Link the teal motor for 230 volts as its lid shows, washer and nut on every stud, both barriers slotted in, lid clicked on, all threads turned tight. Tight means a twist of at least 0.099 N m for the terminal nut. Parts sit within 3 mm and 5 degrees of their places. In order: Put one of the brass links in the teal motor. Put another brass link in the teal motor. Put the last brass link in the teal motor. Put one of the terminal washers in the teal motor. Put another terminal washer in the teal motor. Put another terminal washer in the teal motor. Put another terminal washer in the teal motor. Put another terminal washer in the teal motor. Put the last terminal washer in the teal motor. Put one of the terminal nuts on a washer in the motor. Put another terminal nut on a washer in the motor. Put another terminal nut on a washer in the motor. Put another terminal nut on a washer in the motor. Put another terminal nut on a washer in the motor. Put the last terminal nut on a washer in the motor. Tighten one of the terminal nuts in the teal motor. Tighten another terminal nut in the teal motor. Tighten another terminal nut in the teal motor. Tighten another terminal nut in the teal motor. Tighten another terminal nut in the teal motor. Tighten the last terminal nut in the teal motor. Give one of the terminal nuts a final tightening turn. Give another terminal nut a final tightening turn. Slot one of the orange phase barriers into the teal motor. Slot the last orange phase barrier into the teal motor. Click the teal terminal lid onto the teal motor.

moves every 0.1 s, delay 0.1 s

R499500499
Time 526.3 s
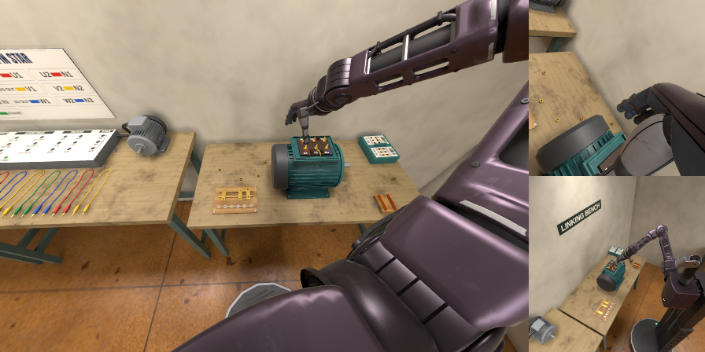C553 R524588352500600500457500590081t513490603i518589604m503590605r489590602l476588586e577508293

Rm500499500
Ri498500500m500484499r500491501l500498501
Ri496500500m500463488r500464495l502480506
Ri496500500m501454468r502447472l505455497
Rm502466464r502458456l506449473
Rm501486474r502482464l503470461
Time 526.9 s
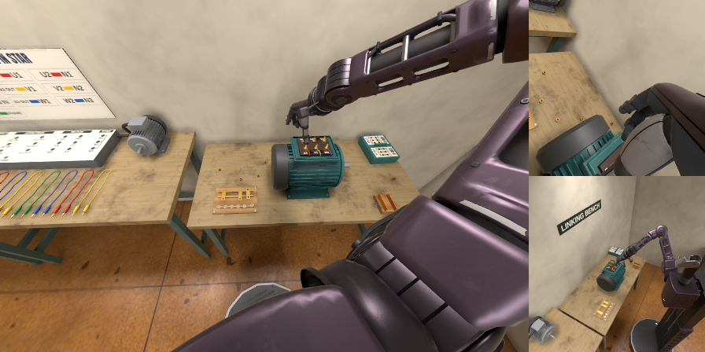C553 R524588352500600500457500590064t513490603i514589604m504544583r490541585l480552588e577508293

Rl502491469
Rm500499494l500500489
Rr500501496l501500496
B504500496
Rr500500498 B513500487
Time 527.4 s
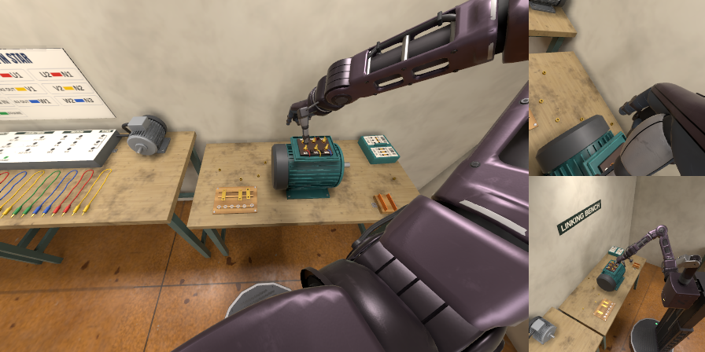C553 R524588352500600500457500590060t513489603i513588604m505536563r491534557l482532551e577508293

Rl500500499 B526500475
B538500463
B548500453
B555499446
B559499442
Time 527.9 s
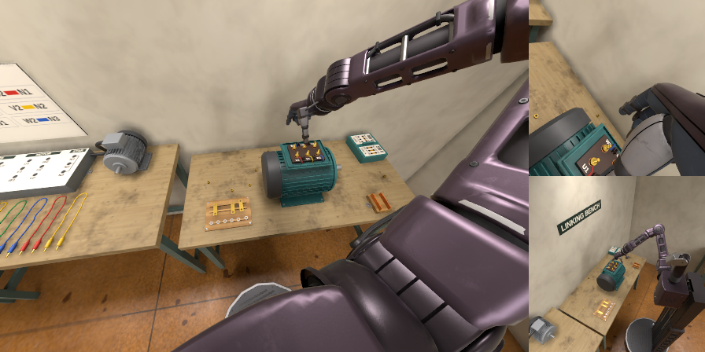C553 R524588352500600500457500590060t513489603i513588604m505536563r492533556l482532550e576508292

B559499442
B556499444
B551499449
B543499457
B532500468
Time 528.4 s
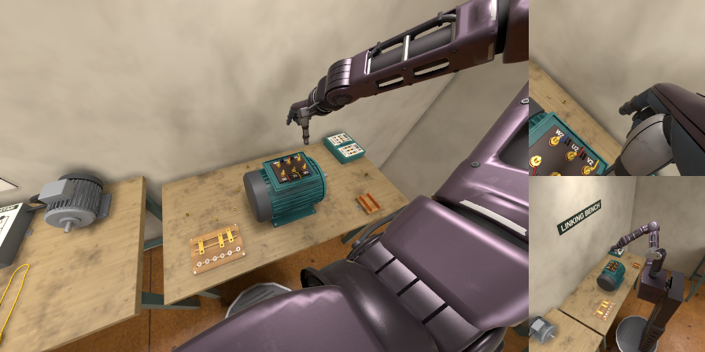C553 R524588352500600500457500590060t513489603i513588604m505536563r492533556l482532550e577508292

B520500480
hold
hold
hold
hold
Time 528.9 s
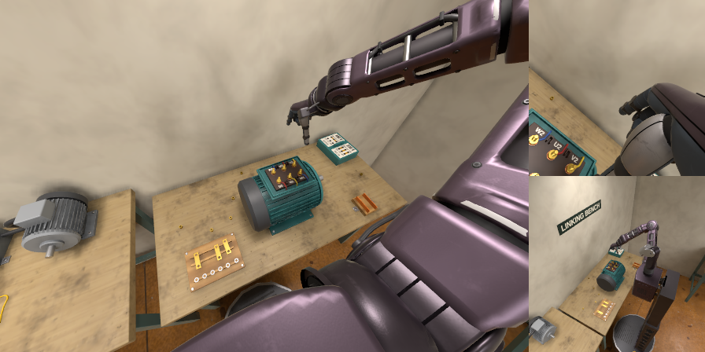C553 R524587352500600500457500590060t513489603i513588604m505536563r492533556l482532550e577508293

hold
hold
hold
hold
hold
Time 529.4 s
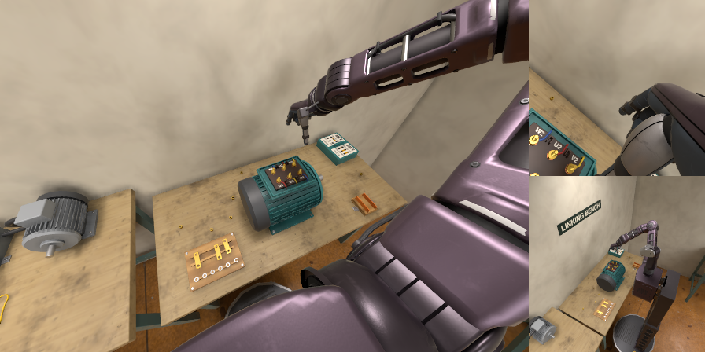C553 R524588352500600500457500590060t513489603i513588604m505536563r492533556l482532550e577508293

R500500499
R504500499500501500500
R511501499500503501500
R518503498500504502500e521513491
R524507497499505503500e529521489
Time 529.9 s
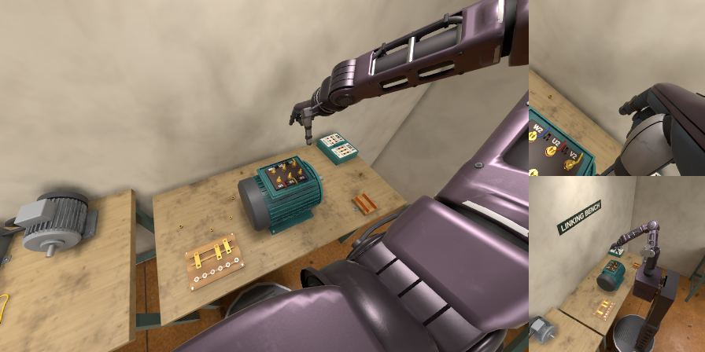C553 R527588352499600500459500591060t513489603i513588604m505536563r492533556l482532550e578508292

R527512494498506505500e534529487
R525518491497506506500e535535486
R519525487496505507500e535545487
R508532484495502508500e533555490
R493537481494498509500e526562496
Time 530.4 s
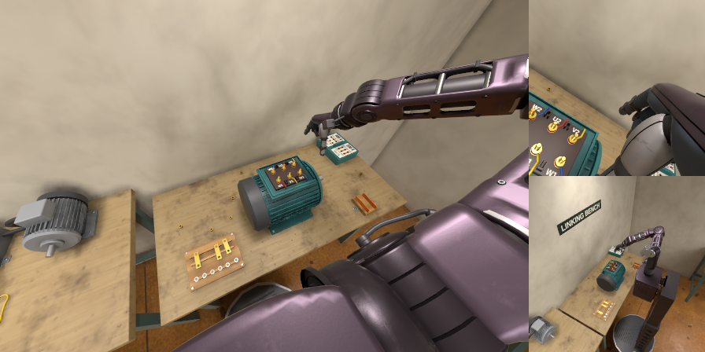C553 R538595349491599497467500594060t513489603i513588604m505536563r492533556l482532550e594523286

R476541478493494509500e517568503
R458539476493489509500e506570512
R441535474493483509500e494571520
R427527471495478508500e480565529
R418519467498474507500e468558535
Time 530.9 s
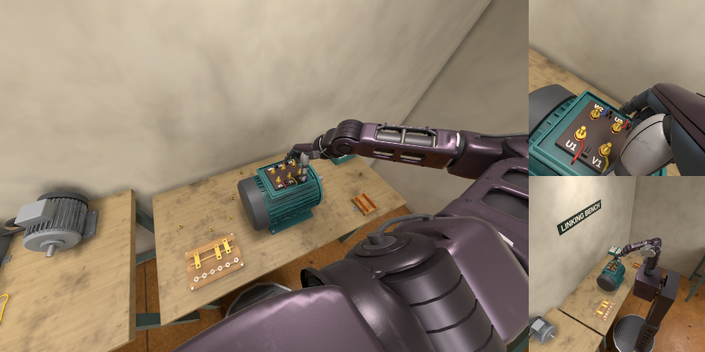C553 R521615336476595482451504587060t513489603i513588604m505536563r492533556l482532550e600556289

R414508463502470505500e456546541
R417500460505468503500e450533542
R423495458508467500500e444522542
R433492458510469498500e443510539
R444491459512470497500e444500534
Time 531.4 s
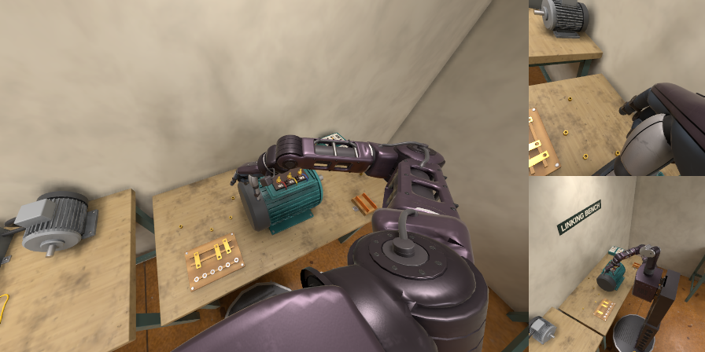C553 R482617318483596476414498551060t513489603i513588604m505536563r492533556l482532550e579578308

R455490462514472496500e448492529
R466492468514476496500e454486523
R475494474512480496500e461485517
R482496479510484496500e468487512
R488497485508488497500e477489508
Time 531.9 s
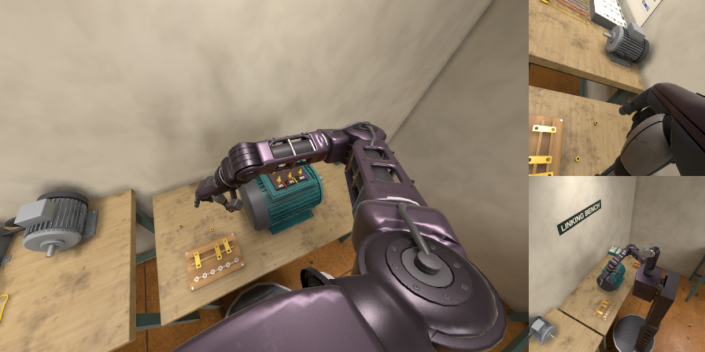C553 R464614303497600494401498511060t513489603i513588604m505536563r492533556l482532550e554574322

R493498491505493498500
hold
hold
hold
hold
hold
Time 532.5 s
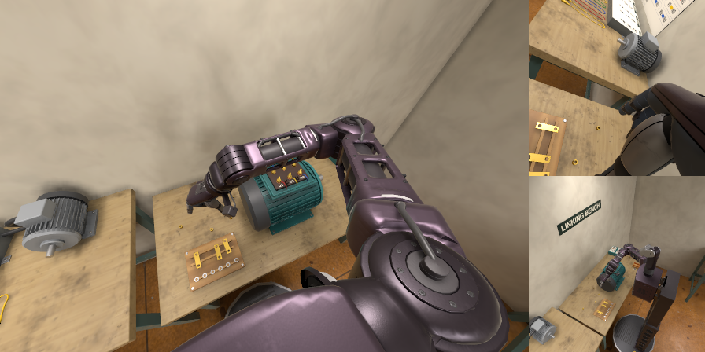C553 R462613300500600500400500502060t513489603i513588604m505536563r492533556l482532550e548571324

R498499498
hold
R499500498501500500500
hold
hold
hold
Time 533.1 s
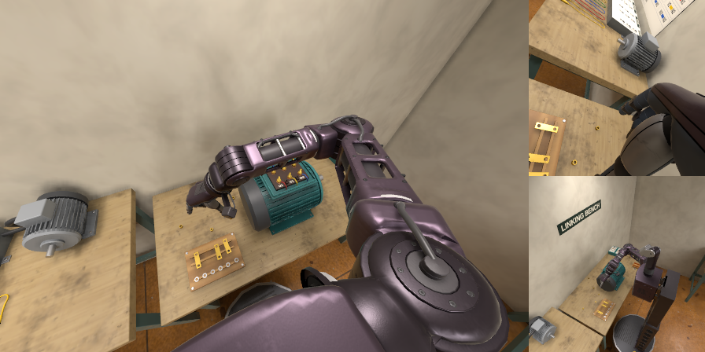C553 R461613300500600500400500503060t513489603i513588604m505536563r492533556l482532550e547571324

R499509499t500508501i499493500
R499520499t500511497i499488494
R499534499t500512494i500488492
R500544498t500512487i500489487
R500553498t500512489i500490491
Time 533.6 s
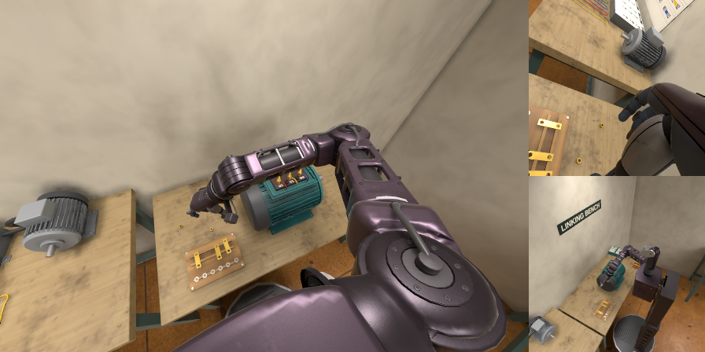C553 R461623300500600500400500503040t513503600i513573598m505536563r492533556l482532550e548576323

R500559498t500509494i500494497
R499561499500500500500t500506499i501495498m500500499r500500499
R499561499t500503499i500497500e498529486
R500561499t500507498i501493498e496527486
R500562499t501515495i502486495m501500497r500500498l500500498e495528484
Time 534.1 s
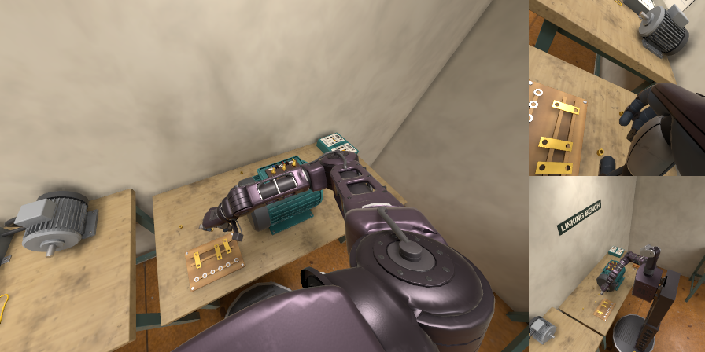C553 R461652300500600500400500502023t513515591i513563591m505536562r492533555l482532550e548591317

R500562499t500501499i500498499m501500500r500501500l500501500e493528483
R500560498t500495501i499506502m500500501r500500501l500500501e490527483
R500553499
R499544499
R499532499
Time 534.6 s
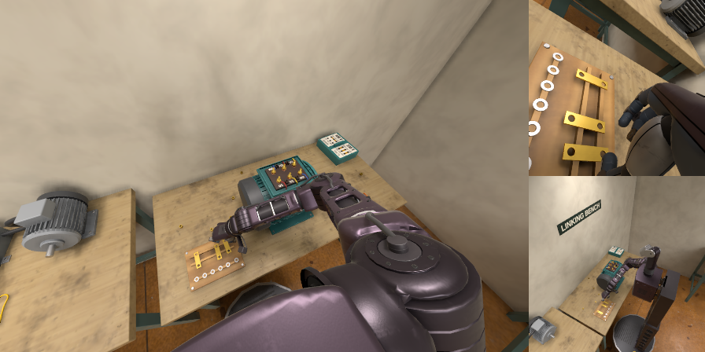C553 R462680299500600500400500502020t513517590i514562591m505536562r492533556l482533550e543604309

R499522499
R500510500
hold
hold
hold
R498501500500503500500t500497500i500503500
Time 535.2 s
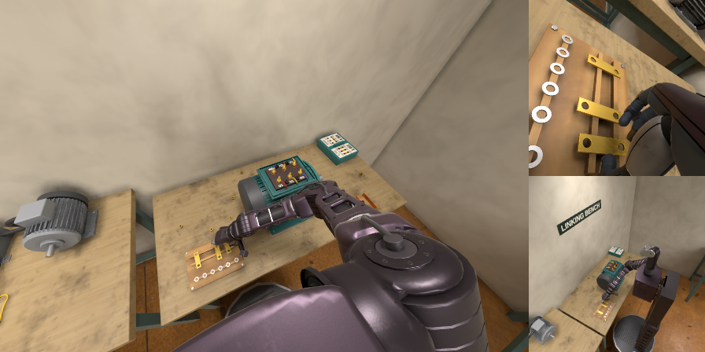C553 R462688299500600500400500502021t513516590i514563591m505536562r492533556l482532550e541608306

R498503501500507500500
R498506501500511500500
R499509501500513500500
R499509500500511500500
R500509500501507500500
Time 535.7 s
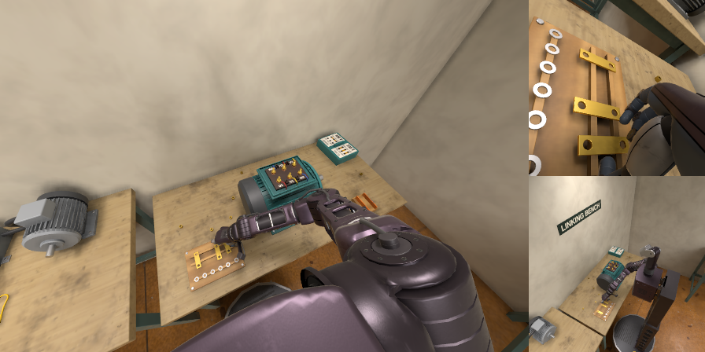C553 R461690300500600499401500515025t513513591i514566591m505536562r492533556l482532550e542613301

R500507500
R499505499
R499502500
hold
Rt500505500i500495500
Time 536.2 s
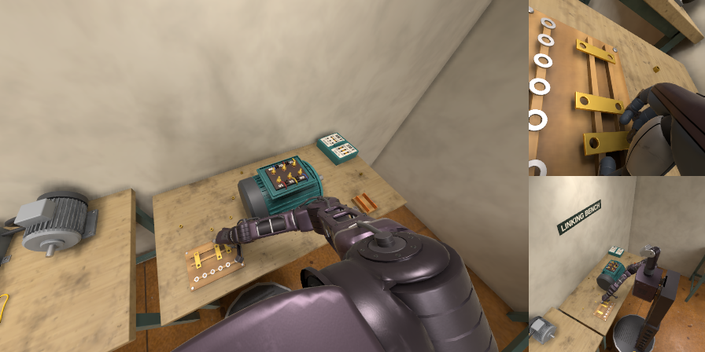C553 R461693300500600500402500521025t513513591i514565591m505536562r492533556l482532550e542616298

hold
hold
Ri500495501
hold
Rt501502500i501495500
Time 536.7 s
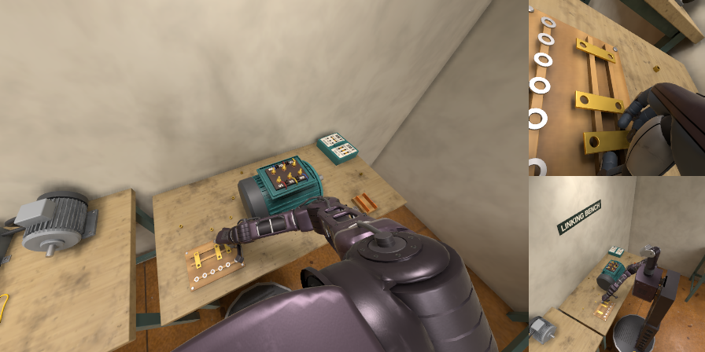C553 R461693300500600500402500521017t513518590i514559592m505536562r492533556l482532550e542616298

R499501499t501503500i501495500
Rt501504500i501495500
Rt500504500i500495500
Rt500504500i500495500
Rt500504500i500497500
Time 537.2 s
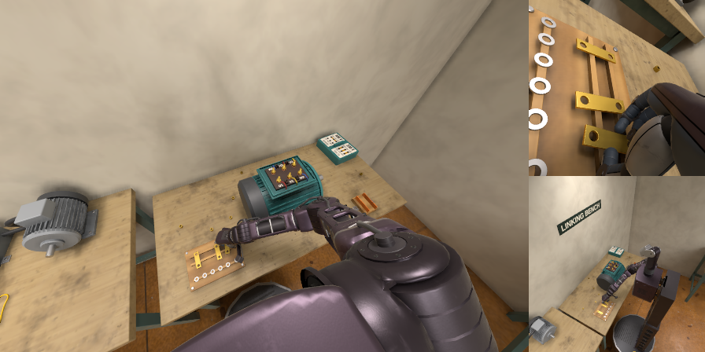C553 R461693300500600500402500521010t514522590i515552592m505536562r492533556l482532550e541616298

Rt500501499i500498498r500500499l500500499
Rt500501499i500497498m500500498r500500498l501500498
Rt501503499i501496498m500500497r500500497
Rl501500498
Rm500500497r500500498
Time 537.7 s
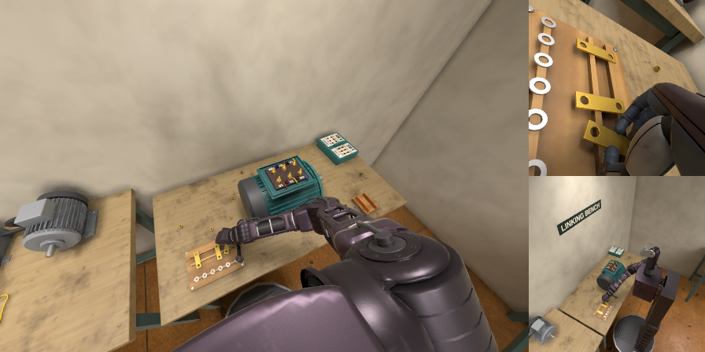C553 R461693300500600500402500521008t514523590i515551591m505536560r492533554l482532549e542616298

hold
Rr500501498l500501499
R500497500
R500491500
R501481501500499500500
R503470503500496500500t499502499i500496499m500501499r500501499l500500499
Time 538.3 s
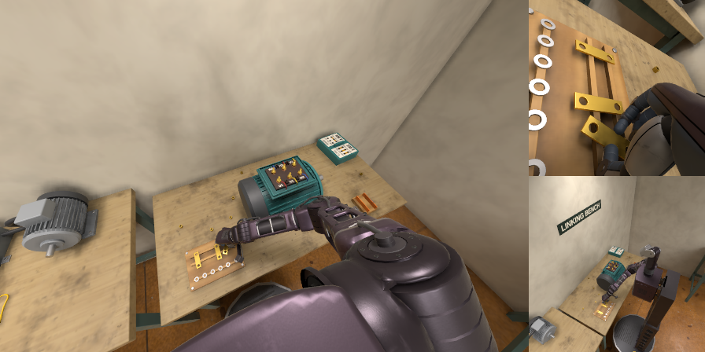C553 R461692300500600500402500521006t515524591i515550591m505536557r492534551l482533546e542615298

R507460506500494500500
R511451509500491500500e517465529
R513447511499490500500e518458531
R514446513500489500500e517454530
R515447514500489500500
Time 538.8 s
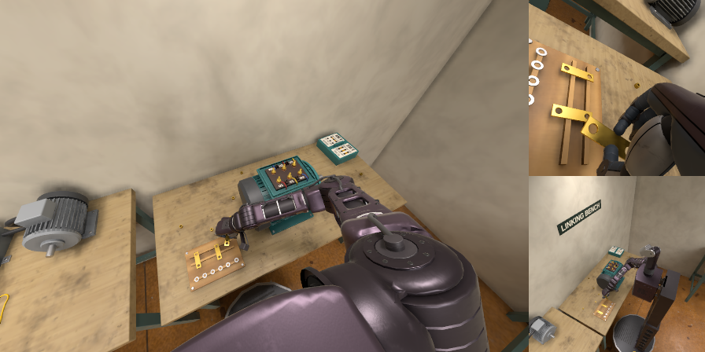C553 R465672304500600500401500510007t515524591i515550592m505537556r492535550l482533546e550603309

R516448515500489500500
R518448516499489499500
R519449517499490499500
R521451519499490500500
R523453522500490500500
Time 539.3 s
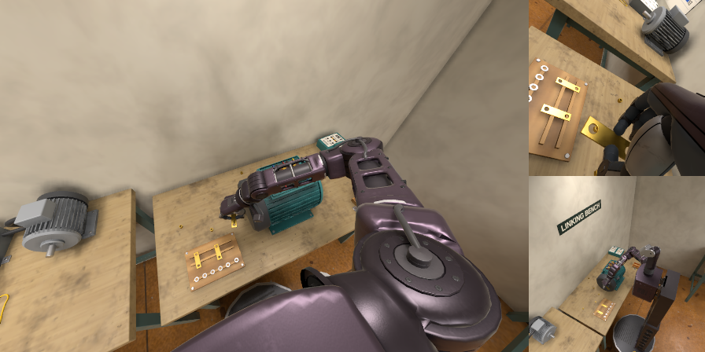C553 R474647312500600500400500492007t515524591i515550592m505537556r492535550l482533546e559580319

R526455525500489500500
R528459527500489500500
R531464530500489500500
R535470532500489500500
R537477534500489500500
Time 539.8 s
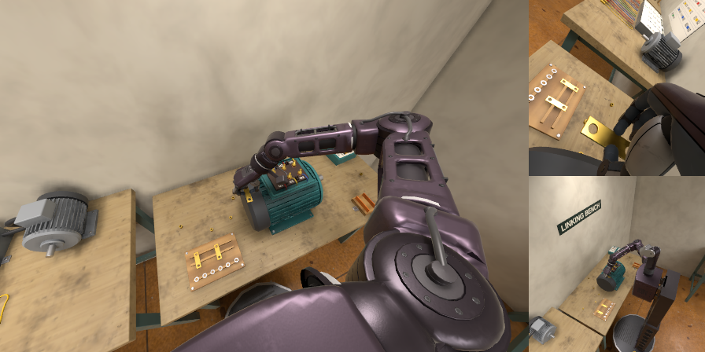C553 R486627323500600500403500476007t515524591i515550592m505537556r492535550l482533546e571564317

R538483536500490500500
R536490534500491499500
R532496530500493499500
R524502522
R515507513e500501500
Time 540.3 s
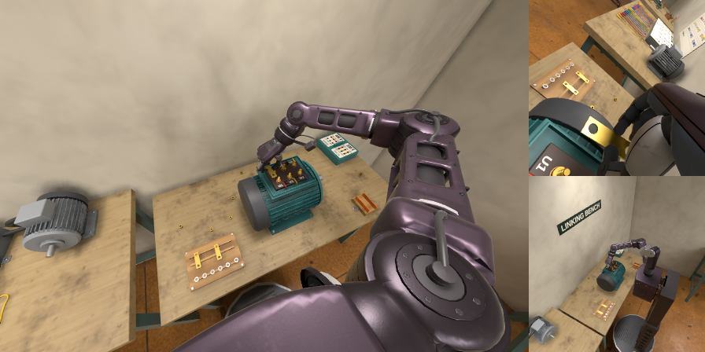C553 R506618341500600500409500460007t515524591i515550592m505537556r492535550l482533545e577563313

R507508506e500499500
R502504502
R500501500
hold
hold
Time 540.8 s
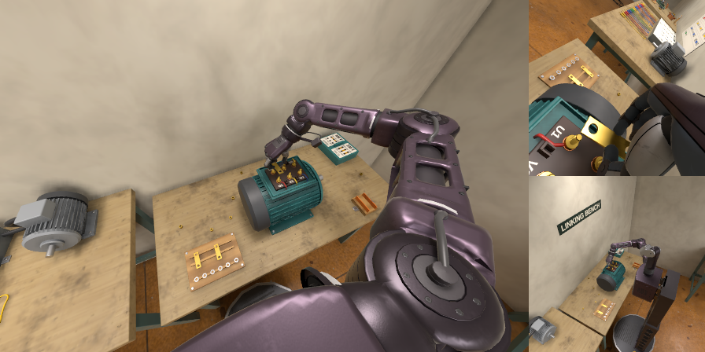C553 R510621345500600500409500459007t515524591i515550592m505537556r492535550l482533545e577563313

R499502499501503498500
R499506500501506496500
R499510500502508494500
R499513499502507495500
R499512499501504497500
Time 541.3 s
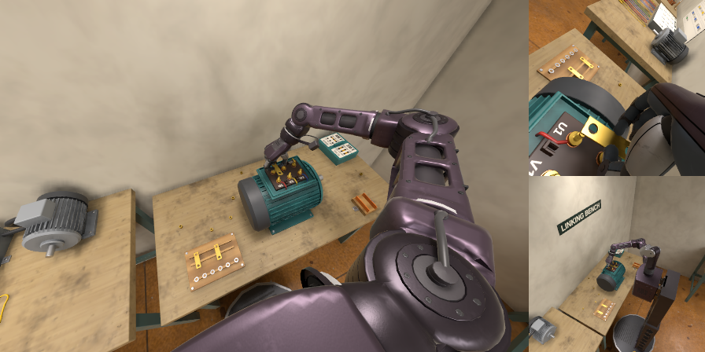C553 R510623345505600501407505465007t515524591i515550592m505537556r492535550l482533545e576563313

R499509499
R499505499
hold
hold
hold
R499500498500501498500
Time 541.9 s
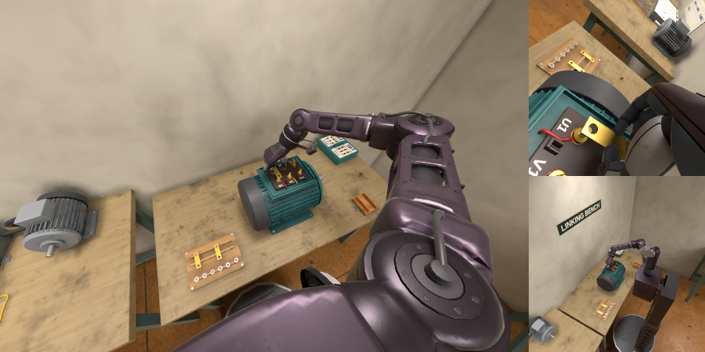C553 R510627345507600502405507468007t515524591i515550592m505537556r492535550l482533545e576564314

R499500498501501497500
R499500498501500497500
R499501499500499497500
R499503499
R500504499500500499500
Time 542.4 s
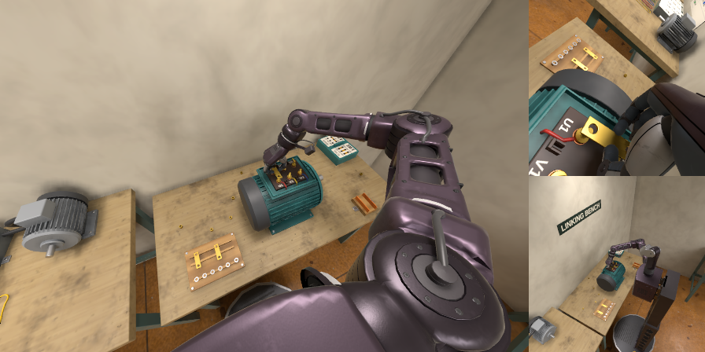C553 R510628345512599502406512468007t515524591i515550592m505537556r492535550l482533545e575564314

R500505499
R500505499
hold
R499501499
hold
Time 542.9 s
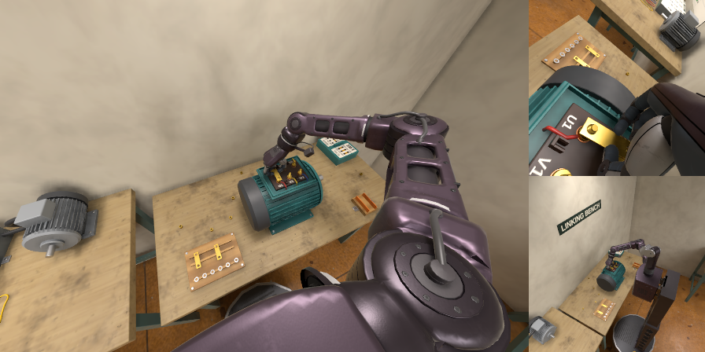C553 R510630345512599502406512469007t514524591i515550592m505537556r492535550l482533545e574564314

hold
R499501499
R499502499
R500504499
R500505499
R499505499
R499504498
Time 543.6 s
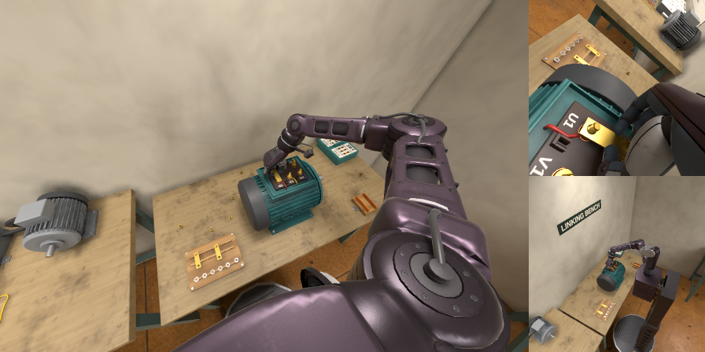C553 R510631345512599502406512469007t514524591i515550592m505537556r492535550l482533545e574565314

hold
hold
Rt501502499i501496499
hold
Rt501502500
hold
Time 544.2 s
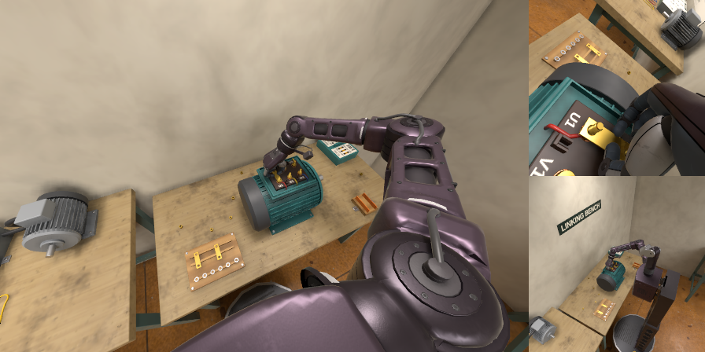C553 R510633345512599502406512469004t515526590i516547592m505537556r492535550l482533545e574566315

hold
Rt500501500i500499500
Rt500499500i500501500
Rt500496500i500503500
Rt500494500i500505500
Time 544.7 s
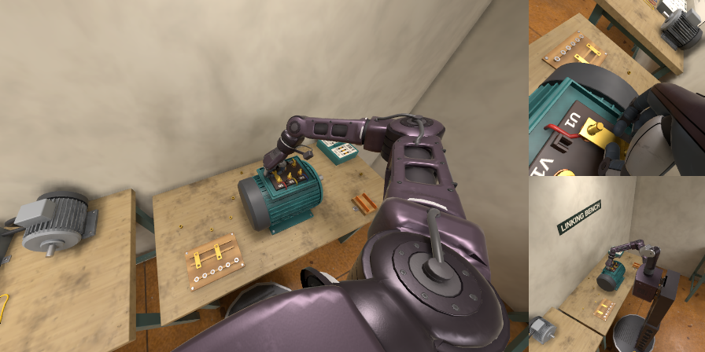C553 R510633345512599502406512469005t515526590i516549592m505537556r492535550l482533545e574566315

Rt499493500i498511499m500500503r500500502l500500501
Rt499497500i498509499m500499504r500499504l500499502
Ri499505500m500499504
R499498499m500500503l501499502
R499490499r500500502
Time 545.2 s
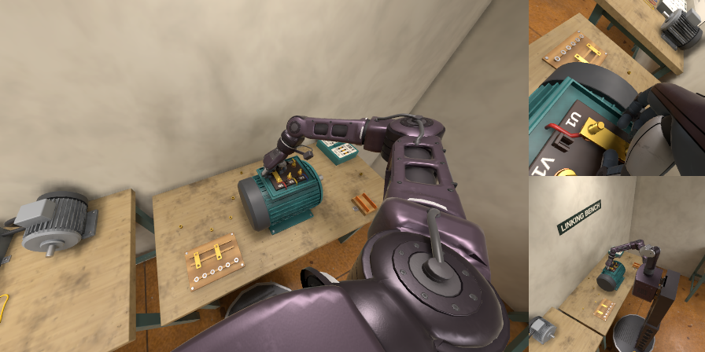C553 R510633345512599502406512469015t514520590i514559592m505536560r492534554l482532547e574566315

R497483497t500499501i500501500l500500501
R487482488m500500501l500500501
R476487477500499501500
R465495468t500499500e491495506
R460502464500498502500l500501501
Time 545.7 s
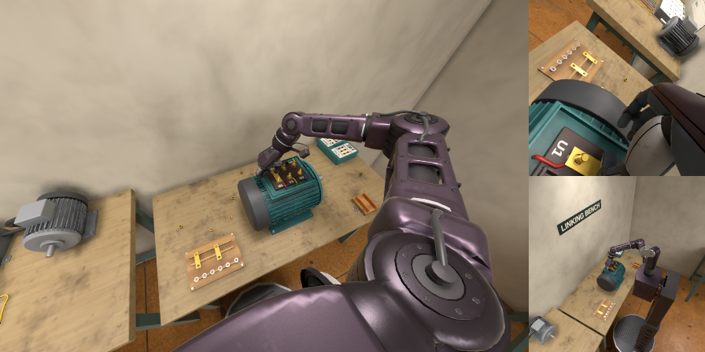C553 R504627340511599502406511468017t514519591i514560592m505537562r492534555l482532549e574564315

R458507462500498502500
R458512461499498502500
R460516463499498502500
R461520464499498502500
R463526466500498503500
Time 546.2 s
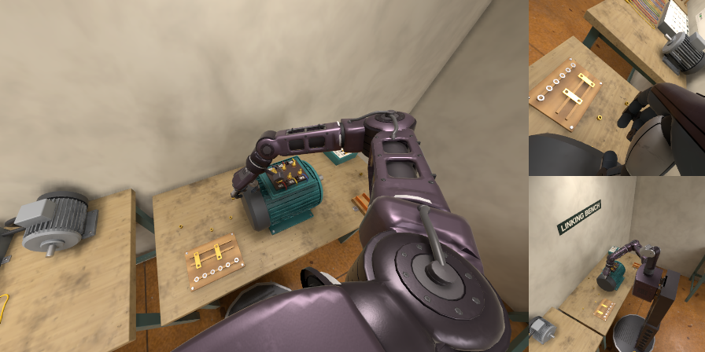C553 R486631324509600502407509465017t514519591i514560592m505537562r492534555l482533550e564566320

R465531467e467518507
R468536470500498502500
R470539472499498502500
R473543475499498503500
R475545477
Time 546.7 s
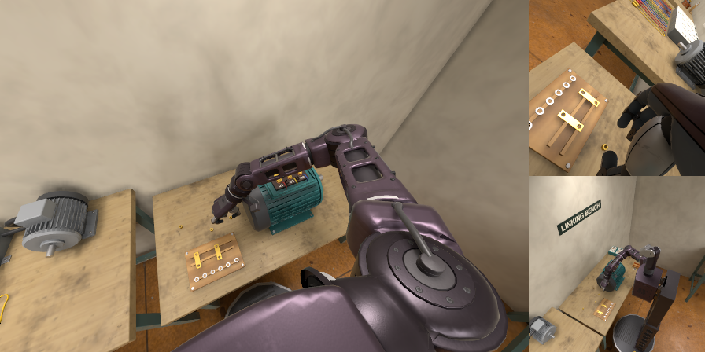C553 R468649307505600501408505462017t514519591i514560592m505537562r492534555l482533550e548576323

R477546478500499503500
R478547479500498503500
R479549481
R480548483500499502500
R484543486500499502500e475525483
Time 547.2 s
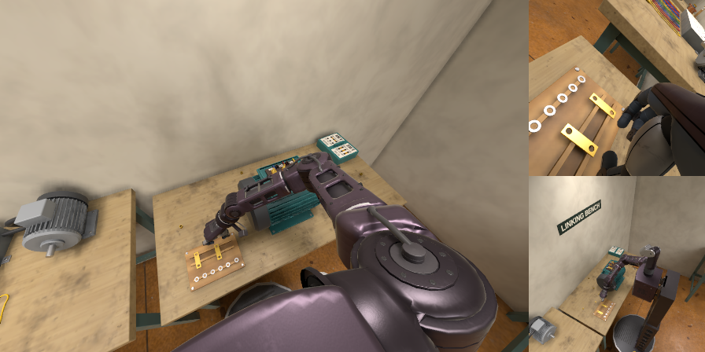C553 R457673298501600500409501459017t514519591i514560592m505537562r492534555l482533550e534593317

R489537489e479520485
R493527494
R496519496
R498509498
hold
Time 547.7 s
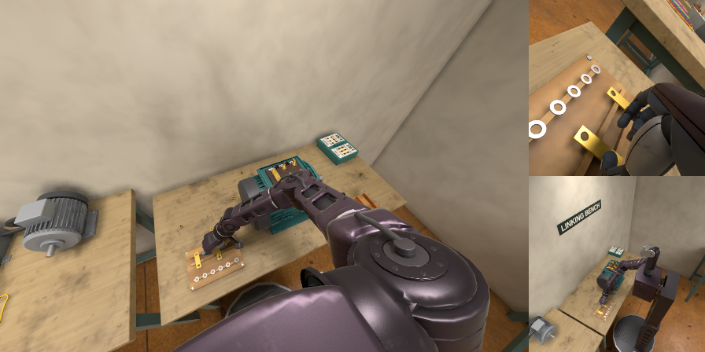C553 R453687294500600500409500458017t514519591i514560592m505537562r492534555l482533550e525603310

hold
hold
R500502500
R500505501
R500509501
R499511501
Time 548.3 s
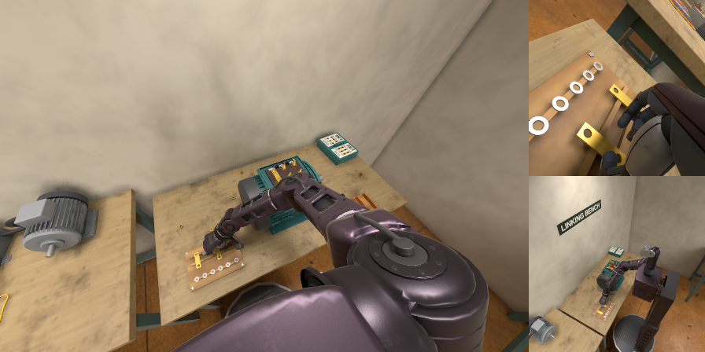C553 R453689294500600500409500459017t514519591i514560592m505537562r492534555l482533550e525604309

R499510500
R500507499
R500504499501500500500
R499503499
hold
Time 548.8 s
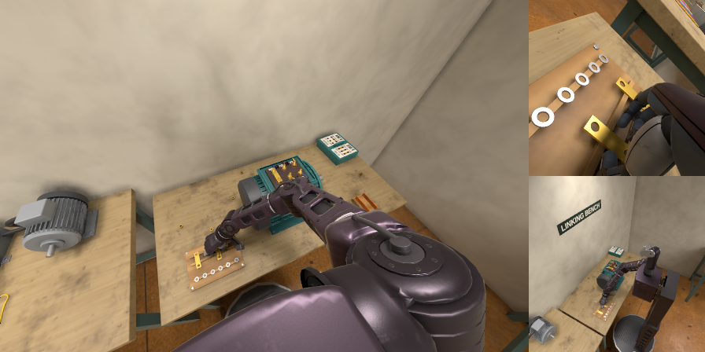C553 R453693294500600500409500458017t514519591i514560592m505537562r492534555l482533550e524607307

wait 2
Rt501505500i500495500
hold
Ri500495500
Rt500502500i500495500
Ri501495500
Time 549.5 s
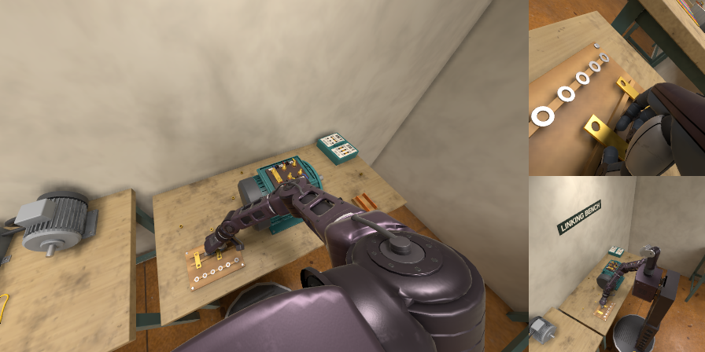C553 R453693294500600500409500458011t514523591i514556592m505537562r492534555l482533550e523607306

Rt500502500i501495500
Rt500503500i500495500
Rt500500499i500499499
Rt500502498i500498498m500500498r500500499l500500499
Rm500500497r500500497l500500498
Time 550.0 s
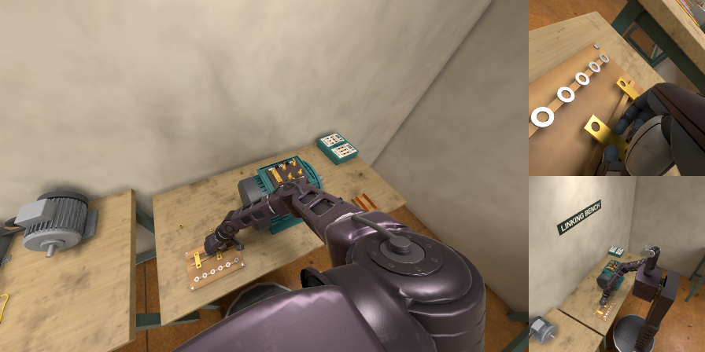C553 R453693295500600501409500458007t514524591i515551592m505537562r492534555l482533550e523607307

Rt501503499i501497499
Rm500500497r500500498l500500498
Rt500502499r500500498l500500498
Rm500500498
hold
R500499499
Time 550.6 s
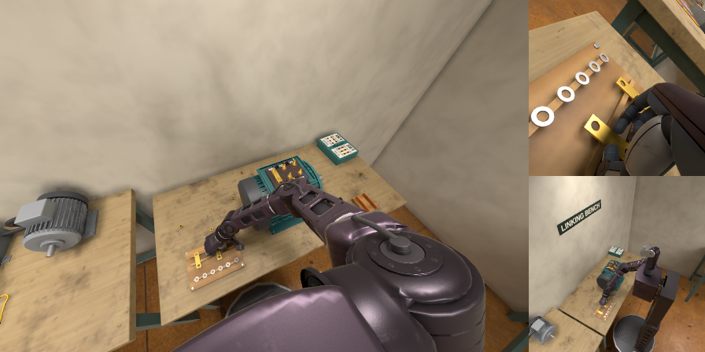C553 R453693294500600500409500458007t515525590i516551592m505537557r492534551l482533547e523607306

R500494499
R501487500m500500499r499501499l500501499
R504475503
R508465507e515475521
R513455510
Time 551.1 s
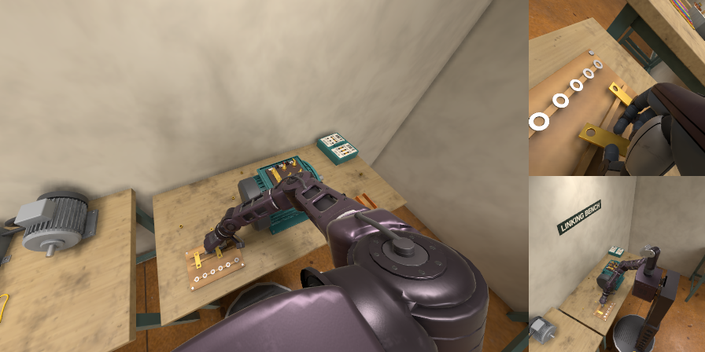C553 R454686295500600501409500458007t515525590i516551592m505537556r491535550l482534546e526604309

R517450513
R520448515
R520449516
R521449517
R523451518e531465510
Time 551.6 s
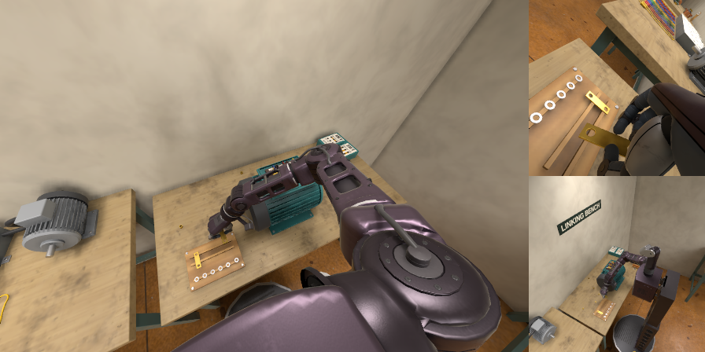C553 R462665302499600501409500459007t515525590i516551592m505537556r491535550l482534546e539588319

R525452520e532464507
R527453521
R529457523
R531459525
R533464527
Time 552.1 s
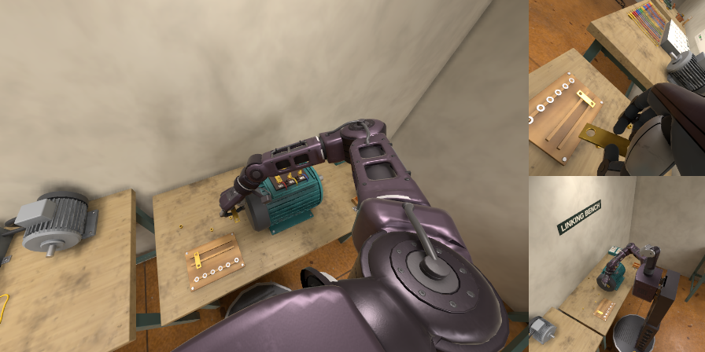C553 R476640313500600501409500459007t515525590i516551592m505537556r491535550l482534546e556572322

R535468529
R538474531
R541478533
R542484535e525491487
R543488535e521492488
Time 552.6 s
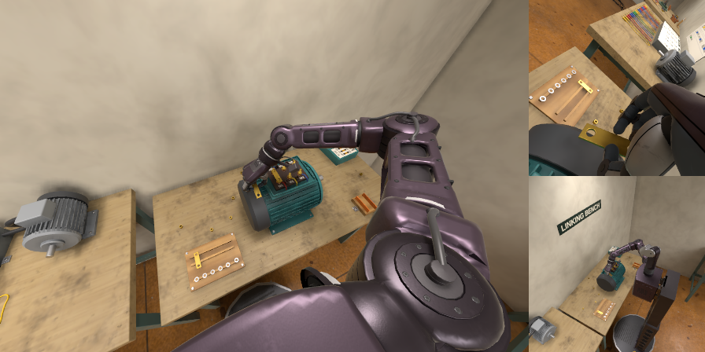C553 R495626329499600501409500459007t515525590i516551592m505537556r491535550l482534546e572565316

R543493535e515495491
R542496535e511497493
R537501531
R530504525
R520508517
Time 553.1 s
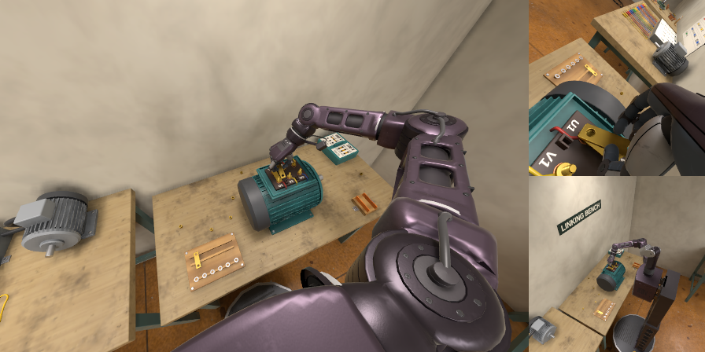C553 R515623345499600500409499459007t515525590i516551592m505537556r491535550l482534546e579562312

R511508510
R505506504
hold
R500500499
hold
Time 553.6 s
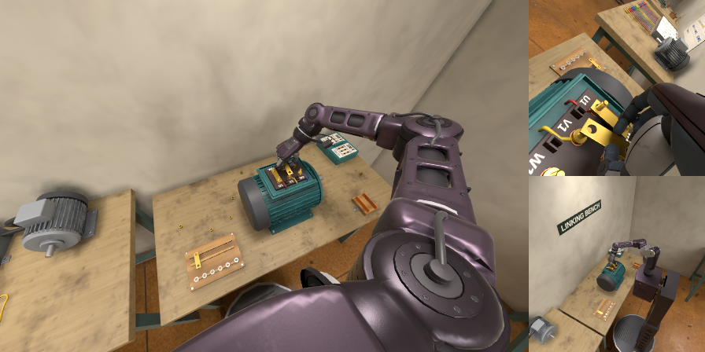C553 R520626349500600500409500458007t515525590i516551592m505537556r491535550l482534546e578564312

hold
R499500499498500499500
R499500499496500498500
R499500500495500497500
R499499500495500497500
R499499499494500497500
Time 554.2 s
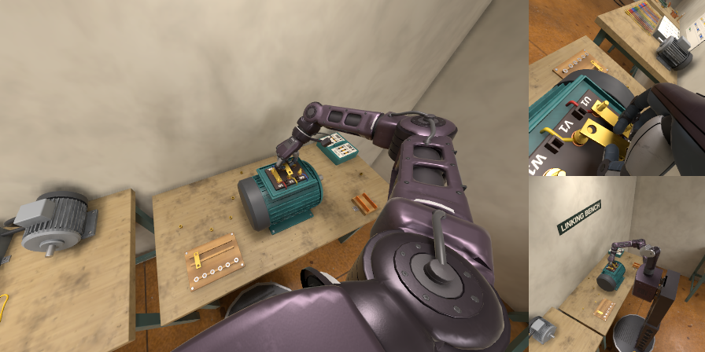C553 R520626349503600495409500458007t515525590i516551592m505537556r491535550l482534546e577564313

R499500499494500497500
R499500499495500497500
R499500499495500497500
R499500500495500497500
R499500500495500497500
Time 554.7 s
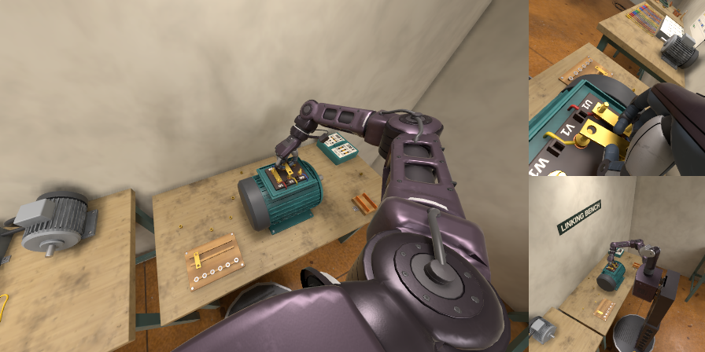C553 R520626349507599486409501458007t515525590i516551592m505537556r491535550l482534546e573565315

hold
hold
R500499498
hold
hold
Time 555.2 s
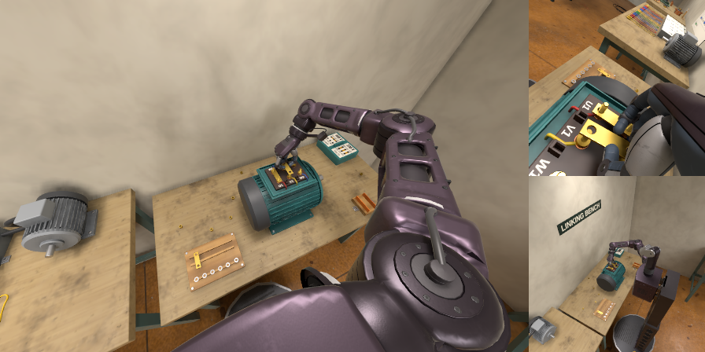C553 R520627349509598482409501459007t515525590i516551592m505537556r491535550l482534546e570565317

hold
R499500499498500499500
R499500499497500498500e493497504
R499501500496500498500e490495506
R500500500496500498500
R500502499
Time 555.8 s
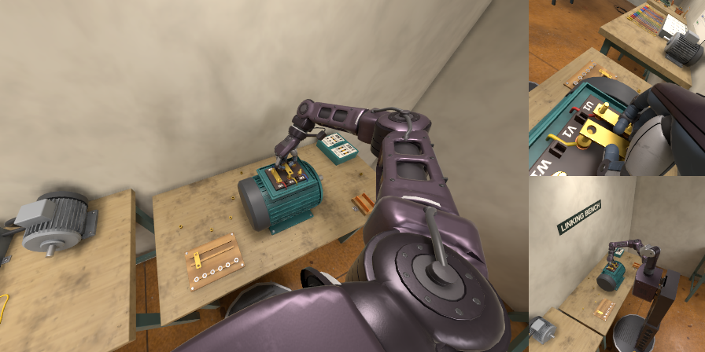C553 R520627349511597479409501459007t515525590i516551592m505537556r491535550l482534546e568564318

R500503499
R499505499
R499506499
R499507498
R500508498
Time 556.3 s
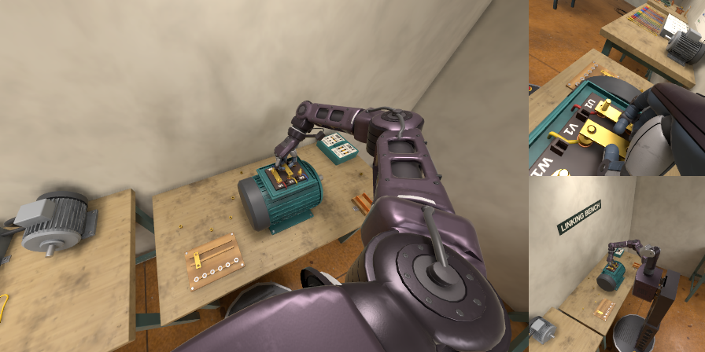C553 R520629349512596476409501458007t515525590i516551592m505537556r491535550l482534546e566565319

R500507499
R500505499
R499502499
hold
hold
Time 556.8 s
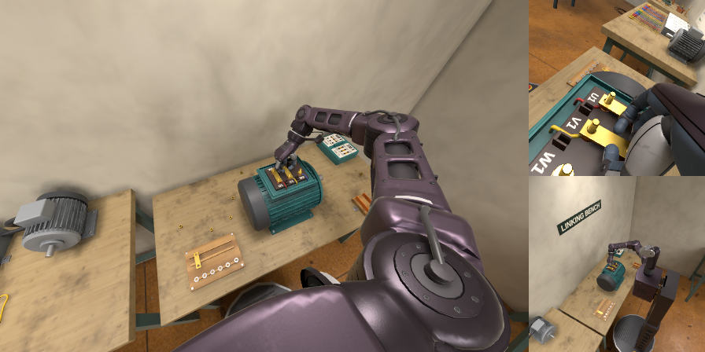C553 R520632349512596476409501458007t515525590i516551592m505537556r491535550l482534546e566567319

hold
hold
Rt501501500
Rt500501500i500499500
Rt500499500i500501500
Rt499496500i499504500
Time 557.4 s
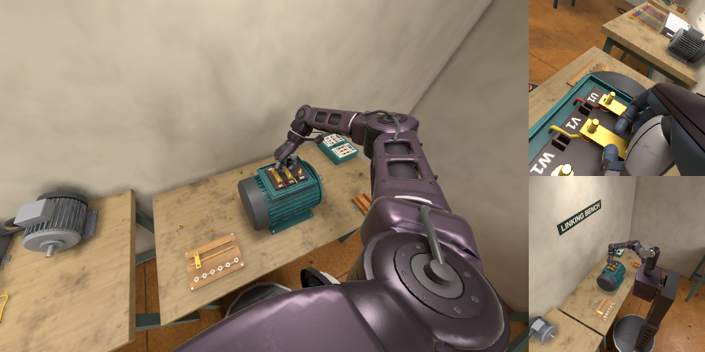C553 R520632349512596476409501458007t515524591i516551592m505537556r491535550l482534546e566567319

Rt499494501i499506500
Rt499497500i499507500m500500503r500500502l500500501
Rm500500504r500499504
Rm500500505l500500501
R500498499l500500501
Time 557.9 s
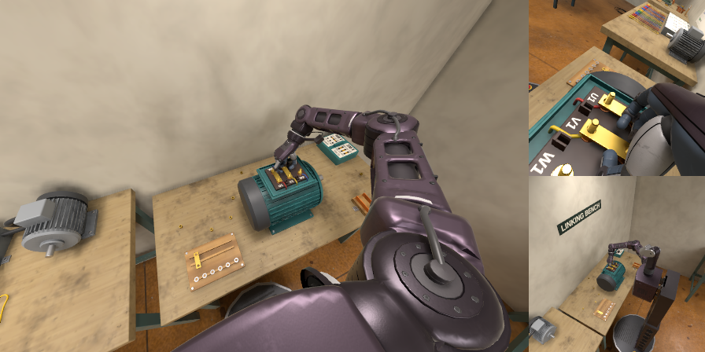C553 R520632349512596476409501458015t514520591i514558592m505537559r491534552l481534546e566567319

R499491498r500500502l500500501
R497483497t500498500i499501500m500500502l500500501
R486479488501500500500l500500501
R473480479502500501500e507487498
R461485470502500501500l501500501
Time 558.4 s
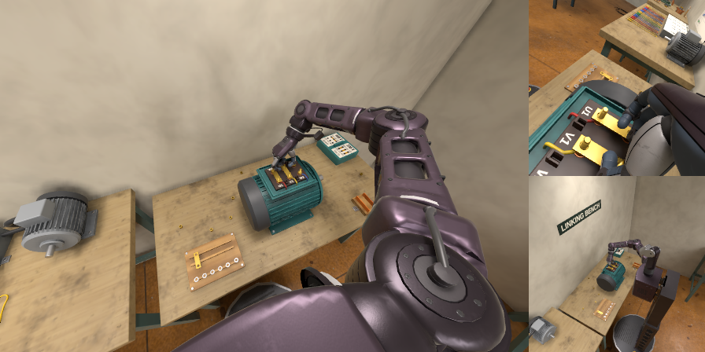C553 R517626347512597477409502458017t514518591i514560592m505536563r491534555l481534548e567564318

R455490466503500502500l501499502
R452496464503500502500l501500501
R453501465503501502500l500499501e490498505
R454507464503500502500
R454512465503500502500
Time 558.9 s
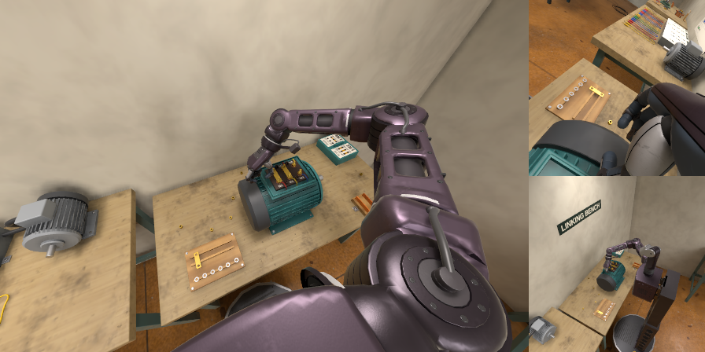C553 R495624331510598482409502459017t514518591i514560592m505536563r491534556l482533550e566561319

R455518465503500502500
R457523467503500502500e470509509
R459527468503500502500
R460530470503500502500
R461533470503500502500
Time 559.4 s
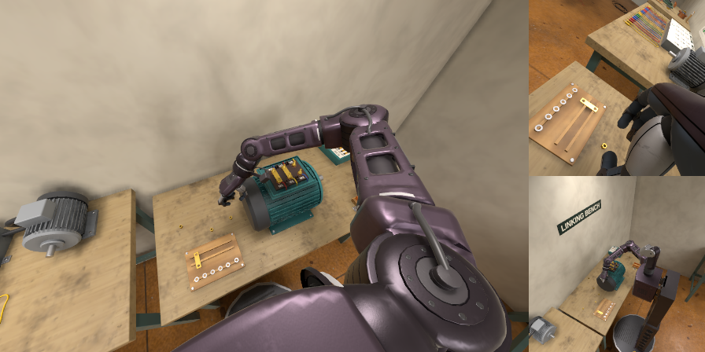C553 R474634316507599487409501459017t514518591i514560592m505536563r491534556l482533550e553565324

R463535471504500503500
R465537472504500503500e460517500
R466539473503500502500
R466540474503500502500
R466541475504500502500
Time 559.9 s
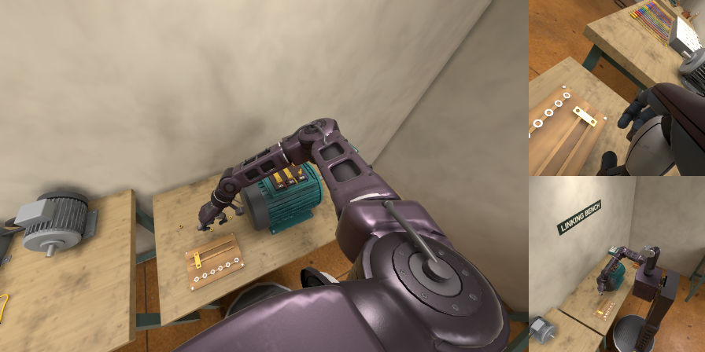C553 R456653303504600492409501458017t514518591i514560592m505536563r491534556l482533550e533574325

R468542475504500502500
R469543476504500502500
R470544477504500502500
R471544478504501502500e472539470
R476540482e477536470
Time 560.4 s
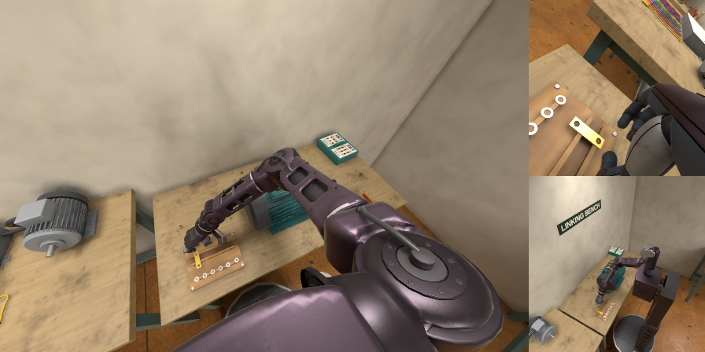C553 R441674291501600498409500458017t514518591i514560592m505536563r491534556l482533550e514589316

R481534486
R488526492501500501500
R493519495
hold
R499503499
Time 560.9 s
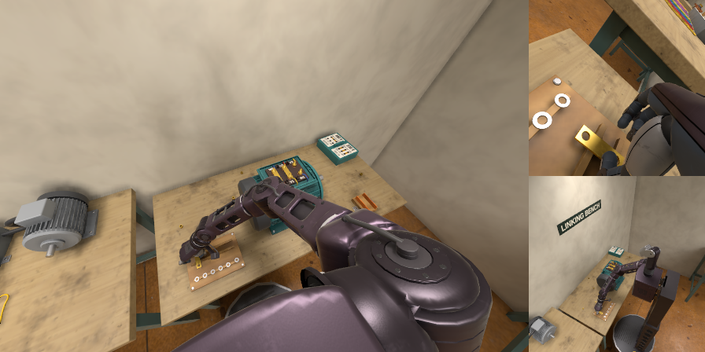C553 R434688286500600500409500458017t514518591i514560592m505536563r491534556l482533550e506603304

hold
hold
hold
R500504501
R500509502
R500511501
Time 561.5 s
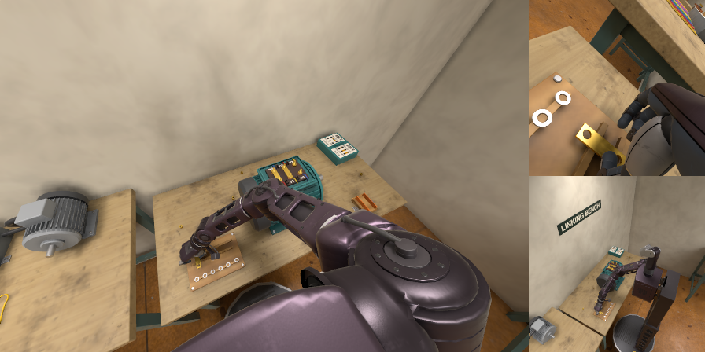C553 R434688286500600500409500458017t514518591i514560592m505536563r491534556l482533550e506604303

R500510500
R499508500501500500500
R499506500
hold
hold
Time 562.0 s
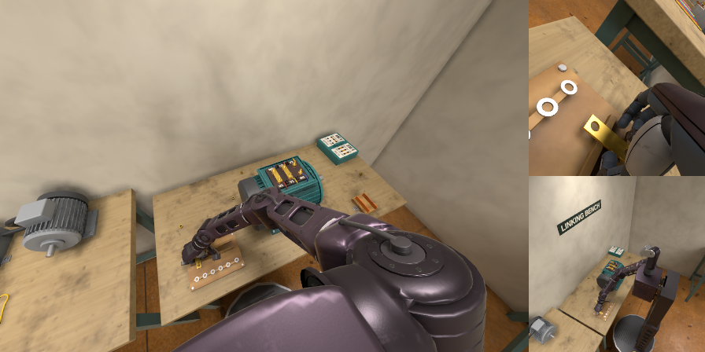C553 R434693287500600500409500458017t514518591i514560592m505536563r491534556l482533550e505607299

hold
Rt501505500i501495500
hold
Ri501495500
Rt500502500i500495500
Rt500502500i500495500
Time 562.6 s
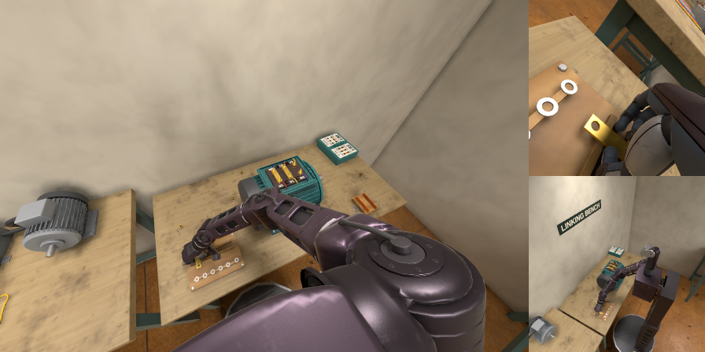C553 R434693287500600500409500458010t514523591i515554592m505536563r491534556l482533550e505608299

Rt500502500i500495500
Rt500503500i501495500
Rt500501499i500498499m500500499
Rt500502498i500498498m500500497r500500498l501500498
Rt501503498i501496497
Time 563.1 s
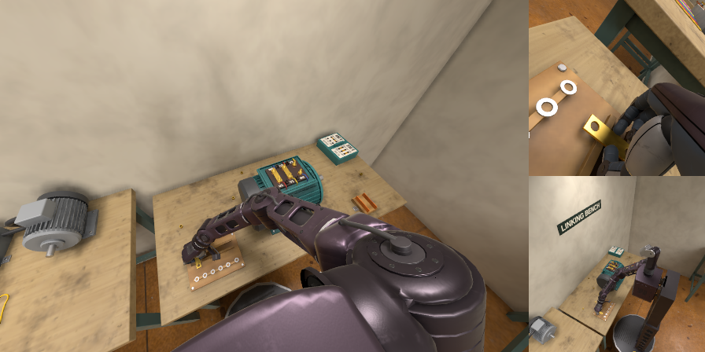C553 R434693287500600500409500458007t514524591i515550592m505536562r491534556l482533550e505607299

Rm500500497r500500497
Rt500503499i501495498m500500497l500500498
hold
Rm500500498r500501498l500501498
hold
R500499499
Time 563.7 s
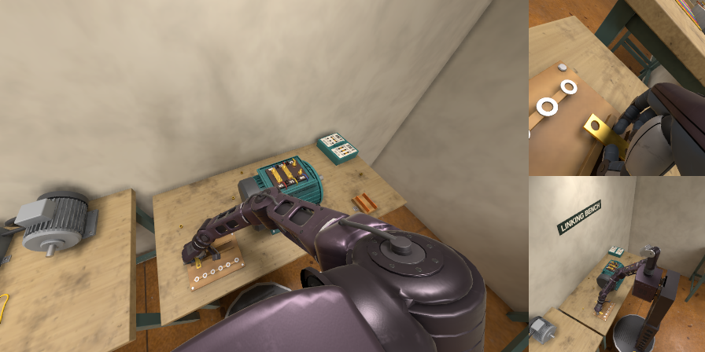C553 R434693287500600500409500458007t515525591i515551592m505537557r491534551l482533546e505607299

R500494499
R502487501
R507476505e507477524
R515468510
R523460515
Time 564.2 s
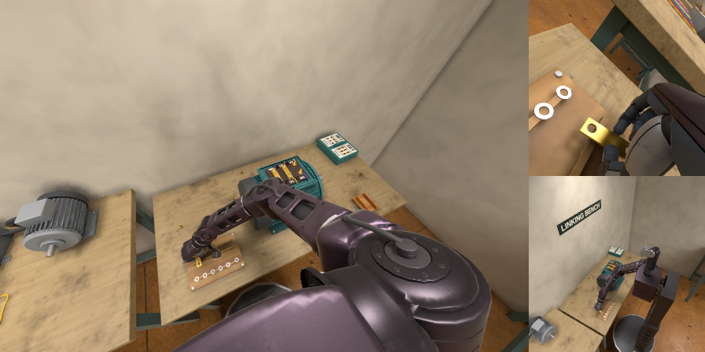C553 R436687288500600501409500458007t515524591i515550592m505537557r491535551l482534546e506603304

R528456518
R530455520
R531455520
R532456520e536463522
R532456521
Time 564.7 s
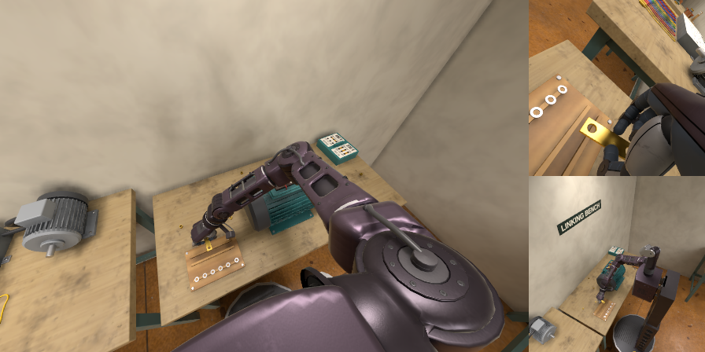C553 R449666298499600501409500459007t515524591i515550592m505537557r491535551l482534546e522587319

R532457522
R533458523
R535459524
R536461524
R537462525
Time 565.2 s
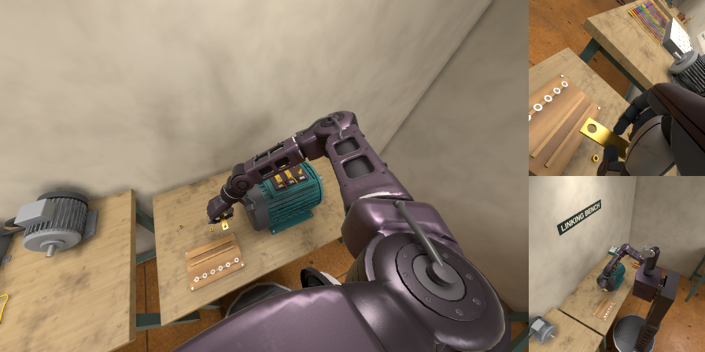C553 R464647308499600501409500459007t515524591i515550592m505537557r491535551l482534546e541570325

R537465525
R538467527e541481490
R540469528500500499500e540485487
R541473528e538489485
R543476530e535491484
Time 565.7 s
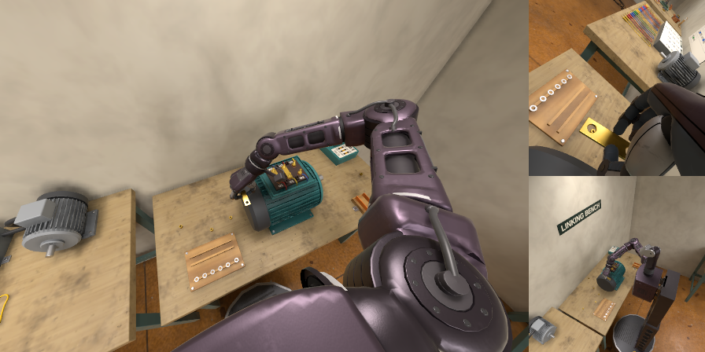C553 R485628323500600501409500459007t515524591i515550592m505537557r491535551l482534546e563561321

R544481531
R545484532
R546490532
R546494533
R547499533
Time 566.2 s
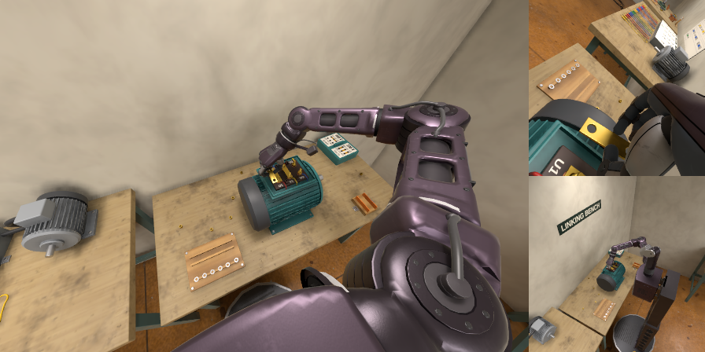C553 R508620339500600500409500459007t515524591i515550592m505537557r491535551l482534546e577558313

R546503532e506500496
R540508528
R531510522
R520512514
R512511508
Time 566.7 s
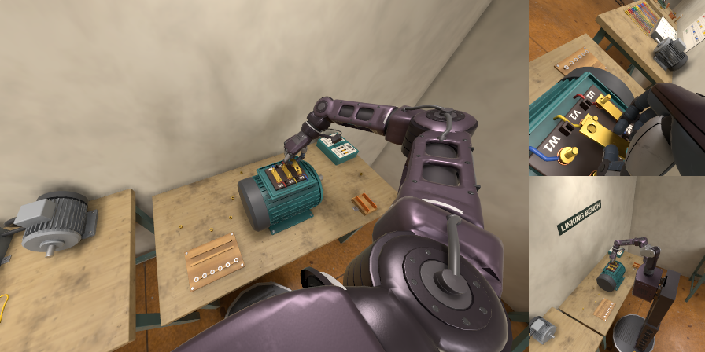C553 R527623352500600500409500459007t515524591i515550592m505537557r491535551l482534546e580559311

R505507503
hold
hold
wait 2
R499500499498500499500
R499500499496500498500
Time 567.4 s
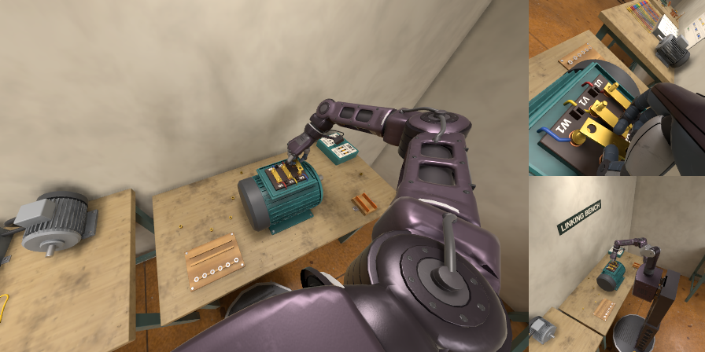C553 R530626354501600500409501459007t515524591i515550592m505537557r491535551l482534546e579561311

R499500499495500497500
R499500500495500496500
R499500500495500496500
R499500500495500497500
R500500499495500497500
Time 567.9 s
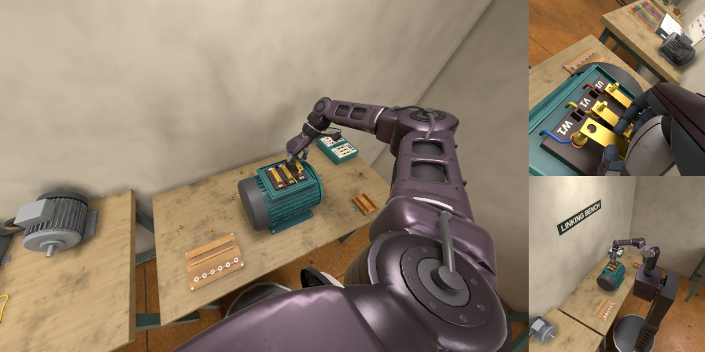C553 R530626354505600493409502459007t515524591i515550592m505537557r491535551l482534546e576561314

R500500499495500497500
R500500499495500497500
R499500499495500497500
hold
hold
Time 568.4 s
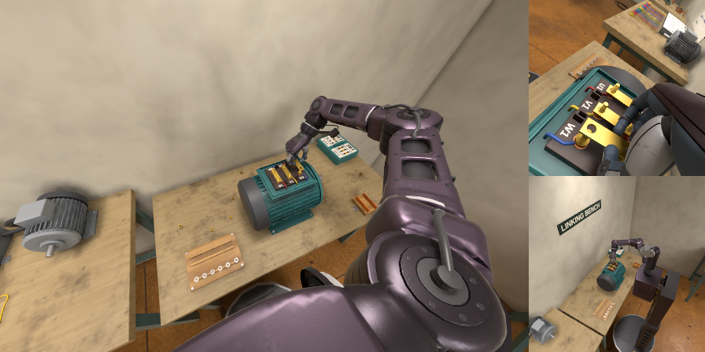C553 R530627354510598484409502458007t515524591i515550592m505537557r491535551l482534546e571562317

R500500499500500499500
hold
hold
R500500498498500500500e497497501
R500501498497500500500e494496503
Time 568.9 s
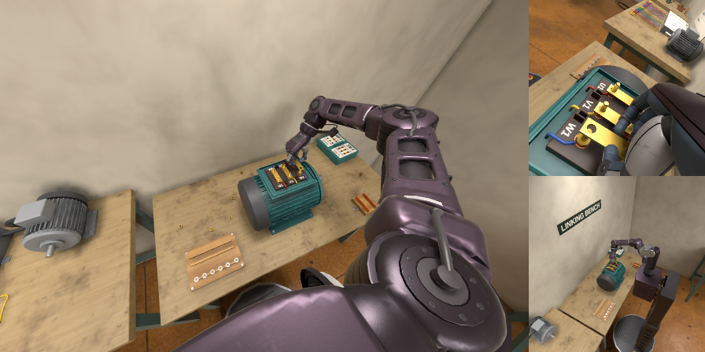C553 R530627354511598483409503458007t515524591i515550592m505537557r491535551l482534546e570562317

R500502499e494496503
R500503499e497502502
R499504499e498503501
R500506499
R499508499
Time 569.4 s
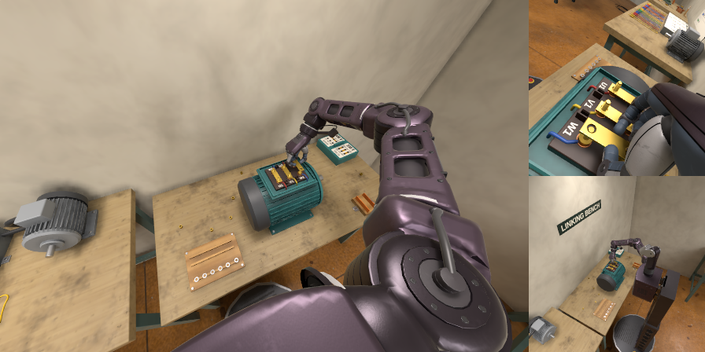C553 R530628354511597480409502458007t515524591i515550592m505537557r491535551l482534546e568562318

R500509499
R499507499
R499505499
hold
hold
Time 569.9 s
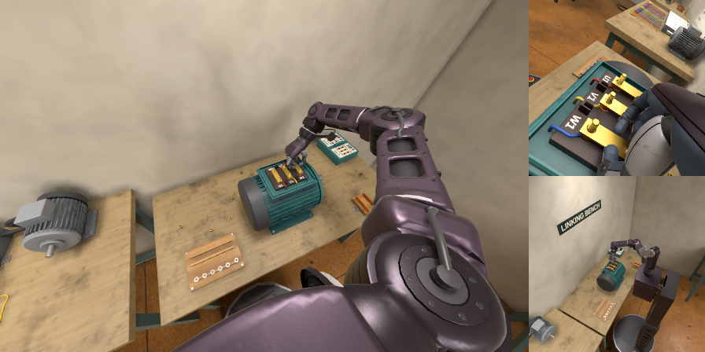C553 R530632354511597480409502458007t515524591i515550592m505537557r491535551l482534546e567564318

hold
hold
hold
R500499498
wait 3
Rt500502499i500498499
Rt501500500i500499500
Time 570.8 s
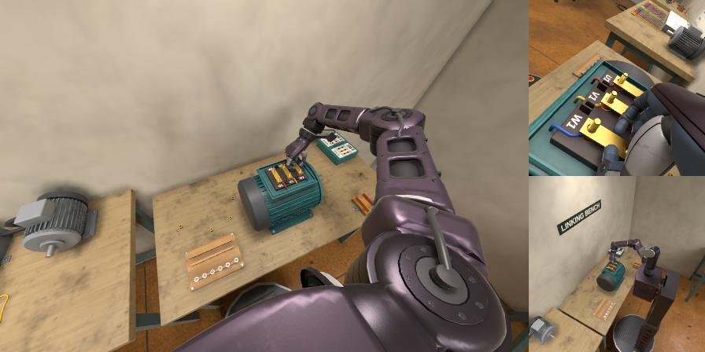C553 R530632354511597480409502458007t515524591i515550592m505537557r491535551l482534546e567564318

Rt500498500i500502500
Rt500495500i500505500
Rt499495500i499508500m500500501r500500501l500500501
Rt499498500m500500503r500499502
Rm500500504r500499503l500500501
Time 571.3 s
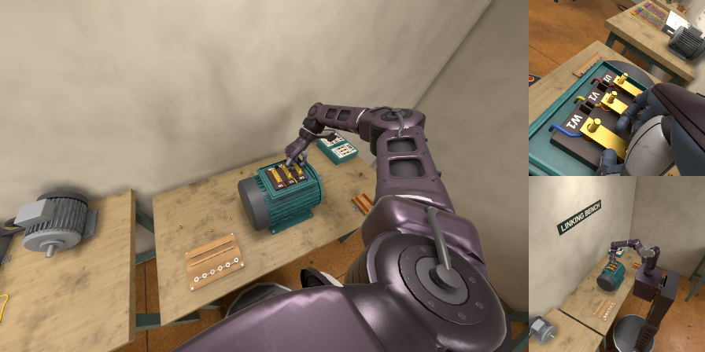C553 R530632354511597480409502458015t514520591i515557592m505536557r491535552l482534546e567564318

Rm500500504l500500501
R499497499m500500502r500500502l500500501
R499493499m500500503l500500501
R500486499r500500501l500500501
R500479498m500500501r500500501l500500501
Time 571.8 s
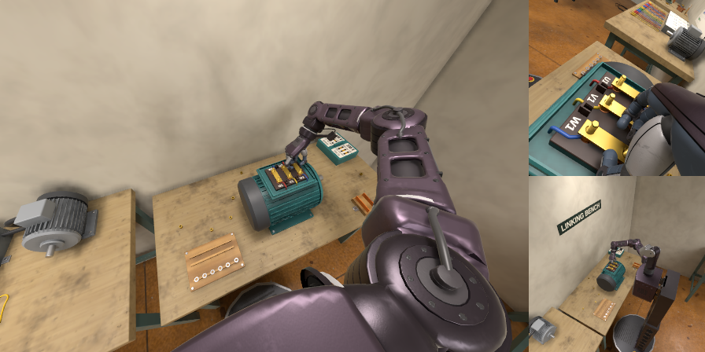C553 R530631354511597480409502458015t514520591i514559592m505536562r492534555l481534548e568564318

R500475498e504481500
R499475498l501500501e502479501
R499480499e501483501
hold
Rl500499501
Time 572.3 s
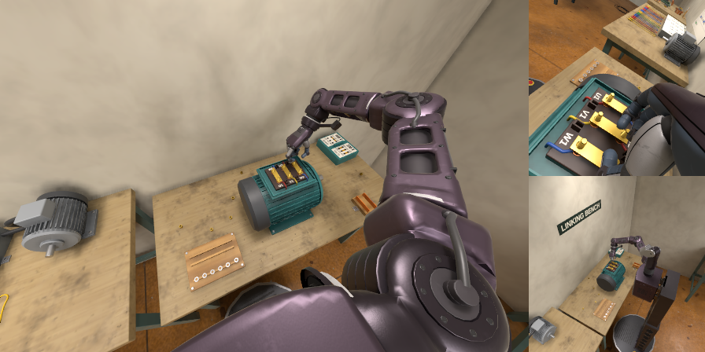C553 R530620354511597480409502458015t514520591i514559592m505536563r492534556l482534549e570556318

hold
hold
B500501500
B498509499
B495523498
R497498496500500499500 B491538497
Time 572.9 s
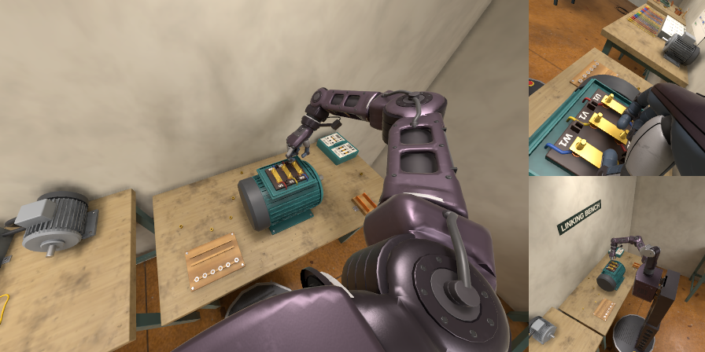C553 R530621353511597480409502458015t514520591i514559592m505536563r492534556l482533550e569555317

R495496494 B489548496
R497497496 B488552495
B490548496
B492536497
B496520498
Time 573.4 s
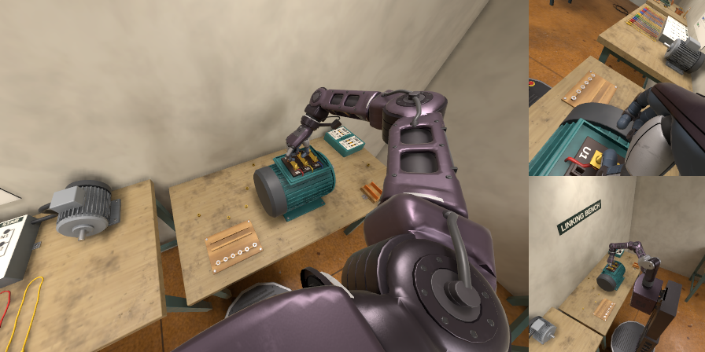C553 R530620354512597480409503458015t514520591i514559592m505536563r492534556l482533550e568555317

hold
hold
hold
hold
hold
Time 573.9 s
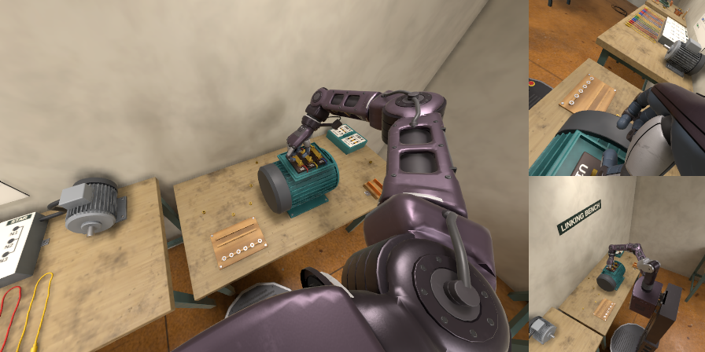C553 R531621353512597479409502458015t514520591i514559592m505536563r492534556l482533550e569555317

hold
hold
hold
hold
hold
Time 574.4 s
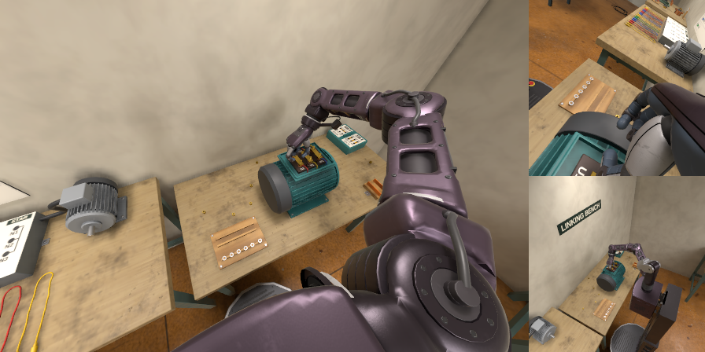C553 R531620354512597480409502458015t514520591i514559592m505536563r492534556l482533550e569555318

hold
R499497499
R500491499e500492500
R500483499e500484500
R499478498e500478500
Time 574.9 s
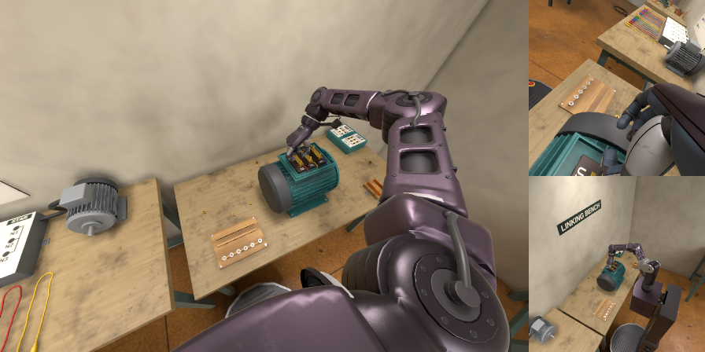C553 R531620354512597480409502458015t514520591i514559592m505536563r492534556l482533550e569555318

R499479498e500479500
R499485498e501485500
hold
hold
hold
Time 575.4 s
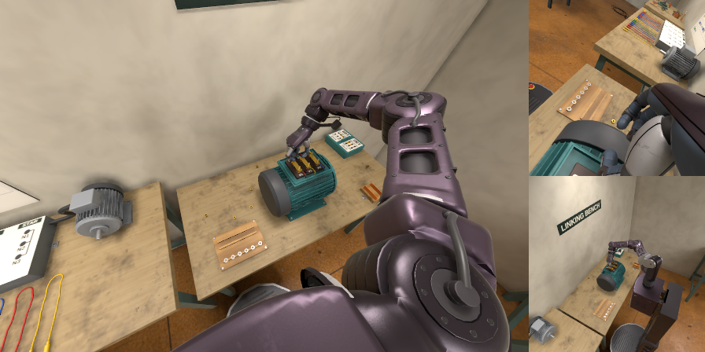C553 R531621354512597480409502459015t514520591i514559592m505536563r492534556l482533550e569555318

hold
hold
R495499492500502500500i500501499
R490500486501504500500
R486503479501509501500t500499500
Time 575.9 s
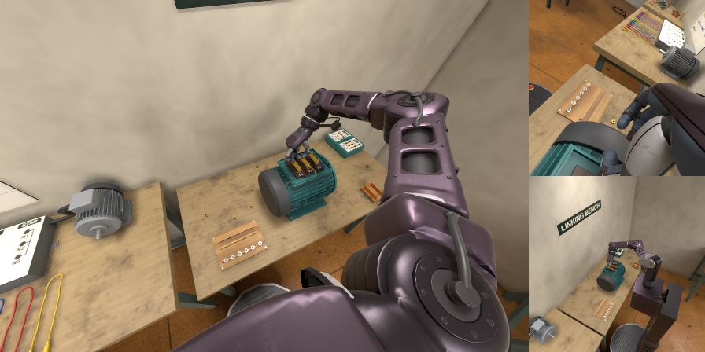C553 R529621352512597479408502460015t514520591i514559591m505536563r492534556l482533550e570555317

R483506474502513502500
R481512470502517502500
R479516469503519502500
R479521470503521501500
R480524472503520501500
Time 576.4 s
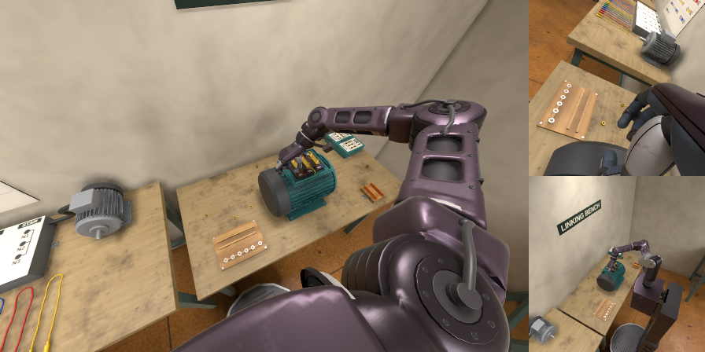C553 R520626340505598481401502484016t514519591i514560591m505536563r492534556l482533550e580555311

R482528473503520501500
R483529475503520502500e507511493
R484531477503520501500e504512496
R485530479503520501500e499512500
R486528480503518501500e496513502
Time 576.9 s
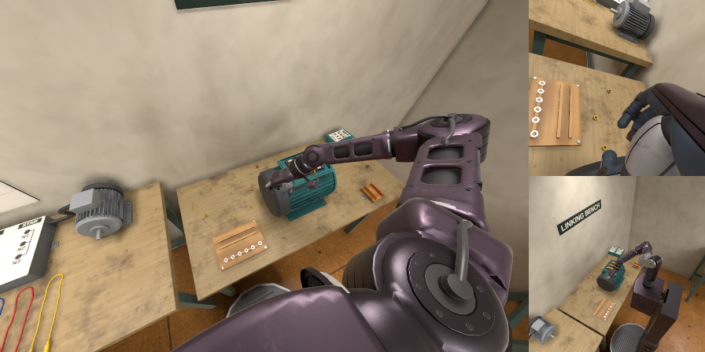C553 R513639329498599485401501515016t514519591i514560591m505536563r492534556l482533550e585560307

R487524482502515501500e499520498
R488524483502514500500e502530493
R488528483503516500500
R487532483504518500500
R487535482504520500500
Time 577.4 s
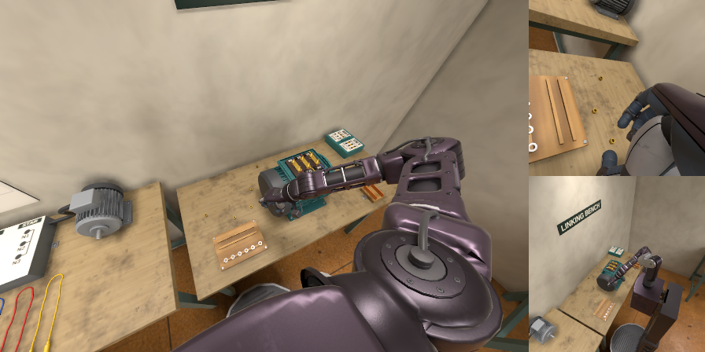C553 R506654319494599491410499543016t514519591i514560591m505536563r492534556l482533550e584571306

R487536483504521499500
R488537483504521499500
R488537484504521499500
R489537484503521499500
R489538485503520498500
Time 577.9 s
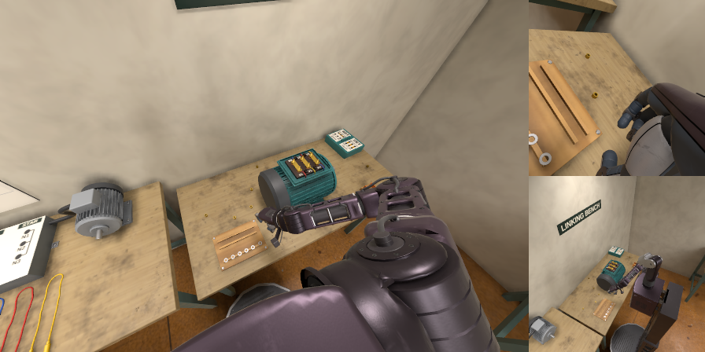C553 R500672312494600499430496571016t514519591i514560591m505536563r492534556l482533550e579594298

R490539486503520498500
R491539487503519498500
R493537489502515498500
R494532492502510498500e479522486
R496526495501506499500
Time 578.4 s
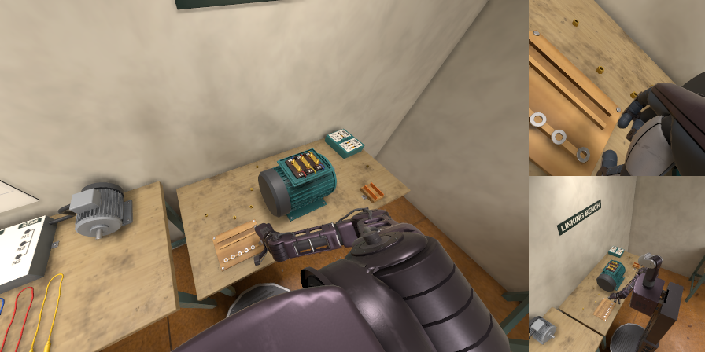C553 R496690306497600504454495589016t514519591i514560591m505536563r492534556l482533550e569613287

R497519497
R499510499
hold
hold
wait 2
R499500501
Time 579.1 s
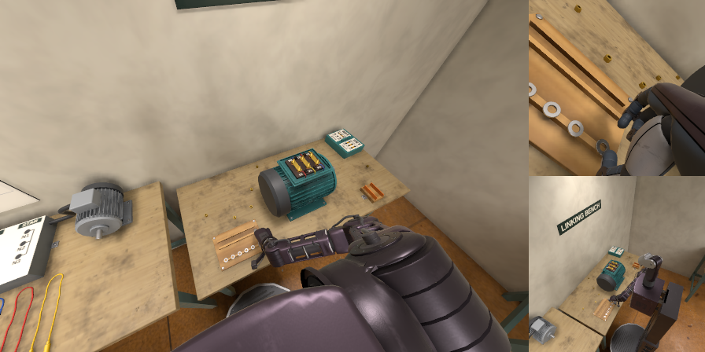C553 R496697305497600505457495590016t514519591i514560591m505536563r492534556l482533550e564618284

hold
R499500501
hold
R499500500
hold
R499501500
R500505500
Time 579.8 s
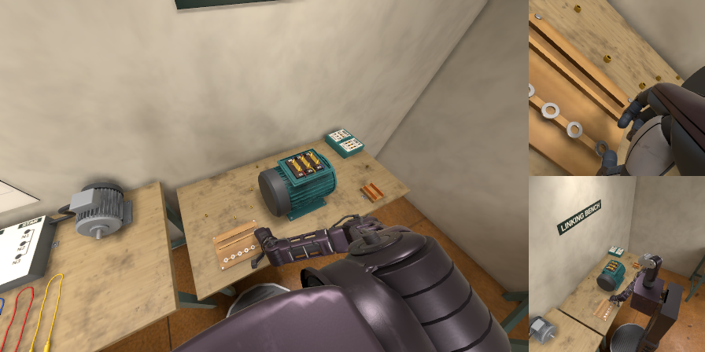C553 R495697306497600505457495590016t514519591i514560591m505536563r492534556l482533550e564618285

R501509501500499499500
R501510500
R500510500
R500508500
R500506500
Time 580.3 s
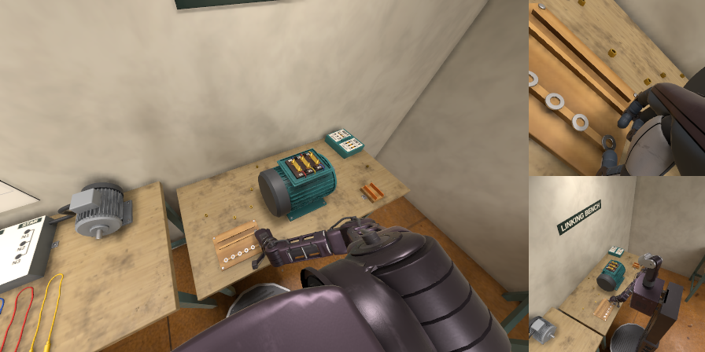C553 R496701306498600505456495590016t514519591i514560591m505536563r492534556l482533550e562619284

hold
R499501499
hold
Rt501505499i501496500
hold
Ri500496501
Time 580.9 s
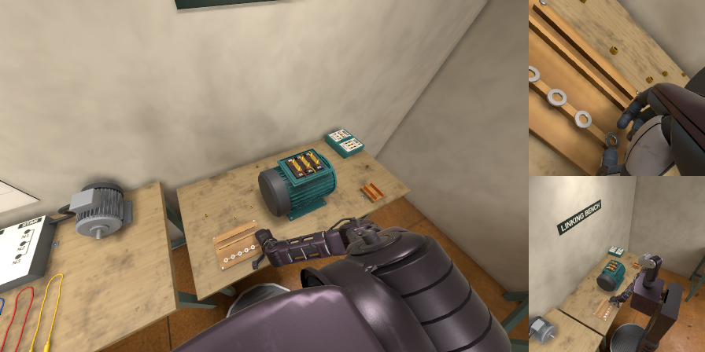C553 R496702306498600505456495590015t514520591i514559591m505536563r492534556l482533550e562619283

Rt500502500i500496500
Ri500495500
Rt500502500i501495500
Rt500503500i501495500
Rt500503500i500497500
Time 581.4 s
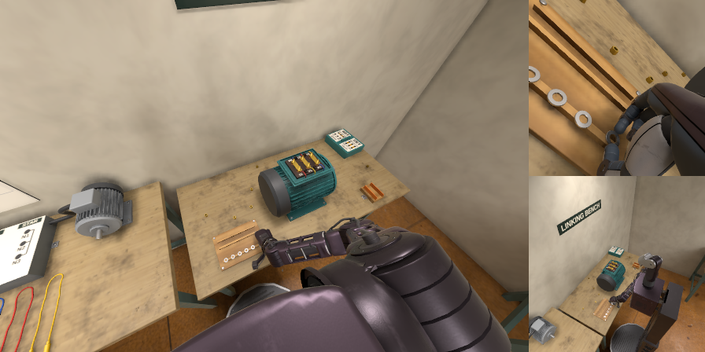C553 R496702306498600505456495590006t515525590i515551592m505536563r492534556l482533550e562619283

Rt500500499i500498499m500500499r500500499
Rm500500498r500500498l500500498
Rt500502499i500497499m500500497
Rr500500498
Ri500498499m500500498l501501499
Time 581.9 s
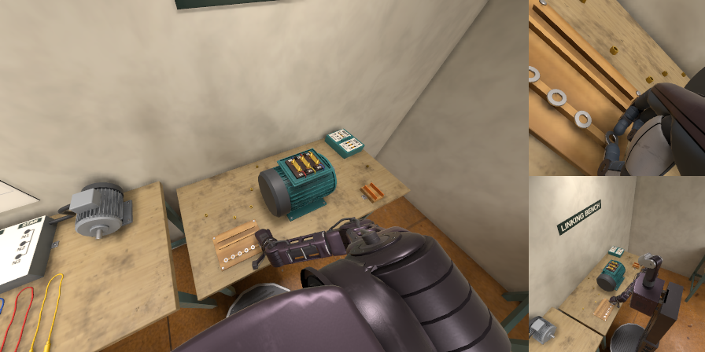C553 R496702306498600505456495590005t514525590i515549592m505536560r492534554l482533548e562619283

Rr500501498
hold
Rl500500499
hold
hold
R499501500
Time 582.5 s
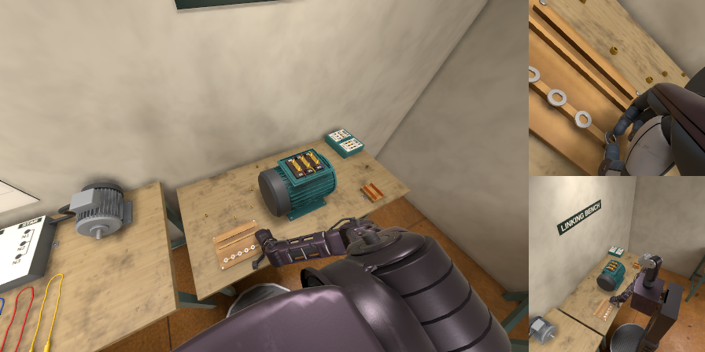C553 R496702306498600505456495590005t514526590i515550592m506536559r492534552l482534547e562619283

hold
hold
hold
R499494500
R499487501
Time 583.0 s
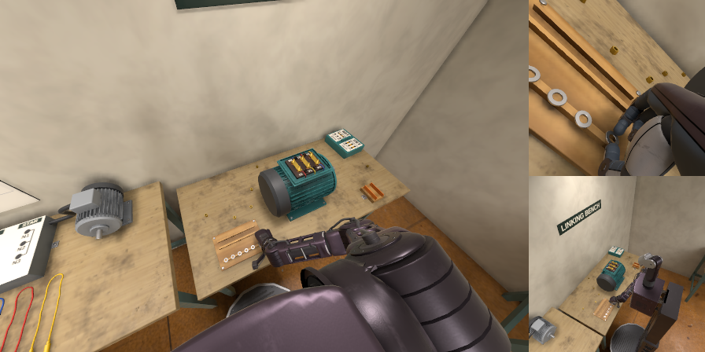C553 R496702306498600505456495590005t514526590i515549592m506536559r492534552l482534547e561619283

R497475505500503500500
R495466510500506500500t500501500i500498500m500500499e507489513
R493456517499509500500t500501500
R494452523499511499500t500504501i500496501m500500504r500499504l500499503
R497449527499513499500t500505501i500496501
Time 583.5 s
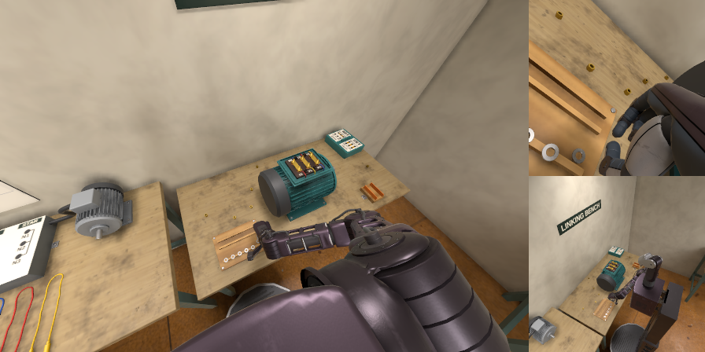C553 R494687311498600504465495593001t515528590i516547591m506536558r492534552l482534547e564616288

R501450529499513499500i501496500r500500503
R505451530499513500500t500504500e505482519
R506464523500510500500t500504500e504485516
R503482512t500505500e502492508
Rt500502498i500497498m500500499r500500499
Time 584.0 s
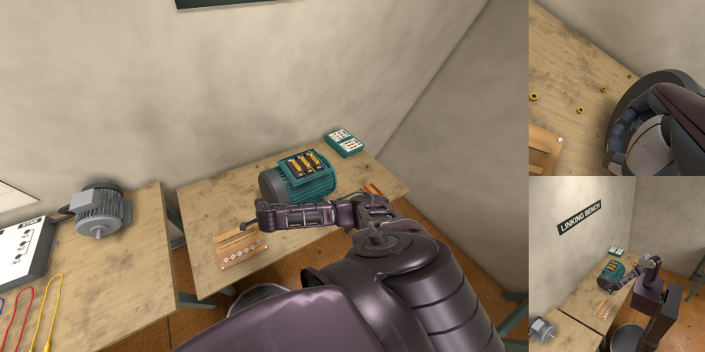C553 R496665324499600503484497599000t514534591i516543592m506536562r492534555l482533550e567608296

R499500499m500500498r500500498l500500499
Rl501500498
R499499496500498500500t500499500i500501500l501500499
R498499493500495500500t500493501i499510501m500500501r500500501l500500501
R498501489500490500500t500487501i498515500m500500502r500500502
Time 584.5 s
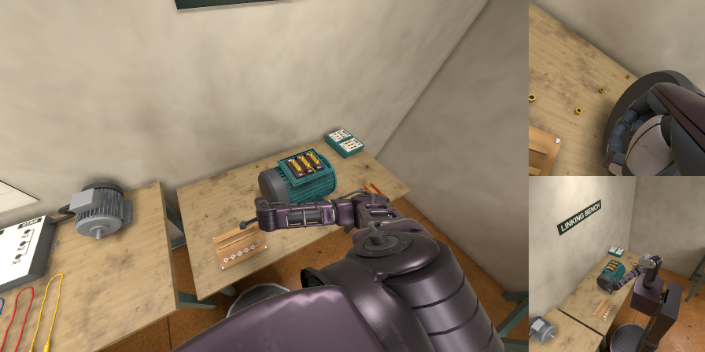C553 R496665324500600503484497599000t514533590i516543591m506536560r492534554l482533548e567608296

R498505488500486500500t500488500i498514500
R498508488500483500500
R498511488499482500500
R498513489499481500500
R498515490499480500500
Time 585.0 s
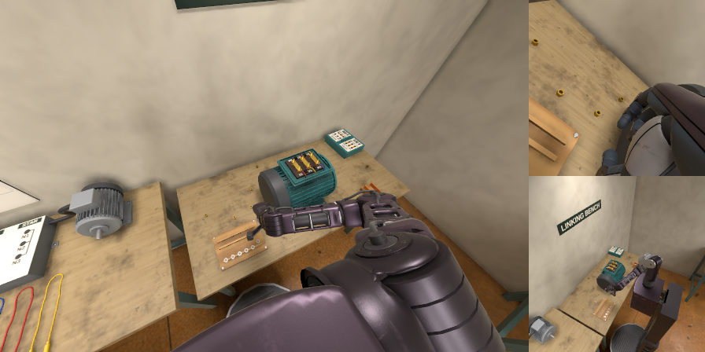C553 R495668318499600502458497591016t514520591i514559592m506536562r492534556l482533550e570606296

R498515492500480500500
R498515492500481500500
R498515493500481500500
R498515493500480500500e500493507
R498515493500480500500
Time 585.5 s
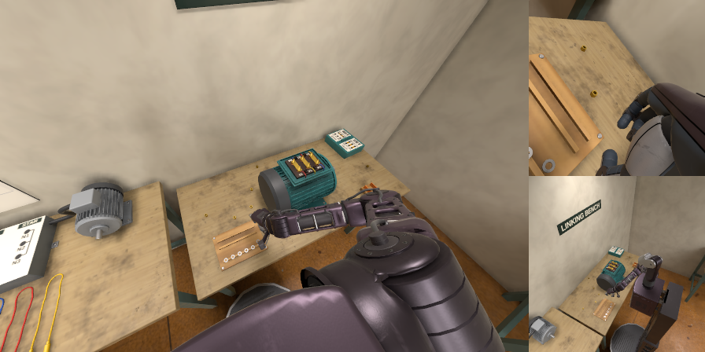C553 R494676314499600502431498572016t514520591i514559592m506536562r492534556l482533550e572604296

R499515494499480499500
R499516494499481499500
R498515494500481500500
R498516493500481500500
R498516494500480500500
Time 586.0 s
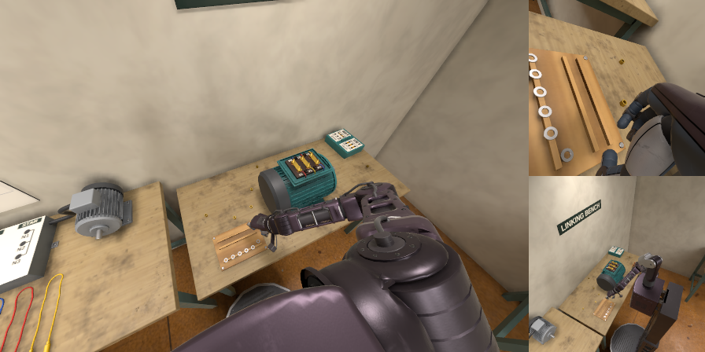C553 R494684311499600501411499545016t514520591i514559592m506536562r492534556l482533550e570602300

R498516495500480499500
R498516495500480499500
R499516495499481499500
R499516496499481500500
R499514498500483500500
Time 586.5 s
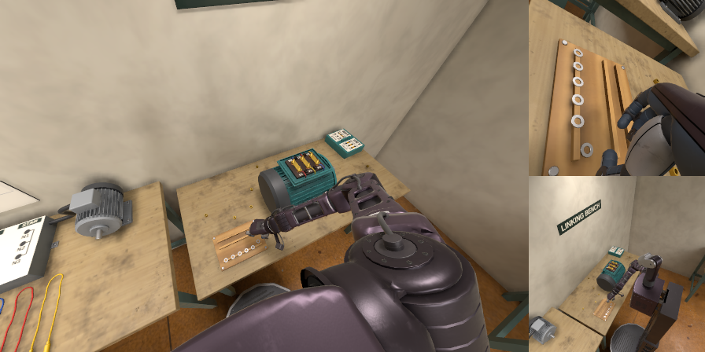C553 R493692308500600500401500513016t514520591i514559592m506536562r492534556l482533550e563600306

R499512498500486500500
R500511499500491499500
R500512499
R500508498
R499504498500499500500
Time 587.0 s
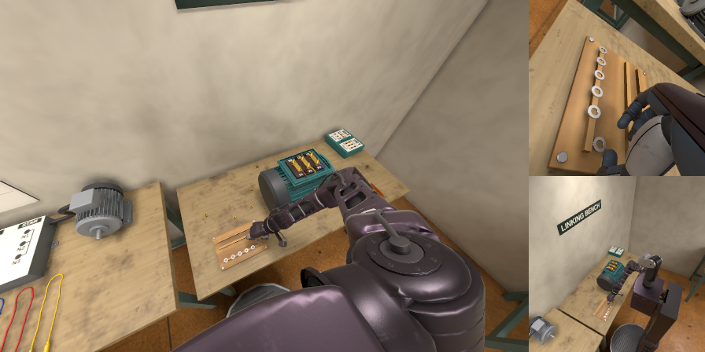C553 R494698308500600500400500495016t514520591i514559592m506536562r492534556l482533550e554600309

hold
hold
hold
R498501500500501500500
R497504500
R497508500
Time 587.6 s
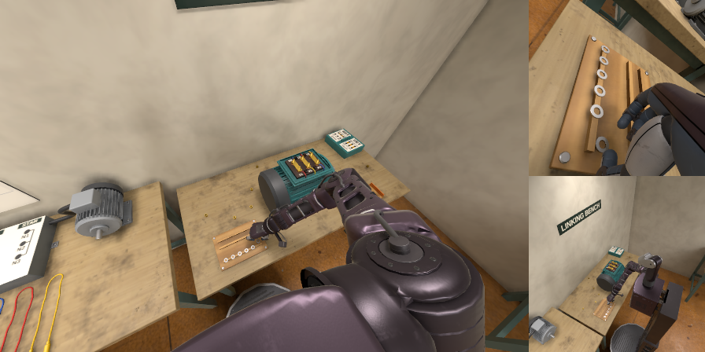C553 R493699308500600500400500495016t514520591i514559592m506536562r492534556l482533550e553601309

R498511500
R499510499
R500507499
R500504500
R499503499
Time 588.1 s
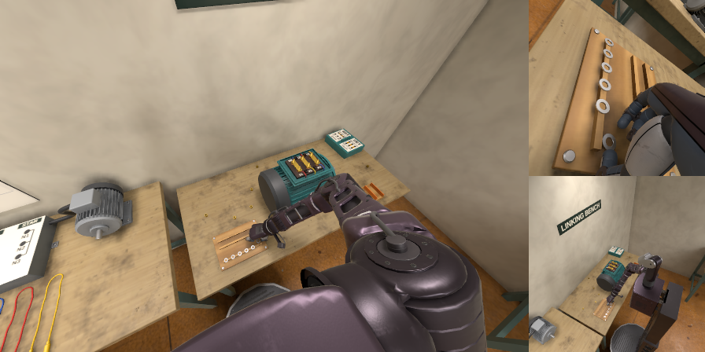C553 R493703308500600500400500495016t514520591i514559592m506536562r492534556l482533550e551604307

hold
hold
Rt500505500i500495500
hold
hold
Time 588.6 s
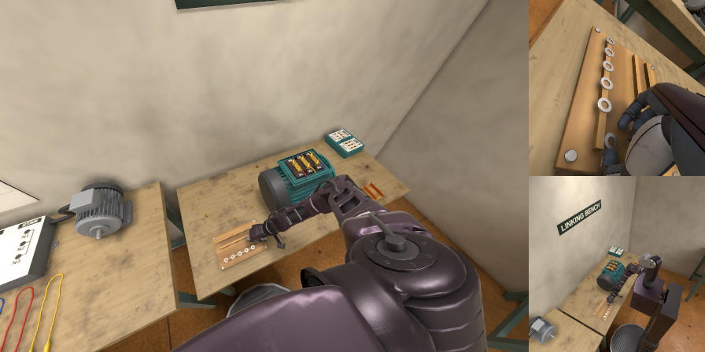C553 R492704308500600500400500495012t514522591i514557591m506536562r492534556l482533550e551605307

Ri500495501
Rt500501500
Rt500502500i500495500
Rt501503500i501495500
Rt501503500i501495500
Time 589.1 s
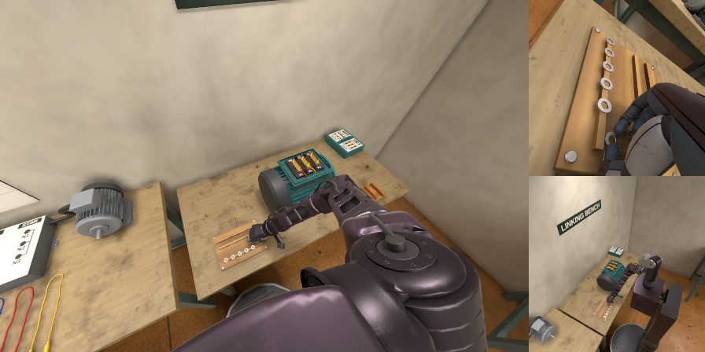C553 R492704308500600500400500495005t514526591i515550592m506536562r492534556l482533550e551604307

Rt500500499i500499499
Rt500501498i500498498m500500498r500500498l501500499
Rl501501498
Rt500503499i500497499m500500497r500500498
Rr500500498
hold
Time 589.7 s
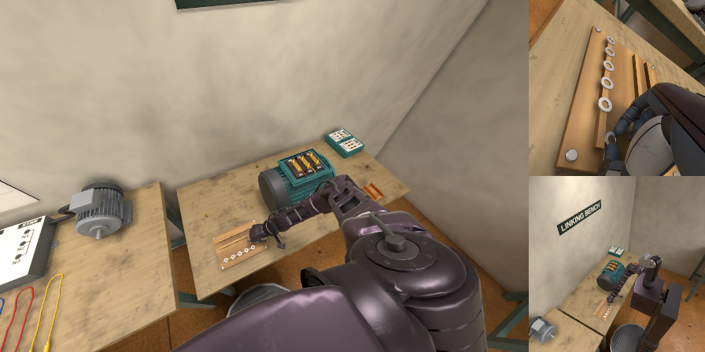C553 R493704308500600500400500495005t514525591i515550591m506536560r492534553l482534548e551605307

hold
R500494500
R500486500
R502474503500502500500
R505465508500503500500
R508456512500505500500
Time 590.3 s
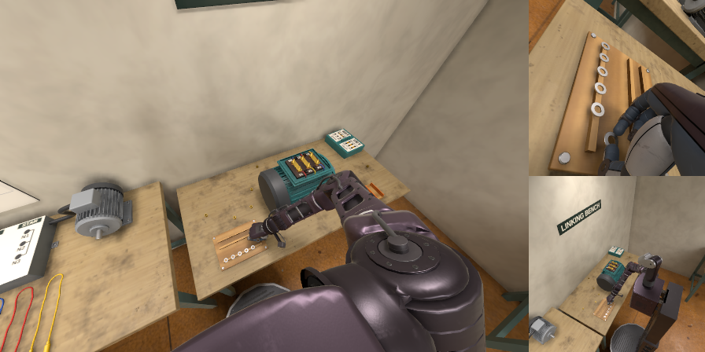C553 R493701308500600500400500495005t514525591i515549592m506536559r492534552l482534548e553601309

R509450516500506500500
R511447518500506500500
R512447520500506500500
R513448521500506499500
R513450522500506499500
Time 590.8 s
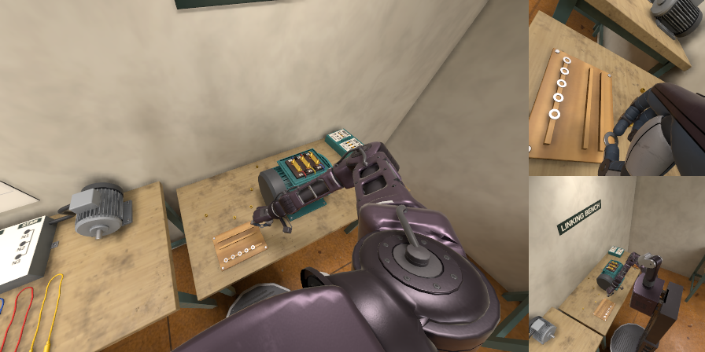C553 R498675317500600501400500506005t514525591i515549592m506536559r492534552l482534548e564581316

R514451525499506500500
R515455525499506500500
R513466522500505500500
R509478516501504499500
R507484513
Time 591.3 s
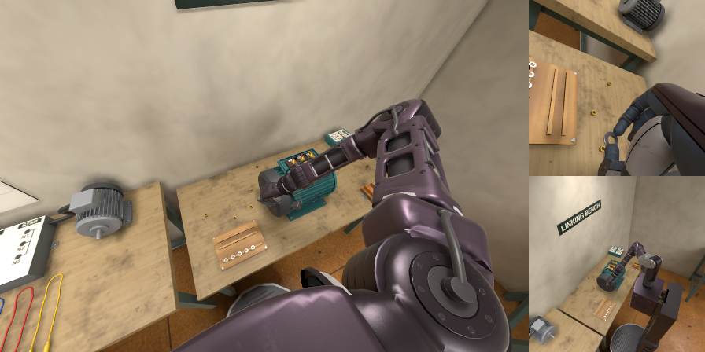C553 R505653328500600500401500516005t514525591i515549592m506536559r492534552l482534548e570558318

R506486511500502499500
R507486511499502500500
R508485514499502500500e516499490
R513479524500503500500e526505484
R519474532500504500500
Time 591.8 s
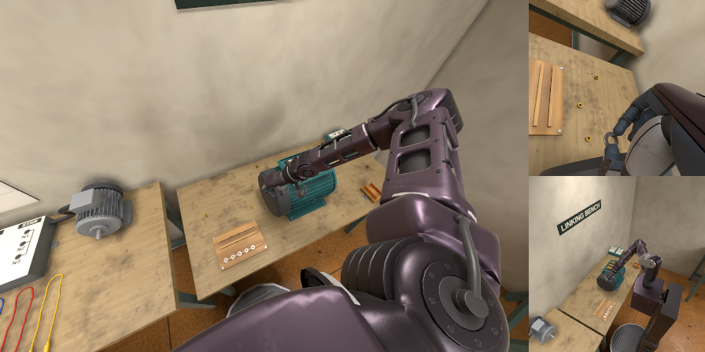C553 R509646335501600500402500521005t514525591i515549592m506536559r492534552l482534548e574554315

R525474539500506501500
R527478544500506501500
R528484546500507500500
R527489546500506499500
R524495541500505500500e495512503
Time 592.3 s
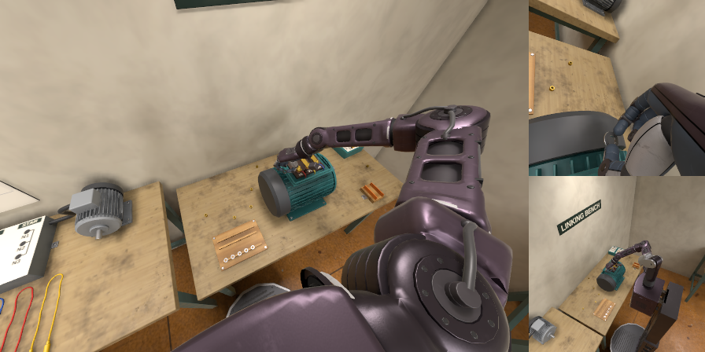C553 R521635355500600500404500529005t514525591i515549592m506536559r492534552l482534548e583557309

R519500533
R513506521
R507507512501501499500
hold
R500501500
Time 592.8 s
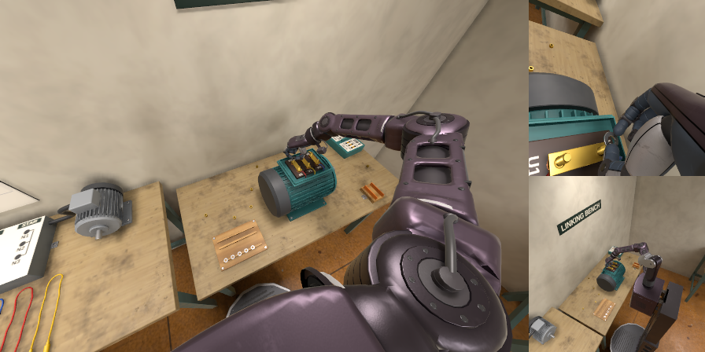C553 R529635369499600499406500534005t514525591i515549592m506536559r492534552l482534548e580562311

R499500499
hold
hold
R499500499500499500500
R500500499
R500502499500499500500
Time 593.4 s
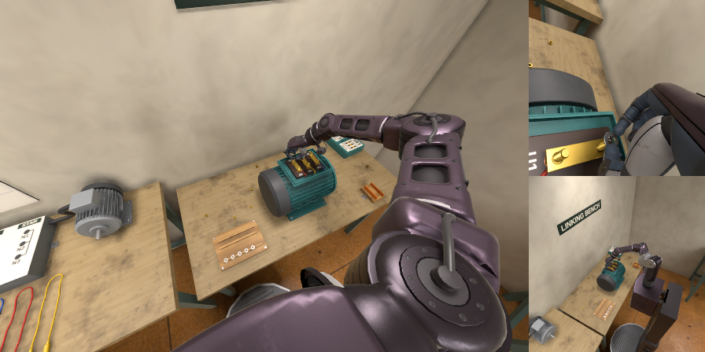C553 R530636370500600500406500534005t514525591i515549592m506536559r492534552l482534548e579562311

R500504499
R499506499
R499507499
R499507499
R500507499
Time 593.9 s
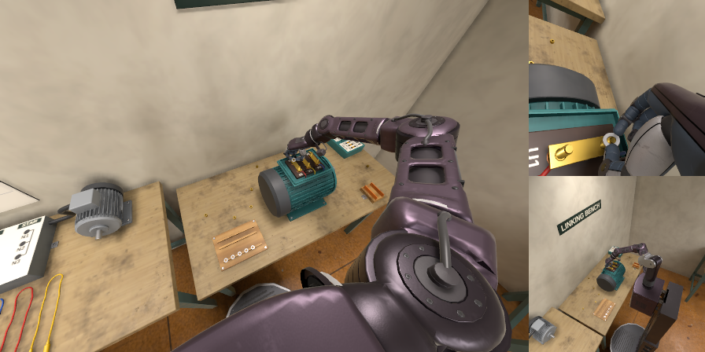C553 R530639370500600500406500533005t514526590i515549591m506536559r492534552l482534548e578564312

R500506498
hold
R499501499m500500499r500501499l500500499
Ri500498500
hold
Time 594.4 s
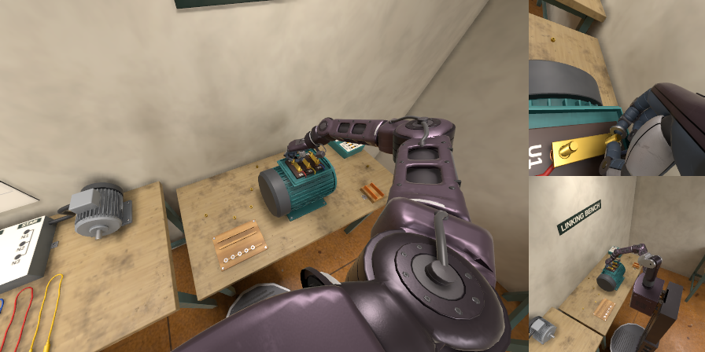C553 R530641370500600500406500533002t514528590i515548591m506536558r492534552l482534547e578565312

Rt500501500
Ri500498499
R500499498t501502500
R500498497i501497499
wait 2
Rt500501499i500497499
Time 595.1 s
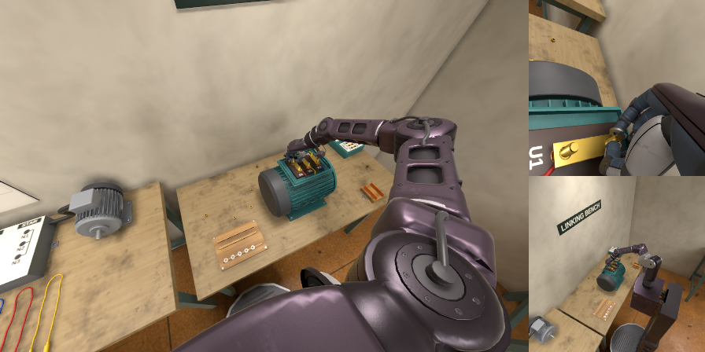C553 R530640369500600500406500533001t515528590i516547592m506536558r492535552l482534547e578565312

hold
hold
R499498499
hold
R500497498
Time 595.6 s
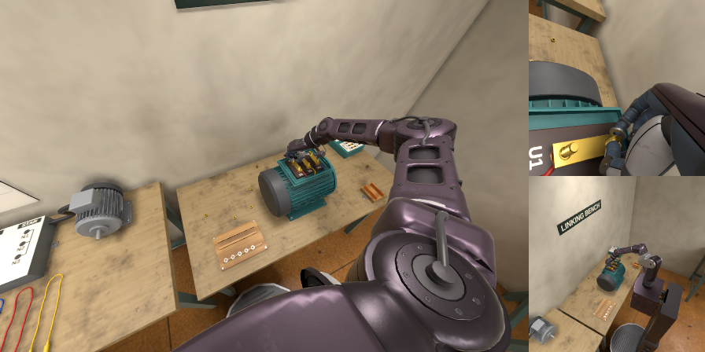C553 R530640369500600500406500533001t515528590i515547592m506536558r492535552l482534547e578565312

R500496498t500502500
hold
R500497499
R500497499t500502499i501496498
R499496499
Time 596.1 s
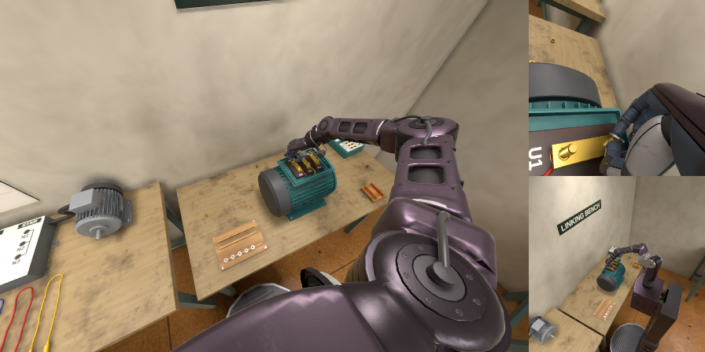C553 R530639369500600500406500533000t514529590i515547592m506536558r492535552l482534547e579564312

hold
R500497498
R500498498
R500498498
Ri500498499
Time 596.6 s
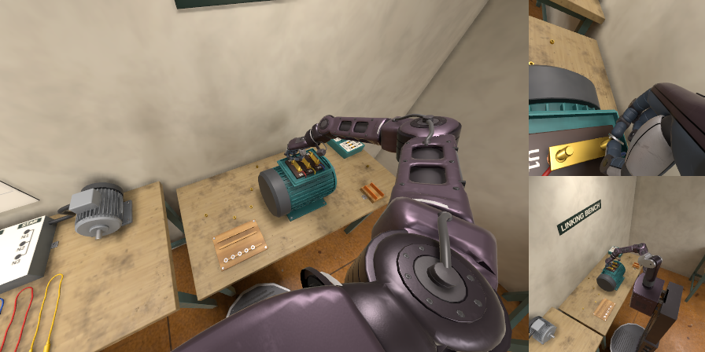C553 R530638370500600500406500533000t514529590i516545591m506536558r492535552l482534547e579564312

R500499499i500499500
R500498499
hold
Rt500501500i500499500
hold
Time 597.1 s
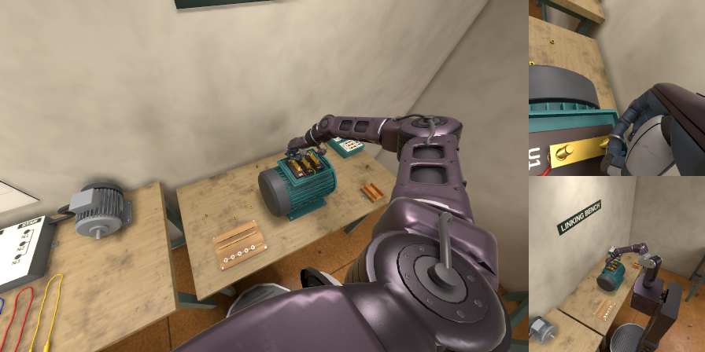C553 R530638369500600500406500533000t514530589i516544591m506536558r492535552l482534547e579563311

Rt500504501i500498501m499500504r500499504l500499503
Rt500504501
Rt500500501i500500501
R499494499t500501499i500498498m500501500r499500500
R499486499m500501498r500500498l500501499
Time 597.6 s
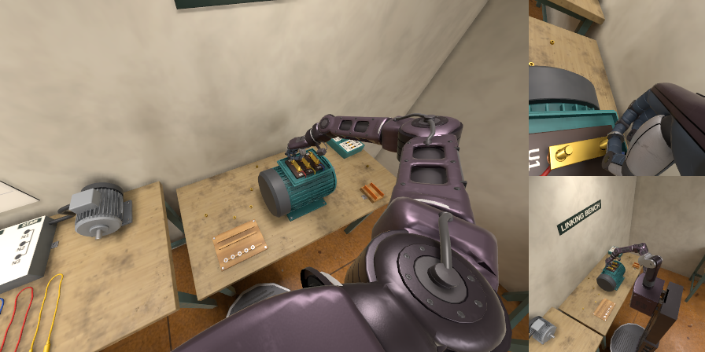C553 R530637370500600500406500533000t514532591i516543592m505536562r492534555l482533550e579563312

R493481490500499499500t501502499i501497499l500500498
R485482478500497498500m500500498r500500498l500500498
R476491465499494497500r500501498
R471501457498493495500
R469512454498492494500e496493504
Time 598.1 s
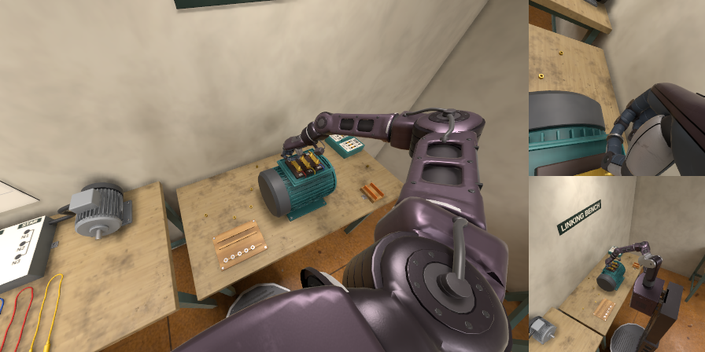C553 R524631360503600499404503528000t515532591i517542592m505537559r492534552l482533547e582559310

R469518456499491495500
R470524457499491495500
R472529459498491495500e482510512
R473534461498491494500e478513514
R475538464499491494500e478521512
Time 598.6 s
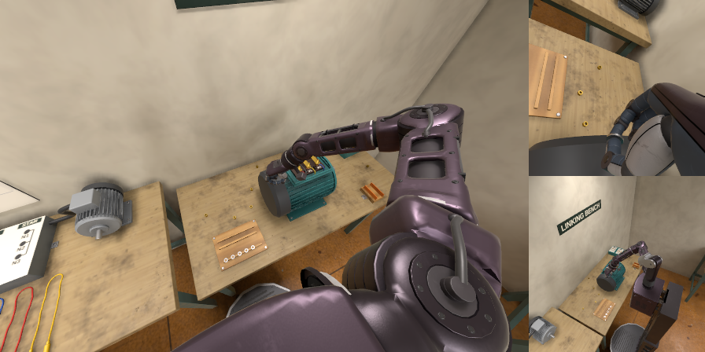C553 R510642340513599498402513514000t515532591i517542592m505537559r492534552l482533547e577559313

R477541466500492494500e475527511
R479543468500492495500e472528510
R480545471500492495500
R481546472500491495500
R482547474500491494500
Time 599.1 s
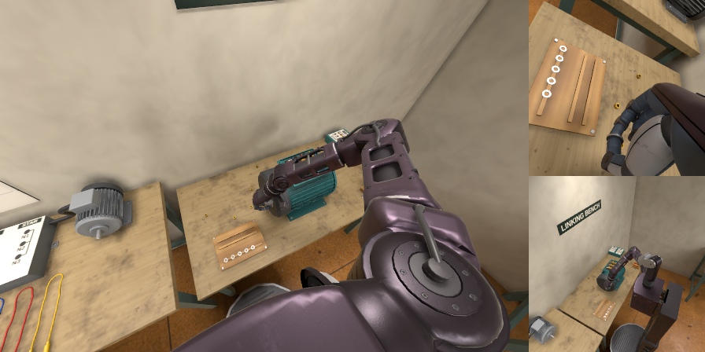C553 R500664325523597500403523499000t515532591i517542592m505537559r492534552l482533547e564571319

R483548474501491494500
R484548476501492495500
R484549477501492495500
R486545480501493496500
R489539484501495497500
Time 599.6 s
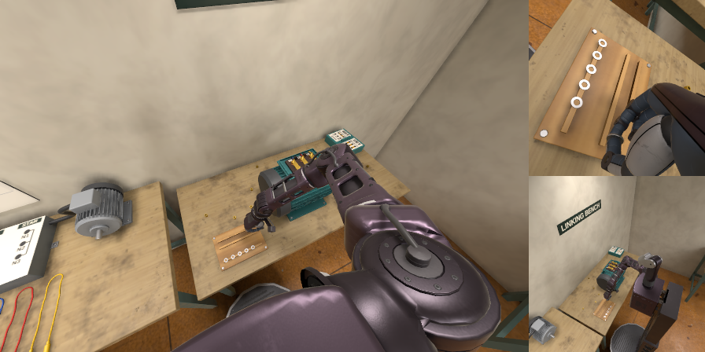C553 R492688313532595504406532486000t515532591i517542592m505537559r492534552l482533547e546588318

R493530489501497498500
R496521493
R498511497
hold
hold
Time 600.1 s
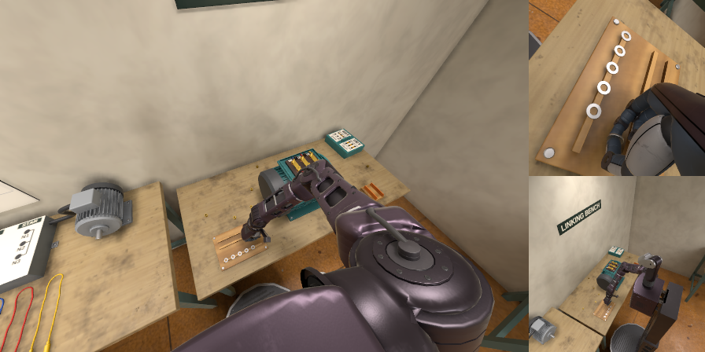C553 R490699309534594506408535482000t515532591i517542592m505537559r492534552l482533547e537598314

hold
hold
R500504500
R499509500500500501500e494504498
R499511499e492505497
R499509499i500499499
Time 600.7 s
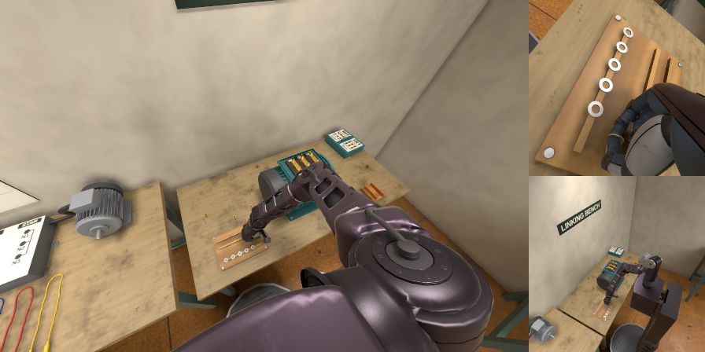C553 R490701310534594506408534482000t515532591i517542592m505537559r492534552l482533547e536599314

Rt500501500
R500502500t500499500i500501500
Rt500496500i500503501
Rt500494500i500506501
Rt499485501i498520500m500500502r500500502l500500501
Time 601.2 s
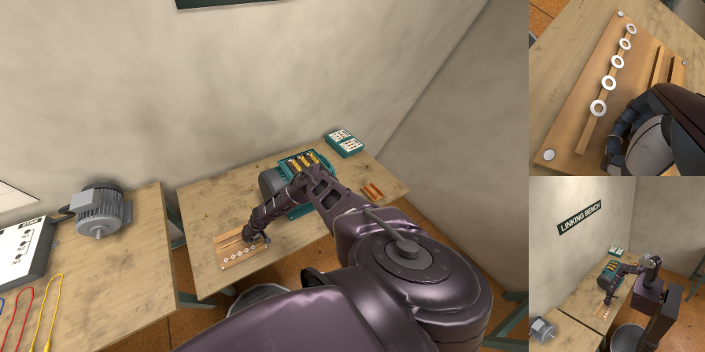C553 R490703310533594506407533482000t515530591i517543591m505537559r492534552l482533547e534600313

Rt499490501i498523500m500500503
Ri497522500l500500501
R499502499t500500499i497517500m500500502r500500502l500500501
Rt500500499i496513500l501500501
Ri496509501l501500501
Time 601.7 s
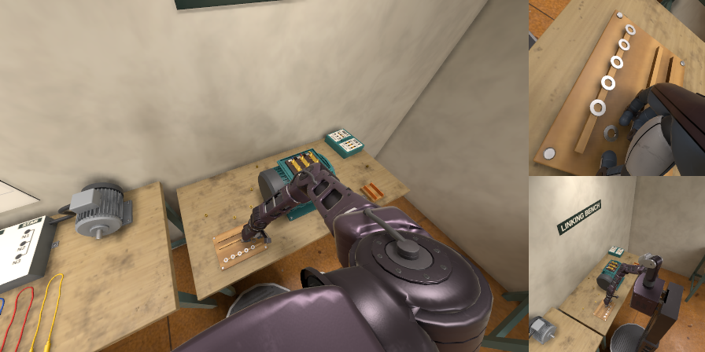C553 R490703310532594506407533482018t514519591i514563589m505537562r492534555l482533549e535600313

Ri497507503r500499501
Ri497506504l500500501
Ri497505504
Ri497504504
Ri497504504
Ri497504505
R501502500
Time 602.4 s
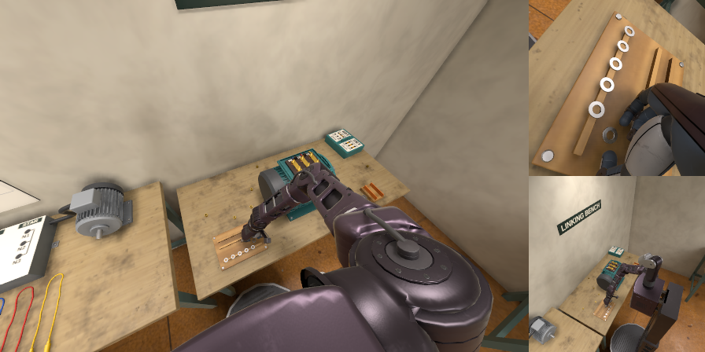C553 R489702310532595506407532482018t514519591i514562590m505537562r492533556l482533550e535600313

R502496500i497504504
R502489500500501499500i499503502
R501486500499503504500t500502499i500496498m500500499r500500499l500500499
R499485499498505510500i501494497m500500498r500500498l500500498
R498489498498506515500t500501500i501496498m500500501r500501500l501500500
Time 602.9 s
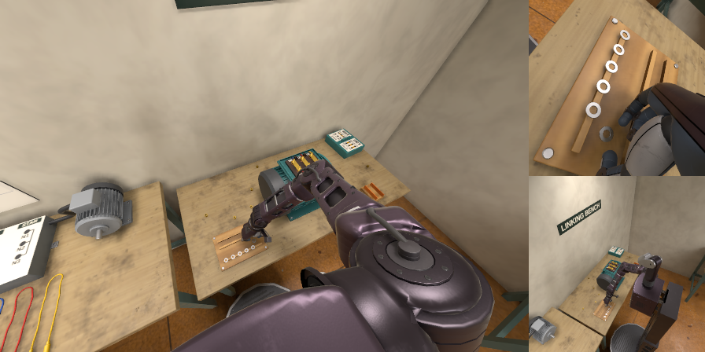C553 R490699310531595505406531483018t514519590i513563593m505537562r492533556l482533550e538598314

R496493497498506517500t500501500i500498499m501500500r500501500
R496500497499506516500m500500499r500500499l500500499
R498505498499506514500t500499500i500500501m500500501r499500500l500500501
R500507499499504510500i500501500m500500501r500500501l500500501
R500506500500502507500i500501500m500500501r500500501l500500501
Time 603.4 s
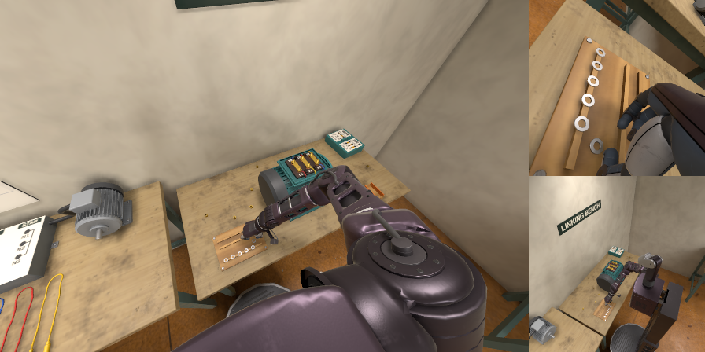C553 R488697309506600501400506493014t514521590i514559591m505536561r492534554l482533549e549600310

R500504500500501504500
R500502499
hold
hold
hold
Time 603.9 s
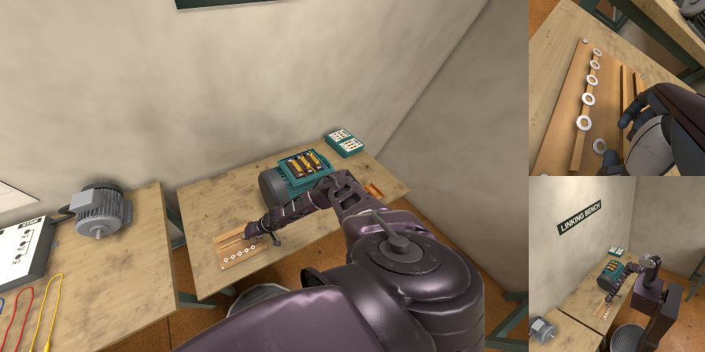C553 R488699309499600500400499495016t514520590i514559591m505536562r492534556l482533550e550602309

R499505500500500499500
R499509500
R499511499
R499510499
R500508499
R500506500
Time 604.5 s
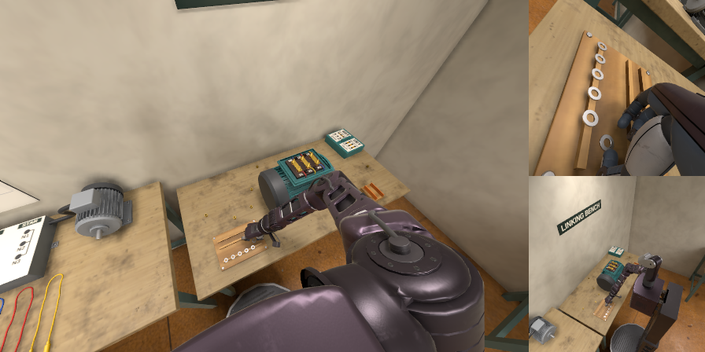C553 R488703309500600500400500495016t514520590i514560591m505536562r492534556l482533550e546603309

hold
R499501499
hold
Rt501505500i501496501
hold
Ri500496500
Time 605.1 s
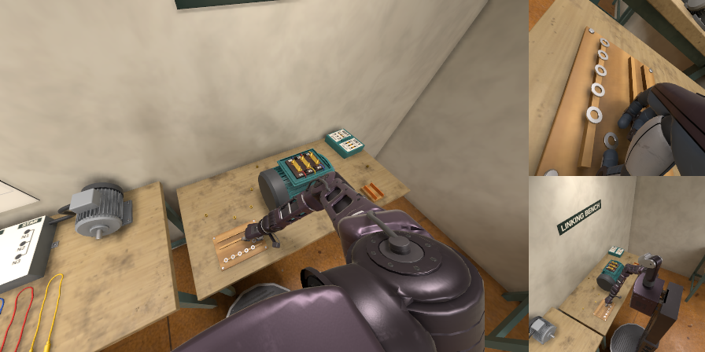C553 R488704309500600500400500495014t514521590i514558591m505536562r492534556l482533550e545604309

Ri500495500
Rt500501500
Rt499497501i500496501
Ri500496501
Rt500497500i501496500
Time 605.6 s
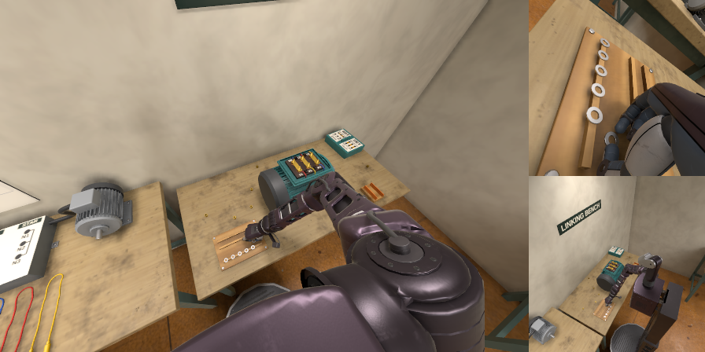C553 R488704309500600500400500495007t515525590i515552591m505536562r492534556l482533550e545604309

Ri501495500
Ri500495500
hold
Ri500500501
Rt500503499i500499499m500500499r500500499l500500499
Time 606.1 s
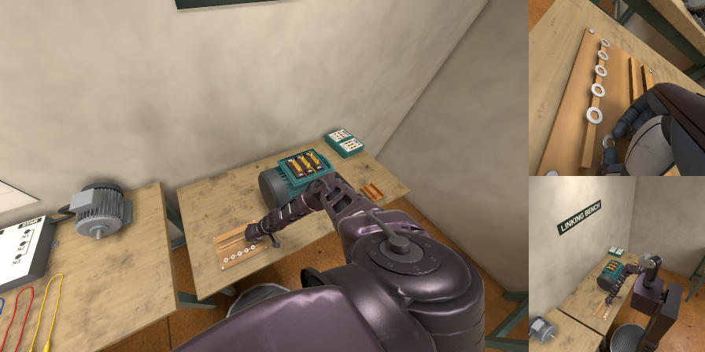C553 R488704309500600500400500495007t514522590i516546591m505536562r492534556l482533550e545604309

Rm500500498r500500498l500500498
Rm500500498r500500497
Rm500500498l500500498
Rm500500498l500501499
Rr500501499
hold
R499500499
R499494500
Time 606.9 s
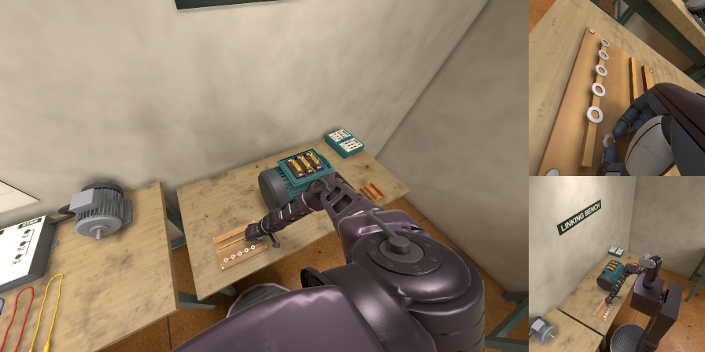C553 R488704309500600500400500495006t515523590i516547591m505537559r492535552l482534547e545604309

R499486500
R502474504500502500500
R505464507500504500500
R509455512500505500500
R511450515500505500500
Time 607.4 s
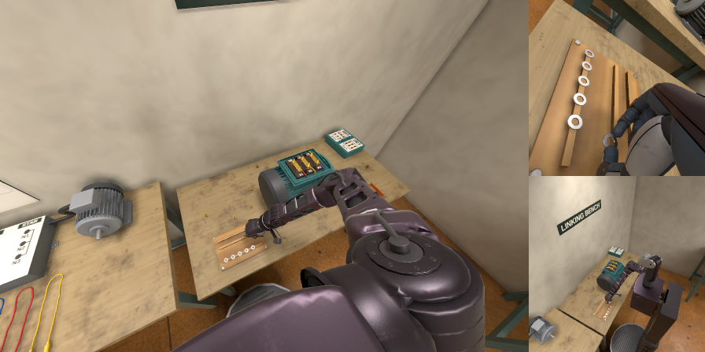C553 R489695310500600500400500497006t515523590i515547592m505537559r492535552l482534547e554600309

R512447519500506500500
R513446520500506500500
R514447521500506500500
R515449521500506500500
R517451524500507500500
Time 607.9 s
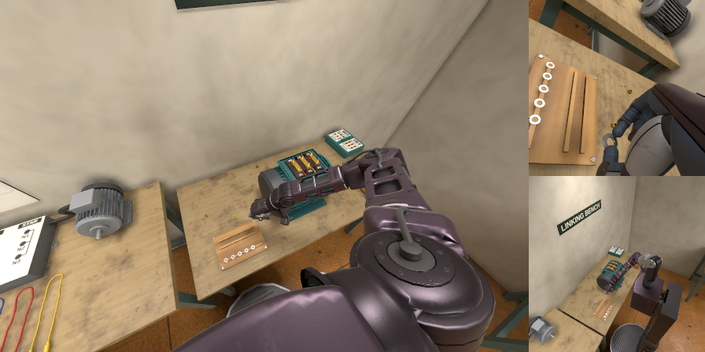C553 R495670320500600501400500507006t515523590i515547592m505537559r492535552l482534547e569584312

R518452527500507500500
R520456530499506500500
R521458532499506500500
R524463536500506499500
R526467539500507499500
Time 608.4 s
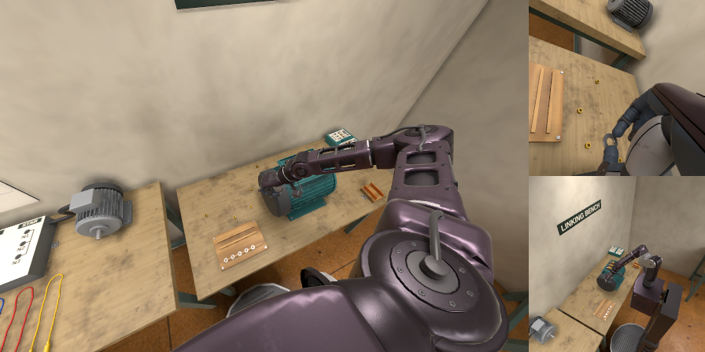C553 R506645335500600500402500519006t515523590i515547592m505537559r492535552l482534547e579568311

R529473542500507500500
R530479543500507500500
R530485545500506500500
R530489546500506500500
R527495541500505500500
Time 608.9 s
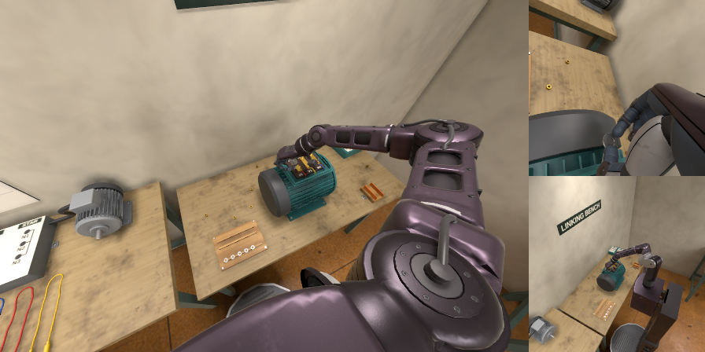C553 R521634357500600500405500530006t515523590i515547592m505537559r492535552l482534547e584563307

R522500533e490503508
R515505522
R509507513501501499500
R504506505
hold
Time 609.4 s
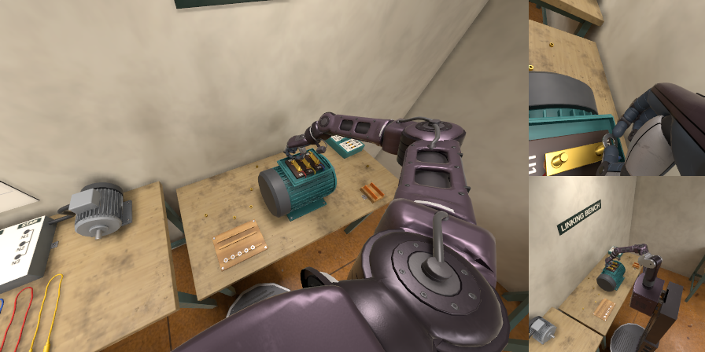C553 R529635369500600499406500533006t515523590i515547592m505537559r492535552l482534547e580565310

hold
hold
R499500498
R499501499500499500500
R499503499
R499505499
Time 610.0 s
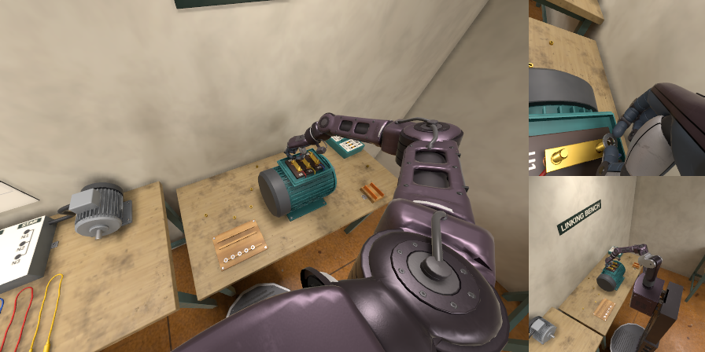C553 R530636370500600500406500533006t515523590i515547592m505537559r492535552l482534547e580566310

R499507498
R499507499
R500507499
R500506499
Rt499500500l500500499
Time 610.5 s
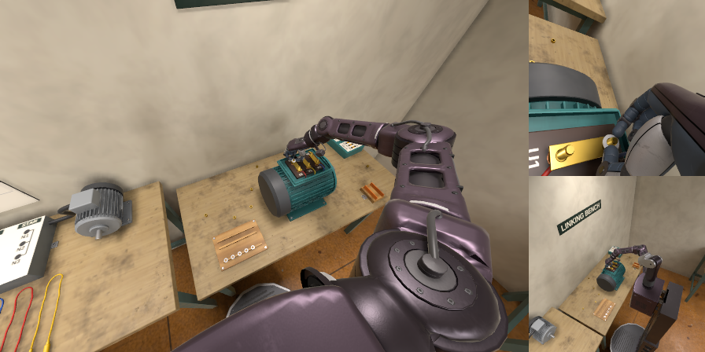C553 R530639370500600500406501533006t515523590i515547592m505537559r492535552l482534547e579567311

R499501499i501497498
hold
Ri501497499
Ri500497499
Ri500499500
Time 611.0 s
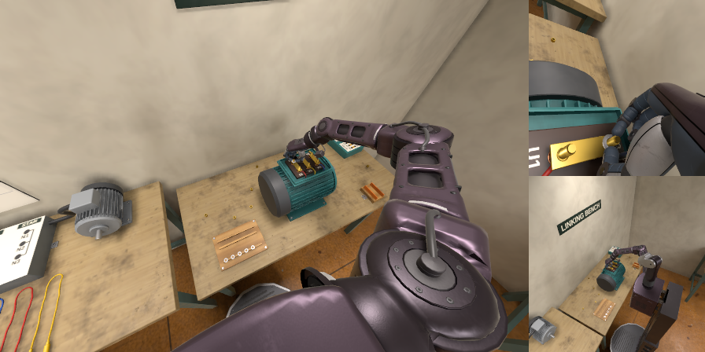C553 R530640370500600500406501533006t514523591i516547591m505536559r492535552l482534546e578568311

Ri500500499
Rt500498500i500502500
Rt500495500i500505499
Rt500496500i499508500
Rt500501500i499508500m500500502r500500502l500500501
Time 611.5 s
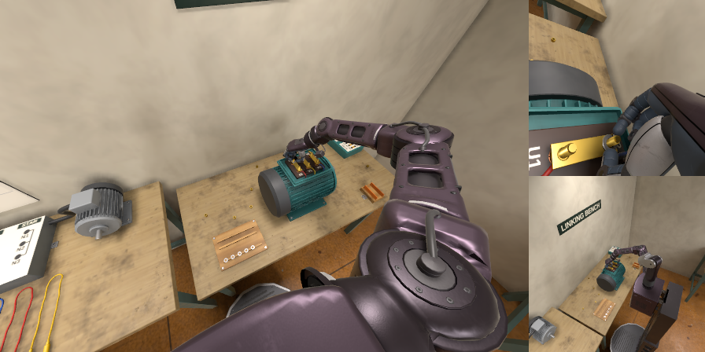C553 R530640370500600500406501533010t514521591i516549591m505536559r492535552l482534546e578568311

Rm500500503r500499502
Rr500499502l500500501
R499494498m500500502r500499502l501499503
R499486497
R494483490500502500500t500498500i499502500
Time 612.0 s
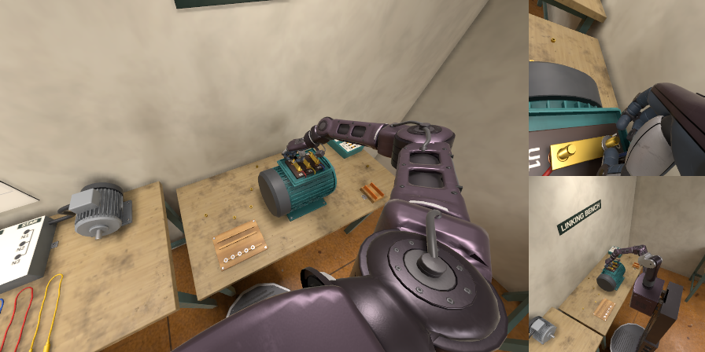C553 R530639370500600500406501533013t514522591i515557591m505536562r492533555l482533549e579568311

R486487476500505500500
R478495463501509500500
R473502455501511501500i500501500
R472508453500512501500
R472513454499512501500
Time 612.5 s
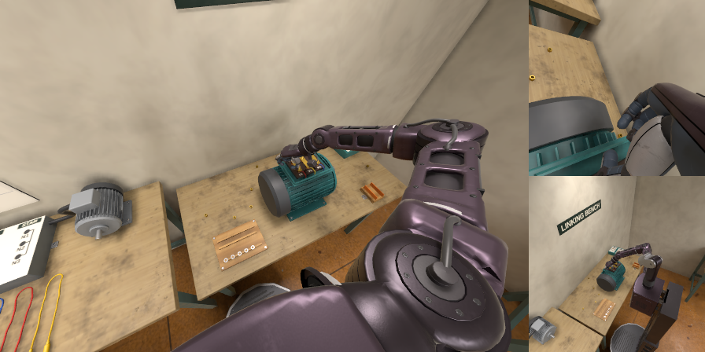C553 R521636356500600501410500544016t514520591i514559591m505536562r492533555l482533550e585563307

R472517455500512501500
R472522456500512501500
R473526458501513501500
R474531459501513501500
R476533462501513502500
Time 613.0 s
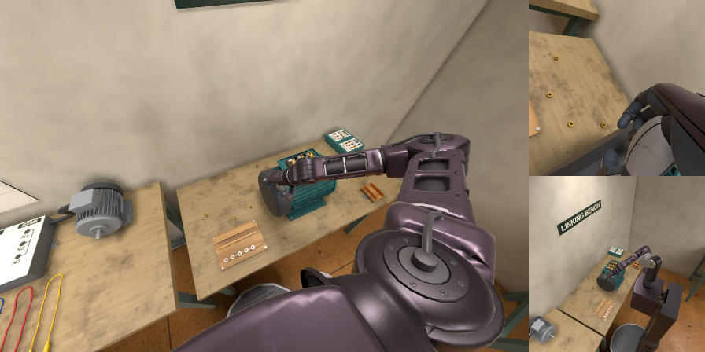C553 R508647334500600501421499561016t514520591i514559591m505536562r492533555l482533550e585569306

R477537464501513502500e480539501
R478539466501513501500e477541499
R479541468501513501500e474544496
R481543469501513501500e473546491
R482545470501513500500
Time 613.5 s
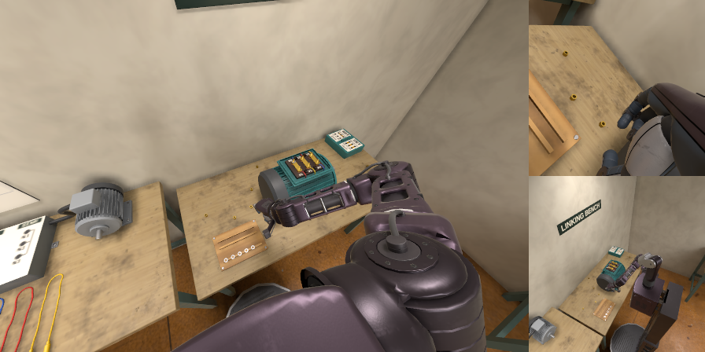C553 R498666318498600503437496577016t514520591i514559591m505536562r492533555l482533550e575589306

R482546471501513500500
R483546472501513500500
R484545475501511500500
R487540479501508500500e474529479
R490533485501505500500e479520484
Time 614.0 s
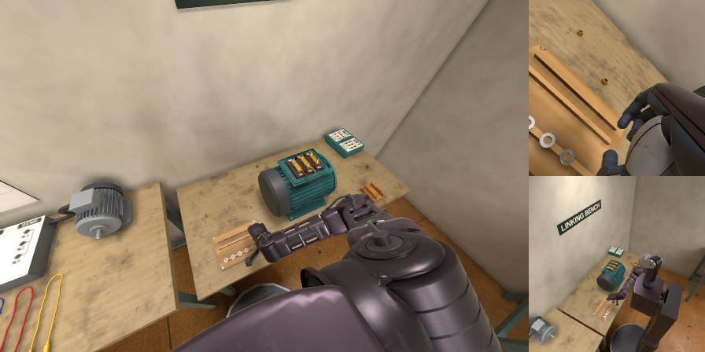C553 R490688305498600504454495588016t514520591i514559591m505536562r492533555l482533550e561611297

R494524491e486513490
R497515495
R499507498500500500500
hold
hold
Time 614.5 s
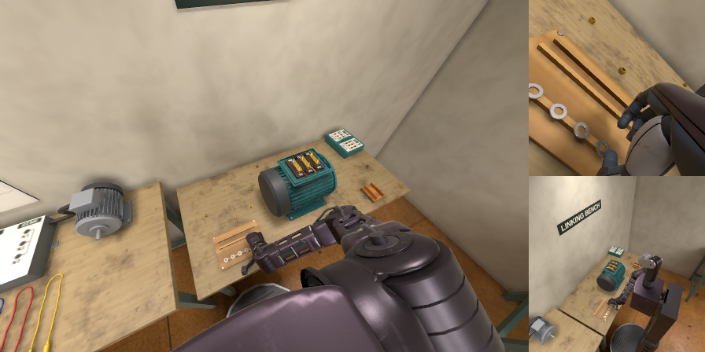C553 R488697301498600505456494590016t514520591i514559591m505536562r492533555l482533550e554617292

hold
hold
hold
R499500501
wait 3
R501504500
R502508500
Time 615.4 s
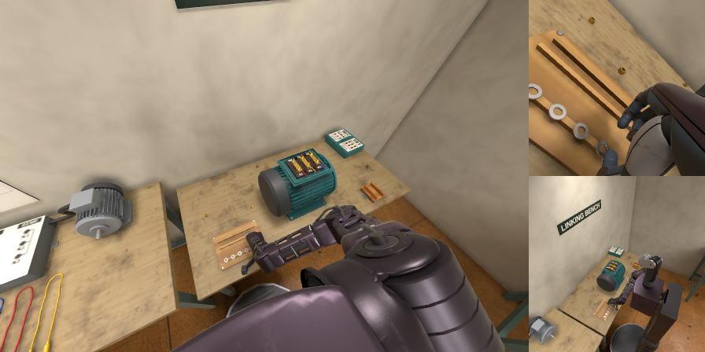C553 R488697302498600505456494590016t514520591i514559591m505536562r492533555l482533550e554617292

R502510500
R500510500
R499508500
R499505499
hold
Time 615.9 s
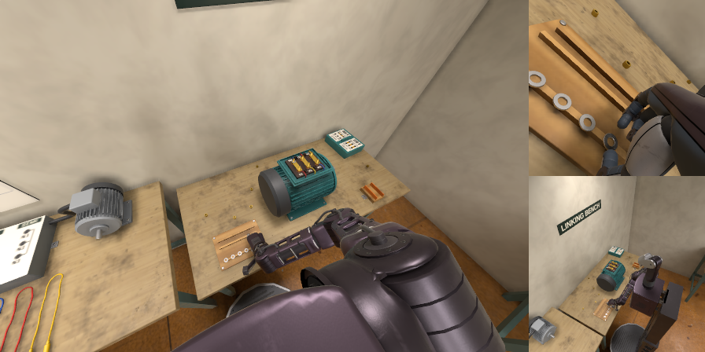C553 R488702302498600505456495590016t514520591i514559591m505536562r492533555l482533550e553619290

R500501500
hold
Rt501505500i500495500
hold
Ri501495500
Ri500495500
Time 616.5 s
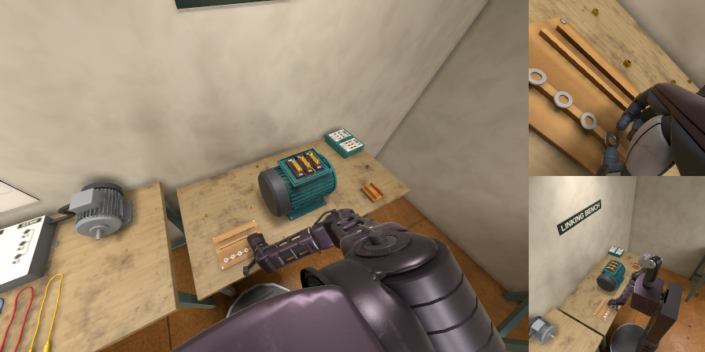C553 R488702302498600505456495590011t514523591i514556591m505536562r492533555l482533550e553619290

Rt500501500i500495500
Rt500502500i501495500
Rt500503500i501495500
Rt500499500i500499500
R499500499t500500499i500499499m500500499r500501499l500500499
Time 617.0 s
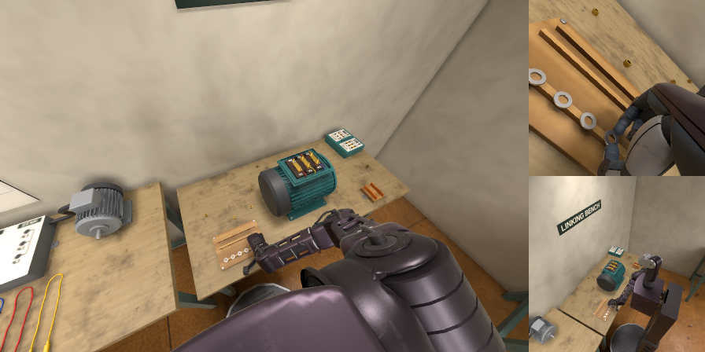C553 R488702302498600505456494590005t514525591i515550592m505536562r492533555l482533550e553619290

Rt500501499m500500498r500500498l500500498
Rt500503499i500498499m500500497
Rr500500498l500500498
Rm500500498l500501499
Rl500501499
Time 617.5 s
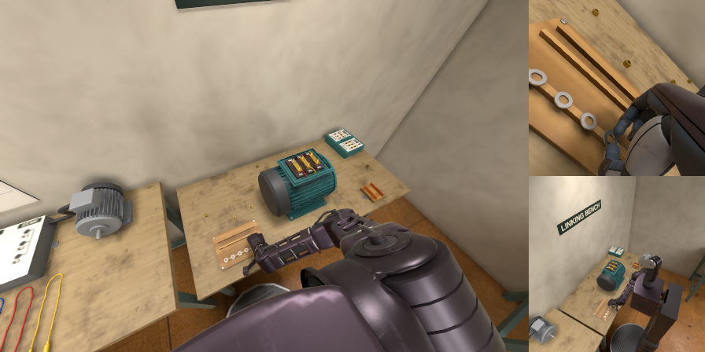C553 R488702302498600505456494590004t514526590i515549591m505536559r492533553l482533548e553619290

Rr500501499
R499499500
R500494500
R501487501
R504476506500498500500
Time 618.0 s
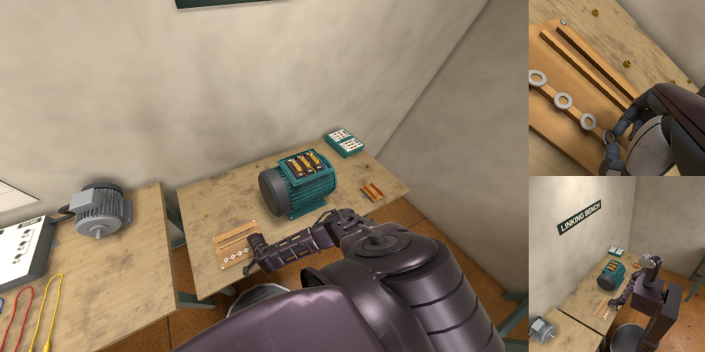C553 R488701302498600505456495590004t514526590i515549591m506536558r492535552l482534547e553619290

R508466512500495500500e520477520
R513457519499492500500
R516453523499489500500
R517451525499488500500
R518451526499488499500
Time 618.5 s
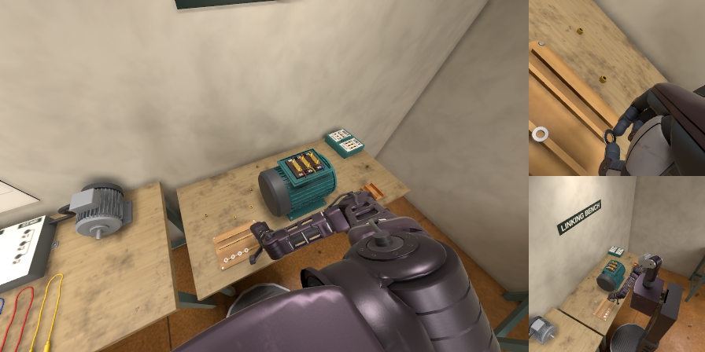C553 R492687307497600504450495586004t514526590i515549591m506536558r492535552l482534547e564607299

R518452527499489499500e530453516
R519452528500489500500e529450513
R520453529500488500500
R521454530499488499500
R522456531499488499500
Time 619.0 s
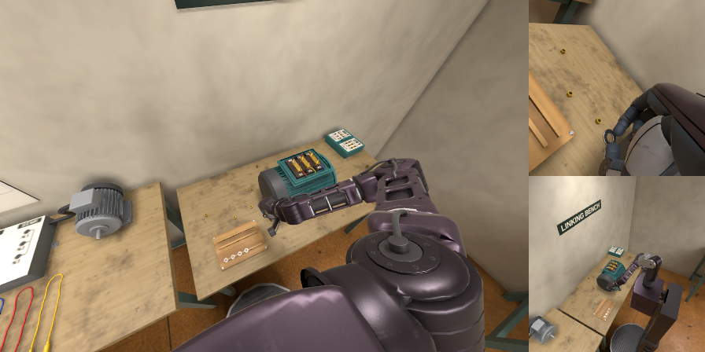C553 R503661322497600503432496573004t514526590i515549591m506536558r492535552l482534547e578584306

R523457533499488499500
R524460535500489499500
R525463536500489499500
R527467539499488499500
R528471541499488500500
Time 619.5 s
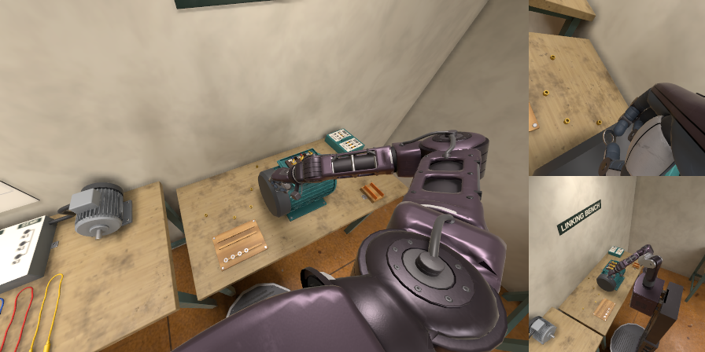C553 R515641339499600502419498559004t514526590i515549591m506536558r492535552l482534547e588565303

R529476544500488500500
R530483545500489499500t501502500i500498500
R531492546500488499500
R531498546500488500500
R526505540500491500500
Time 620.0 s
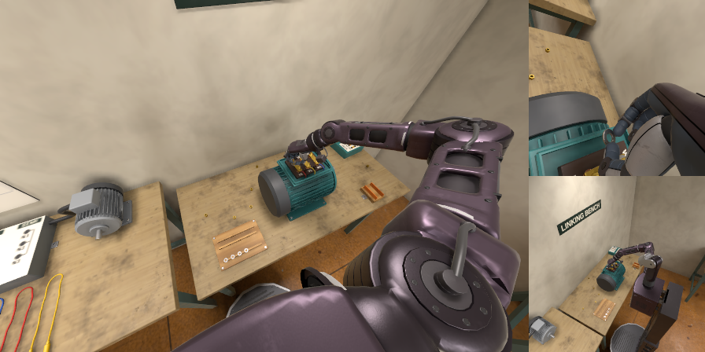C553 R530631360500600500409500542003t515527591i515548592m506536558r492535552l482534547e588560304

R521510531500494500500
R513513519t500502499i500497499
R508512510
R503508503
hold
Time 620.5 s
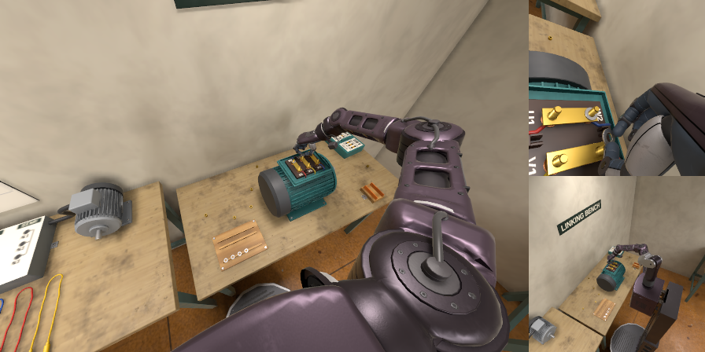C553 R539635373499600499406500533003t515527591i515548592m506536558r492535552l482534547e580566310

hold
R499499499
hold
R500499500
R502500502
R502502502
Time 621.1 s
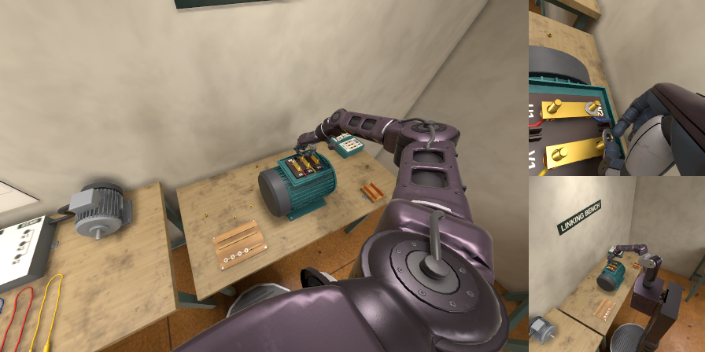C553 R540636375500600500406500533003t515527591i515548592m506536558r492535552l482534547e579566311

R501504501
R500505499
R499507499e496501502
R499507499
R500506499
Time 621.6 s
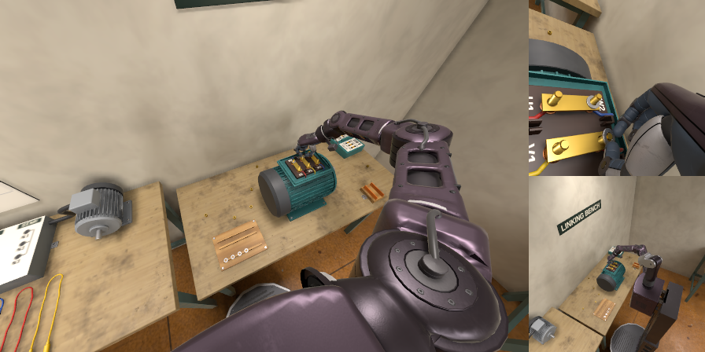C553 R541638375500600500406500533003t515527590i515548592m506536558r492535552l482534547e578567312

R500504498
hold
hold
hold
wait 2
R500499497
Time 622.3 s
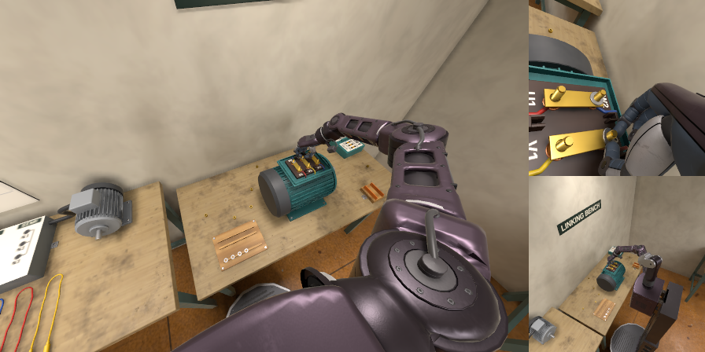C553 R541640375500600500406500533003t515527590i515548592m506536558r492535552l482534547e577568312

hold
hold
hold
Rt500501500i500498499
Rt500499500i500499500
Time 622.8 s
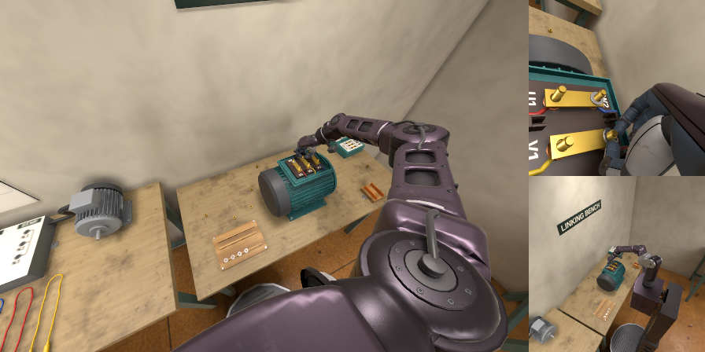C553 R541640375500600500406500534002t515528590i515548592m506536558r492535552l482534547e577568312

Rt500498500i500502500
R499499498t500495500i500504500
Rt500493501i499510499m500500501r500500501l500500501
Rt500496500i499508499m500500502r500500502
Ri499504499m500500503l500499502
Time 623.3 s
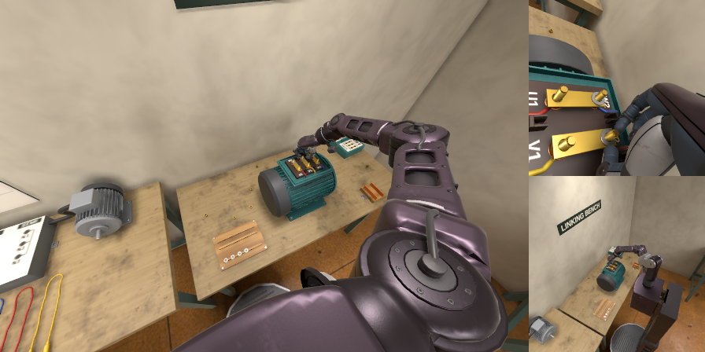C553 R541640375500600500406500533012t514522591i515555592m506536559r492535552l482534548e577568312

Rr500500502l500499502
R499494498m500500502l500500501
R498485497l500500501
R493480490501502500500t500498500i500502500r500499501
R483479477501504500500
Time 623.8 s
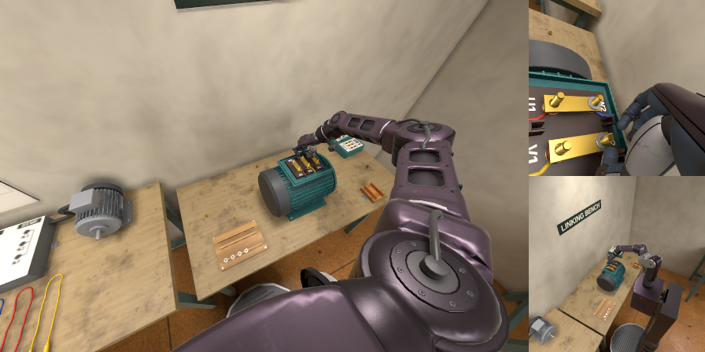C553 R541638375500600500406500533013t514521590i514558592m506536562r492534555l482533549e578567311

R474483465500508500500
R467489456500510500500
R464496453500511501500
R463502452500511501500
R464508454500511501500
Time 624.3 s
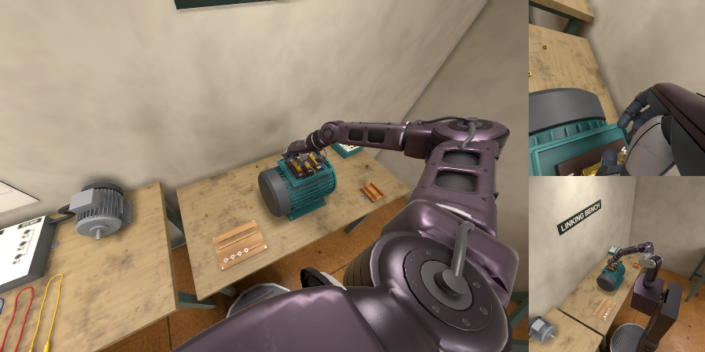C553 R527632357500600501412499547016t514520590i514559592m506536562r492534555l482533550e588560304

R465515455500511501500
R466521456500511501500
R467526458500511501500
R468531460500512502500
R469535462501512502500
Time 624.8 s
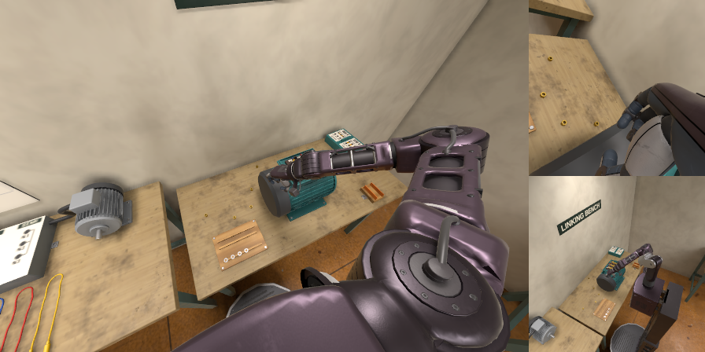C553 R511641336499600501422499562016t514520590i514559592m506536562r492534555l482533550e587564305

R470538463501512501500
R472539465501512501500
R473542466501512501500
R474543467501512501500e467547498
R475544468501511501500e465547494
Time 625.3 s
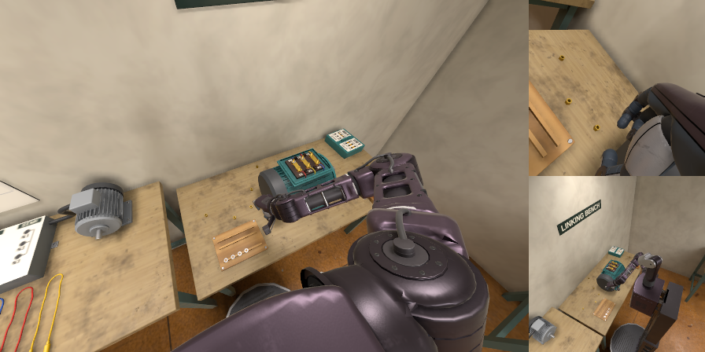C553 R497661319498600503436496577016t514520590i514559592m506536562r492534555l482533550e575585308

R475545468501511500500e464547488
R477546470501512500500e464546482
R477547470501512500500e464544477
R479546473501510500500e467539475
R483541477501507500500e471531477
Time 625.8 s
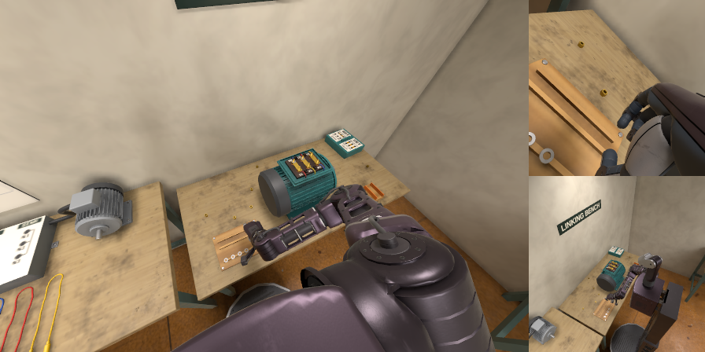C553 R486684304498600505452495588016t514520590i514559592m506536562r492534555l482533550e557608302

R488533484500504500500
R493524490
R496515495
R498507498
hold
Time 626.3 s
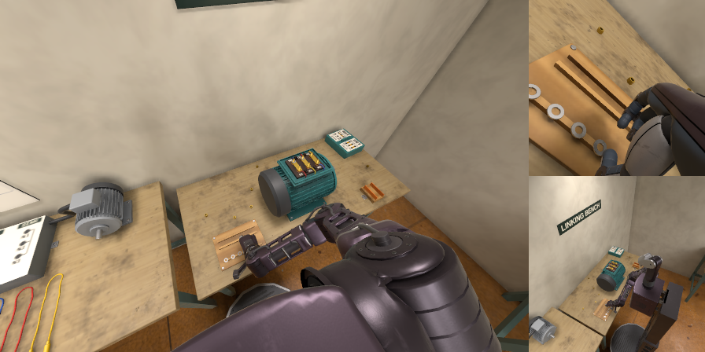C553 R481697298498600505457495590016t514520590i514559592m506536562r492534555l482533550e547618294

R499500499
hold
hold
hold
R499500500
R499501501
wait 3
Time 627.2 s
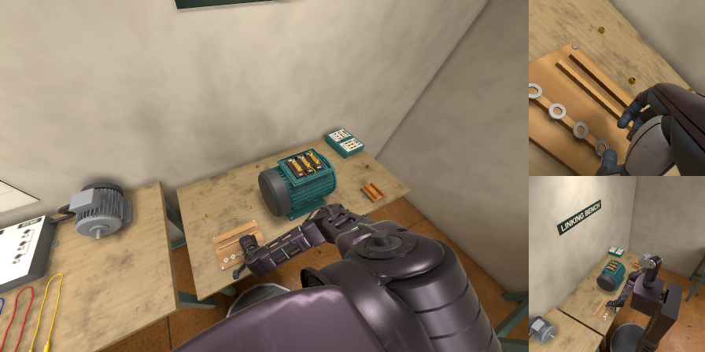C553 R481697298498600505457495590016t514520590i514559592m506536562r492534555l482533550e547618293

R500504500
R501508501
R501510501
R501509500
R500508499
R499506499
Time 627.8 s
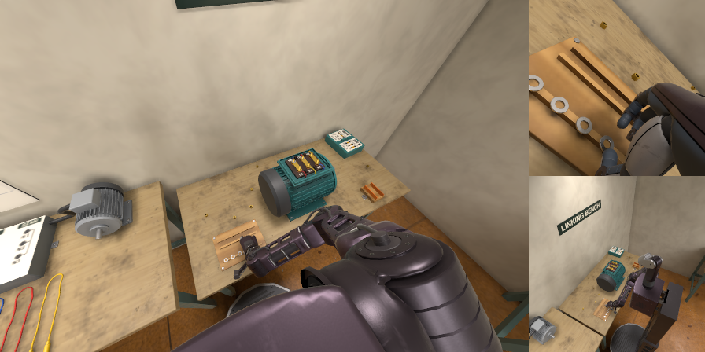C553 R481700299498600505456495590016t514520590i514559592m506536562r492534555l482533550e546619292

R499503500
hold
hold
Rt500505500i500495500
hold
Ri501495500
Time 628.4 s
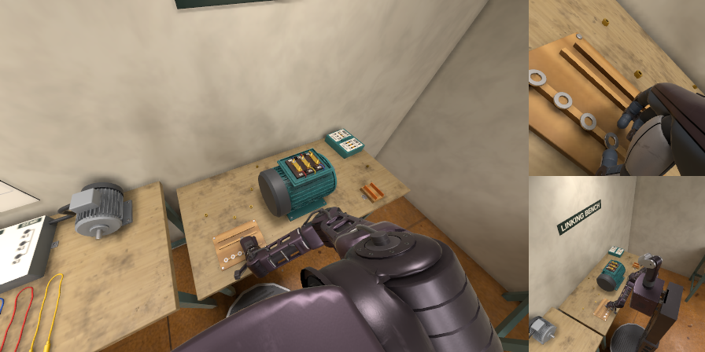C553 R481702299498600505457495590014t514521590i514558592m506536562r492534555l482533550e545620291

Ri501495500
Rt500501500i501495500
Rt500502500i500495500
Rt500503500i500495500
Rt500499500i500499500
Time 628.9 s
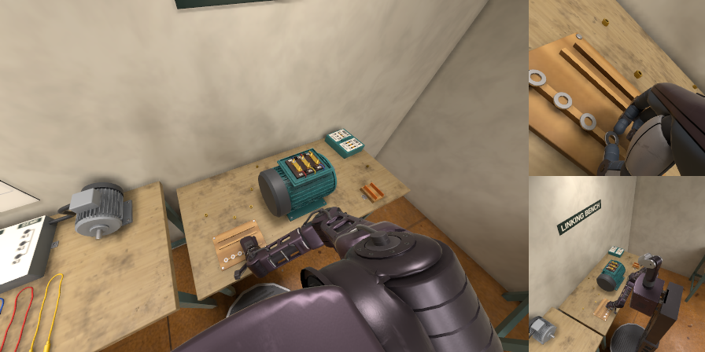C553 R481702299498600505457495590006t514525590i515550592m506536562r492534555l482533550e545620291

Rt500501499i500498498m500500499r499500499l500500499
R499501500500501500500m500500498r500500498l501500498
R499500499t500503499i500498499m500500498r500500498
Rm500500498r500500498l500500498
Rt500502499m500500498r500501498
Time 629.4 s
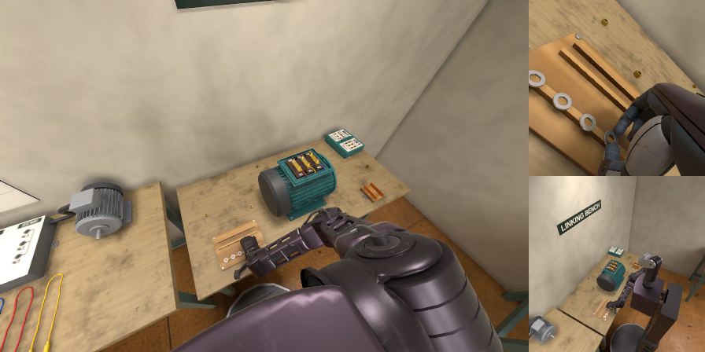C553 R481702299498600505457495590005t514525590i515549591m506536560r492533554l482533548e545620291

hold
hold
R500494500
R501486501500499500500
R504474505500497500500e513486515
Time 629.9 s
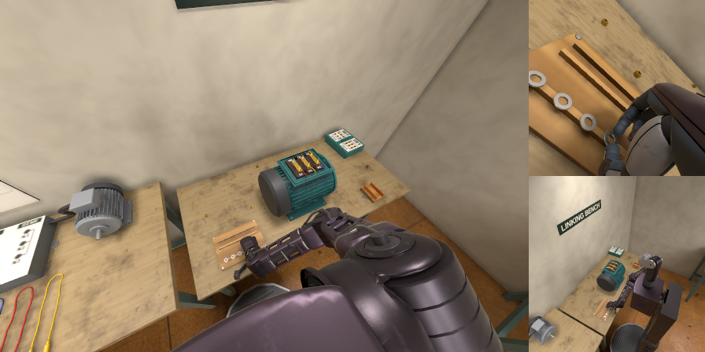C553 R481702299498600505457495590005t514526590i515549592m506536559r492534552l482533547e546620291

R508465511500495500500i500498500e520479522
R514457517500493500500e527471526
R519453522500491499500t500501500i500498500e534464526
R522451525499489499500t500502500e536458524
R523452527499489500500t500505501i500496500m500500504r500499504l500500503e537455521
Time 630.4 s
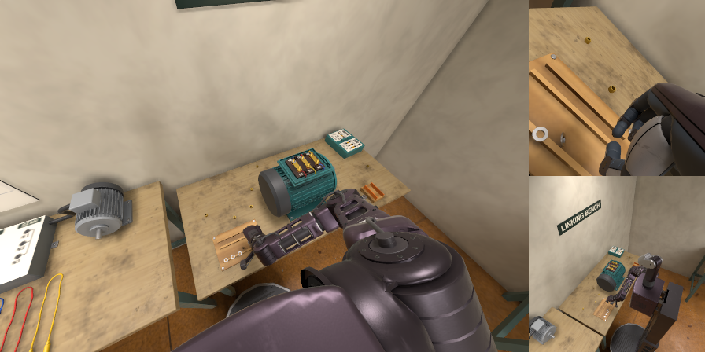C553 R486686304497600505451495587002t514527589i516547591m506536558r492534552l482533547e557608301

R524454529499489500500e537453516
R525456530499490499500t500504501i500497500e536452510
R523461528500491499500t500504500e532456505
R513477517500494500500t500504500i500499500
Rt500500499
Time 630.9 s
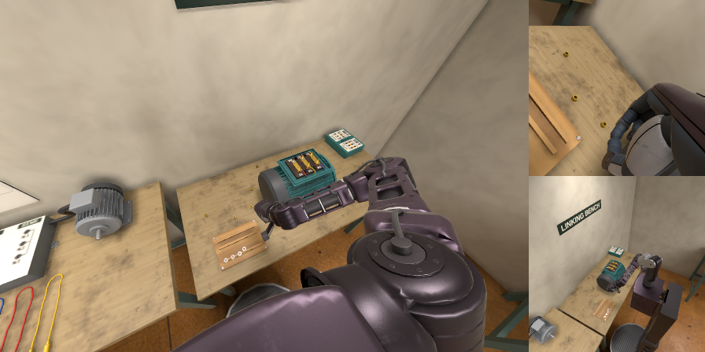C553 R499662319498600503435496576000t514533591i516543592m506536562r492533556l482533550e574586308

R499500500t501502498i501497498m500500499r500501498l501500499
Rm500500498r500500498l501500498
R496499496t500501500i500499499
R491499490500502500500t500495501i499506500m499500500l500500499
R483503483500503500500t500489501i498514501m499500501r500500501l500500501
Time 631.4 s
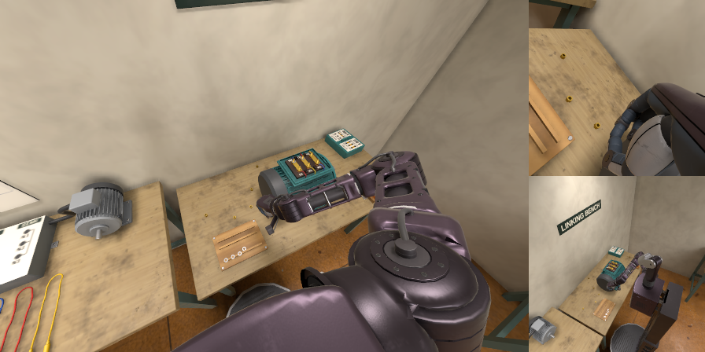C553 R500660320498600503433496574000t515533590i516543591m506536561r492534554l482533549e575584308

R476510476500505500500t500487500i498515500m500500502
R472521473500507500500
R473531473501509500500l500500501e466538494
R474539474501509500500e464540489
R476542475501509500500e465539484
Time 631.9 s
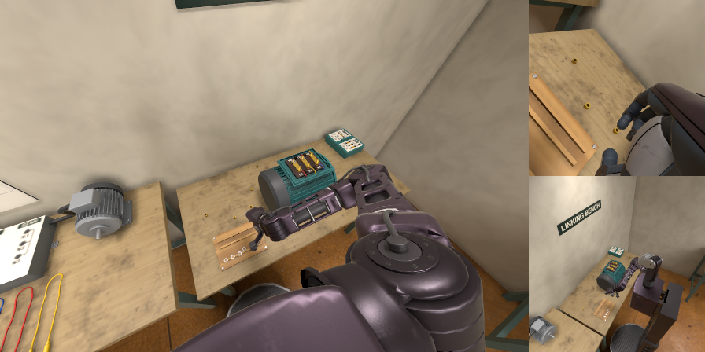C553 R490665311498600503439496579015t514520590i514558591m505536562r492534555l482533549e564597308

R476543475501509500500e466538479
R476542475501509500500e466536476
R477539477500508500500e468531475
R481534481500507500500e472524477
R486527486500505501500
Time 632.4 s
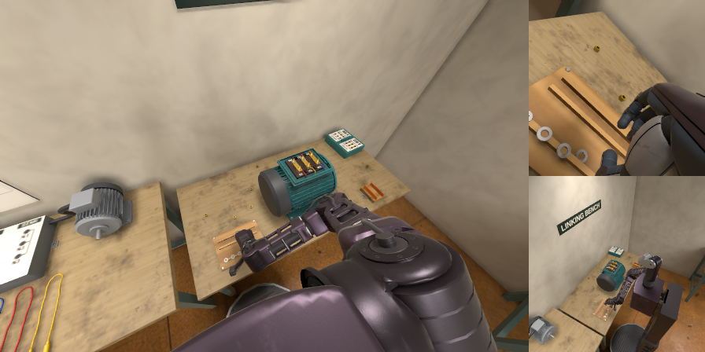C553 R478687298498600504453495588016t514519590i514559591m505536563r492534555l482533550e546615298

R492520492
R497512496
hold
hold
R499500500
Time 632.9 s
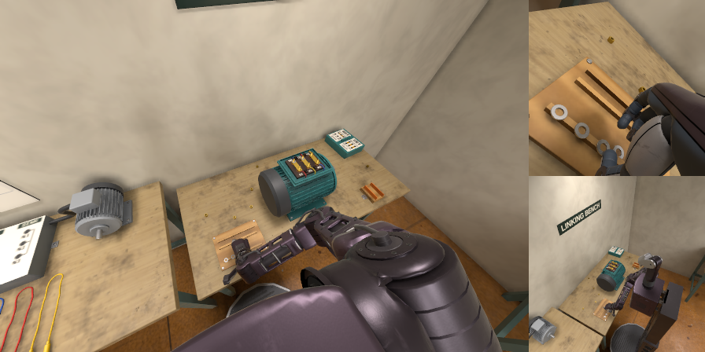C553 R474697294497600504457495590016t514519590i514559591m505536563r492534555l482533550e541620292

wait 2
R500502501
R500505501501500499500
R500509501
R500511500
R500510500
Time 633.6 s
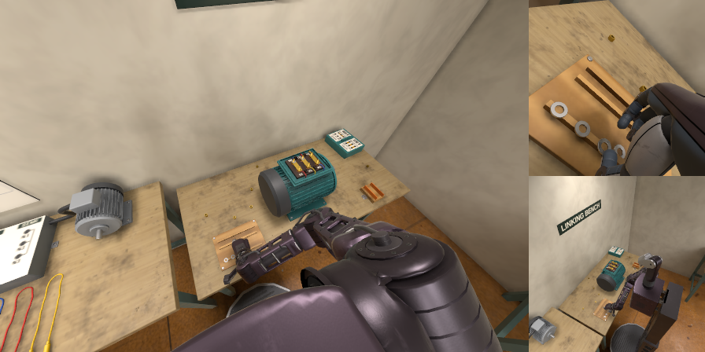C553 R474698295498600505457494590016t514519590i514559591m505536563r492534555l482533550e540621291

R500507500
R500505500
R499503499
hold
hold
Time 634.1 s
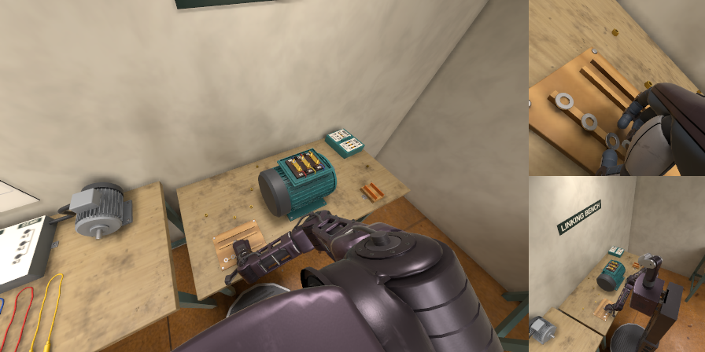C553 R474702295498600505457495590016t514519590i514559591m505536563r492534555l482533550e539622290

Rt500505500i500495500
hold
Ri500495500
Rt500502500i500495500
Ri501495500
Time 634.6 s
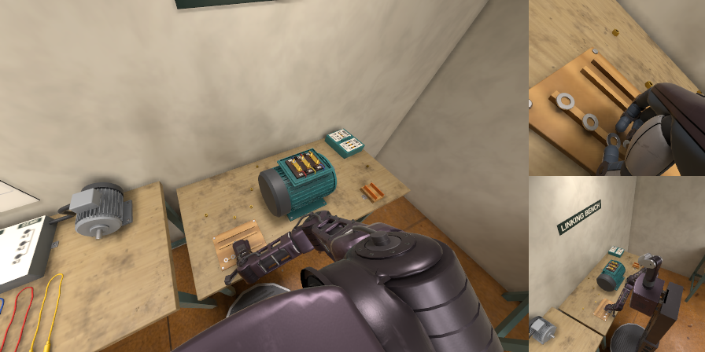C553 R474702295498600505457495590008t514524591i515554592m505536563r492534555l482533550e539622290

Rt500502500i501495500
Rt500503500i500495500
Rt500500499i500499499
R500501500t500501499i500498499m500500498r500500499l500500499
Rr500500498l500500498
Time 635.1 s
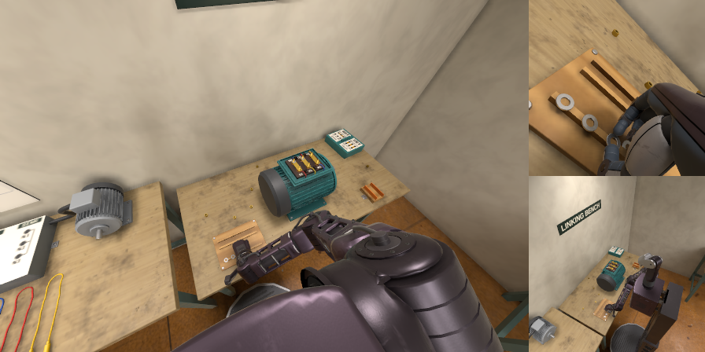C553 R474702295498600505457494590006t514525591i515550592m505536563r492534555l482533550e539622290

Rt500503499i500498499m500500497
Rt500502499r500501498l500500498
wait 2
R499494500
R500487501500499500500e504495509
R503475505500498500500e512488516
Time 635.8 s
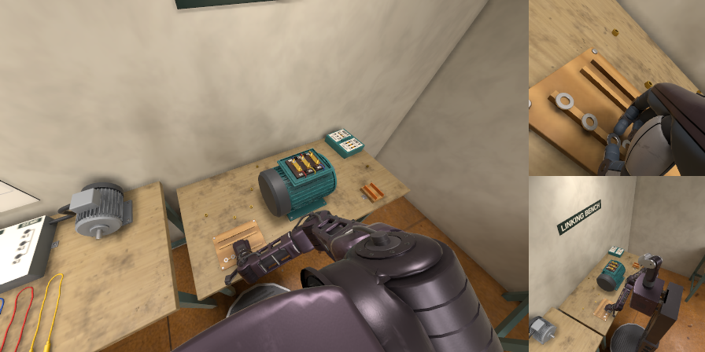C553 R475701295498600505457495590005t514525590i515550592m506536559r492535552l482533547e539621290

R509467509500496500500e520482522
R514458516499493500500
R519455521499491499500
R522453525499490499500
R523455527500490499500e536460525
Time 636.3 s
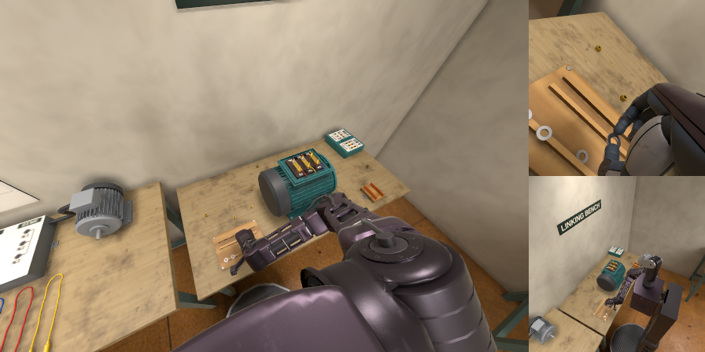C553 R480685301498600504449495586005t514525590i515550592m506536559r492535552l482533547e550612300

R524456528500490500500e536456521
R525458529499490500500e537453517
R526460529499490500500
R527460531499490499500
R527461531500491499500
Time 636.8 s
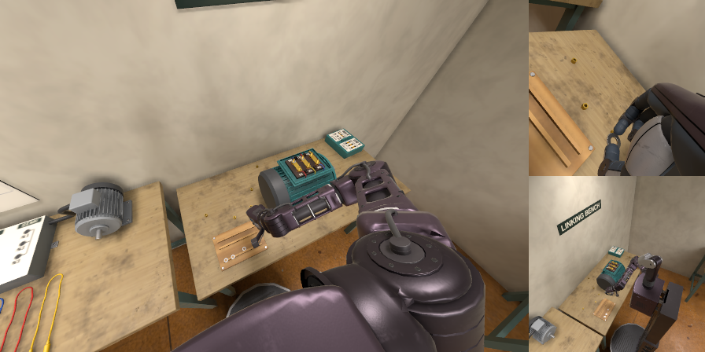C553 R492663315498600503435496576005t514525590i515550592m506536559r492535552l482533547e568590310

R528462533500491499500
R529464533499490500500
R530466534499490499500
R531467535500490499500
R532469536500490499500
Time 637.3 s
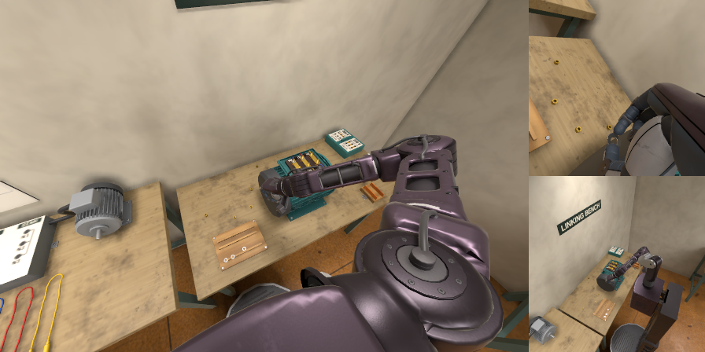C553 R505647329499600502425498566005t514525590i515550592m506536559r492535552l482533547e584570307

R533471537499490500500
R533474538499491500500
R534478540500491499500e506485496
R535482541500490499500e501492499
R535487541500489499500e496496505
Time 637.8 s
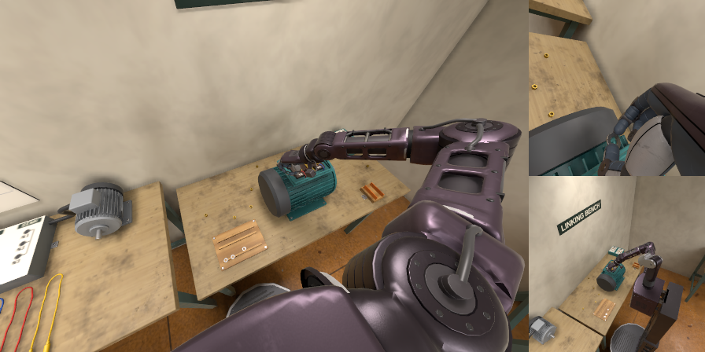C553 R523632350500600501415499552005t514525590i515550592m506536559r492535552l482533547e590558302

R535492541500489499500e490504509
R536498541500490499500e486507513
R535505540500490500500e479512518
R530510535500493500500e475514520
R524513528501496500500
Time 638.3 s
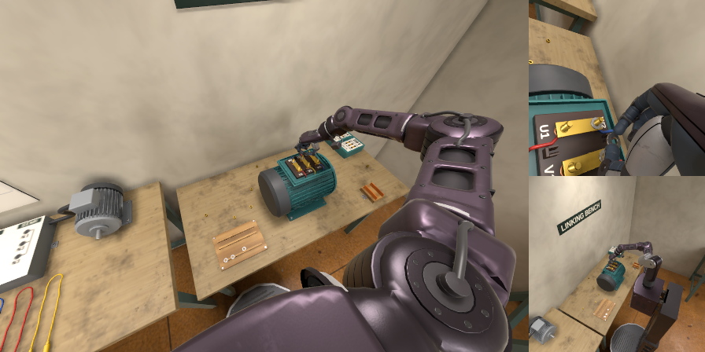C553 R542629370500600500407500536005t514525590i515550592m506536559r492535552l482533547e585560307

R516514518
R509512509
R504507503i501496499m500501499
R501502500
hold
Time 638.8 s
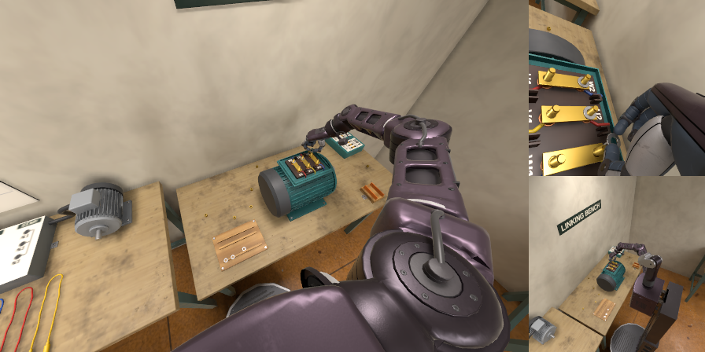C553 R549635379500600500406500533006t514525590i515550592m506536559r492535552l482533547e577566313

hold
hold
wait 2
R500498498
hold
hold
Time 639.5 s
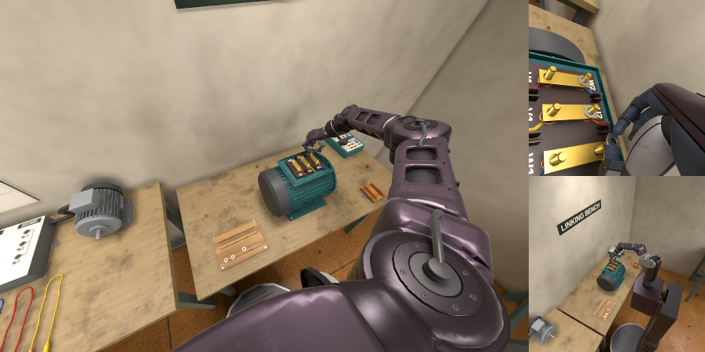C553 R549635379500600501406500533006t514525590i515550592m506537558r492535552l482533547e577566312

hold
R500503498
R501505498
R501504498
hold
hold
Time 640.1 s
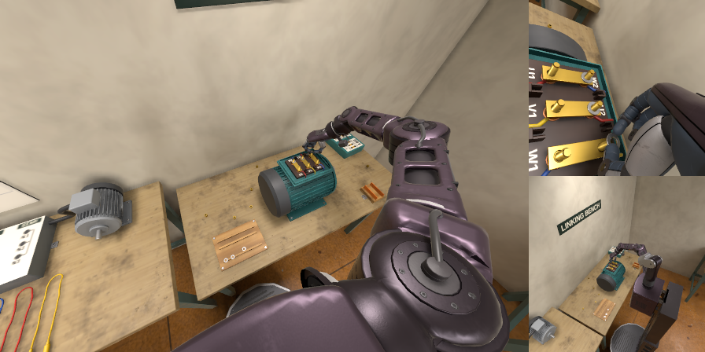C553 R550637378500600501406500533006t514525590i515550592m506537558r492535552l482533547e577567312

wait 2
R500500498
R500501498
R500502498
R499503498
R499505498
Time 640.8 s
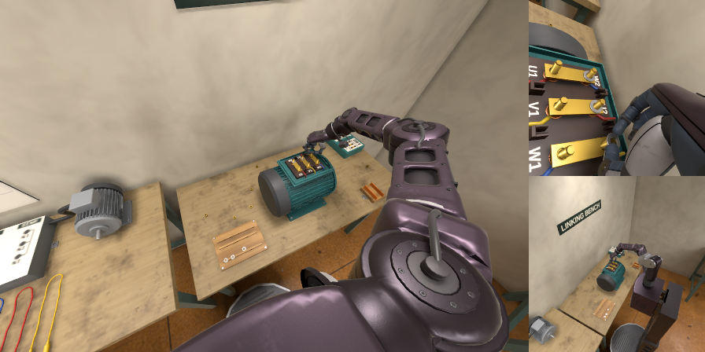C553 R550637378500600501406500533006t514525590i515550592m506537558r492535552l482533547e577567312

R499507498e498509500
R500506499
R500505499
hold
hold
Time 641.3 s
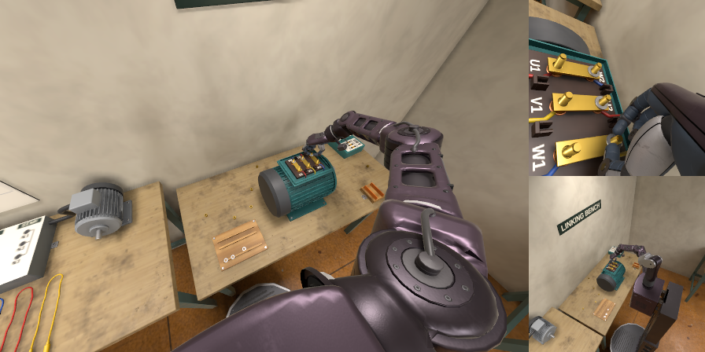C553 R550640378500600501406500533005t514526590i516549592m506537558r492535552l482533547e576570312

hold
Rt500501500i500498498
Rt500501500i500499499
Rt500499500i500501500
Rt500496500i500503500
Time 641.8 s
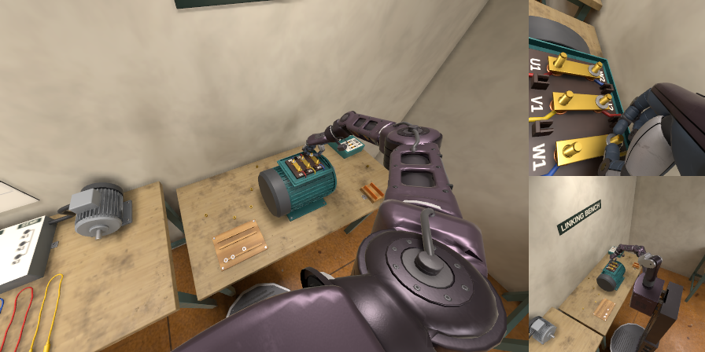C553 R550641378500600501406500533005t514526590i515550592m506537558r492535552l482533547e576570312

Rt500494501i500505500
R499499498t500497500i499507500m500500502r500500501l500500501
Rm500500503r500500502
Rr500499502l500500501
R499498499m500500502r500500502l500500501
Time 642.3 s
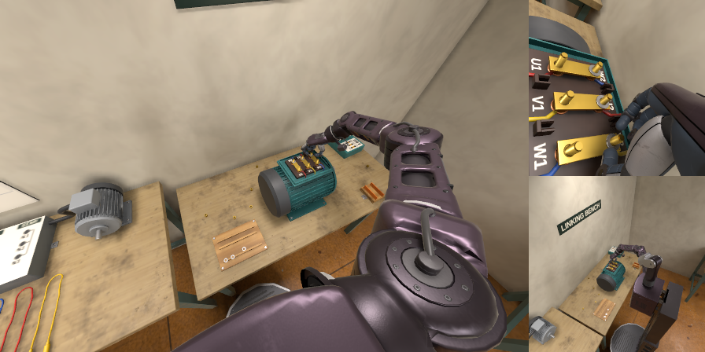C553 R550641378500600501406500533013t514521590i515557592m506537560r492534553l482533548e576570312

R498490498r500500502l500500502
R496482496t500498500i500502499
R488477486500498500500
R477478474500495500500
R468482463500492500500
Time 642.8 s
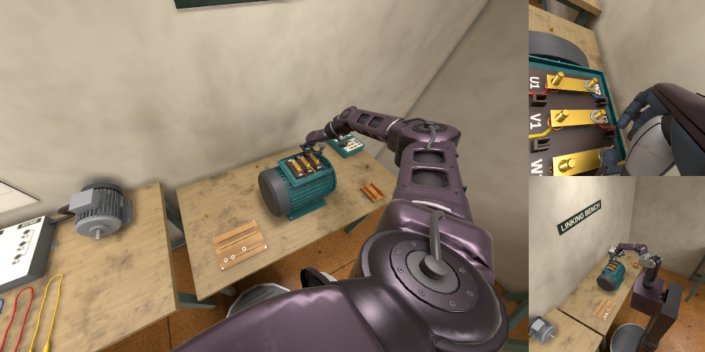C553 R547634375501600501405500532016t514520590i514559591m506537562r492534556l482533550e580566310

R462488457500490500500
R460496455499489500500
R459503455499489500500
R460510457499489500500e501499499
R461516458499489501500e496500504
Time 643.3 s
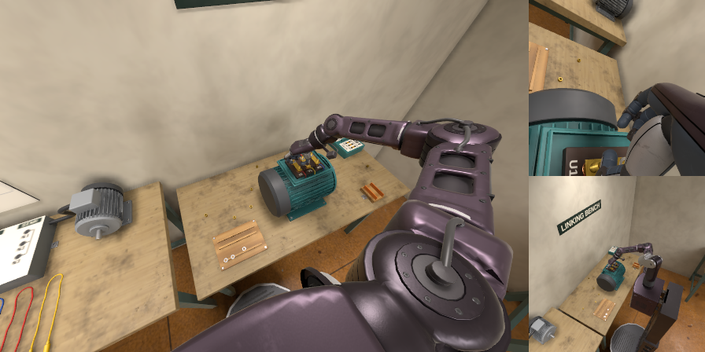C553 R531631357501600501401501517016t514519590i514559591m506537562r492534556l482533550e587562305

R463521459499489501500
R464526460500489500500
R465529461500490500500
R465531462500490500500
R466534463499489500500
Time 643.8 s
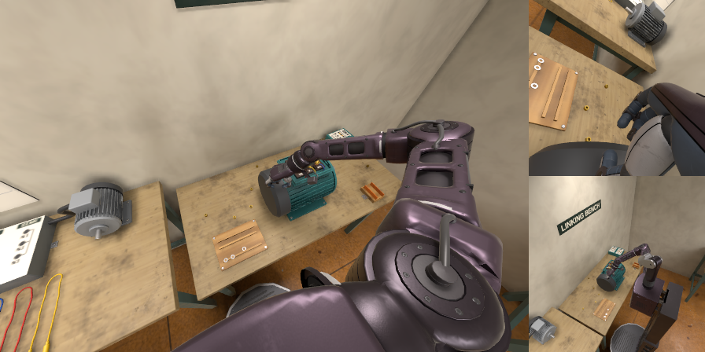C553 R513642338501600501400501499016t514519590i514559591m506537562r492534556l482533550e583564309

R467535464500489500500
R469538465500489500500e469519515
R470538466500490501500e466521514
R470540466500490500500
R471540468500490500500
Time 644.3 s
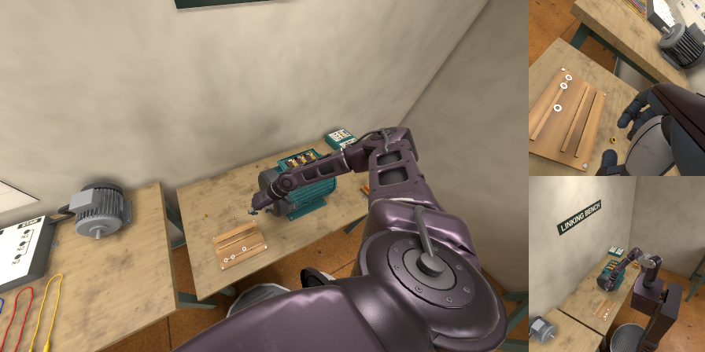C553 R497660321500600500402500481016t514519590i514559591m506537562r492534556l482533550e568573316

R472542469500489500500
R473544470500489501500
R475545471500490500500
R477546474500491500500
R481543479500493500500
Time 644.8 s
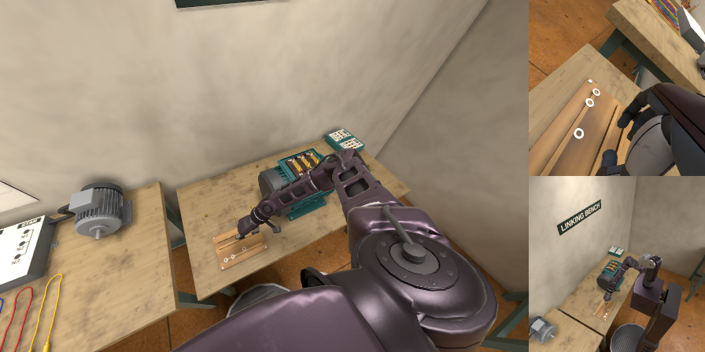C553 R483683305501600499408500462016t514519590i514559591m506537562r492534556l482533550e551590316

R486536484501496500500
R492527491501498500500
R496519495
R499510498
hold
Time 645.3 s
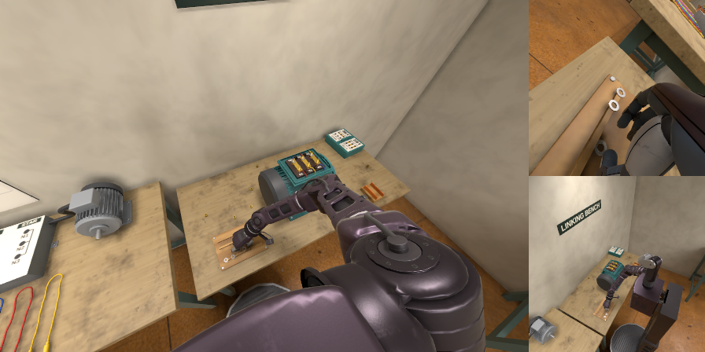C553 R478698299501600500410500457016t514519590i514559591m506537562r492534556l482533550e542605308

hold
hold
R500502500
R500505501
R499509501500500501500
R499511500
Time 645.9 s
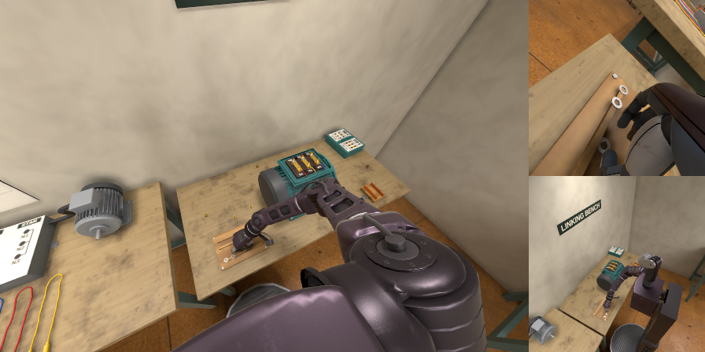C553 R478700300501600500410500457016t514519590i514559591m506537562r492534556l482533550e542607307

R499509499
R499507499
R499504499
R500503500
hold
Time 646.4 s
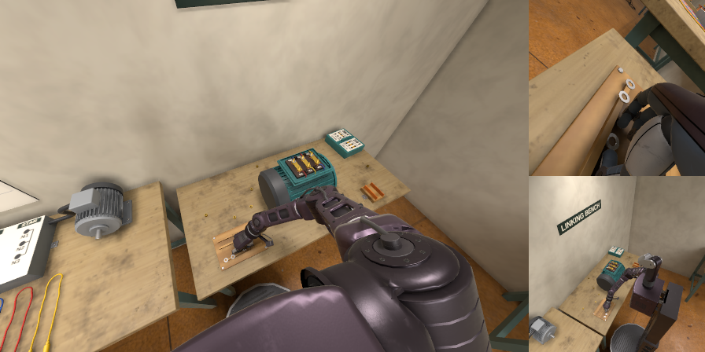C553 R478703300500600500410500457016t514519590i514559591m506537562r492534556l482533550e541611303

hold
hold
Rt500505500i500496500
hold
Ri500496500
Ri500496500
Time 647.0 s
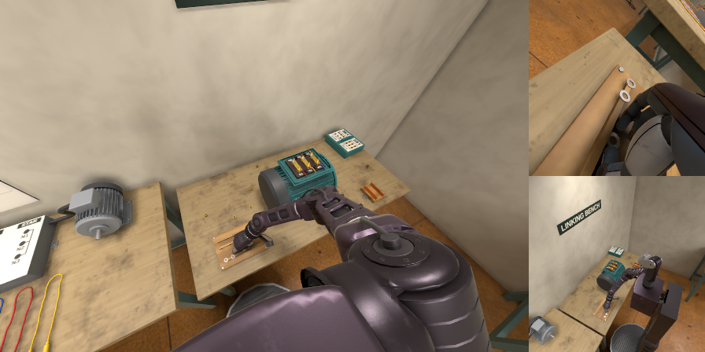C553 R478704300500600500410500457012t514523590i514557591m506537562r492534556l482533550e541611303

Rt500501500i500496500
Rt500498500i501496500
Rt500496500i501496500
Rt500497500i501496500
Ri500496500
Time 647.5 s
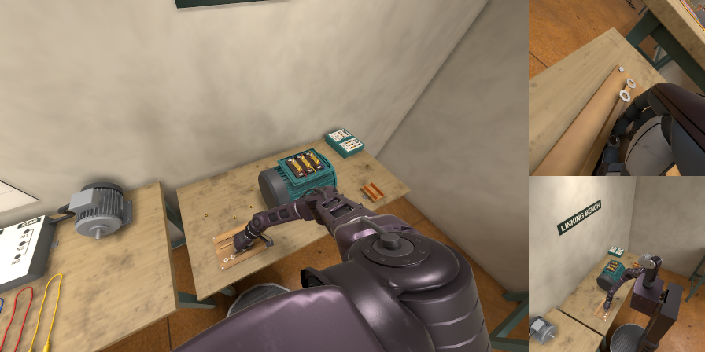C553 R478704300500600500410500457009t514522590i516550591m506537562r492534556l482533550e541611303

Ri500496500
Ri500496500
Ri500496500
Rt500501500i500499500
Rt500503499i500499499m500500499r500500498l501500499
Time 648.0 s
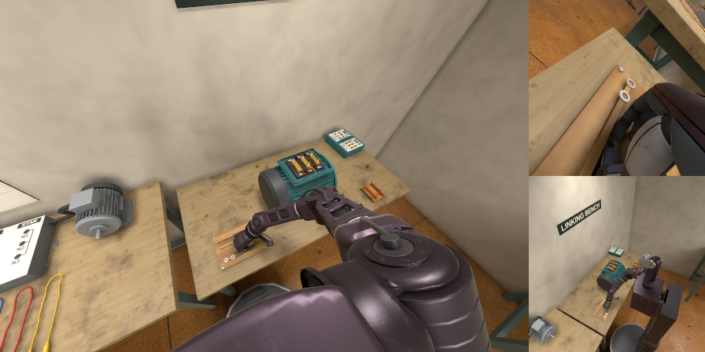C553 R478704300500600500410500457008t514521590i516545592m506537562r492534556l482533550e541611303

Rt500504499m500500498l501500498
Rt500503499i500498499m500500497r499500497
Rl500500498
R499501499
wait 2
R500494499e501493507
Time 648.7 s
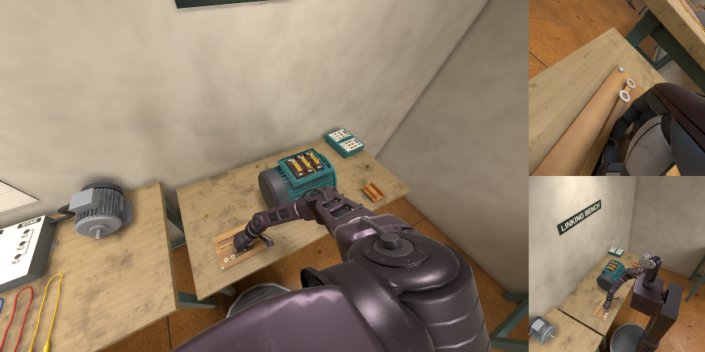C553 R478704300500600500410500457007t514523591i515547592m506537559r491534552l482533547e541611303

R502487500
R510477503500502500500
R520471506500505500500
R531464509500508500500
R537460510500510500500
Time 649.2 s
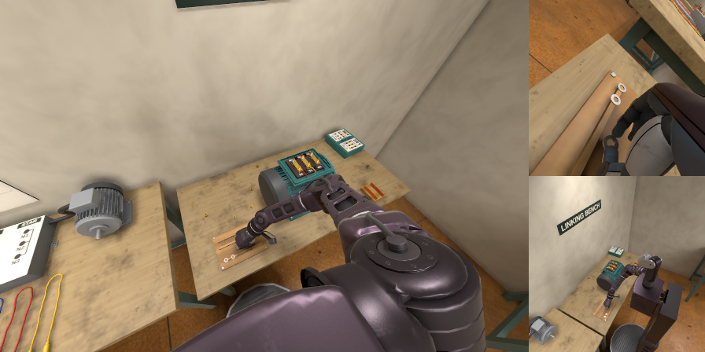C553 R482696301500600500409500459006t514523591i515547592m506537559r491534552l482533547e547603309

R539458512500511500500
R537458513499510500500e549465499
R536457515499510499500e553470489
R536456517500510499500e549469486
R535456519500511500500
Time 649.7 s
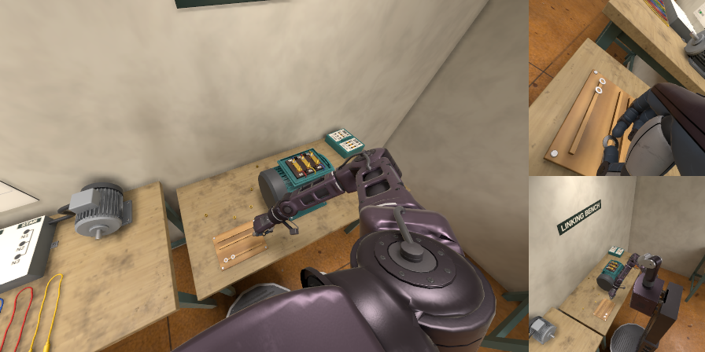C553 R500676308499600500403499476006t514523591i515547592m506537559r491534552l482533547e568585312

R532457520500511500500
R531457523500511500500
R530457525500510500500
R530458526499510500500
R530460528499510499500
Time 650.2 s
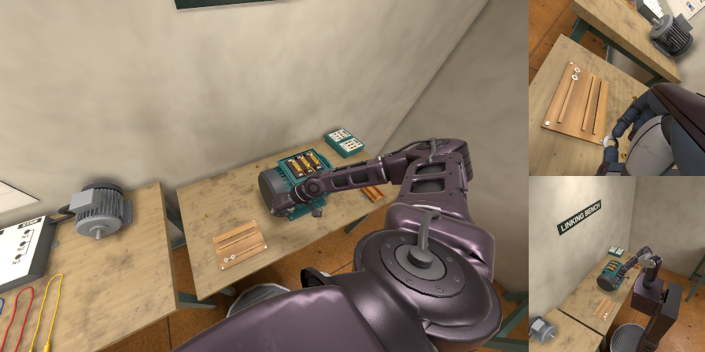C553 R517655319499600501400499494006t514523591i515547592m506537559r491534552l482533547e587570303

R531462532500511499500
R531465536500511500500
R531470539500511500500
R531475542500510500500
R531482544500510500500
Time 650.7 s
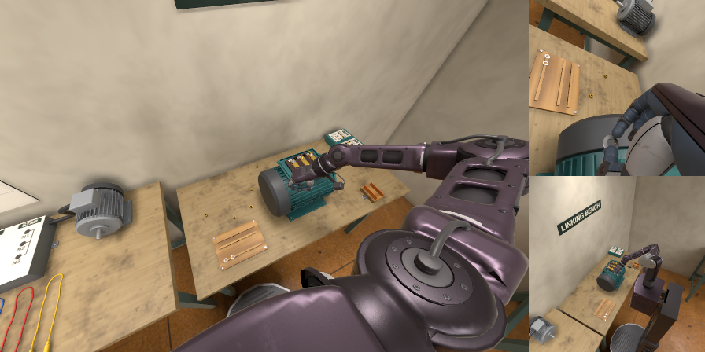C553 R532637335499600500401500512006t514523591i515547592m506537559r491534552l482533547e597561294

R531487547500511500500
R531494549500511499500t500501500i501496498m500500499r500500499
R530499548501510499500
R526505542501507499500
R520508534501505500500e482506521
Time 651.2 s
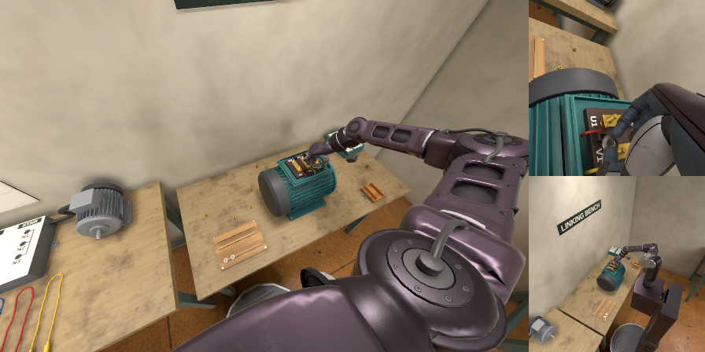C553 R547631356499600499404500528006t514523591i516547592m506537558r491534552l482533547e594562297

R512511523e484507516
R507510514e488507512
R503508504
hold
hold
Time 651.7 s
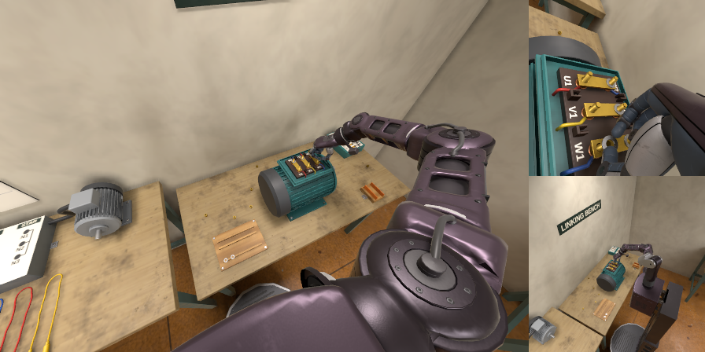C553 R555635368499600500406499533006t514523592i516546592m506537558r491534552l482533547e587565304

hold
R497500500500500499500
R496501501
R496503501
R498504500
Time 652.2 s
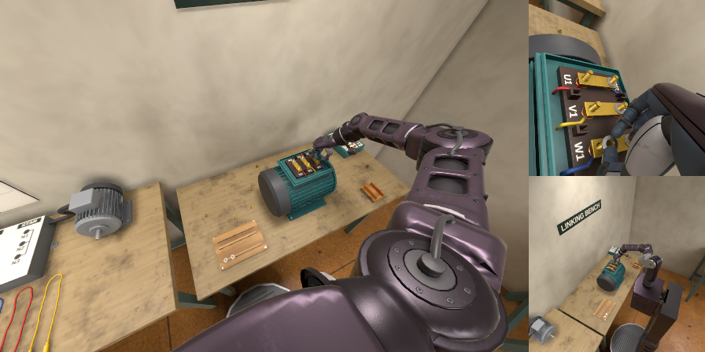C553 R554636369500600500406500533006t514523592i516546592m506537558r491534552l482533547e587565304

R499506499
R500507498
R499507498
R499505499
hold
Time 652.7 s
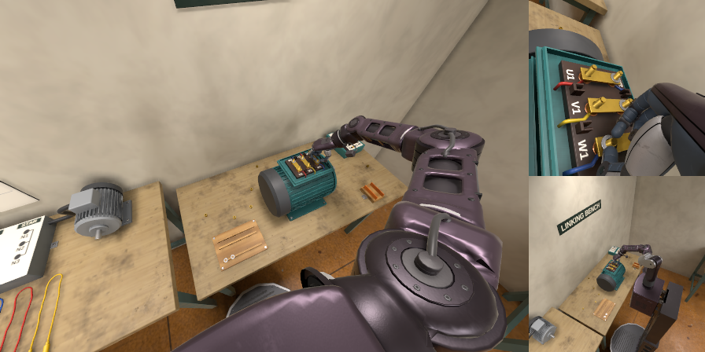C553 R554639369500600500406500533006t514523592i516546592m506537558r491534552l482533547e586566305

hold
hold
hold
Ri500498499
Rt500500499i500499500
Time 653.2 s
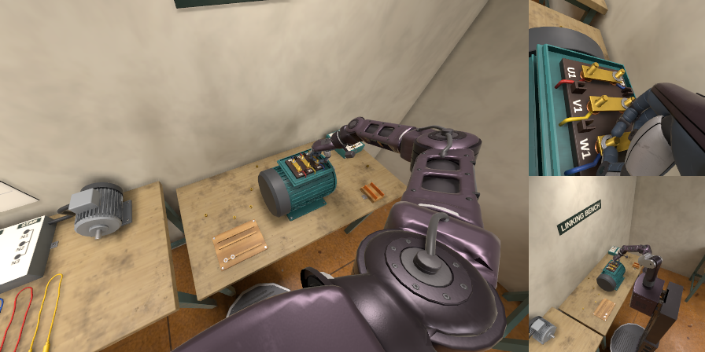C553 R554640369500600500406500533006t514523592i516546592m506537558r491534552l482533547e586567305

Rt500499500i500501500
Rt500496500i500503500
Rt499494500i499507499
Rt500498500i499510500m500500502r500500502l500500501
Rt500502500i499508500m500500503
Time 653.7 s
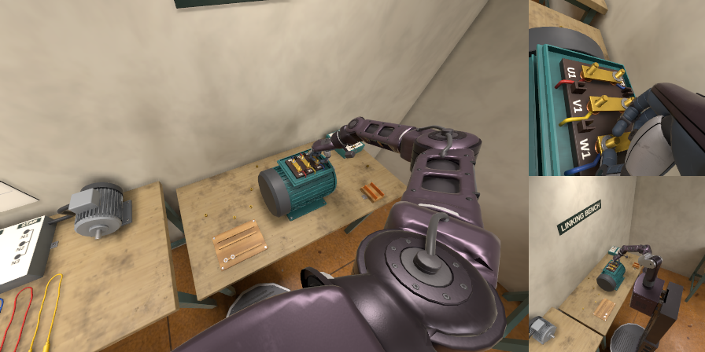C553 R554640369500600500406500533012t514519591i515550592m506537558r491534552l482533547e586567305

Rt500503499m500500503l500500501
R499498499t500502499m500500502r500500502l500500501
R498491498m500500502l500500501
R495482495t500499500i500502500l501500501
R485477486500502500500r500500501l501500501
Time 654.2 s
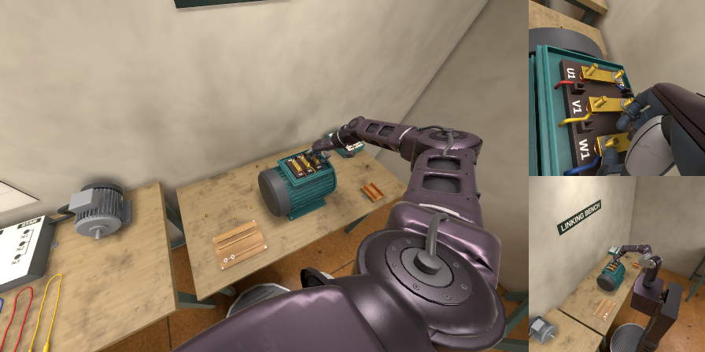C553 R554640369500600500406500533014t514521591i514557592m506537561r491534554l482533548e586566305

R473478475500504500500
R464483466500507500500t500499500l500500501
R458489460500508501500
R455497459500509501500
R454505458500508501500
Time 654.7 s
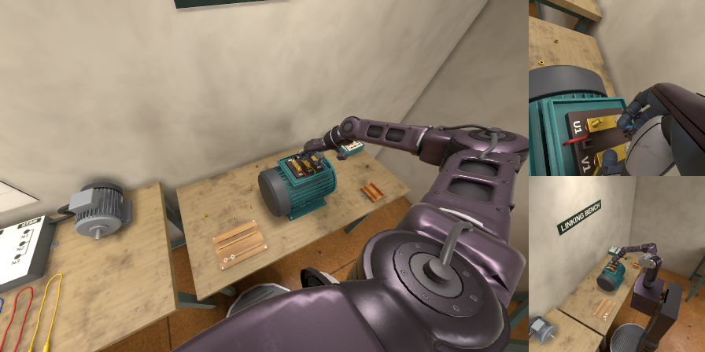C553 R543631360501600501408500540016t514520591i514559592m506537562r491534556l482533550e594561298

R455513460500508501500
R457521461500509501500
R458528462500509501500
R461532464500509501500
R463535466500509501500e479526517
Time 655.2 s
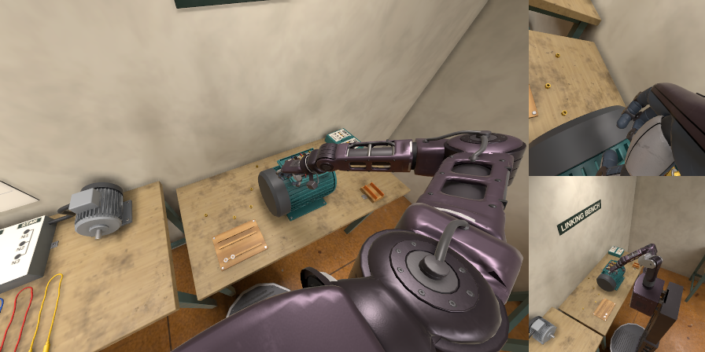C553 R520638338500600501416499553016t514519591i514559592m506537562r491534556l482533550e592563299

R464537468501509501500
R465539469501509501500
R465540469501509501500
R466540470501509501500
R466539470501509501500
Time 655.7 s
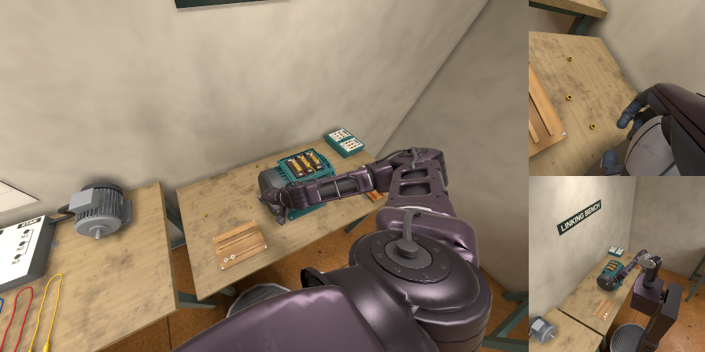C553 R503657322498600502424498565016t514519591i514559592m506537562r491534556l482533550e580581306

R465539469501509501500
R465538467501509500500e461546490
R464537466501508500500e459544486
R464536466501508500500e458542481
R464536467501509500500e458540476
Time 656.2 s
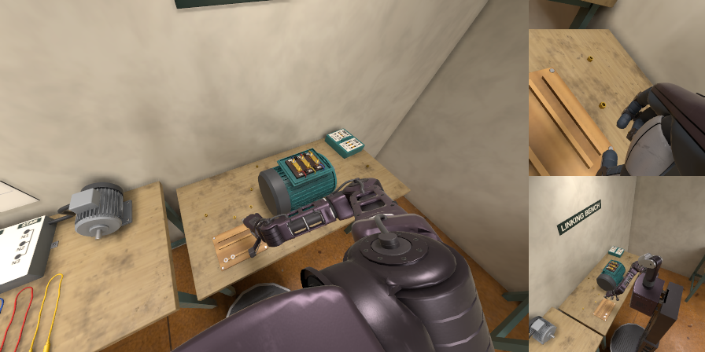C553 R487674309498600503434496575016t514519591i514559592m506537562r491534556l482533550e562604302

R464535467501508500500e457536473
R469532471500506500500
R475528477500503500500
R484522485
R491516492
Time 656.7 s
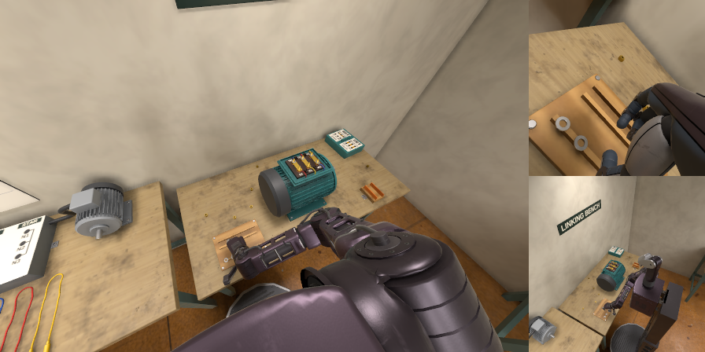C553 R471691294498600504444496583016t514519591i514559592m506537562r491534556l482533550e543621290

R496508496
R498503499
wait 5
R499500500
R499501500
hold
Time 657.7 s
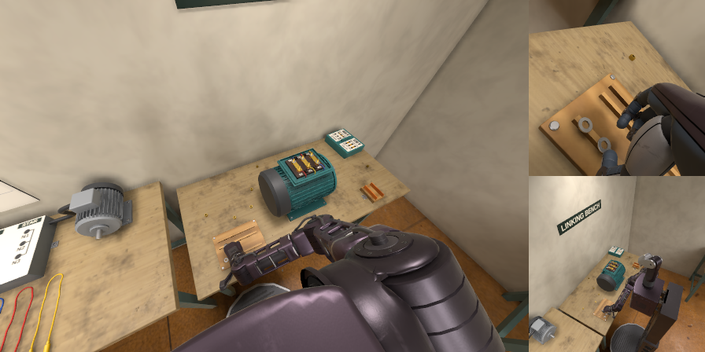C553 R468697291498600504444495583016t514519591i514559592m506537562r491534556l482533550e540623287

hold
hold
R500504501500501501500
R500507502
R500509502
R499509500
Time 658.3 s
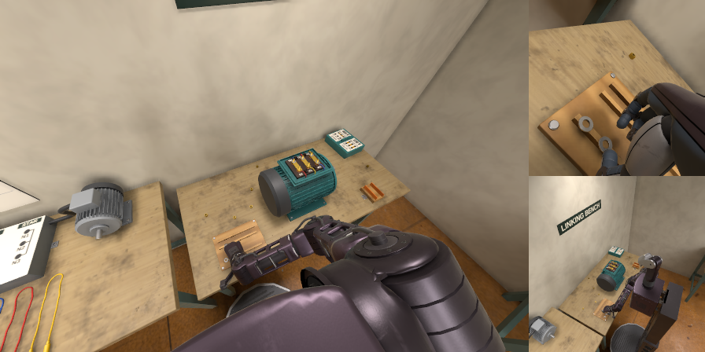C553 R468699292497600504445495583016t514519591i514559592m506537562r491534556l482533550e539623287

R499508500
R499505500
R499502500
hold
hold
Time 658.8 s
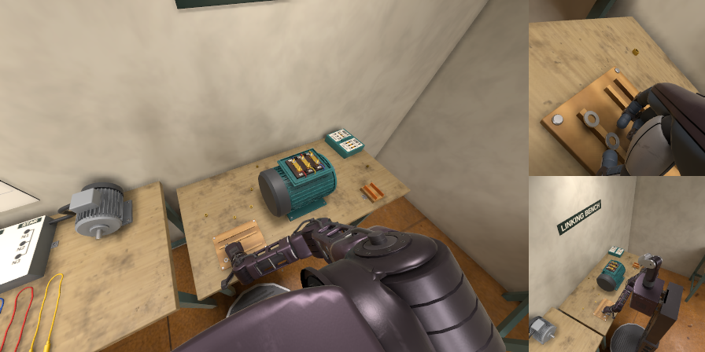C553 R468702292497600504445495583016t514519591i514559592m506537562r491534556l482533550e538624286

Rt500505500i500494500
hold
Ri500494500
Rt501502500i501494500
Ri501494500
Rt501502500i501494500
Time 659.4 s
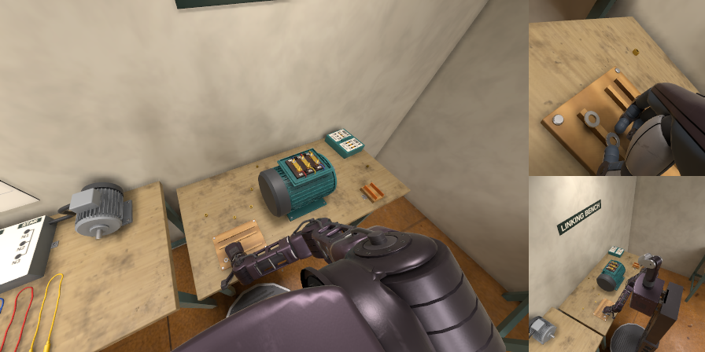C553 R468702292497600504445495583008t514524591i515552592m506537562r491534556l482533550e538624285

Rt500503500i501494500
Rt499501499i500498498m500500499r500500499l500500499
R500501499500501500500i500498497m500500498r500500498l500500498
Rt500501498m500500497
Rr500500498l501500498
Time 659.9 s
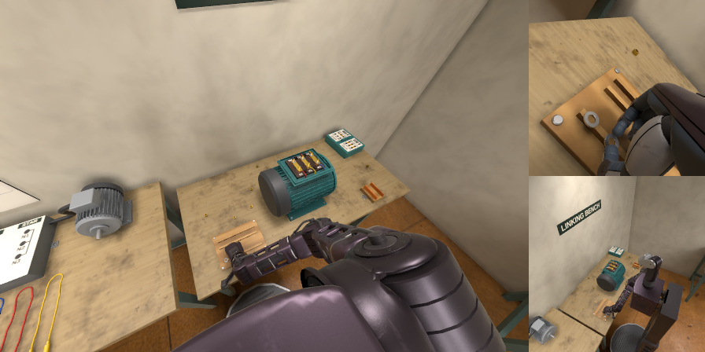C553 R468702292497600504445495583006t514524591i515548592m506537561r491534555l482533549e538624285

hold
hold
R499494500
R500486501500499500500m500500499r500501499e505495509
R505475505500498500500e512490517
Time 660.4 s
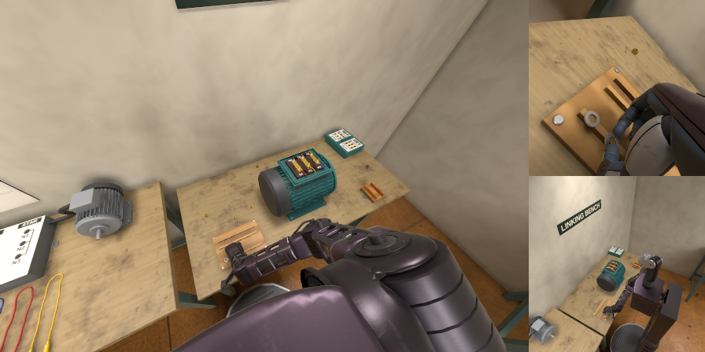C553 R468701292497600504445495584006t515524590i515549592m506537559r492534553l482533547e539624285

R511467510500496500500e520484522
R517460516500494499500e528478526
R522457520500492499500e534472529
R525456524499491499500e537466529
R527457526499491500500e538462526
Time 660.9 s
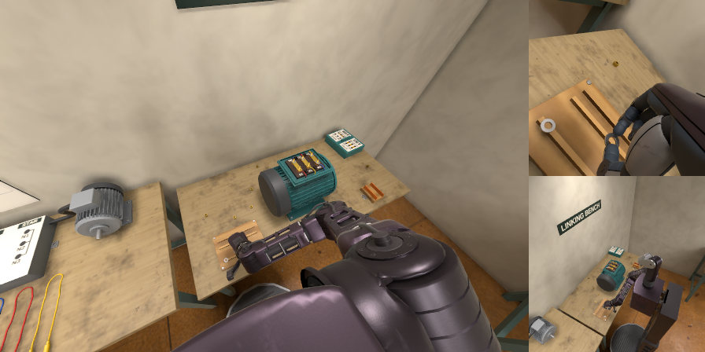C553 R474685298497600504439495579006t515524590i515549592m506537559r492534552l482533547e549615296

R529459527499491500500e538459522
R530461528500491499500e538457518
R531462529500491499500e538455514
R532463530499491499500e537453509
R532465531499491500500e536453504
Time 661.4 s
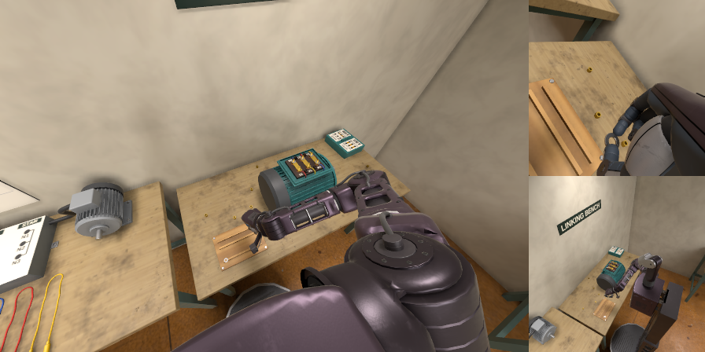C553 R488665311497600503428496569006t515524590i515549592m506537559r492534552l482533547e568595306

R533466532499492500500
R534468531500492499500
R534469532500491499500
R535471534500491499500
R536473534499491499500
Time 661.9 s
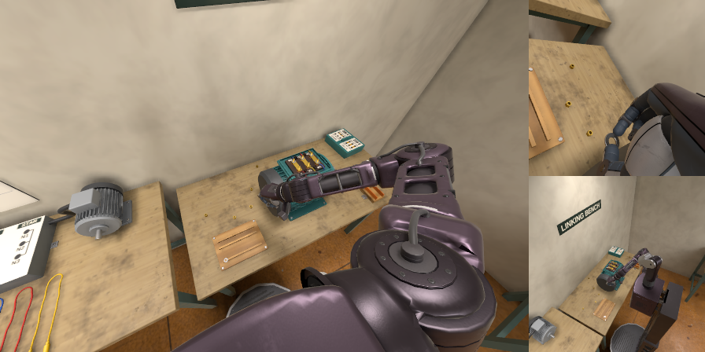C553 R504650325498600502419498559006t515524590i515549592m506537559r492534552l482533547e584573305

R537475535499492499500
R537477535500492499500
R538480537500491499500
R539483536500491499500
R539487537500491500500
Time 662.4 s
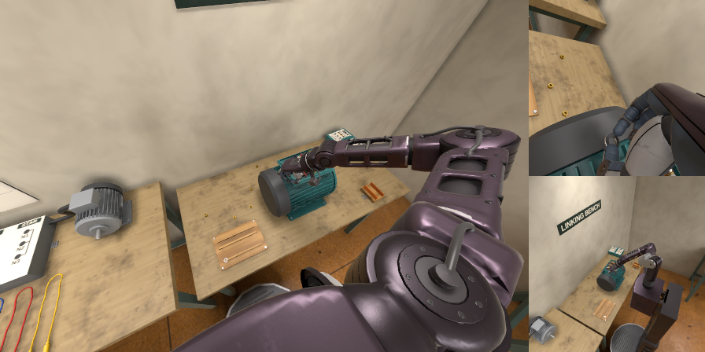C553 R524636344500600501411500545006t515524590i515549592m506537559r492534552l482533547e592561300

R538491537500491500500
R533497533500493500500
R527503526500495500500
R518508517
R510509509e493502507
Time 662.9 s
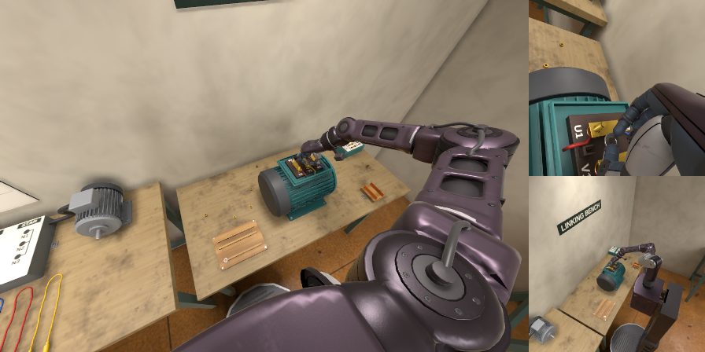C553 R542633361499600500406499534006t515524590i515549592m506537559r492534552l482533547e590562301

R503506503
hold
hold
hold
hold
hold
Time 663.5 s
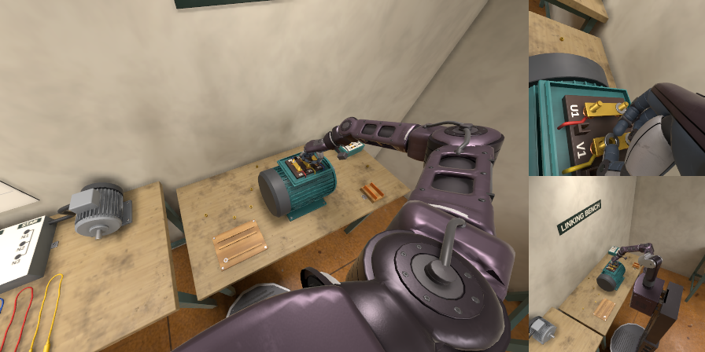C553 R545636364500600500406500534006t515524590i515549592m506537559r492534552l482533547e589562303

hold
hold
hold
R499500499
R499501500
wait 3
R498500499
R498500499500499500500
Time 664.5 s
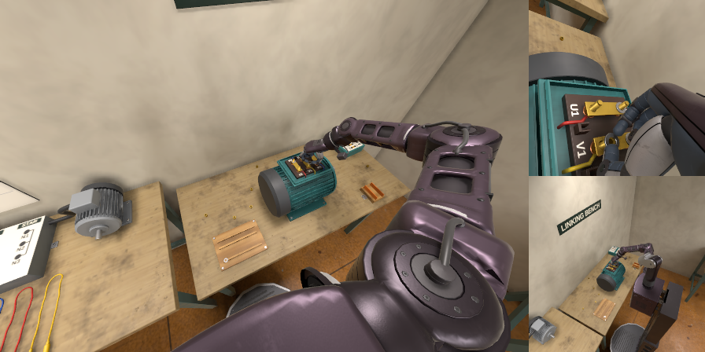C553 R545637364500600500406500533006t515524590i515549592m506537559r492534552l482533547e588563304

R499502499
R499503500
R499506499
R499507499
R500507499
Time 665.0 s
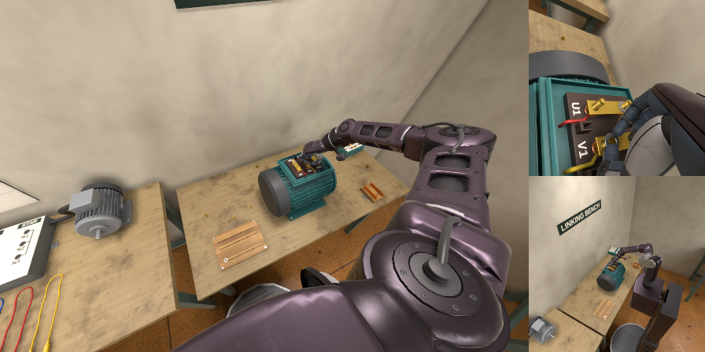C553 R545638364500600500405500533006t515525590i515549592m506537559r492534552l482533547e588563304

R500505499
hold
hold
hold
Ri500499500
Rt500499500i500499500
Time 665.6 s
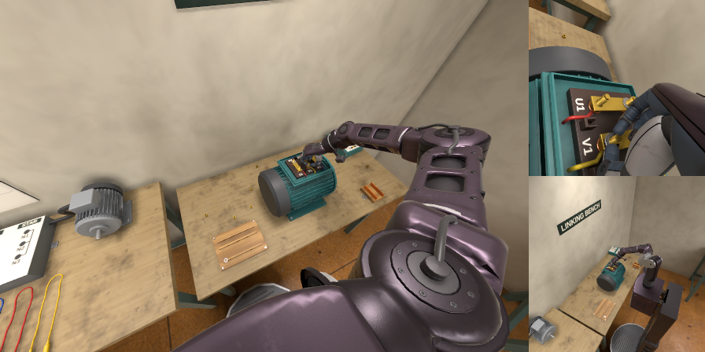C553 R545640364500600500405500533006t515525590i515549592m506537559r492534552l482533547e587564305

Rt500498500i500502500
Rt500495500i500504499
Rt500497500i500505500
Rt500499500i499506500m500500502r500500501l500500501
Ri499505500m500500503r500500502
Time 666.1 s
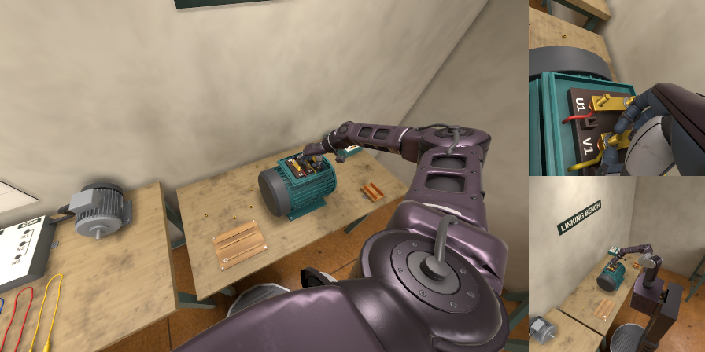C553 R545640364500600500405500533012t515521590i515552591m506537559r492534552l482533547e587564305

Rl500500501
R498494499t500501501r500500502l500500502
R498486498m499500501
R491481492500502500500t500498500i500502500
R480481481500504500500
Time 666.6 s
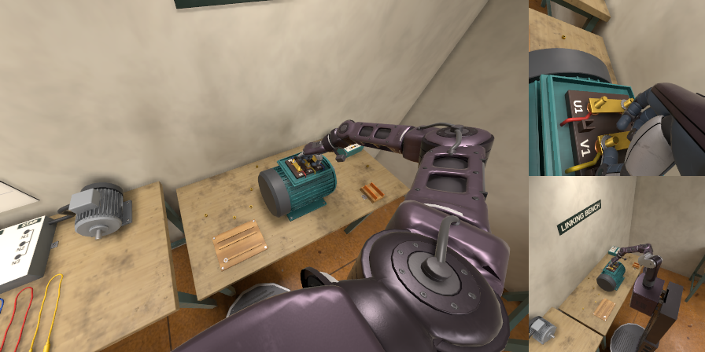C553 R545639364500600500405500533013t514521590i514557591m506537561r492534555l482533549e588563304

R468486470500506500500
R461492463500507500500
R457499460500508500500
R456506460500509501500
R457513461500509501500
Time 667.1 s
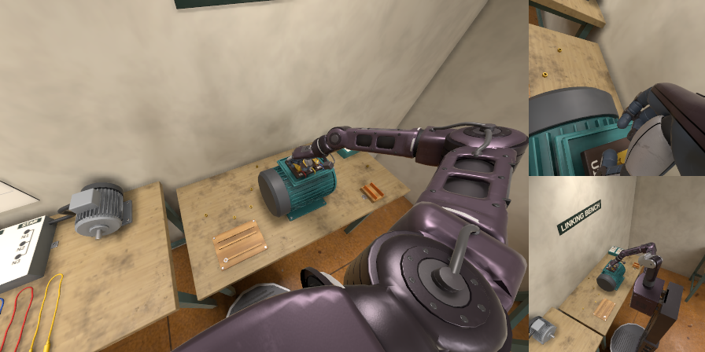C553 R530633351500600501409500542016t514519590i514559591m505537562r492534555l482533550e592560300

R458519462500509501500
R459525463500509501500
R461529465500509501500
R462532467501509501500e477531515
R464534469501509501500e474536513
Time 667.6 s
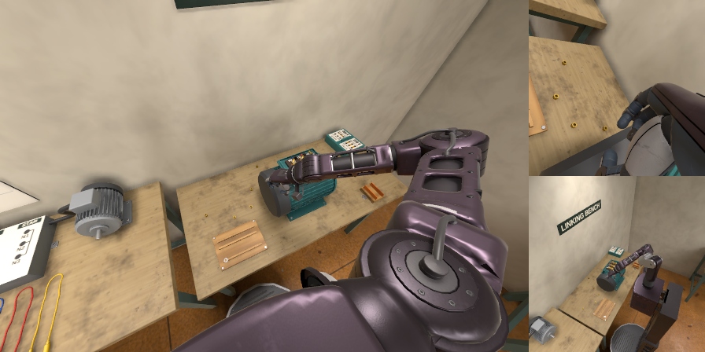C553 R510643333499600501416499555016t514519590i514559591m505537562r492534555l482533550e586567305

R465536469501509502500e471540510
R466537469501509501500
R466537469501509501500
R466536469501509501500
R466537469501509500500
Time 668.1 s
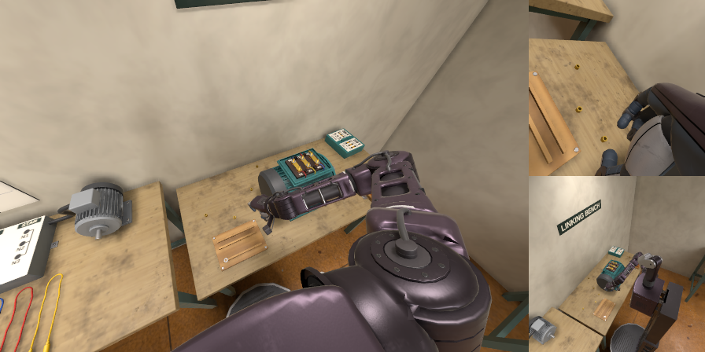C553 R493661318498600502425497566016t514519590i514559591m505537562r492534555l482533550e571587309

R466536468501509500500
R465534468501509500500e459541484
R464534467501509501500e457539481
R464534467501509501500
R465534467500509500500
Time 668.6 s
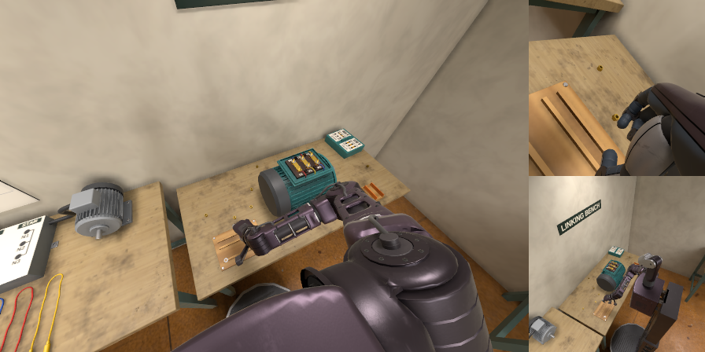C553 R476678303497600503437496577016t514519590i514559591m505537562r492534555l482533550e552609303

R467531470500507500500
R472527475501505500500
R480523482e474513481
R488518488
R494512494
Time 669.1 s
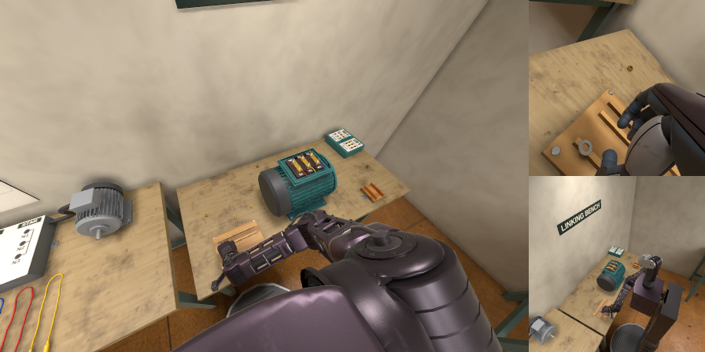C553 R462693290497600505445495583016t514519590i514559591m505537562r492534555l482533550e534622290

hold
hold
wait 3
R499500500
R499501501
hold
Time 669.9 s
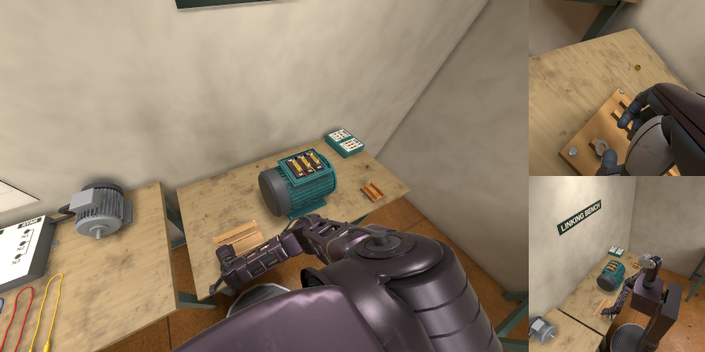C553 R461696288497600505445495583016t514519590i514559591m505537562r492534555l482533550e532623288

hold
hold
R500504499
R501509499499500500500
R501512499
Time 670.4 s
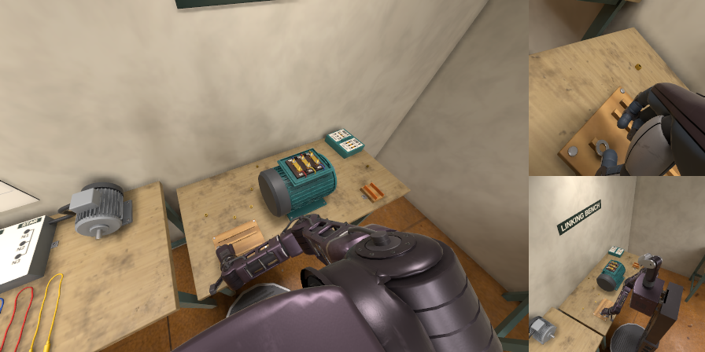C553 R461697289497600505445495583016t514519590i514559591m505537562r492534555l482533550e532623288

R501511500
R500508500
R499506500
hold
hold
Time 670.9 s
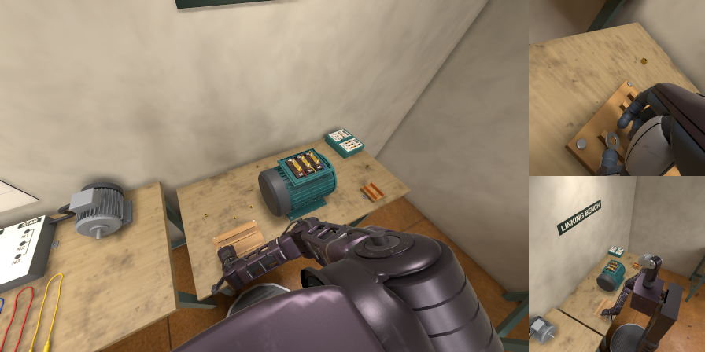C553 R461702289497600504445495583016t514519590i514559591m505537562r492534555l482533550e531624286

hold
Rt500505500i500495500
hold
Ri500495500
Ri501495500
Rt500501500i501495500
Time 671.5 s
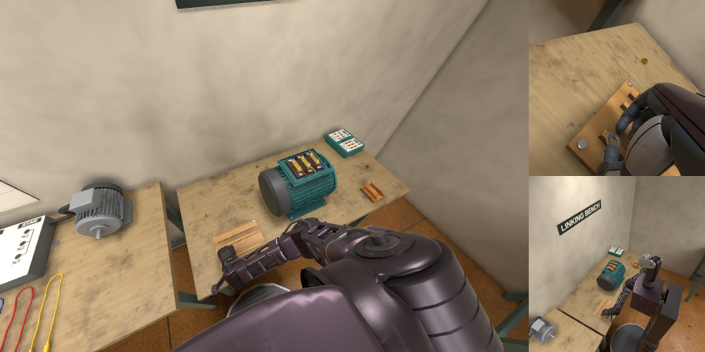C553 R461702289497600504445495583009t515524590i515554592m505537562r492534555l482533550e531624286

Rt500502500i501495500
Rt500503500i500495500
Rt500503500i500495500
Rt500500499i500498499
Rt500501499m500500499r500500499l500500499
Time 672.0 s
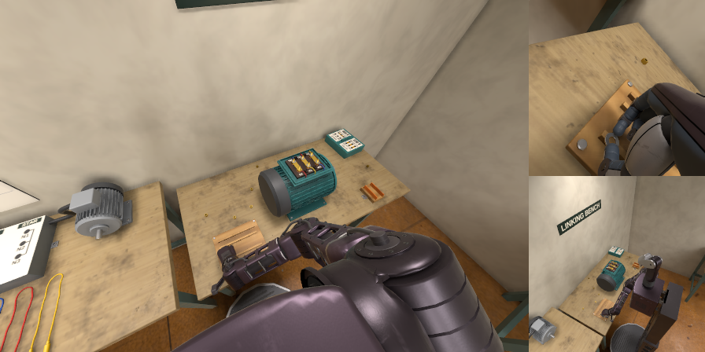C553 R461702289497600504445495583005t514526591i515549593m505537562r492534555l482533550e531624286

Rt501503499i501497498m500500498r500500498l500500498
Rm500500497
Rt500503499r500500498l501501498
hold
hold
R500494500
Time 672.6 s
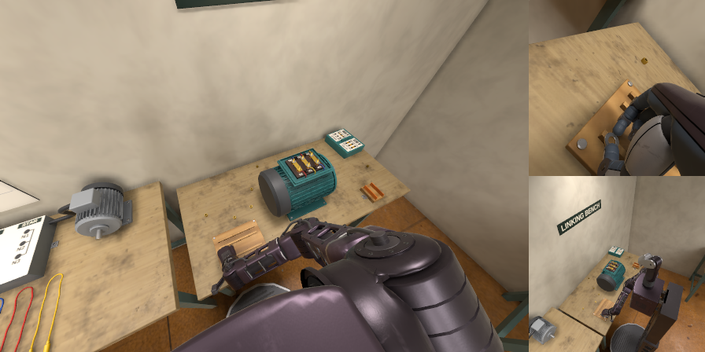C553 R461702289497600504445495583005t515525591i516549592m505537559r492534552l482534547e531624286

R501487502
R505480512500503500500
R511476522500506500500e515489519
R516472533500509500500e519485523
R519470539499511500500e521483524
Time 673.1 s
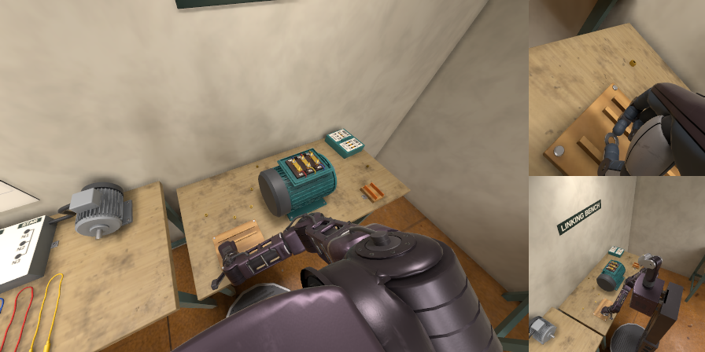C553 R463695293497600504448495585005t515525591i516549592m505537559r492534552l482534547e535622290

R521469541499512499500e522482522
R522468542500512499500e523481521
R523467540500512499500e522480519
R523467539500513500500e522479518
R524465538499513500500
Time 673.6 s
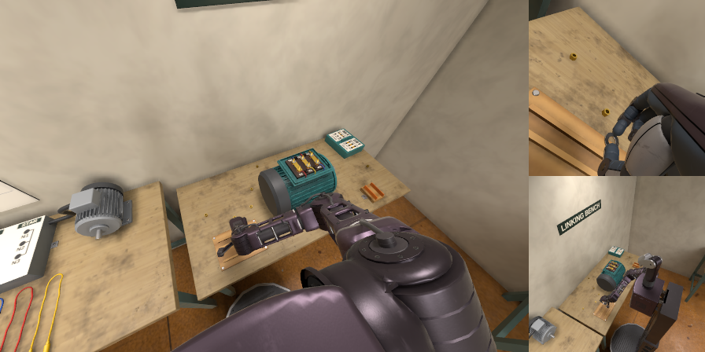C553 R474679312498600503466496594005t515525591i516549592m505537559r492534552l482534547e545613300

R525465537499513499500
R526464534499512499500
R526462533500512499500e516462524
R527462531500512500500e513447532
R529462531499513499500e513443529
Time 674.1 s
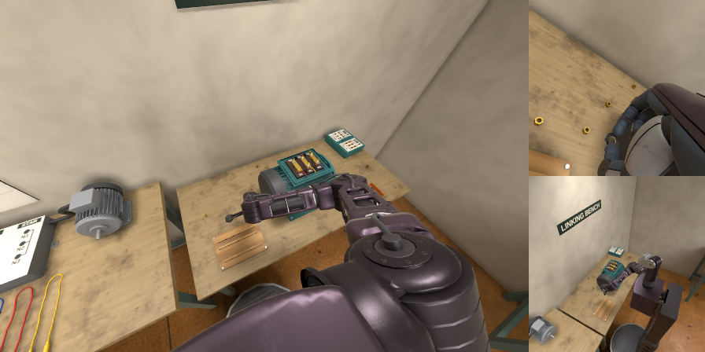C553 R485664328499600502484498599005t515525591i516549592m505537559r492534552l482534547e556600309

R531463529499513499500e516450519
R533463527499513499500e521459509
R535465526499512500500e524463503
R538467526499512500500e526461500
R542471524499512500500e523459498
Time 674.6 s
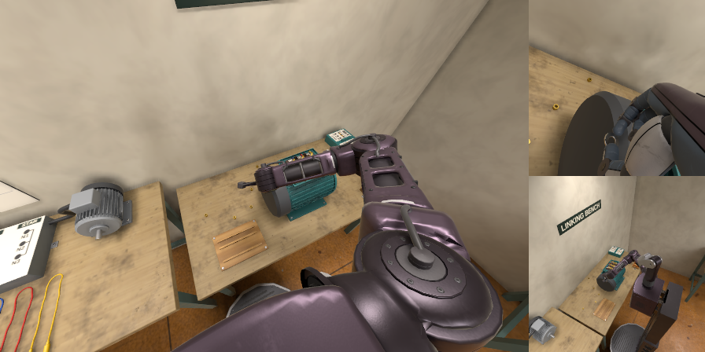C553 R500646343500600501506499600005t515525591i516549592m505537559r492534552l482534547e564577317

R545475523499513499500e526465493
R548482522500513499500e528478487
R549489520500512499500e529489483
R544496516500509500500e524494484
R537501512500505500500
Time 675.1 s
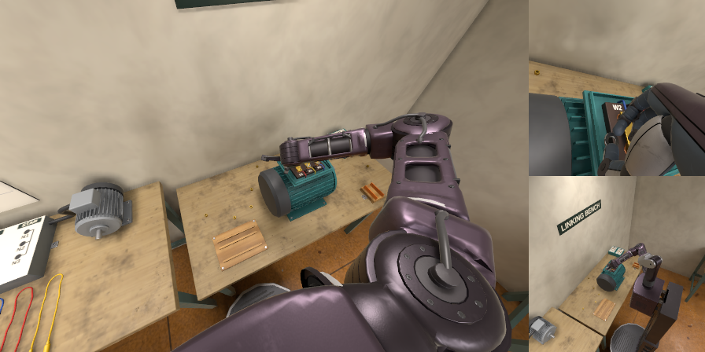C553 R522634355500600500527500596005t515525591i516549592m505537559r492534552l482534547e577563313

R524507507
R514509503
R505507501
hold
hold
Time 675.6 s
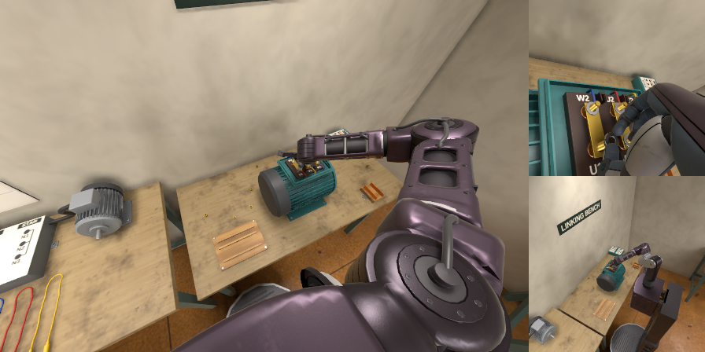C553 R536636360500600500533500594005t515525591i516549592m505537559r492534552l482534547e583563308

hold
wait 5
R499500498500501500500
R498501497
R498502497500501500500
R499504499
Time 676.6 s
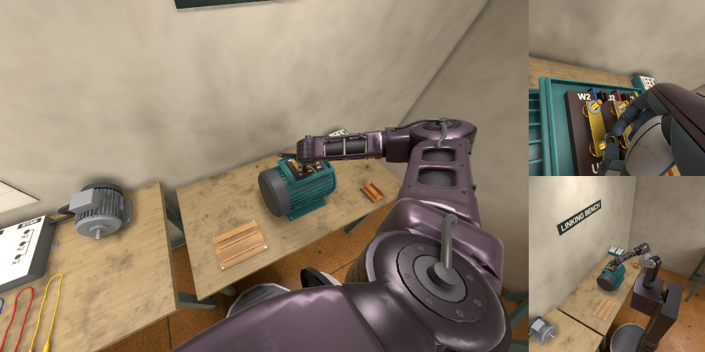C553 R536637359500600500533500594005t515525591i516549592m505537559r492534552l482534547e583563309

R499505499
R499506499
R499506499
R499506499
hold
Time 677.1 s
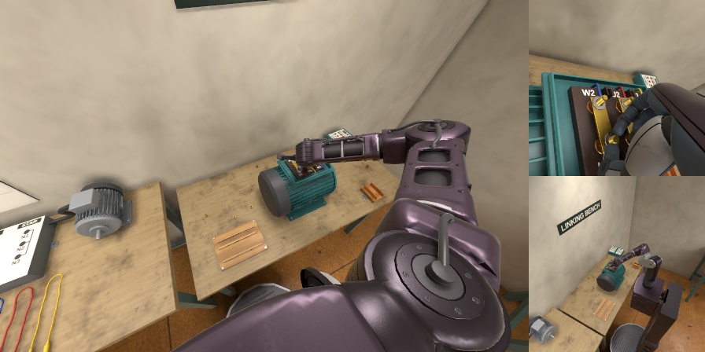C553 R536639359500600500534500594005t515525591i516549592m505537559r492534552l482534547e582564309

hold
hold
Rt500502499i500498499
Rt500501500i500499500
Rt500499500i500501500
Rt500496500i500503500
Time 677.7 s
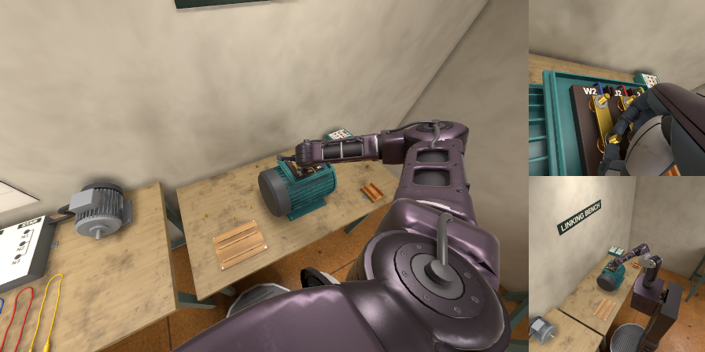C553 R536640359500600500534500594005t515526591i515549592m505537559r492534552l482534547e582565309

Rt500494500i500506500
Rt500497500i499507500m500500502r500500501l500500501
Rm500500503r500500502l500499502
Ri499502499l500499502
R500498499r500500502
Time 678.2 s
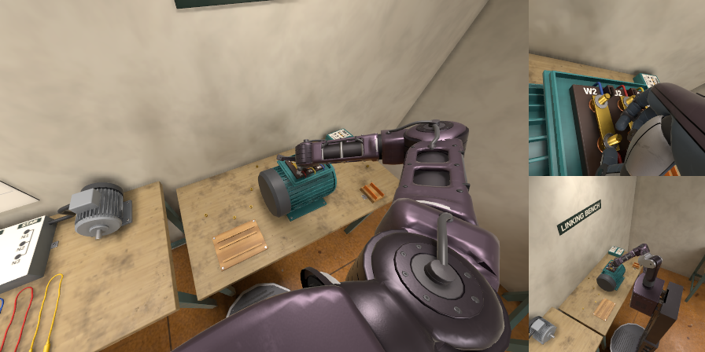C553 R536640359500600500534500594013t515521591i515557592m505537560r492534553l482533548e582565309

R500492499m500500501l500500501
R499484499l500500501
R499474499
R499469499
R500477499
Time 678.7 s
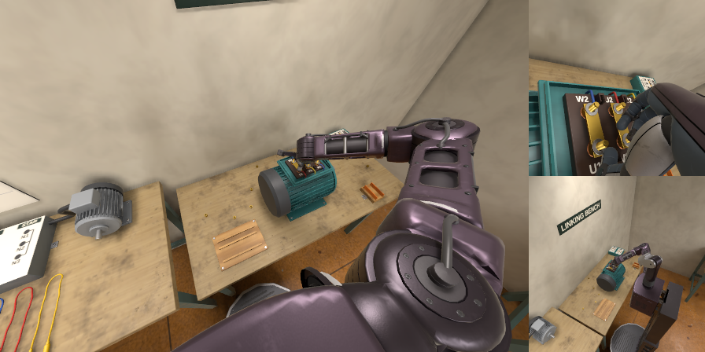C553 R536633359500600500534500594013t515521591i514557591m505537562r492534555l482533550e583563308

hold
R499498499
hold
hold
B504500500
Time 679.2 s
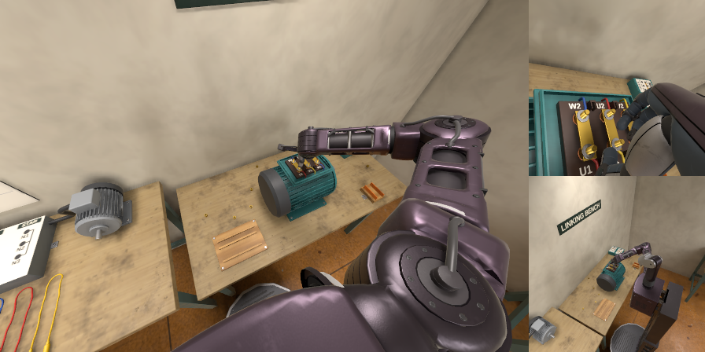C553 R536629359500600500534500594013t515521591i514557591m505537562r492534555l482533550e585561307

B513500499
B522500498
B522500498
B512500499
hold
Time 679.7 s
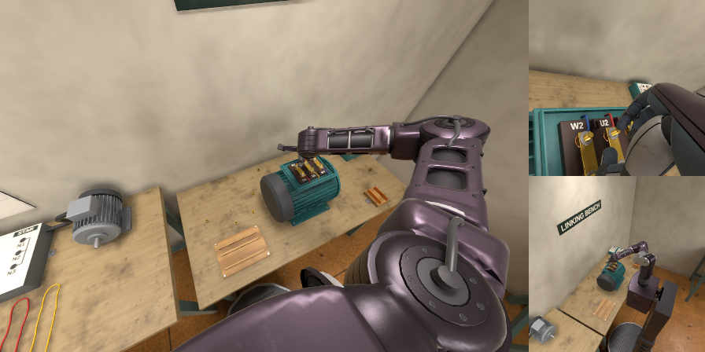C553 R536629359500600499534501594013t515521591i514557591m505537562r492534555l482533550e585561305

R503496493
hold
hold
hold
hold
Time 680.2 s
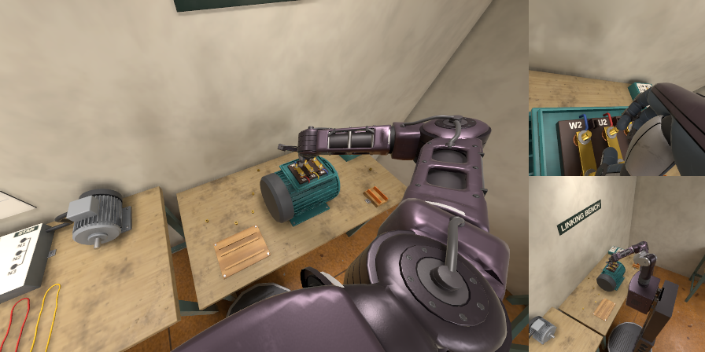C553 R536629359500600500534500594013t515521591i514557591m505537562r492534555l482533550e584561308

hold
hold
R491499495500499500500i500501500
R480500493500498500500
R468502489500496500500
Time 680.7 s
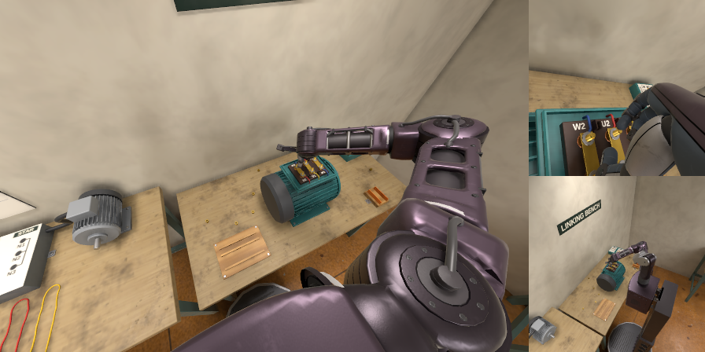C553 R534629359500600500533500594013t515521591i514558591m505537562r492534555l482533550e584561308

R459505486500494500500
R452510483500492500500e468504521
R448515482500491500500e461500524
R449521483500491500500e455500524
R451527483500491500500e456509519
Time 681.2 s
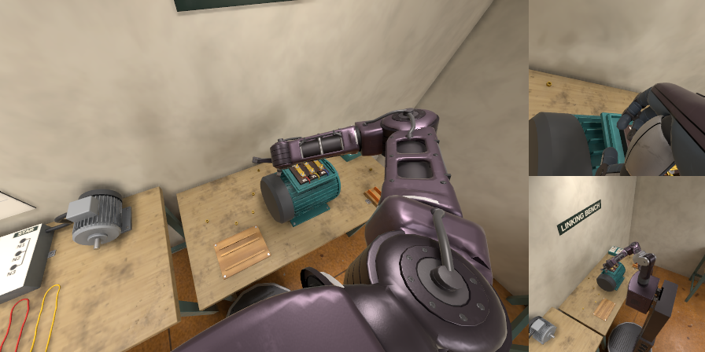C553 R515633352500600500523500597013t515521591i514558591m505537562r492534555l482533550e571563317

R455532484500491500500e458517514
R458537484500491500500e460524509
R461541486500491500500e462528505
R464544487501491500500e464530501
R468548489501491501500e467531497
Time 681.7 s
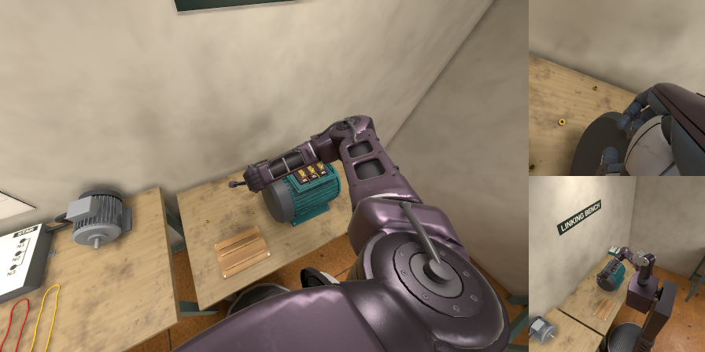C553 R492651345500600499507501600013t515521591i514558591m505537562r492534555l482533550e550571323

R473550490500490501500e472535492
R481553492500490500500
R489555495500491500500
R498557498501491501500
R507555502501491501500e491531484
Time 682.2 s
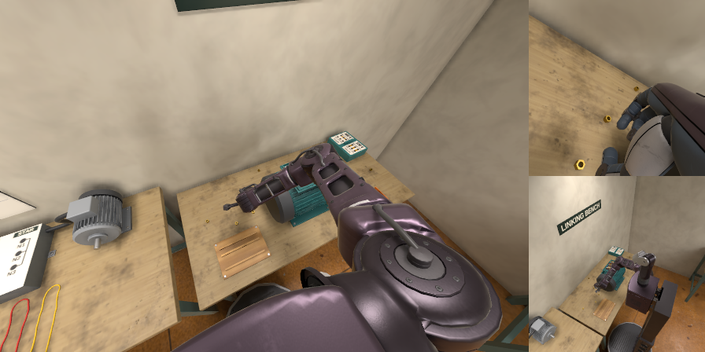C553 R482678341500600499491501600013t515521591i514558591m505537562r492534555l482533550e537589319

R512549503501493500500e493526485
R513540504500495500500e495522486
R510528502e497517488
R506518501e496512491
R502509500
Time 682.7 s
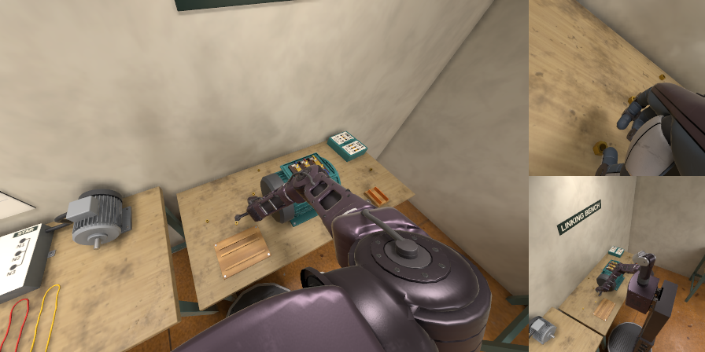C553 R486698343500600499482501598013t515521591i514558591m505537562r492534555l482533550e533601312

hold
hold
hold
R501500500501498498500
R501501501502496496500
R500503501503493493500
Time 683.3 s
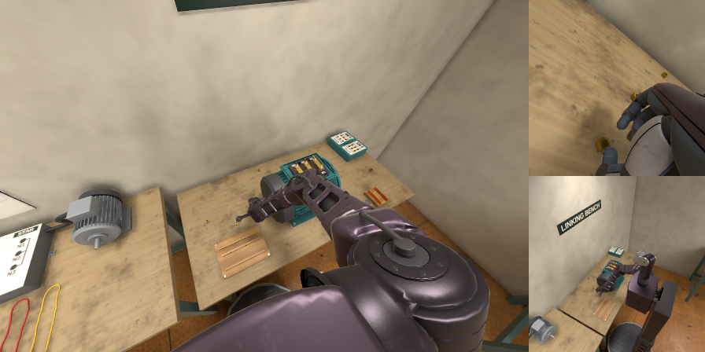C553 R487700343501600500480500598013t515521591i514558591m505537562r492534555l482533550e532603311

R499505501503491491500
R499508501503490490500
R499509500503491491500
R499509499502494494500
R500508498e498509493
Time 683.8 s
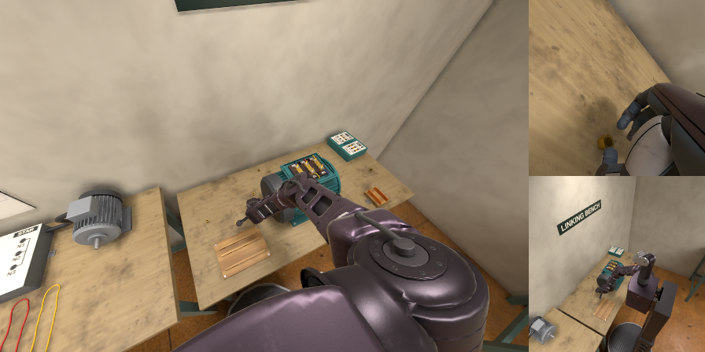C553 R487703344515599506466499594013t515521591i514558591m505537562r492534555l482533550e527604309

R500506499e501508494
R500504500
hold
hold
hold
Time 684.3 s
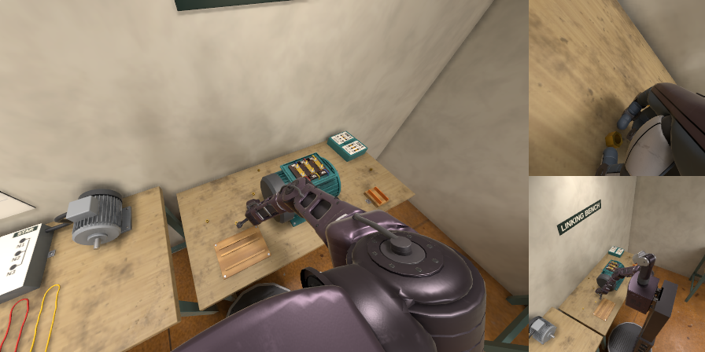C553 R487705344516598507465499594013t515521591i514558591m505537562r492534555l482533550e526607306

R500500499t500505500i500495500
hold
Ri501495500
Ri501495500
Rt500501500i501495500
Rt500498500i500495500
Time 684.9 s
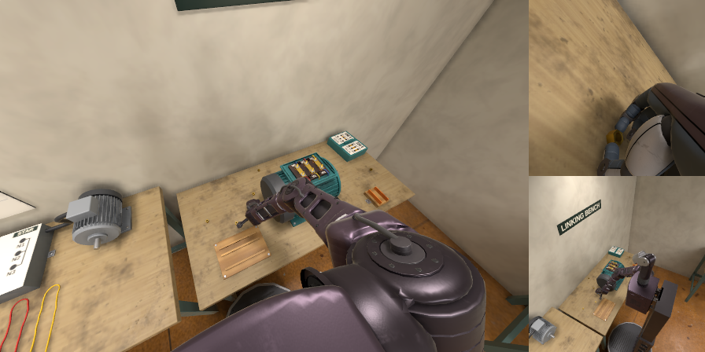C553 R487705344516599507465499594006t515526591i515553591m505537562r492534555l482533550e526607306

Ri499500500
Rt500502499i500499499m500500499r500500499l500500499
Ri500498499m500500497r500500497l500500498
Rt500504499i500497499l501500498
Rm500500497r500500498l501500498
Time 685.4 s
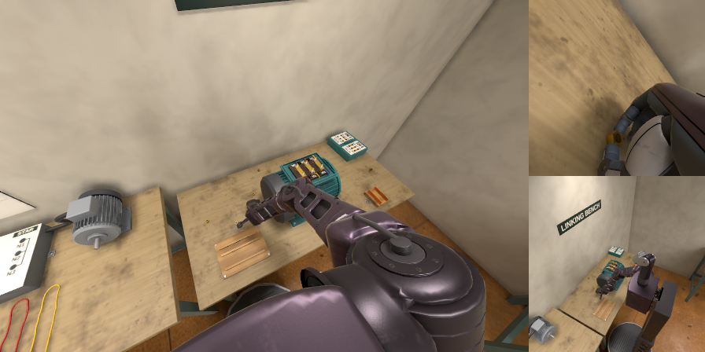C553 R487705344516599507465499594005t515526590i515550591m505537561r492534554l482533549e526607306

Ri500497499m500500497r500500498l501500498
Rr500500498
R499498499t500503499m500500498
R500493499i501496499r500501498l500501499
R499486500
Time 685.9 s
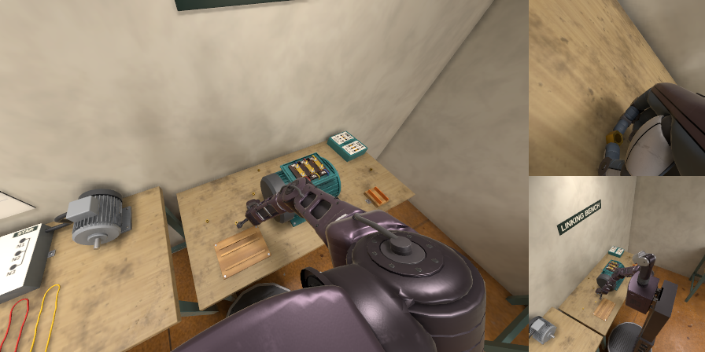C553 R487705344516599507465499594004t515527590i515549591m505537557r492534551l483533546e526607307

R494476503500502500500
R488468507500504500500
R483459512500508500500e498474518
R483453516500510499500e496471519
R487449518500511499500e500469518
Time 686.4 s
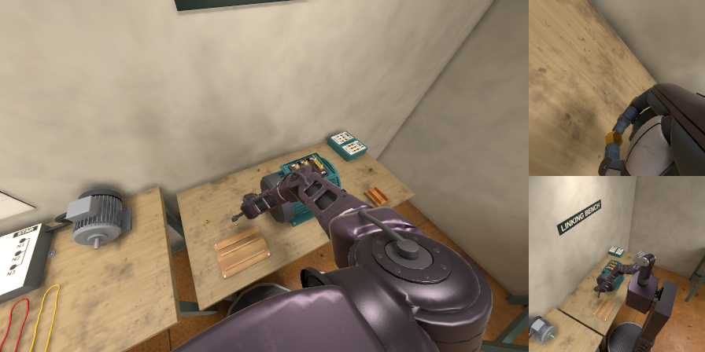C553 R484695346516599506469499595004t514527590i516549592m505537556r492535549l482534545e528599313

R495448518500511500500e505469517
R504447518500512500500e511466517
R513449517500512500500
R520450515500512500500
R526452514500511500500
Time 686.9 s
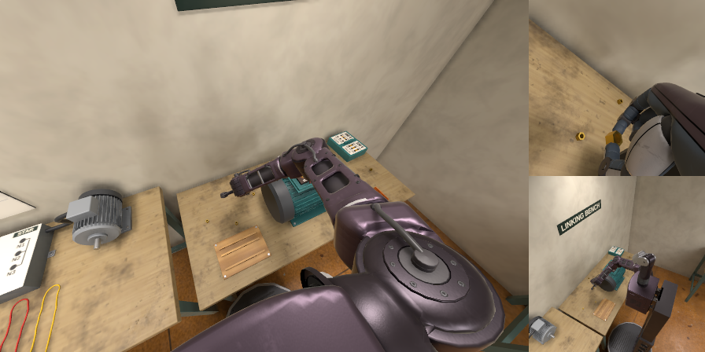C553 R483668356517599503490499599004t514527590i516548592m505537556r492535549l482534545e532584321

R531456512500511500500
R535458510500511499500e532471504
R539461508500512499500e530465503
R542464507500512499500e529464501
R545468505500512500500e533467497
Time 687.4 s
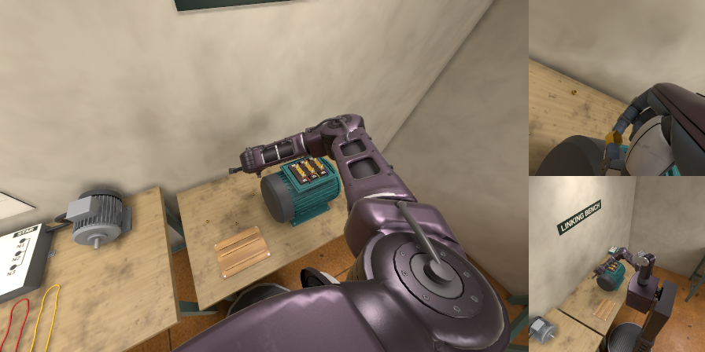C553 R498646362517599500509499600004t514527590i516548592m505537556r492535549l482534545e546569324

R548472502500511500500e536473493
R551477500500511500500
R552483498500511499500
R547491496500509499500
R538498495500506500500
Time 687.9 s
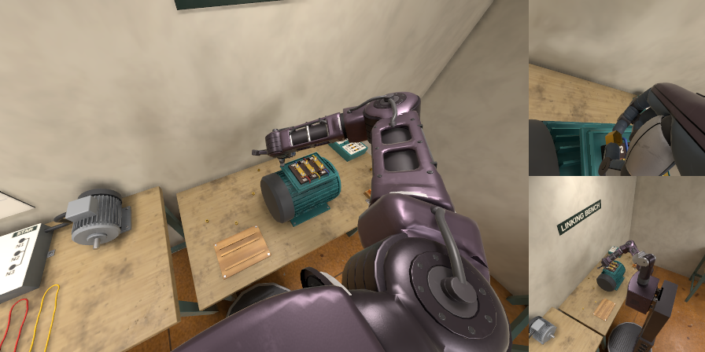C553 R522633363516599497528499596004t514527590i516548592m505537556r492535549l482534545e565557320

R525504496500503500500
R514507498
R505506499500500499500
Rt501503499
hold
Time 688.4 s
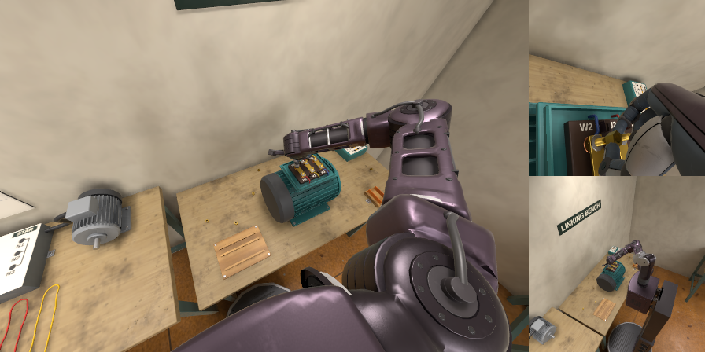C553 R534635362516599496533499594004t514527590i516548592m505537556r492535549l482534545e573558316

R500499499
hold
hold
R499500499
R499502500
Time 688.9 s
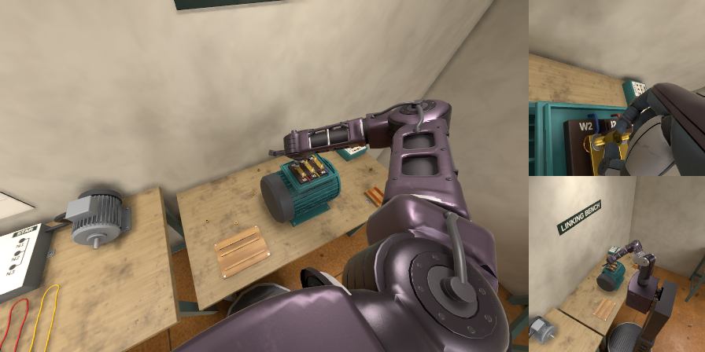C553 R535635362517599496533499594004t515526591i516548592m505537556r492535549l482534545e573558316

R499503499
R499505499
R499506499e496501502
R499506499e496501502
R499505499e498501501
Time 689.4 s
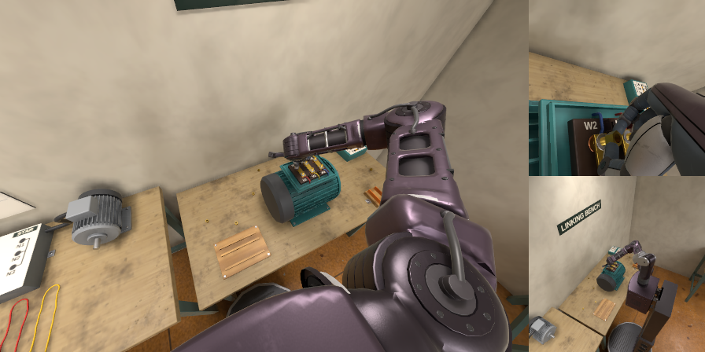C553 R534638362517599496533499594004t515526591i516548592m505537556r492535549l482534545e572559316

R500504499e500502500
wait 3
Rt500502500i500498499
Rt500500501i500499500
Rt500498500i500502500
Rt500496500i500504500
Rt499494499i499508499m500500502r500500501l500500501
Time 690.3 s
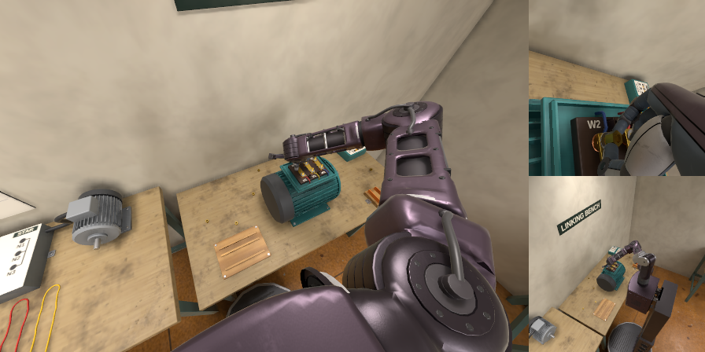C553 R535639362517599496533499594005t515526591i516549592m505537556r492535549l482534545e572559317

Rt499496500i499507500m500500504l500499503
Rt499499500i499504500m500500505r500500502l500499503
Rt500501500l500499503
R499496499m500500502r500500502
R499489499
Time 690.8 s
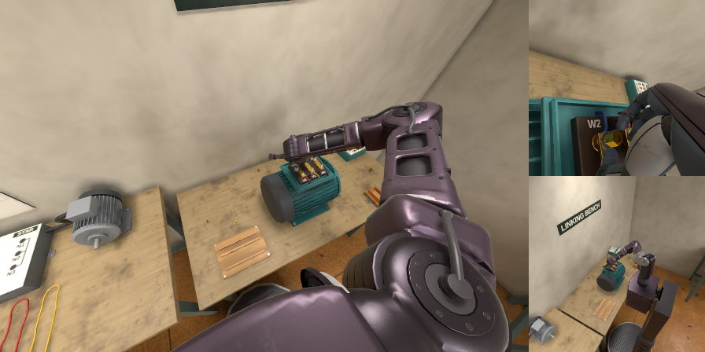C553 R535639362517599496533499594013t514521591i514557591m505536561r492535551l482533548e572560317

R499480499m500500501r499500502l500500501
R499472499
R500474499
R499485498r500500501
hold
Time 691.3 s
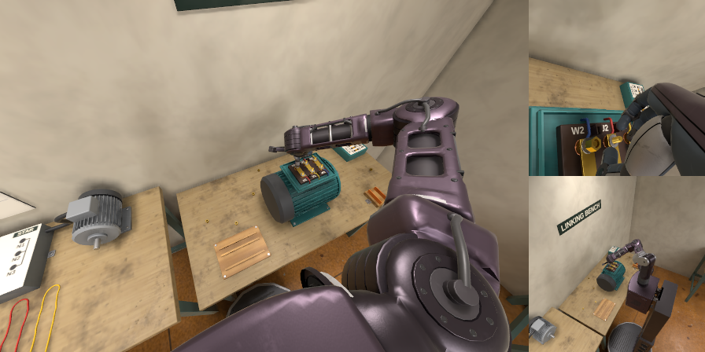C553 R534630362516599496533499594012t514522591i514557591m505536562r491535554l482532550e574556315

hold
Rr500499501
R500499499
hold
Re502501500
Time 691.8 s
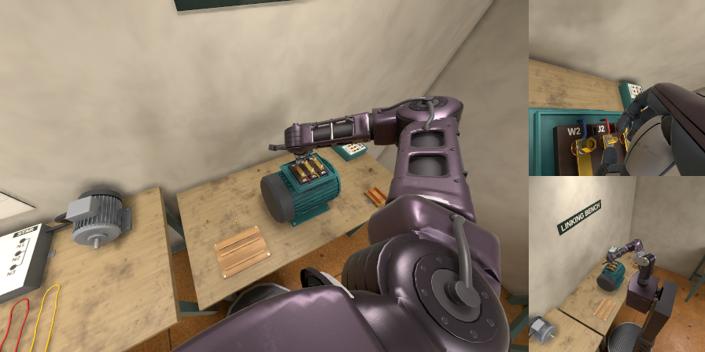C553 R534629362517599496533499594012t514522591i514557591m505536562r491534555l482532550e575556315

R499499499e501503498
Re503507498
Re504510497
R499498500e505512496
Re504510497
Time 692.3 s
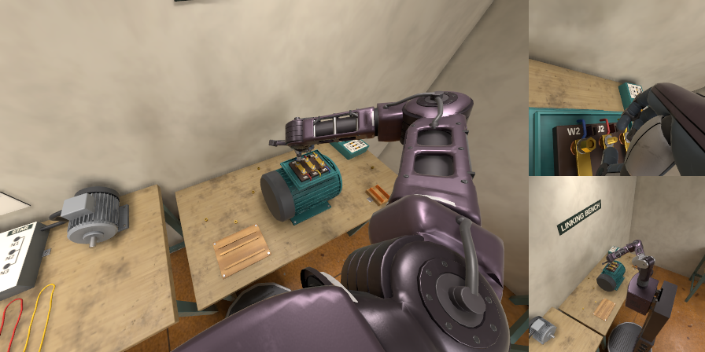C553 R535623362517599496533499594012t514522591i514557591m505536562r491534555l482532550e576552314

R499498499e502504497
Re501502497
Re501504497
Re501504497
Re500503497
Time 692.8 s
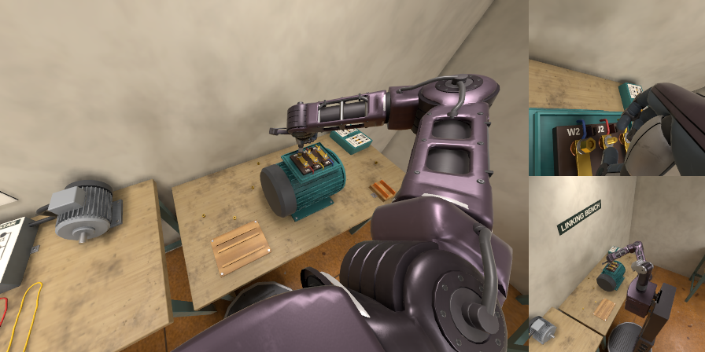C553 R534613362516599496533499594012t514522591i514557591m505536562r491534555l482532550e577545313

R499500499e501505496
Re501505496
R500500499
Re501502499
hold
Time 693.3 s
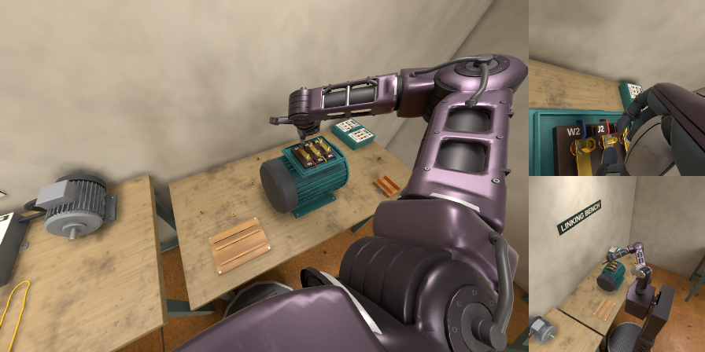C553 R534605362516599496533499594012t514522591i514557591m505536562r491534555l482532550e577539312

hold
hold
R491500503t500499500i500501500
R481500506500499500500
R468500511500496501500
R459501513500493502500
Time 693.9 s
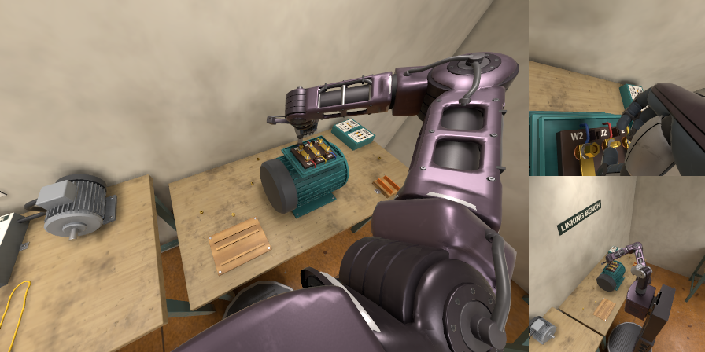C553 R533605363516599496533499594013t514522590i514558592m505536562r491534555l482532550e573539314

R452503516501492502500
R448505516501491502500e458498516
R446508515501491502500e456501515
R445510513501490502500e457505513
R446514511500490503500e458509511
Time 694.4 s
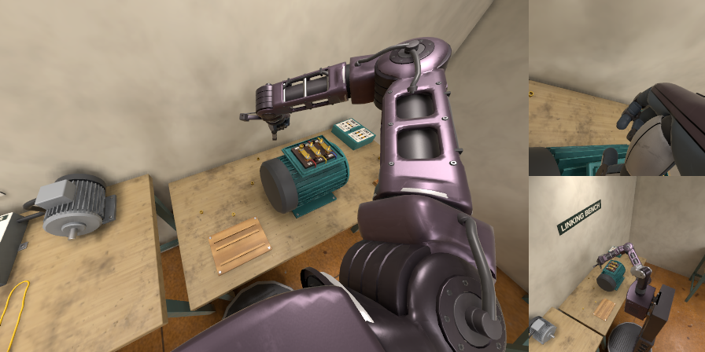C553 R511606370514599498521499598014t514521591i514558592m505536562r491534555l482532550e555537321

R447518508500490503500
R448523505501490503500
R450527501501491502500
R453531497501491502500
R455533493500490502500
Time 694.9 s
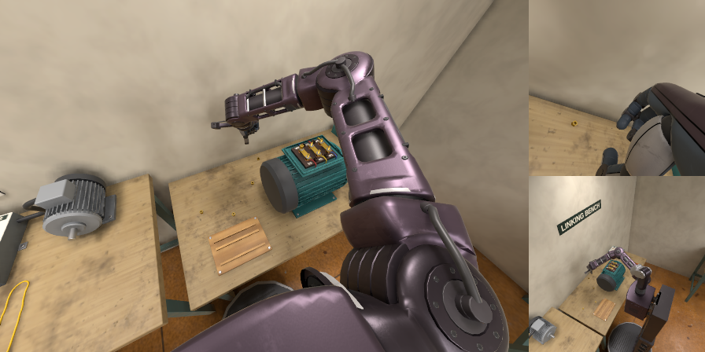C553 R483616375511599500504500600014t514521591i514558592m505536562r491534555l482532550e534544326

R457536489500490503500e468524498
R459537486500490503500
R462539481501491503500
R464539478500491502500
R466539474500490502500
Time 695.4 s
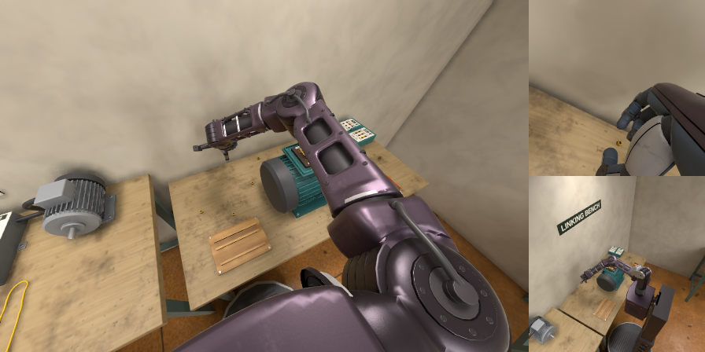C553 R464632371507600501489500599014t514521591i514558592m505536562r491534555l482532550e518557325

R468537470500490502500e483533490
R470536466500491503500e489538489
R472535464500491503500
R474534462500491502500
R474532460499490502500
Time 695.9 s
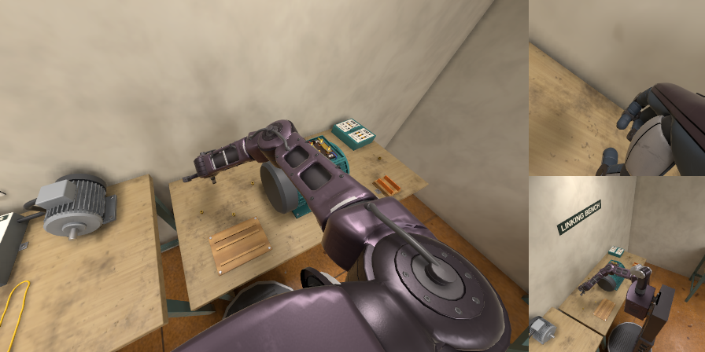C553 R447653356503600501472500596014t514521591i514558592m505536562r491534555l482532550e509574320

R476532458499490502500
R478532458499491502500e488530482
R482528463500494502500
R486525470500497501500
R491519480
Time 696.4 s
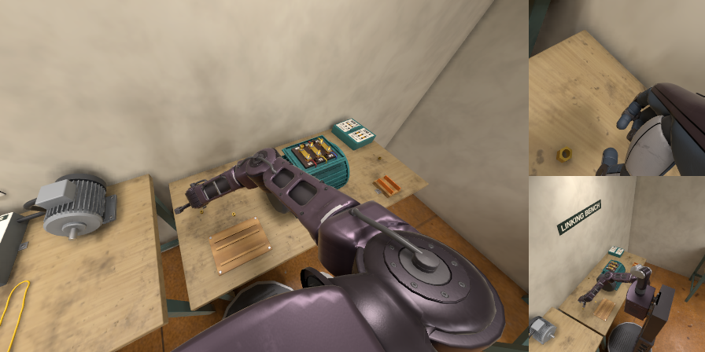C553 R435669337500600500458500591014t514521591i514558592m505536562r491534555l482532550e502588312

R495514488
R498508494
hold
hold
hold
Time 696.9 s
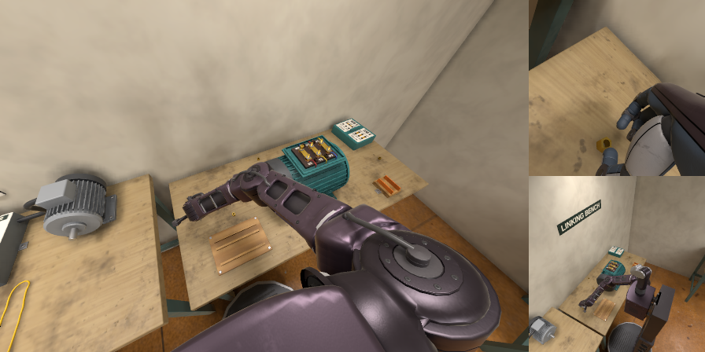C553 R433675331500600500457500590014t514521591i514558592m505536562r491534555l482532550e499593307

hold
hold
R501499500
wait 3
R499503500500499500500
R499506501
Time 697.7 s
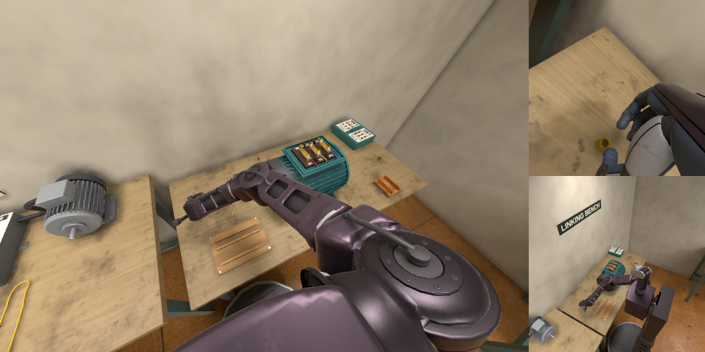C553 R433675331500600500457500590014t514521591i514558592m505536562r491534555l482532550e499593308

R500509501
R500511500
R500510500
R500508499
R499505499
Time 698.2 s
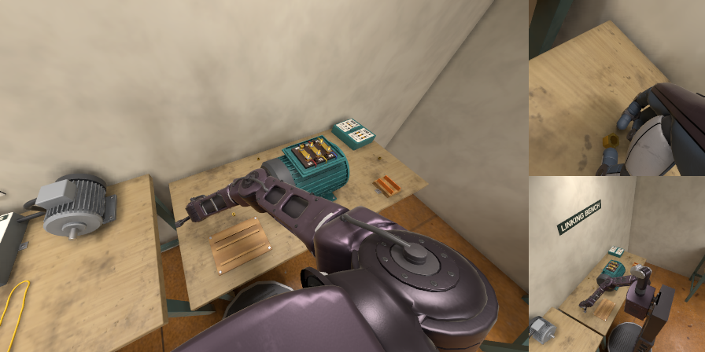C553 R433680332500600500456500590014t514521591i514558592m505536562r491534555l482532550e498596305

R500503499e502507497
hold
hold
hold
Rt500505500i500495500
hold
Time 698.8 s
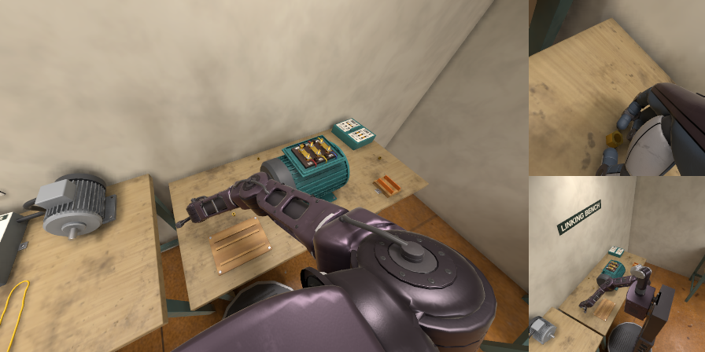C553 R433681332500600500456500590014t514521591i514558591m505536562r491534555l482532550e498598304

Ri500495500
Ri500495500
Rt500501500i500495500
Rt500502500i501495500
Rt500503500i501495500
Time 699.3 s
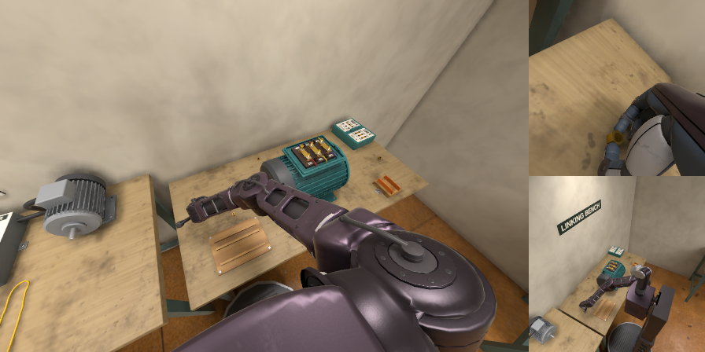C553 R433681332500600500456500590005t514526591i515551592m505536562r491534555l482532550e498598304

Rt500500499i500498499
Rt500502498i500498498m500500498r500500498l501500498
Rm500500497
Rt501505498i501496498r500500498l501500498
Rt501504499m500500497r500500498l500500498
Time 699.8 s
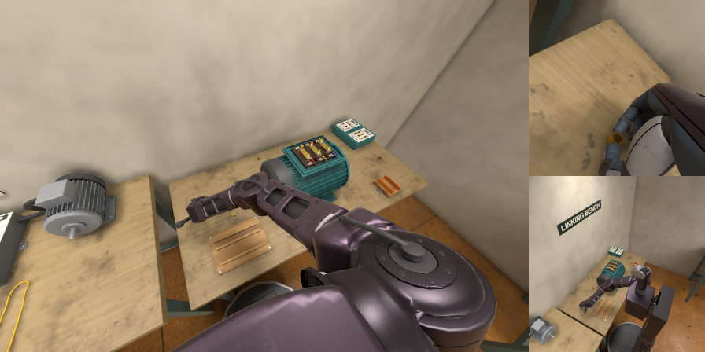C553 R433681332500600500456500590004t514526590i515549591m505537560r491534554l482532549e498598304

Rr500500498
Rm500500497r500500498l500501498
R499496499
R500490499
R506481502500498500500r500501499l500501499
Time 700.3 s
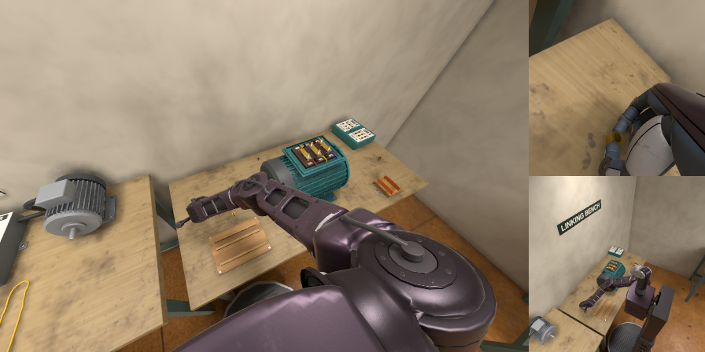C553 R433681332500600500456500590003t515527590i516549592m505537557r492534551l482533546e498598304

R517474506500496500500
R530467510500494500500
R540464512500492500500e549469535
R545462514500490500500e553465532
R547461514500489500500e554464526
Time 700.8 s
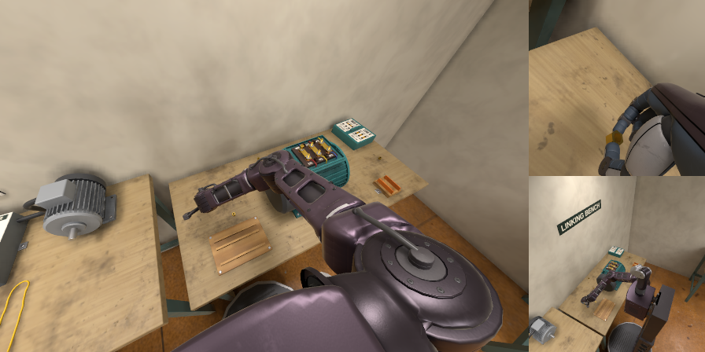C553 R443668335500600500450500586003t515527590i516549592m505537556r492535550l482534545e513588316

R547461514499489500500e555463520
R547460514499489500500e555462514
R546459514500490500500e552459509
R544458513500490499500e551460503
R544458513500489499500e549459498
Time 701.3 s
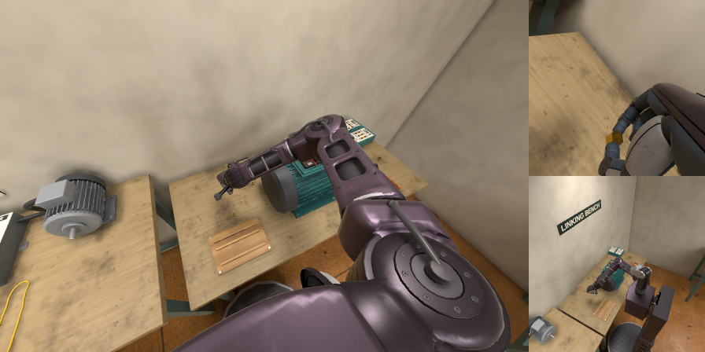C553 R465649343499600500435499576003t515527590i516549592m505537556r492535550l482534545e539570325

R544457513499489500500
R544458514499489500500
R543458514500489500500e548472483
R544459514500489500500e548485479
R546460514500489499500e547492476
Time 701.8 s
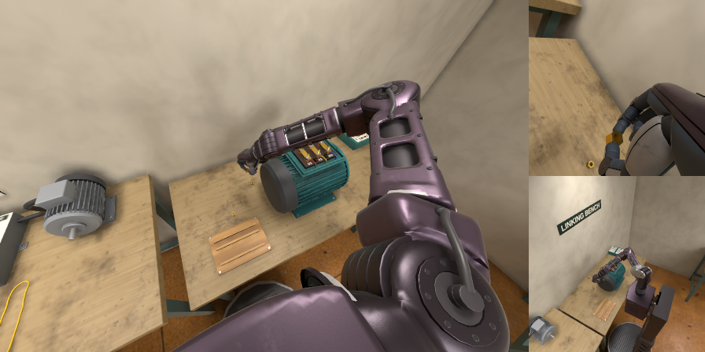C553 R487628349500600500422500563003t515527590i516549592m505537556r492535550l482534545e562552321

R547462515500490499500e542496475
R549465516500489500500
R551471516500489500500
R553477517500488500500
R555484517500488500500
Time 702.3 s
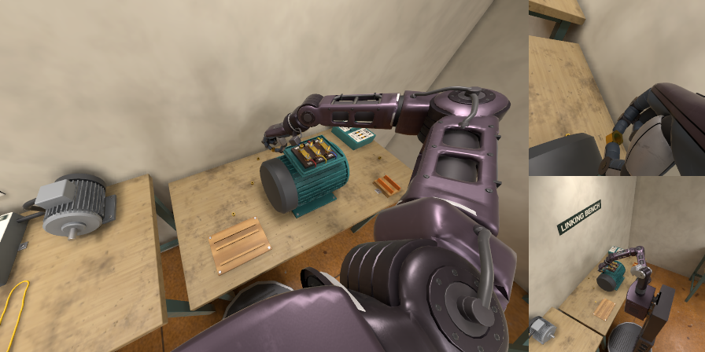C553 R511611357500600500413500549003t515527590i516549592m505537556r492535550l482534545e583550309

R557492518500489500500
R554499517500491499500
R546505514500494499500
R533510510500496499500
R520512506
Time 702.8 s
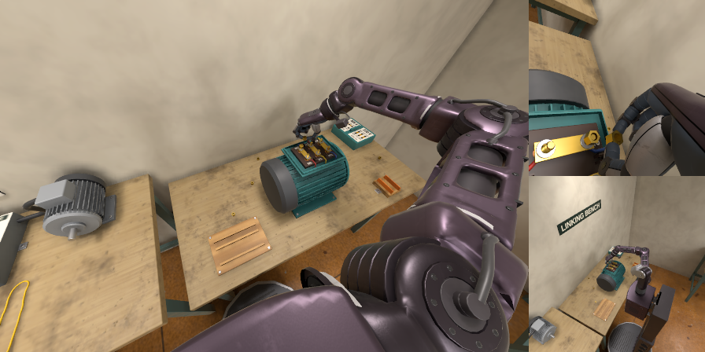C553 R537607366499600499406500534003t515527590i516549592m505537556r492535550l482534545e590553302

R509510503
hold
hold
hold
R500499499
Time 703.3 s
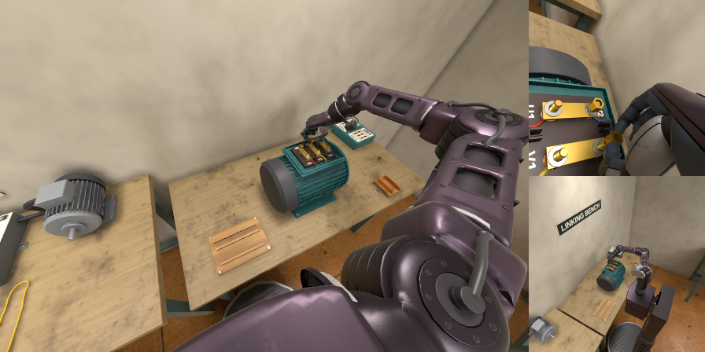C553 R543611367500600499405500533003t515527590i516549592m505537556r492535550l482534545e590555303

hold
R500500499
R500501498501501500500
R500502498
R500503498
R500504499
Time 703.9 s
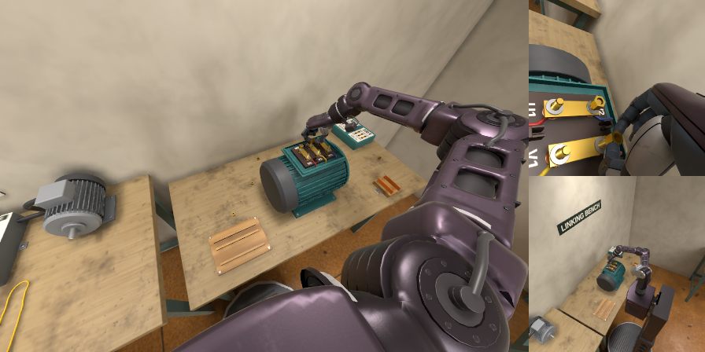C553 R543612367500600500406500533003t515527590i516549592m505537556r492535550l482534545e590555302

R499506499
R499506499
R499506499
R500504499
hold
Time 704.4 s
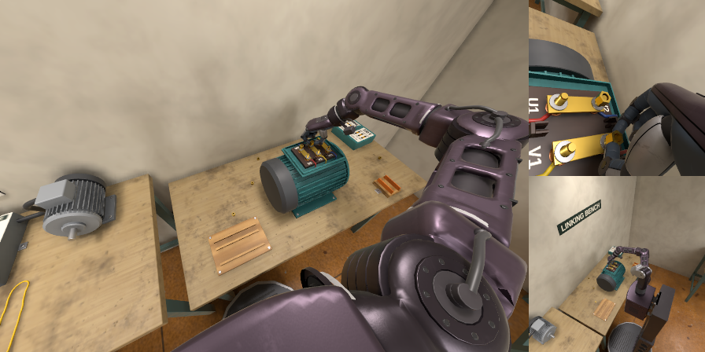C553 R543615367500600500406500533003t515527590i516549592m505537556r492535550l482534545e590555302

hold
Rt500502500i500497499
Rt500501500i500499500
Rt500499500i500501500
Rt500497500i500503500
Rt500494500i500505500
Rt500496500i499507499m500500503r500500502l500499502
Rm500500505r500498503l500499503
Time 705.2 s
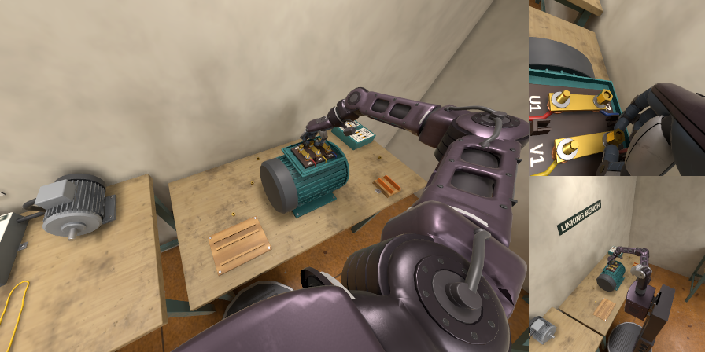C553 R543615367500600500406500533008t515524590i515552592m505537556r492535550l482534545e590556302

Ri499502500m500500505l500499503
R498498499r500499502l501499502
R497491499m500500502r500500502l501500501
R492483499t500499500i500501500l501500501
R479479500502504499500l500500501e497491502
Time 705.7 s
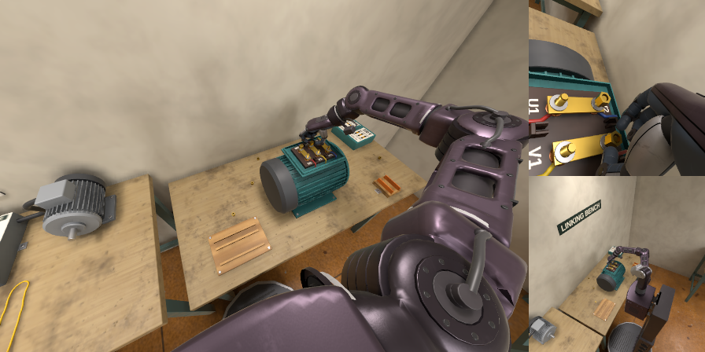C553 R543614367500600500406500533012t515522590i514557592m505536562r492533554l482533549e590555302

R463481500504507498500r500501501l500500501e494488505
R450484500506510498500
R444489500507512497500
R441494501507513497500
R440501501507513496500
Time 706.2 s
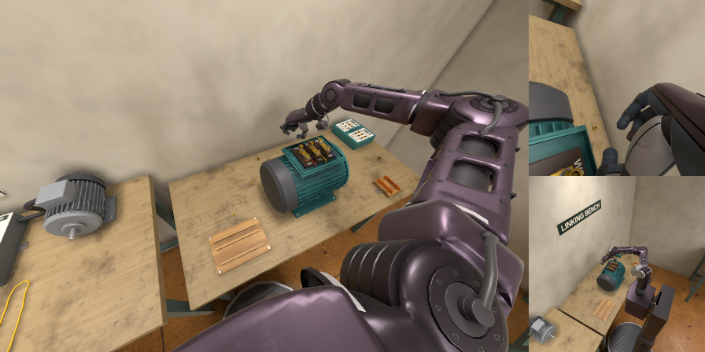C553 R523606368505600508412500547014t514521590i514558592m505536562r492534555l482533550e586551306

R442510501507513496500
R445519500507513496500e456494527
R451530500506513496500
R457539500506513496500
R465547501506513495500
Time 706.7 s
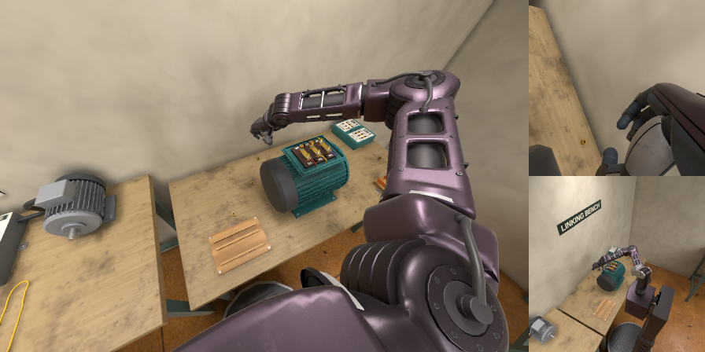C553 R497614369515597516423501564014t514521590i514558592m505536562r492534555l482533550e567547319

R471552500507513495500
R479554500507513495500
R484557500506514494500e457537506
R489557500505514494500
R493558500505513493500
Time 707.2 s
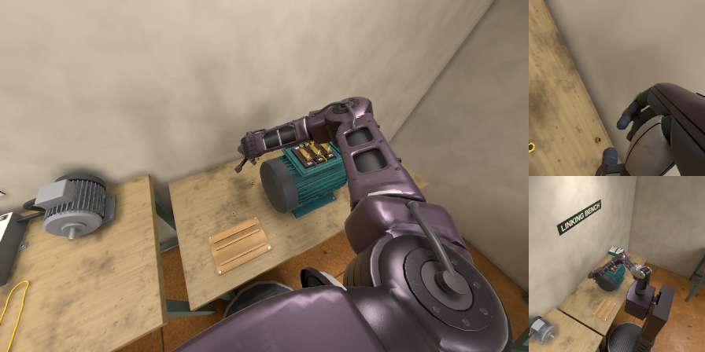C553 R485641370528594521439500579014t514521590i514558592m505536562r492534555l482533550e545562326

R498559500505513493500
R502558500505513493500e464544487
R505551499504510495500e470538486
R506542499503507496500e478531485
R506530499e486523488
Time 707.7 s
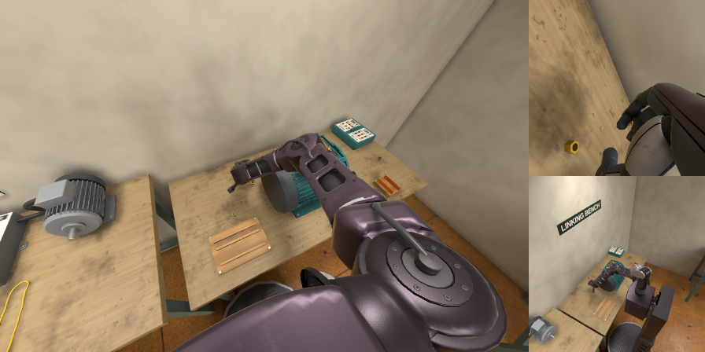C553 R485667370541589521455500589014t514521590i514558592m505536562r492534555l482533550e527582321

R504520499
R502510500
hold
hold
hold
R501500499501498498500
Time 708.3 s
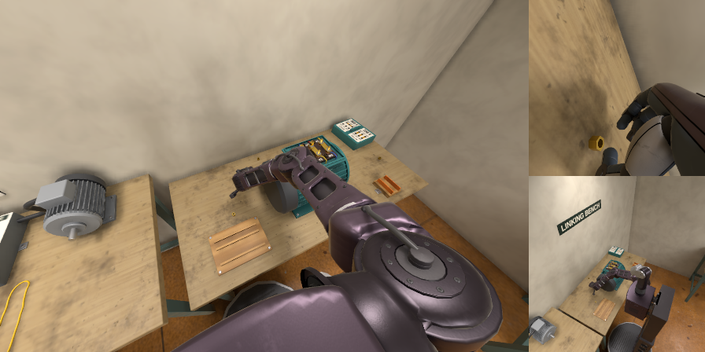C553 R486675370542588521457500590014t514521590i514558592m505536562r492534555l482533550e522590318

R502502498502496496500
R502507498503494493500
R502510498504493492500
R500510498503495494500
R500508498
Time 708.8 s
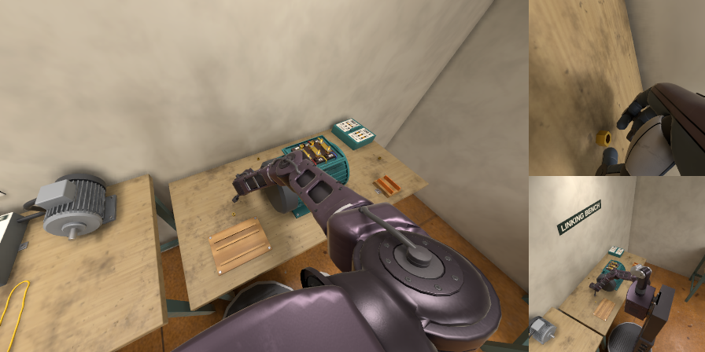C553 R487678370548583528449500586014t514521590i514558592m505536562r492534555l482533550e521592316

R500506499501499499500
R500504499
hold
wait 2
Rt500505500i500495500
hold
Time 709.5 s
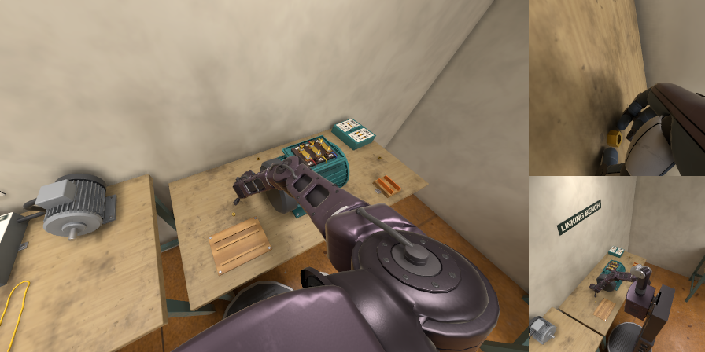C553 R487680370549582530448500586014t514521590i514558592m505536562r492534555l482533550e519595314

Ri501495500
Ri501495500
Rt500501500i501495500
Rt500497500i501495500
Rt500498500i500499500
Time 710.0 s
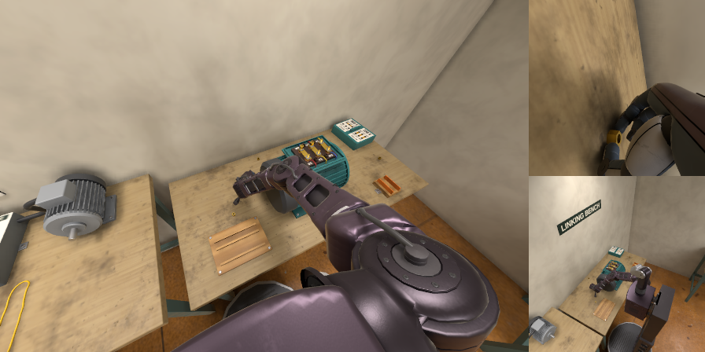C553 R487680370549582530448500586005t515526590i515551592m505536562r492534555l482533550e519595314

Rt500502499i500498499m500500499r500500499l500500499
Rt500504499i500497498m500500497r500500497l500500498
hold
Rm500500497r500500498l501500498
Ri500498499r500500498l501501498
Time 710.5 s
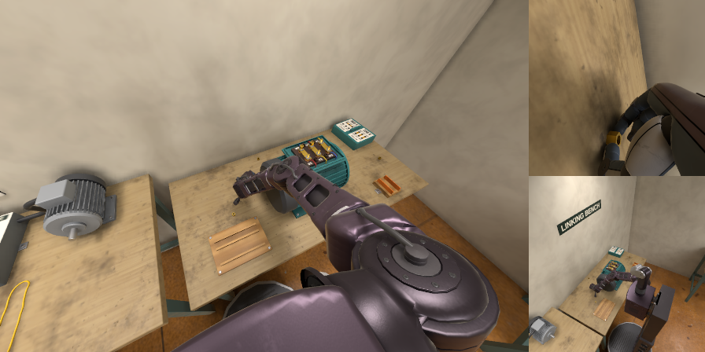C553 R487680370549582530448500586004t514526590i515549591m505536559r492534553l482533548e519595314

Rm500500498r500501498
R499498499
R499493499
R499485499
R498473499500498500500
R496463499500496500500e515469518
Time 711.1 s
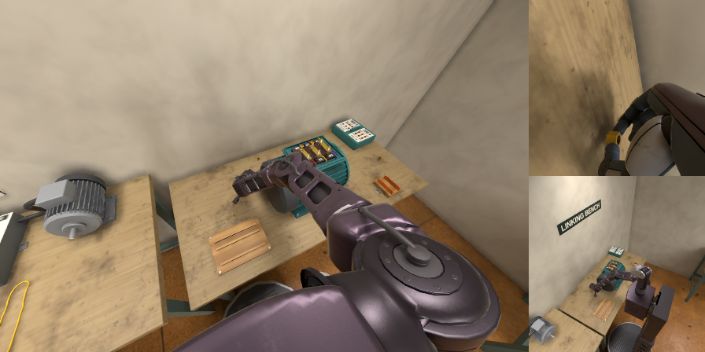C553 R487677370549582530448500585004t514526590i515549591m505536557r492535551l483534546e521593316

R495452499500493500500
R496446499500491500500
R499441499500490500500
R503441499500490500500e530456511
R508441499500490499500t500503499i500497499e530454508
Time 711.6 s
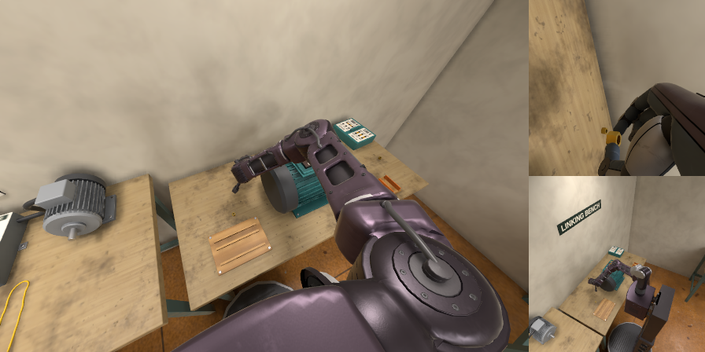C553 R485655370545582535438500579004t514526590i515549591m505536557r492535551l483534546e531575324

R512443499500490499500m500501499l500500499
R518445499499490500500r500500499
R523447499499490500500i501496499
R530450500500490500500e552475488
R536454501500490500500
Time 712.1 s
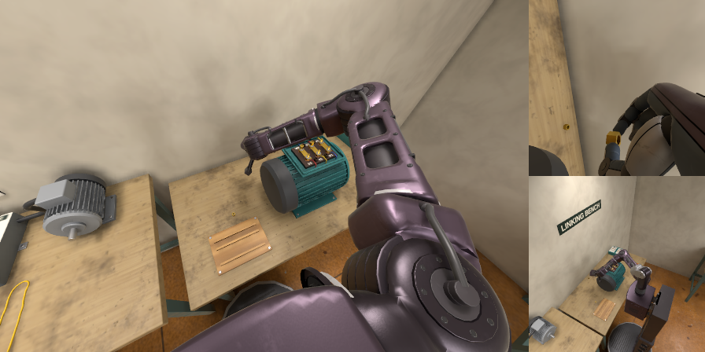C553 R492627370538582542426500567004t514526590i515548592m505537556r492535550l482534545e550555325

R542460501500490500500
R547467501500490500500
R551474501500490500500e558501466
R554481501500490500500
R557488501500490500500i500497498
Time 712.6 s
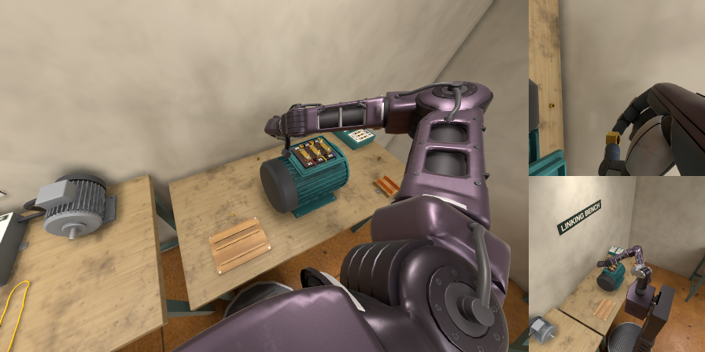C553 R513609371530582548415500553004t514526590i516548592m505537556r492535550l482534545e577549313

R557493502500489500500
R558497503500489500500
R556501502501490499500t501504499i501496498
R549505502501493499500
R540509501500495499500
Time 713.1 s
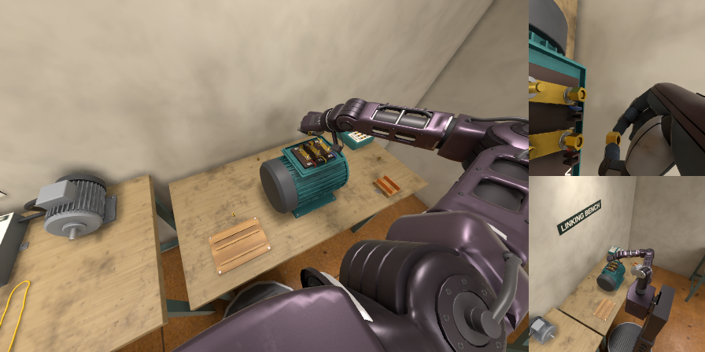C553 R543607372520582553407499536004t515526590i515548592m505537556r492535550l482534545e597554294

R527510501t500503499i500497498
R515510500
R506506500
Rm500500501r500500501l500500501
hold
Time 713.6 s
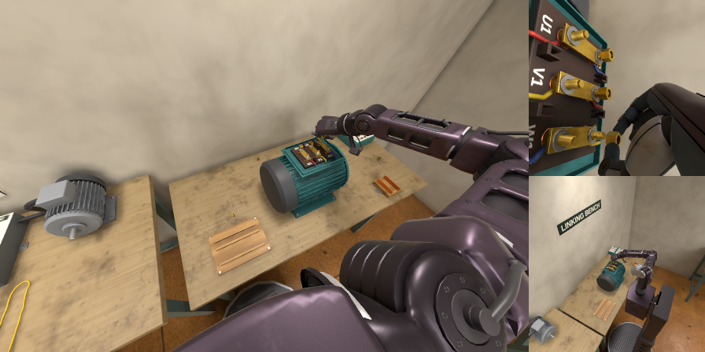C553 R554611373519582554406500533004t515526590i515548592m505537556r492535550l482534545e600557288

hold
hold
R498500499
R497500499
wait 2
R498499499
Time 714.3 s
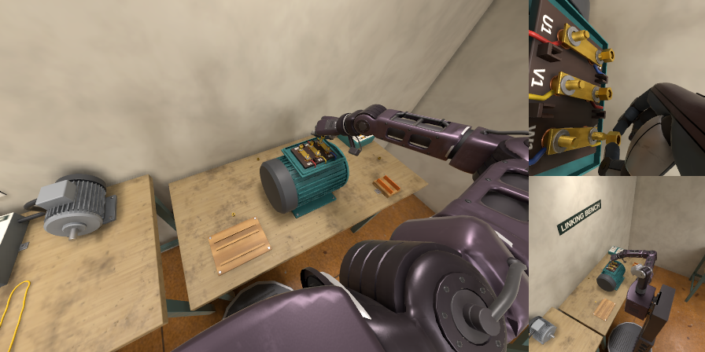C553 R553611373519582554406500533004t515526590i515548592m505537557r492535551l482534546e600557289

hold
hold
R498500500
R498501500
R498503500
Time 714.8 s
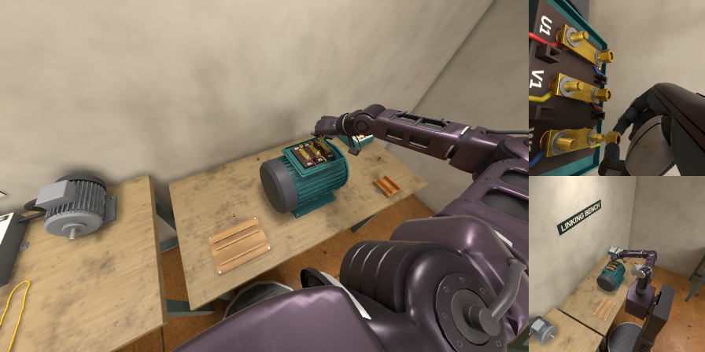C553 R553611373519582554406500533004t515526590i515548592m505537557r492535551l482534546e600557289

R499504499
R499506499
R499507499
R499506499
R499505499
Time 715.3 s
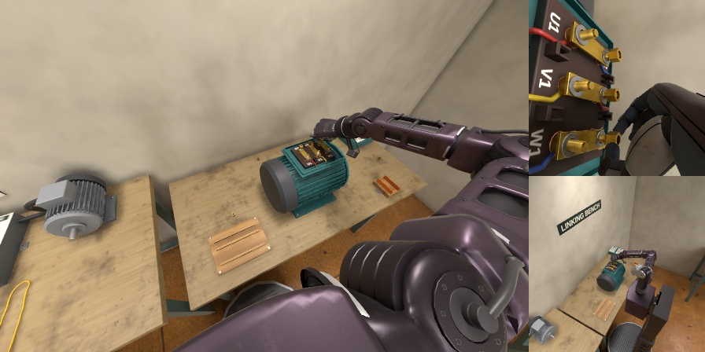C553 R553614373519582553406500533004t515526590i515548592m505537557r492535551l482534546e600557289

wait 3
Rt500501500i500498500
Rt501500500i500500501
Rt500498500i500502500
Rt500496500i500504499
Rt499494500i499508499m500500501r500500501l500500501
Rt500497500m500499503r500500502
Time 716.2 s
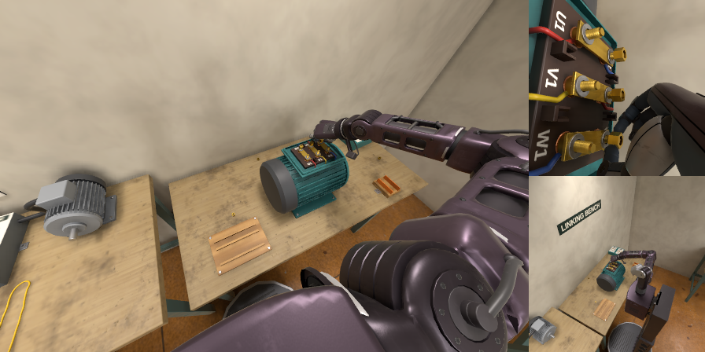C553 R553615373519582553406500533009t514523590i515551591m505537557r492535551l482534546e600557290

Rt500500501i499504500m500499504r500499503l500500501
Rt501501500l500500501
R498496500t500501500m500500502l500500501
R498491500r500500502l500499503
R499483499
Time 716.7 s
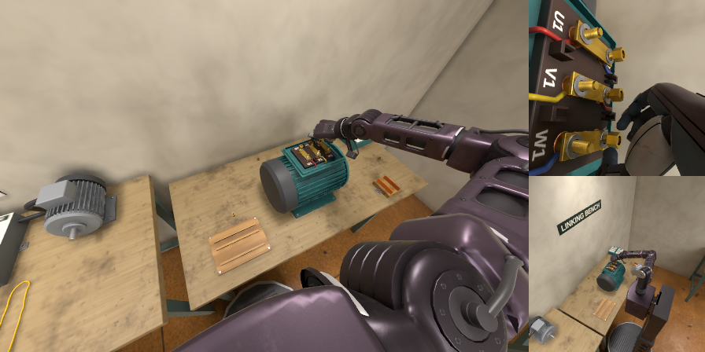C553 R553615373519582553406500533013t514521591i514557591m505536561r492534554l482534548e600557290

R499475499
R499471499
R499470499
R499477499
R499488499
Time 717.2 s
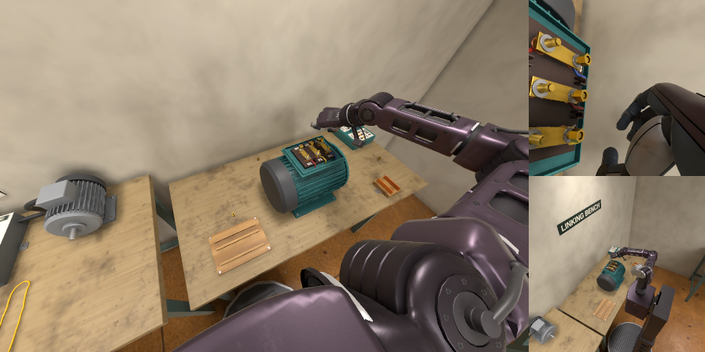C553 R553602373519582554406500533013t514522591i514557591m505536562r492534556l482533550e601557288

hold
hold
hold
R498497499
R498491499e500493500
R499482499e500484500
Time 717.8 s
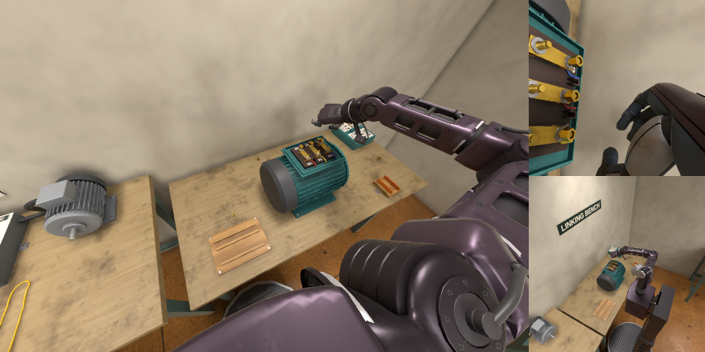C553 R553600373519582553406500533013t514522591i514557591m505536562r492534556l482533550e601557287

R499478499e500478499
R499479499e500479500
R499486500e500485500
R499494500
R499499499500499500500
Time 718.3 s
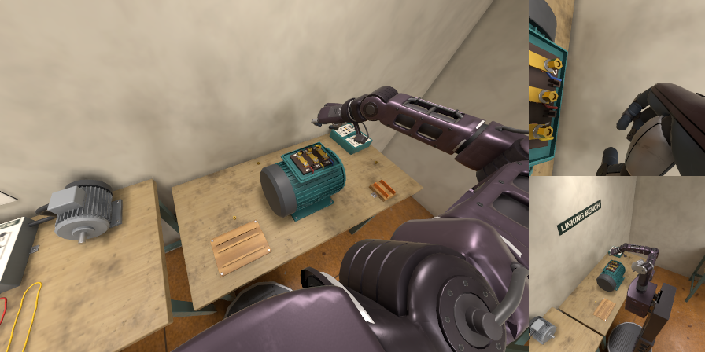C553 R553600373519582554406500533013t514522591i514557591m505536562r492534556l482533550e601557287

R499500499
hold
hold
R490499495500501500500t500499500i500501500
R480500490499503500500
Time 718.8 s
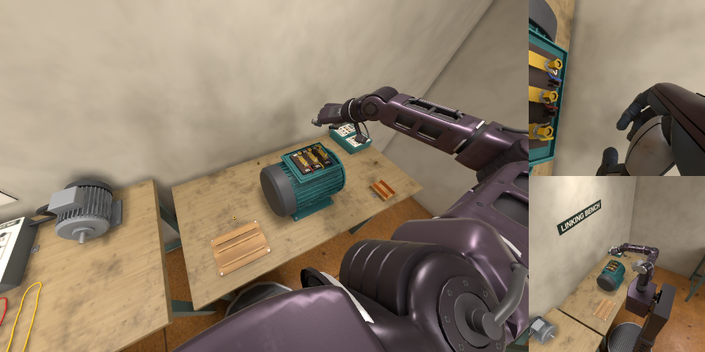C553 R553600373518582554405500533013t514522591i514557591m505536562r492534556l482533550e601557287

R468502484497505501500
R459505480495508502500
R452511476493510503500
R449516475492512504500
R448522474492512505500
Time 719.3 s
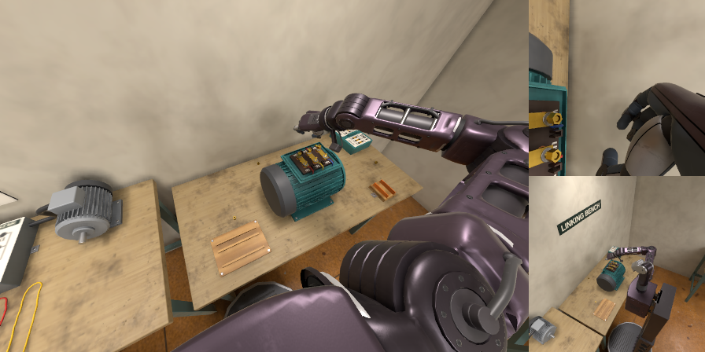C553 R535603364522586545410500543014t514521591i514558591m505536562r492534556l482533550e598555292

R449526475492512505500
R451530476492512505500
R454533477493513505500e464502534
R456536478493513506500
R457538478493513506500
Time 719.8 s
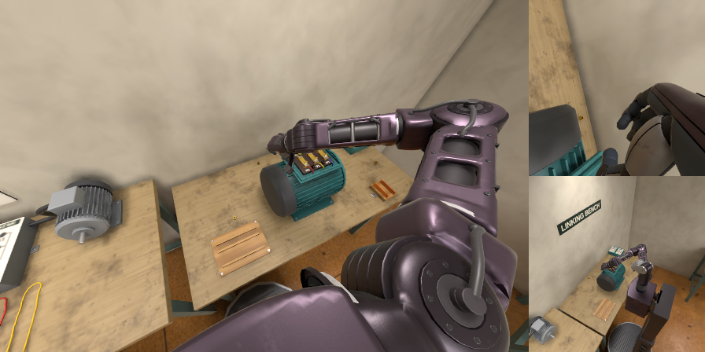C553 R514616353523592531420500559014t514521591i514558591m505536562r492534556l482533550e584554308

R458540479493512506500
R460542479494512506500
R462543480494512507500
R463544481495512507500e459531512
R464545482495512507500
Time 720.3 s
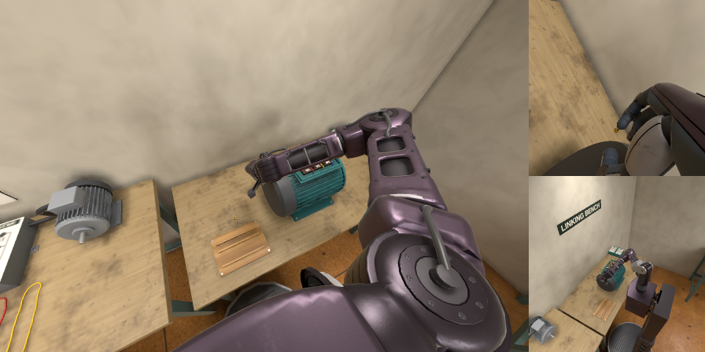C553 R492638342517597514435500576014t514521591i514558591m505536562r492534556l482533550e563565320

R465546482495512507500
R467548482495512508500
R469549484496512508500
R472551485496512508500e468541487
R475552486497512508500e470539484
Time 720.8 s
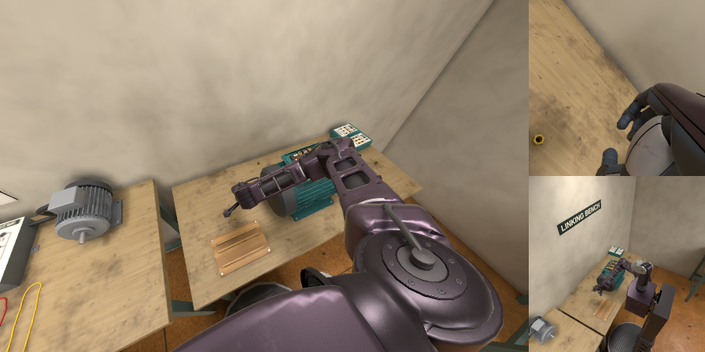C553 R477659334508600505450500587014t514521591i514558591m505536562r492534556l482533550e545584320

R479547489498509506500
R485540491499505504500
R491529495
R496520497
R498510499
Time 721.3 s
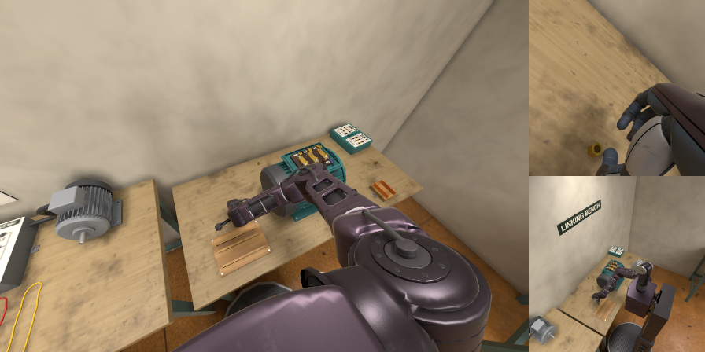C553 R467682330500600500462500592014t514521591i514558591m505536562r492534556l482533550e533600313

hold
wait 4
R501499499
hold
hold
hold
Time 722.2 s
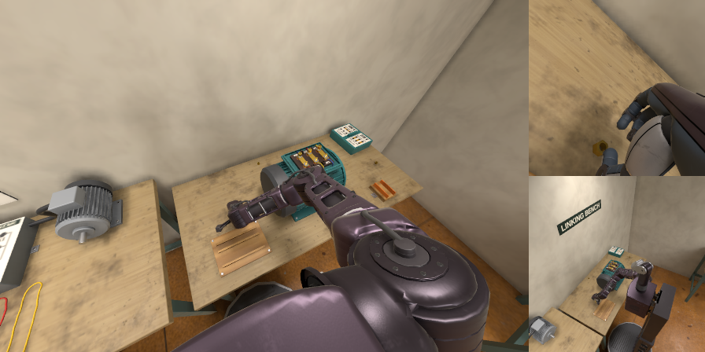C553 R468684329500600500462499592014t514521591i514558591m505536562r492534556l482533550e532601312

R500503499
R501506499
R501510498500499499500
R500512499
R499511499
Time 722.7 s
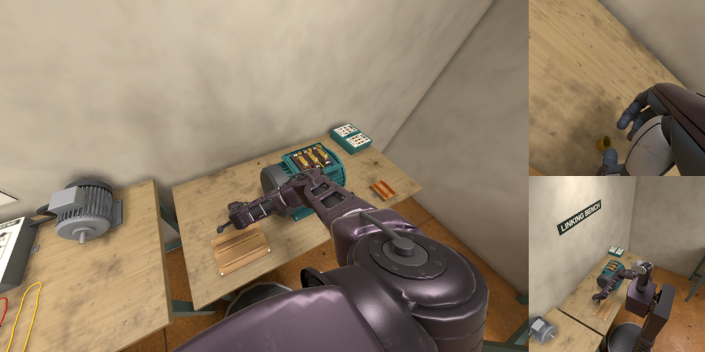C553 R468686329500600500461500592014t514521591i514558591m505536562r492534556l482533550e532602311

R499508499e495502498
R500506499
R500504499
hold
hold
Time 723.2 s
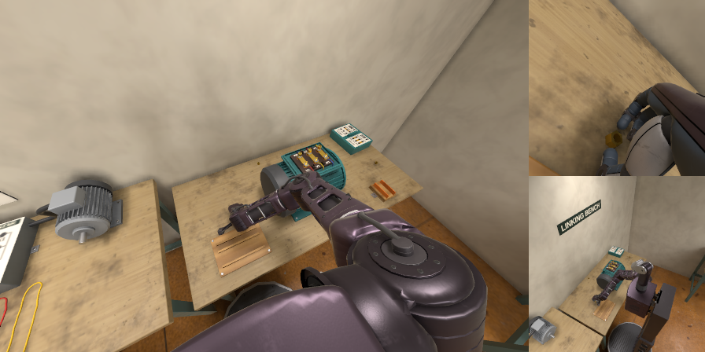C553 R468690329500600500461500592014t514521591i514558591m505536562r492534556l482533550e530604310

hold
Rt500505500i500495500
hold
Ri500495500
Ri500495500
Rt500501500i500495500
Rt500497500i501495500
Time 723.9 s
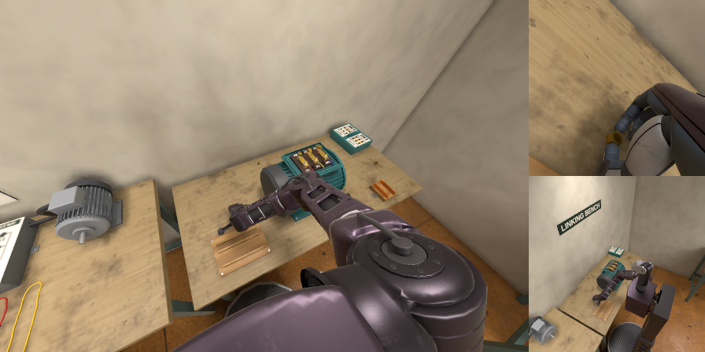C553 R468690329500600500461500592007t514525591i515553592m505536562r492534556l482533550e530604310

Ri501495500
Rt500502499i500499499r500500499l501500499
Rt501504498i500499498m500500498r500500498l501500498
Rm500500497r500500497
Rt501503499i501497499l500500498
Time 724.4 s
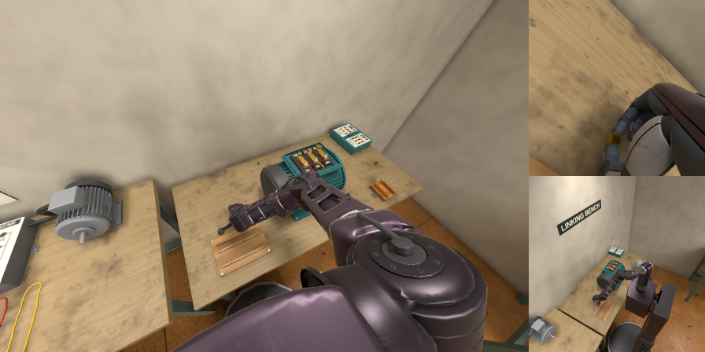C553 R468690329500600500461500592005t514525590i515548591m505536561r492534555l482533549e530604310

Rt500502500m500500497r500500498l500500498
Rr500500498l500500498
Rt500503499i500496498m500500498r500500498
Rm500501498l500501498
hold
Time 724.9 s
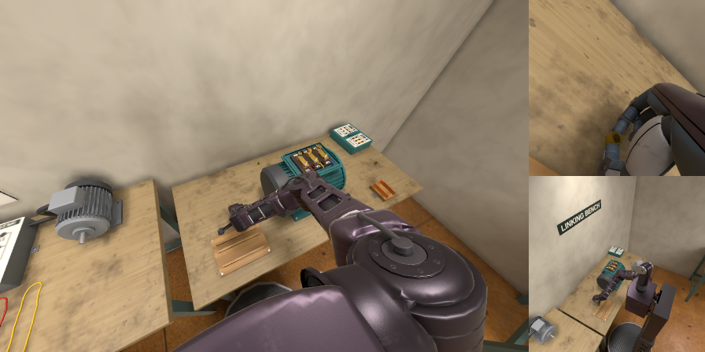C553 R468690329500600500461500592004t515526590i516548591m505536557r492534552l482533547e530604310

R500493499r499501499
R501486500
R506474502500498500500
R512465505500495500500
R520457507500492500500e532467520
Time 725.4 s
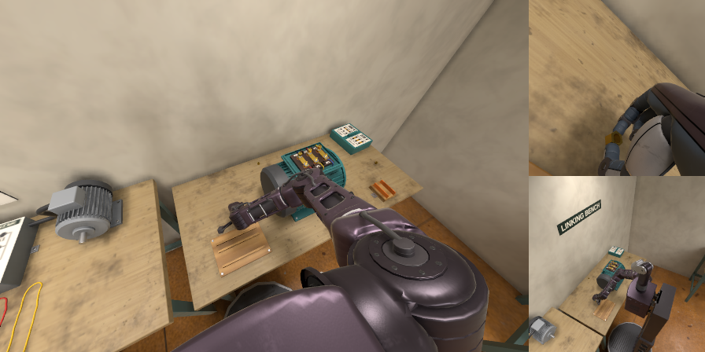C553 R469685330500600500460500592004t515526590i515548591m505537556r491534550l482534545e533601312

R525452509500490500500
R528449509499489500500
R528449509499489500500
R528449509500489500500e540457506
R527449510500488500500e539455502
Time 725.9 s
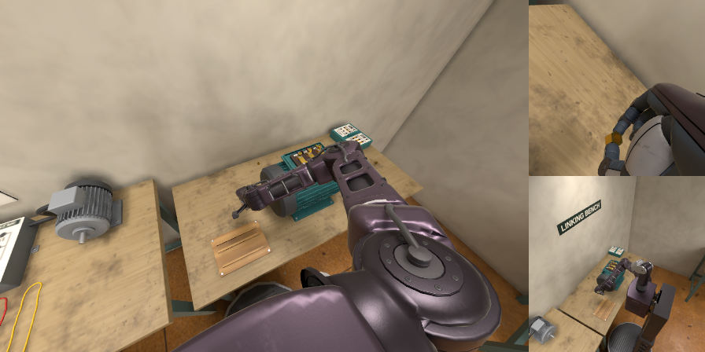C553 R479665333500600500448500585004t515526590i515548591m505537556r491534550l482534545e552584319

R527450510500488499500e539456497
R528449510500488499500e540458491
R528449509500489500500e538459487
R529450510500489500500
R532453512500489500500
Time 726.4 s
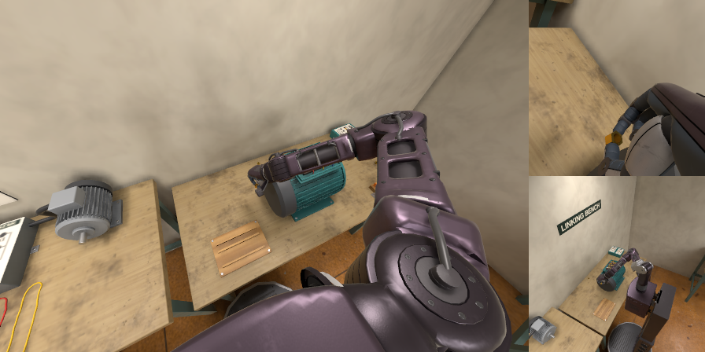C553 R495637339500600501431500572004t515526590i515548591m505537556r491534550l482534545e571563317

R536457513499489500500
R541464515499489500500e536488470
R546471517500488499500e534498468
R550481518500488500500e530505469
R553488519500488500500e524506472
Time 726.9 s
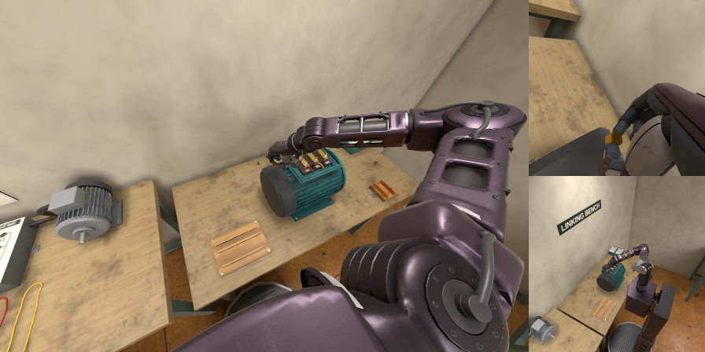C553 R514618346500600500419500558004t515526590i515548591m505537556r491534550l482534545e589553304

R554494519500488500500e517506478
R553498519501488499500e511504485
R553503519501488499500
R552506519500488500500
R546508517500491500500t499503499r500501499
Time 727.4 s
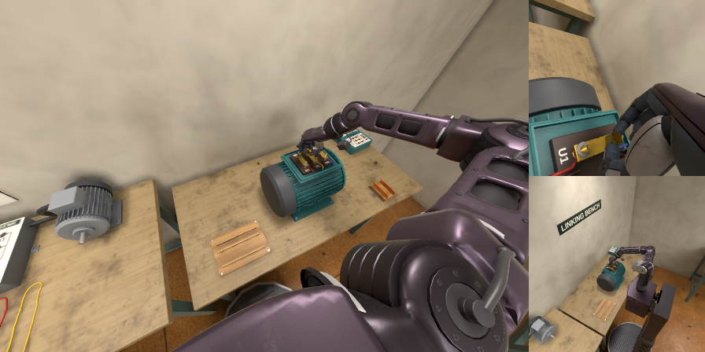C553 R540615356500600501409500541004t515526590i515548591m505537556r491534550l482534545e597555294

R536509514
R524510509501498499500
R514510505
R506506501
R502503500500500499500
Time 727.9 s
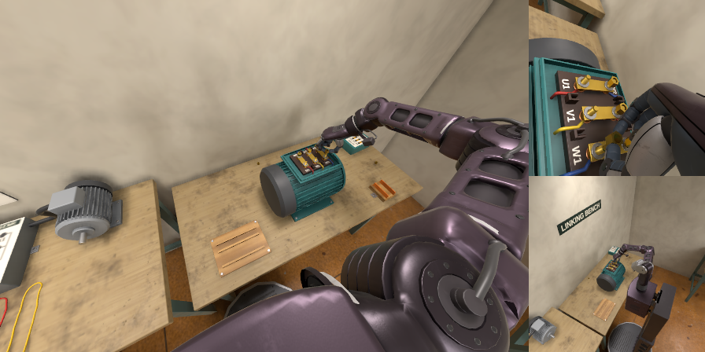C553 R557620362500600501406499533004t514526590i515548591m505537556r491535549l482534545e596556295

hold
hold
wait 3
R498499499
hold
R498499499
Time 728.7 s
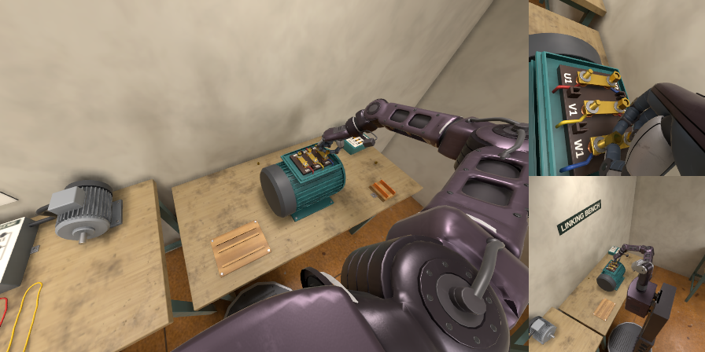C553 R558621362500600501406500533004t514526590i515548591m505537556r491535549l482534545e595556296

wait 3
R499500499
R499501499
R499503499
R499504499
R499506499
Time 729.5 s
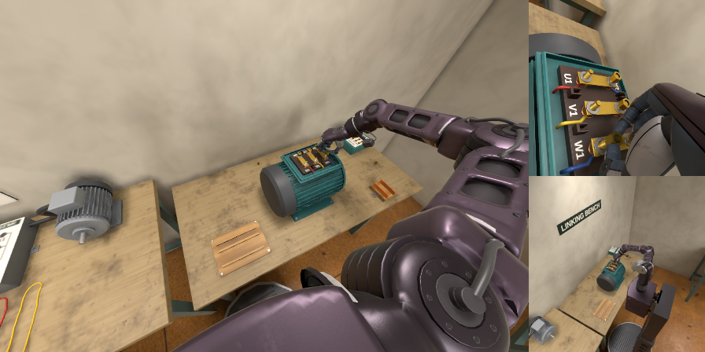C553 R557621362500600501406500533004t514526590i515548591m505537556r491535549l482534545e595557296

R499507499
R499507499
R499505499
hold
hold
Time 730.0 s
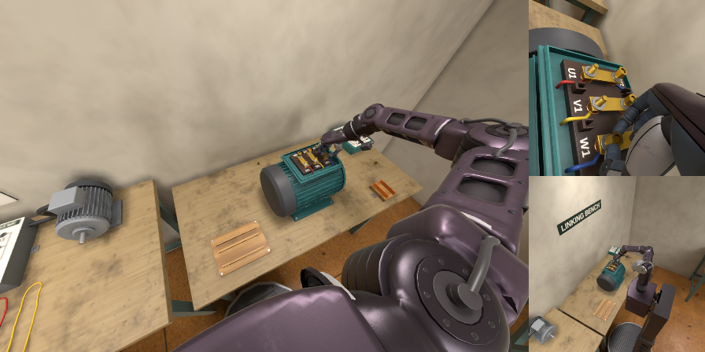C553 R557624362500600501406500533004t514526590i515548591m505537556r491535549l482534545e595557297

Ri500497499
Rt500501500i500499500
Rt500499500i500501500
Rt500496500i500503500
Rt500494500i500505500
Ri499508500m500499503r500499502l500499502
Rt501499500i499506500m500499504r500499504l500499503
Rt501501500i499503500m500500505l500499503
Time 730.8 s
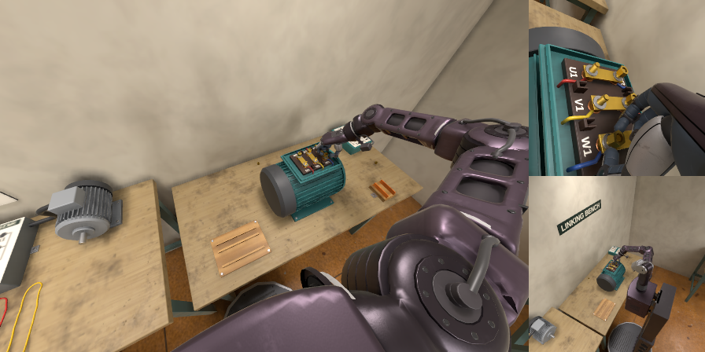C553 R557625362500600501406500533011t513521590i515552591m505537556r491535549l482534545e595557297

R499498499r500500504l500500503
R499492499m500500502r500500502
R496484499r500500502
R487477498m500500501l501500501
R476473497
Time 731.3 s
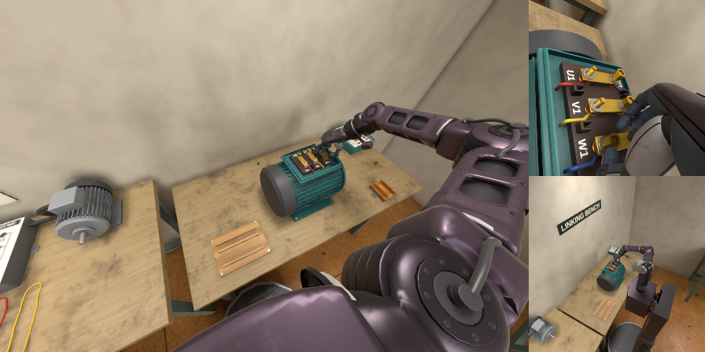C553 R557622362500600501406500533013t514522590i514557591m505537562r492534555l482533549e595557296

R466473497
R459475496
R455478496
R453481496
R451485495e484487516
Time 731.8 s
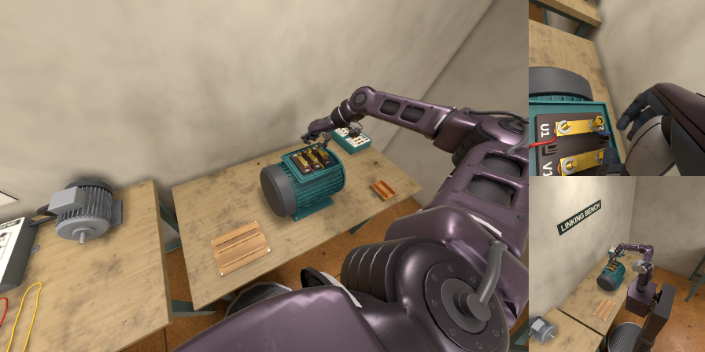C553 R541610361501600501406500533013t514522590i514557591m505537562r492534556l482533550e594554298

R452490495
R461499496
R472508496
R486509498
hold
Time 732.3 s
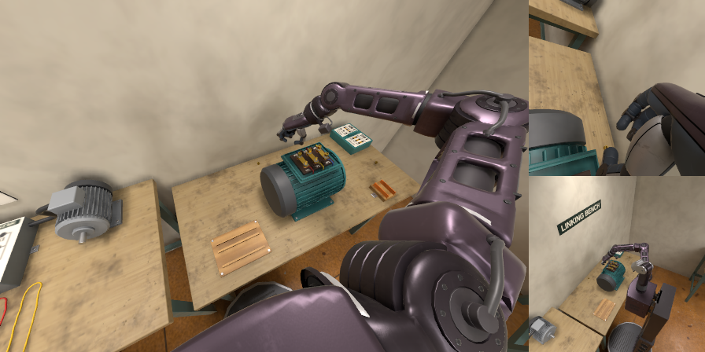C553 R522607359501600501406500533013t514522590i514557591m505537562r492534556l482533550e587550305

hold
hold
hold
hold
B500499503
B502495512
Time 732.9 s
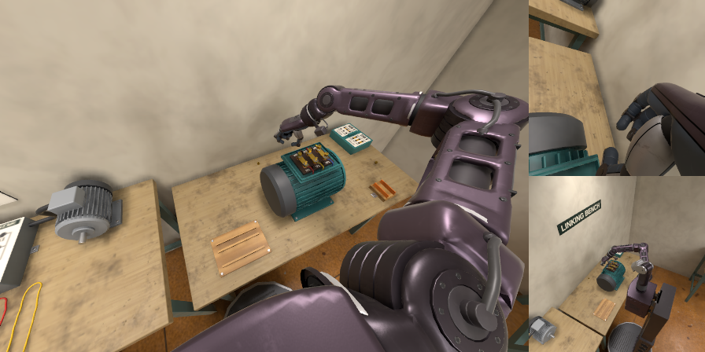C553 R520608359500600501406500533013t514522590i514557591m505537562r492534556l482533550e586550306

R499500499 B504489526
B507483539
B509479550
B511475560
B512473567
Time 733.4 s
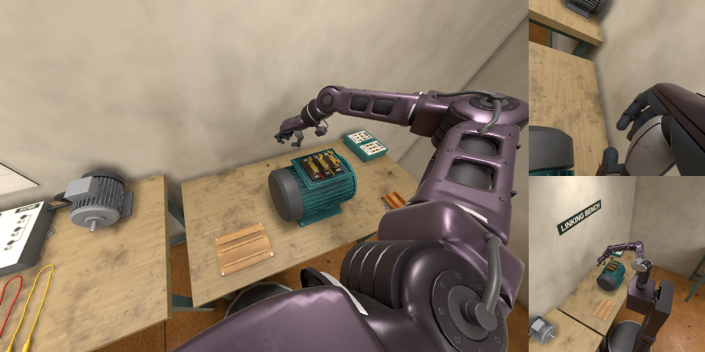C553 R520608360500600501406500533013t514522590i514557591m505537562r492534556l482533550e586550306

B513470572
B513469574
B513469575
B513471572
B512473567
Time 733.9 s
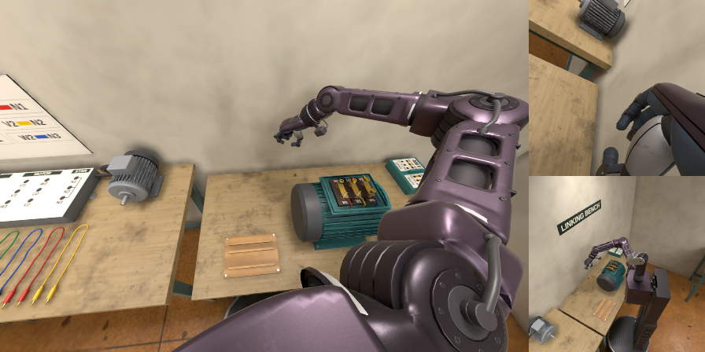C553 R520608359500600501406500533013t514522590i514557591m505537562r492534556l482533550e586550306

B511476560
B509479551
B507483539
R500499498 B504489525
B502495513
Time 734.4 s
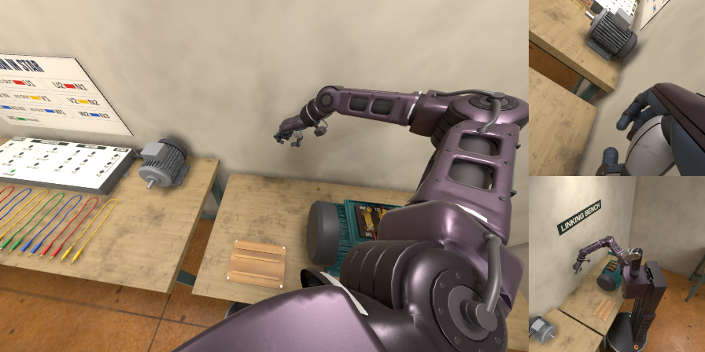C553 R520609359500600501406500533013t514522590i514557591m505537562r492534556l482533550e586550305

hold
hold
hold
hold
hold
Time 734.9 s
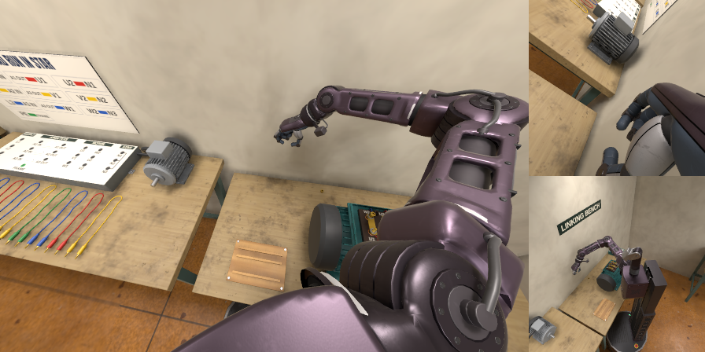C553 R520608359500600501406500533013t514522590i514557591m505537562r492534556l482533550e586550306

hold
hold
R503493499500502500500t500499500i500501500
R507488500500504500500
R512483500500509500500
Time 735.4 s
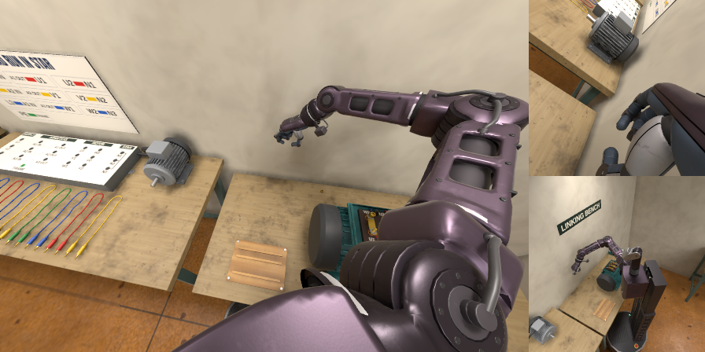C553 R521608359500600501406500534013t514521590i514557591m505537562r492534556l482533550e587550305

R515482500500514500500
R519482500500518500500
R522485500500520500500
R525493501500520500500
R526503502500520500500
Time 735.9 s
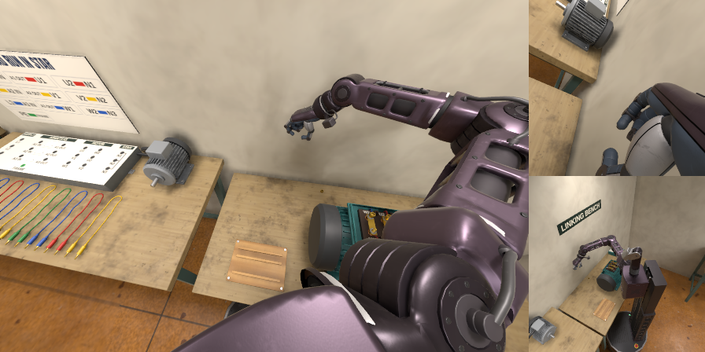C553 R528600360500600501415500552014t514521590i514558591m505537562r492534556l482533550e593550299

R523513502500520499500
R519519501500521499500
R516524500500521500500
R514525500500520500500
R512526500500520500500
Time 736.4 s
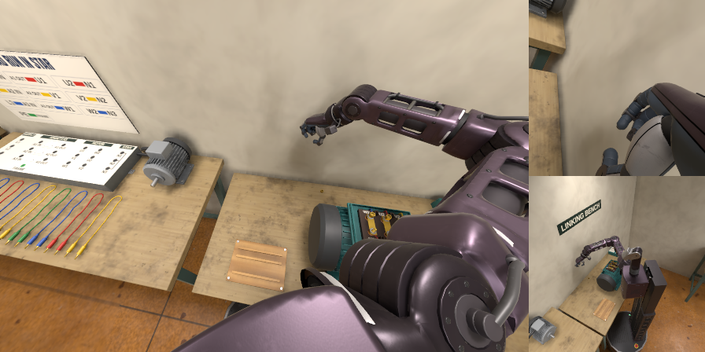C553 R540606361500600500441500581014t514521590i514558591m505537562r492534556l482533550e598554293

R511527500500521500500
R511528500500521500500
R510528501500521500500
R510528501500521500500
R509528501500521500500
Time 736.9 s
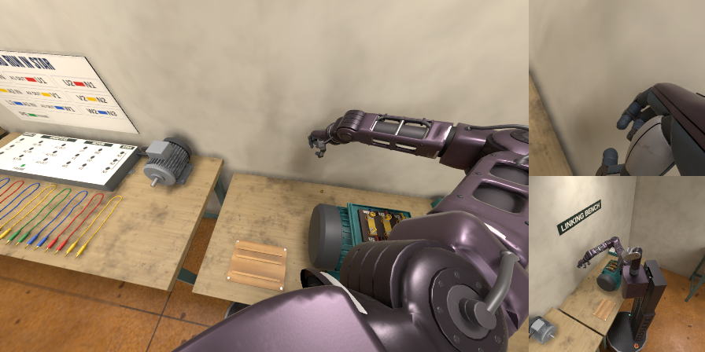C553 R546619361500600500472500596014t514521590i514558591m505537562r492534556l482533550e598556292

R509528500500520500500
R509528500500521500500
R510528500500521500500
R509527500500521500500
R510527500500521500500
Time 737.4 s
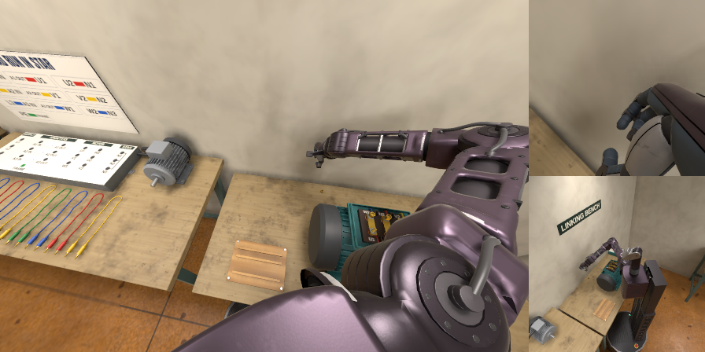C553 R551634362500600500506500600014t514521590i514558591m505537562r492534556l482533550e594558298

R510527500500521500500
R509527500500520500500e487514512
R509528500500520500500
R510528500500521499500
R511527501500521499500
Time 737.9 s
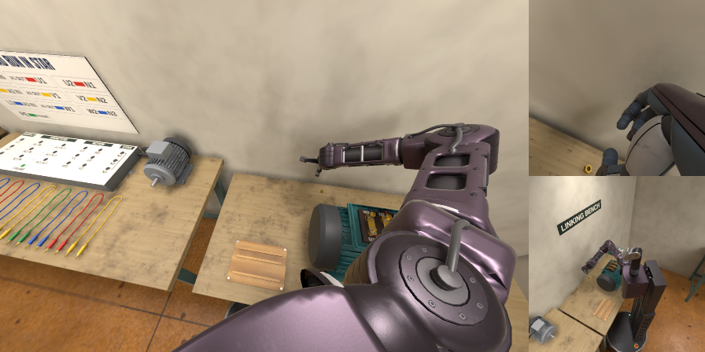C553 R556646362500600500537500593014t514521590i514558591m505537562r492534556l482533550e588563304

R510526500500520500500
R511527500500520500500
R511526500501520500500
R512527500501521499500
R512526500500521499500
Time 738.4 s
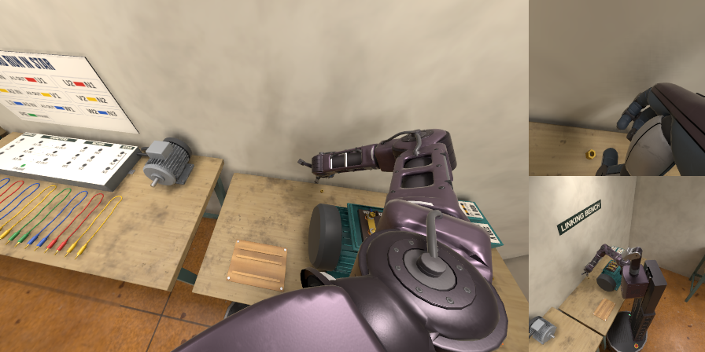C553 R562661363500600500569500572014t514521590i514558591m505537562r492534556l482533550e580570310

R511526500500521500500
R511526500500520500500e478519508
R511526500500519500500
R511526501500515500500
R510525500500510500500
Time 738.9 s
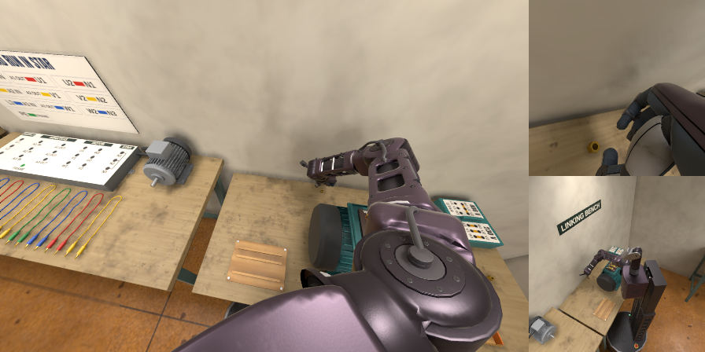C553 R568674363500600500590500544014t514521590i514558591m505537562r492534556l482533550e569580314

R508522499500505499500
R504516499
R501509499
R500503499501500500500
hold
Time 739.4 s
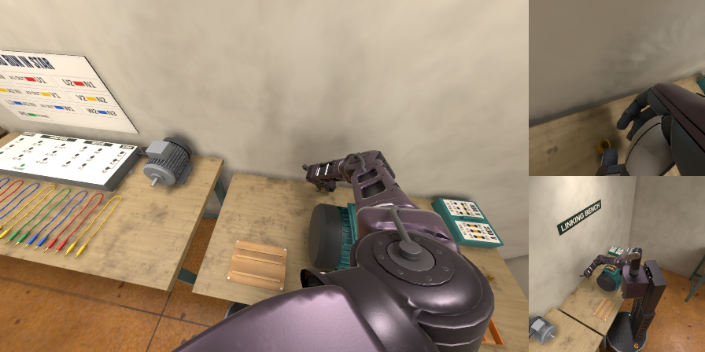C553 R572684363500600499594500535014t514521590i514558591m505537562r492534556l482533550e563589313

hold
hold
hold
R500499500
hold
hold
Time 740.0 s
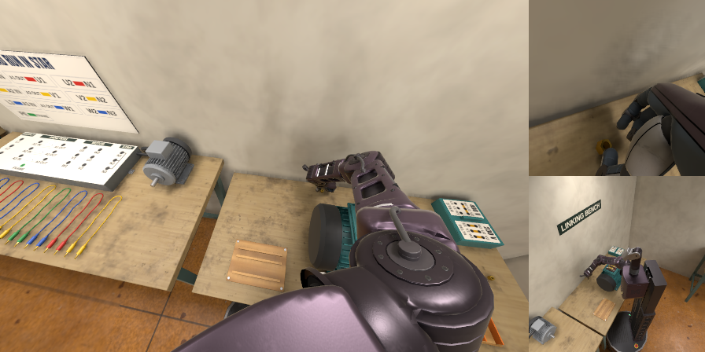C553 R572684363500600500594500535014t514521590i514558591m505537562r492534556l482533550e563589313

R500499499
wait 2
R500501498500502500500
R500503497500505500500
R500508497500507500500
R500511498500508500500
R500510499
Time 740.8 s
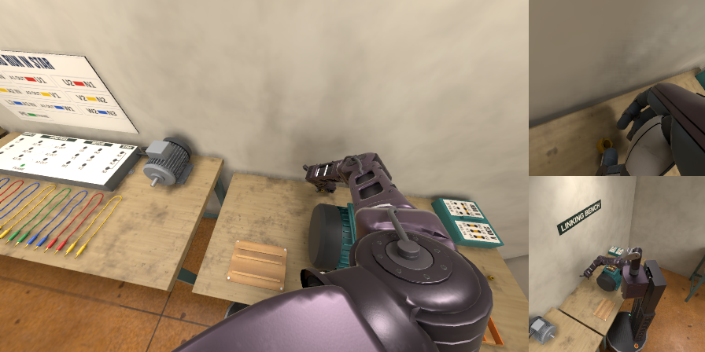C553 R572686363500600500595500530014t514521590i514558591m505537562r492534556l482533550e561591313

R500507498
R499504499
R499503499
hold
R499500499
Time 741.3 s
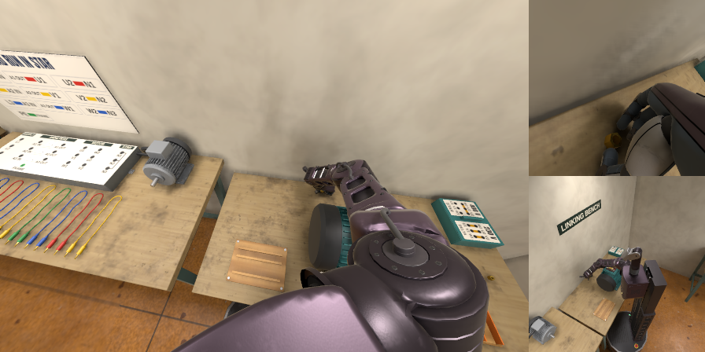C553 R572690363500600500597500526014t514521590i514558591m505537562r492534556l482533550e557595312

hold
Rt500505500i500495500
hold
Ri500495500
Ri500495500
Rt500501500i500495500
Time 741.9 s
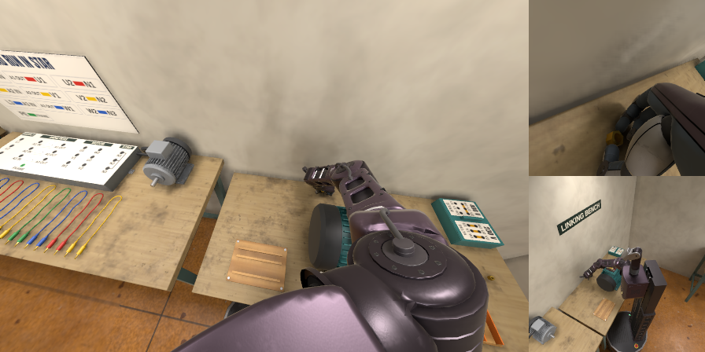C553 R572690363500600500597500526008t514525590i515553592m505537562r492534556l482533550e557596311

Rt500497500i501495500
Rt500498500i500499500
Rt500502499i500498499m500500499r500500499l500500499
Rt501505499i501497498m500500497r500500497l500500498
hold
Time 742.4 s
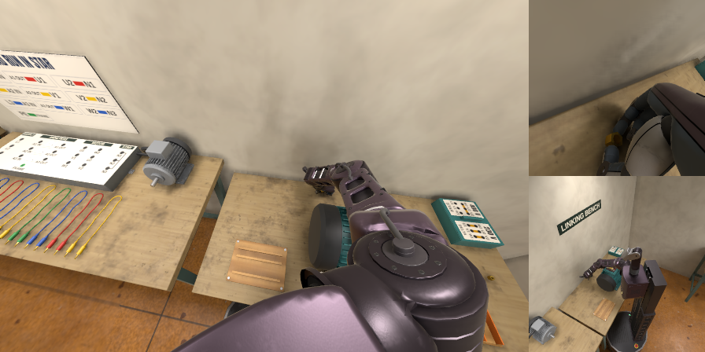C553 R572690363500600500597500526006t514524590i515549592m505537562r492534555l482533550e557595311

Rm500500497l500500498
Ri500497499m500500497r500500498l500500498
Rt500503499r500500498
R500498499i500496499m500500498r500500498l500501498
R500492499
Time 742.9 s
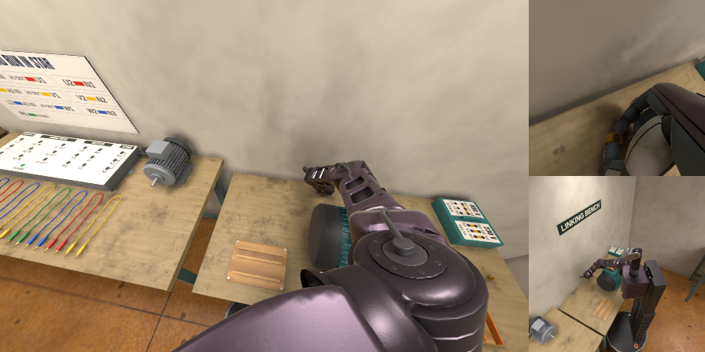C553 R572690363500600500597500526004t515526590i515548592m506537557r492534552l482533547e557596311

R500487499
R499489499r500501499
hold
hold
R500499499
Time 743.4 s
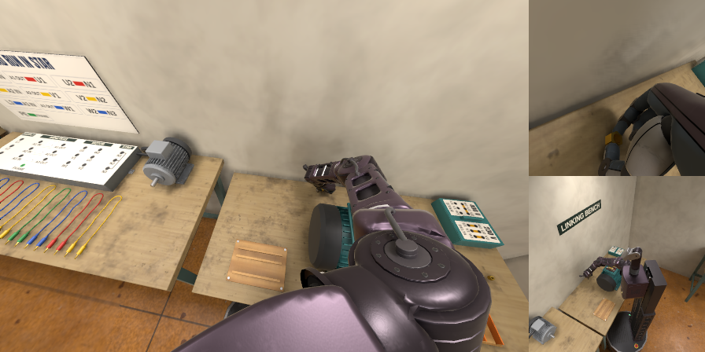C553 R572686363500600500597500526004t514526590i515548592m506537556r492535550l482534545e560592312

hold
R500498498
R500493498e497493501
R500486499e497487501
R499479500e497481500
R499474499e501476500
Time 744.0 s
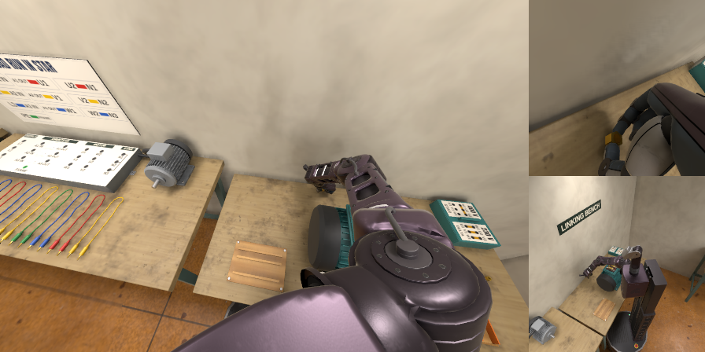C553 R572687363500600500597500526004t514526590i515548592m506537556r492535550l482534545e559592313

R499469499e504471501
R500470499e504471501
R499473499e502474501
R499476498e500477500
R499477499e499478500
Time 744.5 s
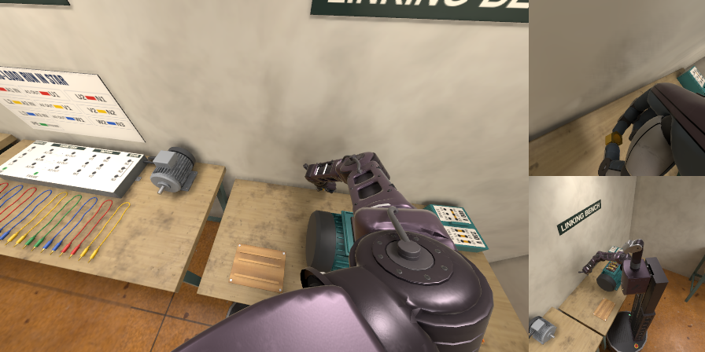C553 R572685363500600500597500526004t514526590i515548592m506537556r492535550l482534545e561591313

R500477499e500478500
R499478499e499480500
R500477498e500479499
R499475499e500477499
R500475499e499477500
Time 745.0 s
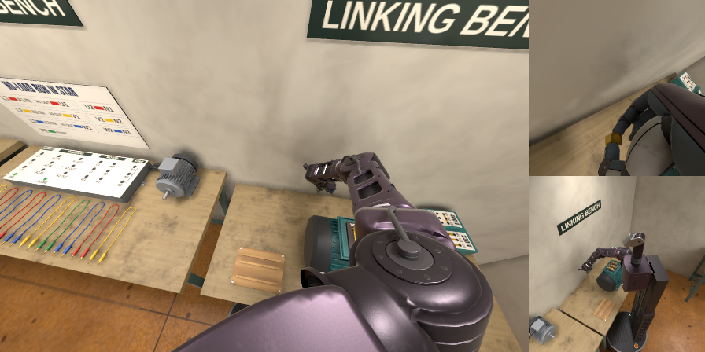C553 R572685363500600500597500526004t514526590i515548592m506537556r492535550l482534545e561590313

R499476499e499477500
R499478499e498480500
R499483499e494484499
R500490499e495492499
hold
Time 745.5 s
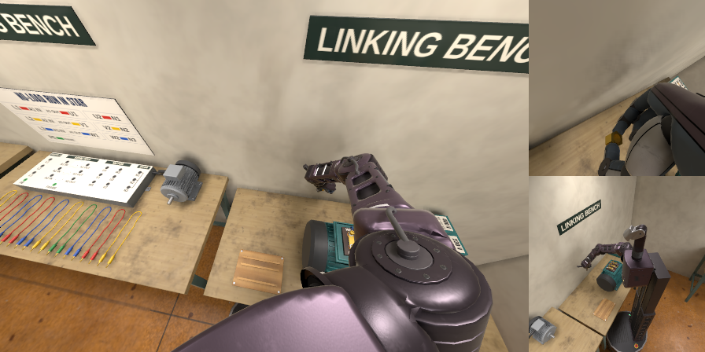C553 R572687363500600500597500526004t514526590i515548592m506537556r492535550l482534545e560592313

hold
hold
hold
R498498498
R493495497500499500500
R487492496500496500500
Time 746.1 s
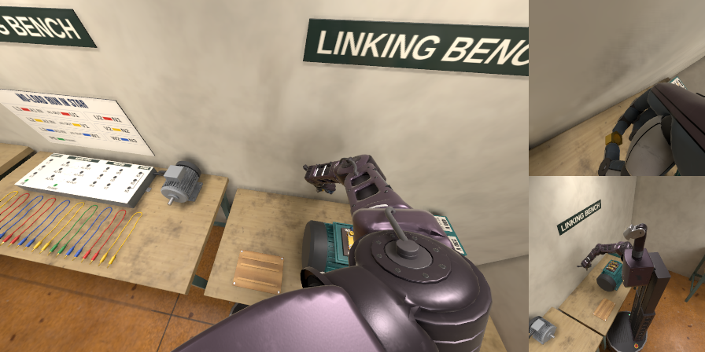C553 R572687363500600500597500526004t514526590i515548592m506537556r492535550l482534545e559592313

R482489495500491500500
R479488493500486500500
R477487492500483500500
R475486492500481500500
R473485492500480500500
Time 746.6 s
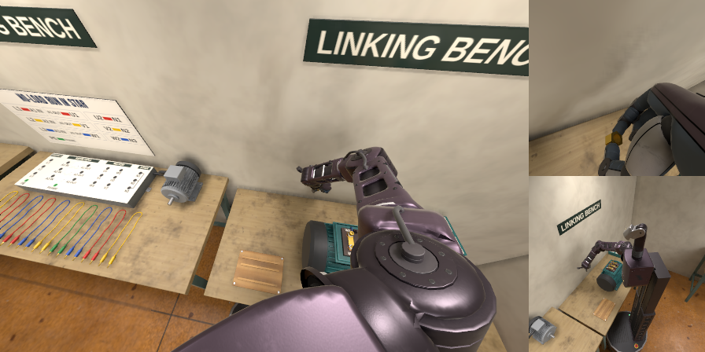C553 R565683361500600500592500539004t514526590i515548592m506537556r492535550l482534545e564586314

R473484492500480500500
R473485492500480500500e506487502
R474485492500480500500e506486502
R474485493500480500500e506487501
R474484493500480500500e507488500
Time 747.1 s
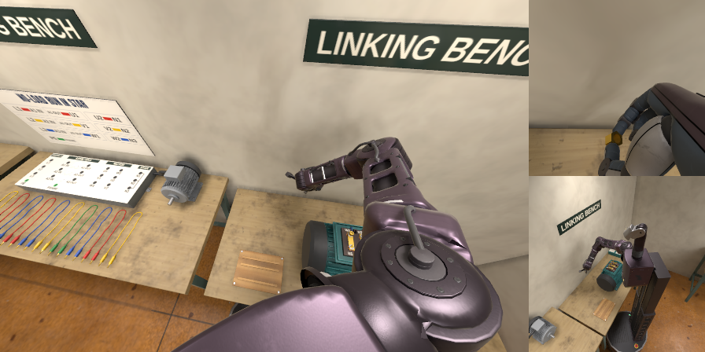C553 R552676357500600500574500567004t514526590i515548592m506537556r492535550l482534545e568579315

R475484492499480500500
R474484492499480501500
R474484493500479501500e510494496
R474484493500479500500
R474484492500480500500
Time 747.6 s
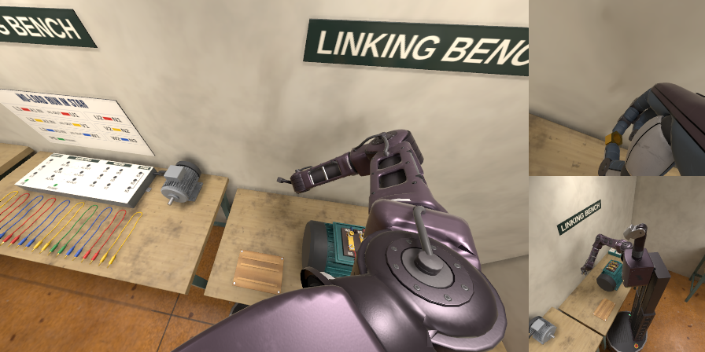C553 R538667354500600500544500590004t514526590i515548592m506537556r492535550l482534545e571574314

R474483493500480500500
R474483493500480501500
R474484493500480500500
R474484492500480500500
R474484492500479500500
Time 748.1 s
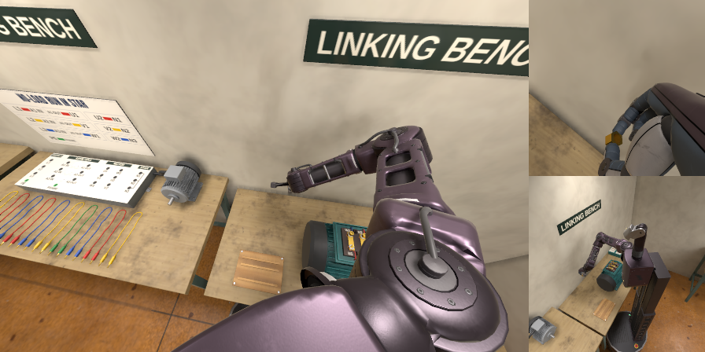C553 R526660351500600500511500599004t514526590i515548592m506537556r492535550l482534545e573571314

R473485492500479501500
R474486492500480501500
R473486492500480500500
R473486492500480500500
R472487493500480500500
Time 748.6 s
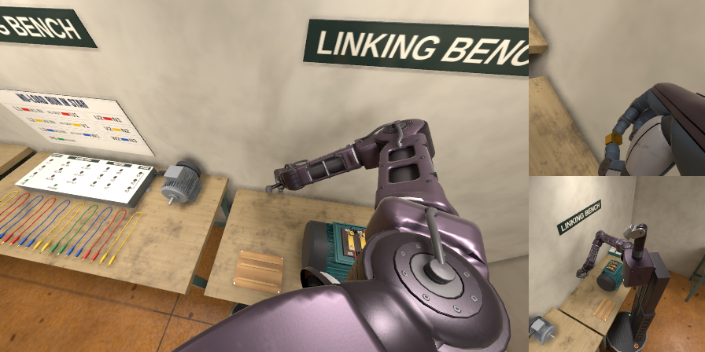C553 R514653348500600500479500598004t514526590i515548592m506537556r492535550l482534545e572568315

R472488492500480501500
R472489492500480501500
R472490492500479500500
R471491492500479500500
R470491492500480500500
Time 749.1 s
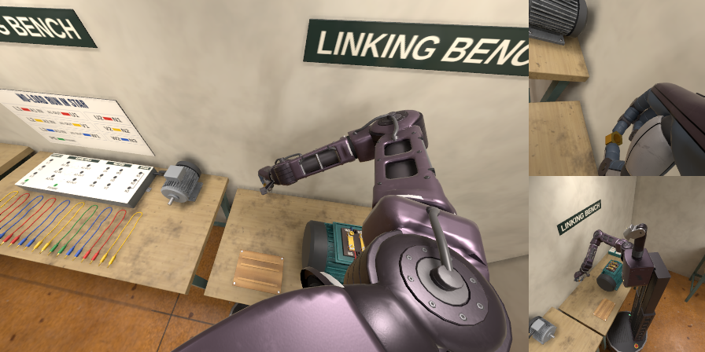C553 R500647344500600500444500583004t514526590i515548592m506537556r492535550l482534545e568564318

R471493491500480500500
R470494491500480500500e484496507
R470496492500480501500
R470498492500481501500
R471503492500487500500
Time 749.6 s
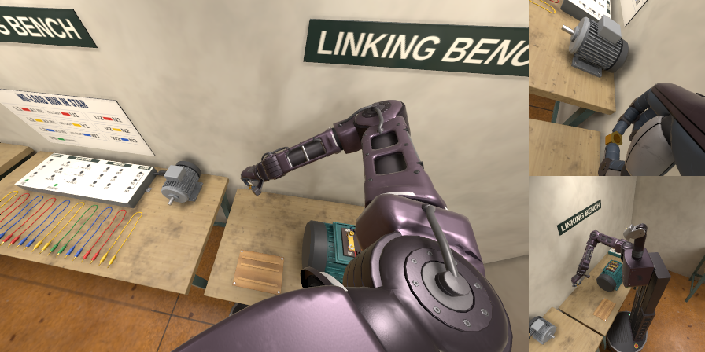C553 R485644340500600500419500559004t514526590i515548592m506537556r492535550l482534545e559562322

R473509491500494500500
R482508493
R492504497
hold
hold
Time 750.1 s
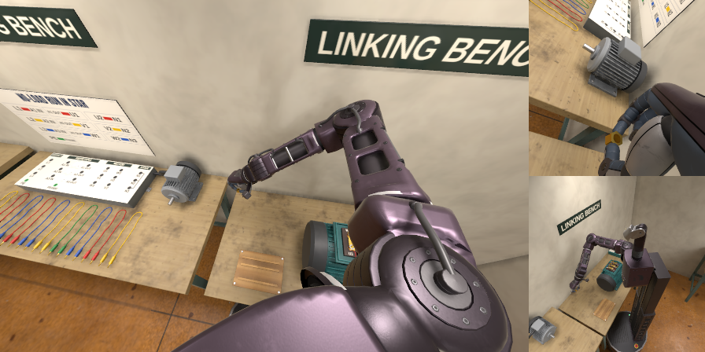C553 R475647338500600500413500549004t514526590i515548592m506537556r492535550l482534545e551564324

hold
B498499499
B493495497
B486489494
B479482490
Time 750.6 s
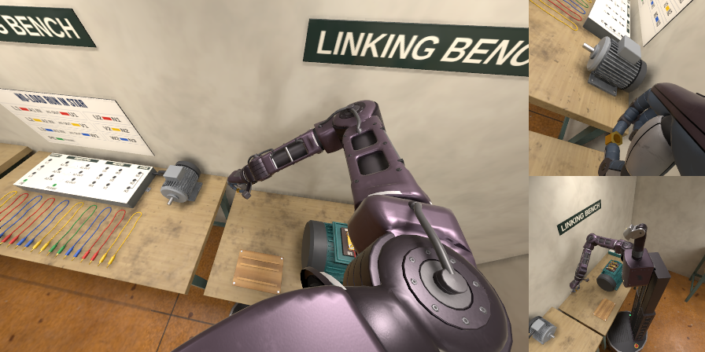C553 R476647338500600500413500549004t514526590i515548592m506537556r492535550l482534545e551564324

B472477486
B465472483
B460468482
R500499498 B455464480
B451461477
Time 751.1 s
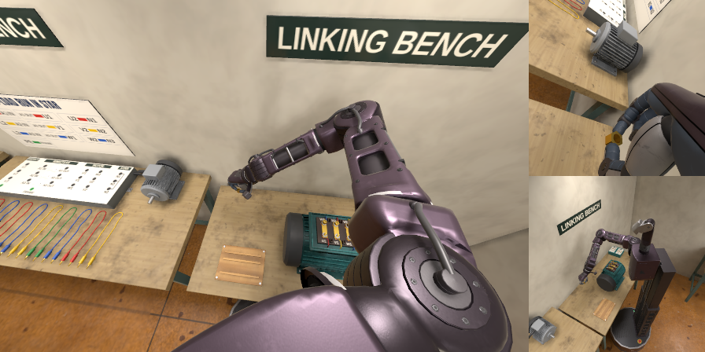C553 R476647337500600500413500549004t514526590i515548592m506537556r492535550l482534545e551564324

B449459476
B447458475
B445457475
B445457475
B448458475
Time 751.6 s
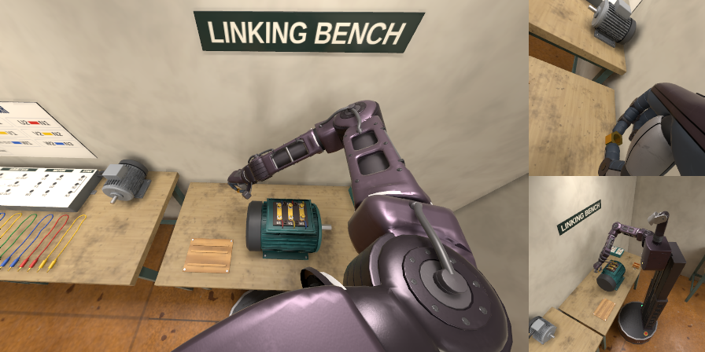C553 R476647338500600500413500549004t514526590i515548592m506537556r492535550l482534545e551564324

B450460476
B454463478
B457466481
B463471483
B469475485
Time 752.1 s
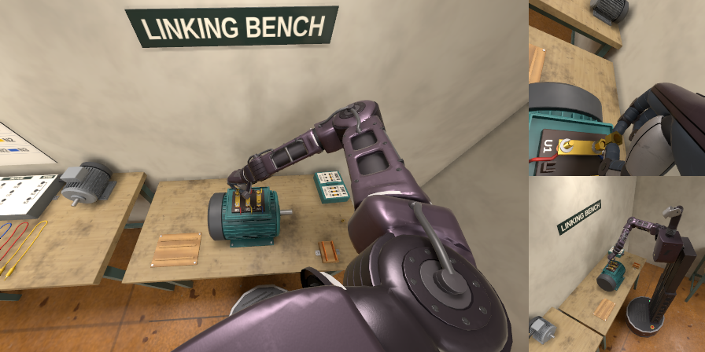C553 R475647338499600500413500549004t514526590i515548592m506537556r492535550l482534545e549564325

B476481488
B483486492
B490492496
hold
hold
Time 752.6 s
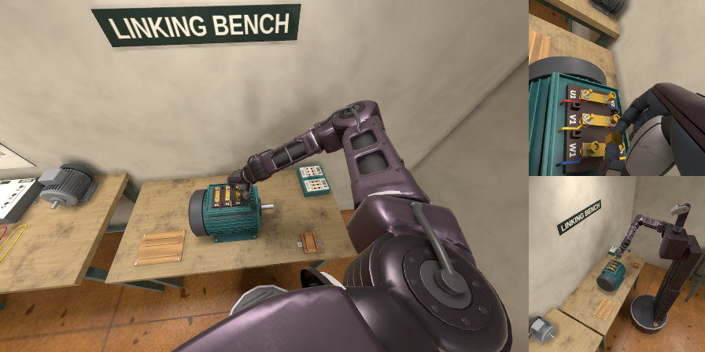C553 R475646338499600500413499549004t514526590i515548592m506537556r492535550l482534545e549564325

hold
hold
hold
hold
hold
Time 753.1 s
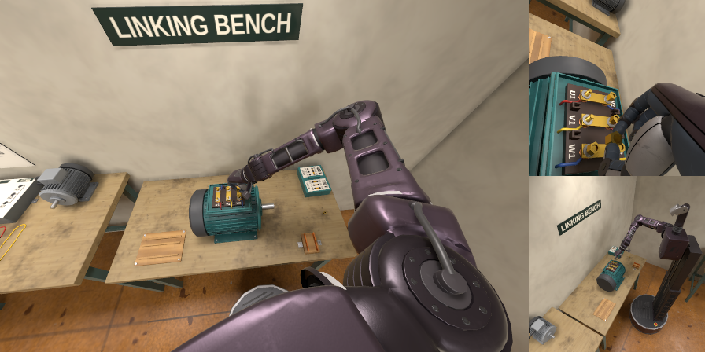C553 R476647338500600500413500549004t514526590i515548592m506537556r492535550l482534545e551564324

hold
hold
hold
R500499499e502500500
Re502501500
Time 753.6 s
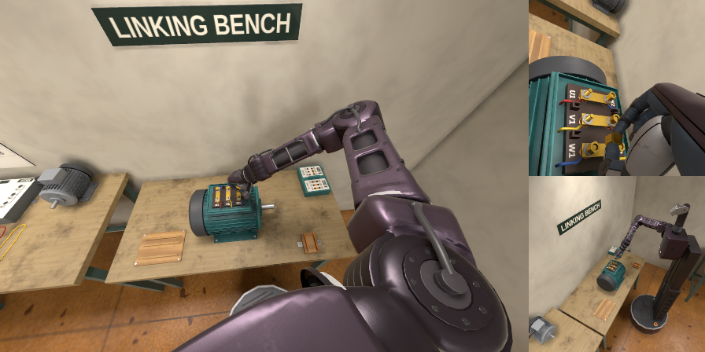C553 R475647338500600500413500549004t514526590i515548592m506537556r492535550l482534545e551564324

Re503502500
Re502501501
hold
Re503502500
R500498499e504503500
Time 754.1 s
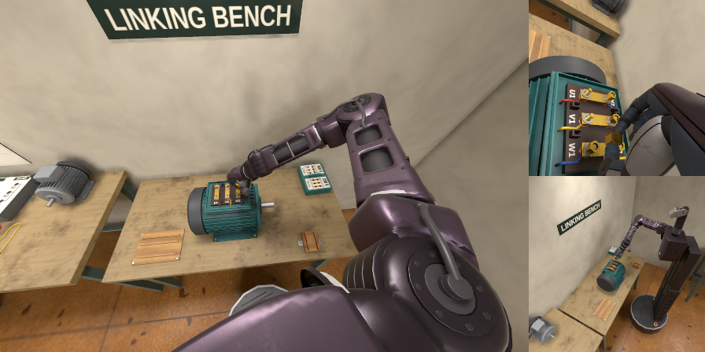C553 R475642338499600500413500549004t514526590i515548592m506537556r492535550l482534545e551559325

Re505506500
Re504504499
hold
Re501501500
R499500498e500500499
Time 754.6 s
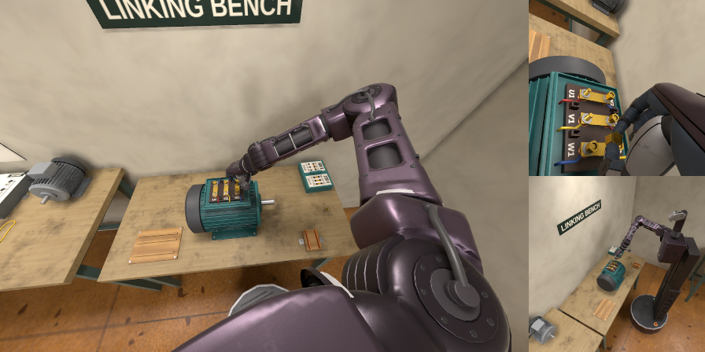C553 R476635338500600500413500549004t514526590i515548592m506537556r492535550l482534545e553555324

Re500500499
Re502503499
Re503504498
Re503504497
Re503505497
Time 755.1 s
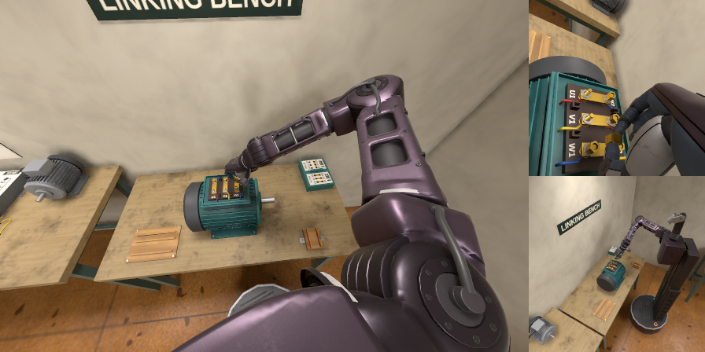C553 R476630338499600500413500549004t514526590i515548592m506537556r492535550l482534545e553550324

R499499499e503505497
Re503505497
Re502504497
Re502504496
Re503505496
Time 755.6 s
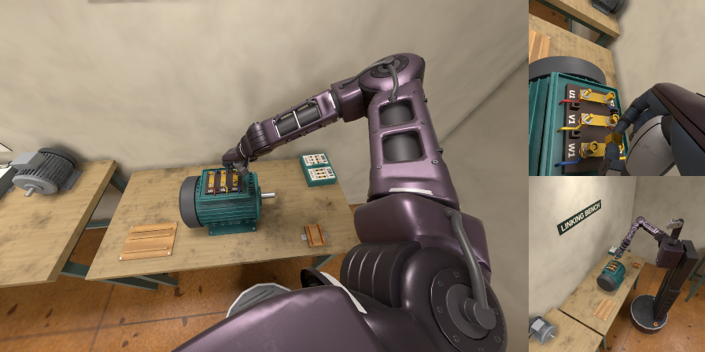C553 R475619338499600500413500549004t514526590i515548592m506537556r492535550l482534545e554542323

R499500498e502505496
Re503502497
hold
hold
hold
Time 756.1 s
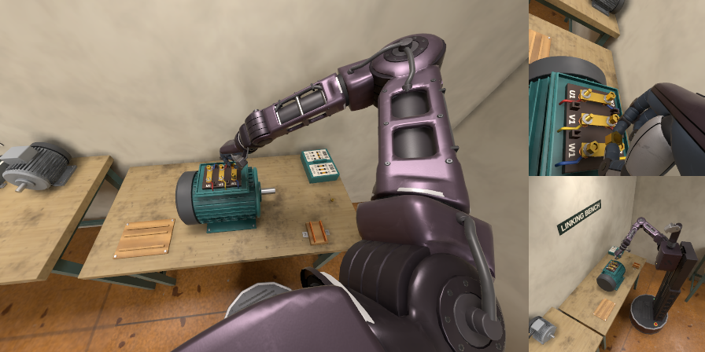C553 R475611338499600500413500549004t514526590i515548592m506537556r492535550l482534545e555536321

hold
hold
R494499500500501500500
R487499500500503500500e491508504
R478506501500506500500e482518508
R473516501500508500500
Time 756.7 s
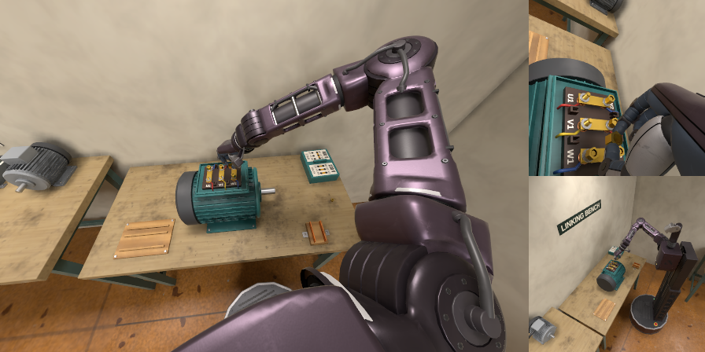C553 R472611338499600500414500552004t514526590i515548592m506537556r492535550l482534545e553537322

R474524502501509500500
R478526501501509500500
R487522500500506500500
R495516499500504500500
R499508498
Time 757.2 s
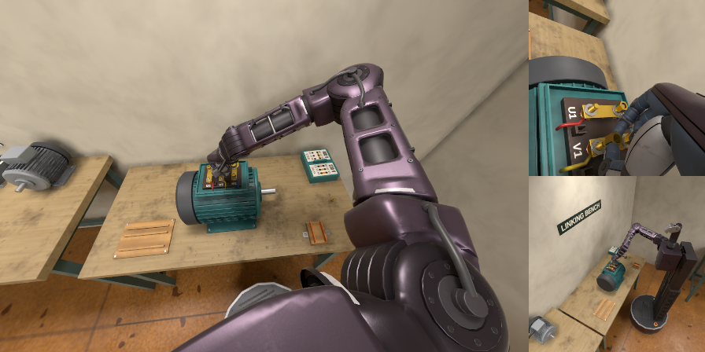C553 R463622339500600499422500562004t514526590i515548592m506537556r492535550l482534545e542547326

R500503498
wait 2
R499500500
R499501501
R499503501
R499504500
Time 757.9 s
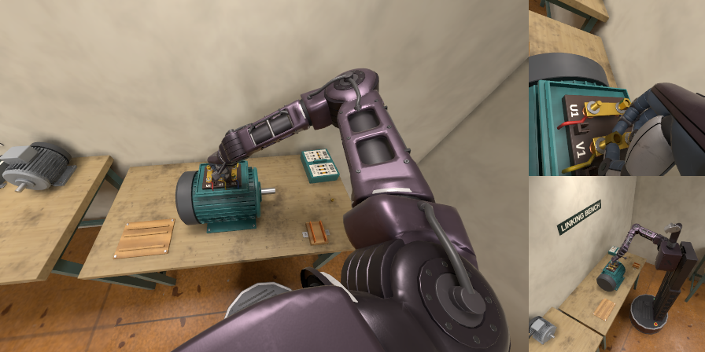C553 R463624340500600500422500563004t514526590i515548592m506537556r492535550l482534545e542550326

R499505499
R500506498
R500506498
R500505499
hold
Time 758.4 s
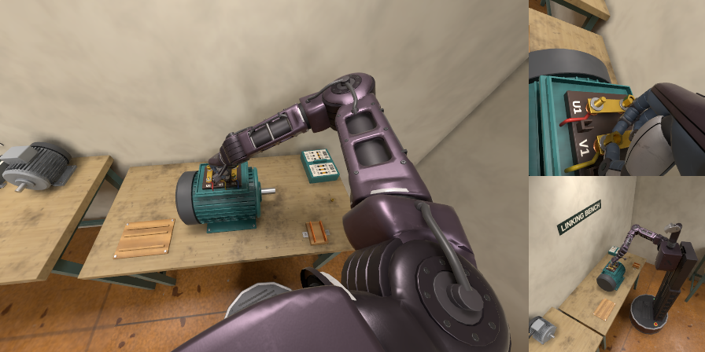C553 R463626340500600500422500563004t514526590i515548592m506537556r492535550l482534545e541552326

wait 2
Rt500501500i500498499
Rt500499500i500499500
Rt500498500i500502500
Rt500496500i500504500
Rt500494500i499509499m500500502r500500501l500500501
Rt500498500m500500504r500500502l500499502
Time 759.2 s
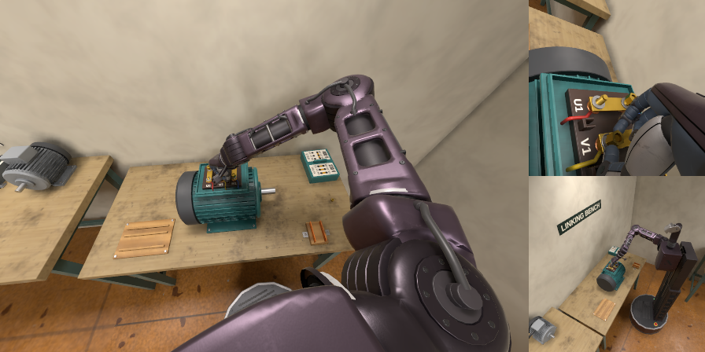C553 R463627340500600500422500563009t514523590i515551592m506537556r492535550l482534545e541552326

Ri499504500m500500505r500500503l500499503
Rl501499503
R500495499m500500502r500500502
R503487499r500500502
R513483500500501500500t500499501i500501500l500500501e514484497
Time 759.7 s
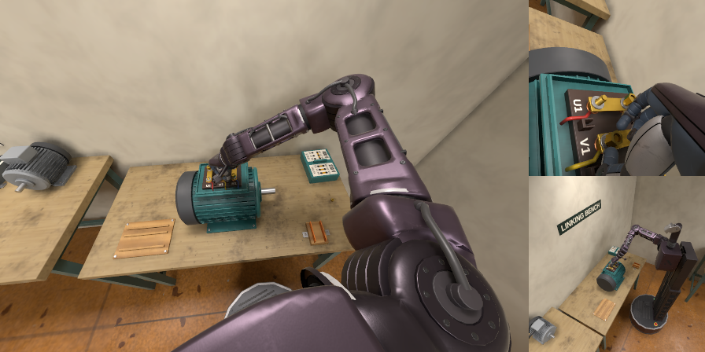C553 R463626340500600500422500563013t514522590i514557592m506537562r492535554l482533549e541552326

R528484502500503500500m500500501
R542488505500506500500t500499500r500499501
R552493506500509500500
R555498506500509499500
R556503506500509499500e553510480
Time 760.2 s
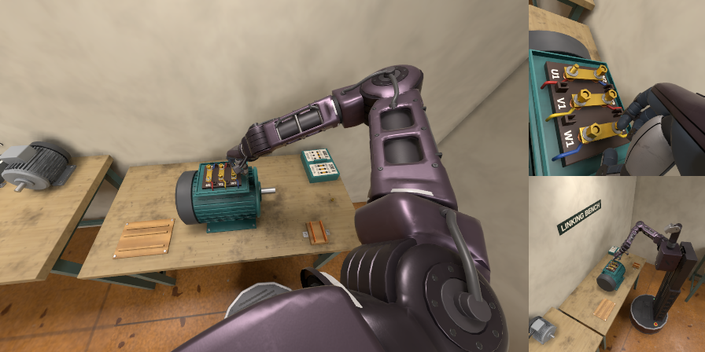C553 R481620342499600500428500570014t514521590i514558592m506537563r492534555l482533550e556547323

R555508506500510499500
R555513506500510500500
R555516506500510500500e544518472
R554519506500509499500
R552522506501510499500
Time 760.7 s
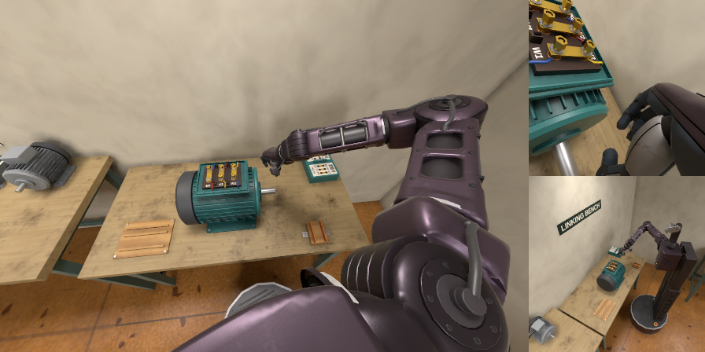C553 R508626345499600500441500581014t514521590i514558592m506537563r492534555l482533550e580554312

R551524507501510500500
R549526506500510500500
R549528506500510500500
R548530506500510499500
R547531506500509499500
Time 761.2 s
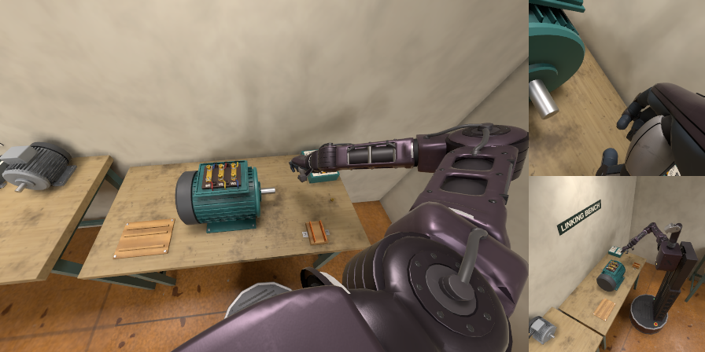C553 R533639349499600500455500589014t514521590i514558592m506537563r492534555l482533550e593559299

R547532506500509500500
R547533506500510500500
R545535506501510500500
R543536506501510499500
R542537505500510499500
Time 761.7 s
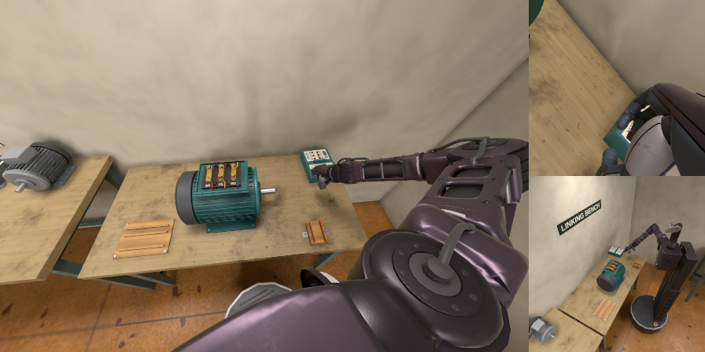C553 R556655352500600500470500595014t514521590i514558592m506537563r492534555l482533550e595563295

R541538506500510500500
R540540505500510500500
R537542505500510500500
R532541504501508500500
R524537502501505499500
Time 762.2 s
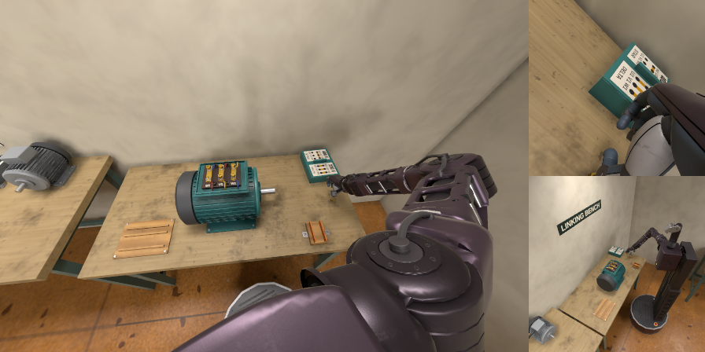C553 R574673355500600500484500599014t514521590i514558592m506537563r492534555l482533550e592574297

R517530500
R509522500
R504514499500501500500
R500506499
R499501500
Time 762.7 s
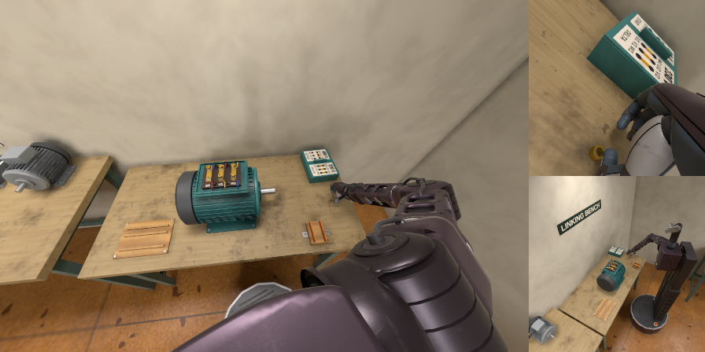C553 R583687355500600500489500599014t514521590i514558592m506537563r492534555l482533550e588589293

hold
hold
R498500498500503500500
R499502495500506500500
R500507494500509500500
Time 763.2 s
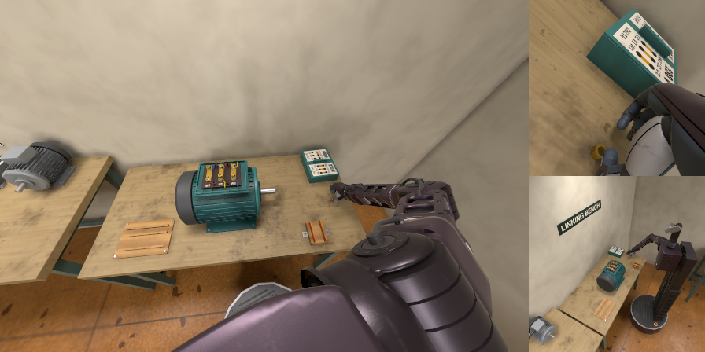C553 R583688355500600500491500600014t514521590i514558592m506537563r492534555l482533550e588590293

R500510495500510499500
R499511497500508499500
R499508499
R499506499500501500500
R499504499
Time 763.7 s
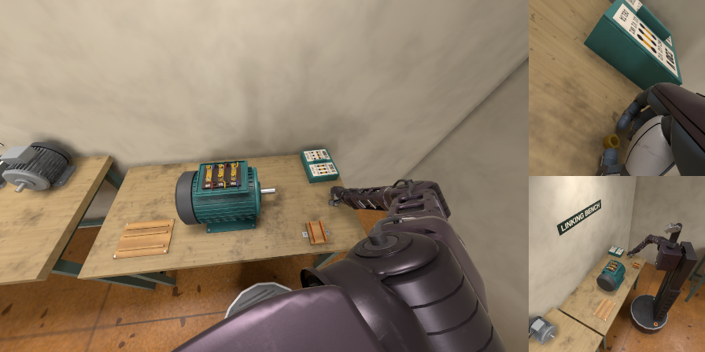C553 R583692353500600500503500600014t514521590i514558592m506537563r492534555l482533550e585592294

R499502499
hold
hold
Rt500505500i500495500
hold
Ri500495500
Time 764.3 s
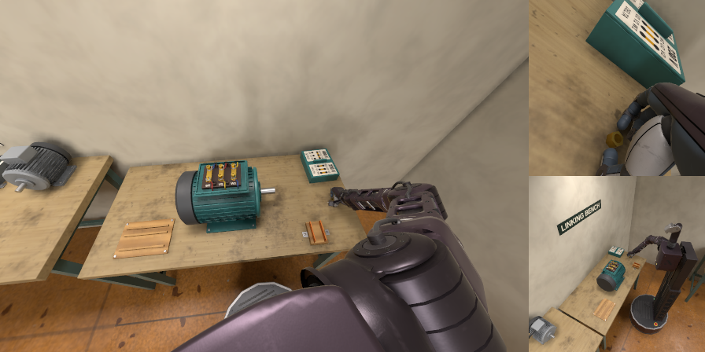C553 R583693353500600500503500600013t514522590i514557592m506537563r492534555l482533550e585594293

Ri500495500
Rt500501500i500495500
Rt500502500i500495500
Rt500501500
Rt500501499i500498499m500500499
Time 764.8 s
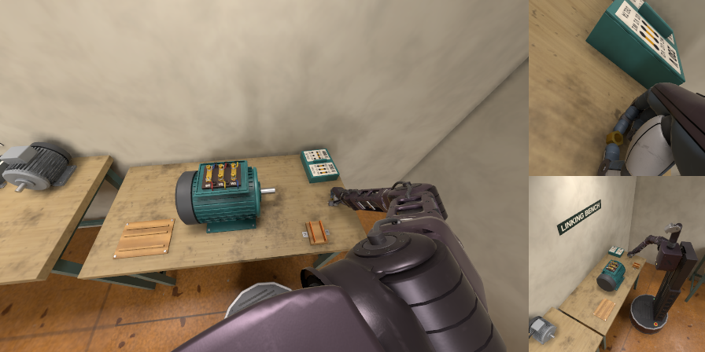C553 R583693353500600500503500600005t514526591i515550592m506537563r492534555l482533550e585594293

Rt501502498i501498498m500500497r500500498l500500498
Rt501504498i501496498
Rm500500497r500500497l501500498
Rm500500497l501500498
Rr500500498
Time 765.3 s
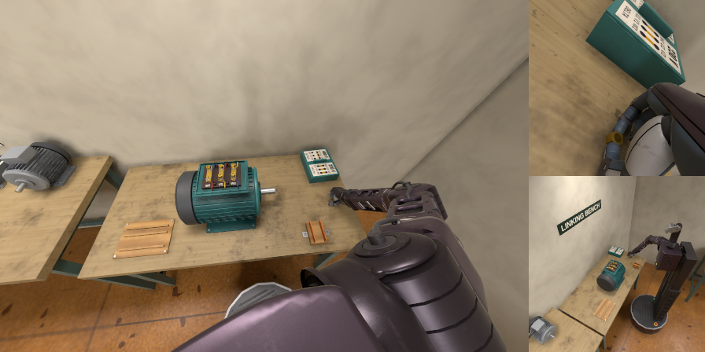C553 R583693353500600500503500600004t515526590i516548591m506537559r492534553l482533548e585594293

Rm500500498r500500498l500501498
hold
hold
R499499500m500500499r500501499
hold
R498499500
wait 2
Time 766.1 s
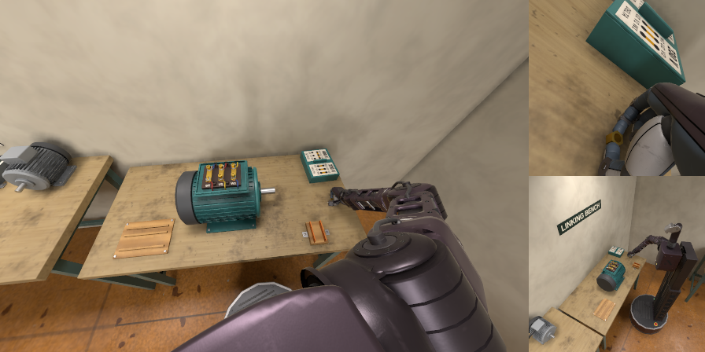C553 R583693353500600500503500600004t515526590i516548592m506537556r492534550l482534545e584594293

hold
R499492500
R497485500
R487476499500498500500e509473510
R476472497500496500500e509469510
R464468495500493500500e508468510
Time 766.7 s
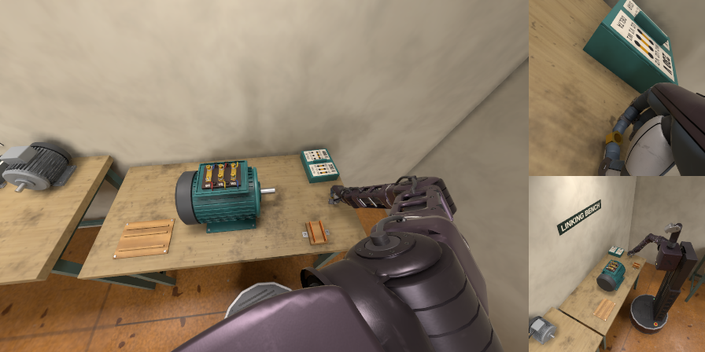C553 R581688353500600500502500600004t515526590i516548592m506537556r492534550l482534545e587588295

R456466494500491500500
R452464493500489500500
R452465493500489500500
R451464494499489500500
R452464494499489500500
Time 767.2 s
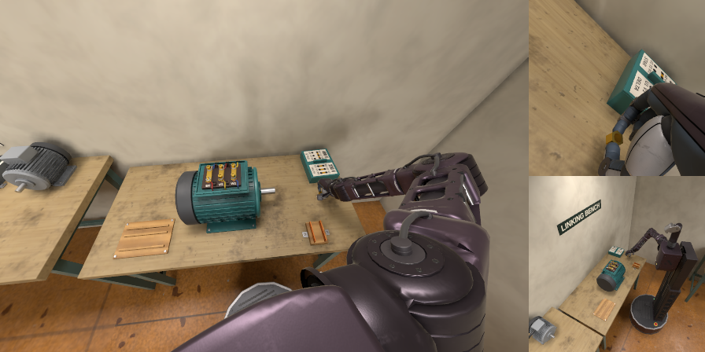C553 R561672351501600501487499599004t515526590i516548592m506537556r492534550l482534545e590574298

R453463494500489500500
R453462494500489500500
R454462494500489500500
R455462494500489500500
R454461494500489501500e494489509
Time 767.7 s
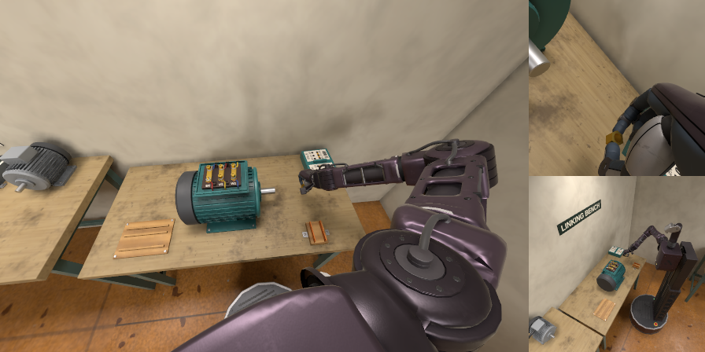C553 R538654348501600501470500595004t515526590i516548592m506537556r492534550l482534545e591568300

R454460495500489501500e490487513
R454461495500489500500e487488515
R454462494500489500500e485492515
R452463494499489500500e481491518
R452465494500489500500
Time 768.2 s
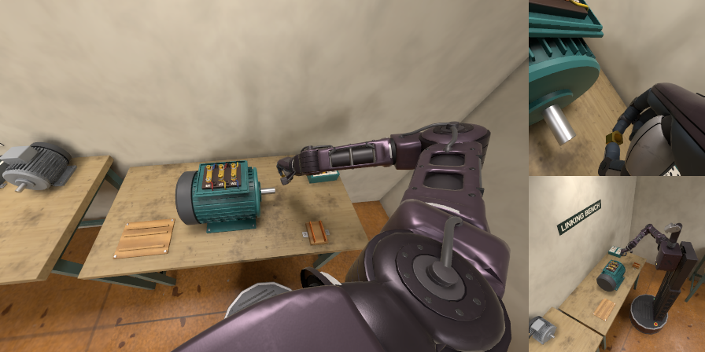C553 R516635346500600501453499588004t515526590i516548592m506537556r492534550l482534545e585563306

R450467494500489500500
R449471493500489500500
R446475492500489500500
R444480493500489500500
R442487493500490500500
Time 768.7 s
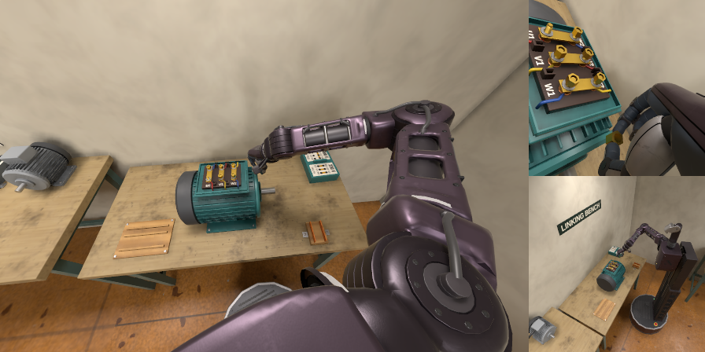C553 R494621343500600501438500579004t515526590i516548592m506537556r492534550l482534545e571558317

R441493493500490500500e450494519
R440500492500489501500e447497515
R442505492500490501500
R450510492500493501500
R460514494
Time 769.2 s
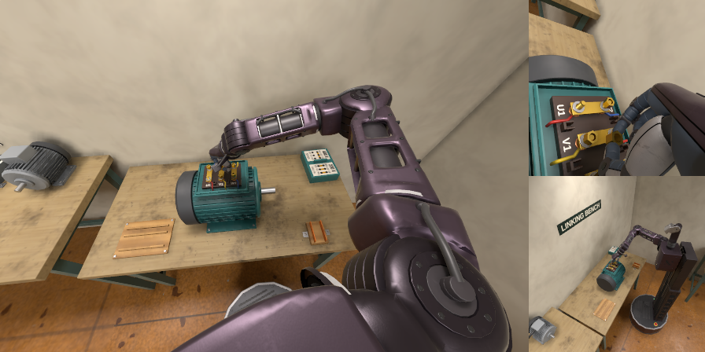C553 R466616340501600500425500566004t515526590i516548592m506537556r492534550l482534545e546556326

R475514496501499500500
R485512497
R494507498
R498503498
hold
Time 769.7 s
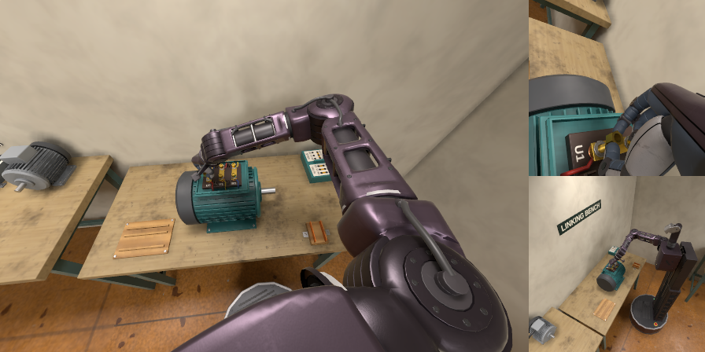C553 R451623338501600501422500563004t515526590i516548592m506537556r492534550l482534545e535561326

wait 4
R500500498
hold
hold
hold
R502500500
R503501501
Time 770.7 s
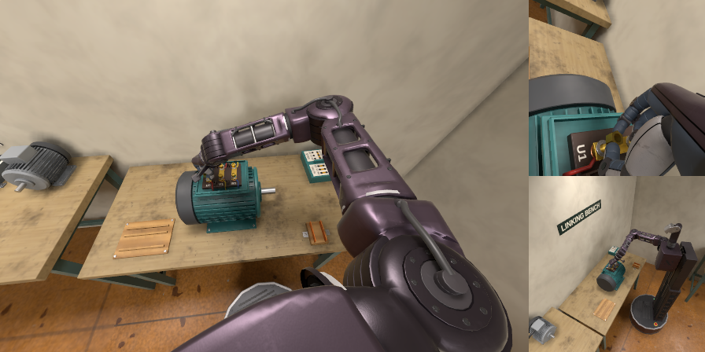C553 R451623338500600501422500563004t515526590i516548592m506537556r492534550l482534545e535562326

R503503501
R501504500
R500505499
R499506498
R499506498t501503500
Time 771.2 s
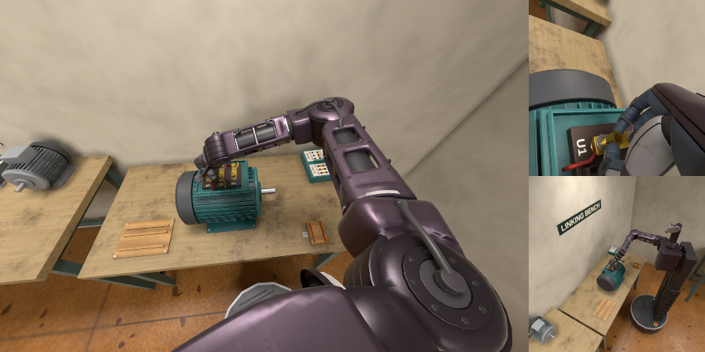C553 R452625339500600501422500563004t515526590i516548592m506537556r492534550l482534545e535563326

R500505499
R500503499
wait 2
Rt500501499i500498499
Rt500499500i500499500
Rt500498500i500502500
Rt500496500i500504500
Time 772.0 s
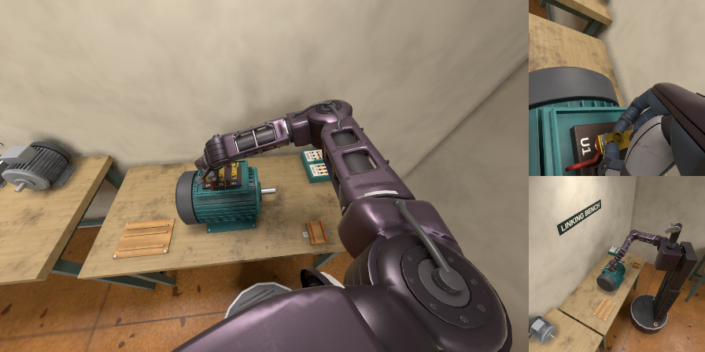C553 R452627339500600501422500563005t515526590i515549592m506537556r492534550l482534545e535564326

Rt499494500i499508500m500500502r500500501l500500501
Rt500497500i499507500m500500504r500499503l500499503
Ri499504500m500500505r500499504l500499503
Rt500501500r500500504l500499503
R499495499m500500503r500500502
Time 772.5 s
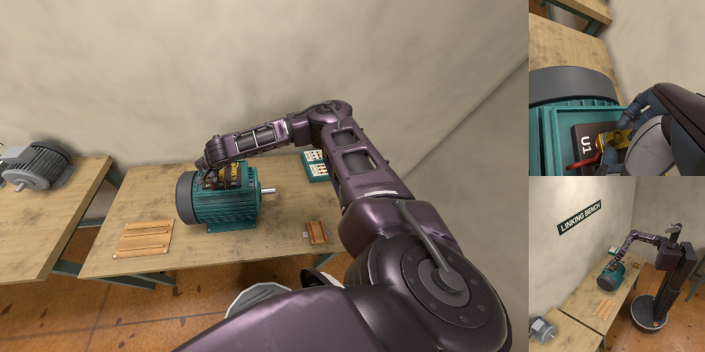C553 R452627339500600501422500563013t515521590i514557592m506537560r492533553l482533548e535564326

R500488499r500500501
R500479499e502486501
R500472498e502481501
R499474498e503481501
R499485498l500500501
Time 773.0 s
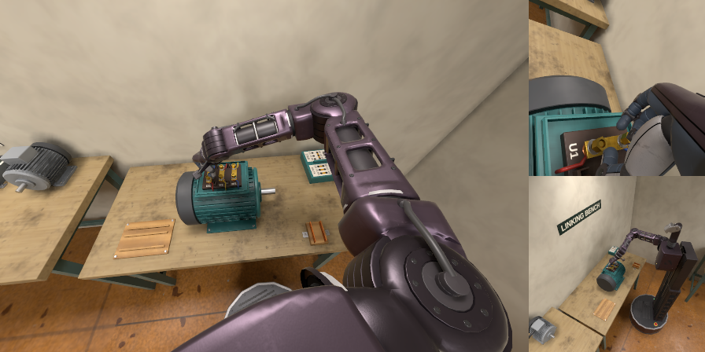C553 R452620339500600501422500563013t515522590i514557592m506537562r492534555l482532549e536560327

hold
hold
hold
hold
Rt511506501i500506503m499500505r500500502
Rt529519500i500525508m498509527r500498513l500500505
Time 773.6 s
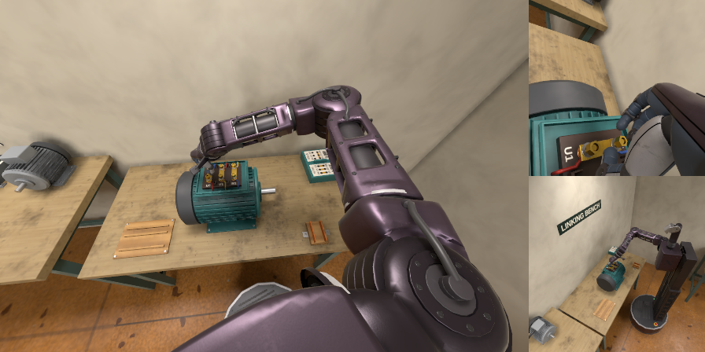C553 R452617339500600501422500563013t515522590i514557592m506537563r492534555l482532550e536557327

Rt538535491i503550499m497545542r497520539l498506523
Rt529545479i507551488m498582523r494563540l490535536
Rt506547472i507531486m500580493r494587509l482560521
Rt491534478i505510493l485560498
Rt495515487i503506494m501509493r500522489l495530491
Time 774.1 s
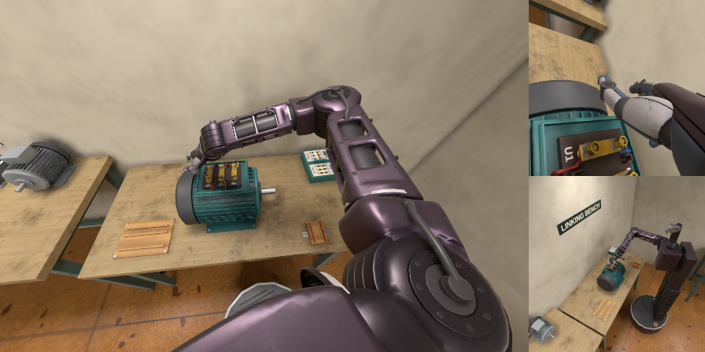C553 R452617339500600501422500563028t557577568i520615587m503620594r486606595l467578587e536557327

Rt497501500i499496505m500493506r500502498l500510494
Rt498487509i493471519m500460517r501482511l502497502
Rt489476513i492442523m500426499r503441508l506470510
Rt479466507i495434512m501428471r505423479l513442494
Rt473465496i499458501m502457458r505443458l513445471
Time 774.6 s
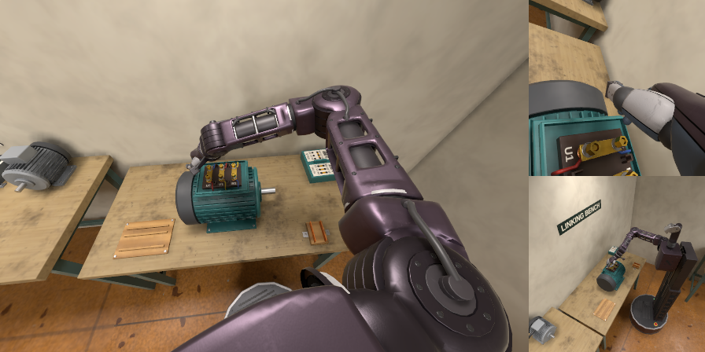C553 R452617339500600501422500563000t547573572i515587605m503580605r487591599l468587584e536557327

Rt480477494r502478463l503470464
Rt488488497m501497489l504494479
Rt495495498i501496499r500500495l503500493
R500499499l502500497
R504496501502500502500t499499499i500497499
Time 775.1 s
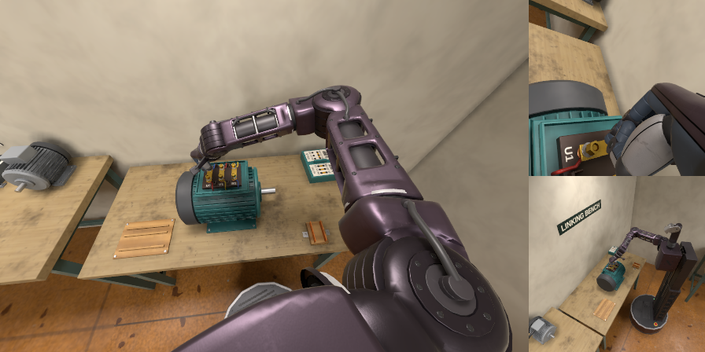C553 R452617339500600501422500563000t519539569i514543605m505537563r491534557l481533552e536557327

R507494503504500505500t499499499r500500499
R509499504506500508500
R509507503506500509500
R506511501505500508500
R502510499504500505500
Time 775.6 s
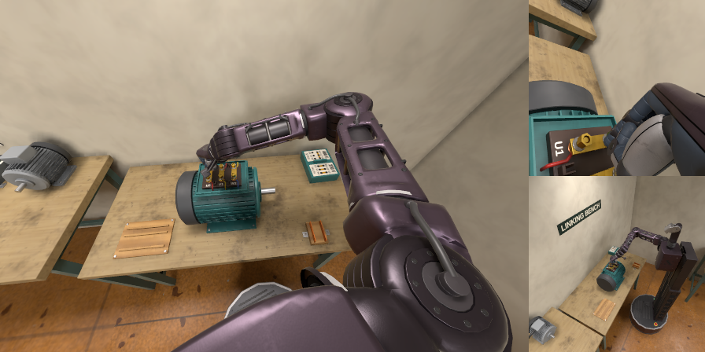C553 R455617341490599508423487562000t518537568i514540605m505537563r491534555l482533550e543560326

R500506498
R499502498501500501500
hold
hold
hold
R500505499
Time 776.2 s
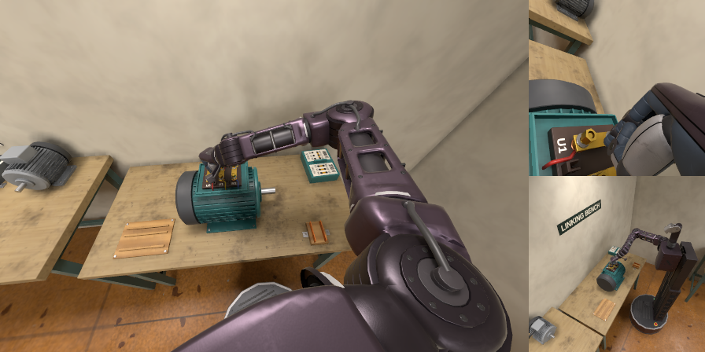C553 R455619341486598511423483562000t518537568i514540605m505537563r491534555l482533550e545564325

R500511499
R499511499
R500508498
R502504495
R503501491
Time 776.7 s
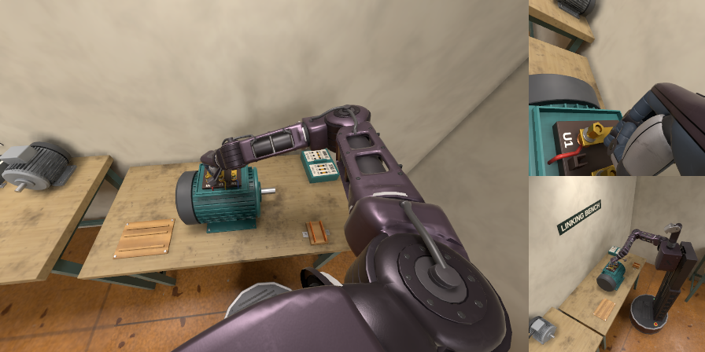C553 R456623341486598511423483562000t518537568i514540605m505537563r491534555l482533550e545566325

R495500486
R486499483
R480500487e480501502
R479499494
R489500505
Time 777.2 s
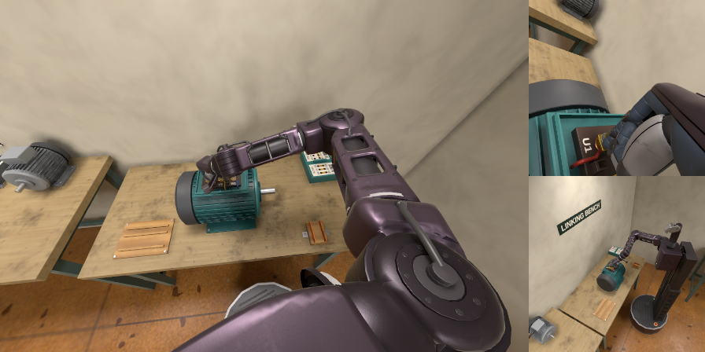C553 R452624335486598511423483562000t518537568i515537604m505537563r491534555l482533550e541568325

R502500511
R515499514
R520499512i500499500
R520500505i500498499
R512500493i501496499
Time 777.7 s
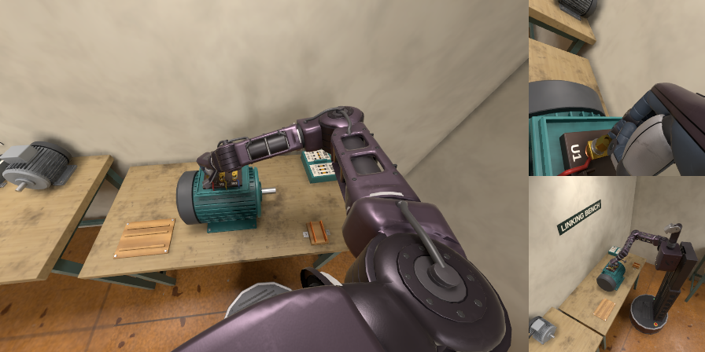C553 R454624340486598511423483562000t518537568i514545606m505537563r491534555l482533550e544567325

R497500485i500499500
R484500483
R479500488
R480499495e482498502
R490499505
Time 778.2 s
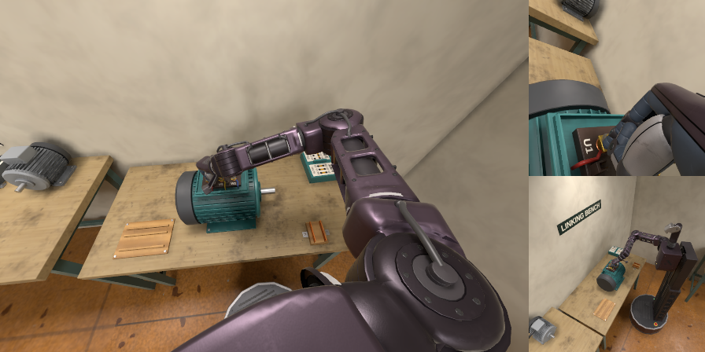C553 R452624335486598511423483562000t518537567i515537604m505537563r491534555l482533550e541569325

R502499511
R514500513
R520500512
R520500505i500497499
R513500494
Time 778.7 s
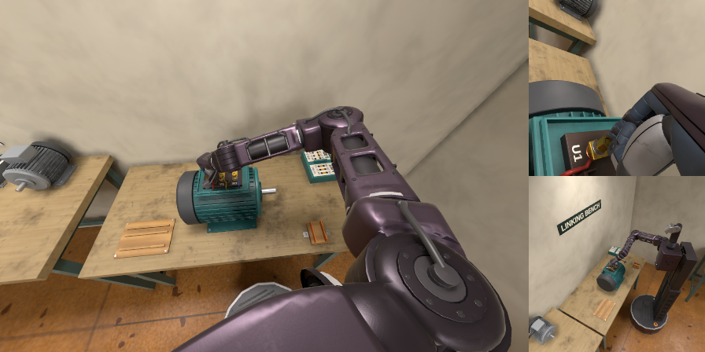C553 R453624340486598511423483562000t518537567i514546606m505537563r491534555l482533550e544567326

R497500485i500498499
R484500483
R478499487i500499500
R480499494
R491500505
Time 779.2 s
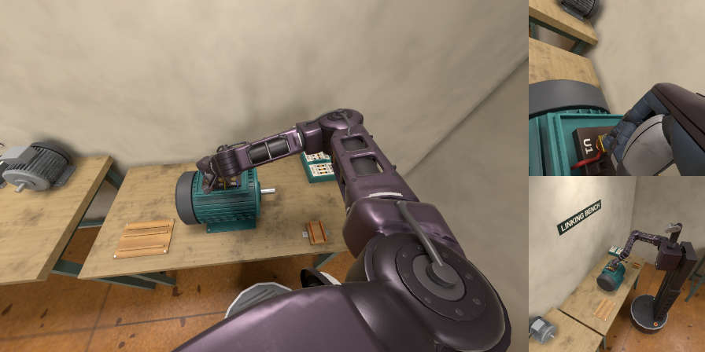C553 R452624335486598511423483562000t518537567i515537603m505537563r491534555l482533550e541568325

R503500511e503493501
R514499514e513493500
R520499512e519494499
R521501506
R513500494i501496499
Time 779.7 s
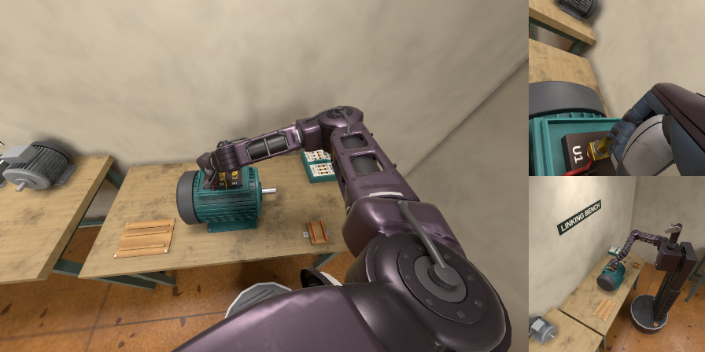C553 R454624340486598511423483562000t518537567i514545606m505537563r491534555l482533550e544567326

R497499485i500498499
R484499483i500499500
R479500488
R481500495i500501501
R491500505i500502501
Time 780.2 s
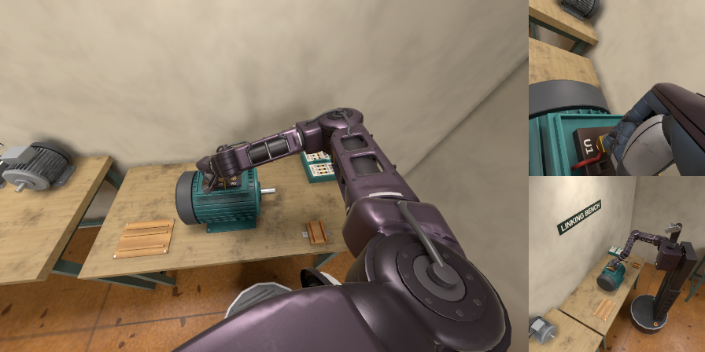C553 R453624336486598511423483562000t518537567i515537603m505537563r491534555l482533550e541568326

R503500511i500501500
R514499514
R519499513
R519500513
R515501507
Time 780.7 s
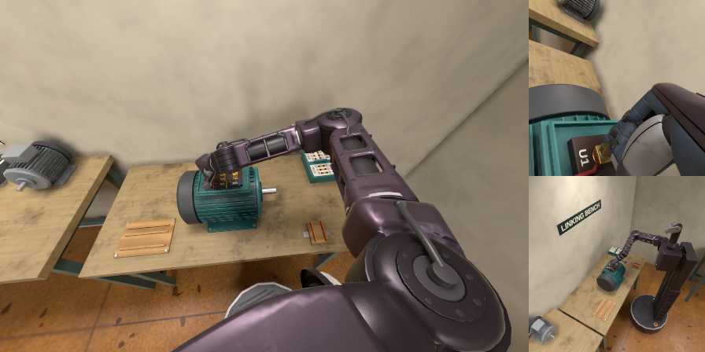C553 R453624340486598511423482561000t518537567i515545606m505537563r491534555l482533550e544568326

hold
hold
hold
hold
hold
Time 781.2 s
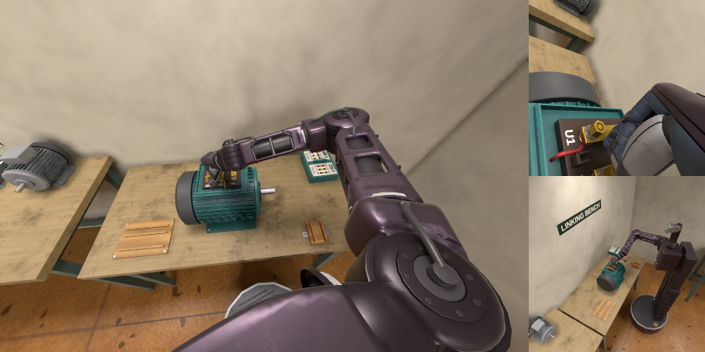C553 R455624341486598511423483562000t518537567i515538604m505537563r491534555l482533550e545567325

hold
R499500499
hold
hold
hold
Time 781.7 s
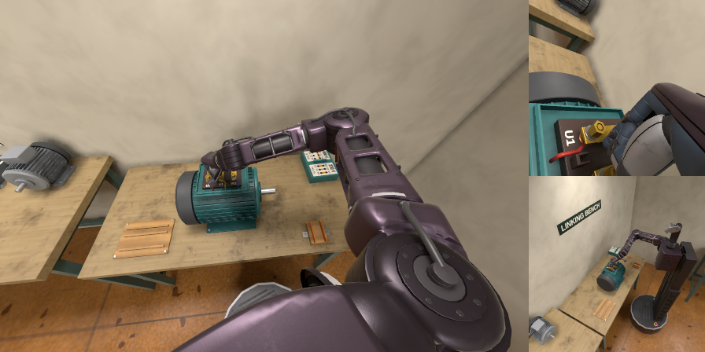C553 R455624341486598511423483562000t518537567i515538604m505537563r491534555l482533550e544567325

hold
R502499495
R503499490
R496499485e495501500
R486499483e486500502
R480500488
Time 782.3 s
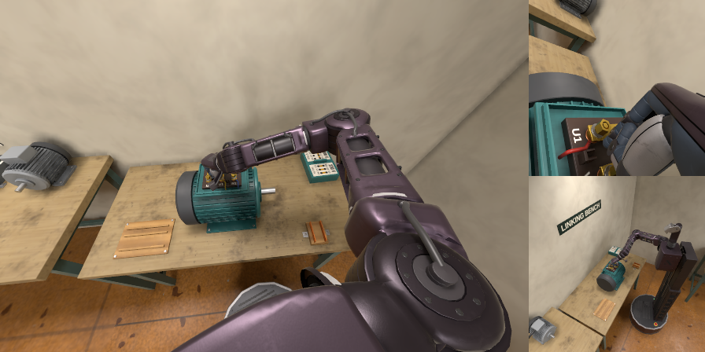C553 R455624338486598511424483562000t518537567i515538604m505537563r491534555l482533550e545568325

R480500495i499505502
R491500505i499503501
R503500511
R514499514
R520499512
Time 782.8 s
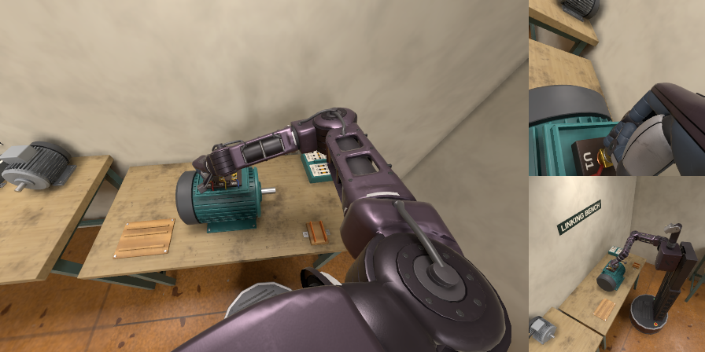C553 R450624337486599510423483562000t518537567i515540604m505537563r491534555l482533550e540568326

R521500505
R513500493
R497500485i500499500
R484500483i500501500
R479500488e481500502
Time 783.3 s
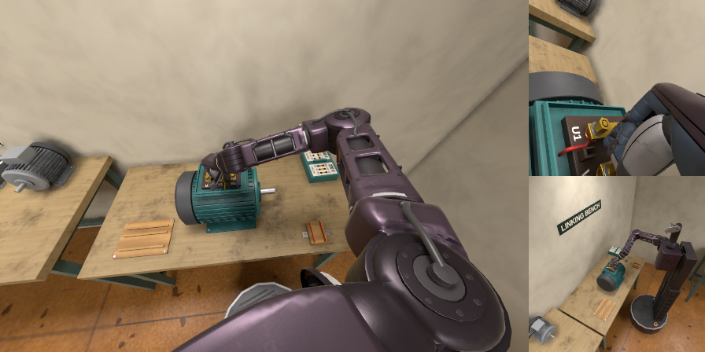C553 R455624338486598511423483562000t518537567i515539604m505537563r491534555l482533550e544568325

R480499495
R491500505
R503500511
R514499513
R520499512i499503501
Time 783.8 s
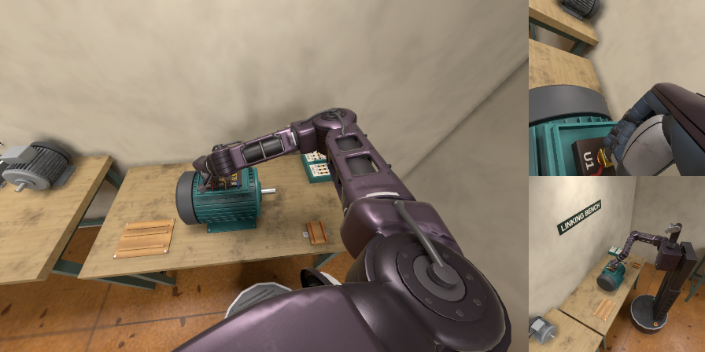C553 R450625337486599510423483562000t518537567i515541604m505537563r491534555l482533550e540568326

R519500505
R512500494
R496500485i501496499
R485500483
R479500487
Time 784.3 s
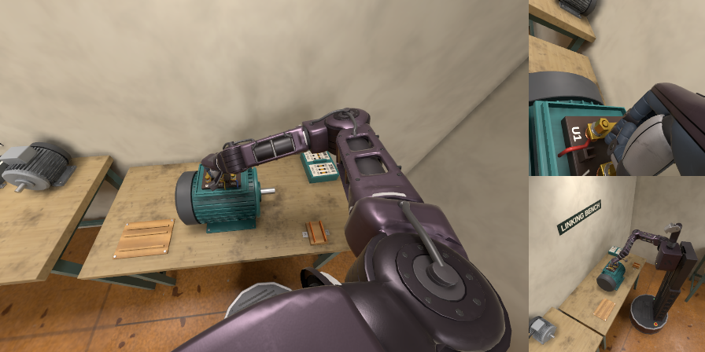C553 R455625338486598511424483562000t518537567i514543605m505537563r491534555l482533550e544568325

R479500494
R490500505
R503500511e503493501
R515499514e513493500
R520499511i500499500e518494499
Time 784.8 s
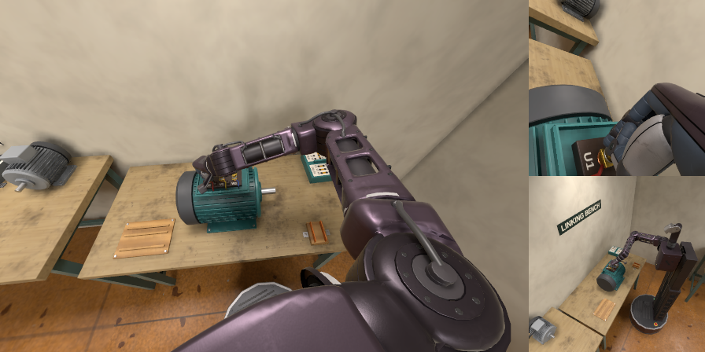C553 R450625337486599511423483562000t518537567i515540605m505537563r491534555l482533550e540568325

R519500505i500498499e518499498
R512500494i500496499e510502498
R497499485i500498499e497503500
R485499483i499500500
R479500488
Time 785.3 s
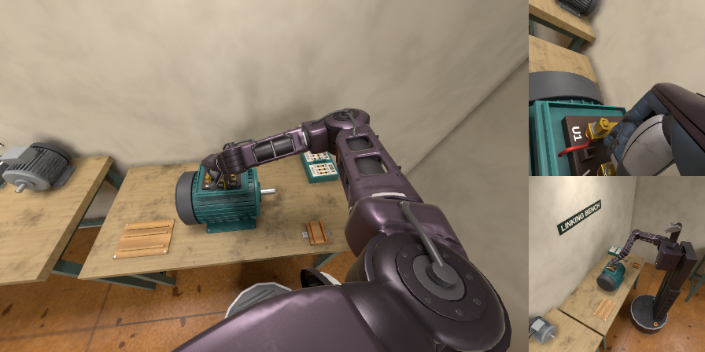C553 R455625338486598511423483562000t518537567i515540605m505537563r491534555l482533550e544568325

R480500495i499503501
R490500505i499504501
R503500511i500501500
R514499514
R519499512i500499500
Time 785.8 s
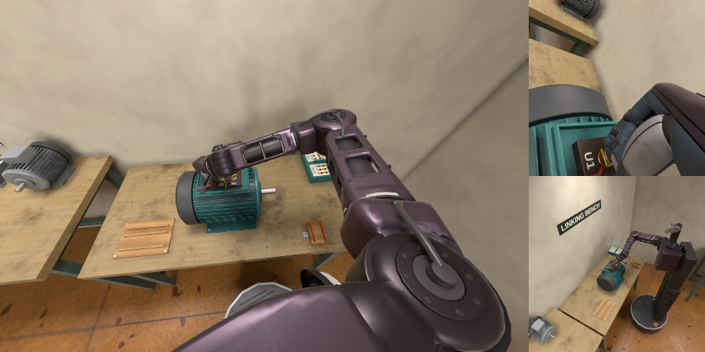C553 R450625337486599511423483562000t518537567i514541604m505537563r491534555l482533550e540568325

R517500509
hold
R501499499
hold
hold
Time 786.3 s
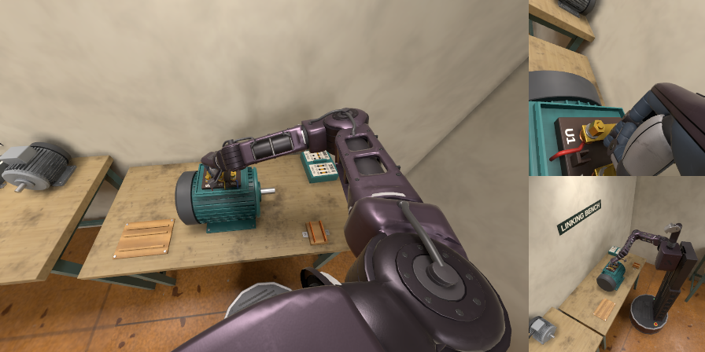C553 R455625341486598511423483562000t518537567i514540604m505537563r491534555l482533550e544568325

Ri500501500
hold
R500499498
R500499498
Ri500501500
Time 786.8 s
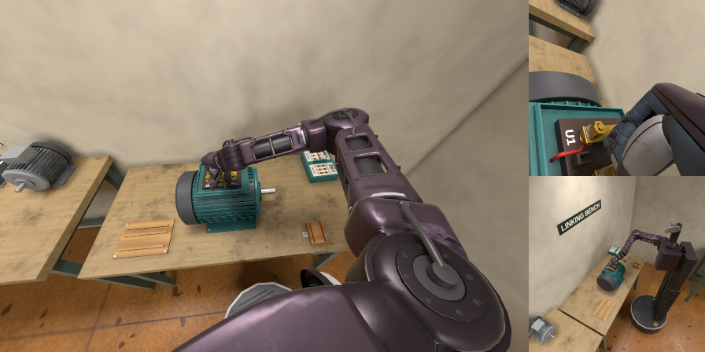C553 R455625341486598511423483562000t518537567i515539604m505537563r491534555l482533550e545568325

hold
Ri500501500
Ri500501500
R501500497i499503501
R503499493
R500499488i500501501
R491499484i500501500e490500501
R482500485i500501500
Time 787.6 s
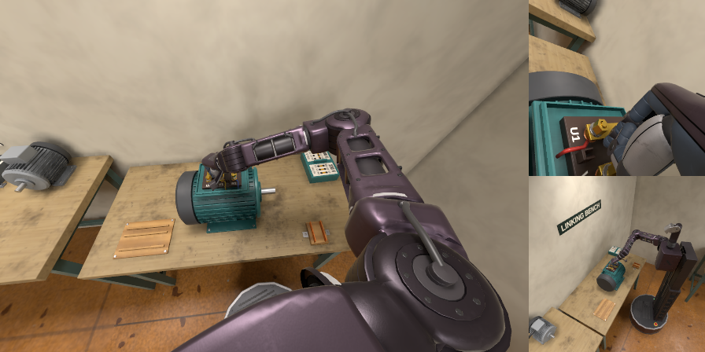C553 R456624339486598511423483562000t518537567i515539604m505537563r491534555l482533550e546568325

R479500491
R485501500
R497500509
R509500513
R518499513i499503501
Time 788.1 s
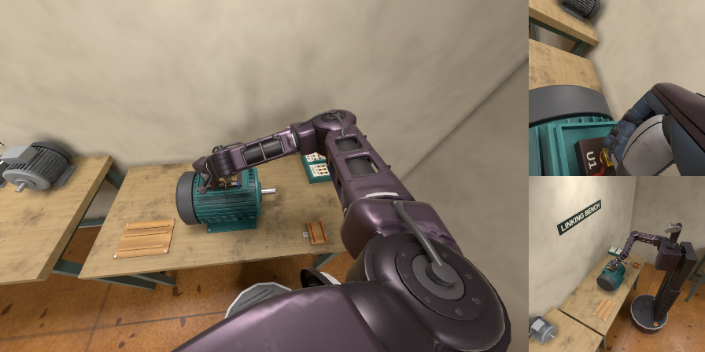C553 R450625337487599511423483562000t518537567i515540604m505537563r491534555l482533550e540569325

R521500509i499502501
R517500499i500497499
R504499489i501495499
R490499484
R481500484e481501502
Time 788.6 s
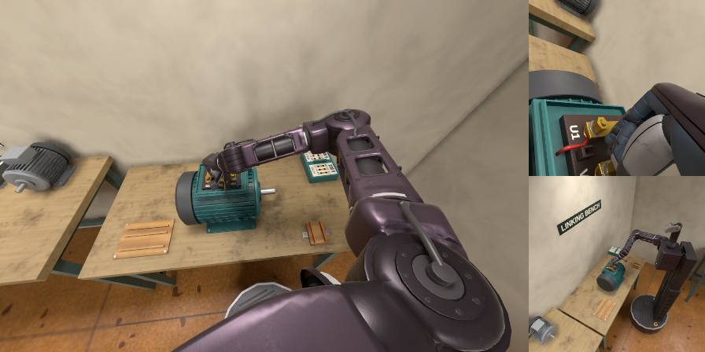C553 R456625339486598511424482562000t518537567i514543605m505537563r491534555l482533550e545568325

R479500490
R485500500
R496500509
R508499513
R518499513
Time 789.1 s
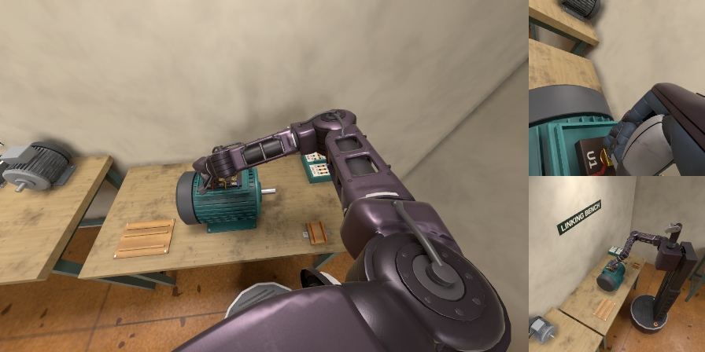C553 R450625337487599511423483562000t518537567i515540604m505537563r491534555l482533550e540569325

R521500510
R518500500i500496499
R505499489i500495498
R490499484i500498499
R480500484i500499500
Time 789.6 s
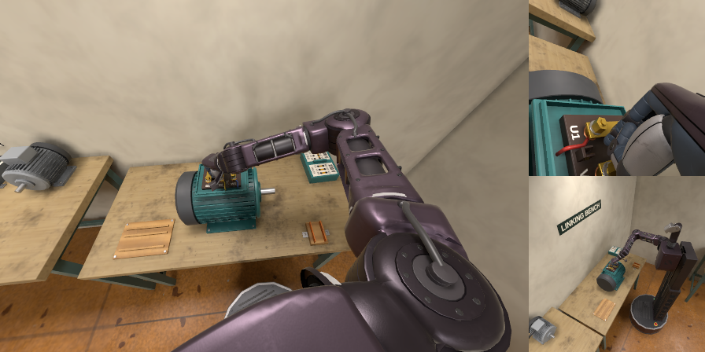C553 R456625339486598511424482562000t518537567i514541605m505537563r491534555l482533550e545568325

R479500491i500499500
R486500500
R497500509i500502501e497495501
R509500513
R518500513
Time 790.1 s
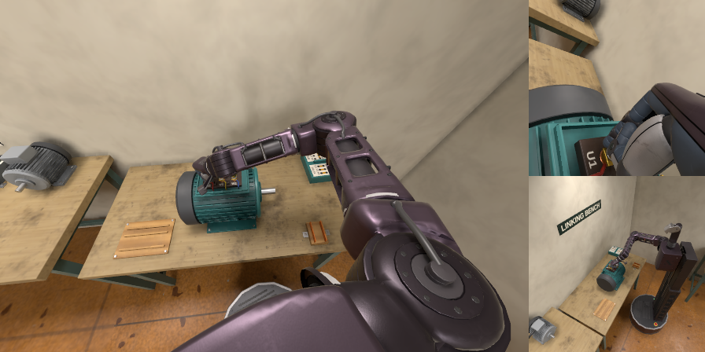C553 R450625337487599511423483562000t518537567i515539604m505537563r491534555l482533550e540569325

R521500510
R518500501i500496499
R505499489i500495498
R490499483i500498499
R481500484
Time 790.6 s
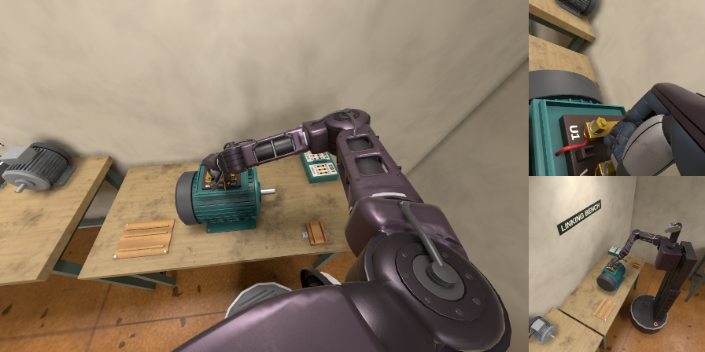C553 R456625339486598511423483562000t518537567i515542605m505537563r491534555l482533550e545568324

R479500491i500499500
R486500501
R497500509i500502501
R509499513e508493501
R518499513
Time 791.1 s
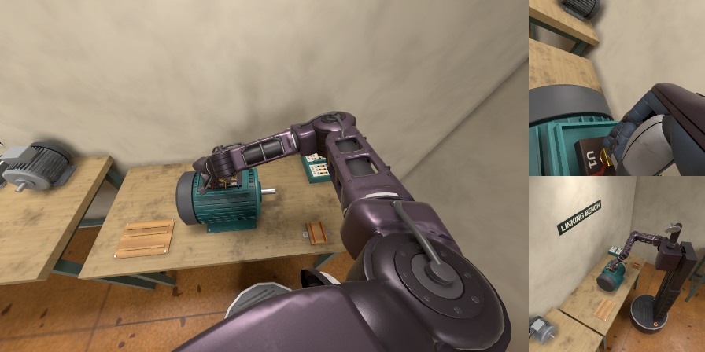C553 R450625337487599511423483562000t518537567i515539604m505537563r491534555l482533550e540570325

R520500513
R515500506i500496499
Ri500496499
Ri500499500
hold
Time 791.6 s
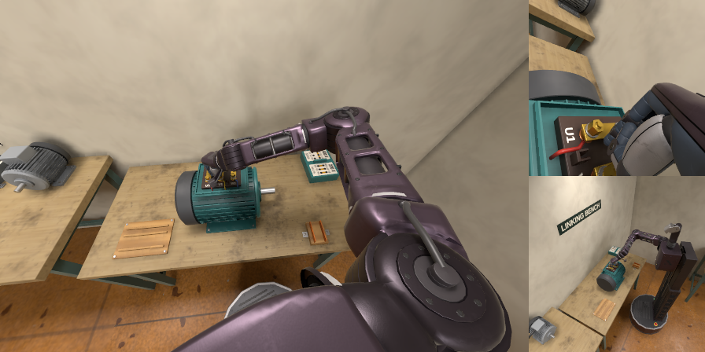C553 R455624341486598511423482562000t518537567i515541605m505537563r491534555l482533550e544567325

hold
hold
R500493500
R501487499
R505486498
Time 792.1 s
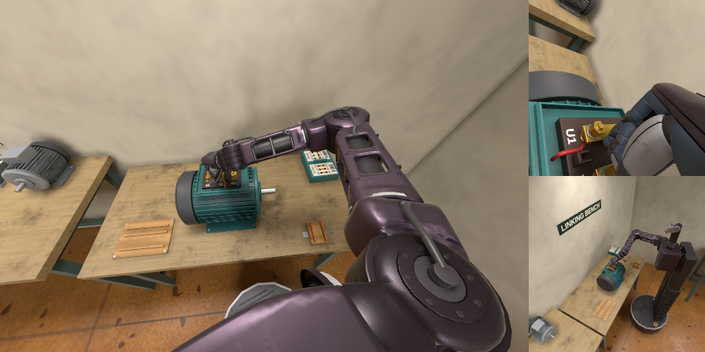C553 R456624341486598511423483562000t518537567i515540604m505537563r491534555l482533550e545567325

R512490498
R521495497
R527498497
R525502497
R519505498
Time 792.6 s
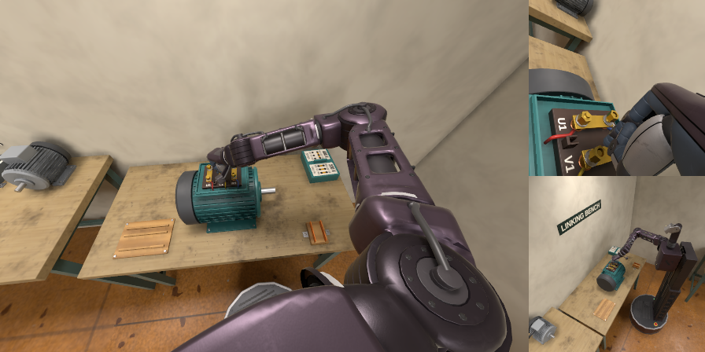C553 R463620340486598511423482562000t518537567i515540604m505537563r491534555l482533550e553564324

R510508498
R501509497
R490507492e491504502
R482503487e482504504
R479500488e480501505
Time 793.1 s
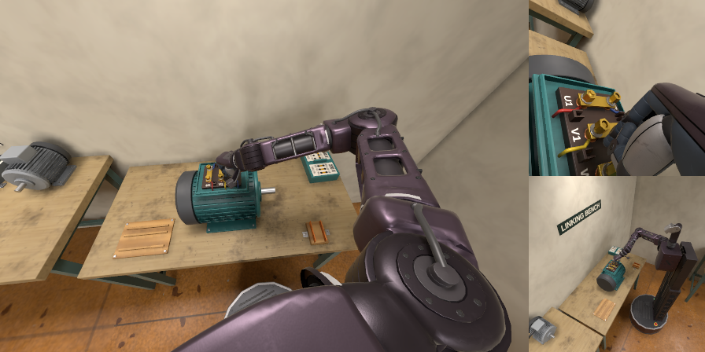C553 R468623340486598511423483562000t518537567i515540604m505537563r491534555l482533550e556566323

R479500493i500502501e481503504
R489500505e491500502
R502500512i499502501
R514499514i499501500
R521499512
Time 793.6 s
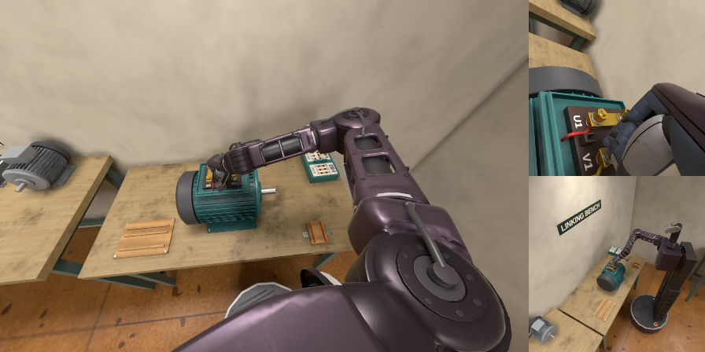C553 R461624338486599511423483562000t518537567i515540605m505537563r491534555l482533550e551567324

R520500504i500497499
R512500493
R496499485
R484500483
R479500487
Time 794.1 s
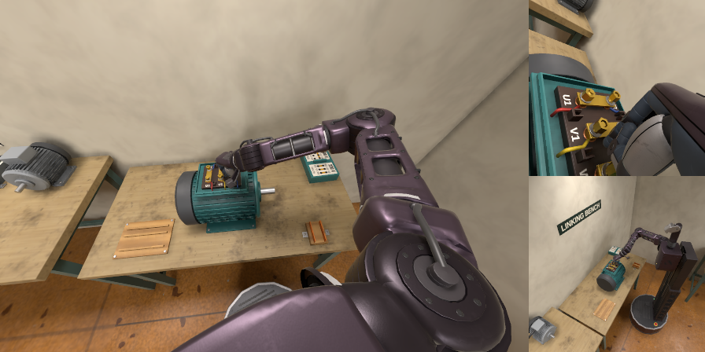C553 R466624339486598511424482562000t518537567i515539604m505537563r491534555l482533550e555566323

R481500495
R491500506
R502500512i500501501
R514499513e513492498
R521499512i500501500
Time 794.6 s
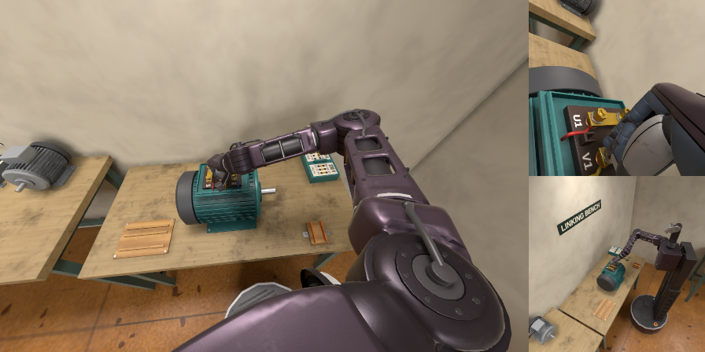C553 R461624338486599510423483562000t518537567i515539604m505537563r491534555l482533550e551568324

R520500505i500498499
R512500494i501493498
R497499486i500498500
R484499483
R479500487
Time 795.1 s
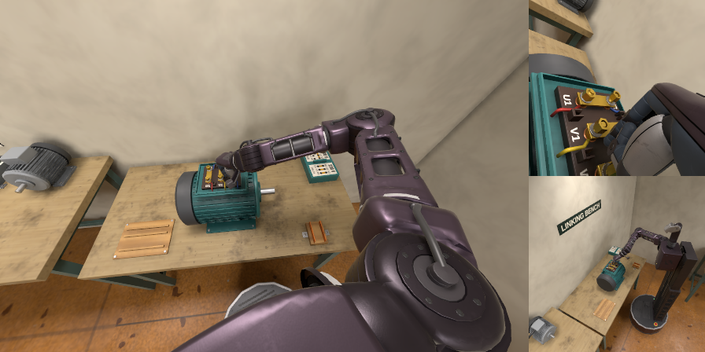C553 R466624339486598511424482562000t518537567i515540605m505537563r491534555l482533550e555567323

R480500495i500502501
R491500506
R503500512i500501500
R514499514
R520500512
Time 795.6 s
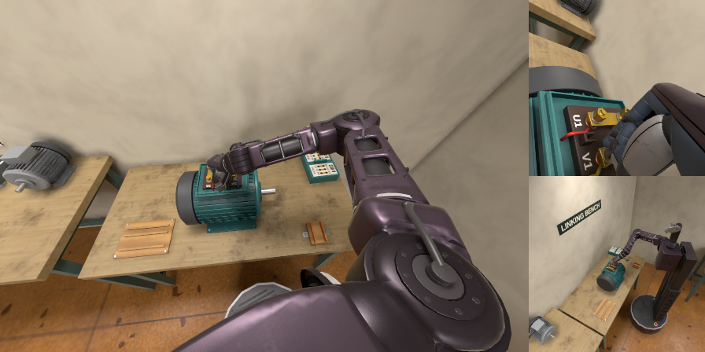C553 R461624338486599511423483562000t518537567i515539604m505537563r491534555l482533550e551568324

R520500505i500496499
R512500494i500494498e510496498
R497499485
R484499483i500499500
R479500487
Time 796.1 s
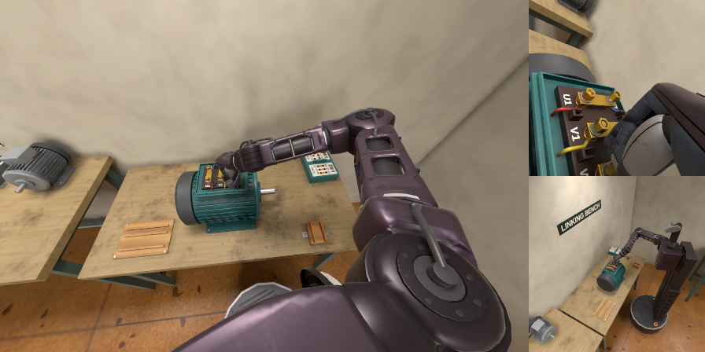C553 R466624339486598511423482562000t518537567i515539604m505537563r491534555l482533550e555566323

R481500495i500501501
R491500505i500503501
R502500511
R514499514
R520499513
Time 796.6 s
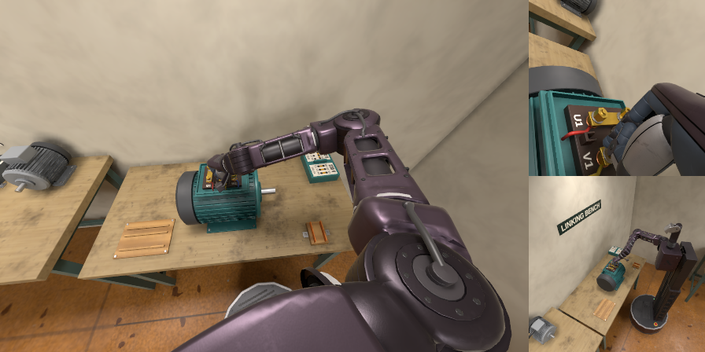C553 R461624338486599510423483562000t518537567i515539604m505537563r491534555l482533550e551567324

R519500512i499500500
Ri500495499
R503499499i500498499
Ri500499500
hold
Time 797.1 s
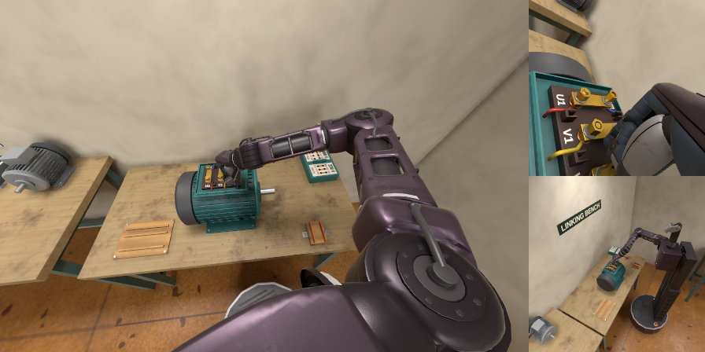C553 R466624342486598511423483562000t518537567i515540605m505537563r491534555l482533550e555566323

R499500499
R501500499
R503500495
R502500490
R494499485
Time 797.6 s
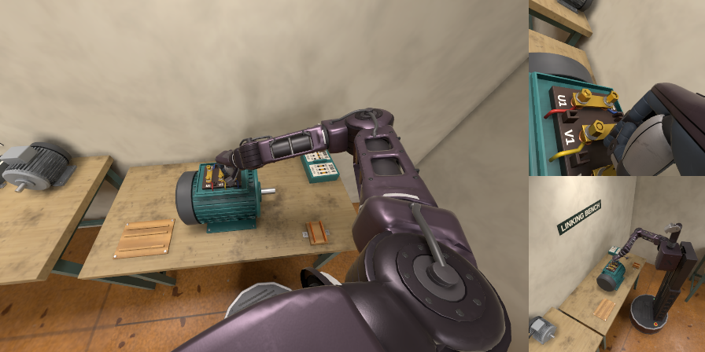C553 R467624342486598511423483562000t518537567i515540605m505537563r491534555l482533550e556567323

R485499483
R480500487e481501505
R479500494
R490500505i499503501
R503499512
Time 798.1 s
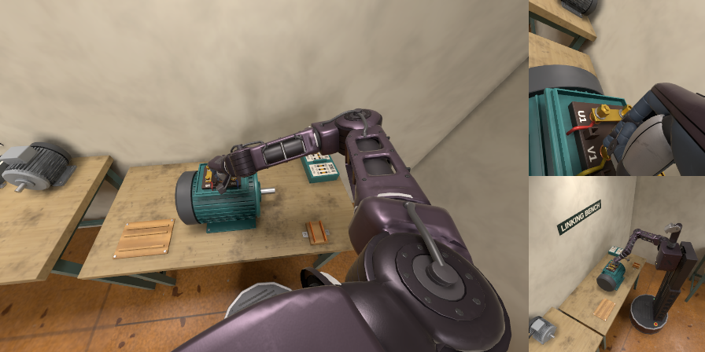C553 R462624336486598511423483562000t518537567i515539604m505537563r491534555l482533550e549567324

R515499514
R520500511
R519500504i500497499
R511500493
R497499485i500498499
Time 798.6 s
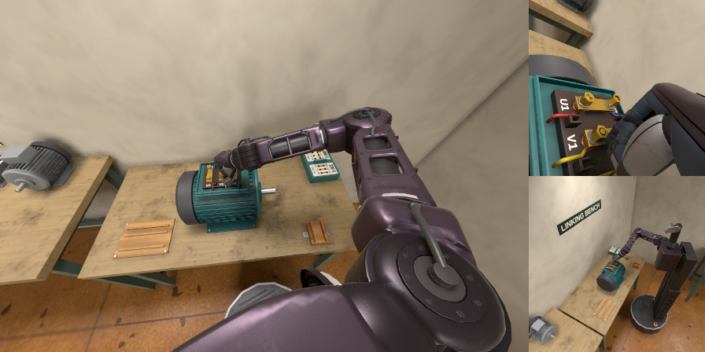C553 R466624341486598511423483562000t518537567i514542605m505537563r491534555l482533550e555566323

R485500483
R479500488
R480500495i500501501
R490500505i500500501
R503500511i500500501
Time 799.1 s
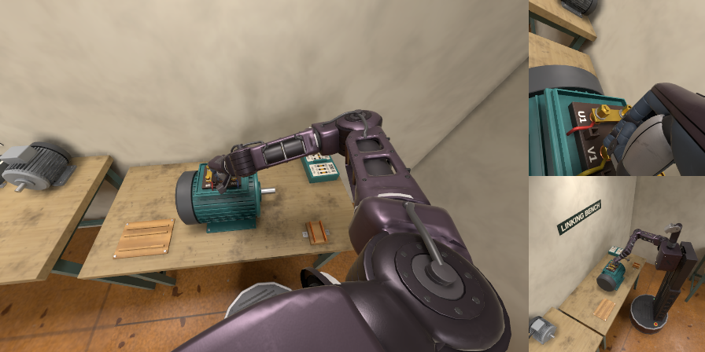C553 R461624336486598511423483562000t518537567i515539604m505537563r491534555l482533550e550568324

R514499514e513493498
R520500512e517491497
R520500506i500497499e517495496
R514500494
R498499485i500499500
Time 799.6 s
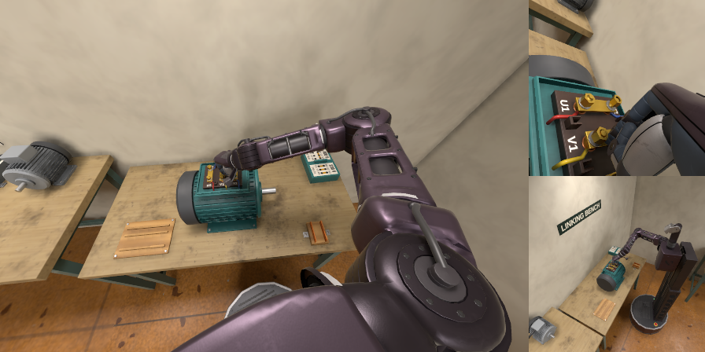C553 R466625342487599511424483562000t518537567i514543605m505537563r491534555l482533550e556566323

R484500483i500501500
R478500488
R481500496i500502501
R492500505
R503500511i500501500
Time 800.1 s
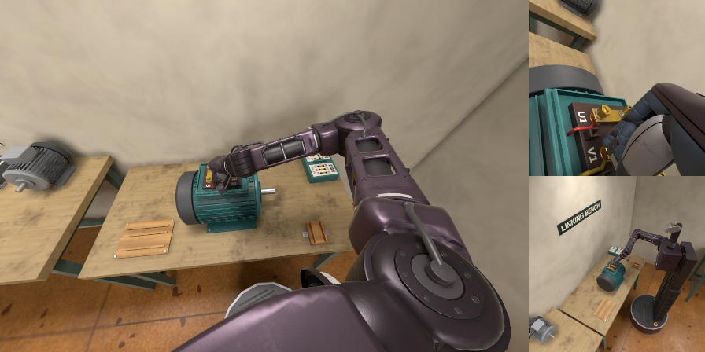C553 R461625337486598511423483562000t518537567i515539604m505537563r491534555l482533550e550569324

R514499513
R520499512
R521500506
R514500494
R498499485e497500501
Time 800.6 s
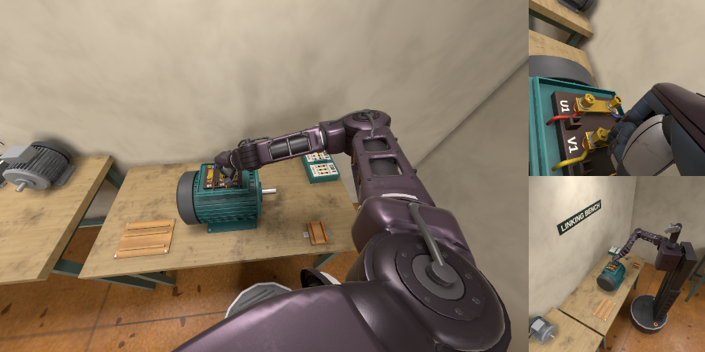C553 R467625341487599511424483562000t518537567i515540605m505537563r491534555l482533550e556567322

R484500483i499500500e485501504
R478500487
R481500496
R492500505i500502501
R503500511
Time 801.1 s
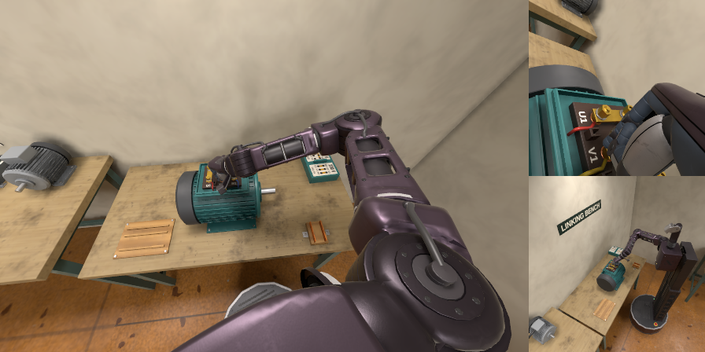C553 R461625336486598511423483562000t518537567i515538604m505537563r491534555l482533550e550568324

R514499514
R519499513
R518500510
Ri500496499
Ri500498499
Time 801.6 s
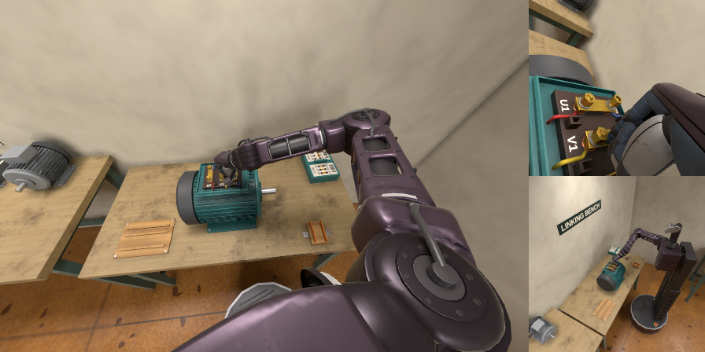C553 R466625342486599511423483562000t518537567i515542605m505537563r491534555l482533550e555567323

hold
hold
hold
R503500495i500499500
R503500490
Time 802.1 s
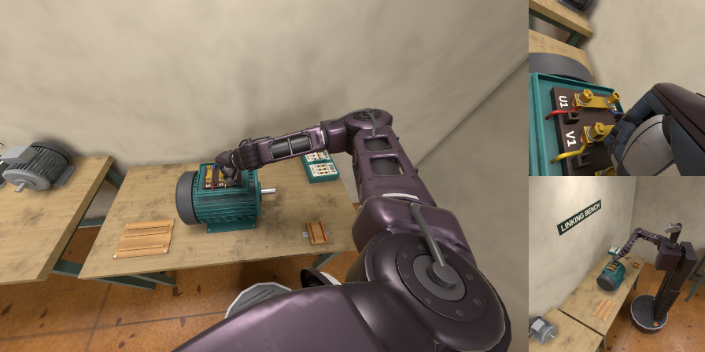C553 R466625342486598511423483562000t518537567i515540604m505537563r491534555l482533550e555567323

R495500485i500500501
R486499483
R480500488
R480500495i500502501
R490500505e491496503
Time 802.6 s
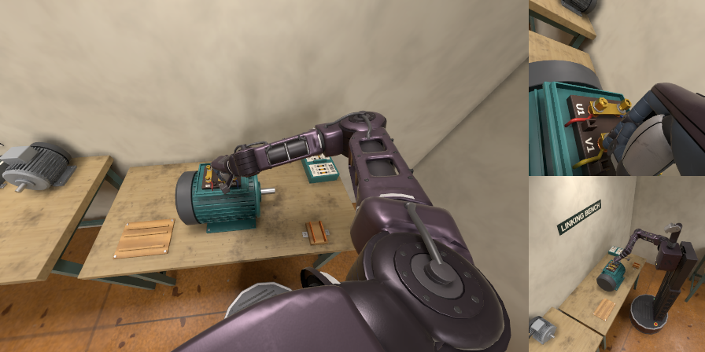C553 R463625336486598511423483562000t518537567i515538604m505537563r491534555l482533550e552569323

R503500511i499502501
R515499514i499501500
R520499512
R520500505
R513500493i501495499
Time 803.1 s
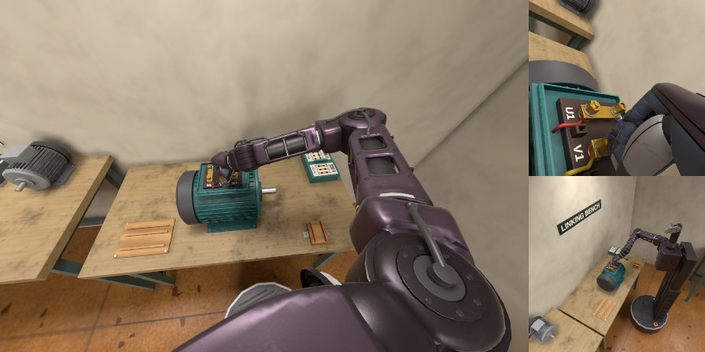C553 R465624341486598511423483562000t518537567i514544606m505537563r491534555l482533550e554567324

R497499485i500501500
R484500483i500501500
R479500488
R481500495
R491500505i499503501
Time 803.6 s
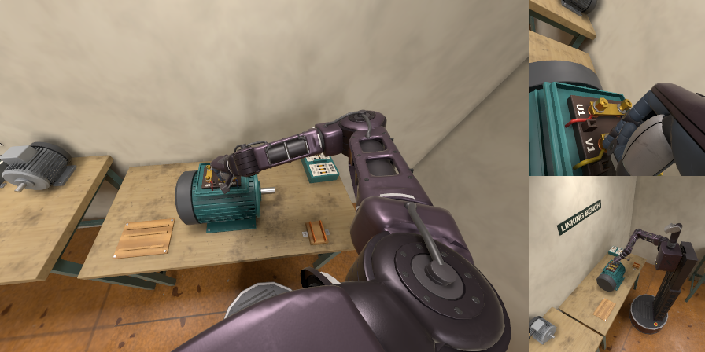C553 R464624337486598511423483562000t518537567i515537603m505537563r491534555l482533550e552568324

R503500511i500501501
R514499514e513493498
R520499512i500501501e516491497
R519500504e517495496
R512500494i500495499
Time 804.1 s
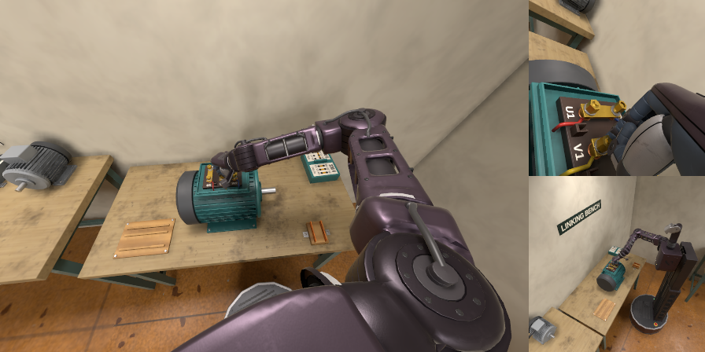C553 R463625341486598511423483562000t518537567i514546606m505537563r491534555l482533550e554567324

R497499485i500498499
R484499483
R479500487
R481500495i500501501
R491500505i500501501
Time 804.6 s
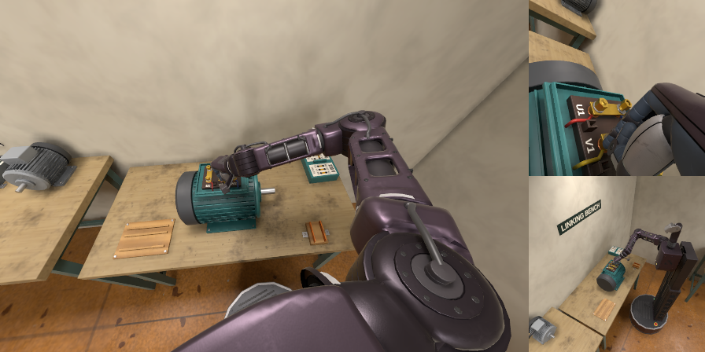C553 R464625337486598511423483562000t518537567i515537603m505537563r491534555l482533550e552569324

R503500511i500501500
R514499514
R519499513
R519500512i499501500
Ri500497499
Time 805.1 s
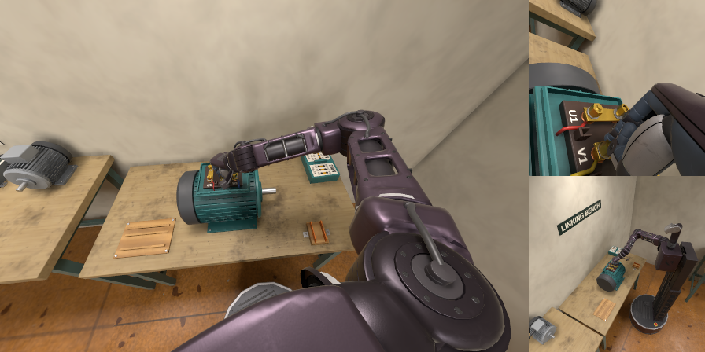C553 R464625341486598511423482562000t518537567i514545606m505537563r491534555l482533550e555568324

hold
Ri500501500
hold
hold
R501494499
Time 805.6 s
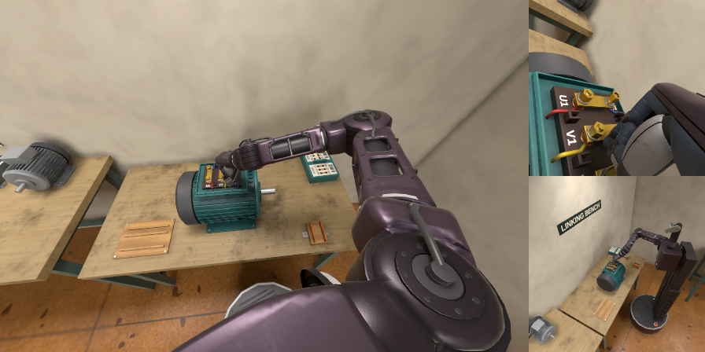C553 R466625342487598511423483562000t518537567i515539604m505537563r491534555l482533550e555568323

R502488499i500501501e502489501
R506486498
R511490498
R521495498
R527498497
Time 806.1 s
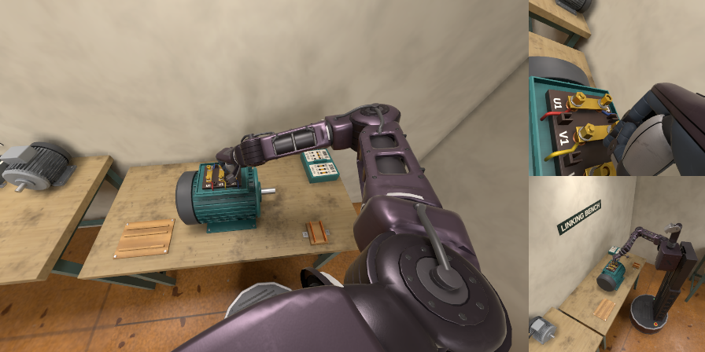C553 R469621342486598511423483562000t518537567i515539604m505537563r491534555l482533550e558564323

R525501497
R518505497
R509508498
R502510498
R491507492
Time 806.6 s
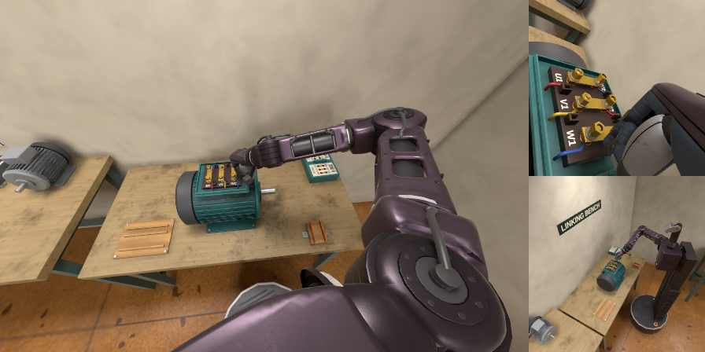C553 R478622341486598511423483562000t518537567i515540604m505537563r491534555l482533550e567564319

R482503487
R478500488
R480499494i499504501
R490500505i499504502
R502500512i500501500
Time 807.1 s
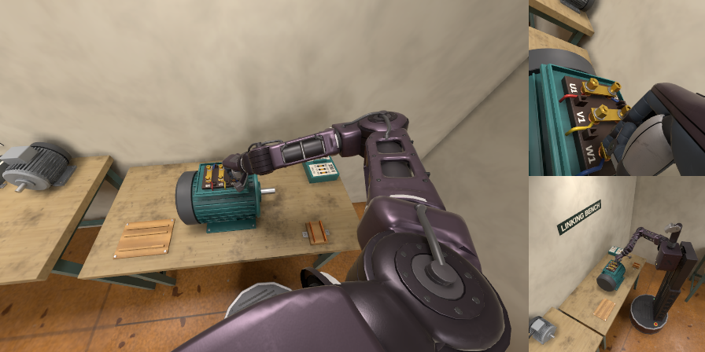C553 R472624337486598511423483562000t518537567i515539604m505537563r491534555l482533550e561567321

R514499513i500499500e510491497
R520499512i500499500e517493494
R520500505e517497493
R512500494e511500495
R496499485e500503500
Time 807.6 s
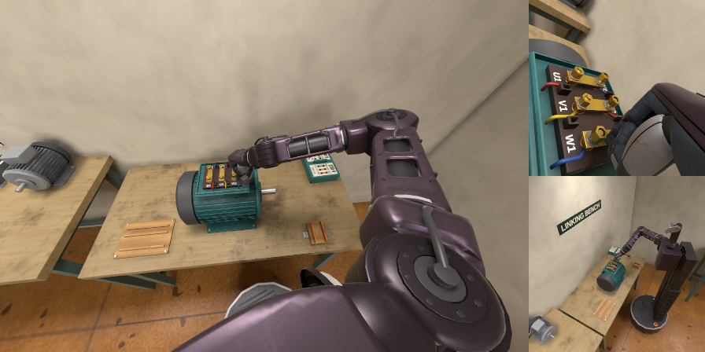C553 R477624343487599511423483562000t518537567i514543605m505537563r491534555l482533550e566565319

R484500483e488503505
R479500487e482503507
R480500495e484503506
R491500505i499503501
R503500512
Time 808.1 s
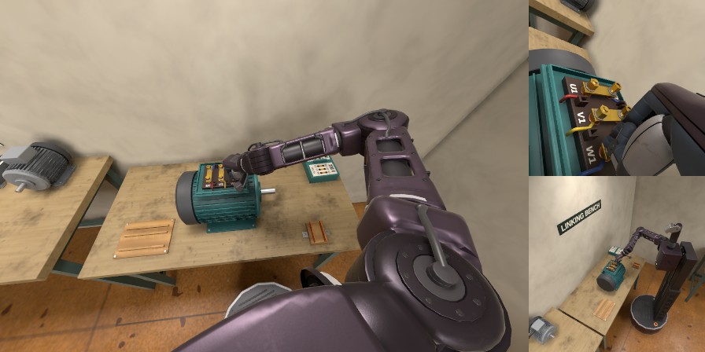C553 R472624337486598511423483562000t518537567i515539604m505537563r491534555l482533550e561566321

R514499514
R520499512
R520500505
R512500494
R496499485i500498499
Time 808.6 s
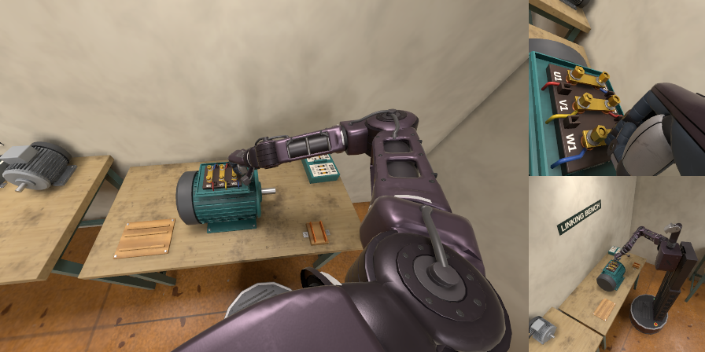C553 R477624343487599511423483562000t518537567i514543606m505537563r491534555l482533550e566565319

R484499483
R479500488
R481500495i500502501
R491500505
R503500512e502495500
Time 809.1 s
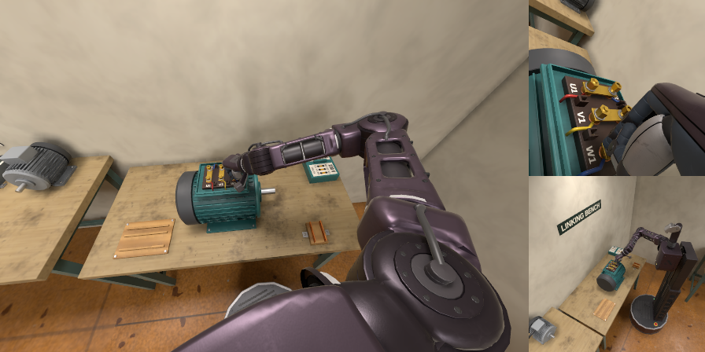C553 R472624337487598511423483562000t518537567i515538604m505537563r491534555l482533550e561567321

R514500514i499502501e510492497
R520500512
R520500505
R513500494
R497499485i500499500
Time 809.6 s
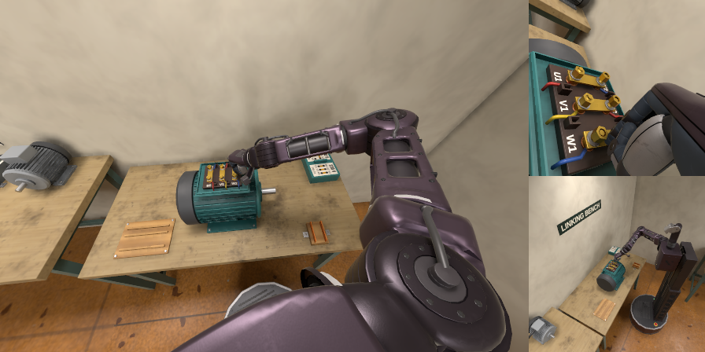C553 R477624343486598511424483562000t518537567i514541605m505537563r491534555l482533550e566565319

R484500483
R479500488
R480500495
R491500505
R503500512
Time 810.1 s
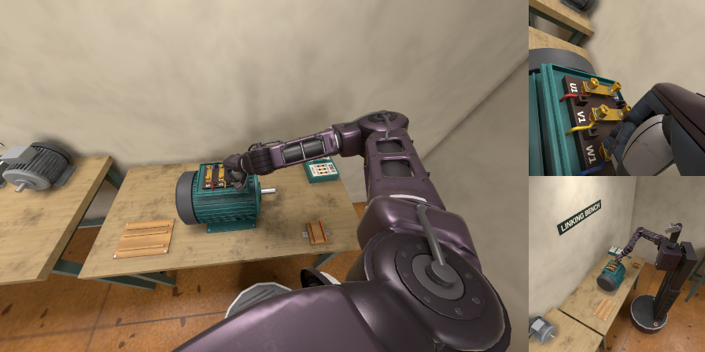C553 R472624338486598511423483562000t518537567i515539604m505537563r491534555l482533550e561567321

R514499514
R519499513
R517500509i500497499
Ri501494498
Ri500498499
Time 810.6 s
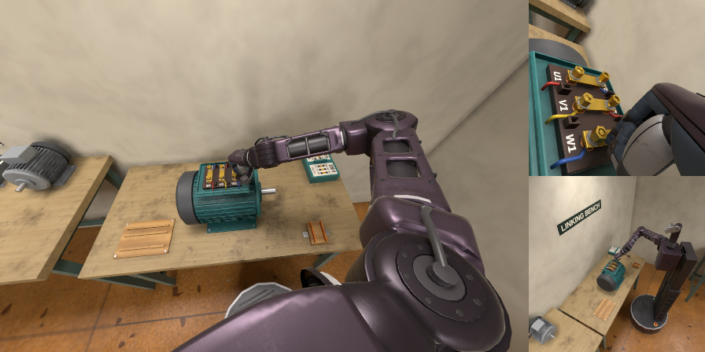C553 R477624343486598511423483562000t518537567i514542605m505537563r491534555l482533550e565565319

hold
hold
Ri500499500
R501500498
R503500495i500500501
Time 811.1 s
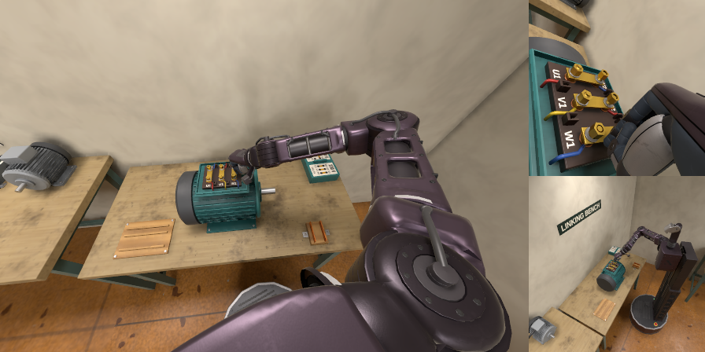C553 R477624343486598511423483562000t518537567i515540604m505537563r491534555l482533550e566565319

R503500490
R495499486e497501501
R486499484e488501505
R480500488
R480500495i500502501
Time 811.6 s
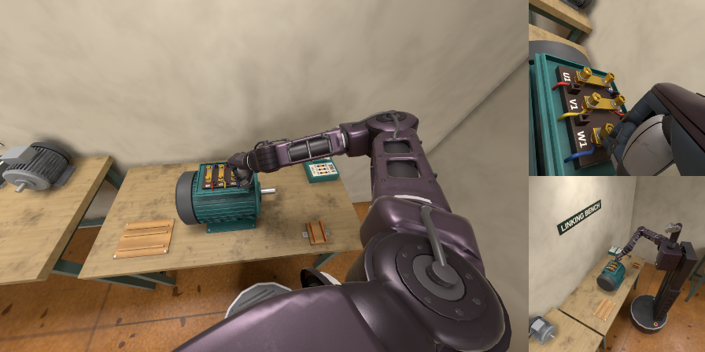C553 R477624340487598511423483562000t518537567i515538604m505537563r491534555l482533550e564566320

R489500505
R502500511i500502501
R514499513
R520499512
R520500506
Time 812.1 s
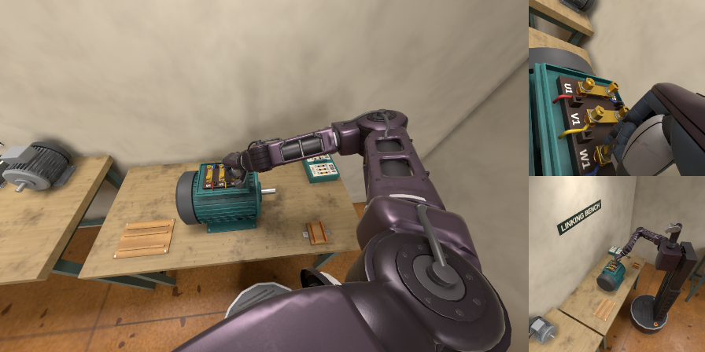C553 R473624340486598510423483561000t518537567i515544606m505537563r491534555l482533550e562566321

R513500494i500496499
R497499485i500498499
R484499483
R479500488
R481501496
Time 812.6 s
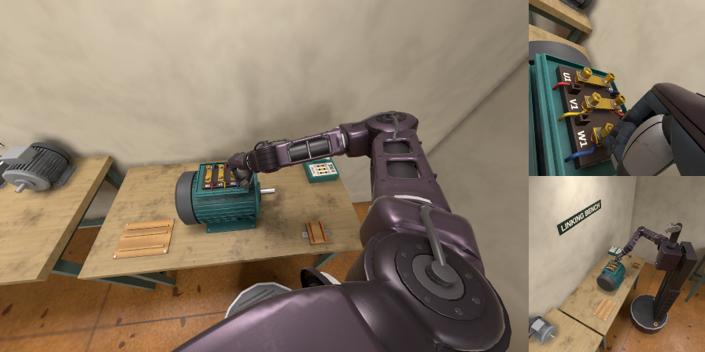C553 R476624339486598511423483562000t518537567i515537603m505537563r491534555l482533550e564566320

R491501505i499503502
R502500511
R513499513e511492497
R520499512
R521500505
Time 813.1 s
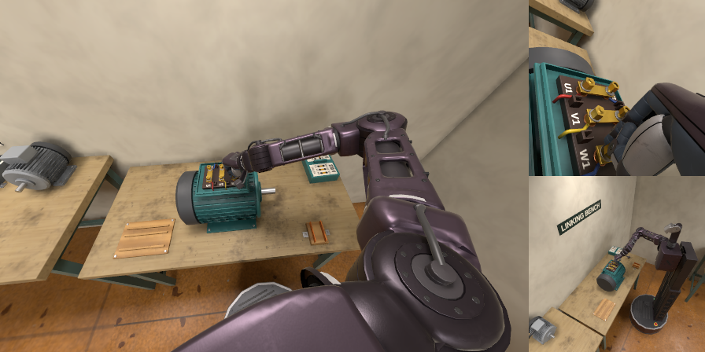C553 R472624340486598510423483562000t518537567i514542605m505537563r491534555l482533550e562566321

R513499494i501496499
R497499485i500499500
R484500483
R478500488
R480500495
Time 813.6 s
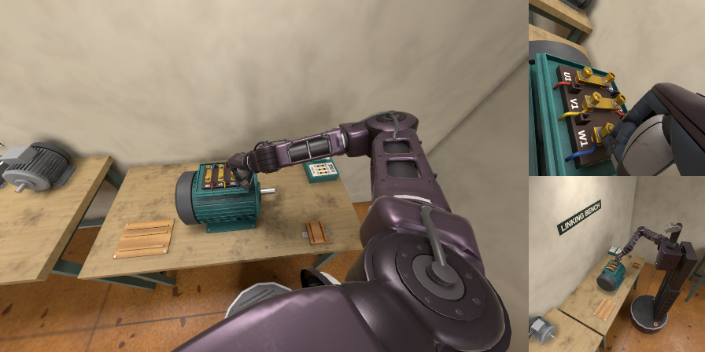C553 R476624339486598511423483562000t518537567i515538604m505537563r491534555l482533550e564566320

R491500505i499503501
R503500512
R514499514i500501500
R520500512
R520500504i501496499
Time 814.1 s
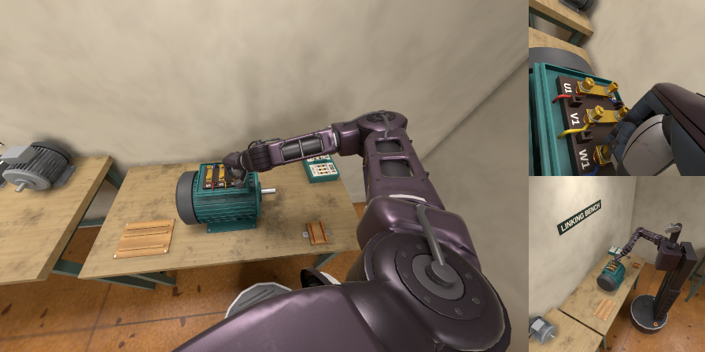C553 R473624341486598511423483562000t518537567i514544606m505537563r491534555l482533550e563567321

R512500494i501492498
R496499485i500498499e498500501
R484500483e487503505
R479500488e482503507
R481500496
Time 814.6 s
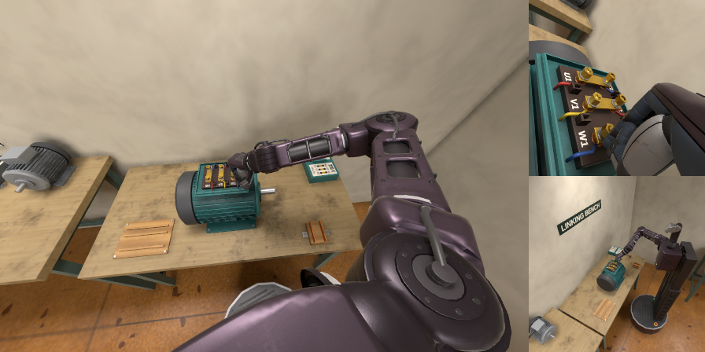C553 R476624339486598511423483562000t518537567i515537603m505537563r491534555l482533550e564566320

R491500505i499504502
R503500511i500500501
R514499513i500499500
R520499513
R517500509i500497499
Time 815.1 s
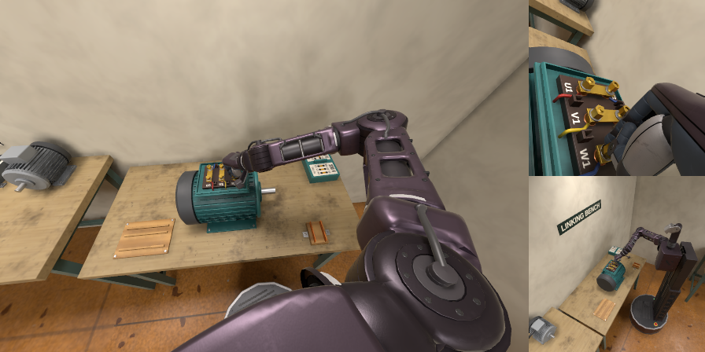C553 R472624340486598510423483562000t518537567i514542605m505537563r491534555l482533550e562566321

Ri501496499
Ri500499500
hold
hold
hold
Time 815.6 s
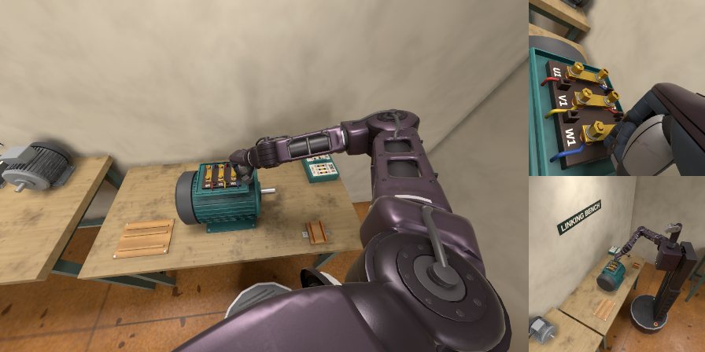C553 R477624343486598511423483562000t518537567i514540605m505537563r491534555l482533550e565565319

R503500495
R503500490
R495500485
R486499484
R480500488
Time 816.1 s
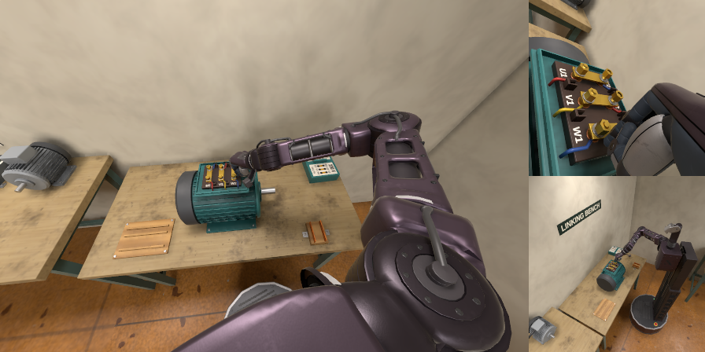C553 R477624340486598511423483562000t518537567i514540605m505537563r491534555l482533550e566566319

R480500495e482500507
R490500505
R502500512
R514500513
R520499512
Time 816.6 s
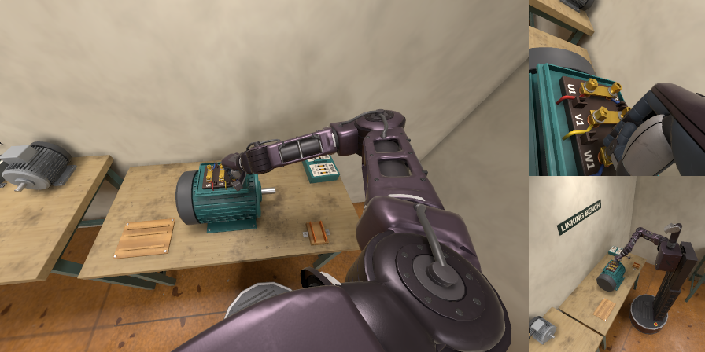C553 R472625339487599511423483562000t518537567i514540605m505537563r491534555l482533550e561566321

R520500505i500497499
R512500494i501494498
R496499485
R484499483i500499500
R479500488
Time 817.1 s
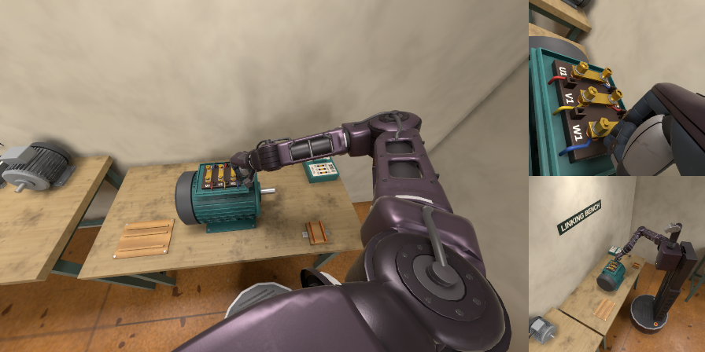C553 R477625340486598511423483562000t518537567i515540604m505537563r491534555l482533550e565566319

R481501495
R491501505i499503501
R503500512
R513499514
R520499512
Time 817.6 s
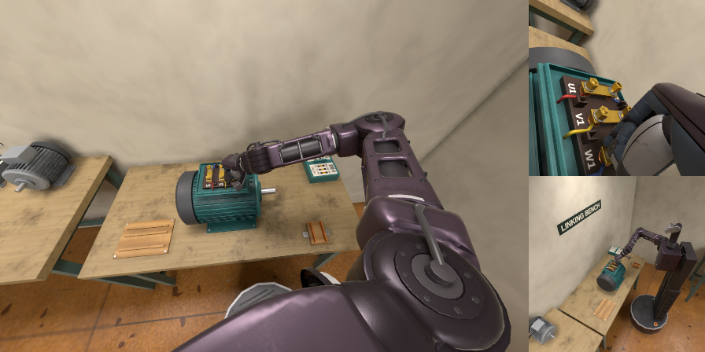C553 R472625339487599511423483562000t518537567i514540605m505537563r491534555l482533550e561567321

R520500505e516493494
R512499494
R496499486i500498499
R485500483i500499500
R479500488
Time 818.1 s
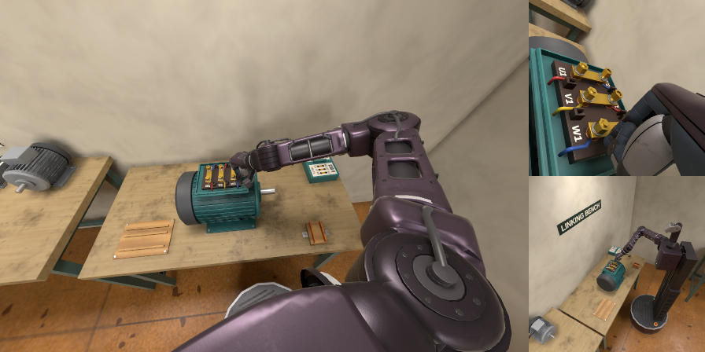C553 R477625340486598511423483562000t518537567i514540604m505537563r491534555l482533550e565566319

R480499495i500502501
R490500505i499504501
R503500511
R514499513i500501500
R520499512
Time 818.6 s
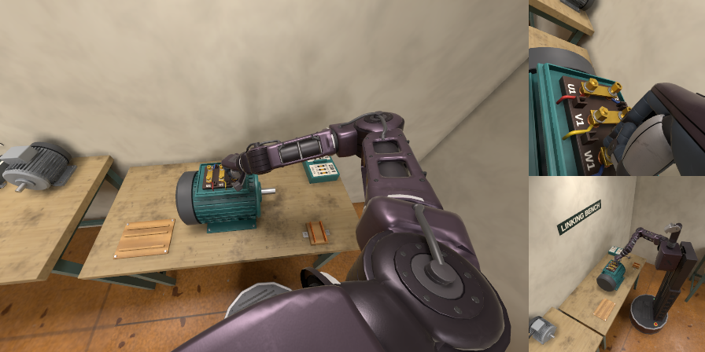C553 R472625339487599511423483562000t518537567i515539604m505537563r491534555l482533550e561567321

R521500506i499500500
R514500494i500497499
R498499485
R484500483
R478500487e483503507
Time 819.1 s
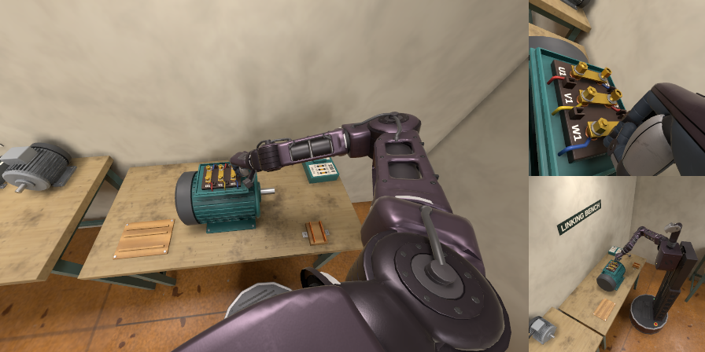C553 R477625340486598511424482562000t518537567i515539604m505537563r491534555l482533550e565567319

R480500495i500501501e483500507
R491500506i500502501
R503500512
R514499513
R520499512
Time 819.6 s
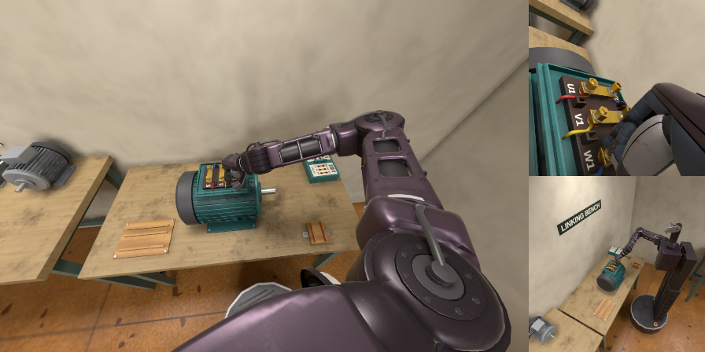C553 R472625339486599510423483562000t518537567i515540605m505537563r491534555l482533550e561567321

R518500509
Ri500494498
hold
hold
hold
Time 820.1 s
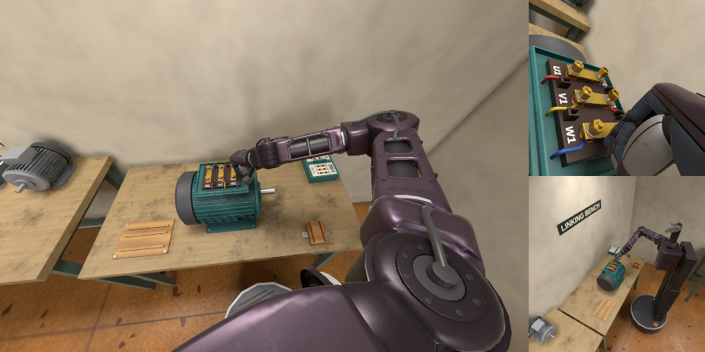C553 R477625343486598511423483562000t518537567i515539604m505537563r491534555l482533550e565566319

hold
R500493499
R500488500
R499487503
R499490508
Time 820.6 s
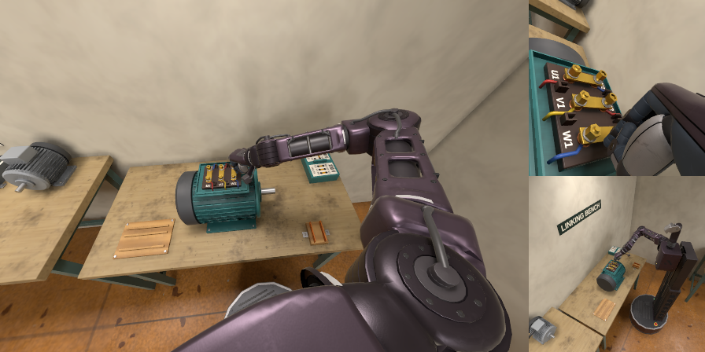C553 R477624343486598511423483562000t518537567i515540604m505537563r491534555l482533550e566564319

R500494514
R501498518
R501502517
R500505513
R500508506
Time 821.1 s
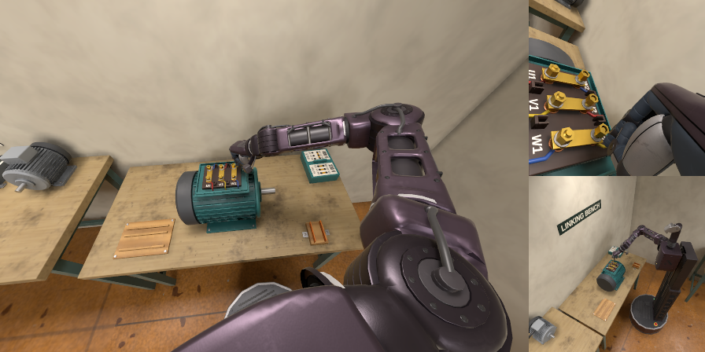C553 R478620349486599511423483562000t518537567i515540604m505537563r491534555l482533550e565562320

R498509500
R490506492
R482503487e487503505
R479500488
R479500493i500501501
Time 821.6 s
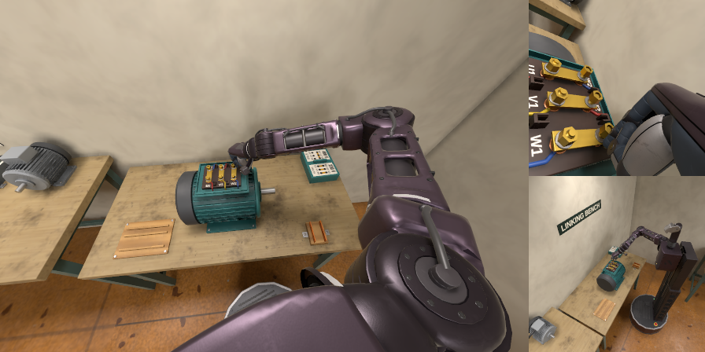C553 R476624351487599511424483562000t518537567i515538604m505537563r491534555l482533550e562564321

R489500504i500502501
R502500512i500502501
R514499514
R520499511
R520500505
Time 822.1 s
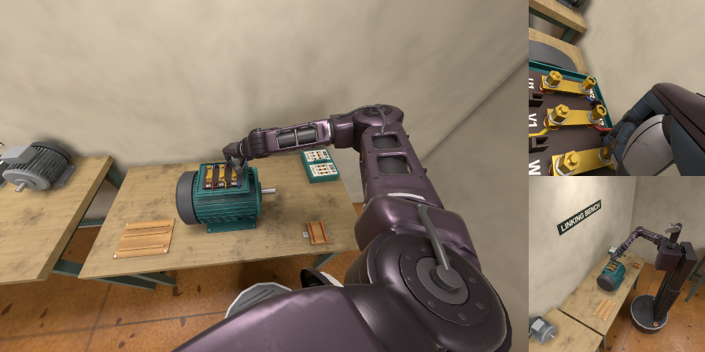C553 R472624352486598511423483562000t518537567i515543606m505537563r491534555l482533550e559564322

R512500494i500496499
R497499485i500498499
R485500483
R479500488
R480500495i500502501
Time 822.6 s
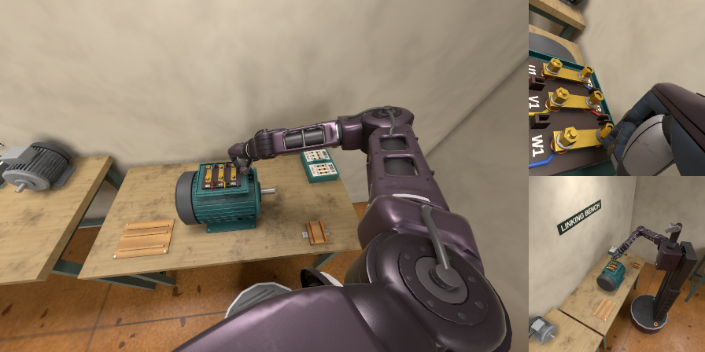C553 R475624350487599511424483562000t518537567i515537603m505537563r491534555l482533550e562564321

R490500505
R502500511
R514499513i499501500e509491498
R520499511i499500500e514492496
R521500506i500499500
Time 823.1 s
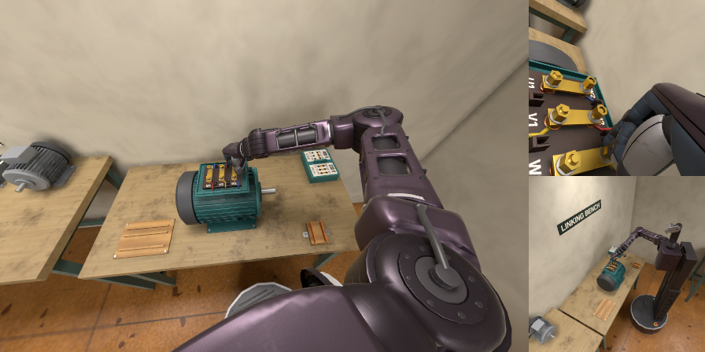C553 R472624351486598510423483561000t518537567i515543605m505537563r491534555l482533550e559564322

R512500494i500497499
R497499486i500498499
R484499483
R479500488i500501500
R480500494i499505502
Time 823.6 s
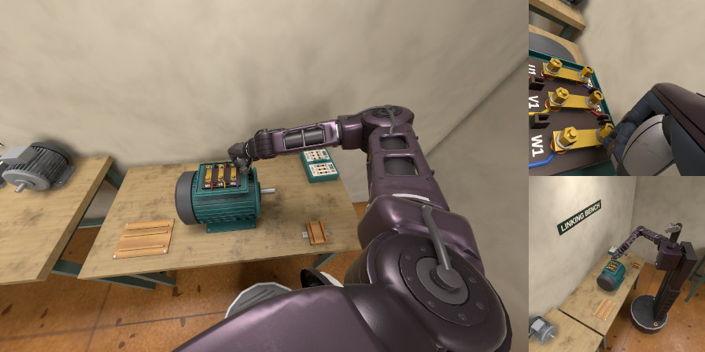C553 R475624350487598511424483562000t518537567i515537603m505537563r491534555l482533550e561564321

R490500505
R502500511i500501501
R514499514
R520499511
R520499505
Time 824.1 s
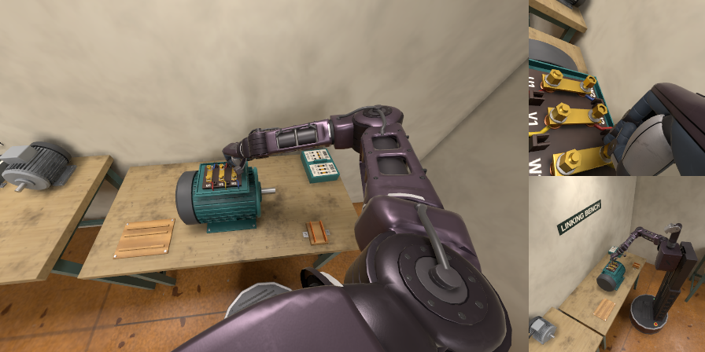C553 R471624351486599510423483562000t518537567i514542605m505537563r491534555l482533550e559564322

R512500494i500494498
R496499486
R484500483i500499500e491503503
R479500487e484500506
R480500494i499504501e483500506
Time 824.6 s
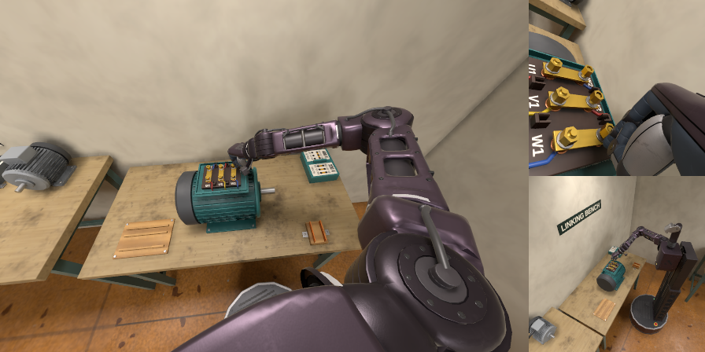C553 R475624350487599511424483562000t518537567i515536603m505537563r491534555l482533550e561565321

R490500505e492499503
R503499512
R514499513
R520500512i500501500
R519500511i500499500
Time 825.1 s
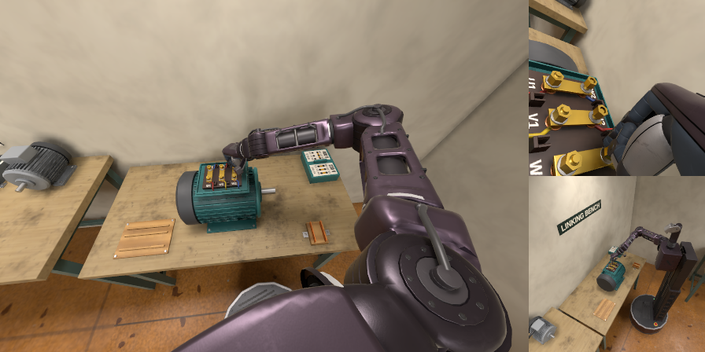C553 R472624351486598510423483561000t518537567i514541605m505537563r491534555l482533550e559564322

R512500504
hold
hold
hold
hold
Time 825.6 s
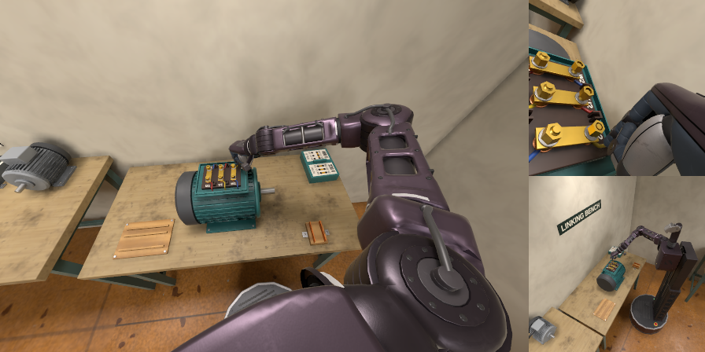C553 R476624354486599511423483562000t518537567i514540605m505537563r491534555l482533550e562563321

R503500495
R504499490
R496499485
R486499483
R480501487
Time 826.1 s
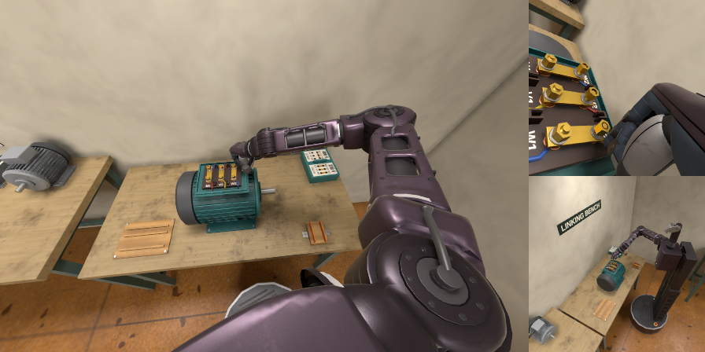C553 R477624352486598511423483562000t518537567i514540605m505537563r491534555l482533550e563564320

R478500493
R489500505
R502500512
R515500514
R520499511
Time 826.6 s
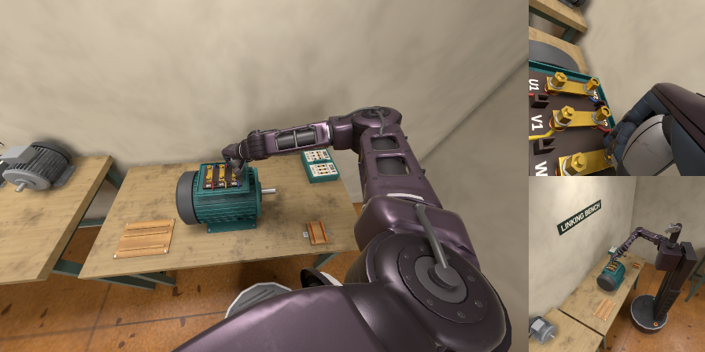C553 R471625350487599511423483562000t518537567i514540605m505537563r491534555l482533550e559565322

R520500505
R511499494
R496499485
R484499483e492503503
R479500488e484500506
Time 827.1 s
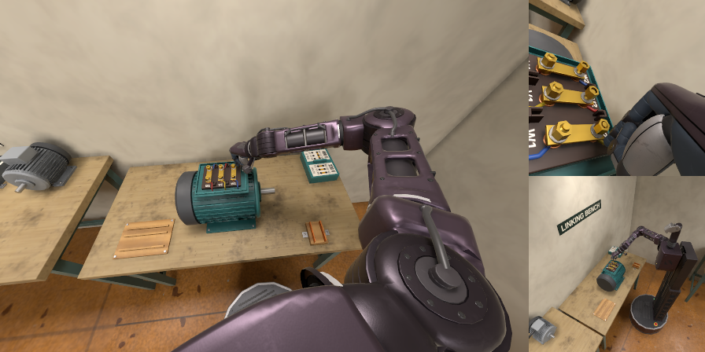C553 R476624351486598511423483562000t518537567i514540605m505537563r491534555l482533550e563565320

R480500495e483500506
R490500505
R503500511
R514499513
R520499511
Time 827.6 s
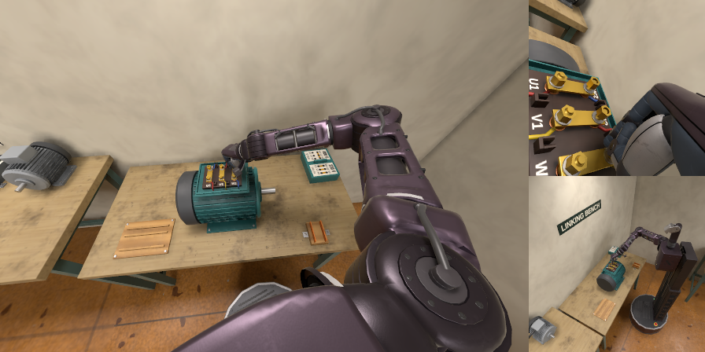C553 R471624350486599511423483562000t518537567i514541605m505537563r491534555l482533550e559564322

R520500505
R512500494
R497499485
R484499483
R479500488
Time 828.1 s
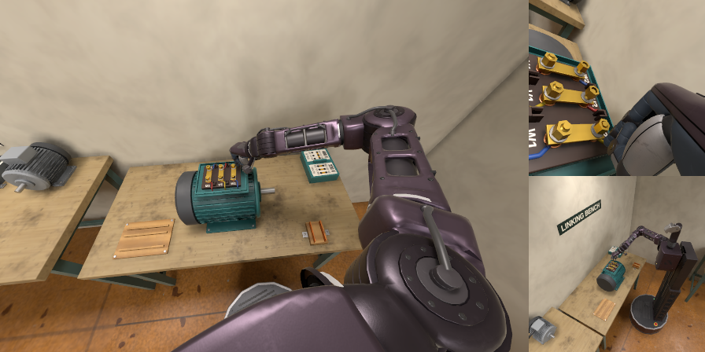C553 R476624351486598511423483562000t518537567i514540605m505537563r491534555l482533550e563564320

R480500495
R490500505i499504501
R503500511i500501500
R514499514
R520499512
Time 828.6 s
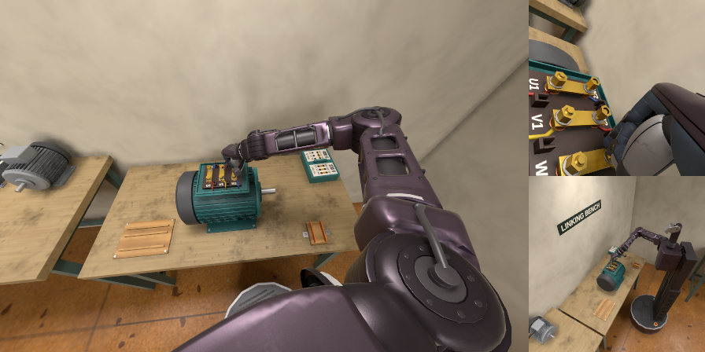C553 R471624350486599510423483562000t518537567i515539604m505537563r491534555l482533550e559565322

R522500507
R515500495e511497496
R499499485
R484499483i499500500
R478500487i499500500
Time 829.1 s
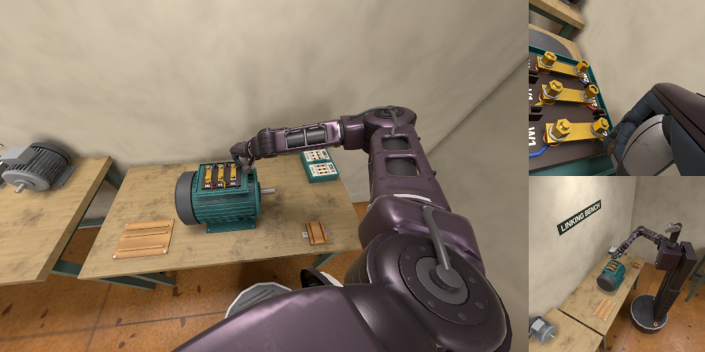C553 R476624351486598511423482562000t518537567i515538604m505537563r491534555l482533550e562564320

R480500495i500501501
R491500505i500502501
R503500512i500502501
R514499513
R519499512
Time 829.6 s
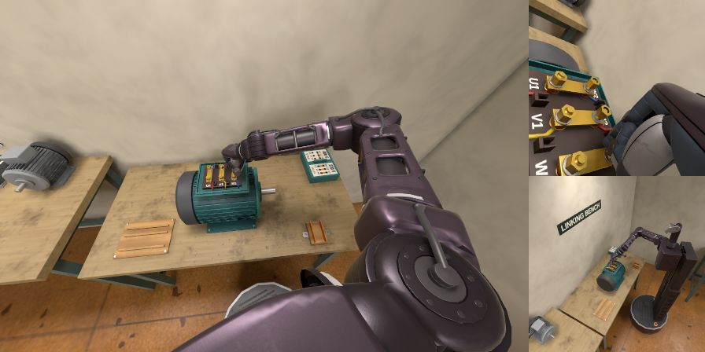C553 R471625350486599510423483562000t518537567i515539604m505537563r491534555l482533550e559565322

R518500510
R510500503i500496499
Ri500498499
hold
hold
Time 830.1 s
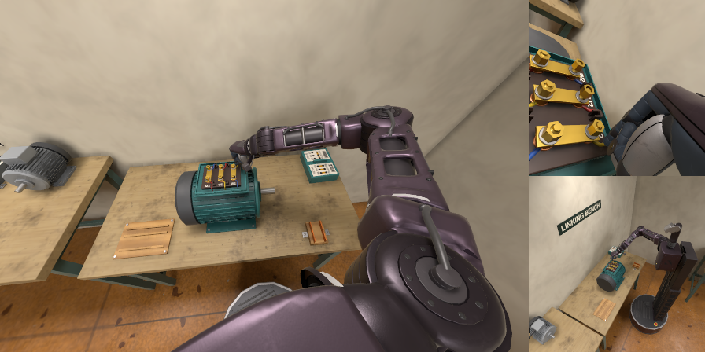C553 R476625354486598511423483562000t518537567i515541605m505537563r491534555l482533550e562564321

Ri500499500
hold
R502500495i500500501
R502500490e506498498
R495500485
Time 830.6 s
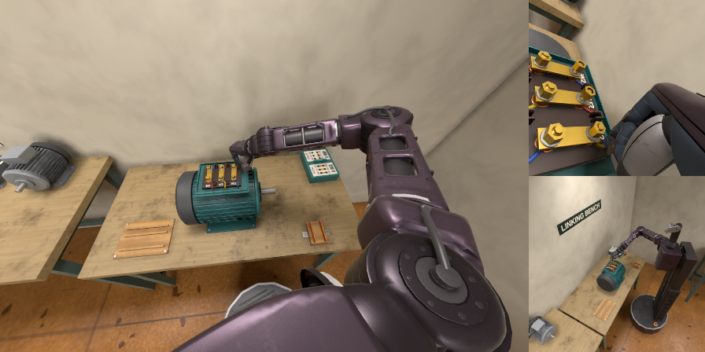C553 R476625354487599511423483562000t518537567i515539604m505537563r491534555l482533550e562564321

R486499484
R481500488
R480499495i500502501
R489500505i499504502
R502501511
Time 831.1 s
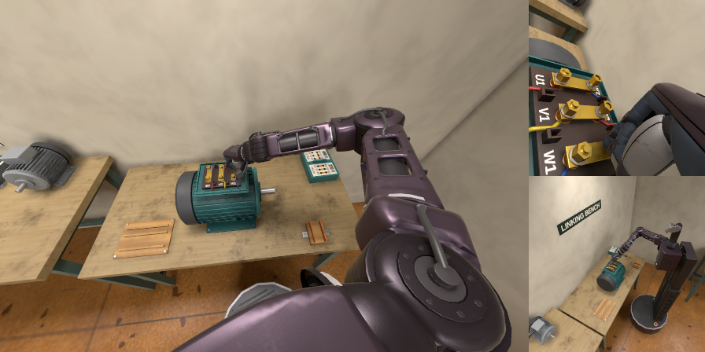C553 R471625348486598511423483562000t518537567i515539604m505537563r491534555l482533550e559565322

R514500513
R521499512
R521500505
R513499494
R497499485i500499500
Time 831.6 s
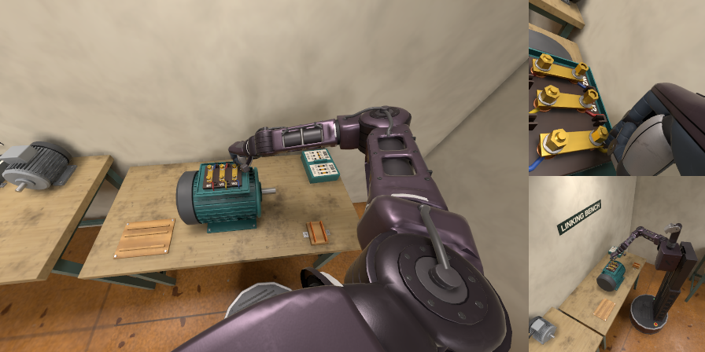C553 R476625353487599511423483562000t518537567i514541605m505537563r491534555l482533550e563564320

R484499483i500501500
R479500488e486502505
R480500495i500502501e483500506
R491500505
R503500511i500501500
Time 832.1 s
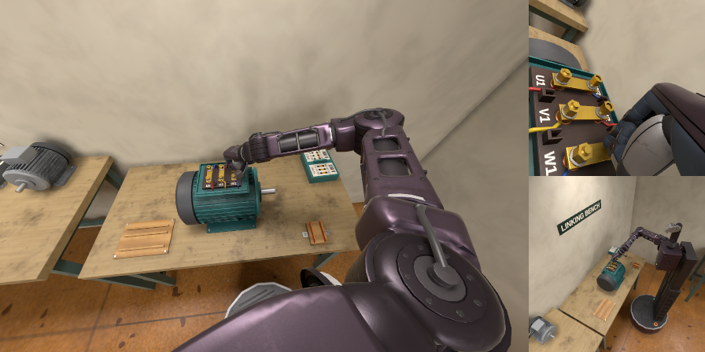C553 R471625348486598511423483562000t518537567i515539604m505537563r491534555l482533550e559566322

R514499513
R519499512
R521500507
R515500495
R499499485i500499500
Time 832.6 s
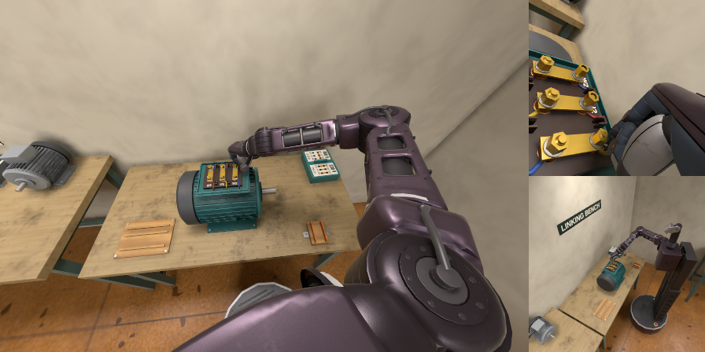C553 R476625353487599511423483562000t518537567i515540605m505537563r491534555l482533550e563564321

R484499482i499500500
R478500487i500501500
R480500495
R492500505i499503501
R503499512i500501500
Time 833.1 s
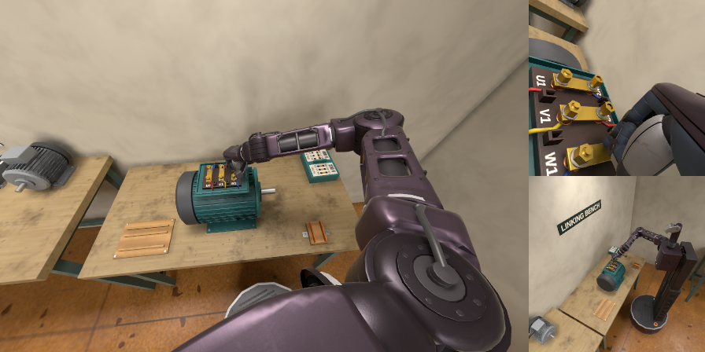C553 R471625348487599511423483562000t518537567i515538604m505537563r491534555l482533550e559566322

R514499514e509492498
R520499512i500501501
R520500505i500496499
R512500494
R497499485
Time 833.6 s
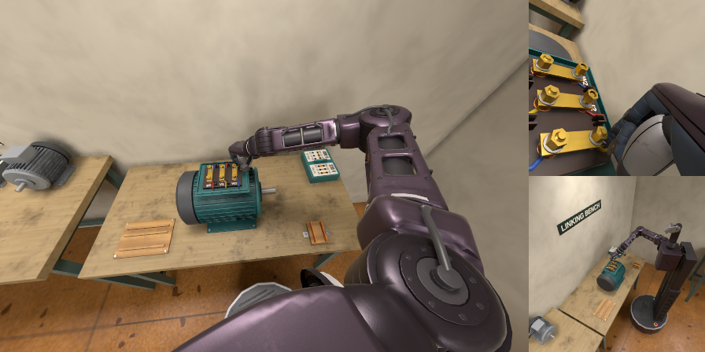C553 R476625353487599511423483562000t518537567i514542605m505537563r491534555l482533550e563564321

R484499483
R479500488
R480499495
R491500505
R503500511i500502501
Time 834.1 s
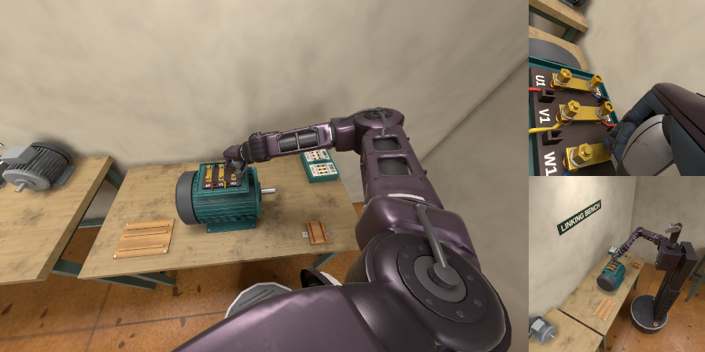C553 R471625348486598511423483562000t518537567i515539604m505537563r491534555l482533550e559566322

R514500513
R520499513
R518500511i500497499
Ri500496499
R502499499i500497499
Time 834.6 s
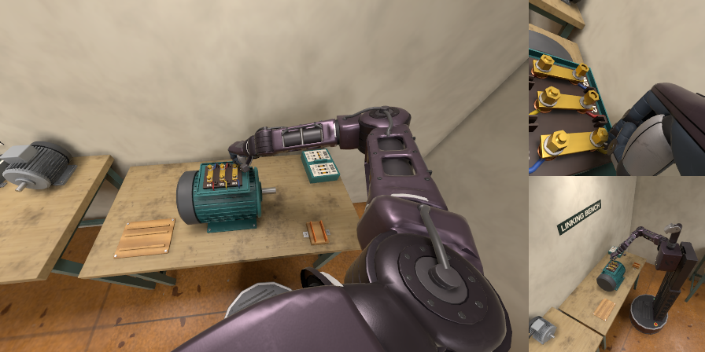C553 R476625354487599511423483562000t518537567i514542605m505537563r491534555l482533550e562564321

Ri500499500
hold
R499499499
R500498499
R500493499
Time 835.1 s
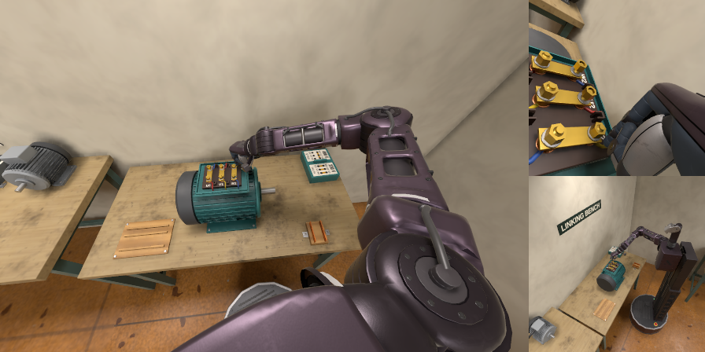C553 R476625354487599511423483562000t518537567i515540604m505537563r491534555l482533550e562564321

R499488499
R495488497e497490502
R490491495e494493503
R483495493
R479498493
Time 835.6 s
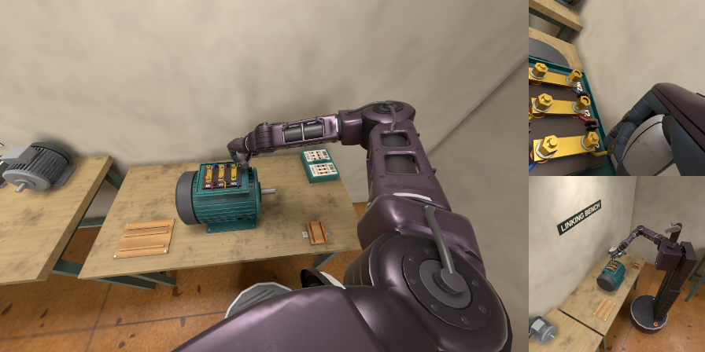C553 R474621353486598511423483562000t518537567i515540604m505537563r491534555l482533550e561561321

R481501493
R486505494
R492508496
R495509496
R490506491
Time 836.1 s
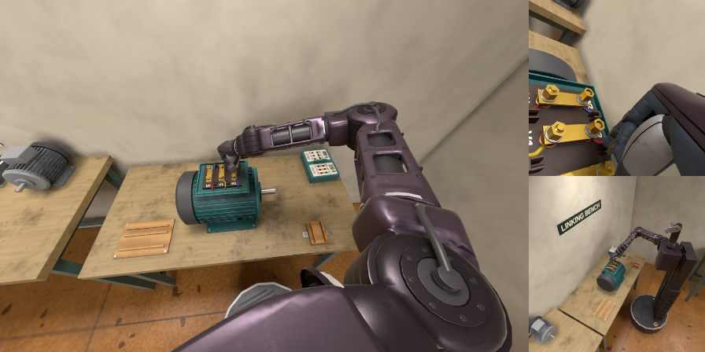C553 R467622351487599511423483562000t518537567i515540604m505537563r491534555l482533550e555564323

R483503486
R479500488
R479499494i500502501
R489499505
R502500511i500501500
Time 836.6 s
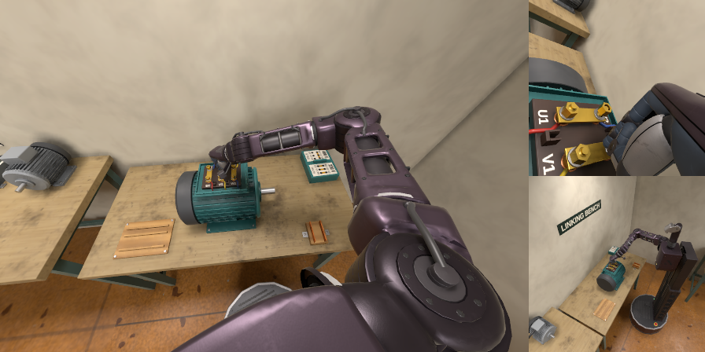C553 R460624347486598511423483562000t518537567i515539604m505537563r491534555l482533550e549567325

R515500513e510492499
R520499511e514492498
R520500506i499499500
R513500494i500495499
R498499486i500497499
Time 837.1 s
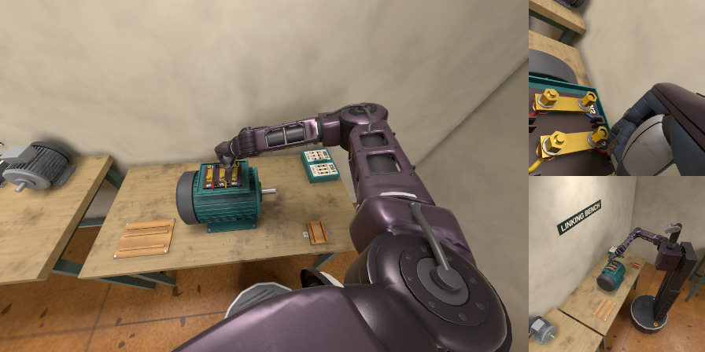C553 R465624352487599511423483562000t518537567i514543605m505537563r491534555l482533550e553564324

R484499482
R478500487
R480500495i500501501
R491500505
R503500511i500502501
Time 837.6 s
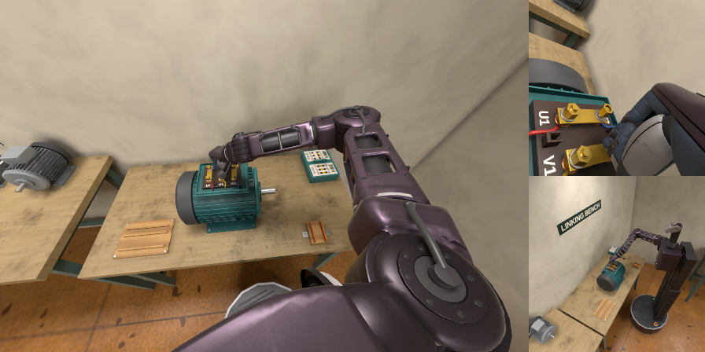C553 R460624347487598511423483562000t518537567i515538604m505537563r491534555l482533550e549566325

R514499513
R520499512i500501500
R521500507i500497499
R514500495i500496499
R498499485i500499500
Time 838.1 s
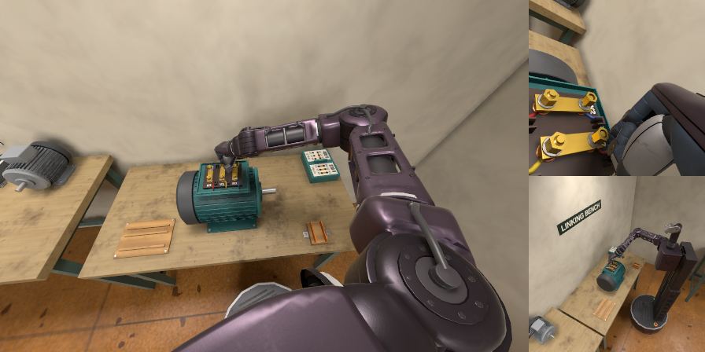C553 R465624352487599511423483562000t518537567i515541605m505537563r491534555l482533550e553565324

R484499482
R478500487e483500504
R480500495i499503501e482498504
R491500505e491498502
R503500511
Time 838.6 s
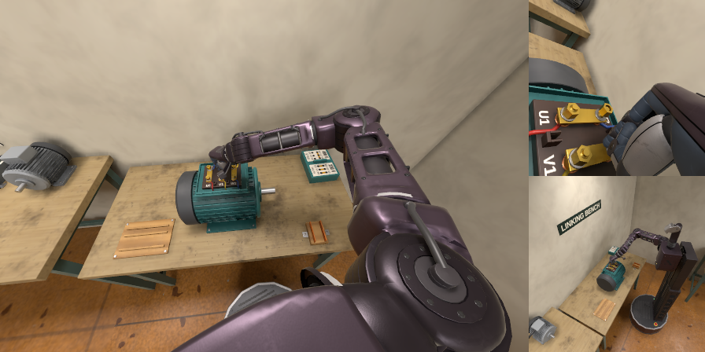C553 R460624347486598511423483562000t518537567i515539604m505537563r491534555l482533550e549566325

R514499513
R520499512
R520500505
R513500494i501496499
R497499486i500497499
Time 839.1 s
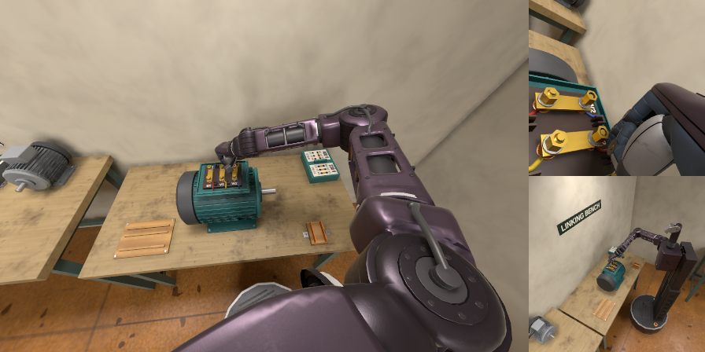C553 R465624352487599511423483562000t518537567i514542605m505537563r491534555l482533550e553565324

R484499483i500499500
R479500487
R480500494
R490500505
R503500512
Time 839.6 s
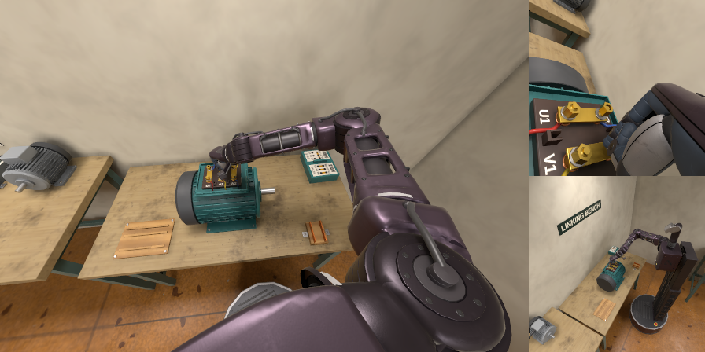C553 R460624347486598511423483562000t518537567i515539604m505537563r491534555l482533550e549567325

R514499513e510493499
R520499512
R518500510
R511500503i501496499
Ri500498499
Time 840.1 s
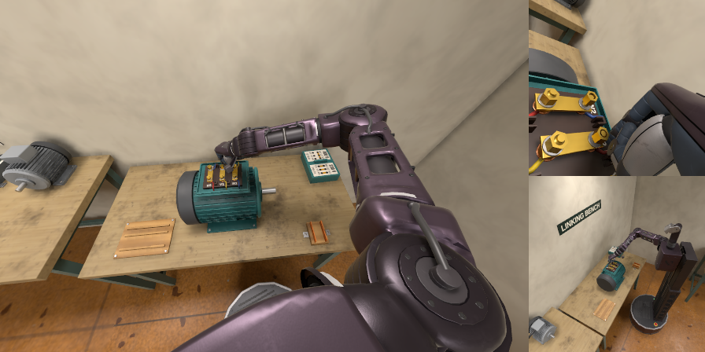C553 R465625353487599511423483562000t518537567i514542605m505537563r491534555l482533550e553565324

hold
hold
hold
R502499495i500499500
R503499491
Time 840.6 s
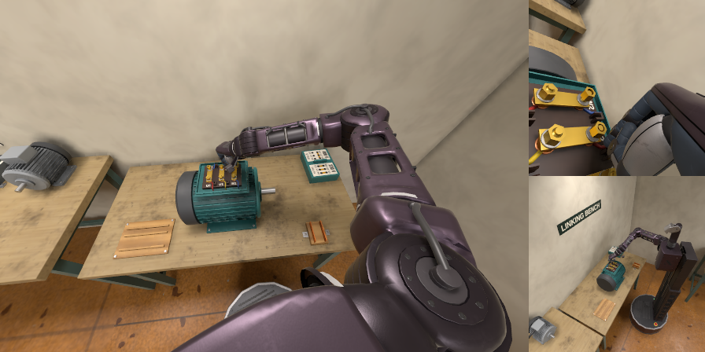C553 R465624353487599511423483562000t518537567i515540604m505537563r491534555l482533550e553565324

R496499485i500500501
R486499483
R480500488
R480500495i500502501
R490500505
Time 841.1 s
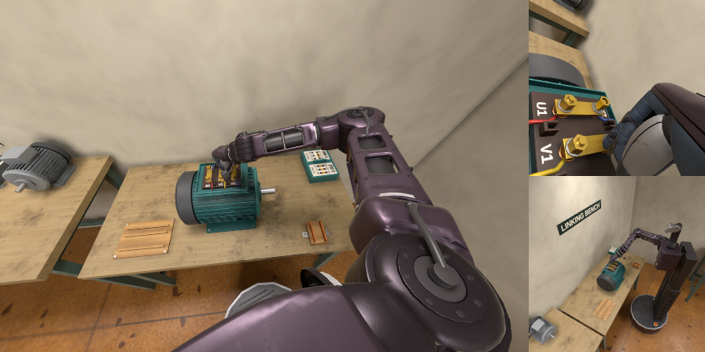C553 R462624347486598511423483562000t518537567i515538604m505537563r491534555l482533550e550566324

R503500511i500502501
R514499513
R520499512
R520500506e516494497
R513500494
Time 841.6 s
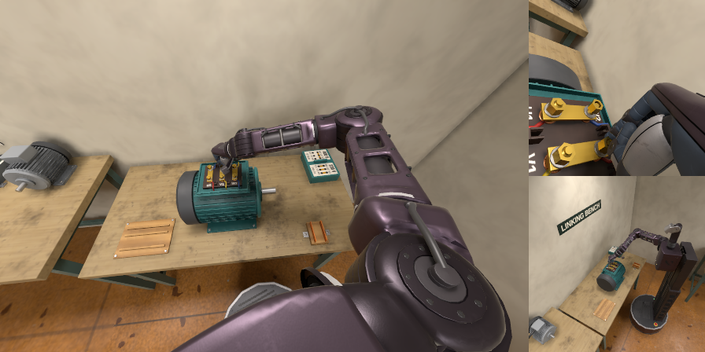C553 R464624352486598511423483562000t518537567i514546606m505537563r491534555l482533550e552566324

R498499485i500498499
R485499482
R479500488
R481500495i499504501
R491500505
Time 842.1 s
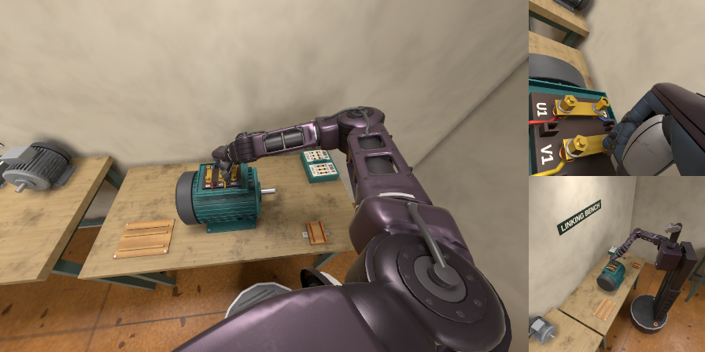C553 R462624347486598511423483562000t518537567i515538604m505537563r491534555l482533550e550566324

R503500511i500501500
R514499513
R520499512
R522500509
R518501500i500496499
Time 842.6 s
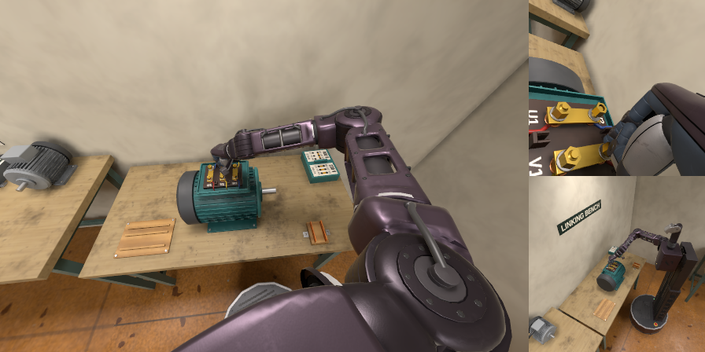C553 R463624351486598510423482561000t518537567i515544606m505537563r491534555l482533550e552566325

R502500486i500496499
R486499482e489500503
R478500486i500501500e483501504
R480500495
R491500505i500502501
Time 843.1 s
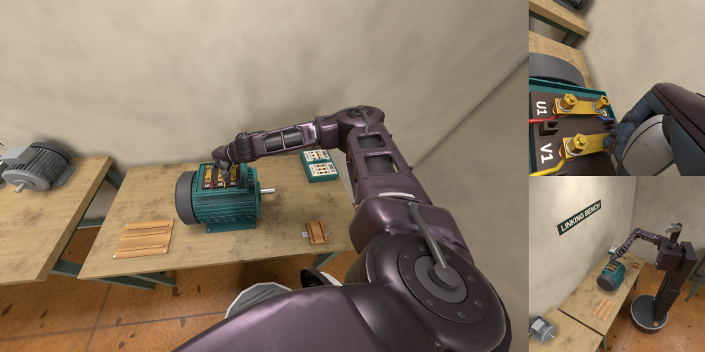C553 R462624347487598511423483562000t518537567i515537604m505537563r491534555l482533550e550566325

R503500512
R514499513
R520499512i499502500
R521500506i500497499
R514500495i500496499
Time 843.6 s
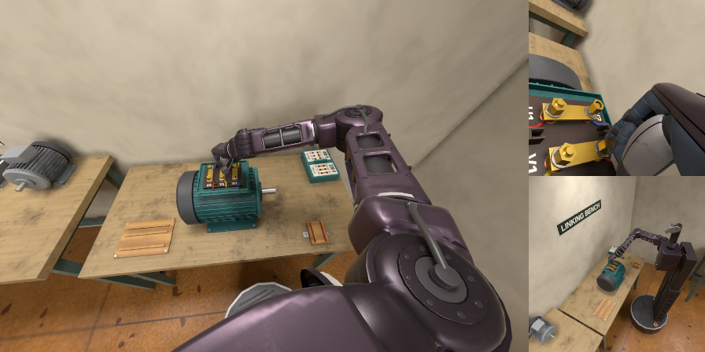C553 R462624351486598511423483562000t518537567i515545606m505537563r491534555l482533550e552565324

R498499486i500499500
R484499482
R479500487
R481500495
R491500505i500503501
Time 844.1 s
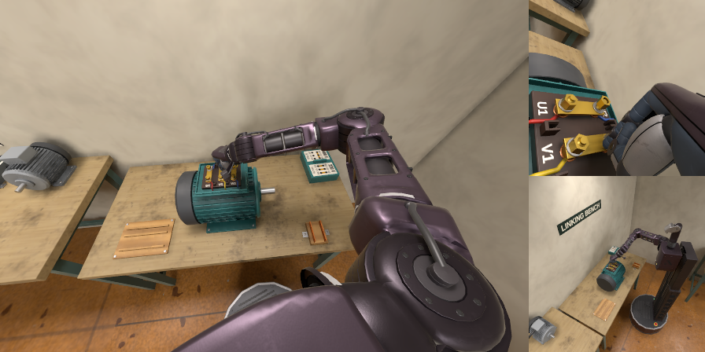C553 R462624347486598511423483562000t518537567i515538604m505537563r491534555l482533550e550567324

R503500512i500501500
R513499513e509493499
R519499513e514492498
R518500509
Ri501493498
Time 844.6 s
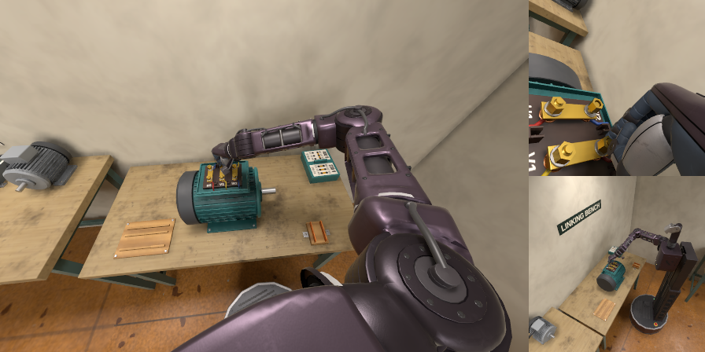C553 R464625352487598511423483562000t518537567i514546606m505537563r491534555l482533550e552565324

Ri500498500
hold
R498499499
R501499497
R504499493
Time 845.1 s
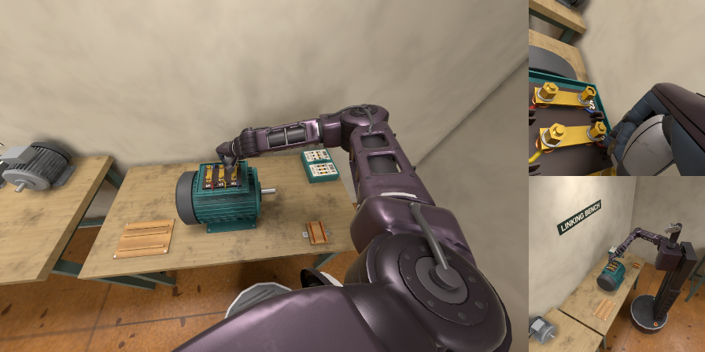C553 R465625353487599511423483562000t518537567i515539604m505537563r491534555l482533550e553565324

R500500488
R490500484
R482500485
R479500490
R484500499i500502501
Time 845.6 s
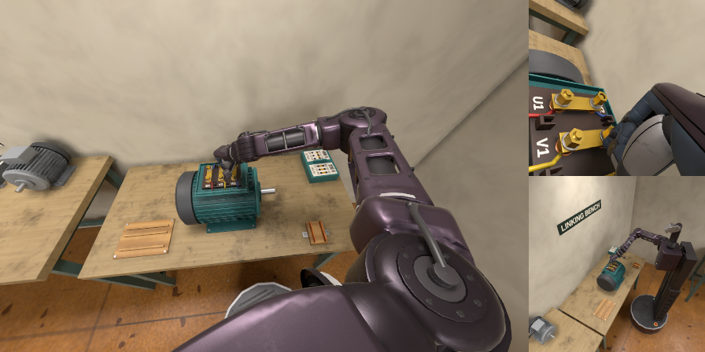C553 R463625348486598511423483562000t518537567i515537604m505537563r491534555l482533550e551567324

R495500509i500502501
R508499513
R518499513
R521500508
R518500500i500496499
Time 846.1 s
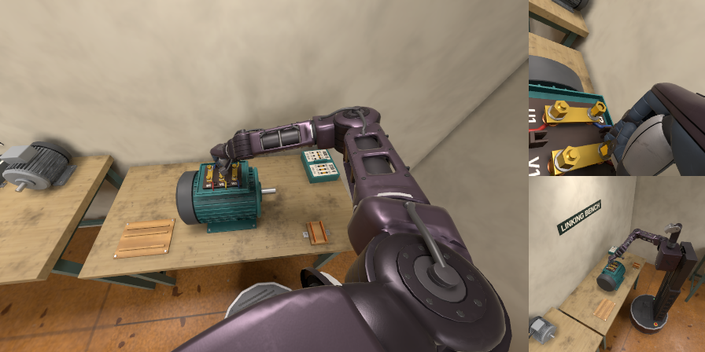C553 R462625351486598511423483562000t518537567i514545606m505537563r491534555l482533550e551566324

R505499489i500496499
R490499483e492500502
R481500484
R479500491
R485500500
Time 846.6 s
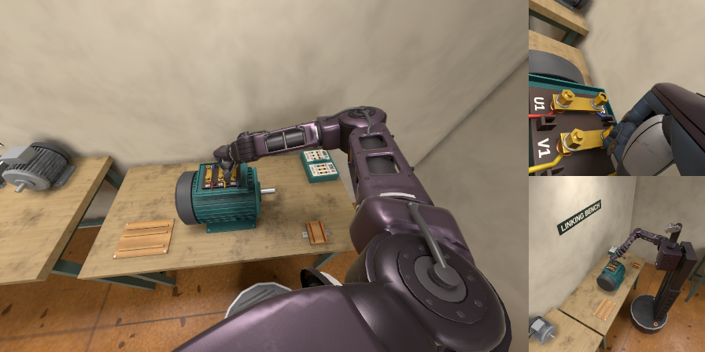C553 R463624348486598511423483562000t518537567i515537603m505537563r491534555l482533550e551566324

R496500509i500502501
R508499513
R518499513
R521500509
R518500500i500496499
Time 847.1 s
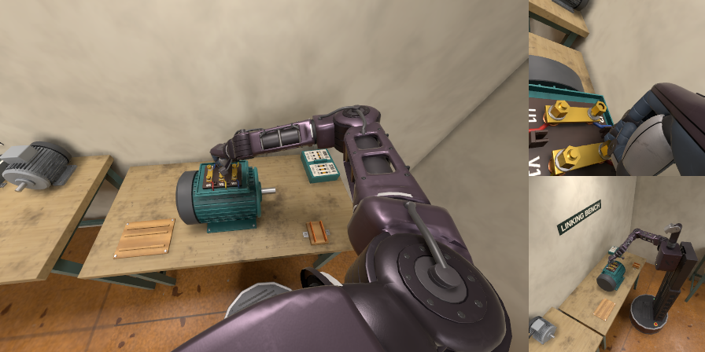C553 R462624351486598511423483562000t518537567i514545606m505537563r491534555l482533550e551566325

R505499489i500495498
R490499483i500498499
R481500484
R479500491i500502501
R485500500
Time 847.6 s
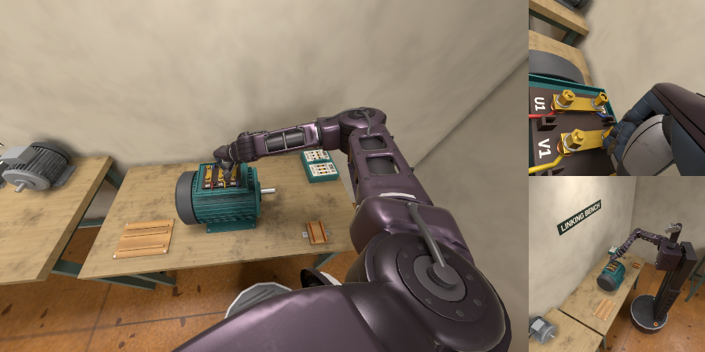C553 R463625348486598511423483562000t518537567i515537603m505537563r491534555l482533550e551567324

R497500509
R509499513
R518499513i500499500e514492498
R521500509
R517500499i500493498
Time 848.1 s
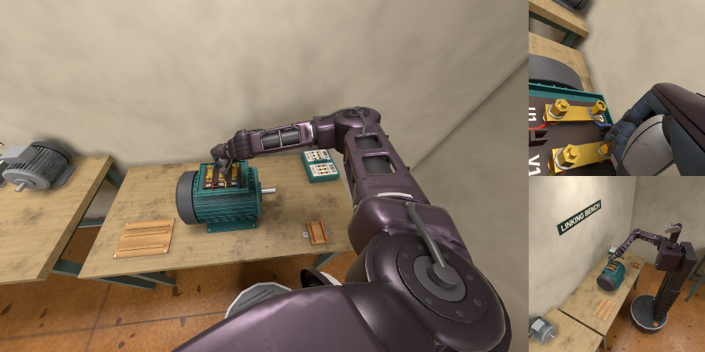C553 R461625350486598511423483562000t518537567i514545606m505537563r491534555l482533550e551566324

R504499489
R490499483i500499500
R481500485
R479500491
R485499500
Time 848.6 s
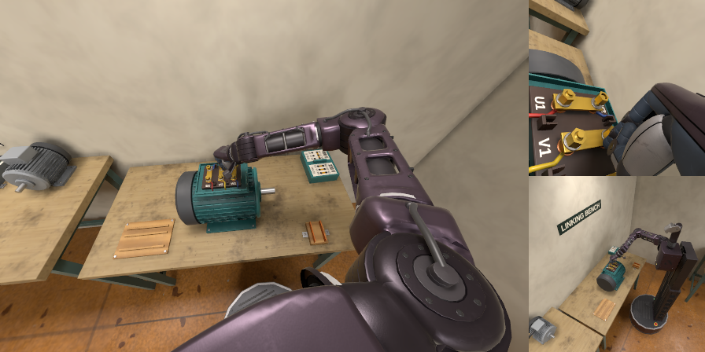C553 R464625348487598511423483562000t518537567i515538604m505537563r491534555l482533550e551567324

R496499509
R509499513
R518499513
R520500512
R515500507i500496499
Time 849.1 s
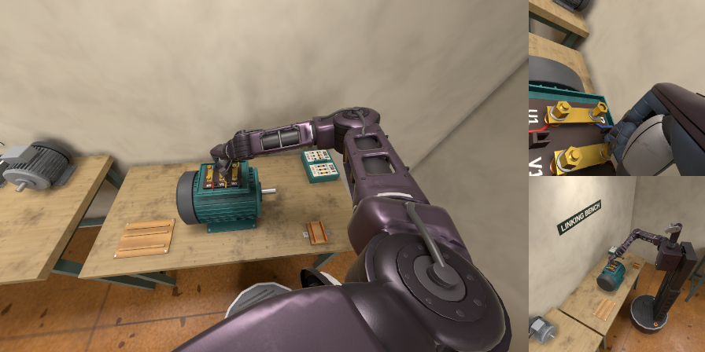C553 R461625350486598510423483561000t518537567i514543605m505537563r491534555l482533550e551567324

R506499500i500497499
hold
hold
hold
hold
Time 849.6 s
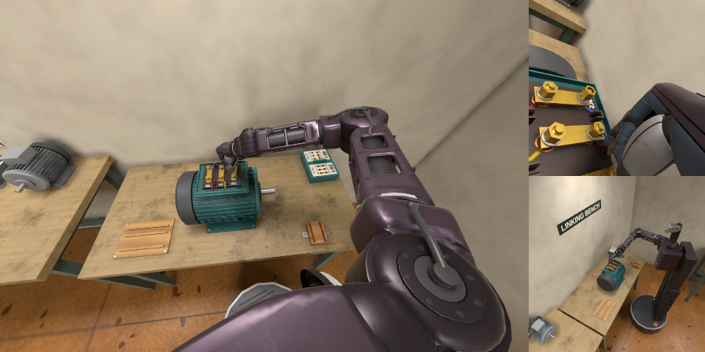C553 R465625353487598511423483562000t518537567i514540604m505537563r491534555l482533550e553566324

R501494499
R499488499e501490501
R495486497
R489490495
R483495493
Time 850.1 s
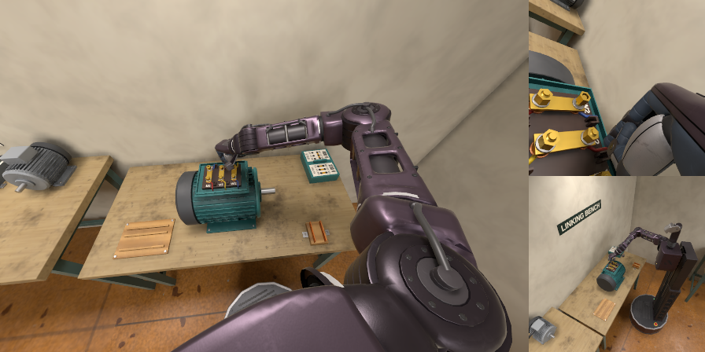C553 R465622353486598511423483562000t518537567i514540604m505537563r491534555l482533550e553564324

R480498493
R481502493
R486504494
R492507495
R495509496
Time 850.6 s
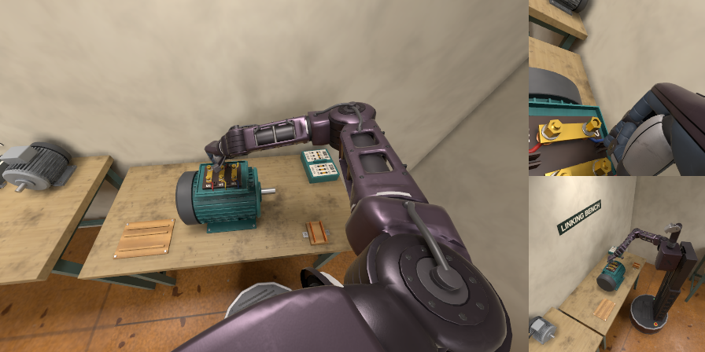C553 R457621350487599511423483562000t518537567i514540604m505537563r491534555l482533550e546565325

R490507492
R483503487
R479500487e481500502
R480499493e481498502
R490499504i499504501e491498501
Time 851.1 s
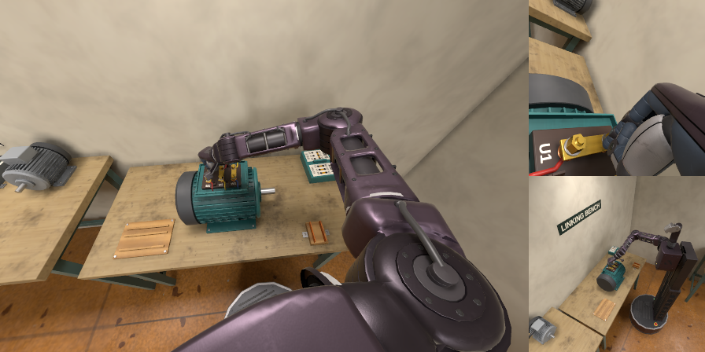C553 R451624346486599511423483562000t518537567i515537603m505537563r491534555l482533550e540567326

R502500511i500501500
R514499514
R520499512i500503501
R521500506i499501500
R513500495i500496499
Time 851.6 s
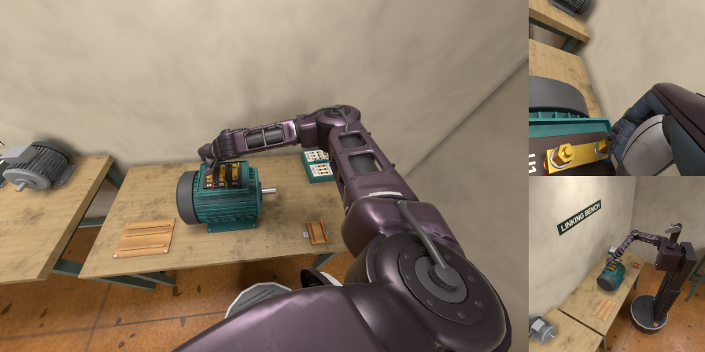C553 R453624351487598511423483562000t518537567i514547606m505537563r491534555l482533550e542566326

R498499486
R484499483i500498500
R478500486i501497499
R477500490
R488500503i500502501
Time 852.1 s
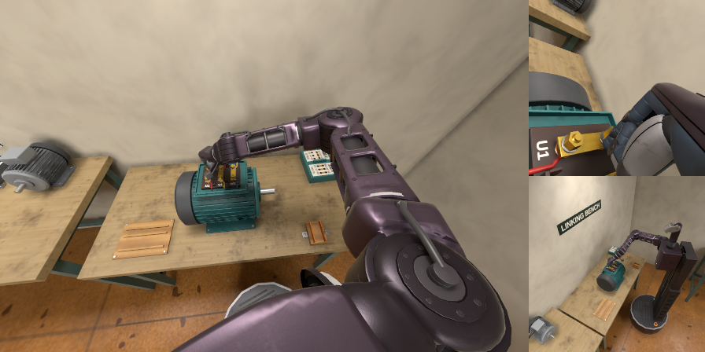C553 R452624347487599511424483562000t518537567i515537604m505537563r491534555l482533550e539568325

R502500512
R515499515e513493500
R521499512i499502501e516492500
R520500505i500497499e516496499
R512500493i500496499
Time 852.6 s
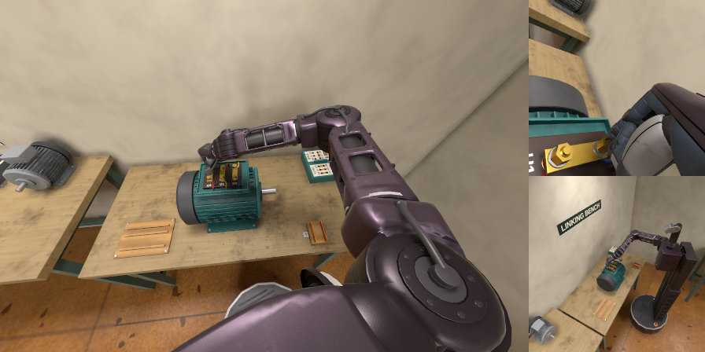C553 R453624351486598511423483562000t518537567i514545606m505537563r491534555l482533550e542566326

R497499485i500499500
R485500483
R479500487
R480500495
R491500505
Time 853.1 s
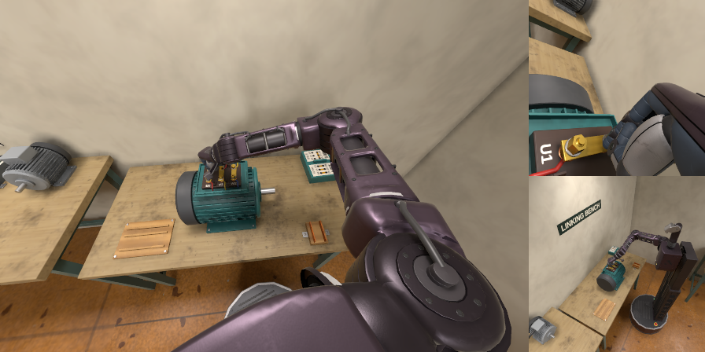C553 R451624346486598511423483562000t518537567i515538604m505537563r491534555l482533550e540568326

R503500511
R514499513
R520499512
R520500506i500497499
R513500494
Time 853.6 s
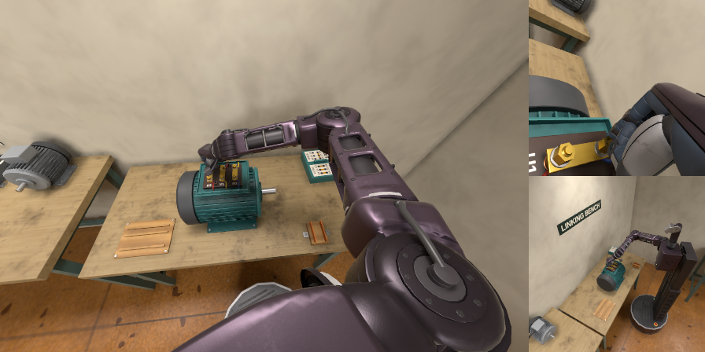C553 R453624351486598511423483562000t518537567i514546606m505537563r491534555l482533550e542567326

R498500485i500497499e499500500
R484500483e488501501
R478500487i500499500e481500502
R480500494i500502501e484502501
R491500505i500502501e491499501
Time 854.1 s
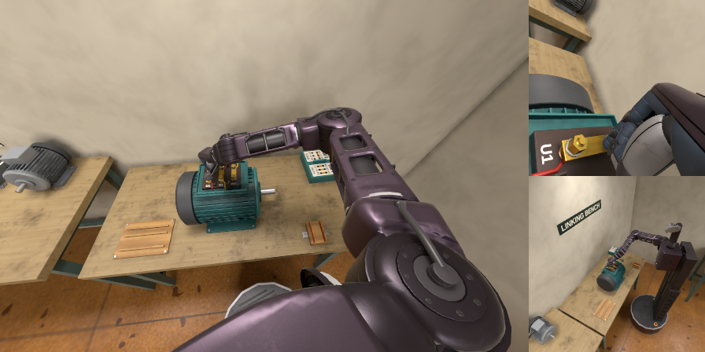C553 R451624346486598511423483562000t518537567i515538604m505537563r491534555l482533550e540568326

R503499512i500501500
R514499514
R520499512
R519500510
Ri500495498
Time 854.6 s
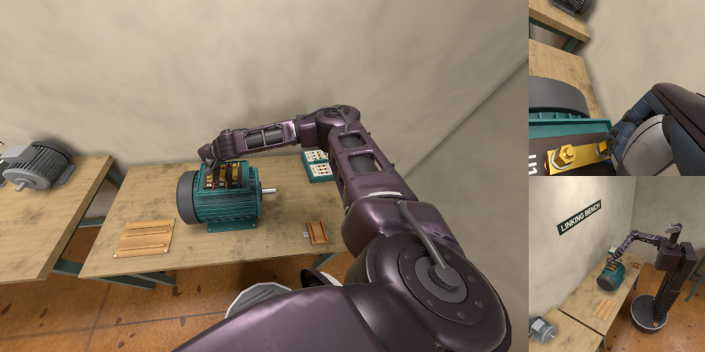C553 R451624350486598511423483562000t518537567i514545606m505537563r491534555l482533550e542566326

hold
Ri500500501
hold
Ri500502501
R501499499i500501501
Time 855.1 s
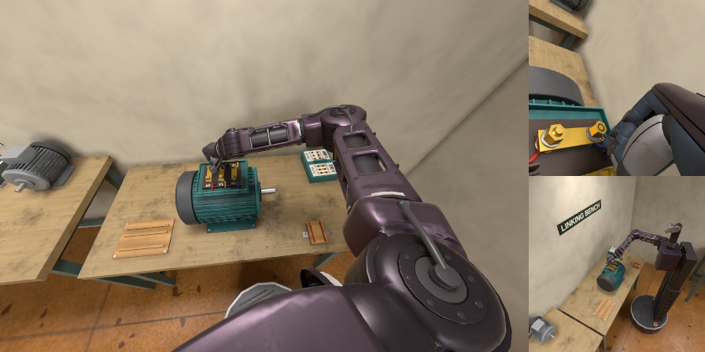C553 R454624352487599511423483562000t518537567i515538604m505537563r491534555l482533550e543566326

R503499495
R502499490i499500500
R495499485i499501500
R486499484
R480500487
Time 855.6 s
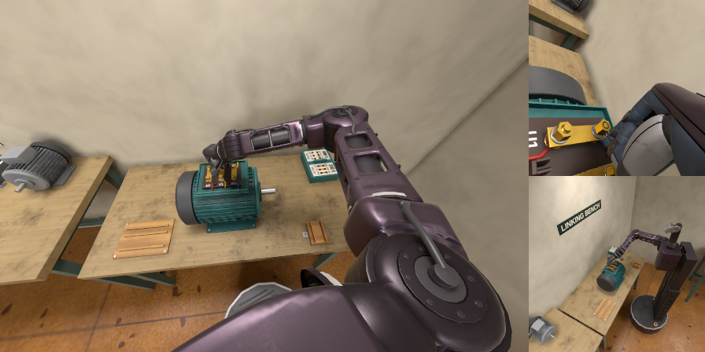C553 R455624349486598511424483562000t518537567i515540604m505537563r491534555l482533550e543567325

R480500495
R490501505
R502500511
R515499513
R520499511i500502501
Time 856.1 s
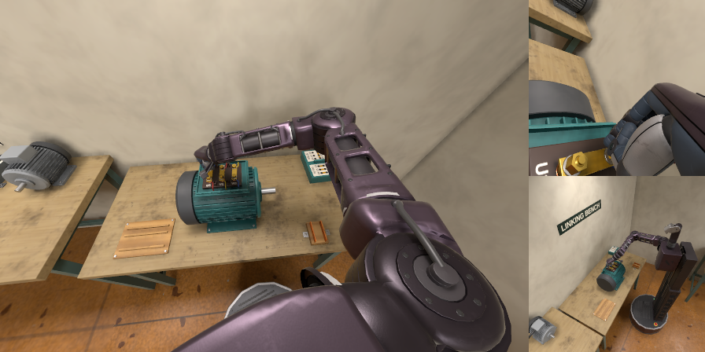C553 R449624348486599511423483562000t518537567i514540604m505537563r491534555l482533550e539568326

R520500505i500499500e516495499
R512500494i501496499
R497499486i501496499
R484500483
R479500487
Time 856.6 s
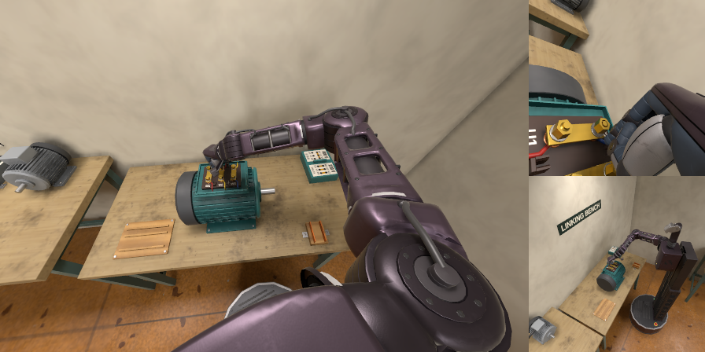C553 R455625350486598511423483562000t518537567i514543605m505537563r491534555l482533550e543567325

R480500494i499503501
R490500505
R502499511
R515499514
R520499511
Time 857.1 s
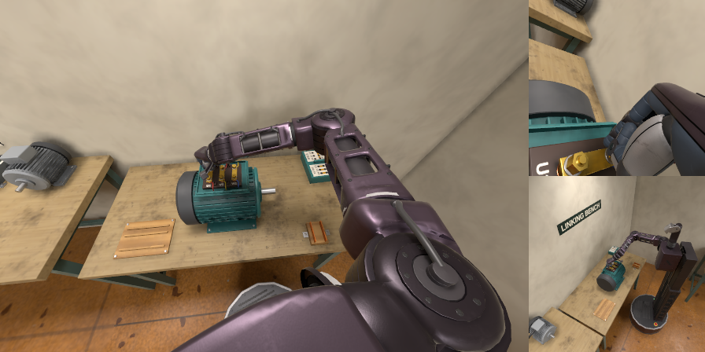C553 R449625348487599511423483562000t518537567i514540604m505537563r491534555l482533550e539568326

R520500505
R513499494i501496499
R498499486i500498499e500500500
R484500483i500499500e488501501
R478500487e480500502
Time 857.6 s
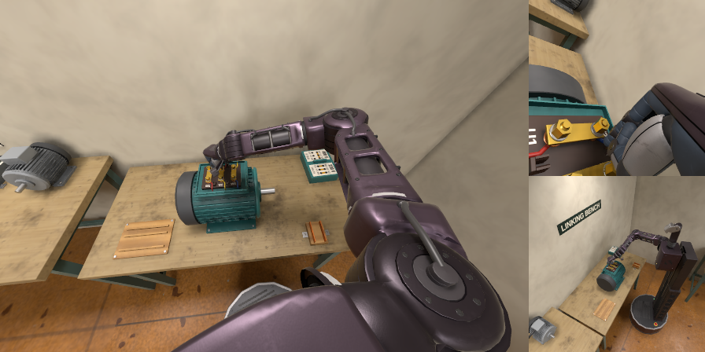C553 R455625349486598511424483562000t518537567i514540605m505537563r491534555l482533550e543568325

R480500494i500501501e484502501
R491500505i499503501e491499501
R503500511e503499500
R514499514e511496500
R520499512
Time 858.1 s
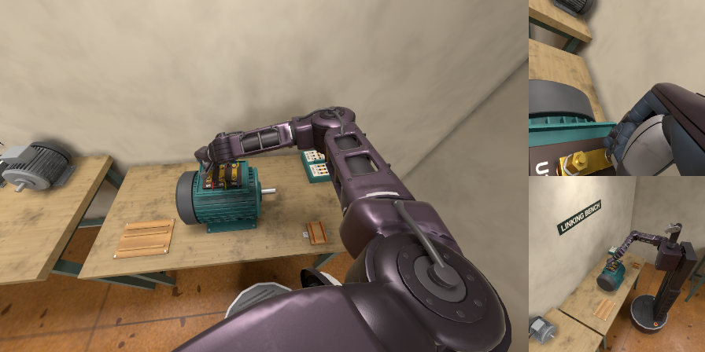C553 R449625348487599511423483562000t518537567i515539604m505537563r491534555l482533550e538567326

R522500507i500499500
R515500495
R499499486i500498499
R485500482
R478500487
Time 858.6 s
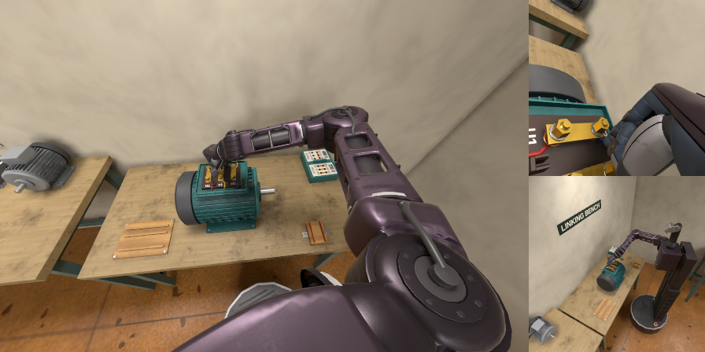C553 R454624349486598511424482562000t518537567i514540605m505537563r491534555l482533550e543567325

R480500495
R491500505i499503501
R503500511i500501501
R514499513
R520499513i500502501
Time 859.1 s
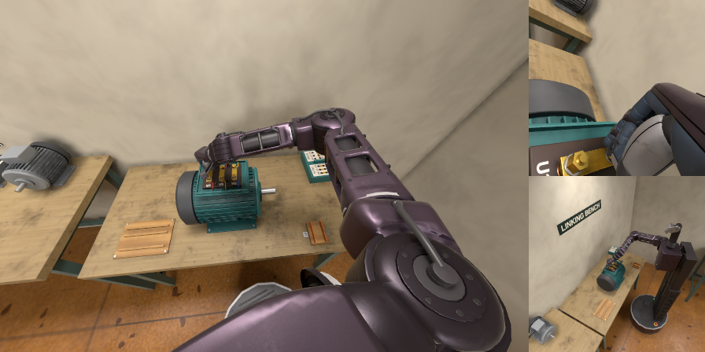C553 R449625348486599510423483562000t518537567i514540604m505537563r491534555l482533550e539568326

R517500509
Ri500493498
R501499498i500496499
Ri500498499
hold
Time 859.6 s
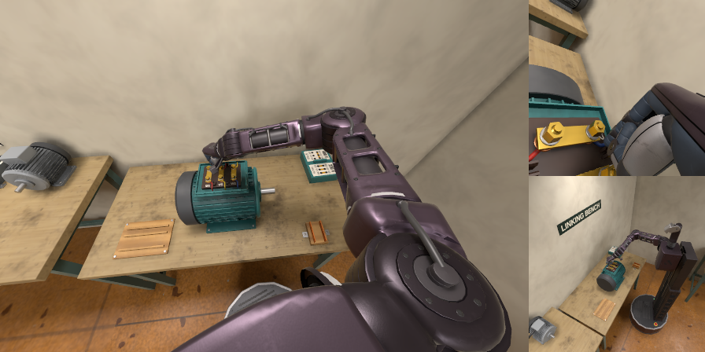C553 R454625352486598511423483562000t518537567i514540605m505537563r491534555l482533550e543567325

hold
R503499495
R504499490i500501500
R496499485e499500500
R486500483i500501500e489501501
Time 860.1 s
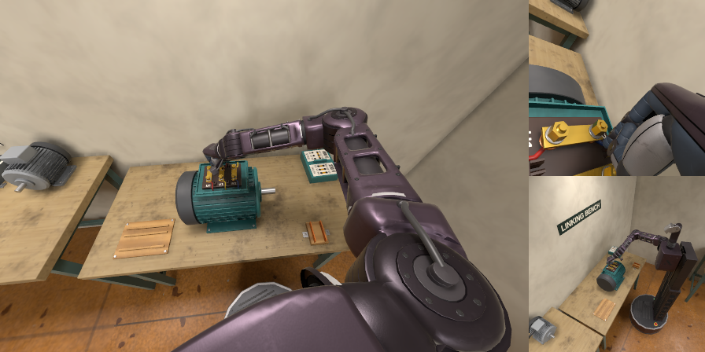C553 R455625350487599511423483562000t518537567i515538604m505537563r491534555l482533550e544567325

R479500488i500501500e481500502
R481500495e483502501
R491499505e491498501
R503500511e502498500
R515499514
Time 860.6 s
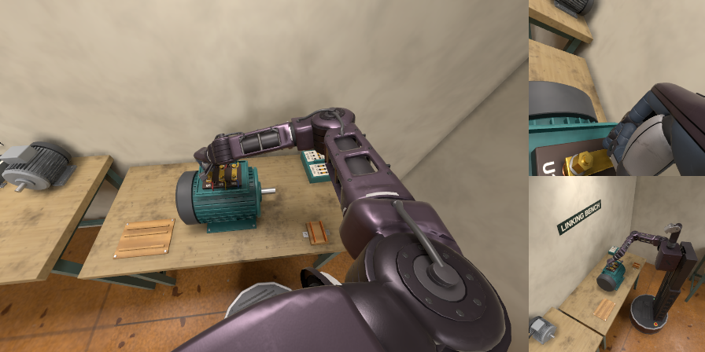C553 R449625347487599511423483562000t518537568i515537603m505537563r491534555l482533550e538568326

R521499512i500501500
R522500509i499501500
R519501502i499499500
R504501488
R488499482
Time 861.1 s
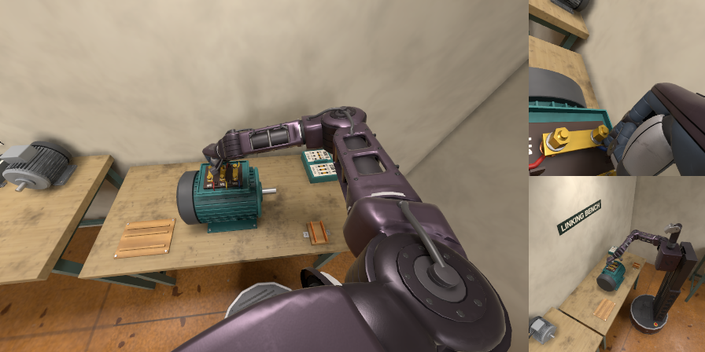C553 R455625351487599511423483562000t518537567i514541605m505537563r491534555l482533550e545567325

R477499485i500501500
R478499494
R490500505i500502501
R503500512
R515499514
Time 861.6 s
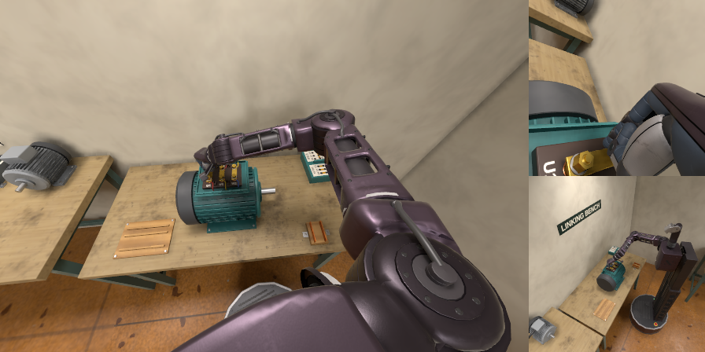C553 R449625346487599511423483562000t518537567i515538604m505537563r491534555l482533550e538569326

R520499512i499501500e516493500
R521500506i500497499
R514500494i500496499
R498499486i499500500
R484499483i500501500
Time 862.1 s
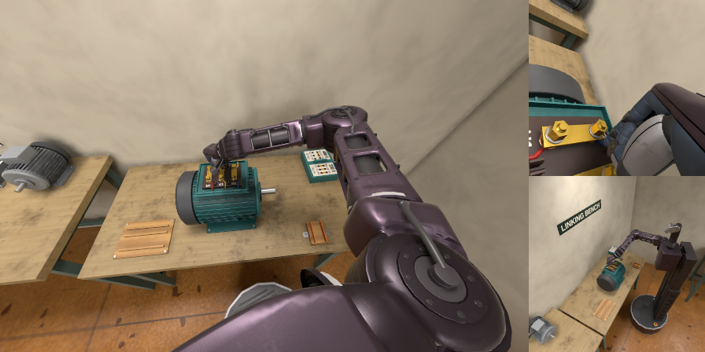C553 R455625350486598511423483562000t518537567i515540604m505537563r491534555l482533550e544567325

R478500487
R480499494i500502501
R491500505i500501501
R503499511i500501500
R514499514
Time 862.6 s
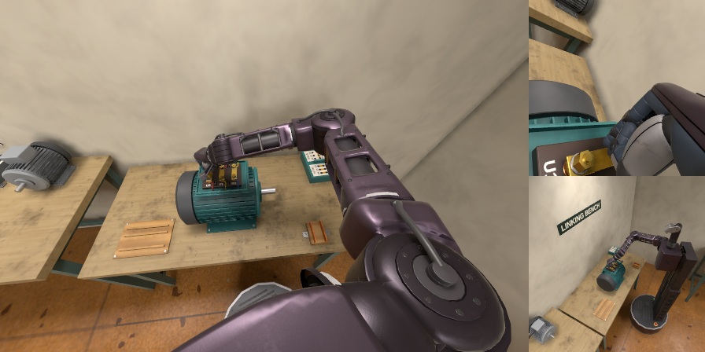C553 R449625347487599511423483562000t518537567i515540604m505537563r491534555l482533550e538568326

R520499512i499500500
R521500507i500496499
R514500495i500494498
R498499486i500498499e499500500
R484499482e488501501
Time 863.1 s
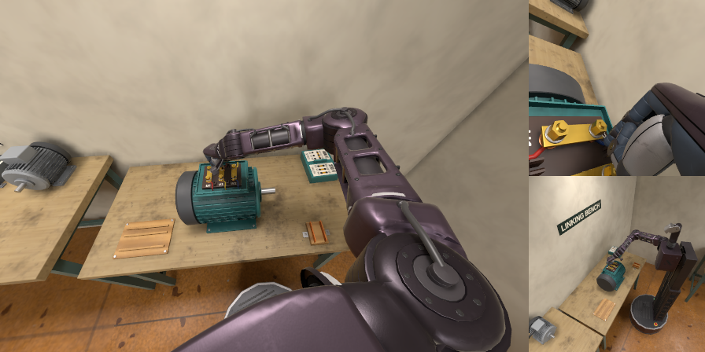C553 R455625350486598511423483562000t518537567i514540605m505537563r491534555l482533550e544568325

R478500487e481500502
R481500495i500502501e483502501
R492499505i500502501e491499501
R503499511
R514499513i500502500
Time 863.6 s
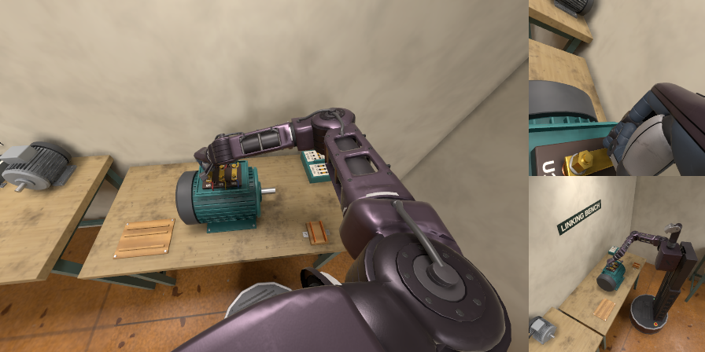C553 R449625347487599511423483562000t518537567i515539604m505537563r491534555l482533550e538568326

R520500513
R519501510
Ri500496499
Ri499500500
R498499498
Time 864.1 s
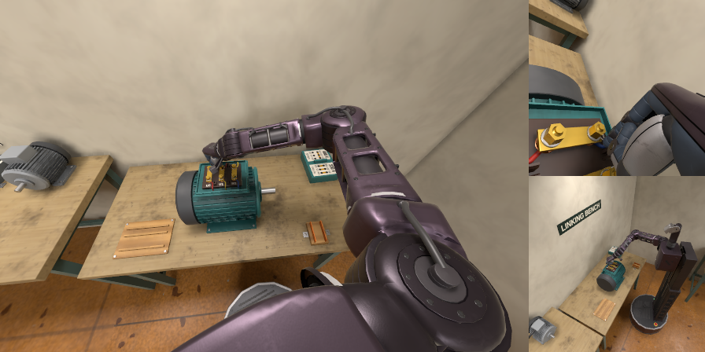C553 R454625352486598511423483562000t518537567i515539604m505537563r491534555l482533550e543567325

hold
hold
R500492500
R501484499
R500474499
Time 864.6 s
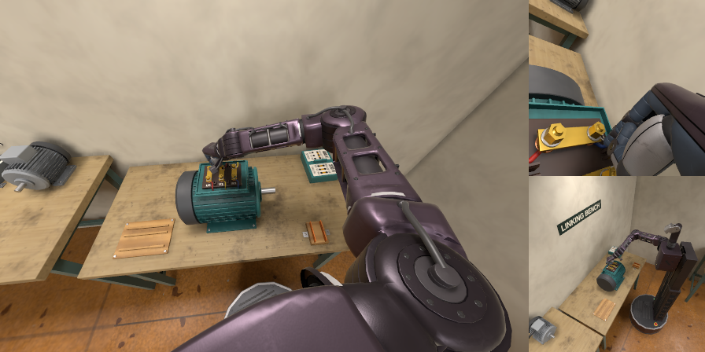C553 R454624352487599511423483562000t518537567i514540605m505537563r491534555l482533550e543566325

R499471498
R499478498
hold
hold
hold
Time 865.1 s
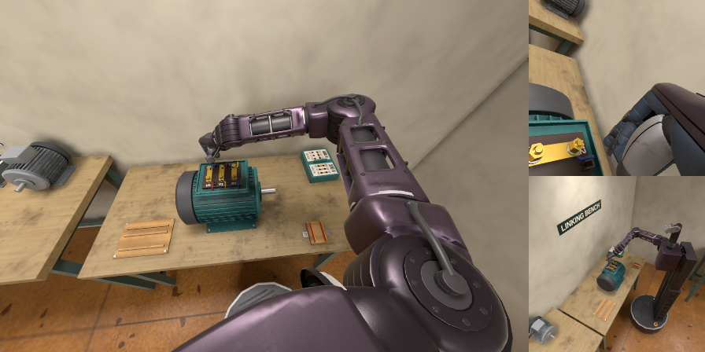C553 R455614352486598511423483562000t518537567i514540605m505537563r491534555l482533550e544561326

hold
Rt499500507i499507502
Rt498493525i498519504
Rt496472535i498535502
Rt496457527i500540497
Rt497463512i500529496l501500500
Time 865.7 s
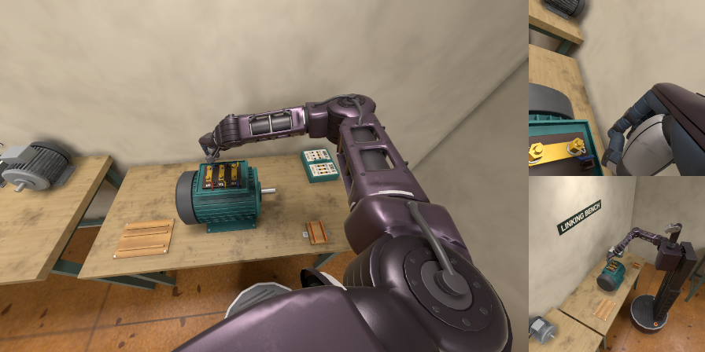C553 R455614352486598511423483562006t516529593i512559608m505537563r491534555l482533550e544561326

Ri500516496
Rt499491498i500507498
hold
R499499499t500503500i500494501
R497497498500498499500t500510498i500488497
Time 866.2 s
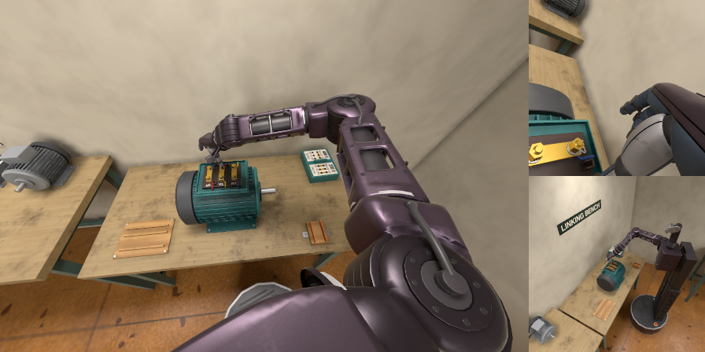C553 R455614352486599511423483562059t513492604i513589604m505537563r491534555l482533550e544561326

R495496496499495498500t500514492i500488493
R493500495497491496500t500513487i500488487
R492506495497488495500t500510489i500490490e486488502
R492512495496485494500t501510493i501490494e484490502
R493516496496484493500t501511498i501490499
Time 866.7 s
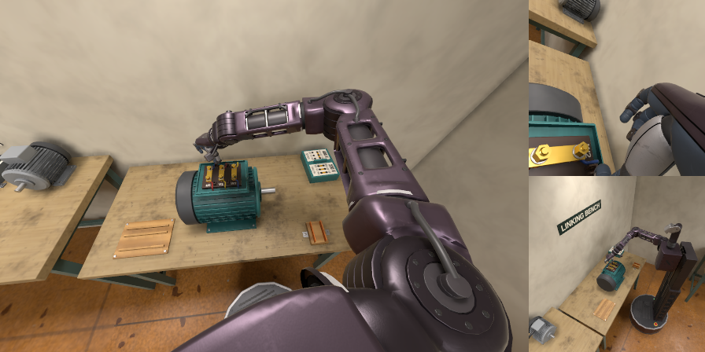C553 R452615351490599506417488554031t513509593i513569593m505537563r491534555l482533550e541558326

R495515497497485494500t501510499i501492500
R496512498498488495500t500502499i500498499m500500499r500500499l500500499
R498510498499492496500t500499500i501496500r501500500l500500501
R499508498499495497500t500499501i500498500l500500501
R500505499t500499500i501495499m500500499r500500499l500500499
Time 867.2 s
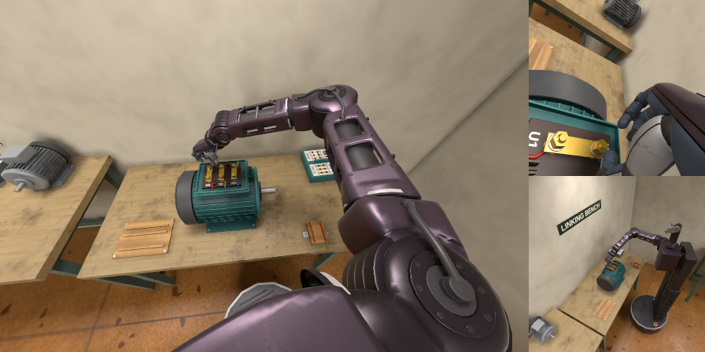C553 R450621349499600500406499534017t514519590i514559591m505537562r492534555l482533550e535557327

Rt500504500i500499500m500500501r499500500l500500499
Rt500502499i500498500m500500501
Rt500504499i500498499m500500498r500500498l500500499
Rt500500499i500499500m499500500r500500501l500500501
R500502498t501502501i500501501m500500501r500500501
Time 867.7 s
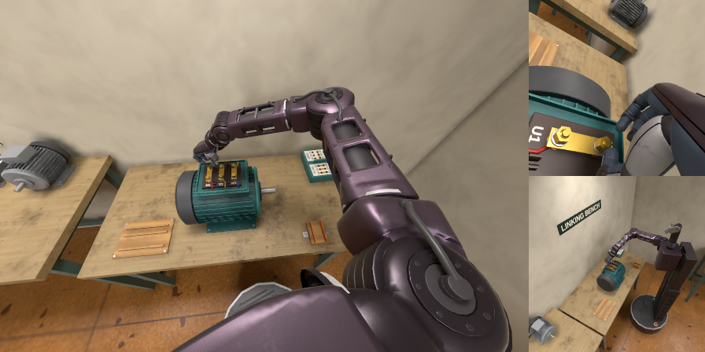C553 R451622350500600500405500533011t514522590i515554591m505537561r492534554l482533549e534558327

R500507498501499500500t500502500i500498500m500500501r500500501l501500500
R500510498t501506498i501494497m500500498r500500498l501500498
R499510498t500501500i500501500m500501500r500500501l501500500
R499507498t500503501i500497501m500500501r500500501l500500501
R499504498500501500500t500502501i500497502
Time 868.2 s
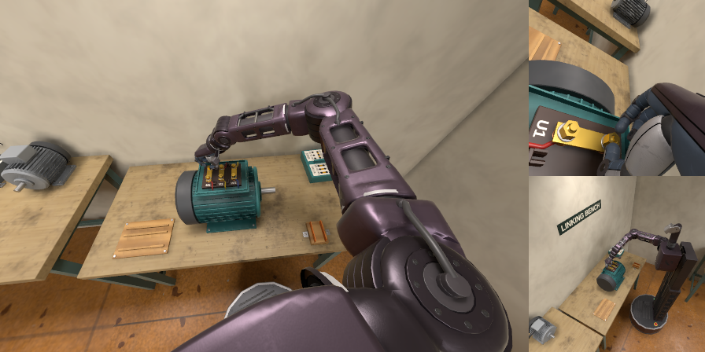C553 R451626349500600500405500532007t515525590i515553591m505537561r492533555l482533549e534560327

R500500499500502500500t500503500
Rt500499500i500499500
R500499499500501500500t501508496i502492495m500500499r500500499l500500499
R499500499500502500500t502517491i504484489m500500497r500500497l500500498
Rt503522486i505479484l501500498
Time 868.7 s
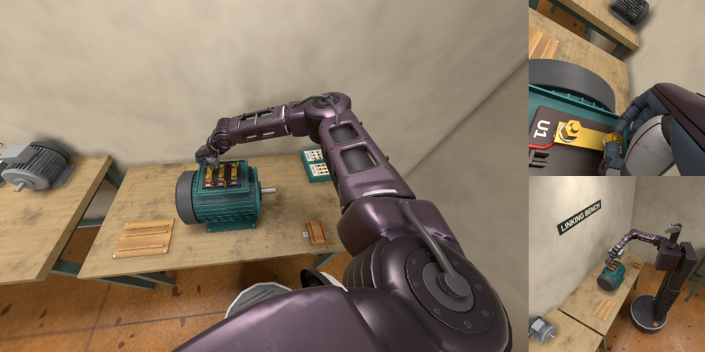C553 R451627349500600500406500534003t515527590i516549591m505536562r492534555l482533550e534560327

Rm500500497r500500497l501500498
R500499498500507500500t503523485i505479484m500500497l501501498
R500500498500519500500r500500498
R500500499500528500500i505478483m500500497r500500498l500500498
R500500499501532500500
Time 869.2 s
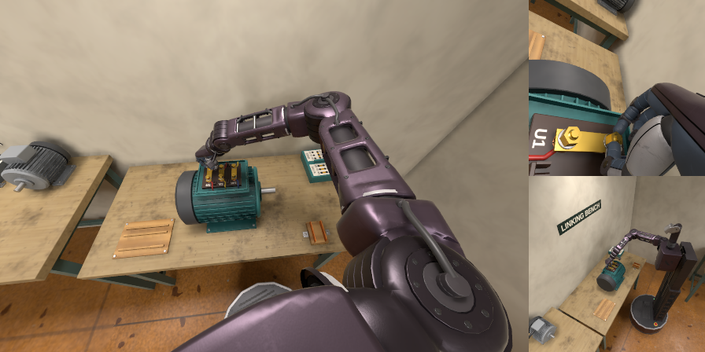C553 R451627349500600500413500549002t513528590i515549592m505536557r492534551l483534546e533560327

R501500499501532500500m500500497r500500498l500500498
R501500499500532500500
R501500499500533500500e486506498
R501500499500533500500t507523484m500501499r500501499l500501499
R502500499500532500500e479500498
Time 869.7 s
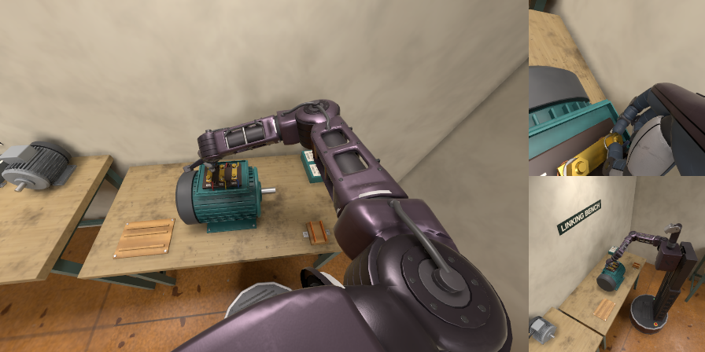C553 R451627349500600501451499587002t512528590i516549592m505537554r492533549l482534544e529564326

R502501499499533500500e474494497
R502500499500526500500e475488497
R502500499500515500500r500501499l500501499e483489498
R502501499500506500500t505513493i502488492e492490500
Rt501500500i500499500r500499500l500499500
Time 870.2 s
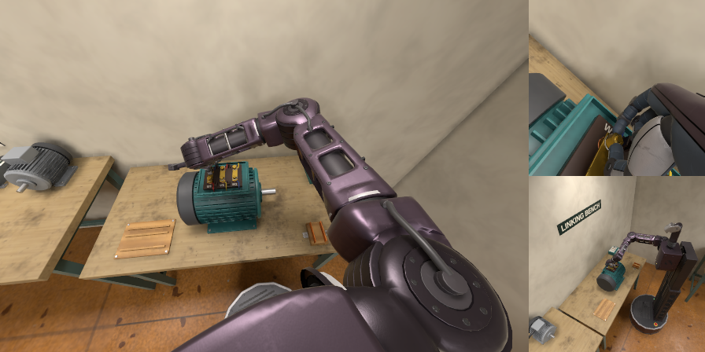C553 R451629349500600501488499599003t511528591i516549592m505537553r492535548l482535543e519562325

Rt501498500i500502500r500499501l500499501
Rt501496500i500504500
Rt501494501i500507500m500499502r500500502l500500501e498496499
Rt502496500i499505500m500500505r500500503l500500501
Rt502499500m500499506r500499503l501499505
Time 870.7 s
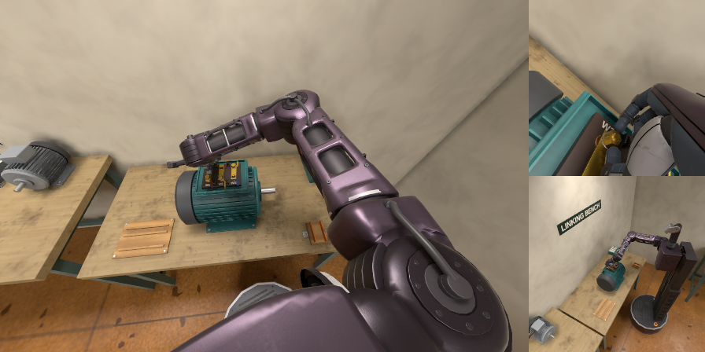C553 R451627349500600501489499599009t512524591i515553592m505537554r492534549l481534544e518559325

R499500498m500500505r500500505l501499504
Rt502500500m500500504
Rt502500500m500500503l500500501
Rt502500500l500500501
Rl500500501
Rt502499500r500500501l500500501
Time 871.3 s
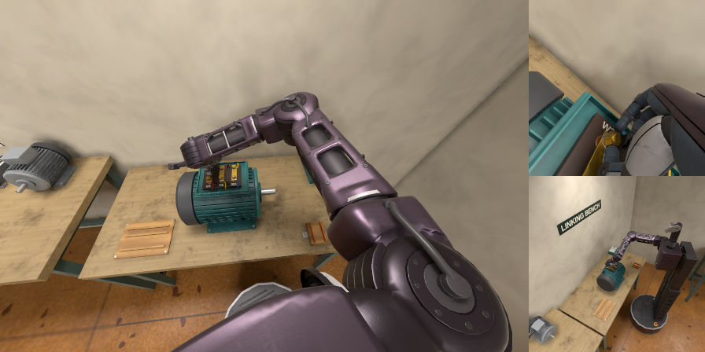C553 R451628349500600500489500599010t514524590i514556592m505536562r492534555l482533549e518560325

R499499498500499500500
R499494498500493500500
R499488498500486500500
R500487499501482500500t500499500
R501490499501481500500t499500500
R501495500500481500500
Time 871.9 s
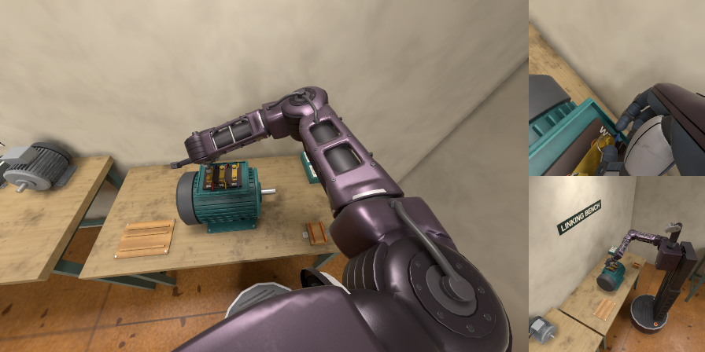C553 R451625349500600501471499596011t516523590i514556592m505536562r492534556l482533550e522557326

R502497500500480500500
R502499499500480500500
R503499499500481500500
R504500499500481500500
R505500499500481500500
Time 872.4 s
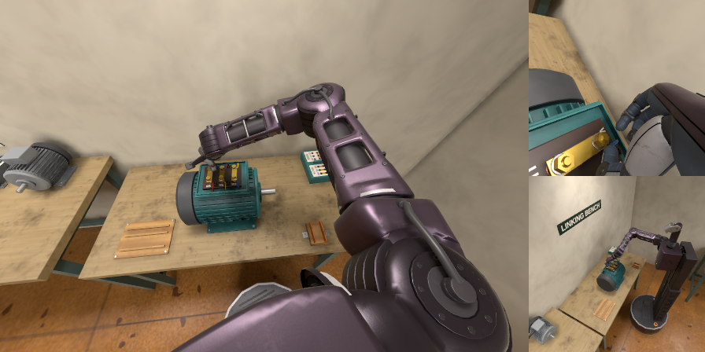C553 R453624349500600500441500581011t515523590i514556592m505536562r492534556l482533550e529556327

R505499500500481500500
R505499499500481500500
R506499499500481500500
R506500499500481500500
R506499500500481500500e505487499
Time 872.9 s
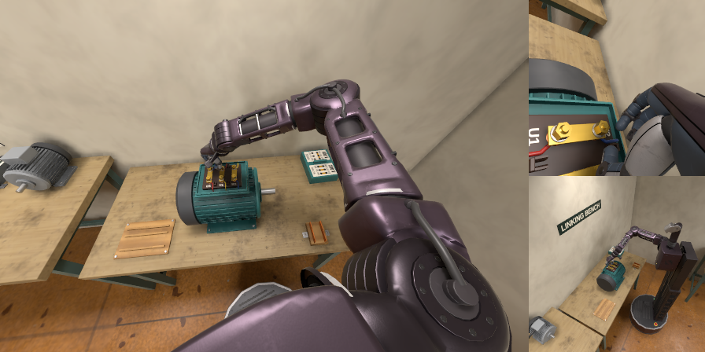C553 R455624350500600500420500560011t515523590i514556592m505536562r492534556l482533550e535554327

R506500499500480500500e503487499
R506499500500480500500
R506499500500481500500
R505499500500481500500
R505499499500481500500
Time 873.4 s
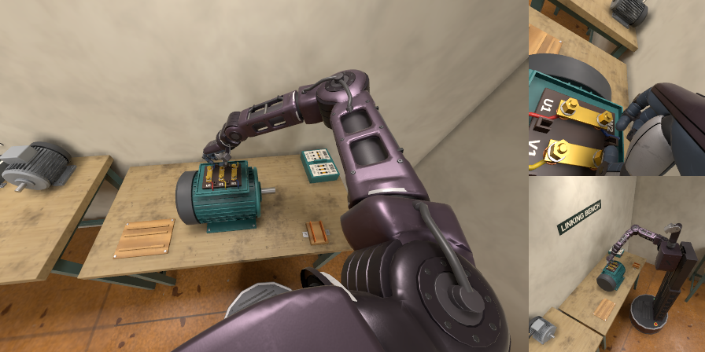C553 R459623350500600500404500528011t515523590i514556592m505536562r492534556l482533550e538550326

R504499498500480500500
R504500498501480500500
R503500498501480500500
R502500499500480500500
R501502499500480500500
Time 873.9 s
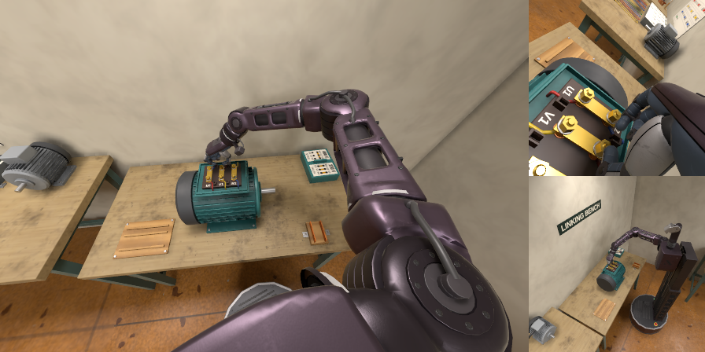C553 R461623350500600500400500496011t515523590i514556592m505536562r492534556l482533550e541559326

R500505498500482500500e490511500
R500504498500488500500
hold
hold
R500499498501500500500
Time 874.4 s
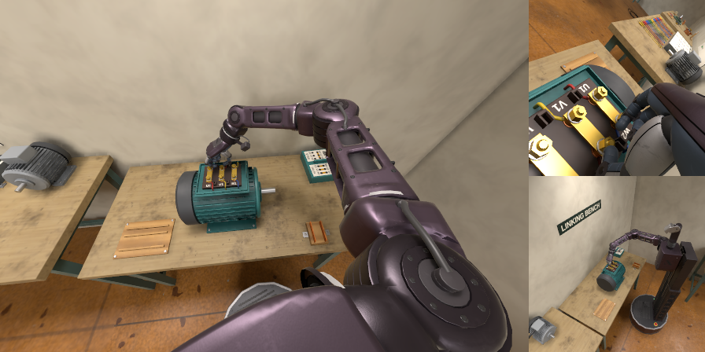C553 R461625350500600500403500475011t515523590i514556592m505536562r492534556l482533550e538563326

hold
hold
hold
R499505499500493500500
R499510499500487500500t500505500i501495500
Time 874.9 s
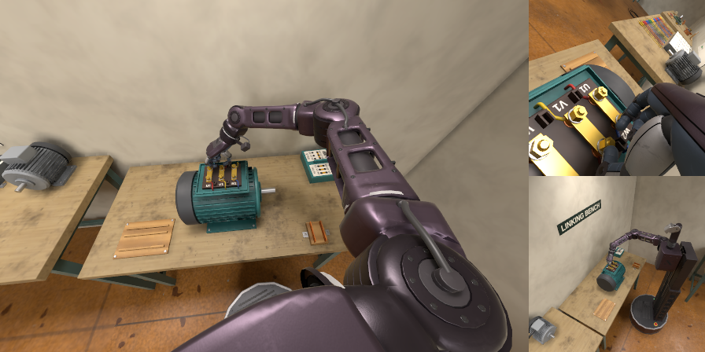C553 R461625350500600501403500474011t515523590i514556592m505536562r492534556l482533550e538563326

R499509499500489500500
Ri501495500
R500500498500500500500t499498500i500495500
Ri500495500
R499500499500502499500
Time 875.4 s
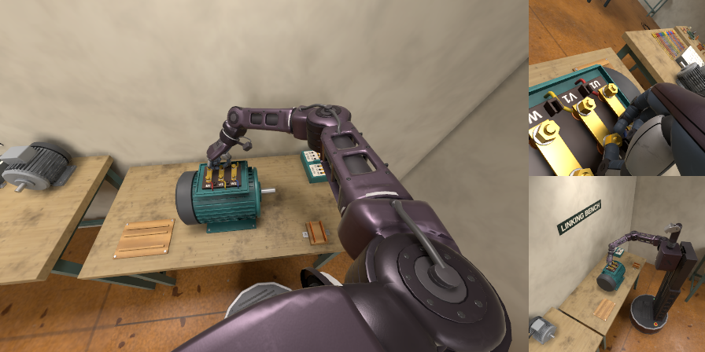C553 R461627350500600500407500463006t514525591i515550592m505536562r492534556l482533550e535567326

Rt501508497i502492495m500500499r500500499l500500499
R500499499500502500500t502518491i503485488m500500497r500500497l500500498
R500499499501504500500t503524486i504480483l501500498
R500499499501514500500m500500497r500500497l501500498
R500499499500524500500t504524485i504478483m500500497l501500498
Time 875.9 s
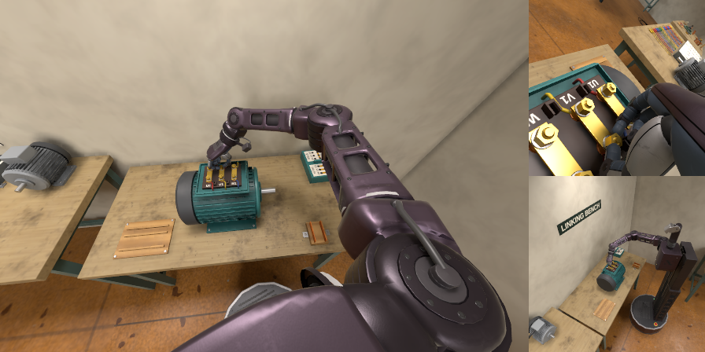C553 R461628350500600500405500468003t513526590i516547591m505536559r492534553l482533548e536566326

R500499500500531500500t505524485r500500498e514479501
R501500500500532500500m500500497r500500498l500500498
R501500500500532500500
R501500500500531500500t507523483i505478481m500500498r499500498l500500498
R502500499500530500500e497481500
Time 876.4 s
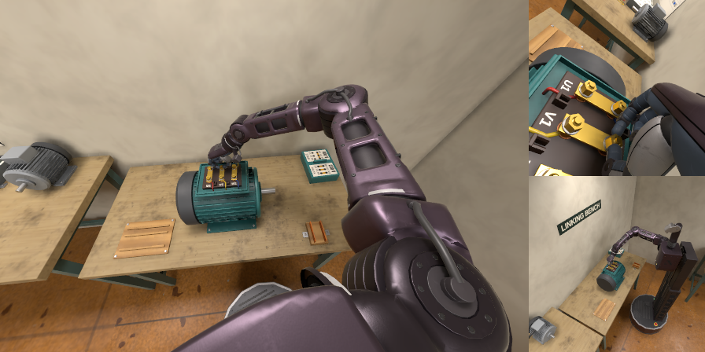C553 R461628350500600501402500519003t512527591i516547592m505537555r492534550l482533545e540557327

R502501499499531500500m500501498r500501498l500501499
R502500499499532500500
R502500499500533500500
R502500499501534499500
R502500499501534499500
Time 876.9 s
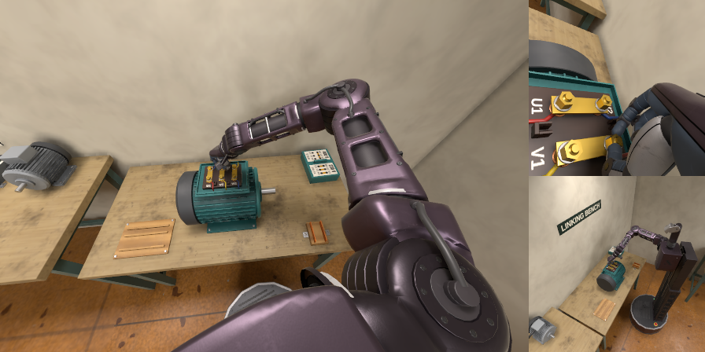C553 R462627350500600500421500561003t512527591i516548592m505537553r492535548l482534544e540554326

R502500499500526499500t507523484i505478482r499501499l500501499
R502500499500514500500t506522487i504480484
Rt504511495i502489494r500501500
R502501499500502499500t501499500i500500499r501499501l500499501
Rt501497500i500502500
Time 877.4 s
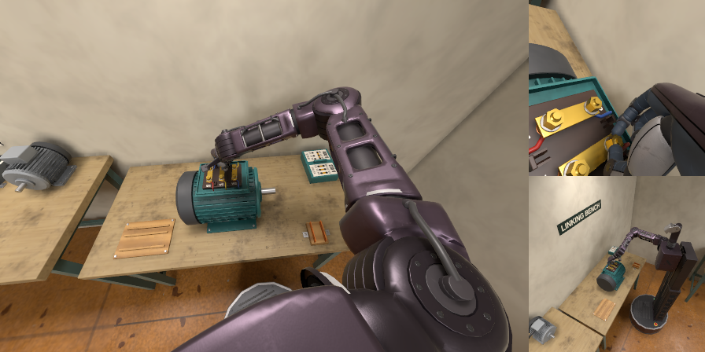C553 R462627350499600501446499584003t511527591i515548593m505537553r492535547l482535543e538558327

Rt501495500i500504500
Rt501493500i499508499m500499503r500500502l501499502
Rt502497500i499508499m500499506r499500503l501498502
Rt502500500i499504499m500499506l500499504
Rt502502500m500500505
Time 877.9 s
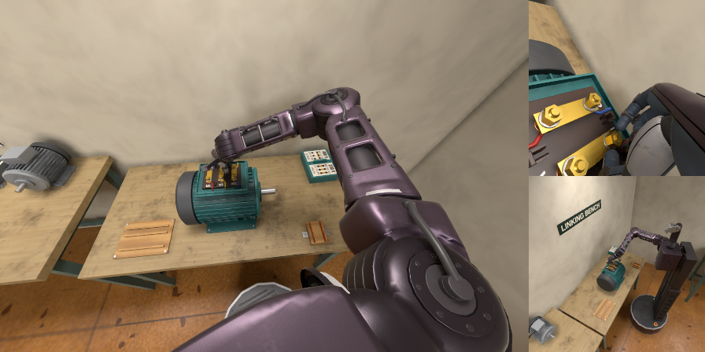C553 R462628350500600501447500585014t513521591i515557592m505536557r492534551l482533546e537558327

Ri500499500m500500504r500500502l500500502
Ri500499500l500500501
Ri500499500r500500502l501500501
Rt500501500r500500502l501500502
hold
R499499499500496500500r500500502l500500501
R499499499500486500500e506493500
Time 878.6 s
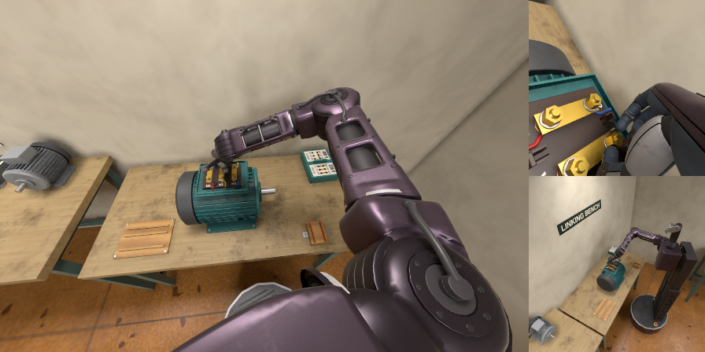C553 R462628350500600501447500585011t514523591i514556592m505536562r492534554l482532550e537558327

R500499499500475500500
R500499499500470500500
R499499499500473500500t500504500i500495500
R498499499500484501500
R499499499i501495500
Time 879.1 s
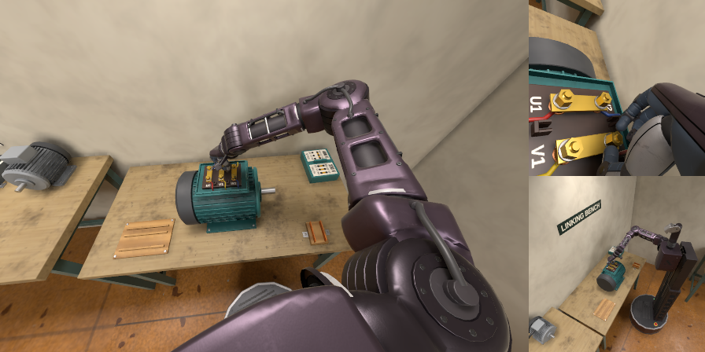C553 R462627350500600500420500560009t514524591i514555592m505536562r492534555l482532550e540554326

R500499499500500500500t500498500i501495500
R500499499500502500500i500495500
Rt500500499i500498499
R500500498500502500500t501511495i502491494m500500499r500500498l500501499
Rt502516492i503486490m500500497l501500498
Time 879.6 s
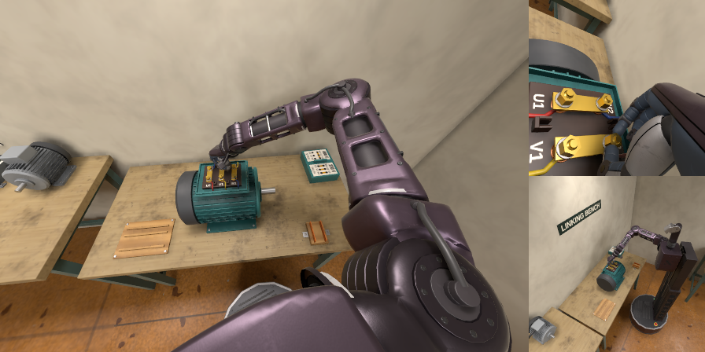C553 R461627350500600500418500557006t514524591i515549592m505536562r492534555l482532550e540554326

R500499498500505500500t502512494i503489493r500500497l501500498
R500500498500514499500t502513493i503487491m500500497l501500498
R500499498500524499500t502515492i503485490m500500497r500500498l500500498e493505501
R500499498501530500500t503517491i504484489r500500498l500500498
R501499498501531500500t504519489i504482487m500500497r500500498l500500498
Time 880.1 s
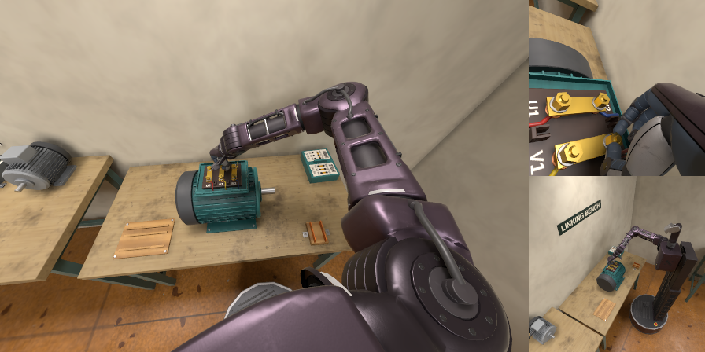C553 R462627350500600500426500567003t513527590i515549591m506536558r492534552l483533548e539555326

R501500498500531500500t505521486i504480484r500500498
R502500499500528500500t507521486m500500497r500500498l500501498
R502500499500518500500r500500498
R502500499500509500500t506515492i502485490m500500499l500500499
Rt502504498i500496498m500500501r500500501l500499501
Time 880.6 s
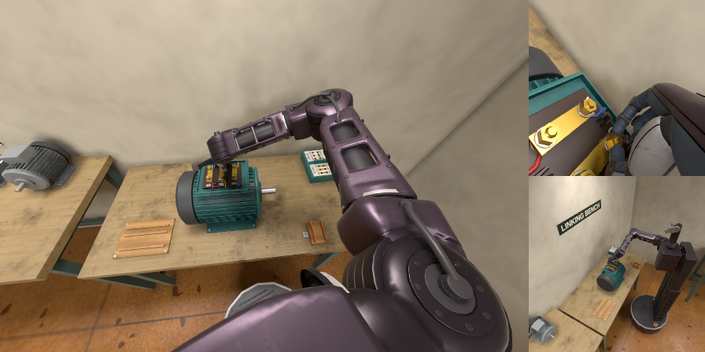C553 R462627350500600500467500594003t509528590i516549592m506536554r492534549l482534544e534559327

Rt501498500i500501500
Rt501496500i500504500
Rt501494501i499507500m500500502r500500501l500500501
Rt503496500i499507499m500500504r500500502l500500502
Rt503499500i498504500m500500505l500500503
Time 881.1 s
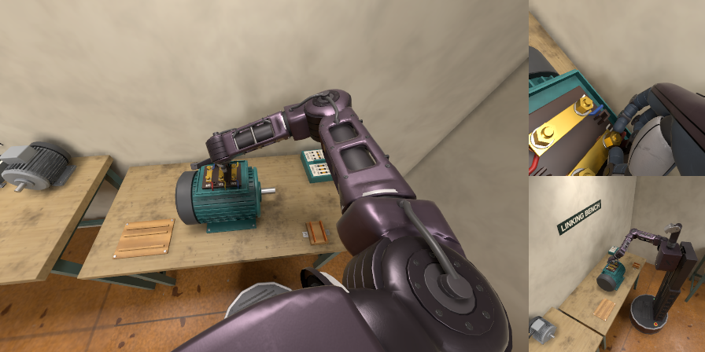C553 R462627350500600500469500595007t510525590i516552592m506536555r492534550l482533545e533559327

Rt503500500i499500500m500500505r500500502
Rr500500502l500500502
Rt502500500
Rm500500501r500500502l501500501
Rl501500501
Rr500500502
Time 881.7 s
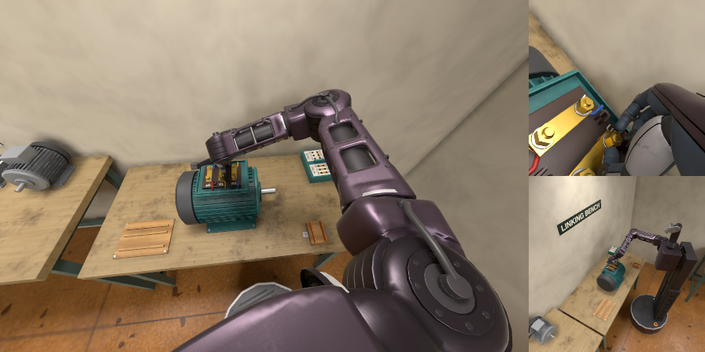C553 R462627350500600500469500595011t514523590i515556592m506536562r492534554l482533549e533559327

hold
R499495498501494500500e504494500
R499490498501487500500e509488501
R500488499500482500500
R501491499500480500500
R502492500500479500500
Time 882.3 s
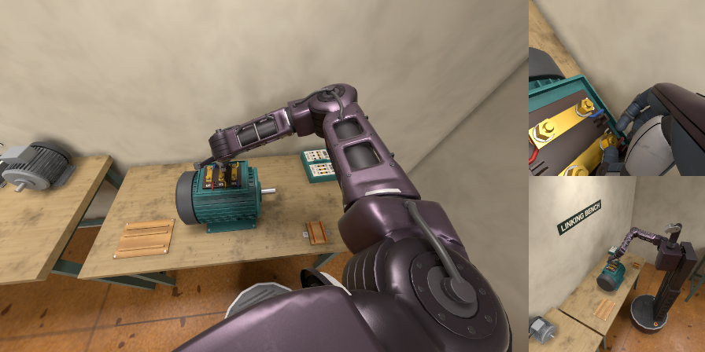C553 R462624350500600501456499590011t515523590i515556592m506536562r492534555l482533550e536555327

R503497499500479500500
R505499499500480500500
R507500499500480500500
R509499500500480500500e514490498
R510499500500480500500
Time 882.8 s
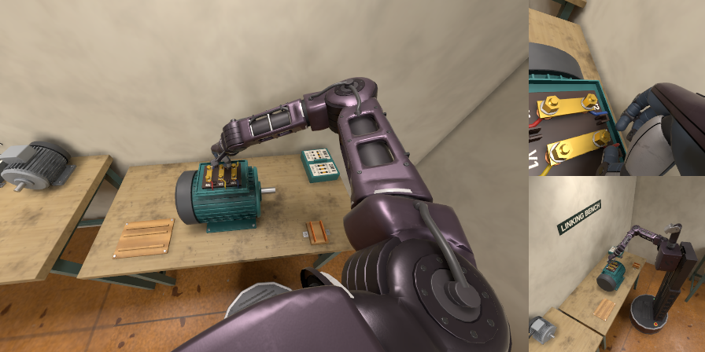C553 R464622350500600501428499569011t515523590i515556592m506536562r492534555l482533550e543553326

R510499500500480500500
R510500500500480500500
R509499500500480500500
R508499500500480500500e508505499
R507499500500479500500e509511499
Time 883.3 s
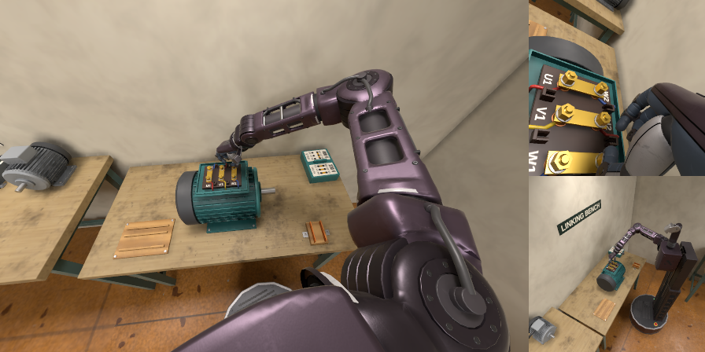C553 R469623351500600500409500541011t515523590i515556592m506536562r492534555l482533550e548549325

R507500499500479500500e510517499
R504501499500479500500
R503505498500479500500
R501509498501479500500
R500511498501480500500t500502500i500498500
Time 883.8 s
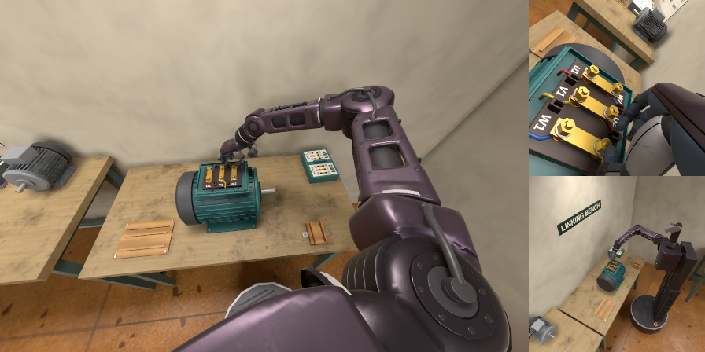C553 R472624351500600500400500508011t515523590i515556592m506536562r492534555l482533550e551557325

R499509498501485500500t500505500i500495500
R499504498500493500500
R499501499500499500500i501495500
R499500499500502500500t500497500i501495500
Ri501495500
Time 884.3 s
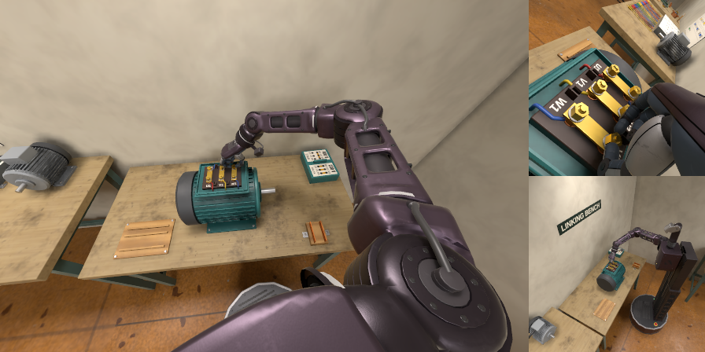C553 R472628351500600500401500488005t515526591i515551592m506536562r492534555l482533550e549563325

Rt501505498i501495497r500500499
R500499498500501499500t502516493i503487491m500500498r500500498l500500498
R501499498500502500500t503523487i504482485m500500497r500500497
R500499499500512500500t503523485i505481484l501500498
R500500499501525499500t503524484i505479483m500500497r500500498l501500498
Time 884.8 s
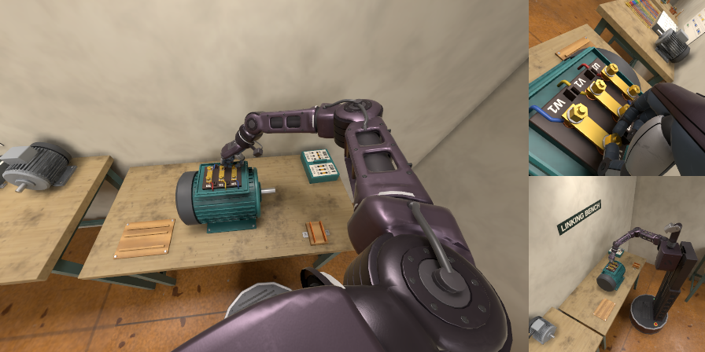C553 R472628351500600500400500490003t515526590i515548591m506536561r492534554l482533549e549563325

R501500499501532499500r500500498
R501500499500533500500m500500497r500500498l500500498e497471501
R501500499499533501500i505478483r500500498l500500498e500485500
R502500499499534500500
R502500499500536500500t506523484m500500498r500500498l500501498
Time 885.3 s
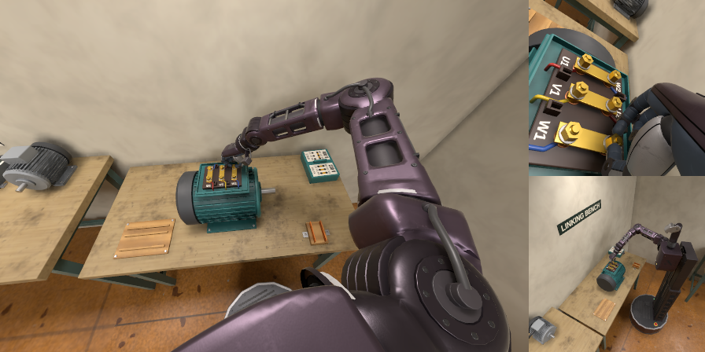C553 R472628351501600501407500537002t512527591i516548592m506536556r492533550l483533545e550553325

R502500499500538500500
R502500499500534501500
R501500500500522500500t507523483m500501499r499501499l500501499
Rt506515491i503485490
Rt502503499i501497499m500500501r500500501l500500501
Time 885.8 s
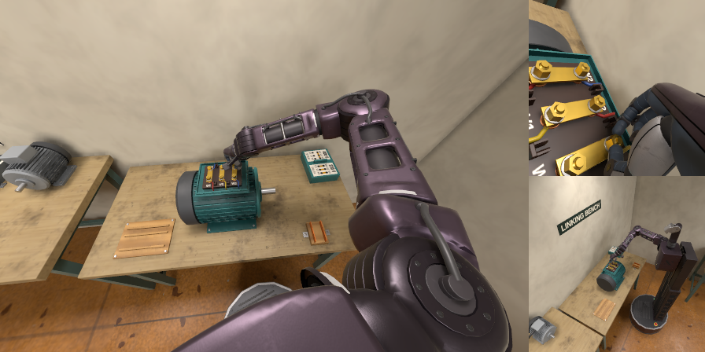C553 R472627351499600501438499579002t510527591i516548592m506536554r492534548l482534543e550558325

Rt501498500i500502500m500499501r501499501l500499501
Rt501496500i499504500
R501500499t501493500i499508500m500500501r500500501
Rt502496500i498508499m500500504r500500502l500499503
Rt502499499i499504499m500500505r499501504
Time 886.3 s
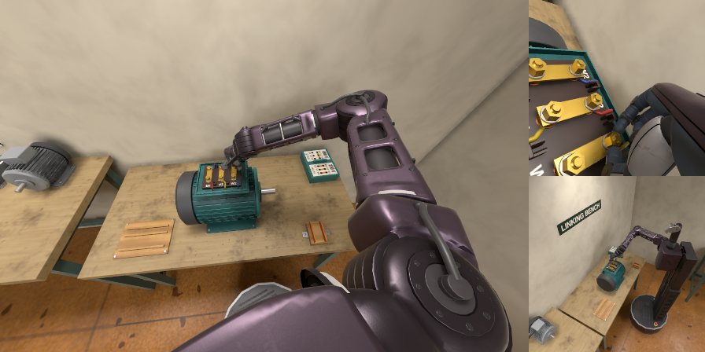C553 R473627352500600500440500580009t511523591i515553592m506536555r492533549l482533544e549558325

Rt502501500m500500505
Rt502501500i500499500m500500504r499500503l500500501
Rr500500502l501500501
Rt501501500r500500502l501500501
Rl500500501
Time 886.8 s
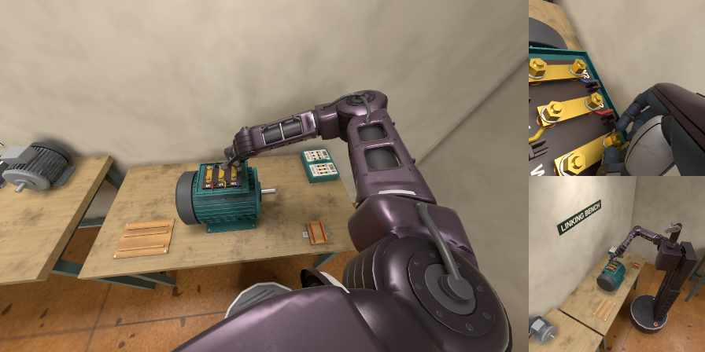C553 R473627352500600500440500580011t514522591i514556591m506536562r491534554l482532548e549558325

Rr500500501l500500501
Rl500500501
R499495499500494500500l500500501
R499489499500487500500
R499488498500482500500
R500490497500481500500
R500495495500480500500
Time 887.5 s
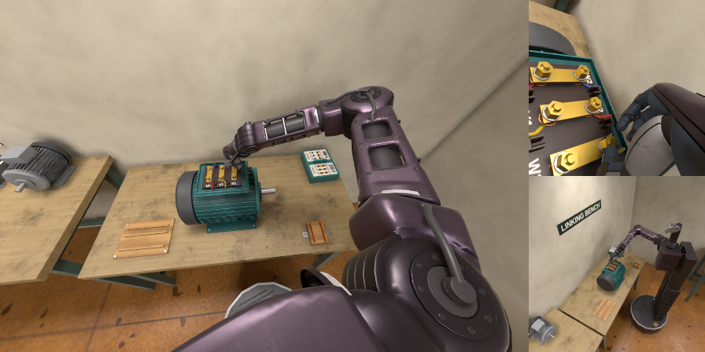C553 R473625351500600500430500571010t514523591i514556591m506536562r492534555l482532549e551556325

R500497494500480500500e502488499
R499499492500480500500e501486499
R499499491500481500500
R500499489500480500500
R501499488500480500500
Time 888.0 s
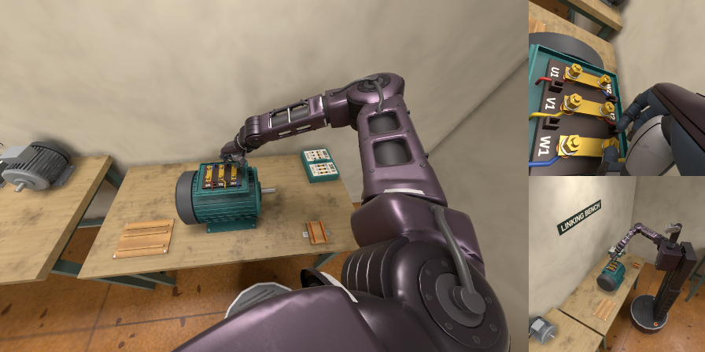C553 R473623349500600500410500544010t514523591i514556591m506536562r492534555l482532549e552550324

R501500488500480500500
R500500488500481500500
R500500488500480500500e503508500
R500499489500480500500e502508500
R500499490501480500500
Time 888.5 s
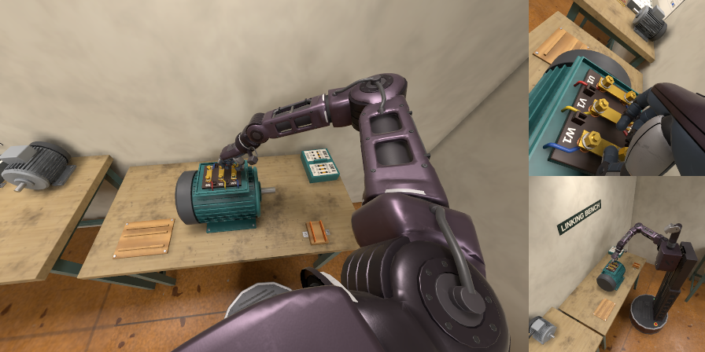C553 R473623344500600500401500515010t514523591i514556591m506536562r492534555l482532549e553551324

R500500491501480500500
R500502493500480500500
R500505495500480500500
R499509497500480500500
R499511497500480500500t500503500i500497500
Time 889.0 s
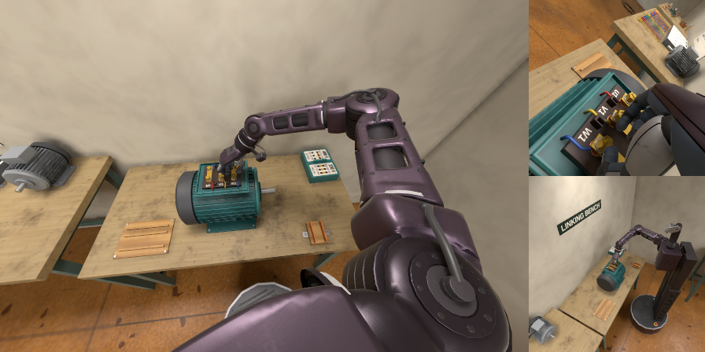C553 R473624340500600500402500478010t514523591i514556591m506536562r492534555l482532549e553558324

R499509498500486500500t500505500i501495500
Rt500504500
R500500499501500500500t500501500i501495500
R500499499500502500500t500497499i500495500
R499500499500502500500i500497500
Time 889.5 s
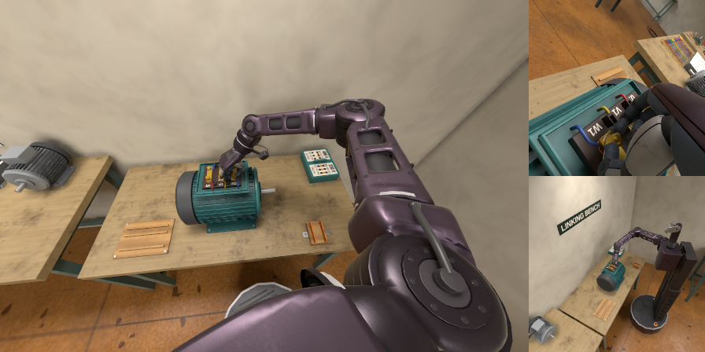C553 R473627340500600500408500460005t515526591i515551592m506536562r492534555l482532549e550562325

R499500499500502500500t501506497i501494496m500501499r500500499
R500500499t502516492i503486490m500500498r500500498l501501498
R501499499500503500500t502520489i504483487m500500497r500500497
R500499499500511500500e504492500
R500499500500522500500t503521488i504481486m500500497r500500498l500500498
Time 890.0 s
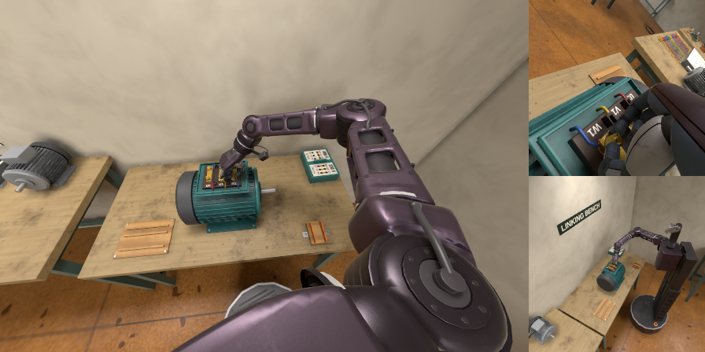C553 R473628340500600500407500464003t514527590i516548591m506536560r492534553l482533548e550562325

R500500500501530500500r500500498
R500500500501533500500t504522486i505479484m500500497r500500498l500500498
R501500500500533500500t504522485r500500498l500501498e503478499
R501501499499532500500m500500497r500500498e508498498
R501501499499532500500r500500498l500501498
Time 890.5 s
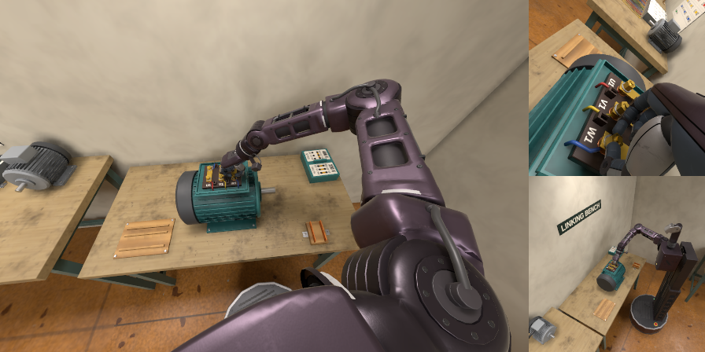C553 R473627340500600501400500509003t514527590i515549592m506536556r492534550l482534545e553552325

R501501500499533500500
R501500500500534500500i505478483m500501499r500501498
R502500500500534500500
R502500500500534500500
R502501500500534500500
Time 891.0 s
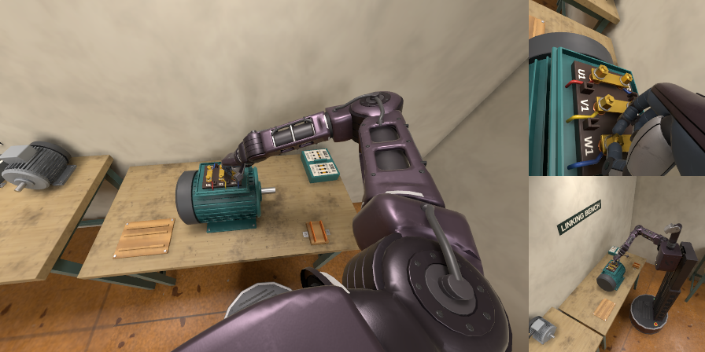C553 R474627340500600500419500559003t512528590i516549592m506537553r492535548l482535543e556559324

R502500500500526499500
R502501500500514499500t507521487i504480485m500501499r500501500
Rt503510495i501490494m500500499
Rt501500500i500501500m500499500r500499500
Rt501497500i500502500m500499501r500499500
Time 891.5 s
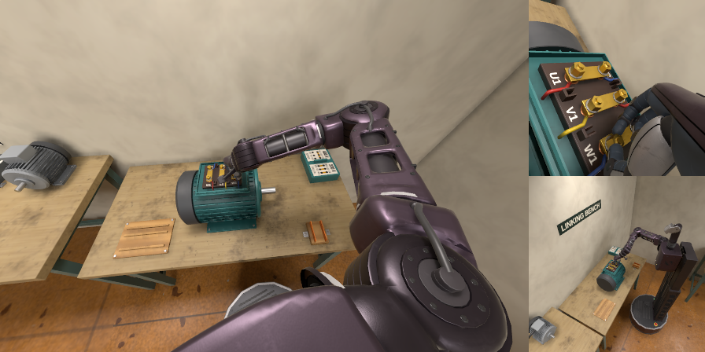C553 R474627340499600501444499583003t511528590i515549592m506538553r492535547l482535543e553563324

Rt501495500i500505500
Rt501494501i499507500m500500503r500500502l500499502
Rt502497500i499506499m500500505r500499505l500499503
R499499498i499502500m500499506r500500504
Rt502501500m500500505r500500502l501499504
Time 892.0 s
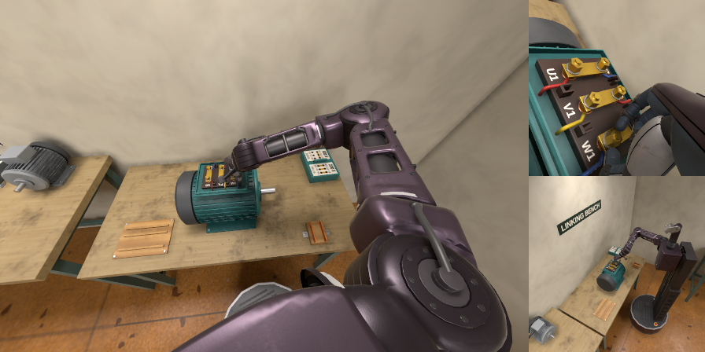C553 R474627341500600500444500583012t512522591i515556592m506537556r492534550l482534545e552563324

Rt501501500i500499500m500500504r500500502
Rl500500503
Rr500500502
Rr500500502l500500501
hold
R499498499500498500500
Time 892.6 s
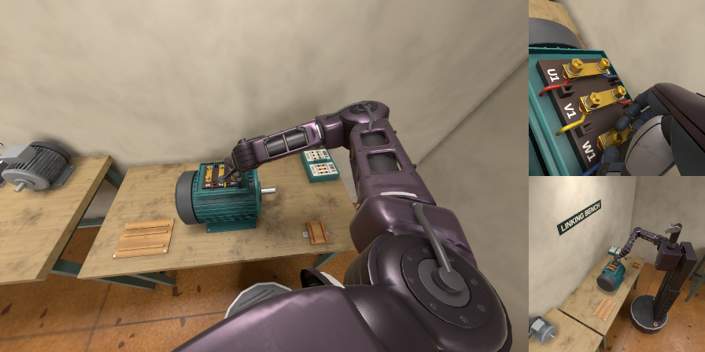C553 R474627340500600500444500583011t514523591i514556592m506536562r492534555l482533550e552563324

R499493499500492500500
R499488499500486500500
R497488499500483500500
R494491498500482500500e502487500
R490496498500482500500
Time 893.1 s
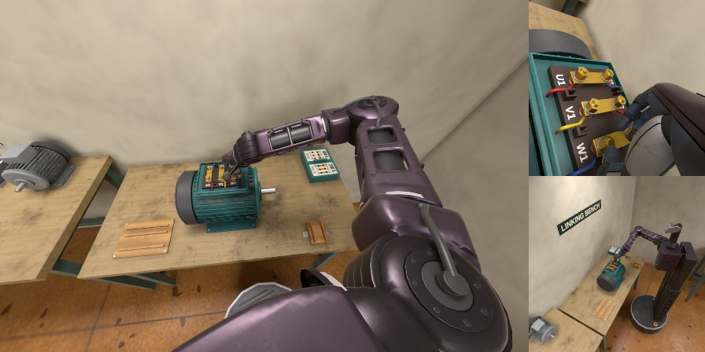C553 R473623340500600500430500571011t514523591i514556592m506536562r492534555l482533550e554560324

R486498498501482500500
R483500497500482500500
R482499497500482500500
R483500497500482500500
R486500497500482500500
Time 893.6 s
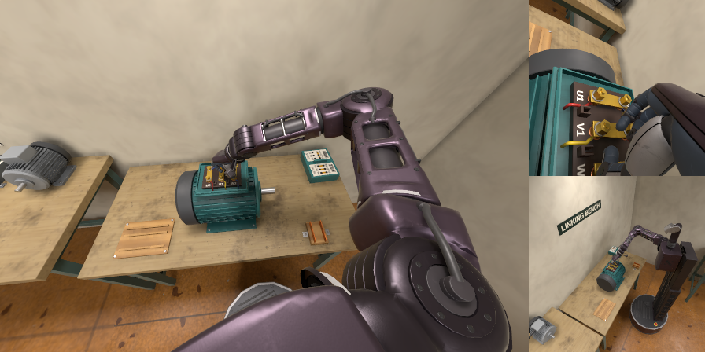C553 R466623340500600500411500547011t514523591i514556592m506536562r492534555l482533550e551557325

R490503497500482500500
R493506498500482500500
R496510499500482500500e492499502
R498510499500484501500t501505500i501495500e494501501
R499506499
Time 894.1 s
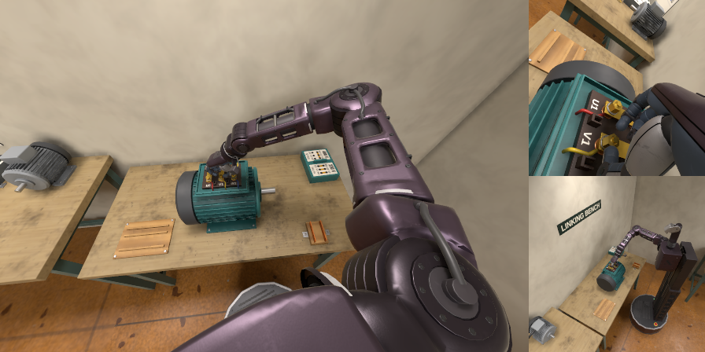C553 R462626339500600500402500518010t514523591i514556592m506536562r492534555l482533550e545555326

Rt500504500i500495500
Rt500497500i501495500
R499500498500502500500i501495500
Rt500504497i501494496
Rt501515492i502487490m500500498r500500498l500500498
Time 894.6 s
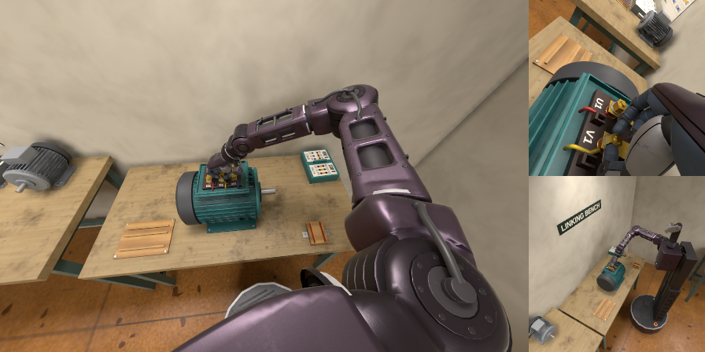C553 R462628339500600500401500514006t515524591i516549592m506536562r492534555l482533550e545556326

R501500498501501500500t503522487i504481485m500500497l501500498
R501499498501506499500t503522487i504481485r500500497l501500498
R501500498500517499500t504523486i504479484m500500497l501500498
R501500499500527499500r500500498l500500498
R501500499500533500500m500500497r500500498l500500498
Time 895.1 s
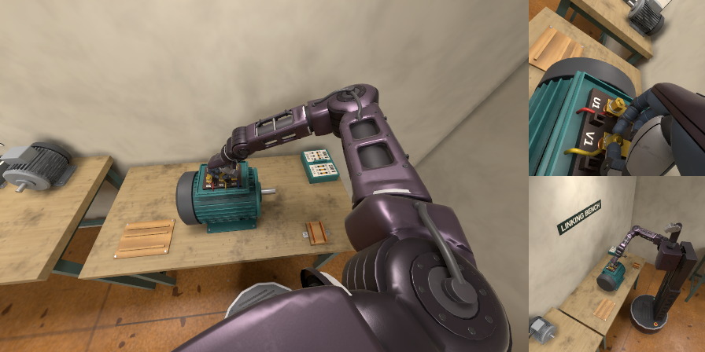C553 R463628339501600500404500528003t513527590i516549591m506536558r492534552l483533547e545556326

R502500499500535501500r500500498l500500498
R502500499500535501500
R502500499500535500500m500500498r500501498l500501498
R502500499500535500500e484510501
R501500499501531500500
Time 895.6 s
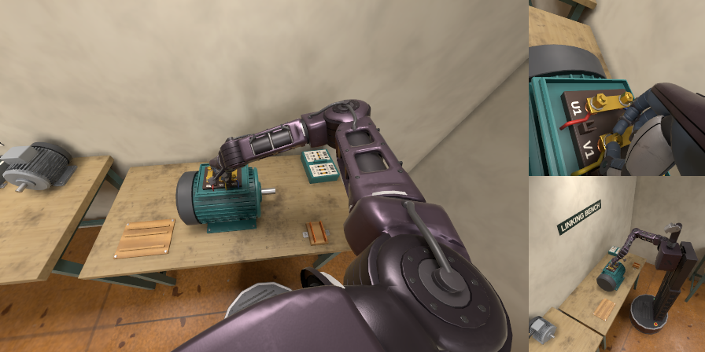C553 R463628339500600500435500576002t514528591i515549592m506536555r492534549l482533544e544563326

R501500499501520500500t504522484m500501498r499501499l500501499
R501500499500509500500t502516491i503484490m500501499
R501500499500503500500t501504498i501496498m500500501r500499500l500500501
Rt500498500i500501500r501499501l500499501
Rt500496500i499504500
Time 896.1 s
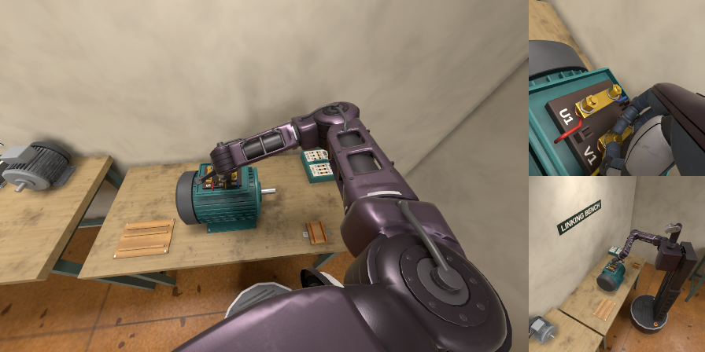C553 R463627339500600500455500589003t515528591i516549592m506537554r492534548l482534544e539565326

Rt500494500i499507500r500500501
Ri499507499m500500504r500500502l500500501
Rt500498500i499503500m500500505r499501504l500499504
Rt500501500m500500505r499500504
Rt500501500m499500504l500500503
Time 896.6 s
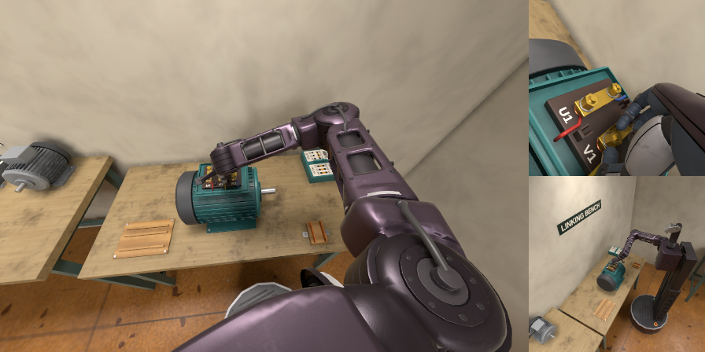C553 R463628339500600500455500589012t515522590i514556591m506537558r492534551l482533546e539565326

Rr500500502l500500502
Rr500500502
Rm500500501l501500501
Rl501500501
hold
R499500498500488500500
R499500498500472500500
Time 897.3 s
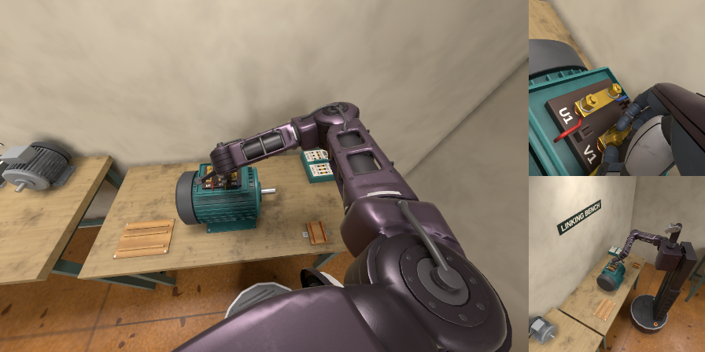C553 R463627339500600500455499589011t514523590i514556592m505536562r492534555l482533550e539565326

R500499499500460500500e520487499
R499499500500457500500
R499499499500458500500
R498500498500459500500
R499499499500462500500
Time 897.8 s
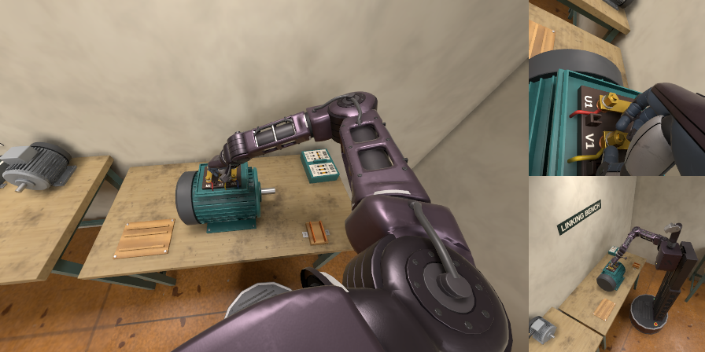C553 R463628339501600500409501542011t514523590i514556592m505536562r492534555l482533550e545560326

R498498500501465501500
R498498499501468501500t500504500i501495500e499513500
R499499498500478501500t500504500
Rt500504500i501494499
Rt500501500i501494499
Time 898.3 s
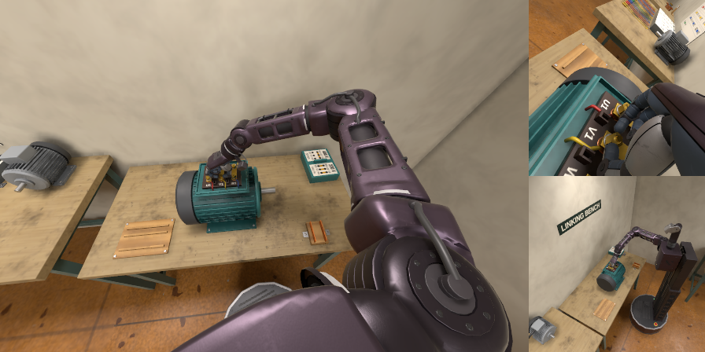C553 R462627339500600500400500494006t515526590i515552592m505536562r492534555l482533550e544558326

R499499498500501500500t499497500i500495500
R499500498500502500500t500505497i501493496m500500499l500500499
Rt502516491i503486490m500500497r500500498l500500498
R500500499500502500500t503523486i505480483
R500499499501503500500i505481485m500500497r500500498l501500498
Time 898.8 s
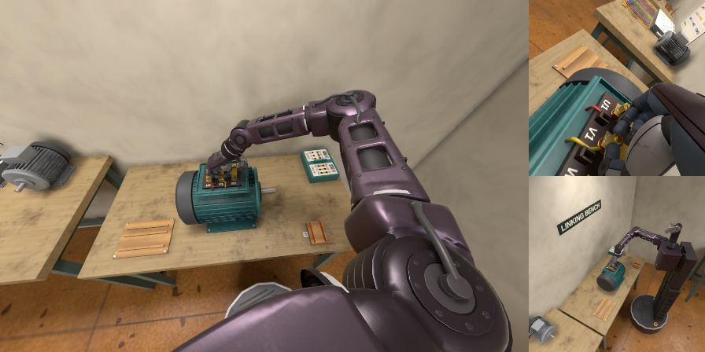C553 R462627339500600500400500495003t514527590i515548591m505536560r492534554l482533549e545559326

R500499499501513499500t503523485i505478483m500500497r500500498l501501498
R501500499500524499500r500500498
R501500499499532500500t504523485m500500497r500500498l500500498
R501500499499535500500
R501500499500537500500m500500498r500500498l500500498
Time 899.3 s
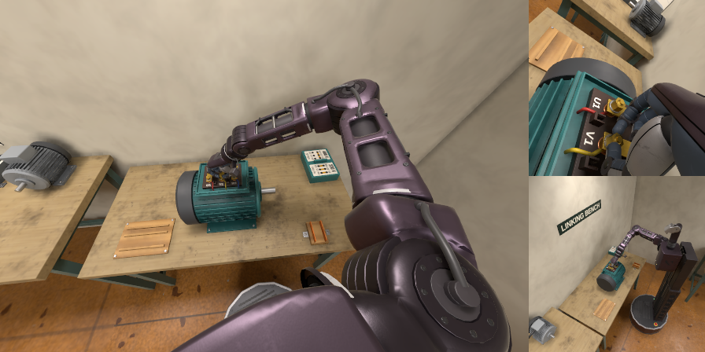C553 R463627339500600500404500528002t513528591i516549592m505536556r492534551l482533546e545554326

R501500499500539500500e504530498
R502500499501539500500m500501498r500501498l500501498
R502500499500538500500e489517500
R502500499500538500500e481505502
R502500499500538500500t507522484r500501499l500501499e475496503
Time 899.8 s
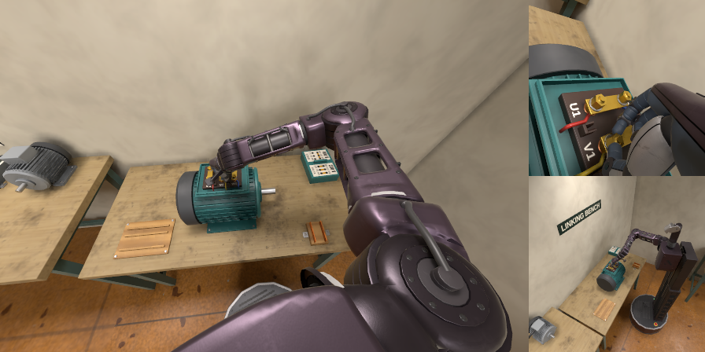C553 R463628339500600501434499576003t512528591i516549592m505537553r492535549l482534543e544564326

R503500499500529499500e475491502
R503500499500515499500t507521486i503479484
Rt504510495i501489494e495491501
R503500499499502500500t501500500i500501500r500499501l500499500
Rt501497500i500503500e497494500
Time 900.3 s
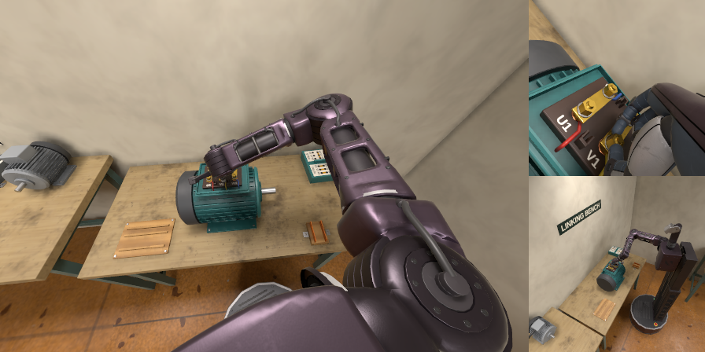C553 R463627339500600501467499594003t510528591i516549592m505537553r492536548l482535543e535561327

Rt500495500i500504500
Rt501494500i499507499m500499503r500500502l500500501
R499501498t502497500i499505499m500499506r500498503l501499504
Rm500499506r500499505
Rt502501500i499500500m500500505
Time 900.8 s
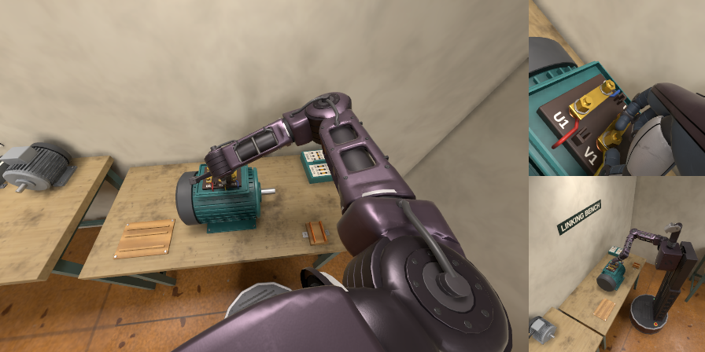C553 R463628339500600500468500595012t512522591i515556592m505536556r492534550l482534544e534560327

Rm500500503r500501503l500500504
Rm500500502r500500502
hold
hold
R499494498501493500500m500501501
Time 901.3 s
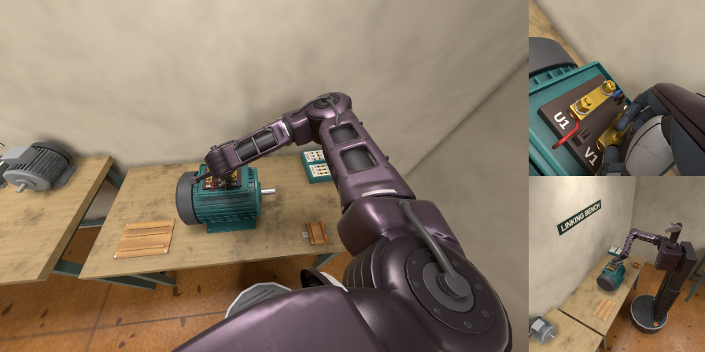C553 R463628339500600500468500595011t514523591i514556592m505536562r492533555l482533550e534560327

R499488498501485500500
R499487499500481500500
R499491499500480500500
R497495499500480500500
R495498499500480500500e508493500
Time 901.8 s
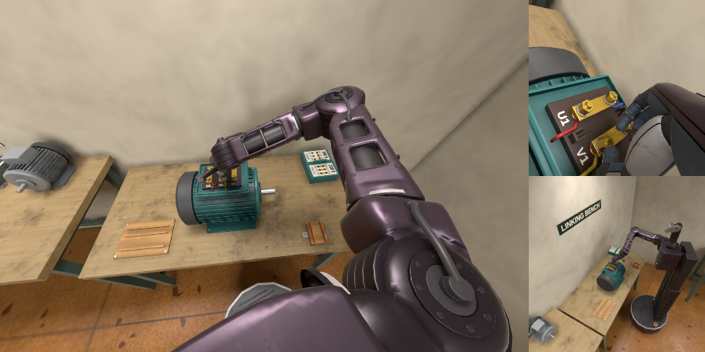C553 R463624339500600500448500585011t514523591i514556592m505537562r492533555l482533550e539557327

R494499499500480500500
R493499498500481500500
R493499498500481500500
R492499498500481500500
R491500498500480500500e495490500
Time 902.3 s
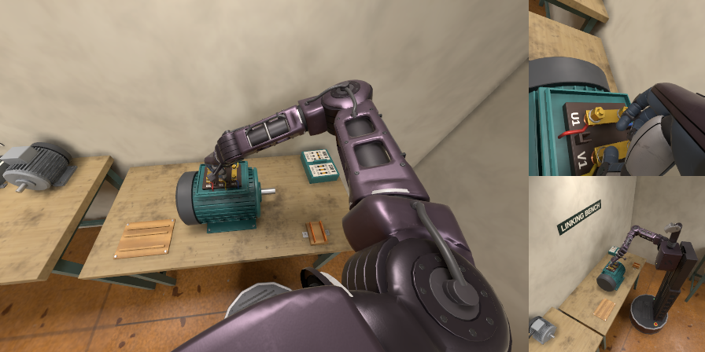C553 R460624339500600500423500563011t514523591i514556592m505537562r492533555l482533550e541554326

R490500497500480500500
R490499498500480500500
R491499497500480500500
R491499498500481500500e490495500
R491499498500481500500e495501500
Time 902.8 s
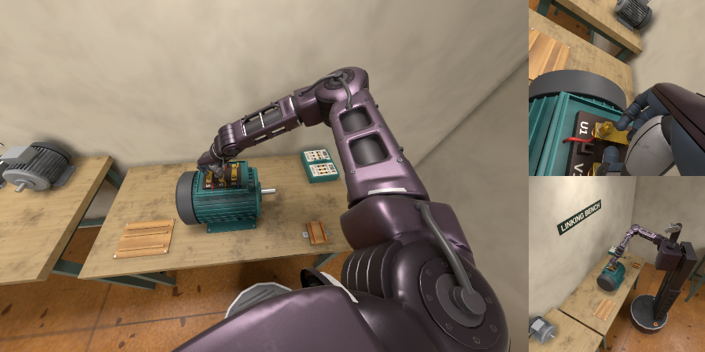C553 R456624338500600500406500534011t514523591i514556592m505537562r492533555l482533550e537549326

R492499498500480500500
R493500498501480500500
R494500498501480500500
R495500497500480500500
R496502497500480500500
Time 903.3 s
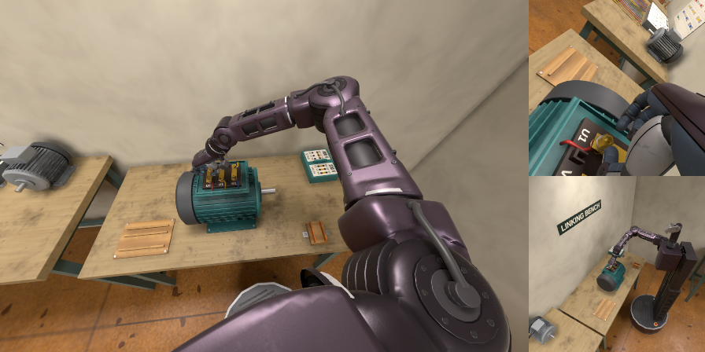C553 R452623338500600501400500498011t514523591i514556592m505537562r492533555l482533550e535553327

R497505498500480500500
R498509498500480500500
R499511498500481500500t501505500i501495500
R500509498500488501500
Ri500495500
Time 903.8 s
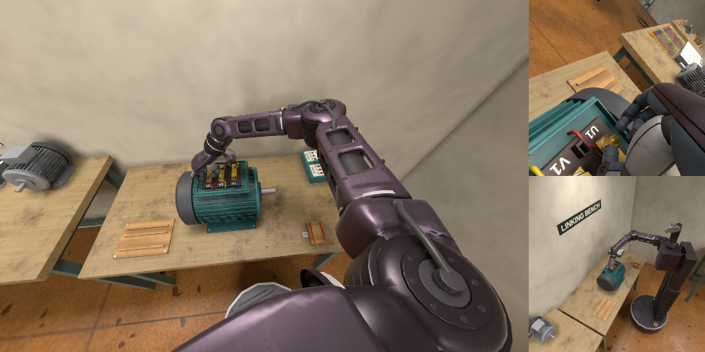C553 R451627338500600500406500466008t514525591i515554592m505537562r492533555l482533550e532563326

R499500499501500500500t500497500i501495500
R499499499501502500500i501495500
Rt500502498i501496498
R500500499500502500500t501513494i502489493m500500498r500501498l500500499
Rt503521488i504483486m500500497r500500497l500500498
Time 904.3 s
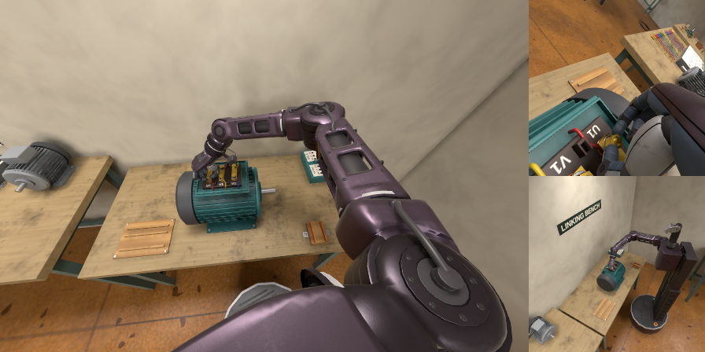C553 R451628338500600500406500466006t515524590i516548592m505537562r492533555l482533550e532565326

R500499498500504500500t503522486i504481484l501500498e500494501
R500499499500514499500t504523486i503479484m500500497r500500498l501500498
R500499500501526499500r500500498l501500498
R500500500501532500500i505478483m500500497r500500498l500500498
R500500500500531500500r500500498l500500498
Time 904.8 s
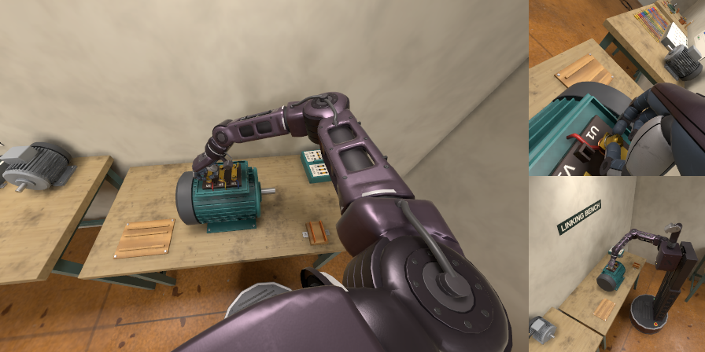C553 R451628338501600501401501484003t514527590i516548592m505537558r492534551l483533547e533560327

R501500500499529500500
R501501499499529500500t505523484i505478482m500500498r500501498l500500498
R501501499499530500500
R502501499500533500500
R502500500500536500500m500500498r499501499l500501499
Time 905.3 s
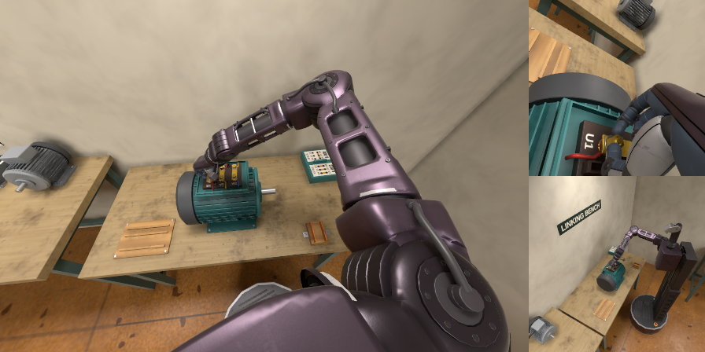C553 R452628338500600500408500538003t513527591i516548592m505537555r492534548l482533544e532551327

R502500500500537500500
R502500500500537500500
R502500499500536500500
R503500499500533500500m500501499r500501499l500501499e481509498
R503500499500522499500
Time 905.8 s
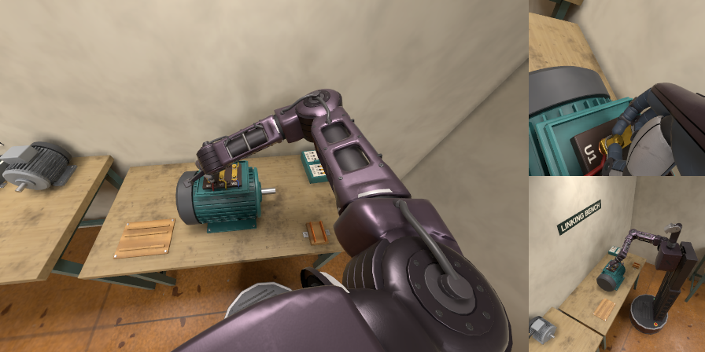C553 R452628338499600501445499583003t511528591i516548592m505537553r491535548l482534543e529559327

R503501499500510499500t506516491i503484489
Rt502504498i500496498m500499501r500499501l500499501
Rt501498500i500501500
Rt501496500i500503500
Rt501493500i500507499m500500501r500500501
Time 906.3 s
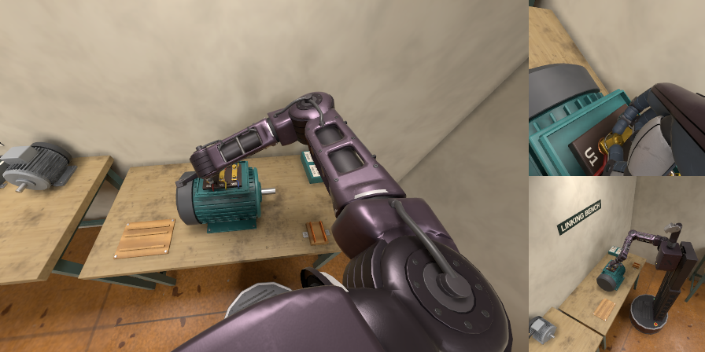C553 R452628338500600501456499590004t511526590i516550593m505537553r492535548l481534543e526560326

Rt502496500i499507499m500500504r500499502l501499502
Rm500499506r500499505l501499504
Rt502501500i499501500m500499506
Rm500500505
Rt501501500r500500502l500500501
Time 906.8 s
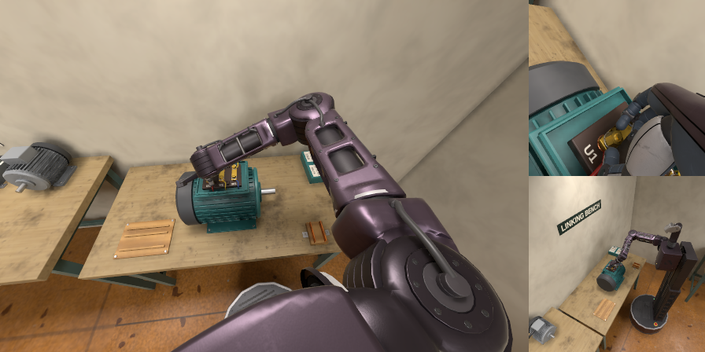C553 R452628338500600501457499590012t513522590i515557592m505536560r492534553l482533547e526560326

Ri500499500l500500501
Rr500500502l500500501
Rl500500501
Rl500500501
Rl500500501
R499499499500496500500
R499499499500482500500
R499499499500469500500l501500501
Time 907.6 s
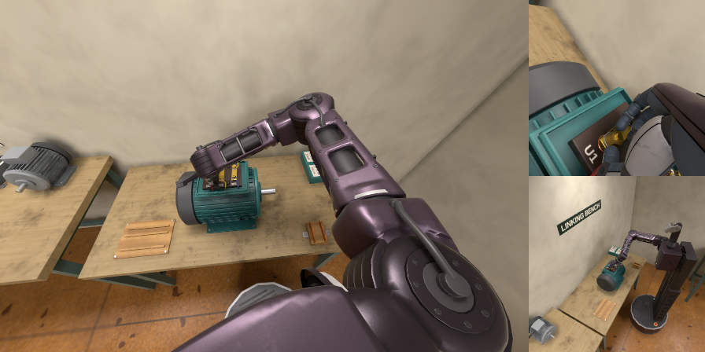C553 R452628338500600500456500590010t514523590i515556592m505536562r492534555l482533549e526560326

R499499499500463500500
R499499499500467500500t500505500i500495500e513488501
R499499499500480501500
Ri501495500
R500500498500500500500t501500500i501495500
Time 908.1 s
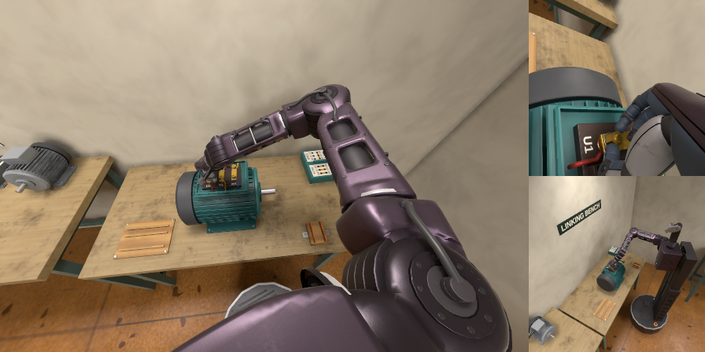C553 R452628338500600500418500558005t514526591i515552592m505536562r492534555l482533550e532556327

Rt500497500i500497500
R499500499500502500500t501504497i501494496l500500499
R500500499500502500500t502514492i503486490m500500498r500500498l500500498
R500499498501502500500t503522487i505480484m500500497
R500499498501505500500t503521487r500500497l501500498
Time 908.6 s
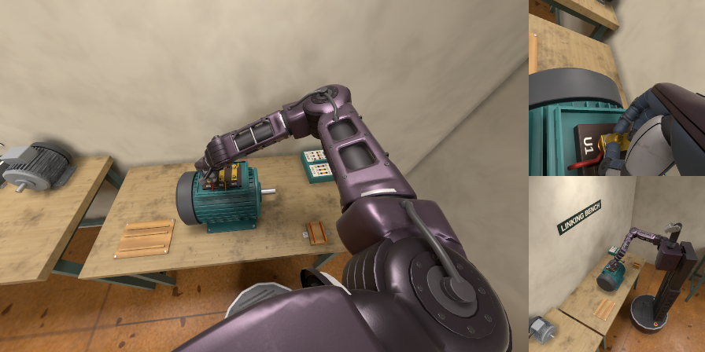C553 R452628338500600500419500558003t515527590i515549591m505536562r492534555l482533550e533557327

R500499498500515500500t503523486i505478484m500500497l501500498
R500499499500524500500r500500498e490505500
R501499499500529500500i505478483m500500497r500500498l500500498
R502500498500530500500t505522485r500500498l500500498
R502500499500531499500
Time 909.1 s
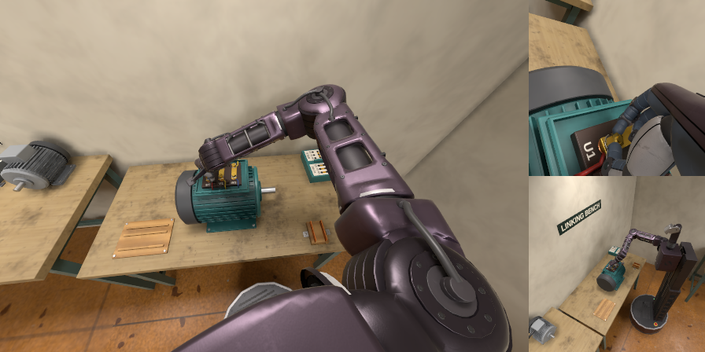C553 R452626338500600501438499578002t512528590i516549592m505536557r492533551l483533546e530556327

R502500499500528499500t507522484m500500498r500500498l500500498e479499497
R503500499500519500500e484492498
R503500499t506516491i502484490
Rt502504498i500496498m500500501r500500501l500500501
Rt501498500i500501500
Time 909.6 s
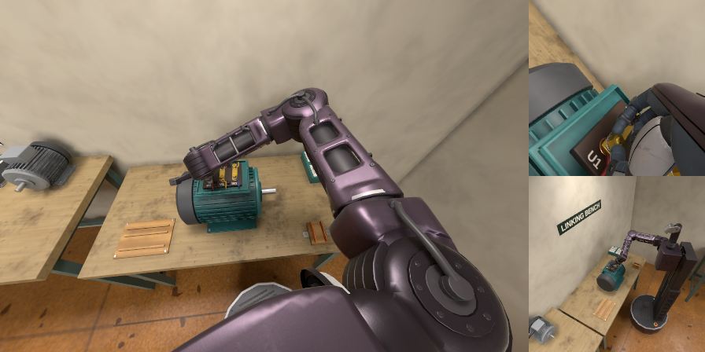C553 R452627338499600501470499595002t509528590i516549592m505536554r492533549l482533544e523557326

Rt501496500i499504500
Rt501493500i499506499m500500501r500500501l500500501
Rt503495500i499506499m500500504r500500503l500500501
Rt504498500m500500505l501499502
Ri499501500m500500505r500500503l501499502
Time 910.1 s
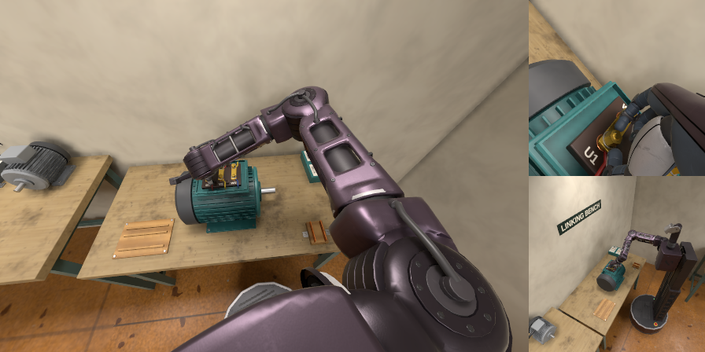C553 R452627338500600500470499596011t511522590i515555592m505536557r492533551l482533546e522557326

Rt502501500r500501503
Rm500500502r500500502l500500501
Ri500499500l500500501
Rl500500501
Rr499500501l500500501
hold
R499495499e498490500
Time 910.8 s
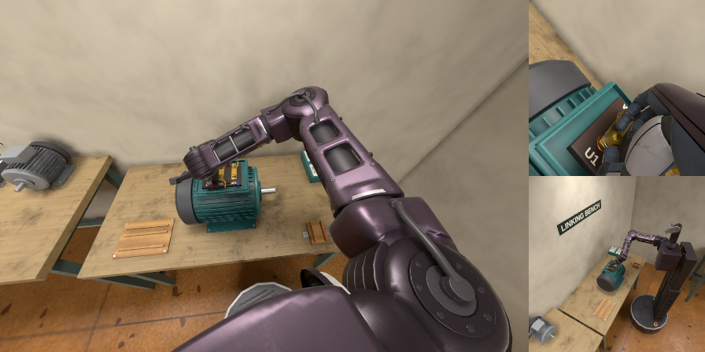C553 R452627338500600500470500596011t514523590i514556592m505536562r492533555l482532549e522557326

R499489499l500501501
R499478498e497476499
R500470498e499469498
R500465498e500465497
R500467498e500470496
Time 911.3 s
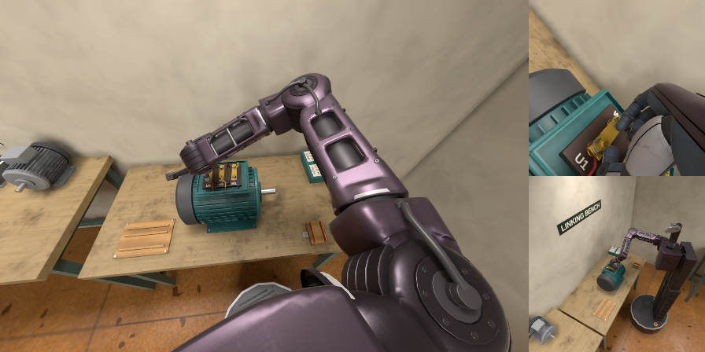C553 R452620338499600501470499596010t514523590i514556592m505536562r491533556l482533550e521549325

R500476498
R500489499500500499500
hold
hold
hold
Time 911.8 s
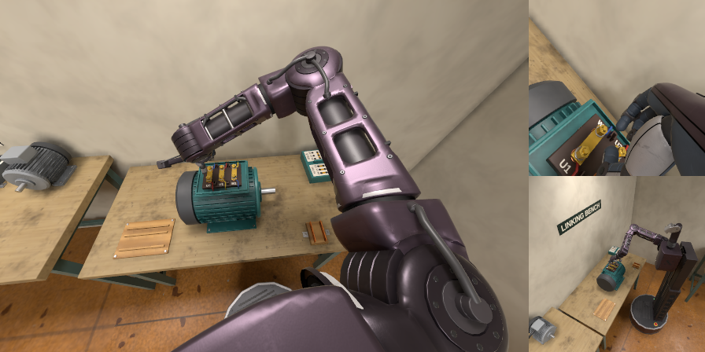C553 R452611338500600500470500596010t514523590i514556592m505536562r491533556l482533550e522541325

R499499498i500501501
Rt501497505i500505507m500500506
Rt500486512i501516512m499507523
Rt501474513i501527511m499530538
Rt500471507i505525505m500550534
Rt498481501i504514500m501538518
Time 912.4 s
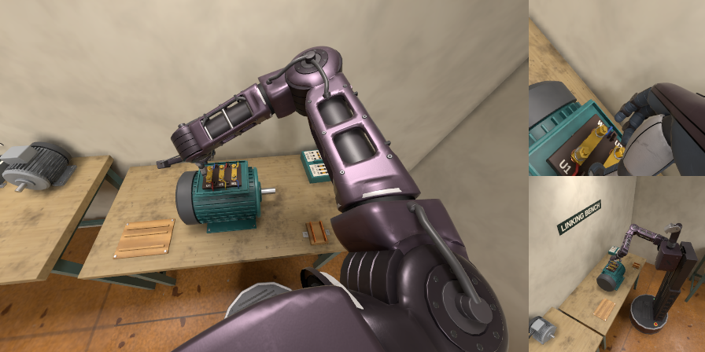C553 R452611338500600500470500596037t515509602i515574605m504544588r491533556l482533550e522541324

Rt498491499i504505499m501523503
Rm501511499
hold
hold
B505496492
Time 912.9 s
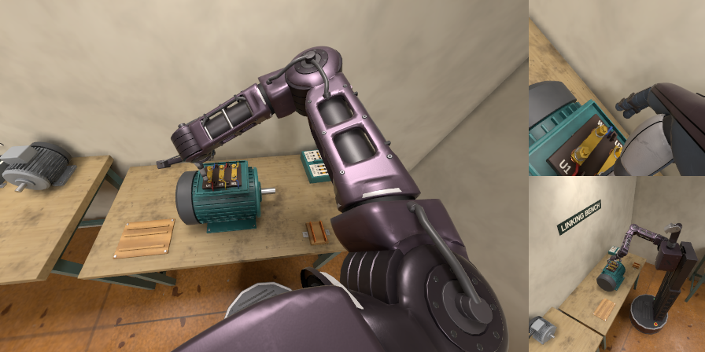C553 R452611338500600500470500596081t513490603i520589604m506589605r491533556l482533550e522541324

B513488476
B521478459
B528471446
B533466438
B534464434
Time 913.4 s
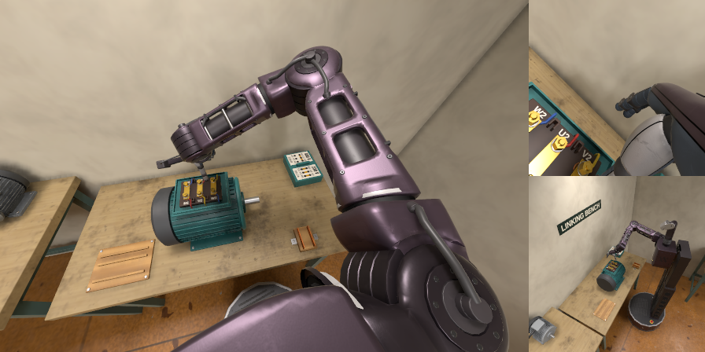C553 R452611338500600501471500596081t513490603i520589604m506590605r491533556l482533550e519541323

B532465437
B528470444
B522477457
B513486473
hold
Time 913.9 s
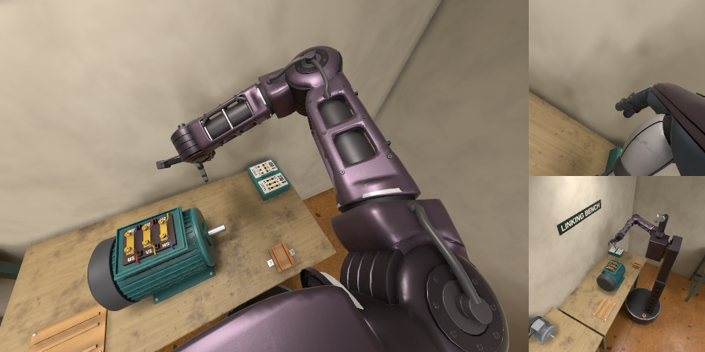C553 R452611337500600500470500596081t513490603i520589604m506590605r491533556l482533550e519541322

hold
hold
hold
hold
hold
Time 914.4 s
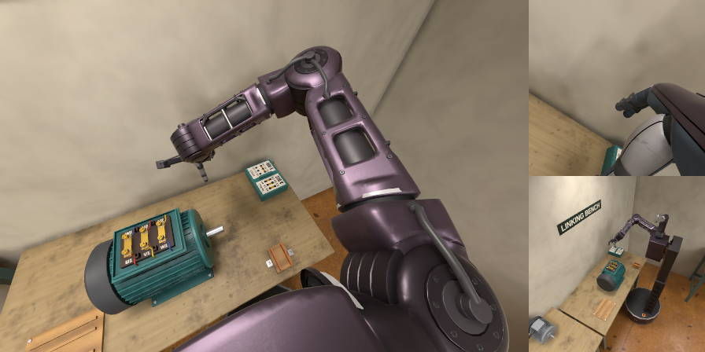C553 R452611338500600500470500596081t513490603i520589604m506590605r491533556l482533550e522541325

hold
hold
R505500494500498500500t500503501i500498501m500497501
R512502491500496500500t500516501i500488501m500487500
R519507487500491500500
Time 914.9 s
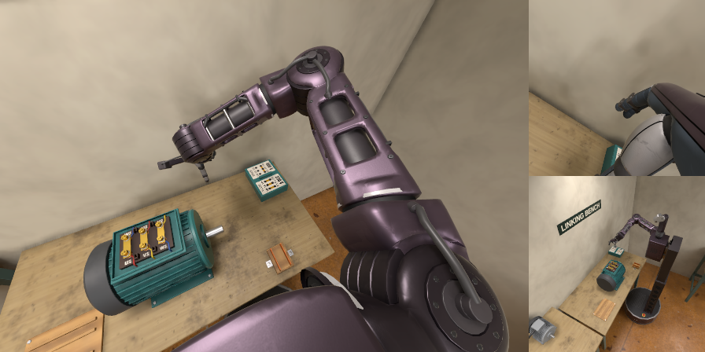C553 R454611337500600500469500595081t513492604i520587605m506588605r491533556l482533550e523541325

R521512485500487500500t499512500i500489500m500488500
R522518482500483500500t499510499i500490499m500488500
R522523481500481500500t500514500i500489500m500488500
R521526481500480500500t500514500i500488500m500488500e526514502
R520527482500480500500t500511500i500488500m500488500e522513500
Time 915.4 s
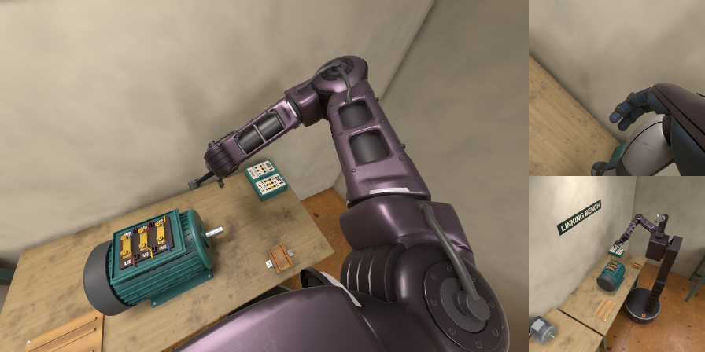C553 R464619330500600501446499584040t512515604i520567605m506566605r491533556l482533550e534545326

R519528482500480500500t500502500i500498500m500498500e525517500
R519529482500480500500t502516495i499492498m499492497r500501498l500500499e529526499
R519528482500480500500t500503499i500497499m500497499r500501500l501500500e528525498
R519529481500480499500t501516495i499490498m500490497r500500498l500500499
R519528481500480499500t499494502i500499501m500500502r500500501l500500501e528525494
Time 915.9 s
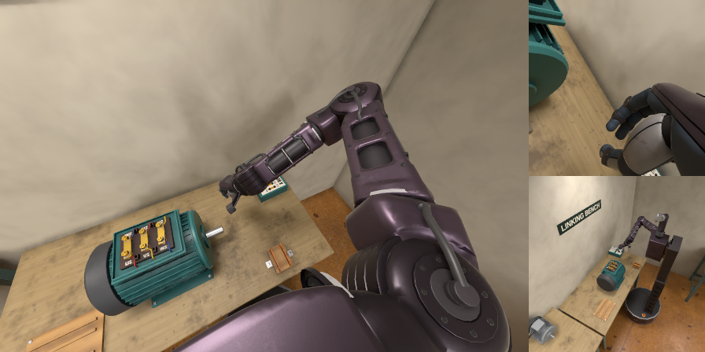C553 R474634321500600501421499561015t513528602i520556604m505555604r491534555l482533549e547555326

R519527481500480500500t501506499i500497500m500497500r500500499l501500500e530528491
R520527481499480500500t499491503i501503501m500503502r500500501l500500501e528525490
R520526481500480500500
R520525480500481500500e521515491
R521525478500480500500e518514491
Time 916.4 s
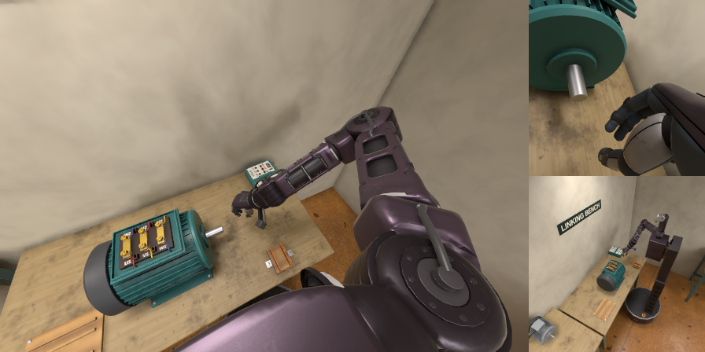C553 R483647312500600501405500531018t512525604i520555605m505555605r491534555l482533550e558566322

R521523478499480500500e515511492
R521522478500480500500e513509493
R522522478500481500500
R522522477500481500500
R522521477500480500500
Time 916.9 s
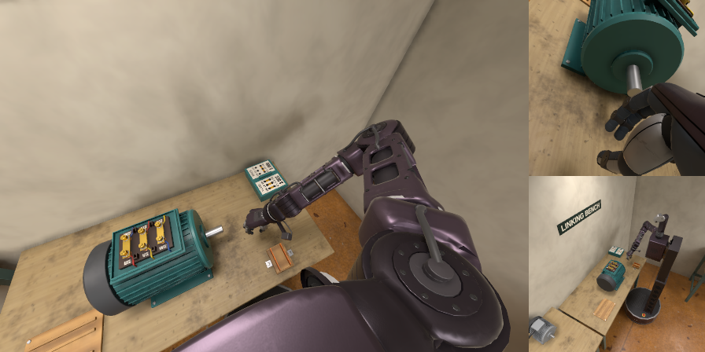C553 R494658302500600501400500497019t512523605i520556605m505555605r491534556l482533550e565571318

R522521477500480500500
R522521477500480500500
R522521478499481499500
R520520479499485499500
R517519482500490499500
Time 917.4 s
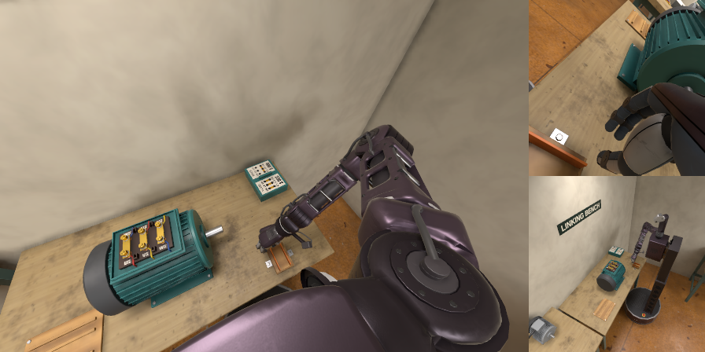C553 R505669291500600500406500465019t512523605i520556605m505555605r491534556l482533550e565574318

R512517487500495500500
R508514492500498500500
R503508496
hold
hold
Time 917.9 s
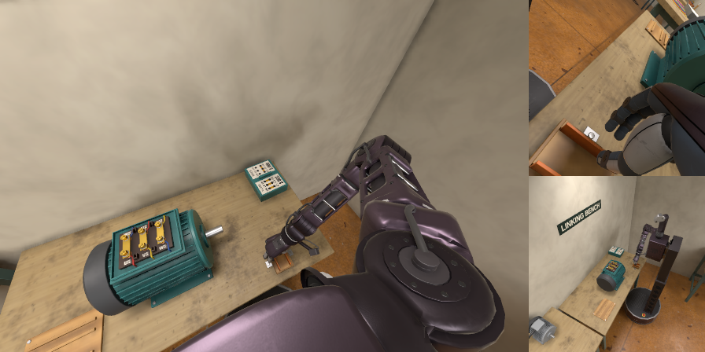C553 R510675286500600500409500458019t512523605i520556605m505555605r491534556l482533550e567579315

hold
hold
hold
R498500500
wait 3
R500504498500499500500
R501508497500498500500
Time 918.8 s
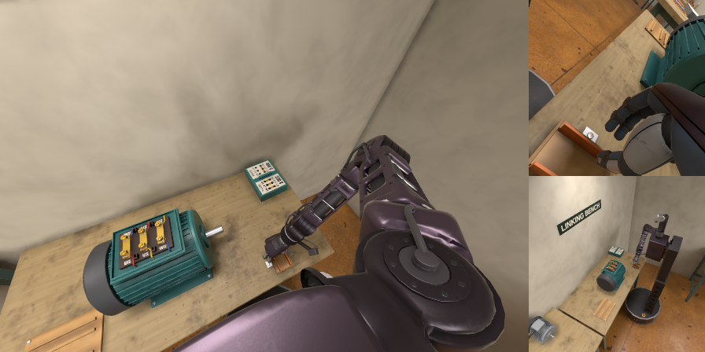C553 R510675286500600500409500459019t512523605i520556605m505555605r491534556l482533550e566579315

R500514497500498500500
R500516498
R500515498500499500500
R500511499
R499508499
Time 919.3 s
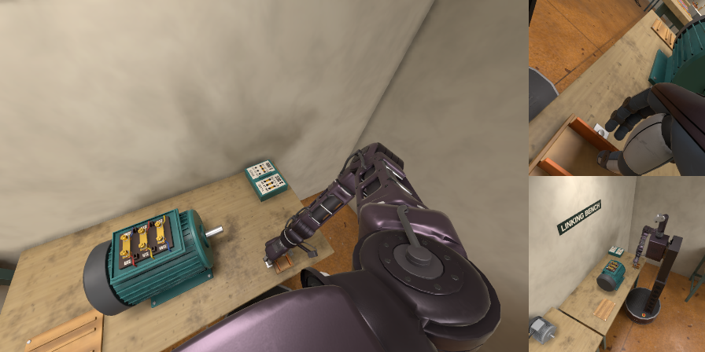C553 R510682285500600500410500456019t512523605i520556605m505555605r491534556l482533550e565584314

R499505500
hold
hold
hold
Rt500506500i500496500m500495500
hold
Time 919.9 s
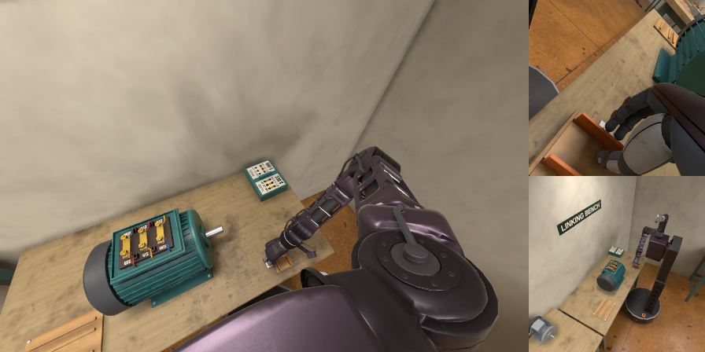C553 R510684285500600500410500456019t512523605i520556605m505555605r491534556l482533550e564586314

Rt500506500i500496500m500495500
Rt500505500i500496500m500495500
Rt500505500i500496500m500495500
Rt500505500i500495500m500494500
Rt500505500i500495500m500494500
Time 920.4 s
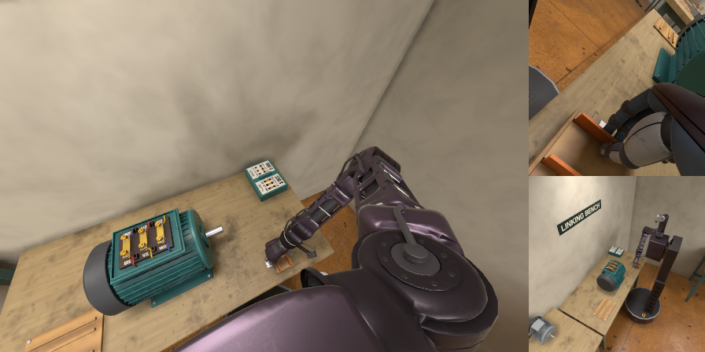C553 R510684285500600500410500456003t512532605i520549605m505547606r491534556l482533550e564586314

Rt500501499i500495500m500499499
Rt500504499m500497499
Rt502520492i498493497m499490495r500500499l501500499
Rt505534482i496487493m498483491r500500497l501500498
Rt507542471i495481489m497479485
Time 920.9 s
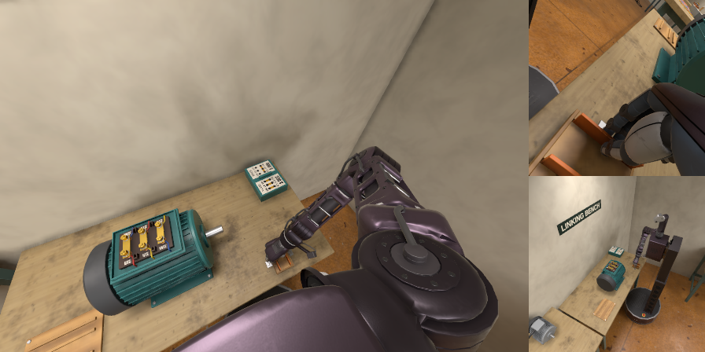C553 R510684285500600500410500456000t512534605i521545605m506545606r491534555l482533550e564586314

Ri495481489l501500498
Rt507540472m497478485r500500498l501500498
Rr500500498
Rr500500498l500500498
hold
Rr500500498l500500498
R500495499
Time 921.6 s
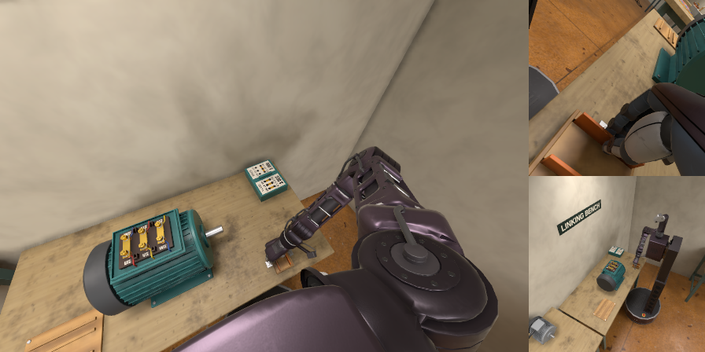C553 R510684285500600500410500456000t512536604i519545605m506544606r492534551l482533546e564586314

R500490499r500501498l500501498
R500483499
R498477500
R490471499
R479466499r500501499l500501499
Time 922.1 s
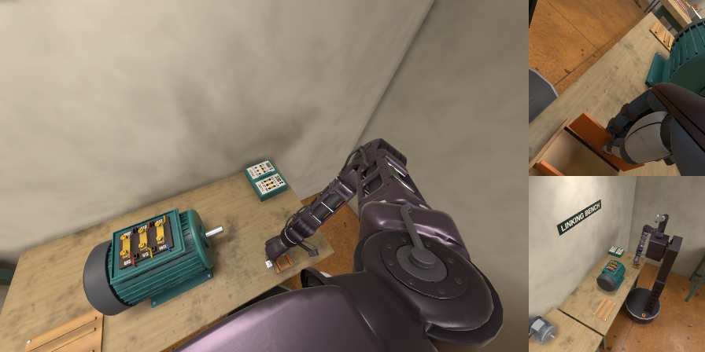C553 R510677285500600500410500456000t512535604i519545605m506544606r492534548l482534543e565581315

R467463499
R458460499499500501500
R454459498
R454459498
R455458498500501501500
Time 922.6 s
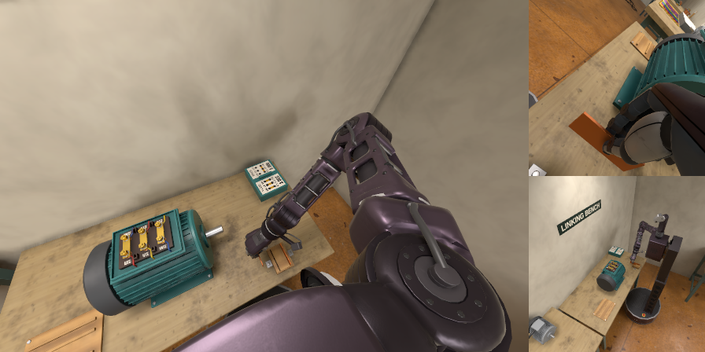C553 R494660285499600499410499456000t512535604i519545605m506544606r492535547l482535542e554570323

R456457498
R456456498
R457455498499500501500
R457455498e460455498
R458455498499501502500e462453493
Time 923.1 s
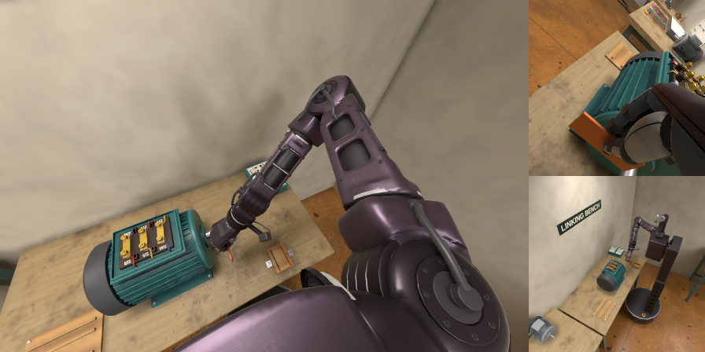C553 R473639285498600499410498457000t512536604i519545605m506544606r492535547l482535542e535553327

R457456498e462452488
R455458498
R452460498500500501500
R450464498500501501500
R446471498
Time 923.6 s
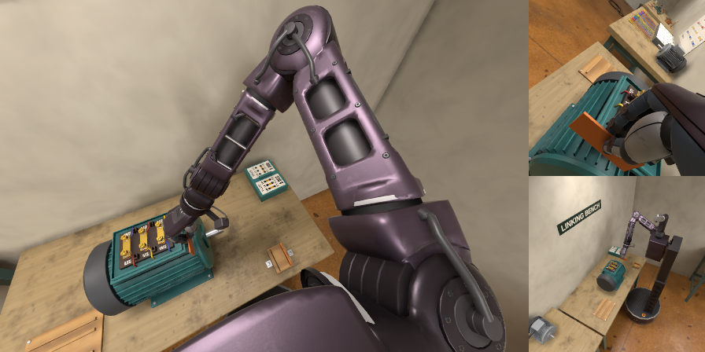C553 R449616284496600498409496458000t512536604i519545605m506544606r492535547l482535542e515529320

R443479498500501502500
R440491498e450491465
R440500498499500502500e453506470
R449510498e460518479
R460515498e470524488
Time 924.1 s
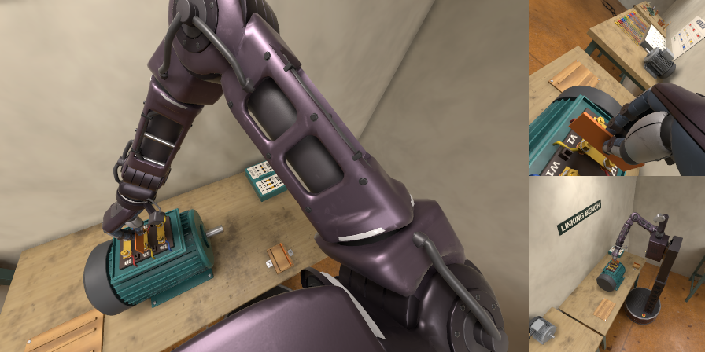C553 R421609284494600497409494459000t512536604i519545605m506544606r492535547l482535542e491518302

R475517500e481523497
R486515500e490519502
R495509500
hold
hold
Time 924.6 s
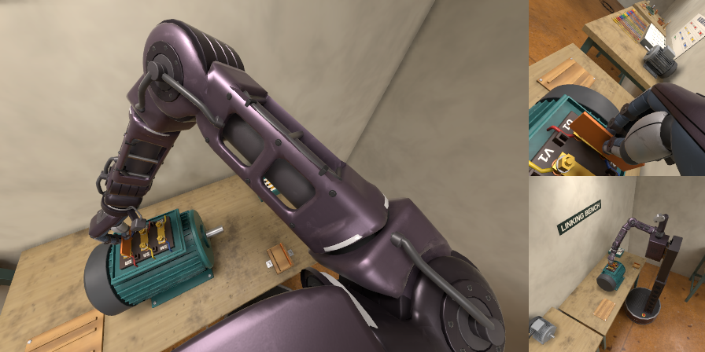C553 R411616284494600497409493459000t512536604i519545605m506544606r492535547l482535542e481528299

Rt507539473r500501499
R500500499
R500501499501500500500
R501502500502499500500
R501503500503498501500
R501503500504498501500
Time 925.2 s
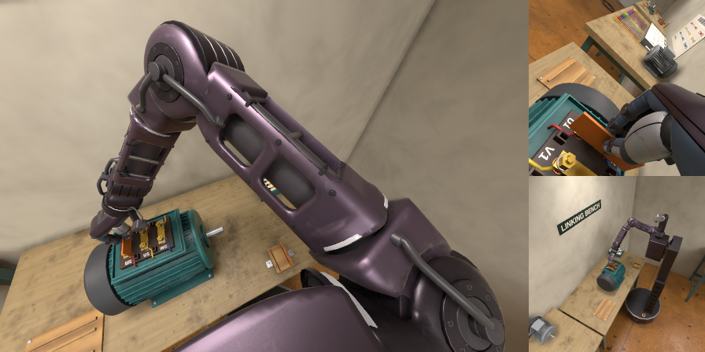C553 R411617284494600499409494458000t512535604i519545605m506544606r492536547l482535542e481528299

R501503499504498501500
R501503499503498500500
R501504499502498500500
R500505500e501507504
R500506500501500500500
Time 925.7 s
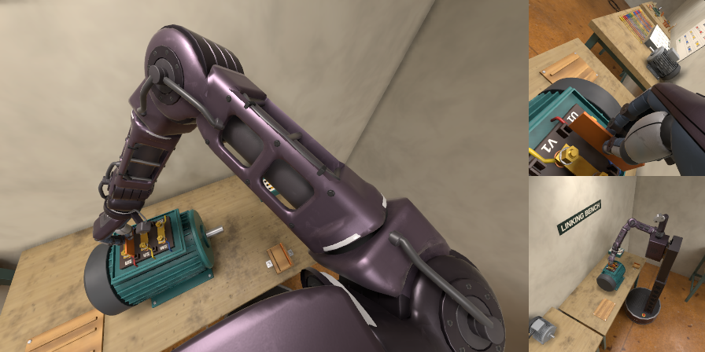C553 R412618284493600503411495455000t512535604i519545605m506544606r492536547l482535542e481529299

R500506500
R501504498
R501502497
R501501497
R500502498499500500500
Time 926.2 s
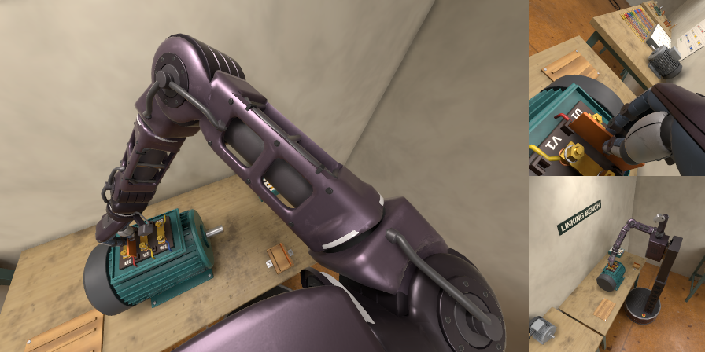C553 R412620284493600504411495455000t512535604i519545605m506544606r492536547l482535542e481531300

R500503500497500499500
R500504501496500498500e501510506
R500505501496500498500e501509505
R499507501497500499500e500510504
R499506500498500499500e499508502
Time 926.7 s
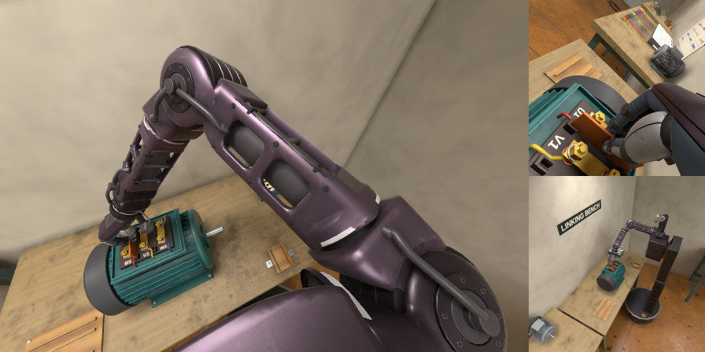C553 R412623284495600499411495455000t512536604i519545605m506544606r492536547l482535542e481534302

hold
hold
hold
Rt504531482i497486493m498482489
Rt501512496i499495498m499494497
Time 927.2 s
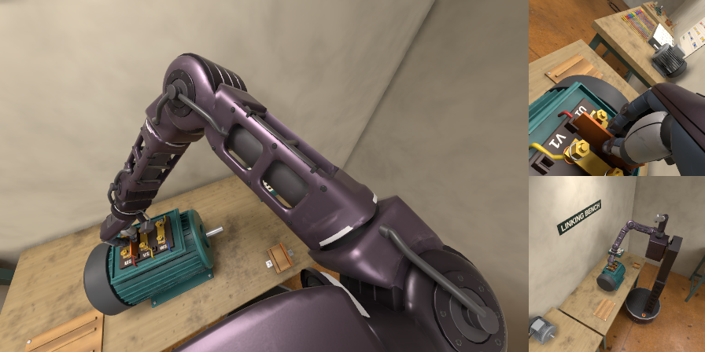C553 R411624284496600498411495455000t512535604i519545605m506544606r492536547l482535542e481536302

Rt500499500i499501500m500501500
Rt499497500i497503500m500503500
Rt500496500i499505500m500505500
Rt500491499i500510500m500509499r500499503l501498502
Rt501493499i500507500m500507499l500498504
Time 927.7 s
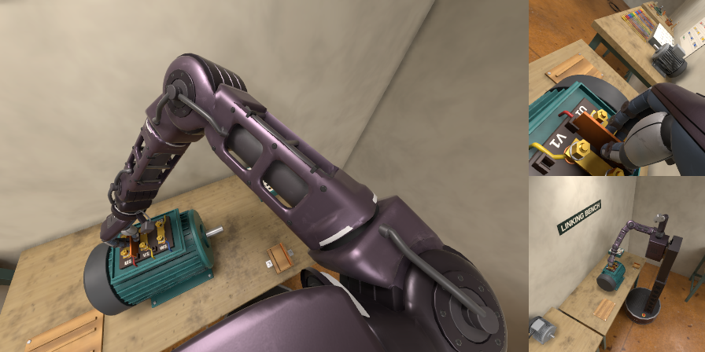C553 R412624284496600498411495455004t512532605i520548605m505548606r492536547l482535542e481536302

Rt501496500i500502500m500503500r500498506l500499503
R501498499l500500505
R501490499m500499500r500500503
R503482499t500498500i500502500m500502500r500500502
R514476500r500500502e516479506
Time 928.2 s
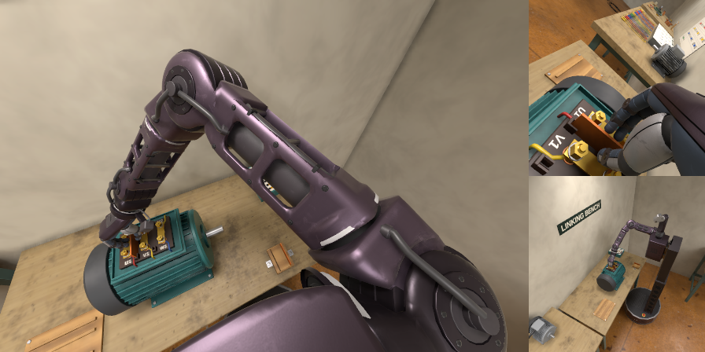C553 R412623284496600498411495455016t513525605i520553605m505554606r492534553l482533548e482535302

R529476501t500498500l500500501e527476513
R544480502e536475518
R553486503500501499500e540477518
R557495503
R557503502
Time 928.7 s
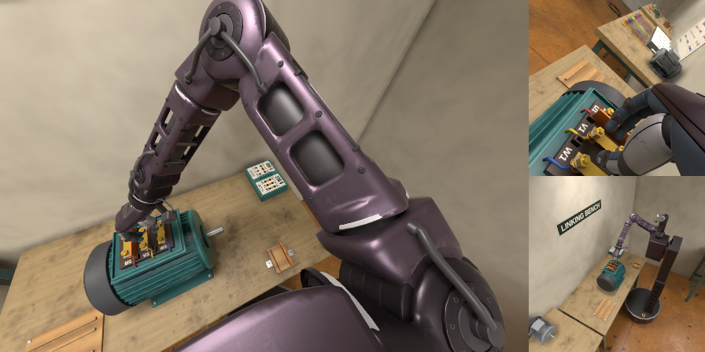C553 R430613285496600498410495456020t513523605i520555605m505556606r492534555l482533550e495524308

R555512502501500499500
R553519502
R550526502500501498500
R548530502
R545534502
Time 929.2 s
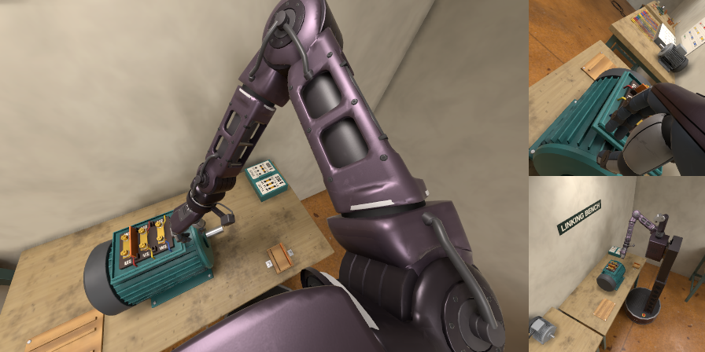C553 R454619287496600499410496457020t513523605i520556605m505556606r492534555l482533550e513525317

R543536502501500499500e538540520
R542538502e546549518
R542539501501501499500e552552513
R542539501e551547506
R542539501501500499500e551544500
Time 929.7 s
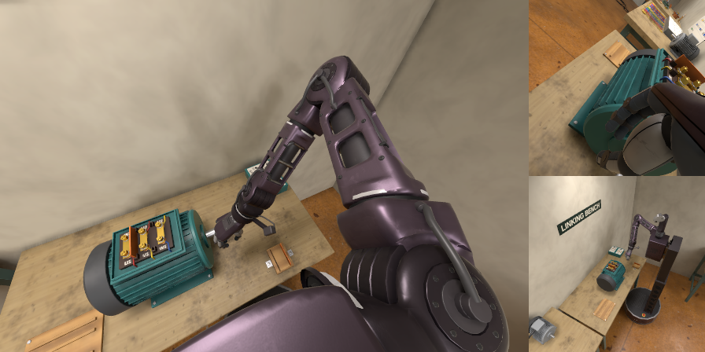C553 R475637288497600499409497458020t513523605i520556605m505556606r492534555l482533550e533545326

R542537502501500499500e550540493
R542537502e550535489
R544536502e546530485
R545536502501500499500e542525483
R544534502501501499500e538520482
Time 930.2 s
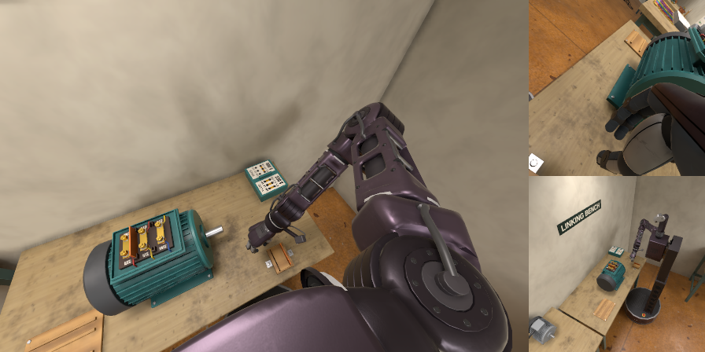C553 R499658289498600500409498458020t513523605i520556605m505556606r492534555l482533550e557564323

R543534502e533518482
R538531502e525516484
R531527501500500499500
R519521501
R510515500
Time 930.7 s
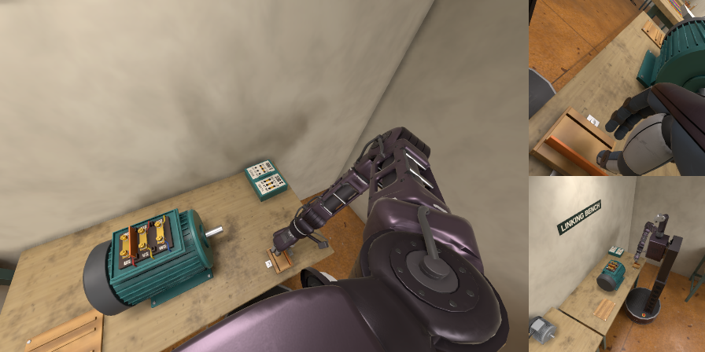C553 R518673290499600500409499459020t513523605i520556605m505556606r492534555l482533550e572573315

R503508500
hold
hold
hold
R500504499500499500500
R501509498500498500500
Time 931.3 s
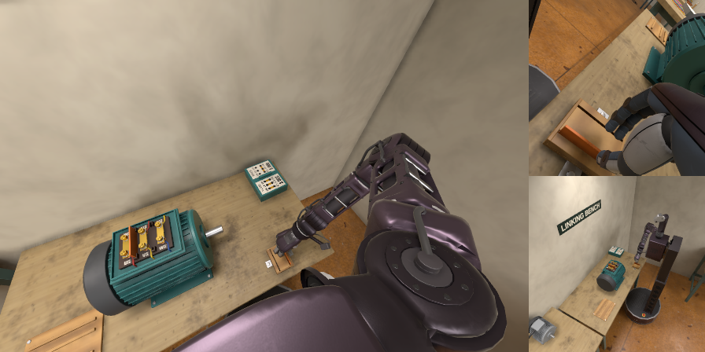C553 R519676290500600500409500459020t513523605i520556605m505556606r492534555l482533550e573576313

R500514498
R500516499501498500500
R499514500
R500510500
R499507499
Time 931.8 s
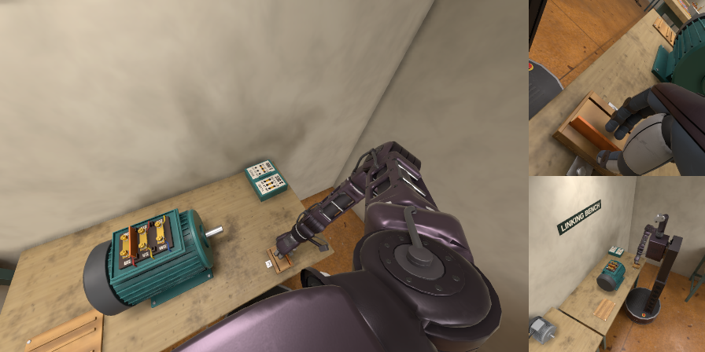C553 R520682290500600501410500456020t513523605i520556605m505556606r492534555l482533550e571581312

R499505499
hold
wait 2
Rt500506500i500496500m500494500
hold
Ri500496500m500494500
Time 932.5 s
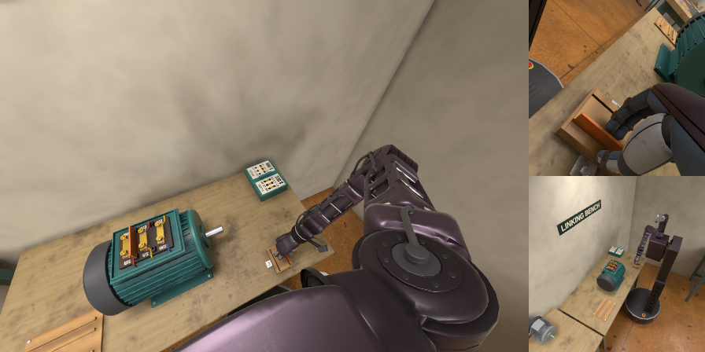C553 R520684290500600501410500456018t513524605i520555605m505554606r492534555l482533550e571583312

Rt500505500i500496500m500494500
Rt500505500i500496500m500494500
Rt500505500i500495500m500494499
Rt500505500i500495500m500495499
Rt500500499i500495500m500499499
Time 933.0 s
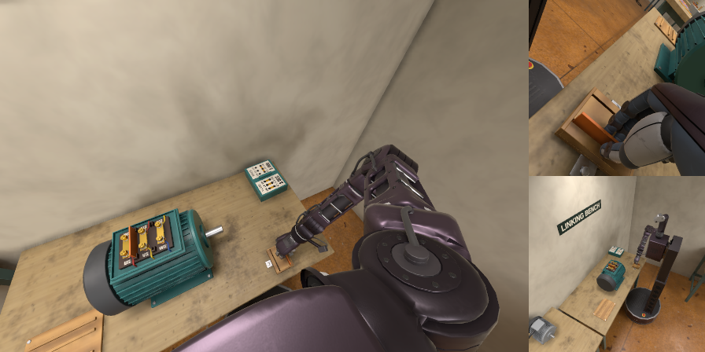C553 R520684290500600501410500456003t513532605i520549605m506546606r492534555l482533550e571583312

Rt500503499i500498500m499498499
Rt502519492i498493497m499490495r500500499l501500499
Rt504534482i497487493m498484491r500500497l501500498
Rt507541472i496481489m497479486
Rt506539473l500500498
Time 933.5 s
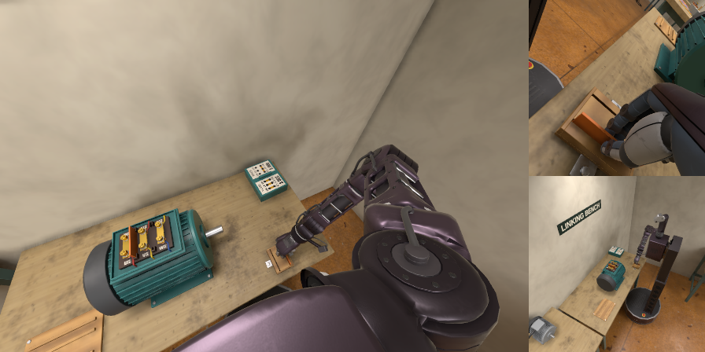C553 R520684290500600501410500456000t513534604i521544605m506544606r492534554l482533549e571583312

Rt506539473r500500498l500500498
Ri496481489r500500498
Rt507538474m497478485r500500498l500500498
hold
R500499500r500500498l500501498
R500495500
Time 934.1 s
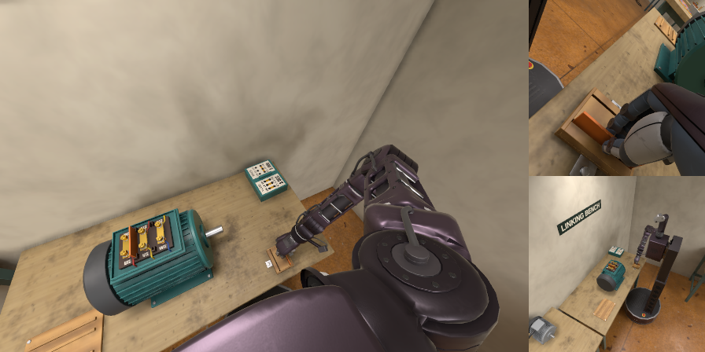C553 R520684290500600501410500456000t512535604i519544605m506544606r492534550l482533545e571583312

R500490499
R500484499r500501499l500501499
R499480499
R494478500
R488478500r499501499l500500499
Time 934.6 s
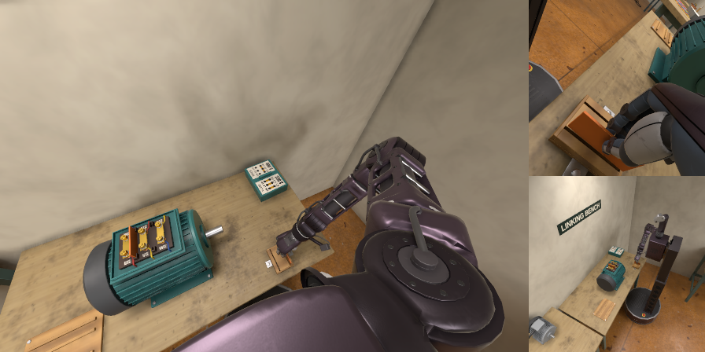C553 R520678290500600501410500457000t512535604i519544605m505544606r492535548l482535543e572578313

R484478500
R474474499499500500500e489485510
R463469499e481485513
R455465498499500501500
R451464498
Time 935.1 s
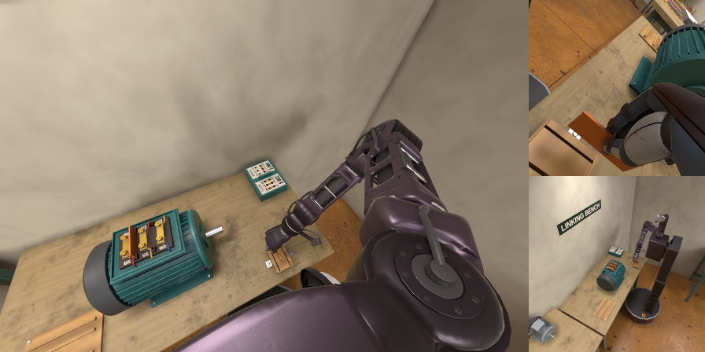C553 R510667290499600500410500457000t512535604i519544605m505544605r491535547l482535543e567571317

R452464499
R454464499499501501500
R454462499
R455462498500501502500
R455461498
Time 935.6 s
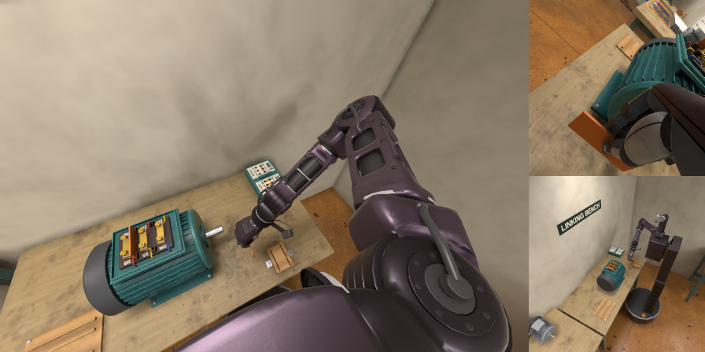C553 R485647290498600499409498458000t512535604i519544605m505544605r491535547l482535543e552561324

R456462499
R455463499499500501500
R454463498
R453465498500501501500
R452466498500501502500
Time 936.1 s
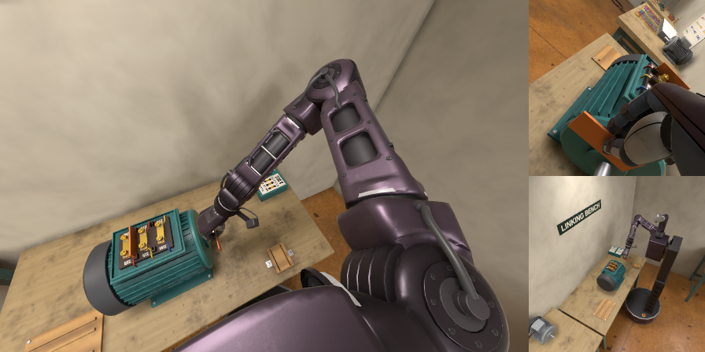C553 R465630290496600499409496458000t512535604i519544605m505544605r491535547l482535543e533546326

R450470499
R448473499
R445478499500501501500
R443483498500501502500e436463454
R449490498e445480458
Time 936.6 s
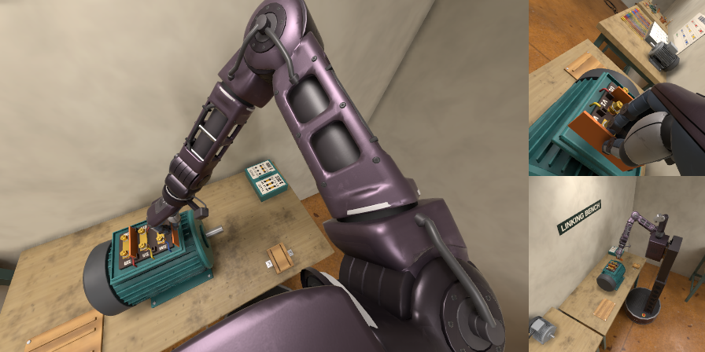C553 R438615289494600498409494459000t512535604i519544605m505544605r491535547l482535543e506525315

R456497499e458496469
R470503499e475507485
R482507500e487512496
R493507500
hold
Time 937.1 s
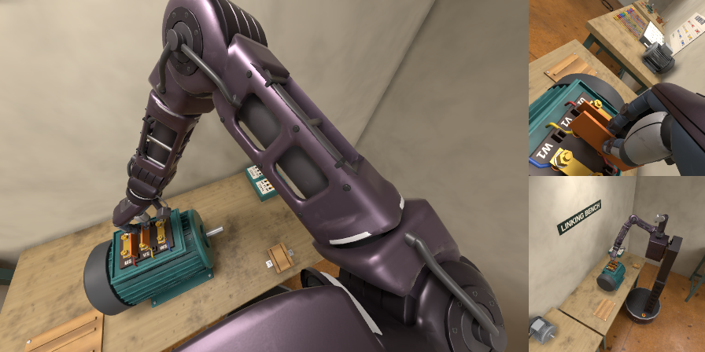C553 R422615289494600498409493459000t512535604i519544605m505544605r491535547l482535543e488522302

hold
hold
hold
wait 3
R501500499
hold
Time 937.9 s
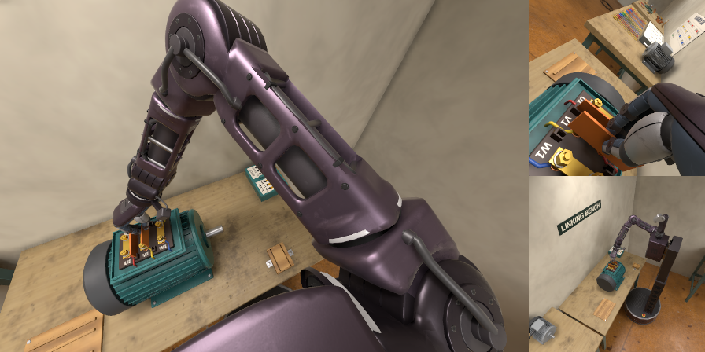C553 R421616289493600498409493459000t512535604i519544605m505544605r491535547l482535543e487523302

hold
hold
R500501498499499499500
R500502498497498499500
R499503499497498499500e496504499
R499503500497498499500
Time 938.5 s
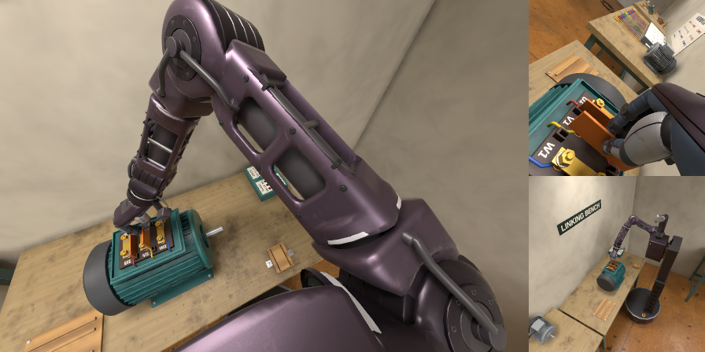C553 R422616289494600497409493459000t512535604i519544605m505544605r491535547l482535543e486523301

R500504499497498499500
R500504498497497499500e498506502
R500505498
R500505500
R500506500
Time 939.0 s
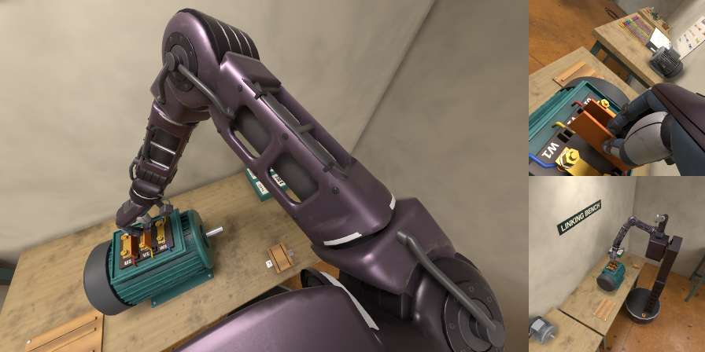C553 R421618289496600491411492455000t512535604i519544605m505544605r491535547l482535543e485527302

R500505499e502508506
R499503500
R499502501t506538475m497478484r500501499
hold
R500502498502500501500e505504506
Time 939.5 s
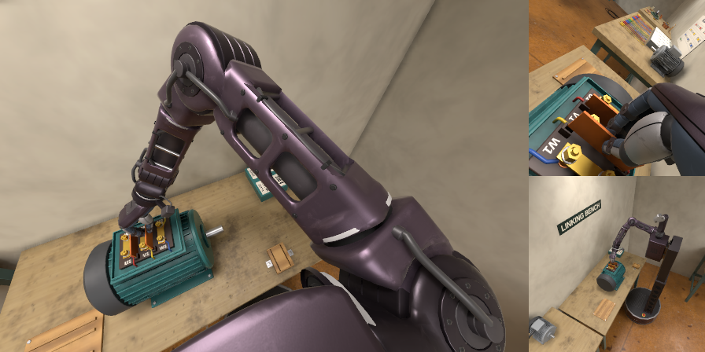C553 R421621290496600491411492455000t512535604i519544605m505544605r491536547l482535543e486529304

R501503498503500502500e507506509
R501505498504500502500e507508509
R501506497504500502500
R501506497
R501504497502500501500
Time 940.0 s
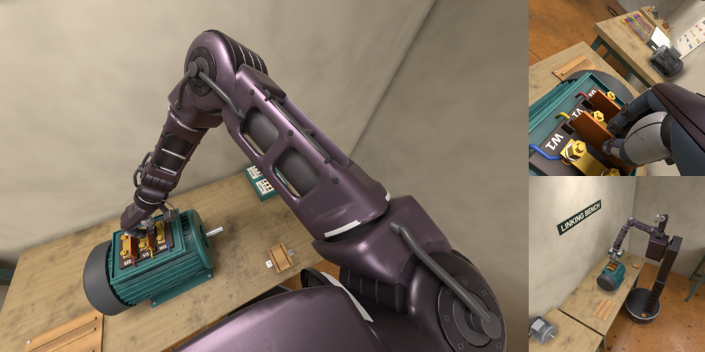C553 R421623289494600496411492455000t512535604i519544605m506544605r491536547l482535543e488532307

hold
R500500499
hold
hold
Rt502521490i498490495m498488493
Rt499500500i500499500m500499500
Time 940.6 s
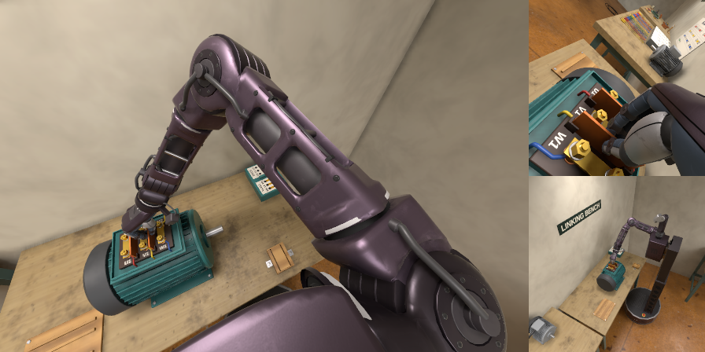C553 R421623289493600498411492455000t512535604i519544605m506544605r491536547l482535543e489533308

Rt500498500i500502500m500502500
Rt500497500i500504500m499504500
Rt500492499i500509499m499509499r500500501l500500501
Rt500492499i500508500m499508499r500498505l500498504
Rt500495500i500504501m499505500r500499504l500499503
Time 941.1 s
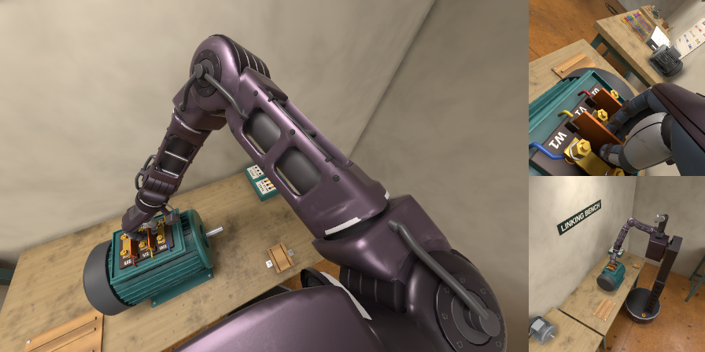C553 R421624289493600498411492455007t512530604i520549605m506549605r491536547l482535543e489533308

Rr500499505l501499505
R500495499r500499504
R500486499m500499500r500499504l501499503
R506480506500503500500t500495500i500505500m500505500r500500502e511484502
R516481518500507499500r500500501l500500501e523484510
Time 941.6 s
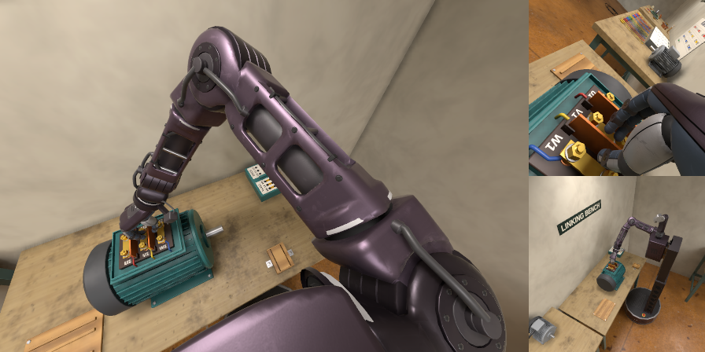C553 R422620289493600498411492455016t512525604i520553606m505554605r492534555l482533549e489531307

R527488530500512499500e533489517
R534495539500517499500e538493519
R538501542500520499500
R539506544500521499500
R538511543500520499500
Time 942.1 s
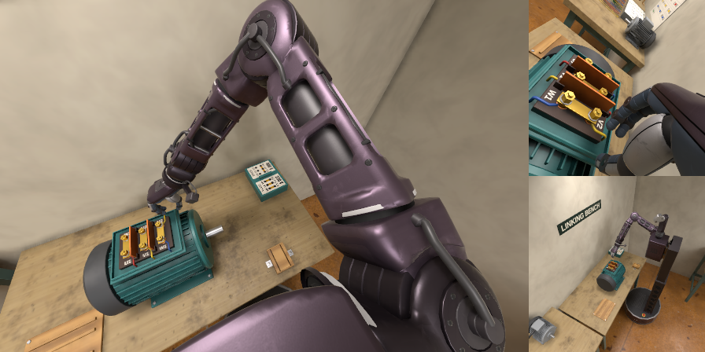C553 R436617306493600499402493479026t512520604i520558606m505559605r492534555l482533550e505527315

R536515541500520498500
R535519541500521498500
R534522539500521498500
R534525539500521499500
R534527538501521499500
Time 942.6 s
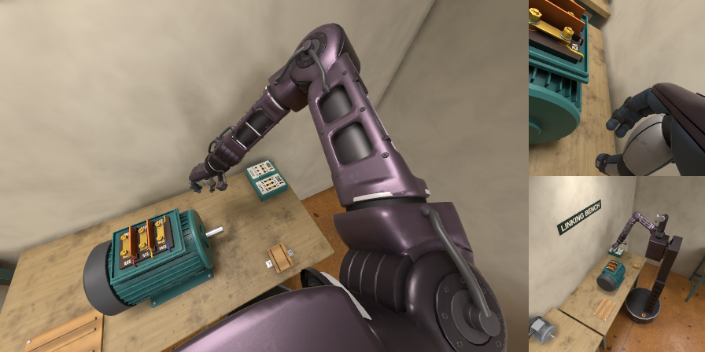C553 R454626327496600501401495514026t512520604i520558606m505559605r492534555l482533550e524534323

R533528538500521499500
R532529537500521499500e529534505
R531529537500521499500e532537502
R532529537500521498500e532541500
R532529538500521499500
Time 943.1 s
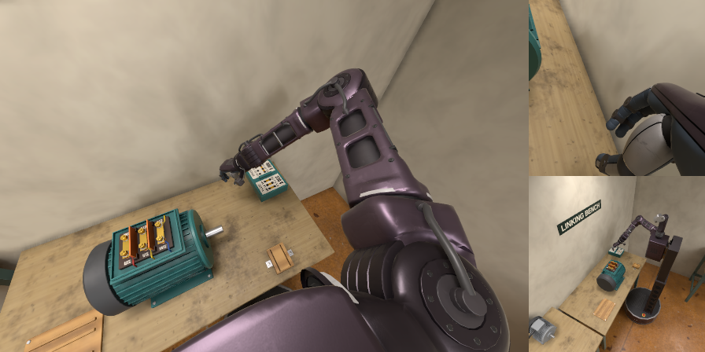C553 R470639346497600501412497548026t512520604i520558606m505559605r492534555l482533550e540549326

R533528539500521499500e523537495
R533528538500521499500
R534526538500521499500
R534526539500521499500
R533525539500521499500
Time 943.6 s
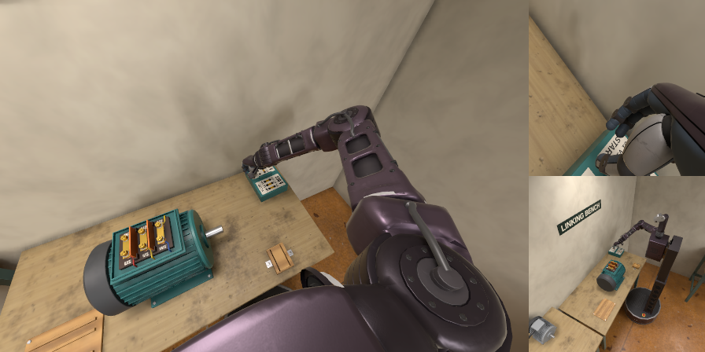C553 R487654365500600500435500576026t512520604i520558606m505559605r492534555l482533550e549567324

R529524536500517500500
R525523530500511500500e490521497
R518520522500506500500e489520497
R511516513e491516497
R505510507
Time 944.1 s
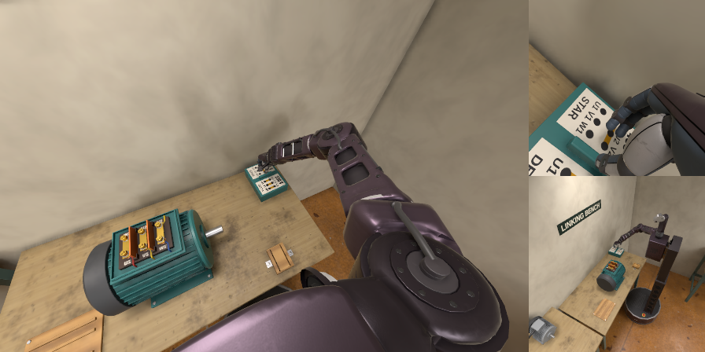C553 R500666380500600499453501588026t512520604i520558606m505559605r492534555l482533550e545576323

hold
R499500500501500500500
hold
hold
hold
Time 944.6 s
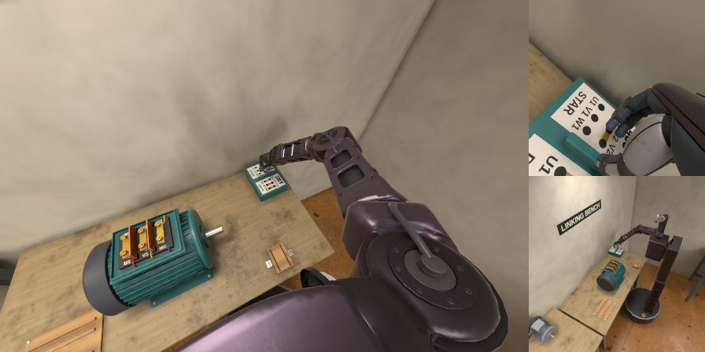C553 R501668381500600500453500588026t512520604i520558606m505559605r492534555l482533550e543579322

hold
hold
hold
R499498498
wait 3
R502502496
R504506494
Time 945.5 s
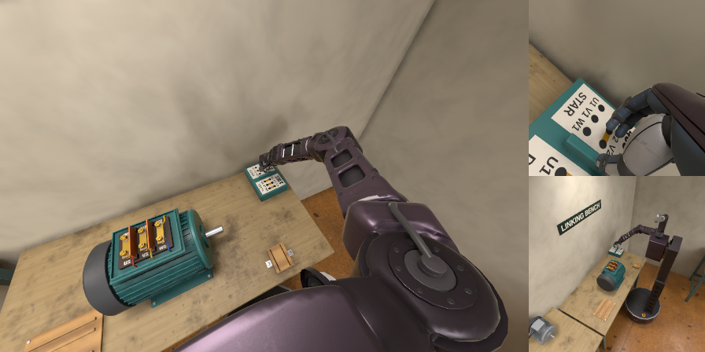C553 R501667381500600500453500588026t512520604i520558606m505559605r492534555l482533550e543578323

R504513494501499499500
R502517496
R500516497
R499512498
R500508499
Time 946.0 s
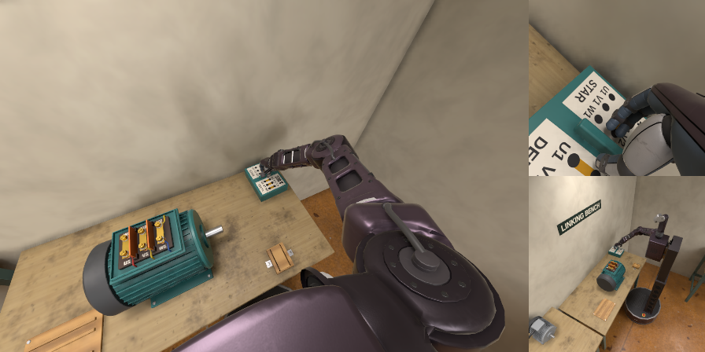C553 R502674380501600500452500588026t512520604i520558606m505559605r492534555l482533550e543583321

R500505499
hold
hold
hold
Rt500505500i500494500m500495500
hold
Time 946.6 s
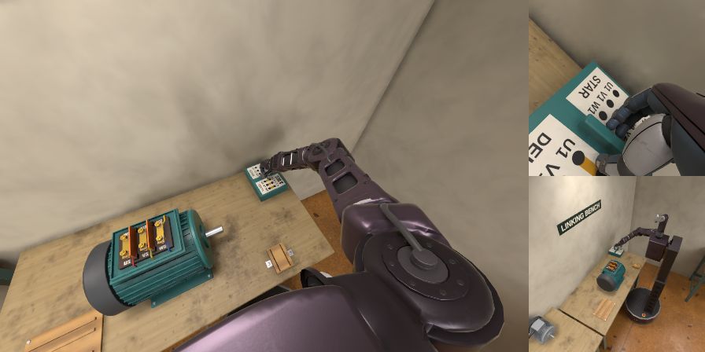C553 R502676380501600500452500588026t512520604i520558606m505559605r492534555l482533550e541585320

Rt500505500i500494500m500495500
Rt500504500i500494500m500495500
Rt500504500i500494500m500495500
Rt500504500i500493499m500495500
Rt500504500i500499499m500495500
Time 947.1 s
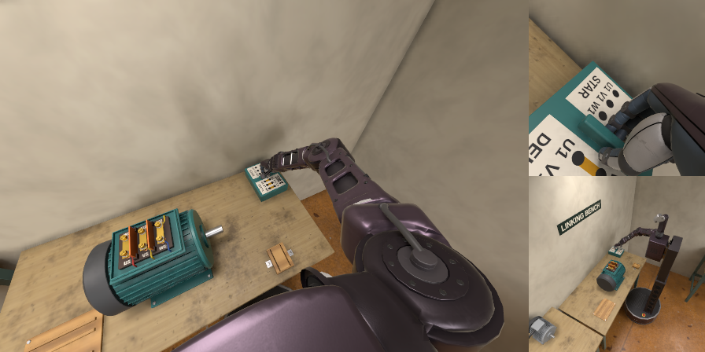C553 R502676380501600500452500588010t512527604i520550606m505550606r492534555l482533550e541585320

Rt500502499i499495498m500498499
Rt501509497i499493498m500497498r500500499l500500499
Rt502514495i498491497m499494496r500500497l501500498
Rt502515495i498491497
Ri498491497r500500498l501500498
Rr500500498l500500498
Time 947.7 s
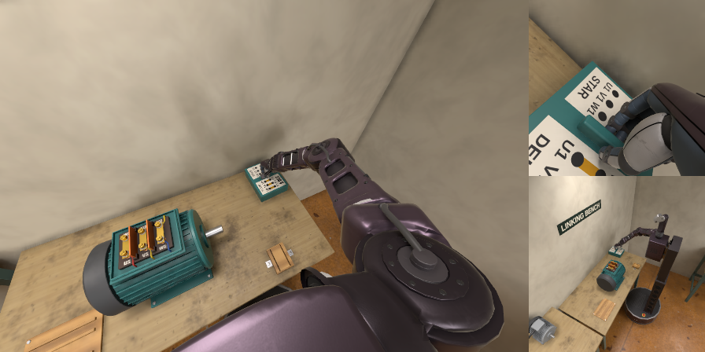C553 R502676380501600500452500588008t513528604i520548606m505548605r492534552l483533548e541585320

Rt502515495r500500498l500500498
Rr500500498l500500498
hold
R499495499r500500498l500501498
R499490498
R498482497
R497475495500499500500t501515495r500501499l500501499
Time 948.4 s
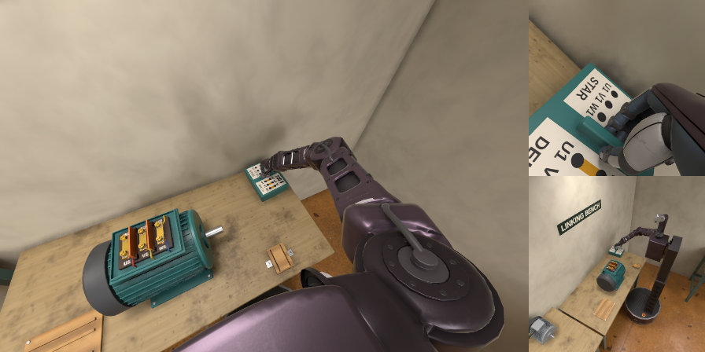C553 R502674379501600500452500588008t512528604i520548606m505548605r492533549l482534544e542585320

R492467491500495500500
R487462485500490500500
R482456479500486500500
R478454474500484500500r500501499e512462506
R475452471500482500500e509462505
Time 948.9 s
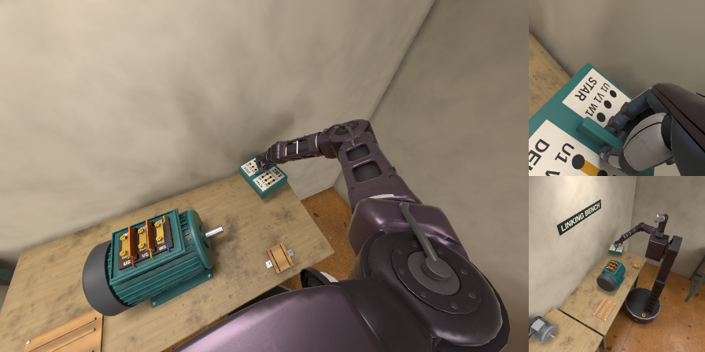C553 R498660375501600501443500582008t512528604i520548606m505549605r492534548l482535543e551574322

R473454469499482500500e507468503
R473456468499482500500e505473502
R471457468499482500500e503475501
R471458467500482500500e501477501
R470459466500482500500
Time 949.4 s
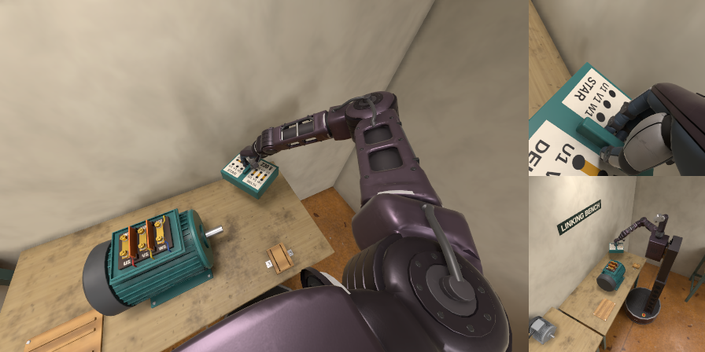C553 R484637360501600501419500559008t512528604i520548606m505549605r492535547l482535543e555559323

R469460465500482500500
R468462464499483500500
R468463464499483500500
R468465464500482500500e483477501
R467466462500482500500e479478501
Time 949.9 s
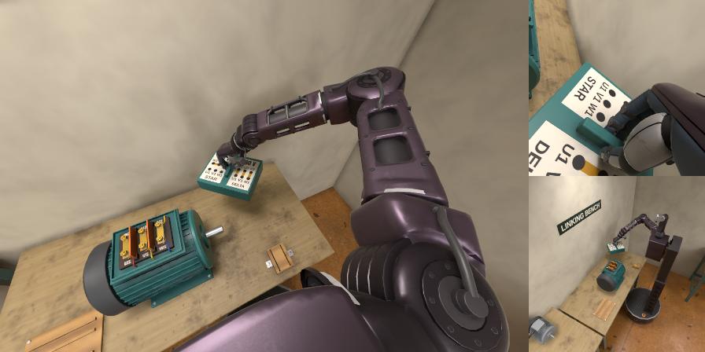C553 R470621345501600501407500536008t512528604i520548606m505549605r492535547l482535543e551548324

R466467462500483500500t503515495i498490497m500494498r499501499e476482501
R465469461500483500500e475483500
R465472460499482500500e473487500
R465474460499482500500e470489499
R464476459500483501500e467491498
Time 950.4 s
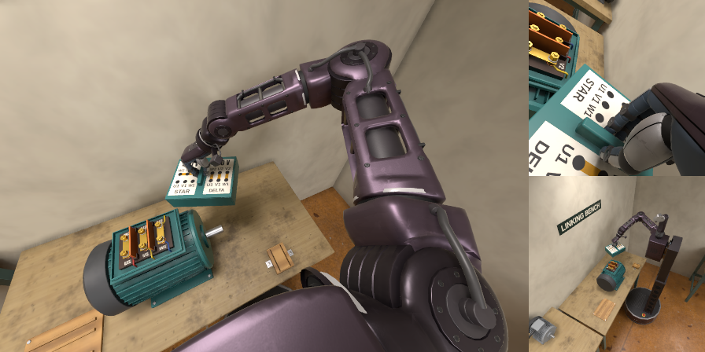C553 R452605325501600501400501503007t512528604i520548606m505549606r491536547l482535543e539539325

R463481458500483501500e463494497
R462485457500483500500
R461490457500483500500
R461494456500483500500
R461500456500482500500
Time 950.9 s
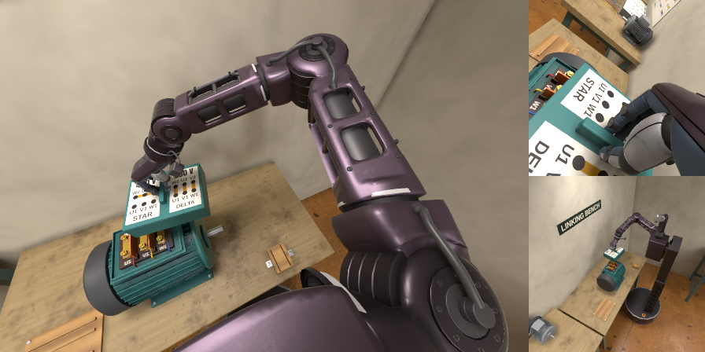C553 R434597305500600501403501474007t512528604i520548606m505549606r491536547l482535543e521537323

R462505456500483500500e454513488
R467510462500489501500e460511487
R473512469500495501500e468507487
R483512480e479506491
R492511488e488506495
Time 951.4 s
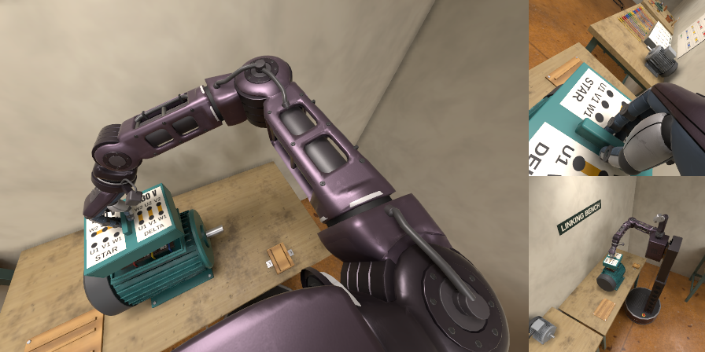C553 R418602288500600501410501456007t512528604i520548606m505549606r491536547l482535543e501542318

R497506495e495503498
Re498501499
hold
hold
hold
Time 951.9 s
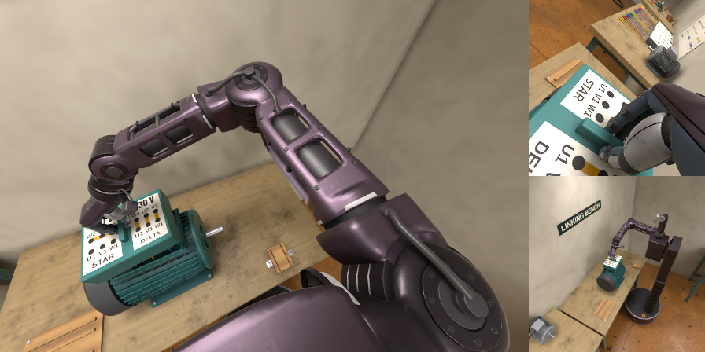C553 R416604286500600501410500456007t512528604i520548606m505549606r491536547l482535543e497543316

hold
hold
R502499499
hold
hold
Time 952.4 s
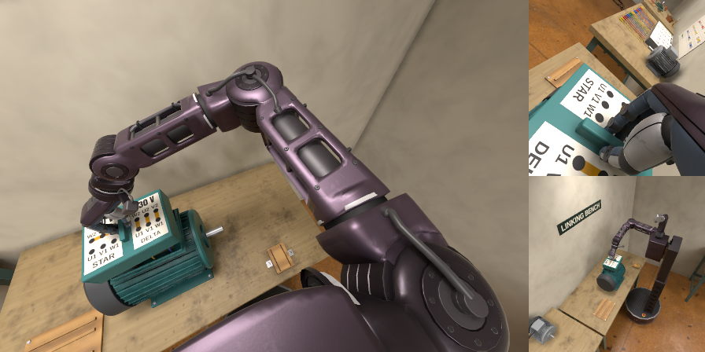C553 R416604286500600501410500456007t512528604i520548606m505549606r491536547l482535543e498543316

hold
R500503500498502501500t504515495i498490496
R499508501496505502500
R500514500496506502500
R500516499497505502500
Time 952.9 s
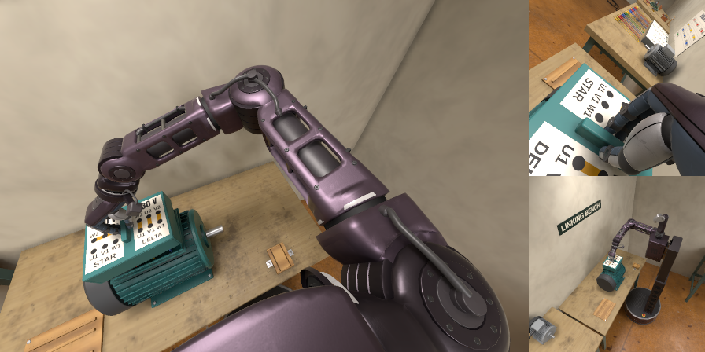C553 R416606287499600498409498459007t512528604i520547606m505549606r491536547l482535543e498545317

R501514499e500507501
R500510499e499504500
R500505499e498500499
hold
hold
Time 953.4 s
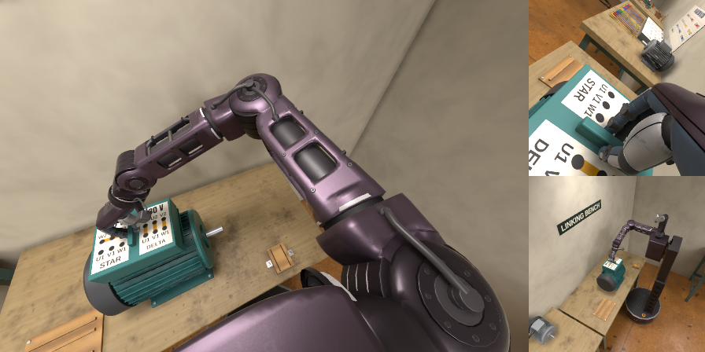C553 R416613287497600496407495463007t513528604i520548606m505549605r491536547l482535543e498548317

hold
R500498498500499500500
hold
R500499498500498500500
R501500499500498500500
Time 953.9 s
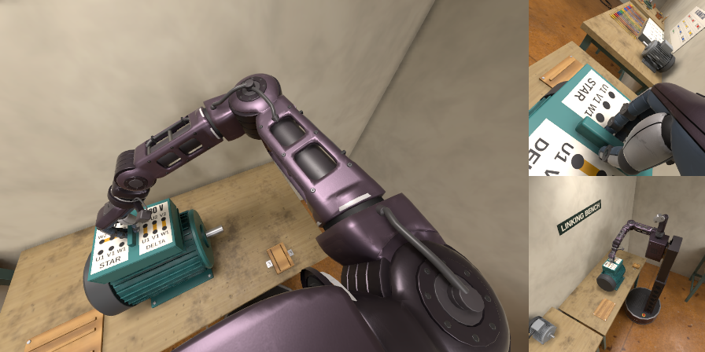C553 R416613286497600496408495462007t513528604i520548606m505549605r491536547l482535543e498548317

R501502499
R501505499
R500506498
R500506498
hold
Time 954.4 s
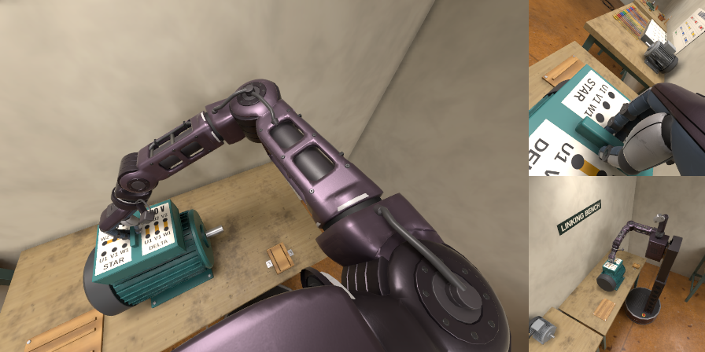C553 R416616286497600496408495460007t513528604i520548606m505549605r491536547l482535543e498550318

hold
hold
R500501499
R500504499
R500506498
R501508498
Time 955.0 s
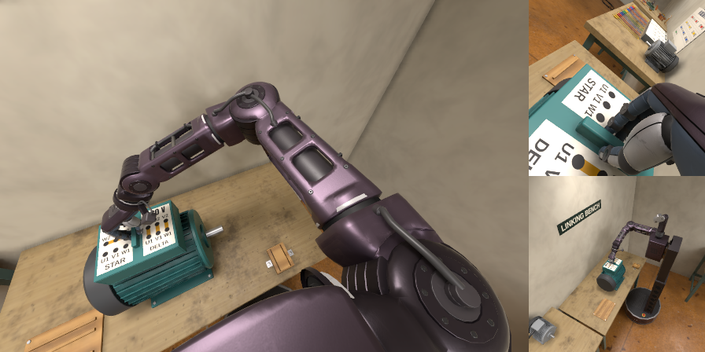C553 R416617287497600496408495460007t513528604i520547606m505548605r491536547l482535543e498552317

R501510498
R500512499
R500514499t502514495i498491496m500493497
R500514498
hold
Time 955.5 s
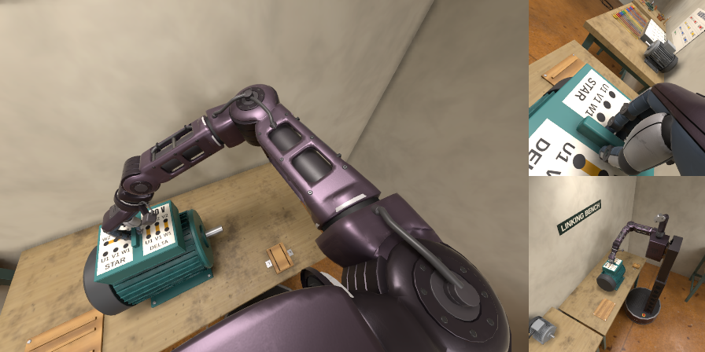C553 R415618287496600496408494461007t512529604i520548606m505549605r491536547l482535543e497553318

R500513498
R500509498
R500504498
R500500498
R501495498
R501494498
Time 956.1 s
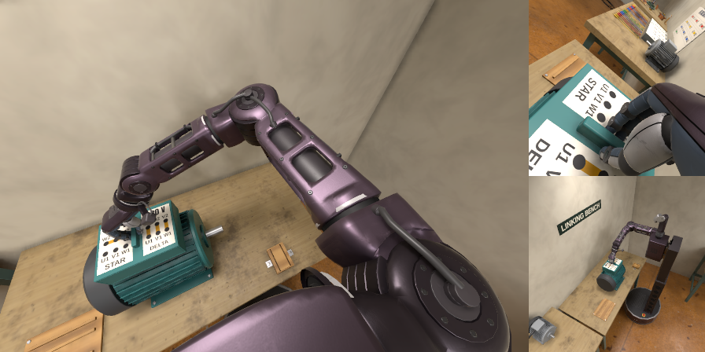C553 R416617287497600496408495460007t512528604i520547606m505548605r491536547l482535543e497552317

R501494498
R501494498
hold
hold
hold
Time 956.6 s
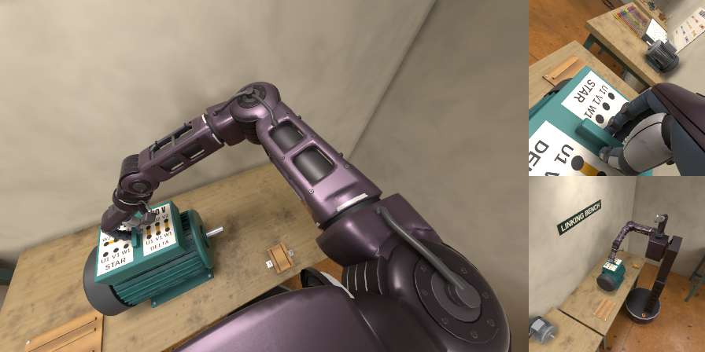C553 R416616286497600496408495460008t512528604i520547606m506548605r491536547l482535543e498552317

hold
R501498499t501508498i499495499m500497499
Rt499500500i500500501m500499500
Rt500498500i500502500m500502500
R500499499500500500500t500496499i500504499m500504499
R500500499t501493500i500510499m500508499r500500501l500500501
Rt501495500i500508499r500498505l500499503
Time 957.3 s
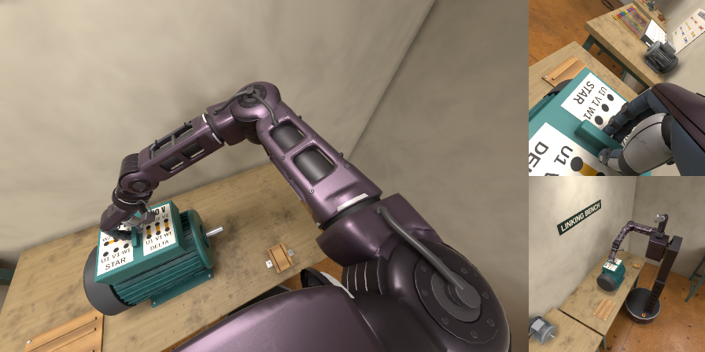C553 R416616287496600495408495460012t512525604i520550606m506551605r491536547l482535543e498552318

Rt501499500m500504500r500499504l500499502
Rt500501500i500501500r501498503l501499504
R500496499t500495500i500505500m500506500r500499504l500500503
R500488499i500505500
R501477498r500501503l500500501e503483500
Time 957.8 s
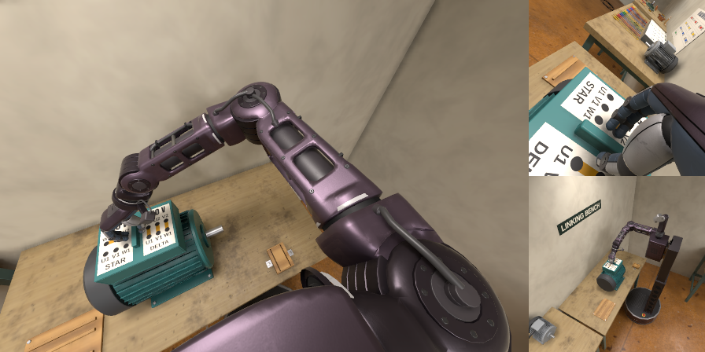C553 R416615287497600495408495460025t512521604i520559605m506558605r492533552l482533548e498552318

R502466495r500500502l501500501e503476499
R505457488r500500501e505469498
R509451479e507463496
R513456472l500499501e507462494
R515468469e506467493
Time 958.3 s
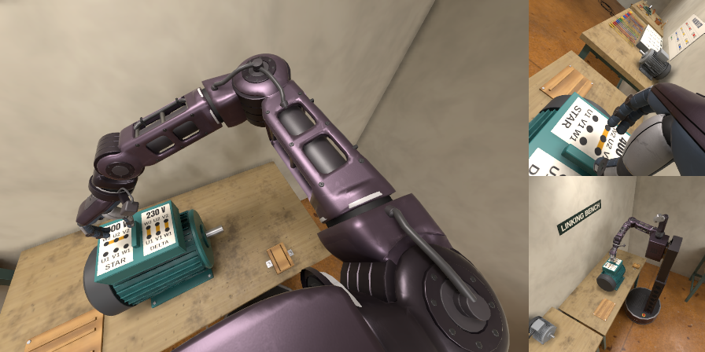C553 R417601284496600495408495461034t512516604i520562605m506563605r492534555l482534549e500539317

R513480472e503475493
R510489478
R507494485
hold
hold
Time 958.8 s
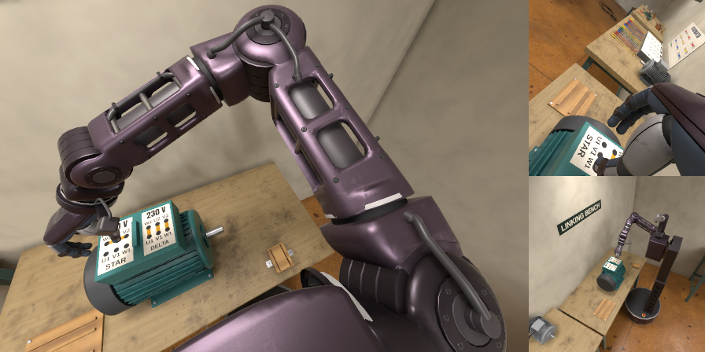C553 R423589272496600496408495460034t512516604i520562605m506563605r492534555l482533550e502527314

hold
hold
hold
R499500499
hold
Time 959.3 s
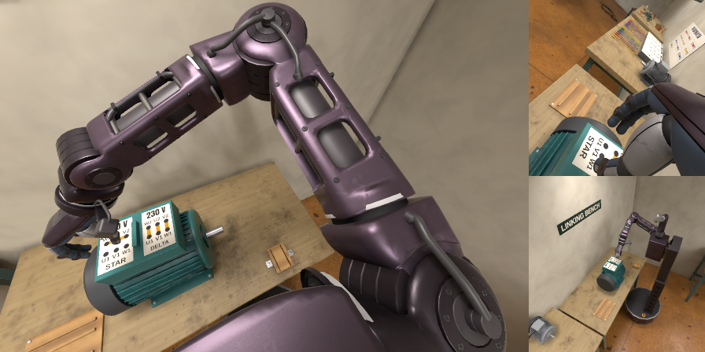C553 R424588271496600495408495460034t512516604i520562605m506563605r492534555l482533550e502527314

hold
hold
hold
hold
hold
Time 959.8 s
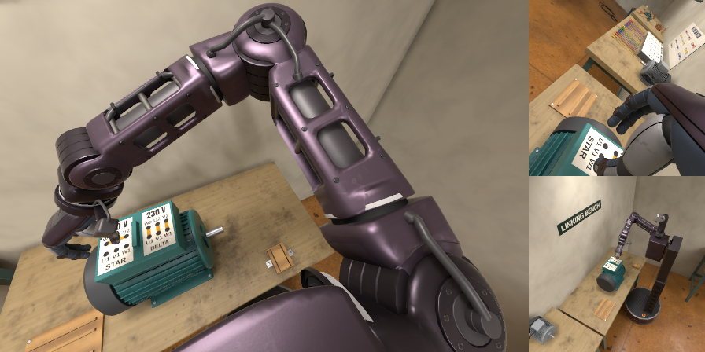C553 R424589271496600495408495460034t512516604i520562605m506563605r492534555l482533550e502527314

done
